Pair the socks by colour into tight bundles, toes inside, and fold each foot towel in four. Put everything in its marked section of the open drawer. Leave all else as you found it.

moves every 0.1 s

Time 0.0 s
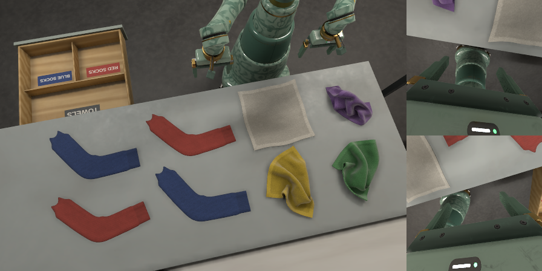C574 R510722372500600500401500487110e534682438 L614740405500600501401500487110e645688469

hold
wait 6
L503497496499500500500
L510492486497500500500e513501490
L519485475494501500500e526498481
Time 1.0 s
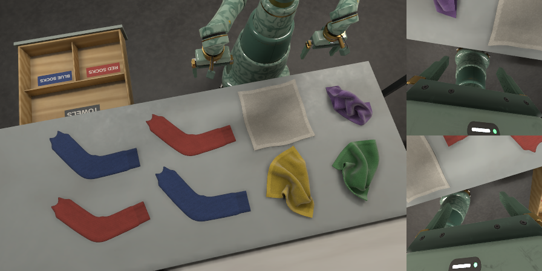C574 R510722372500600500401500487110e534682438 L617738401500600498401500487110e647688468

L529477466493501499500e537493474
L537468460492501499500e546485468
L544460457491501498500e555477464
L551452457491501498500e562467464
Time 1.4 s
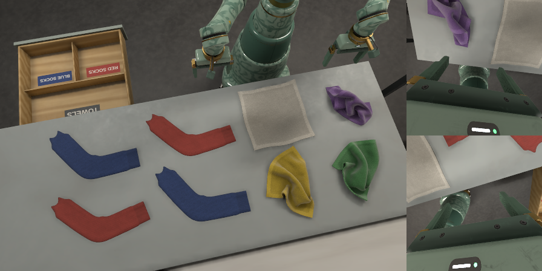C574 R510722371500600500401500487110e534683438 L634723383503599485401501489110e666682454

L557446461492499498500e564458467
L559441469494497498500e564450473
L560438478495496499500e561444481
L559438487497494499500e557442491
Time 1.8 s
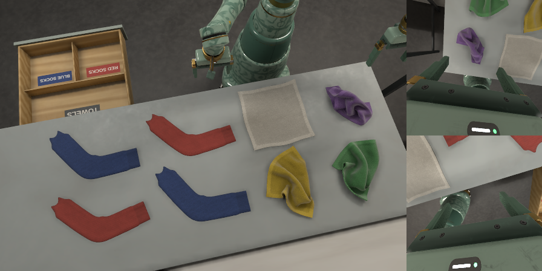C574 R510722371500600500401500487110e534683438 L659698371506597476401502484110e693661443

L555442496498493500500e549444500
L548449502499492501500e540451507
L539456506499492501500e531458510
L530466508500494501500e523468510
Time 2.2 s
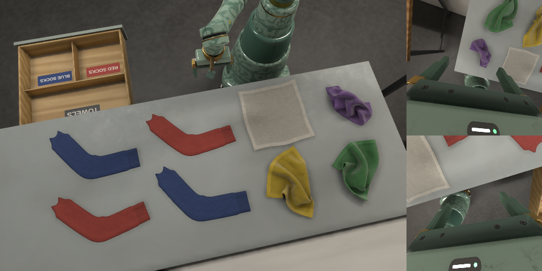C574 R510722371500600500401500487110e534682438 L678677372508596475404501473110e711640445

L519478507500496502500e515479509
L510489503500497501500
hold
L500500500
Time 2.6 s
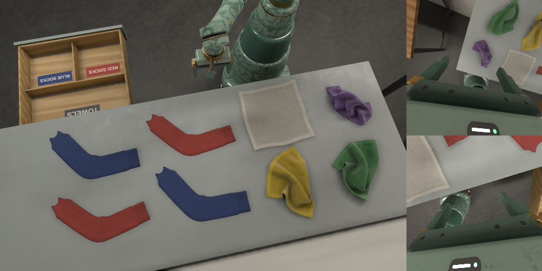C574 R510722371500600500401500487110e534683438 L682673373508596475405500470110e715634447

hold
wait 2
R499500501500499502500
R496500501501498504500
R492500502501496508500
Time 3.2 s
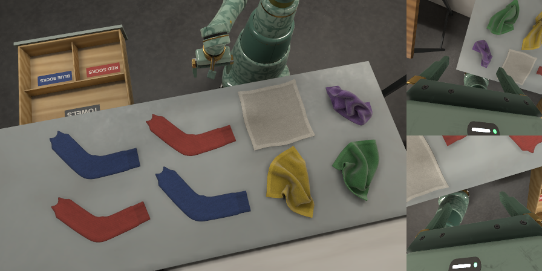C574 R509722372497600500401498485110e534683438 L682673373508596475405500470110e715634447

R489499503501494512500
R486498504502493516500
R483496504503491519500
R482492502503488522500
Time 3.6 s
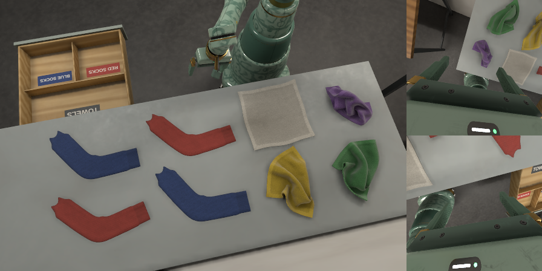C574 R503721373475597502406477475110e534684441 L682673373508597475405500470110e715634447

R482488501503486526500e495505511
R483483500503484529500e494506513
R486477497503482532500e495506514
R492471493503479534500
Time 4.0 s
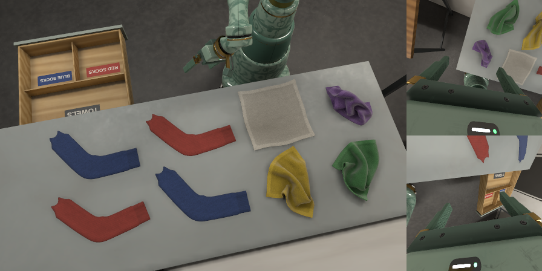C574 R496714373438578495432443454110e532686446 L682673373508597475405500470110e715634447

R501464488503477536500
R512455482501474539500
R527445474498470542500
R544437465496466543500e493502510
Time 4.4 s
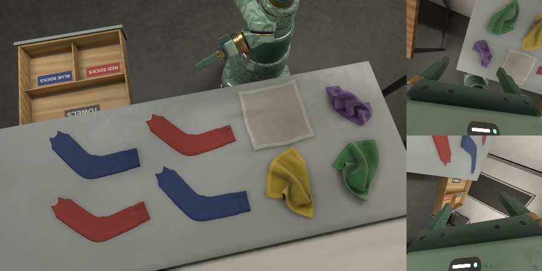C574 R501695365412534466493422438110e529688453 L682673373508597475405500470110e715634447

R556433458493465540500e495500502
R563434455491467535500e494498492
R565435456490468531500e492495484
R568437458490468528500e491493480
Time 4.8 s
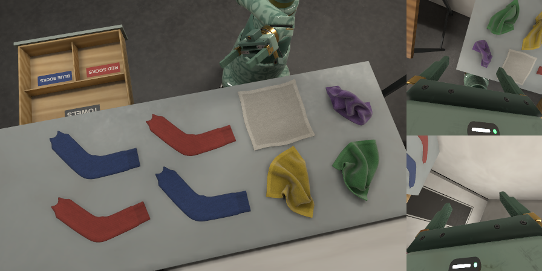C574 R527667347434484426560431461110e527688450 L682673373508597475405500470110e715634447

R571439462490468527500e491490476
R575443469490468526500e491488474
R577448477491469526500e490487473
R579455485491469527500e490485472
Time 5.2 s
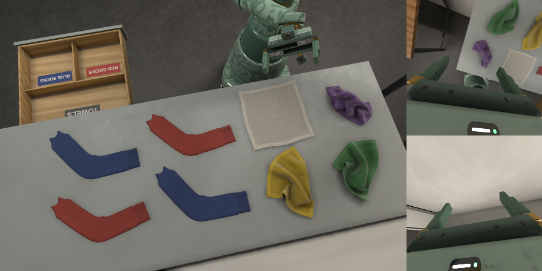C574 R559643334484456412591459504110e525683440 L682673373508596475405500470110e715634447

R580462493491469529500e490484472
R579471502492469530500e490482473
R575482509494470531500e489481474
R569492515494472532500e489479474
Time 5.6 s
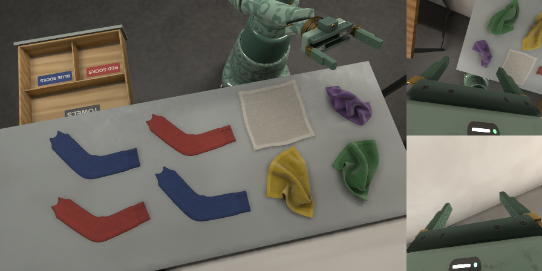C574 R592630334542452423588502547110e522676429 L682673373508596475405500470110e715634447

R562502520495473532500e490478475
R553512523496474533500e490477476
R544520526496475534500e490475477
R534527526497477534500e491475478
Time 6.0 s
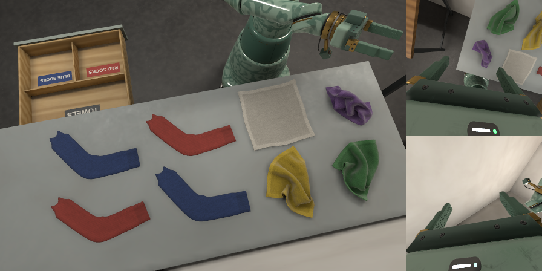C574 R616636344584479450554542573110e518667419 L682673373508597475405500470110e715634447

R524530527498479534500e492474479
R514534527499480534500e493474481
R505536528499480535500e495473482
R496537526499482534500e496473483
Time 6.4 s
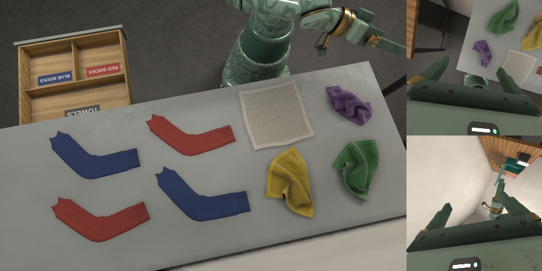C574 R623651356594524477504560580110e516657411 L682673373508596475405500470110e715634447

R487536523500483533500e496473484
R479533521500484532500e497473485
R472529518499486532500e497473486
R467524514499487530500e498474488
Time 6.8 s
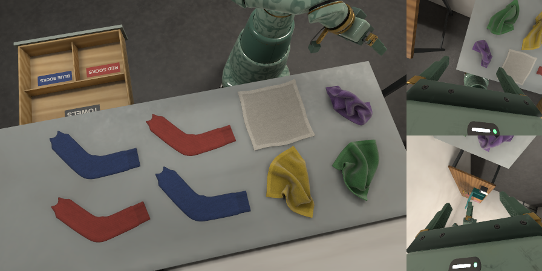C574 R615666365576565496459552575110e514646406 L682673373508597475405500470110e715634447

R464519510499489528500e499476490
R462515505499490527500e499477491
R461511502498491526500e499478492
R462506500498492523500e499479493
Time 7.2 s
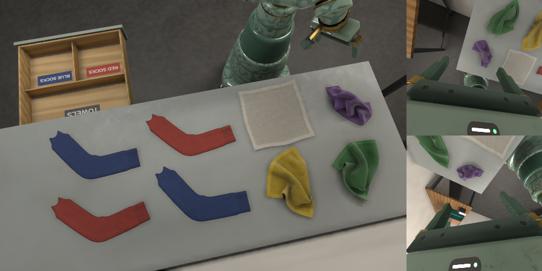C574 R599674368544590503432532566110e513637402 L682673373508597475405500470110e715634447

R464502499498493521500e499481495
R466500497498494519500e500483495
R469497496498495517500e499484496
R473496496498496514500e499487497
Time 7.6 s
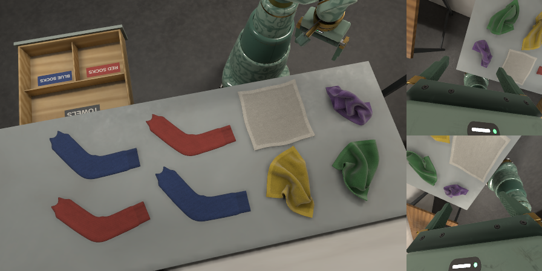C574 R584675367517598502420513558110e512630400 L682673373508597475405500470110e715634447

R477495496498497512500e500490498
R481496496499497510500
R486496497499498507500
R491498498499499505500
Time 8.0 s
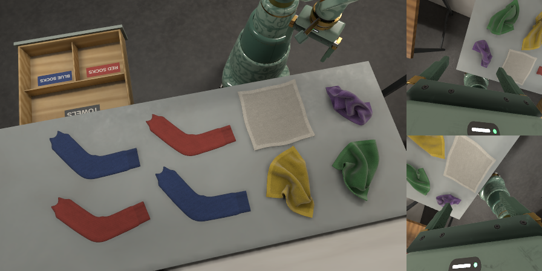C574 R576673365503600501416502554110e511627400 L682673373508596475405500470110e715634447

R495499499
R498499500500500501500
hold
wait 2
R501501500 L500501500
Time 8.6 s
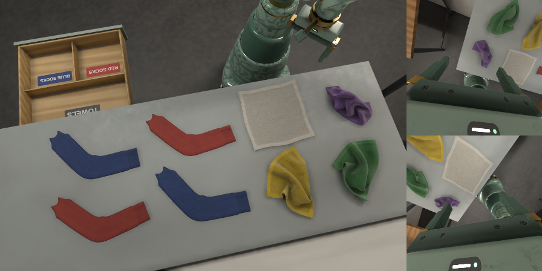C574 R575673365500600500416500554110e511626400 L682673373508596475405500470110e715634447

R500504500e500499499 L500504500e501501500
R500509500e498500498 L500509501e502504499
R500514500e498504498 L500514501e503509499
R500518500e499509497 L500518500e502514499
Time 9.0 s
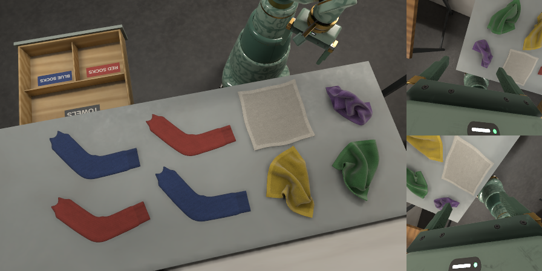C574 R575677365500600500416500554110e511627399 L682677373508597475405500470110e716636447

R500522500e499513498 L500522500e502517499
R500526500e499516498 L500526500e502520499
R500526500e499517498 L500526500e501521499
R500521500e499516498 L500521500e501519499
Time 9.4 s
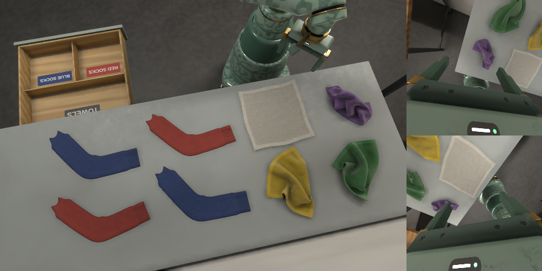C574 R575688364500600500416500554110e510633398 L682688373508597475405500470110e717645447

R500518500e499515498 L500518500e501517499
R500518501e499515498 L500519501501500500500e502517498
R500520501e499516497 L500520500e502518498
R500522500e499518497 L500522500e502520499
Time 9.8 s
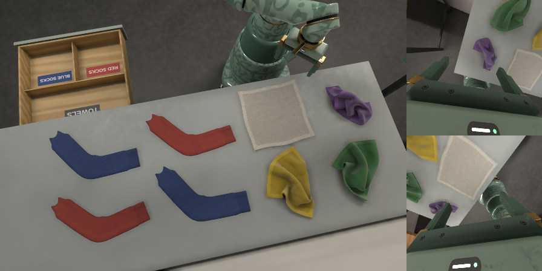C574 R575696365500600500416500554110e510640397 L682696373508597476405500470110e717652446

R500520500e499517497 L500520500e502519499
R500519500e499516497 L500519500e503519499
R500520500e499517496 L500520500e503520499
R500522500e499519496 L500523500e503522499
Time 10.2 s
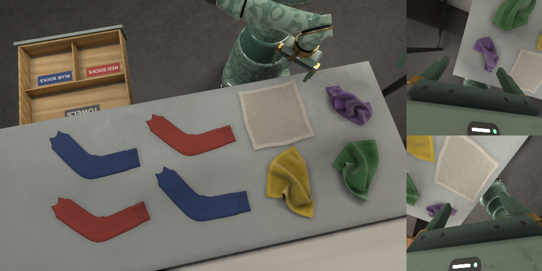C574 R575705364500600500416500554110e509647396 L682705373508597476405500470110e718661446

R500524500e499520496 L500524500e503522499
R500524500e499520496 L500524500e503522499
R500523500e499520496 L500523500e503521499
R500520500e499518496 L500520500e503520499
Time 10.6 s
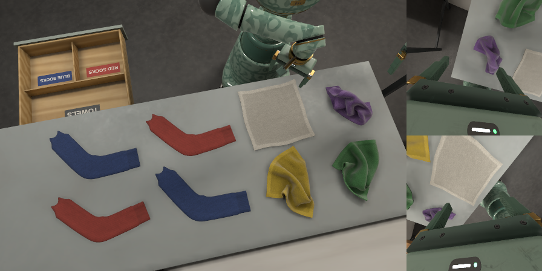C574 R575715364500600500416500554110e509656394 L682715373508597476405500470110e719670445

R500520501e499517496 L500520501e503520498
R500521501e499518495 L500521500e503520498
R500521500e499518495 L499521500e503520498
R499520500e499518495 L500520500e503520498
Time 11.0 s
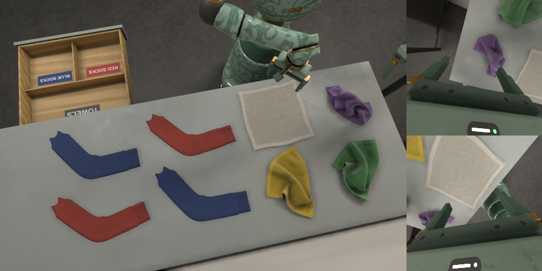C574 R575724364500600500416500554110e508664392 L682724373508597476405500470110e721679444

R500520500e499517495 L500521501e503520499
R500520500e499516495 L500520501e503519498
R500519500e499515495 L500519500e503519498
R500519501e499515495 L500518500e503518498
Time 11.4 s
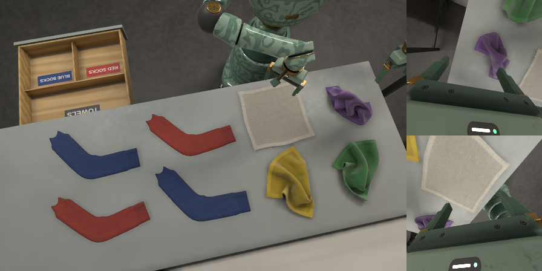C574 R575733364500600500416500554110e507671390 L682733373508597476405500470110e722687444

R500515501e499512495 L500515500e504516498
R500511501e499509495 L500511501e504513498
R500506500e499503497 L500506501e503508499
R500501500 Le501502499
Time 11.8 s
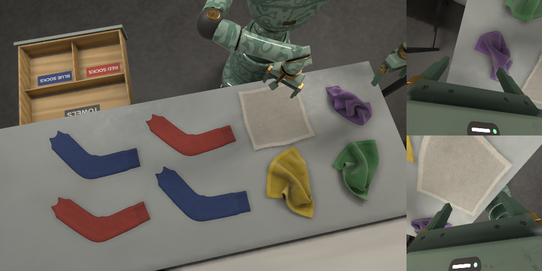C574 R575738364500600500416500554110e507674388 L682738373508597476405500470110e723693443

L500500500499500500500
hold
hold
hold
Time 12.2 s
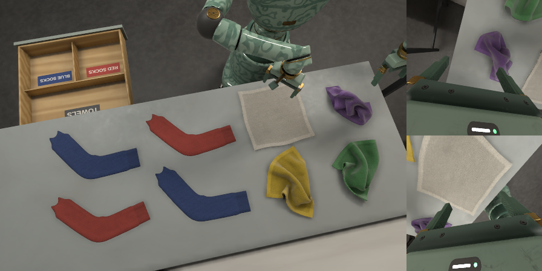C574 R575738365500600500416500554110e507674388 L682738373508597475405500470110e723692443

hold
B502496500
B504491500
B506485500
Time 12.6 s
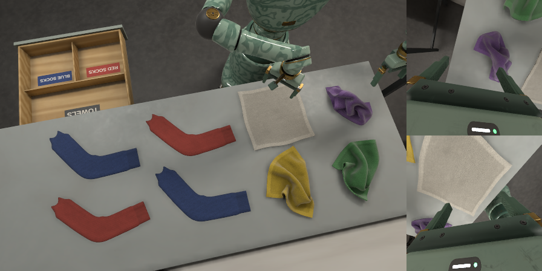C574 R574738364500600500416500554110e505674387 L681738372508597475405500470110e722693442

B509479500
B511474500
B513469500
L499500500 B516464500
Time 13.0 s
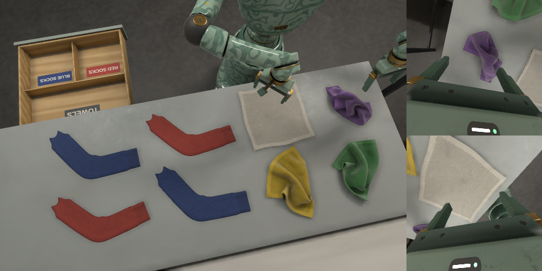C574 R563738358500600500416500554110e495674382 L671738367508597475405500470110e712693436

B518459500
B519455500
B521451500
B523447500
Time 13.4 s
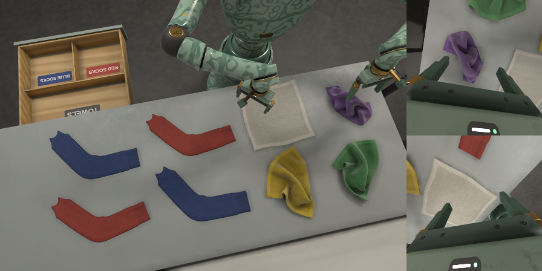C574 R546738347500600500416500554110e477674371 L653738356508597475405500470110e694693426

B523445500
B524442500
B525441500
B527439500
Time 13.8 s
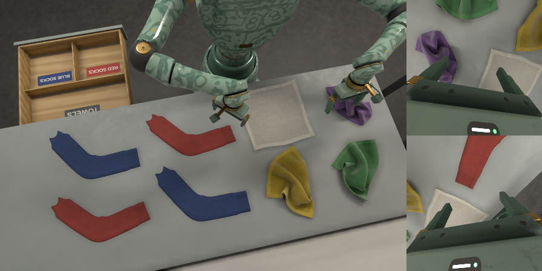C574 R522738334500600500416500554110e454674358 L630738343508597475405500470110e671693412

B527438500
B527438500
B526438500
B526439500
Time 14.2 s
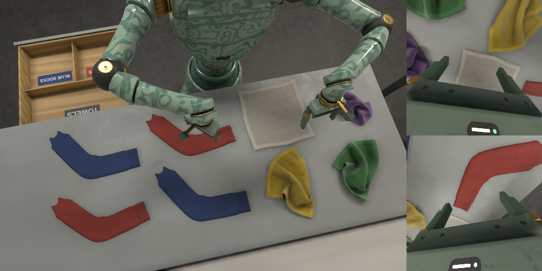C574 R498738319500600500416500554110e429674343 L605738328508597475405500470110e646693397

B526440500
B525442500
B523445500
B522448500
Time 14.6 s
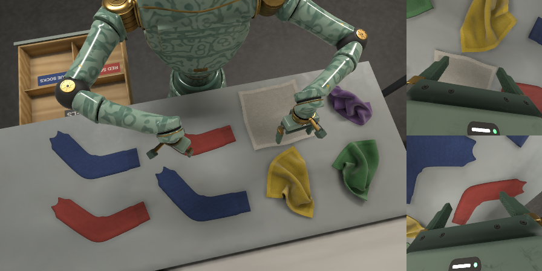C574 R474738305500600500416500554110e406674329 L581738314508597475405500470110e623693384

B521451500
B520455500
B518458500
B515463500
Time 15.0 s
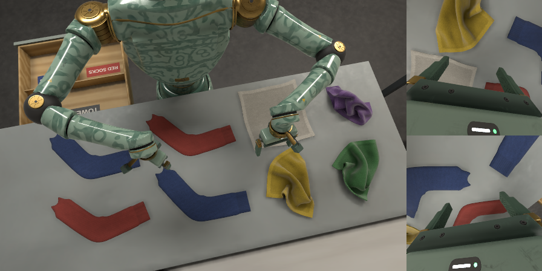C574 R455738294500600500416500554110e387674318 L563738303508597475405500470110e604693373

B513469500
B511474500
B509479500
B507485500
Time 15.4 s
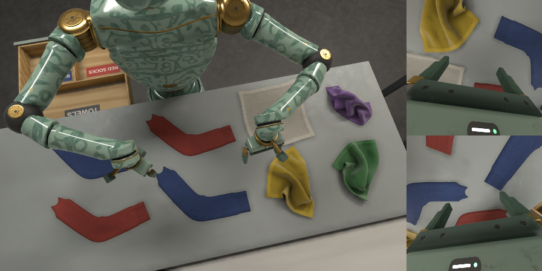C574 R445738288500600500416500554110e376674312 L552738297508597475405500470110e593693366

B505490500
B502496499
B500499490
B499500472
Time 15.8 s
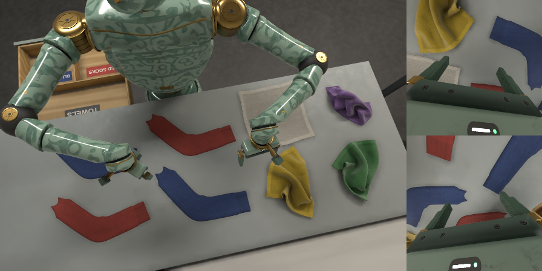C574 R441738287500600500417500555110e373674311 L548738294507597475404500471110e590693363

B500500455
B500501445
B500500444
B500500450
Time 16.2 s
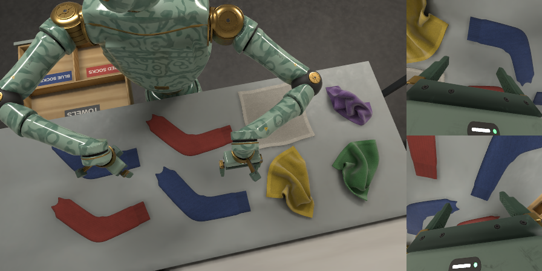C574 R423738291500600500426500567110e359674325 L530738282504597474401500486110e582693345

B500500465
B500500484
hold
hold
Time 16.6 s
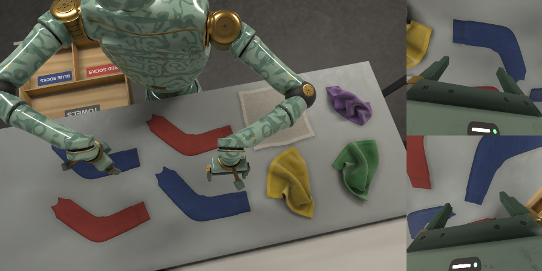C574 R415738293500600500430500572110e354674332 L522738278502597474400500492110e577693337

hold
hold
R513504498500500500489 L504504495501499500489
R528509495500500500470 L510509489502498500470
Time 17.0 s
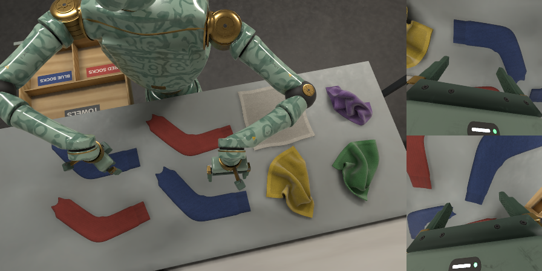C574 R417738293500600500430500571098e356674330 L522738277502597474400500491106e577693337

R541514491 L514514484502497500500
R547517490500501500485 L516517481503497501485
R548519490 L516518481503497501500
R546519491499500500487 L516518481502497500488
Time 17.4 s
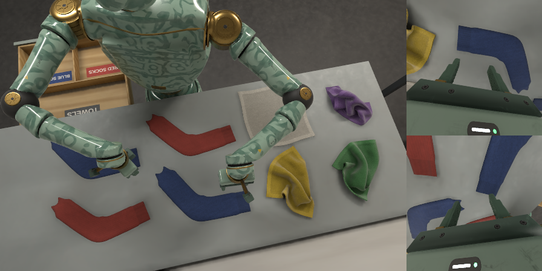C574 R436746289500600501431499572065e373678322 L529745270502598479401500487064e576695335

R542519492 L514519483502497500500
R538519492500501499492 L512519485502497500492
R533519492 L511518487501498500500
R528519493 L510518489501499500497
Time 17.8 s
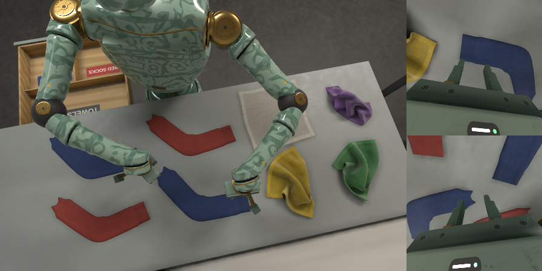C574 R452754285500600501431499573044e390684319 L534754263503598482401500483045e572699333

R522518495499500500500 L508518491500499500500
R518518495 L506517492
R514519496 L505518494
R511519496499501500497 L504518495500500500500
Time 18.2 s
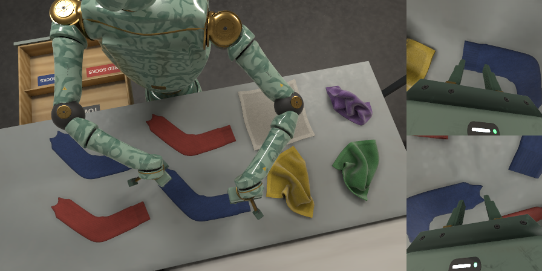C574 R461762283500600500431499573044e400690319 L537762260503598483402500482042e570702333

R508519497 L503518496
R506518498 L502517497
R504513498 L502514498
R502509499 L501510499
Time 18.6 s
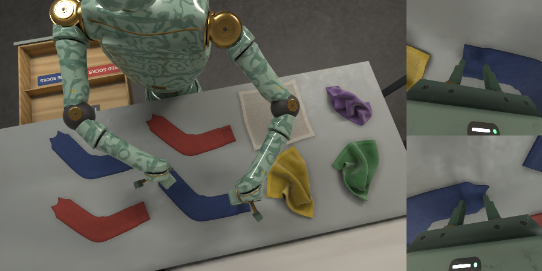C574 R463769282500600500432500573041e405695321 L539769258503599483402500482042e568705332

R501505500 L500505500
hold
hold
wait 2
R499501500 L500501500
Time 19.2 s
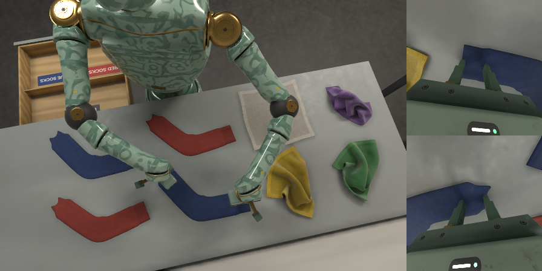C574 R464770282500600500432500573041e406696321 L539770258503598483402500482042e568706332

R500502500 L500502500
R500503500 L500503501
R500502500 L500502501
R500502500 L500502500
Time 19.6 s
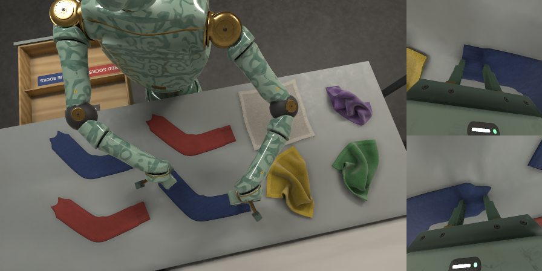C574 R464772282500600500432500573041e406697321 L539772258503598483402500482042e568706332

R500502500 L500503500
R500502500 L500503500
R500502500 L500503500
L500503500
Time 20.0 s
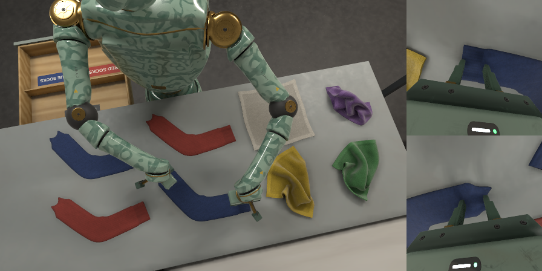C574 R464772282500600500432500573041e406697321 L539773258503598483402500482042e567707332

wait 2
R500503500 L500502500
L500503500
hold
R500502500
R500502500501500500496 L499503500500500500495
R501503499 L498503500
R501503499500500500490 L497503500500500500490
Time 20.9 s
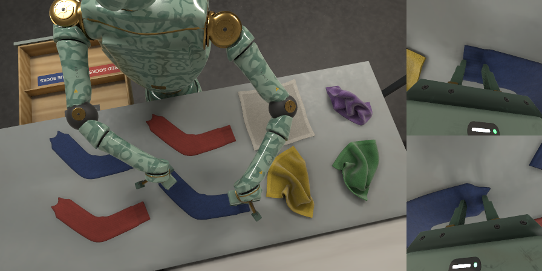C574 R464772281500600500432500573037e406697321 L538773258504598482402500482037e567707332

R502502498 L497503500
R502503498501500500496 L496504499500500501495
R502503498 L496503499
R502502498500500501495 L497503500501500500494
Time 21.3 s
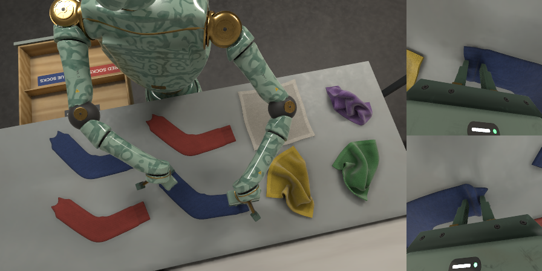C574 R465772281500600500432500573027e408698321 L537773258503598482402500482027e567707332

R502503498 L496504500
R501503498500500500495 L496503500500500501495
R502503498 L497503500
R502502498501500500494 L497503499500500500494
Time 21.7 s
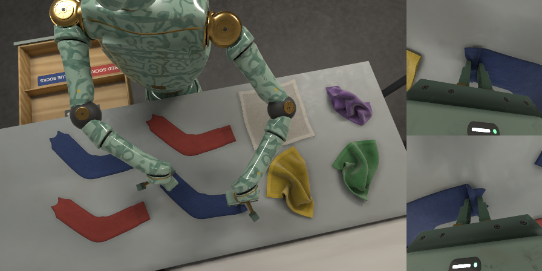C574 R465772280500600500432501573016e409698322 L536773258503598482402500482016e566707331

R502503498 L496504499
R502503498500500500497 L497503499500500500497
L497503500
R502503498500500500495 L497503500
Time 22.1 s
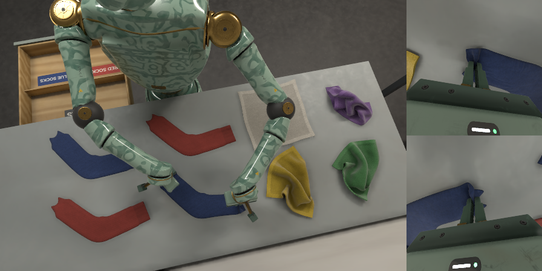C574 R466772279500600500432500573006e411698322 L535773257504598482402500482006e566708331

R502503498 L496503500
R501503499
hold
hold
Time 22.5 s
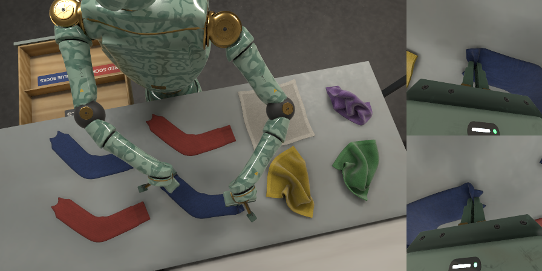C574 R467772279500600500432501573003e412698322 L534773257504598482402500482006e565708331

L499504500501500501495
hold
hold
L499504500500500500500
hold
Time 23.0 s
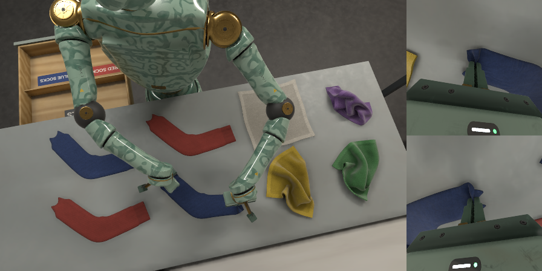C574 R467772279500600500432501573003e412698322 L534773257503598483402500482003e565708330

hold
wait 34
R500496500 L499497500
R500489500 L499489501
R500480501 L499480502
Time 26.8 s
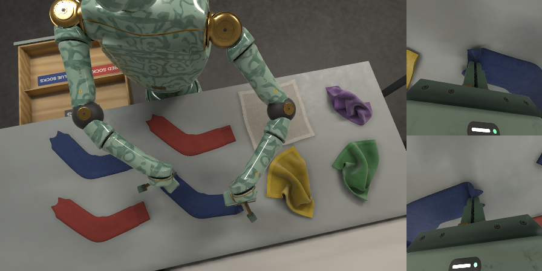C574 R467769278500600500432500573003e411697322 L534770257503598483402500482003e566707330

R499474503 L498474504
R499472505 L497473505
R499473505 L496473505
R498474505 L496474506
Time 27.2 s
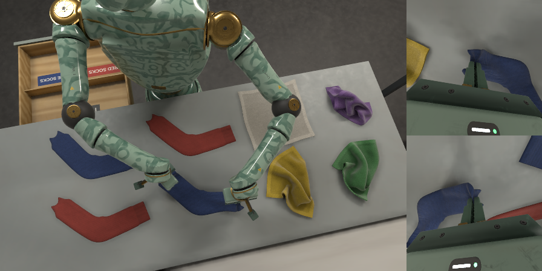C574 R466757280501600500432501573003e406690320 L533758259503598482402500482003e569702331

R497474507 L494474507
R491474508 L489474509
R484473509 L483472510
R475472509 L475472511
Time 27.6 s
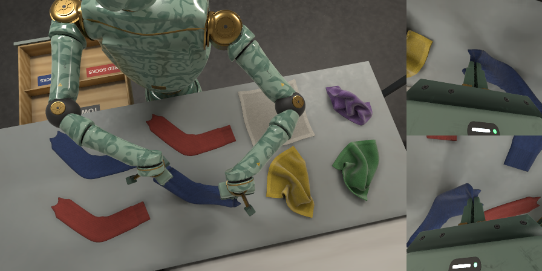C574 R461746284501600499432501573003e399683319 L527747263503598482402500482003e570698330

R468473510501499501500 L469473512
R463478511501498501500 L465478512501499500500
R461483511 L464483512
R462491510501499500500 L464491511
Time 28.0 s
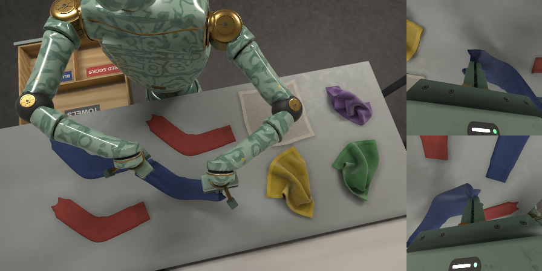C574 R446737288500600500430501572003e383675320 L512738268503598483402500481003e566693325

R463497508 L464496510
R464500507 L465500509501499500500
R463500507500499501500 L465500509
R462500508 L464500508
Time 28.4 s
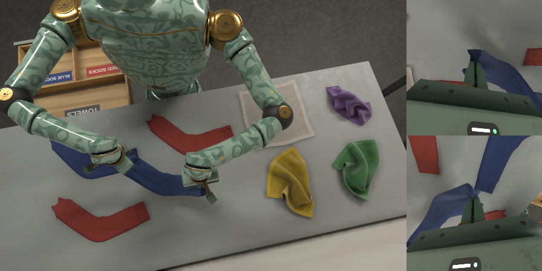C574 R430737291500600499430500571003e368674324 L497737272504599484402500480003e558692319

R461500508 L463500508501500501500
R461501507501499500500 L462500508501499501500
R461501506 L461500508
R459500506 L460500508
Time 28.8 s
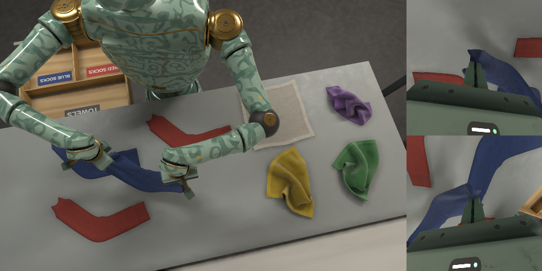C574 R413737294500600500429500570003e354674332 L481738275504599485402500479003e546690313

R458500506500499501500 L459500508501500500500e467501489
R458501506 L459501507501499501500
R456501505 L457502507501499501500
R456501505 L457501506501499501500
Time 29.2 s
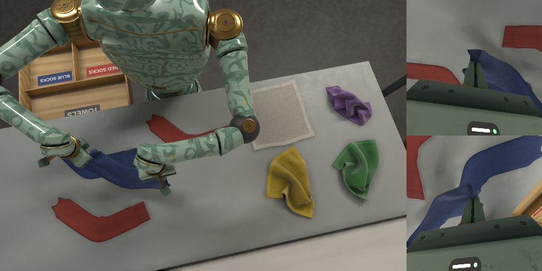C574 R395737296500600500428500570003e341675342 L463738278503599487403500478003e532690309

R455501505500499500500 L455500507
R453502505 L454501506501500501500
R452502504 L454501506502500500500
R451502503 L453502505502499501500e453502503
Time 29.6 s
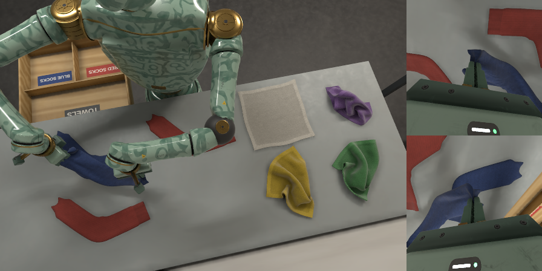C574 R375738298500600500428500569003e331677354 L443739281503599489403501477003e513689308

R451502503 L452502505501499501500e452503507
R450502503 L451502505501499501500
R450502503500499501500 L451502504501500501500
R459502502 L460502503
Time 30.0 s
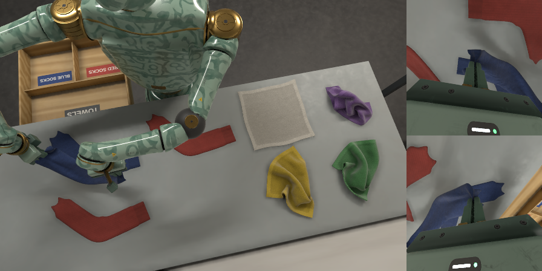C574 R353739299500600500427500568003e326679365 L422740283503600492403501476003e491689312

R472501501 L472502502500500501500
R487500501 L487501500
R496500501 L496500500
R500500500
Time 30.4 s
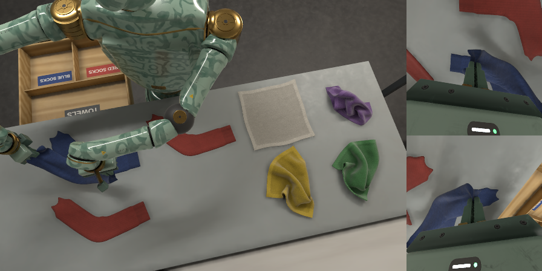C574 R348739300500600500427500568003e324679368 L417740283502600492403500476003e483688316

hold
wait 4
R500501500 L501501500
R500507500 L501507500
R501515501 L500515501
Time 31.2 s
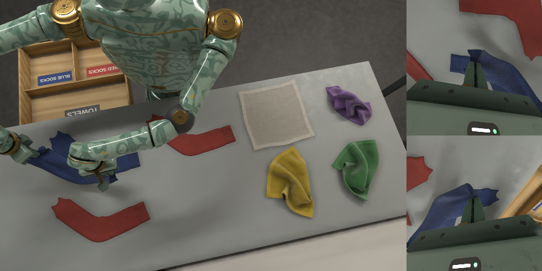C574 R348740299500600500427500568003e324679368 L417741283502600492403500476003e483689316

R501523502 L500523502
R501528503 L501528502
R501528504 L502528503
R501525505 L503525505
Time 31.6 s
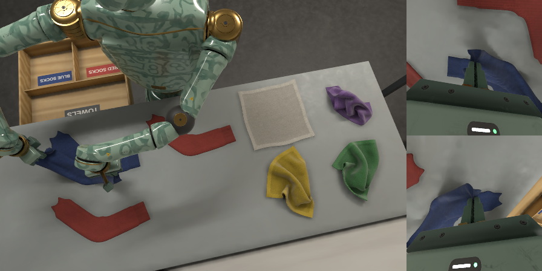C574 R349752300500600500427500568003e325683368 L418752284502600492403500476003e483695317

R502522509 L503523509
R503521513 L503521513
R504519516 L504519516
R504516516 L504516516
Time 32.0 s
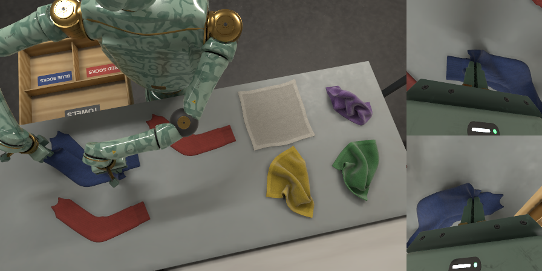C574 R350761305500600500427500568003e324686370 L419761289502600491403500476003e486701317

R504514516 L504515515
R504512515 L504512515
R504510514 L504511515
R504509514 L504509514
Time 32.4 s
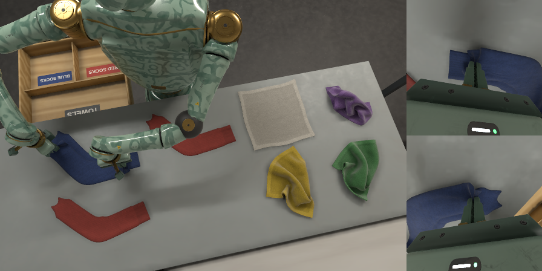C574 R351766312500600500427500568003e323687374 L421767295502600491403500476003e490705317

R503509512 L503509512
R502508510 L503508510
R502506507 L502505506
R501503505 L501503504
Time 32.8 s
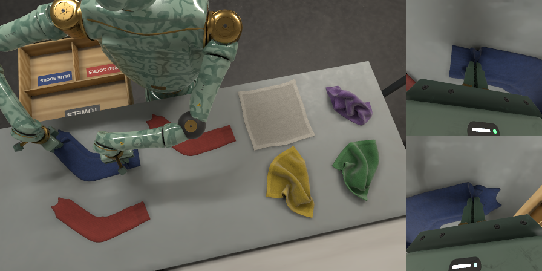C574 R353770316500600500427500568003e322688376 L422770299502600491403500476003e492707317

hold
L500501501
hold
R501500500
hold
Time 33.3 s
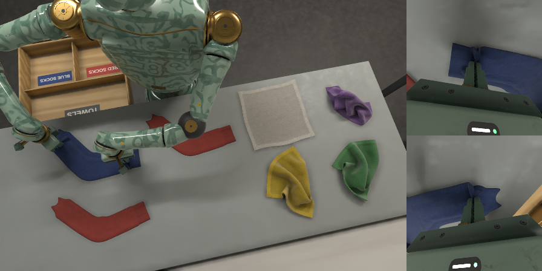C574 R353770316500600500427500568003e322688377 L422771300502600492403500476003e492708317

R500500500
hold
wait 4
R500492500 L500492500
R501483501 L500483501
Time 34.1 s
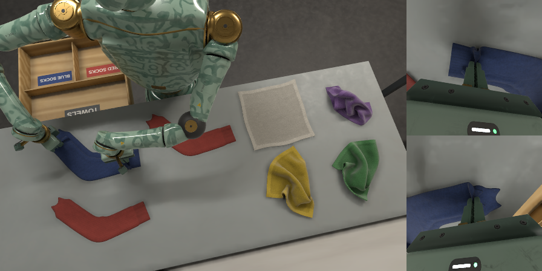C574 R353769316500600500427500568003e322688377 L422770300502600492403500476003e492707317

R501477502 L500477502
R501478503 L501477502
R501484504 L501483503
R502492506 L500492504
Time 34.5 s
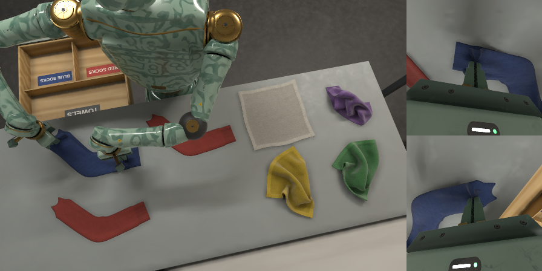C574 R353761318500600500427500568003e321685380 L422761301502600491403500476003e493702315

R503499508 L500499507
R503503509 L500503508
R502507506 L501507505
R501510502 L500510502
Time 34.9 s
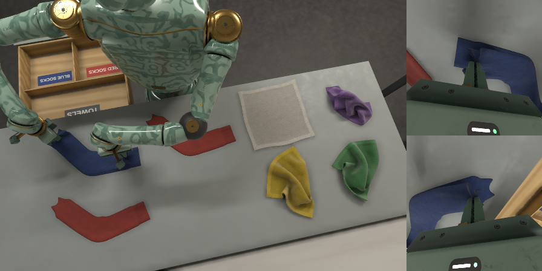C574 R354761321500600500427500568003e321685382 L422762303502600491403500476003e493703315

R500515500 L500515499
R499518499 L500519499
R500517499 L500517499
R500513499 L500513500
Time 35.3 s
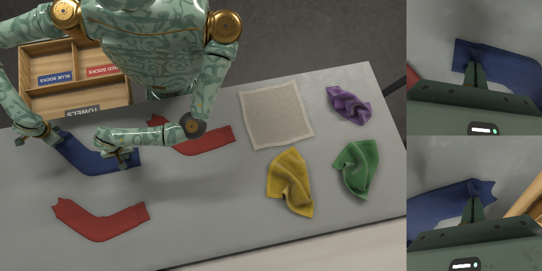C574 R354768320500600500427500568003e321687380 L422769303502600492403500476003e492707317

R500507500 L500507500
hold
hold
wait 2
R499500501500500500510 L502500500500500500510
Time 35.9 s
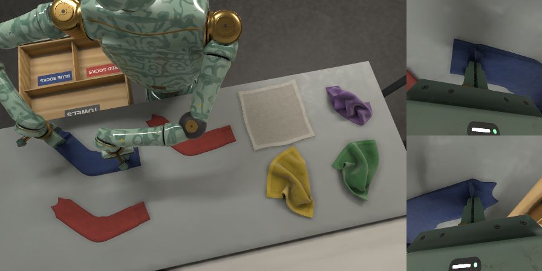C574 R354770320500600500427500568003e321688379 L422771303502600492403500476003e492708317

R498500502500500500516 L503500500500500500516
R497500503 L504500500
R496500503500500500511 L505500501500500500511
R496500503 L506500501
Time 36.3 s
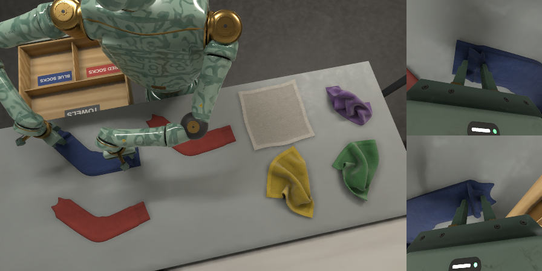C574 R353770321500600500427500568030e321687380 L423771303502600491403500476030e494708317

R497500503500500500508 L505500501500500500508
R497500503 L505500500
R497500503500500500505 L504500500500500500505
R497500503 L504500500
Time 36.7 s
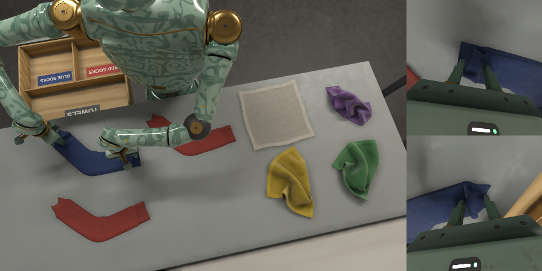C574 R351771322500600500427500568043e321687382 L426771303502600491403500476043e496708316

R497500503 L504500501500500500503
R497500503 L503500501
R498499502 L503500501
R499497502 L503498500
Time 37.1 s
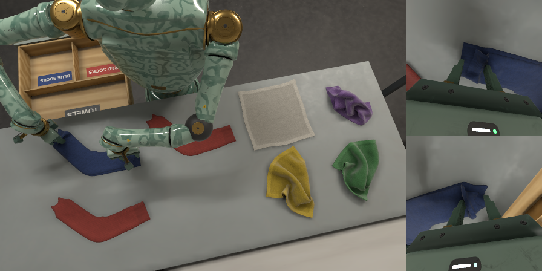C574 R350771323500600500427500568043e320687383 L427771304502600491403500476046e498708316

R499495501500500500503 L503495500
R499490501 L502489500
R499486501 L501484500
R499486501 L501485501
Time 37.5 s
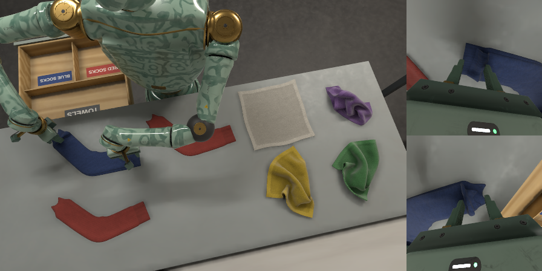C574 R350767324500600500427500568046e320685385 L428767303502600491403500476046e499706314

R499490501 L501489501
R500495501 L500494500
hold
hold
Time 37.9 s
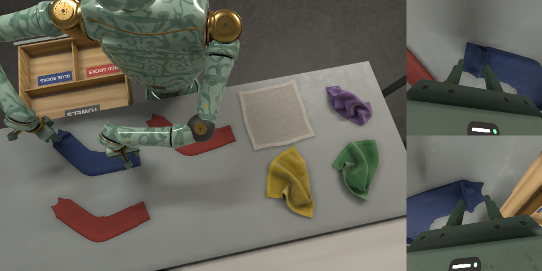C574 R349764324500600500427500568046e320685386 L428764303502600491403500476046e499704314

hold
R502500498499499499500 L505495501
R505500496499497498500 L512490500
R508501496498495498500 L519485500
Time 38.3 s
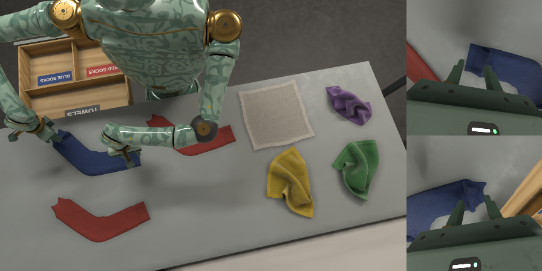C574 R351764323502600499425502566046e320685386 L431761303502600491403500476046e502703313

R509502496498495498500 L523484500
R506502497498496498500 L525486501
R503503498 L525488501
R501504499499500499500 L526490502501501499500
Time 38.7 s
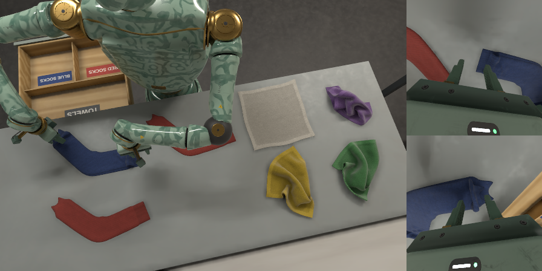C574 R353765322504600497422505562046e320685385 L442755304501600491403499476046e512698310

R501505499 L528491502501502499500e527497498
R500505500 L529493502500503499500
R501506500 L529494502500504500503
R501506500499500499500 L530495502500505500500
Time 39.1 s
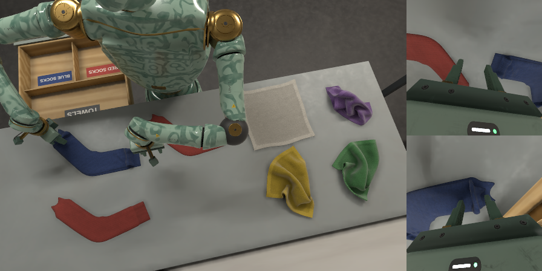C574 R353768322505600496422506563046e320686384 L454752304501600491402499481049e524697309

R500507500 L529496503501505499500
R500506500 L524498503501504499500
R500505500 L516499502500503499500
L508500501
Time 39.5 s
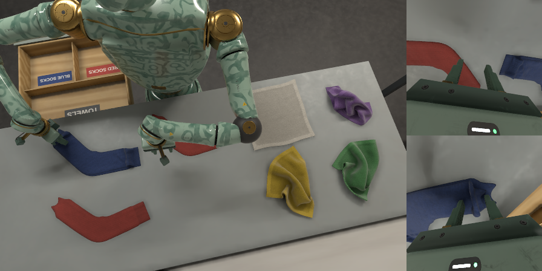C574 R353770322506600496422507563046e320687384 L463752305501600491401500487049e534696311

L503500501500501500500
hold
L500500500
hold
R500501500
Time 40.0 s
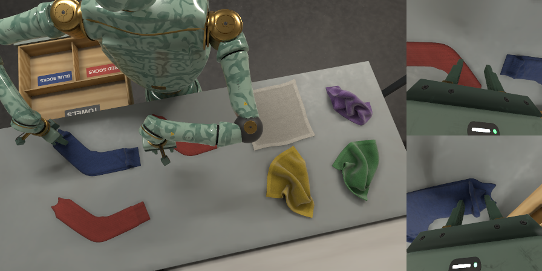C574 R353770322506600495422507563046e320687384 L463752305501600492401500487049e535696311

R500502500
R500503500
R500503500
R500503501
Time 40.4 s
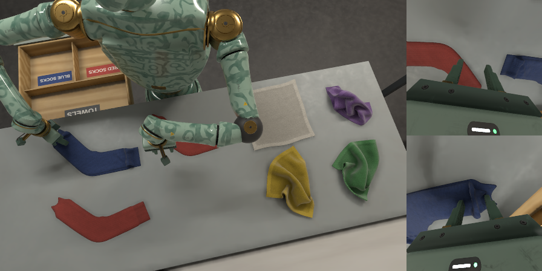C574 R353772321506600495422507563046e320687384 L463752305501600492401500487049e535696311

R500503501
R500503501
R500503501500500500494
R501503500
R502503499500500500490
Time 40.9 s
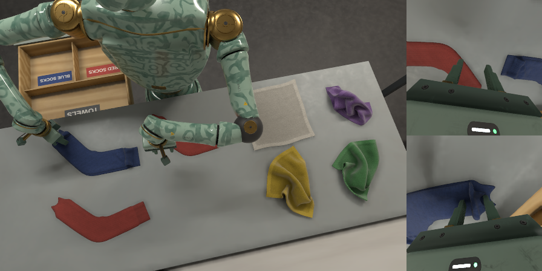C574 R353772321505600495422507563040e321688383 L463752306501600492401500487049e535696311

R503503498
R503502498500500499494
R503502498
R502503498500500500494
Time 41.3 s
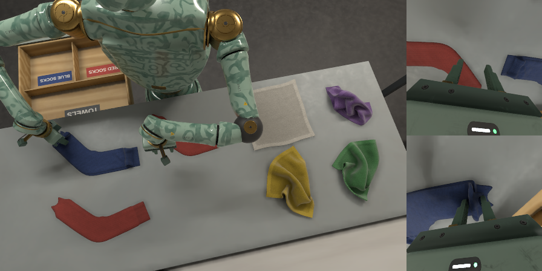C574 R354772321505600496422507562029e321688382 L463752306501600492401500487049e535696311

R502503498500500500500
R503502499500500500494
R503502498
R503503498500500499495
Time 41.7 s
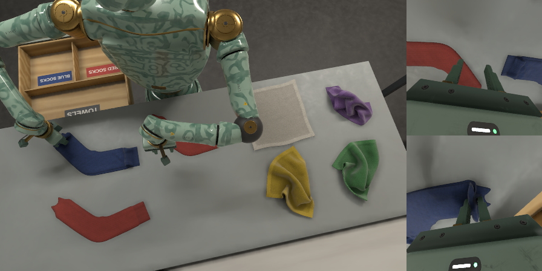C574 R355772320505600495422507562017e321688381 L463752306501600492401500487049e535696311

R503503498
R502502499500500500496
R502503499
R502503498
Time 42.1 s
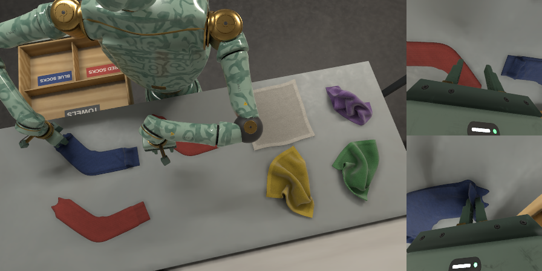C574 R356772319505600495422507562008e321689380 L463752306501600492401500487049e535696311

R503503498
R503503498
hold
R501502500
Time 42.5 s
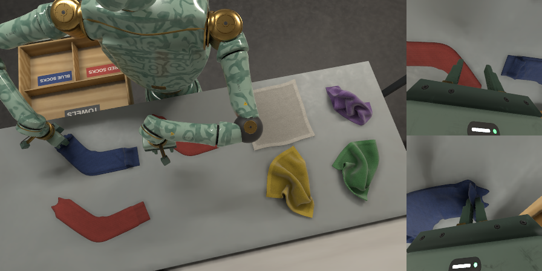C574 R357772318505600495422507562008e321689380 L463752306501600492401500487049e535696311

hold
R500503500
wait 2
R501499500501500501500
R501495500503500502500
R501491499504500503500
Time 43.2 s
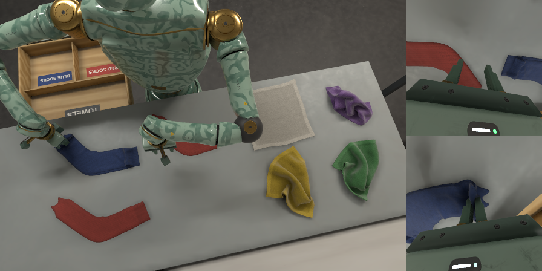C574 R357771318504600497422505562007e322689379 L463752305501600492401500487049e535696311

R502487499504501505495
R504486498506501507500
R505488497507500509500
R505490496508499510500
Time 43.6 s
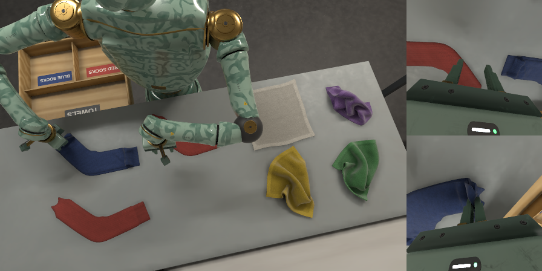C574 R359766318494600505423492563005e323689372 L463752305501600492401500487049e535696311

R506491495509500511500
R507494494509500511500
R507497494509500511500
R507499495509500511500
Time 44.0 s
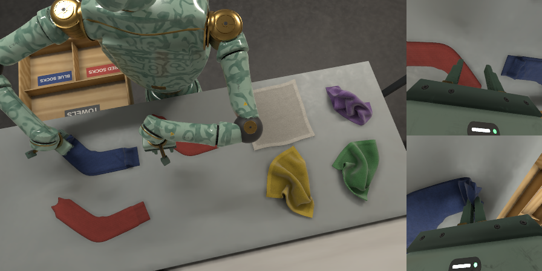C574 R361763315479596518425472560005e329689359 L463752305501600492401500487049e535696311

R508500494509500511500
R508501494508500511500
R507502494508500510500
R507503495508500510500
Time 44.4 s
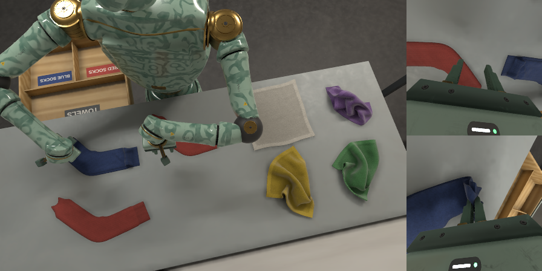C574 R364764313464589530431453556005e338689346 L463752305501600492401500487049e535696311

R507504495508500510500
R506507496508499510500
R505509497508499509500
R504509498506500507500
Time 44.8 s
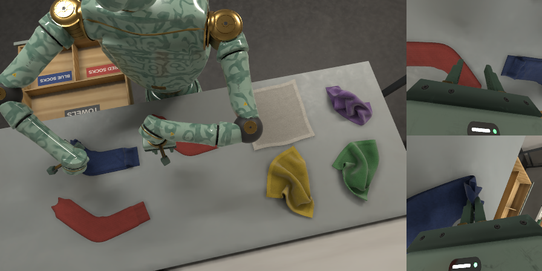C574 R367766311452578540439438549005e349690336 L463752305501600492401500487049e535696311

R503507498504500505500
hold
R500501500500500501500
hold
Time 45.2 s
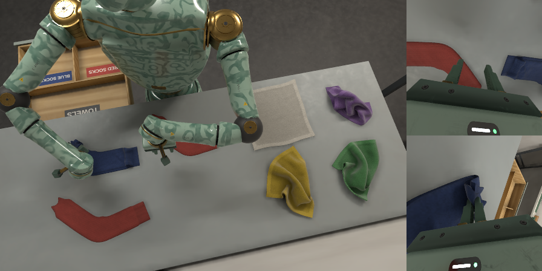C574 R367768310448574542442433547005e353692333 L463752305501600492401500487049e535696311

hold
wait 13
R502501499
R503501498501499501500
R503501498
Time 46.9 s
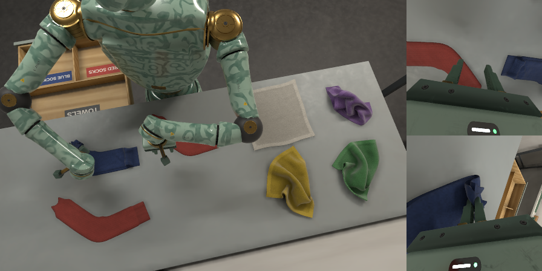C574 R368769310447574542442432546005e354692333 L463752305501600492401500487049e535696311

R502501499501500501510
R500500500500500501504
R499499501500500500508
R498499502
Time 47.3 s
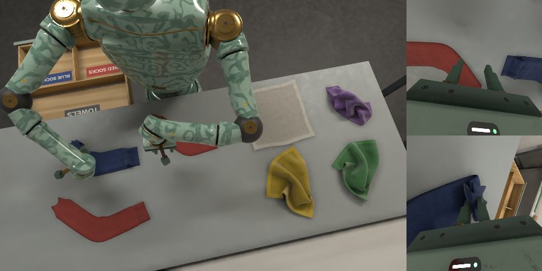C574 R368768310447573543443432546015e355692332 L463752305501600492401500487049e535696311

R498498502500500500506
R499497501
R501495499
R505493496500500499500
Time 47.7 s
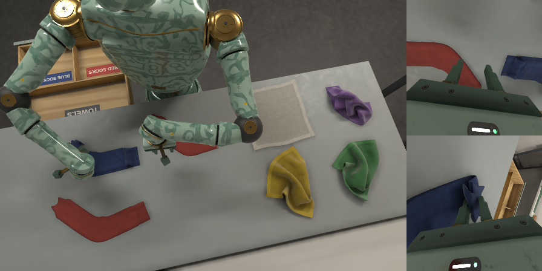C574 R368767309447573543443432546021e354691332 L463752305501600492401500487049e535696311

R509490493499500498500
R511489492498500498500
R510488493498500498500
R506489496497500497503
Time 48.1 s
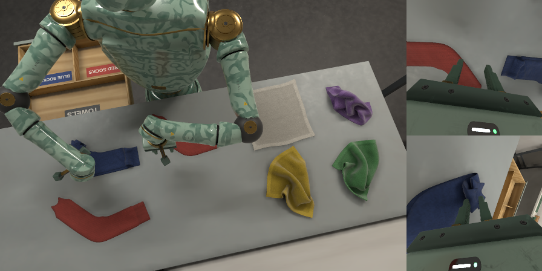C574 R373762306449576541441435547021e356688331 L463752305501600492401500487049e535696311

R502490498497500496505
R500491500496500494500
R500491500495500493503
R500492500493500492500
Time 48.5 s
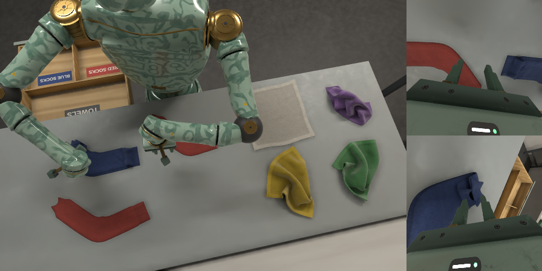C574 R373758306456583535435444551029e351685334 L463752305501600492401500487049e535696311

R499492500492500491504
R499492501491500489500
R500492500490501488505
R500493500490500486500
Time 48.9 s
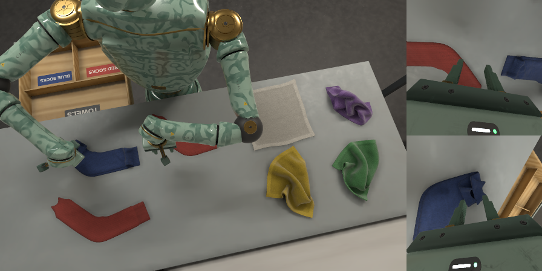C574 R373755306471593523427463558038e341684342 L463752305501600492401500487049e535696311

R500493500490500486500
R500494501491500489500
R500496501493500492500
hold
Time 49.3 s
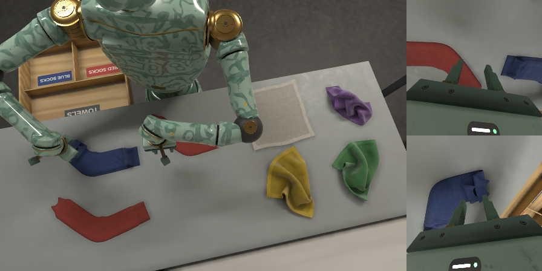C574 R373753306486598511423482561038e333685352 L463752306501600492401500487049e535696311

R500499499499500499503
R500500499
hold
R500500501
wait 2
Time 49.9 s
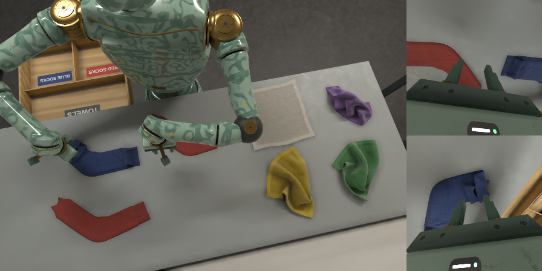C574 R373753306486598511423482561041e333685353 L463752305501600492401500487049e535696311

R496500503497501496500
R492502506493501492506
R488504510491500488500
R487506511489500485509
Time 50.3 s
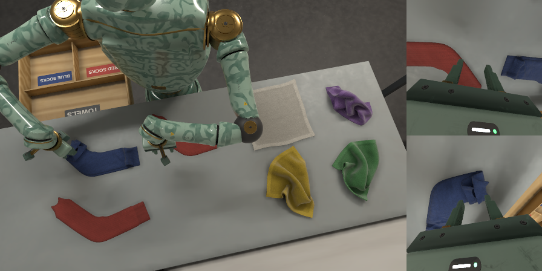C574 R370754308496600503422495562047e327686363 L463752305501600492401500487049e535696311

R488507510489500485500
R489507509489500487500
R491507507491500489500
R493508506492500490500
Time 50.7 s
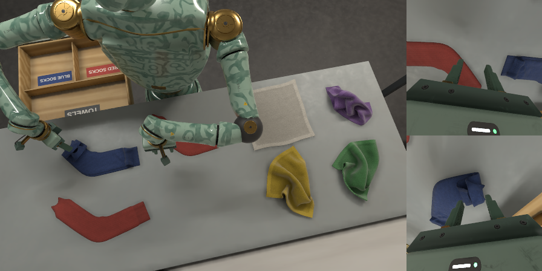C574 R365757312516598488423520561050e321686380 L463752306501600492401500487049e535696311

R496510504493500491500
R498510502494501493503
R499511500495501494500
R501512499496500494500
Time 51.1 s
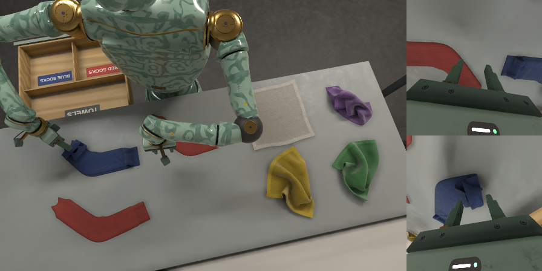C574 R364761313527594479427534559053e320686387 L463752305501600492401500487049e535696311

R502513499497500495500
R503514498497500497500
R503511498498500498500
R503508498499500499500
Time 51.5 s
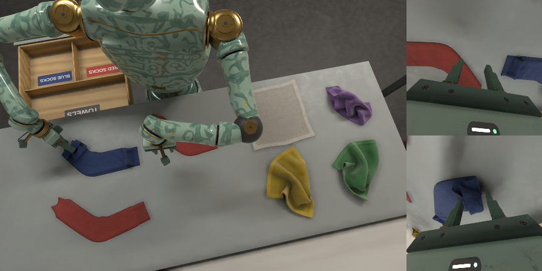C574 R365767312532591475429540557053e320688387 L463752305501600492401500487049e535696311

R502504499
hold
hold
R500501500
R500502500500500500492
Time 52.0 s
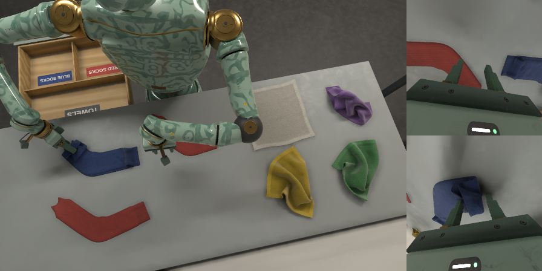C574 R365768312532591475429541557053e320688386 L463752305501600492401500487049e535696311

R500503500
R500502500500500500487
R501501500
R501501500500500500494
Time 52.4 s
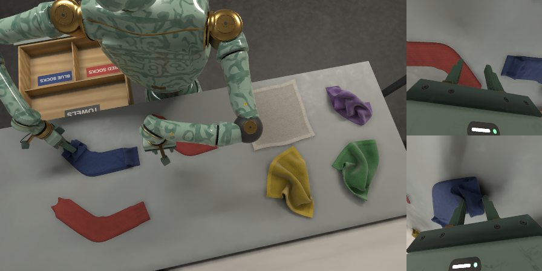C574 R366769312532591475429541557039e320689386 L463752305501600492401500487049e535696311

R501502500
R500502500500500500493
R500501500
R500501500500500500494
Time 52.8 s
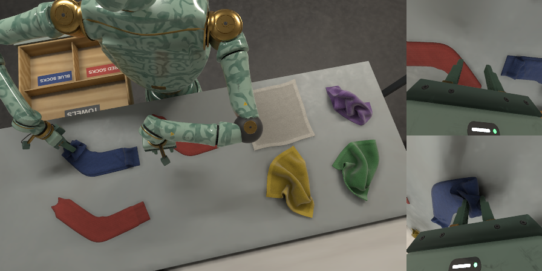C574 R366770312532591475429541557026e320689385 L463752305501600492401500487049e535696311

R501501500
R501502500500500500493
hold
R500501500
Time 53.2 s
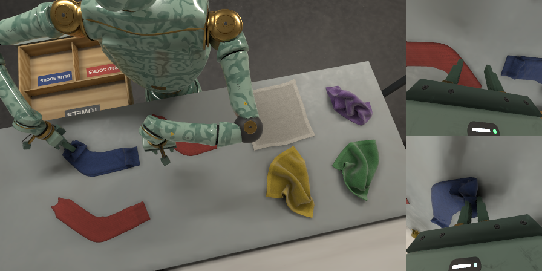C574 R366771312532591475429541557013e320689385 L463752305501600492401500487049e535696311

R500501500500500500495
hold
R501501500
hold
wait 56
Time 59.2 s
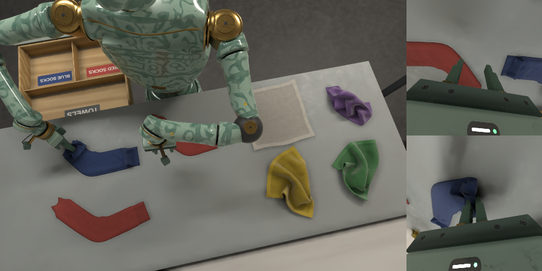C574 R366771311532591475429541557008e321689385 L463752306501600492401500487049e535696311

R501497499502500502500
R501492499503500505500
R501488499505500508500
R502486498508500510500
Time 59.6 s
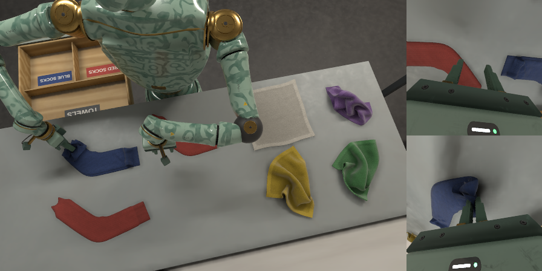C574 R366768311526594479427534559008e321689383 L463752305501600492401500487049e535696311

R503485497509500512500
R505486496510500512500
R507487495510500512500
R508488494510499513500
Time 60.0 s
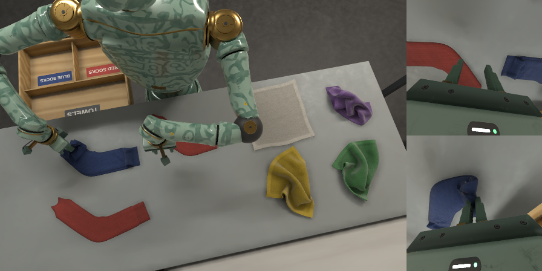C574 R368762310510599492423512562008e324689372 L463752305501600492401500487049e535696311

R508491494510499513500
R508495494511500513500
R508498494511500513500
R509500493510500513500
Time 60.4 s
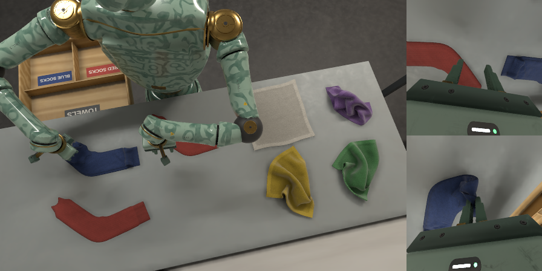C574 R372759307490599508422487562008e331689356 L463752305501600492401500487049e535696311

R509500493510500513500
R509500493510500512500
R509501493510500512500
R509502493510500513500
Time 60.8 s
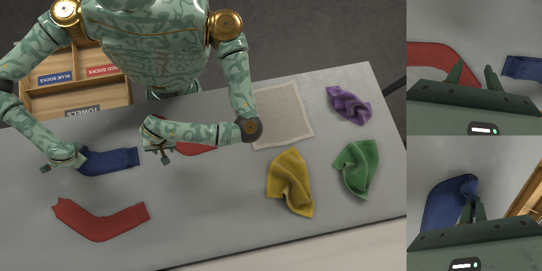C574 R375760304472593522427465558007e342688342 L463752305501600492401500487049e535696311

R509502493510499513500
R509504494510499512500
R508508494510500512500
R508510494509500512500
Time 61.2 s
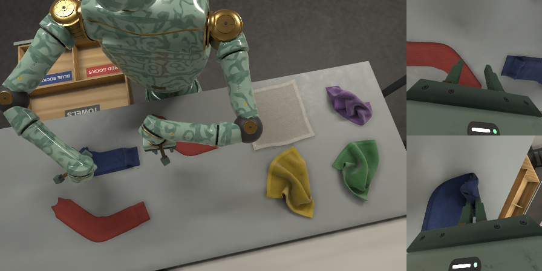C574 R379762301456582536436443551007e358688330 L463752305501600492401500487049e535696311

R506509496507500509500
R504507498504500506500
R502504499502500503500
hold
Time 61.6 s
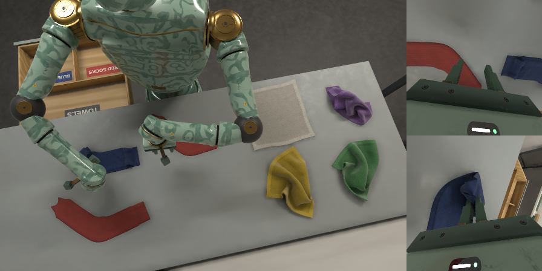C574 R381765299448574542442433547007e368691325 L463752305501600492401500487049e535696311

hold
hold
hold
R501502500
R502504499
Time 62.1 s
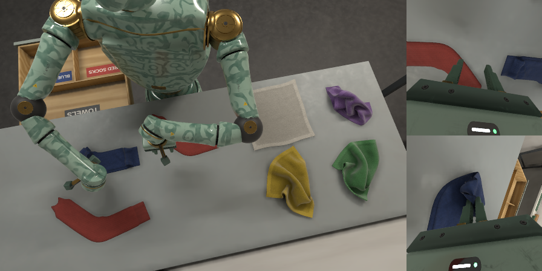C574 R381765299448574542442433546007e368691325 L463752305501600492401500487049e535696311

R503505499501500501500
R502505499501500501497
R501504500
R500502500500500500505
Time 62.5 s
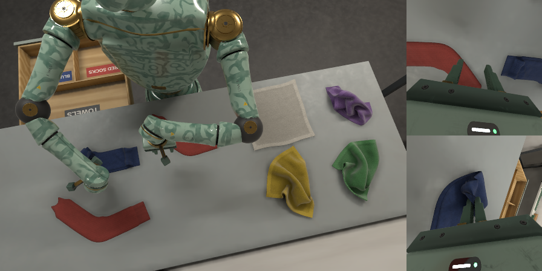C574 R382767299447573543443432546006e370693325 L463752305501600492401500487049e535696311

R500500501
R499499501500500500509
R498498502
R498497502500500500503
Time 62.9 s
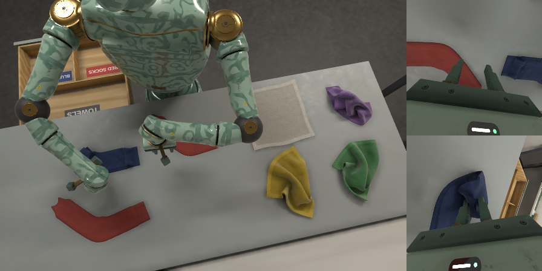C574 R382767299447573543443432546019e369693325 L463752305501600492401500487049e535696311

R499497501
R501496499
R504494496499500500500
R508492494499500499500
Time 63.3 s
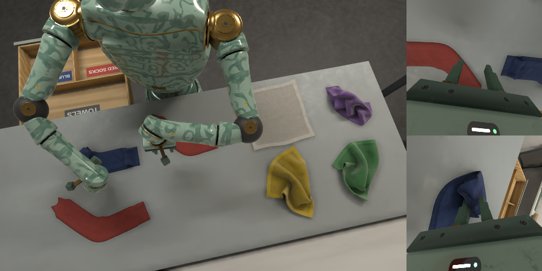C574 R382765299447574542443432546022e370691324 L463752305501600492401500487049e535696311

R510489492499500498500
R510488492498500498503
R508488494498500497500
R505489497497499497500
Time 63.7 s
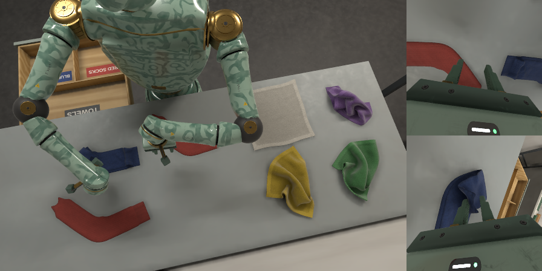C574 R386761295450576540440435548025e371688323 L463752305501600492401500487049e535696311

R501491499497499496500
R500491500496499495504
R499490501495498493500
R499490501494497492504
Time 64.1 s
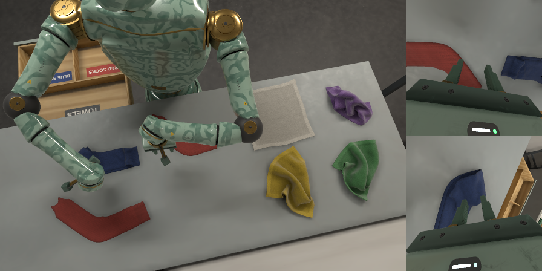C574 R386757295455582534435443550029e365685326 L463752305501600492401500487049e535696311

R499491501493497491500
R498491501493496490504
R497492502492496488500e470503519
R497492503492495487505e469506522
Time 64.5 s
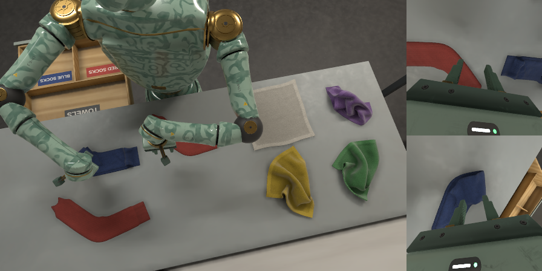C574 R386753296466591523424460551037e353684332 L463752305501600492401500487049e535696311

R496492504491495486500
R495492504491495486500
R496493503493495488500
R497496503495496492500
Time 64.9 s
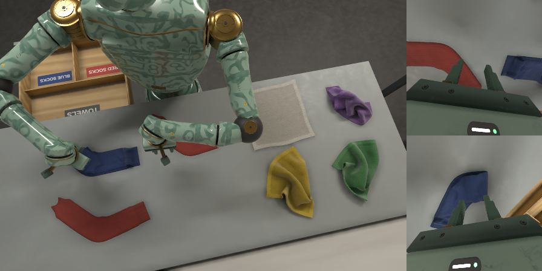C574 R384750297484598509414482548042e341686343 L463752306501600492401500487049e535696311

R498498501498498496500
R500499501500500498503
R500500500
hold
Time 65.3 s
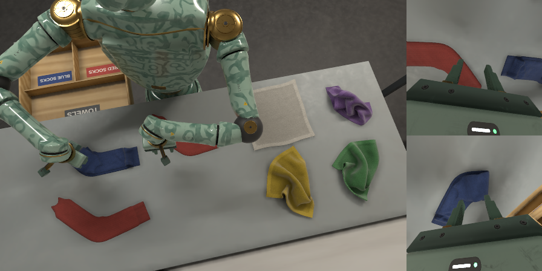C574 R383749297488599507413486547045e339686345 L463752305501600492401500487049e535696311

hold
hold
R496502503497501496500
R491505505494503492507
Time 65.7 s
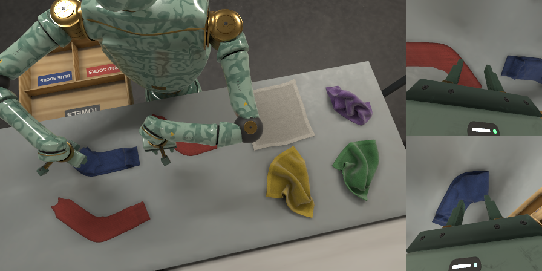C574 R382750298492600504413491549045e338687347 L463752305501600492401500487049e535696311

R485508508492505488500
R483510509491506485509
R484511509491505485500
R486511507491504487500
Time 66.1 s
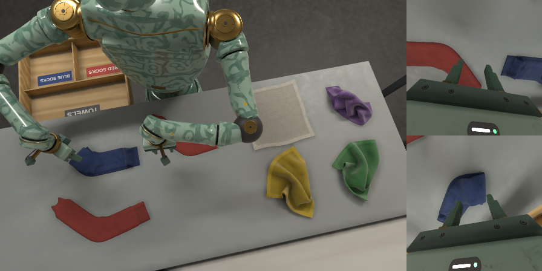C574 R376754302513599491418515555056e328690363 L463752305501600492401500487049e535696311

R489511505492504489500
R493512504494503491500
R496512503495501493500
R499513501496500495503
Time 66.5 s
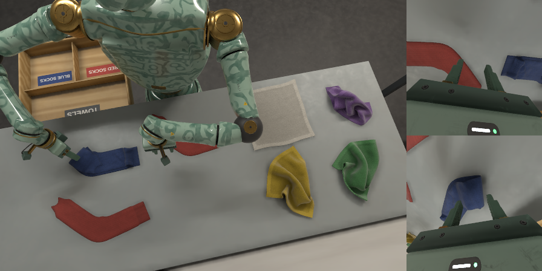C574 R373760303524595482422530555056e324692373 L463752305501600492401500487049e535696311

R500513500497500496500
R500513500497501496500
R501514499497501497500
R502514499498500497500
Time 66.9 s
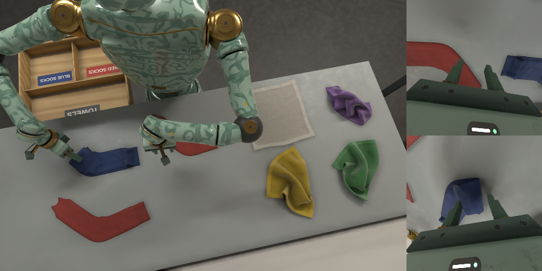C574 R373766303529593478424536554059e323694376 L463752306501600492401500487049e535696311

R503511499
R503507499
R502504499
hold
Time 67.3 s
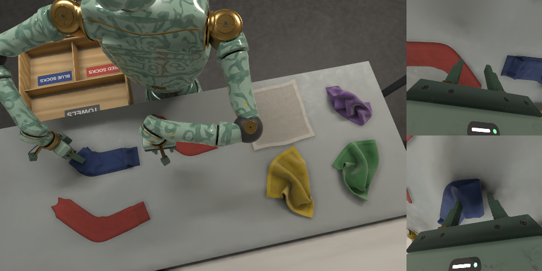C574 R374768302530593478425538554059e324695375 L463752305501600492401500487049e535696311

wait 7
R500501500
R500502500500500500492
hold
R500501500500500500493
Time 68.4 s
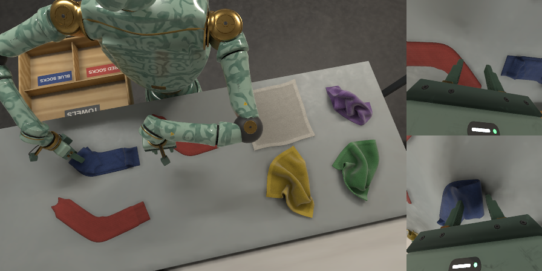C574 R374769302530593478425537554051e324696375 L463752305501600492401500487049e535696311

R501501500
R501502500500500500493
hold
R500501500500500500493
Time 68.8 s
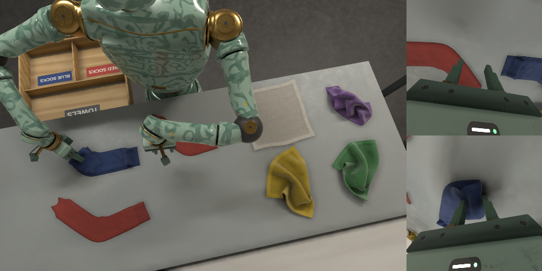C574 R374770302530593478425537554036e324696374 L463752305501600492401500487049e535696311

R501501499
R501502499500500500492
hold
R500502500500500500493
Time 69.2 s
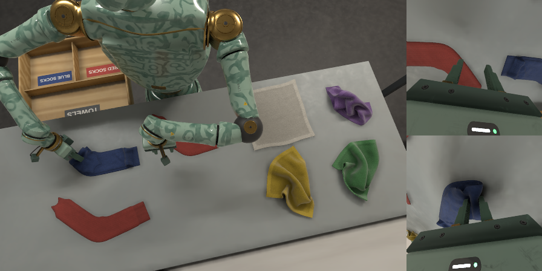C574 R375770302530593478425538554022e324696374 L463752305501600492401500487049e535696311

R501502500
R501502500500500500493
R501502500
R500503500500500500495
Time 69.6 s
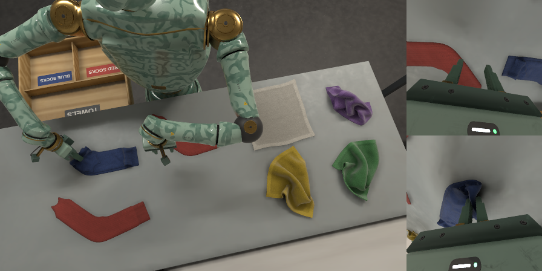C574 R375770301531593478425538554010e324696374 L463752306501600492401500487049e535696311

R500503500500500500495
hold
R500503500501500501500
hold
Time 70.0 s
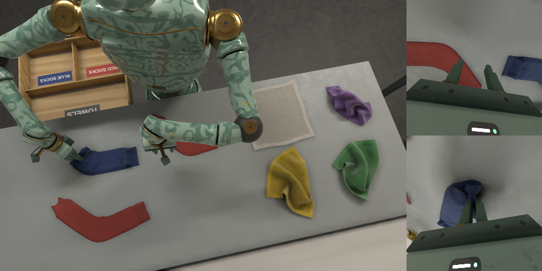C574 R375771301530593478425538554009e325697374 L463752306501600492401500487049e535696311

hold
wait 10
R500498500502500502500
R500493500504499505500
R501488500506498507500
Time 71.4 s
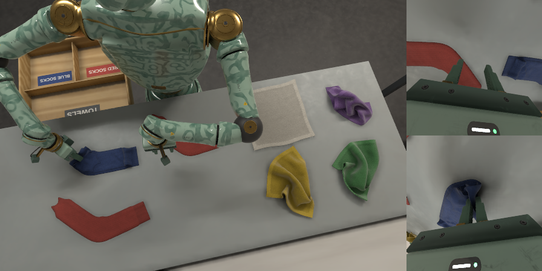C574 R375769301528594480423534554009e325696372 L463752305501600492401500487049e535696311

R503485499507497509500
R504484499507495510500
R505484498506494510500
R507485498506492510500
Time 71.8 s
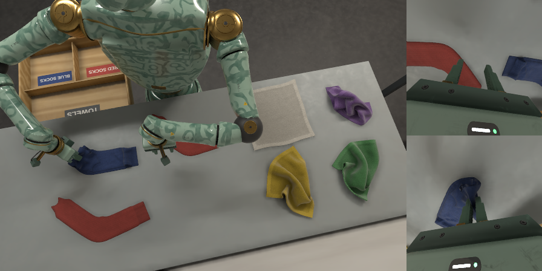C574 R377763301515598491416518552009e328695365 L463752305501600492401500487049e535696311

R509486498506490511500
R510488497506489511500
R511489497505489511500
R511493497504489511500
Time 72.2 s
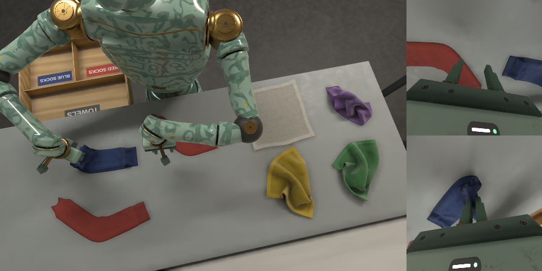C574 R381757299500600500408500539008e333692354 L463752305501600492401500487049e535696311

R511497498504489511500
R512499498504489511500
R513500498503489511500
R513500498503489511500
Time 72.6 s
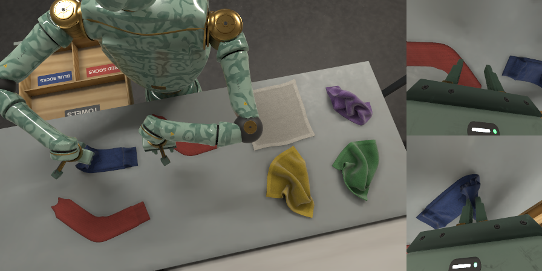C574 R386756298483599504404483523008e341691344 L463752305501600492401500487049e535696311

R513500499502489511500
R513500498501489511500
R513501499501489511500
R513501500501490511500
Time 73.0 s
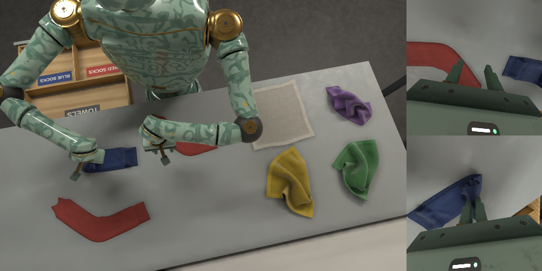C574 R391757298467594502406467507008e350690335 L463752305501600492401500487049e535696311

R513501500501490511500
R512504501500490510500
R511508501500490510500
R510512501499491511500
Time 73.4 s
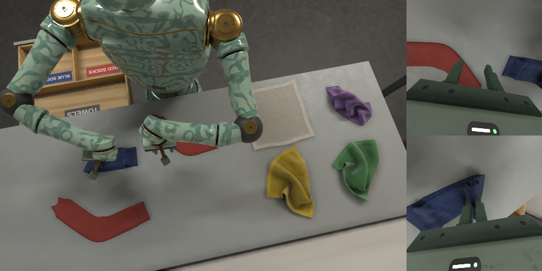C574 R396759298452588497412452494008e359690329 L463752305501600492401500487049e535696311

R510515501499491511500
R508513501499493508500
R505509501499495505500
R503505501
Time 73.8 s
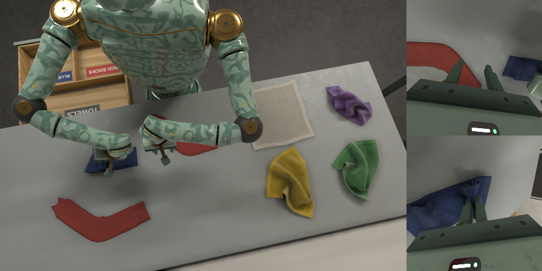C574 R400764298442581490420442486008e367693326 L463752305501600492401500487049e535696311

hold
hold
hold
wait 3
R501502501
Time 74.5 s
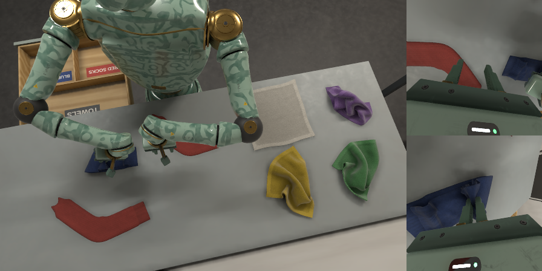C574 R400764298442581489420441486008e368693326 L463752305501600492401500487049e535696311

R501504501
R502506501
R502506500
hold
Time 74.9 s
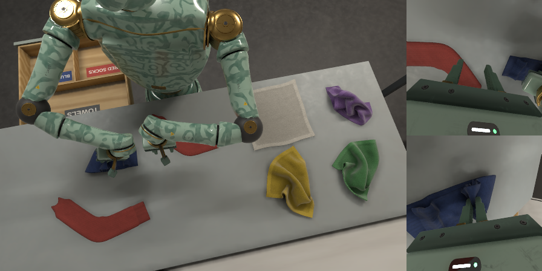C574 R401767298442581489420441486008e369695326 L463752305501600492401500487049e535696311

R499501501501500500507
R498499501
R497498500500500500508
R497498499
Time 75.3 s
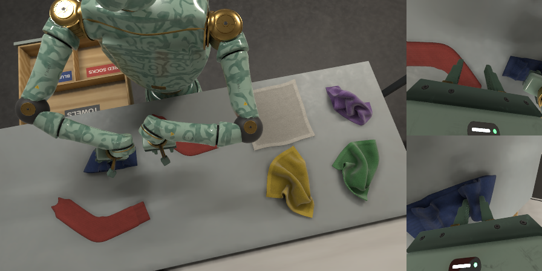C574 R400766298442581490420441486024e368695326 L463752305501600492401500487049e535696311

R498498500500500500503
R500497500
R502495501
R505491501500500499500
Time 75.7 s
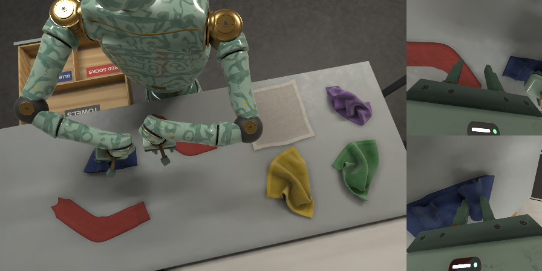C574 R400765298442581490420442485027e368694326 L463752305501600492401500487049e535696311

R509488501500500497500
R510485502501500496500
R509485502501500495503
R505485501501500494500
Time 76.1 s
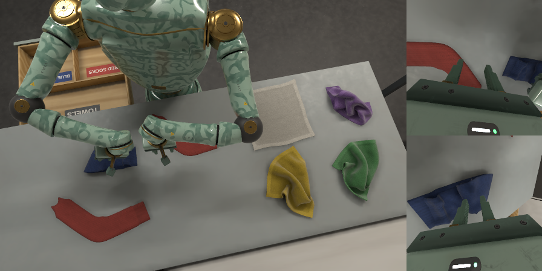C574 R404759299448585490417447485030e368689325 L463752305501600492401500487049e535696311

R501487501501500493506
R499488501502500491500
R498488501502500489504e479502511
R498488501503500487500
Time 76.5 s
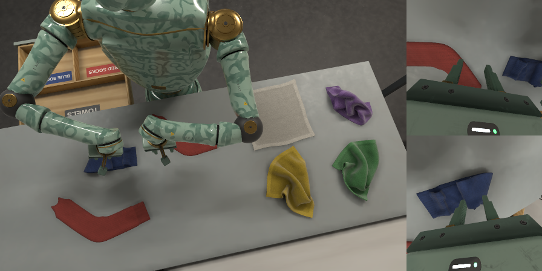C574 R404753299461592493410460483037e360688328 L463752305501600492401500487049e535696311

R497489501503500485505
R495490501503500483500
R494490501503500483503
R494491501503500486500
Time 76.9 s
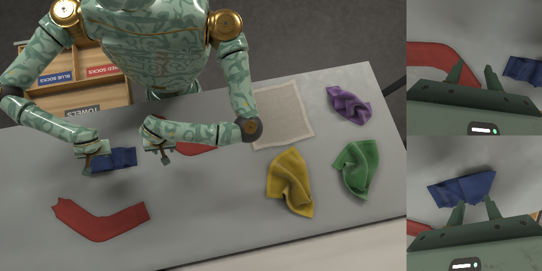C574 R402749300484599497403484482045e349690336 L463752305501600492401500487049e535696311

R496494501502500489500
R498497500
hold
hold
hold
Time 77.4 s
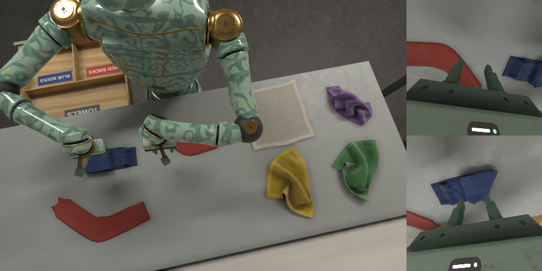C574 R401748300491600499402491482045e345690340 L463752305501600492401500487049e535696311

R494502498500504497500 L505499499
R488505495501508494500 L512498497
R483507493501511492500 L518498496
R480509491500514491500 L521498496e520501506
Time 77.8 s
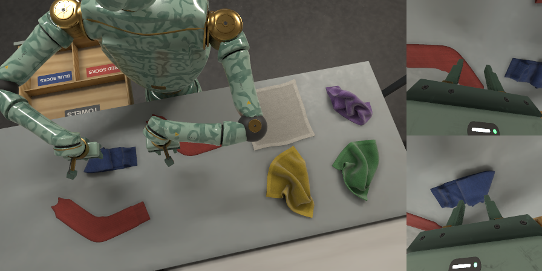C574 R397750298498600500400498492045e341692344 L468751304501600491401500487049e540695312

R479510491500514491500 L522497495e520501507
R480511491500513491500 L522497495e520500508
R483511492499512492500 L522497496
R486512494498511493500 L521498497
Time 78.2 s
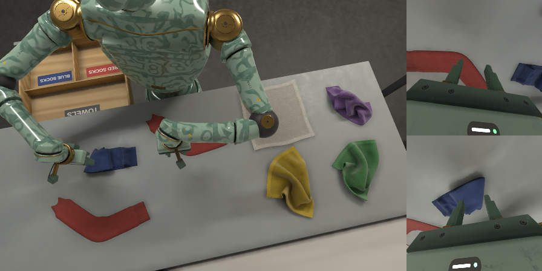C574 R388754294512599499401512511045e336695351 L477750302501600492401500487049e549696315

R489512495498510494500 L520498496
R492512496499509494500 L520498496
R495513497499508495500 L519497497
R498513498499506496500 L518497498
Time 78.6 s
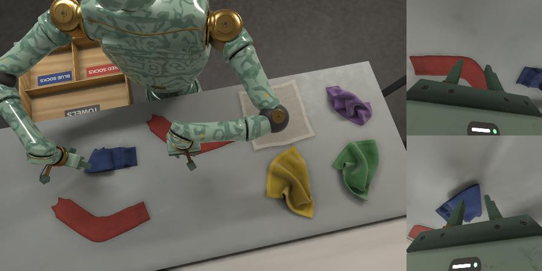C574 R385760292520598495405520524045e334698355 L486749301501600492401500487049e556695319

R500513499499505497500 L518498498
R500514499499505498500 L518498498
R501515500499505498500 L517498498
R502515500499504498500 L515498498
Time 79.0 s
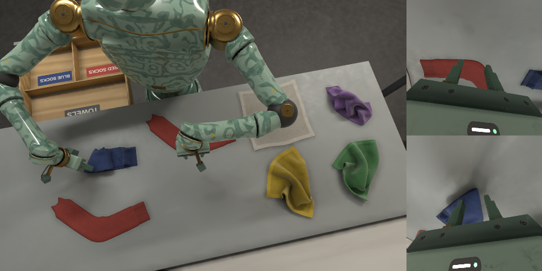C574 R385766292523597493408524531045e334701357 L493748300501600492401500487049e563693323

R502512500 L512499499
R502508500499501499500 L508499500
R501504501 L504499500
hold
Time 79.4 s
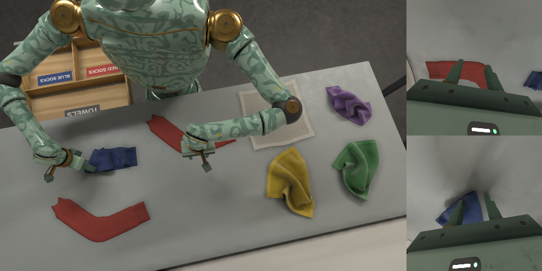C574 R385770292525597491409526533045e334703357 L497748299501600492401500487049e566693325

R500500500
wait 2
R500501500
R501503500500500500495
hold
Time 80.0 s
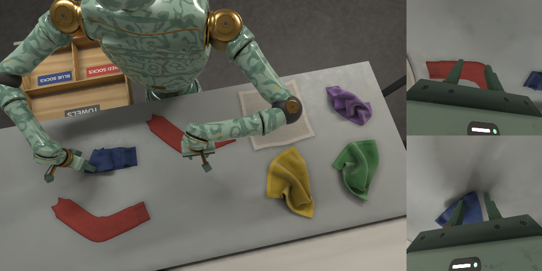C574 R386771291525596491409526533040e334704357 L497748299501600492401500487049e566693325

R500501500500500500495
R500501500
R501501500500500500494
R501501500
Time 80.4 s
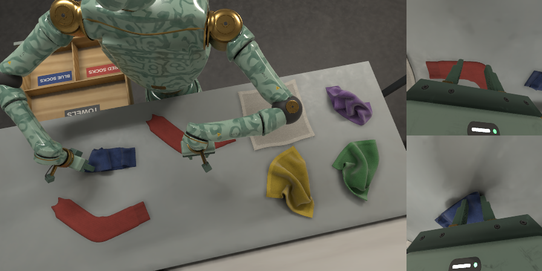C574 R386771291525596491409526533029e335704357 L497748299501600492401500487049e566693325

R501501500500500500494
R501501500
R501501500500500500494
R501502500
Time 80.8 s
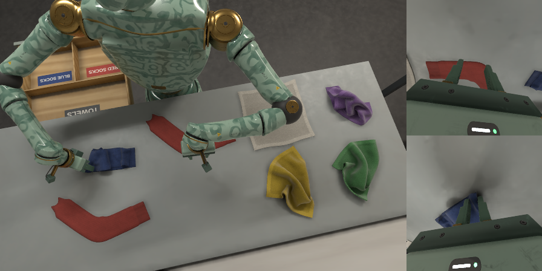C574 R386771291525596491409527533018e335704357 L497748299501600492401500487049e565693325

R500502500500500501494
R500502500
R500503500
L500500500
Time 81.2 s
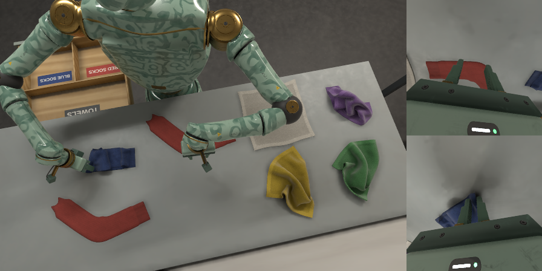C574 R387771291525597491409526533013e335704357 L497748300501600492401500487049e566693325

R500502500500500500495
hold
R500503500
hold
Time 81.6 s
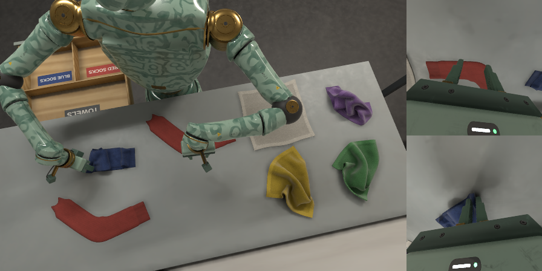C574 R387771291525596491409527533009e335704357 L497748300501600492401500487049e566693325

R500503500501500501495
R500503500501500501495
R500503500500500500500
hold
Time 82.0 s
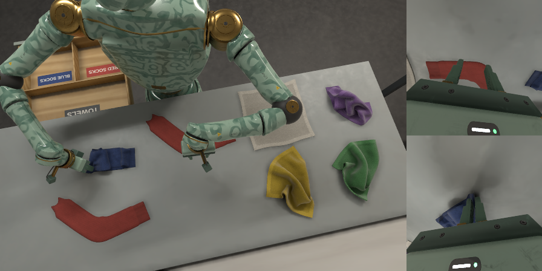C574 R387771291525596491409526533006e335704356 L497748300501600492401500487049e566693325

hold
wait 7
R501499500501499503500
R501494500502498505500
R502489500502497508500
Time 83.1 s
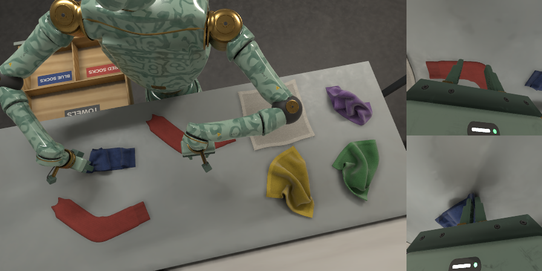C574 R387770291522597493408523532006e336704355 L497748299501600492401500487049e566693325

R503485501502496510500
R504485502503494511500
R506486502504492511500
R507487502503490512500
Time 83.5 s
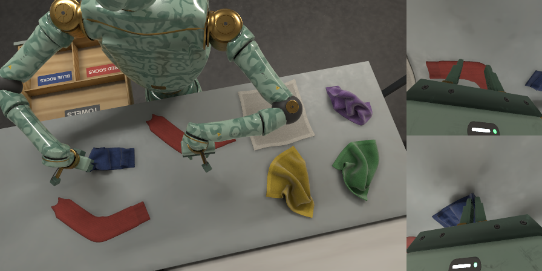C574 R389764291507600498403507524006e339700349 L497748299501600492401500487049e566693325

R508487502502489512500
R510489503502489512500
R510492503502488512500
R510495503501488512500
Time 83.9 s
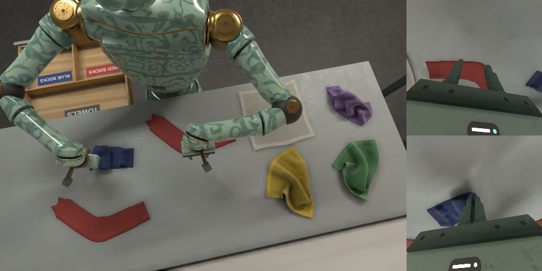C574 R392759292489599500401489508006e345696341 L497748299501600492401500487049e566693325

R511498504501489511500
R512499504500489511500
R512499504499489512500
R512499504499489512500
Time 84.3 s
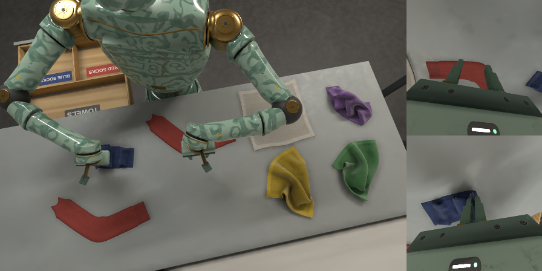C574 R397759294472596497404472492006e352694335 L497748299501600492401500487049e566693325

R512499504499489511500
R512500504498489511500
R511502504498490512500
R510505504497492513500
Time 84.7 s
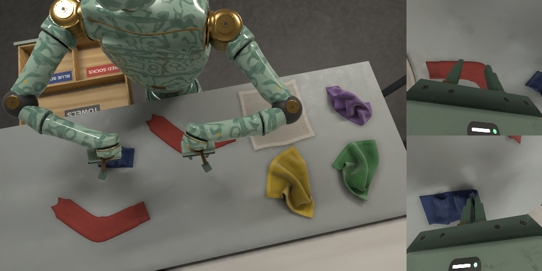C574 R402759296457590489413456478006e360693329 L497748299501600492401500487049e566693325

R509509504496493513500
R506509503497494510500
R504507502498496507500
R502504501499498504500
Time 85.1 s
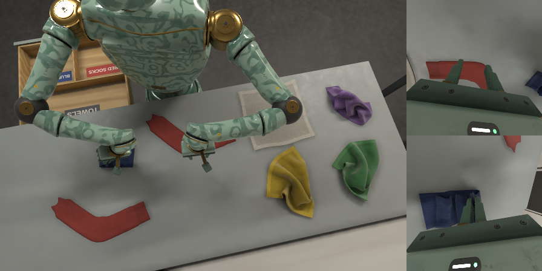C574 R405762297445581481423442474006e369694325 L497748299501600492401500487049e566693325

hold
hold
hold
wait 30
R501502501
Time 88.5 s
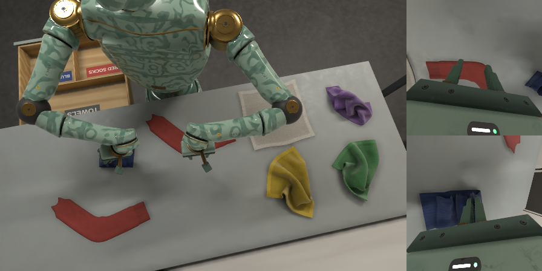C574 R405763297444581480424441473006e370694325 L497748299501600492401500487049e566693325

R503504501e501507501
R503505502
R503504501500500499510
R501501500500500499503
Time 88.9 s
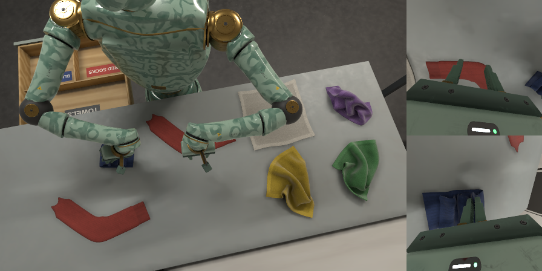C574 R406765297445581481423441473015e370696325 L497748299501600492401500487049e566693325

R499500500500500500512
R498499499
R497498499500500500509
R498497500
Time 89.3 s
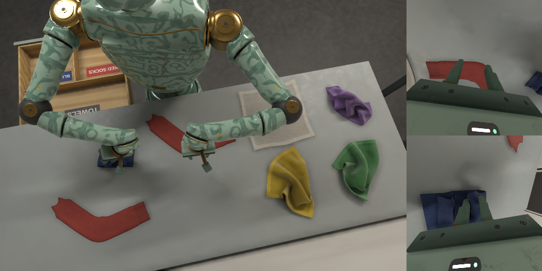C574 R405764297445581481424441473022e370696325 L497748299501600492401500487049e566693325

R500496500
R503492501501501498500
R506487503501503496500
R507485504502504494500
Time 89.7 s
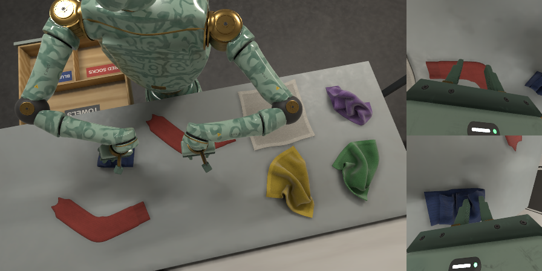C574 R407760298447583483421445475022e369693325 L497748299501600492401500487049e566693325

R507485504502505493503
R505488504502505492500
R501492503503504492504
R498494503503504491500
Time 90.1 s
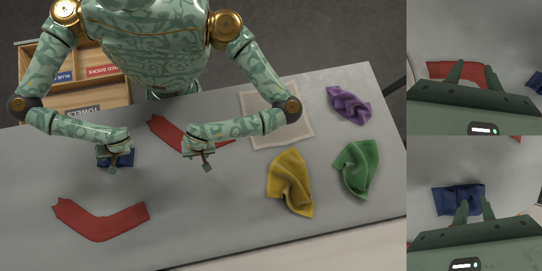C574 R408756299457590489413455478029e366690326 L497748299501600492401500487049e566693325

R497495503502504490504
R495495503502504489500
R494495503502504488506
R493495503503504487500
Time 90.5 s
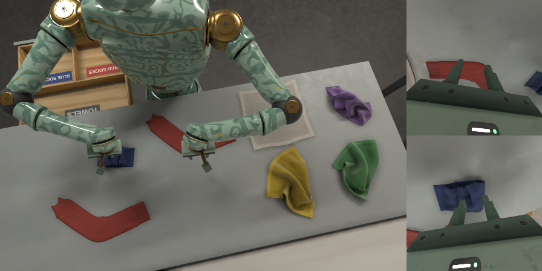C574 R407753300472596494406472482039e357691331 L497748299501600492401500487049e566693325

R491496503503504486506
R490497504503503485500
R488497504502503484508e473511526
R486498503502504483500e472512529
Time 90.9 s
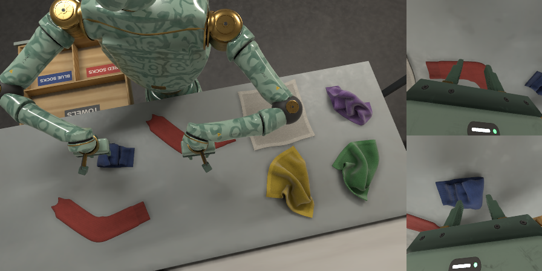C574 R402752302495600499401495487053e345694340 L497748299501600492401500487049e566693325

R485499503502504483503
R487499502502503486500
R490499502501502490500
hold
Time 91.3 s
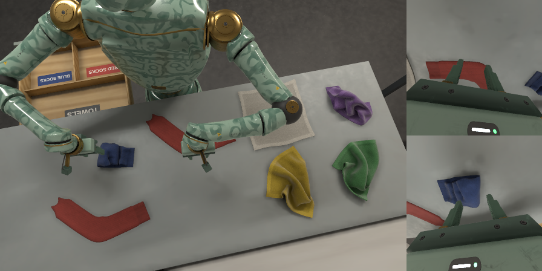C574 R397752303513599501401513491056e336697351 L497748299501600492401500487049e566693325

R498500500500500498500
hold
R500500500
R501500501500501500500
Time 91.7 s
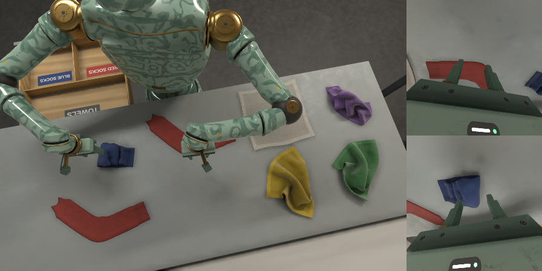C574 R397752303514599501401514491056e336697352 L497748299501600492401500487049e566693325

R500503500500503497500
R500508500501505493503
R500512500501508490500
R500515501500509489500
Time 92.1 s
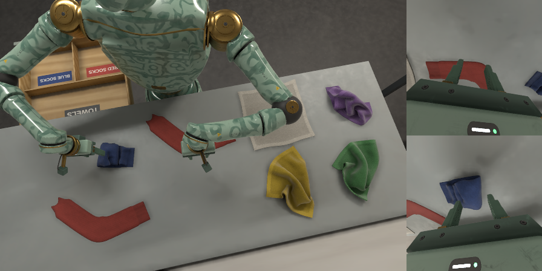C574 R397756302525597501403525500059e334699355 L497748299501600492401500487049e566693325

R500516501499507490500
R501516501500504491500
R502515500500502493500
R502515500499501495500
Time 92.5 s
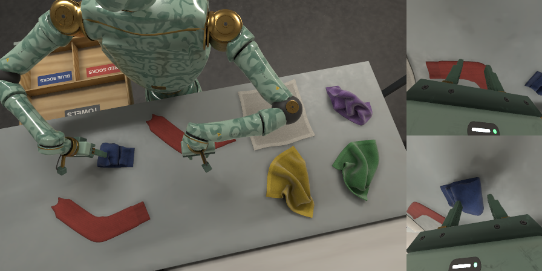C574 R398763303537593499407537505059e333703360 L497748299501600492401500487049e566693325

R502515500499500496500
R502513500500500497500
R502510500
R501508500500500499500
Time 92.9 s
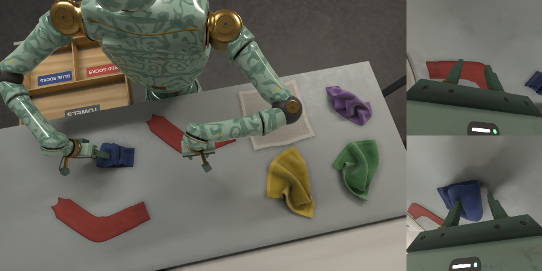C574 R398768303540592498409540505059e333706361 L497748299501600492401500487049e566693325

hold
hold
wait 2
R501501500
R501501500500500500492
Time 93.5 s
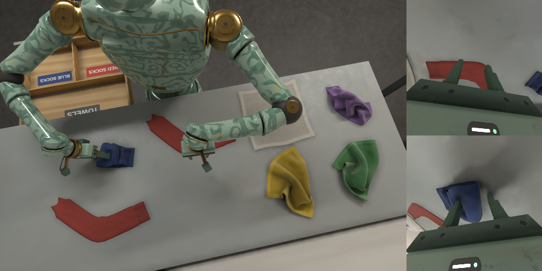C574 R398769302541591498409541505057e333707361 L497748299501600492401500487049e566693325

hold
R500502501500500500493
hold
R501502500500500500493
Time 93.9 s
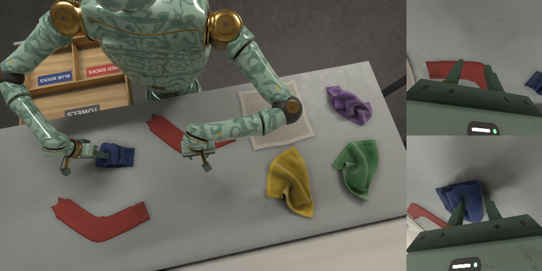C574 R399769303541591498409541505036e333707361 L497748299501600492401500487049e566693325

R501502500
R501502500500500501492
R501502500
R501502500500500500493
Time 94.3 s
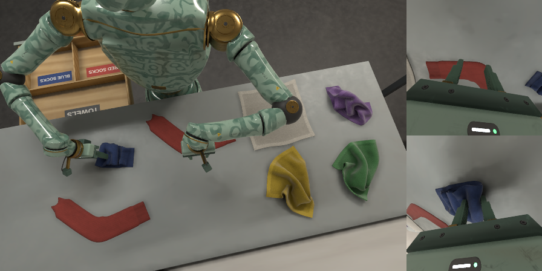C574 R399770303540592498409540504023e334708361 L497748299501600492401500487049e566693325

R500503500
R500503500500500500492
R501503500
R501503500
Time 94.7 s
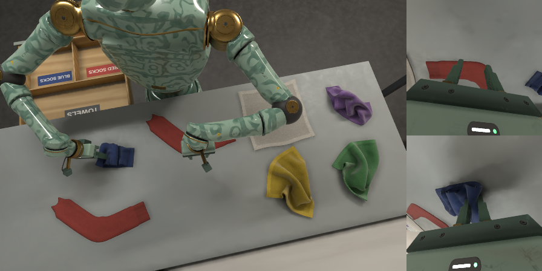C574 R399770302541591498409541504017e334708361 L497748300501600492401500487049e566693325

hold
R500503500500500501492
hold
R501503500
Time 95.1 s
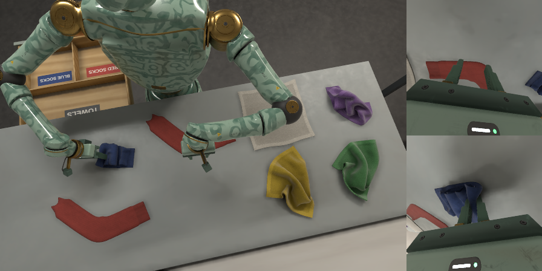C574 R399770302540591498409540504012e334708361 L497748300501600492401500487049e566693325

R501503501500500500494
R501503501500500500494
R501503500501500500494
R501503500501500500494
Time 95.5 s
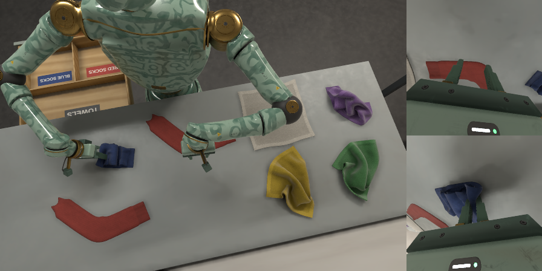C574 R400770302541591498409541505011e334708361 L497748300501600492401500487049e566693325

R501503500500500501495
R500503501500500501500
hold
hold
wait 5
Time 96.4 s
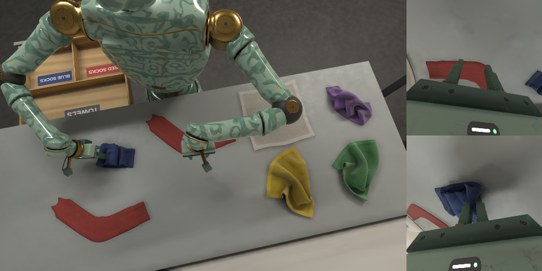C574 R400770302541591498409541504011e334708361 L497748300501600492401500487049e566693325

R501498500501500503500
R502493500501500507500
R503489500501499511500
R505485499501499513500
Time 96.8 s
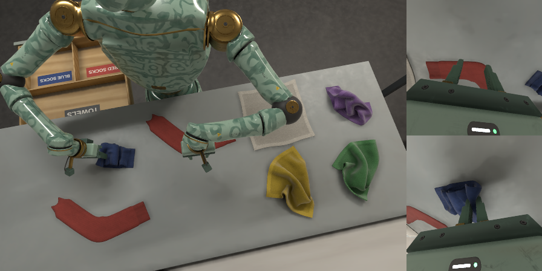C574 R401767302530595499405530504010e335707358 L497748299501600492401500487049e566693325

R507483499501500514500
R508484499501500515500
R511485500501499516500
R513486500501499516500
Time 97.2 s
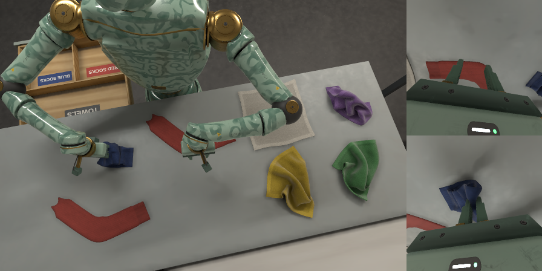C574 R405760302508600500400508504010e341702347 L497748299501600492401500487049e566693325

R515490500501499516500
R515495499501499516500
R516498499501499516500
R517500500500499516500
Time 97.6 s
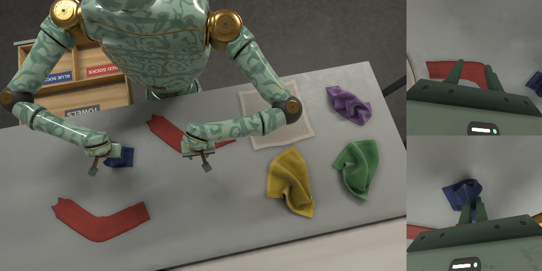C574 R411758302485599501401485503010e353697335 L497748299501600492401500487049e566693325

R518500500500499516500
R518500500501499515500
R517501500501499514500
R516502501500499514500
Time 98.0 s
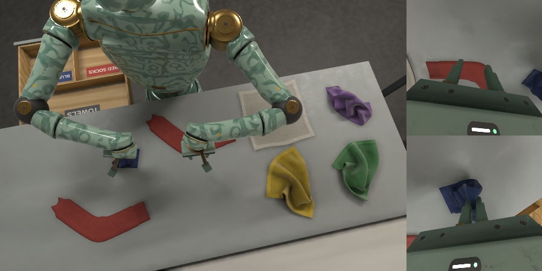C574 R418759302463593501407463501010e370692325 L497748299501600492401500487049e566693325

R514503500500499513500
R513506500500499512500
R513511501500499512500e536505494
R512514501500499511500
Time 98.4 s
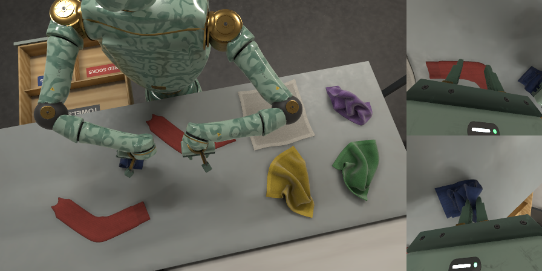C574 R424762302447585501415447500010e386691320 L497748299501600492401500487049e566693325

R509513501500499508500
R506509500500499505500
R503505500
R500502501500500501500
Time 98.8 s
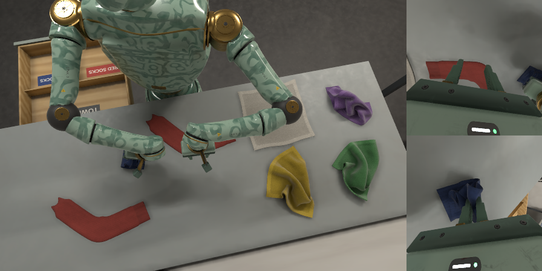C574 R426765302441581500419441500010e394693320 L497748299501600492401500487049e566693325

R500501501
hold
hold
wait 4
R499497500500500498500
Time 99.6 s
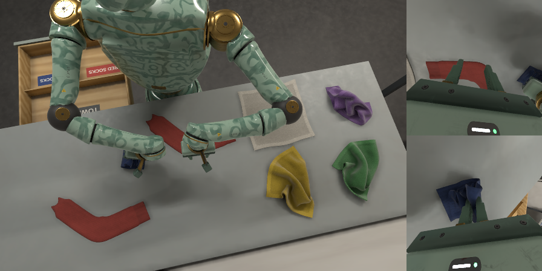C574 R426765302441581501419441500010e394693320 L497748299501600492401500487049e566693325

R497493500499500495500
R496489500499500493500
R496486500500501492500
R497484500500501492500
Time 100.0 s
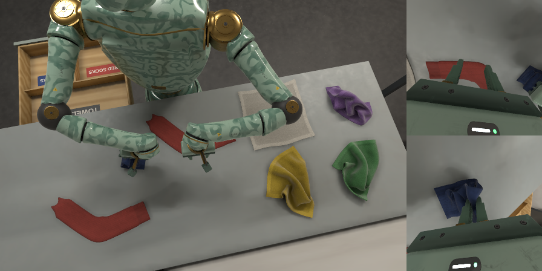C574 R425761302449586500414449501010e387690320 L497748299501600492401500487049e566693325

R497484501500500492500
R497484501500500492500
R497484500500500493500e481496504
R498488500500500494500
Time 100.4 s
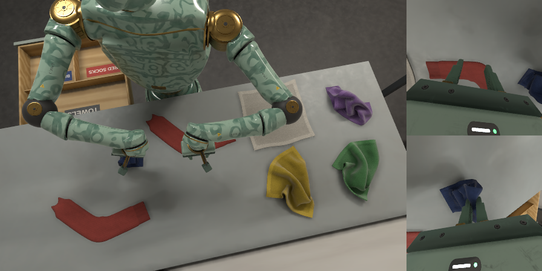C574 R424754302459591500409459501010e378687321 L497748299501600492401500487049e566693325

R499492501500500496500
R499495500
hold
R500500500
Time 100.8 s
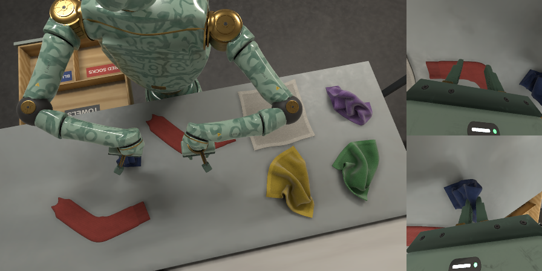C574 R423752302463593500407463501010e376687322 L497748299501600492401500487049e566693325

hold
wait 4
R503500501500500501500 L503500500
R507500501501499503500 L507500500
R511500501501499505500 L511500500
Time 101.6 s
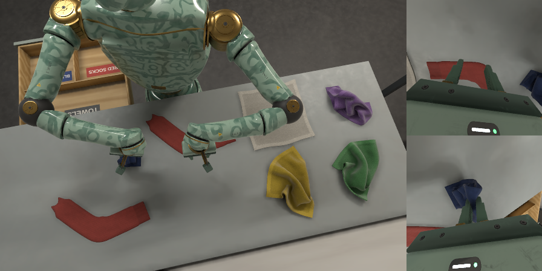C574 R425752302461592500408461500010e378686321 L498748299501600492401500487049e567693326

R514500501500498506500 L513500500
R514500501500498506500 L513500500
R513501502500498506500 L512500499
R512504502500499506500 L512499499
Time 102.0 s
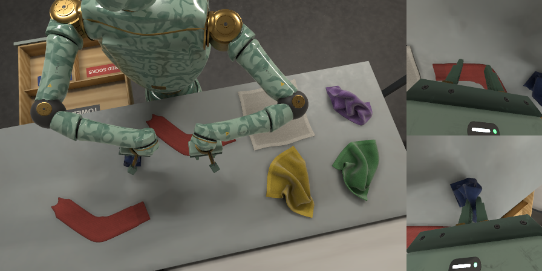C574 R430753302453588499412453498010e389684319 L503748299501600492401500487049e571693329

R512507501499499506500 L513499499
R512509501499499506500 L513500499
R510510501500499505500 L512500499
R508511501500499505500 L510500500
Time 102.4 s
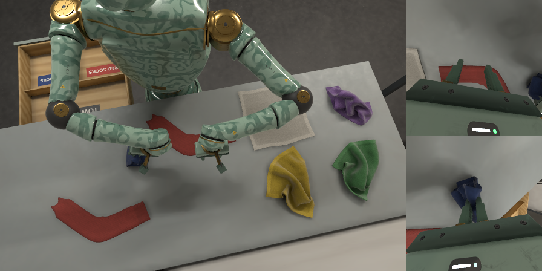C574 R435756303445584498416445497010e399686319 L509748299501600492401500487049e574692333

R506512501500499505500 L509500500
R505513501500499504500 L508500500
R504513501500499503500e511514503 L507500500
R502512500500499503500 L505500500
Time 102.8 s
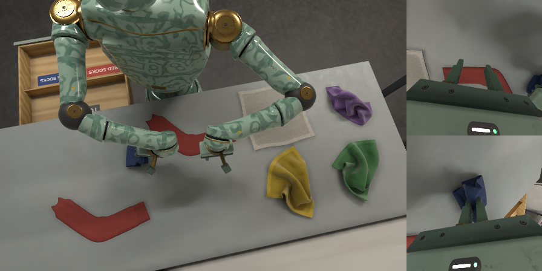C574 R438762303440580498420440496010e405690320 L512748299501600492401500487049e577691336

R501508500499499502500 L503499500
R500504500499499501500
hold
L500500501
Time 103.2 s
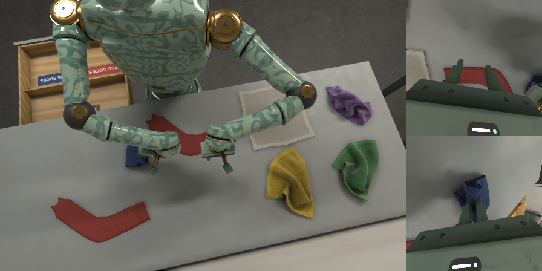C574 R438764303439579496421439496010e406692320 L513748299501600492401500487049e577691336

hold
hold
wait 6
R499500500500500501510
R497500499500500501514
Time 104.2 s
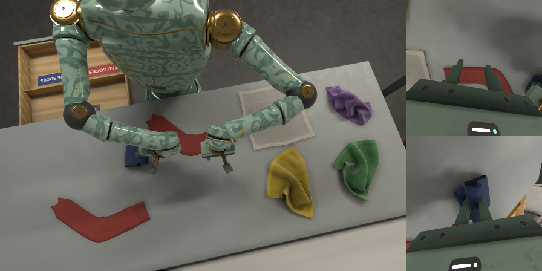C574 R438764303438579496421438496024e407692320 L513748299501600492401500487049e577691336

R497499499
R498497500500500500503
R500495501501500499500
R503492501500500498500
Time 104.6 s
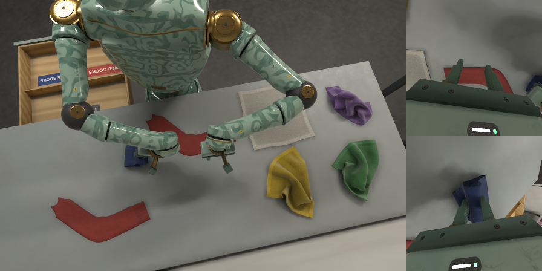C574 R437763303439579497421439495027e406691320 L513748299501600492401500487049e577691336

R507487501500500496500
R509484502500500493503
R507485502501500492500
R503487502501500491506
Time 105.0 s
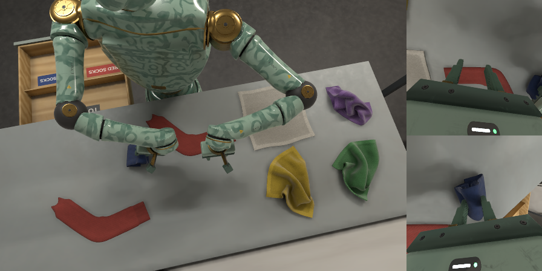C574 R440756304447585497415447495036e403687319 L513748299501600492401500487049e577691336

R501490502501500491500
R499491501500500490510e477502500
R499492501500501490500
R498492501501501489514
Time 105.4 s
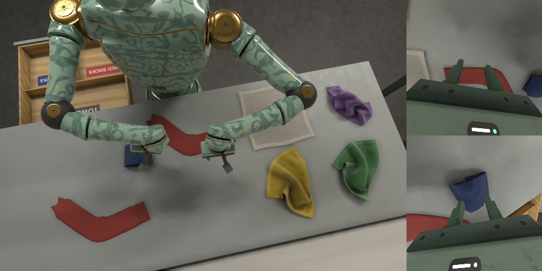C574 R440753304461592498408460495058e393687319 L513748299501600492401500487049e577691336

R497493501501500489500
R495494501501500488518
R494495501501500487500
R493496501501500486520
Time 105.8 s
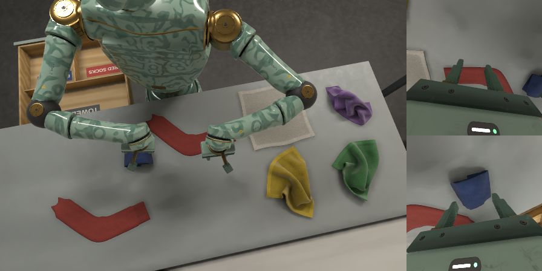C574 R438750304479598499402479494092e381689321 L513748299501600492401500487049e577691336

R491497501501500486500
R490498500501500486510e467518514
R491498500501500488500
R493499500500500492500
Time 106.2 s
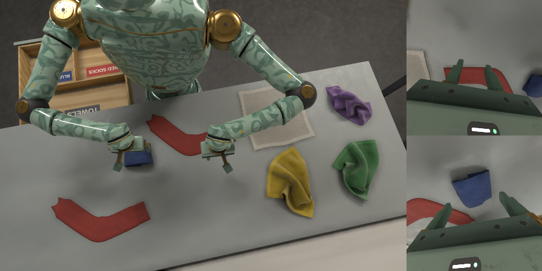C574 R434749304498600500400498494108e368696326 L513748299501600492401500487049e577691336

R496500500500500496500
hold
hold
hold
R501506501
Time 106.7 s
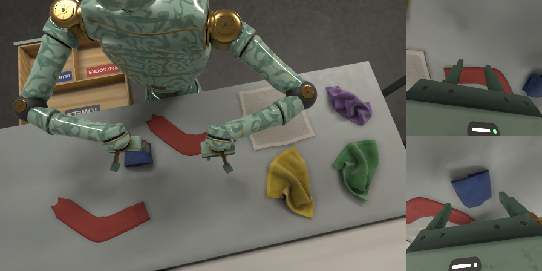C574 R434749305500600501400500494108e365697328 L513748299501600492401500487049e577691336

R502514501500499500500
R503521502499498500500
R503524502499498500500
R502524502
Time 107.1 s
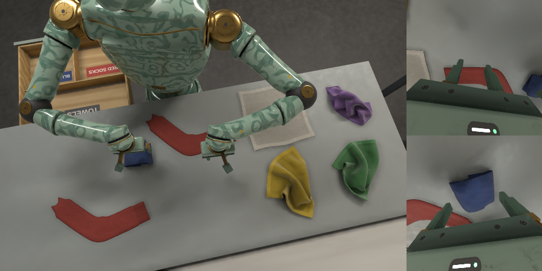C574 R435757305500600500400500492108e366702329 L513748299501600492401500487049e577691336

R502522501500499500500
R501520501
R500519501e502516506
R500518501
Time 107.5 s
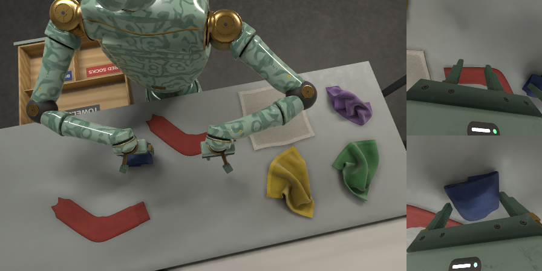C574 R435766305500600500400500491108e367709331 L513748299501600492401500487049e577691336

R500515501
R500511501
R500507500
R500504500
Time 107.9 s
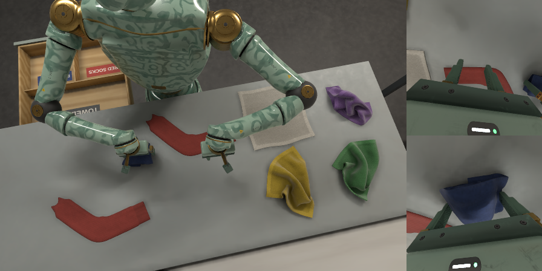C574 R435771306499600500400499491108e368712332 L513748299501600492401500487049e577691336

hold
hold
hold
R500502500500500499493
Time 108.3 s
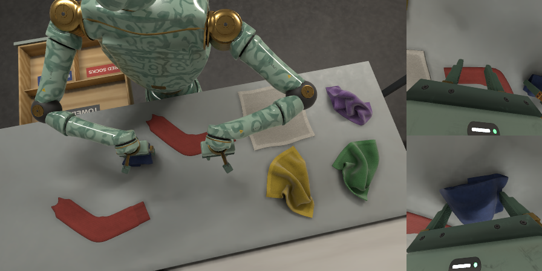C574 R435771306499600500400499491108e368712332 L513748299501600492401500487049e577691336

R501502500500500499485
R502503500
R503503501501500498490
hold
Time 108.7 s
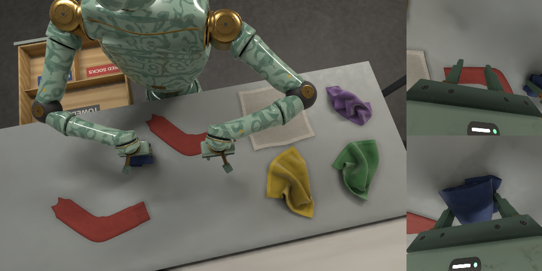C574 R436771305499600500400499491084e369712332 L513748299501600492401500487049e577691336

R503503501500500498492
hold
R503504502500500499490
R503504502
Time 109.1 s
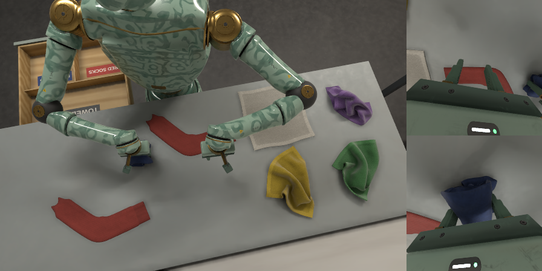C574 R437771305499600499400499491067e369712332 L513748299501600492401500487049e577691336

R503504501501500498492
R503504501
R503505501501500498490
R503505501
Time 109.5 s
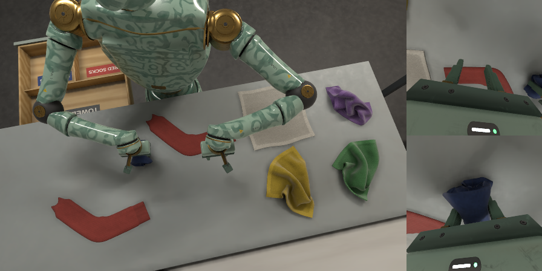C574 R437771305499600500400499491050e370712332 L513748299501600492401500487049e577691336

R503505502
hold
hold
hold
R501503502501500498494
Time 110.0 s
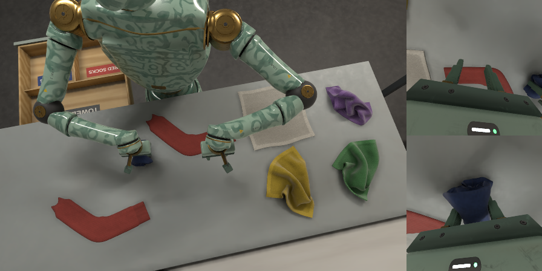C574 R438771305499600500400499491050e370712331 L513748299501600492401500487049e577691336

R501501502501500498490
R501501501501500498490
R501501501500500499490
R501502501500500499500
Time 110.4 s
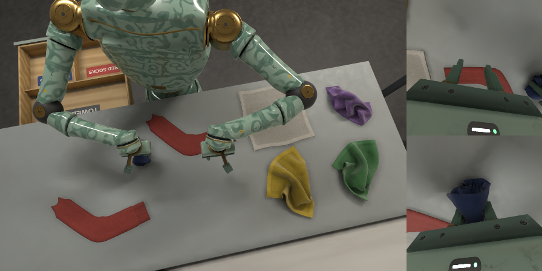C574 R438771306500600500400500491033e370712332 L513748299501600492401500487049e577691336

R501502501500500499496
hold
hold
R500502501501500499493
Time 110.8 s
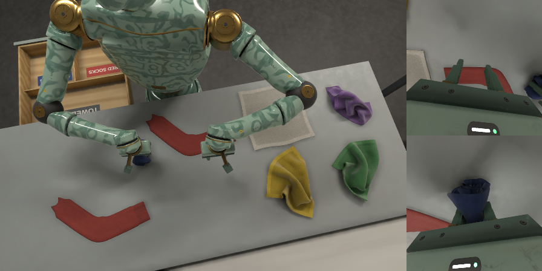C574 R438771306501600500400501491026e370712332 L513748299501600492401500487049e577691336

hold
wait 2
R500501501500500500496
hold
R500498501
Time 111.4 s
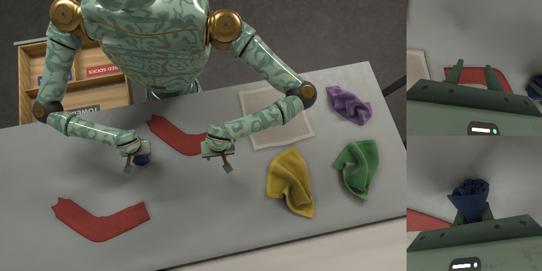C574 R438771306501600500400501491025e369712332 L513748299501600492401500487049e577691336

R499492501
R497485502
R495479502
R493477503
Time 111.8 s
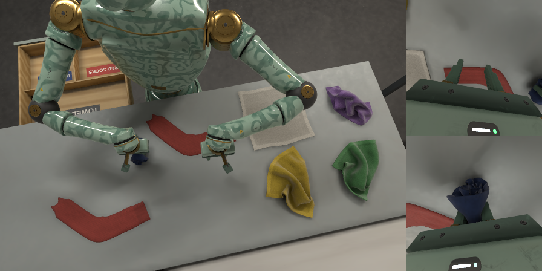C574 R437765306501600500400501491024e368708331 L513748299501600492401500487049e577691336

R491479504
R487482506 L500500500
R479484507
R471485510e472492513
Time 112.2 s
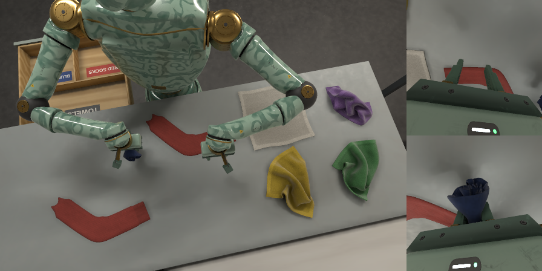C574 R431757309501600500400501491024e361703332 L513748299501600492401500487049e577691336

R464486513
R465489514
R471492511
R482496507
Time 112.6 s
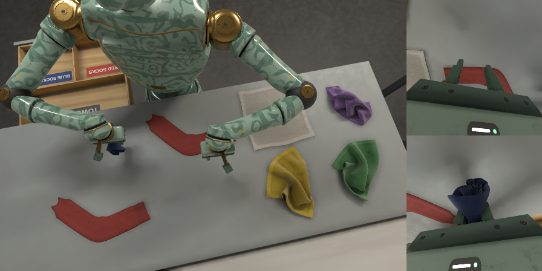C574 R417752314502600500400502491024e348699340 L513748299501600492401500487049e577691336

R492498503
hold
hold
hold
hold
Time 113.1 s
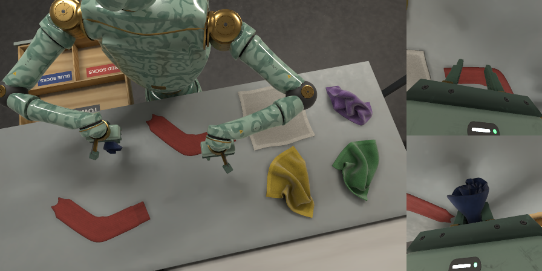C574 R415752315501600501400501491024e346698341 L513748299501600492401500487049e577691336

R498500501
R490500505500501500500
R479500511500502500500
R468500517500503500500
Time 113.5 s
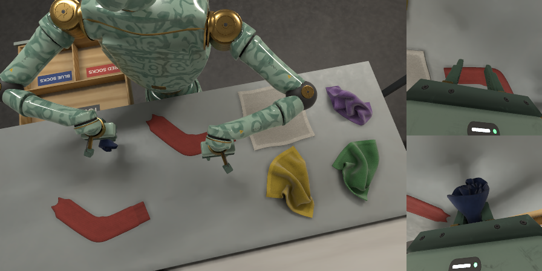C574 R408752318501600500400501493024e342698344 L513748299501600492401500487049e577691336

R460500522500503500500
R457499525500503500500
R457499526500504500500
R458500527501505500500
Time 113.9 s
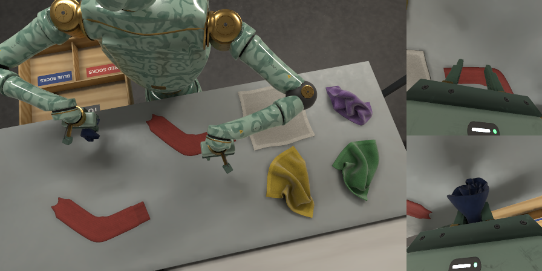C574 R390752328502600500400502498024e328694363 L513748299501600492401500487049e577691336

R460500527501505500500
R460499528500505500500
R461500529500505501500
R462500530500505501500
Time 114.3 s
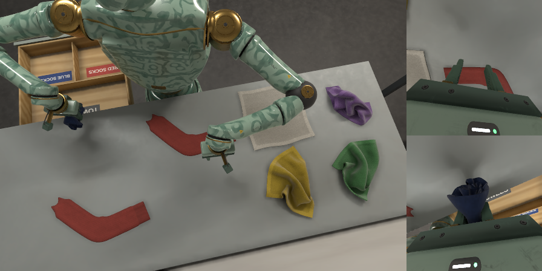C574 R373752340501600500400501505024e320686386 L513748299501600492401500487049e577691336

R463500530501506500500
R464499531501506500500
R464499532500506500500
R465500533500506500500
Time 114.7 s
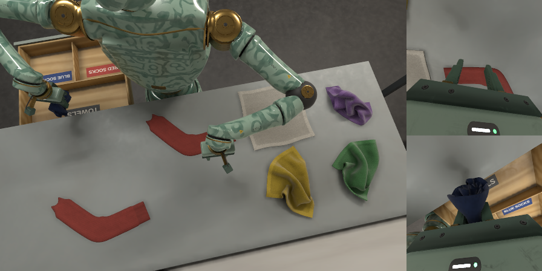C574 R358752354502600500401502514024e320674409 L513748299501600492401500487049e577691336

R465501535501507500500
R465503537501508501500
R465504539500509501500e522478545
R465505541500509500500e524482543
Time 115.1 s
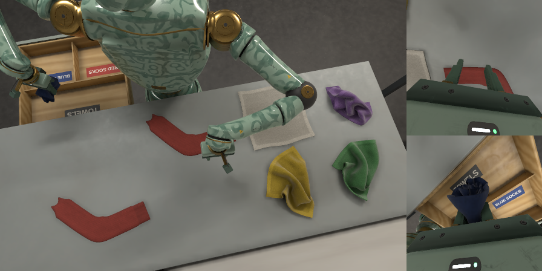C574 R343753370501600500403501526024e328662429 L513748299501600492401500487049e577691336

R466505541500509500500e524485537
R467507541500510500500e523488531
R469508540501509500500e520492526
R471508539501508500500e518496522
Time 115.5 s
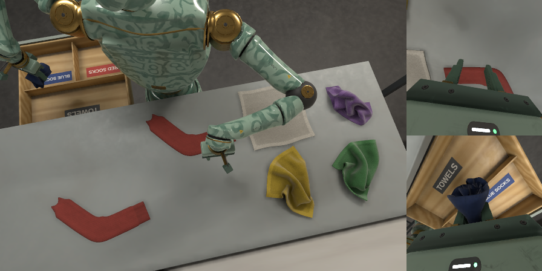C574 R329757387502600500408502538024e337658443 L513748299501600492401500487049e577691336

R474509537500508501500
R477510534500507501500
R480510531500506500500
R483513528501505500500e507506510
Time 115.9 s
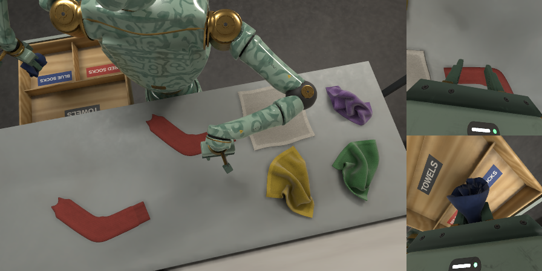C574 R319761401502600499412502547024e343657449 L513748299501600492401500487049e577691336

R485516527501505500500
R486520524500504500500
R487523523500504501500
R489526521500503501500e494510497
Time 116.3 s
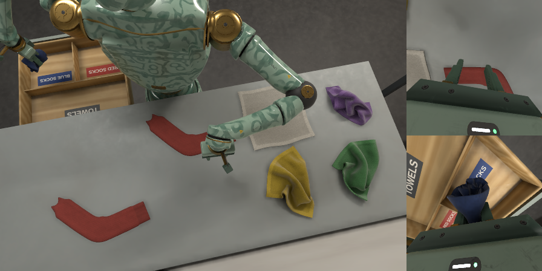C574 R314771412501600499415501552024e344662452 L513748299501600492401500487049e577691336

R491526519500503500500e491509494
R494522515
R497516510
R499508505
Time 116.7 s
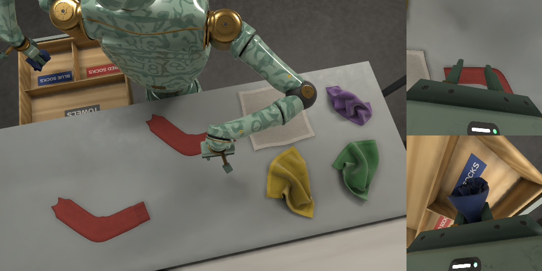C574 R311779417502600499416502554024e341667450 L513748299501600492401500487049e577691336

hold
hold
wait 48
R500500500500501500500
R500504500500505500500
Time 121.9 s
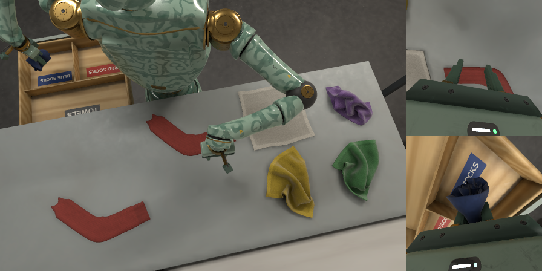C574 R311779417502600499416502554024e341667450 L513748299501600492401500487049e577691336

R500509501500509501500
R501513501500513501500
R501516501501517501500e495509496
R501517501501518500500e494511495
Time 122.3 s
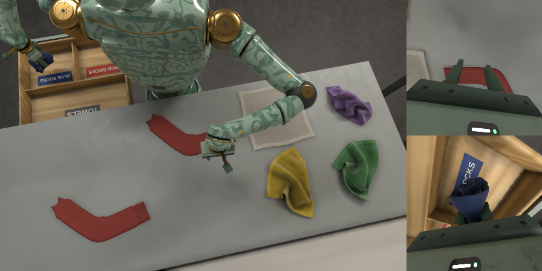C574 R312785417500600500427500568024e339670448 L513748299501600492401500487049e577691336

R501517501500518500500
R501516502500518501500
R501516501500518501500
R500515501500518500500
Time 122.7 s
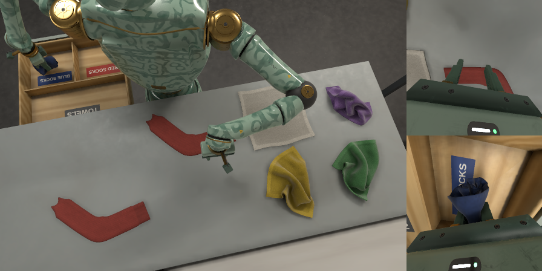C574 R312792418500600500448500585024e336674446 L513748299501600492401500487049e577691336

R500515501500518500500e495512494
R501515501500518500500e496512495
R500513500500517500500e499513499
R499509500500514500500e510519512
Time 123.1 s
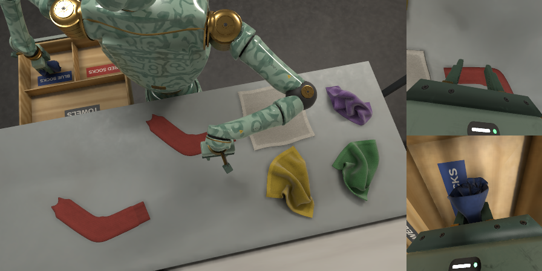C574 R312798418500600500472500596023e335679444 L513748299501600492401500487049e577691336

R500507501500510500500e522528524
R502504501500505500500e518520519
Re507508507 Le499502500
hold
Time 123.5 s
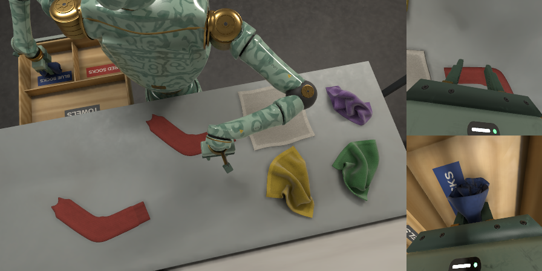C574 R312800418500600500481500598023e341687451 L513748299501600491401500487049e577691336

hold
R500500500
hold
R500502500
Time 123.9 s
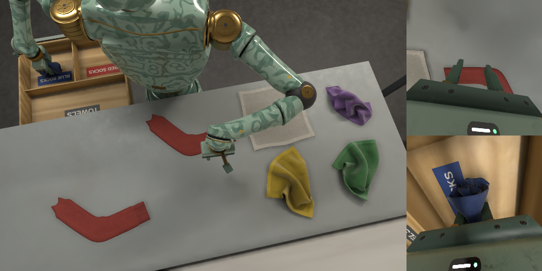C574 R312800418500600500480500598023e341687451 L513748299501600492401500487049e577692336

R500504500e502507501
R500506500e506512504
R500506501e509515506
R500499500e499498499
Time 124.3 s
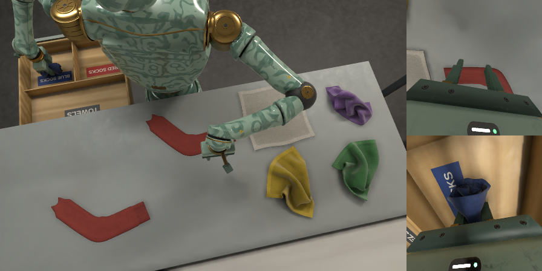C574 R312802418500600500480500598023e343690452 L513748299501600492401500487049e577692336

R500498500
hold
hold
hold
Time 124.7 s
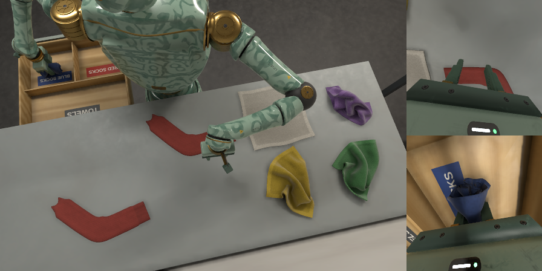C574 R312801418500600500480500598024e342688451 L513748299501600492401500487049e577692336

hold
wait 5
R500501501500501500507
R500501501500500500522
hold
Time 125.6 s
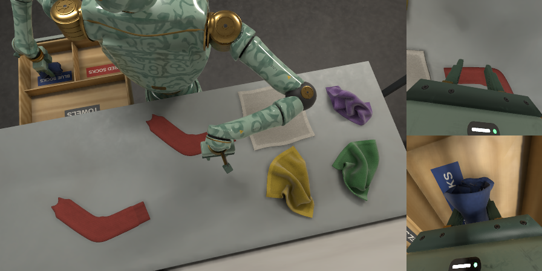C574 R312801418500600500481500598045e342689451 L513748299501600492401500487049e577692336

R500501500500500500512
R500502500
R500502500500500500509
hold
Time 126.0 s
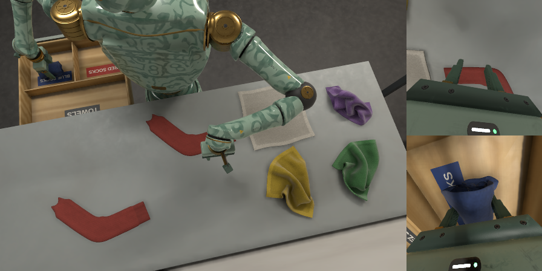C574 R312802418500600500481500598066e342689451 L513748299501600492401500487049e577692336

R500501501500500500504
hold
R500499501
R500494500
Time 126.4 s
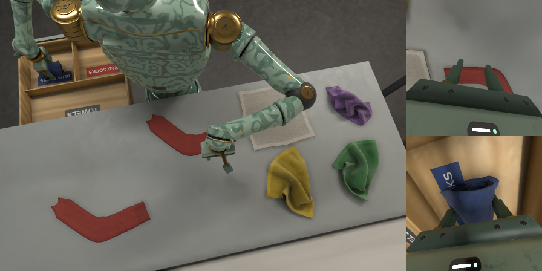C574 R312802418500600500481499598070e342689451 L513748299501600492401500487049e577692336

R500488500499500500504
R500480500e504486506
R500475500500500500497e505482507
R501472499500499500500e505479506
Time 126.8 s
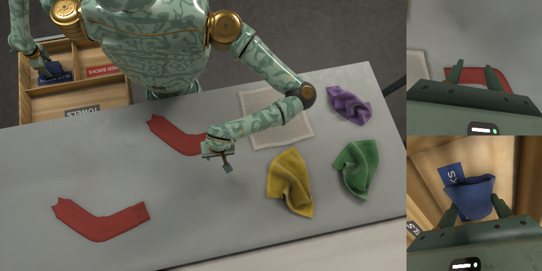C574 R312794418500600500481500598073e343683453 L513748299501600492401500487049e577692336

R501470498500498500492e501473501
R501465495500496500500e497463495
R502462492500494500495e498462494
R502468492500493500500e499468493
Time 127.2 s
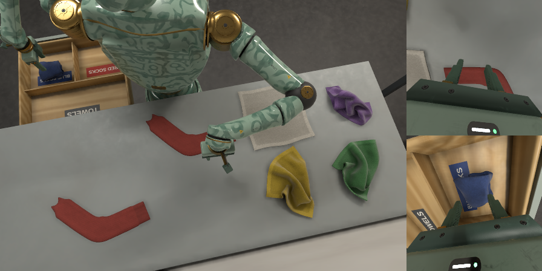C574 R313779416500600500475500597060e343669452 L513748299501600492401500487049e577692336

R502476494500495499500e499475493
R501487496500497499500e499486495
Re499495498
hold
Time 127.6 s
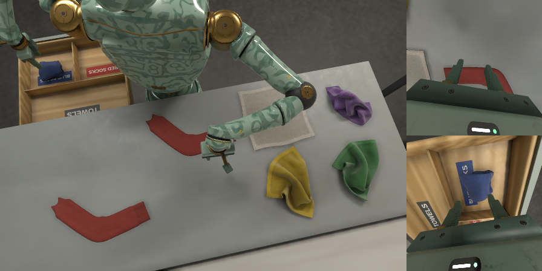C574 R313773415500600500470500596060e343662450 L513748299501600492401500487049e577692336

hold
hold
hold
hold
R501492493500498500497 L497500499
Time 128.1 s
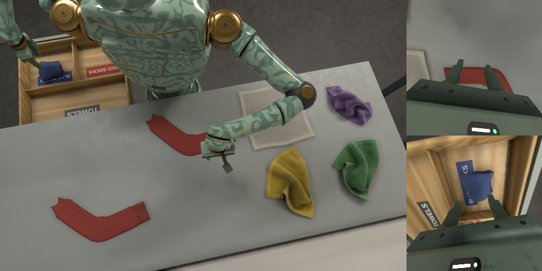C574 R313773415500600500470500595060e343662450 L513748299501600492401500487049e577692336

R503483484500497500500 L494500497499500500496
R506475474500495500496 L491500495498500500500
R507470468500494500496e500486493 L489500493498500500497
R508470465500493500500e498488492 L487500492498500500500
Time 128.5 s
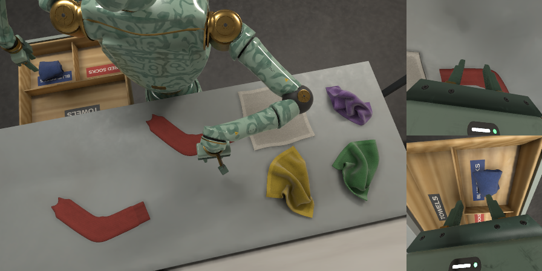C574 R316761403500600500463500593053e342656448 L509748296501599489401500487042e575693333

R508473464500493500497e495490489 L485500492498500500500
R508479462500493500500e490494486 L485499492498500500500
R509485461499494500497 L485500491498500500497
R509490460499494500500 L483500490497500500500
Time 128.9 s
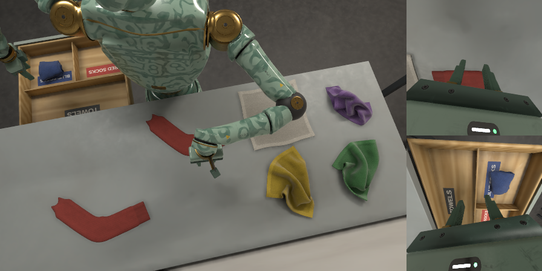C574 R319753387499600500454500589047e339653442 L502748293502599486401500487039e569694328

R510493459500494500500 L481501490497500499500
R510495457500494500500e481510476 L480501489497500499500
R511495455499494501494e481514476 L480501488497500500497
R511495455498494501500e482515474 L479501487497500500500
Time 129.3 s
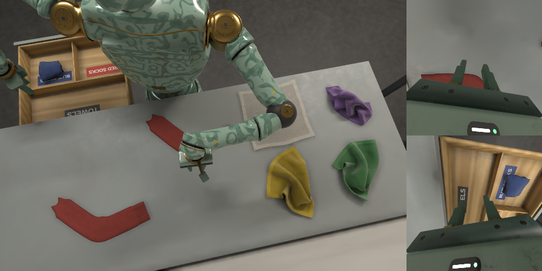C574 R324751368499600500446500584041e331657431 L494749288502598482401500487036e562695323

R512496455499494501500e482515471 L478501487496499500500
R512497453499494501500e482520467 L477502486496499500500
R512497452499494501496e483523466 L477502485496499500500
R513497453498494502500e486525464 L477502485497499500500
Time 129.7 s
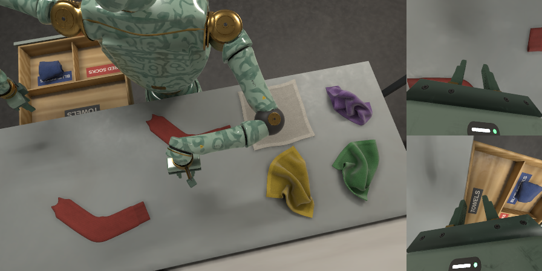C574 R329749348497600498439500579037e323665418 L484749281503597477401500485036e552696317

R513498453498495502500e488527464 L476502486497500500497
R513498453498495502500 L476502485496500500497
R513498452498494501497 L477502485496499499500
R513499454498494501500 L478503486496499499500
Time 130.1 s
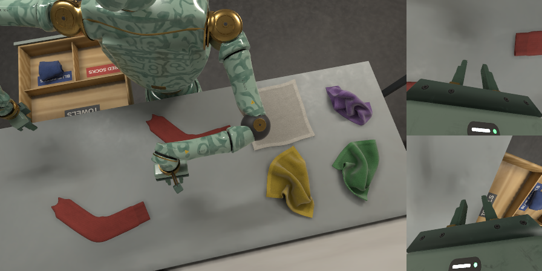C574 R335748328495600496432500574034e319677401 L474751275505596473401501484033e542698313

R514499454498495502500 L478503485496499500500
R515500455498495502500 L479504485497500500500
R515501455498495502500 L479504485497500500500
R516502453498494502500 L479503485497500500500
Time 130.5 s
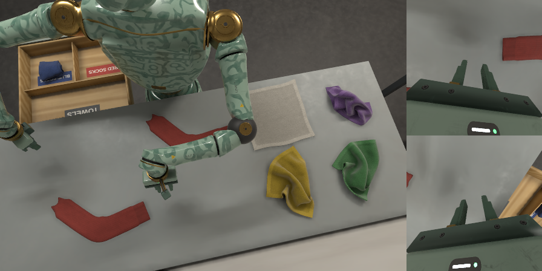C574 R341748308493600493427500569034e321689383 L465752269505595469401500484033e531699311

R518503451497494502500 L478503484496500500500
R520505450497494502500 L478504483496499500500
R521506450497494502500 L478505483496499500500
R522507449497493502500 L478505483496500500500
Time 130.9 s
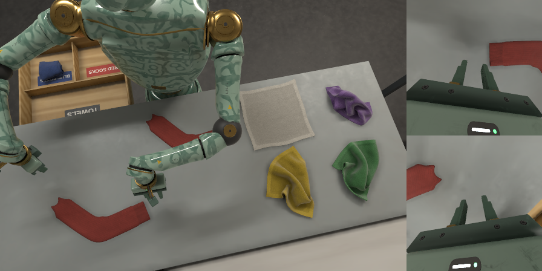C574 R349750287492599489421500562034e329698364 L455755261506593464402500483033e520700310

R521509450497494502500 L478506483497500500500
R521510452496494502500 L479506484497500500500
R519510456496495502500 L480507484497500499500
R517511460497495502500 L482507485497500499500
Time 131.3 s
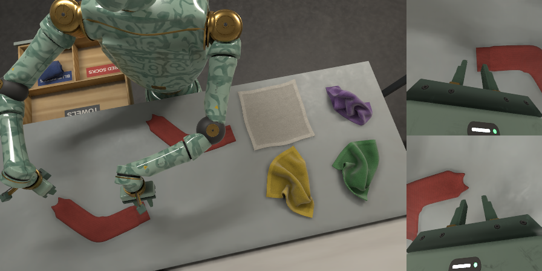C574 R358755267490598485416500555034e342703347 L446757254508592461402501483033e507701311

R514512464497496502500 L484508486497500500500
R511513471497497501500 L487509488497500500500
R508513477498498501500 L490509489497500500500
R504513483 L492510491
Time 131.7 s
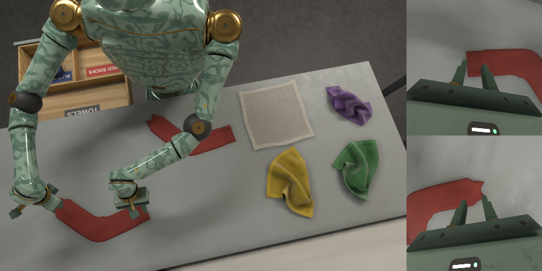C574 R363760255489598483414500551034e354705337 L441761249508590458402500482033e496701313

R501514488 L495512492498500500500
R499518492 L496515493498500500500
R499519494499499500500 L497516495
R498516496 L498513497499500500500
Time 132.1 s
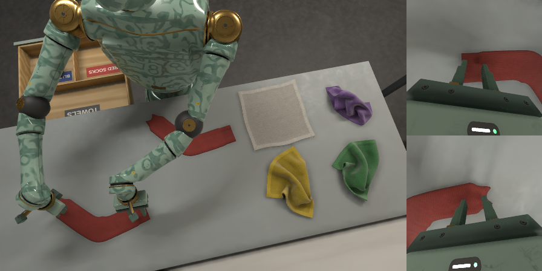C574 R363768251490598482414500551034e361706333 L440768246508590456402500482033e489703316

R498511498 L500509498
R499506500 L500505499
hold
hold
hold
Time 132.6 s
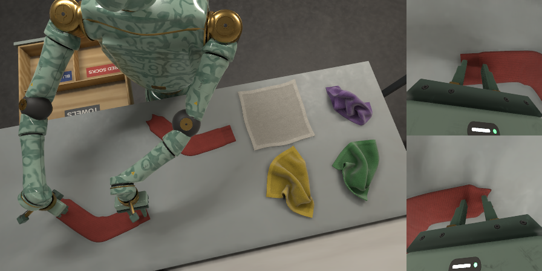C574 R363770251489598482414500551034e362707333 L440770246508589456402500482033e487704318

R500500500 L500500500
R500501500 L500501500
R500503500 L500502500
R500503500 L500503500
R500503500 L500503501
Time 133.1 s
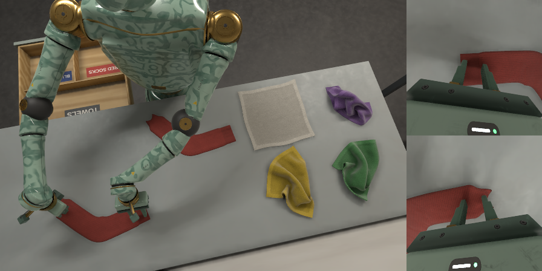C574 R363771251489598482414500551034e362708333 L440771246508589456402500482033e487704318

R500503501 L500503501
R500503501 L500503500
R500504500 L500503500
L500503500
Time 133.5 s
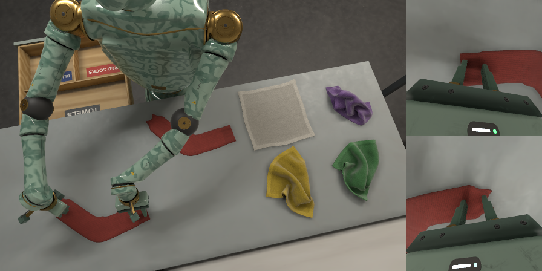C574 R363771251490598482414500551034e363708333 L439772246508589455402500482033e486705319

L500503500
R500503501 L500504500
hold
R500503500500500500496 L499503500500500500496
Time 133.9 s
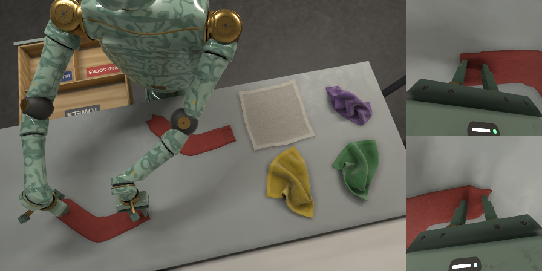C574 R363771251490598482414500551034e363708333 L439772246508589455402500482033e485705319

R501503499
R502504499500500500492 L498503499500500501492
R502504499 L497503499
R503503499501500500495 L497503499501500500495
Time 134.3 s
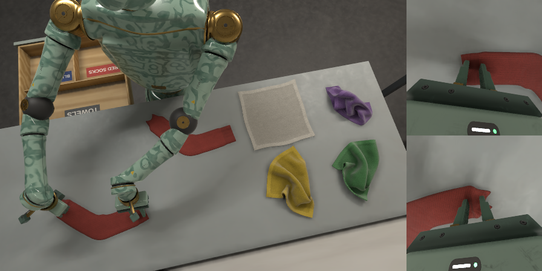C574 R363771251489598481414500551025e363708333 L439772246508589455402500482024e484705319

R503503498 L497503500
R502504498500500500495 L497503500500500500496
R502504498 L497503500
R502503499500500500495 L497503500500500501495
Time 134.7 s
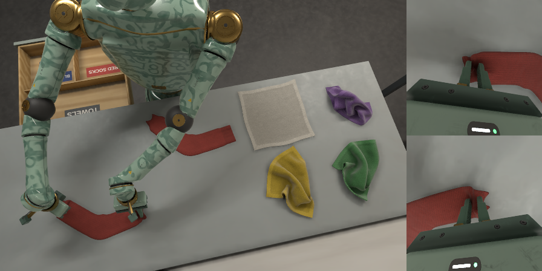C574 R364771250489598481414500551015e364708332 L438772246508589455402500482015e481704321

R503503499 L497503499
R503503499500500500497 L497503499501500500497
R503503498 L497503500
L497502500500500500495
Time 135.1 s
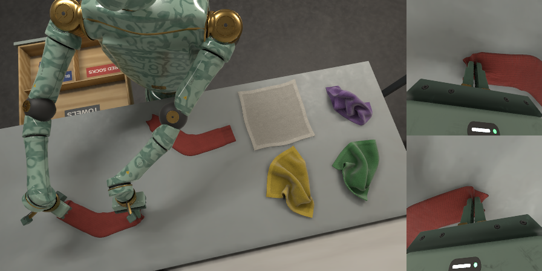C574 R365771250490598481414500551004e365708331 L437772245508589455402500482006e476702323

R502504498 L498502500
R502503499 L498503500
hold
hold
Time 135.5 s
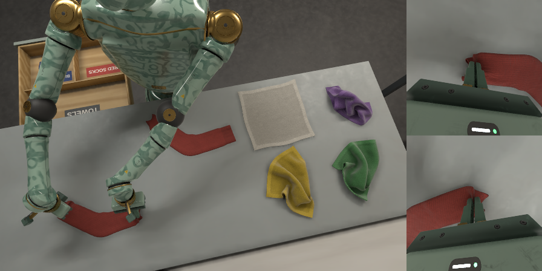C574 R366771249490598481414500551004e366708331 L436772245508589455402500482002e474702324

hold
R500504500 L500502500
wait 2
R501498501501501500500 L499498501e514501491
R502493504 L500493503501501500500e529502482
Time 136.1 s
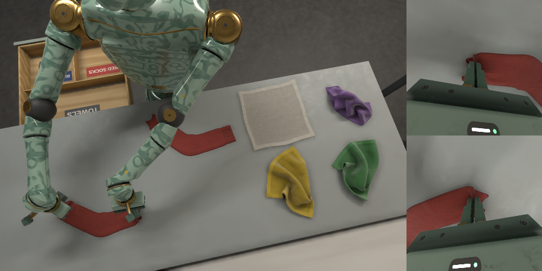C574 R366771250490598482414500551004e366708331 L436772245508589455402500482002e476702323

R503486506500501500495 L504488505e535500480
R505482510500502500500 L505482507501502501500e534497482
R507481512500503500500 L506480509
R508482513501503500500 L507481509501502500500
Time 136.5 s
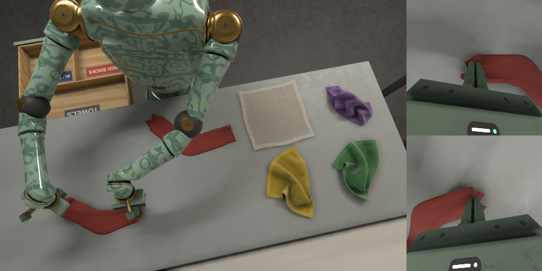C574 R368764253489598482416500554003e359707334 L437765248507589455401500485002e491701315

R508482514501503500500 L508482509500503500500
R510480516501503500500 L509480509500504500500
R513479518500504500500 L511479510501504500500
R515478521500505500500 L513478511501504500500
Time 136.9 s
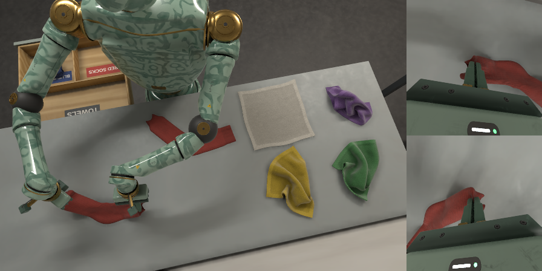C574 R372756260488598483418500558003e354706337 L441757252504589455401500490002e502699311

R517478523501505499500 L515478512500505500500
R519478525501505499500 L516478512500505499500
R520480526501506500500 L517480513500505499500
R520482527501506500500 L517482513501506500500
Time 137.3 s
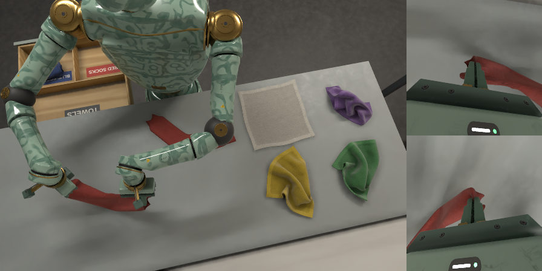C574 R380747270487598484423500564003e348703340 L448748257501589455400500497002e515696309

R520484527501506500500 L517484513501506500500
R519486527501506500500 L516487512501505500500e524490499
R519489527501505500500 L515489513501505500500
R520490528501505500500 L516490513502506500500
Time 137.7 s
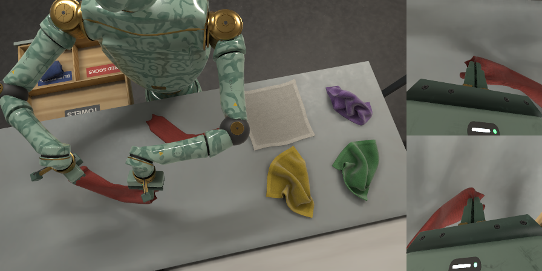C574 R388741282485598485428500570003e345698341 L455742263497590455400500505002e526692308

R520490529501506500500 L516491513502506499500
R520492528501506499500 L516493513502505499500
R516495523500505499500 L512495510502504500500
R511497516500503500500 L508497507501503500500
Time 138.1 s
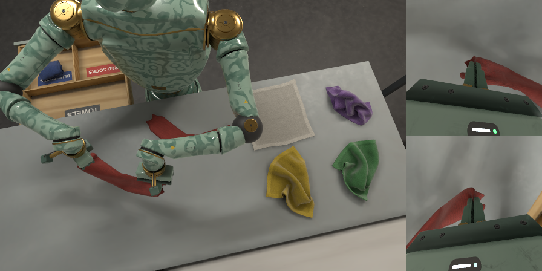C574 R396738293485598486434500575003e344693341 L461739268494591458401500513002e534691310

R506499508 L505498504501502500500
R502500503501501500500
L500500500
hold
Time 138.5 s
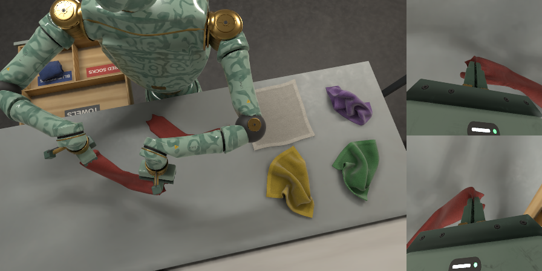C574 R398737295484598487435500576003e344692340 L462738269493591459401500515002e536690310

hold
hold
B494503500
B483509500
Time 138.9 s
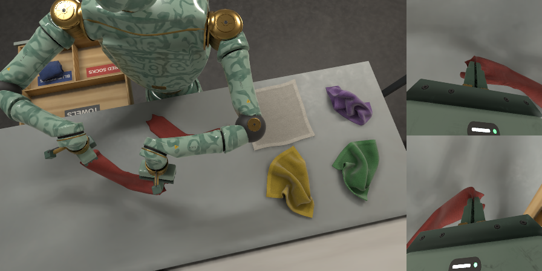C574 R398738296485598487435500576003e345692341 L463739270494591460401500515002e536690311

B470516500
R502497503 B460522500
B453526500
B451527500
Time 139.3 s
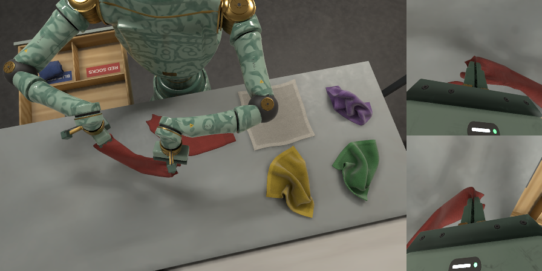C574 R410737313484598487435500576003e355692356 L475738287493591459401500515002e547690326

B451526500
B454525500
B460521500
B470516500
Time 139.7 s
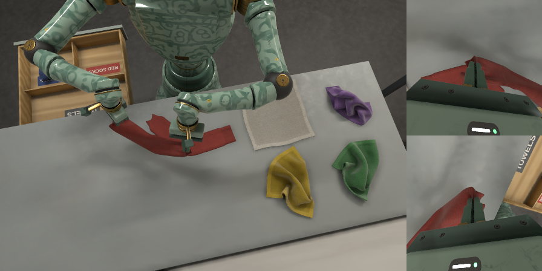C574 R422737331484598487435500576003e367692374 L487738305493591459401499515002e559690344

B482510500
B493504502
B499500514
B501499531
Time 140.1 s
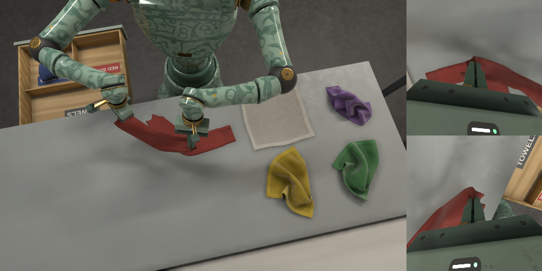C574 R426738332485598486433500574003e371692377 L492738307495591459401500512002e563690350

B501500547
B500501557
B500500557
B500500548
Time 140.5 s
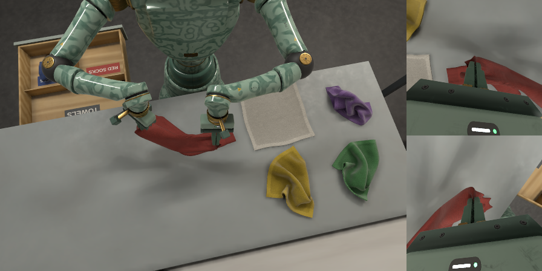C574 R446737324487598484422500563003e384692360 L515738310501591459400499496002e578690363

B500500532
hold
hold
hold
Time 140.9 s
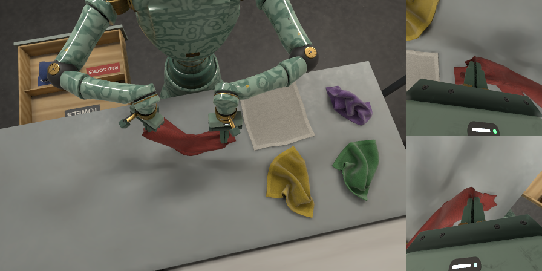C574 R450737323488598484420500560003e389692355 L520738311503591459400500492002e582690368

hold
hold
hold
hold
hold
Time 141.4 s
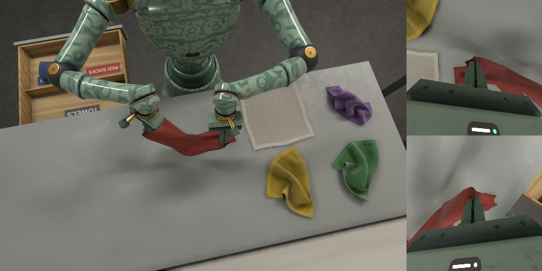C574 R450737323488598484420500560003e389692355 L520738311503591459400500492002e582690368

R500507501 L500507501
R500515502 L500515502
R500522504 L500523504
R500525506 L501526505
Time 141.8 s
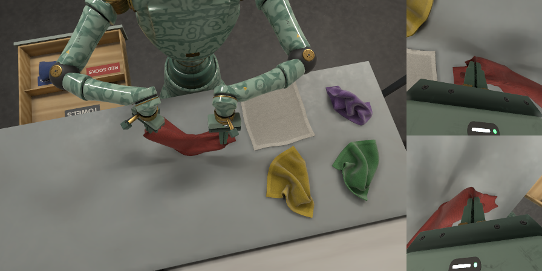C574 R451744324488598484420500560003e389696356 L520745312503591459400500492002e582694369

R500525508 L501524507
R500522509 L502521508
R501518510 L502518510
R502515512 L502516512
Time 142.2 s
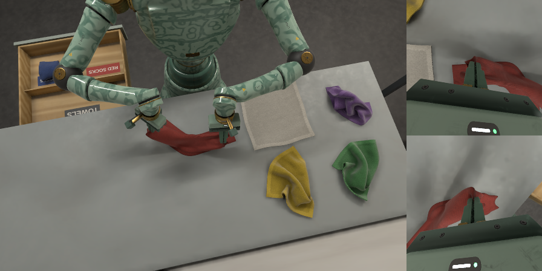C574 R451754327488598484420500560003e388701358 L520754316503591459400500492002e584699371

R503513513 L502514513
R502513513 L502513513
R502513512e500512505 L502513512
R502514511 L502514511
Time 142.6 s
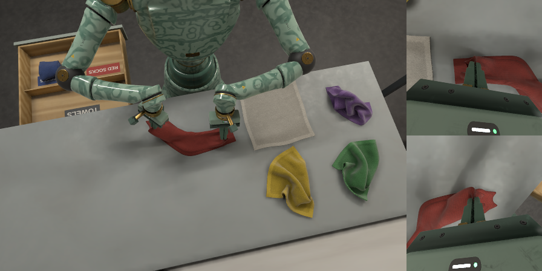C574 R452759333488598484420500560003e388705359 L521760321503591459400500493002e586703373

R502514510 L502514510
R502513509 L502513509
R502513509 L502513508
R501512507 L501513507
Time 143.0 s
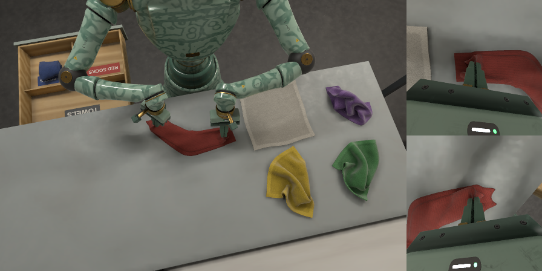C574 R453765337488598484420500560003e388709361 L522766325503591459400500492002e587706375

R501512506 L501512506
R501511506 L501511506
R501508504 L501508504
R500505503 L500505503
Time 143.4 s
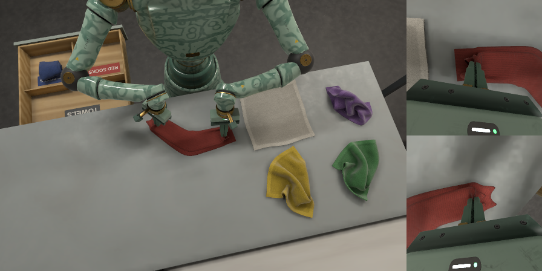C574 R453769338488598484420500560003e389712362 L522770327503591459400500492002e587709377

R500503501 L500503502
hold
hold
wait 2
R500500501 L501500499500500500510
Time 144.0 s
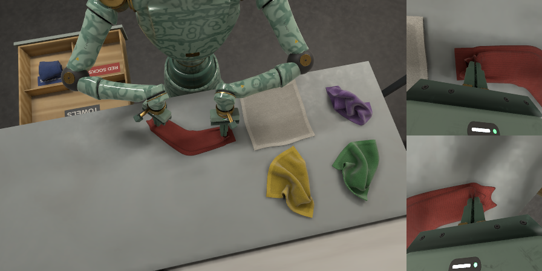C574 R453770339488598484420500560003e389713362 L522771327503591459400500493002e587709377

R499501501500500500510 L501501499500500500507
R498502501500500500506 L502501500
R498502501500500500505 L502500500500500500510
R498501502 L503500500
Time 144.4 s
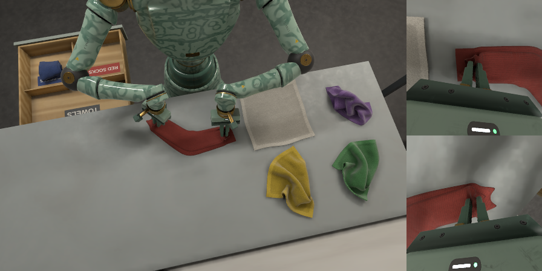C574 R452771339488598484420500560018e388713363 L523771327503591459400500493018e588710378

R497500503500500500517 L504500500500500500520
R496500503 L505500501
R495500503500500500509 L505500501500500500510
R495500503 L505500501
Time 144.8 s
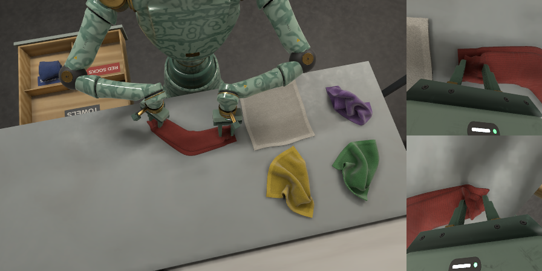C574 R451771340488598484420500560038e386713364 L525771327503591459400500493038e589709379

R496499503 L505499501
R497499503 L505499501
R497497502 L504498500
R498492502502500499500 L503492500
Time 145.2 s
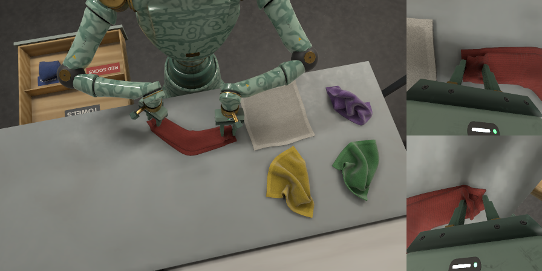C574 R449770341488598484420500560038e385712365 L527770328503591459400500492038e591709380

R498486501504500498503 L503485500
R499486501504500497500 L505482499
R500488501503500497500 L507481499501500500503
R500493501503500498500 L512481498502501500500
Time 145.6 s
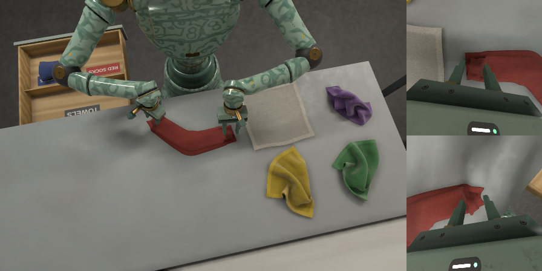C574 R449764342492599489420500559041e383709365 L530763327502591459400499493041e593705379

R500495500502500498500 L517481497504502500500
R500496499501500498500 L524480495507503500500
R500497500501500498504 L530480494509504500503
R500498500501501498500 L536480492511506500500
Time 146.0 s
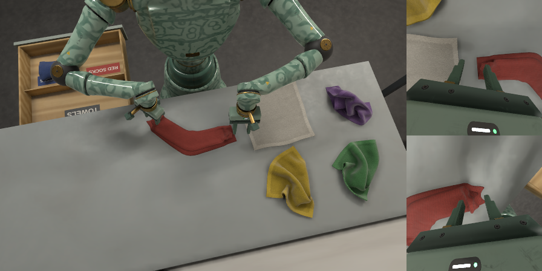C574 R449763342495599491420501560045e382708365 L541754325501595469400500498044e599698382

R500499501500501498500 L540480492512506500500
R500499500500500498500 L534483493510505500500
L525488495507503500500
L513494497504502499500
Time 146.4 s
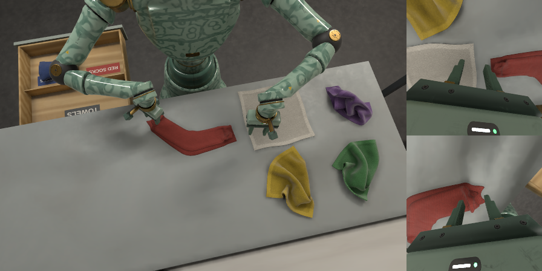C574 R449763342497600491420503560045e380708366 L554748322499598482400499505044e604692385

hold
hold
hold
R503502500501499498500
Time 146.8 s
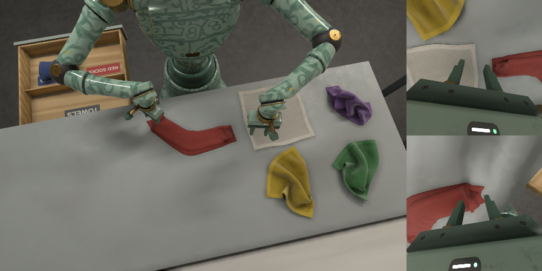C574 R449763342497600492420503560045e380708366 L554748322499598483400500505044e604691385

R507505498502497496500
R508509497503496496500
R509511497504496495500
R507511497502498496500
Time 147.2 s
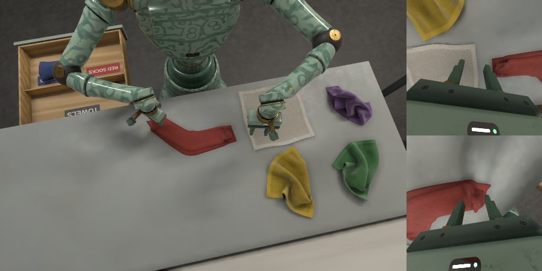C574 R453767340504600497417506556045e381710366 L554748322499598483400500505044e604691384

R504511498
R502509500499500499500
R501506500
R500503500
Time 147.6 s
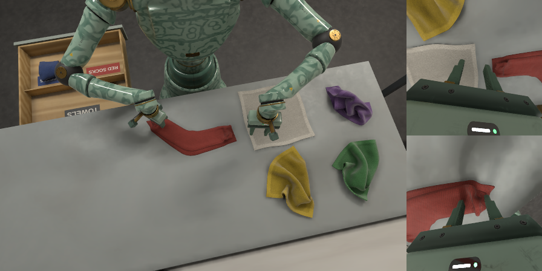C574 R453770340506600496417507556045e382713367 L554748322499598483400500505044e604691384

hold
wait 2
R500500500
R500502500
R500503500
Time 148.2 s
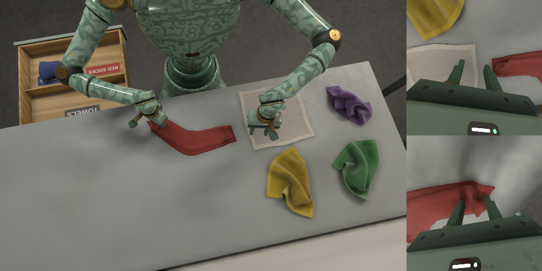C574 R453771340506600496417507556045e382713368 L554748322499598483400500505044e604691384

R500503500
R500503500
R500503501
R500503501
hold
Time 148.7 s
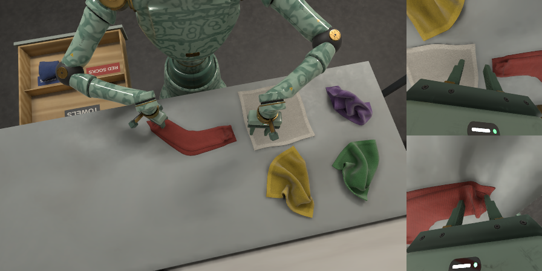C574 R453772340505600495417507556045e382714368 L554748322499598483400500505044e604691385

R500503500500500499495
R501503499
R502503499500500499494
R503502499
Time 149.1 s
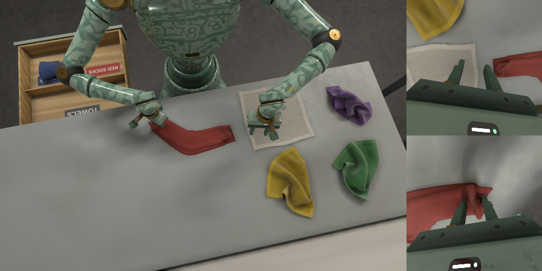C574 R454772340506600496417507555034e383714368 L554748322499598483400500505044e604691384

R503502498500500500495
R503503498 L500499500
R502503498500500500493
R502502499
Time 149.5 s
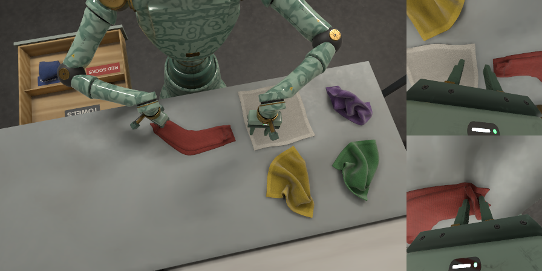C574 R455772339505600496417507555023e384714367 L554748322499598483400500505044e604691384

R503502499500500499495
R503503498
R503503498500500500494
hold
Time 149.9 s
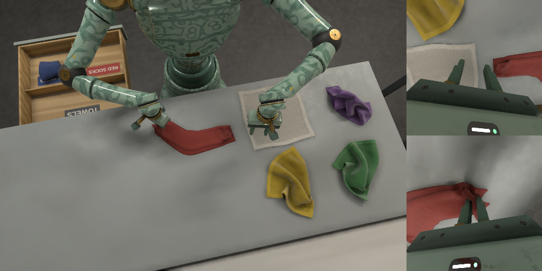C574 R456772338506600495417507555013e385714366 L554748322499598483400500505044e604691385

R502503499500500500495
R502503499
R503503498
R503503498
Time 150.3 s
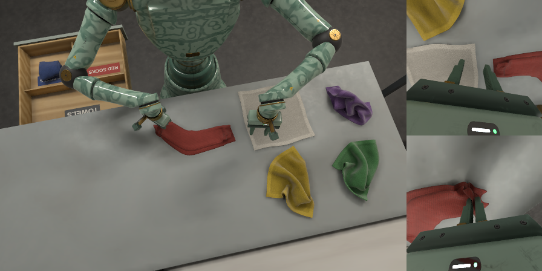C574 R457772337506600495417508555007e386715366 L554748322499598483400500505044e604691384

hold
hold
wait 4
R501498500501500501500
R501493499503500502500
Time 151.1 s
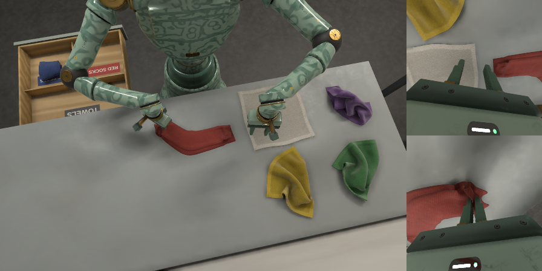C574 R458771337505600496417506555006e386714365 L554748322499598483400500505044e604691385

R502489498504500504500
R503487498505500506500
R504487497506501508500
R505487497507500509500
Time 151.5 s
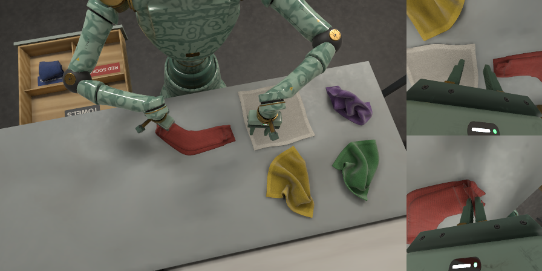C574 R459766336495600504417494556006e392710359 L554748322499598483400500505044e604691385

R506489496507500511500
R507491496508500512500
R508494495508500512500
R508497495508500512500
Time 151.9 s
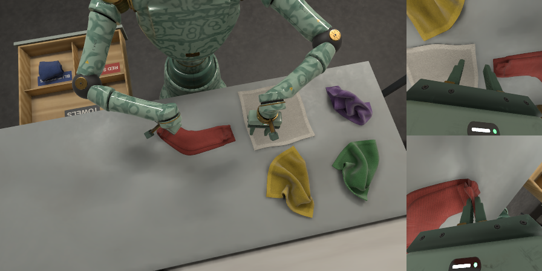C574 R462763334478596516420473554006e404703351 L554748322499598483400500505044e604691384

R509500494507500511500
R510501494507500511500
R510502494508499511495
R510502494507500511500e539490494
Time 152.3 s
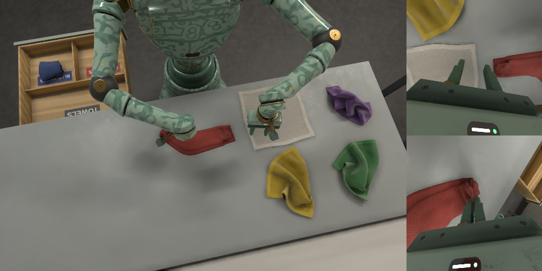C574 R466763331462589526426454549004e420700346 L554748322499598483400500505044e604691384

R509504495506500510500e537492496
R508506495506500509500e537495499
R507509495506500508500e537500502
R506510496505500508500e535504506
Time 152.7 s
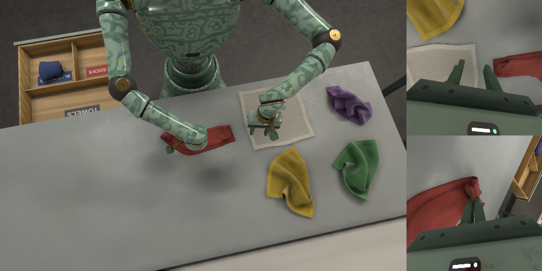C574 R469766329451580534434440545004e436697346 L554748322499598483400500505044e604691384

R505510497503499506500
R503507498502499504500
hold
R500501500
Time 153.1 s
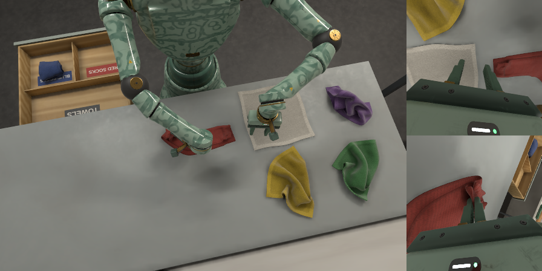C574 R470769328447577536436436543004e445700348 L554748322499598483400500505044e604691384

hold
hold
R499500501500500500510
R498500502501500501500
R497500503
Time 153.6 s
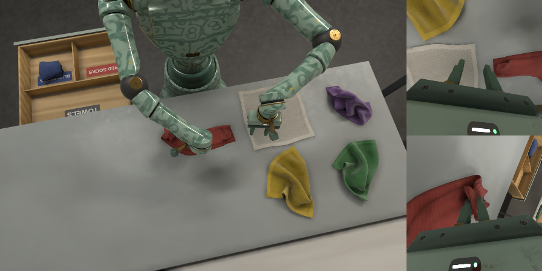C574 R470768328446576536437435542014e445700348 L554748322499598483400500505044e604691384

R497499503500500501505
R498498501
R499498500
R501496499
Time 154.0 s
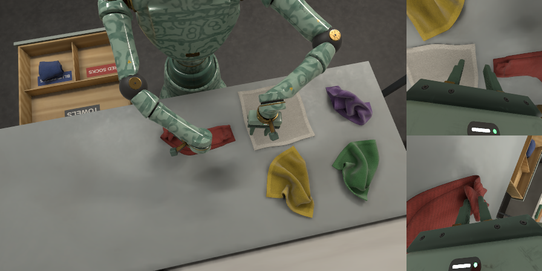C574 R469768329446576536437435542019e444699348 L554748322499598483400500505044e604691384

R504494498500500499500
R508491495
R510489493499500498503
R509488494498500497500
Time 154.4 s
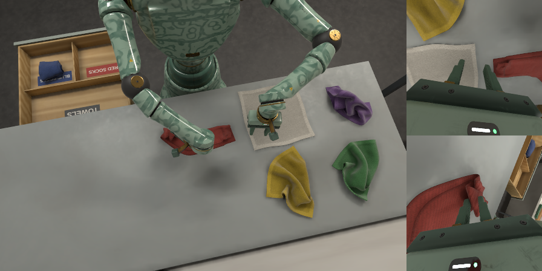C574 R472764327447577536436436543023e446697348 L554748322499598483400500505044e604691384

R507489496497500496500
R503490498497500496500
R500492499497500495505
R499492500496500493500
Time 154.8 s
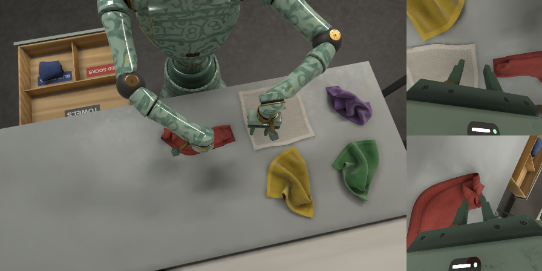C574 R474760326452581532432442545027e442694346 L554748322499598483400500505044e604691384

R499491501494500491504
R499492502493500490500
R498493502493501489505
R497493502492501488500
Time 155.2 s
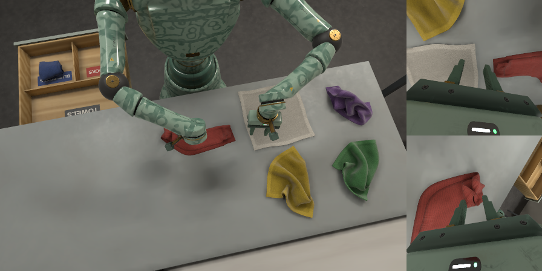C574 R473757326465590524425457550036e429691344 L554748322499598483400500505044e604691385

R495493502491500487506
R494493503491500485500e457507506
R494494504490500485500e457510509
R494496504492500488500
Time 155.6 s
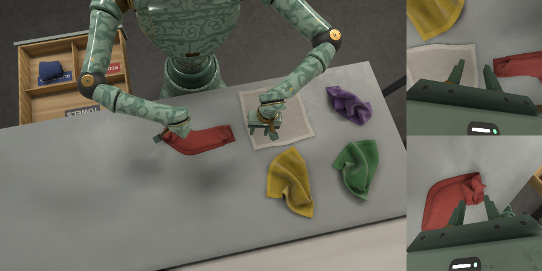C574 R471754328485598510418482555042e411693346 L554748322499598483400500505044e604691385

R496498504495500491500
R498499502497501495500
R499500501499500499503
R500499500500500500500
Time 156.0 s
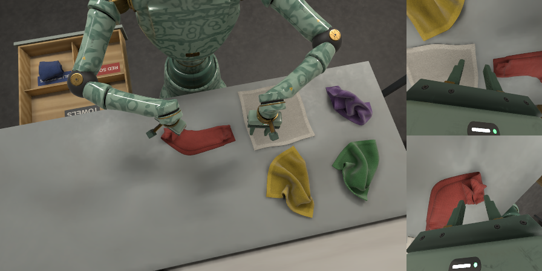C574 R470754328493600505417492556045e405695348 L554748322499598483400500505044e604691385

hold
hold
R499500501
hold
hold
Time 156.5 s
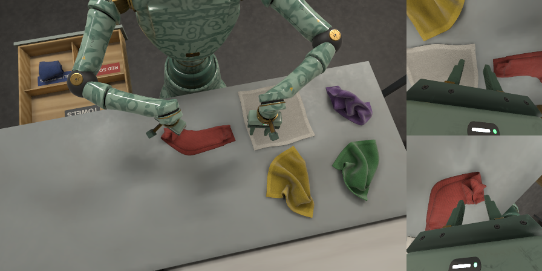C574 R470753329493600505417492556045e404694348 L554748322499598483400500505044e604691385

R500500500
R500500500500500500503
R497502502497500496500
R494504504494500492504
R492507505492500488500
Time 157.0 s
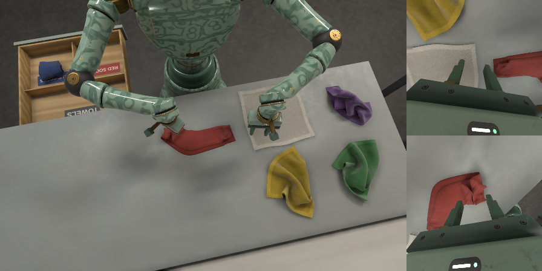C574 R469754329499600501417499556052e400696350 L554748322499598483400500505044e604691385

R491508506491500486503
R492509506491500487500
R493510505491500488500
R496511503493500490500
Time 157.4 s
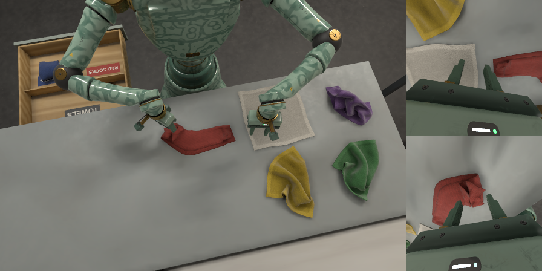C574 R465758332518598488419522554055e386704360 L554748322499598483400500505044e604691385

R498511502495500492500
R499512501496500494500
R500513500496500495500
R501514499497500496500
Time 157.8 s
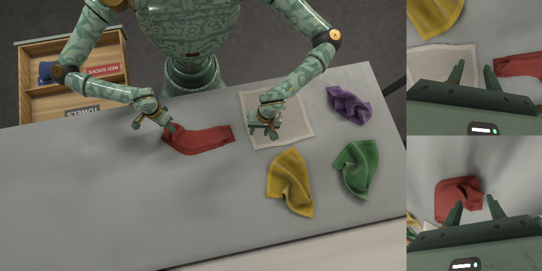C574 R465763332528594481422533552055e381708366 L554748322499598483400500505044e604691385

R502513499498500497500
R503511499499500498500
R503508499
R501504499
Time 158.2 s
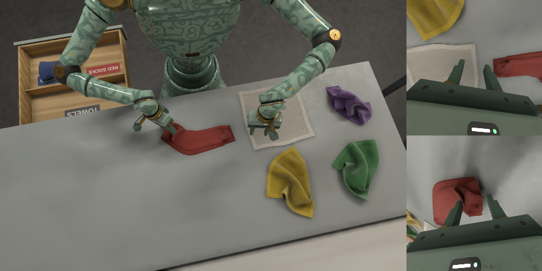C574 R466768331531593480423537552055e381711367 L554748322499598483400500505044e604691385

hold
hold
hold
R500501500
R500502500500500500494
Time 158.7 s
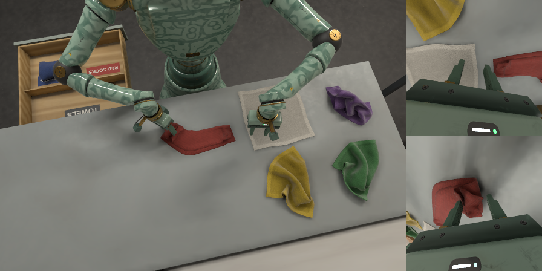C574 R466769331530593480423537552055e381711367 L554748322499598483400500505044e604691385

hold
R501501500500500500490
R501501500
R500502500500500500493
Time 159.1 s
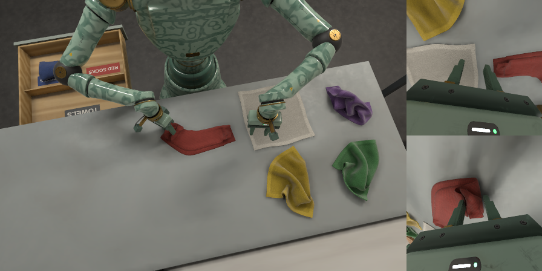C574 R466770331530593480423537552034e382712367 L554748322499598483400500505044e604691385

hold
R500501500500500500493
R501501500
R501502500500500500493
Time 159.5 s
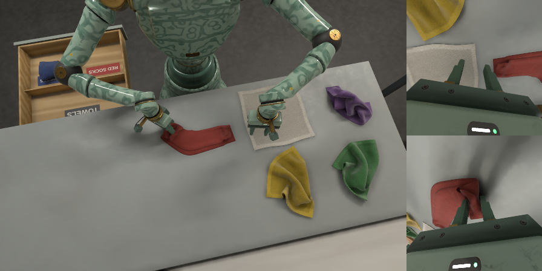C574 R466770331531593480423537552020e382712367 L554748322499598483400500505044e604691385

hold
R500501500500500500493
R501501500
R501502499500500500494
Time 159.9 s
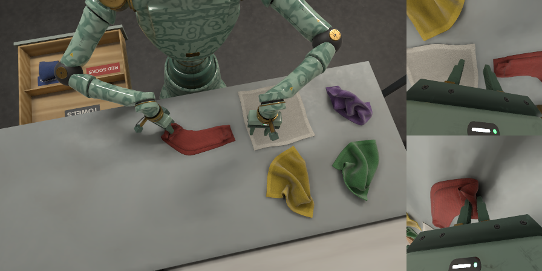C574 R467771331531593480423537552008e382712367 L554748322499598483400500505044e604691385

hold
R500502500
hold
hold
hold
hold
hold
hold
R500501500500500500500
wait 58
R500497500501500502500
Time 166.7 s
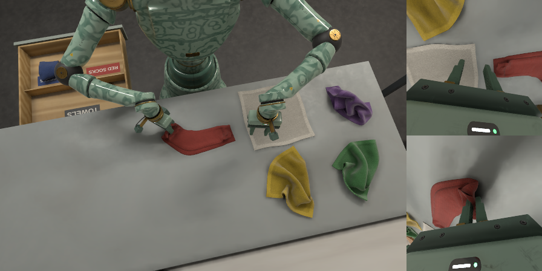C574 R467771331531593479423537552009e382713368 L554748322499598483400500505044e604691385

R501492500502500504500
R502488499504500506500
R502485499505500508500
R503484498507500510500
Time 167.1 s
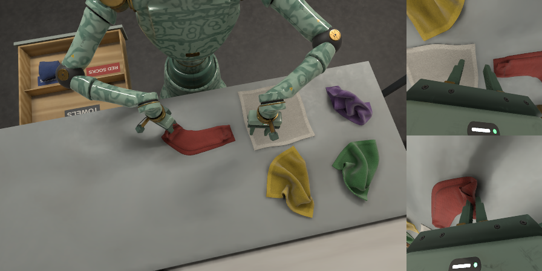C574 R467766330523596484420528553008e386709363 L554748322499598483400500505044e604691385

R504485497508500511500
R507486496508500512500
R508487495508500512500
R508490495509499512500
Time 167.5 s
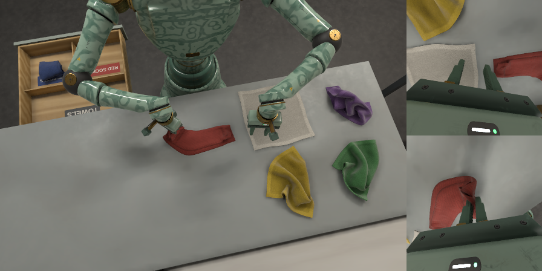C574 R470760329506600496417508556008e397703353 L554748322499598483400500505044e604691385

R509494494509499513500
R510498493508500513500
R512499493508500513500
R512500493508500513500
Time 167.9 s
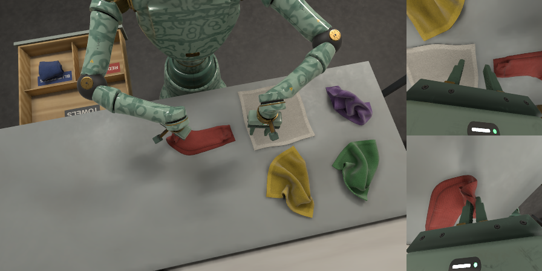C574 R474759326487599509418484555008e413697347 L554748322499598483400500505044e604691385

R512501492508500512500
R511501493508500511500
R510502494507500510500
R509505494505500509500
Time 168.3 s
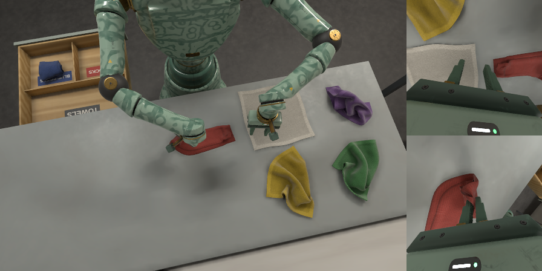C574 R479759323471593520422464552008e432694345 L554748322499598483400500505044e604691385

R509508494505500508500
R508512495504500507500
R507514495504500506500
R505513496503500505500
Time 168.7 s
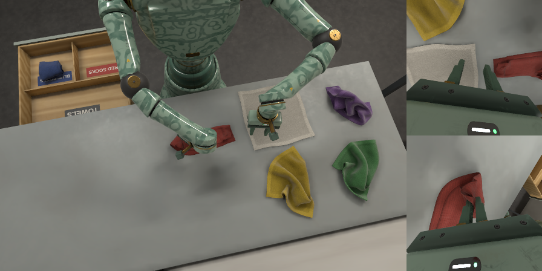C574 R482764320461588527427453549008e448698348 L554748322499598483400500505044e604691385

R503509498
R501505499500500501500
hold
R500500500
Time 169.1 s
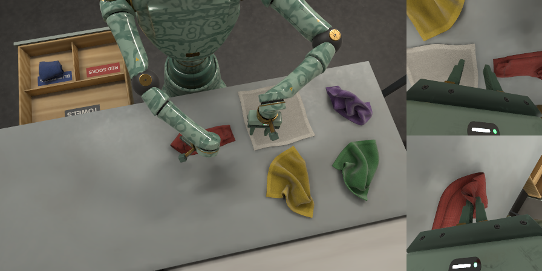C574 R483766319459587528428450548008e454700351 L554748322499598483400500505044e604691385

hold
hold
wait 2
R500500501
R499500502500499500509
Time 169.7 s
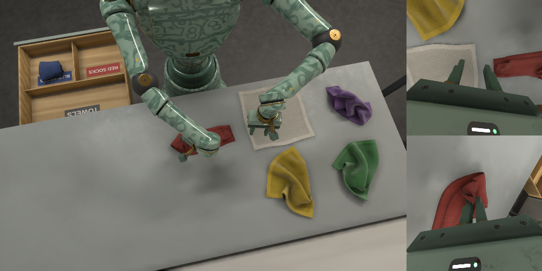C574 R483767320459587528428450548008e453700351 L554748322499598483400500505044e604691385

R498499502
R498499501499500499508
R499499501
R499498501499500499503
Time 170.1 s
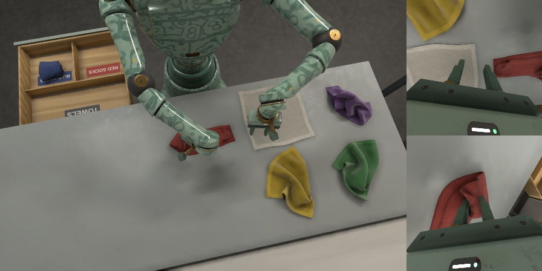C574 R482766320459587527427451548028e451699349 L554748322499598483400500505044e604691385

R499498501499500499500
R500497500499500498500
R502493499498500497500
R503489498497500496500
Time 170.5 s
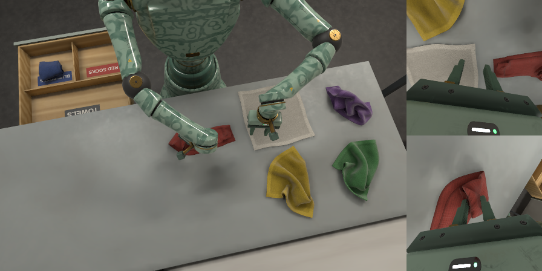C574 R483764320462589524426455550028e447698348 L554748322499598483400500505044e604691385

R503485498497500495500
R503483498497500495504
R502484499496500493500
R499486500495500492510
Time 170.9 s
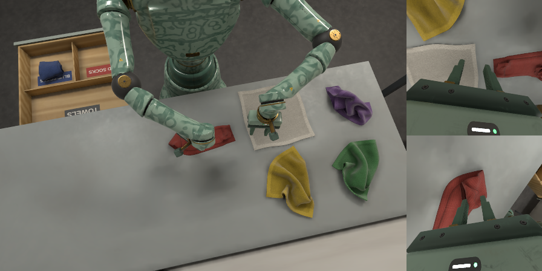C574 R484757319471594519422465552028e440693346 L554748322499598483400500505044e604691385

R496487502493499490500e465497495
R495487503492499488513e460501497
R493488505492498486500
R492488506491497485505
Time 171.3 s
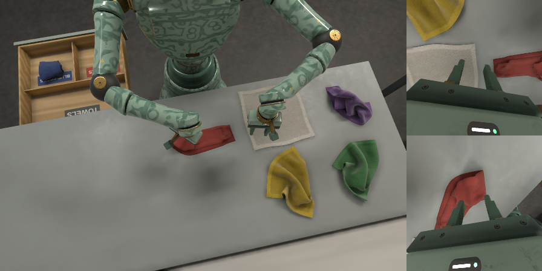C574 R482752321488599507416487552051e423693344 L554748322499598483400500505044e604691384

R492490505492498487500
R494494504495499491500
R497497503498499496500
hold
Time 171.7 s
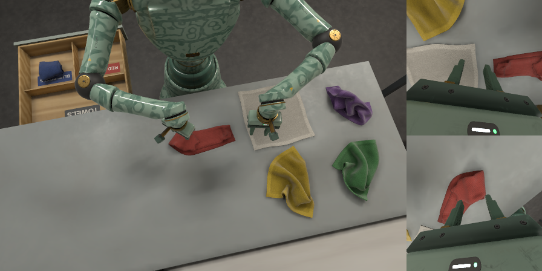C574 R479750322500600499414500551050e411695346 L554748322499598483400500505044e604691384

R500500500500500500500
R500500500
R499501501500500499503
R496504502498501496500
R492507502495502492503
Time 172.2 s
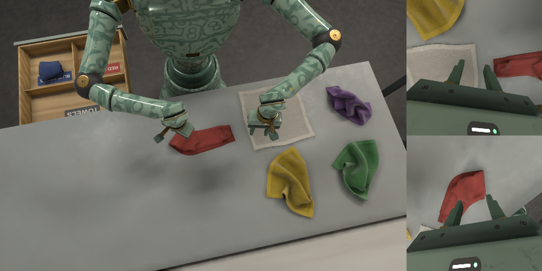C574 R479751322502600498414503552053e409696347 L554748322499598483400500505044e604691384

R488511503493504489500
R486514504492504487500
R488515504492503488500
R492514503493502490500
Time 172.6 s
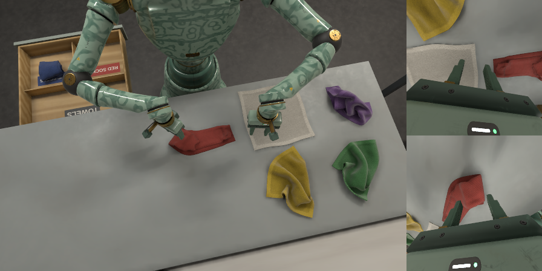C574 R474756324519597487419523554056e394704355 L554748322499598483400500505044e604691384

R496515502495502493500
R498515500497501494500
R500514500498500496500
R501514500497500497500
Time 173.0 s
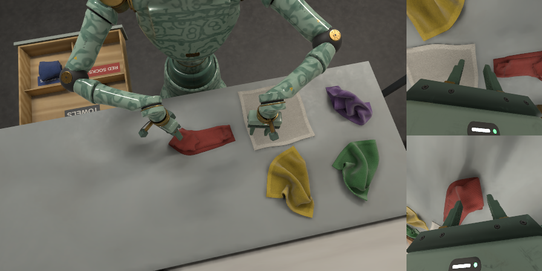C574 R473762324528594481423533554056e389709360 L554748322499598483400500505044e604691384

R502514499498500497500
R502513499499500498500
R502510498499500499500
R502507499499500499500
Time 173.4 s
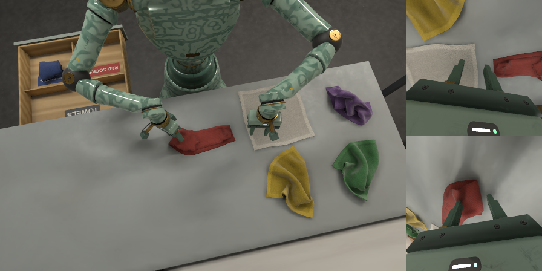C574 R474768324530593479424537553056e389713362 L554748322499598483400500505044e604691384

hold
hold
hold
R500500500
R500501500500500500495
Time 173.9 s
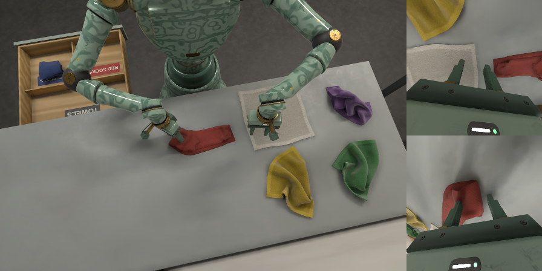C574 R474769323531593479424538553056e389714362 L554748322499598483400500505044e604691384

R501501500
R501501500500500500488
R501501500
R501502500500500500493
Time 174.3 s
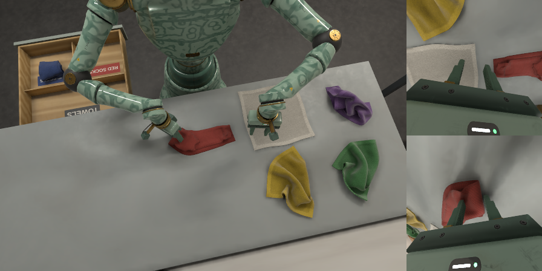C574 R474769323531593479424538553043e390714362 L554748322499598483400500505044e604691384

hold
R500501499500500500493
R501501499
R501502499500500500493
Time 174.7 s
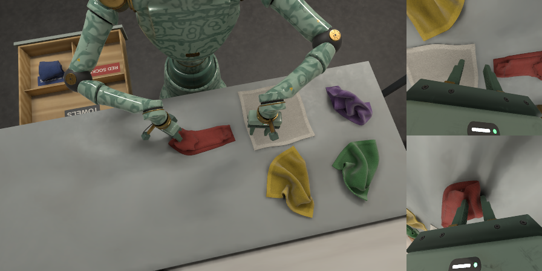C574 R474770323531593479424538553029e390714362 L554748322499598483400500505044e604691384

hold
R501501500500500500492
R501501500
R501502500500500500494
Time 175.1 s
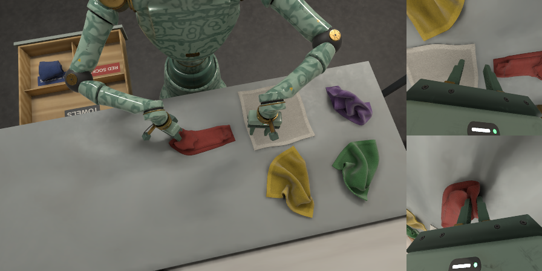C574 R475770323531593479424538553014e391715362 L554748322499598483400500505044e604691384

hold
R501502499
hold
hold
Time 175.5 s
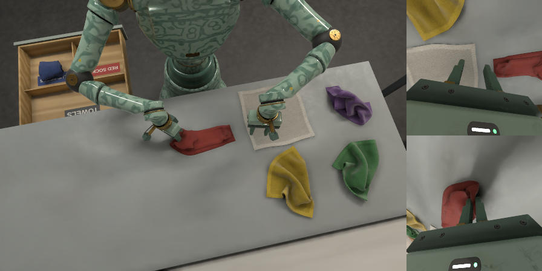C574 R475771322531593479424538553008e391715362 L554748322499598483400500505044e604691384

hold
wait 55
R501496500502500503500 L504500500
R501490499503499505500 L508500499
R502485499505498508500 L512501499
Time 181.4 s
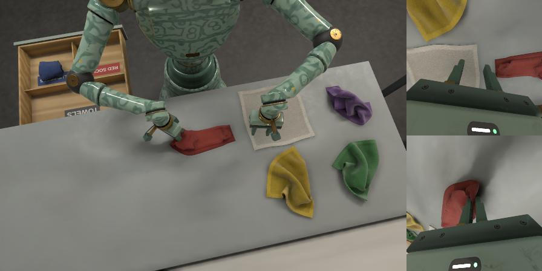C574 R475768322527595482422532553008e393713360 L556748322499598483400500505044e605691385

R502482500506496509500 L513501499
R504483499506495510500 L513500499
R505484498506493510500 L512499499
R508484498506491511500 L511499499
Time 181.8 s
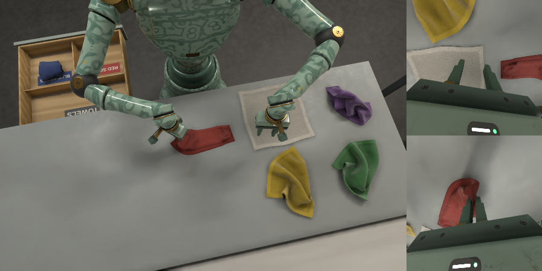C574 R477761321513599492414515548008e401706353 L562748321499598483400500505044e607692388

R510484498506490511500 L510500500
R511486498506489511500 L510500500
R512489498505488511500 L510500500
R512493498504487511500 L509500500
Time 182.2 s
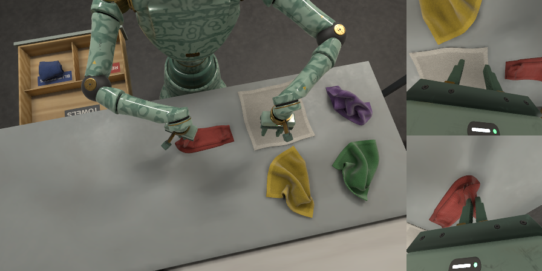C574 R482756321497600501406497533008e414699347 L566748321499598483400500505044e608691389

R513497499503487511500 L509500501
R513499499503488511500 L509500502
R514500499502488511500 L510500502
R514500499502487511500 L509500501
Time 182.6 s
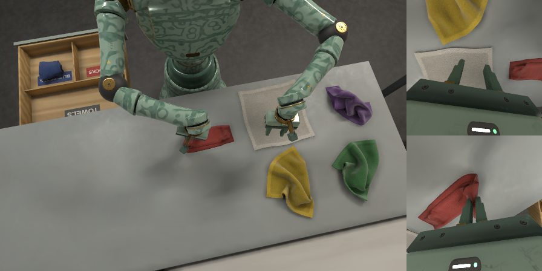C574 R488755320480598503403480515008e429695345 L570748322499598483400500505044e610691392

R515501500501487511500 L509499501
R515500500500488510500 L509499502
R514500500500488509500 L508500502
R514501501500488509500 L506500501
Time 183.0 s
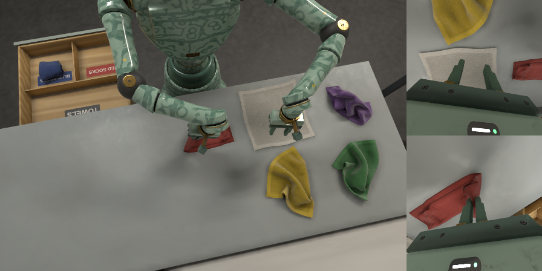C574 R494756320466594499406466497008e444694346 L574748322499598483400500505044e611691394

R513503501499489508500 L506499500
R512507502498490507500 L506499501
R510511503497491507500 L505500501
R510515503496491506500 L504500501
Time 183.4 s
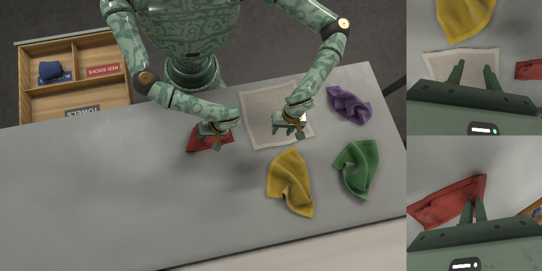C574 R499759321456589491412455485008e455696350 L576748322499598483400500505044e612691395

R510518503496491505500 L503500501
R508516503497492504500 L502500501
R505511502498495503500
R502505501 L501499500
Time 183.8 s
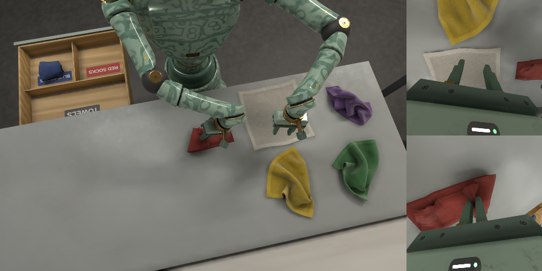C574 R502765321452586483416449479008e461700354 L577748322499598483400500505044e612691395

R501502501499499500500
hold
hold
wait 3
R500502500
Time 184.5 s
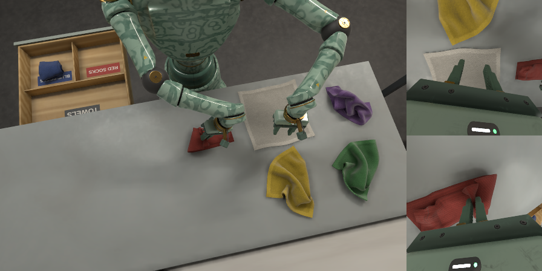C574 R502765322452586482416449479008e461701354 L577748322499598483400500505044e612691395

R500504500501500499497
R500504501
R499502500500501500505
R498500500500500500500
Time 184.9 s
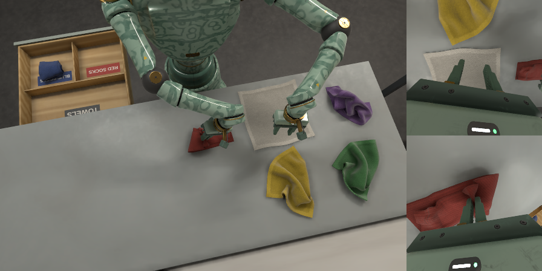C574 R502767322453587483416450479011e461702354 L577748322499598483400500505044e612691395

R497500500500500500511
R497499499
R498498500500500500504
R498497500
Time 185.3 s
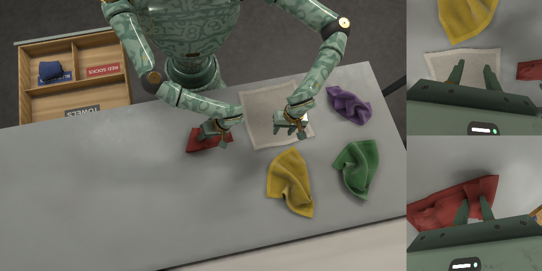C574 R501766321453587483416450479026e460701354 L577748322499598483400500505044e612691395

R499497500500500499500
R503493501501500498500
R506487502502500497500
R507483502502501496500
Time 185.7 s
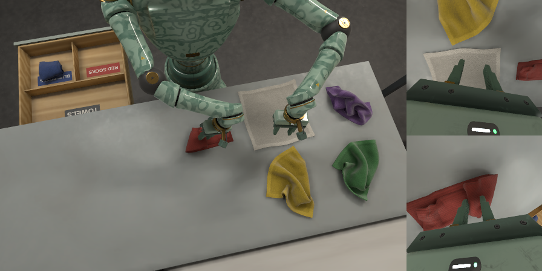C574 R502763322455588484415453478026e459699353 L577748322499598483400500505044e612691395

R506483502502501495504
R503485501503501493500
R498487500503502492507
R494488498503503491500e477498491
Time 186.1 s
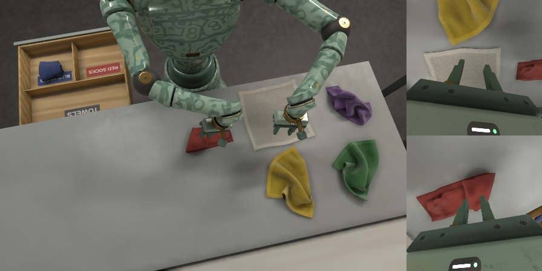C574 R503757322464592488410462478026e454696350 L577748322499598483400500505044e612691395

R490488497503505490511e472500491
R486489496504506488500
R483490495504508486505
R479491493503509485500
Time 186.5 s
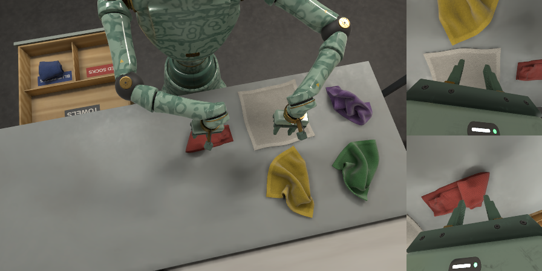C574 R498752320480598495403480485042e440696346 L577748322499598483400500505044e612691395

R478492493503509485503
R481493494503507487500
R485495496502505491500
R492498498501503495500 L500500500
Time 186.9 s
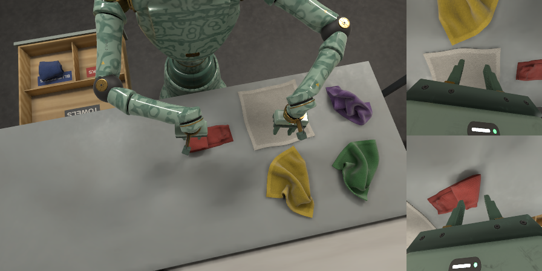C574 R490749318499600500400499495045e423698345 L577748322499598483400500505044e612691395

hold
R500500500
hold
R501500501
R509500503499498500500
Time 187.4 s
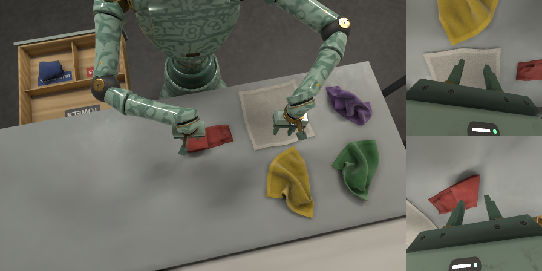C574 R489749318501600501400501496045e422698346 L577748322499598483400500505044e612691395

R519501506498496501500
R530502510497495501500
R535503512497494501500
R536504511497494501500
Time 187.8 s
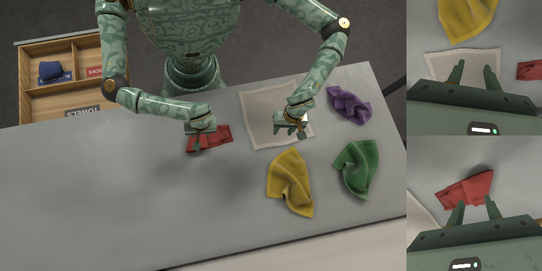C574 R500750321499600497401499489045e432698346 L577748322499598483400500505044e612691395

R533505511498494501500
R530506510498495501500
R528508509498495501500
R526512508499496502500
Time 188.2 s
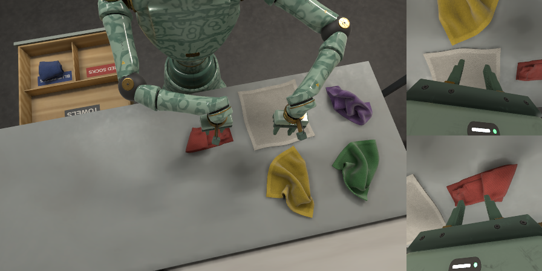C574 R514753325497600494402496481045e445699348 L577748322499598483400500505044e612691395

R524516509499497503500
R521520508499498503500
R518522507499498502500
R512521504499499501500
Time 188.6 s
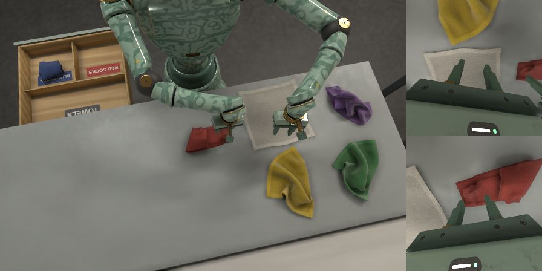C574 R523761329493600493403492478045e457702353 L577748322499598483400500505044e612691395

R507519502
R503516501500500500500
R501514501
R501511500
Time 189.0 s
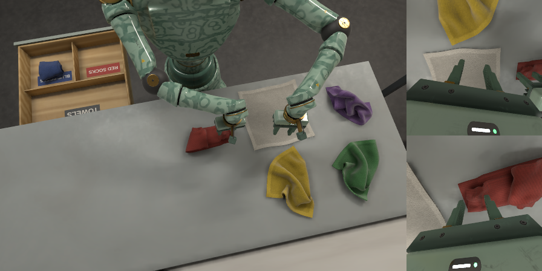C574 R525768329493599493403491477045e460706356 L577748322499598483400500505044e612691395

R500507500
R500503500
hold
hold
hold
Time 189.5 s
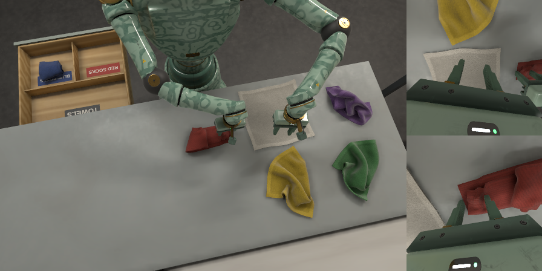C574 R525770329493599493403491477045e461707356 L577748322499598483400500505044e612691395

R500501500
R500502500
R500503501
hold
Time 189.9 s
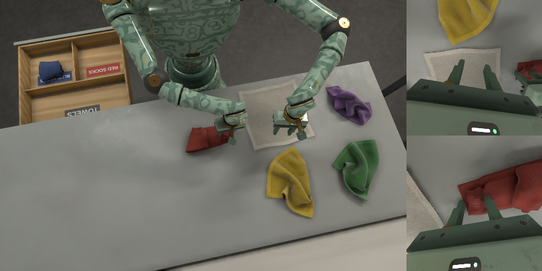C574 R525771329493599493403491477045e461707356 L577748322499598483400500505044e612691395

R499503500
R499503500
hold
R499503500500500501493
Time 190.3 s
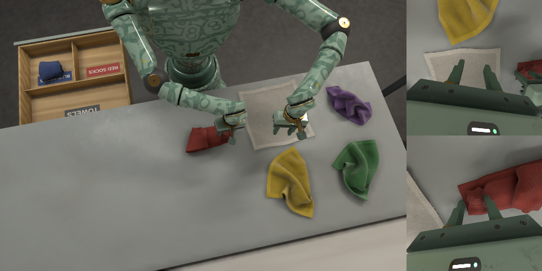C574 R525771329493600493403492477045e461707356 L577748322499598483400500505044e612691395

R498502500
R497502500500500501495
R496502499
R496502499499500500495
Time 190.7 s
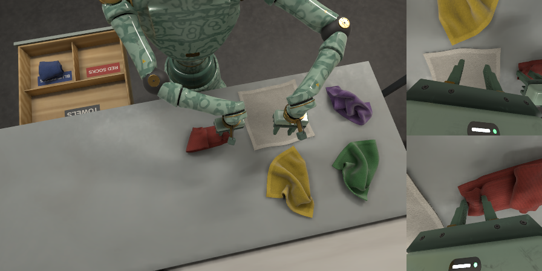C574 R524771329493599493403491477028e461707356 L577748322499598483400500505044e612691395

R496503499
R496502499500500500494
R496503499
R496503499500500501494
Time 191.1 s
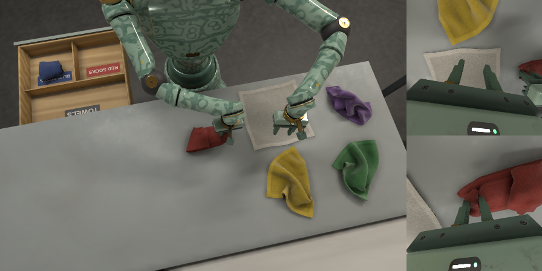C574 R523772329493599493403492477017e459708356 L577748322499598483400500505044e612691395

R496502499
R496503499500500500494
R496503499
R496502500500500500497
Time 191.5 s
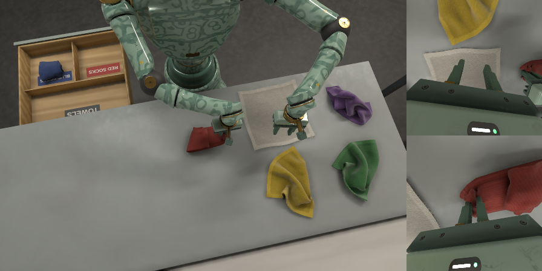C574 R522772328493599493403492477008e458708355 L577748322499598483400500505044e612691395

R496503499
R496503499
R496502499
R496503499
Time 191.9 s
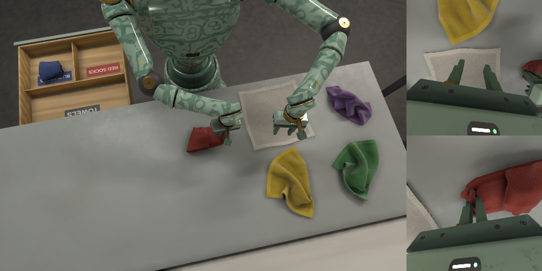C574 R521772328493599493403492477008e457708355 L577748322499598483400500505044e612691395

hold
hold
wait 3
R498498500501500499500
R497492499501500496500
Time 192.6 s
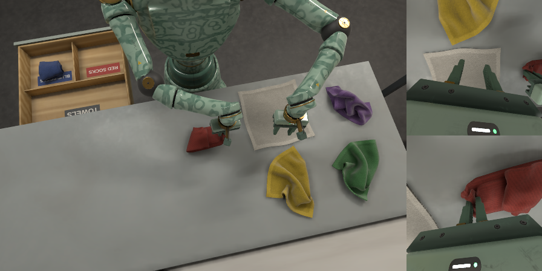C574 R521771328494600493403492477008e456708354 L577748322499598483400500505044e612691395

R496487499501501494500
R494484499502501492500
R493484498503500491500
R492486498503500492500
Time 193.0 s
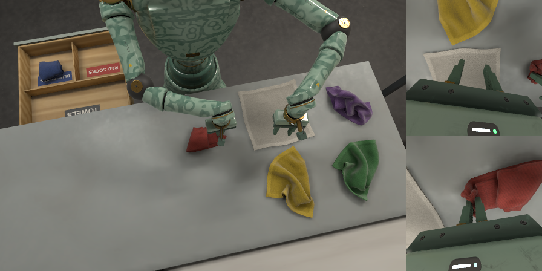C574 R518765327505600496403504478008e446707351 L577748322499598483400500505044e612691395

R491487498502501492500
R490487497502502492500
R488488496503502492500
R487490496503501492500
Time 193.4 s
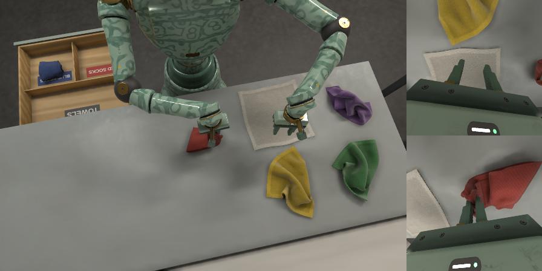C574 R514760326517599499403516480008e436708349 L577748322499598483400500505044e612691395

R487494497503501491500
R487497497503502491500
R486498496503502491500
R485499495503502491500
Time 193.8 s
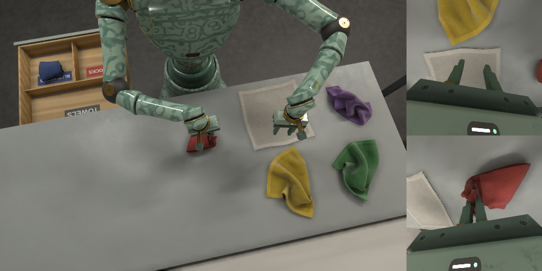C574 R508758324529596502406529483008e425711350 L577748322499598483400500505044e612691395

R485500496504502490500
R485499496504503490500
R485499496503503490500
R486501496502503491500
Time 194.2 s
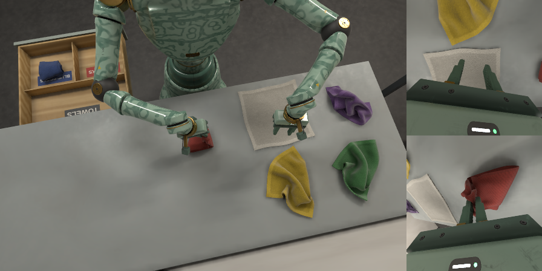C574 R502757323543590506411544488008e414715353 L577748322499598483400500505044e612691395

R487503497501503491500
R487505497501503491500
R488508497501502491500
R489511497501502492500
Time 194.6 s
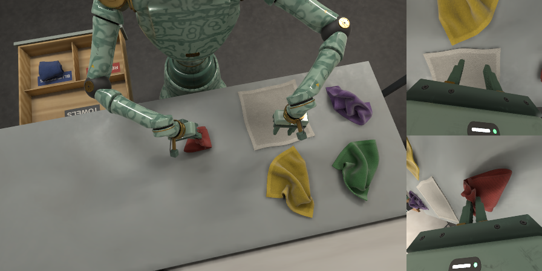C574 R497759321555583506417555492008e406719358 L577748322499598483400500505044e612691395

R491510498500502494500
R493507499500502495500
hold
R499501500
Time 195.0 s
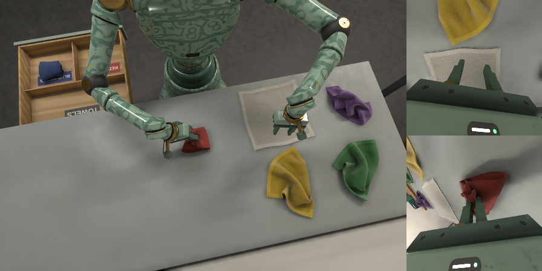C574 R494763321561579505421561495008e402723362 L577748322499598483400500505044e612691395

hold
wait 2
R499500500500503500500
R499500500500505500500
R498501499500508500500
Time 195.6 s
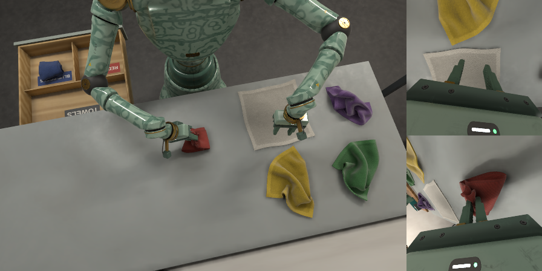C574 R494763320561579502421561498008e401723362 L577748322499598483400500505044e612691395

R498501499500510500500
R497501499500512500500
R497501499499512500500
R497501499499509500500
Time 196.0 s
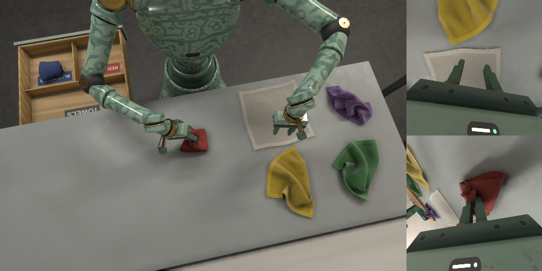C574 R492763320561579492422561510008e398724364 L577748322499598483400500505044e612691395

R498500499500506500500
hold
R500500500
hold
hold
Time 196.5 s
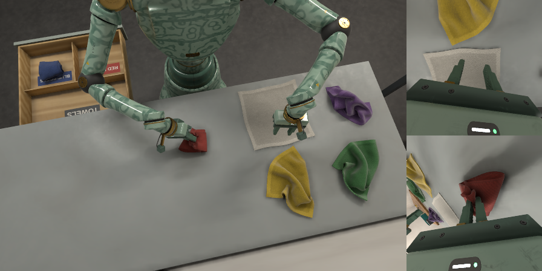C574 R492763320560579489422561515008e397724365 L577748322499598483400500505044e612691395

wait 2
R502500500500500500506
R503499499500501500516
R503498499
R503496500
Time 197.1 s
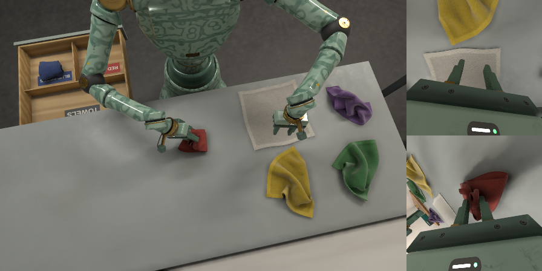C574 R493763319560579488423561515024e398724365 L577748322499598483400500505044e612691395

R499494501500500501500
R495492502500500502500
R491488502501500504500
R488486503501500506503
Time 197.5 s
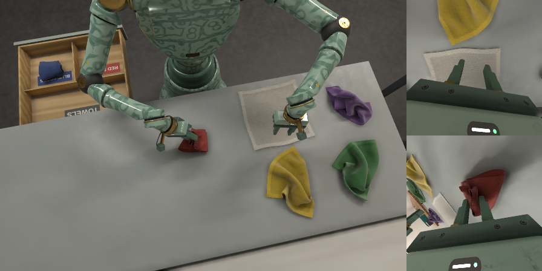C574 R491760320558581489421559516024e397722363 L577748322499598483400500505044e612691395

R490486502502500507500
R495489501502499508508
R499490501502499509500
R500491501502499509511
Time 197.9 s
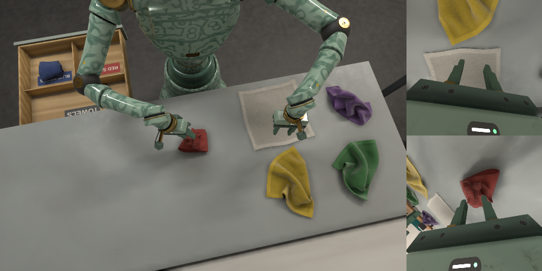C574 R488755321548587491414549516033e398716359 L577748322499598483400500505044e612691395

R500491500502498510500
R501492499502498511515
R502492499502497512500
R502493500502497512518
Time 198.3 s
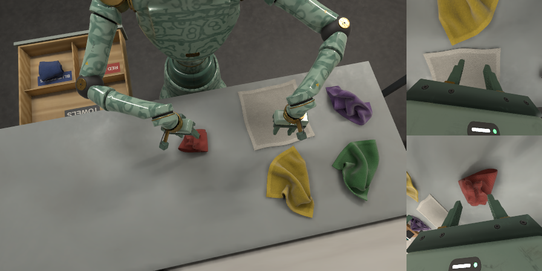C574 R489751320534594495407534515059e404709353 L577748322499598483400500505044e612691395

R503494500502496513500
R504495500502496514521
R505495499501495515500
R506495498501495515510
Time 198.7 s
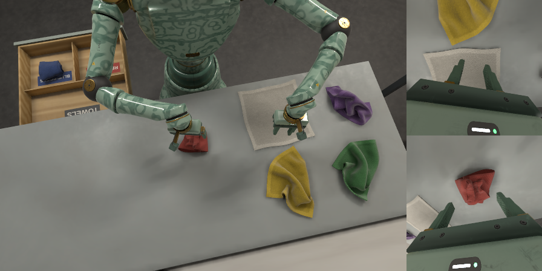C574 R490749320514599499401514509098e415701347 L577748322499598483400500505044e612691395

R505496499501496513500
R504498499501497509500
hold
R500500500500500501500
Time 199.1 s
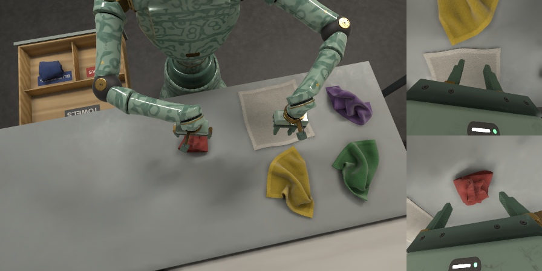C574 R492748319500600500400500505108e424696345 L577748322499598483400500505044e612691395

hold
hold
R500506498500502500500
R500514496500505500500
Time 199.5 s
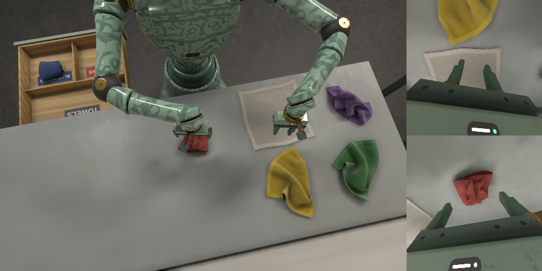C574 R492749319500600500400500506108e424697345 L577748322499598483400500505044e612691395

R499521495500506500500
R499525495499507500500
R499525496499506500500
R500523498500504500500
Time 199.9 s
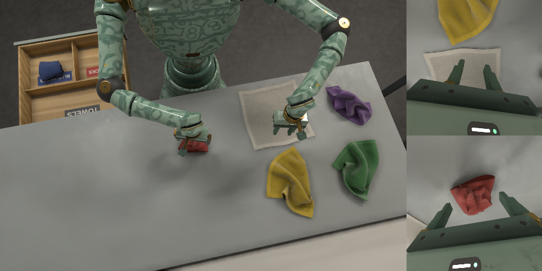C574 R491759317500600500401500516108e425702347 L577748322499598483400500505044e612691395

R500521500500502500500
R500519500e503514506
R500518500500501500500
R500516500
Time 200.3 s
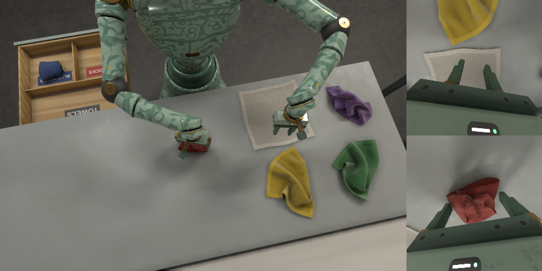C574 R492767317500600500402500518108e427708349 L577748322499598483400500505044e612691395

R500512500
R500508500
hold
hold
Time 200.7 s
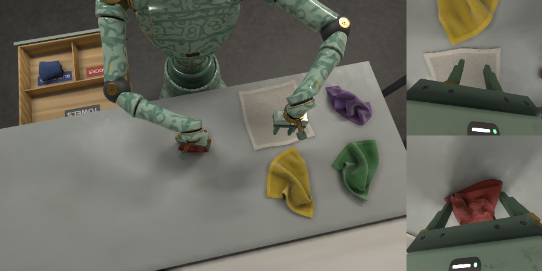C574 R492771317500600500402500518108e427710350 L577748322499598483400500505044e612691395

hold
hold
R499501501500500501493
hold
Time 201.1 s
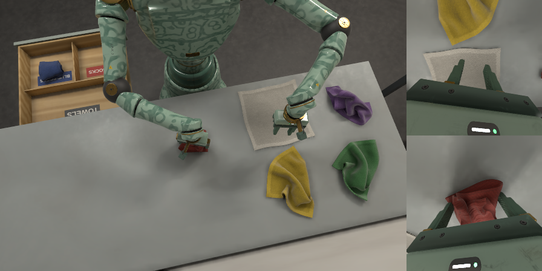C574 R492771317500600500402500518101e427710350 L577748322499598483400500505044e612691395

R499500500
R499500500500500500490
hold
R499501501500500501500
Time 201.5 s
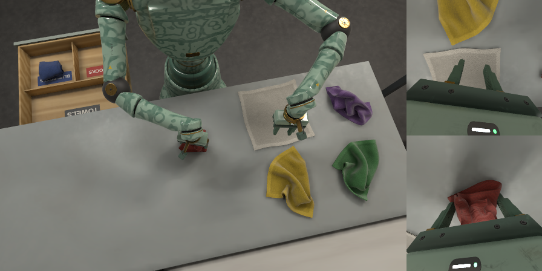C574 R492771317501600500402501519091e427710350 L577748322499598483400500505044e612691395

hold
R500501500
R500501500500500500492
hold
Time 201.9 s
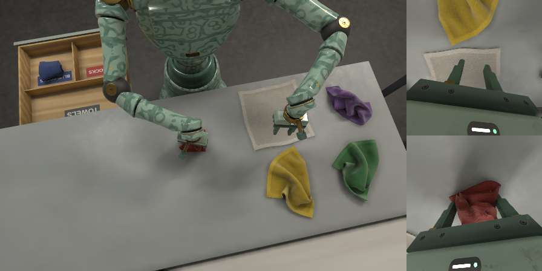C574 R492771317501600499402501519084e427710350 L577748322499598483400500505044e612691395

hold
R499501500500500501490
hold
hold
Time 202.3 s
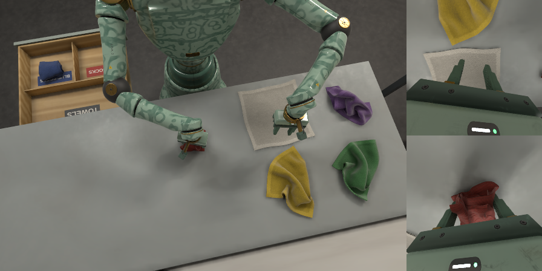C574 R492771317500600499402500518074e427710350 L577748322499598483400500505044e612691395

hold
R500501501501500501492
hold
hold
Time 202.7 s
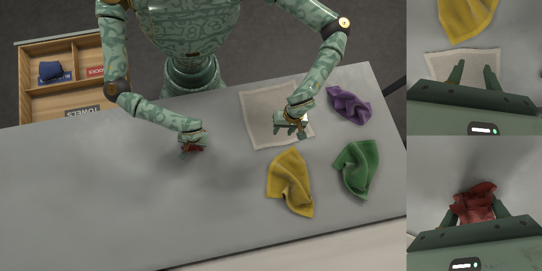C574 R492771317500600500402500519066e427710350 L577748322499598483400500505044e612691395

R499501501500500500500
R499501501500500500492
hold
R500502500500500501497
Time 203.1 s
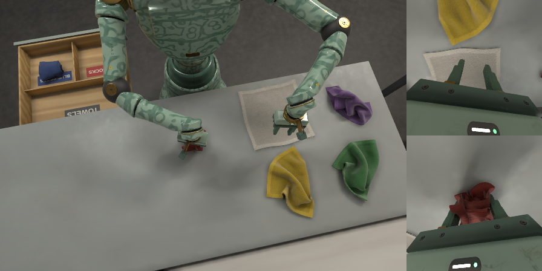C574 R492771317500600500402500519056e427710350 L577748322499598483400500505044e612691395

hold
R499501500500500500493
hold
R499502500500500501497
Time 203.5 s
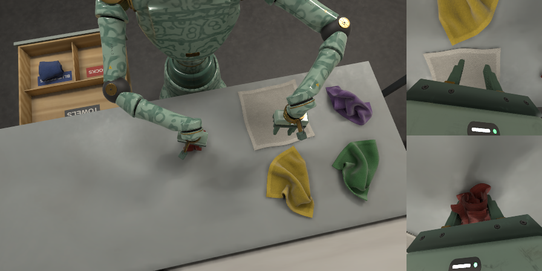C574 R492771317500600500402501519046e427710350 L577748322499598483400500505044e612691395

hold
R499501501500500501493
hold
R499502500
hold
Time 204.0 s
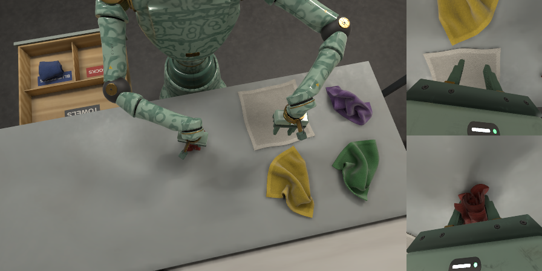C574 R492771317500600499402500518040e427710350 L577748322499598483400500505044e612691395

R500502500500500500490
hold
R499502501
hold
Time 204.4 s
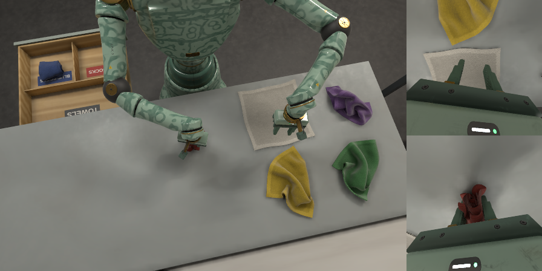C574 R492771317500600499402500518031e427710350 L577748322499598483400500505044e612691395

R499502501501501501490
hold
R499502500500500500500
hold
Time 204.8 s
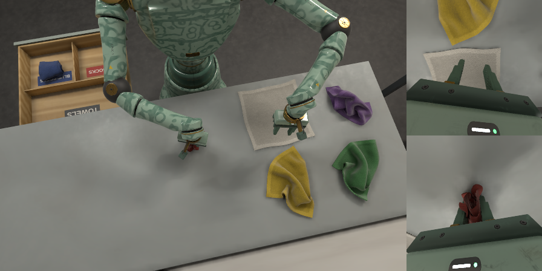C574 R492771317500600500402500519024e427710350 L577748322499598483400500505044e612691395

hold
hold
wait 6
R499495501
R498488501
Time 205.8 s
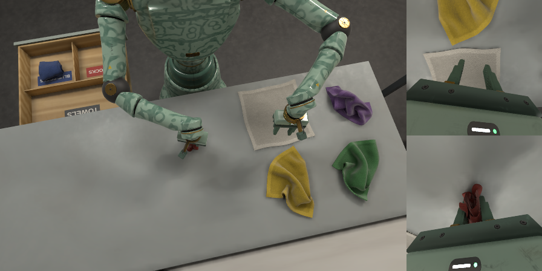C574 R492769317500600499402500519024e426709349 L577748322499598483400500505044e612691395

R497481501
R496477502
R495477503
R493480504
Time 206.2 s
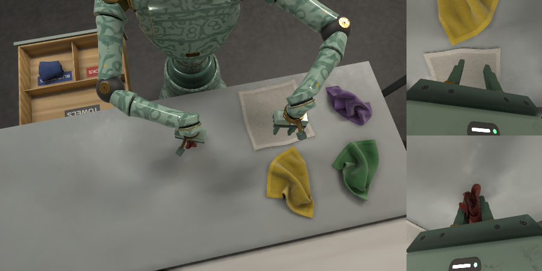C574 R490760318500600499402500519024e423704348 L577748322499598483400500505044e612691395

R488484505
R484486507
R474488510501502500500
R465489513500503500500
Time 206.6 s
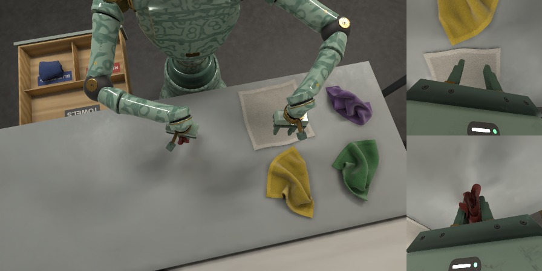C574 R481755321500600499402500521024e415701347 L577748322499598483400500505044e612691395

R457490516500503501500
R452491518501504501500
R450493520501505500500
R449494521501505500500e451496523
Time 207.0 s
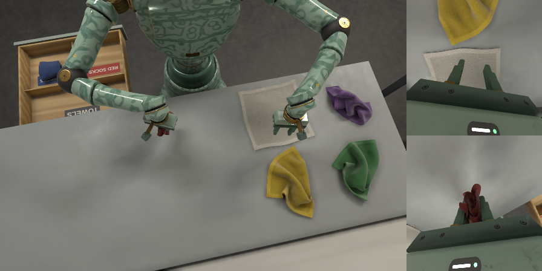C574 R460751329500600499404500527024e395697353 L577748322499598483400500505044e612691395

R452496522501505500500
R455499522501505501500
R456500521501506501500
R456500521501507501500
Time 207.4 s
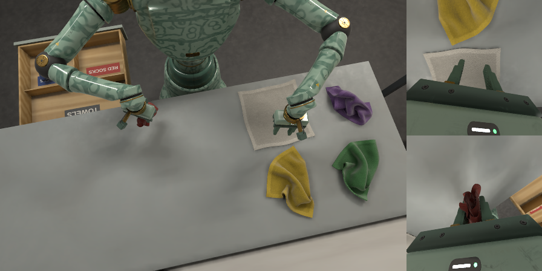C574 R441750338500600500406500534024e376695365 L577748322499598483400500505044e612691395

R454500523501508502500
R454501523501509502500
R453501524501510503500
R453501525502510503500
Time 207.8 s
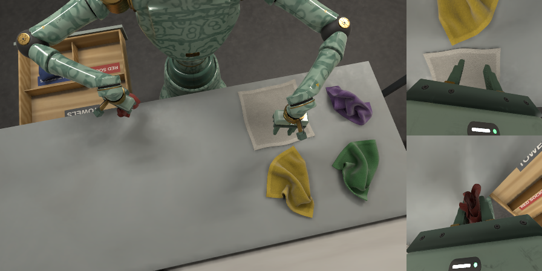C574 R421751348497600501411497546024e362690381 L577748322499598483400500505044e612691395

R454501525503510503500
R455502526503511503500
R456502527502512504500
R461501526502511503500
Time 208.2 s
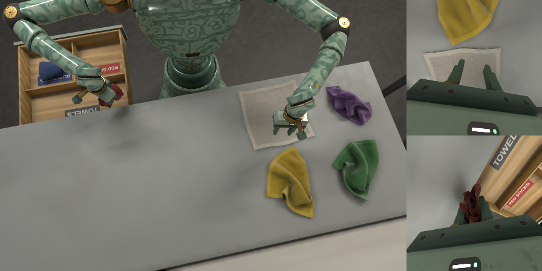C574 R403752359493600505420492560024e352683400 L577748322499598483400500505044e612691395

R476500517502507502500
hold
hold
hold
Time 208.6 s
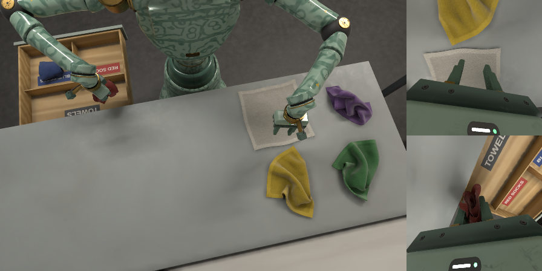C574 R399752362492599506423490563024e351680406 L577748322499599483400500505044e612691395

R500500500
R498500501
R487501511501504501500
R474501522502509503500
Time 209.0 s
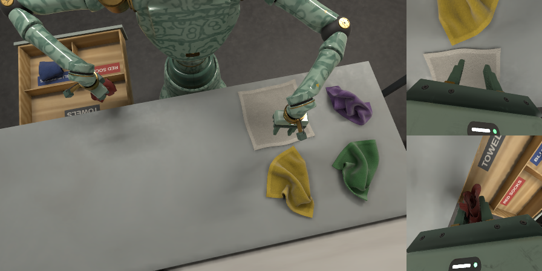C574 R395752365491599508426488566024e350679409 L577748322499599483400500505044e612691395

R469501529502511503500
R472501532503511503500
R477502533503511503500
R479503535504511503500e502486532
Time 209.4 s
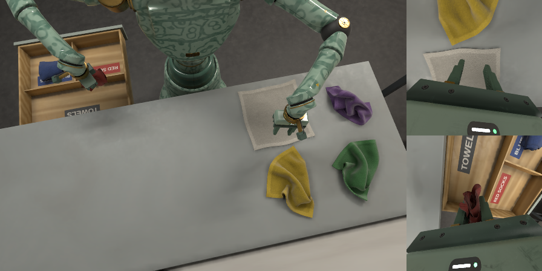C574 R383753379489598513438483576023e350671423 L577748322499598483400500505044e612691395

R481505539504511503500
R482507542504512503500
R483510546505513503500
R483512549505513503500e509485529
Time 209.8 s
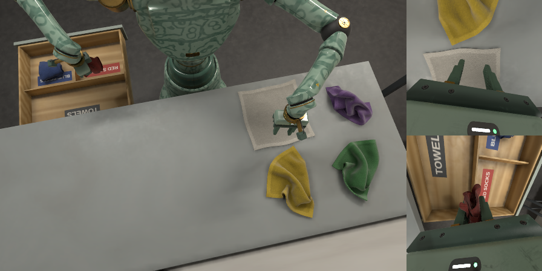C574 R376757397488597522453475585023e352664436 L577748322499598483400500505044e612691395

R483514550506513503500e509489527
R484515549506513503500e509491522
R485517548507513503500e506491516
R487518546507512502500e505496511
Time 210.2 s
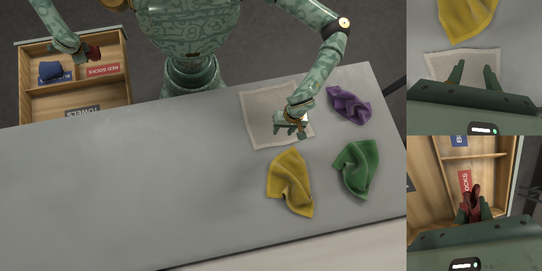C574 R369764418489594532471466589023e356660446 L577748322499598483400500505044e612691395

R489519542507510502500e501499505
R490520538507508502500e499504500
R492520531507506502500e495509492
R494520524508504502500e492513486
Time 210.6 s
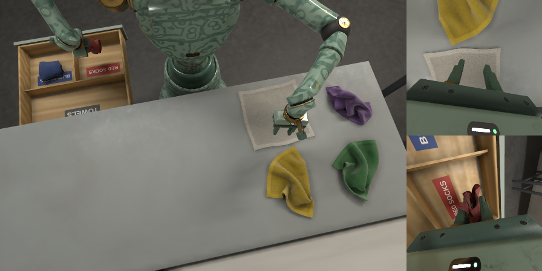C574 R365773433491590543481456588023e355661446 L577748322499598483400500505044e612691395

R496521517508502502500
R498522511508501502500
R499523508508501502500e489520460
R499525508508500502500e491523453
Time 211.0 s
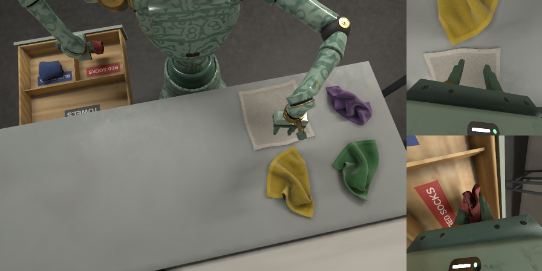C574 R364783438489584554484445582023e351669434 L577748322499598483400500505044e612691395

R499527507509500502500e494528452
R500527505509500502500e499532453
R500523502507500501500e501527464
R501517501505500500500
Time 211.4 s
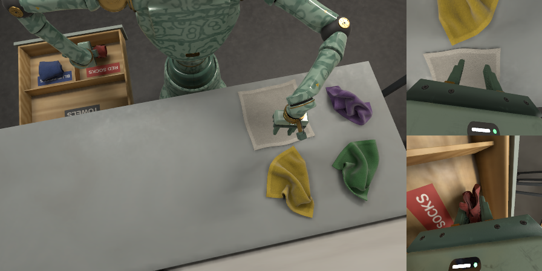C574 R364794440487577563485436575023e349682415 L577748322499598483400500505044e612691395

R500508500503500500500
hold
R500500500
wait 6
R500502500
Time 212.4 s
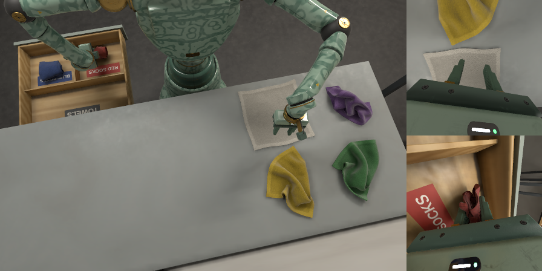C574 R364795440487575564485434574023e350684412 L577748322499598483400500505044e612691395

R500504500501501501500
R500505500
R500505500502500500500
R500505501502500500500
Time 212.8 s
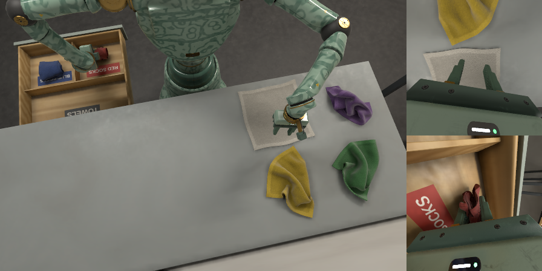C574 R364797440487574566486433573023e350687410 L577748322499598483400500505044e612691395

R500506500
R500506500501500501500
R500505500
R500505501502500500500
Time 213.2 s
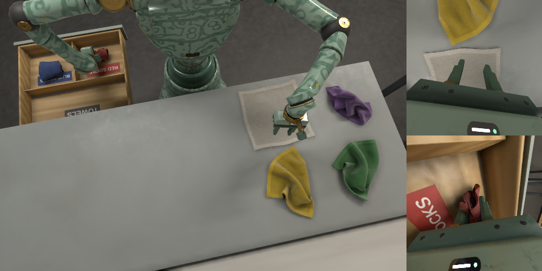C574 R364799440486573567486432572023e351690408 L577748322499598483400500505044e612691395

R500505501
R500500500500500500500
hold
hold
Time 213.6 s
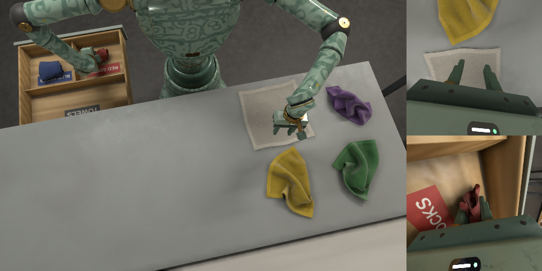C574 R364800440487573568486431571023e351690407 L577748322499598483400500505044e612691395

hold
hold
hold
R500500501500500500507
R500500503
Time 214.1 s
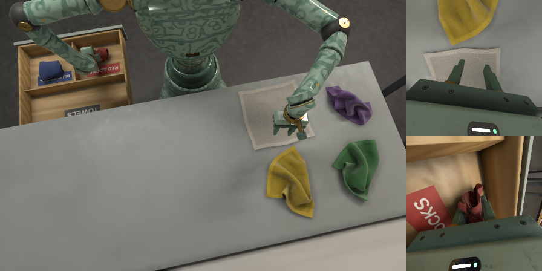C574 R364799440486572568486431571029e351690407 L577748322499598483400500505044e612691395

R500502503500500500513
R500500505
R500503504500500500510
R500501504
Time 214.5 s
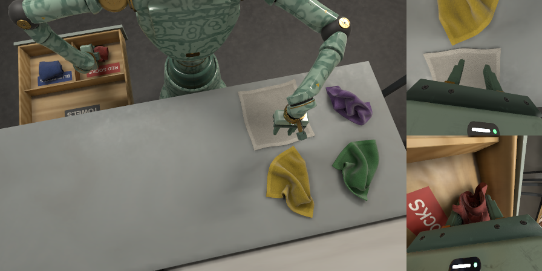C574 R364798442486572568486430570048e351689409 L577748322499598483400500505044e612691395

R501501502500500500505
R501498501
R501496499499500499500
R501492496498500499500
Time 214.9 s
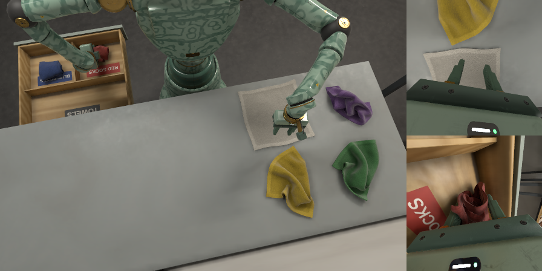C574 R364796442487573567486431571053e351687410 L577748322499598483400500505044e612691395

R502490492497500499500
R502488489496500499500
R501487488495500499500
R502486487493500499500
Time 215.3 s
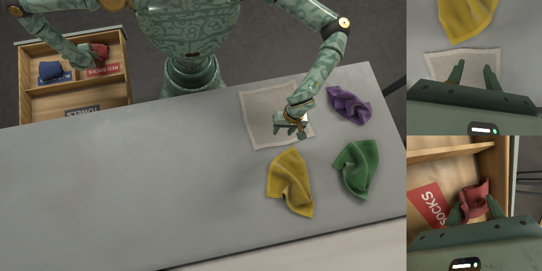C574 R365791437488577562485436576053e350681414 L577748322499598483400500505044e612691395

R502484487492500499500
R503482486489498498500
R503481486486497497500
R503480485485496496500
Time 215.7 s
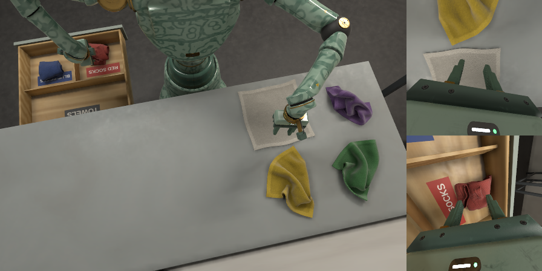C574 R366783431489587547481451585053e350671425 L577748322499598483400500505044e612691395

R503479485484495496500
R503480485484495496500
R503481485485494496496
R504482485486493495500
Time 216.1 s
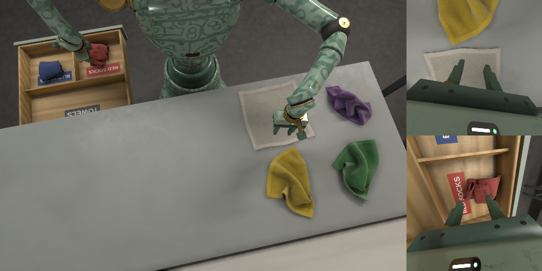C574 R367775425491596526470473592049e354658438 L577748322499598483400500505044e612691395

R504482484486492495491
R504482484486492494500
R505483485486491494500
R504487488489492495500e513486517
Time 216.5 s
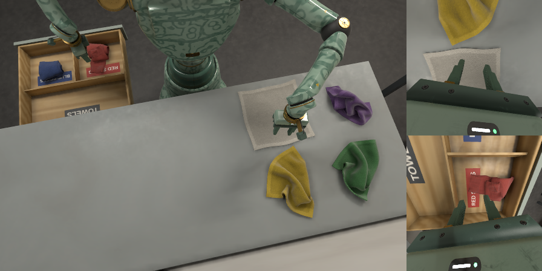C574 R369767418498600505458495590042e360649448 L577748322499598483400500505044e612691395

R503491492493495496500
R501496496496498498500
R500499499498499500497
R500500500500500500500
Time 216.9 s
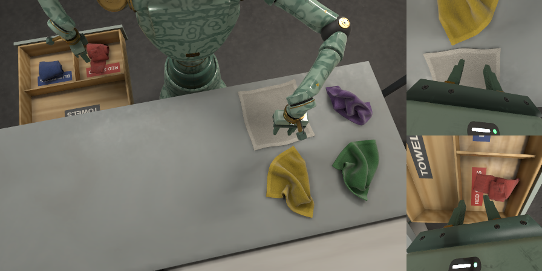C574 R370765416500600500454500589039e363647451 L577748322499598483400500505044e612691395

hold
hold
hold
hold
R499509502500505500500
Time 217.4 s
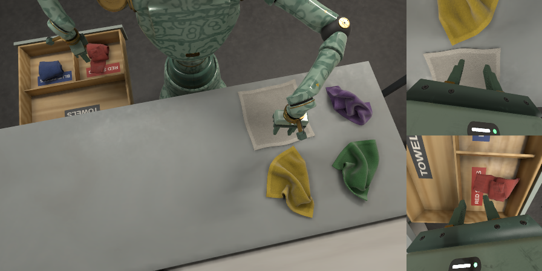C574 R370765416500600500455500589039e362647450 L577748322499598483400500505044e612691395

R498519503501510500495
R496527504501514501500
R495532505501516501492
R496533505501515501500
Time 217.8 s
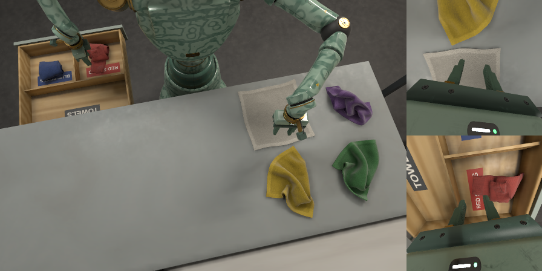C574 R368776418500600502472498596039e358657450 L577748322499598483400500505044e612691395

R497531504502512501500e491532498
R498528503502509500500e492528495
R499527502501506500500
R499525501501504500500
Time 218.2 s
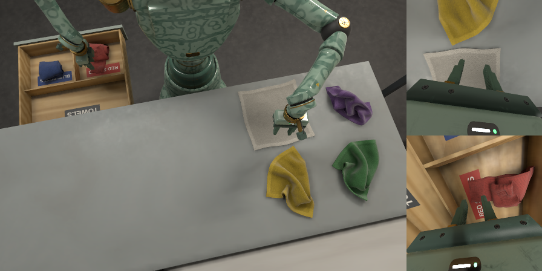C574 R367789419500600504486496599031e354670448 L577748322499598483400500505044e612691395

R499523501501504500500
R499521501500503501500e492513474
R499519501500502501500e489506456
R500515501e492506459
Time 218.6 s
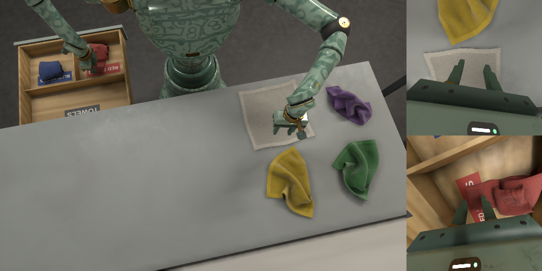C574 R367799420499600505491495599031e351676436 L577748322499598483400500505044e612691395

R501510500e496505474
hold
R500501500
hold
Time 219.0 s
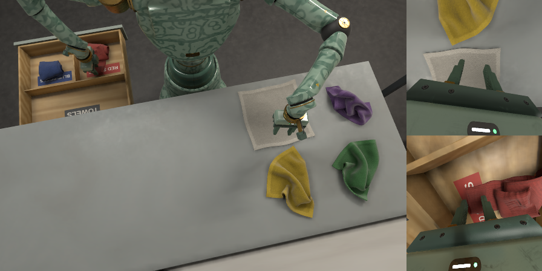C574 R367801420499600505491495599031e350677429 L577748322499598483400500505044e612691395

R500500500500500499500
hold
hold
hold
R500501500
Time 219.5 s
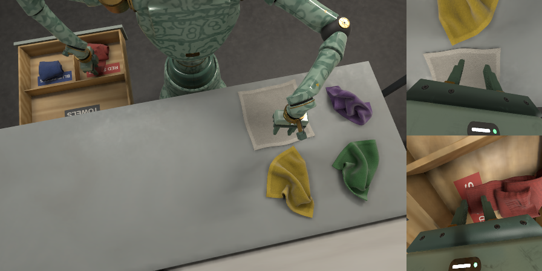C574 R367801420500600505491495599031e350677429 L577748322499598483400500505044e612691395

hold
R500501500
R500502500
R500502500
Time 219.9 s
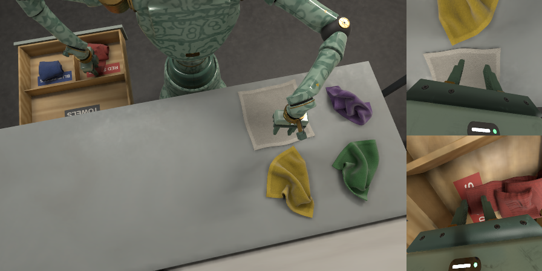C574 R367802419500600505491495599031e350678429 L577748322499598483400500505044e612691395

R500502500
hold
R500502501
hold
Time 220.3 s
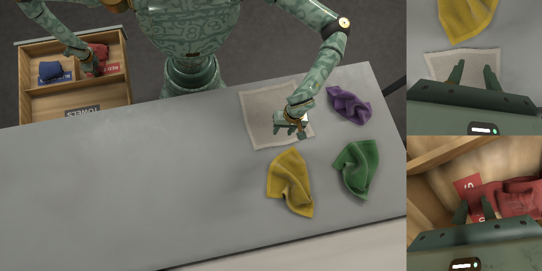C574 R367803420500600505491495599031e349678427 L577748322499598483400500505044e612691395

R500502500
hold
R500502500500500500495
R500502501
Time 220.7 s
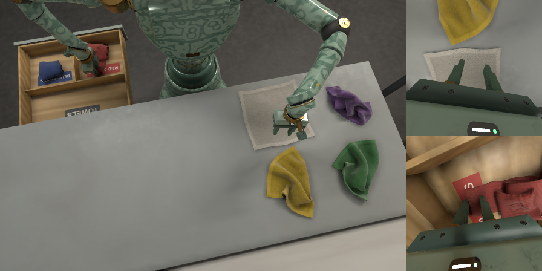C574 R367803420500600505491495599026e349678426 L577748322499598483400500505044e612691395

R499501502500500500495
R499501503
R499502502500500500495
R499501503
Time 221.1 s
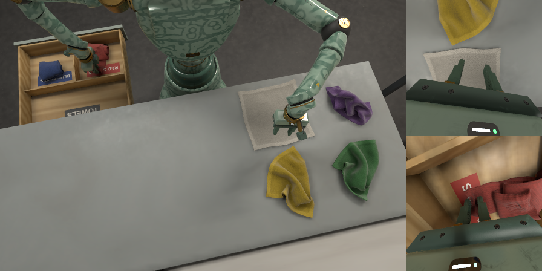C574 R367803421500600505491495599016e349678426 L577748322499598483400500505044e612691395

R499501503500500500495
hold
R499501502500500500496
R499501503
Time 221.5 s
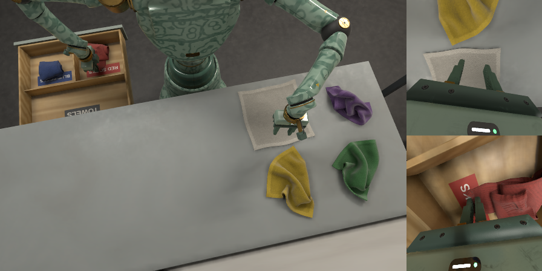C574 R367803422500600505491495599006e349678426 L577748322499598483400500505044e612691395

R499502503
R500501503
R499501503
hold
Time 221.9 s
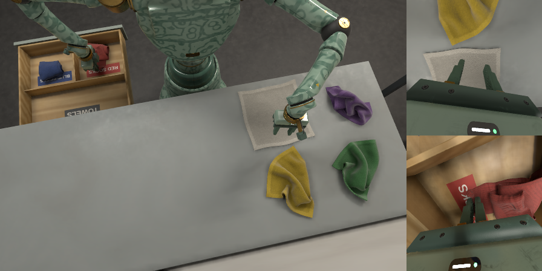C574 R367803423500600505491495599006e349678426 L577748322499598483400500505044e612691395

hold
hold
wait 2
Re500502493
hold
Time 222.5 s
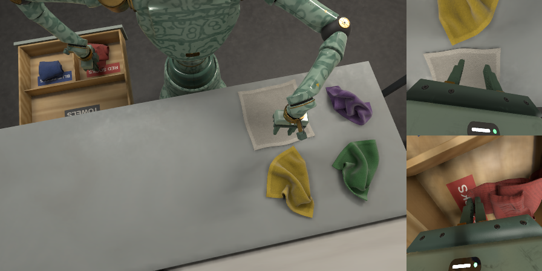C574 R367803423500600505491495599006e349678425 L577748322499598483400500505044e612691395

R500502501
hold
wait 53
R500501500
R500497500500499500500
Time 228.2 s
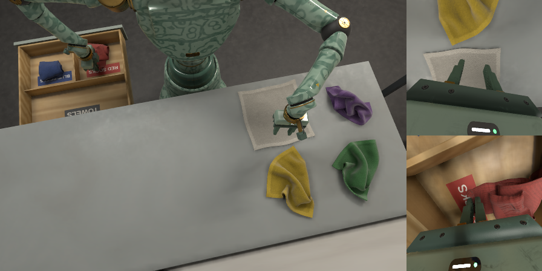C574 R367803423500600505491495599006e349678424 L577748322499598483400500505044e612691395

R500493501500497500500
R500488502500496500495
R500486502500495500500
R500485503499495500500
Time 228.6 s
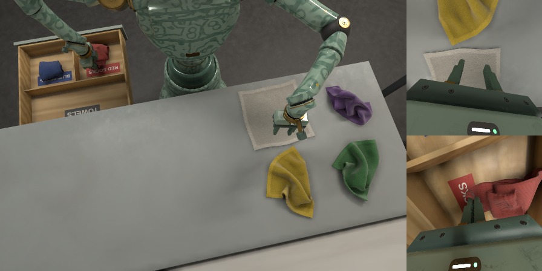C574 R367799424499600505486495599003e350674427 L577748322499598483400500505044e612691395

R500486505499496500500
R500487507499496500500
R500487509499497500500
R500489511499497500500
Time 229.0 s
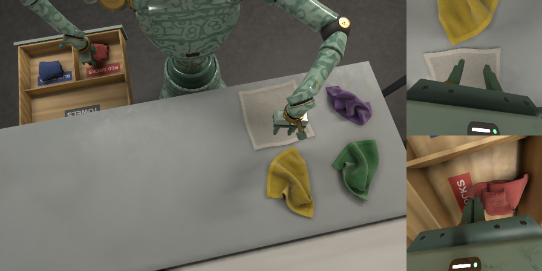C574 R367793427499600504480496598003e351668432 L577748322499598483400500505044e612691395

R500491512499497500500
R500493512499497500500
R500495513498497499500
R500497514498498499500
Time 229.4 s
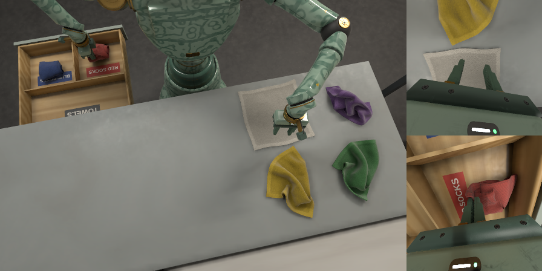C574 R367790432499600502476498597003e352664438 L577748322499598483400500505044e612691395

R500498515498498499500
R500499515
R499500515500499500500e503500508
R498503515502500501500e496502487
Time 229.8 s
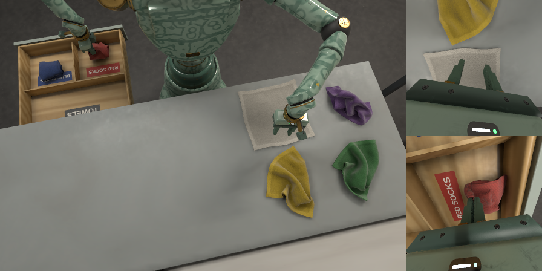C574 R367789438500600500474500597003e354663444 L577748322499598483400500505044e612691395

R498506513503500501500e492508473
R500506509504500501500e493509475
R501505506e496508486
hold
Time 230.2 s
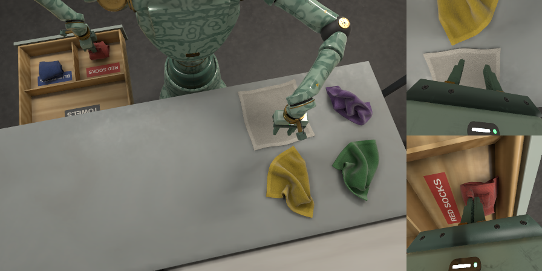C574 R366792442498600504474495596003e351666435 L577748322499598483400500505044e612691395

R500500502501500500500
hold
R500500500
hold
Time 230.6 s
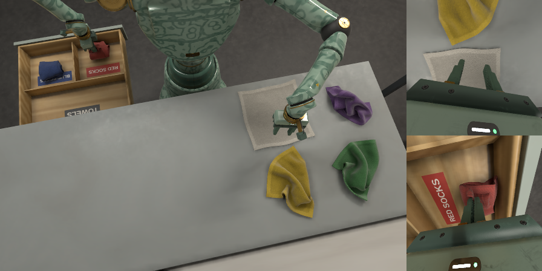C574 R366792443498600505474495596003e351666434 L577748322499598483400500505044e612691395

hold
hold
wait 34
R500500501500499500510
R500501502501499500512
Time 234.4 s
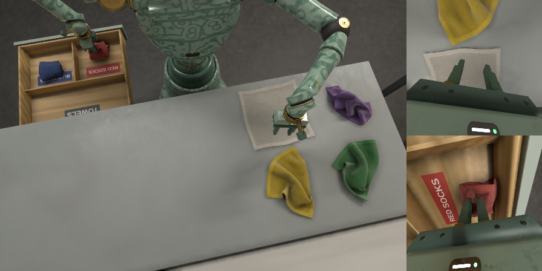C574 R366792443498600505474494596016e351666434 L577748322499598483400500505044e612691395

R500501503502499500500
R500501504502499501503
R500501505503499501500
R501501506504499501500e499503496
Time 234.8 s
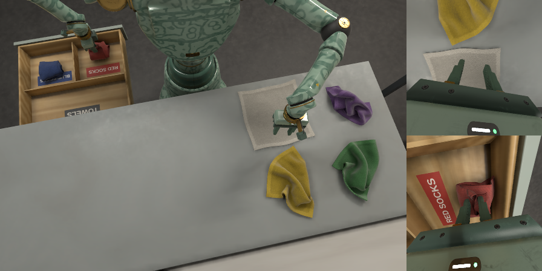C574 R366792445497600509472490596018e351667432 L577748322499598483400500505044e612691395

R500500508505499501500e499502495
R500500510506499502500e499504494
R500499511506499502500e498503490
R500499510506499502500e498503489
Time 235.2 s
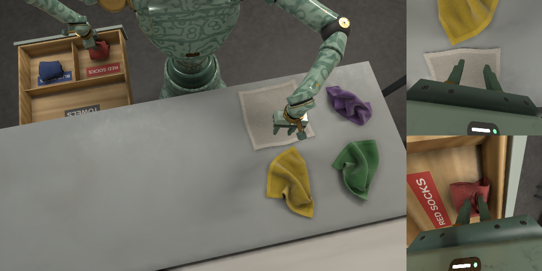C574 R366792449495598517471482594018e350669429 L577748322499598483400500505044e612691395

R500499507505499501500
R500498504503499501500
R500492501502497501500
R499486500502496501500
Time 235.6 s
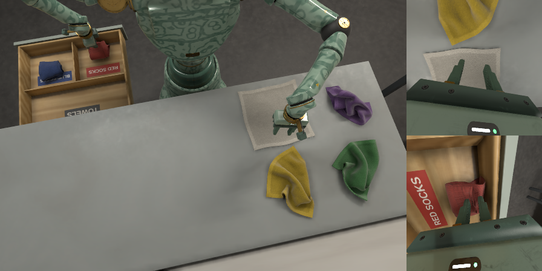C574 R366790450492597522468477592018e350668427 L577748322499598483400500505044e612691395

R500483498501495500500
R500483497500495500503
R500482492499494500500
R499481487498494499504
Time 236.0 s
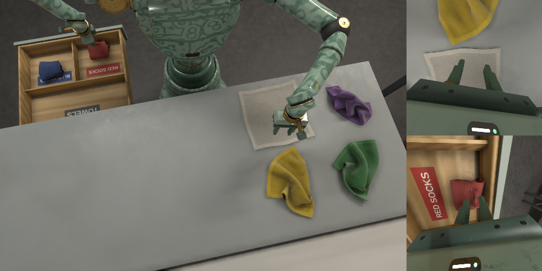C574 R366782448491597521461477589026e352660428 L577748322499598483400500505044e612691395

R499481481496494498500
R499481476495494498507
R499480471494494497500
R499480468493494496503
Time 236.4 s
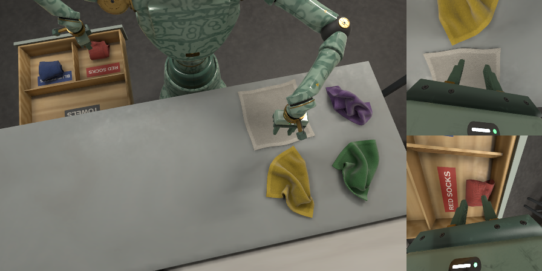C574 R366774437493599513453486587036e355649427 L577748322499598483400500505044e612691395

R499484472494495497500
R500488479496496498500
R499494489497498499500
hold
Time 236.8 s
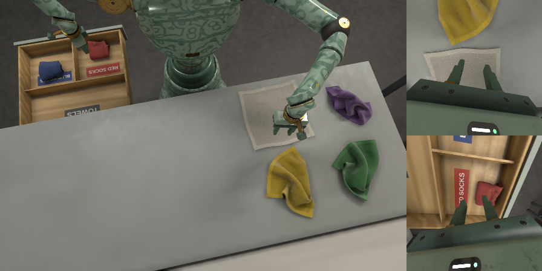C574 R366769429495600507448492585036e358642425 L577748322499598483400500505044e612691395

R500500500
hold
R500499499500499500500
R500493491500497499500 L501500501500501500500
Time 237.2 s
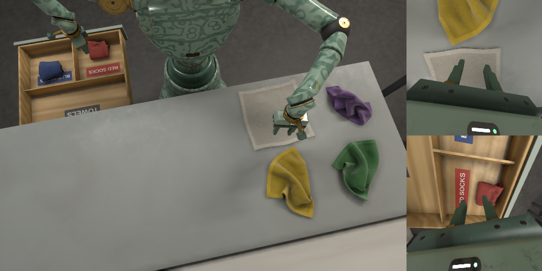C574 R366769429495600507447492585036e358642426 L577748322499598483400500505044e612691395

R501486482499494498500 L502499501500502500497
R502479471498490498500 L504500502500502500500
R503475464497487498500 L505500503500503500500
R503474462498486498500 L505500503500504500500
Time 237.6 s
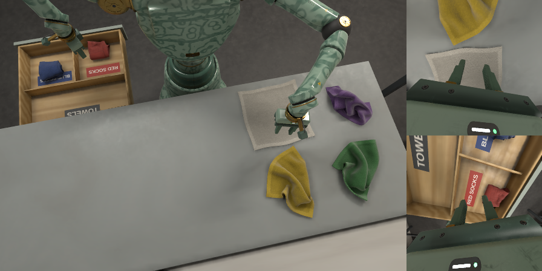C574 R366760416498600503435496576036e364633417 L578748323499598483400500510041e613691397

R504476464498486498500 L504500503500504500500
R503486477498491498500 L503500502
R501495491
Re499500505
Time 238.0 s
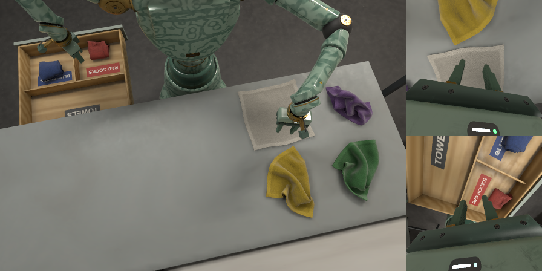C574 R367754408499600502427498568036e371627408 L580748324498598483401500512041e614691398

hold
Re498500508
hold
Re498500508
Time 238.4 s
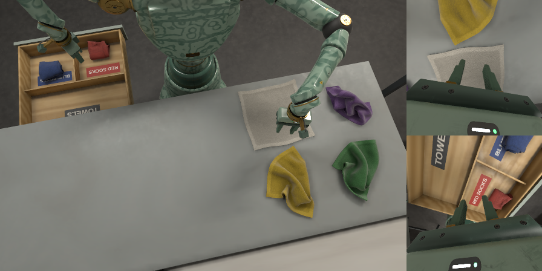C574 R367754408499600501427499568036e370627411 L580748324498598483401500512041e614691398

Re498500510
Re498501512
Re497501513
Re497501516
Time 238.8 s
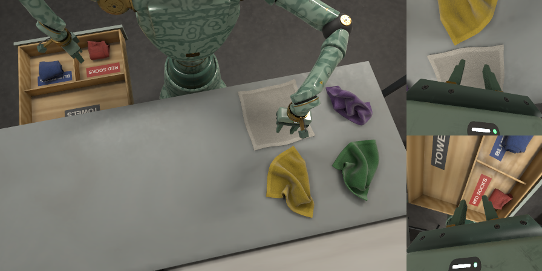C574 R367754408499600501427499568036e369627415 L580748324498598483401500512041e614691398

Re496503520
R500500501e496504525
R500499501e495506530
Re495509534
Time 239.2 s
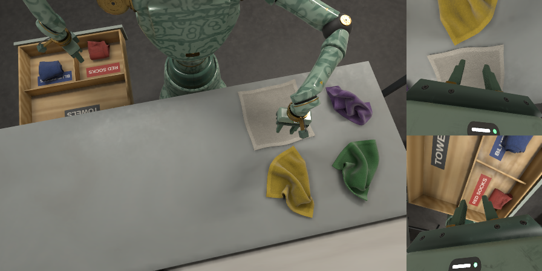C574 R367754408499600501427499568036e367629426 L580748324498598483401500512041e614691398

Re495512536
Re496515536
Re497518537
R500497495500498500503e498516529 L500500501500501500497
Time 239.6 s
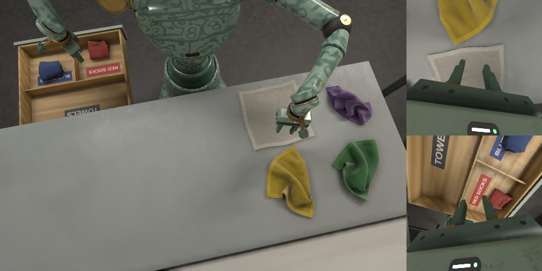C574 R367754408499600501427499568038e366635442 L579748324498598483401500512041e614691398

R502490480500493499500e498508509 L502500503500503500500
R504486468500488499500e497502491 L505500503500505500500
R506488463500485499500e493503484 L506500503500505500500
R507491463499485500500 L506500504500505500500
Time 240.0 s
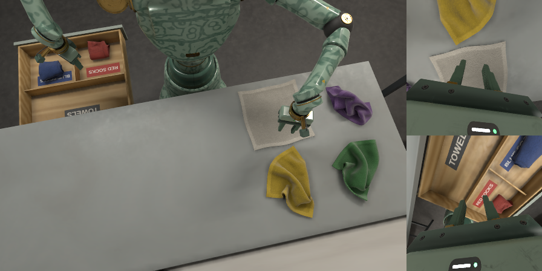C574 R369749395500600501416500554039e364638441 L581748325497598483402500519038e615691400

R510494463499485500500 L506499506500506500500
R516495463499485500500 L506500506500506500500
R523496462498485500500e487516476 L507500505501507500500
R528496462498485501500e486520475 L507500506501507500500
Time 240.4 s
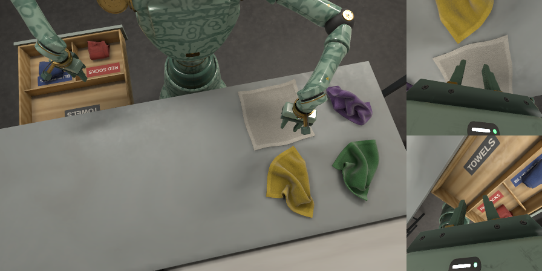C574 R377747379500600499406500534039e359643431 L584748328495599484404500529038e616691402

R532496463498484501500e486524472 L507500507500507500500
R536496464497484500500e487529470 L508501507500508500500
R540497465497484500500e487537466 L508501507501508500500
R543498466497484500500e488548463 L507501507501508500500
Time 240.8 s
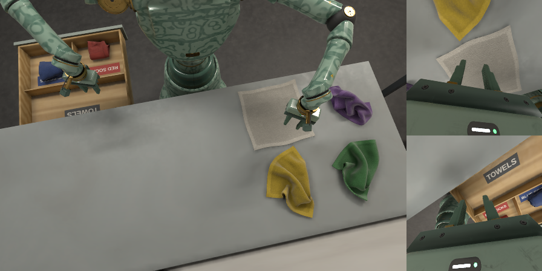C574 R393745363499600496401500510039e353655418 L587748331493599485408500539038e618691406

R545498467497485500500e490562463 L507501507501508499500
R546498469497484500500 L508501507501508499500
R546499472497484499500e510589460 L508500507501509500500
R547498474496484499500e522579458 L507500508500509500500
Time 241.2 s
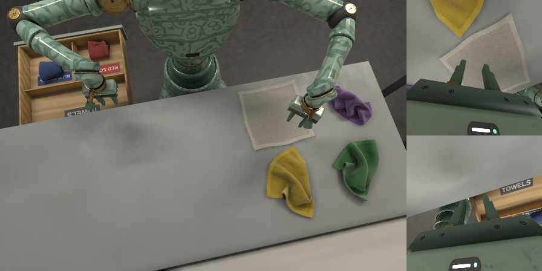C574 R412745350502600492401501487039e352688401 L590748334492599487414500551038e619690408

R547498477496484500500 L507501508500508499500
R546499481496484500500 L508502508501508499500
R544500484497484499500 L507501507501508500500
R541500488497484499500 L506501507501508500500
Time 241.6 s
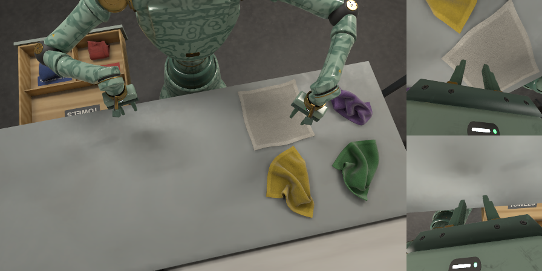C574 R432744343505599488407500464039e365707384 L594749337491599489421500561038e620690412

R540500491497484499500 L506501508501507499500
R534500494498486499500 L506501507500506499500
R519500497499492499500e514511490
L500500501500501500500
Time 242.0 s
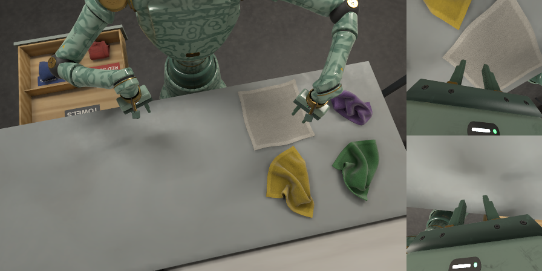C574 R443744340507599486414500450039e375713374 L595750339491599490425500566038e621690414

hold
hold
hold
R517502497499493499500 L503501504500503500500
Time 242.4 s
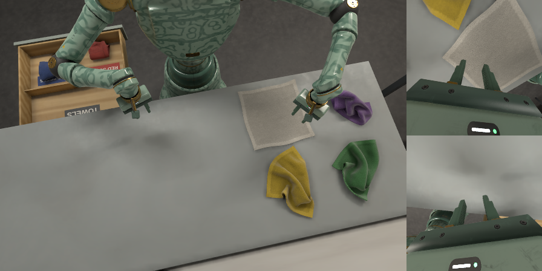C574 R443744340508599486414500449039e375714375 L595749339491599490425500567038e621690414

R534503495498487498500 L506502507501506500500
R544503494498484498500 L508503509501508500500
R544503494498483498500e537518483 L507502509500508500500
R544504495498483498500e539520487 L506502509500508499500
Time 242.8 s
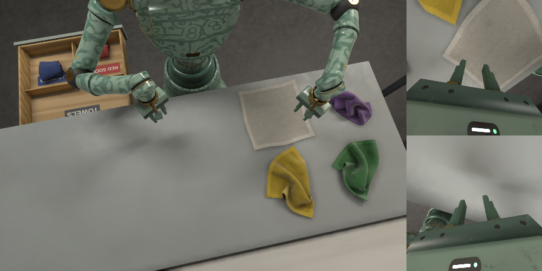C574 R462746338514598486429500430039e388720367 L598751343490599492434500575038e622689417

R544504496498483497500e540518490 L506502509501508499500
R546504497498483497500e540516492 L506503508501508499500
R546505497498483497500e541516495 L506504508501507500500
R545506498498483497500e541515498 L506504508500507500500
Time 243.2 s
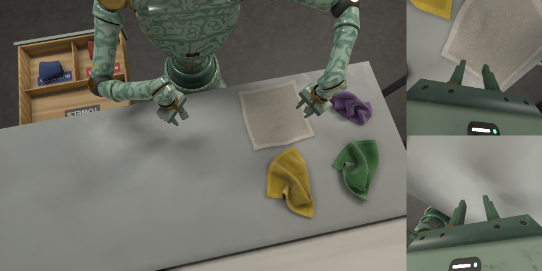C574 R481748336521597489449501414039e406727363 L601752346490599494442499582038e623689419

R544506499498484497500e540514500 L506503509500507499500
R544506500498485497500e540512502 L505503509501507499500
R544506501498485497500e540510504 L505504508501508499500
R543507502499485497500e539509506 L505505508500507499500
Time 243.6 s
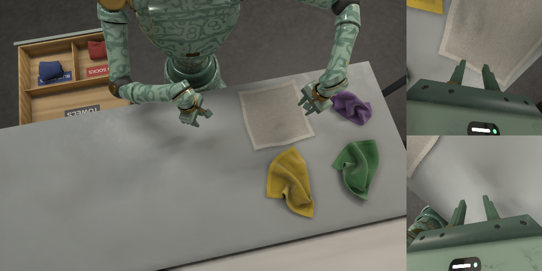C574 R500751336526596492470500405039e423731364 L603754350491600496452500588038e624689422

R542507503499485497500e538507507 L504505509500507499500
R541507504499486497500 L503504508501507499500
R541507504499487497500 L503505507501507499500
R542508506500487496500 L503506508500507499500
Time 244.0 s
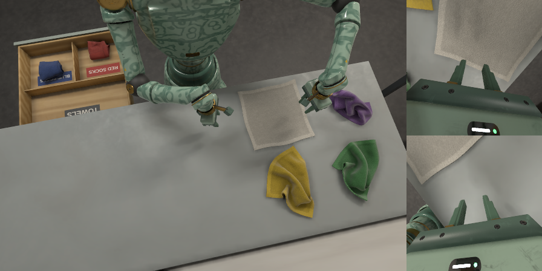C574 R518754338531595497490500400039e439733366 L605756353492600497461500592038e624688424

R545509508500486496500 L504506509500507499500
R545511510500486496500 L503507509501507499500
R544512510499486497500 L502509508501508499500
R542513510500487497500 L502510507500507498500
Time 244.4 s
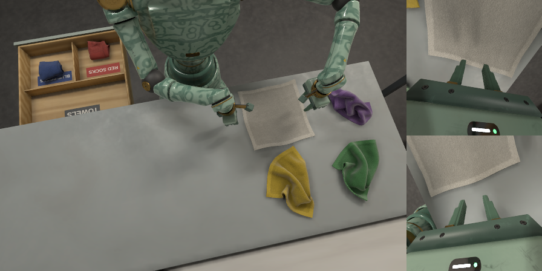C574 R537759342534594505512501401039e454730369 L606759357493600499472500596038e624688426

R538513509500489497500 L502510507500506498500
R530513507500492497500e519490501 L501511506500504499500
R522514505500495498500e513491500 L501512504500502500500
R515515503e508493499 L500514503500501500500
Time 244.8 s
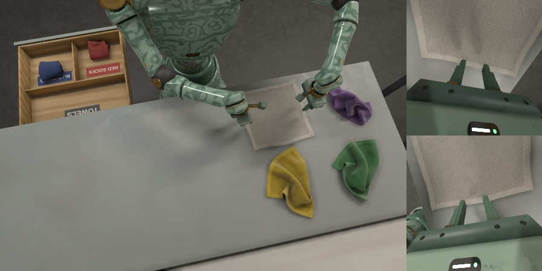C574 R549764345536593509523501403039e463726370 L607765359495600499477500597038e624689428

R510515502e504494498 L499515502
R505513501e501498499 L499513500
R502509500 L499510500
hold
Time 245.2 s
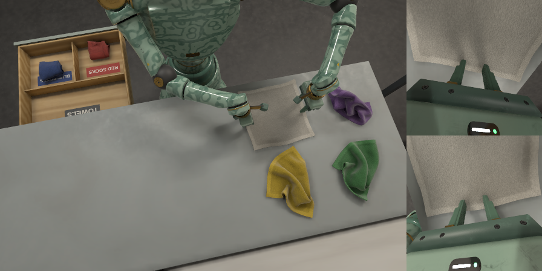C574 R551770345536593509522501403039e465724370 L606770359495600499477500597038e624691427

hold
L500500500
R500500500 L500500500
hold
R502500498 L500502500
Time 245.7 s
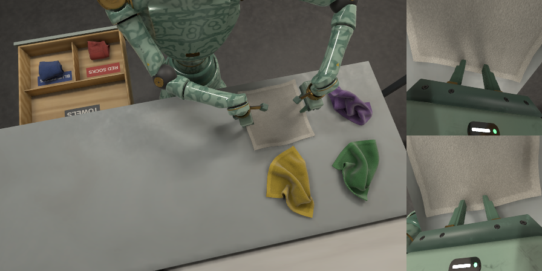C574 R551770345536593509522500403039e465724370 L606770359495600499477500597038e624691427

R503499496 L500504500
R502499496
hold
hold
hold
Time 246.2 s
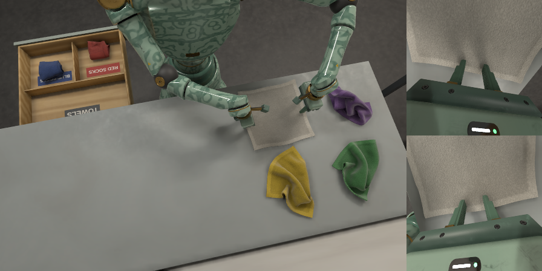C574 R552769344536593509522500403039e466723370 L606771359495600499477500597038e624692426

R500501501 L500501500
R500502501 L500502500
R500503500 L500503501
R500503500 L500503501
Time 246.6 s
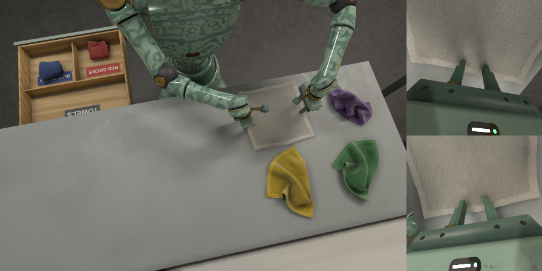C574 R552770344536593509522500403039e466723370 L606772359495600499477500597038e624692426

R500503500500500500497 L500502500
R500503500 L500502500
R500503500 L500503500
L500503500
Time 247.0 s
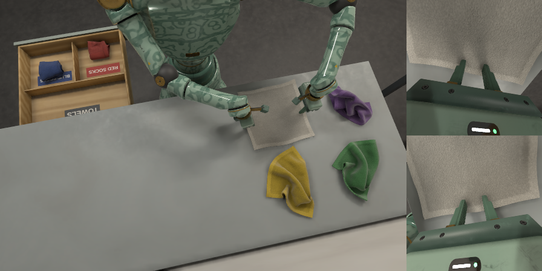C574 R552771344536593509522500403036e466723370 L606773359495600499477500597038e624692426

R500503500500500500497 L500503500500500500495
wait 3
L500502500
hold
R499503500500500500496 L500503500500500500495
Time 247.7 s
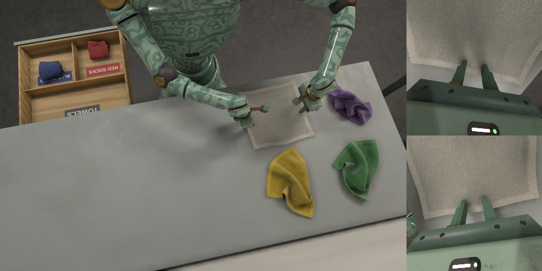C574 R552771344537593509522500403033e466723370 L606773359495600499477500597034e624692426

hold
hold
R500503500500500501497 L500502500
hold
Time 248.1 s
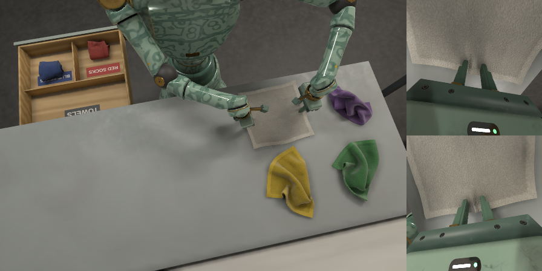C574 R552771344537593508522500403027e466724370 L606773359495600499477500597029e624692426

L500503500
R500503500500500500497 L500503500500500500495
hold
hold
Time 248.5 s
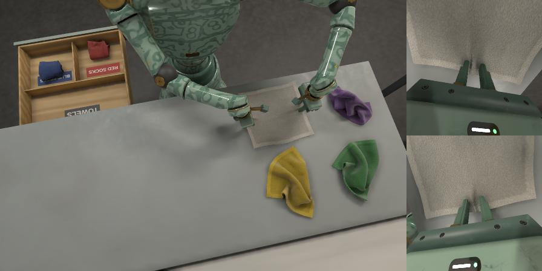C574 R552771344537593508522500403024e466724370 L606773359495600499477500597024e624692426

L500502500
R499503500501500501495 L500502500500500500495
L500503500
hold
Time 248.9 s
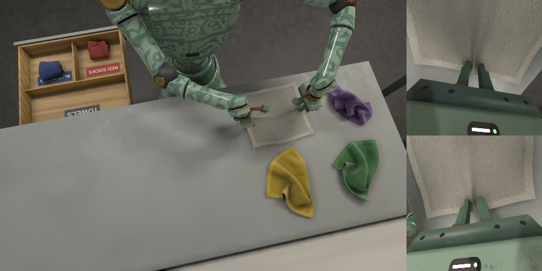C574 R552771344537593509523500403019e466723370 L606773359495600499477500597019e624692426

hold
R500503499500500500495 L500503500500500501495
hold
L500502500
hold
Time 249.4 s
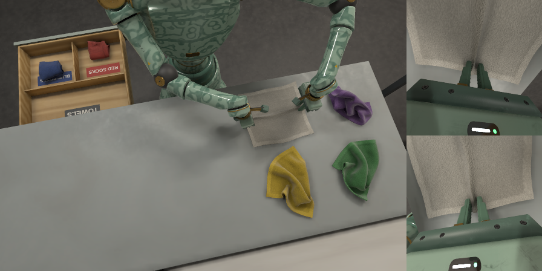C574 R552771344537592509523500403014e466723370 L606773359494600499477500597015e624692426

R499503500500500501496 L500503500500500500495
hold
R499503500500500500497
hold
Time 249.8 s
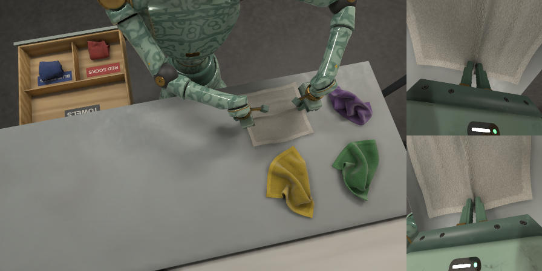C574 R552771344537592509523500403008e466724370 L606773359495600498477500597011e624692426

R500503499500500501497 L500502500501500500497
hold
R499504499500500501503 L500503501
R500500500500500500500 L500500500
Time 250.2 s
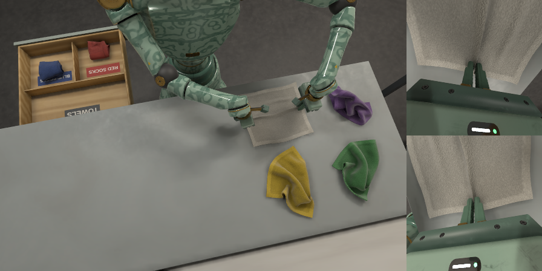C574 R552771344537593509523501403005e466723370 L606773359495600499477500597007e624692426

hold
hold
hold
hold
R500501500500500500495
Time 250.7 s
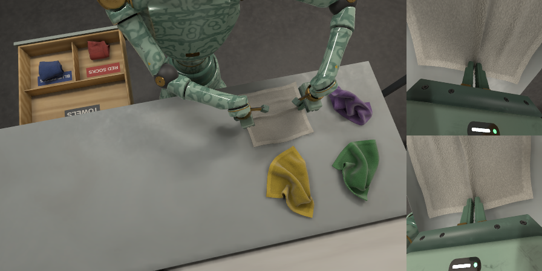C574 R552771344537593509523501403005e466723370 L606772359495600499477499597007e624692426

hold
R500500500
hold
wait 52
R500497500 L500496500
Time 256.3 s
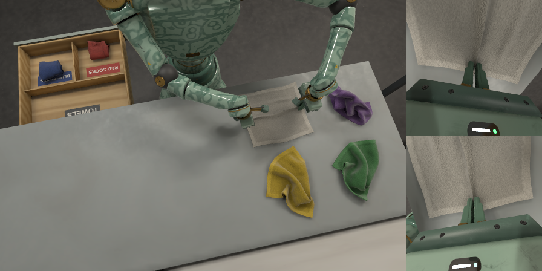C574 R552770344537593509523500403004e466723370 L606772359495600499477499597007e624692426

R499492500 L500492500
R498486499 L499486499
R497483499 L497482499
R496481498 L496480499
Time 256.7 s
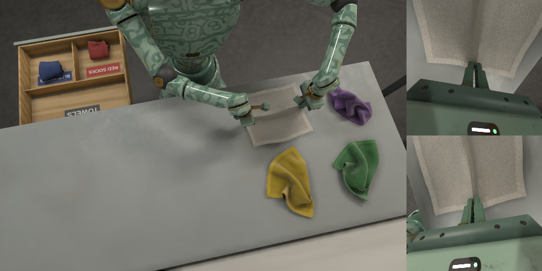C574 R552764344537593509523500403004e465723369 L605766359495600499477499597006e624691427

R495479498 L495479498499500500500
R493477497499500500500 L495477498
R492476497 L494475497499500500500
R490474495499500500500 L491473494498500499500
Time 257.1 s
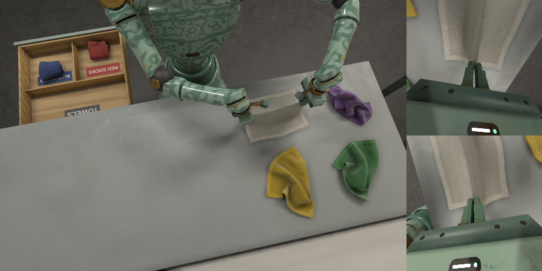C574 R549755343537593508522499403004e463721366 L603756357495600497477501597006e625688428

R488472493498500500500 L488472492498501499500
R485471491497501500500 L485472490497501499500
R483472489496501500500 L484472489496501499500
R482476489495501499500 L482476488496501499500
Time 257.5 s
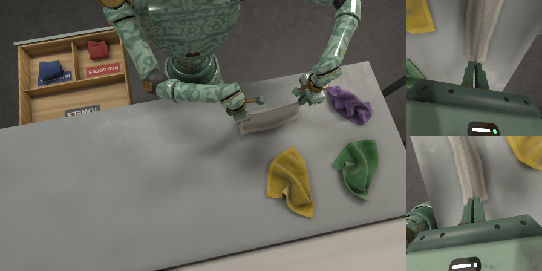C574 R542742339538593502521494402004e458718361 L597744353497600492478507597006e624687425

R481481488495501499500 L481481486495501499500
R477484485494501499500 L478484483494501499500
R474486482493501499500 L476486480493501499500
R471488479492501499500 L472487477493501498500
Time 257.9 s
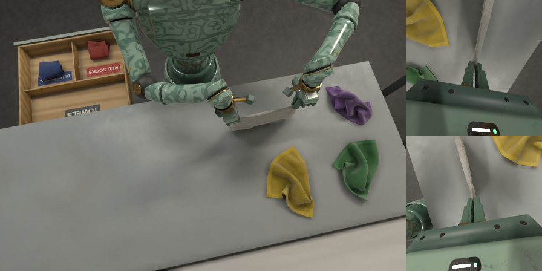C574 R532736332540592493519484403004e449717357 L587738345498599483480516597006e623687419

R470489477492501499500 L470488474492502498495
R467490475491502498500e473505496 L468490472490502498500
R466491475490502498500e472507499 L467491471490502498500
R466494475490502499500e472506500 L467493472490502498500
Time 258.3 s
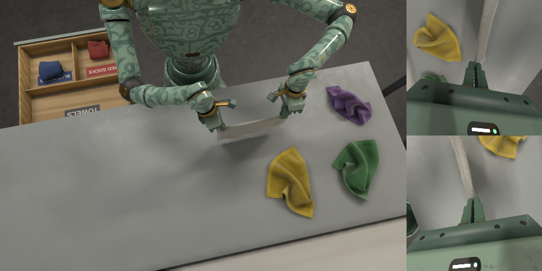C574 R518732321542589480516471406003e438719355 L573733333500596471483529594004e619690407

R466495475490502499500e472505501 L468495472490502499500
R467497475491502499500e474507502 L469497472491501499500
R469499476492501499500 L469499473491501499500e483505473
R469501476492501499500 L469500474492501498500
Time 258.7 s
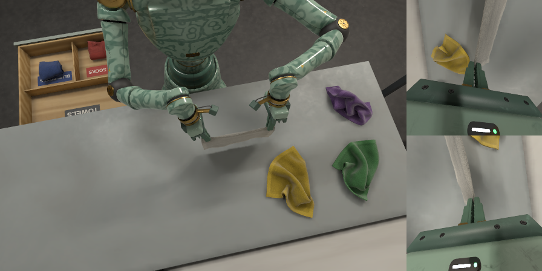C574 R504731311543585468514459410003e426722356 L559732321501591459486541590004e612693395

R469500476491502499500 L470500474492501498500
R469501477492502499500 L470501475492501499500
R469502477492501499500 L470502474492501499500
R469504476493501499500 L470504474492502499500
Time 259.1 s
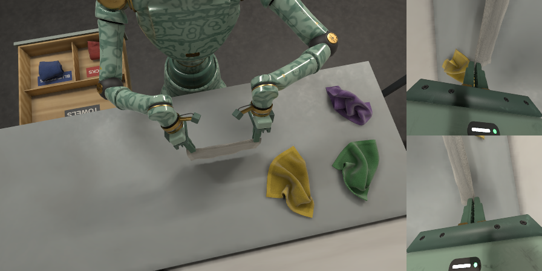C574 R491732300543580458512449415003e416724358 L546733310502586449488551585004e602695384

R469504477493501499500 L471505475492502499500
R475504482494501500500 L477505480494501499500
R483503487496501500500 L484504486496500499500
R492502494498501500500 L493503493
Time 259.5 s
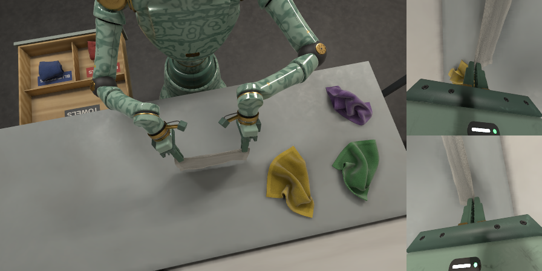C574 R482733293543577452510443418003e409725361 L537735302502582443489557581004e594699377

R497500498 L499501498499500500500
R500499500 L501500501
hold
hold
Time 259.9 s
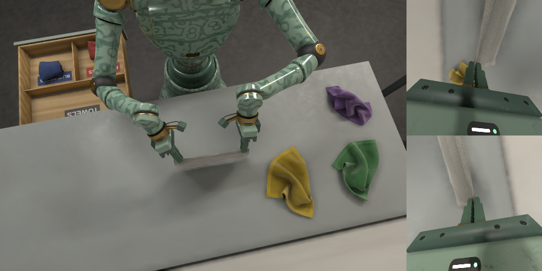C574 R482733293543576452510443419003e409725361 L537735302502582443489557581004e593699377

hold
hold
hold
hold
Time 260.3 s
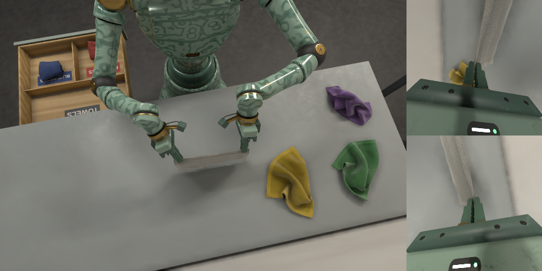C574 R482733293543576452510443419003e409725361 L537735302502582443489557581004e593699377

hold
hold
hold
hold
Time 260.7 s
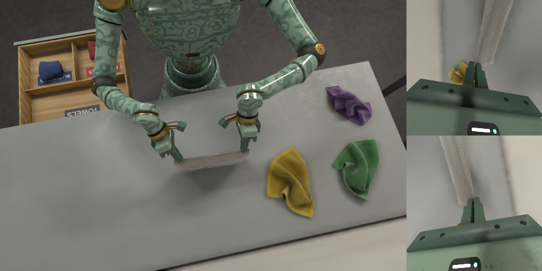C574 R482733293543576452510443418003e409725361 L537735302502582443489557581004e593699377

hold
hold
hold
hold
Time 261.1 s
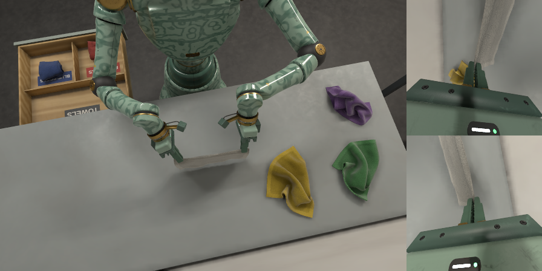C574 R482733293543576452510443418003e409725361 L537735302502582443489557581004e593699377

hold
hold
hold
hold
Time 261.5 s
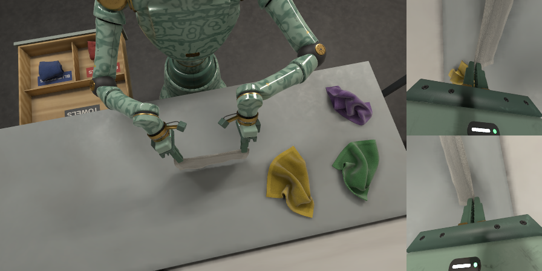C574 R482733293543576452510443418003e409725361 L537735302502582443489557581004e593699377

hold
hold
hold
hold
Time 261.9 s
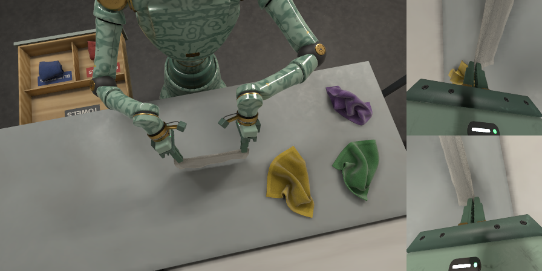C574 R482733293543576452510443418003e409725361 L537735302502582443489557581004e593699377

hold
hold
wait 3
R500503503499500500500 L499503503
R500506507 L499507506499500500500
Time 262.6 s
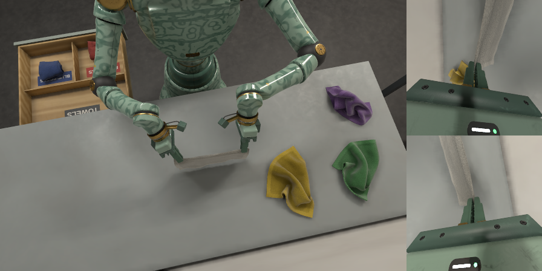C574 R482734293543576452510443419003e408726362 L537735302502582443489557581004e593699377

R499510511498500499500 L498512511498500500500
R499514514497500499500e494515515 L498516514498500500500
R498516516e493516518 L498517516497500499500
R498517517497500500500 L498517517497500499500
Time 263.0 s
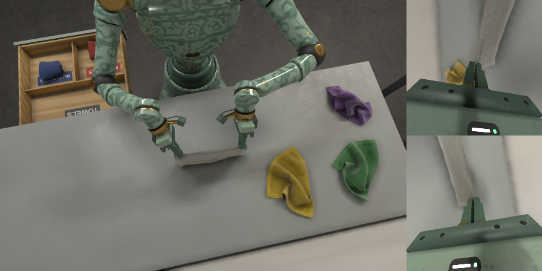C574 R481740299544574450510440420003e406731367 L536742308503580440490560579004e595703380

R498517518497500500500 L497518518497500499500
R498518519497500500500 L497519519497500500500
R497519519497499499500 L498519519497500500500
R498519519497499499500 L498518519
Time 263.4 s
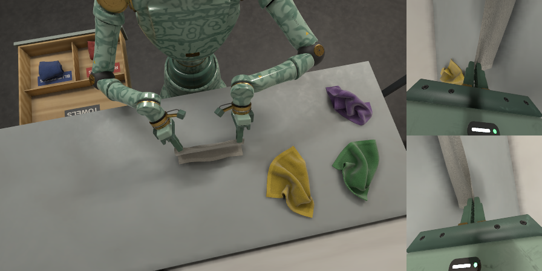C574 R480747307545572446509437423003e402737375 L535749316503577437490563577004e597709385

R498519520 L497519519498500499500
R497519519498500500500 L498519518497500499500
R498518518497500500500 L498519518497500499500
R498517518497500500500 L498518518498500500500
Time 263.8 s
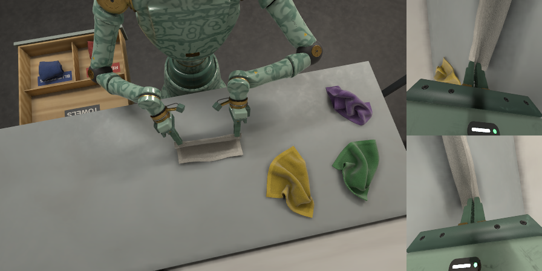C574 R479755315545570444509434425003e398741384 L534757324504575434490566575004e598714389

R497517518 L498517518498500500500
R498516517498500500500 L497516517
R498515517 L498515516498500499500
R498514516 L498514516
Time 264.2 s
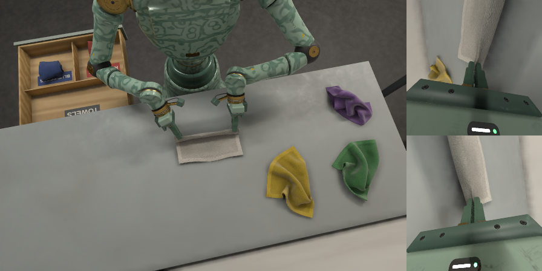C574 R478762322545568442509432427003e395744392 L533765331504573432491568573004e599719394

R498513515499500500500 L498512515499500500500
R498511513 L499511513
R499509510 L499509511
R499507508 L499507508
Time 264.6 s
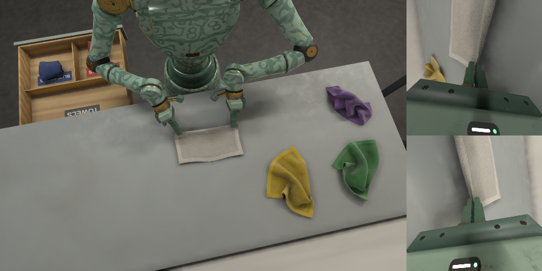C574 R478767328545568442509432428003e393745398 L533769337504573432491568572004e599722397

R499504505 L499505505
R500502503
R500501501 L500501501
hold
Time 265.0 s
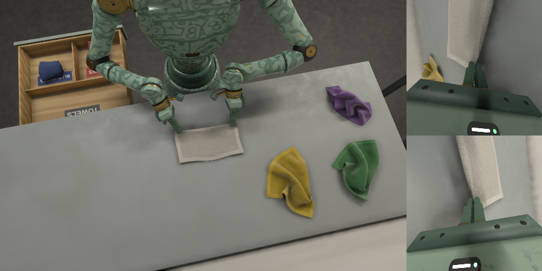C574 R477769329545568442509432428003e392745399 L532771338504573432491568572004e599723398

L500500501
hold
R500500500500500500510 L500500500500500500510
R500500499500500500504 L500500499500500500504
R500499498500500500503 L500499498500500500510
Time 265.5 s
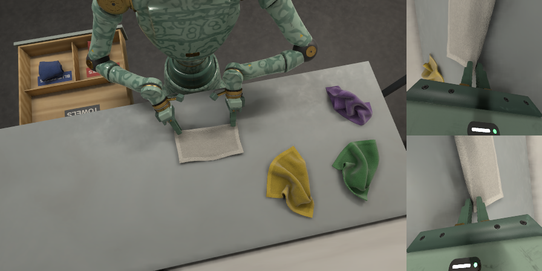C574 R477769329545568442509432427006e392745399 L532771338504573432491568572007e599723398

R501498497 L500499497
R501498498500500500504 L500498497500500500504
R500497499 L500497498
R500496500 L500497499
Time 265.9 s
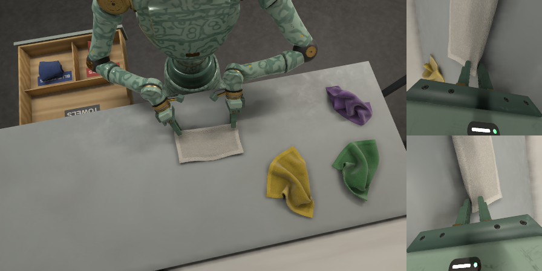C574 R478768328545568442509432427018e393745398 L532770337504573432491568573018e599723397

R499495503 L500495503
R499494506502500500500 L500493506502500500500
R499492510504500500500 L499492509504500501500e503495497
R499490511504500501500 L498491511504500501503e503494497
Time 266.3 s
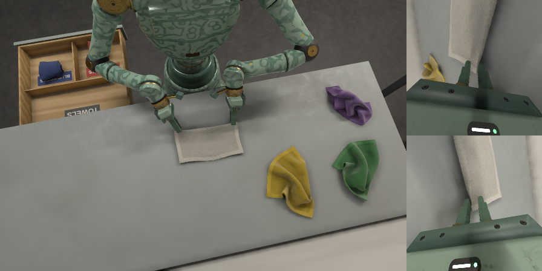C574 R477765331545570445509435425018e392745398 L532767340503575434490566575019e600721397

R499490509505500501500 L499491509505500500500
R500491506505501501505e505501496 L500490506506500500500
R501491502506502501500e510503493 L501490503507499501500
R502491499507504501506 L503489501507497502504
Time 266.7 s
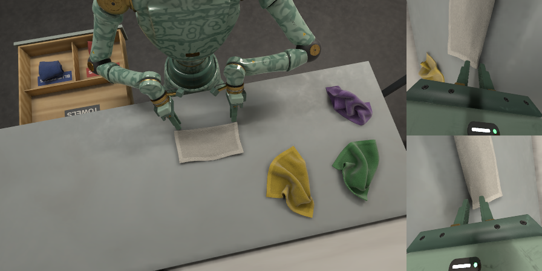C574 R477761333543575449509441420030e394745396 L532763342503581441489559580025e600719395

R504491498507507502500 L506488500508495502500
R505490497508510503506 L509487499509494502504
R506491497509513504500 L512487499510492503500
R507491496509515504507 L513487499510491504504
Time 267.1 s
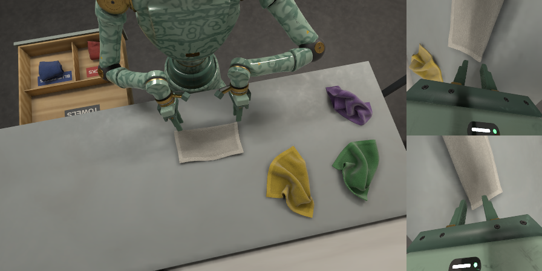C574 R479757332532582453497451413043e405747390 L536757342505588453478547586033e601714393

R508491496509515503500 L514488499510491504500
R508491495509516503504 L515488500510490504500
R508493495509516503500 L515489500509490504500
R508495496508515502500 L514490500508491504500
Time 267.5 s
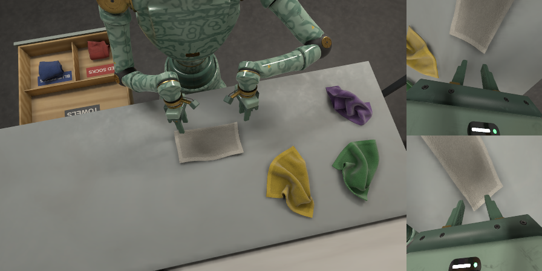C574 R483754330519589459478463410046e421748384 L543752342505594467463533587033e604708392

R506497498504510501500e511493487 L508494500505495503500
R502498499e482484475 L502498500502498501503
Re468476469
Re468472469
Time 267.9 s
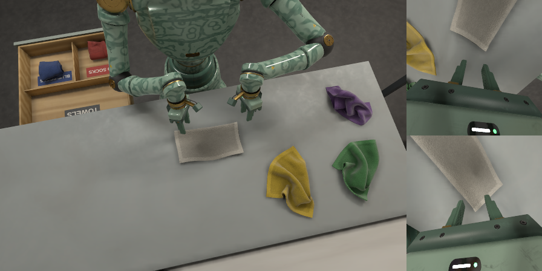C574 R484753329515590460473464411046e419742375 L544751341504595470460529587036e605706392

Re471469471
Re475466472
R500500500501500500500e479465474 L501499500
R502499499503504500500e493474479 L505498500501498501500
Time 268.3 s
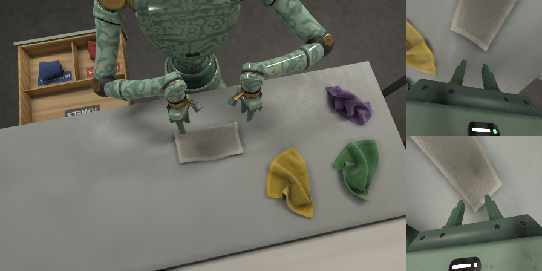C574 R484753329514590460472465411046e409728364 L544751341504595470460529587036e605706392

R505498498506509500500 L510496500504495502500
R508499497507512500500 L513495500505494503500
R508500496507513500500 L513495500505494503500
R508500497506513500500 L513496501504494503500
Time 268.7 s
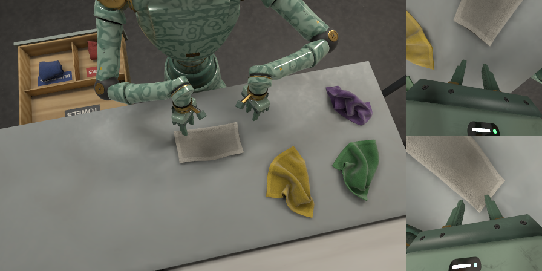C574 R487753328508594467456473414046e413723358 L550749341503597477451522585036e608703394

R508499497505513500500 L512496501504495503500
R508500497505513499500 L513496501504495502500
R508500496506513499500 L513497500504495502500
R508500496506513499500 L514497500504495502500
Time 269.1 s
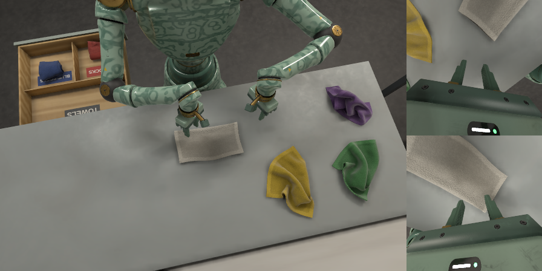C574 R491753326503597474440481422046e420720355 L555748342501599483444515582036e610701396

R508500496505513499500 L514497501504495503500
R508500497504513498500 L514497501503495503500
R508500497504513498500 L514497501503495502500
R508501497505513498500 L514497501503495502500
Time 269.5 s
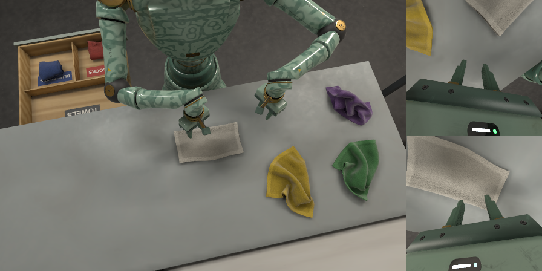C574 R494753325500598480425487435046e425717353 L561747342498599488438509578036e613699399

R509501496505513498500 L514498501503495502500
R509501496504513498500e513499500 L514498501502496502500
R509502497503513498500 L515498501502496502500
R509502497503513498500 L515498501502496502500
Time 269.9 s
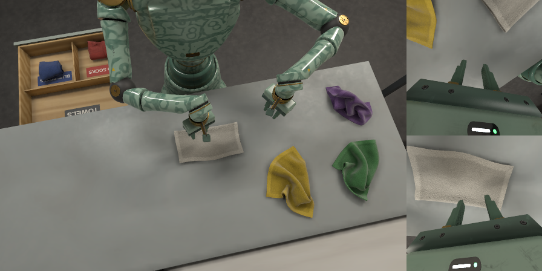C574 R498754323500599487414493450046e430716353 L568746342496600491433504574036e615697403

R509502496503514498500 L515498501502496502500
R509502496503514498500 L515499501502496501500
R509503496503514498500 L515499501501497501500
R510503497502514498500 L515499502501497501500
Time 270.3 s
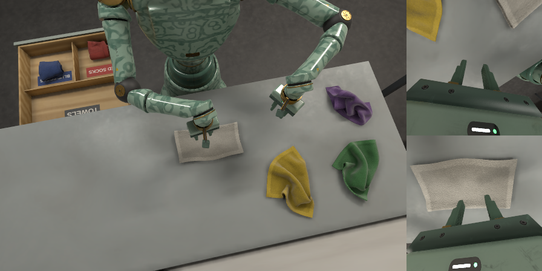C574 R502755321500600491405498469046e435715352 L574746342494600493429501570036e617695406

R510503497502514499500 L515499502501497501500
R508503497501511499500 L513499501
R505502497501508499500 L509500501500499500500
R503501499501505499500 L504500501
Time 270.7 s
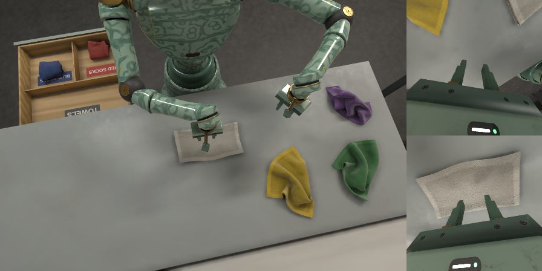C574 R505757320500600493401499484046e439714352 L579746343494600494427500568036e619694409

hold
hold
hold
R501506499500499500500
R503513498501499500500
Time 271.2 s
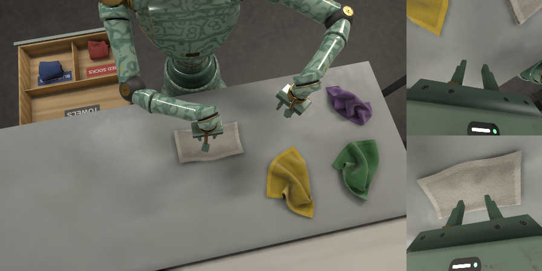C574 R505757320501600494401500484046e439714353 L579745343494600494427500568036e619694409

R505518497502499500500
R505519497502499500500
R503518498502499501500
R501516499502499501500
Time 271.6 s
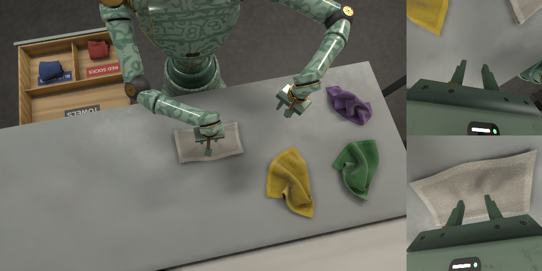C574 R507765318500600497401499483046e443717355 L579745343494600494427500568036e619694409

R501512500502499500500
R500507500502500500500
R500503500
hold
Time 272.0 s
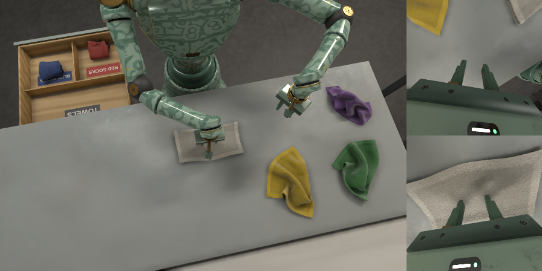C574 R507769318500600500402500483046e445717355 L579745343494600494427500568036e619694409

hold
hold
hold
R500502500
R500503500
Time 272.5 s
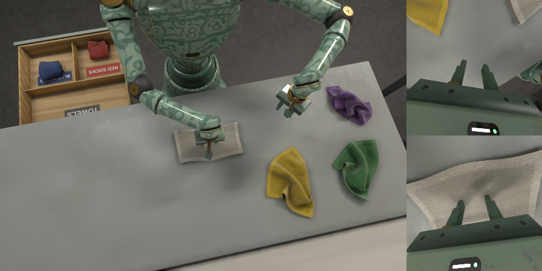C574 R507770318500600500402500482046e445717356 L579745343494600494427500568036e619694409

R500503501
R500502501
R500503500
R500503500
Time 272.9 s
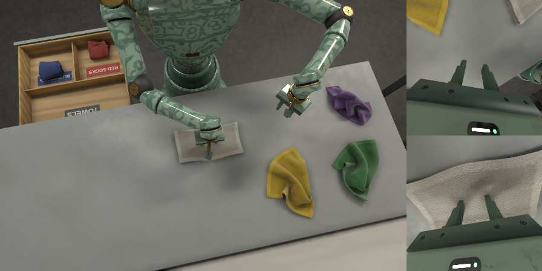C574 R508771318500600500402500482046e445718356 L579745343494600494427500568036e619694409

hold
R500502500500500500497
hold
R500503501500500500497
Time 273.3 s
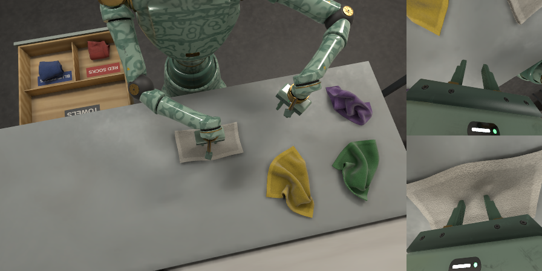C574 R508771318500600500402500482041e445718356 L579745343494600494427500568036e619694409

hold
R500502500500500500497
hold
R499503500500500500497
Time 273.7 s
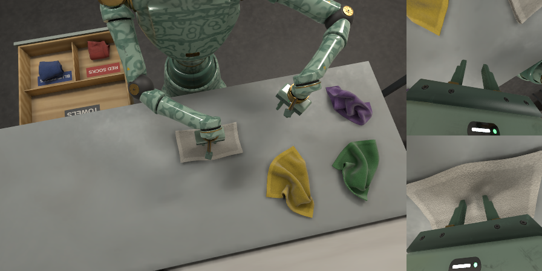C574 R508771318500600500402500482035e445718356 L579745343494600494427500568036e619694409

R499503500500500500490
R499502500500500500497
hold
R500503500500500500495
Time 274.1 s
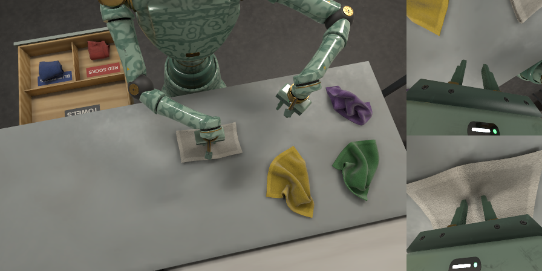C574 R508771318500600499402500482031e445718356 L579745343494600494427500568036e619694409

hold
R499502501500500500497
hold
R499503500500500500496
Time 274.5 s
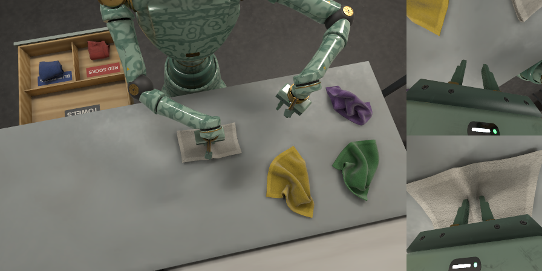C574 R508771318500600499402500482021e445718356 L579745343494600494427500568036e619694409

hold
hold
hold
R499502500500500501495
hold
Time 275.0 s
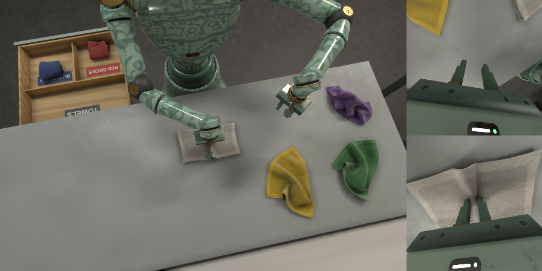C574 R508771318500600499402500482017e445718356 L579745343494600494427500568036e619694409

R500503500
hold
R499502500500500500493
hold
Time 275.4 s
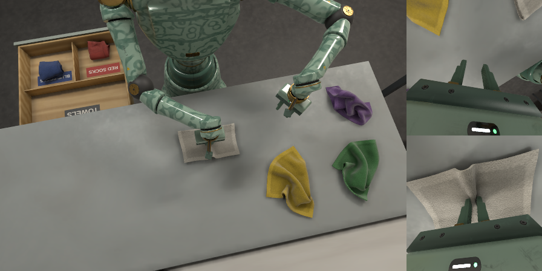C574 R508771318500600499402500482013e445718356 L579745343494600493427500568036e619694409

hold
hold
R499503500501500500495
hold
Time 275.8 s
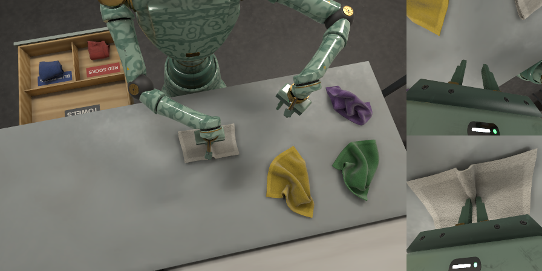C574 R508770318500600500402500482011e445718356 L579745343494600493427500568036e619694409

hold
hold
R500503501500500500495
hold
R499503500500500501495
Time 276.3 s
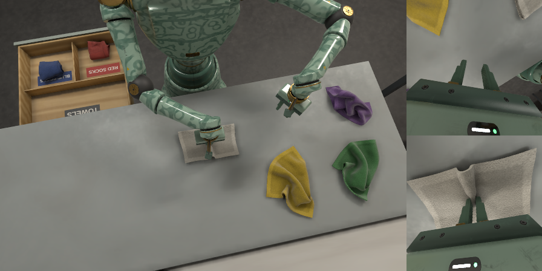C574 R508770318501600500402500482010e445718356 L579745343494600494427500568036e619694409

R499503500500500501495
hold
R499502500
hold
R500503500
hold
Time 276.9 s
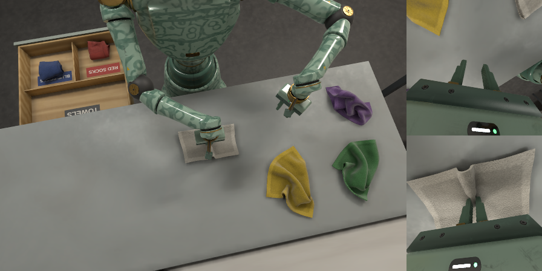C574 R508770318500600500402500482009e445718356 L579745343494600494427500568036e619694409

hold
hold
R499498500
R499493500
R500487500
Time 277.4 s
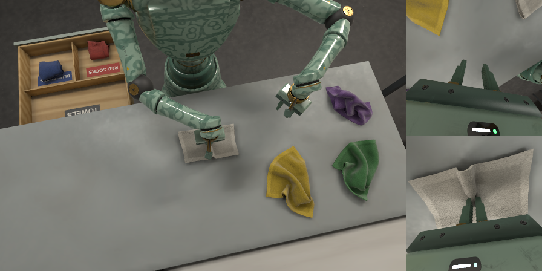C574 R508769318500600500402500482008e445717355 L579745343494600494427500568036e619694409

R500482500
R500479500
R500477500
R499475500
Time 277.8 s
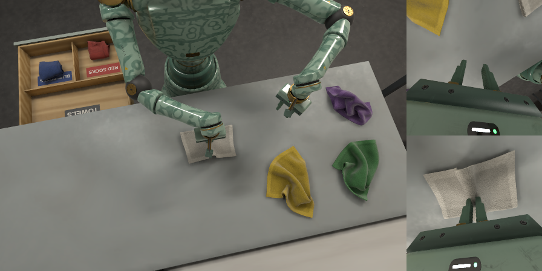C574 R508760318500600500402500482008e444714353 L579745343494600494427500568036e619694409

R499474501
R497472501500500500500
R496469501
R495470501
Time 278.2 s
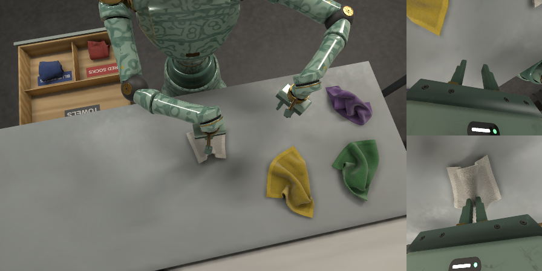C574 R507748319500600499402500482008e442707350 L579745343494600494427500568036e619694409

R493473502
R489477503
R483480504
R476482505
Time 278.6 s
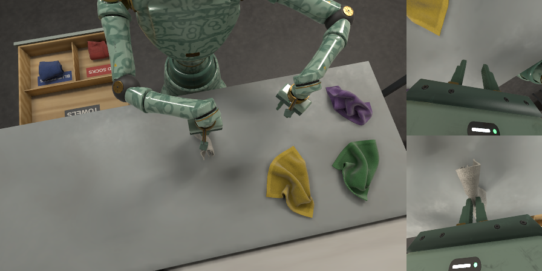C574 R502738320500600499402500482008e436701347 L579745343494600494427500568036e619694409

R472483505e472492496
R476488505
R482493504
R490497502
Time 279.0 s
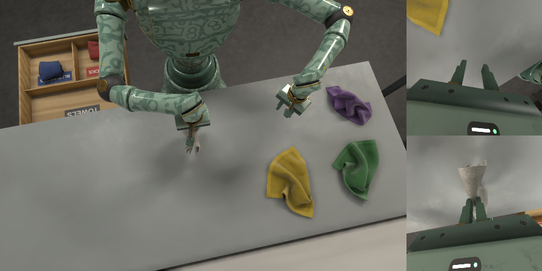C574 R492733322500600499402500482008e426698346 L579745343494600494427500568036e619694409

hold
hold
hold
hold
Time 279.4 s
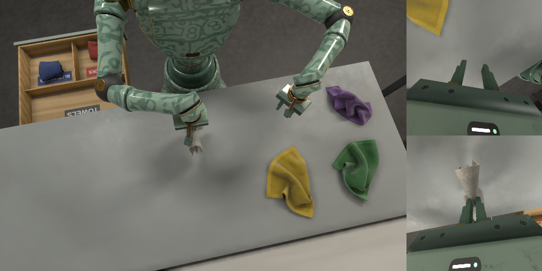C574 R491733322500600500402500483008e425698346 L579745343494600494427500568036e619694409

hold
hold
hold
hold
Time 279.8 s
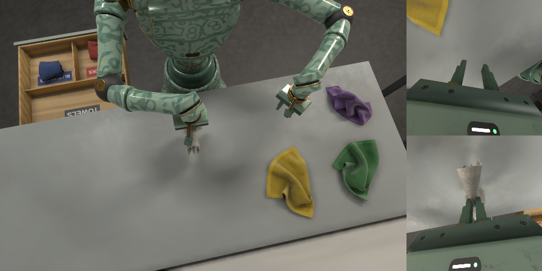C574 R491733322500600500402500483008e425698346 L579745343494600494427500568036e619694409

hold
hold
hold
hold
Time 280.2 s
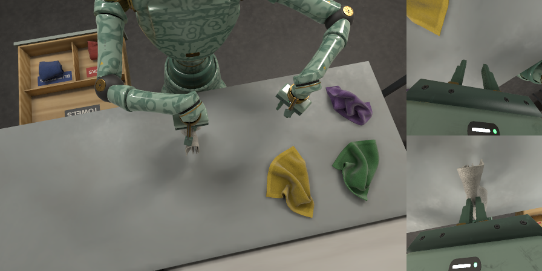C574 R491733322500600500402500483008e425698346 L579745343494600494427500568036e619694409

hold
hold
hold
hold
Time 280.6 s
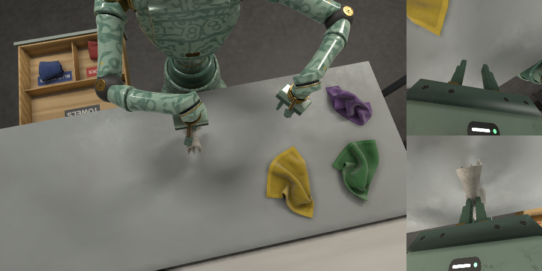C574 R491733322500600500402500483008e425698346 L579745343494600494427500568036e619694409

hold
hold
hold
hold
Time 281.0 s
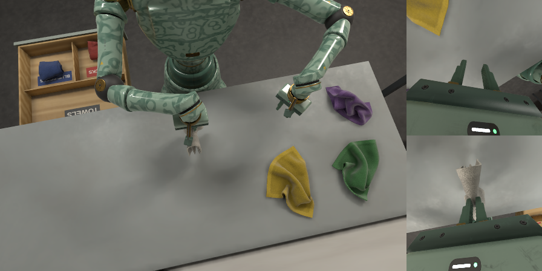C574 R491733322500600500402500483008e425698346 L579745343494600494427500568036e619694409

hold
hold
hold
hold
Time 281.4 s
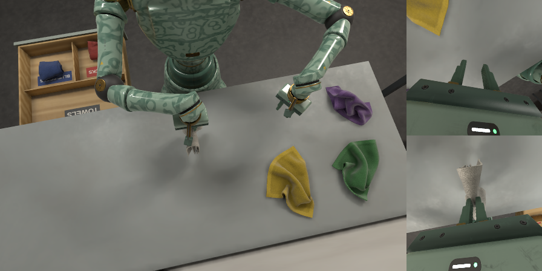C574 R491733322500600500402500483008e425698346 L579745343494600494427500568036e619694409

hold
hold
hold
hold
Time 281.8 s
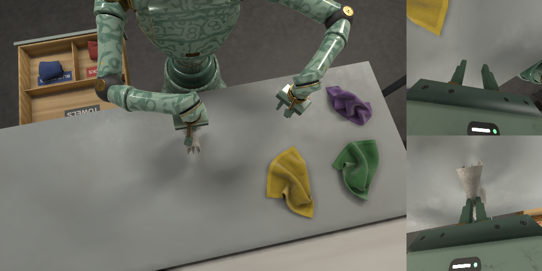C574 R491733322500600500402500483008e425698346 L579745343494600494427500568036e619694409

hold
hold
hold
hold
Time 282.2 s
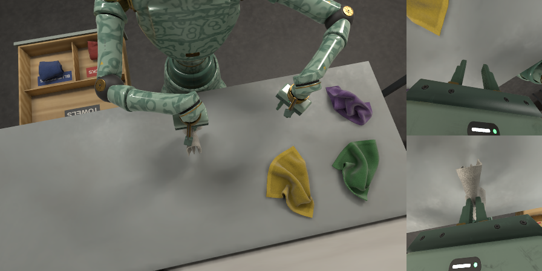C574 R491733322500600500402500483008e425698346 L579745343494600494427500568036e619694409

hold
hold
hold
hold
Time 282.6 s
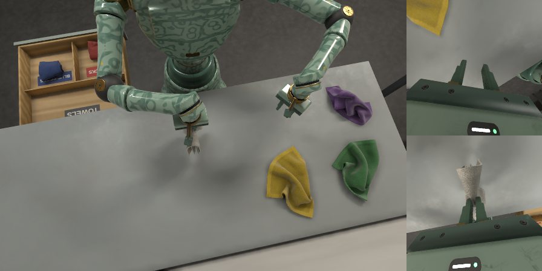C574 R491733322500600500402500483008e425698346 L579745343494600494427500568036e619694409

hold
hold
hold
hold
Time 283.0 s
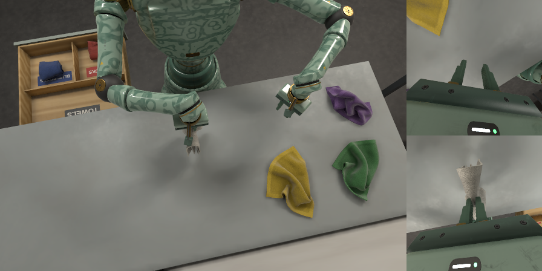C574 R491733322500600500402500483008e425698346 L579745343494600494427500568036e619694409

hold
R488499502
R475499504
R462498506500499501500
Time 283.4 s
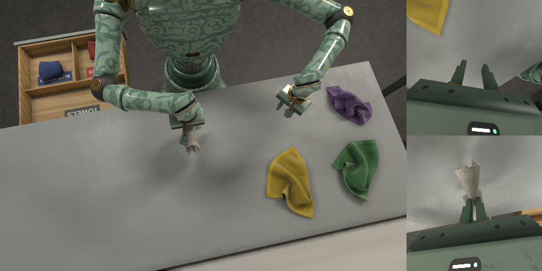C574 R486732322500600499402500483008e420698346 L579745343494600494427500568036e619694409

R455498508e458500507
R451498509e454501511
R450499510500500502500e455499513
R450499510500499503500e458496515
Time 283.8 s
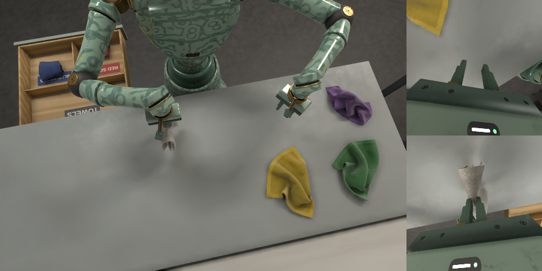C574 R466732326499600499402499482008e401698350 L579745343494600494427500568036e619694409

R450499510e457496519
R450499510501500502500e459496522
R450499510500500503500e461496524
R450499511500499503500e462496526
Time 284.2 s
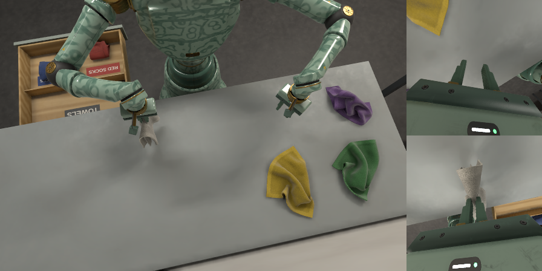C574 R445732330496600498402496481008e383696360 L579745343494600494427500568036e619694409

R451500511500500503500e463495529
R450500511500500503500e465495532
R450499512500500503500
R450500513500500503500
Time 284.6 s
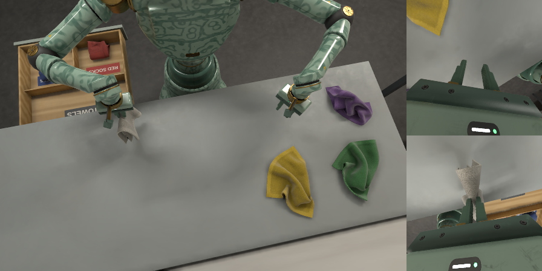C574 R424732335493600498402493481008e368694373 L579745343494600494427500568036e619694409

R450500513500500504500
R450500514500500504500
R450501515500500504500
R450502515499500504500
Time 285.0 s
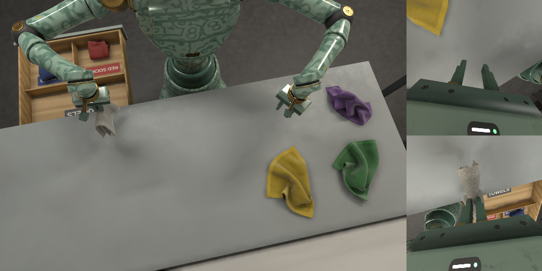C574 R402732341488599498403488481008e356688391 L579745343494600494427500568036e619694409

R450502516499500504500
R450502516499500504500
R450502517499500504500
R451503516499499504500
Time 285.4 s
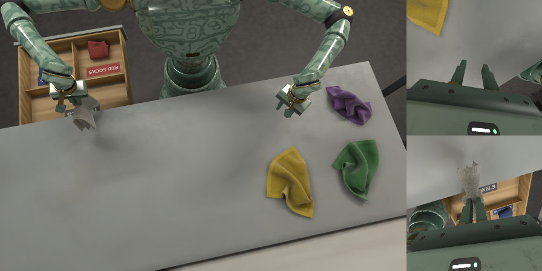C574 R381733348483598496403483481008e350673410 L579745343494600494427500568036e619694409

R451503516500499505500
R451504516499500505500
R452504515499500505500
R454504514499500505500
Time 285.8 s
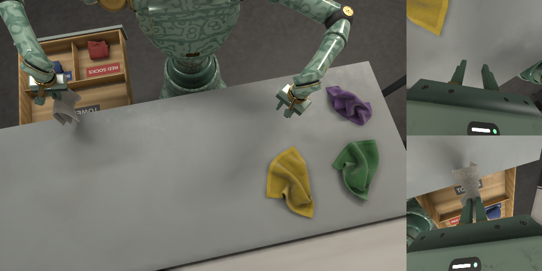C574 R360735354477597495405476481008e351662424 L579745343494600494427500568036e619694409

R455505512499500505500
R456505511499500505500
R457506510499500505500e501500513
R457508509499500505500
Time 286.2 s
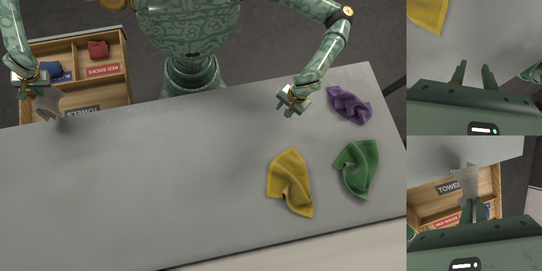C574 R341738359471595494406470481008e352660430 L579745343494600494427500568036e619694409

R456510508499500506500
R455513507499500507500
R456515506499500507500
R458517506499500506500
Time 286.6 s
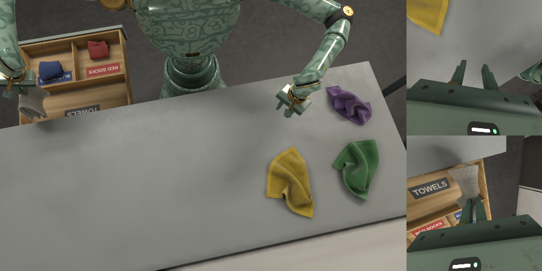C574 R322744362463593493409462482008e352661431 L579745343494600494427500568036e619694409

R462519505498500506500
R469520503498500506500
R477520502499500506500
R484520500499500506500
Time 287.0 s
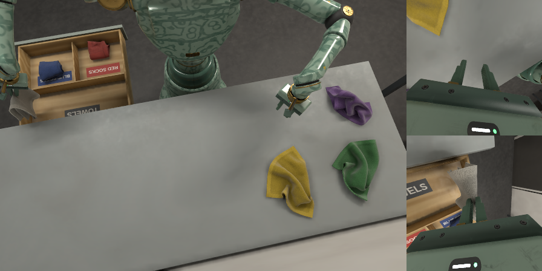C574 R308752364456589491413455482008e351664428 L579745343494600494427500568036e619694409

R490520499499500505500
R493520499499500504500
R495521499499500504500
R497517500499500503500
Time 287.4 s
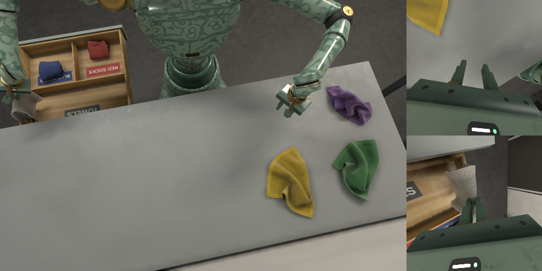C574 R304761364450586490416449483008e350668423 L579745343494600494427500568036e619694409

R499512500499500502500
R500506500
hold
hold
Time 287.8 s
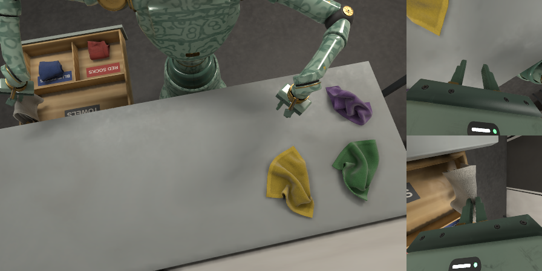C574 R304764364449585489416448483008e350670422 L579745343494600494427500568036e619694409

hold
hold
R500499500500500501500
hold
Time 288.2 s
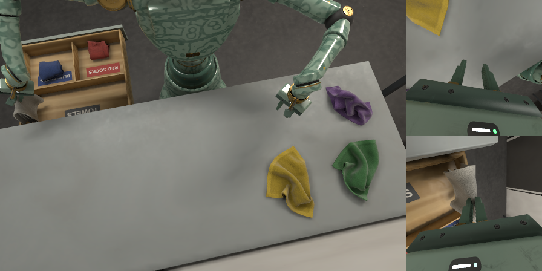C574 R304764364448585490417447483008e350670422 L579745343494600494427500568036e619694409

hold
R500500501
Re500502503
hold
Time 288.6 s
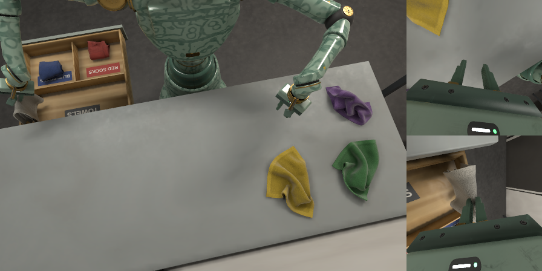C574 R304764364448585490417447483008e350670422 L579745343494600494427500568036e619694409

hold
hold
hold
hold
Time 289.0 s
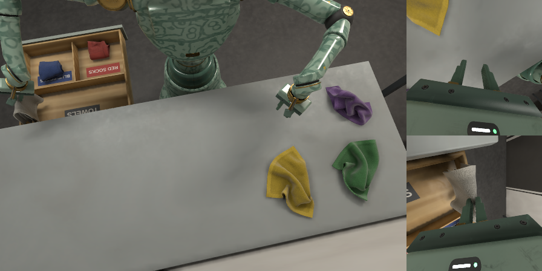C574 R304764364448585490417447483008e350670422 L579745343494600494427500568036e619694409

hold
hold
R497504500500500502500
R495509500499500504500
R495514500499501506500
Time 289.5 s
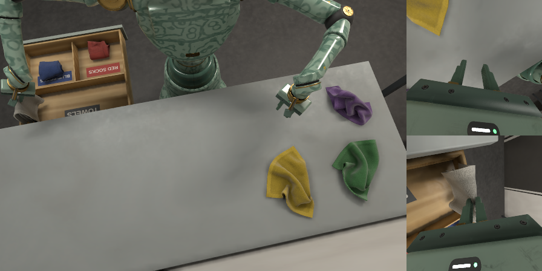C574 R302767364445583489419444484008e350671421 L579745343494600494427500568036e619694409

R496516501499501506500
R498516501499500506500
R501515502498500506500
R507512502499500506500
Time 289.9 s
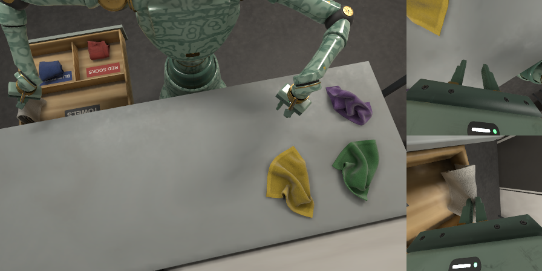C574 R302774364438578488424437485008e349675417 L579745343494600494427500568036e619694409

R513510502499500506500
R515509503499500504500
R516508504499500503500
R517507504500500503500
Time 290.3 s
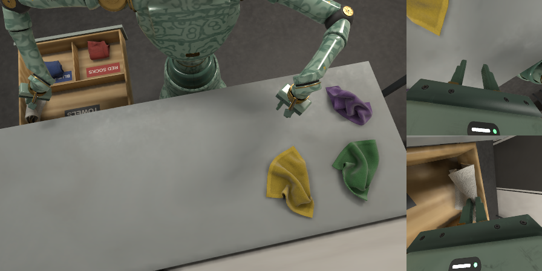C574 R309778366434574487427433486008e349677415 L579745343494600494427500568036e619694409

R517505504
R513503503500500501500
R509502502
R505501501
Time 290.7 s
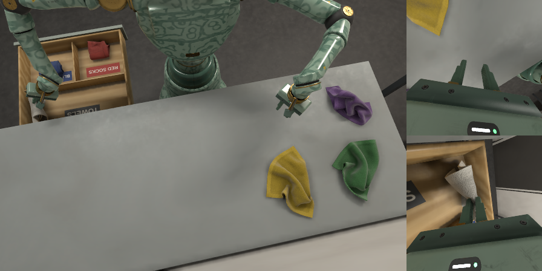C574 R314779367433573487428432486008e349678414 L579745343494600494427500568036e619694409

hold
hold
hold
R500500500
R500500500500500501500
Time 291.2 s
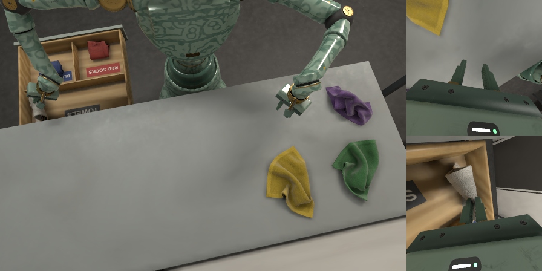C574 R314779367433573487428432486008e349678414 L579745343494600494427500568036e619694409

hold
hold
hold
R503498501
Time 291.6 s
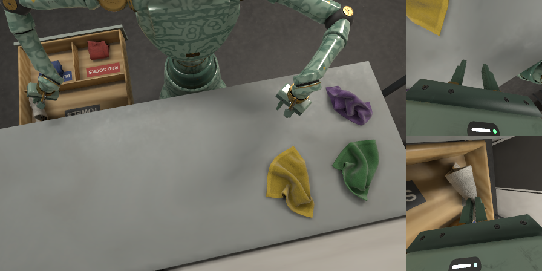C574 R314779367433573487429431486008e350678414 L579745343494600494427500568036e619694409

R507496501
R510495502
R512496502
R513497503
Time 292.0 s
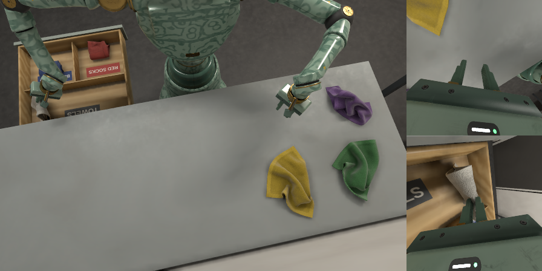C574 R319777368433573487429431486008e349677415 L579745343494600494427500568036e619694409

R513499503
R513500503
R513500502
R511500502
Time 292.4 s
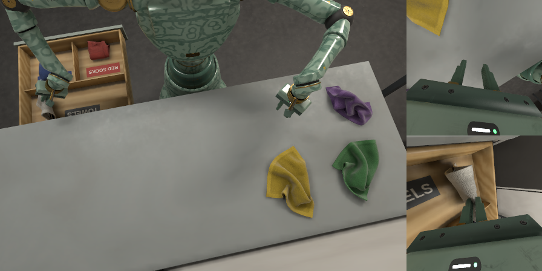C574 R324777369433573487429431486008e349677415 L579745343494600494427500568036e619694409

R508500502
R504500501
hold
hold
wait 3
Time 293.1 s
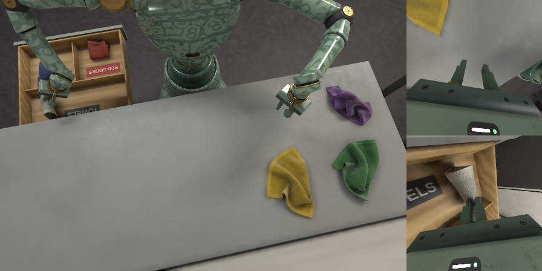C574 R326777369433573487429431486008e349677415 L579745343494600494427500568036e619694409

R504500502
R508501503
R512503503500499500500
R514505503
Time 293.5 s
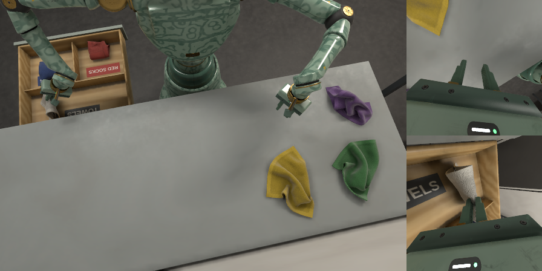C574 R329778370433573487429432486008e349678415 L579745343494600494427500568036e619694409

R514507503
R513509503
R513513503
R512516503500500500500
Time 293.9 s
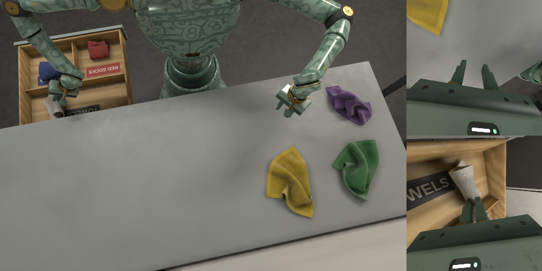C574 R335782371433573487428432486008e350681412 L579745343494600494427500568036e619694409

R511517502
R511516501
R510516502
R510515502
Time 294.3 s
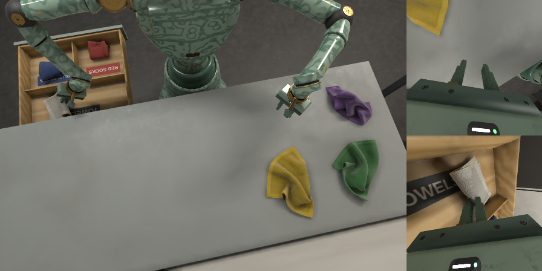C574 R340789372433573486428432486008e351687407 L579745343494600494427500568036e619694409

R510515502
R509515502
R508513502
R506511501
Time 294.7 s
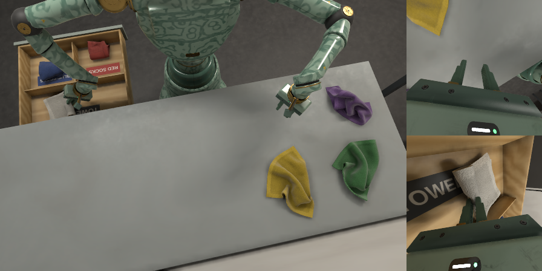C574 R344795373433573487428432486008e352692403 L579745343494600494427500568036e619694409

R504510501
R503509501
R502506501
R501503501
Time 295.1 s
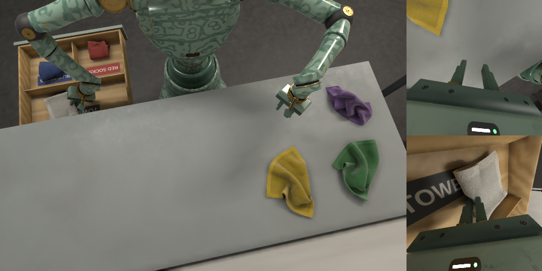C574 R345799373433573487428432486008e354695402 L579745343494600494427500568036e619694409

hold
hold
hold
R497500499
R495500499500501500500
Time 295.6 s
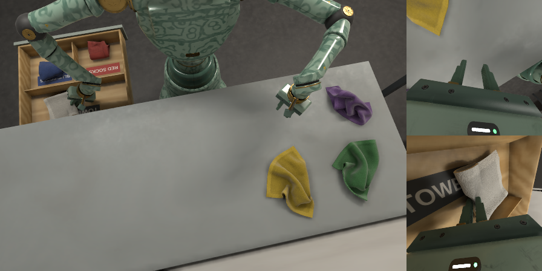C574 R345800373433573487428432485008e354696401 L579745343494600494427500568036e619694409

R492500498
R491500498500501500500
R490500498500501500500
R489500498499502500500
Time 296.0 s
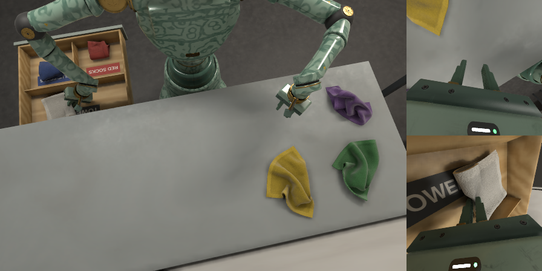C574 R341800372433573488428432487008e353695402 L579745343494600494427500568036e619694409

R489501498
R489501498500501500500
R490500498500501500500
R490500498500502500500
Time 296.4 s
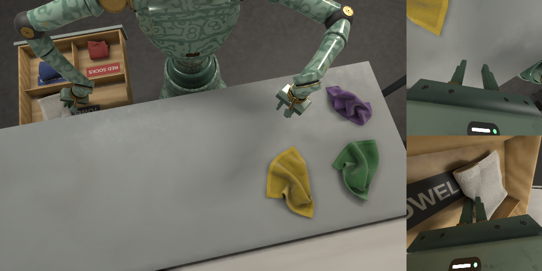C574 R337800371433573489428432488008e353694402 L579745343494600494427500568036e619694409

R489500498
R490500498500501500500
R492500499500501500500
R495501499
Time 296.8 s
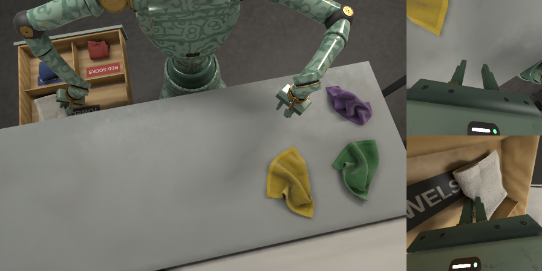C574 R333800370433573490428432490008e353694402 L579745343494600494427500568036e619694409

R497501499
hold
hold
hold
R498500500500500500509
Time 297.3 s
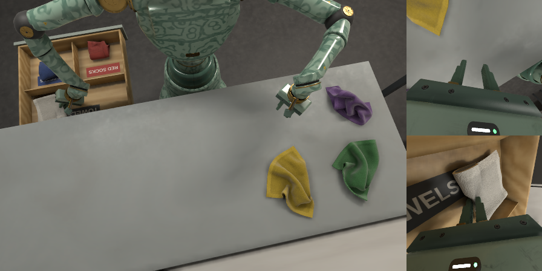C574 R332800370433573490428432490008e353694402 L579745343494600494427500568036e619694409

R497500500500500500510
R496499500
R497498500500500500507
R498497500
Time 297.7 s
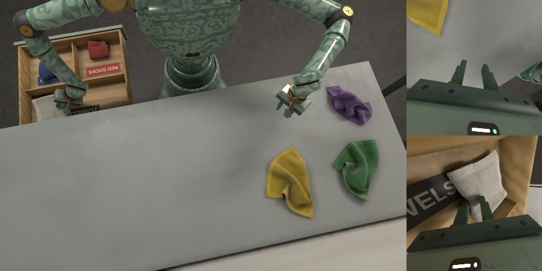C574 R330799370432573490428432490025e353693403 L579745343494600494427500568036e619694409

R499497500
R501496500
R503495500500500499500
R507493501
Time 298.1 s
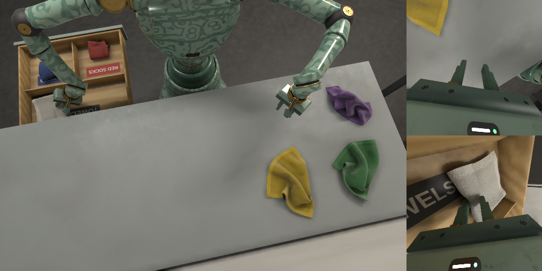C574 R331798370433574490427432490025e352692403 L579745343494600494427500568036e619694409

R511491502500500498503
R512489502500500497500
R511487502501500496500
R507486502501500494500
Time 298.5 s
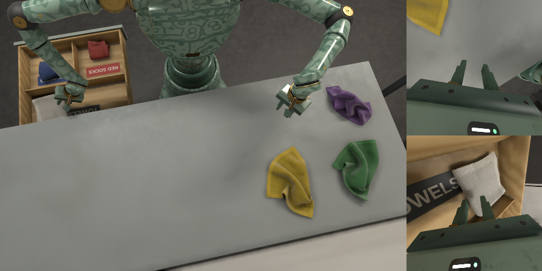C574 R336793371437577491424436489028e351688406 L579745343494600494427500568036e619694409

R503484502501500492500
R501482503502501488500
R500480504503501485500e496476526
R500478503502501483500
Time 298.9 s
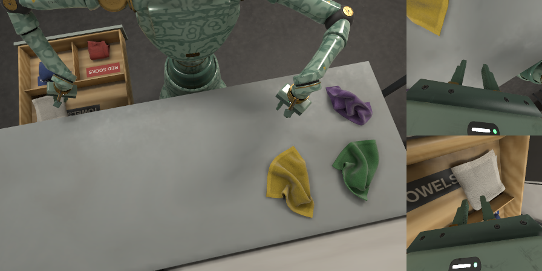C574 R336785372452588494413452488028e349678414 L579746343494600494427500568036e619695409

R500477503502501482503
R498476502502502483500
R495476501502502484500
R491476501502502485500
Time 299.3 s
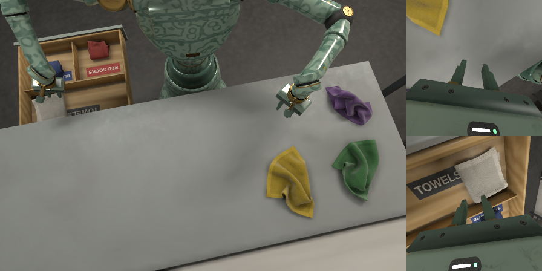C574 R335774373475597498404475490031e350669424 L579745343494600494427500568036e619695409

R487475501501503485504
R484473500501504485500
R482474499501504486500e500500508
R485479499500503489500
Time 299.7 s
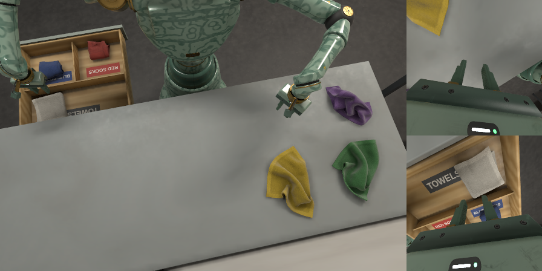C574 R328763373495600500400495495035e351666429 L579745343494600494427500568036e619694409

R490485499500502492500
R495492500
hold
R500500500500500500500
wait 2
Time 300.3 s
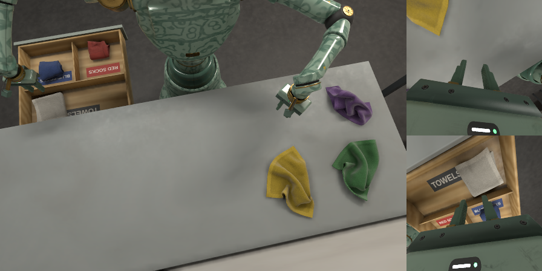C574 R326760373500600500400500496035e351667429 L579745343494600494427500568036e619694409

R504494495500498500500 L498500499500498500500
R510488490501496500497 L495500498499495501496
R516482484501494500500 L492500498498493501500
R521478479500493500500 L489500497498492501500
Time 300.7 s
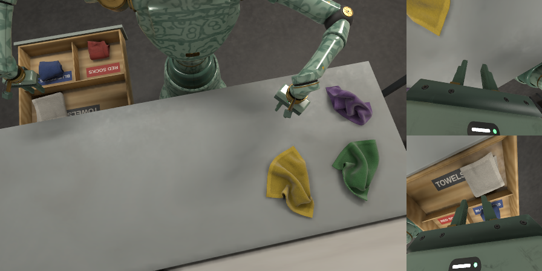C574 R330756369500600500400500491032e351666429 L577745342493599492423500564032e618695409

R523479477500492500500 L488499497498492501500
R524483476500492500500 L488499496498492502500
R526489475500492500500 L489500496498492502500
R529493474500492499497 L489500496498492501500
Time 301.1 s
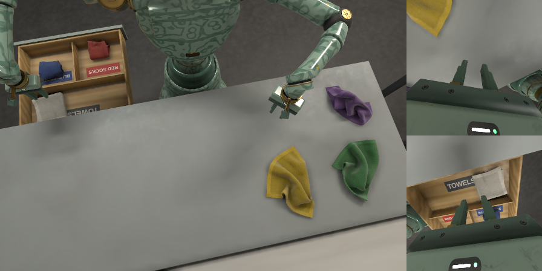C574 R340748358500600500402500479032e350666425 L572745341493599488416500554032e617695407

R531495472500492499500 L489500496498493501500
R532496470500493500500 L489500496498493502500
R534497469499493500500 L490500496498493502500
R536497468499492499500 L490500496498493501500
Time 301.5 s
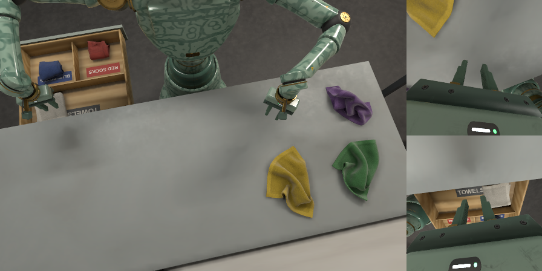C574 R354746346500600500405500468029e350672416 L567745339492598484410500544032e616696404

R538497467499492499500 L490500496498493501500
R538497468498493499500 L489500496498493501500
R539498468498493499500 L489500495498493501500
R539498469499492499500 L489500495498493501500
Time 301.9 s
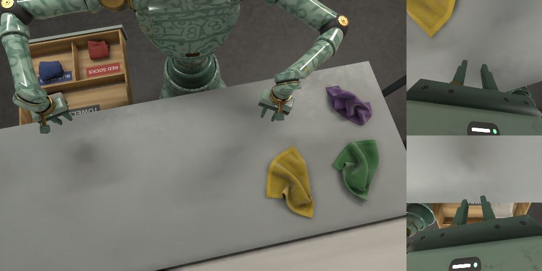C574 R370745332501600498409500458029e352681403 L563746337493598481406500534032e615697402

R539499471499492500500 L488500495498493501500
R539499473498493500500e513515468 L487500495497493501500
R537499476498493499500 L485500495497494501500
R536498478499493499500 L484500495498494500500
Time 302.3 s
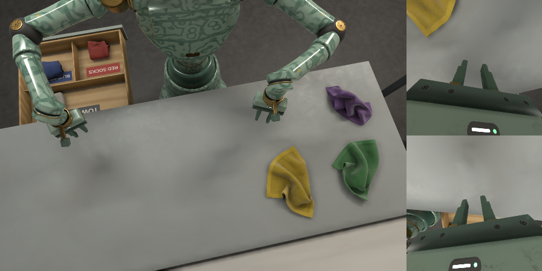C574 R387744320502600497415500448029e357688389 L557746335494597477403500525032e612698398

R535500481499493499500 L482500494498493500500
R533500484499493499500 L481500494498492500500
R532500487499493499500 L478500494498493501500
R531500488499494500500 L474500493498493501500
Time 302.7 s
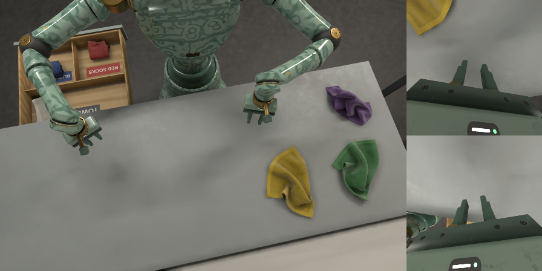C574 R402744313504600496421500439029e364693378 L549746332497596473401500514032e607700391

R531501488499494500500 L470501492498493500500
R531501488499493499500 L466501492498493500500
R531501489500493499500 L463500492498493500500
R531501490500494499500 L460500492498493501500
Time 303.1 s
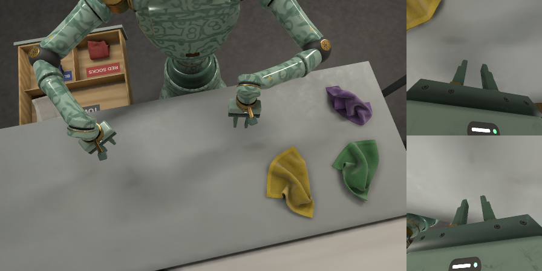C574 R415745308504600496427500432029e371695370 L535746329500596471400501503032e597700381

R530501490499494499500 L457500491498493501500e464503474
R529502491499494499500 L455500490498493500500e460502474
R529502493499494500500 L453500490499493500500e456500475
R529502495499494500500 L451500489498493500500
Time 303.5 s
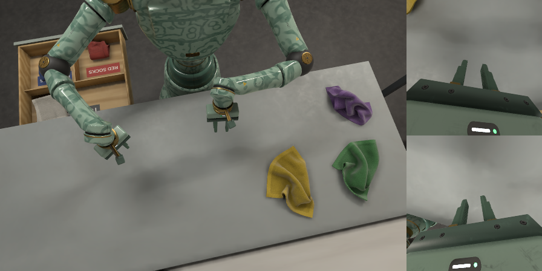C574 R428745304505600495433500425029e379697363 L516746324503595469400500492032e580701370

R528502496499494499500 L449500489498493500500
R527503498500494499500 L449500490498493500500
R521502499500495499500 L458500492499495500500
R515501500 L471499494499496501500
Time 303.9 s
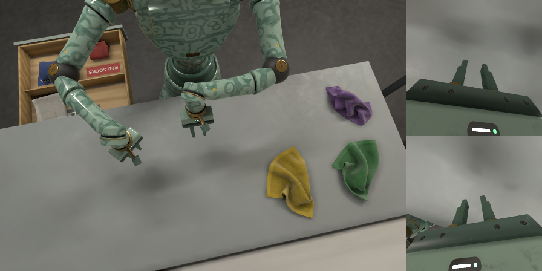C574 R439747302507600496440501420029e386699358 L495747320507594467402501483032e560699363

R508500500499499500500 L485499497499498501500
hold
hold
hold
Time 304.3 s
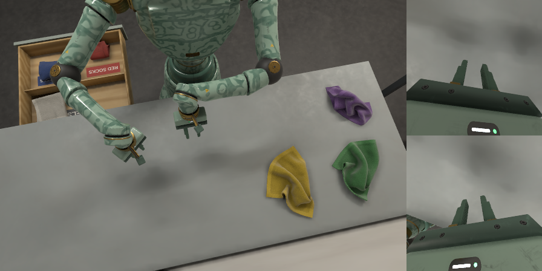C574 R441747302507600495441500420029e387699358 L491746319507594467402500481032e556699362

hold
B502505500
B506514500
B511524500
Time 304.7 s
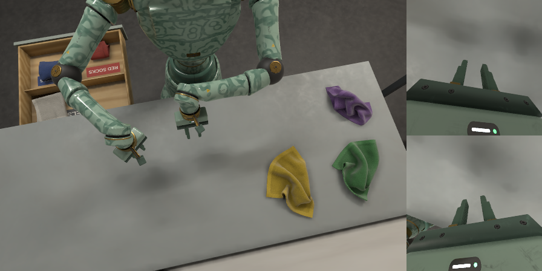C574 R442747302507600495441500420029e390699357 L493746319507594467402500481032e558699361

B515533500
B517540500
B520545499
L501500501 B521548499
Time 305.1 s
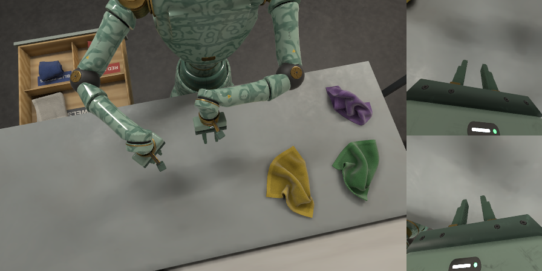C574 R460747297507600495441500420029e406699352 L511746314507594467402500481032e575699356

R500500500 B522550500
B521549500
B520545500
B518541500
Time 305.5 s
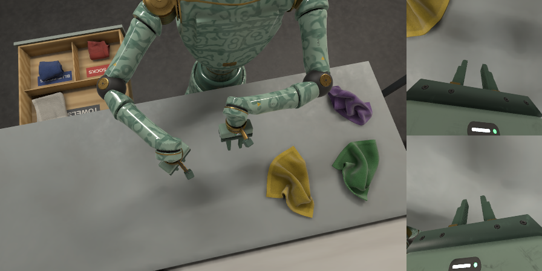C574 R482747291507600495440500420029e428699346 L533747307506594467402500481032e597699350

B515533500
B511525500
B507515500
B503507501
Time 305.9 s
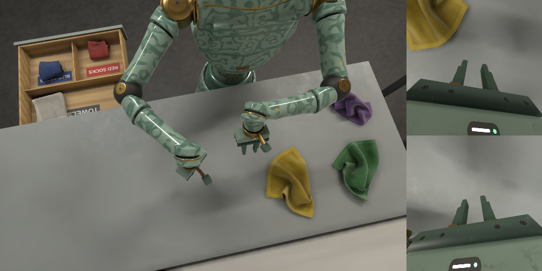C574 R494747287507600495440500420029e440699342 L545747304506594467402500481032e609699346

B500501510
B500499526
B500500543
B500500556
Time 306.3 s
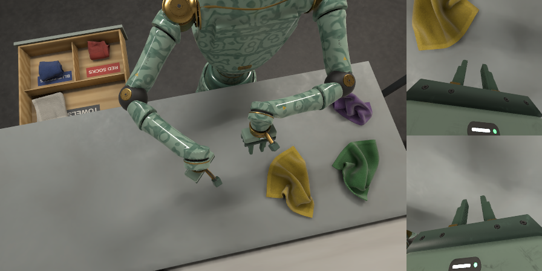C574 R504747284507600496446500416029e447699336 L553747304509594467403500474032e615699351

B500500564
B500500568
B500500566
B500500560
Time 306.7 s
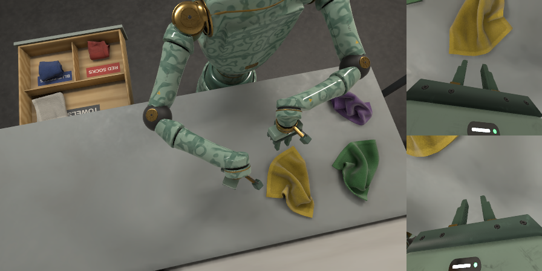C574 R534747280508600497464500407029e467699320 L578747310515594470410500456032e629699368

B500500550
B500500535
B500500517
hold
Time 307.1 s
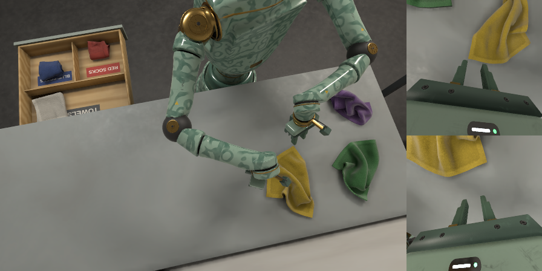C574 R551747281508600498474500403029e480699312 L592747315518594471416500446032e636699378

hold
R507504497500499500500 L501504499 B500500500
R517508492500498500500 L503509497499500499500
R524512488500496500500 L504514495
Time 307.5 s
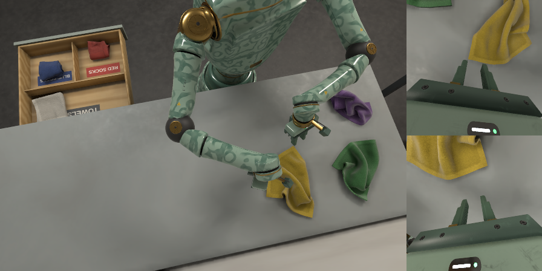C574 R554748279508600498475500403029e484700312 L592749314519594471416500446032e636700379

R527514486500496500500 L503517493498501499500
R526516487499496499500 L503518493498501499500
R524516488499496499500 L503518494
R520517490499497500500 L503517495499500500500
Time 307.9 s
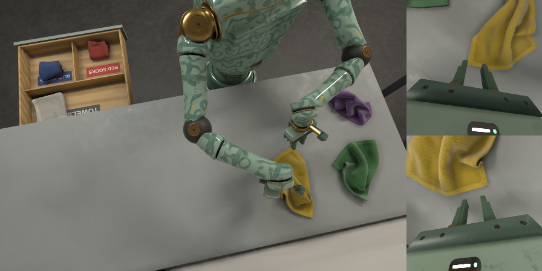C574 R564755273509600499482500402029e498703312 L594756311520593469415500447032e634705379

R517517491499497500500 L503517495
R513517493499497500500 L503516496
R510517494500497500500 L502516496
R508518495 L502516496
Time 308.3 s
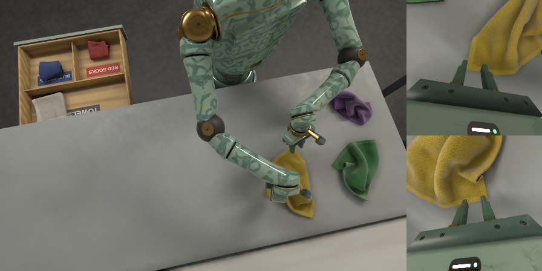C574 R571762270508600499486500401029e508705314 L595763309519593469415500447032e633708380

R506517496499499499500 L502516497
R504513498499499499500 L501512498
R502509499 L500507499
L500503499
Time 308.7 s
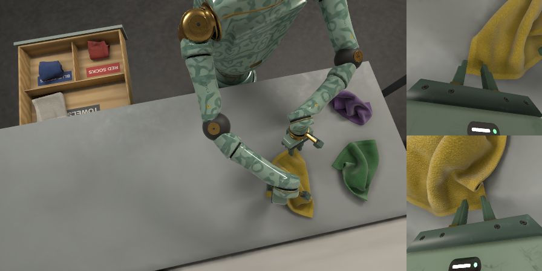C574 R573768269509600499487500401029e512707316 L595769308520593469415500447032e631711381

hold
hold
R499500500
hold
hold
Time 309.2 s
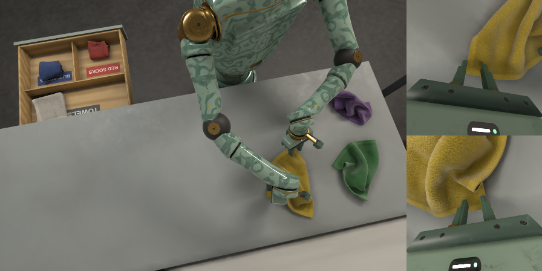C574 R572769269509600499487500401029e512707316 L595769308519593469415500447032e631711381

R500501500 L497502499
R500503500 L494504497
L495503497
L498501499
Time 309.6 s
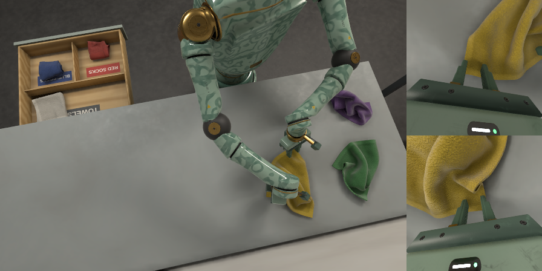C574 R572770269509600499487500401029e512708316 L594770307520593469415500447032e629711380

hold
hold
R500500500
R500501500 L500501500
R500502501 L500502500
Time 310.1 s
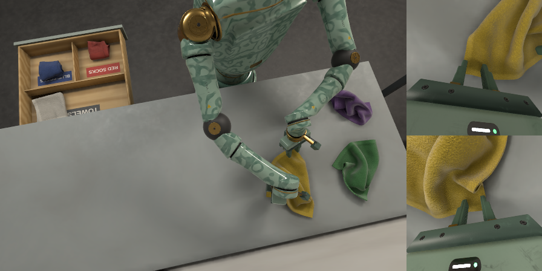C574 R573770269509600499487500401029e512708316 L593771307519593469415500447032e629712380

R500503501 L500503500
R500503500 L500503500
R500503500 L500503500499500499497
R500503500 L500503500
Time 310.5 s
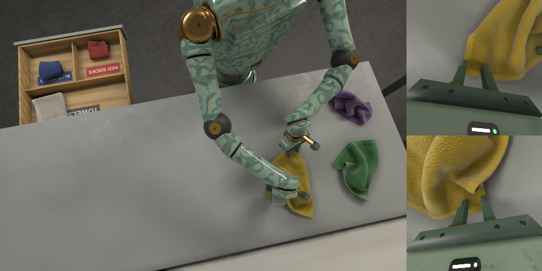C574 R573771269509600499487500401029e513708316 L593772307520593468415500447031e628712380

R500503500 L500503501500500500500
R500504500
R500503500 L500503500
R500503500500500501496 L500503500501500500496
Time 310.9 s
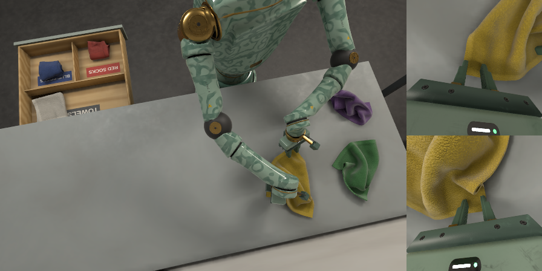C574 R573771269509600499487500401029e513708317 L593772307520592468415500447029e628712380

hold
hold
hold
R500503501500500500495 L500503500500500500495
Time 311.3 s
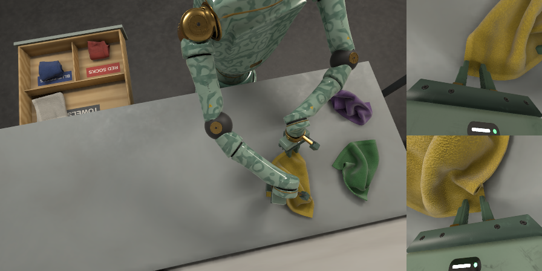C574 R573771269508600499487500401025e513708317 L593772307520593468415500447025e628712380

hold
R500503500501500500497 L501503500500500500497
hold
R500503500500500500497 L501504500501500501497
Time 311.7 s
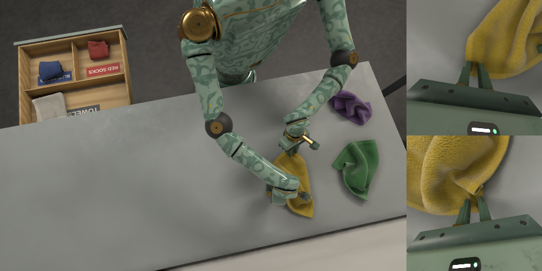C574 R573771269508600499487500401018e514708317 L593772307520592468415500447018e628712380

hold
R499503500500500500494 L501503500500500500495
hold
R499503500500500500497 L500503500500500500497
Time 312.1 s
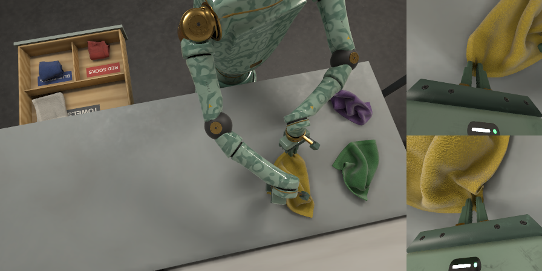C574 R573771269509600499487500401010e513708316 L593772307520592468415500447010e628713380

hold
L500504500501500500500
hold
R500504500 L500503500
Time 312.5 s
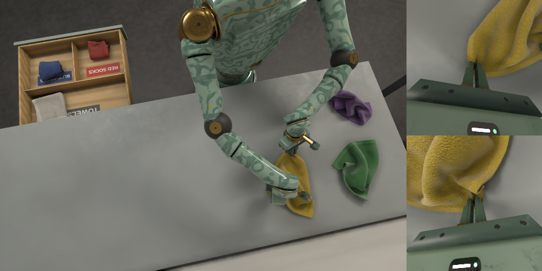C574 R573771269509600499487500401006e513708316 L593772307520593468415500447006e628712380

hold
hold
R500503500
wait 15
L500504500
hold
L500503500
hold
hold
hold
hold
hold
hold
hold
L500504500
hold
L500503500
hold
hold
hold
hold
hold
L500504500
hold
L500503500
hold
hold
hold
hold
hold
L500504500
hold
L500503500
hold
hold
hold
hold
hold
L500504500
hold
hold
R499498500500501499500 L500498500500498500500
R499493500500502499500 L500492500500496500500
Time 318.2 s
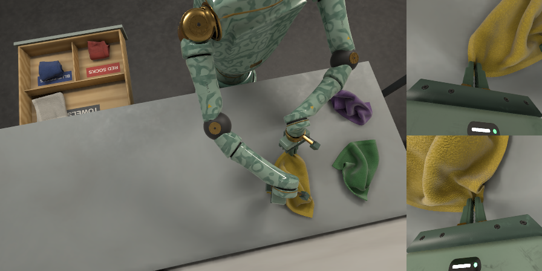C574 R572771269509600498486500401006e513708316 L594771307521593468416500446006e628712380

R499486499500504498500 L500485499500494500500
R500480499500506497500 L501480499499493500495
R499477499500507496500 L501478499499494499500
R499476499499507496500 L501478499499495499500
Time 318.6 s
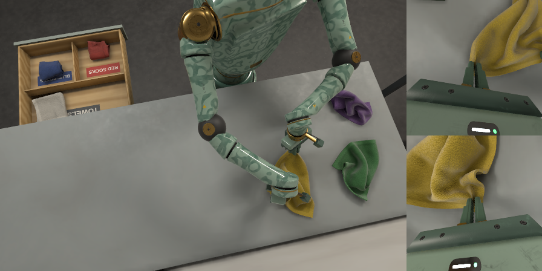C574 R572762268514599497478500402006e508707315 L594763307524592469421500439005e628709378

R499474500499508495500 L502475499498495499500
R499473500499509494500 L503473499498496498500
R498471500498510493500 L504471499497497497500
R497469501497511492500 L504469498497497497500
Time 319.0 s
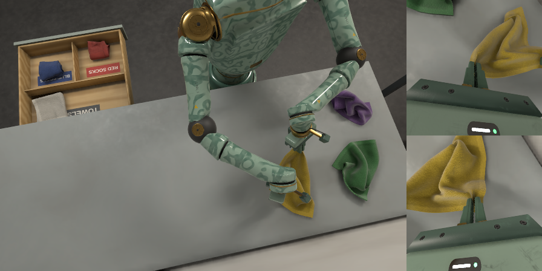C574 R572750268522597492464500407006e500704313 L595751306529590467425500434004e629704377

R497466502496512491500 L507466498496497496500
R497465502495512490500 L507465498495498495500
R498464502495512490500 L508465498495499495500
R498465502495512490495 L508464498495499495500
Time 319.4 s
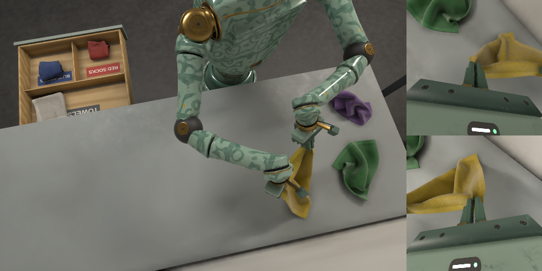C574 R570735269533592480448500415006e489701312 L598736305535585461426500433004e632697376

R498466503494512491500 L508465498495499495500
R498466503494512491500 L508466498495499495500
R499466504494512492500 L508467498495501495500
R500467506493512492500 L508467498495502495500
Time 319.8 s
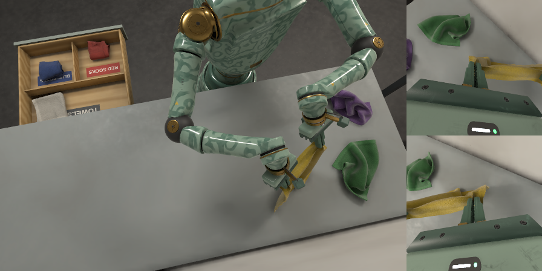C574 R570720271540585465434500425004e483697312 L602721304541579455426500433004e634689375

R500467508493512492500 L508467498494504495500
R498467508493512493500 L509467498494506495500
R498468509492512493500 L509467498494507495500
R499468511491512493500 L509468499495508496500
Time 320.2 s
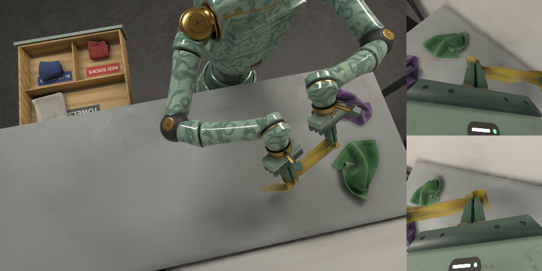C574 R569706275541575448422500438004e480693311 L606707303541572444420500440004e638682377

R499469512492511494500 L509468498494508496500
R499469511492511495500 L509469498494509496500
R499475509493509496500 L507475499495508496500
R499483507495506497500 L505483499496506497500
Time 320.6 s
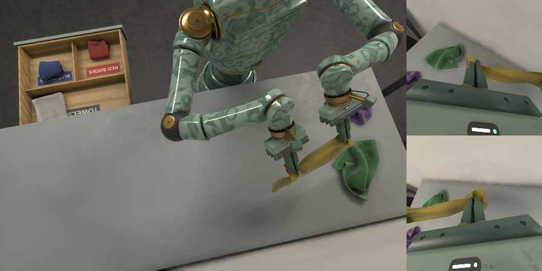C574 R569695279538565435414500449004e481688310 L609696302538565435413500450003e644679380

R500492504498503498500 L502492499
hold
R500500500500501500500
hold
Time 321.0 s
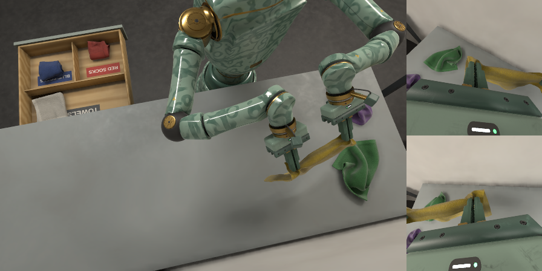C574 R569694279537564433413500451004e481687310 L609694302537564433413500451003e645679380

hold
L500500501500501500500
hold
hold
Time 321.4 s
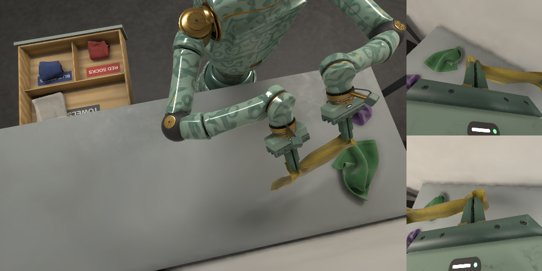C574 R569694279537564433413500451004e481687310 L610694302537564433412500452003e645679381

L499499500
hold
hold
B496496500
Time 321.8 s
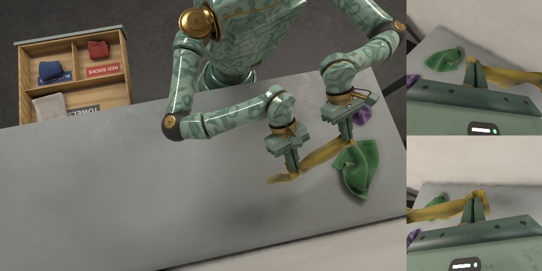C574 R569694279537564433413500451004e481687310 L609694302537564433412500452003e645679381

B490490500
B483484501
B477478501
B472473500
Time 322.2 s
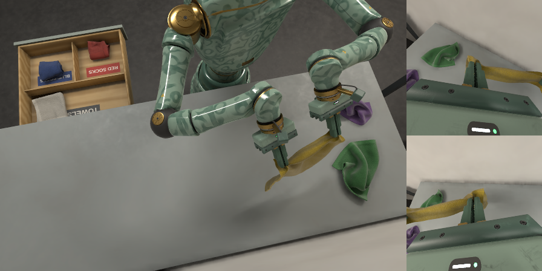C574 R558694283537564433413500451004e473687312 L599694305537564433412500452003e636679383

B469470500
B466467500
B464466501
B463466501
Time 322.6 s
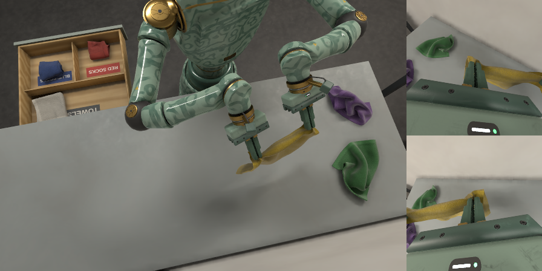C574 R539694289538564433413500451004e454687318 L580694311537564433413500452003e617679389

B465467500
B469469500
B473473500
B477478500
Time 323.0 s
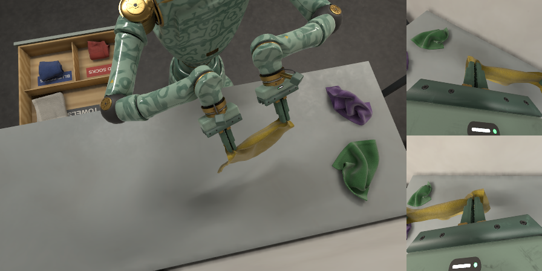C574 R521694294538564433413501451004e436687324 L562694317537564433413500451003e599679395

B483484500
B489490500
B495496499
B499500490
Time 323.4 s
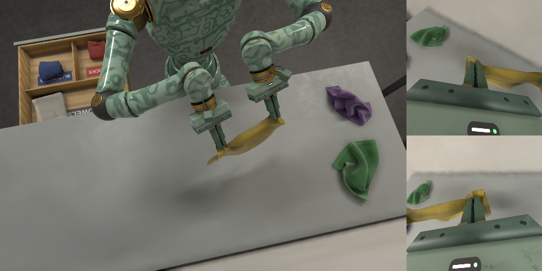C574 R516694296537564433413500451004e429687326 L557694318537564433412500452003e592679397

B501500475
B501500458
B500500444
B499500435
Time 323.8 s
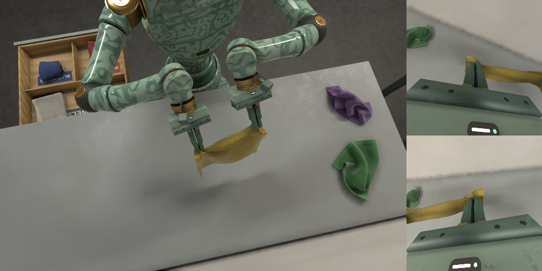C574 R495694293528564429407500464004e416687333 L539694310528565429407500464003e586679385

B500500432
B500500433
B500500438
B500500448
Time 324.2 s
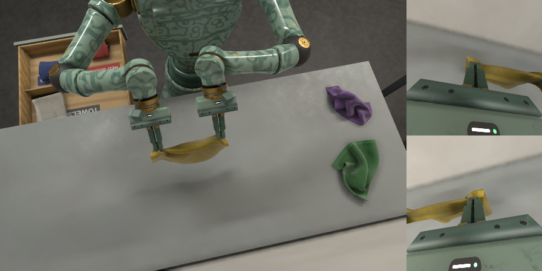C574 R465694294514564425402501482004e394687349 L511694302514564425402500482003e571679367

B500500463
B500500480
hold
hold
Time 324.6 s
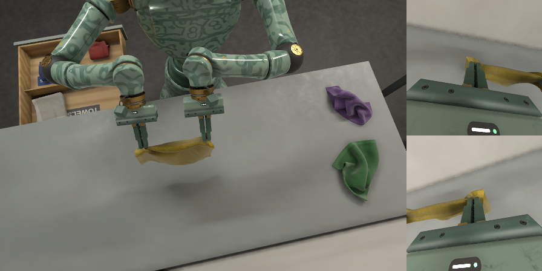C574 R457694295510564424401500487004e388687356 L503694301510564424401500488003e565679361

hold
hold
hold
hold
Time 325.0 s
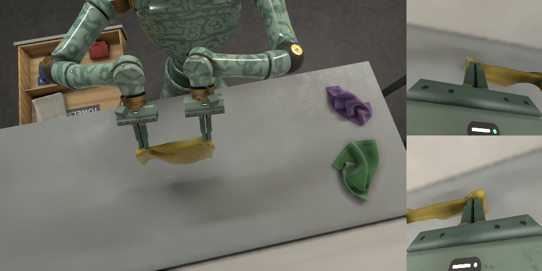C574 R457694295510564424401500487004e388687356 L504694301510564424401500488003e566679361

hold
hold
hold
hold
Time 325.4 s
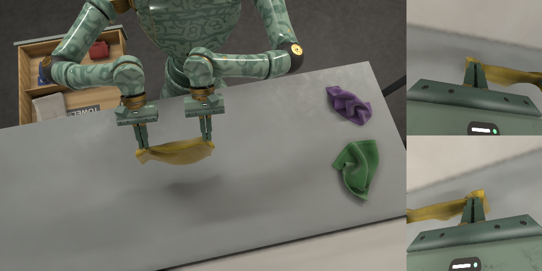C574 R457694295510564424401500487004e388687356 L504694301510564424401500488003e566679361

hold
hold
hold
hold
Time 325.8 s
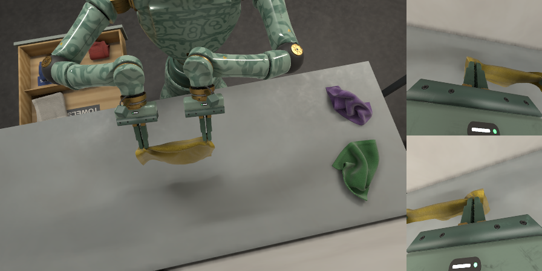C574 R457694295510564424401500487004e388687356 L504694301510564424401500488003e566679361

hold
hold
hold
hold
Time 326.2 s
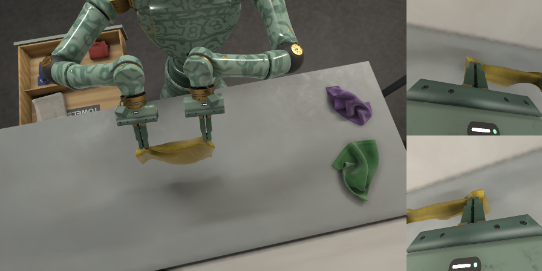C574 R457694295510564424401500487004e388687356 L504694301510564424401500488003e566679361

hold
hold
hold
hold
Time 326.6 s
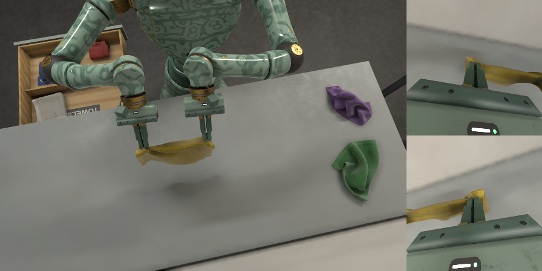C574 R457694295510564424401500487004e388687356 L504694301510564424401500488003e566679361

hold
hold
hold
hold
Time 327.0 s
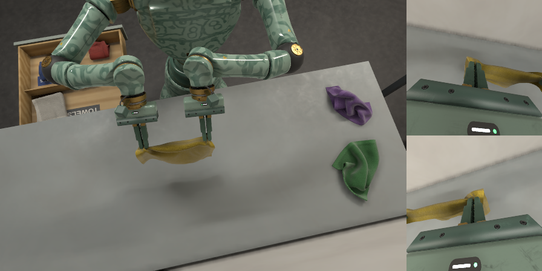C574 R457694295510564424401500487004e388687356 L504694301510564424401500488003e566679361

hold
hold
hold
hold
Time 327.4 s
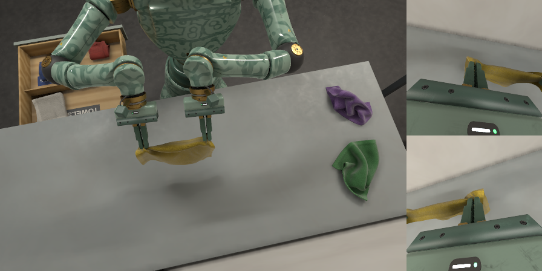C574 R457694295510564424401500487004e388687356 L504694301510564424401500488003e566679361

hold
hold
R506501491499500500500 L507501491499500500500
R513503481498500500500 L514503481498500500500
R521506471497500500500 L521506472497500500500
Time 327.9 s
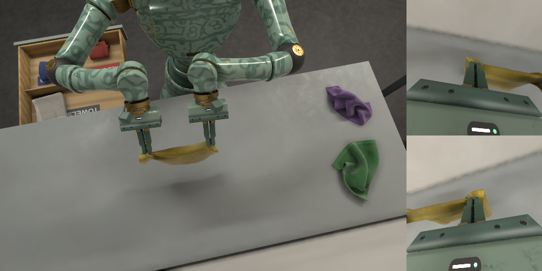C574 R461695290510563423401500487004e391688354 L507695296510563423401500487003e567680362

R524508467496500499500 L524508467496500499500
R524511467496500499500 L525511468496500499500
R523513469496500500500 L524512471496500500500
R523514472497499500500 L523514474497499500500
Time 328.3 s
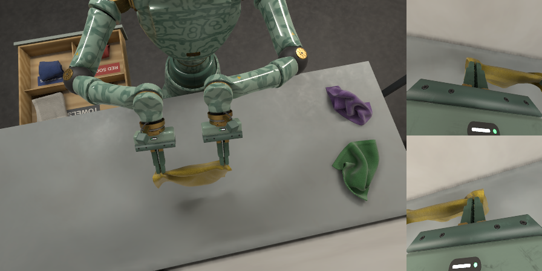C574 R471699276510560420401500487004e403692350 L518700282511559420401500486003e571685363

R522516475497499499500 L522516476
R520519478498499499500 L520520479498499500500
R519522481498499500500 L519522483
R513521492499499500500 L513521494
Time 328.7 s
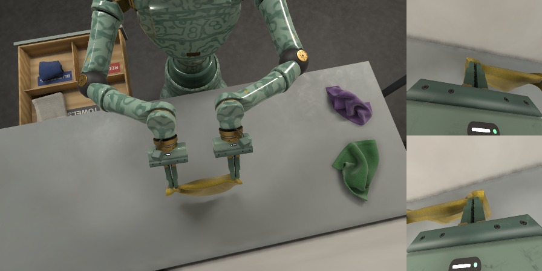C574 R480708267512558419401500485004e412695347 L526709274512558420401500485003e573689364

R506519505501499500500 L506518506501500500500e508506504
R500517520503500500500 L500516520503500500500e510505505
R497516530505500501500 L497516530505500500500e511507506
R497517534506500501500 L497517534506500501500e511509506
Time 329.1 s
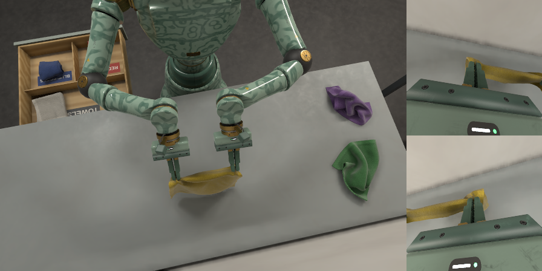C574 R480715276512562422401500484004e410700349 L526716283512562422401500485003e578693367

R497518533507500501500 L496519534507500501500
R497521532508500501500e491506504 L497521532507500501500
R497522530509500502500 L497522530506500501500
R496524530510501502500 L497524530506500501500
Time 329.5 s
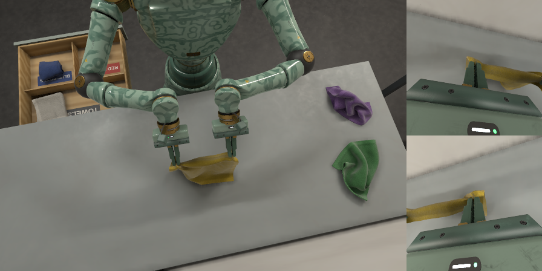C574 R479724289511570430401500484004e406703351 L525725297511568428401500485003e582697369

R496526530510501502500 L497526530506500501500
R497527530510500502500 L497527529506500501500
R497527530511500501500 L497527529506500500500
R497525529511500501500 L497526529506500500500
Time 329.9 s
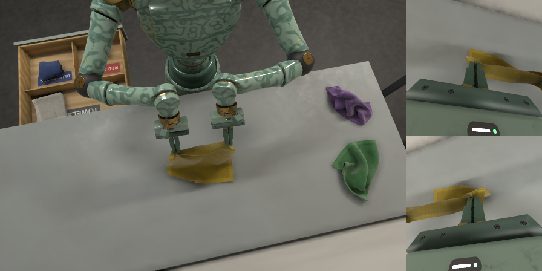C574 R477736302510580441401500484004e404707353 L524737309510574434401500485003e585703372

R496525529510500502500 L496525529506500501500e504509506
R497524528510500502500 L496524528506500501500e504508506
R497523528510500501500 L497523528506500501500e503509506
R496522529509500501500 L497523529507500501500
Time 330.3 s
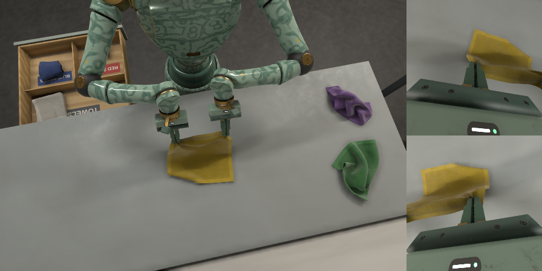C574 R476746314508588453401500484004e402710356 L522747322509580440401500484003e586707375

R496522530508501502500 L497522530507500501500
R496522530508500502500 L496522530506500501500
R497521530509500501500 L496521529506500501500
R496520529509500501500 L497521529507500501500
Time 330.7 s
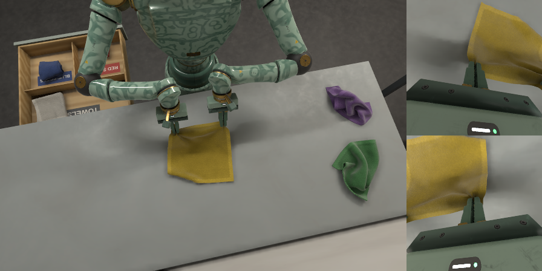C574 R474755327506593464401500485004e400713358 L521756334508585448401500484003e587712378

R496519527509500501500 L497520527507500501500
R497518525508500502500 L497518525506500501500
R497516523508500502500 L497517523506500501500
R498514520509500501500 L497515520507501501500
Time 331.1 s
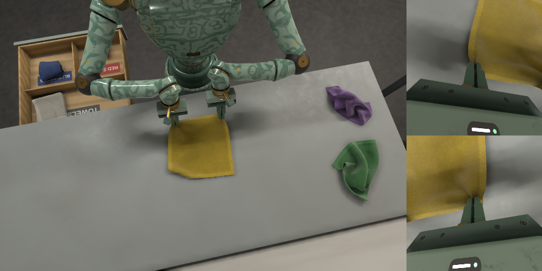C574 R473763337504597475401500484004e399716360 L520764345507590456401500484003e587716381

R498513518510500501500 L498514518507501501500
R498512513508500501500 L498511513505500500500
R499510509506500501500 L499510509504500500500
R500509504504500501500 L499510504
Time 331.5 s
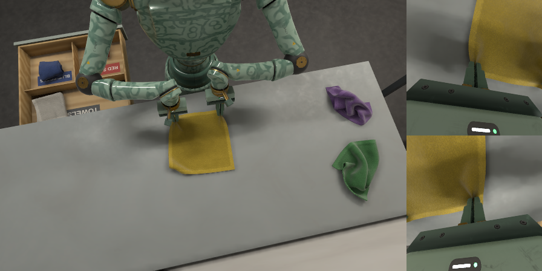C574 R472768342502599486401500484004e399717361 L519769350506593463401500485003e587719382

R500509500503500500500 L500509500
R500507498 L500506498
R500504498 L500503497
hold
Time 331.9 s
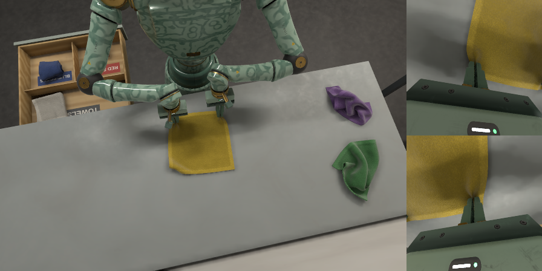C574 R472770342502599488401500484004e400719361 L519771349506593463401500485003e587720383

R500500499
L500500500
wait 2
R499500500500500501510 L501500500500500500510
R498500500500500501514 L503501501500500500514
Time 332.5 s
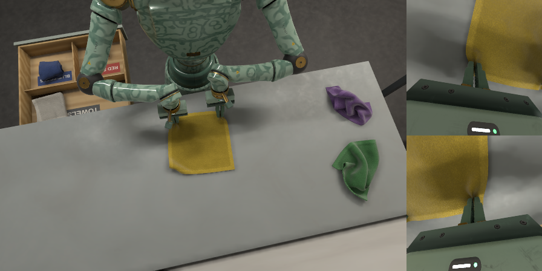C574 R472770342502599488401500484006e400719361 L519771349506593463401500485014e587720383

R497500500 L504501501
R495501500500500500508 L504501501500500500508
R495501499 L505501500
R496500499500500500506 L505500500500500500506
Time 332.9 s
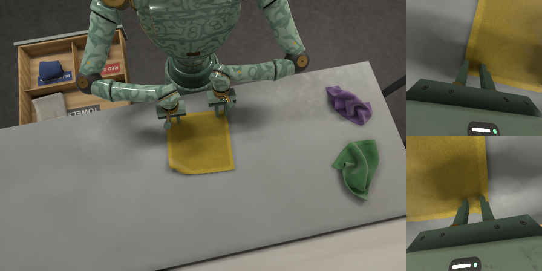C574 R470771341501599488401500484026e398718362 L521772349506593463401500485025e589720384

R497500500 L504500501
R497500500 L503501501500500500503
hold
R498498500500500500504 L502499500
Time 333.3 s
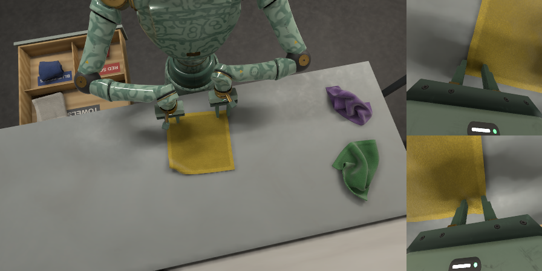C574 R469771341502599488401500484032e397718362 L522772349506593463401500485034e590720385

R498494500500498500500 L502494500502502500500
R499488499500496500500 L502488499503504501500
R500484497500494500500 L501484498504507501500
R500483497500492500500 L501482497505508500503
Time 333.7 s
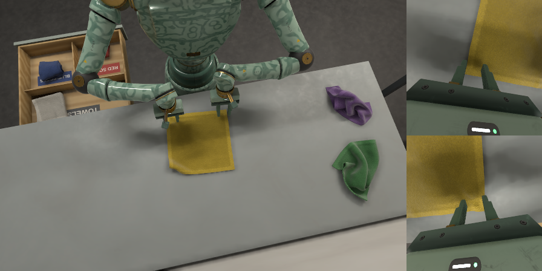C574 R469766341502599488402500479036e396716361 L523767349503594466400500490034e592716384

R499486496500490500500 L501485496504509500500
R498490496500490500500 L502490495503510500500
R498492494500489500500 L502492494503512500500
R498492493500488500500 L502492493503513500500
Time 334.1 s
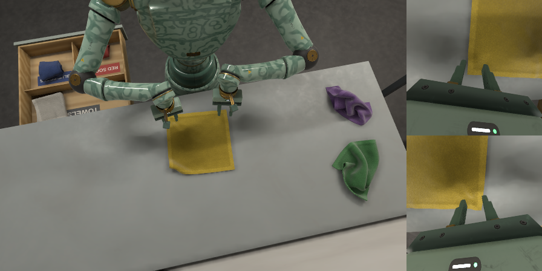C574 R468761339504599488407500464036e395713360 L524762347498596471400500506037e594712383

R498493492500487500500 L502493492503514500500
R497494491500485500500 L502493492503515499500
R497494490500484500500 L502493491502516499500
R497494490501484500500 L502494489502518499500
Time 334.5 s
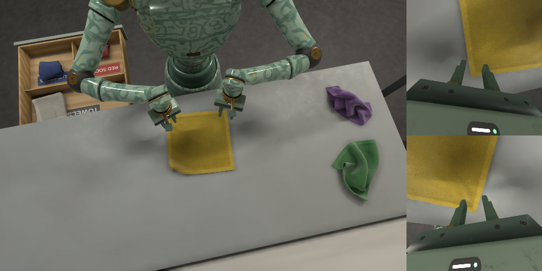C574 R467759335506599490417500445036e394712360 L524759343493597476404500528037e595710383

R497495490501484501500 L502495489503518499500
R497495489500483501503 L502495489502518499500
R498496489500483500500e501503501 L502496489502519499500
R498497489500483500500 L502496489502519499500
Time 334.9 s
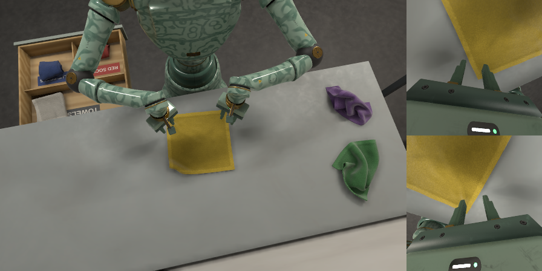C574 R466757330508599492433500426039e394711360 L525758338489598483415500553037e595708382

R499498490500483500500 L502497489501518498500
R499498490500484500500 L502498490501517498500
R500499491500484500500 L502499490502517498500
R501499491500484500500 L501500490502517498500
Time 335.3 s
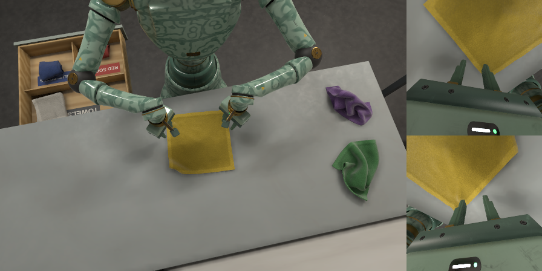C574 R465756326509599495453500412039e395712359 L526757334487599489432500573037e593707380

R501501492500484501500 L500501491501516498500
R502503492500485501500 L500502491501516498500
R502504492500485500500 L499503491501516498500
R502505492500485500500 L499505491501516498500
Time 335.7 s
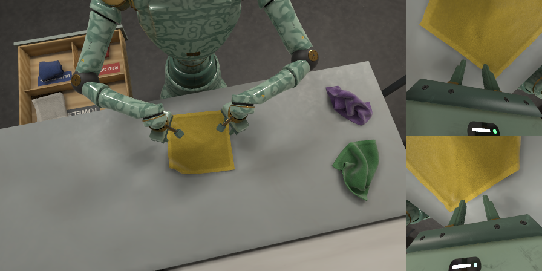C574 R466757322509600498475500403039e398712359 L526758330488599494452499588037e590707378

R503505492499484500500 L498506491500516498500
R504506491499484501500 L498507491500516498500
R504508492500484501500 L497507491500516497500
R504508492500485500500 L498508491500515497500
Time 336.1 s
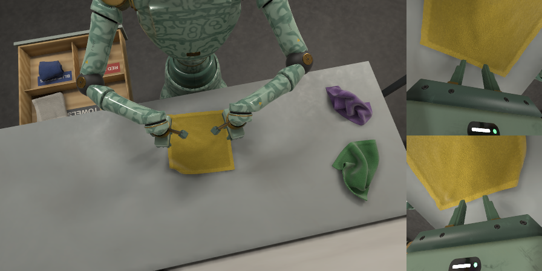C574 R468760318509600500499500400039e402714358 L525761326490599498474500597037e585708375

R503507494500488500500 L498506492500512498500
R503505496500492500500 L498505495500509499500
R502502498499496500500 L499502498
hold
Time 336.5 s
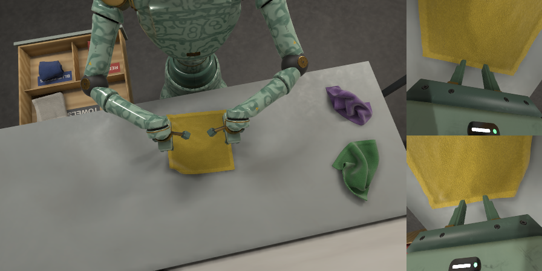C574 R469762316509600501512500401039e405716357 L525763323491600499488500599037e582709374

L500499500500500500500
hold
hold
R500503501e502505502 L500503500
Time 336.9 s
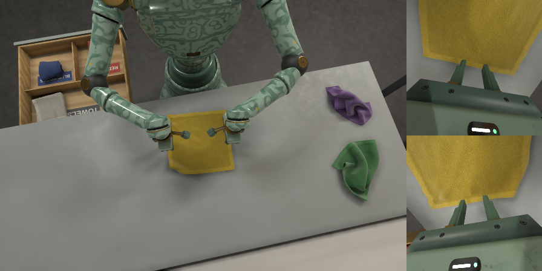C574 R469762316509600500512499401039e405716357 L525763323491600499488500599037e582709374

R500506501 L499506500
R501509501501500501500 L499509500500500499500
R501510500 L499511501
R501512501500500501500 L499512501
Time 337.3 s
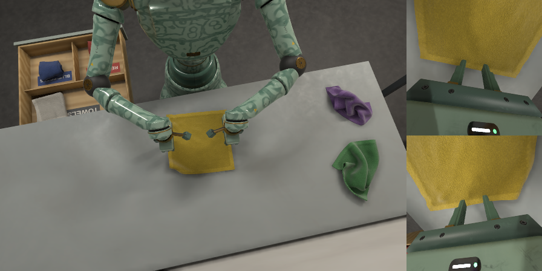C574 R469766316508600501512500401039e406718358 L524767323492600499488500599037e581711374

R501512501 L500512500
R501509501 L500509500499500499500
R501506501 L500507500
hold
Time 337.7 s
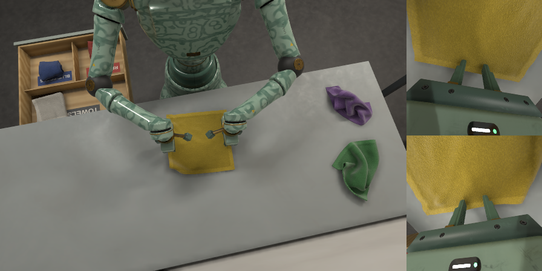C574 R470770317507600501512500401039e407720359 L524771323493600499488500599037e580713374

hold
hold
R500500500 L500500500
R500502500 L500502500
R500503500 L500503501
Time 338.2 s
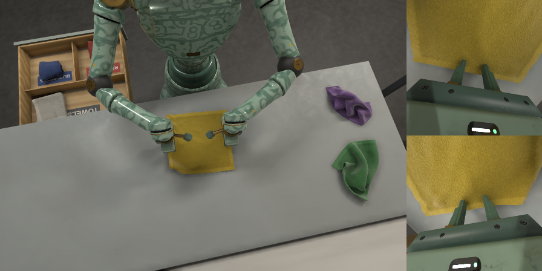C574 R470771317507600501512500401039e407720359 L524772323493600499488501599037e579713375

R500503500 L500503501
R500502500 L500503500
R500502500500500501497 L500503500
R500503500 L500503500
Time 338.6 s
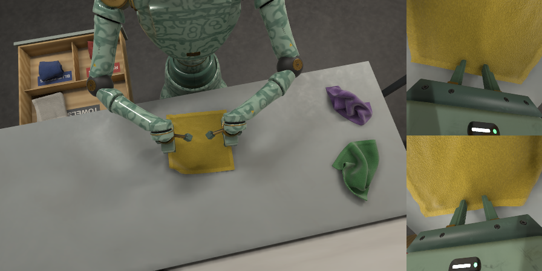C574 R470771317507600501512500401036e408721360 L524773323493600499488501599037e579714375

R500503500 L500503500
R500503500500500500497 L500503500501500500496
hold
L500503500500500500500
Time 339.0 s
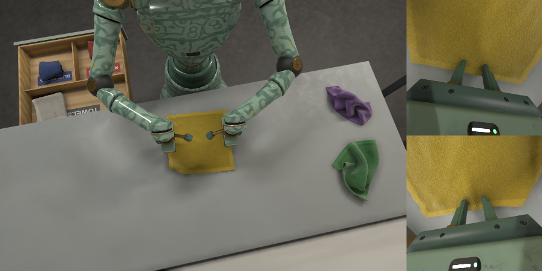C574 R470772317507600501512500401033e408721360 L524773323493600499488500599037e579714375

hold
hold
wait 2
R500502500
R500502500500500500496 L500503500500500500495
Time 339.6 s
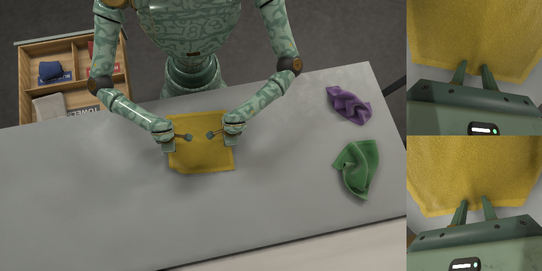C574 R470772317507600501512500401033e408721359 L524773323493600499488500599029e579714375

hold
hold
R500503500500500500497
hold
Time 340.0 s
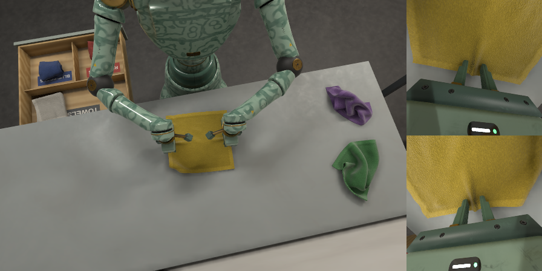C574 R470772317506600501512500401026e408721359 L524773323493600499488500599029e579714375

hold
R500503500501500499497 L500503500500500500495
hold
R499502501500500500500
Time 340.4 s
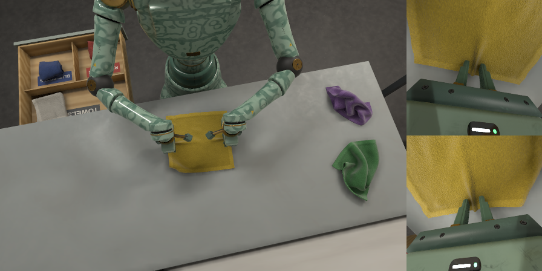C574 R470772317507600501512500401023e408721360 L524773323493600499488501599024e579714375

hold
R500503500500500500496 L500503501500500500495
hold
hold
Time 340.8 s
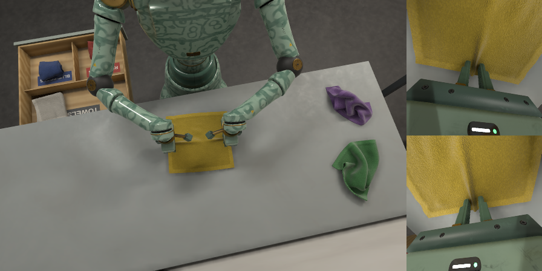C574 R470772317507600501512500401019e408721360 L524773323493600498488501599019e579714375

L500503500
hold
hold
hold
hold
hold
hold
hold
hold
hold
hold
L500504500
hold
L500503500
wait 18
R500503500
hold
hold
hold
hold
hold
hold
hold
hold
hold
hold
hold
hold
hold
hold
R500503500500500500495 L500503500501500500495
hold
hold
hold
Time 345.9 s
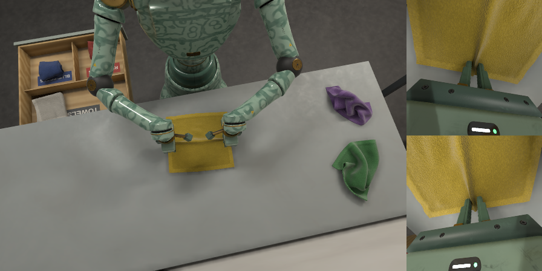C574 R470772317507600501512500401015e408721360 L524773323493600499488500599014e579714375

R500503500501500500495 L500504501500499500496
hold
L500503501500500500497
hold
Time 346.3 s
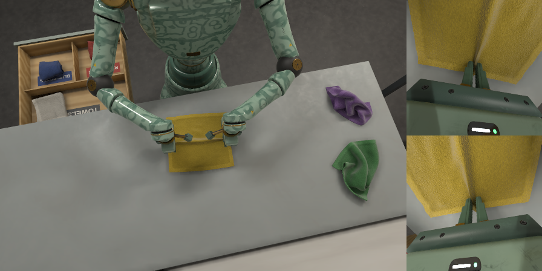C574 R470772317507600501512501401010e408721359 L524773323493600499488500599008e579714375

R499502500500500500497 L500503500500500500497
L500504500
R499503500 L500504500500500500503
R500500500 L500500500
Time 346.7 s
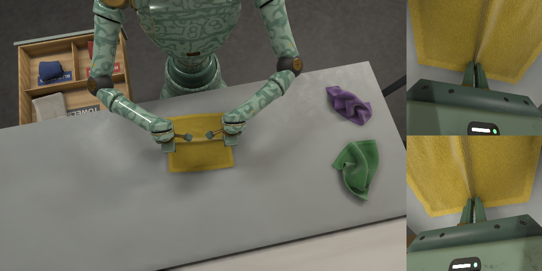C574 R470772317507600501512500401006e408721360 L524773323493600498488501599005e579714375

hold
hold
L500501500
hold
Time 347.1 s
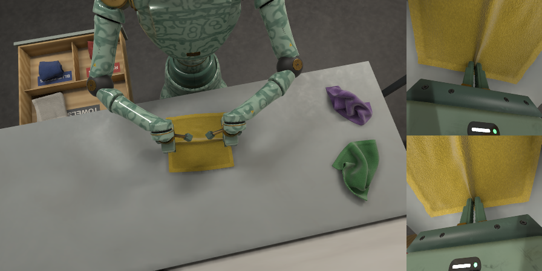C574 R470771317507600501512500401006e408721359 L524773323494600499488501599006e579714375

L500501500500500500495
hold
L500500500
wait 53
R500497500 L500497500
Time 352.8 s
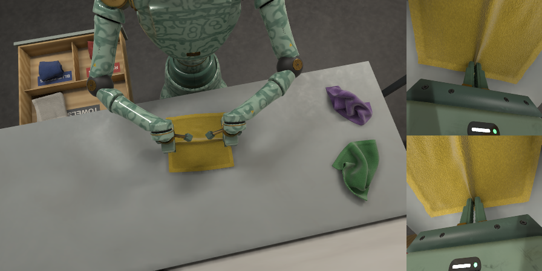C574 R470771317507600501512501401006e408721359 L524773323494600499488501599004e579714375

R500492500 L500492500
R500486499 L500486500
R500482499 L500482500
R501479499500500500495 L500480500
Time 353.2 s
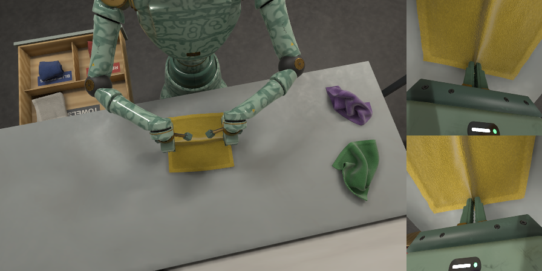C574 R470766316507600501512500401006e407718358 L524767323493600498488501599004e580711374

R501478499 L500478499
R500476498499500500500 L500476499
R500473497497500499500 L500473498499500500500
R500469495495500499500 L501470496496500500500
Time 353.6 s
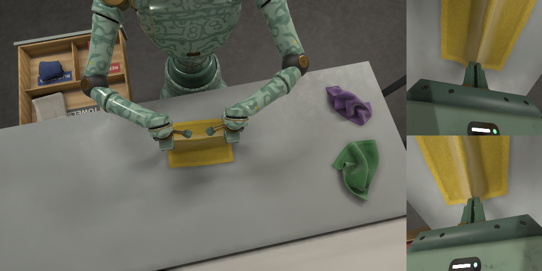C574 R470756316507600499512498401004e406712355 L524757322493600498488501599004e582705372

R501466492494500499500 L501467493493500499500
R502468490492500499500 L501467490491500499500
R501471488490500499500 L502470488490500499500
R501477486488500499500 L503477487489500499500
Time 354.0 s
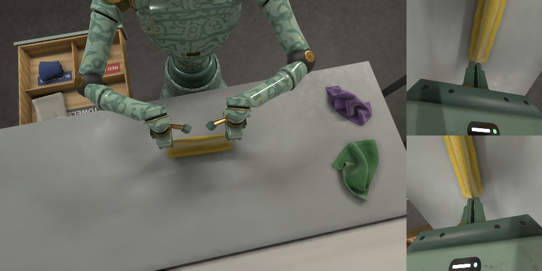C574 R470743312509599488512487402004e404706353 L525744318495599486488514598004e584699371

R502482484487500499500e500501500 L503483485488500498500
R504487482486500498500e503506501 L504486481486500498500
R506489478485500498500e504508502 L505488478484500498500
R508490474482500498500 L507490475482500498500
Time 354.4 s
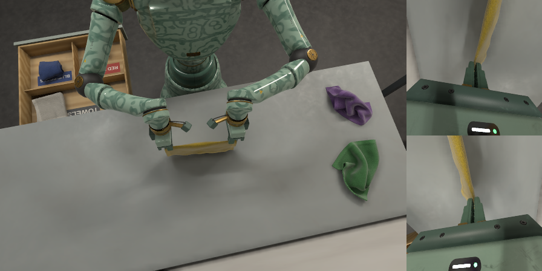C574 R472736304511594469511467406004e405707353 L526737310497594466489533594004e585698371

R508492473481500498500 L508492473482500498500
R507496478484500498500 L507496477485500498500
R505498483488500498500 L505498483488500499500
R502500491 L502499492493500499500
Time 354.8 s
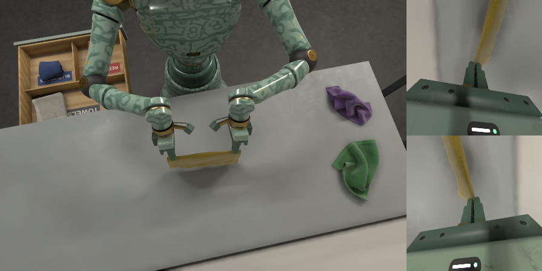C574 R475734294513585449510447416004e406711354 L529735301499585447489553584004e586701373

R501500497498500500500 L501499498
L500500500
hold
R500499501499500500500
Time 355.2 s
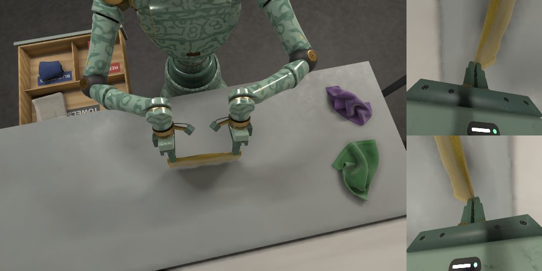C574 R475734293513584447510446416004e407711354 L530735300500584445490555583004e586701373

hold
hold
hold
hold
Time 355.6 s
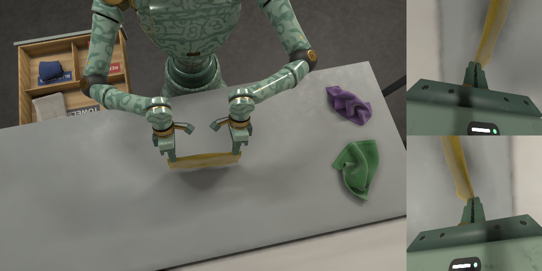C574 R475734293513584447510445417004e406711354 L530735300500584445490554583004e586701373

hold
hold
hold
hold
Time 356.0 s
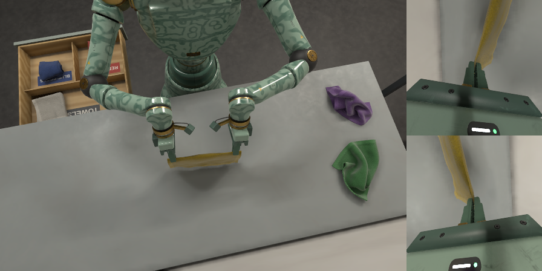C574 R475734293513584447510445417004e406711354 L530735300500584445490554583004e586701373

hold
hold
hold
hold
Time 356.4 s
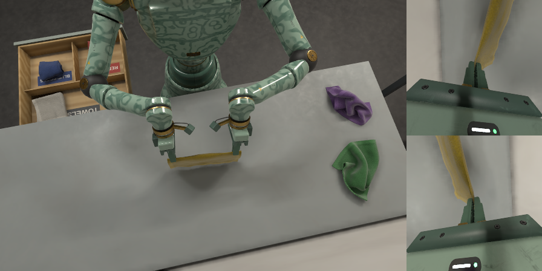C574 R475734293513584447510445417004e406711354 L530735300500584445490554583004e586701373

hold
hold
hold
R500503503498500500500 L500503503498500500500
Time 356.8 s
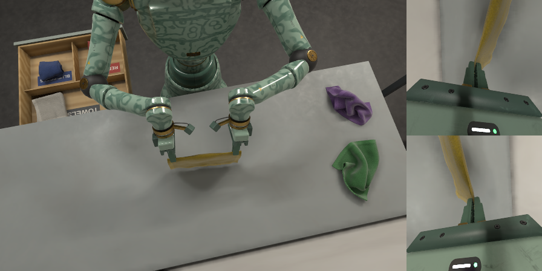C574 R475734293513584447510445417004e406711354 L530735300500584445490554583004e586701373

R501507506497500500500 L500507506497500500500
R501512510496500499500 L500512509496500500500
R500515513496500499500 L500515512496500500500
R498517516496500500500 L499517515496500500500
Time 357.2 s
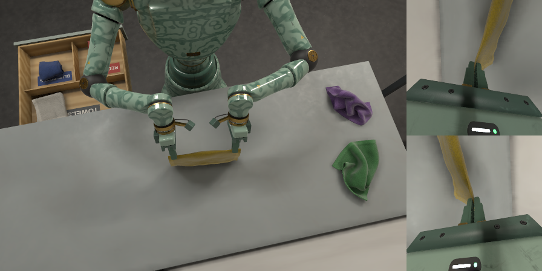C574 R475739297514581443510441420004e404715357 L529740303500581441490559580004e589705376

R498517518496500500500 L499517517497500499500
R498517519497500499500 L498518519497500499500
R498518519497500500500 L497518519
R498518519497500500500 L498518519498500500500
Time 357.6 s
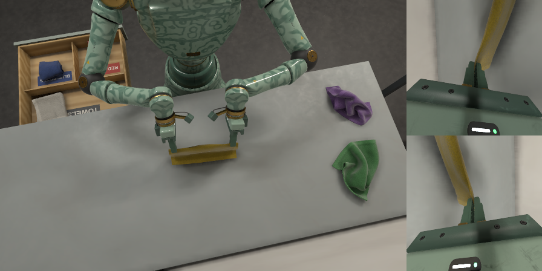C574 R474746305514578439509437423004e400720363 L529747311500578438490562578004e591711380

R498518519 L498519519497500500500
R498519519498500500500 L498519519497500500500
R497519519497500500500 L498519519497500499500
R497518519497500500500 L498518519
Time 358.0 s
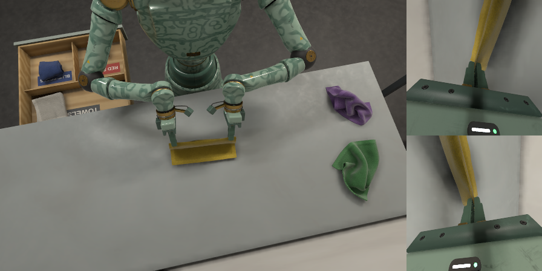C574 R473754313515576436509435425004e397725368 L528756319501576435491565576004e593716386

R498518519498500499500 L497518518498500500500
R498517518498500499500 L498518518498500500500
R498516517498500500500 L498516517
R498515517 L498515517498500499500
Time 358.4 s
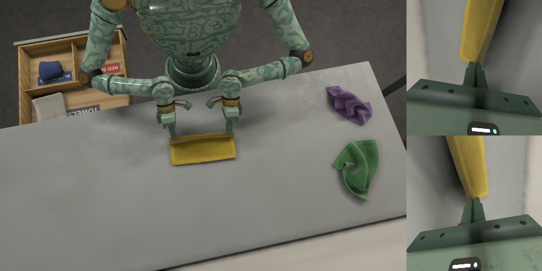C574 R473762321515574434509432427004e394730374 L527763327501574433491567574004e594722390

R498514516499500500500 L498514516
R498512515 L498513514499500500500
R498511513499500500500 L498511513
R499509510 L499508510
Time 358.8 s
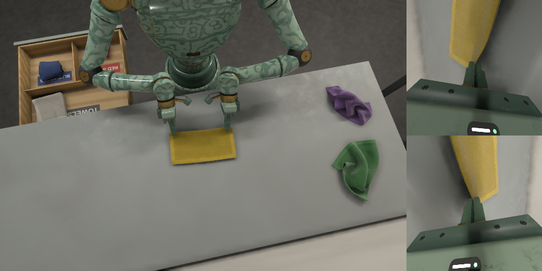C574 R472767327515573433509432428004e392732378 L526769333501573432491568573004e594725394

R499507508 L499507508
R499505506 L499505506
hold
R500501502 L500501501
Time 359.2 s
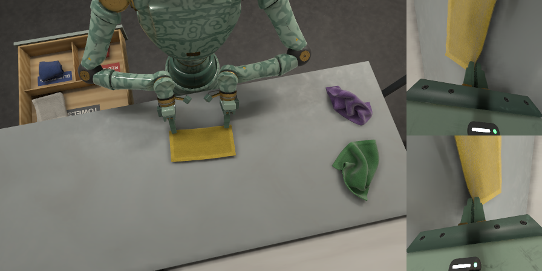C574 R471770329515573433509431428004e392733380 L526771336501573432491568573004e594727396

hold
hold
hold
hold
R500499498500500500510 L500500499500500500510
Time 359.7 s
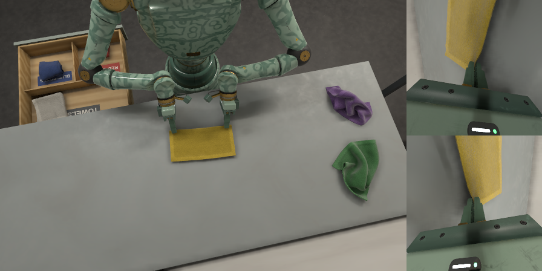C574 R471770330515573433509432428009e392733380 L526771336501573432491568573004e594727396

R500499497500500500513 L501499498500500500513
R501499497 L500498497
R501498497 L500499499500500500503
R500495499 L500496500500500500500
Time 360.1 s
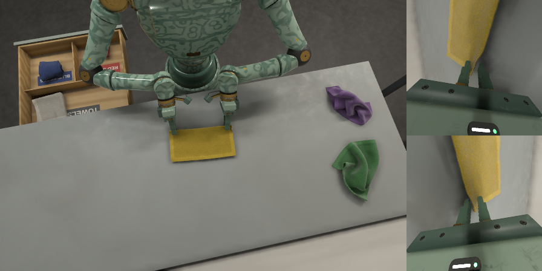C574 R472769328515573433509432428017e392733379 L526770335501573432491568573019e594726395

R499493504501500500503 L500494504501500500500
R499491509503500501500 L499491509503500500500
R498489512505500501500 L498489512505500501500
R499488510507500501500 L499488510506500501500
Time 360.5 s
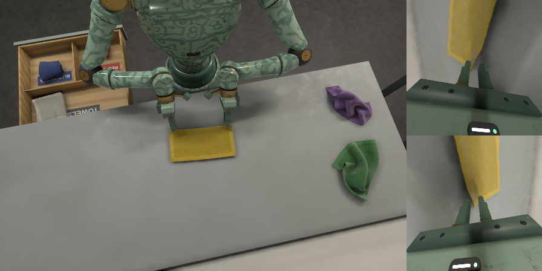C574 R471765332515576437509436424020e392733379 L525766339500577436491564576019e594726395

R499489507507501501506 L501488507507499501505
R501489502507503500500 L507487504508498501500
R503488498508505500507 L514487502509496501504
R505488496509508500500e519499485 L522486501510494502500
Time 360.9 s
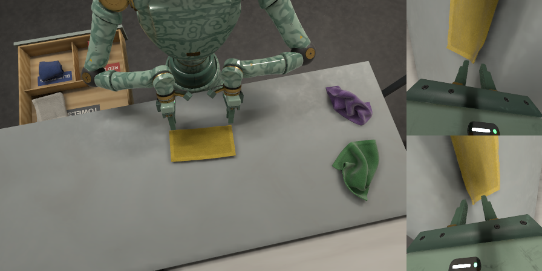C574 R472760333511583446505445417033e395733376 L530760340502584446486554583026e596722394

R506489495510511500508 L528486502510493503504
R508489494510513499500 L534486503511491503500
R509489494510514498505 L537486503512490503500
R509490494509515498500 L539487503511489504500
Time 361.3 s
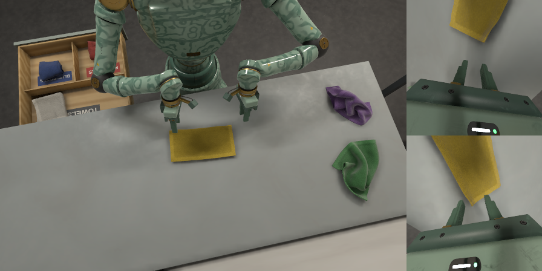C574 R475755330504590457487458410046e406732370 L544754341504592460473539588030e605714396

R509491493508516498500 L538488503510488504504
R509494494508516497500e515484482 L537489503509488504500
R509497495508515497500e509480481 L534491503508489503500
R508498495507515497500 L531493504507489503500
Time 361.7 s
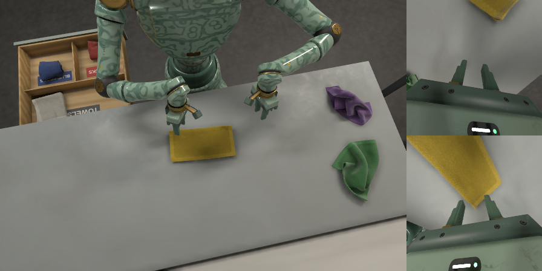C574 R479753328498595468465469411046e412726362 L559750343504596473456526586034e613705402

R508499495506515497503 L529494504506489503500
R509500495505515497500 L528493504505490503500
R509500495505515497500 L528493504505489503500
R509500495505515497500 L528494503504489503500
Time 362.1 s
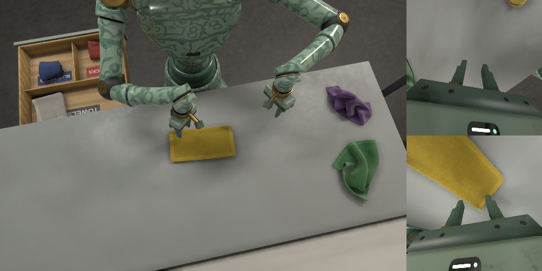C574 R483753325496597476445478420049e417722358 L572748344503598481441517579034e618700408

R510500496505515497500 L528495503504489503500
R511500496505516496500 L528495504504488503500
R511501495504517496500e513498497 L528494504504488504500
R510502495504517497500e513499498 L527494503503488504500
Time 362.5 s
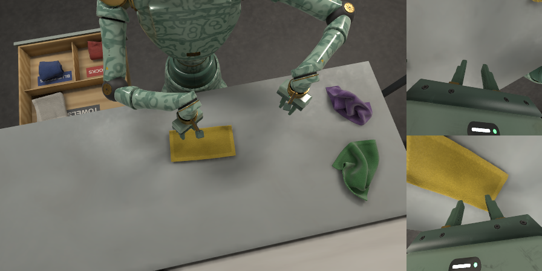C574 R487753323496599484426487434049e422719355 L584745346500599487428509568034e621696414

R511502496504517497500 L527495503503488503500
R512502496503517496500 L527496504503487503500
R512503495503517496500 L527497504502487503500
R512503495503518497500 L527497504502487502500
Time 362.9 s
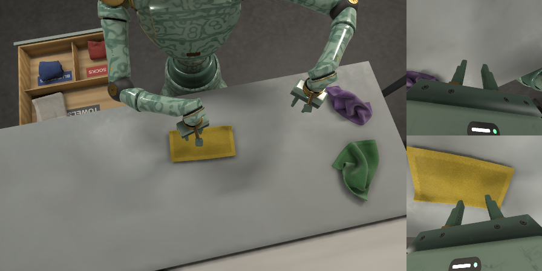C574 R492755321498600490411494455049e428718354 L595744347498600491416503554034e623692419

R512503495502519497500 L527497503502487502500
R513505496502519497500 L526498503501486502500
R512505496502518497500 L525498503500486501500
R510504497502514498500e511502502 L520499503500489501500
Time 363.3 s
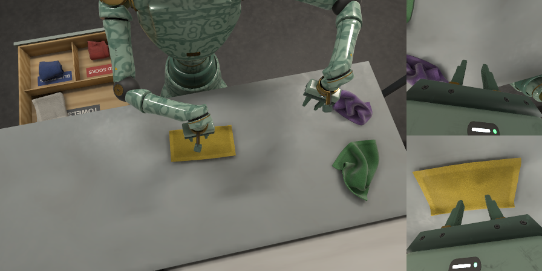C574 R497757319500600494402498481049e433717354 L606743348497600491407501536034e625690423

R507503498501510498500e508503503 L514499502500493500500
R504502499500506499500 L507500501500496500500
hold
hold
hold
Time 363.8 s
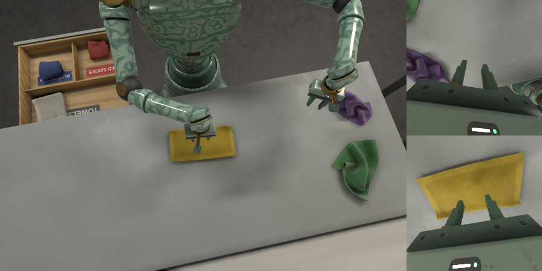C574 R499757319500600495401500488049e435717355 L609743349497600491405500531034e625689424

R500507500
R501514499501500500500
R502518498
R503517498501500500500
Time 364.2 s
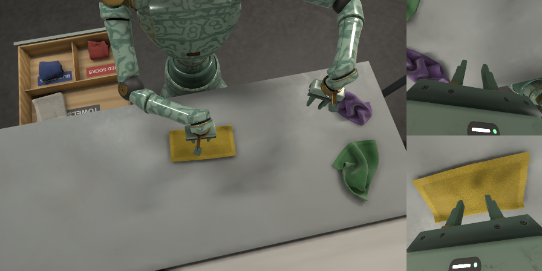C574 R499762318500600496401500488049e437719356 L609743349498600491405500531034e625689424

R503518498
R502516498501501499500
R501509499
R500503500
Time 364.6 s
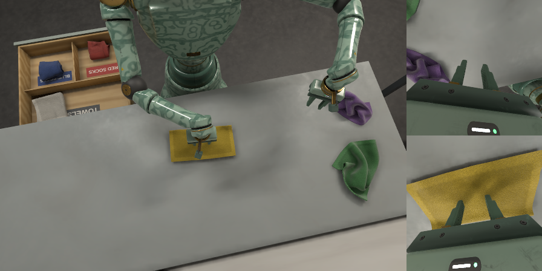C574 R500768317501600497401501489049e438721357 L609743349498600491405500531034e625689424

hold
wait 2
R500501500
R500502500
R500503501
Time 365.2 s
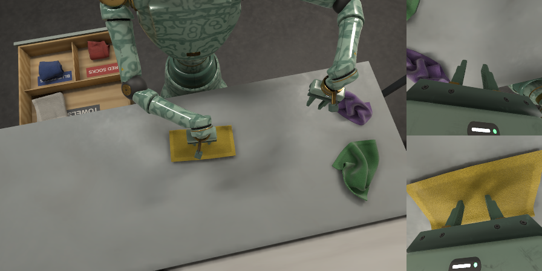C574 R500769317501600497401501489049e438722358 L609743349497600491405500531034e625689424

R500503500
R500503500
R500502500500500500497
R500502500
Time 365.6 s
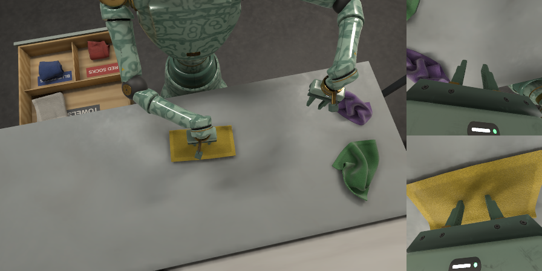C574 R500770317501600497401501489046e439722358 L609743349497600491405500531034e625689424

R500502500500500500497
hold
R500502500500500500497
hold
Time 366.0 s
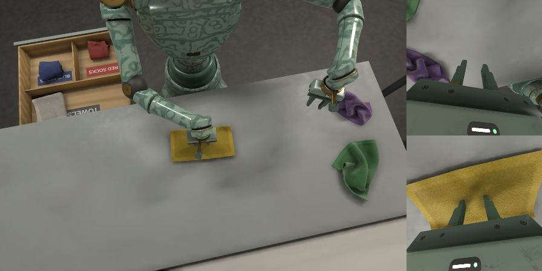C574 R500771317501600497401501489040e439722358 L609743349497600491405500531034e625689424

R500502501500500500497
hold
R499502500500500500494
hold
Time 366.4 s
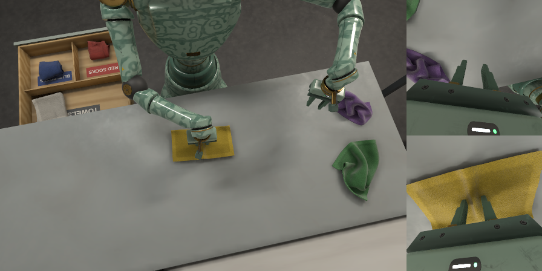C574 R500771317501600497401500489032e439722358 L609743349497600491405500531034e625689424

R499503500500500500495
hold
R500502500500500500494
hold
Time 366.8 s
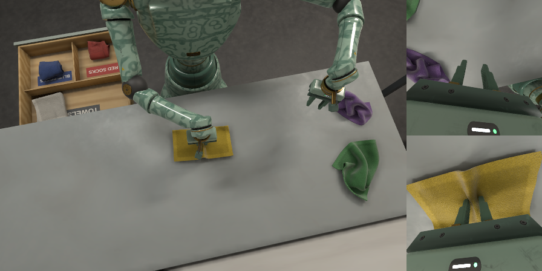C574 R500771317501600497401501489021e439722358 L609743349497600491405500531034e625689424

R499502500500500500495
hold
R499503501500500500494
hold
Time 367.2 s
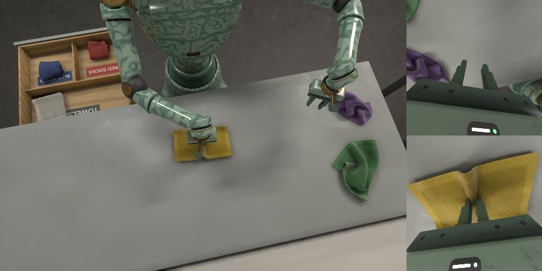C574 R500771317501600496401501489012e439722358 L609743349497600491405500531034e625689424

R500502500500500501495
hold
R500503500500500500495
R499503501500501500495
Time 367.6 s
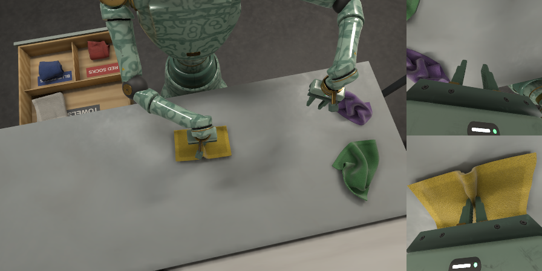C574 R501771317501600496401500489008e439722358 L609743349497600491405500531034e625689424

R499502501
R499502500501500500500
hold
R499503500
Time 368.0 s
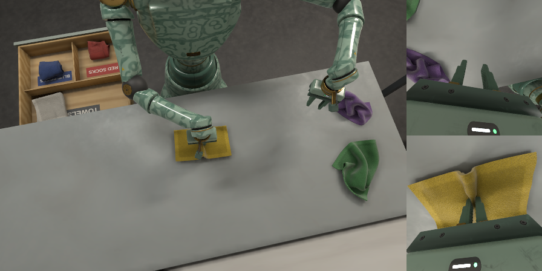C574 R500771317501600497401501489008e439722358 L609743349497600491405500531034e625689424

hold
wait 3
R500492500
R500480500
R500469500499501501500
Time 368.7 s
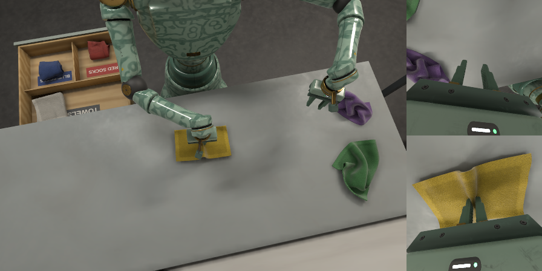C574 R500767317501600497401500489008e438721357 L609743349497600491405500531034e625689424

R499463500
R499460500500500500500
R498460501
R494458504502499499500
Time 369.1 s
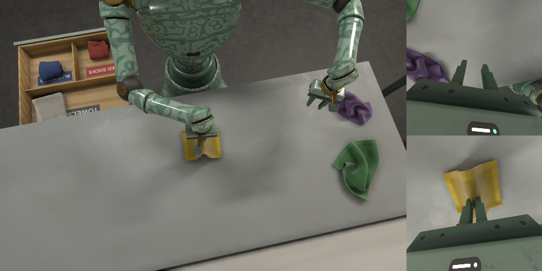C574 R500750317501600496401500490008e437712352 L609743349497600491405500531034e625689424

R490459508503499498500
R485468510504499498500
R481479512504499498500
R477488513504499497500e472498499
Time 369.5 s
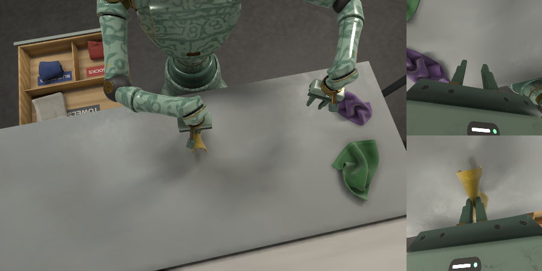C574 R494737321504600500401503488008e428704348 L609743349497600491405500531034e625689424

R473494516503499497500e467504503
R467497519503499496500e461505506
R464498521504498496500e457504509
R468500518504499497500e464504510
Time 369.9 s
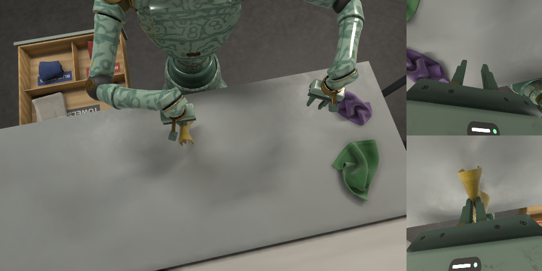C574 R481735329509600504401510487008e412705350 L609743349497600491405500531034e625689424

R477500513503499498500
R488500507
hold
hold
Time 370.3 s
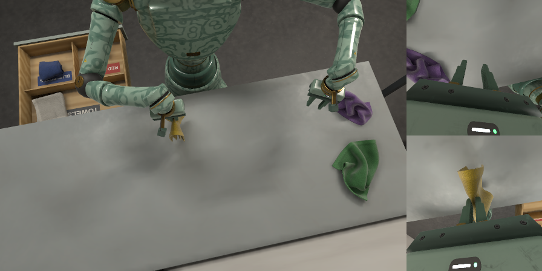C574 R475735332511599507402511486008e405706353 L609743349497600491405500531034e625689424

hold
R500500500500500499500
hold
hold
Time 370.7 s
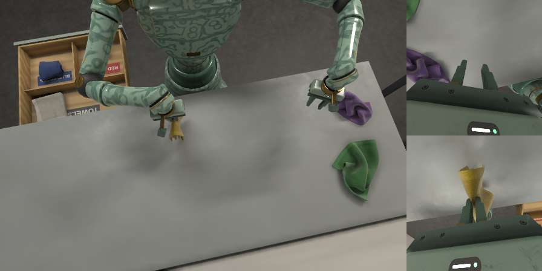C574 R475735332511599507402512486008e405706353 L609743349497600491405500531034e625689424

hold
hold
hold
hold
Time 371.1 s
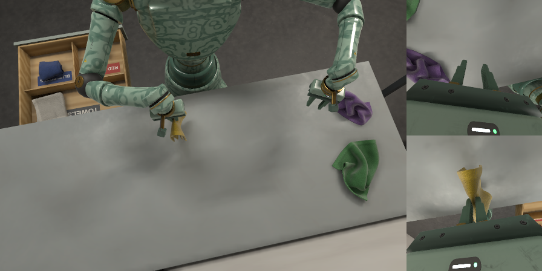C574 R475735332511599507402512486008e405706353 L609743349497600491405500531034e625689424

hold
hold
hold
hold
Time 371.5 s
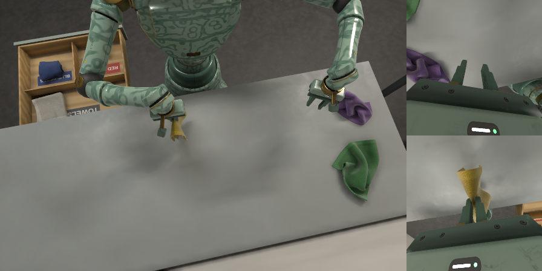C574 R475735332511599507402512486008e405706353 L609743349497600491405500531034e625689424

hold
hold
hold
hold
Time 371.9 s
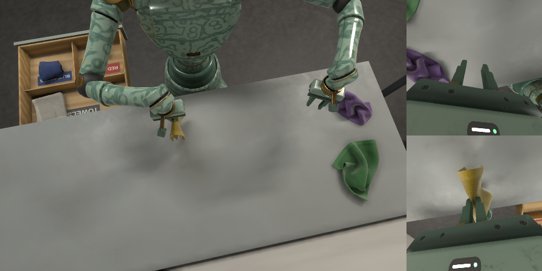C574 R475735332511599507402512486008e405706353 L609743349497600491405500531034e625689424

hold
hold
hold
hold
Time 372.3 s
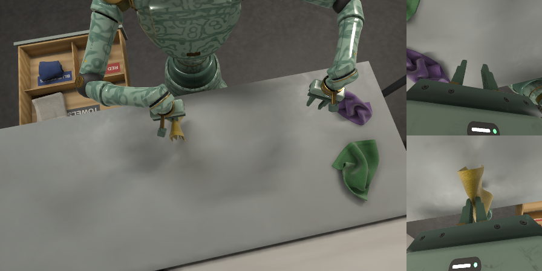C574 R475735332511599507402512486008e405706353 L609743349497600491405500531034e625689424

hold
hold
hold
hold
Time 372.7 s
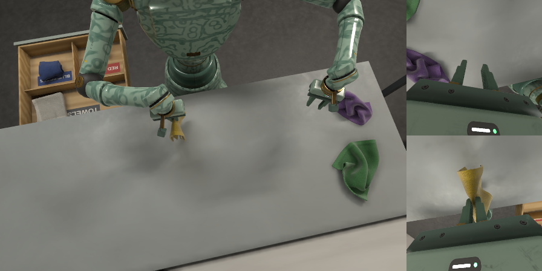C574 R475735332511599507402512486008e405706353 L609743349497600491405500531034e625689424

hold
hold
hold
hold
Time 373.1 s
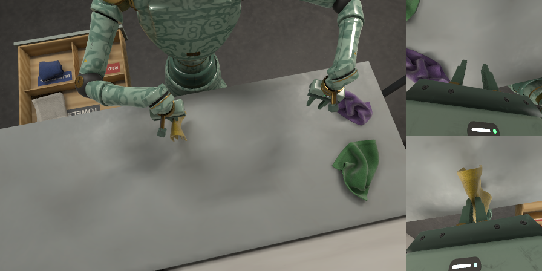C574 R475735332511599507402512486008e405706353 L609743349497600491405500531034e625689424

hold
hold
hold
hold
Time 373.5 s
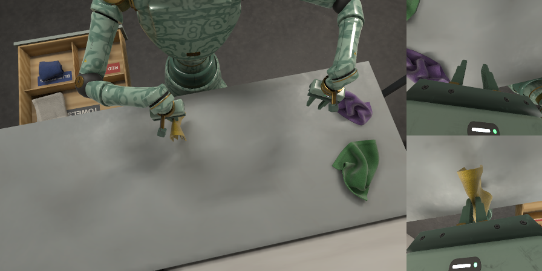C574 R475735332511599507402512486008e405706353 L609743349497600491405500531034e625689424

hold
hold
hold
hold
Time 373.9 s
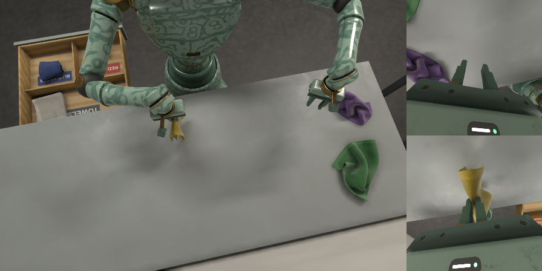C574 R475735332511599507402512486008e405706353 L609743349497600491405500531034e625689424

hold
hold
hold
hold
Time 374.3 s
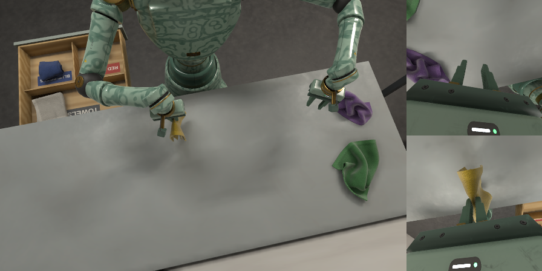C574 R475735332511599507402512486008e405706353 L609743349497600491405500531034e625689424

hold
hold
hold
hold
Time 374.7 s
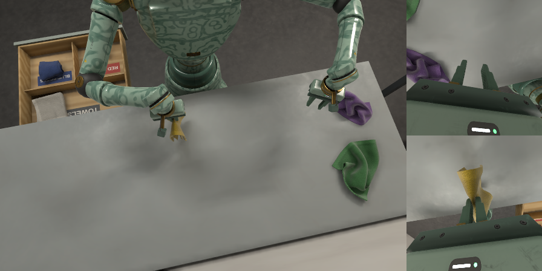C574 R475735332511599507402512486008e405706353 L609743349497600491405500531034e625689424

hold
hold
hold
hold
hold
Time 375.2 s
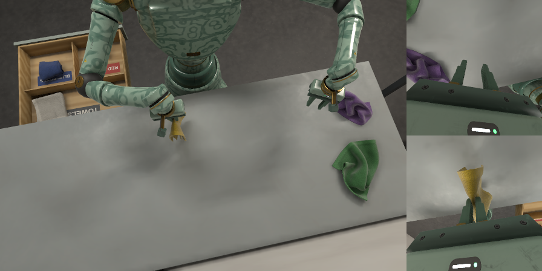C574 R475735332511599507402512486008e405706353 L609743349497600491405500531034e625689424

hold
hold
hold
R492500504500500499500
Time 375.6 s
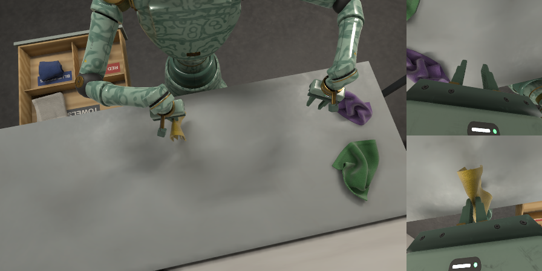C574 R474735332511599507402512486008e405706353 L609743349497600491405500531034e625689424

R483500508501500498500
R474500512502500497500
R469500516503499497500
R468500518504499497500e468504519
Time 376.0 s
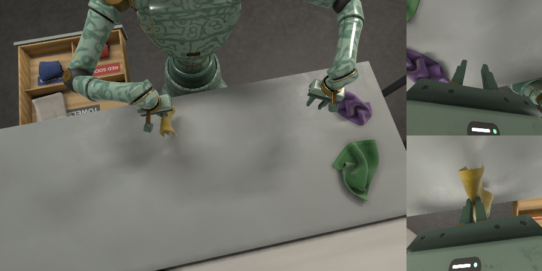C574 R463735338515598509402516486008e394707358 L609743349497600491405500531034e625689424

R469500519504499497500
R470501520504498496500
R470501522505498495500
R472501523506498495500
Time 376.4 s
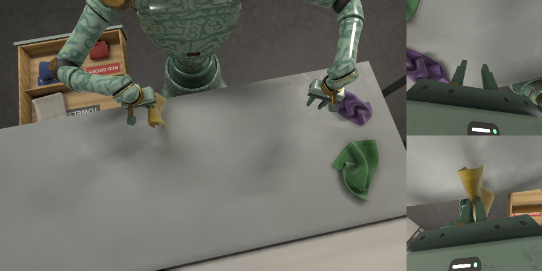C574 R450735347521597515404523485008e380708368 L609743349497600491405500531034e625689424

R473501524506498495500
R474502526506497495500e473499531
R473502527507497494500e474498534
R474503528508496494500
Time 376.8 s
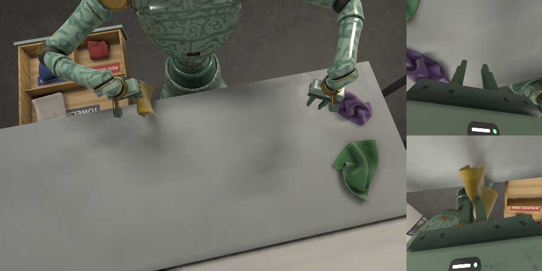C574 R439736358528593525407533484008e368707382 L609743349497600491405500531034e625689424

R476504529508496494500
R479505530508496494500
R482506530507497494500
R485509531506498494500e481477533
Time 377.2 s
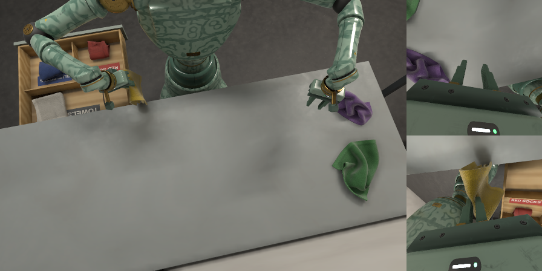C574 R430739370534587536411542484008e358700396 L609743349497600491405500531034e625689424

R487513532505498494500e482469532
R490518531504498494500e485456524
R492522529503499495500
R491526522501500496500
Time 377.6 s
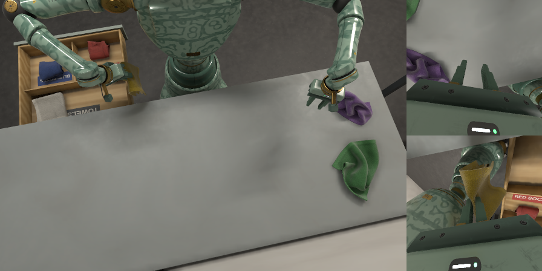C574 R426747383540582541414549484008e352682406 L609743349497600491405500531034e625689424

R490528515499500497500
R487531509497502497500
R484533506495503497500
R480529502493504498500
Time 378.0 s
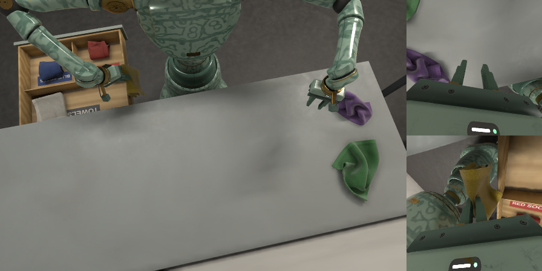C574 R420761387545582535416552484008e352671405 L609743349497600491405500531034e625689424

R477523499493504498500
R472517496493504499500
R468515495493505499500
R466515495493504499500
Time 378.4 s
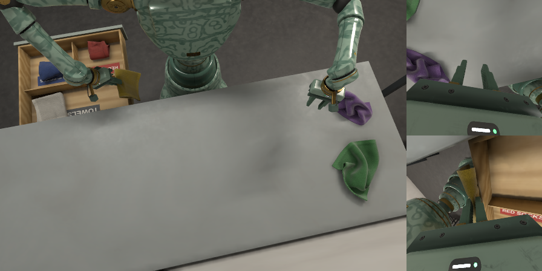C574 R407769385548585523416552485008e353665406 L609743349497600491405500531034e625689424

R466515495493504498500
R467516494494503498500
R469516494496502498500
R476513495497501499500
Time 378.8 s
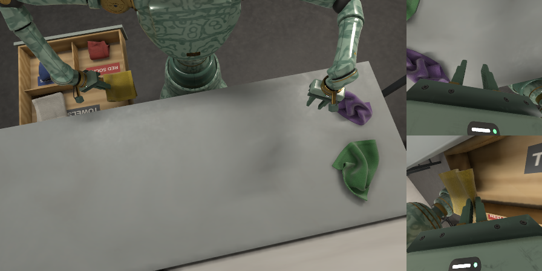C574 R394776383551585515417553484008e352666409 L609743349497600491405500531034e625689424

R484509497498501499500
R492504499
hold
hold
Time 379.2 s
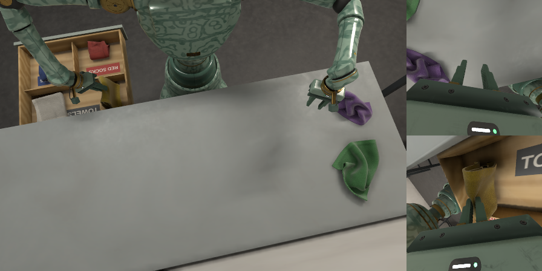C574 R390777382552585514417553484008e352668409 L609743349497600491405500531034e625689424

R501500500
hold
hold
hold
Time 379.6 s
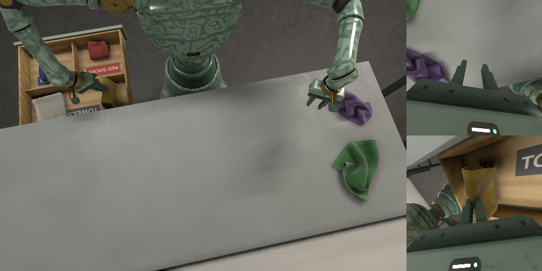C574 R391777382551585514417553484008e352668409 L609743349498600491405500531034e625689424

hold
hold
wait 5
Re501498496
hold
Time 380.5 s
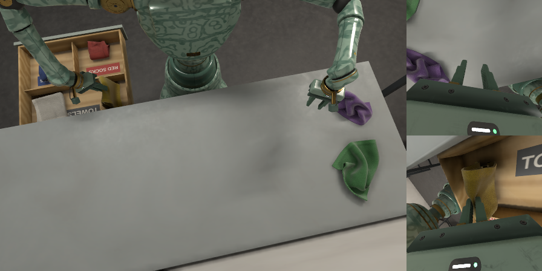C574 R391777382552585514417553484008e352667409 L609743349498600491405500531034e625689424

R499500500500500499500e501497495
R495501498499501499500
R489503497499501499500
R484506496498501499500
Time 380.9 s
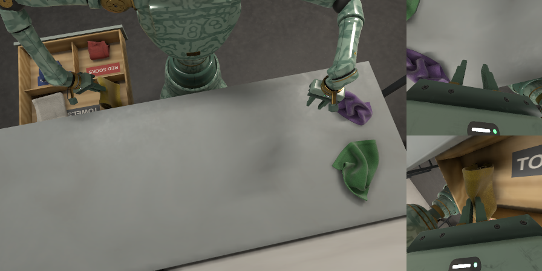C574 R387778381552584512417554484008e352667408 L609743349497600491405500531034e625689424

R479508495498501499500
R477509494
R476509495499500499500
R477510495
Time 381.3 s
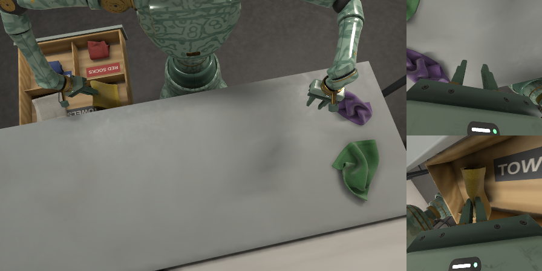C574 R378782379554584510418555484008e352672409 L609743349497600491405500531034e625689424

R477510495500500499500
R477511495
R478511495500500499500
R483508497500501499500
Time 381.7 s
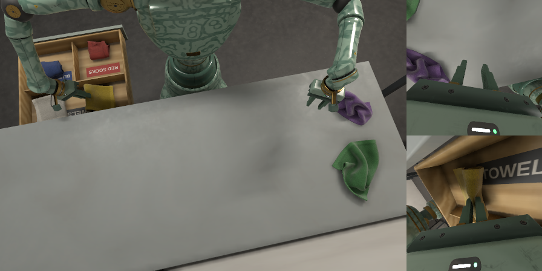C574 R368787377555583511419556484008e351680409 L609743349497600491405500531034e625689424

R489505498
R493504499500500500500
R494504497500499500500
R494504497
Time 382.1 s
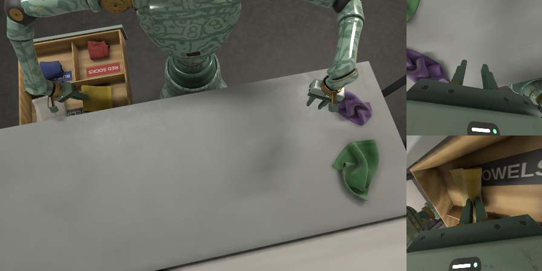C574 R365789376555583511419556484008e351684409 L609743349497600491405500531034e625689424

R493504498
R489505498500500499500e500514504
R483509496e502526508
R477512497500501499500
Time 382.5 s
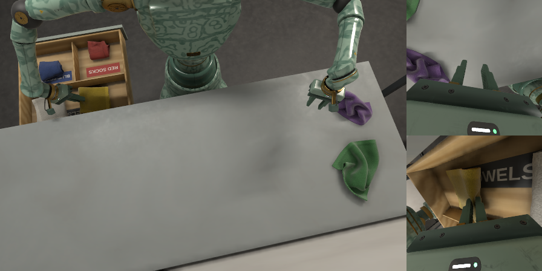C574 R359792375556582511419557484008e352690410 L609743349497600491405500531034e625689424

R476512495
R477512494
R478513494
R482512495
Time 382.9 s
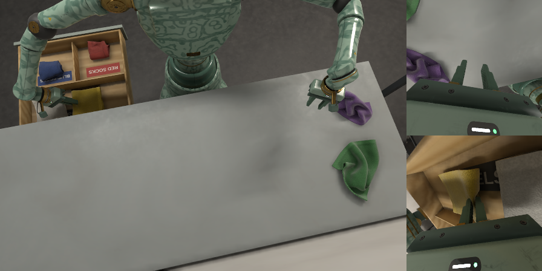C574 R349797373557582510420557485008e356706410 L609743349497600491405500531034e625689424

R487509496500500501500
R492505497
hold
hold
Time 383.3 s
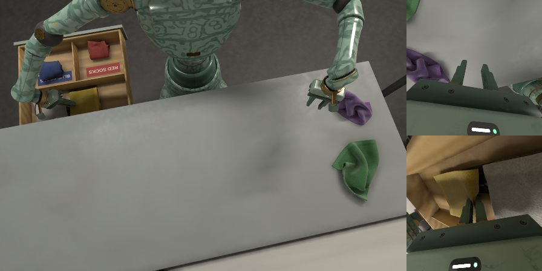C574 R347799372556582510419557485008e359712407 L609743349498600491405500531034e625689424

hold
R500499500500500500505
Re501502504
R500499500500500500510
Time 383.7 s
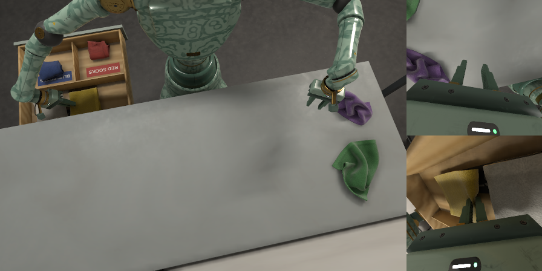C574 R347799372556582510419557485019e359712407 L609743349497600491405500531034e625689424

R499499501
R498498500500499501497
R498498500
R498498500500500500507
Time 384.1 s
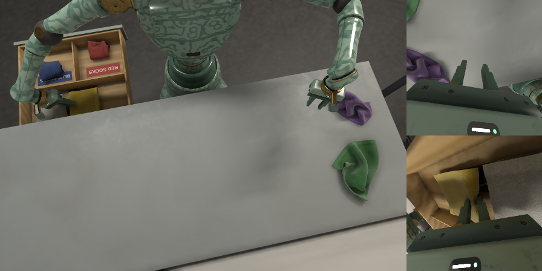C574 R346798372555583511419556484016e359711408 L609743349497600491405500531034e625689424

R498498500500500500500
R499498500500500500506
R499498500
hold
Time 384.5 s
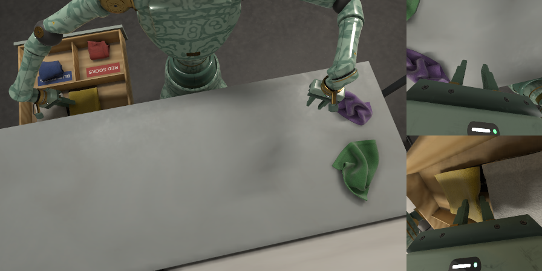C574 R345798372555583511419556484026e359711407 L609743349498600491405500531034e625689424

R500499500
hold
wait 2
R496495499499500501500
R492490499499500502500e496494505
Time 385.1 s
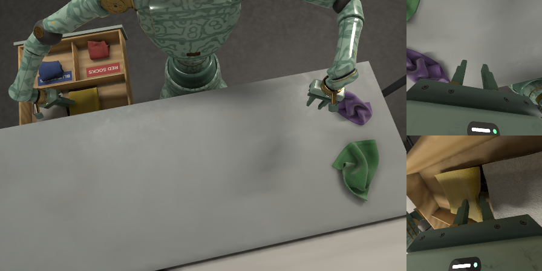C574 R345797372554583510418555484026e358710408 L609743349498600491405500531034e625689424

R490484499499500504500e492487509
R490480499499500505500
R493477500499500506500
R498478500499500506500e488460509
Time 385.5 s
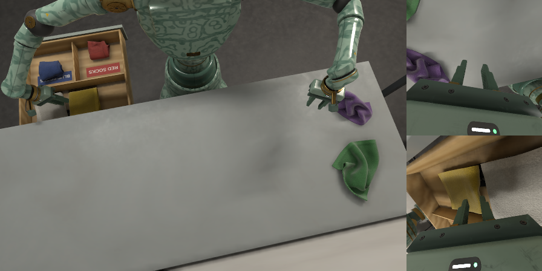C574 R341789372548587509414549483026e354700412 L609743349498600491405500531034e625689424

R502487499499499504500e493479506
Re499501508
Re502513510
R500500501e503516511
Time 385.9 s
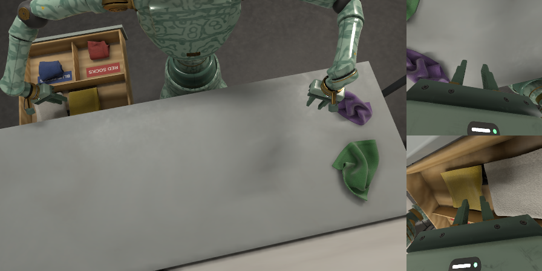C574 R341786371545589509413546482026e353697415 L609743349497600491405500531034e625689424

R500499501e504517510
R500497502500501502500e502511513
R501488501499500506500e498497519
R503481502499500509503e497488526
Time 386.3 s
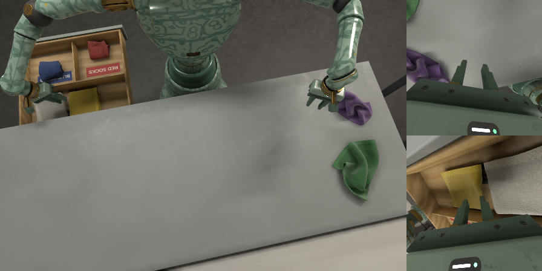C574 R341783372542591508411542483026e353700422 L609743349498600491405500531034e625689424

R504476502498500511500e498489529
R504477501497500512500e501496530
R503482501498500510500e503502523
R502488501499500507500
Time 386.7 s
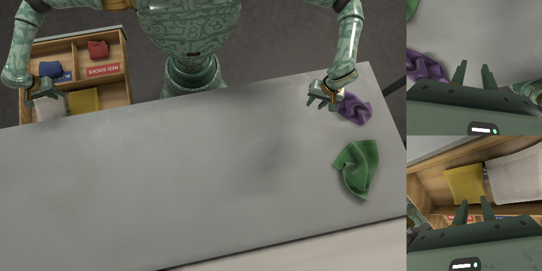C574 R342774373526596505405527482029e353698434 L609743349497600491405500531034e625689424

hold
R500499500
hold
hold
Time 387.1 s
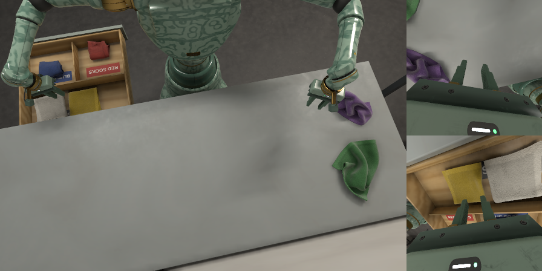C574 R343773373523597505405524482029e354698435 L609743349497600491405500531034e625689424

R503487500499500501500e503506508 L508500502499499500500
R506474499499500502500e504506512 L516500503499497501497
R511462497499500503500e503503510 L525500505498496501500
R514457494499500504500e501499506 L530500506497495501500
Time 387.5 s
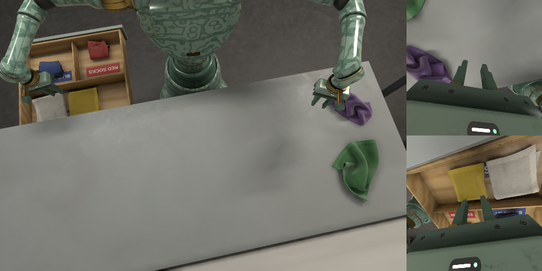C574 R345763372521598503404521481029e355700439 L615743350497599490404500528031e625687427

R517463491500499504500e499497500 L533501507497494501500
R520472488500499503500e498498494 L532501507497494501500
R525478482500499502500e496495487 L531501506496494500500
R528483477500499502500e494490481 L531501506496494500500
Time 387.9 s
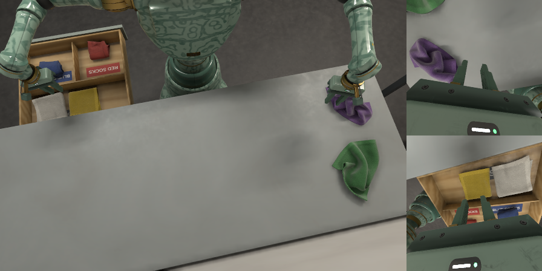C574 R353750367515599503403516481029e354699437 L629744352497599485402500519031e626684433

R532486471500499502500 L531502506497494500500
R535487467499498502500 L531503506497495500497
R538489465499498502500 L530503506497495500500
R539490463499498502500 L530503507496494500500
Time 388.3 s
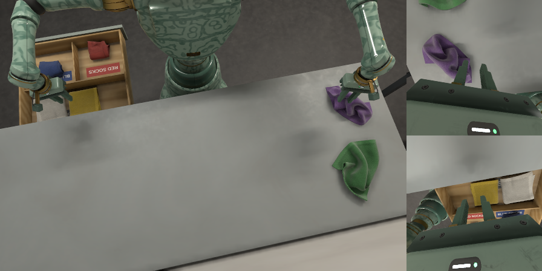C574 R368744353512599502403512478029e351691423 L642745355497598480401500511028e627683436

R541491464499498501500 L529503506496494500500
R541492467499497501500 L527503506497495500500
R541493472499497501500 L525504506497495500500
R541494476499498501500 L524504506497495500500
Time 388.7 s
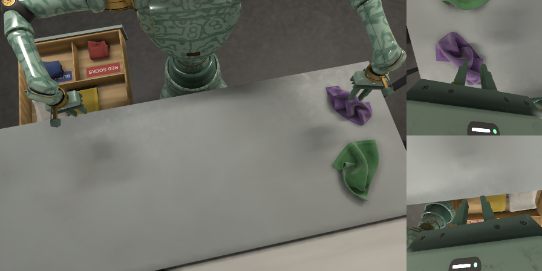C574 R385741339508600502404509474029e352678404 L653746358499597475400500503028e627682438

R541494479499498501500 L523504506498496500500
R542494481499498501500 L522505506498496500500
R544494483498497501500 L521507506498496499500
R545495485497497501500 L520508505498496499500
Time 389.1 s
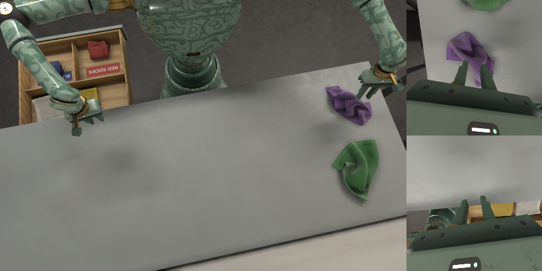C574 R403738331506600501404506471029e359667387 L663749360501596472400500497028e627683437

R545495486497497501500 L519508505498497500500
R546495486497497500500 L519508505497497500497
R548496487497497500500 L518509506498497499497
R548496489496497500500 L517509506498497499500
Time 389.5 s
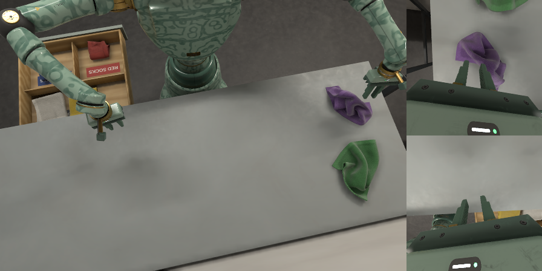C574 R423736325504600497406503467029e371659373 L671752362502595469400500493025e626685436

R550497491496497500500e532489472 L516510505498497500500
R549498493497497500500e533491474 L515510505498497500500
R540498495497498500500e527495480 L512508504
R527499497498498500500e519497487 L507506503499499500500
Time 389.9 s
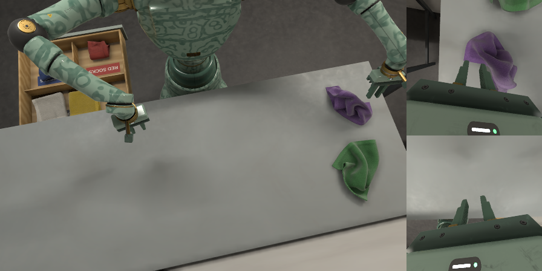C574 R443735321503600493407500463029e384655362 L678757364503594467401500489025e626688433

R513500499 L503503502
L501500501500499499500
hold
hold
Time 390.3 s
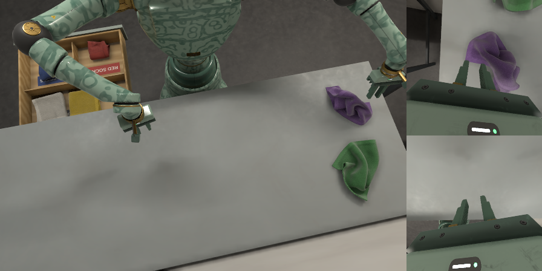C574 R446735321503600492407500462029e387654360 L678757365504594466401500488025e626688433

hold
hold
L500504498
L500509495500500500503
L501514492
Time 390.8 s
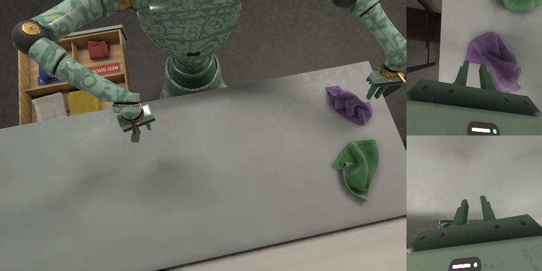C574 R446735321503600492407500462029e387655360 L678759364504594466401500488029e626690431

L501517491
L501519490
L501518491500500500500
L501514492
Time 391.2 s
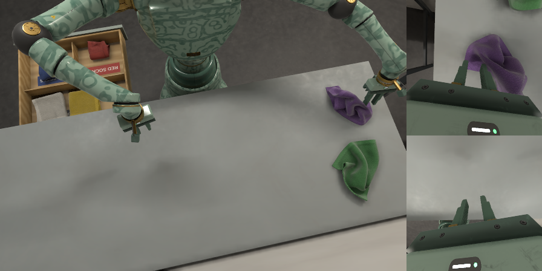C574 R446735321503600492407500462029e387655360 L679767360504594466401500488028e623696424

L501510495500500500503
L500505498500500500503
hold
hold
hold
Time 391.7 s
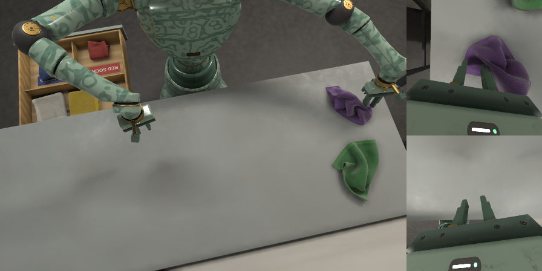C574 R446735321503600492407500462029e387655360 L679770358504594466401500488031e622698420

hold
L500500500
L500502500
L500503500
L500503500
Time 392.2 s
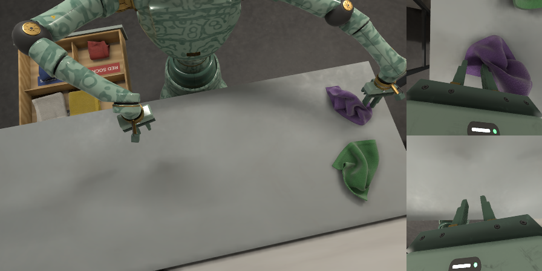C574 R446735321503600492407500462029e387655360 L679771358504594466401500488031e622699420

L500502500
L500502500
L500503500
L500503500
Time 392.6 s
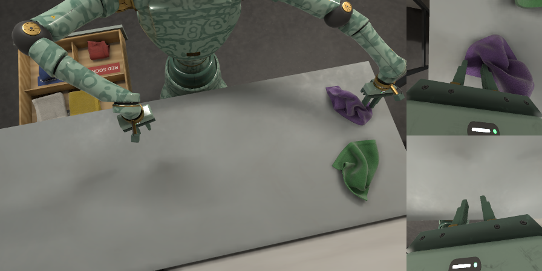C574 R446735321503600492407500462029e387655360 L679772358504594466401500488031e622699419

L500503500500500500497
L500503500500500500496
L500503500500500500497
hold
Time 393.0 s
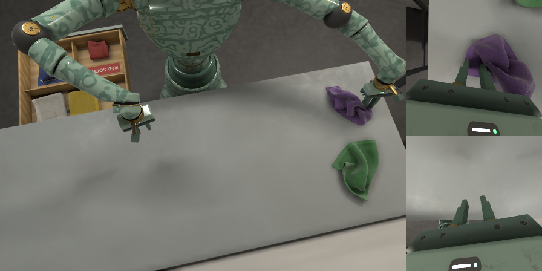C574 R446735321503600492407500462029e387655360 L679772358504594466401499488025e621700418

hold
hold
hold
L500503500
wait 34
L500504500
hold
L500503500
hold
hold
hold
hold
hold
hold
hold
L500503500500500500495
hold
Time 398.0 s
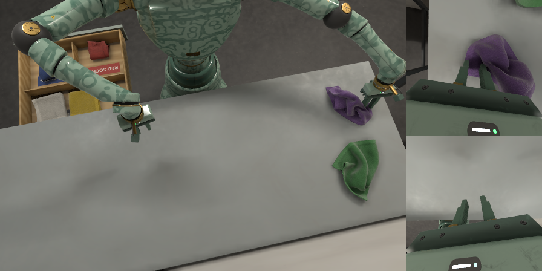C574 R446735321503600492407500462029e387655360 L679772358504594466401499488020e621700418

L500503500501500500497
hold
L499503500500500500497
hold
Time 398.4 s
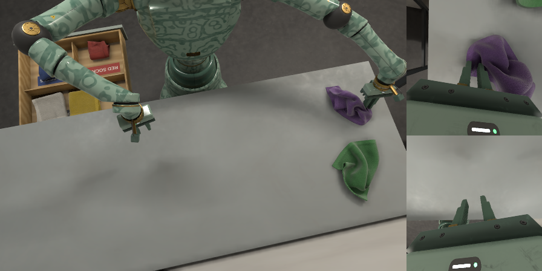C574 R446735321503600492407500462029e387655360 L679772358504594466401500488015e621700418

hold
L500503501
L500503501501500500496
hold
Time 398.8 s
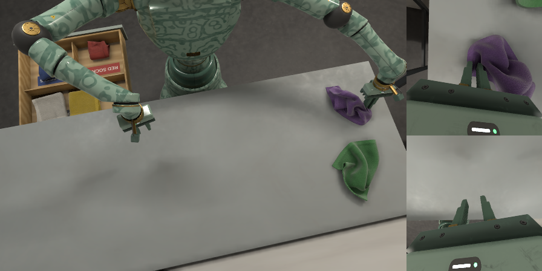C574 R446735321503600492407500462029e387655360 L679772358504594466401500488011e621700418

L500503500500500500497
hold
L499503500500500500497
hold
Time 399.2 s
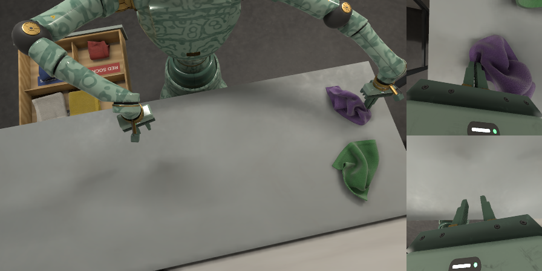C574 R446735321503600492407500462029e387655360 L679772358504594466401500488004e621700419

hold
hold
L499504501
hold
hold
L499503500
hold
L499504500
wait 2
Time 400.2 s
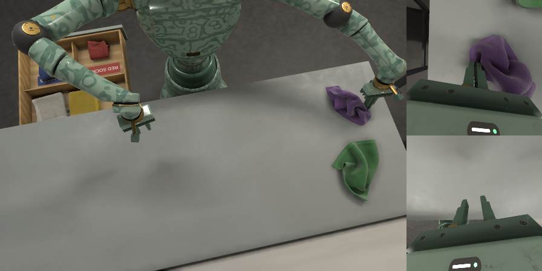C574 R446735321503600492407500462029e387655360 L679772358504594465401500488004e621700419

L498492502
L496480503
L494467505500501500500
L491460505499501500500
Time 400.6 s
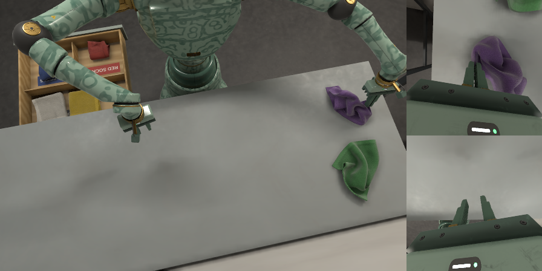C574 R446735321503600492407500462029e387655360 L678765359505594466401500488004e624694426

L490457504498501500500
L489457502498501501500
L489456501498500501500
L488457500497500500500
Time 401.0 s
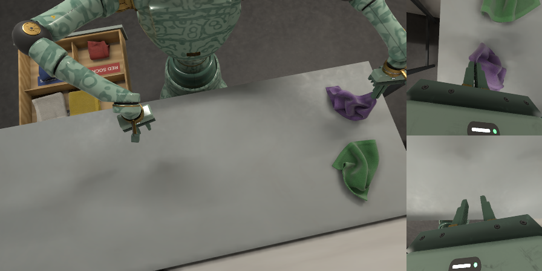C574 R446735321503600492407500462029e387655360 L673746360504593464401500488004e626684436

L487456499496500500500
L486456498496500500500
L485456498496501500500
L484458498496501500500
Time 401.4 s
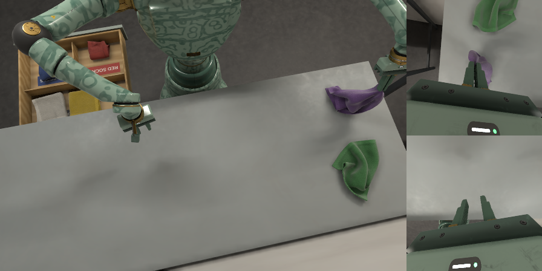C574 R446735321503600492407500462029e387655360 L667728359505591458401500488004e626675444

L482460499496500500500
L481461498495500500500
L480464498495500500500
L478466497495500500500e497492512
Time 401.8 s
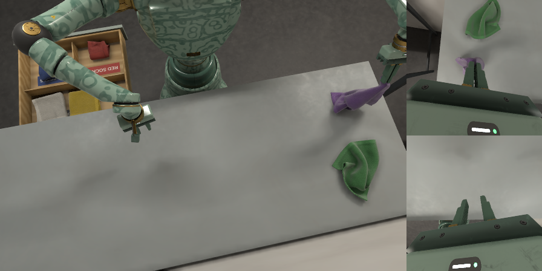C574 R446735321503600492407500462029e387655360 L660711359506588452401500488004e625669450

L475467495495501500500e498496509
L473467493494501500500
L470468490494500499500
L467469487494500499500
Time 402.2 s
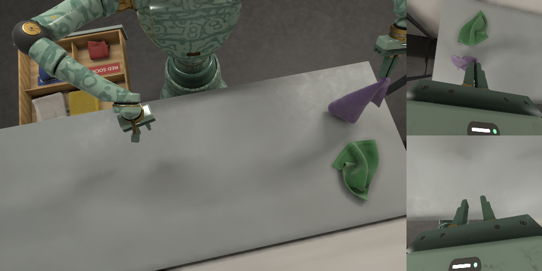C574 R446735321503600492407500462029e387654360 L648697356507584445401500488004e624667453

L465472485494501500490
L464475485494501500500
L463479484495500500500
L462483484496500500500
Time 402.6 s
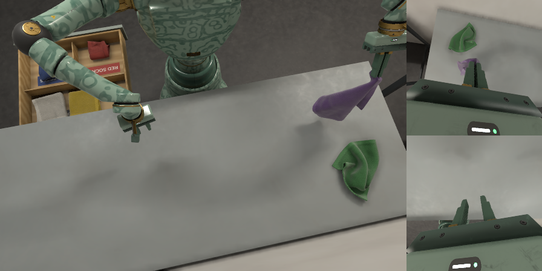C574 R446735321503600492407500462029e387654360 L633686349507579439401500488004e625668450

L463488484497500500500
L463493485498501500500
L463496485498501500500
L462497485e501525462
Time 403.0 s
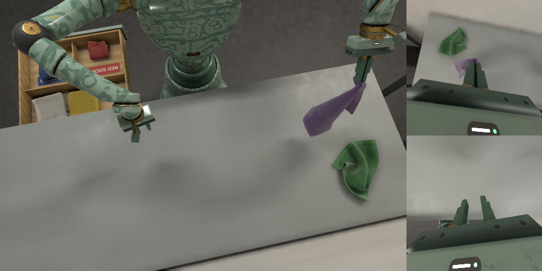C574 R446735321503600492407500462029e387654360 L617682343507577436401500489004e627677439

L461498484499500500500
L461497484499500500500
L460497484499500500500
L460497484
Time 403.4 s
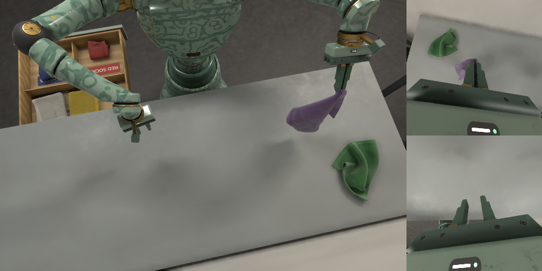C574 R446735321503600492407500462029e387655360 L600681336508576435401500488004e625684421

L459498483499501500500
L458499483
L457499483
L458499483
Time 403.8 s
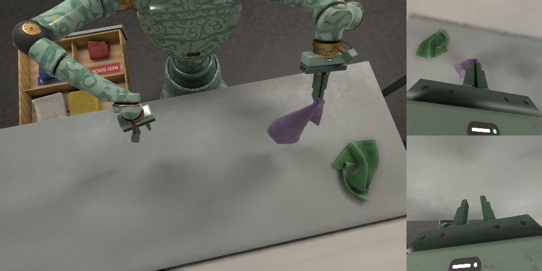C574 R446735321503600492407500462029e387655360 L582681328508575435401500489004e619684404

L467499486499500500500
L477499491e488499480
L488500496e493501489
Le497501496
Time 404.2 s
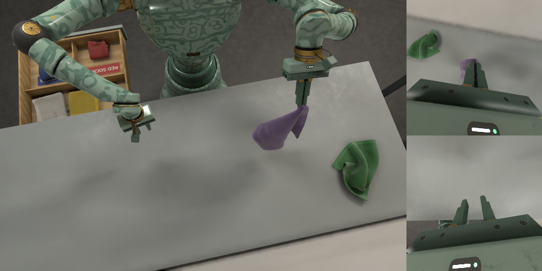C574 R446735321503600492407500462029e387655360 L571681324508575434401500489004e614682395

hold
hold
hold
hold
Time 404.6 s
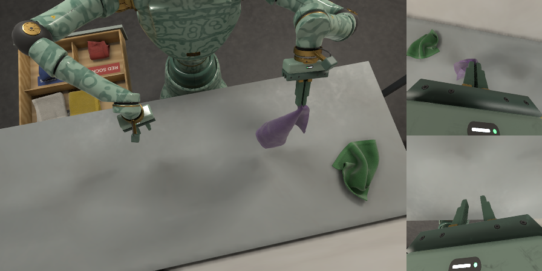C574 R446735321503600492407500462029e387655360 L571681324508575434401500489004e614683395

hold
hold
hold
hold
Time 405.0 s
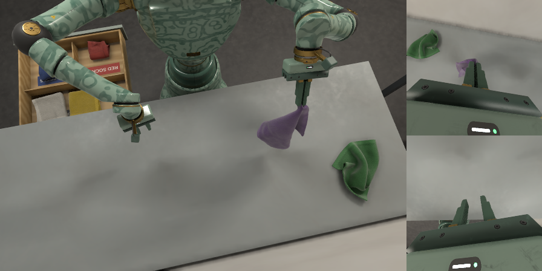C574 R446735321503600492407500462029e387655360 L571681324508575434401500489004e614683395

hold
hold
hold
hold
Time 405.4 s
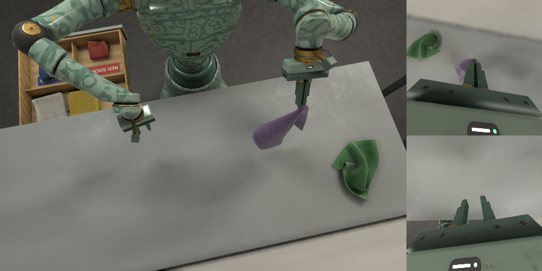C574 R446735321503600492407500462029e387655360 L571681324508575434401500489004e614683395

hold
hold
hold
hold
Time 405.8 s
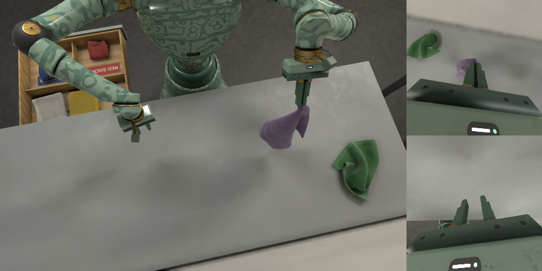C574 R446735321503600492407500462029e387655360 L571681324508575434401500489004e614683395

hold
hold
hold
hold
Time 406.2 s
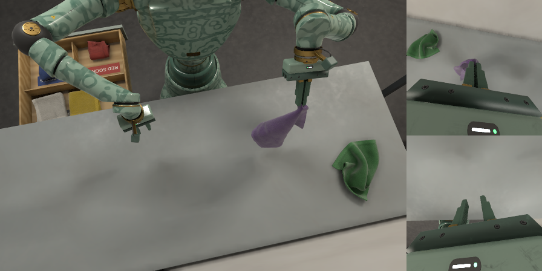C574 R446735321503600492407500462029e387655360 L571681324508575434401500489004e614683395

hold
hold
hold
hold
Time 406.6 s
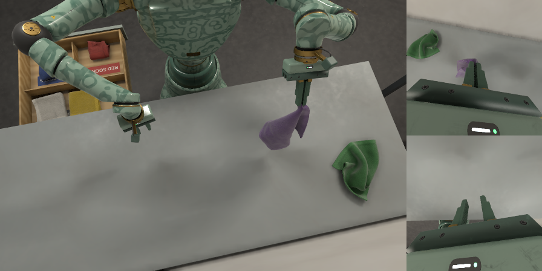C574 R446735321503600492407500462029e387655360 L571681324508575434401500489004e614683395

hold
hold
hold
hold
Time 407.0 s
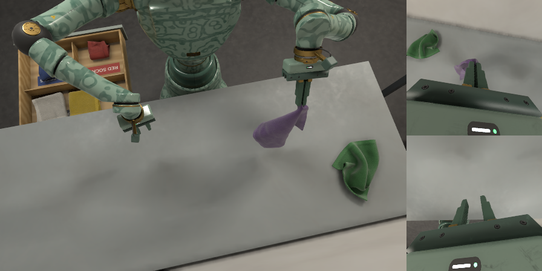C574 R446735321503600492407500462029e387655360 L571681324508575434401500489004e614683395

hold
hold
hold
hold
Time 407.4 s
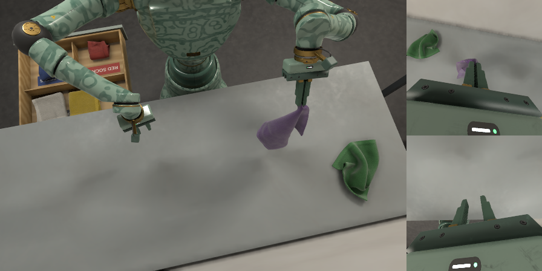C574 R446735321503600492407500462029e387655360 L571681324508575434401500489004e614683395

hold
hold
hold
hold
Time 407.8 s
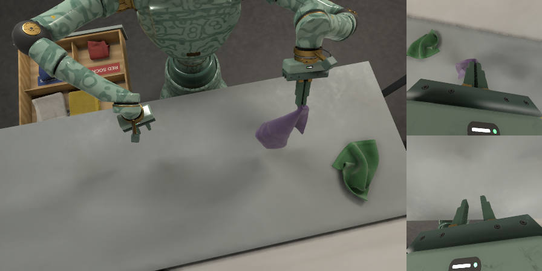C574 R446735321503600492407500462029e387655360 L571681324508575434401500489004e614683395

hold
hold
hold
hold
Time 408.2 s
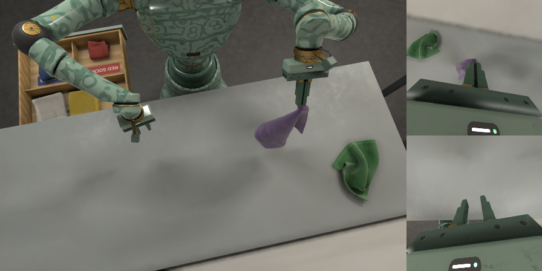C574 R446735321503600492407500462029e387655360 L571681324508575434401500489004e614683395

hold
hold
hold
hold
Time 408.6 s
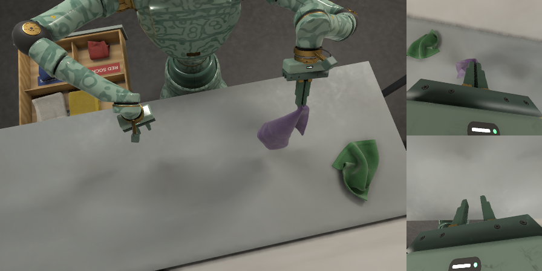C574 R446735321503600492407500462029e387655360 L571681324508575434401500489004e614683395

hold
hold
hold
hold
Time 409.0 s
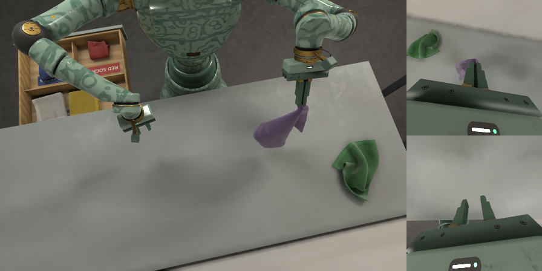C574 R446735321503600492407500462029e387655360 L571681324508575434401500489004e614683395

hold
hold
hold
hold
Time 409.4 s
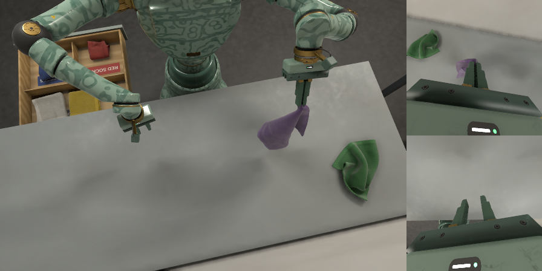C574 R446735321503600492407500462029e387655360 L571681324508575434401500489004e614683395

hold
hold
hold
hold
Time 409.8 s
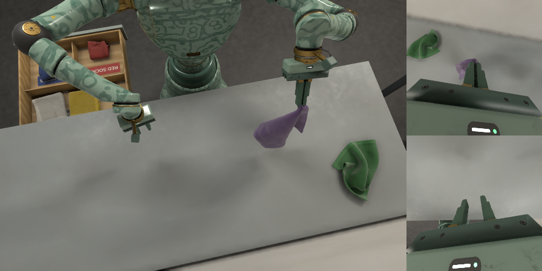C574 R446735321503600492407500462029e387655360 L571681324508575434401500489004e614683395

hold
R502500501498500499500 L496499498501498502500
R504500502496501498503 L492499495503495505500
R505500502495501498500 L487499492504493508500
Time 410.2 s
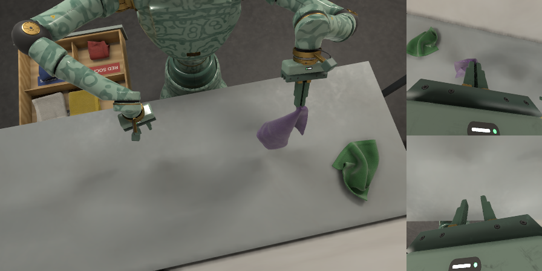C574 R447735321504599489407500463032e386655361 L570681323507576436401497485004e613681393

R506500502494501498500 L484499491504492509500
R507500502494501498500 L484499490504491510500
R507500503494501497503 L484499490504491511500
R507500503493501497500 L484499491503491511500
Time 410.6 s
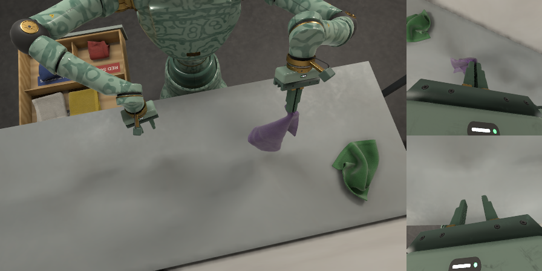C574 R450736322507598481407500464035e386654362 L563681318504581442405484472004e608677387

R507500502493501497500 L484499491503492510500
R507500502493501497500 L484499491504492510500
R507501503494501497503 L484499490504492510500
R508501503494501498500 L484499490503492510500
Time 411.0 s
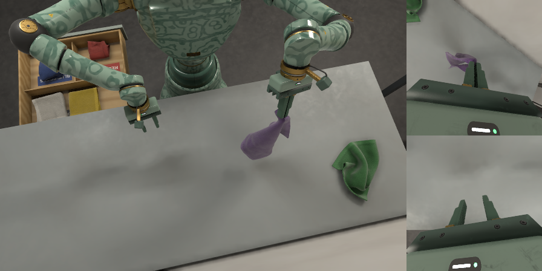C574 R453736323511595471406500465038e385654362 L556680314499585447413473459003e603674382

R508501503493501498500 L485500491503492510500e488499489
R508501502493501497500 L485500492502492509500e489501490
R507500502493501497500 L485499492502493509500
R507500503493501497500 L484499492503493509500
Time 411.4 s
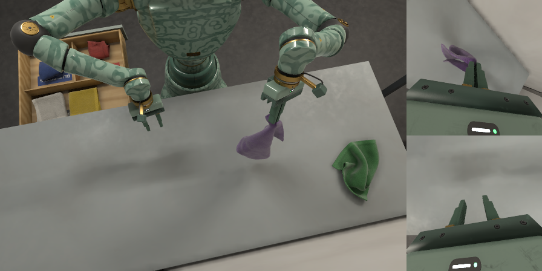C574 R456736324514591461406500467038e386655361 L550680310493586450422464449003e598673378

R508501503493501498503 L485499492503493509500
R508501503493500498500 L485500492502493509500
R507501502493500497500 L486500492502493509500
R507501502493501497500 L485499492502494509500
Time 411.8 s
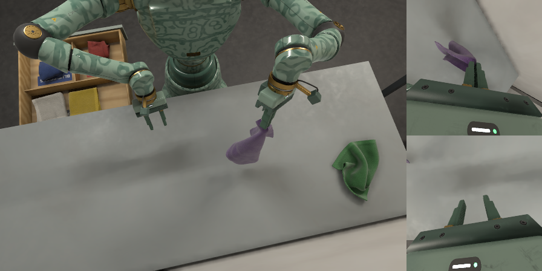C574 R459737325516586452405500468041e387657360 L543681307487587453433457439003e594673374

R507501503493501498503 L486499492502494509500
R508501502493501498500 L486500493502494509500
R508501502493500497500 L486500493502494509500
R507501503493500497500 L485499493501494509500
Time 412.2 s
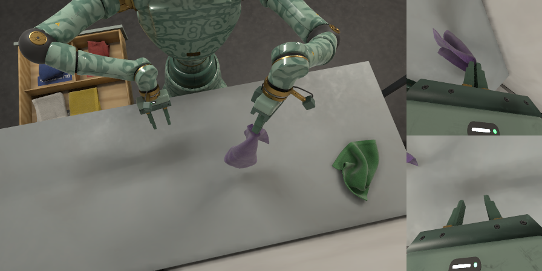C574 R463737326519580443405500469044e389660358 L537681303480587454445451432003e590673372

R507501503493501498500 L486499493501494509500
R508502502493501498500 L486500493501494509500
R508502502493501498503 L487500493501495509500
R507502502492501497500 L486500494501495509500e492507495
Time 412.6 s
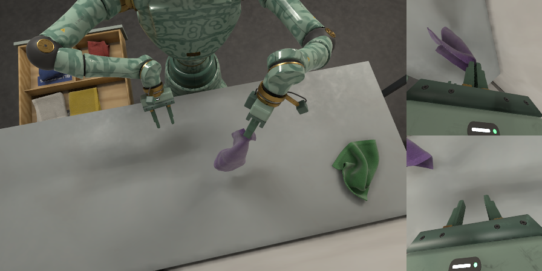C574 R466738327520573435405500470045e392663355 L531681300472584454458446427003e587674370

R508501503492500497500 L486500494501495509500
R508501503493500498500e512509493 L486500494501495509500
R507502502493500498500e516503493 L488500494501495509500
R505501502494500498500e514499494 L490500495501496507500
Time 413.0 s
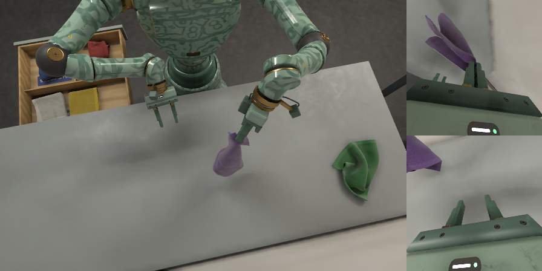C574 R469739328522564427404500471047e397667352 L525681298465581453470443423003e584676368

R503499501496500498500e509500497 L493500497501498505500
L496500499500499502500
R501500500
hold
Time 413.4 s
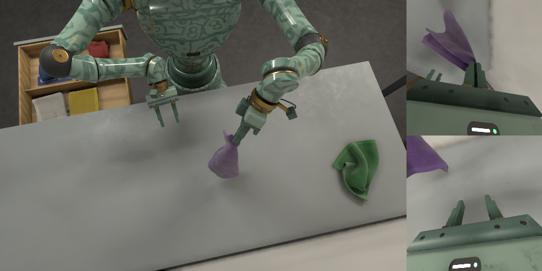C574 R470739328524561425404501471047e399667351 L523681297463580453474442422003e583677368

hold
hold
hold
hold
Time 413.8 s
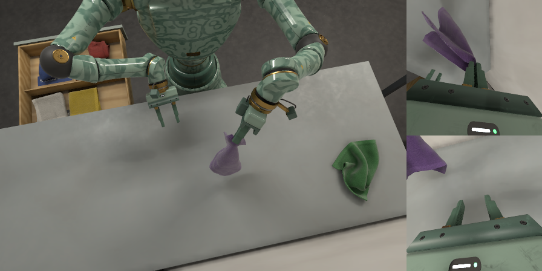C574 R470739328524561425404501471047e399667351 L523681297463580453474443422003e583677368

hold
hold
hold
hold
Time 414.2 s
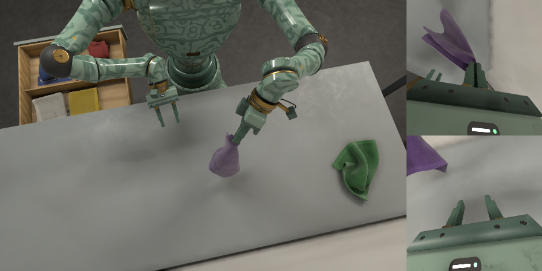C574 R470739328524561425404501471047e399667351 L523681297463580453474443422003e583677368

hold
hold
hold
hold
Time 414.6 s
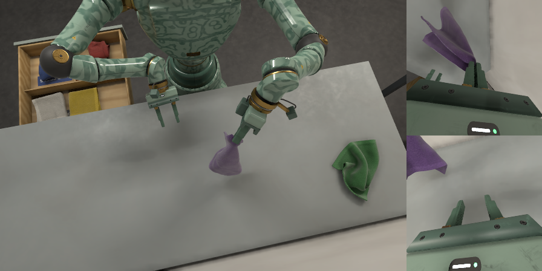C574 R470739328524561425404501471047e399667351 L523681297463580453474443422003e583677368

hold
hold
hold
hold
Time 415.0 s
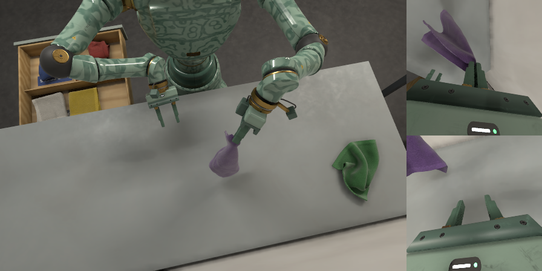C574 R470739328524561425404501471047e399667351 L523681297463580453474443422003e583677368

hold
hold
hold
hold
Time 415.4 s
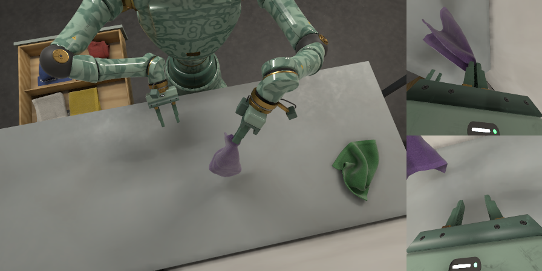C574 R470739328524561425404501471047e399667351 L523681297463580453474443422003e583677368

hold
hold
hold
hold
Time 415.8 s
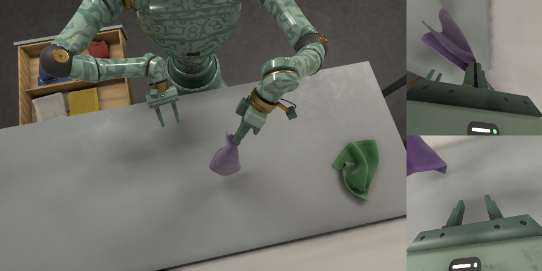C574 R470739328524561425404501471047e399667351 L523681297463580453474443422003e583677368

hold
hold
hold
hold
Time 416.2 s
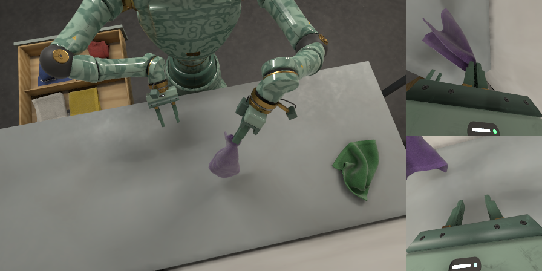C574 R470739328524561425404501471047e399667351 L523681297463580453474443422003e583677368

hold
hold
hold
hold
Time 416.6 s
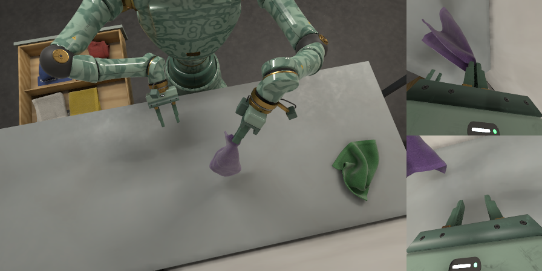C574 R470739328524561425404501471047e399667351 L523681297463580453474443422003e583677368

hold
hold
hold
hold
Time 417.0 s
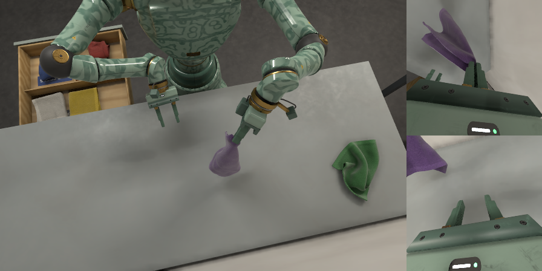C574 R470739328524561425404501471047e399667351 L523681297463580453474443422003e583677368

hold
hold
hold
hold
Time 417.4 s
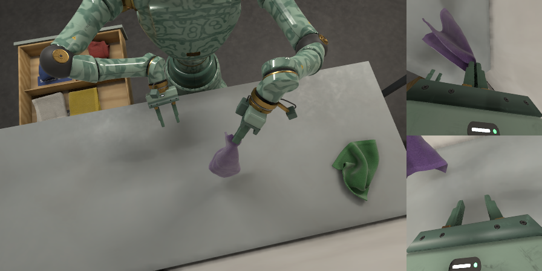C574 R470739328524561425404501471047e399667351 L523681297463580453474443422003e583677368

hold
hold
hold
hold
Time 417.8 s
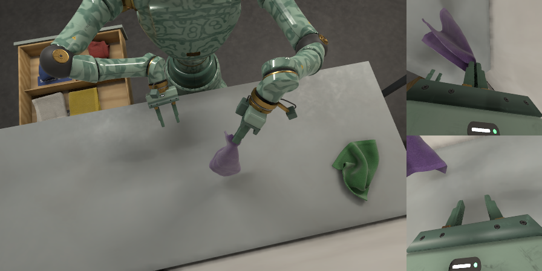C574 R470739328524561425404501471047e399667351 L523681297463580453474443422003e583677368

hold
hold
hold
hold
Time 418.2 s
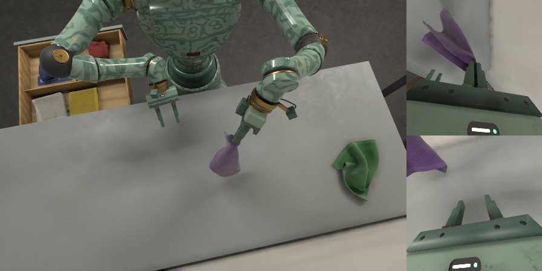C574 R470739328524561425404501471047e399667351 L523681297463580453474443422003e583677368

hold
hold
hold
hold
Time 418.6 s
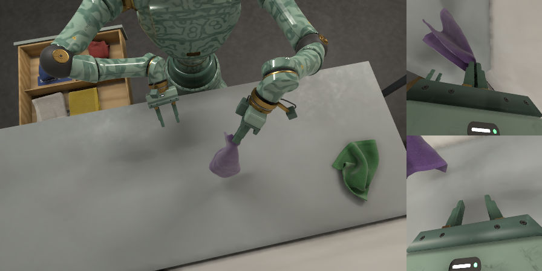C574 R470739328524561425404501471047e399667351 L523681297463580453474443422003e583677368

hold
hold
hold
hold
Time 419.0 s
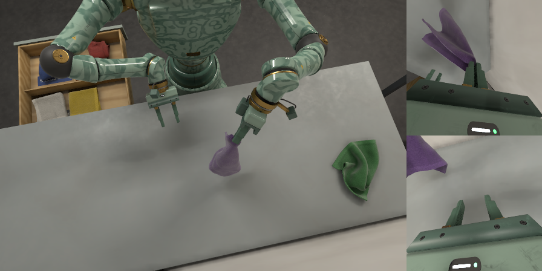C574 R470739328524561425404501471047e399667351 L523681297463580453474443422003e583677368

hold
hold
hold
hold
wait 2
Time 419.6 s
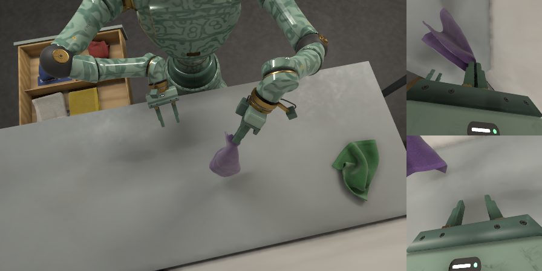C574 R470739328524561425404501471047e399667351 L523681297463580453474443422003e583677368

hold
hold
hold
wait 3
R499499500
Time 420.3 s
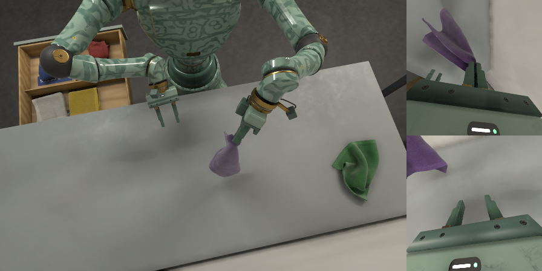C574 R470739328524561425404501471047e399667351 L523681297463580453474443422003e583677368

R495499498499500501500
R489498495499500502500
R483497492499500503500
R477496489499500504500e483488511
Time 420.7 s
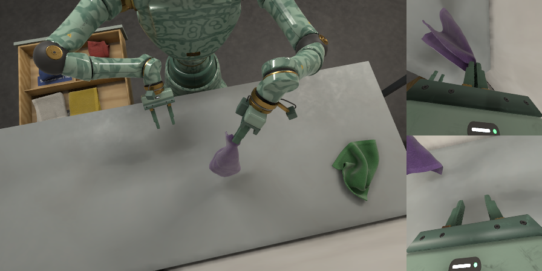C574 R464738325522561424405497470047e395665353 L523681297463580453474443422003e583677368

R470495487499500505500e480485515
R465493487498500506500
R461492488499500506500
R458491489499500505500e464487530
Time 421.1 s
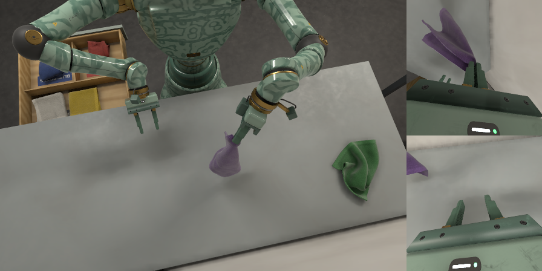C574 R449735320517561423405489470047e384659361 L523681297463580453474443422003e583677367

R457492492499499504500e465491534
R458493496499497503500
R463495501500496501500
R469495505499495499500
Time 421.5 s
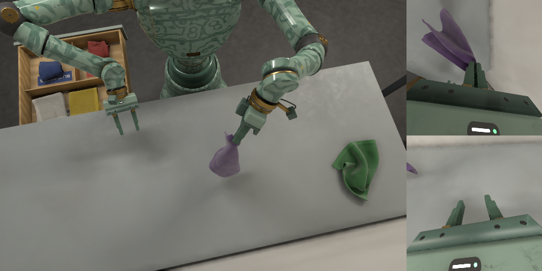C574 R432732319519561423407486466047e367658378 L523681297463580453474443422003e583677367

R476496508498493497500
R482497509497494494500
R487499507495497492500
R489503504495503491500
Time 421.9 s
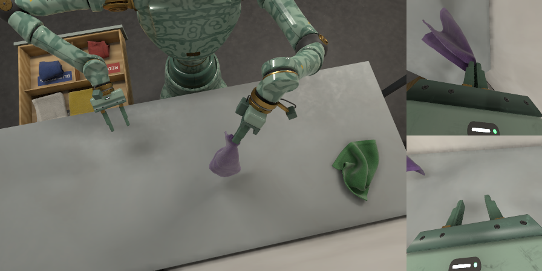C574 R425732322530554422409493460047e354671399 L523681297463580453474443422003e583677367

R490507499497509490500e492552530
R492511496499514489500e499557520
R497516495502516489500e506559511
R507519495505516490500e513558498
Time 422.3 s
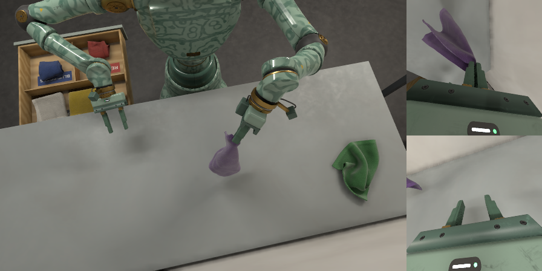C574 R424737320522551417403508479047e353694408 L523681297463580453474443422003e583677367

R519520495506513491500e520555487
R532516496506509492500e525550479
R544511497506505493500e530544471
R552505499505501495500e534537465
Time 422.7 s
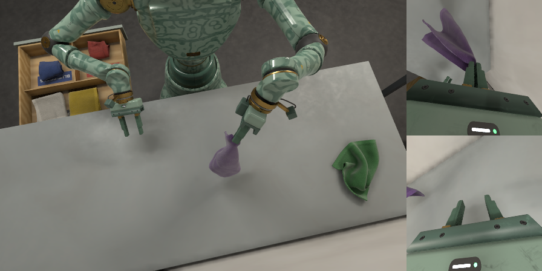C574 R439744319519556419403521491047e363716400 L523681297463580453474443422003e583677368

R557499500504497497500e537529461
R559493502502495499500e538520459
R559488504500493501500e539512458
R555484506499492503500e539505460
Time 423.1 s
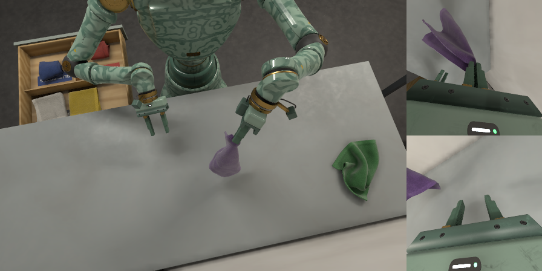C574 R464740320525557422403521484047e380726383 L523681297463580453474443422003e583677367

R551483508497491505500e537499463 L500499500500499501500
R546482509496491506500e535494466
R540482510495492506500e532491469
R533483509494493506500e528490474
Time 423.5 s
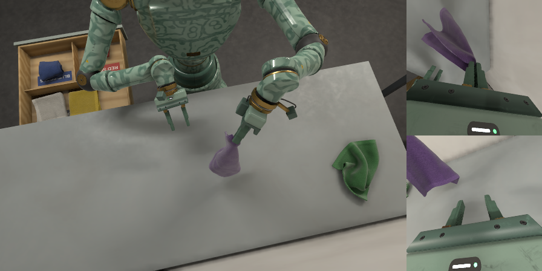C574 R483733324530554421405510471047e396724368 L523681297463580453475442422003e583677368

R528484508494493505500e524490479
R522487507495494505500e520490483
R517490506496496504500e516491487
R512492505497497503500e511493491
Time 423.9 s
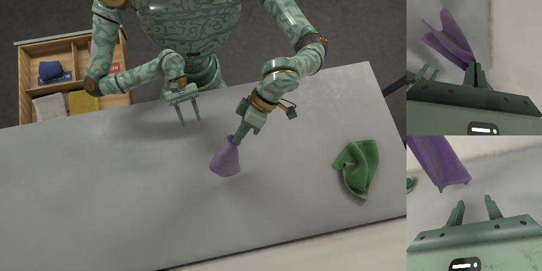C574 R492727326532551420407501464047e405720360 L523681297463580453475442422003e583677367

R507495503498498502500e506496495
hold
hold
hold
R505499501499499499500 L500500501500500500500
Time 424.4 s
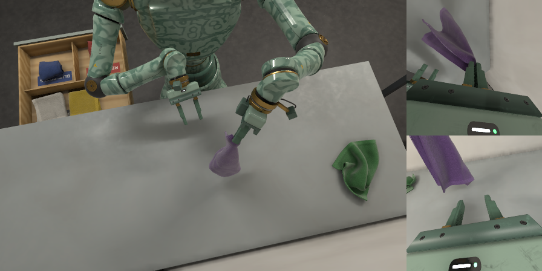C574 R493727327532550419407500463047e406719359 L523681297463580453475442422003e583677368

R512498502498499499497
R518498502497498499500
R522498502496498498497
R523499501496498498500e517500496
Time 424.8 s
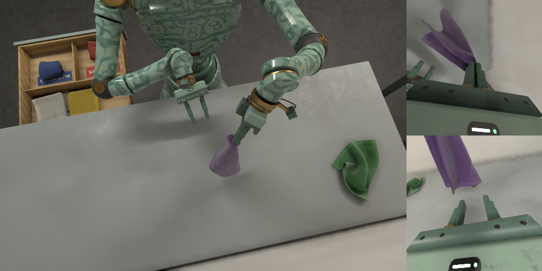C574 R501726327535545418408500460041e412721358 L523681297463580453475443422003e583677368

R523500501496497498500 L500499500
R523500500496497498500
R522500498496498498496 L500500500
R522501495496498498500
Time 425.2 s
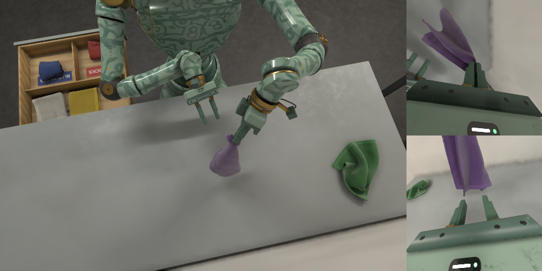C574 R511726327539539417410500457037e419721357 L523681297463580453475443422003e583677368

R521502493496497498500e510494495
R516502493496497498500e507493495
R511502494e504495496
R505501497499499499500
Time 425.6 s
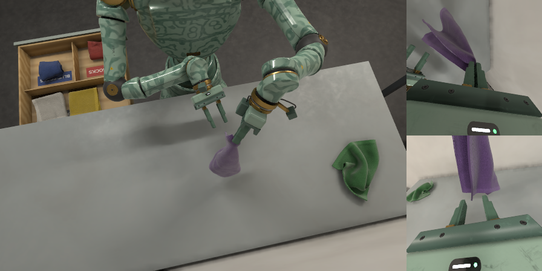C574 R517727324542535416411500455037e423719355 L523681297463580453475443422003e583677368

hold
hold
hold
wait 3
R503501497
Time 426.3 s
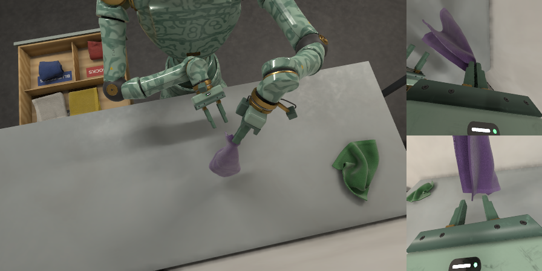C574 R517727324543534416411500454037e423718355 L523681297463580453475442422003e583677368

R507503493500501500500
R510504489
R511504487
R510505485
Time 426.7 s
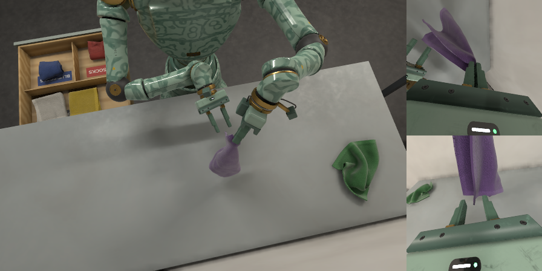C574 R521729319542534416411500455037e426718354 L523681297463580453475442422003e583677368

R508506485e506493496
R506505488
R504503491
R502501495
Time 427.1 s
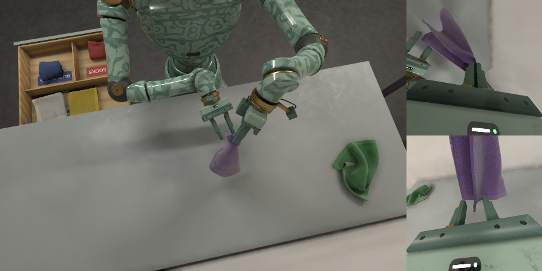C574 R524731314542534416411500455037e428715353 L523681297463580453475442422003e583677368

hold
hold
hold
R500500501500500500493
R500500501500500500481
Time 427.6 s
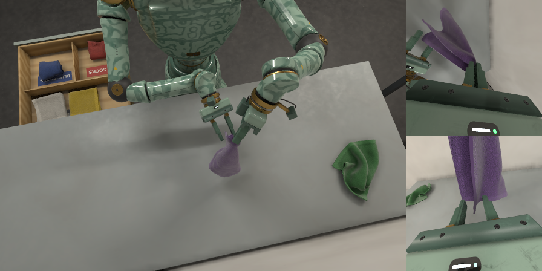C574 R524731313542534416411500455030e428715353 L523681297463580453475442422003e583677368

hold
R500500501500500500490
hold
R500500500500499500495
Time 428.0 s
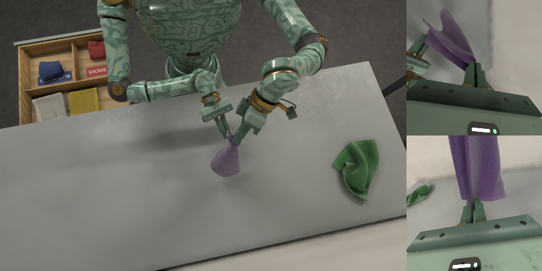C574 R524731313542534416411500455006e429715353 L523681297463580453475442422003e583677368

hold
hold
R500499501
hold
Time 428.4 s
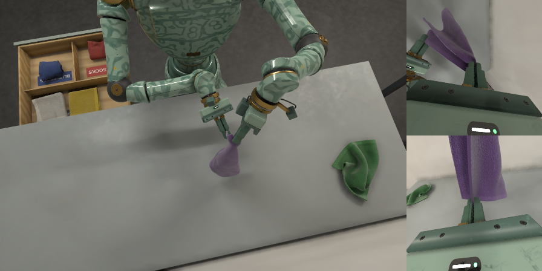C574 R524731313543534416411500454003e428715353 L523681297463580453475442422003e583677368

hold
hold
hold
hold
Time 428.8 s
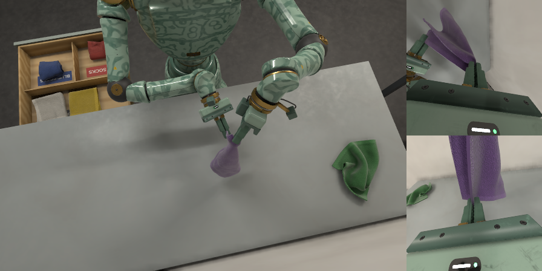C574 R524731313543534416411500454003e428715353 L523681297463580453475442422003e583677368

hold
hold
hold
hold
hold
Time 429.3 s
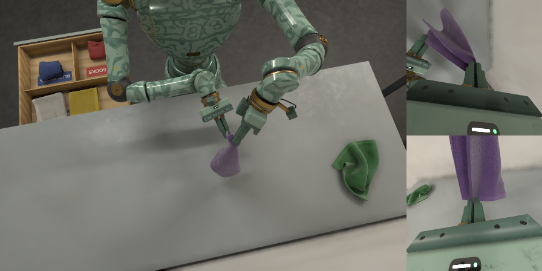C574 R524731314543534416411500454003e428715353 L523681297463580453475442422003e583677368

hold
hold
hold
R494499499501498503500 L501500500500501498500
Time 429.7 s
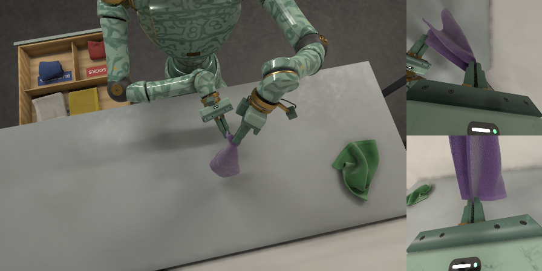C574 R524731314543534416411500454003e428715353 L523681297463580453475442422003e583677368

R487498496502496506500 L502500500500501495500
R480496494503494508500e476479492 L502501500499502493500
R476495493504492510500 L503502499499503491500
R476494492504491512500 L504502499499503490500
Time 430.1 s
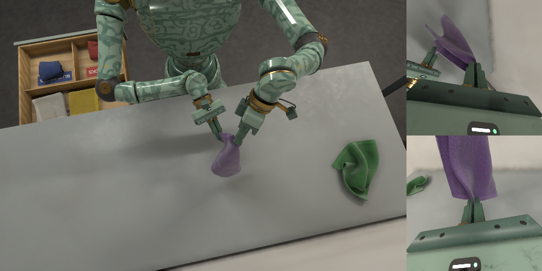C574 R516730311545543422416492447003e419708350 L524681296469583453467445424003e582675367

R477494492504491512500 L503502499499503490500
R478494492503492511500 L503502499499504490500
R479494492502492511500 L503503499499504491500
R481493492502493512500 L502502499499504491500
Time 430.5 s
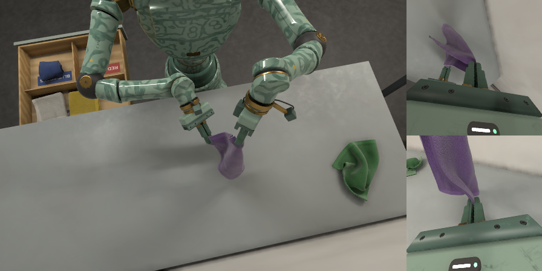C574 R507727308546553429425481437003e409697349 L526683296478586454455449427003e580673366

R482492492502493512500e487473498 L502502499499505491500
R483492492501493512500e488474499 L501503499499505491500
R484492492500493512500 L501503499499505491500
R485492492500494512500 L501503499499505491500
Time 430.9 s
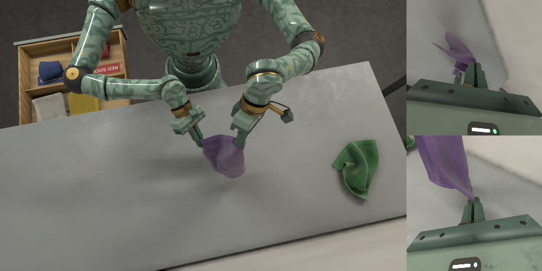C574 R500724304543562435436470429003e404687349 L526684295486587453444455431003e578672365

R486492492499494512500 L502504499499505492500
R486491492498494512500 L502504498499506492500
R486490491498494512500 L501504498498506491500
R487490491498495512500 L500504499498506491500
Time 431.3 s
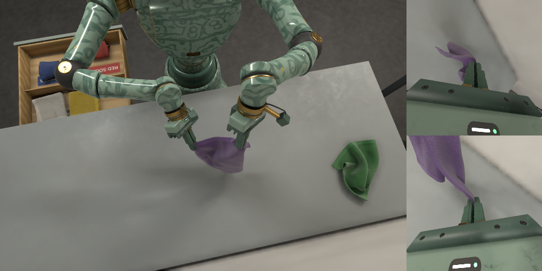C574 R493720300537568437449458425003e402680349 L527686294493588453433461437003e576671365

R488490492498495511500 L501504499498506491500
R489490492497495511500 L501504499498506492500
R489489491497496511500 L501504498497506492500
R490489492497496511500 L501504498497506491500
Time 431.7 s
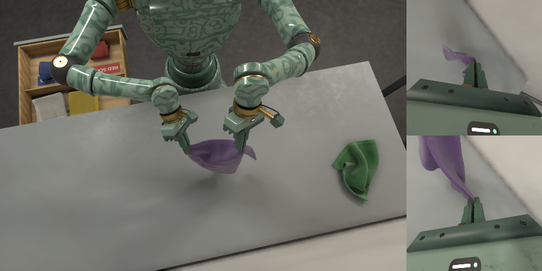C574 R488716297530571437462448423003e401675349 L527688293500587450423468445003e575672364

R491488492497496510500 L501504498496506491500
R491488492496496510500 L501503498496506491500
R491488491496497510500 L501503498495505491500
R491487491496497510500 L500504498495506491500
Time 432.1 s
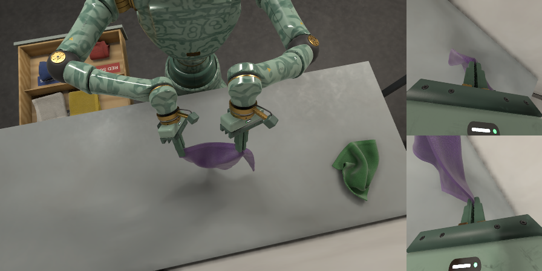C574 R484711293523572434475439425003e402670349 L528689292507583444415475453003e575674364

R492486492496497510500 L501504498495506491500
R492486491495498509500 L501504498495506491500
R493486491495498509500 L501504497494507491500e503512501
R494486491495498509500 L500505497494507492500
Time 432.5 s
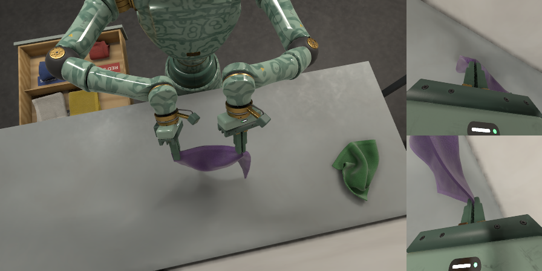C574 R481705289515570431487432428003e403666349 L528691291511577437408484464003e576677364

R495486490495498508500 L501505497494507492500
R495486489495497508500 L501504496494508492500
R496486490495497508500 L501505495495509492500
R497487489496498507500e507490500 L502506493495510492500
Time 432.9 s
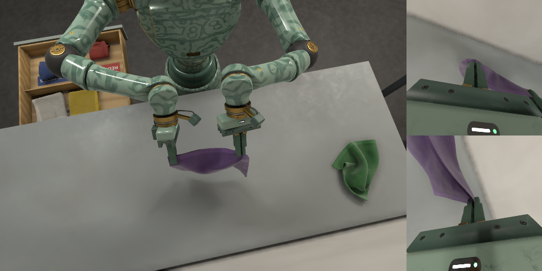C574 R479699284510567426498426433003e405663349 L528693289512570430403492476003e578682365

R498488488496498506500 L502506492495510492500
R499489490497498505500 L501504493496508494500
R500493493498498504500 L501503494497505496500
R500496496 L501502497498503498500
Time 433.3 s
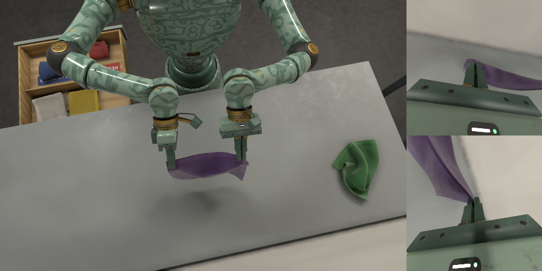C574 R479695280507564424505424436003e407660349 L529696286510565425401500487003e580685366

hold
hold
hold
hold
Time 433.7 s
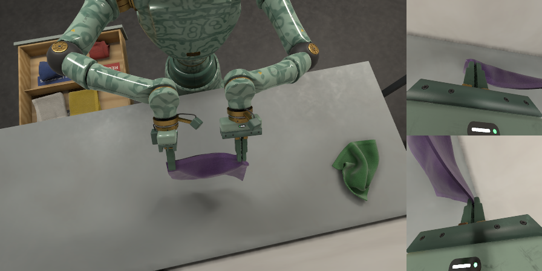C574 R479695280507564424506423436003e408660349 L529696286509564424401500488003e580685366

hold
hold
hold
hold
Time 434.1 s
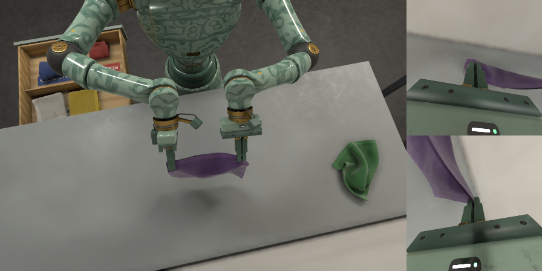C574 R479695280507564424506423436003e408661349 L529696286509564424401500488003e580685366

hold
hold
hold
hold
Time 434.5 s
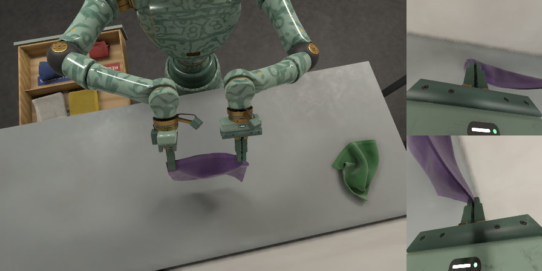C574 R479695280507564424506423436003e408661349 L529696286509564424401500488003e580685366

hold
hold
hold
hold
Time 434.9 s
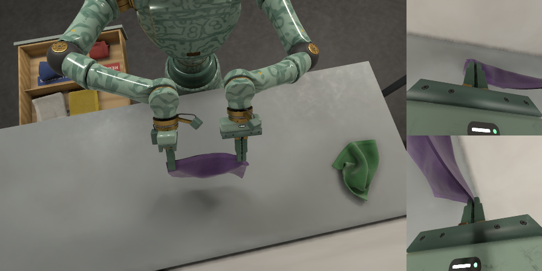C574 R479695280507564424506423436003e408661349 L529696286509564424401500488003e580685366

hold
hold
hold
hold
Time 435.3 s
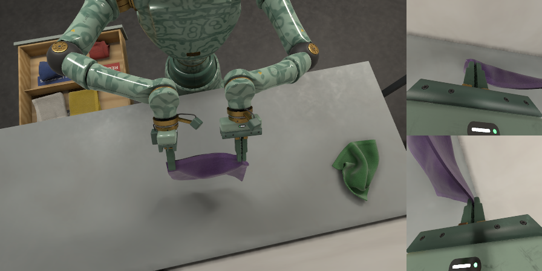C574 R479695280507564424506423436003e408661349 L529696286509564424401500488003e580685366

hold
hold
hold
hold
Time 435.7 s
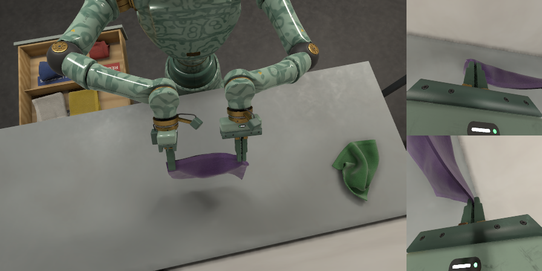C574 R479695280507564424506423436003e408661349 L529696286509564424401500488003e580685366

hold
hold
hold
hold
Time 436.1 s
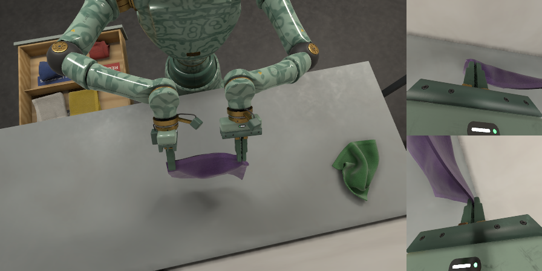C574 R479695280507564424506423436003e408661349 L529696286509564424401500488003e580685366

hold
hold
hold
hold
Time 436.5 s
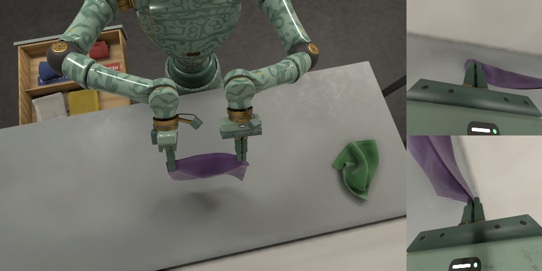C574 R479695280507564424506423436003e408661349 L529696286509564424401500488003e580685366

hold
hold
R499504494497499500500 L502504494498500500500
R499509487495497499500 L504509487495500499500
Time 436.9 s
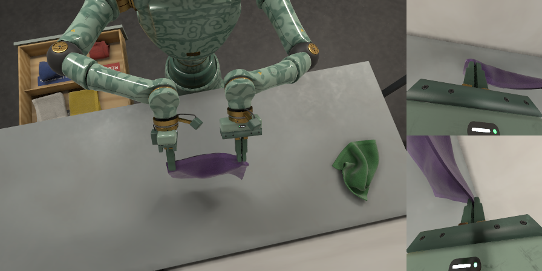C574 R478695279507563423506422437003e407661349 L529696285509564423401500488003e580686366

R500517480495497499500 L505517480494500499500
R501522477495498499500 L505522477495500499500
R502526478496499500500 L504525478
R502527483 L503526483498500500500
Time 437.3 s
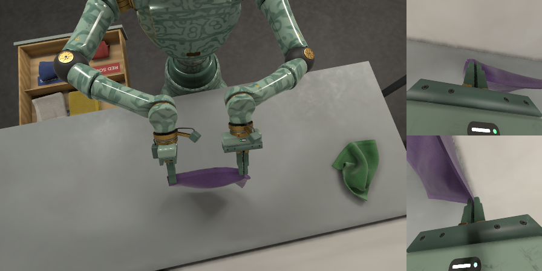C574 R479704270510558419507419442003e409669347 L531705276510559420401500488003e578691366

R500524497500500500500 L500524496499500500500
R499521513502500500500 L498522512502501500500
R497518526504500501500 L497519526504501501500
R496518534505500501500 L496518534506500501500e513508508
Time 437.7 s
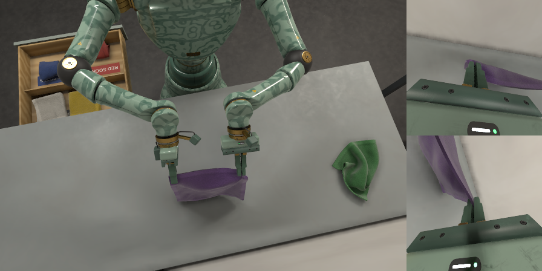C574 R478714273510560421507420440003e407674347 L531715279509560421401500488003e580697368

R496518534505500501500e489501503 L496519534507500501500
R496520531505500501500e490501503 L496520531506500500500
R496521529504500501500e493503502 L497522529506500500500
R497521528504500501500 L497522528506500500500
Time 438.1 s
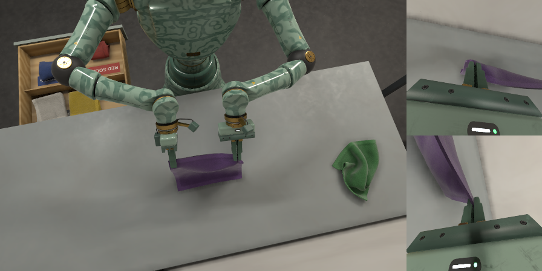C574 R477723287509565425508424435003e403675348 L529723293509567426401500488003e585701372

R497522527 L497522526506500500500
R497522526503500500500 L497522526505500500500
R497523526503500500500 L496523527506500501500
R497522526503500501500 L496522526506500501500
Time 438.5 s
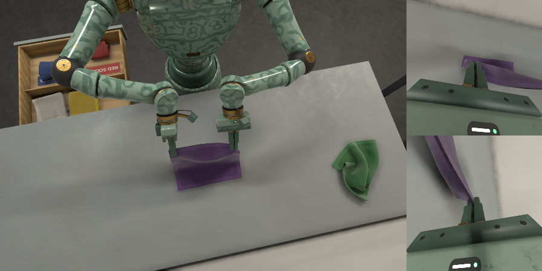C574 R475732298509568428508427432003e400679349 L528733304508572432401500488003e587705375

R496522527503500501500 L497523526506500500500
R496522527 L497523526505500500500
R497523527503500500500 L497522526505500501500
R497522527 L497522527505500501500
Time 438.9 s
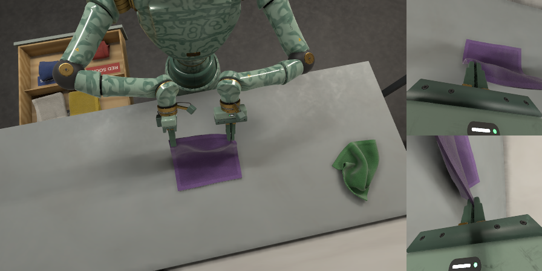C574 R474742310509571430508429430003e399684350 L526743316507578437401500488003e588710378

R497521527502500501500 L497521527505500500500e503507507
R497521528503500501500 L496521528505500500500e503507507
R497520529 L496520529505500500500
R496520529502500500500e501512501 L497521529505500500500
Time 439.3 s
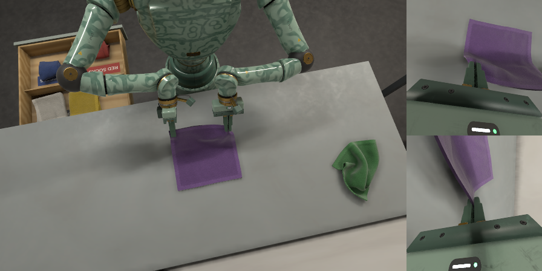C574 R472751321508573432509432427003e399690351 L525752328507582443401500488003e590714381

R497520528502500501500 L497520528505500501500
R497520528503500501500 L496520528506500501500
R497520528503500500500 L496521527506500500500
R496520527503500500500 L497521527507500500500
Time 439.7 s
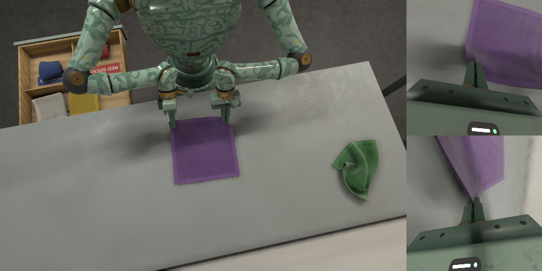C574 R471759333508575435509434425003e400696351 L524760340506586449401500488003e590719385

R496521527504500501500 L497521527510500501500
R497520525505500501500 L497520524513500502500
R499517514 L498518513511500502500
R500513502e502504501 L500514502507500501500
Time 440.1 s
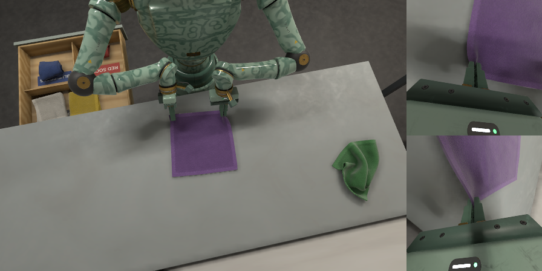C574 R470768343507578438509438422003e401703353 L522769349505593463401500487003e590722387

R500507498e502499499 L500508498504501500500
hold
L500500500500500500500
hold
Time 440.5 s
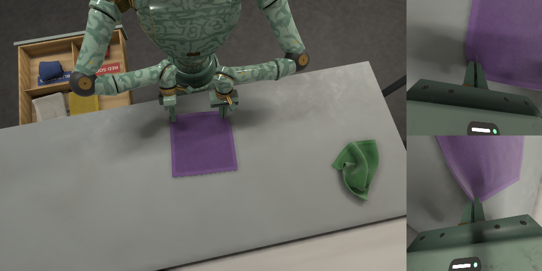C574 R470769342507579439509438422003e401703353 L522771348504594466401500488003e590722387

R500500500
R500500500500500500510 L500500500500500500510
R500500500500500500504 L501500500500500500504
R500499501500500500508 L502500501
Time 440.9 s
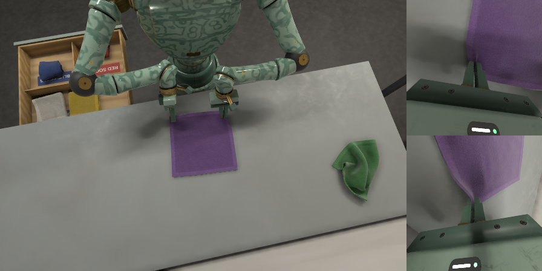C574 R470770342507579439509438422005e401703353 L523771348504594466401500488005e590722387

L503500501499500500507
R500498501500500500506 L504499501499500500515
R499498500 L504499500
R498497500500500500504 L504499500500500500508
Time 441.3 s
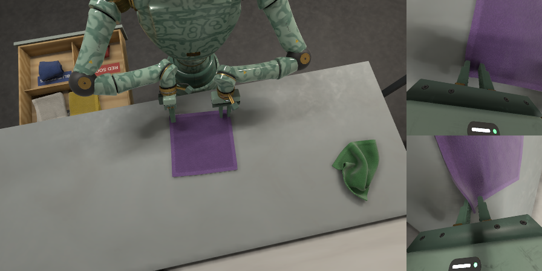C574 R470769342507579439509438422021e401702353 L524771349504594466401500488029e591722388

R497497502 L504498500
R495497503501500500503 L505497501501501500507
R487497506 L505493500502503500500
R480495508502500500503 L505489499503505500500
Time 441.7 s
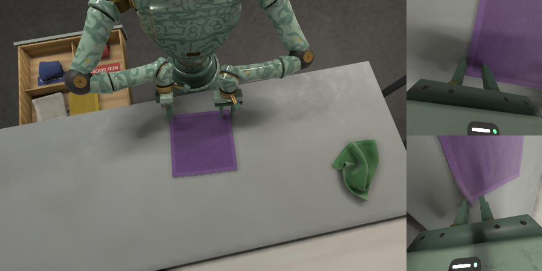C574 R466768344507579440509439421027e398701354 L526769349503594467400500491035e593721389

R482493504504499500500 L503487498504509500500
R488490499505499500504 L503486496505512500500
R492487495507499500500 L503486494505514500500
R494485493509499500500 L503486493505516500503
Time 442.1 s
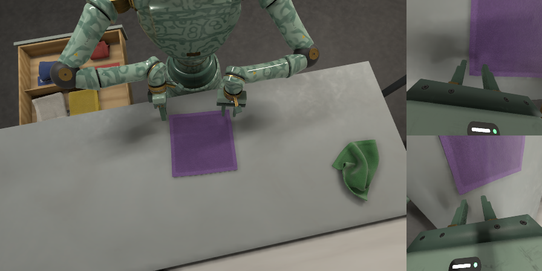C574 R460763344508584447511446416031e390695356 L528763347498597474400500509035e596716387

R496485492509499500500 L502488493504517499500
R498487491509500500503 L502489492504518499500
R499491492509500500500 L502493492504518499500
R500495492508500500500 L501495492503516499500
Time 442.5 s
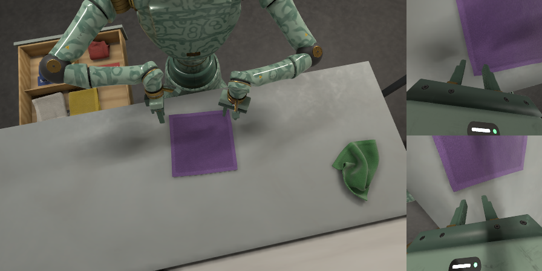C574 R460758340508591459511458410034e386687357 L529759343493598481406500535038e597712386

R501497491507499500500 L500497492502516499500
R502497491507499500500e502489498 L501497491502516499500
R502497491507500500500 L501497491503516498500
R503497490507500500503 L500497491502516498500
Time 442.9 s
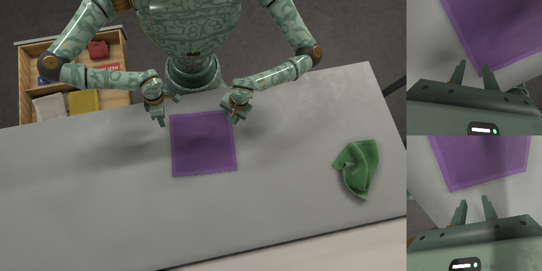C574 R460757336509595468512468406036e386683356 L529758339491599487417500556038e596710384

R503498490507500500500 L500498491502516498500
R503498489507500500500 L501498491502517498500
R504498489507500500500 L501498491502517498500
R505498489507500500500 L500498490501516499500
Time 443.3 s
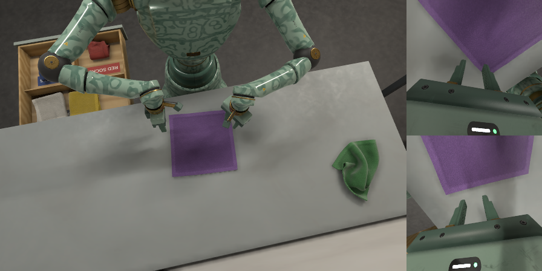C574 R462756331509597479512478403037e389681355 L529757335491599492433500575038e593709381

R506498488507500500500 L499499490501516499500
R506498487506500500500 L500499490501516498500
R507499487506499500500 L499499489501516498500
R507499487506500500500 L499498489500516498500
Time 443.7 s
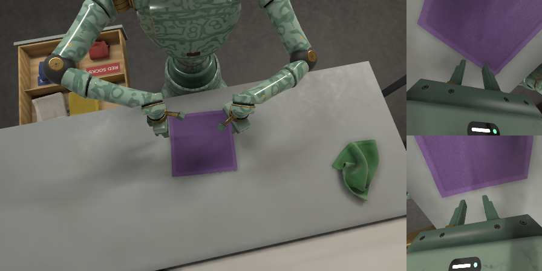C574 R465756326509599488512487402037e393680353 L529757331491600496453499588038e590709379

R509499486506500501500 L499499489500516498500
R510499485506500501500 L500499488500517499500
R511499486506500500500 L499499488500517499500
R511499486505500500500 L498499488500516499500
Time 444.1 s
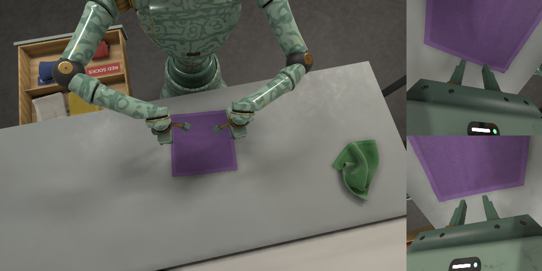C574 R469755319508600498512497401037e400681349 L528757326492600498477500597038e586709376

R509499488504500500500 L498499490500513499500
R507500491503500500500 L499500493500509500500
R504500496
hold
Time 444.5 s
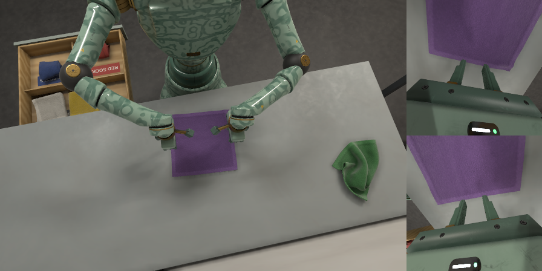C574 R472755316507600501512501401037e405682348 L528757323492600500488499599038e583709374

hold
R500505500 L500505500
R501511500 L500511500
R501517500500500501500 L500516500500500499500
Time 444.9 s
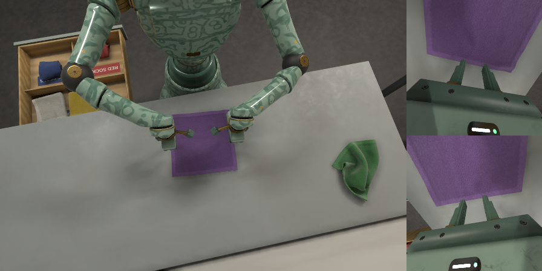C574 R472759316507600501512500401037e406683348 L528760323492600500487500599038e583710375

R502520500 L500519500
R502522501 L500522500
R502521501499500500500 L499521500499501500500
R502517500 L499516500
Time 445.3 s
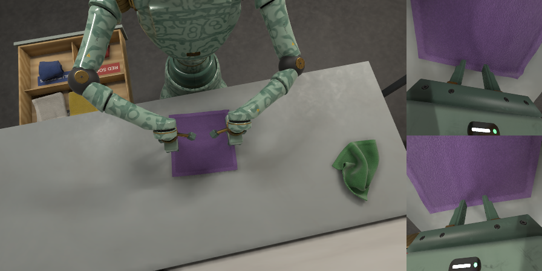C574 R473768316507600501512500401037e408689347 L528769323493600499488500599038e581714376

R502511500 L500511501
R501506501 L500506501
L500502500
hold
hold
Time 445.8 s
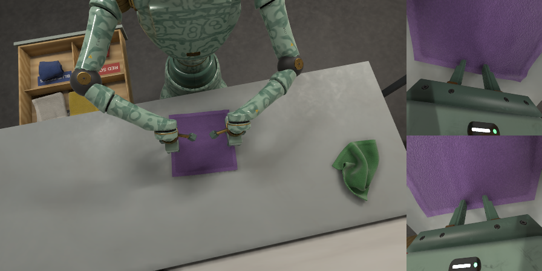C574 R473770316507600500512500401037e409691347 L528771323493600499488500599038e580716377

hold
R500501500 L500501501
R500502500 L500502501
R500502500 L500503500
R500502500 L500503500
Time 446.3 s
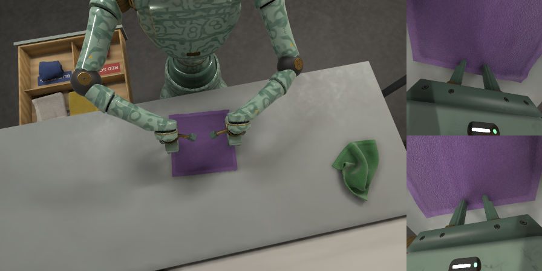C574 R473771316507600500512500401037e409691348 L527772323493600499488500599038e580716377

R500503500 L500503500
R500503501 L500503500
R500502501 L500503500
R500502500500500500496 L500503500500500500495
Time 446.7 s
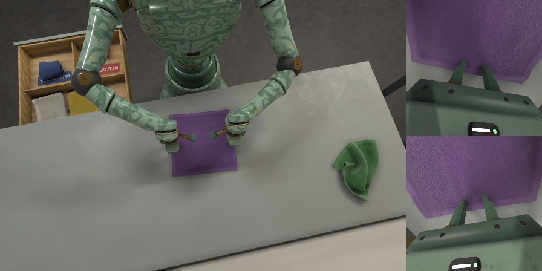C574 R473771316507600500512499401037e409692348 L527773323493600499488501599038e580717377

R500502500 L500503500
hold
R500503500
hold
hold
hold
R500502500
hold
hold
hold
hold
hold
hold
R500503500
hold
hold
R500502500
hold
hold
hold
R500503500
hold
hold
hold
hold
R500502500
hold
hold
R500503500
hold
hold
hold
hold
hold
hold
R500502500
hold
hold
R500503500
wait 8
R500502500
hold
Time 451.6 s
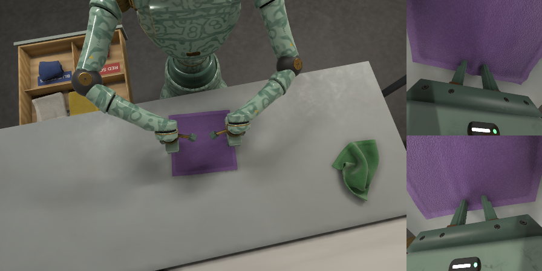C574 R473772316507600500512499401033e409692348 L527773323493600499488501599034e580717377

R500503500500500500495 L500503500500500500495
hold
hold
hold
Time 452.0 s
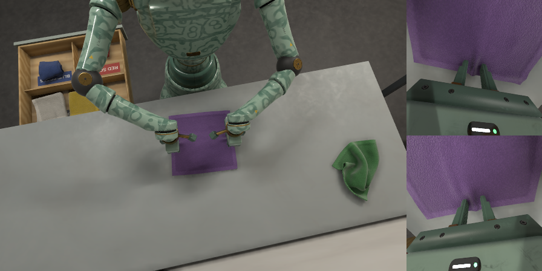C574 R473772316507600500512499401028e409692348 L527773323493600499488501599029e580717377

R499502500500500500495 L500503500500500500495
hold
R499503500501500500496 L501503500500500500495
hold
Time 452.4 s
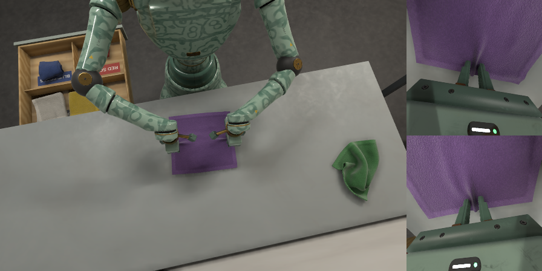C574 R473772316507600501512500401020e409692348 L527773323493600499488501599019e580717377

R500503500500500500497
hold
R500503500500500500497 L500503501500500500495
hold
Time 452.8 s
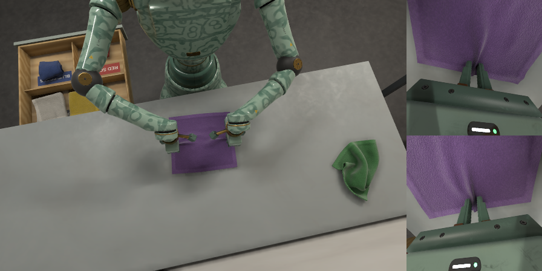C574 R473772316507600500512499401014e409692348 L527773323493600498488501599014e580717377

R499502500500500500496 L500503500500500500496
hold
R500503500500500500497 L500503500501500500497
hold
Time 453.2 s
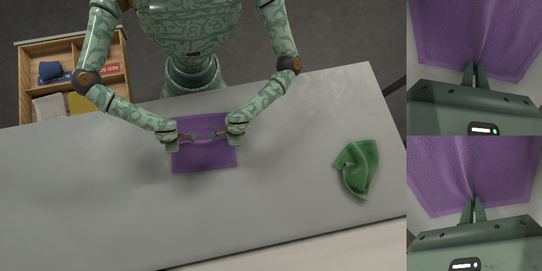C574 R473772316507600500512499401007e409692348 L527773323493600499488500599007e580717377

R500503500500500500497 L501503501500500500497
hold
L500503500
R499502500
hold
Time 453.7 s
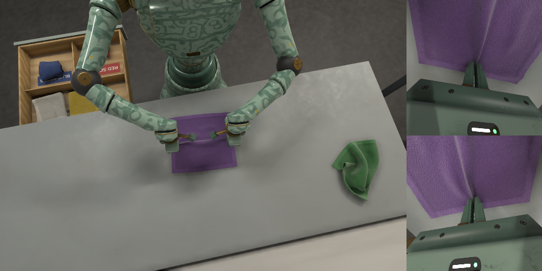C574 R473772316507600500512499401004e409692348 L527773323493600499488501599004e580717377

R500503500 L500503500500500500490
hold
hold
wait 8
R500495500501500500500 L500496500
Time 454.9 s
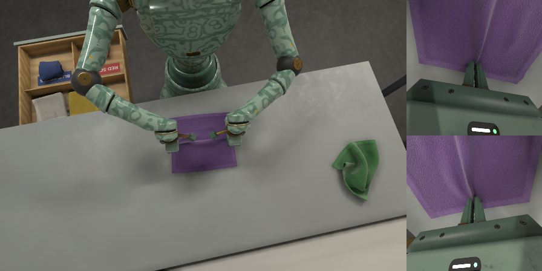C574 R473771316507600500512499401004e409692348 L527773323494600498488501599004e580717377

R500487500 L500489500501500500500
R500480499501500500500 L500480500
R500475499 L500474500
R500472499 L501472499
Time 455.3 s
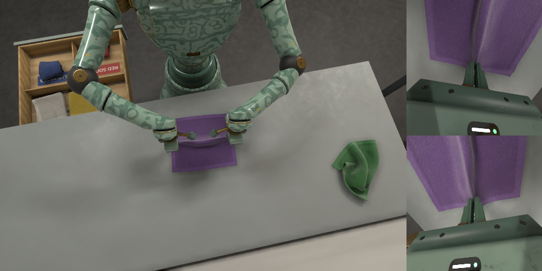C574 R473763316507600501512500401004e408688347 L528764323494600499488500599004e581713375

R500472498 L500473498
R500472497498500500500 L500472497498500500500
R500471495496500500500 L500471496496500500500
R501471494494499500500 L501471494494500500500
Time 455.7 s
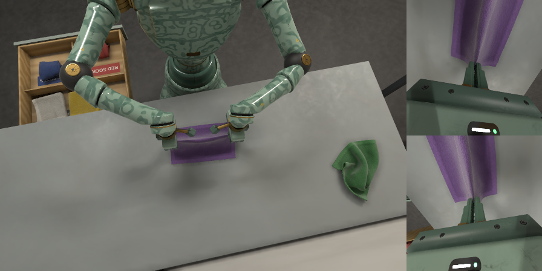C574 R473750314507600497512496401004e406681347 L528752321494600495488504599004e583706373

R501473492493500499500 L501473492493500499500
R501476490491500499500 L501476490491500499500
R501480489490500499500 L501479489490500499500
R502483488490500499500 L502483488489500499500
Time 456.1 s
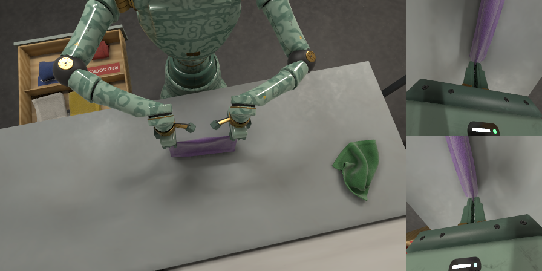C574 R474741310509598484512483402004e404675348 L528742317495598482488517598004e585702372

R502487485489500499500 L502487485488500498500
R502488481486500498500 L502489482487500498500
R502490479485500498500 L502489479485500498500
R502492476484500498500 L503491476483500498500
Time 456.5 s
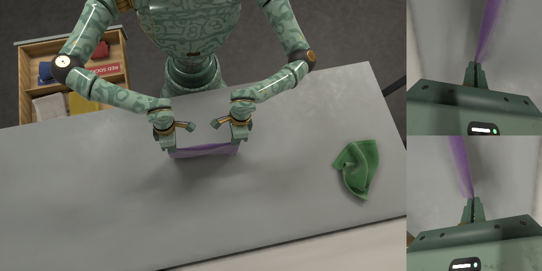C574 R475736302511593465511464407004e402674349 L529737308498593463489537592004e586702373

R503494475483500498500e499502500 L503494475483500498500
R503496479485500498500e499502500 L503496479485500498500
R502498485489500499500 L502498485489500499500
R500499492494500499500 L501499493494500500500
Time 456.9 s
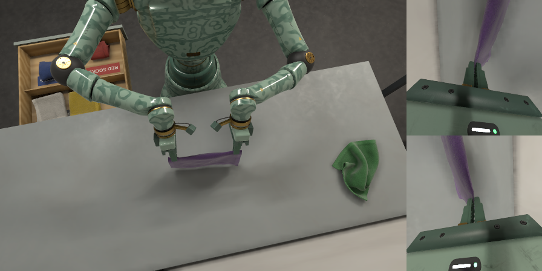C574 R476734294513585448510447416004e402675349 L530736300499585447490553584004e586705374

hold
L500500500
hold
L500500500
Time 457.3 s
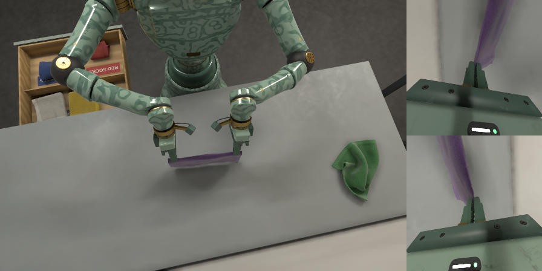C574 R476734293513584448510446416004e402675349 L530736300499584446490554584004e586706374

hold
hold
hold
R500500501 L500500501
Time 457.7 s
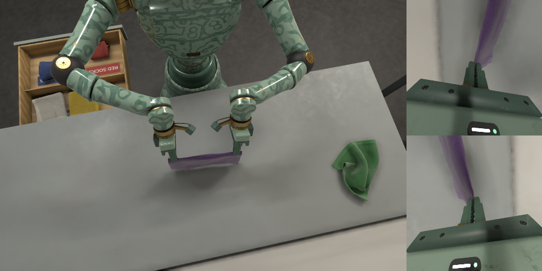C574 R476734293513584448510446416004e402675349 L530736300499584446490554584004e586706374

R500504503498500500500 L499503503498500499500
R500508506497500500500 L499507505496499499500
R499511510496500499500 L499511509495499499500e503513508
R499514513495500499500 L498513512496500500500e504515510
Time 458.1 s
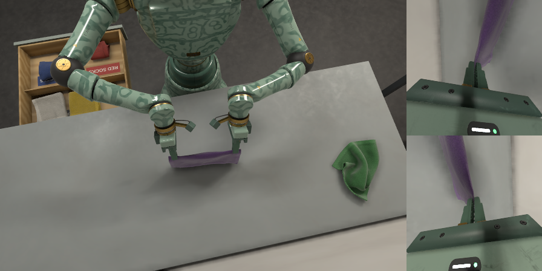C574 R476738296514582444510442419004e401677349 L530739303501581442490558581004e587708376

R498516516495500500500 L498516515496500500500
R498517517496500500500 L498517516496500500500
R498518518497500500500 L498518518497500499500
R498519519498500500500 L497518519498500499500
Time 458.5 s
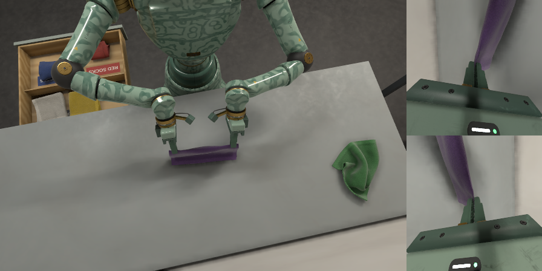C574 R475746304514578440510438422004e398682350 L529747310501578438490562578004e589714381

R497518519498500500500 L497519519498500499500
R498518519497500499500 L498519519497500500500
R498518519 L498518519497500500500
R498518519498500500500 L498518519497500500500
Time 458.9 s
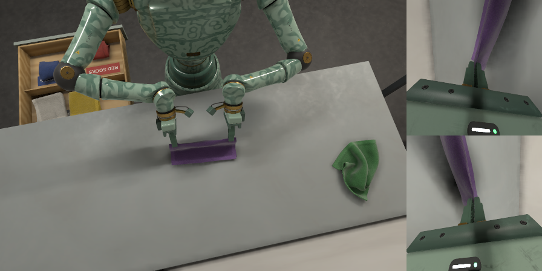C574 R474754312515576437509436424004e397688351 L528755318501576435490565576004e591720386

R497518519497500500500 L497519519
R498519519 L497519519498500499500
R498517518498500500490e501512502 L498517518498500499500
R498516517498500500500 L498515517498500500500
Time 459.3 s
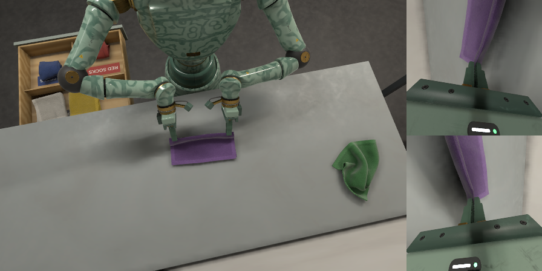C574 R473761320515574435509433426004e397695352 L527762326502574433491567574004e592725392

R498514517 L499515516
R498514516499500500500 L498514516499500500500
R498513514 L498513514
R498511513499500500500 L498512513499500499500
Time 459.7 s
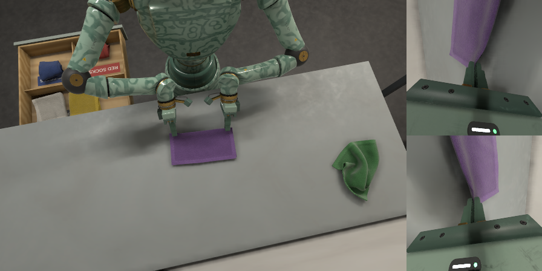C574 R472767326515573434509432427004e397700354 L526768333502573432491568573004e592729396

R499509511 L499509511
R499507509 L499506508
R499505506 L499505505
R499502503 L500503503
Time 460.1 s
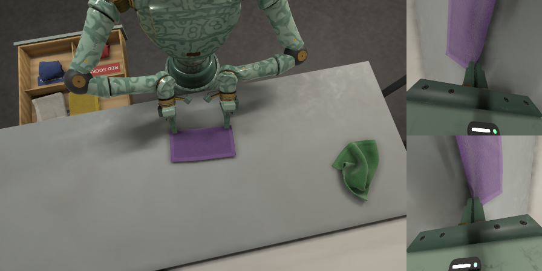C574 R472770329515573433509432427004e397703355 L526771336502573432491568573004e592731399

L500501502
hold
hold
R500500500
R500500500500500500510 L500500499500500500510
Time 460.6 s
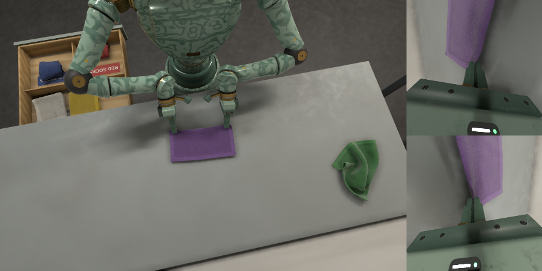C574 R471770330515573433509432427004e397703355 L526771336502573432491568573004e592731399

R500500499500500500505 L500499498500500500505
R501501498500500500503 L500501498500500501503
R501499497 L501499497
R501499499501500500503 L501497498500500500508
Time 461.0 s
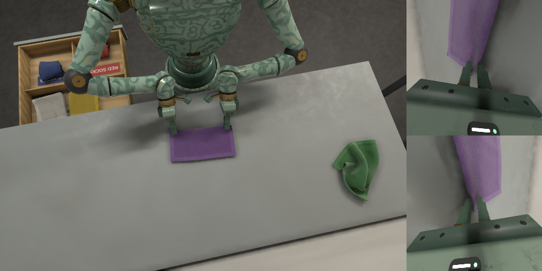C574 R472769329515573433509432428015e397703355 L526770335502572431491569572015e593730399

R500497500 L500497501
R500495503501500500500 L500496504501500500500
R499491507502500500500 L499492508503500500500
R499489511504500500500e499491498 L499490511505500500500e501496497
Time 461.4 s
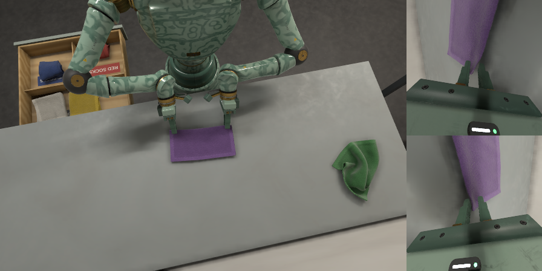C574 R472767330515574435509433426018e396702355 L526768336502574433491567574019e593730398

R499489511505500501500 L498489511506500501500
R499489508506501501505 L500489508506500501504
R501490503507502500500 L504488504507499501500
R502489499507503500510 L510487501508497501500
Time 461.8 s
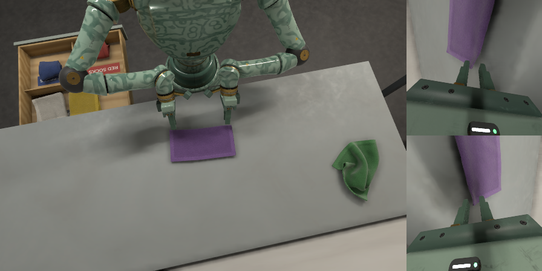C574 R471763333513580441509440421023e396697354 L526763340501580440490560579023e593728397

R504489497508506500500 L517488500509495502500
R505489497509508500507 L523488500510494502506
R507489496509511499500 L529487500511493503500
R507489494509512499506 L533487500511491503503
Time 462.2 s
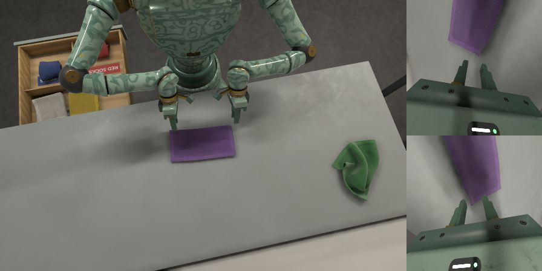C574 R473758332508586450498450413037e399692351 L535758340503588452481547586029e599722396

R508489494509513499500 L536487499510490503500
R509490494509514498505 L537488499510490504500
R509492495509515497500 L536489499509490504500
R509494495508515497500 L534489498508489504500
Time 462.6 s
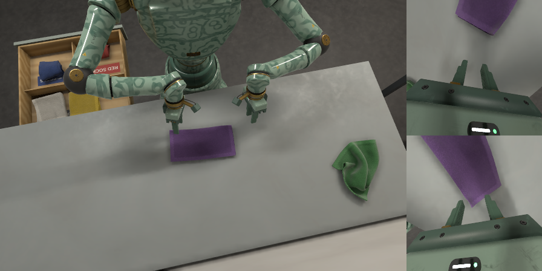C574 R477754329501592461478463410048e405688348 L551753339504594466466533588032e607713399

R508497495507514498500 L531490498507489504500
R508498495506514498500 L529491498506490503503
R508499495505514497500 L527492497505491503500
R509500495505514497500 L526492496505491503500
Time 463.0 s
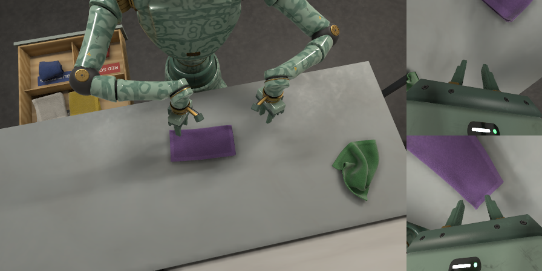C574 R480753327497596470458472413048e411686346 L564749338503597475451523584035e612707402

R509500495505514497500 L526492496504490503500
R509500496505514497500 L526492496504489504500
R509500496505515497500 L526492495504489504500
R509500495504515497500 L525493494503489504500
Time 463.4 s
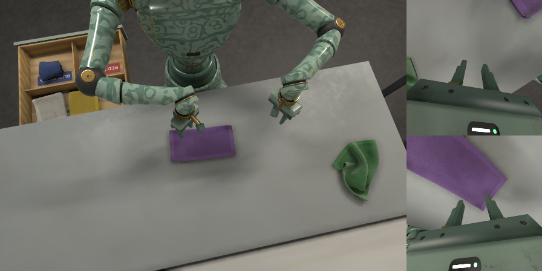C574 R484753325496598479439481423048e416686345 L575746336501598482437515577035e615703405

R510501495504515497500 L525493494503489503500
R510501496504516497500 L525493494503489503500
R511502496504516497500 L525493494502488504500
R511502496503516497500 L525494493502488504500
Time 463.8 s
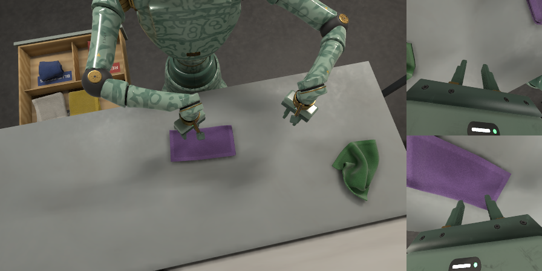C574 R489754323496599486422488438048e421686345 L586743333498599486425508565035e617700406

R511502496503517497500 L524494492501488503500
R511503495503517497500 L523494492501488503497
R511504496503517496500 L523495492501487503500
R512504496502518497500 L524496492501487502500
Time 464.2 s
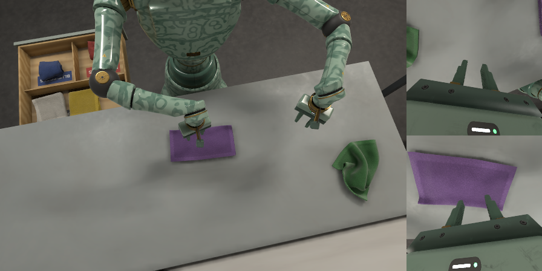C574 R494755321498600491409494460048e426686344 L596741330495599488414502550032e617698406

R512504496502518497500 L523496491500487502500
R512505496502518497500 L522496491499487502500
R509504496502514498500 L517497492499490501500
R506503497501510499500 L512498495500493500500
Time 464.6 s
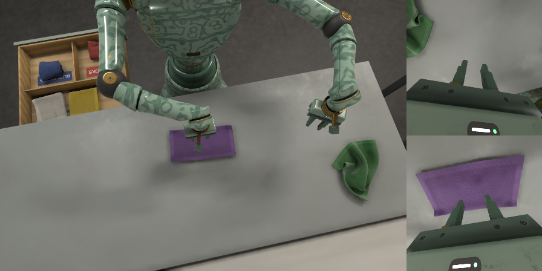C574 R498757319500600495401499484048e431687345 L605739326495599487406500534032e617696404

R503501499500505499500 L506499498500496500500
R501500500
hold
L500500500
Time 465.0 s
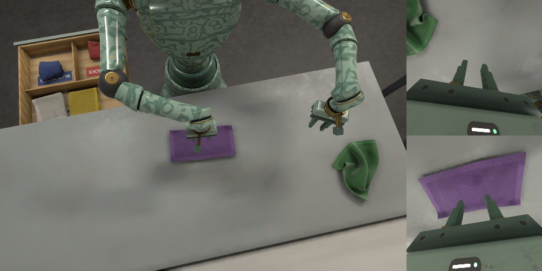C574 R499757319500600495401500488048e432688345 L606739326495599487405500531032e617696404

R500501500
R501507500501501500500
R502514499501502500500
R503517498501503500500
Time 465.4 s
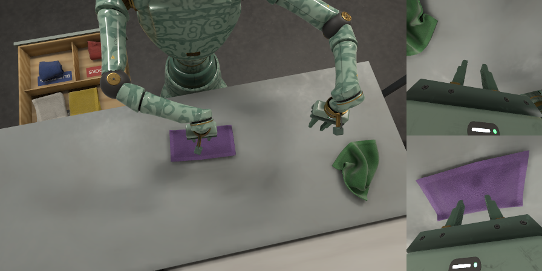C574 R500760319500600496401500490048e433690345 L607739325495599487405500531032e617696404

R504518498500503500500
R504517498500502500500
R503516498501502500500
R502510499
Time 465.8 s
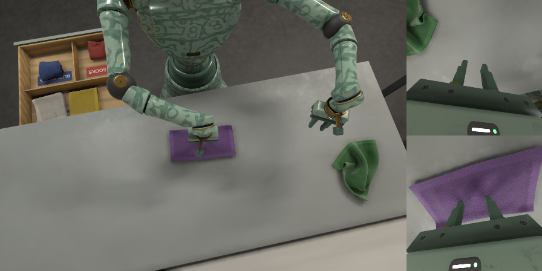C574 R501768317500600497400500493048e436694346 L607739325495599487405500531032e617696404

hold
hold
R499499500
hold
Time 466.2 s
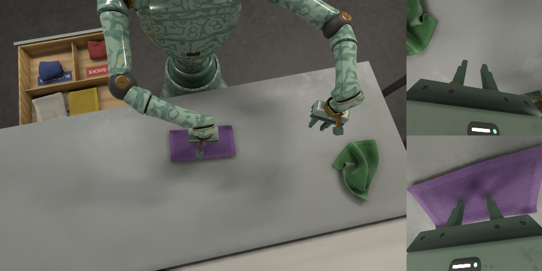C574 R501769317500600497400500494048e437695346 L607739325495599487405500531032e617696404

hold
R500500500
R500501500
R500502500
R500502500
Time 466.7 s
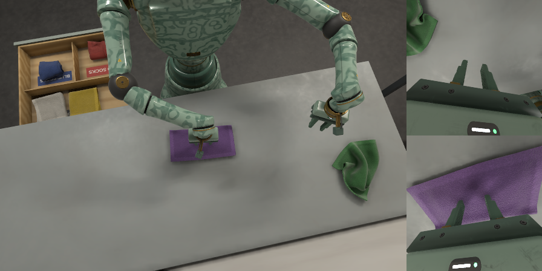C574 R501769317500600497400500494048e437695346 L607739325495599487405500531032e617696404

hold
R500501501
R500502501
R500502500
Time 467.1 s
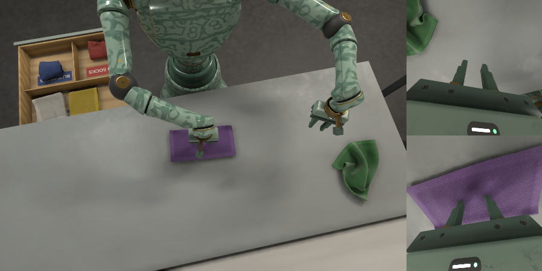C574 R502770318500600497400500494048e437696346 L607739325495599487405500531032e617696404

R500501500500500500495
R500501500
R500502500
hold
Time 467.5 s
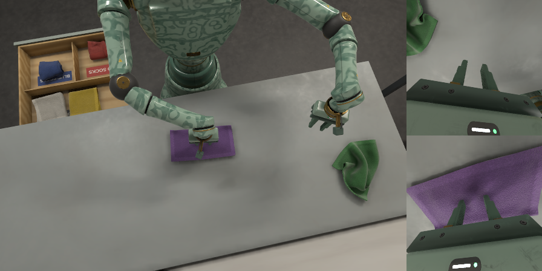C574 R502771317500600497400500494043e437696347 L607739326495599487405500531032e617696404

R500501500500500500495
R500502500
hold
hold
R499502500
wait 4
R500503500
hold
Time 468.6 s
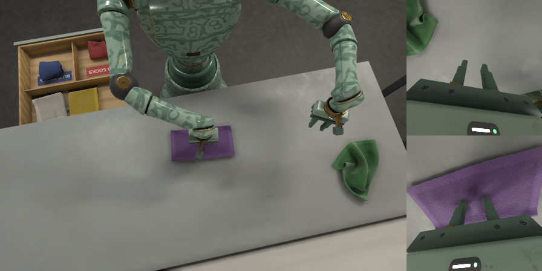C574 R502771317500600497400500494038e437696347 L606739326495599486405500531032e617696404

hold
R499502500
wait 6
R500503500
hold
hold
hold
R499502501
hold
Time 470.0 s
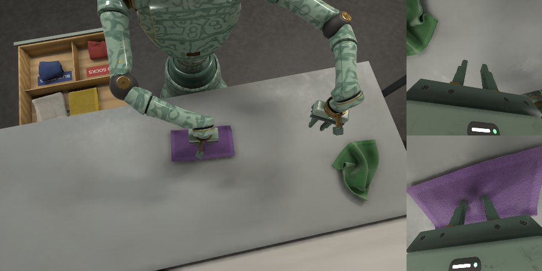C574 R502771317500600497400500494038e437696347 L607739326495599487405500531032e617696404

hold
R500503500
hold
hold
hold
R499502500
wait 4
R500503500
hold
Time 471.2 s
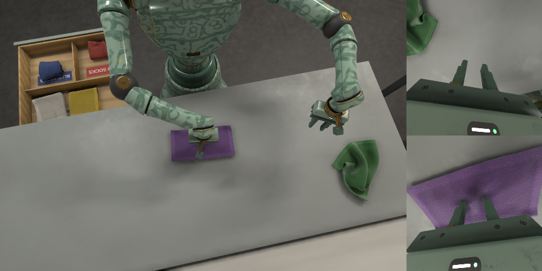C574 R502771317500600497400500494038e437697347 L607739326495599486405500531032e617696404

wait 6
R499502500
hold
hold
hold
R500503500
hold
hold
R500502500500500500494
hold
hold
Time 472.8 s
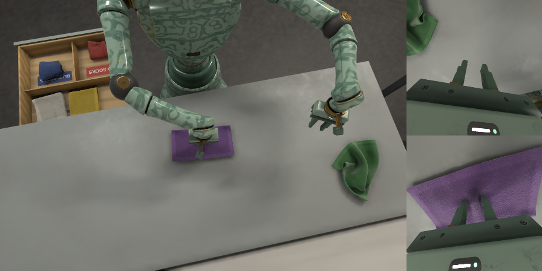C574 R502771317500600497400500494032e437696347 L607739326495599487405500531032e617696404

R499503501
R499503501500500500495
hold
R500502500500500500497
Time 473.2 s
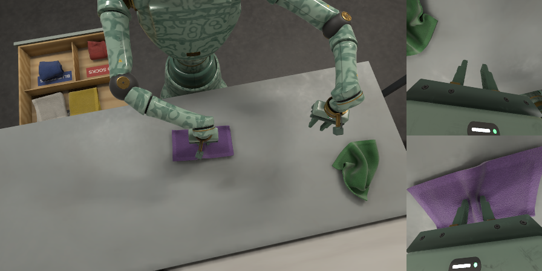C574 R502771317500600497400500494025e437697347 L607739326495599487405500531032e617696404

hold
R500503500500500500496
hold
hold
hold
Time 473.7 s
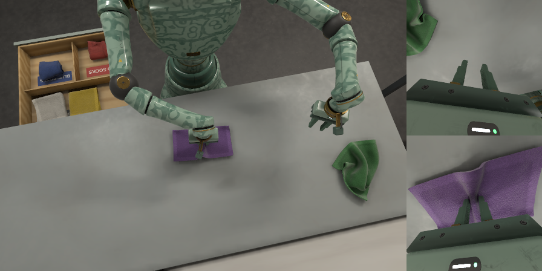C574 R502771317500600497400500494021e437697347 L607739326495599486405500531032e617696404

R499502500500500500495
hold
hold
hold
R500503500500500500494
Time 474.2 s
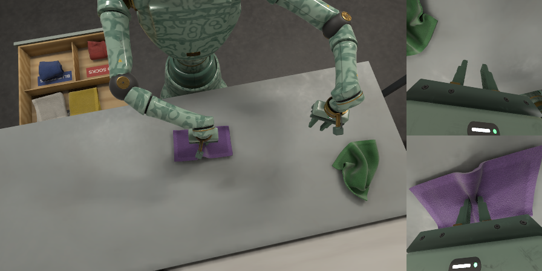C574 R502771317500600497400500494013e437696347 L607739326495599487405500531032e617696404

hold
hold
hold
R500502501500500500495
hold
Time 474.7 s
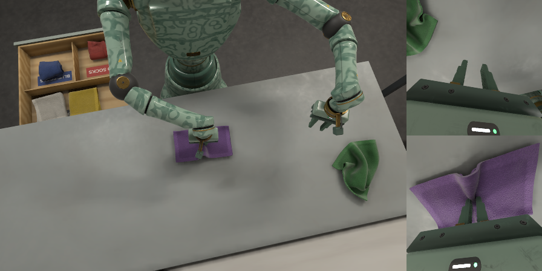C574 R502771317500600497400500494011e437696347 L606739326495599487405500531032e617696404

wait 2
R499503500500500500495
hold
R500503500500500500495
R500502500500500500495
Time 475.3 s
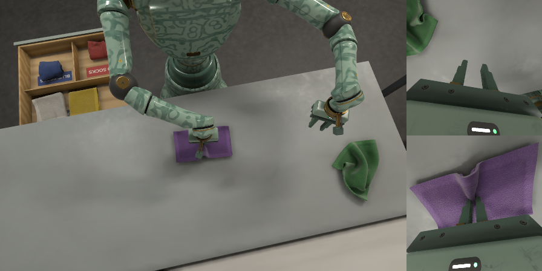C574 R502771317500600496400500494009e437696347 L607739326495599486405500531032e617696404

R500502500500500500495
R499503500
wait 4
R500492500
R500481500
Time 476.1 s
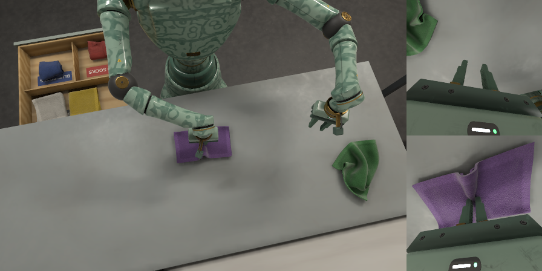C574 R502768317500600496400500494008e437696346 L607739325495599487405500531032e617696404

R500469500
R499463501501500500500
R499460501
R497460501501499500500
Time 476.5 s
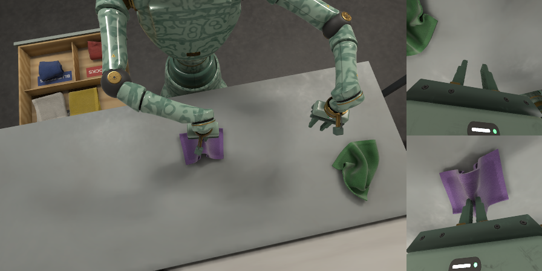C574 R501753318501600497400500494008e434687345 L607739325495599487405500531032e617696404

R492458504502497499500
R488459507503496499500
R483468509503496498500
R480479511503497498500
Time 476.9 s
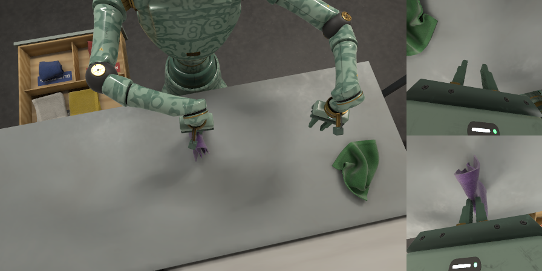C574 R495738321503600500401503489008e427678344 L607739326495599487405500531032e617696404

R475488513503498497500
R471494516504499497500
R467497519504499496500
R465498520503499496500
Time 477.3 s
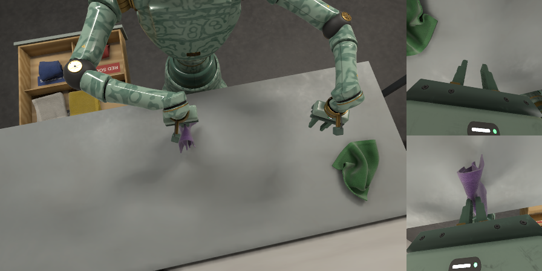C574 R483735328509600504401509487008e411676346 L607739325495599487405500531032e617696404

R469499518503499497500
R477500514503499498500
R488501508
hold
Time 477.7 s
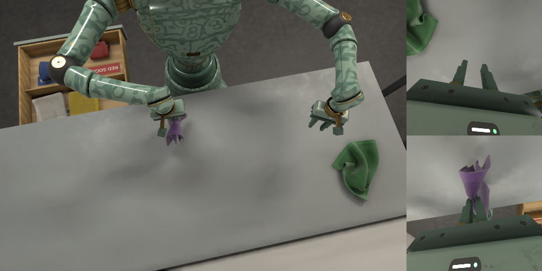C574 R475735332511599507402512487008e399677350 L607739325495599487405500531032e617696404

hold
hold
hold
hold
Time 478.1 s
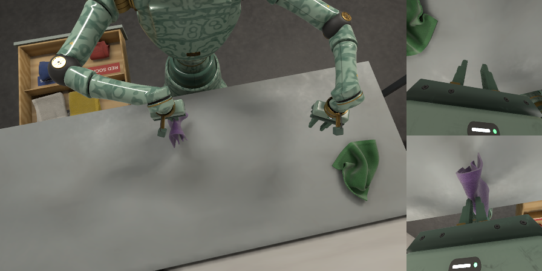C574 R475735332511599507402512487008e399677350 L607739325495599487405500531032e617696404

hold
hold
hold
hold
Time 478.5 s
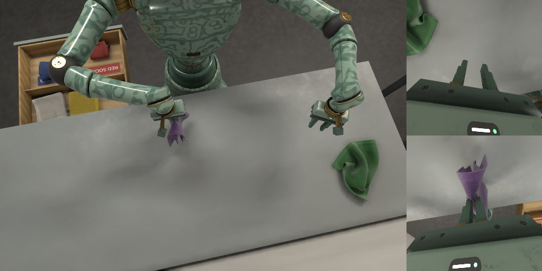C574 R475735332511599507402512487008e399677350 L607739325495599487405500531032e617696404

hold
hold
hold
hold
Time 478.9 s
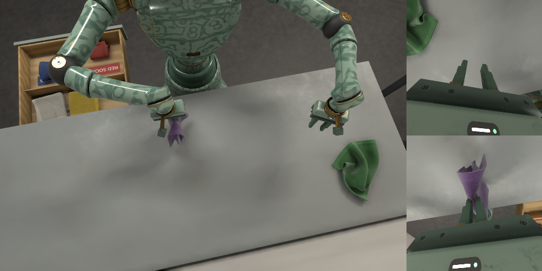C574 R475735332511599507402512487008e399677350 L607739325495599487405500531032e617696404

hold
hold
hold
hold
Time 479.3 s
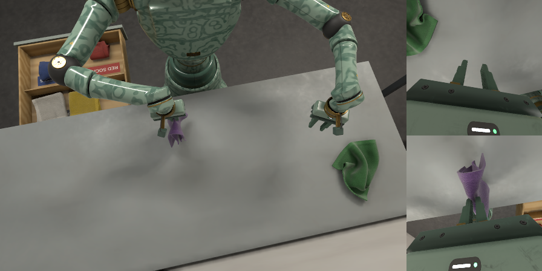C574 R475735332511599507402512487008e399677350 L607739325495599487405500531032e617696404

hold
hold
hold
hold
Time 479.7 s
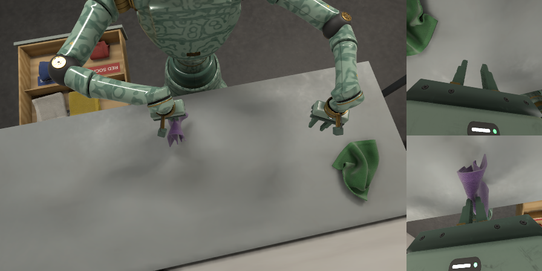C574 R475735332511599507402512487008e399677350 L607739325495599487405500531032e617696404

hold
hold
hold
hold
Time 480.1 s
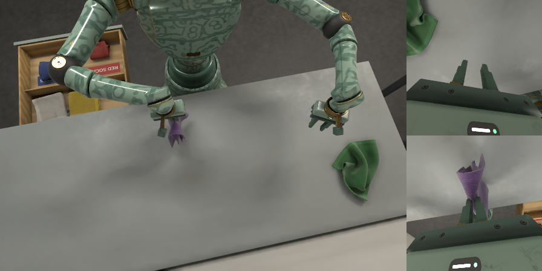C574 R475735332511599507402512487008e399677350 L607739325495599487405500531032e617696404

hold
hold
hold
hold
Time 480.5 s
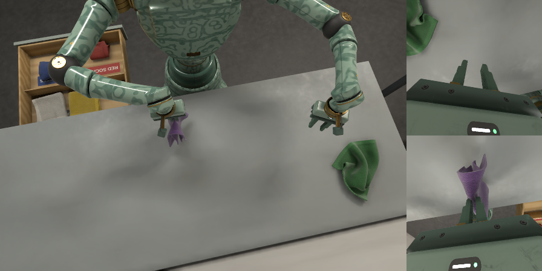C574 R475735332511599507402512487008e399677350 L607739325495599487405500531032e617696404

hold
hold
hold
hold
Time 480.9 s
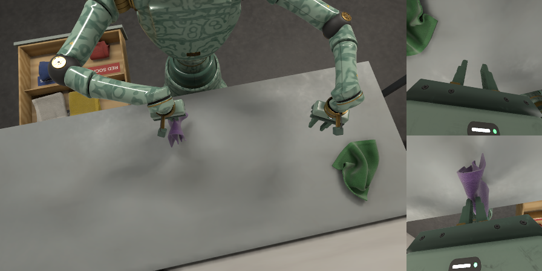C574 R475735332511599507402512487008e399677350 L607739325495599487405500531032e617696404

R492500503500500499500
R483500507501499498500
R474499513502499498500
R469499516502499497500
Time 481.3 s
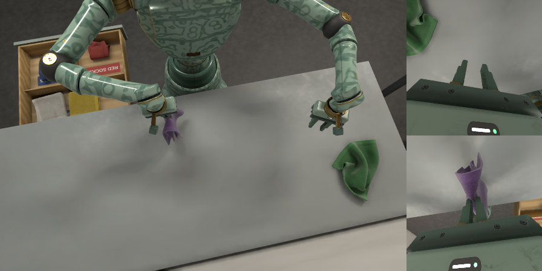C574 R467735336514599509402515486008e392677353 L606739325495599487405500531032e617696404

R467500518503499497500
R467500519504499497500
R469500521504499496500
R471500522504498496500
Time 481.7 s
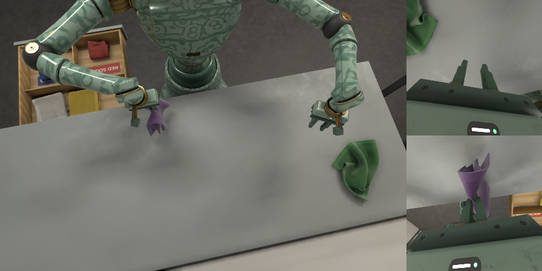C574 R453735344519597514403521486008e377679363 L607739325495599487405500531032e617696404

R472501523505498496500
R473501524506498495500
R473502526506497495500
R473502527507496494500
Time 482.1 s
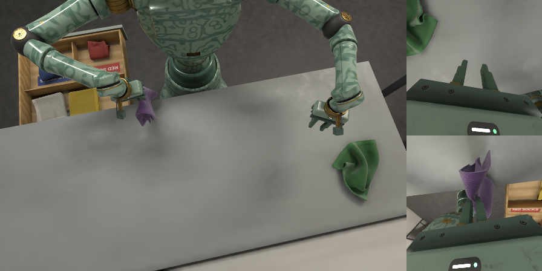C574 R441736355525594522406529484008e365681376 L607739325495599487405500531032e617696404

R474503528508496494500
R476504530508496494500
R479505530508496494500
R482506530507497494500
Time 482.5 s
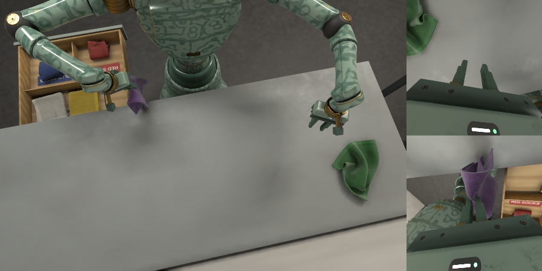C574 R432738368533588534410540483008e357682391 L607739326495599487405500531032e617696404

R485510531505498494500
R488514532504498494500
R490519530504498495500
R491523528503499496500
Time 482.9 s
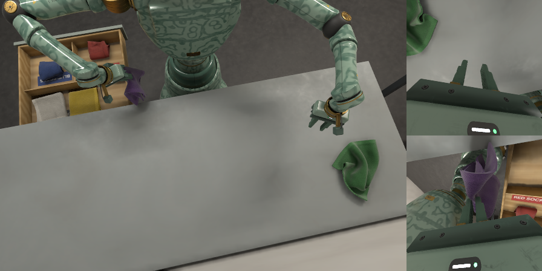C574 R427745381539583540414548483008e352681404 L607739326495599487405500531032e617696404

R490527522501500497500
R489529515499501497500
R486531509496502497500
R483532506494504498500
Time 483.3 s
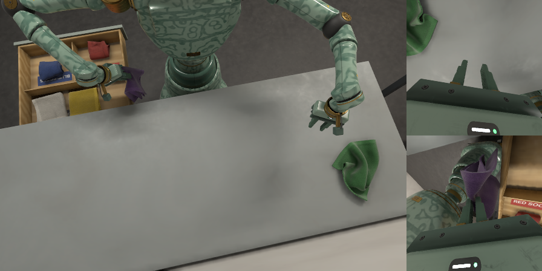C574 R421758387543582537416552483008e351681411 L607739325495599487405500531032e617696404

R480530502493504499500
R477526499493504499500
R473523496493505499500
R470521496492505499500e499496517
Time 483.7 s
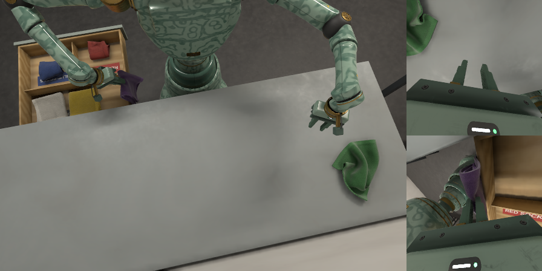C574 R411769386547584525416552484008e350679417 L607739325495599487405500531032e617696404

R469521496493504499500e499499515
R470522495494504498500
R472523494495503498500
R473524494495503498500
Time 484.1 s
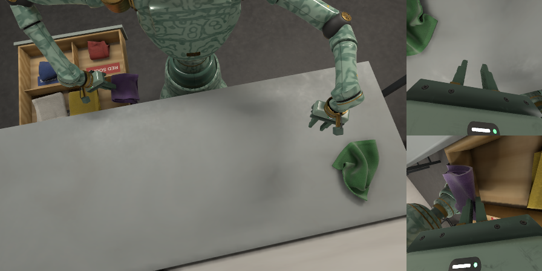C574 R399779384551585516417553484008e350679421 L607739325495599487405500531032e617696404

R473524494496503498500
R474523494497502499500
R480519495498501499500
R486513496498501499500
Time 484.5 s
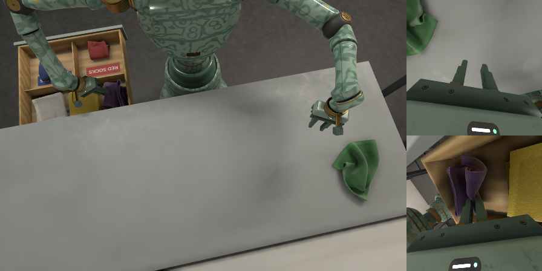C574 R389788382553584511418555484008e350682416 L606739325495599487405500531032e617696404

R493506498
hold
R500500500
hold
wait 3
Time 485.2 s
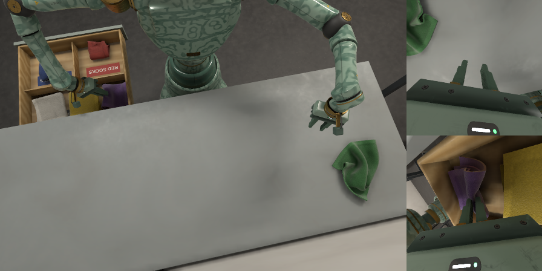C574 R388789381554584510418554484008e350682415 L607739326495599487405500531032e617696404

R498501500
R495504499500500499500
R492507499
R490509498501500499500
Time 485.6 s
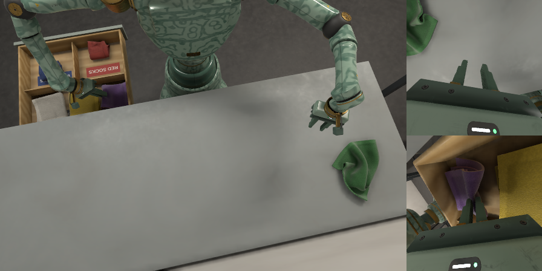C574 R385791381554583510418555484008e351683413 L606739325495599487405500531032e617696404

R489510498
R489510498
R490510498
R490510499
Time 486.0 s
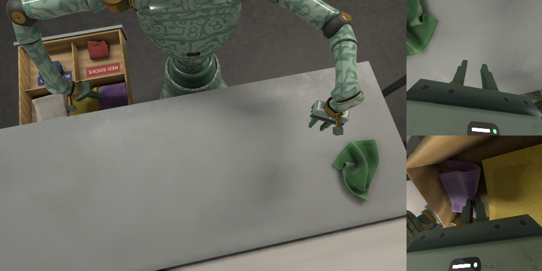C574 R381796380555583511419556485008e352686409 L606739326495599487405500531032e617696404

R492508499
R494506499
hold
hold
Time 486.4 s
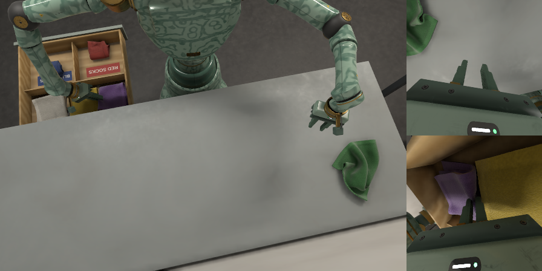C574 R379798380555583511418556485008e352687406 L607739325495599487405500531032e617696404

hold
R498499499
R496499499
R495499499499500499500
R495498499499500499506
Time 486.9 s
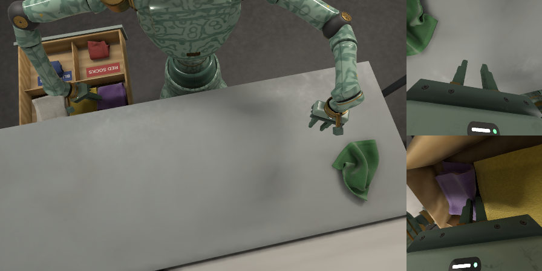C574 R377797379555583510419556484008e352687406 L607739325495599487405500531032e617696404

R496498499
R497498500500500500510
R498498500
R498497500
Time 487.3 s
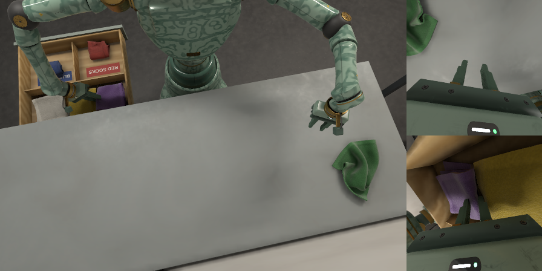C574 R376797379555583510419556484019e352687407 L607739325495599487405500531032e617696404

hold
R500498500500500500506
R500498500
hold
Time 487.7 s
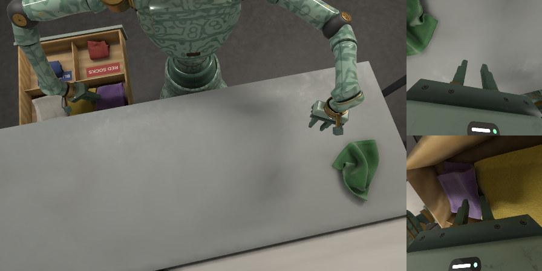C574 R375796379555583510419556484025e352686407 L607739325495599487405500531032e617696404

hold
hold
R496495500500500501500
R493490500500499502500
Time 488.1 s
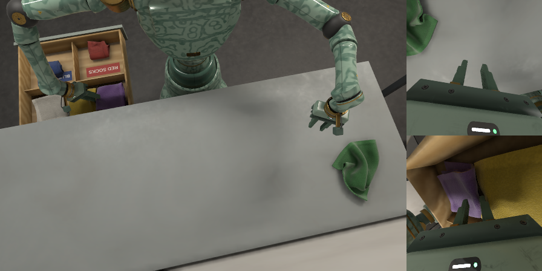C574 R374794379554583510418555484025e352686408 L606739325495599487405500531032e617696404

R490484499500500503500
R490480499500500505500
R492478499499500506500
R496478499499500507503e498485519 Le500500501
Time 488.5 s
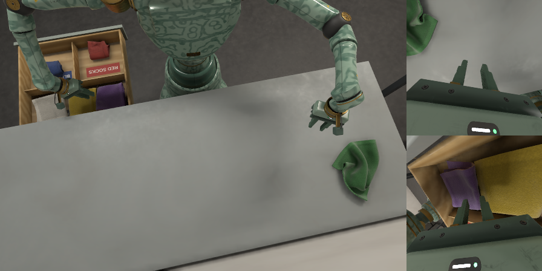C574 R371786378548587509414549483027e350681416 L606739326495599487405500531032e617696404

R498478498499500508500
R498477498499500509500
R498477497498500510500
R499478497498499511500
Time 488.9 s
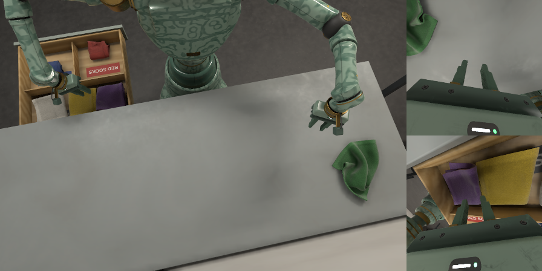C574 R370776377535593507408536482028e350674424 L606739326495599487405500531032e617696404

R500482497498499509500
R500487498499500507503
R500493498
hold
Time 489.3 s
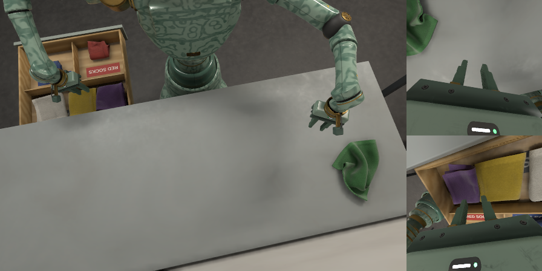C574 R370771376527596506406527482031e351671428 L607739326495599487405500531032e617696404

hold
hold
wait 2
R500494500499500501500 L503501498498496500500
R501487500 L506502496496492501500
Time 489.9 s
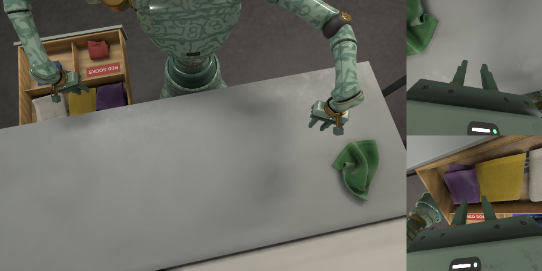C574 R370771376526596506405527482031e351671428 L607739325496599485404500529032e617696404

R502480499500500501500 L509503495495489501500
R502476497500500502500 L511504494493487501500
R503476496499500502500e502495511 L511506493493486501500
R504477495499500502503 L511506493493485501500
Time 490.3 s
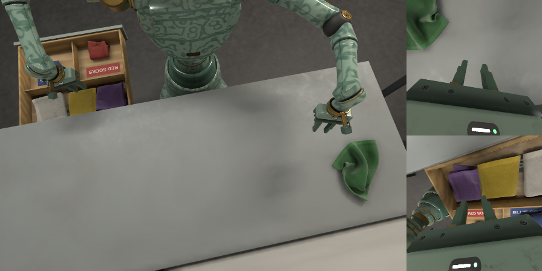C574 R371761375524597505405524481031e352667433 L611741322498597476401500511032e618697407

R505478493499500502500 L511505493493485500500
R505479493499500502500 L511505493493486500500
R507481491499500502500 L511506493493486500500
R509482489499500502500 L511506493494486499500
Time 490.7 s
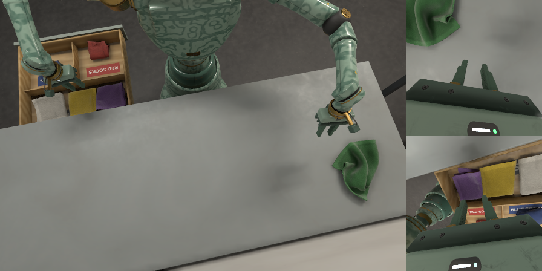C574 R373752372521598503404521481034e352665434 L616744319504594467401500489032e619699410

R515484483498500502500 L510506493494486499500
R521485477497500503503 L510506493494486499500
R528485471495499503500 L511506494494486498500
R532486468494499502500e497515474 L510507494495486498500
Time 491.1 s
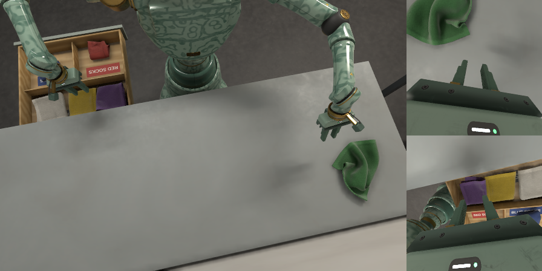C574 R382745362516599499403516480037e351667428 L621747317513591461405500468032e618700410

R535487466494499501500e497519470 L509507494495487498500
R537488464493498501500 L510506493495487498500
R540488465492498502500 L510506494496488498500
R540488468492499501503 L509507494496489498500
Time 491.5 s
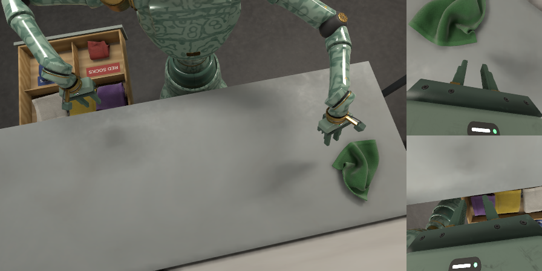C574 R398740347514598489403511476037e351675414 L625750314524588458413500451032e617703409

R539489472492499500500 L509507493497490498500
R538490475491498500500 L508506493497491498500
R537490478490498500500 L508506493497492498500
R537490481490498500500 L507507493497492498500
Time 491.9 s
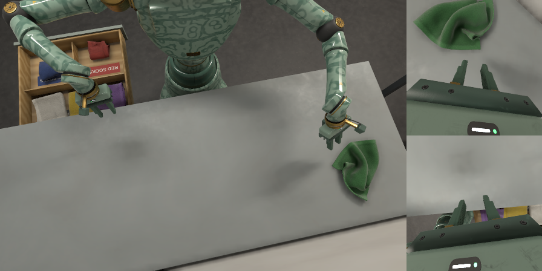C574 R414735336514596477404507473040e354682399 L628753311532585458421500439032e615705406

R539490482489498499500 L508506493498492498500
R540491482488498498503 L507506492498493498500
R541492483487498498500 L507506492498493498500
R541492485487498498500 L507506492498494498500
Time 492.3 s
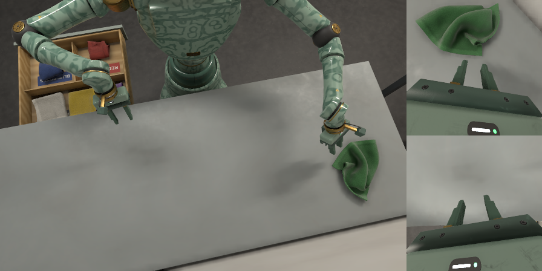C574 R431731329516591462405504469043e360688386 L631756307539583460428500431032e612707402

R543492486486498497500 L507506492498494498500
R544492487485497496500 L507507492498495498500
R544493489484497496500 L506507492498495498500
R543494490484497496500e524516476 L505506493499496498500
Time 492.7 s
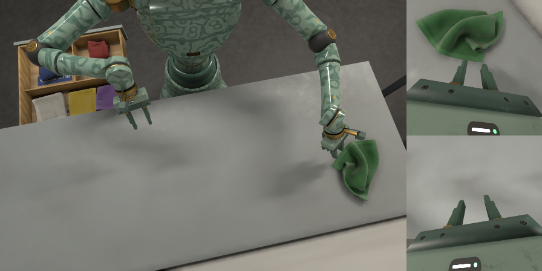C574 R450728323522580444406501465043e369695374 L634759304544581461434500425032e608709397

R535496493488497497500 L504504494499498499500
R525497496491498497500 L503503496499498500500
R513498499 L501501498
hold
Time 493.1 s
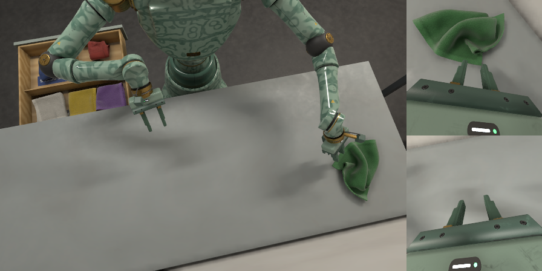C574 R461727321526571434407500463043e376700368 L636760302546580461436500423032e606710395

L500499500
hold
L501500500
L503502498
L506505495
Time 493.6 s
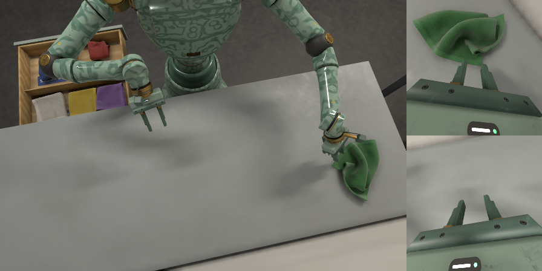C574 R461727321526570434407500463043e376700368 L636760301546580461436500423032e606710394

L509509492
L510512491501499499500
L510514492
L509514493
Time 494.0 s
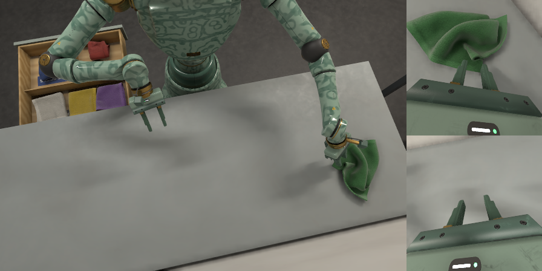C574 R461727321526571434407500463043e376700368 L640765298547580463437501422032e601710388

L507512495
L504508497
L501505499
hold
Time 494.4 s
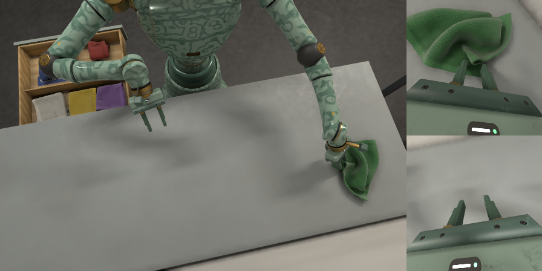C574 R461727321526571434407500463043e376700368 L642769296547580463437501423032e597710385

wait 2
L500500500
L500501500
L500502500
L500503500
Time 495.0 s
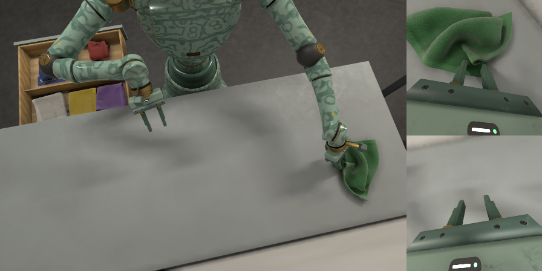C574 R461727321526571434407500463043e376700368 L642770296547580463437501422032e597710385

L500504500
L500503500
L500503500
L500503500
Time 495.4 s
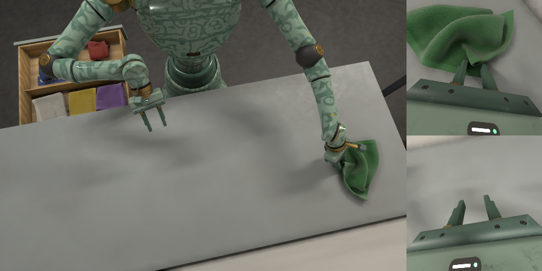C574 R461727321526571434407500463043e376700368 L642772296547580463437501423032e596710384

L500503500500500500496
L500504501
L500503501
L500503501500500501500
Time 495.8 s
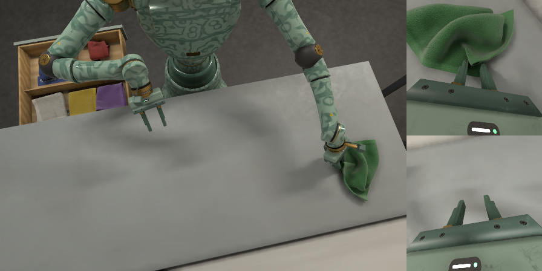C574 R461727321526570434407500463043e376700368 L642772296547580462437501423028e596710384

hold
hold
hold
L500504501
hold
L500503501
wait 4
L500504501
hold
hold
L500503501
hold
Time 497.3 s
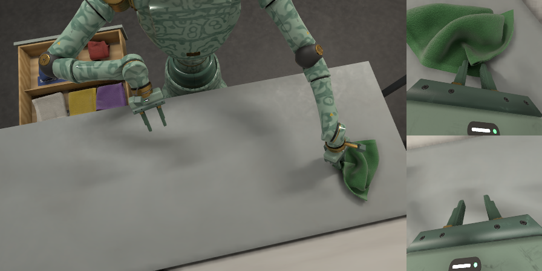C574 R461727321526570434407500463043e376700368 L642772296547580462437500423028e596710384

hold
L500504501
hold
L500503501
hold
hold
L500504501
hold
L500503501
hold
hold
L500504501
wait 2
L500503501
hold
L500504501
hold
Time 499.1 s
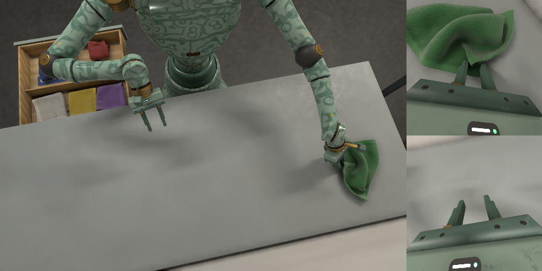C574 R461727321526570434407500463043e376700368 L642772296547580462437500423028e596710384

hold
L500503501
hold
L500504501
hold
hold
L500503501
hold
hold
L500504501
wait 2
L500503501
L500503501501500500495
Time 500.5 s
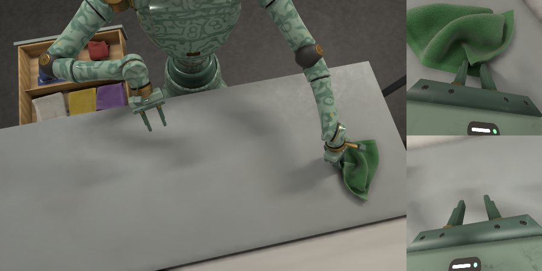C574 R461727321526570434407500463043e376700368 L642772296547580462437500423025e596710384

hold
L500504501
hold
L500503501500500501495
hold
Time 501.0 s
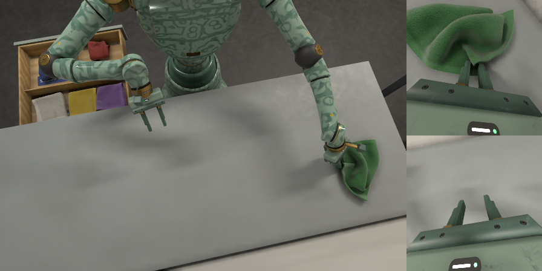C574 R461727321526570434407500463043e376700368 L642772296547580462437500423018e596710384

L500504501
hold
L500504501501500500496
hold
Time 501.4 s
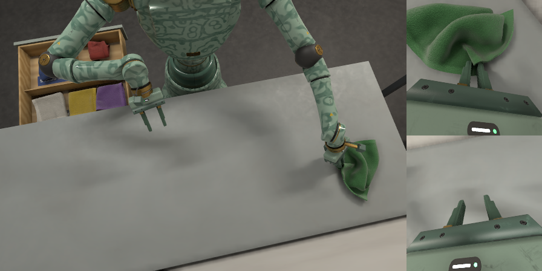C574 R461727321526570434407500463043e376700368 L642772296547580462437500423015e596710384

L500503501501500500497
hold
L500504501500500500497
hold
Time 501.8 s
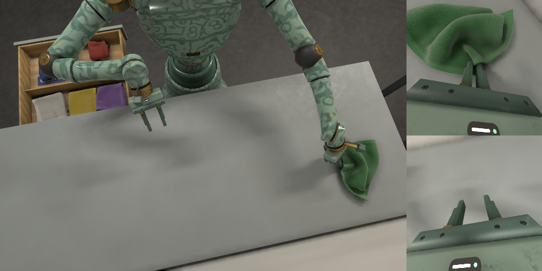C574 R461727321526570434407500463043e376700368 L642772296547579462437500423009e596710384

hold
L501503501501500501500
L501503501501500501497
L500504501
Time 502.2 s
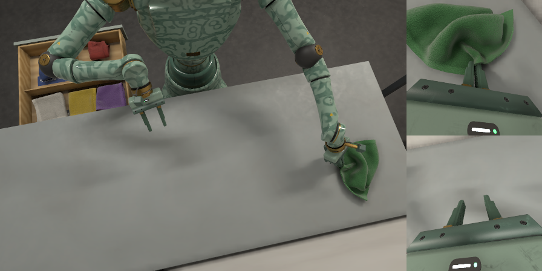C574 R461727321526570434407500463043e376700368 L642772296547580462437500423005e596710384

L500504501501500500503
hold
L500503501500500500495
hold
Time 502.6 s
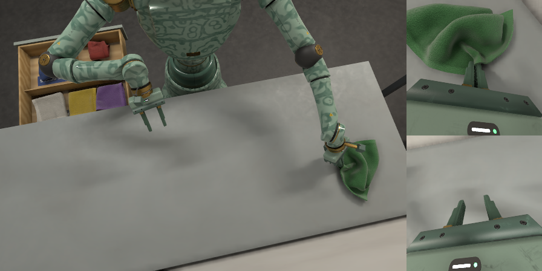C574 R461727321526570434407500463043e376700368 L642772296547579462437500423004e596710384

hold
L501504501
hold
hold
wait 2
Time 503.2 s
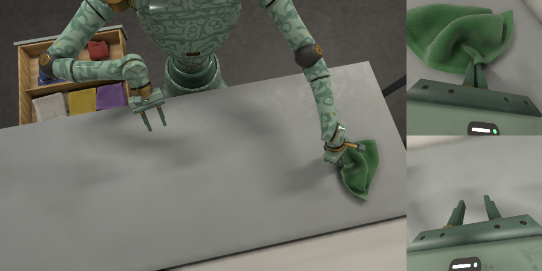C574 R461727321526570434407500463043e376700368 L642772296547579461437500423004e596710384

L501503502
hold
hold
hold
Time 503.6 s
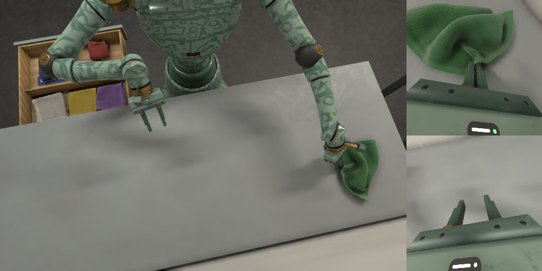C574 R461727321526570434407500463043e376700368 L642772296547579461437500423004e596711384

L500493502501500501500
L499481504
L498467504501500501500
L497459505501501501500
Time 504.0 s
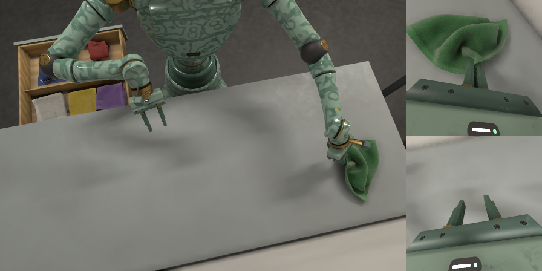C574 R461727321526570434407500463043e376700368 L642762297546580462436500423003e600709388

L496457505501502501500
L496457504501502501500
R500500500 L495456503502503501500
L493455503503505501500
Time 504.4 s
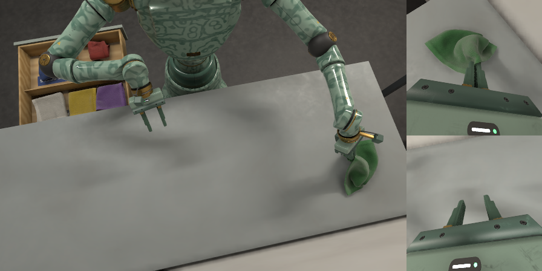C574 R461727321526571434407500463043e376700368 L640744299543582462433501426003e606704391

L491453503504508500500e508480500
L490453502505511500500
L489454502506513499500
L487456501507515498500
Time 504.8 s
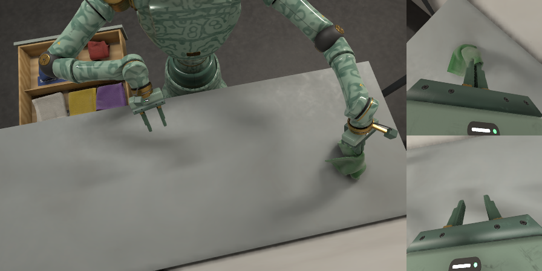C574 R461727321526571434407500463043e376700368 L635724300538584461422507438003e609696391

L487459501507515497500
L486463501507515497500
L485468501506514497500
L485473501506513497500
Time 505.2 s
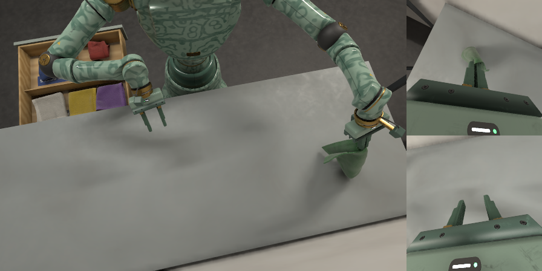C574 R461727321526571434407500463043e376700368 L629709300533586462411516458003e608690388

L485475501506513497500
L484475501505513497500
L482476501505514497500
L481476500505514496500
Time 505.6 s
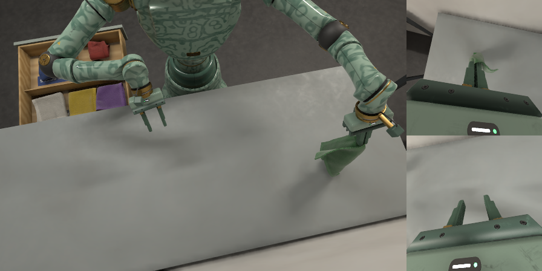C574 R461727321526570434407500463043e376700368 L622699300530588462405523478003e606685385

L481477500505513496500
L480479500505513496500
L479481500505514495500
L479481500505514495500
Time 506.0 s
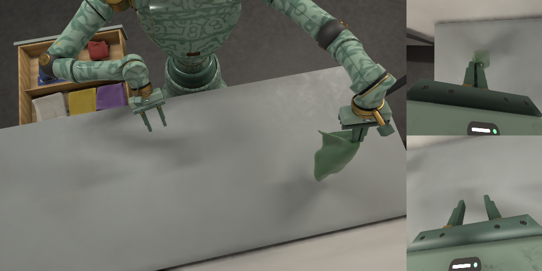C574 R461727321526571434407500463043e376700368 L613690300528588463405530499003e603680382

L478483500505514495500
L479485500504513495500
L486491500502508497500
hold
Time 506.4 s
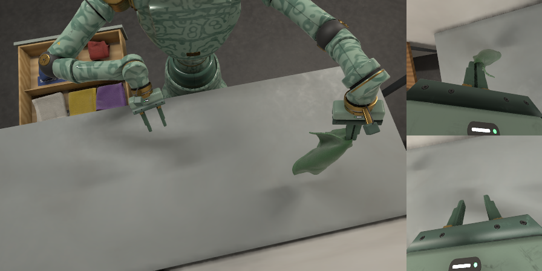C574 R461727321526570434407500463043e376700368 L606685300528589463407535514003e601677379

L500500500
hold
hold
L489494500501507498500
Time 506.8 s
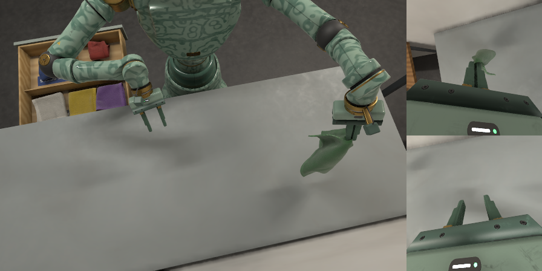C574 R461727321526571434407500463043e376700368 L606684300527589463407535515003e600676379

L479490499502512496500
L475490498503514495500
L475492498503514495500
L476494499503513495500
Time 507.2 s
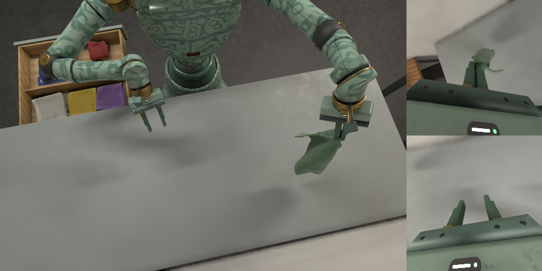C574 R461727321526571434407500463043e376700368 L595681299526588461415540535003e598675377

L475496499503512495500
L474497499503513495500
L473497499502513495500
L473498498502512494500
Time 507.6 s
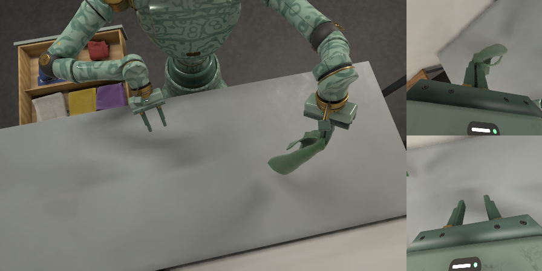C574 R461727321526571434407500463043e376700368 L584679298525588459427545551003e595673375

L472498498502512494500e494493497
L470498498502513495500
L471497499502512495500
L470498498501512495500
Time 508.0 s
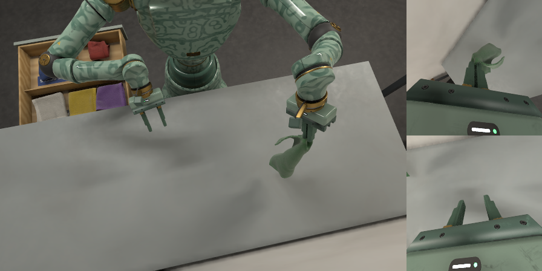C574 R461727321526571434407500463043e376700368 L572679297525587457441549564003e591671372

L468498498501512494500
L468498498501512494500e488494494
L468497498500512494500e488491494
L467498497500512494500
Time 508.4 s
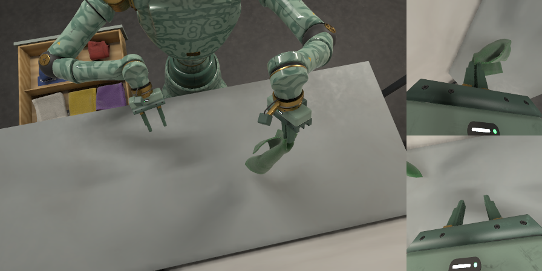C574 R461727321526571434407500463043e376700368 L558678296525585453458553573003e586668370

L467499497500511494500
L465499497500511495500
L465499497500512495500
L465499497500512494500
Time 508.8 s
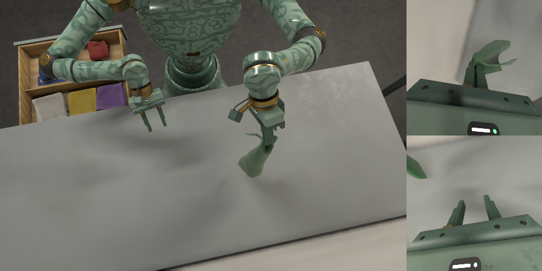C574 R461727321526571434407500463043e376700368 L543677295523583449475555579003e578668366

L465500497499511494500
L472499498499508496500
L480499499499506497500
L491499499
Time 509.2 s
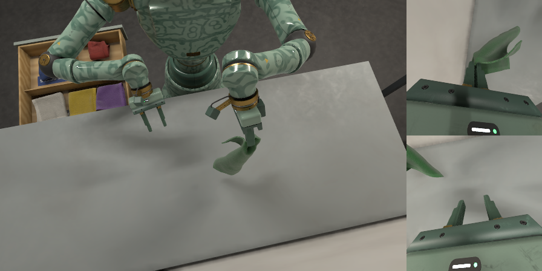C574 R461727321526571434407500463043e376700368 L532677294523581446487558581003e570667363

L497500500
hold
hold
hold
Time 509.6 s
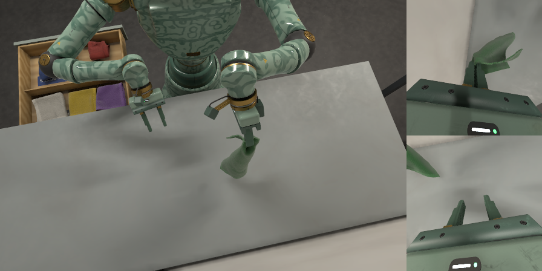C574 R461727321526571434407500463043e376700368 L532677294523581446487558581003e570667363

hold
hold
hold
hold
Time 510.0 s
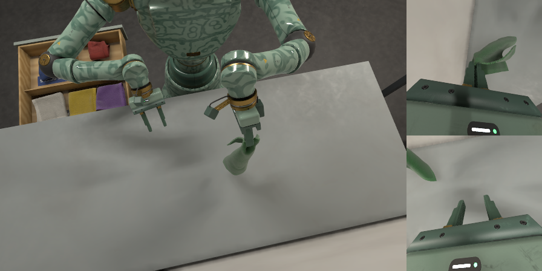C574 R461727321526571434407500463043e376700368 L532677294523581446487558581003e570667363

hold
hold
hold
hold
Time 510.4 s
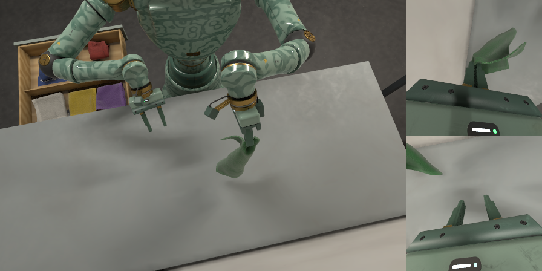C574 R461727321526571434407500463043e376700368 L532677294523581446487558581003e570667363

hold
hold
hold
hold
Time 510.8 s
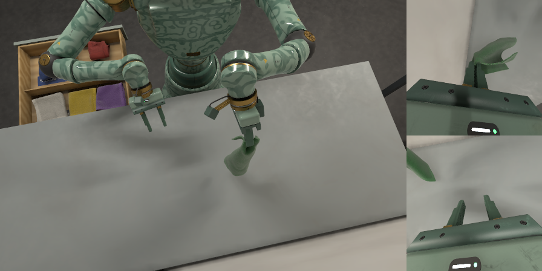C574 R461727321526571434407500463043e376700368 L532677294523581446487558581003e570667363

hold
hold
hold
hold
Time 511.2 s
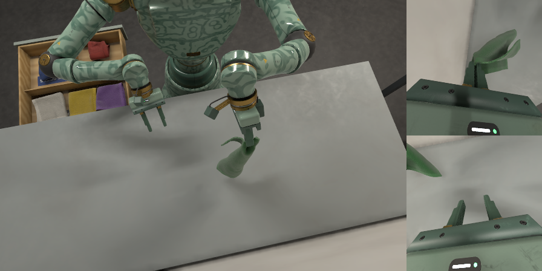C574 R461727321526571434407500463043e376700368 L532677294523581446487558581003e570667363

hold
hold
hold
hold
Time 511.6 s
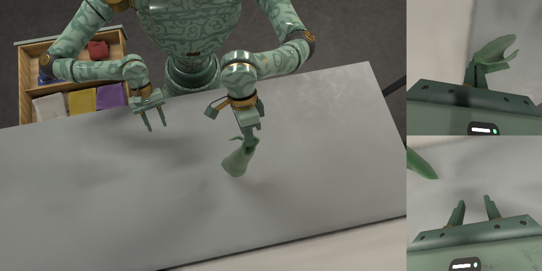C574 R461727321526571434407500463043e376700368 L532677294523581446487558581003e570667363

hold
hold
hold
hold
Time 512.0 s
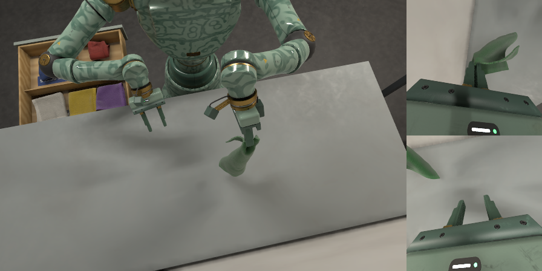C574 R461727321526571434407500463043e376700368 L532677294523581446487558581003e570667363

hold
hold
hold
hold
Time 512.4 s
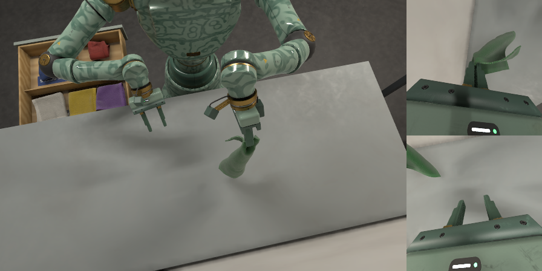C574 R461727321526571434407500463043e376700368 L532677294523581446487558581003e570667363

hold
hold
hold
hold
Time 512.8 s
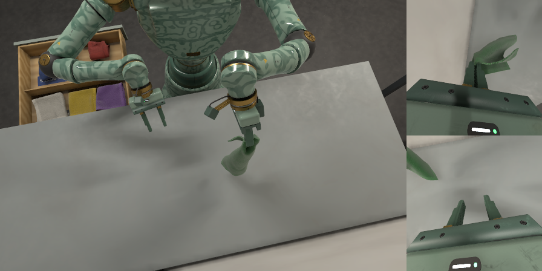C574 R461727321526571434407500463043e376700368 L532677294523581446487558581003e570667363

hold
hold
hold
hold
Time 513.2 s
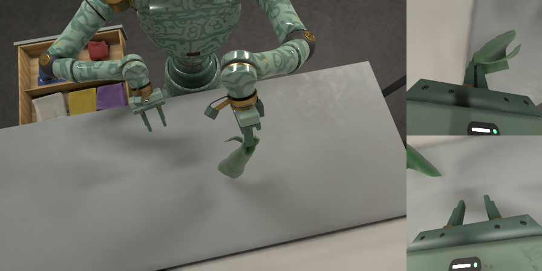C574 R461727321526571434407500463043e376700368 L532677294523581446487558581003e570667363

hold
hold
hold
hold
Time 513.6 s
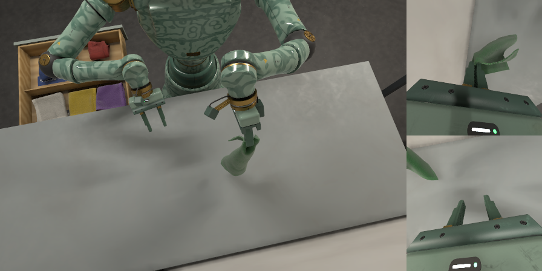C574 R461727321526571434407500463043e376700368 L532677294523581446487558581003e570667363

hold
hold
hold
hold
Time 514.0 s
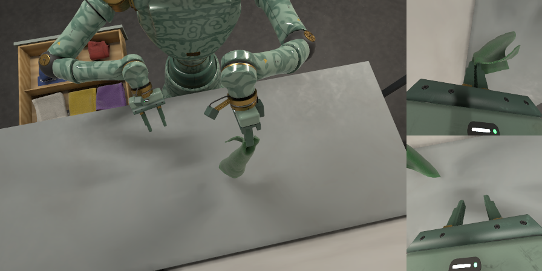C574 R461727321526571434407500463043e376700368 L532677294523581446487558581003e570667363

hold
hold
hold
hold
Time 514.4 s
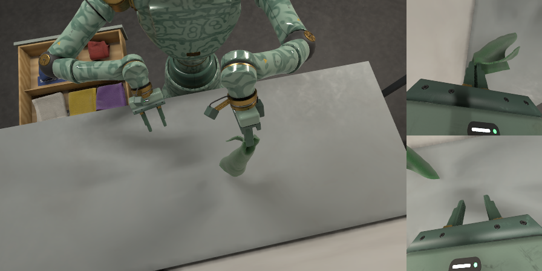C574 R461727321526571434407500463043e376700368 L532677294523581446487558581003e570667363

hold
hold
hold
hold
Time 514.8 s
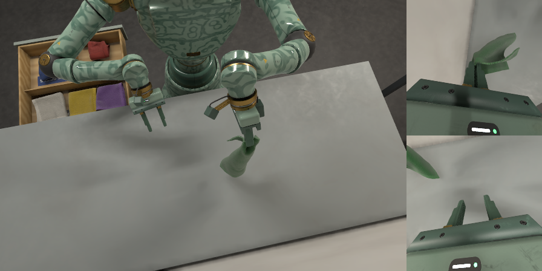C574 R461727321526571434407500463043e376700368 L532677294523581446487558581003e570667363

hold
hold
hold
hold
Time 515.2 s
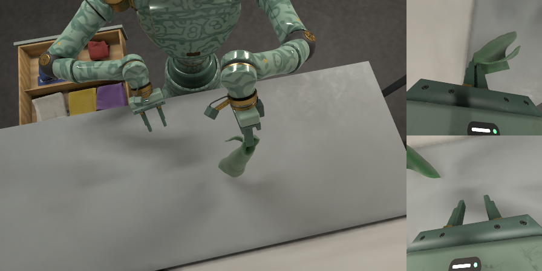C574 R461727321526571434407500463043e376700368 L532677294523581446487558581003e570667363

hold
hold
hold
hold
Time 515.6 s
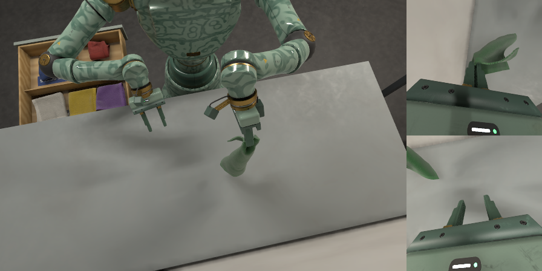C574 R461727321526571434407500463043e376700368 L532677294523581446487558581003e570667363

hold
hold
hold
hold
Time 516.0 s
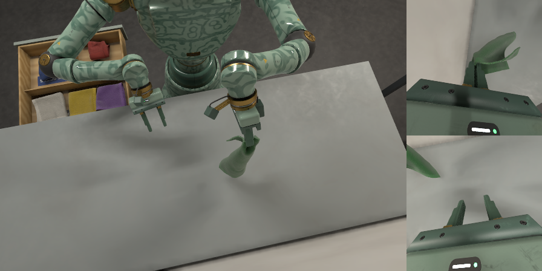C574 R461727321526571434407500463043e376700368 L532677294523581446487558581003e570667363

hold
hold
hold
hold
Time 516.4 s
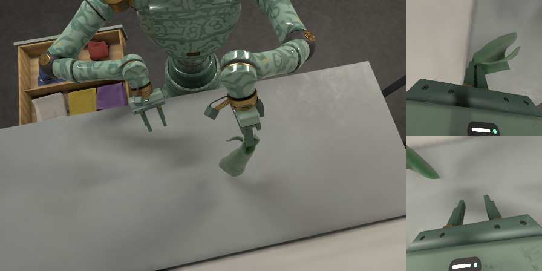C574 R461727321526571434407500463043e376700368 L532677294523581446487558581003e570667363

hold
hold
hold
hold
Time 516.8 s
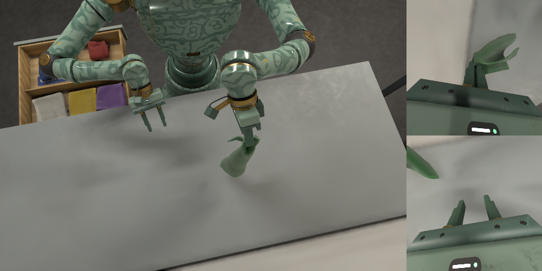C574 R461727321526571434407500463043e376700368 L532677294523581446487558581003e570667363

hold
hold
hold
hold
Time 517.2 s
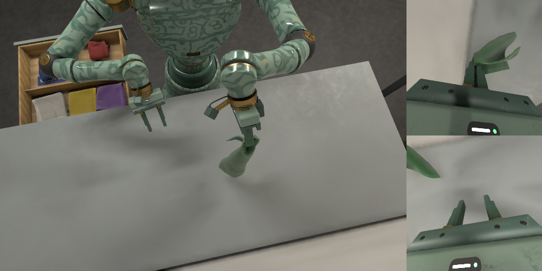C574 R461727321526571434407500463043e376700368 L532677294523581446487558581003e570667363

hold
hold
R504498498499496500500
R509495496498492499500
R513492493497488498500
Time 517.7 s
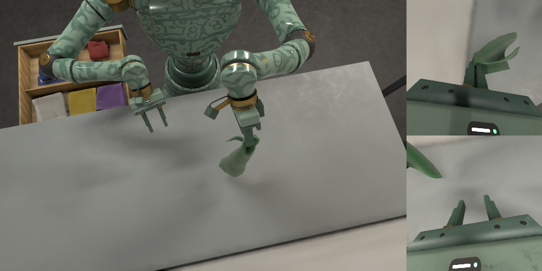C574 R463726320530570435409500458043e376700368 L532677294523581446487558581003e570667363

R516491492497485498497
R518490491496484498500
R519490492496484497500
R519490492496484497500
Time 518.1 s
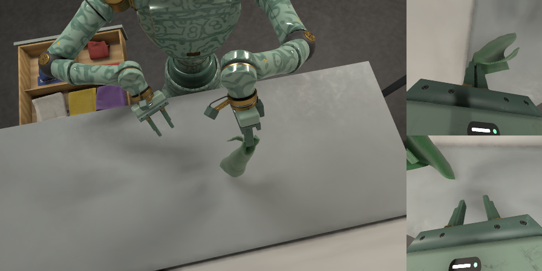C574 R470722316547565440421500438040e376699368 L532677294523581446487558581003e570667363

R520490493496484497500
R520491493497484496500
R520491493497484496497
R521491493497483496500
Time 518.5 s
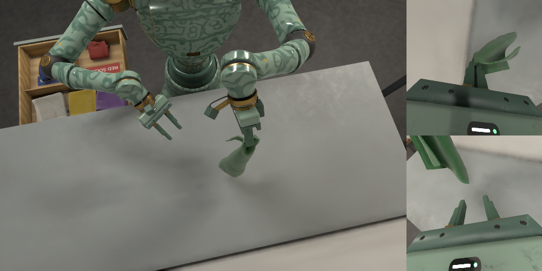C574 R479718313563560450438500422037e378699366 L532677294523581446487558581003e570667363

R522491494497483495500
R521491494497484494500
R522491494496484494500
R522491494496484494500
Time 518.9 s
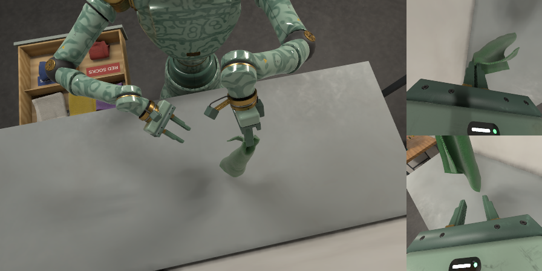C574 R488714310578553465459500409037e383700363 L532677294523581446487558581003e570667363

R523491494497483493497
R523491494498483493500
R524492495498484494500
R525494497499485495500
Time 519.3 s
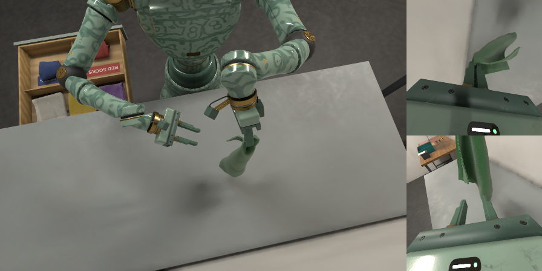C574 R498711307588544484482500402034e392703357 L532677294523581446487558581003e570667363

R526496497499486496500
R527501498499486498500
R527504499500487499500
R523507500500491500500
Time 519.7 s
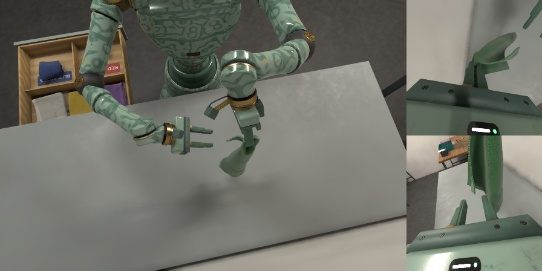C574 R510711306591540503503500400034e407706352 L532677294523581446487558581003e570667363

R516507501500495500500
R508505501500497500500
hold
hold
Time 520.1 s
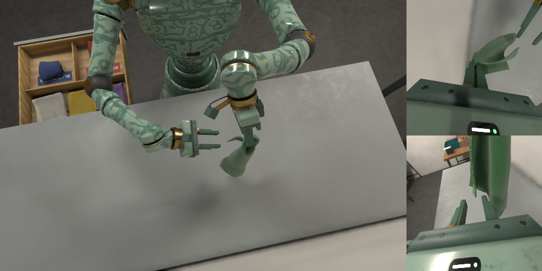C574 R514713306591540508509500400034e412706351 L532677294523581446487558581003e570667363

hold
hold
hold
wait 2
R504501501
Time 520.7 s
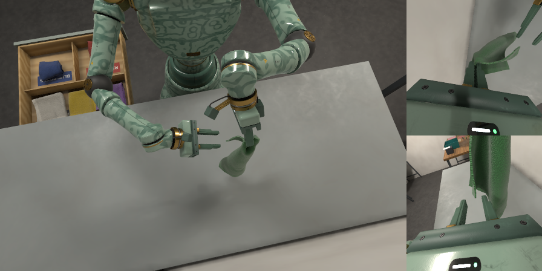C574 R514713306591541508509500400034e412706351 L532677294523581446487558581003e570667363

R509503501
R514506502
R517507502
R518507503
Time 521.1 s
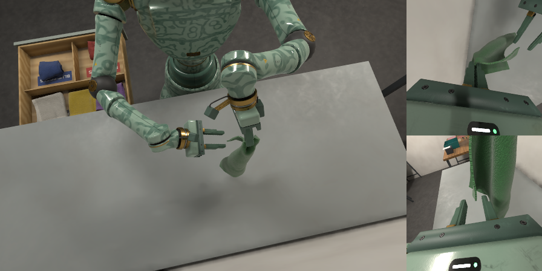C574 R520715307591540508509500400034e417707350 L532677294523581446487558581003e570667363

R518507502
R514505502500501500500
R510503502e505498498
R505502501
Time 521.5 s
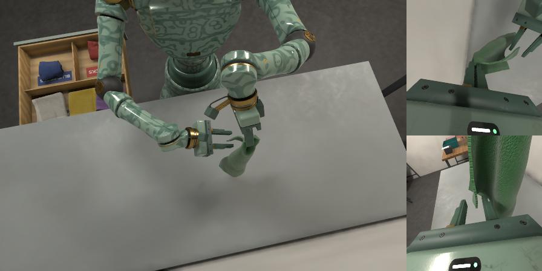C574 R526718308591541508508500400034e421708350 L532677294522581446487558581003e570668363

hold
hold
hold
R499499500500500500493
hold
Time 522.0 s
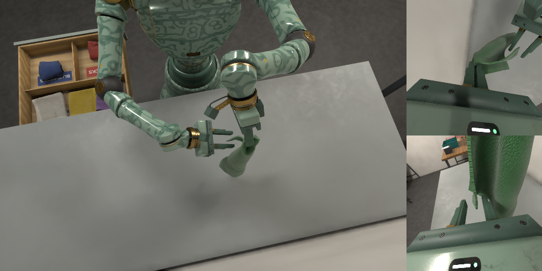C574 R526718308591541507508500400030e421708350 L532677294522581446487558581003e570667363

R500499500500500500486
hold
R500500501500500500491
hold
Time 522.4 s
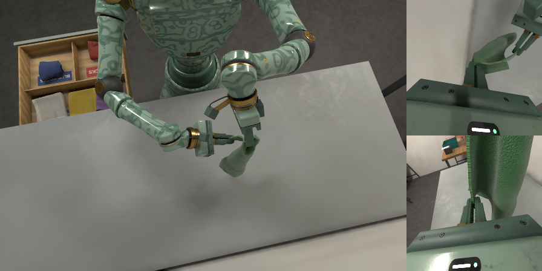C574 R526718308591541507508500400005e421708350 L532677294522581446487558581003e570668363

hold
R500499500500500500495
hold
hold
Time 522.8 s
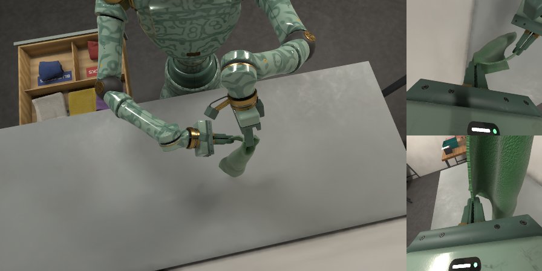C574 R526718308591541507508500400003e421707350 L532677294523581446487558581003e570668363

hold
hold
hold
hold
hold
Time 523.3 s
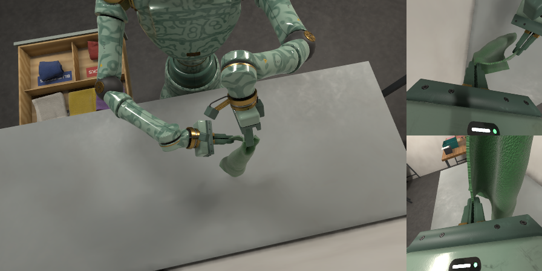C574 R526718308591541507508500400003e421707350 L532677294523581446487558581003e570668363

R494499498497499503500 L500501500500501500500
R487498495494499506500 L500502499499502500500
R481497492492500508500 L500504499498502501500
R478496490491500510500 L500504498497502502500e503512499
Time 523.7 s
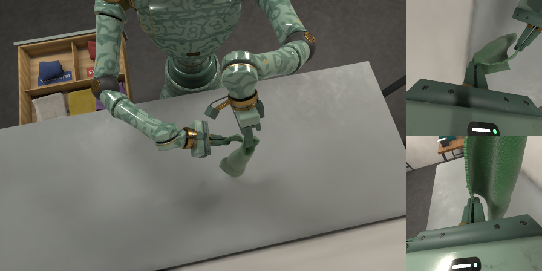C574 R521717306588547505509493401003e418704349 L532678294521580444488559580003e571669363

R477496489490500511500 L500505498497502502500
R479495489489500511500 L500505498497502501500
R480494490489501511500 L500505498497502501500
R480493490489502510500 L499505498497503501500
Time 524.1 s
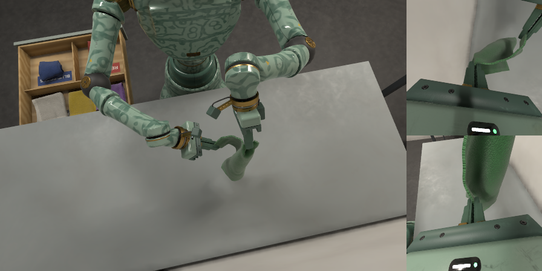C574 R512715301579561496510480403003e413697348 L532681292517578440489562578003e572674363

R481493490489502510500 L499506498497503501500
R483494490489502510500 L500505498497502501500
R484492490488503510500 L500505498497502502500
R484492491488504510500 L499505498497502502500
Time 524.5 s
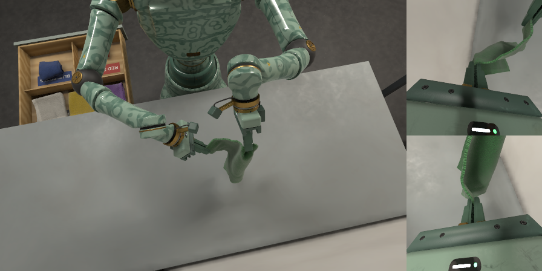C574 R505712296569570482511465407003e409691347 L532683291513576437490565576003e574678364

R484491491489504509500 L499505498497503501500
R485490491489504509500 L500506497497503501500
R486490490489505509500 L500506497497502501500
R488490491489505509500 L500506498498502502500
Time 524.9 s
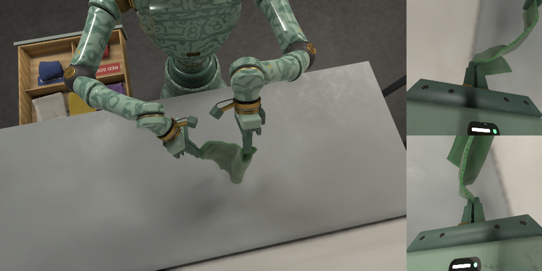C574 R498708292558574466510452413003e406686348 L532686290510574433491567573003e576682364

R489489491489505509500 L499506498497502502500
R489488490489506509500 L499506497497502501500
R491488490489507509500 L500507497497502501500
R492487490490508509500 L500507497497502501500
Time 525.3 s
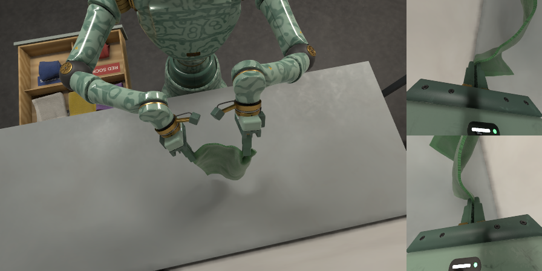C574 R493703288544574449510440421003e406680347 L531689289506572430492570571003e577686365

R493486491490508509500 L500508497497502502500
R493485491490508509500 L500507496497502502500
R493484490491509508500 L499508496497502501500
R494485490491509508500 L499508496497502501500
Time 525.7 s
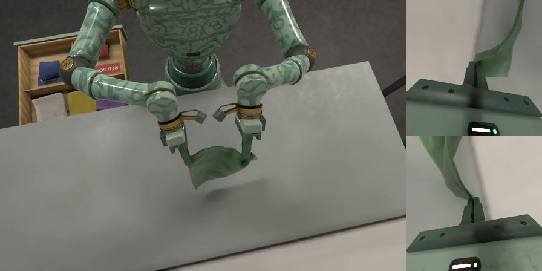C574 R490697284527571435509431429003e409674346 L531692287502569427492573568003e579690366

R497488492493507506500e510486499 L499507497497501501500
R498491495495505504500 L500504498498501501500
R499494498497503502500 L500502500
R499498499
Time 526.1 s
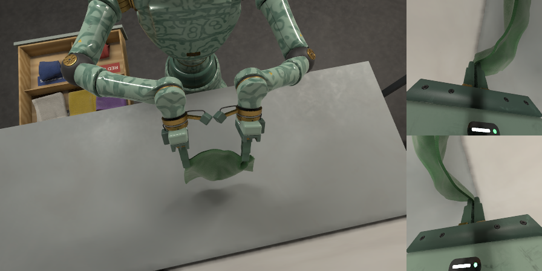C574 R489693281517567428509426434003e413670346 L531694286500567426492574567003e580693367

hold
hold
hold
hold
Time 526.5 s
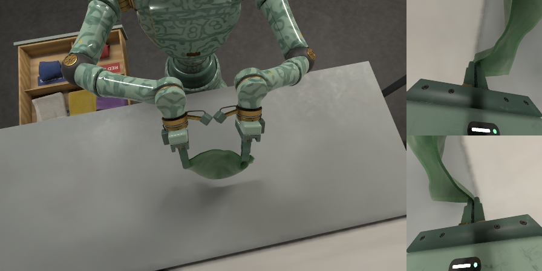C574 R489693281517567427508426434003e413670346 L531695286500567426492574567003e580693367

hold
hold
hold
hold
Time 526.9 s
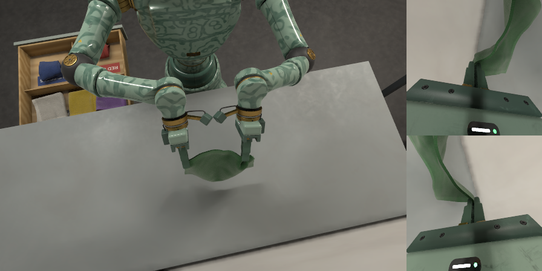C574 R489693281517567428508426434003e413670346 L531695286500567426492574567003e580693367

hold
hold
hold
hold
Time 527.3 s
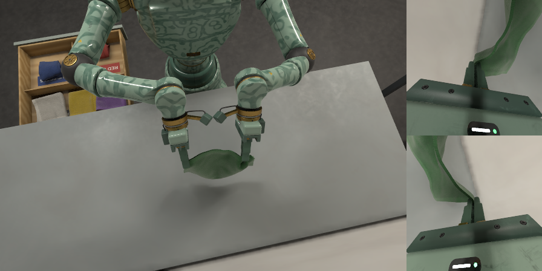C574 R489693281517567428508426434003e413670346 L531695286500567426492574567003e580693367

hold
hold
hold
hold
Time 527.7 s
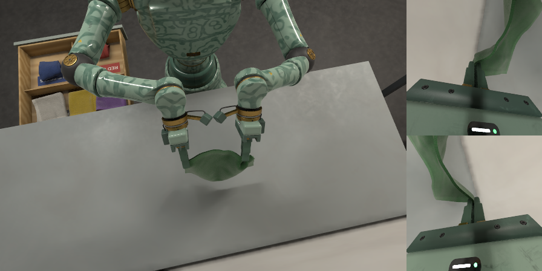C574 R489693281517567428508426434003e413670346 L531695286500567426492574567003e580693367

hold
hold
hold
hold
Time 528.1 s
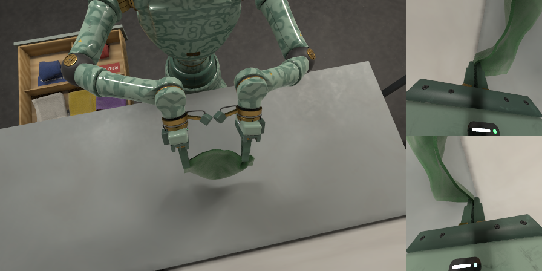C574 R489693281517567428508426434003e413670346 L531695286500567426492574567003e580693367

hold
hold
hold
hold
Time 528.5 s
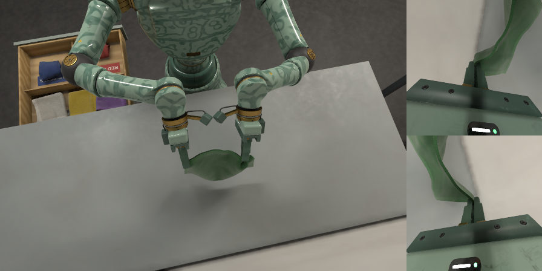C574 R489693281517567428508426434003e413670346 L531695286500567426492574567003e580693367

hold
hold
hold
hold
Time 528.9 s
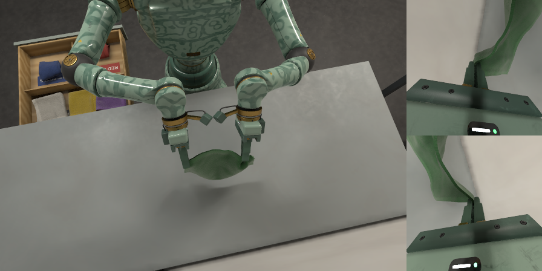C574 R489693281517567428508426434003e413670346 L531695286500567426492574567003e580693367

hold
hold
hold
hold
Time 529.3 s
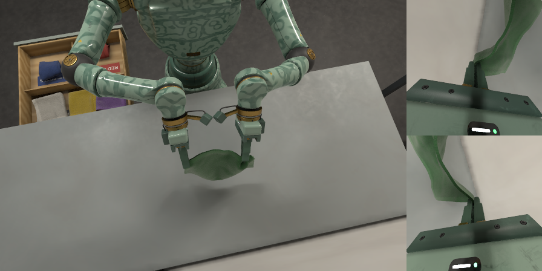C574 R489693281517567428508426434003e413670346 L531695286500567426492574567003e580693367

hold
hold
hold
hold
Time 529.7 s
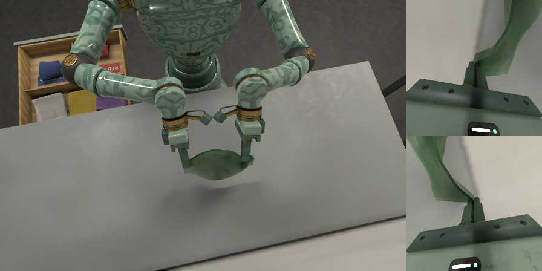C574 R489693281517567428508426434003e413670346 L531695286500567426492574567003e580693367

hold
hold
hold
hold
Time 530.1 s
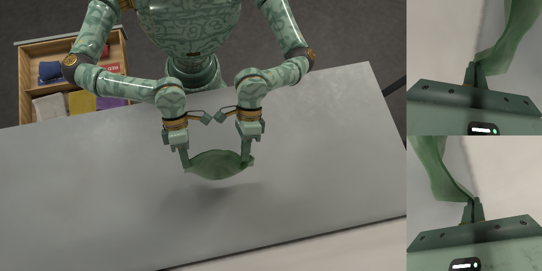C574 R489693281517567428508426434003e413670346 L531695286500567426492574567003e580693367

hold
hold
hold
R498500500
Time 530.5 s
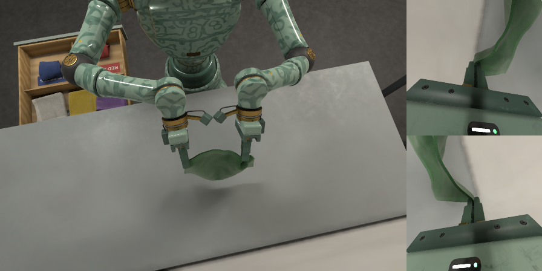C574 R489693281517567428508426434003e413670346 L531695286500567426492574567003e580693367

R496500500
R494500500
R494500500
R495500500
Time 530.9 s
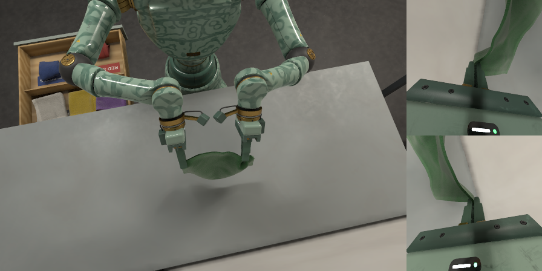C574 R487693281517567428508426434003e411670347 L531695286500567426492574567003e580693367

R495499500
R494499500
R494500499
R494500499
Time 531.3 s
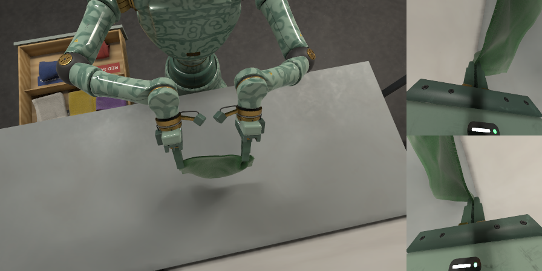C574 R485693281517567428508426434003e409671347 L531695286500567426492574567003e580693367

R494500500
R494499500
R494499500
R494500500
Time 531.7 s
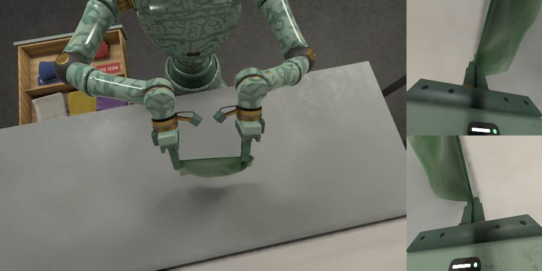C574 R482693280517567428508426434003e407671348 L531695286500567426492574567003e580693367

R494500499
R494500499
R501500501 L500500500
hold
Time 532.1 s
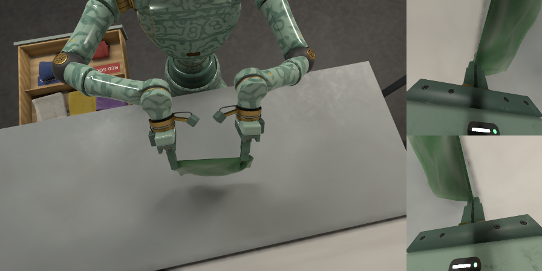C574 R481694280518567428508426434003e406671348 L531695286500567426492574567003e580693367

R501499500
L501499501
hold
hold
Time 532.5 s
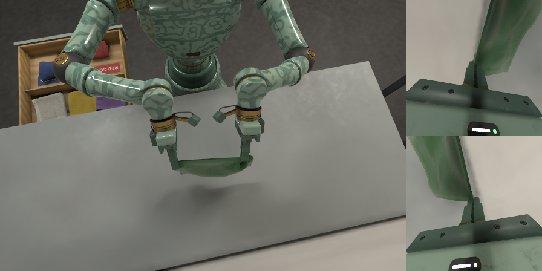C574 R481694280517567428508426434003e406671348 L531695286500567426492574567003e580693367

hold
hold
hold
hold
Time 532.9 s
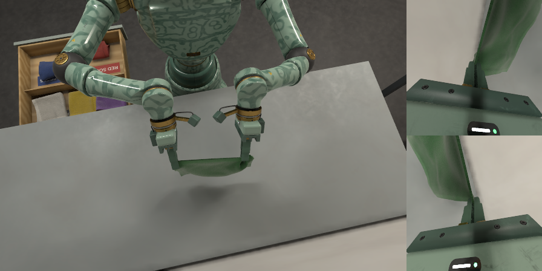C574 R481694280517567428508426434003e406671348 L531695286500567426492574567003e580693367

hold
hold
hold
hold
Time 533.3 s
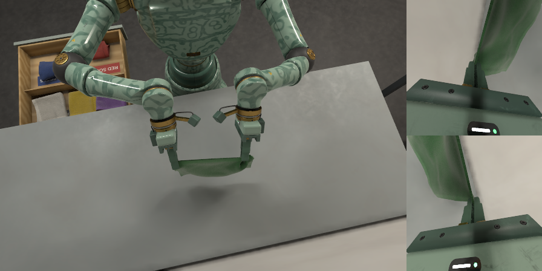C574 R481694280517567428508426434003e406671348 L531695286500567426492574567003e580693367

hold
hold
R502504494496501500500 L500505494496500500500
R503510488493502500500 L500511487493500499500
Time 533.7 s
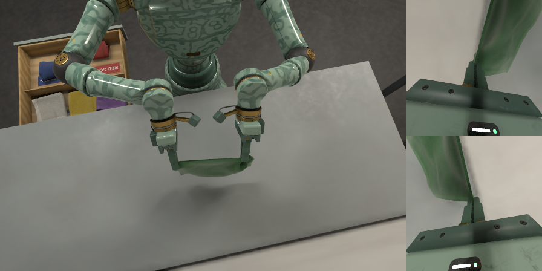C574 R482694279517565426508424435003e406672347 L531695285500566424492575565003e580694367

R504518482492502500500 L501518481492500499500
R504523478493501500500 L501522478492500499500
R503526477495501500500 L502525477
R502528481497500500500 L502528481497500500500
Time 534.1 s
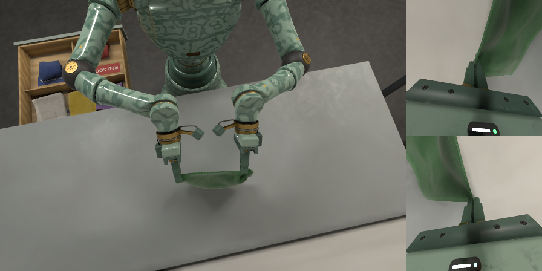C574 R483703271515559420507419442003e410679346 L532705276501558419493581558003e578700368

R501526494499500500500 L500526494499500500500
R499522509502500500500 L498522509501500500500
R497518524504500500500 L497519524504500501500
R496518533506500501500 L496518532506500501500
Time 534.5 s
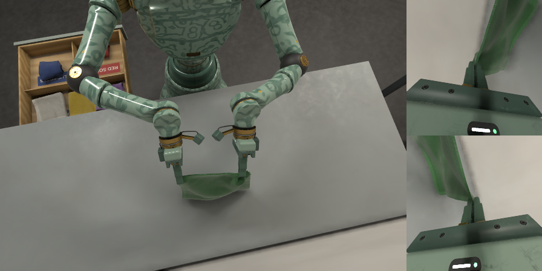C574 R483713273515560422507420440003e409684347 L531715279501560420492580559003e580705371

R496519534506500501500 L495519533506500500500
R496520532505500501500e488504504 L496520532505500500500
R496521529504500501500e491503503 L496521530504500501500
R497521528503500501500 L496522528504500501500
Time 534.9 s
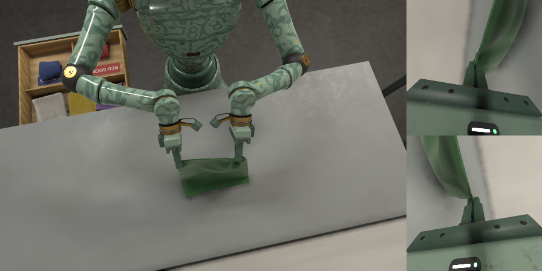C574 R481722286515566426508425435003e404686348 L530723292500565424492576565003e584711376

R497522527503500500500 L497523527504500500500
R496522527503500500500 L497523527503500500500
R497523527503500501500 L497523527503500500500
R497523527503500501500 L496522526
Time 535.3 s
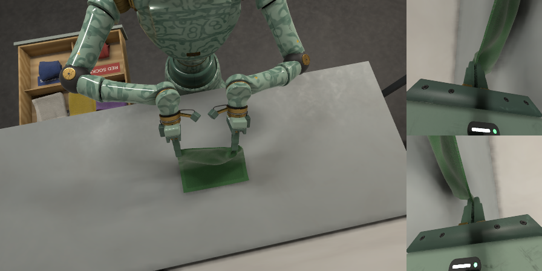C574 R480731298514569429509427432003e401690350 L528733304500568427491573568003e587717381

R497523526503500500500 L496523526503500500500
R496523527503500500500 L497523526503500500500
R497521527 L497523527503500500500
R497521527502500501500 L497522527503500500500
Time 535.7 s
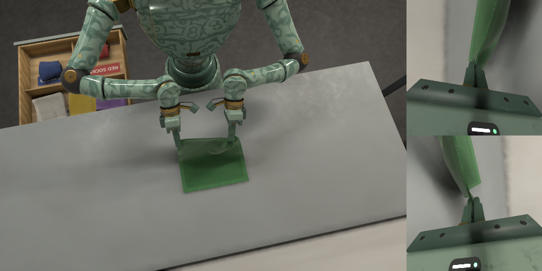C574 R479741309514571431509429430003e398696352 L527742315500571429491570571003e589723387

R497521527503500501500 L497521527e505509513
R496521527 L496521527502500501500
R496521528502501500500 L496520528502500501500
R497520529503501500500 L496521529503500500500
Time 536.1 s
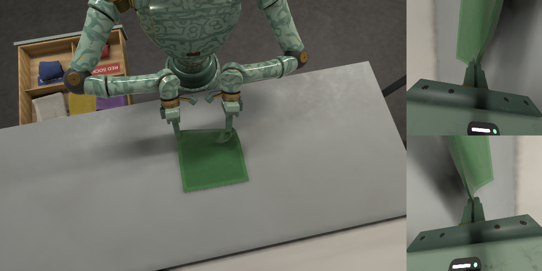C574 R477750321514573433509432428003e397702354 L525751327499573431491568572003e591727393

R497520529e500512504 L496521528
R496520528502500501500 L497521528502500500500
R496520528503500501500 L497520528503500500500
R497521528503500500500 L497521528503500500500
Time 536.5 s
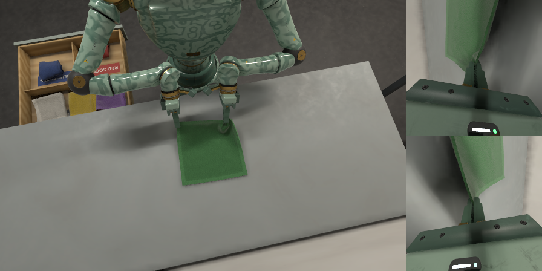C574 R476759333513575436509434425003e398708356 L524760339499575434491566574003e591732400

R497522528504500500500 L497522527504500501500
R497521526505500501500 L496521525505500501500
R498517515 L498518514506500501500
R500513503 L500515503506500500500
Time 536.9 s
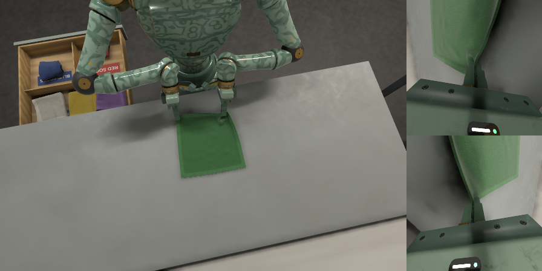C574 R474767343512578439509438422003e398714360 L523769349499579438490561578003e591736405

R500508498501499500500 L501509498
L500503499
R500500500
hold
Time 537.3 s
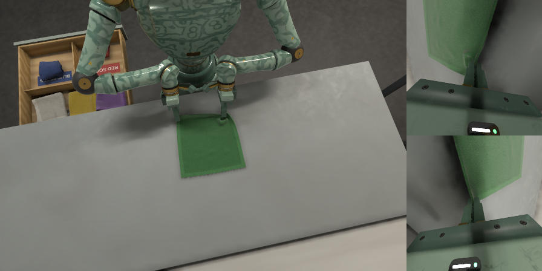C574 R474770343513579440510439422003e398714360 L523771349499581441490559580003e591736405

L500501500501500501500
L500500499504501501500
L500500498507501502500
L500500498511501502500
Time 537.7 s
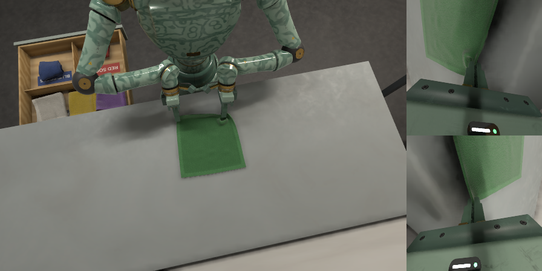C574 R475770343513579440510439422003e398714360 L523771348497583445490555583003e592735404

L501500498513501503500e501491487
L501500497514501503500
L501500497515500503500
L500500498515500503500
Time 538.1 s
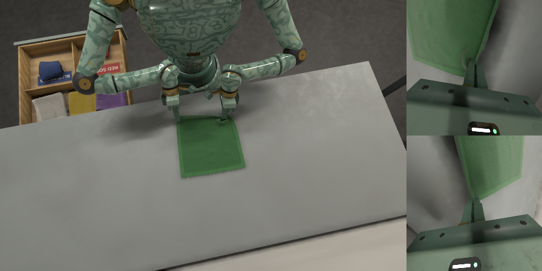C574 R475770343513579440510439422003e398714360 L523771347493593463489536593003e592731398

L500500498515501503500
L501501498516501503500
L501501498518500504500
L501500499518500504500
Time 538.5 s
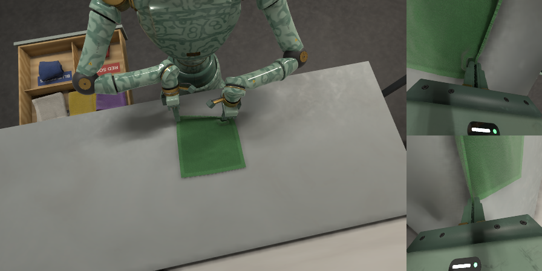C574 R475769343513579440510439422003e398714360 L523771346488598486488513598003e590727392

L501500499516500503500
L501501499511500502500
L500501500506500501510
L501501501503500500504
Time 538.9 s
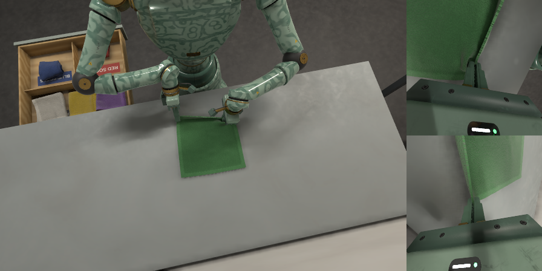C574 R475770343513579440510439422003e398714360 L524771346485599503488495599006e589725388

L501501501501500500504
L501500502
L501500502500500500509
L501501503
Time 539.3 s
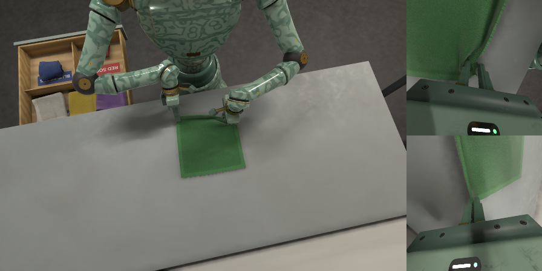C574 R475770343513579440510439422003e398714360 L524771347485599504488494599019e589724389

L502501503500500500510
L502500504
L502500504500500500506
L501501504
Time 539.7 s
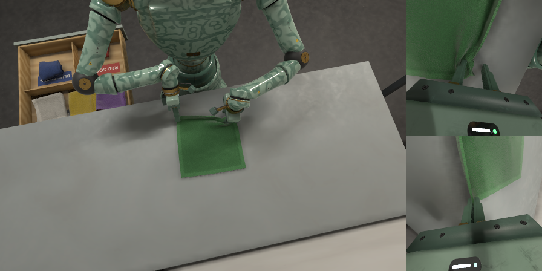C574 R475770343513579440510439422003e398714360 L525772348485599504488495599035e590725390

L501500502
L501500501
hold
hold
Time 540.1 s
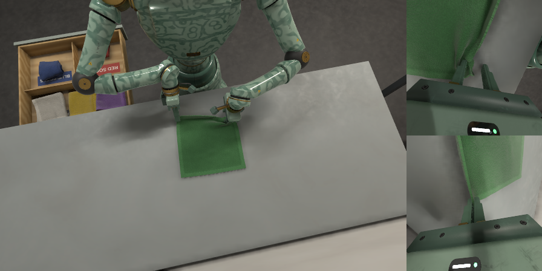C574 R475770343513579440510439422003e398714360 L525772349485599504488494599035e591725390

L502500502
L505501505
L508501507500499499500
L510501508
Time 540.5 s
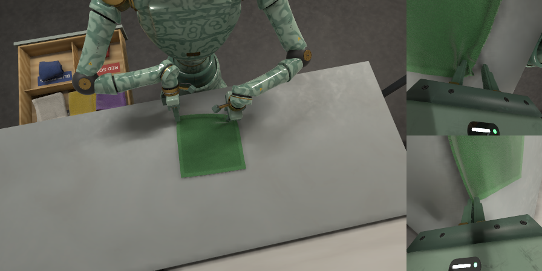C574 R475770343513579440510439422003e398714360 L528772351486599503487495599035e593724392

L511500509
L511500509499500500500
L511500508
L510498506498500499500
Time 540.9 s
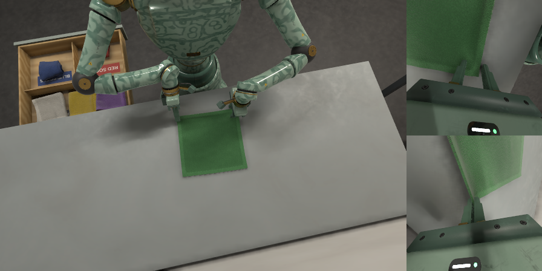C574 R475770343513579440510439422003e398714360 L532772354486599502487496599035e597724396

L508494504498500499500
L507490502497500498503
L505488500
L503487499499500498500
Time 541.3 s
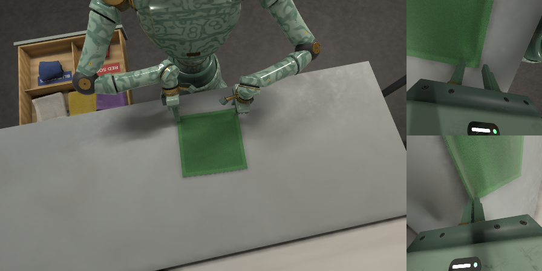C574 R475769343513579440510439422003e398714360 L535767355488599498487500599038e600721397

L501487497
L500488495
L500489492
L500490491500500499500
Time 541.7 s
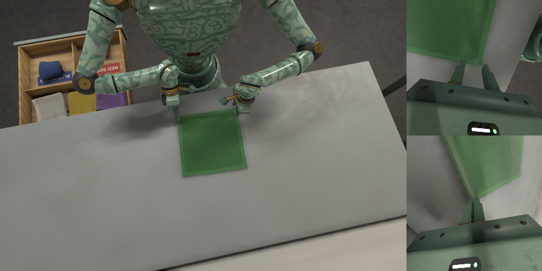C574 R475770343513579440510439422003e398714360 L535763352489599498487500599038e600718394

L500491492
L500494494
L500497497
hold
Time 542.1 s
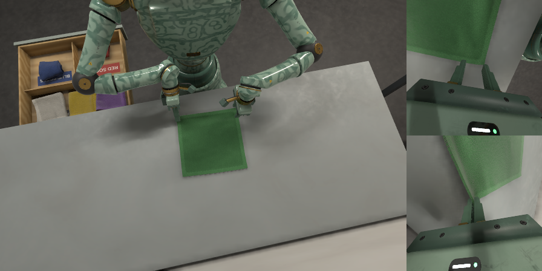C574 R475770343513579440510439422003e398714360 L535760350490599498487500599038e600716391

hold
hold
R500499500500501500510
R500498500500501500512
R500498501 L500500500501501500500
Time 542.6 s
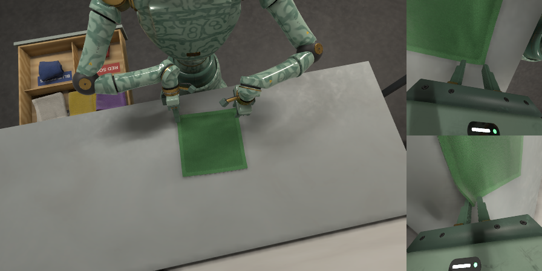C574 R475769343512579440509439422015e398715360 L535760350490599498487500599038e600716391

R499497502500500500506 L500500499
R497497502 L500499498
R494497503500500500504 L500498497
R486496506e488493503 L500498495e497502499
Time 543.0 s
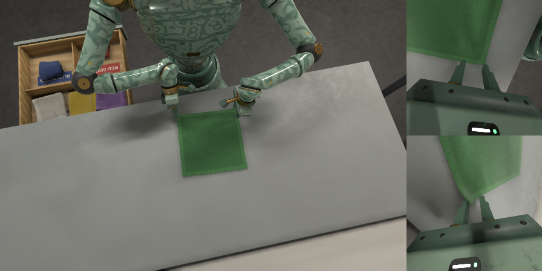C574 R473768343513579440509439422025e396714360 L535760349490599499488499599038e599716391

R480494508502500500506 L500498492
R482487502507500501500 L501497488
R488481494511500502503 L501495484500500499500
R494480489513500502500 L501496482
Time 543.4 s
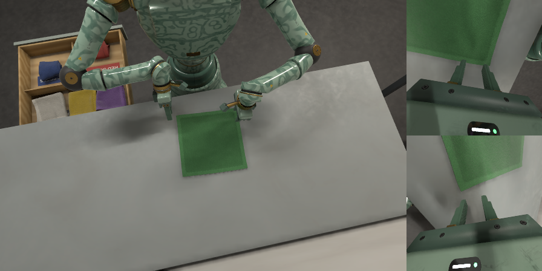C574 R466763344511584447510446416034e389707361 L535759344490600500488499599038e597715388

R498482487514500502500 L501496482500500498500
R501487486514500501500 L501497484
R503492485513500501503 L501498485
R505495484512500501500 L501498486
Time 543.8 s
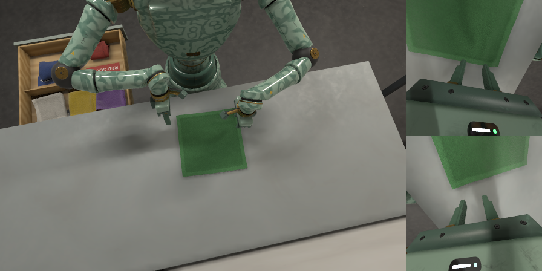C574 R466757338509593465511464407037e389698358 L536758337492600500488499599038e594714384

R507496483511500501500 L501498487
R509497481511500501500 L501499487499500499500
R511497481511500501500 L501499487
R514497479510500501500 L500499488
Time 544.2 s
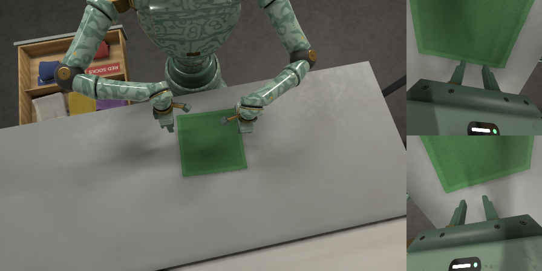C574 R470756330508598481512480403037e394695354 L536757331493600499488500599038e591713382

R516498478510500500500 L501499488
R518498477510500500500 L501499489
R519499476510500500500 L500499490
R516499480507500501500 L500499493
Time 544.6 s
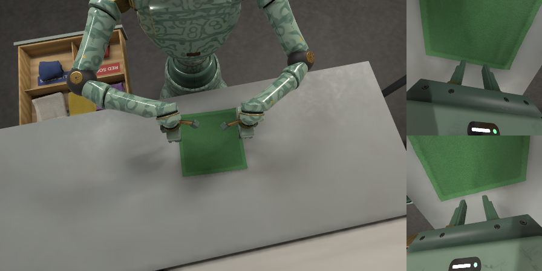C574 R477755320507600497512496401037e406694349 L536757326493600499488500599038e589712379

R512499486504500500500 L500499495
R506499493502500500500 L500499498
R502500498
hold
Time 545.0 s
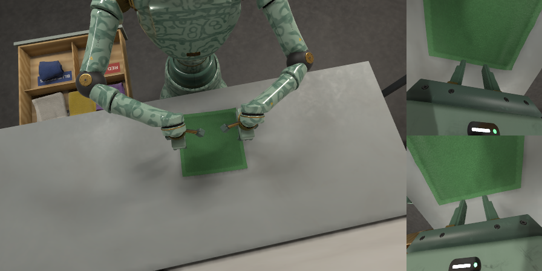C574 R481755317507600501512500401037e412694347 L536757325493600499488500599038e588712379

hold
R500505500 L500505500
R500511500 L500511500500499499500e496509503
R501517500500499500500 L500516501
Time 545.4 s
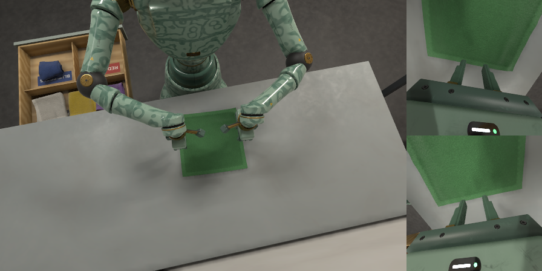C574 R481758317507600501512500401037e412695347 L536759325493600499488500599038e587714379

R502521500499498500500 L500520501500498500500
R502523500 L501521500500498500500
R502522499500498500500 L501521500500498500500
R502517499 L500516500
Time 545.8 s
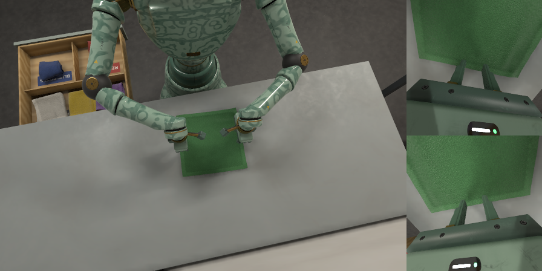C574 R482767316506600501515500401037e414701349 L537768325493600499485500599038e586719381

R501511500 L499511501
L500505501
R500501501
R500500500
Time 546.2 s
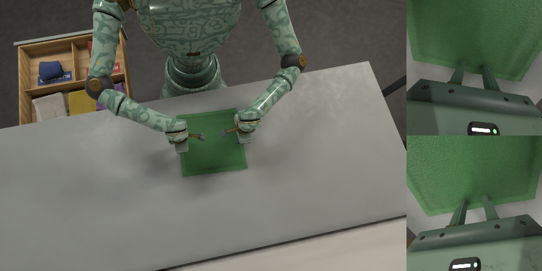C574 R482770316507600501515500401037e415702349 L537771325493600499485500599038e585720382

L500500500
hold
R500500500 L500501500
R500502500 L500502500
R500503500 L500503500
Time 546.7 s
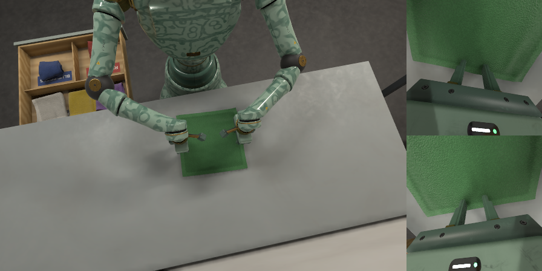C574 R482770316507600501515500401037e415703349 L537772325493600499485500599038e585720382

R500502500 L500503500
R500502501 L500503500
R500503501 L500503501
R500503500 L500503501
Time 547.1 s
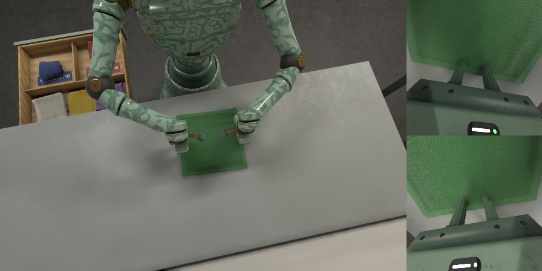C574 R482771316507600501515500401037e415703349 L537773325493600499485500599038e585721383

R500502500500500499497 L500503500500500500496
hold
R500503500500500500500
R500503500500500500497 L500503500500500500497
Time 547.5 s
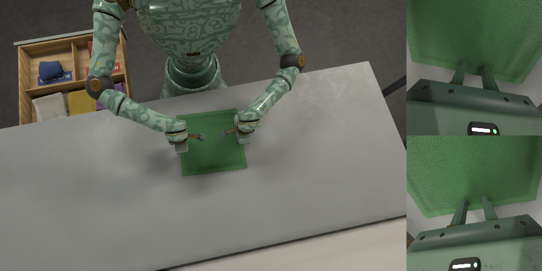C574 R482772316507600500515499401034e415704349 L537773325493600499485500599034e585721383

hold
hold
R500502500500500500497 L500503500500500500497
hold
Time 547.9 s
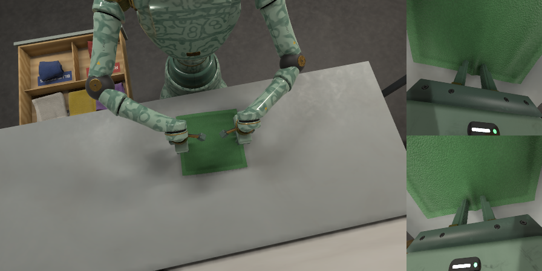C574 R482771316507600500515499401028e415704349 L537773325493600499485500599028e584721382

R500503500501500500496 L500503501501500500496
hold
R499503501500500500497 L500503500500500500497
hold
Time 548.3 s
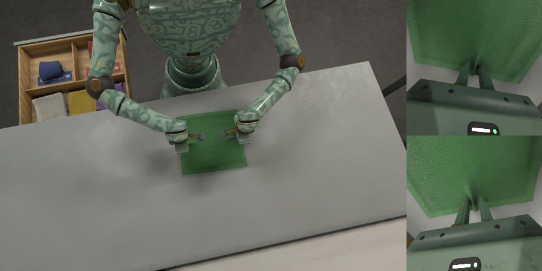C574 R482772316507600500516499401022e415704349 L536773325494600499485500599022e584721382

R500502500500500500497 L500503500500500500497
R500503500
R500503500500500500495 L500503500500500500495
hold
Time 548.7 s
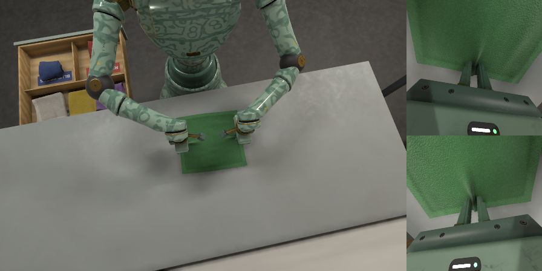C574 R482772316507600500516499401014e415704349 L536773325494600499485500599014e584721382

R500503500501501500496 L500503501500500500496
hold
R499503500500500500497 L501503500501500500497
hold
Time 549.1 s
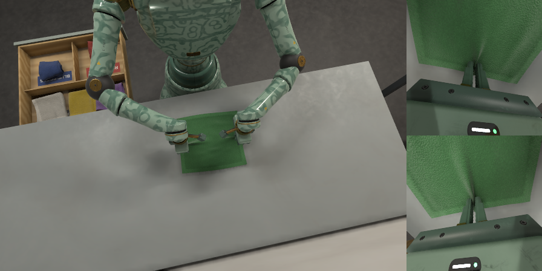C574 R482772316507600500515499401007e415704349 L536773325494600499484500599007e584721382

R499502500500500500497 L500503500500500500497
hold
R500503500
hold
hold
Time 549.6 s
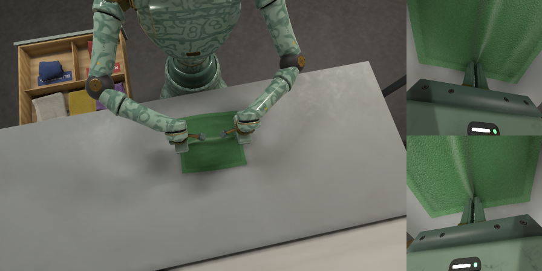C574 R482772316507600500515499401004e415704349 L536773325494600499484500599004e584721382

L501503501500500500490
hold
hold
L500504500
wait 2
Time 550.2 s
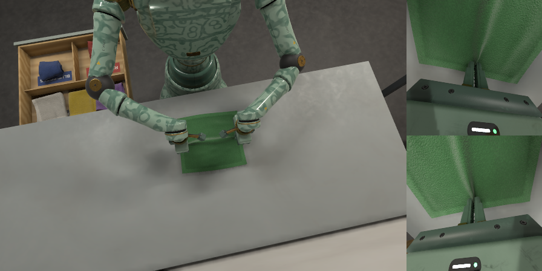C574 R482772316507600500515499401004e415704349 L536773325494600499484500599004e584721382

hold
R500495500 L500496500
R500487500501500501500 L501488500
R500479500 L501479500501500501500
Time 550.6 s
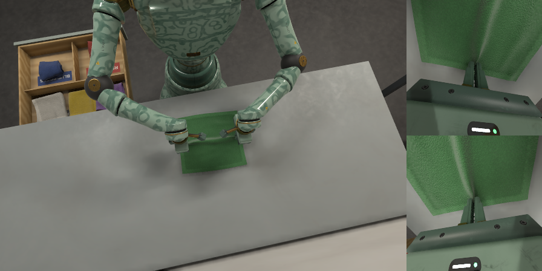C574 R482768316507600501516500401004e415702349 L537770325494600499484500599004e585720382

R500475500501500500500 L500474500
R499473499 L500472499500500500500
R499473498500500500500 L500473498
R500472497498500500500 L499473496498500500500
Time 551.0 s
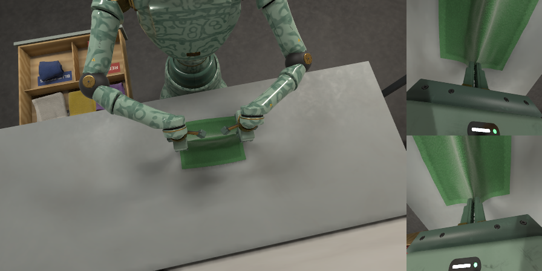C574 R482757315507600501515500401004e413696347 L537758324493600499484500599004e587714379

R500471496496500500500 L499471494496501499500
R498471494494501499500 L499471493494501499500
R497472492493501499500 L498472491492501499500
R497476491492501499500 L497476489491500499500
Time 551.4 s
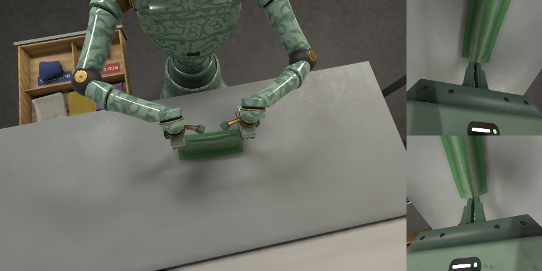C574 R481744313508599491514490401004e411689347 L536746320494599489486510598004e589707377

R498480490490501499500 L497480488491501499500
R497484487489501498500 L497483486490501499500
R496487485489500498490 L497486484488501498500e496504499
R496489482487501498500 L496488481486501498500
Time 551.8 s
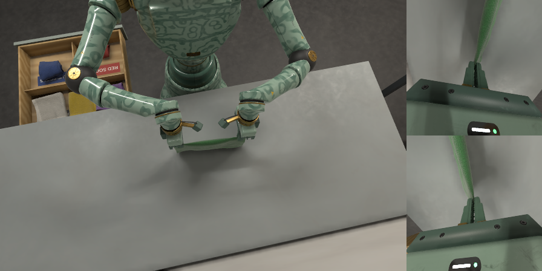C574 R480738307510596476513475404004e407686347 L535739314496596474487525596004e588706376

R495490479485501498500 L495490478485500498500
R495491476483501498500 L494492475483500498500
R494493474482501498500 L494494474482501498500
R495497479485501498500 L496496478485501498500
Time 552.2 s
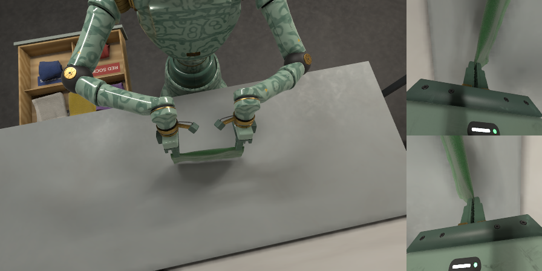C574 R478735297513588453510452413004e403688349 L532736303499588452489547587004e585710375

R496498485489500499500 L497498484489500498500
R498499492 L498499491494500499500
R499500498498500500500
hold
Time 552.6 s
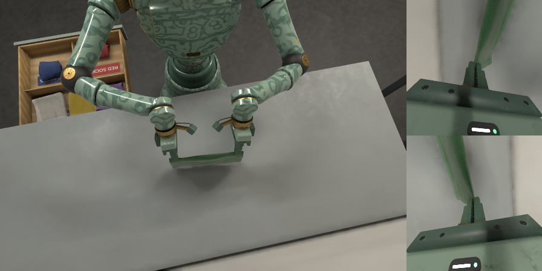C574 R477734294513584447510446416004e402689349 L532735300500584446490554584004e583711375

hold
hold
hold
hold
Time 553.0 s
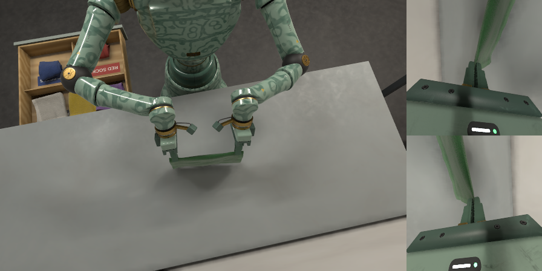C574 R477734294513584447510446416004e402689349 L532736300500584446490554584004e583711375

hold
L500500501499500500500
R499503503498500500500 L499503503498500500500
R499507506497500499500 L498507506497500500500
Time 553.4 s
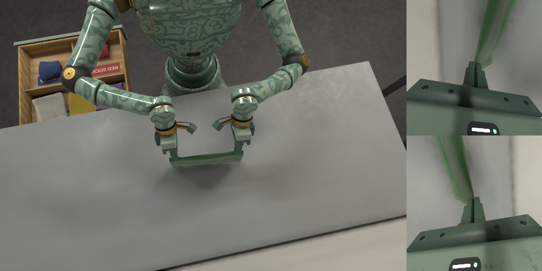C574 R477735294513583446510445417004e401690350 L532736301500583445490555583004e584712376

R498511509496500499500 L497512509495500500500
R497514512495500500500 L496515512495500499500
R497517515496500500500 L497517516496500499500
R497517517497500500500 L498517517496500500500
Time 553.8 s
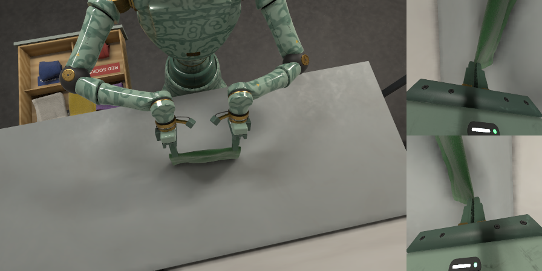C574 R476742300514580442509440420004e398694352 L530743307500580440490560579004e586717380

R497518518497500500500 L498518518497500500500
R498518519497500500500 L498518519498500500500
R498518519497500499500 L497518519498500499500
R498518520497500499500 L497519519497500499500
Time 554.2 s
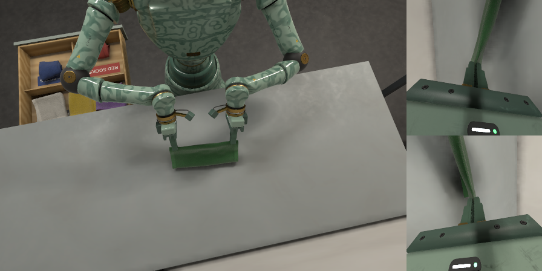C574 R475750308515577438509437423004e396699354 L529751314501577437491563577004e588722386

R497518520 L498519519497500500500
R498519519498500500500 L498519519497500500500
R498519518497500500500 L498518519
R498518518497500500500 L498518518498500499500
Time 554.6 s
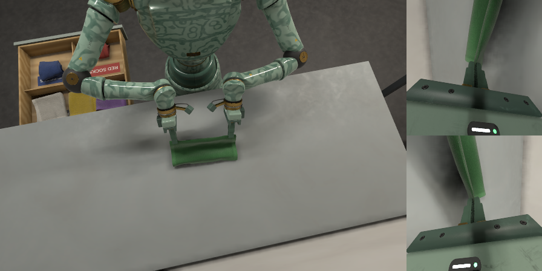C574 R474758316515575436509434425004e394706357 L528759323501575434491566575004e590728393

R497516518498500500500 L497517518498500499500
R497516517e498509505 L497516517498500500500
R498515517499500500500 L498515516
R498514517498500500500 L499514516499500500500
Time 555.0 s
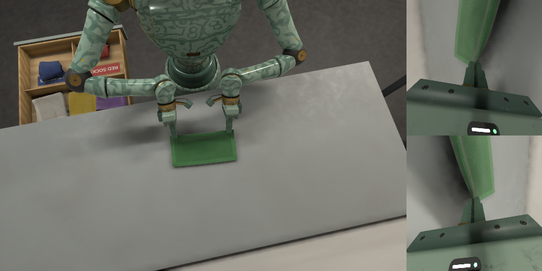C574 R473764323515574434509433427004e393710360 L527766330501574432491567573004e591731398

R498512515 L498513515
R498511513 L498511513499500500500
R499509510 L499509510
R499507508 L499507508
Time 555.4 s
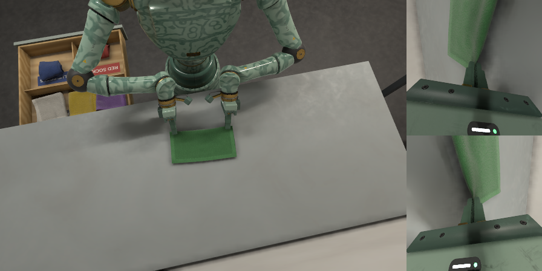C574 R472769328515573433509432427004e393714362 L527770335501573432491568573004e592734403

R499505506 L499504506
R499503503 L500502503
R500501501 L500501501
hold
hold
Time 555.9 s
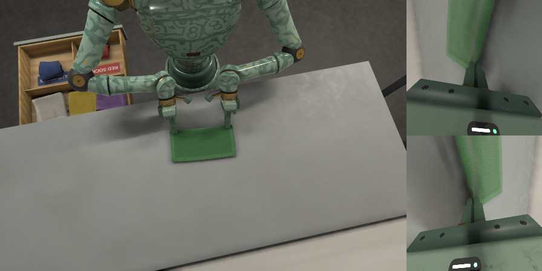C574 R472770329515573433509432427004e392715363 L526771336501573432491568573004e592734404

hold
R500499499500500500510 L500500499500500500510
R500499497500500500511 L501500498500500500511
R500499497 L501500498
R500498497500500500504 L501500498500500500505
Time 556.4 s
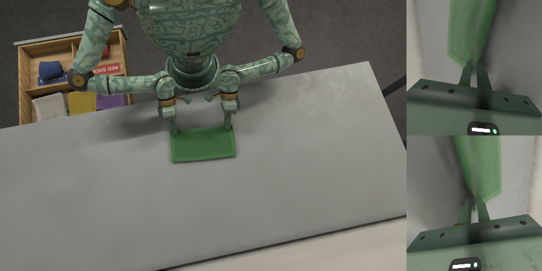C574 R472769329515573433509432427015e392715363 L527770336501573431491568572014e592734403

R501497498 L500498498
R500496500 L500498501501500500500
R500494505501500500500 L500495505502500500500
R499492509503500501500 L499491509503500500500
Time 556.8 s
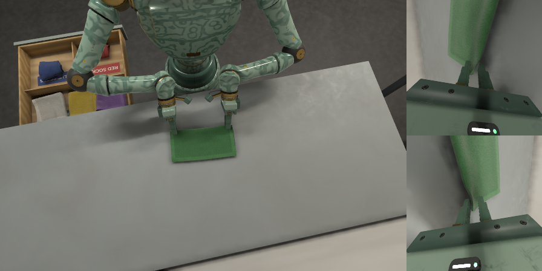C574 R472768329515574434509432427019e392714363 L527769336501574432491567573019e592734403

R499490511505500501500 L498490511504500500500
R499489511505500500503 L499490511505500501503
R500489507506501500500 L501490507506499501500
R501489502507502501506 L503490503507499501500
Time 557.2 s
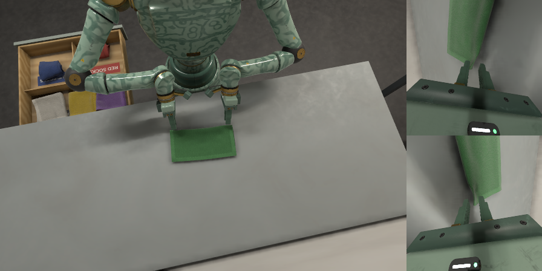C574 R471763333514579440509438422022e392712362 L526765340500578438490562578022e592734403

R503489498507504501500e507488490 L508489501507499501500
R505489497508507500507 L514489501508499501506
R506488496509510499500 L520490501509498501500
R507488495510512499507 L524490501509498501505
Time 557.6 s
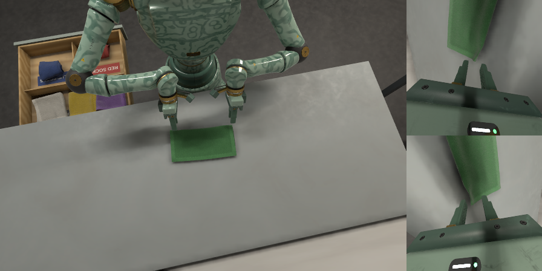C574 R473759332509585448501448414035e396708357 L532760340500585447488552584028e595730401

R508488493510514498500 L526489501509498501500
R510489493510515498505 L527488502509497501503
R510491494510516498500 L527488502509497501500
R510493494509516497500 L525490502508497501503
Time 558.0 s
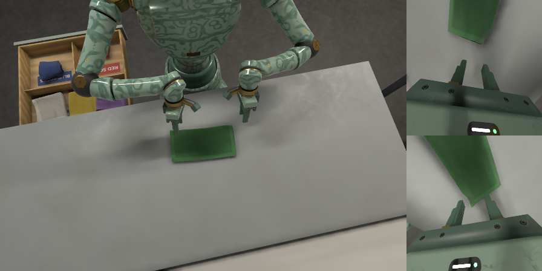C574 R477754329501592461480462410047e404703352 L543756341501591459484541590036e602723401

R509495495508515497500 L521491501507497501500
R508497495506514497500 L518490501506497501503
R508499495505514498500 L516490502505497501500
R509500495505514498500 L515490502504497501503
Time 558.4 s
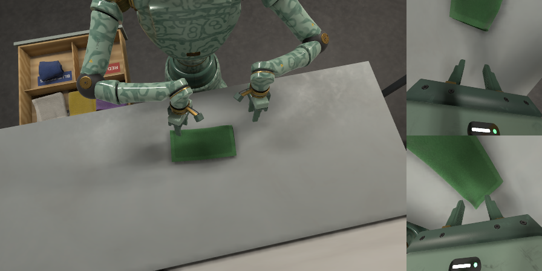C574 R481753327498595470459472413047e410701350 L551751342501595467479532592042e607716402

R509500496505513497500 L514491502504497501500
R508500496505513497500 L513491502504497501500
R508500496505514497500 L513491502504497501500
R509500496504514497500 L513491502504497501505
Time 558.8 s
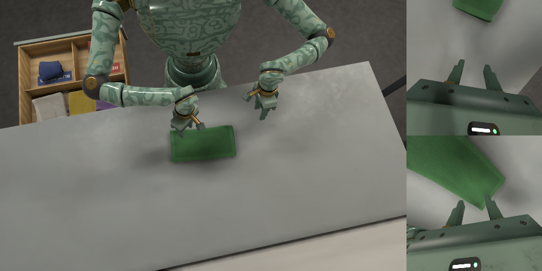C574 R484753325496598478441480422047e415699348 L557748342500596473475526593045e610712403

R509500496504514497500 L513491503503497501500
R509501496504514496500 L512491503503497501500
R509501496503514496500 L511491503503496501500
R509502496503515497500 L511492503503496501504
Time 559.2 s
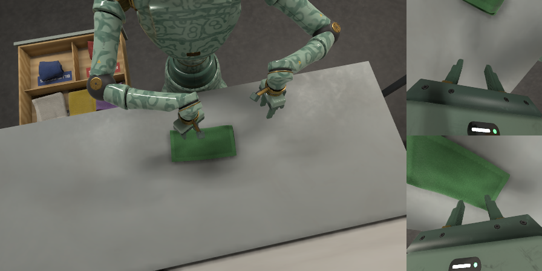C574 R488753323497599485425488435047e419699347 L563744344500597477470521593050e613707405

R510502496503515497500 L510492503503497501500
R510502496503515497500 L510492502503496501500
R510502496503515497500 L509492502503496502500
R510503496503515497500 L509492503502496501504
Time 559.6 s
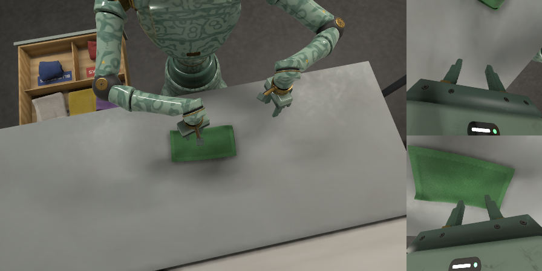C574 R493754321499599490412494453047e423698347 L567740344499598482464517592054e615704406

R510503497502515497500 L508492504501496501500
R510503497502515498500 L507493504501496501500
R510504496502516498500 L507492503501496501500
R510505496501515498500 L506493503501496501500
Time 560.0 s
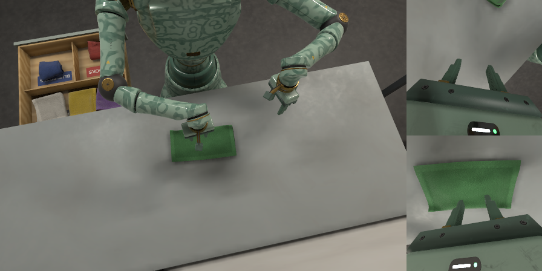C574 R497756320500600494403498475047e428699347 L570737346499599483458515590058e617700408

R508504498501512499500 L504495502
R506502499501508499500 L502496502500498500500
R503501499500504499500
hold
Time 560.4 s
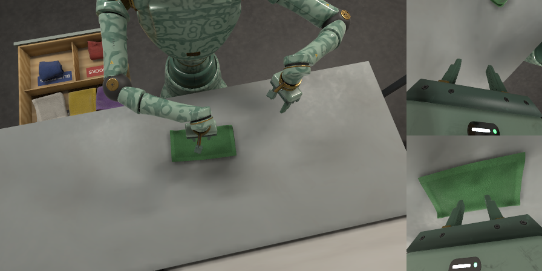C574 R500757319501600495401500488047e431699347 L571735347499599484455514588058e618699408

hold
hold
R501507499501501501500
R502514498
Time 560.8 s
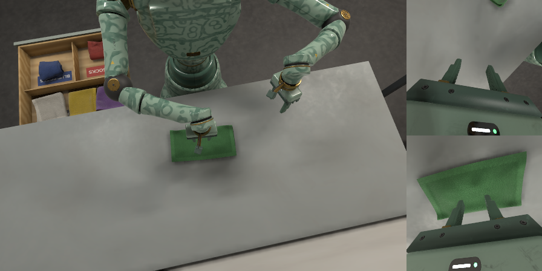C574 R500759319500600495401500489047e432699347 L571735347499599484455514588058e618699408

R503518498501501500500
R503517498
R503517499500501500500
R503516499501501500500
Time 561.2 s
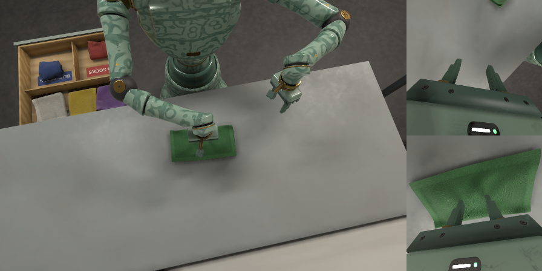C574 R501767318500600496401500490047e435704348 L571735347499599484455514588058e618699408

R502510499501501500500
hold
hold
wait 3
R499501500
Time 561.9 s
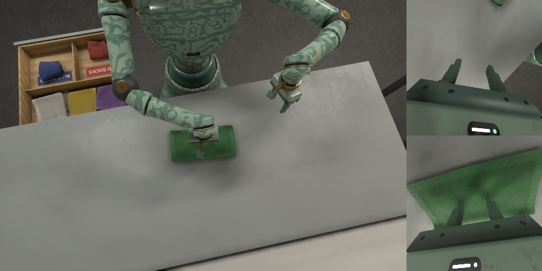C574 R502769318500600497400500490047e436705349 L571735347499599484455514588058e618699408

R499502500
R500503500
hold
R500502500
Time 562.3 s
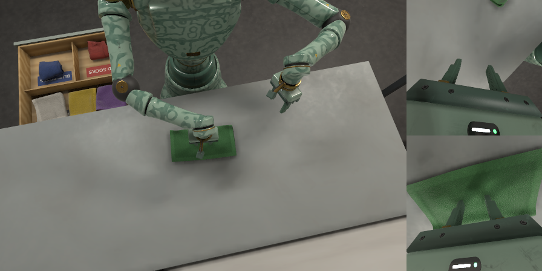C574 R502770317500600497400500490047e436705349 L571736347499599484455514588058e618699408

R500502500
R500503500
R500502500499500500496
hold
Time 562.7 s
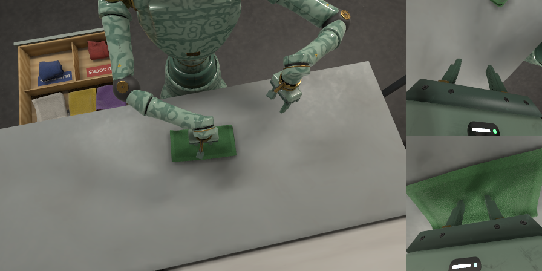C574 R502770317500600497400500490044e436706349 L571735347499599484455514588058e618699408

R499502500
hold
hold
R500502500
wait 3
R499503500
hold
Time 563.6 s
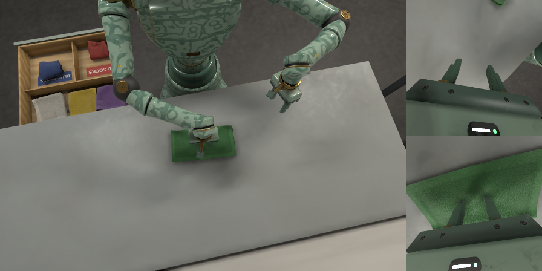C574 R502771317500600496400500490043e436706349 L571735347499599484455514588058e618699408

R499502500
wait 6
R500503500
hold
hold
hold
R499502501
hold
hold
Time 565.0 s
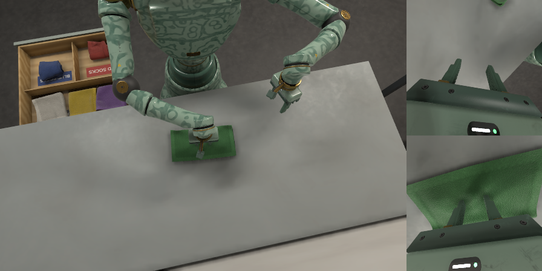C574 R502771317500600496400500490043e436706349 L571735347499599483455514588058e618699408

hold
R500503500
hold
hold
hold
R499502500
hold
hold
hold
hold
R500503500
hold
hold
hold
hold
R499502500
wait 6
R500503500
hold
hold
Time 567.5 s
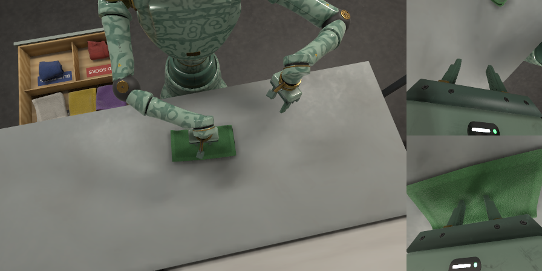C574 R502771317500600496400500490043e436706349 L571735347499599483455514588058e618699408

R499502500501500500495
hold
R499503500500500500497
hold
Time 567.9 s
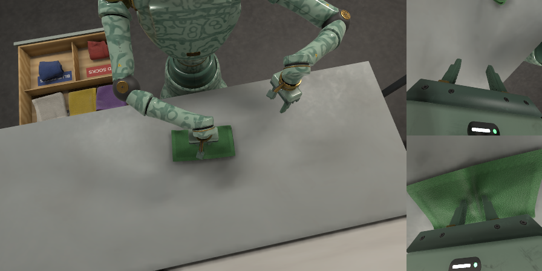C574 R502771317500600497400500490035e436706349 L571735347499599483455514588058e618699408

R500502501500500500497
hold
R500503500500500501497
hold
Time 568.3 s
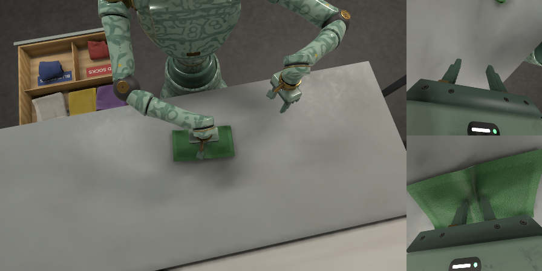C574 R502771317500600497400499490030e436706349 L571735347499599483455514588058e618699408

R499502501500500500497
hold
R499503500500500500497
hold
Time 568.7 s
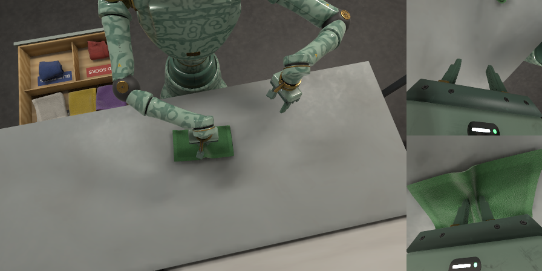C574 R502771317500600496400500490025e436706349 L571735347499599483455514588058e618699408

R500503500500500500497
hold
R500502501501500500497
hold
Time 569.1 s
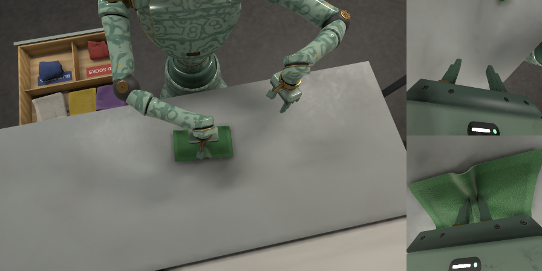C574 R502771317500600497400500490020e436706349 L571735347499599483455514588058e618699408

R499503500500500500496
hold
R499502501500500500494
hold
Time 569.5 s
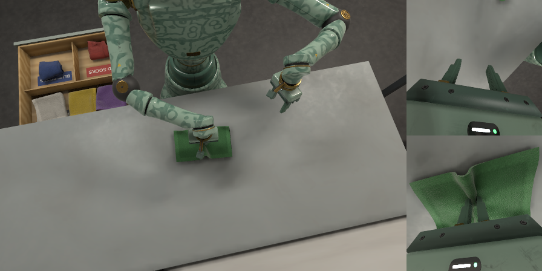C574 R502771318500600497400500490013e436706349 L571735347499599483455514588058e618699408

R500503500500500501495
R500503500
R500503500500500500495
R499503500500500500495
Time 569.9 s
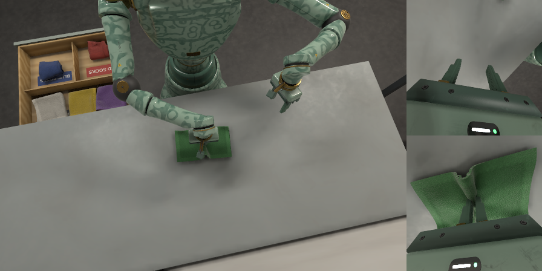C574 R502771317500600496400500490008e436706349 L571735347499599483455514588058e618699408

R499503500
hold
hold
R500502500
hold
hold
R499503500
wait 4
R499492500
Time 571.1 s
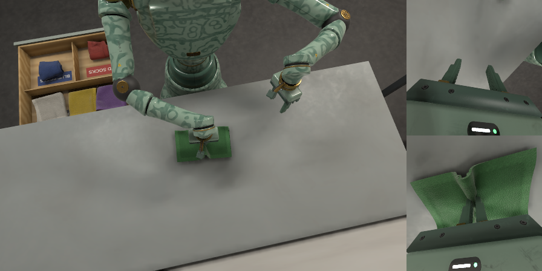C574 R502770318500600496400500490008e436706349 L571735347499599483455514588058e618699408

R499481500
R500469499
R500463500
R499459501501499499500
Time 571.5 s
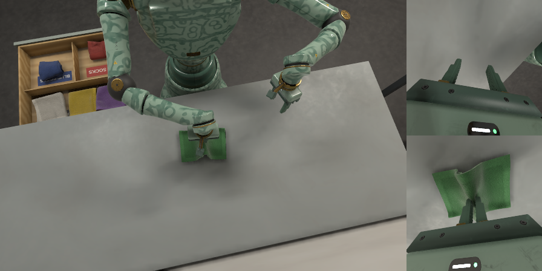C574 R501757317500600496400500490008e434700347 L571735347499599483455514588058e618699408

R497460501
R492459504502499499500
R487459507503499498500
R483467509503499498500
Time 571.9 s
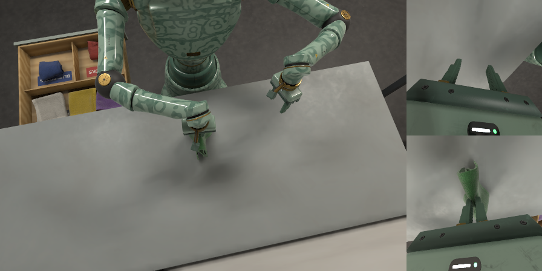C574 R497740319503600499401503489008e429690345 L571735347499599484455514588058e618699408

R480479511503499498500
R476489514503499497500
R471494516504499497500
R466497519504499497500
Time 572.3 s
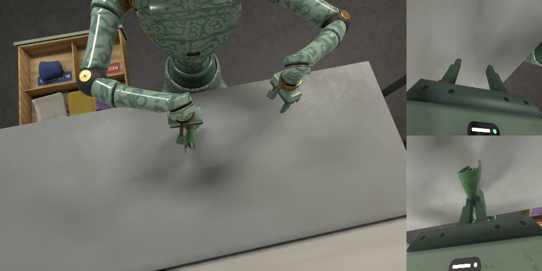C574 R486735325507600503401507487008e416686345 L571735347499599484455514588058e618699408

R464498520504499496500
R469500518503499496500
R478500514503499498500
R488500508502500499500
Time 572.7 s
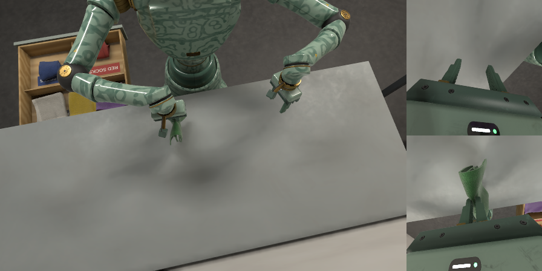C574 R475735332511599507402512486008e400687350 L571735347499599484455514588058e618699408

hold
hold
hold
hold
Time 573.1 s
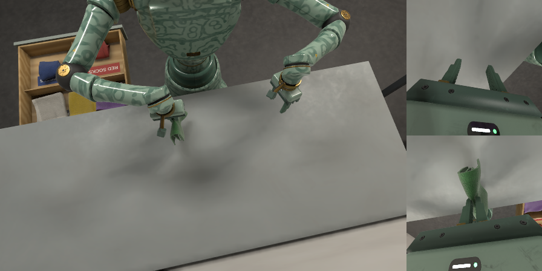C574 R475735332511599507402512487008e399687350 L571735347499599484455514588058e618699408

hold
hold
hold
hold
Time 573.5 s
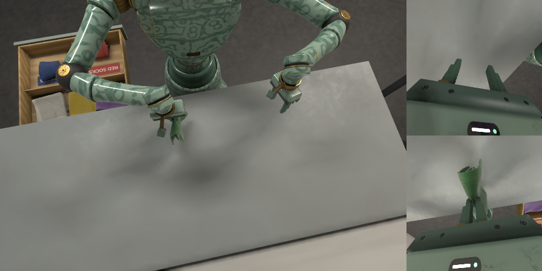C574 R475735332511599507402512487008e399687350 L571735347499599484455514588058e618699408

hold
R500500500
hold
hold
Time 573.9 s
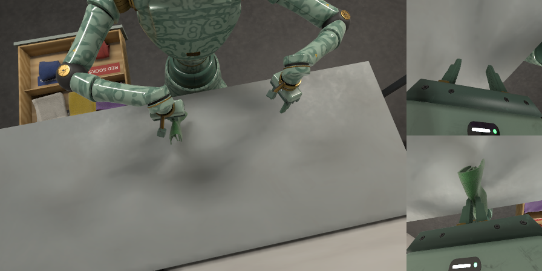C574 R475735332511599507402512487008e399687350 L571735347499599484455514588058e618699408

hold
hold
hold
hold
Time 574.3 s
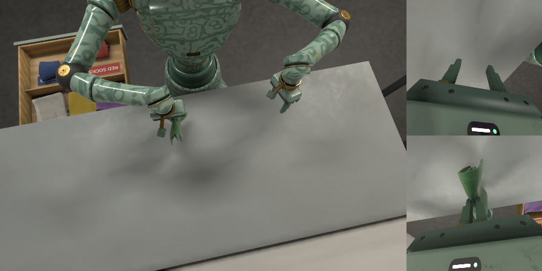C574 R475735332511599507402512487008e399687350 L571735347499599484455514588058e618699408

hold
hold
hold
hold
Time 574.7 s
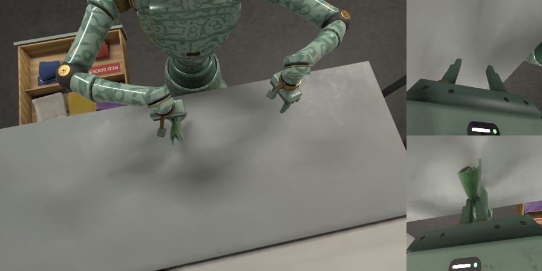C574 R475735332511599507402512487008e399687350 L571735347499599484455514588058e618699408

R492500504500499499500e492505504
R484500508501499498500
R475500512502499497500
R470500515503499497500
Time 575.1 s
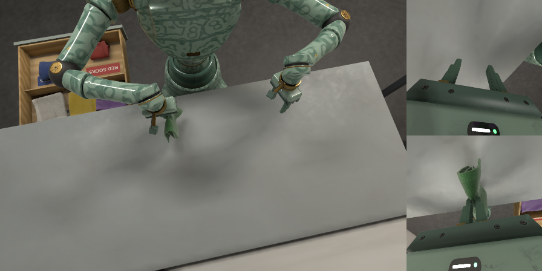C574 R467735336514599509402515486008e392689354 L571735347499599484455514588058e618699408

R468500518503499497500
R469500519503499497500
R470500520504499496500
R472501521505498496500
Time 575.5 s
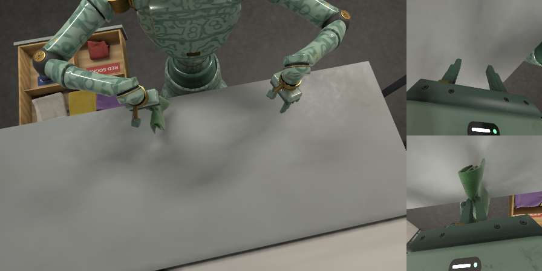C574 R454735344519597513403521485008e378689363 L571735347499599484455514588058e618699408

R473501522505498496500
R474501523505498496500
R474501524506497495500
R474502526507497494500
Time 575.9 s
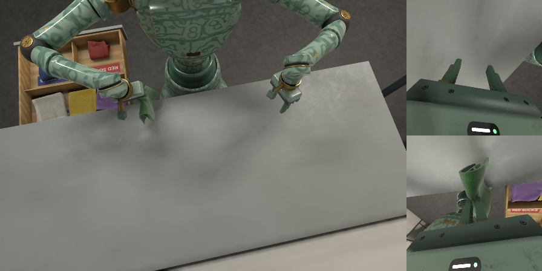C574 R442736354525594522406529484008e366689375 L571735347499599484455514588058e618699408

R475503528508497494500
R476504528508496494500
R479505529507496493500
R481505529507497493500
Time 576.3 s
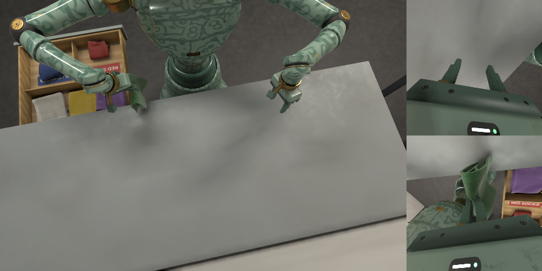C574 R433738366533589533410540483008e357687390 L571736347499599484455514588058e618699408

R484507530506497494500
R487511530505498495500
R490516531504498495500
R491520530503499495500
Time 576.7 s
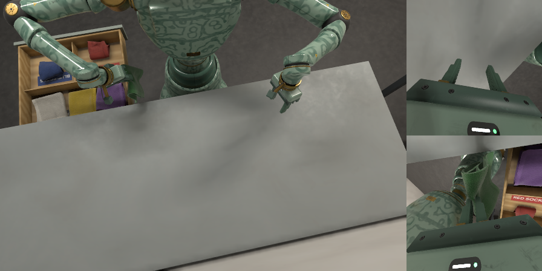C574 R427744379538584540414548483008e353683402 L571735347499599484455514588058e618699408

R491524524502500496500
R490527518501500497500
R488530511498501497500
R486532507495503497500
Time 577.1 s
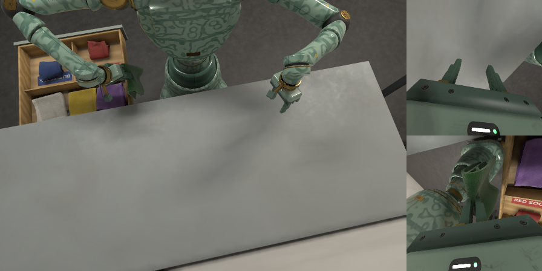C574 R423756386543582539416552484008e351680409 L571736347499599484455514588058e618699408

R483529504494504498500
R480525501494504499500
R474520498493504499500
R469516496492504499500
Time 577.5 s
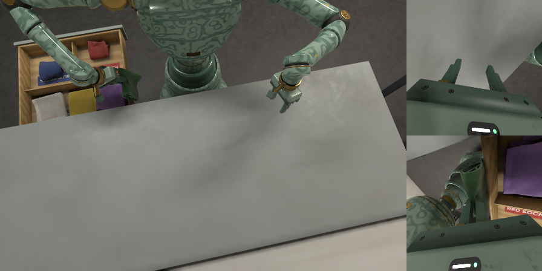C574 R413766386547584528416552484008e351677414 L571735347499599484455514588058e618699408

R466513495493504499500
R465512495494504499500
R466511494494503498500
R467511494495503498500
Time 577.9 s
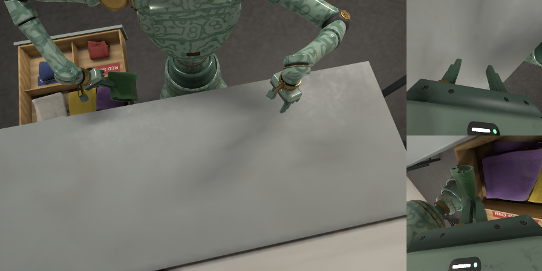C574 R398771384550585518417553484008e350672419 L571735347499599484455514588058e618699408

R466510493496502498500
R466508493497502498500
R466507492497502499500
R467506492498501499500
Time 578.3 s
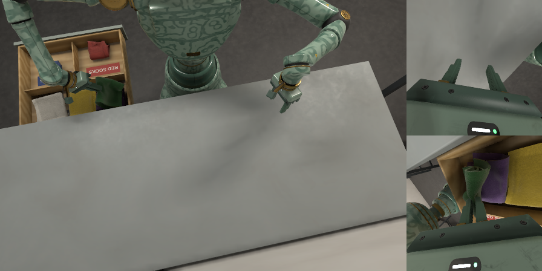C574 R384775381552584512417554484008e350672420 L571735347499599484455514588058e618699408

R467505492498501499500
R467504493499501499500
R473502494499501499500
R482501496
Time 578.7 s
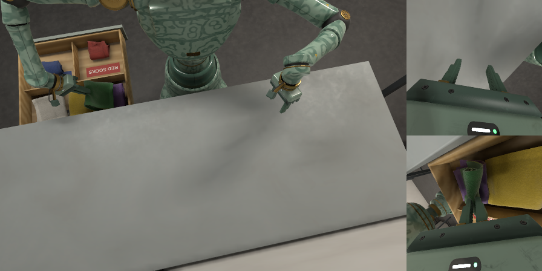C574 R371777378554584510418555484008e350675418 L571735347499599484455514588058e618699408

R491501498
hold
hold
hold
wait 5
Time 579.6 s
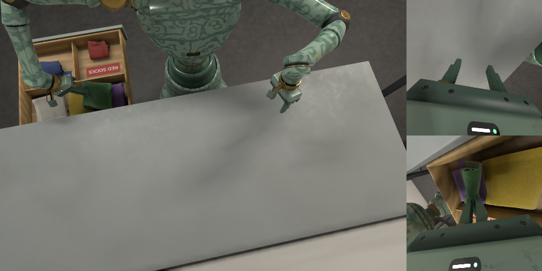C574 R370777377554584510418555484008e350675418 L571735347499599484455514588058e618699408

R495500499
R490501498500499501500
R485504497500499502500
R481506496500499503500
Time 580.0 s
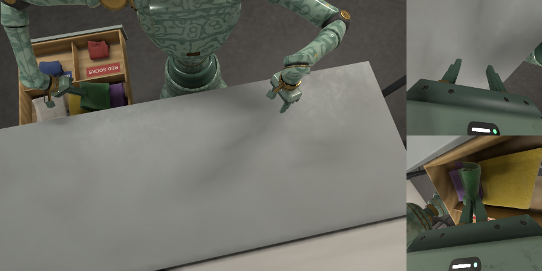C574 R366778377552585511417553484008e350676417 L571735347499599484455514588058e618699408

R480506496501499504500
R481507497
R482508496500500503500
R482510496500499503500
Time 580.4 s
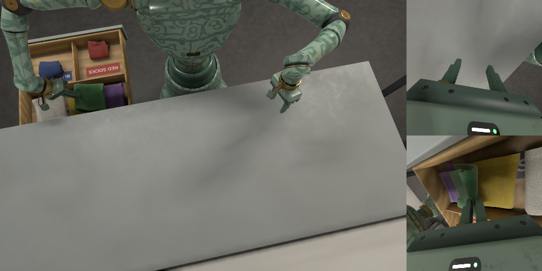C574 R358781375548587512415550483008e351679413 L571735347499599484455514588058e618699408

R482511496501499502500
R483512496501499502500
R484514496501500502500
R485514497
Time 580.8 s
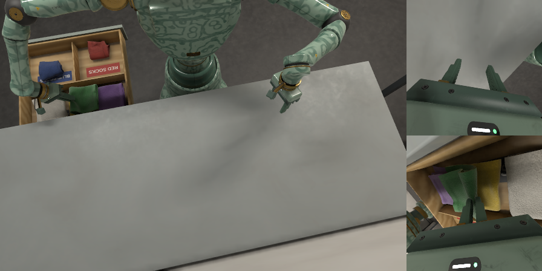C574 R350786373546588514414548483008e352685408 L571735347499599484455514588058e618699408

R487514497500500501500
R488513497500499501500
R490511497
R492509498
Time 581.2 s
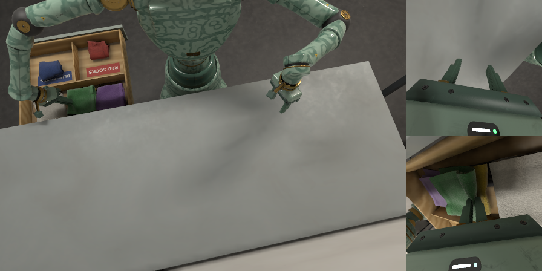C574 R345792372546588515414548483008e354692403 L571735347499599484455514588058e618699408

R495507500
hold
R499501500
hold
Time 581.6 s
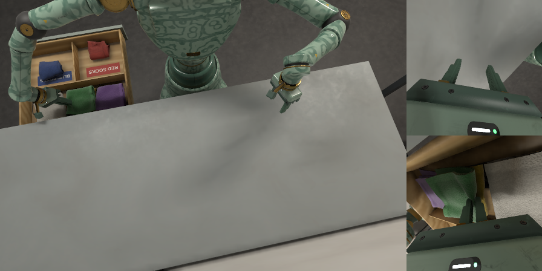C574 R344793372545588514414547483008e354695402 L571735347499599484455514588058e618699408

hold
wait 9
R500499500500500501505
R499499500500500501510
R499499500
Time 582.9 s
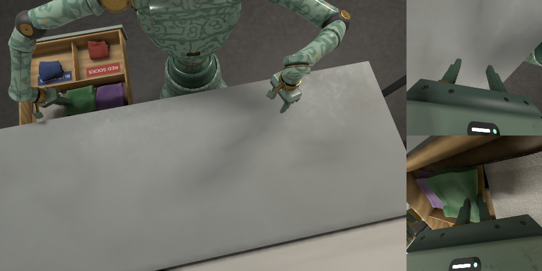C574 R344793372545588514413547483018e354694403 L571735347499599484455514588058e618699408

R499498500499500500497
R499498500
R499498500500501501508
R499498500
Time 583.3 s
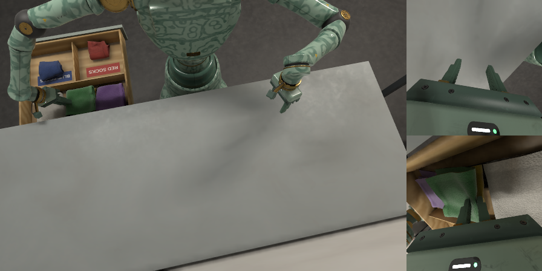C574 R343793372544589514413546483024e354693403 L571735347499599484455514588058e618699408

R498498500500500501500
hold
hold
hold
R500499500500500500503
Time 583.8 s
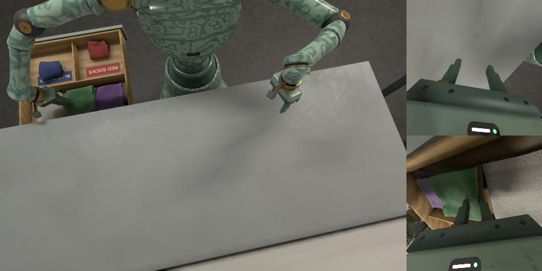C574 R343792372543589514412545483023e354693403 L571735347499599484455514588058e618699408

R498496500
R495491499499501502500
R493484499498501503500
R493478500498500504500
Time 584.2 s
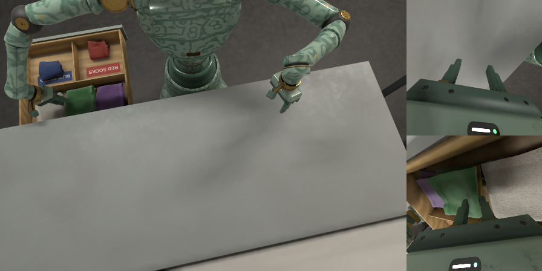C574 R341789371541590512411543483026e353689405 L571735347499599484455514588058e618699408

R495474500498500505500
R498473500497501506500
R501473501497501507505
R504474502498500507500
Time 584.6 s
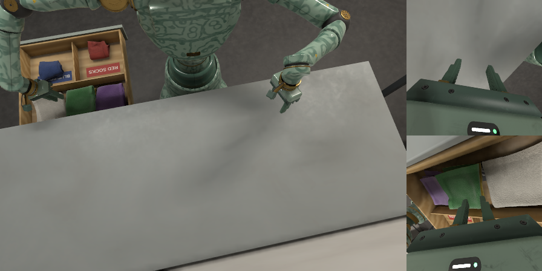C574 R340777371533594508408534483030e351677413 L571735347499599484455514588058e618699408

R506474502498500508507
R509474503497500509500e503466518
R510477504497500509503
R510483503498500506500
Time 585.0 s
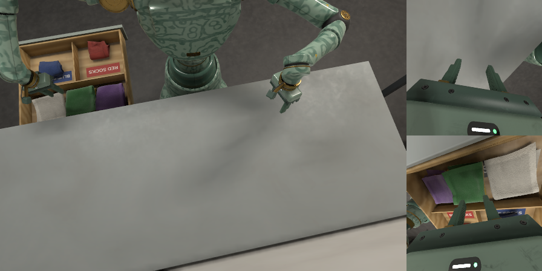C574 R343767373520598504404521481040e352664420 L571736347499599484455514588058e618699408

R507489501499500504500
hold
hold
hold
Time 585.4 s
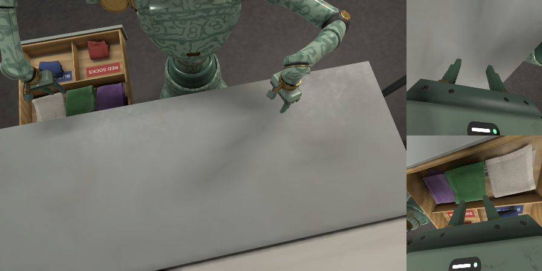C574 R345764373516599503403517481040e352660422 L571735347499599484455514588058e618699408

R501491500499500500509 L500498501500500500509
R502480498499500501524 L500496501500500500519
R505471496499500503500 L500494502
R507467494500500503512 L500493503500500500509
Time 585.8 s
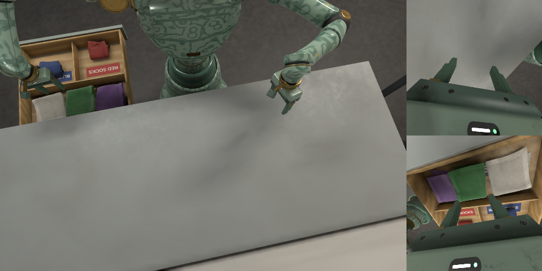C574 R346757372514599502403515481064e354656424 L571734347499599483455514588077e618698408

R509467491500500503500 L500493503
R510470490500500503509 L500493502500500500506
R512473488 L500494502
R513476486500500501508 L500494502501499501506
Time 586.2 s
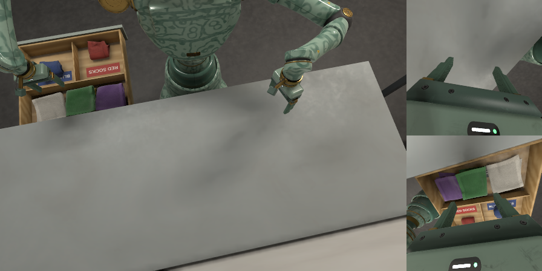C574 R350743368510599502402510481085e356648426 L571731348499599483455514588092e619696408

R515478484499500502500 L500494502
R517479482499500502507 L500494502500500500505
R520480479 L500494503
R522481477500500501506 L499494503500500500504
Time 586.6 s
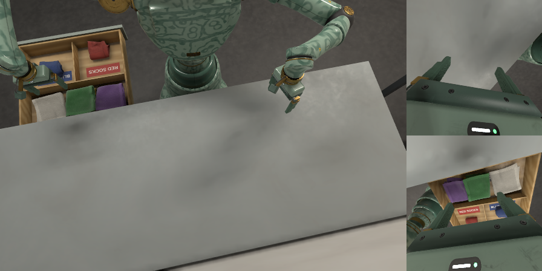C574 R357734360508600501402508481100e358645423 L571729349499599484455514588103e619695408

R524483475 L499495502
R525485473500500501504e498505481 L500495502500500500503
R526487471e497509478 L500495502
R527490471 L499495502
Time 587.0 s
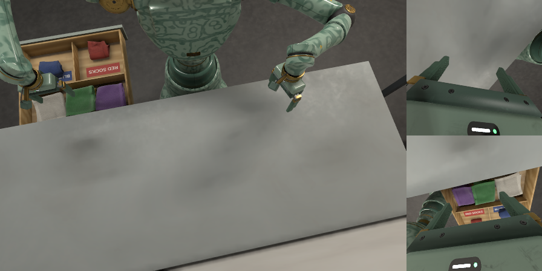C574 R368727348506600501402506482110e357647415 L571726350499599484455514588110e620693409

R523494475 L499497502
R517496482 L500498501
R509498491
hold
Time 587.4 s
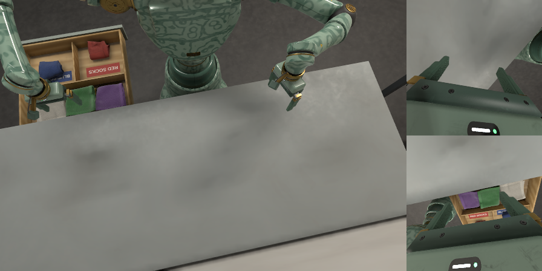C574 R375725341506600502402506482110e357649407 L571725350499599484455514588110e620693409

hold
hold
hold
R500499500
hold
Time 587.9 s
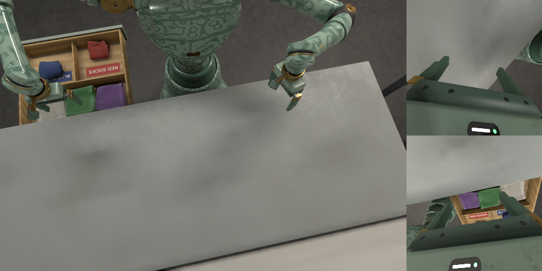C574 R376725341506600501402506482110e357649407 L571725350499599484455514588110e620693409

hold
hold
hold
hold
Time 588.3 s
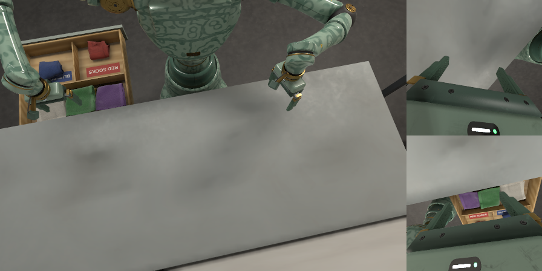C574 R375725340506600501402506482110e357649407 L571725350499599484455514588110e620693409

hold
hold
hold
hold
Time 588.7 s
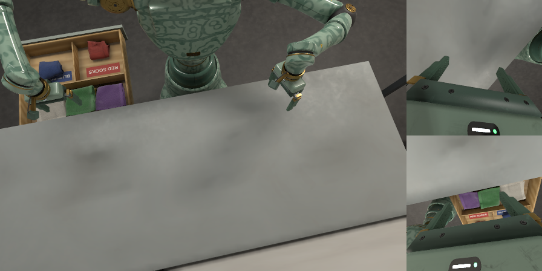C574 R375725341506600501402506482110e357649407 L571725350499599484455514588110e620693409

done
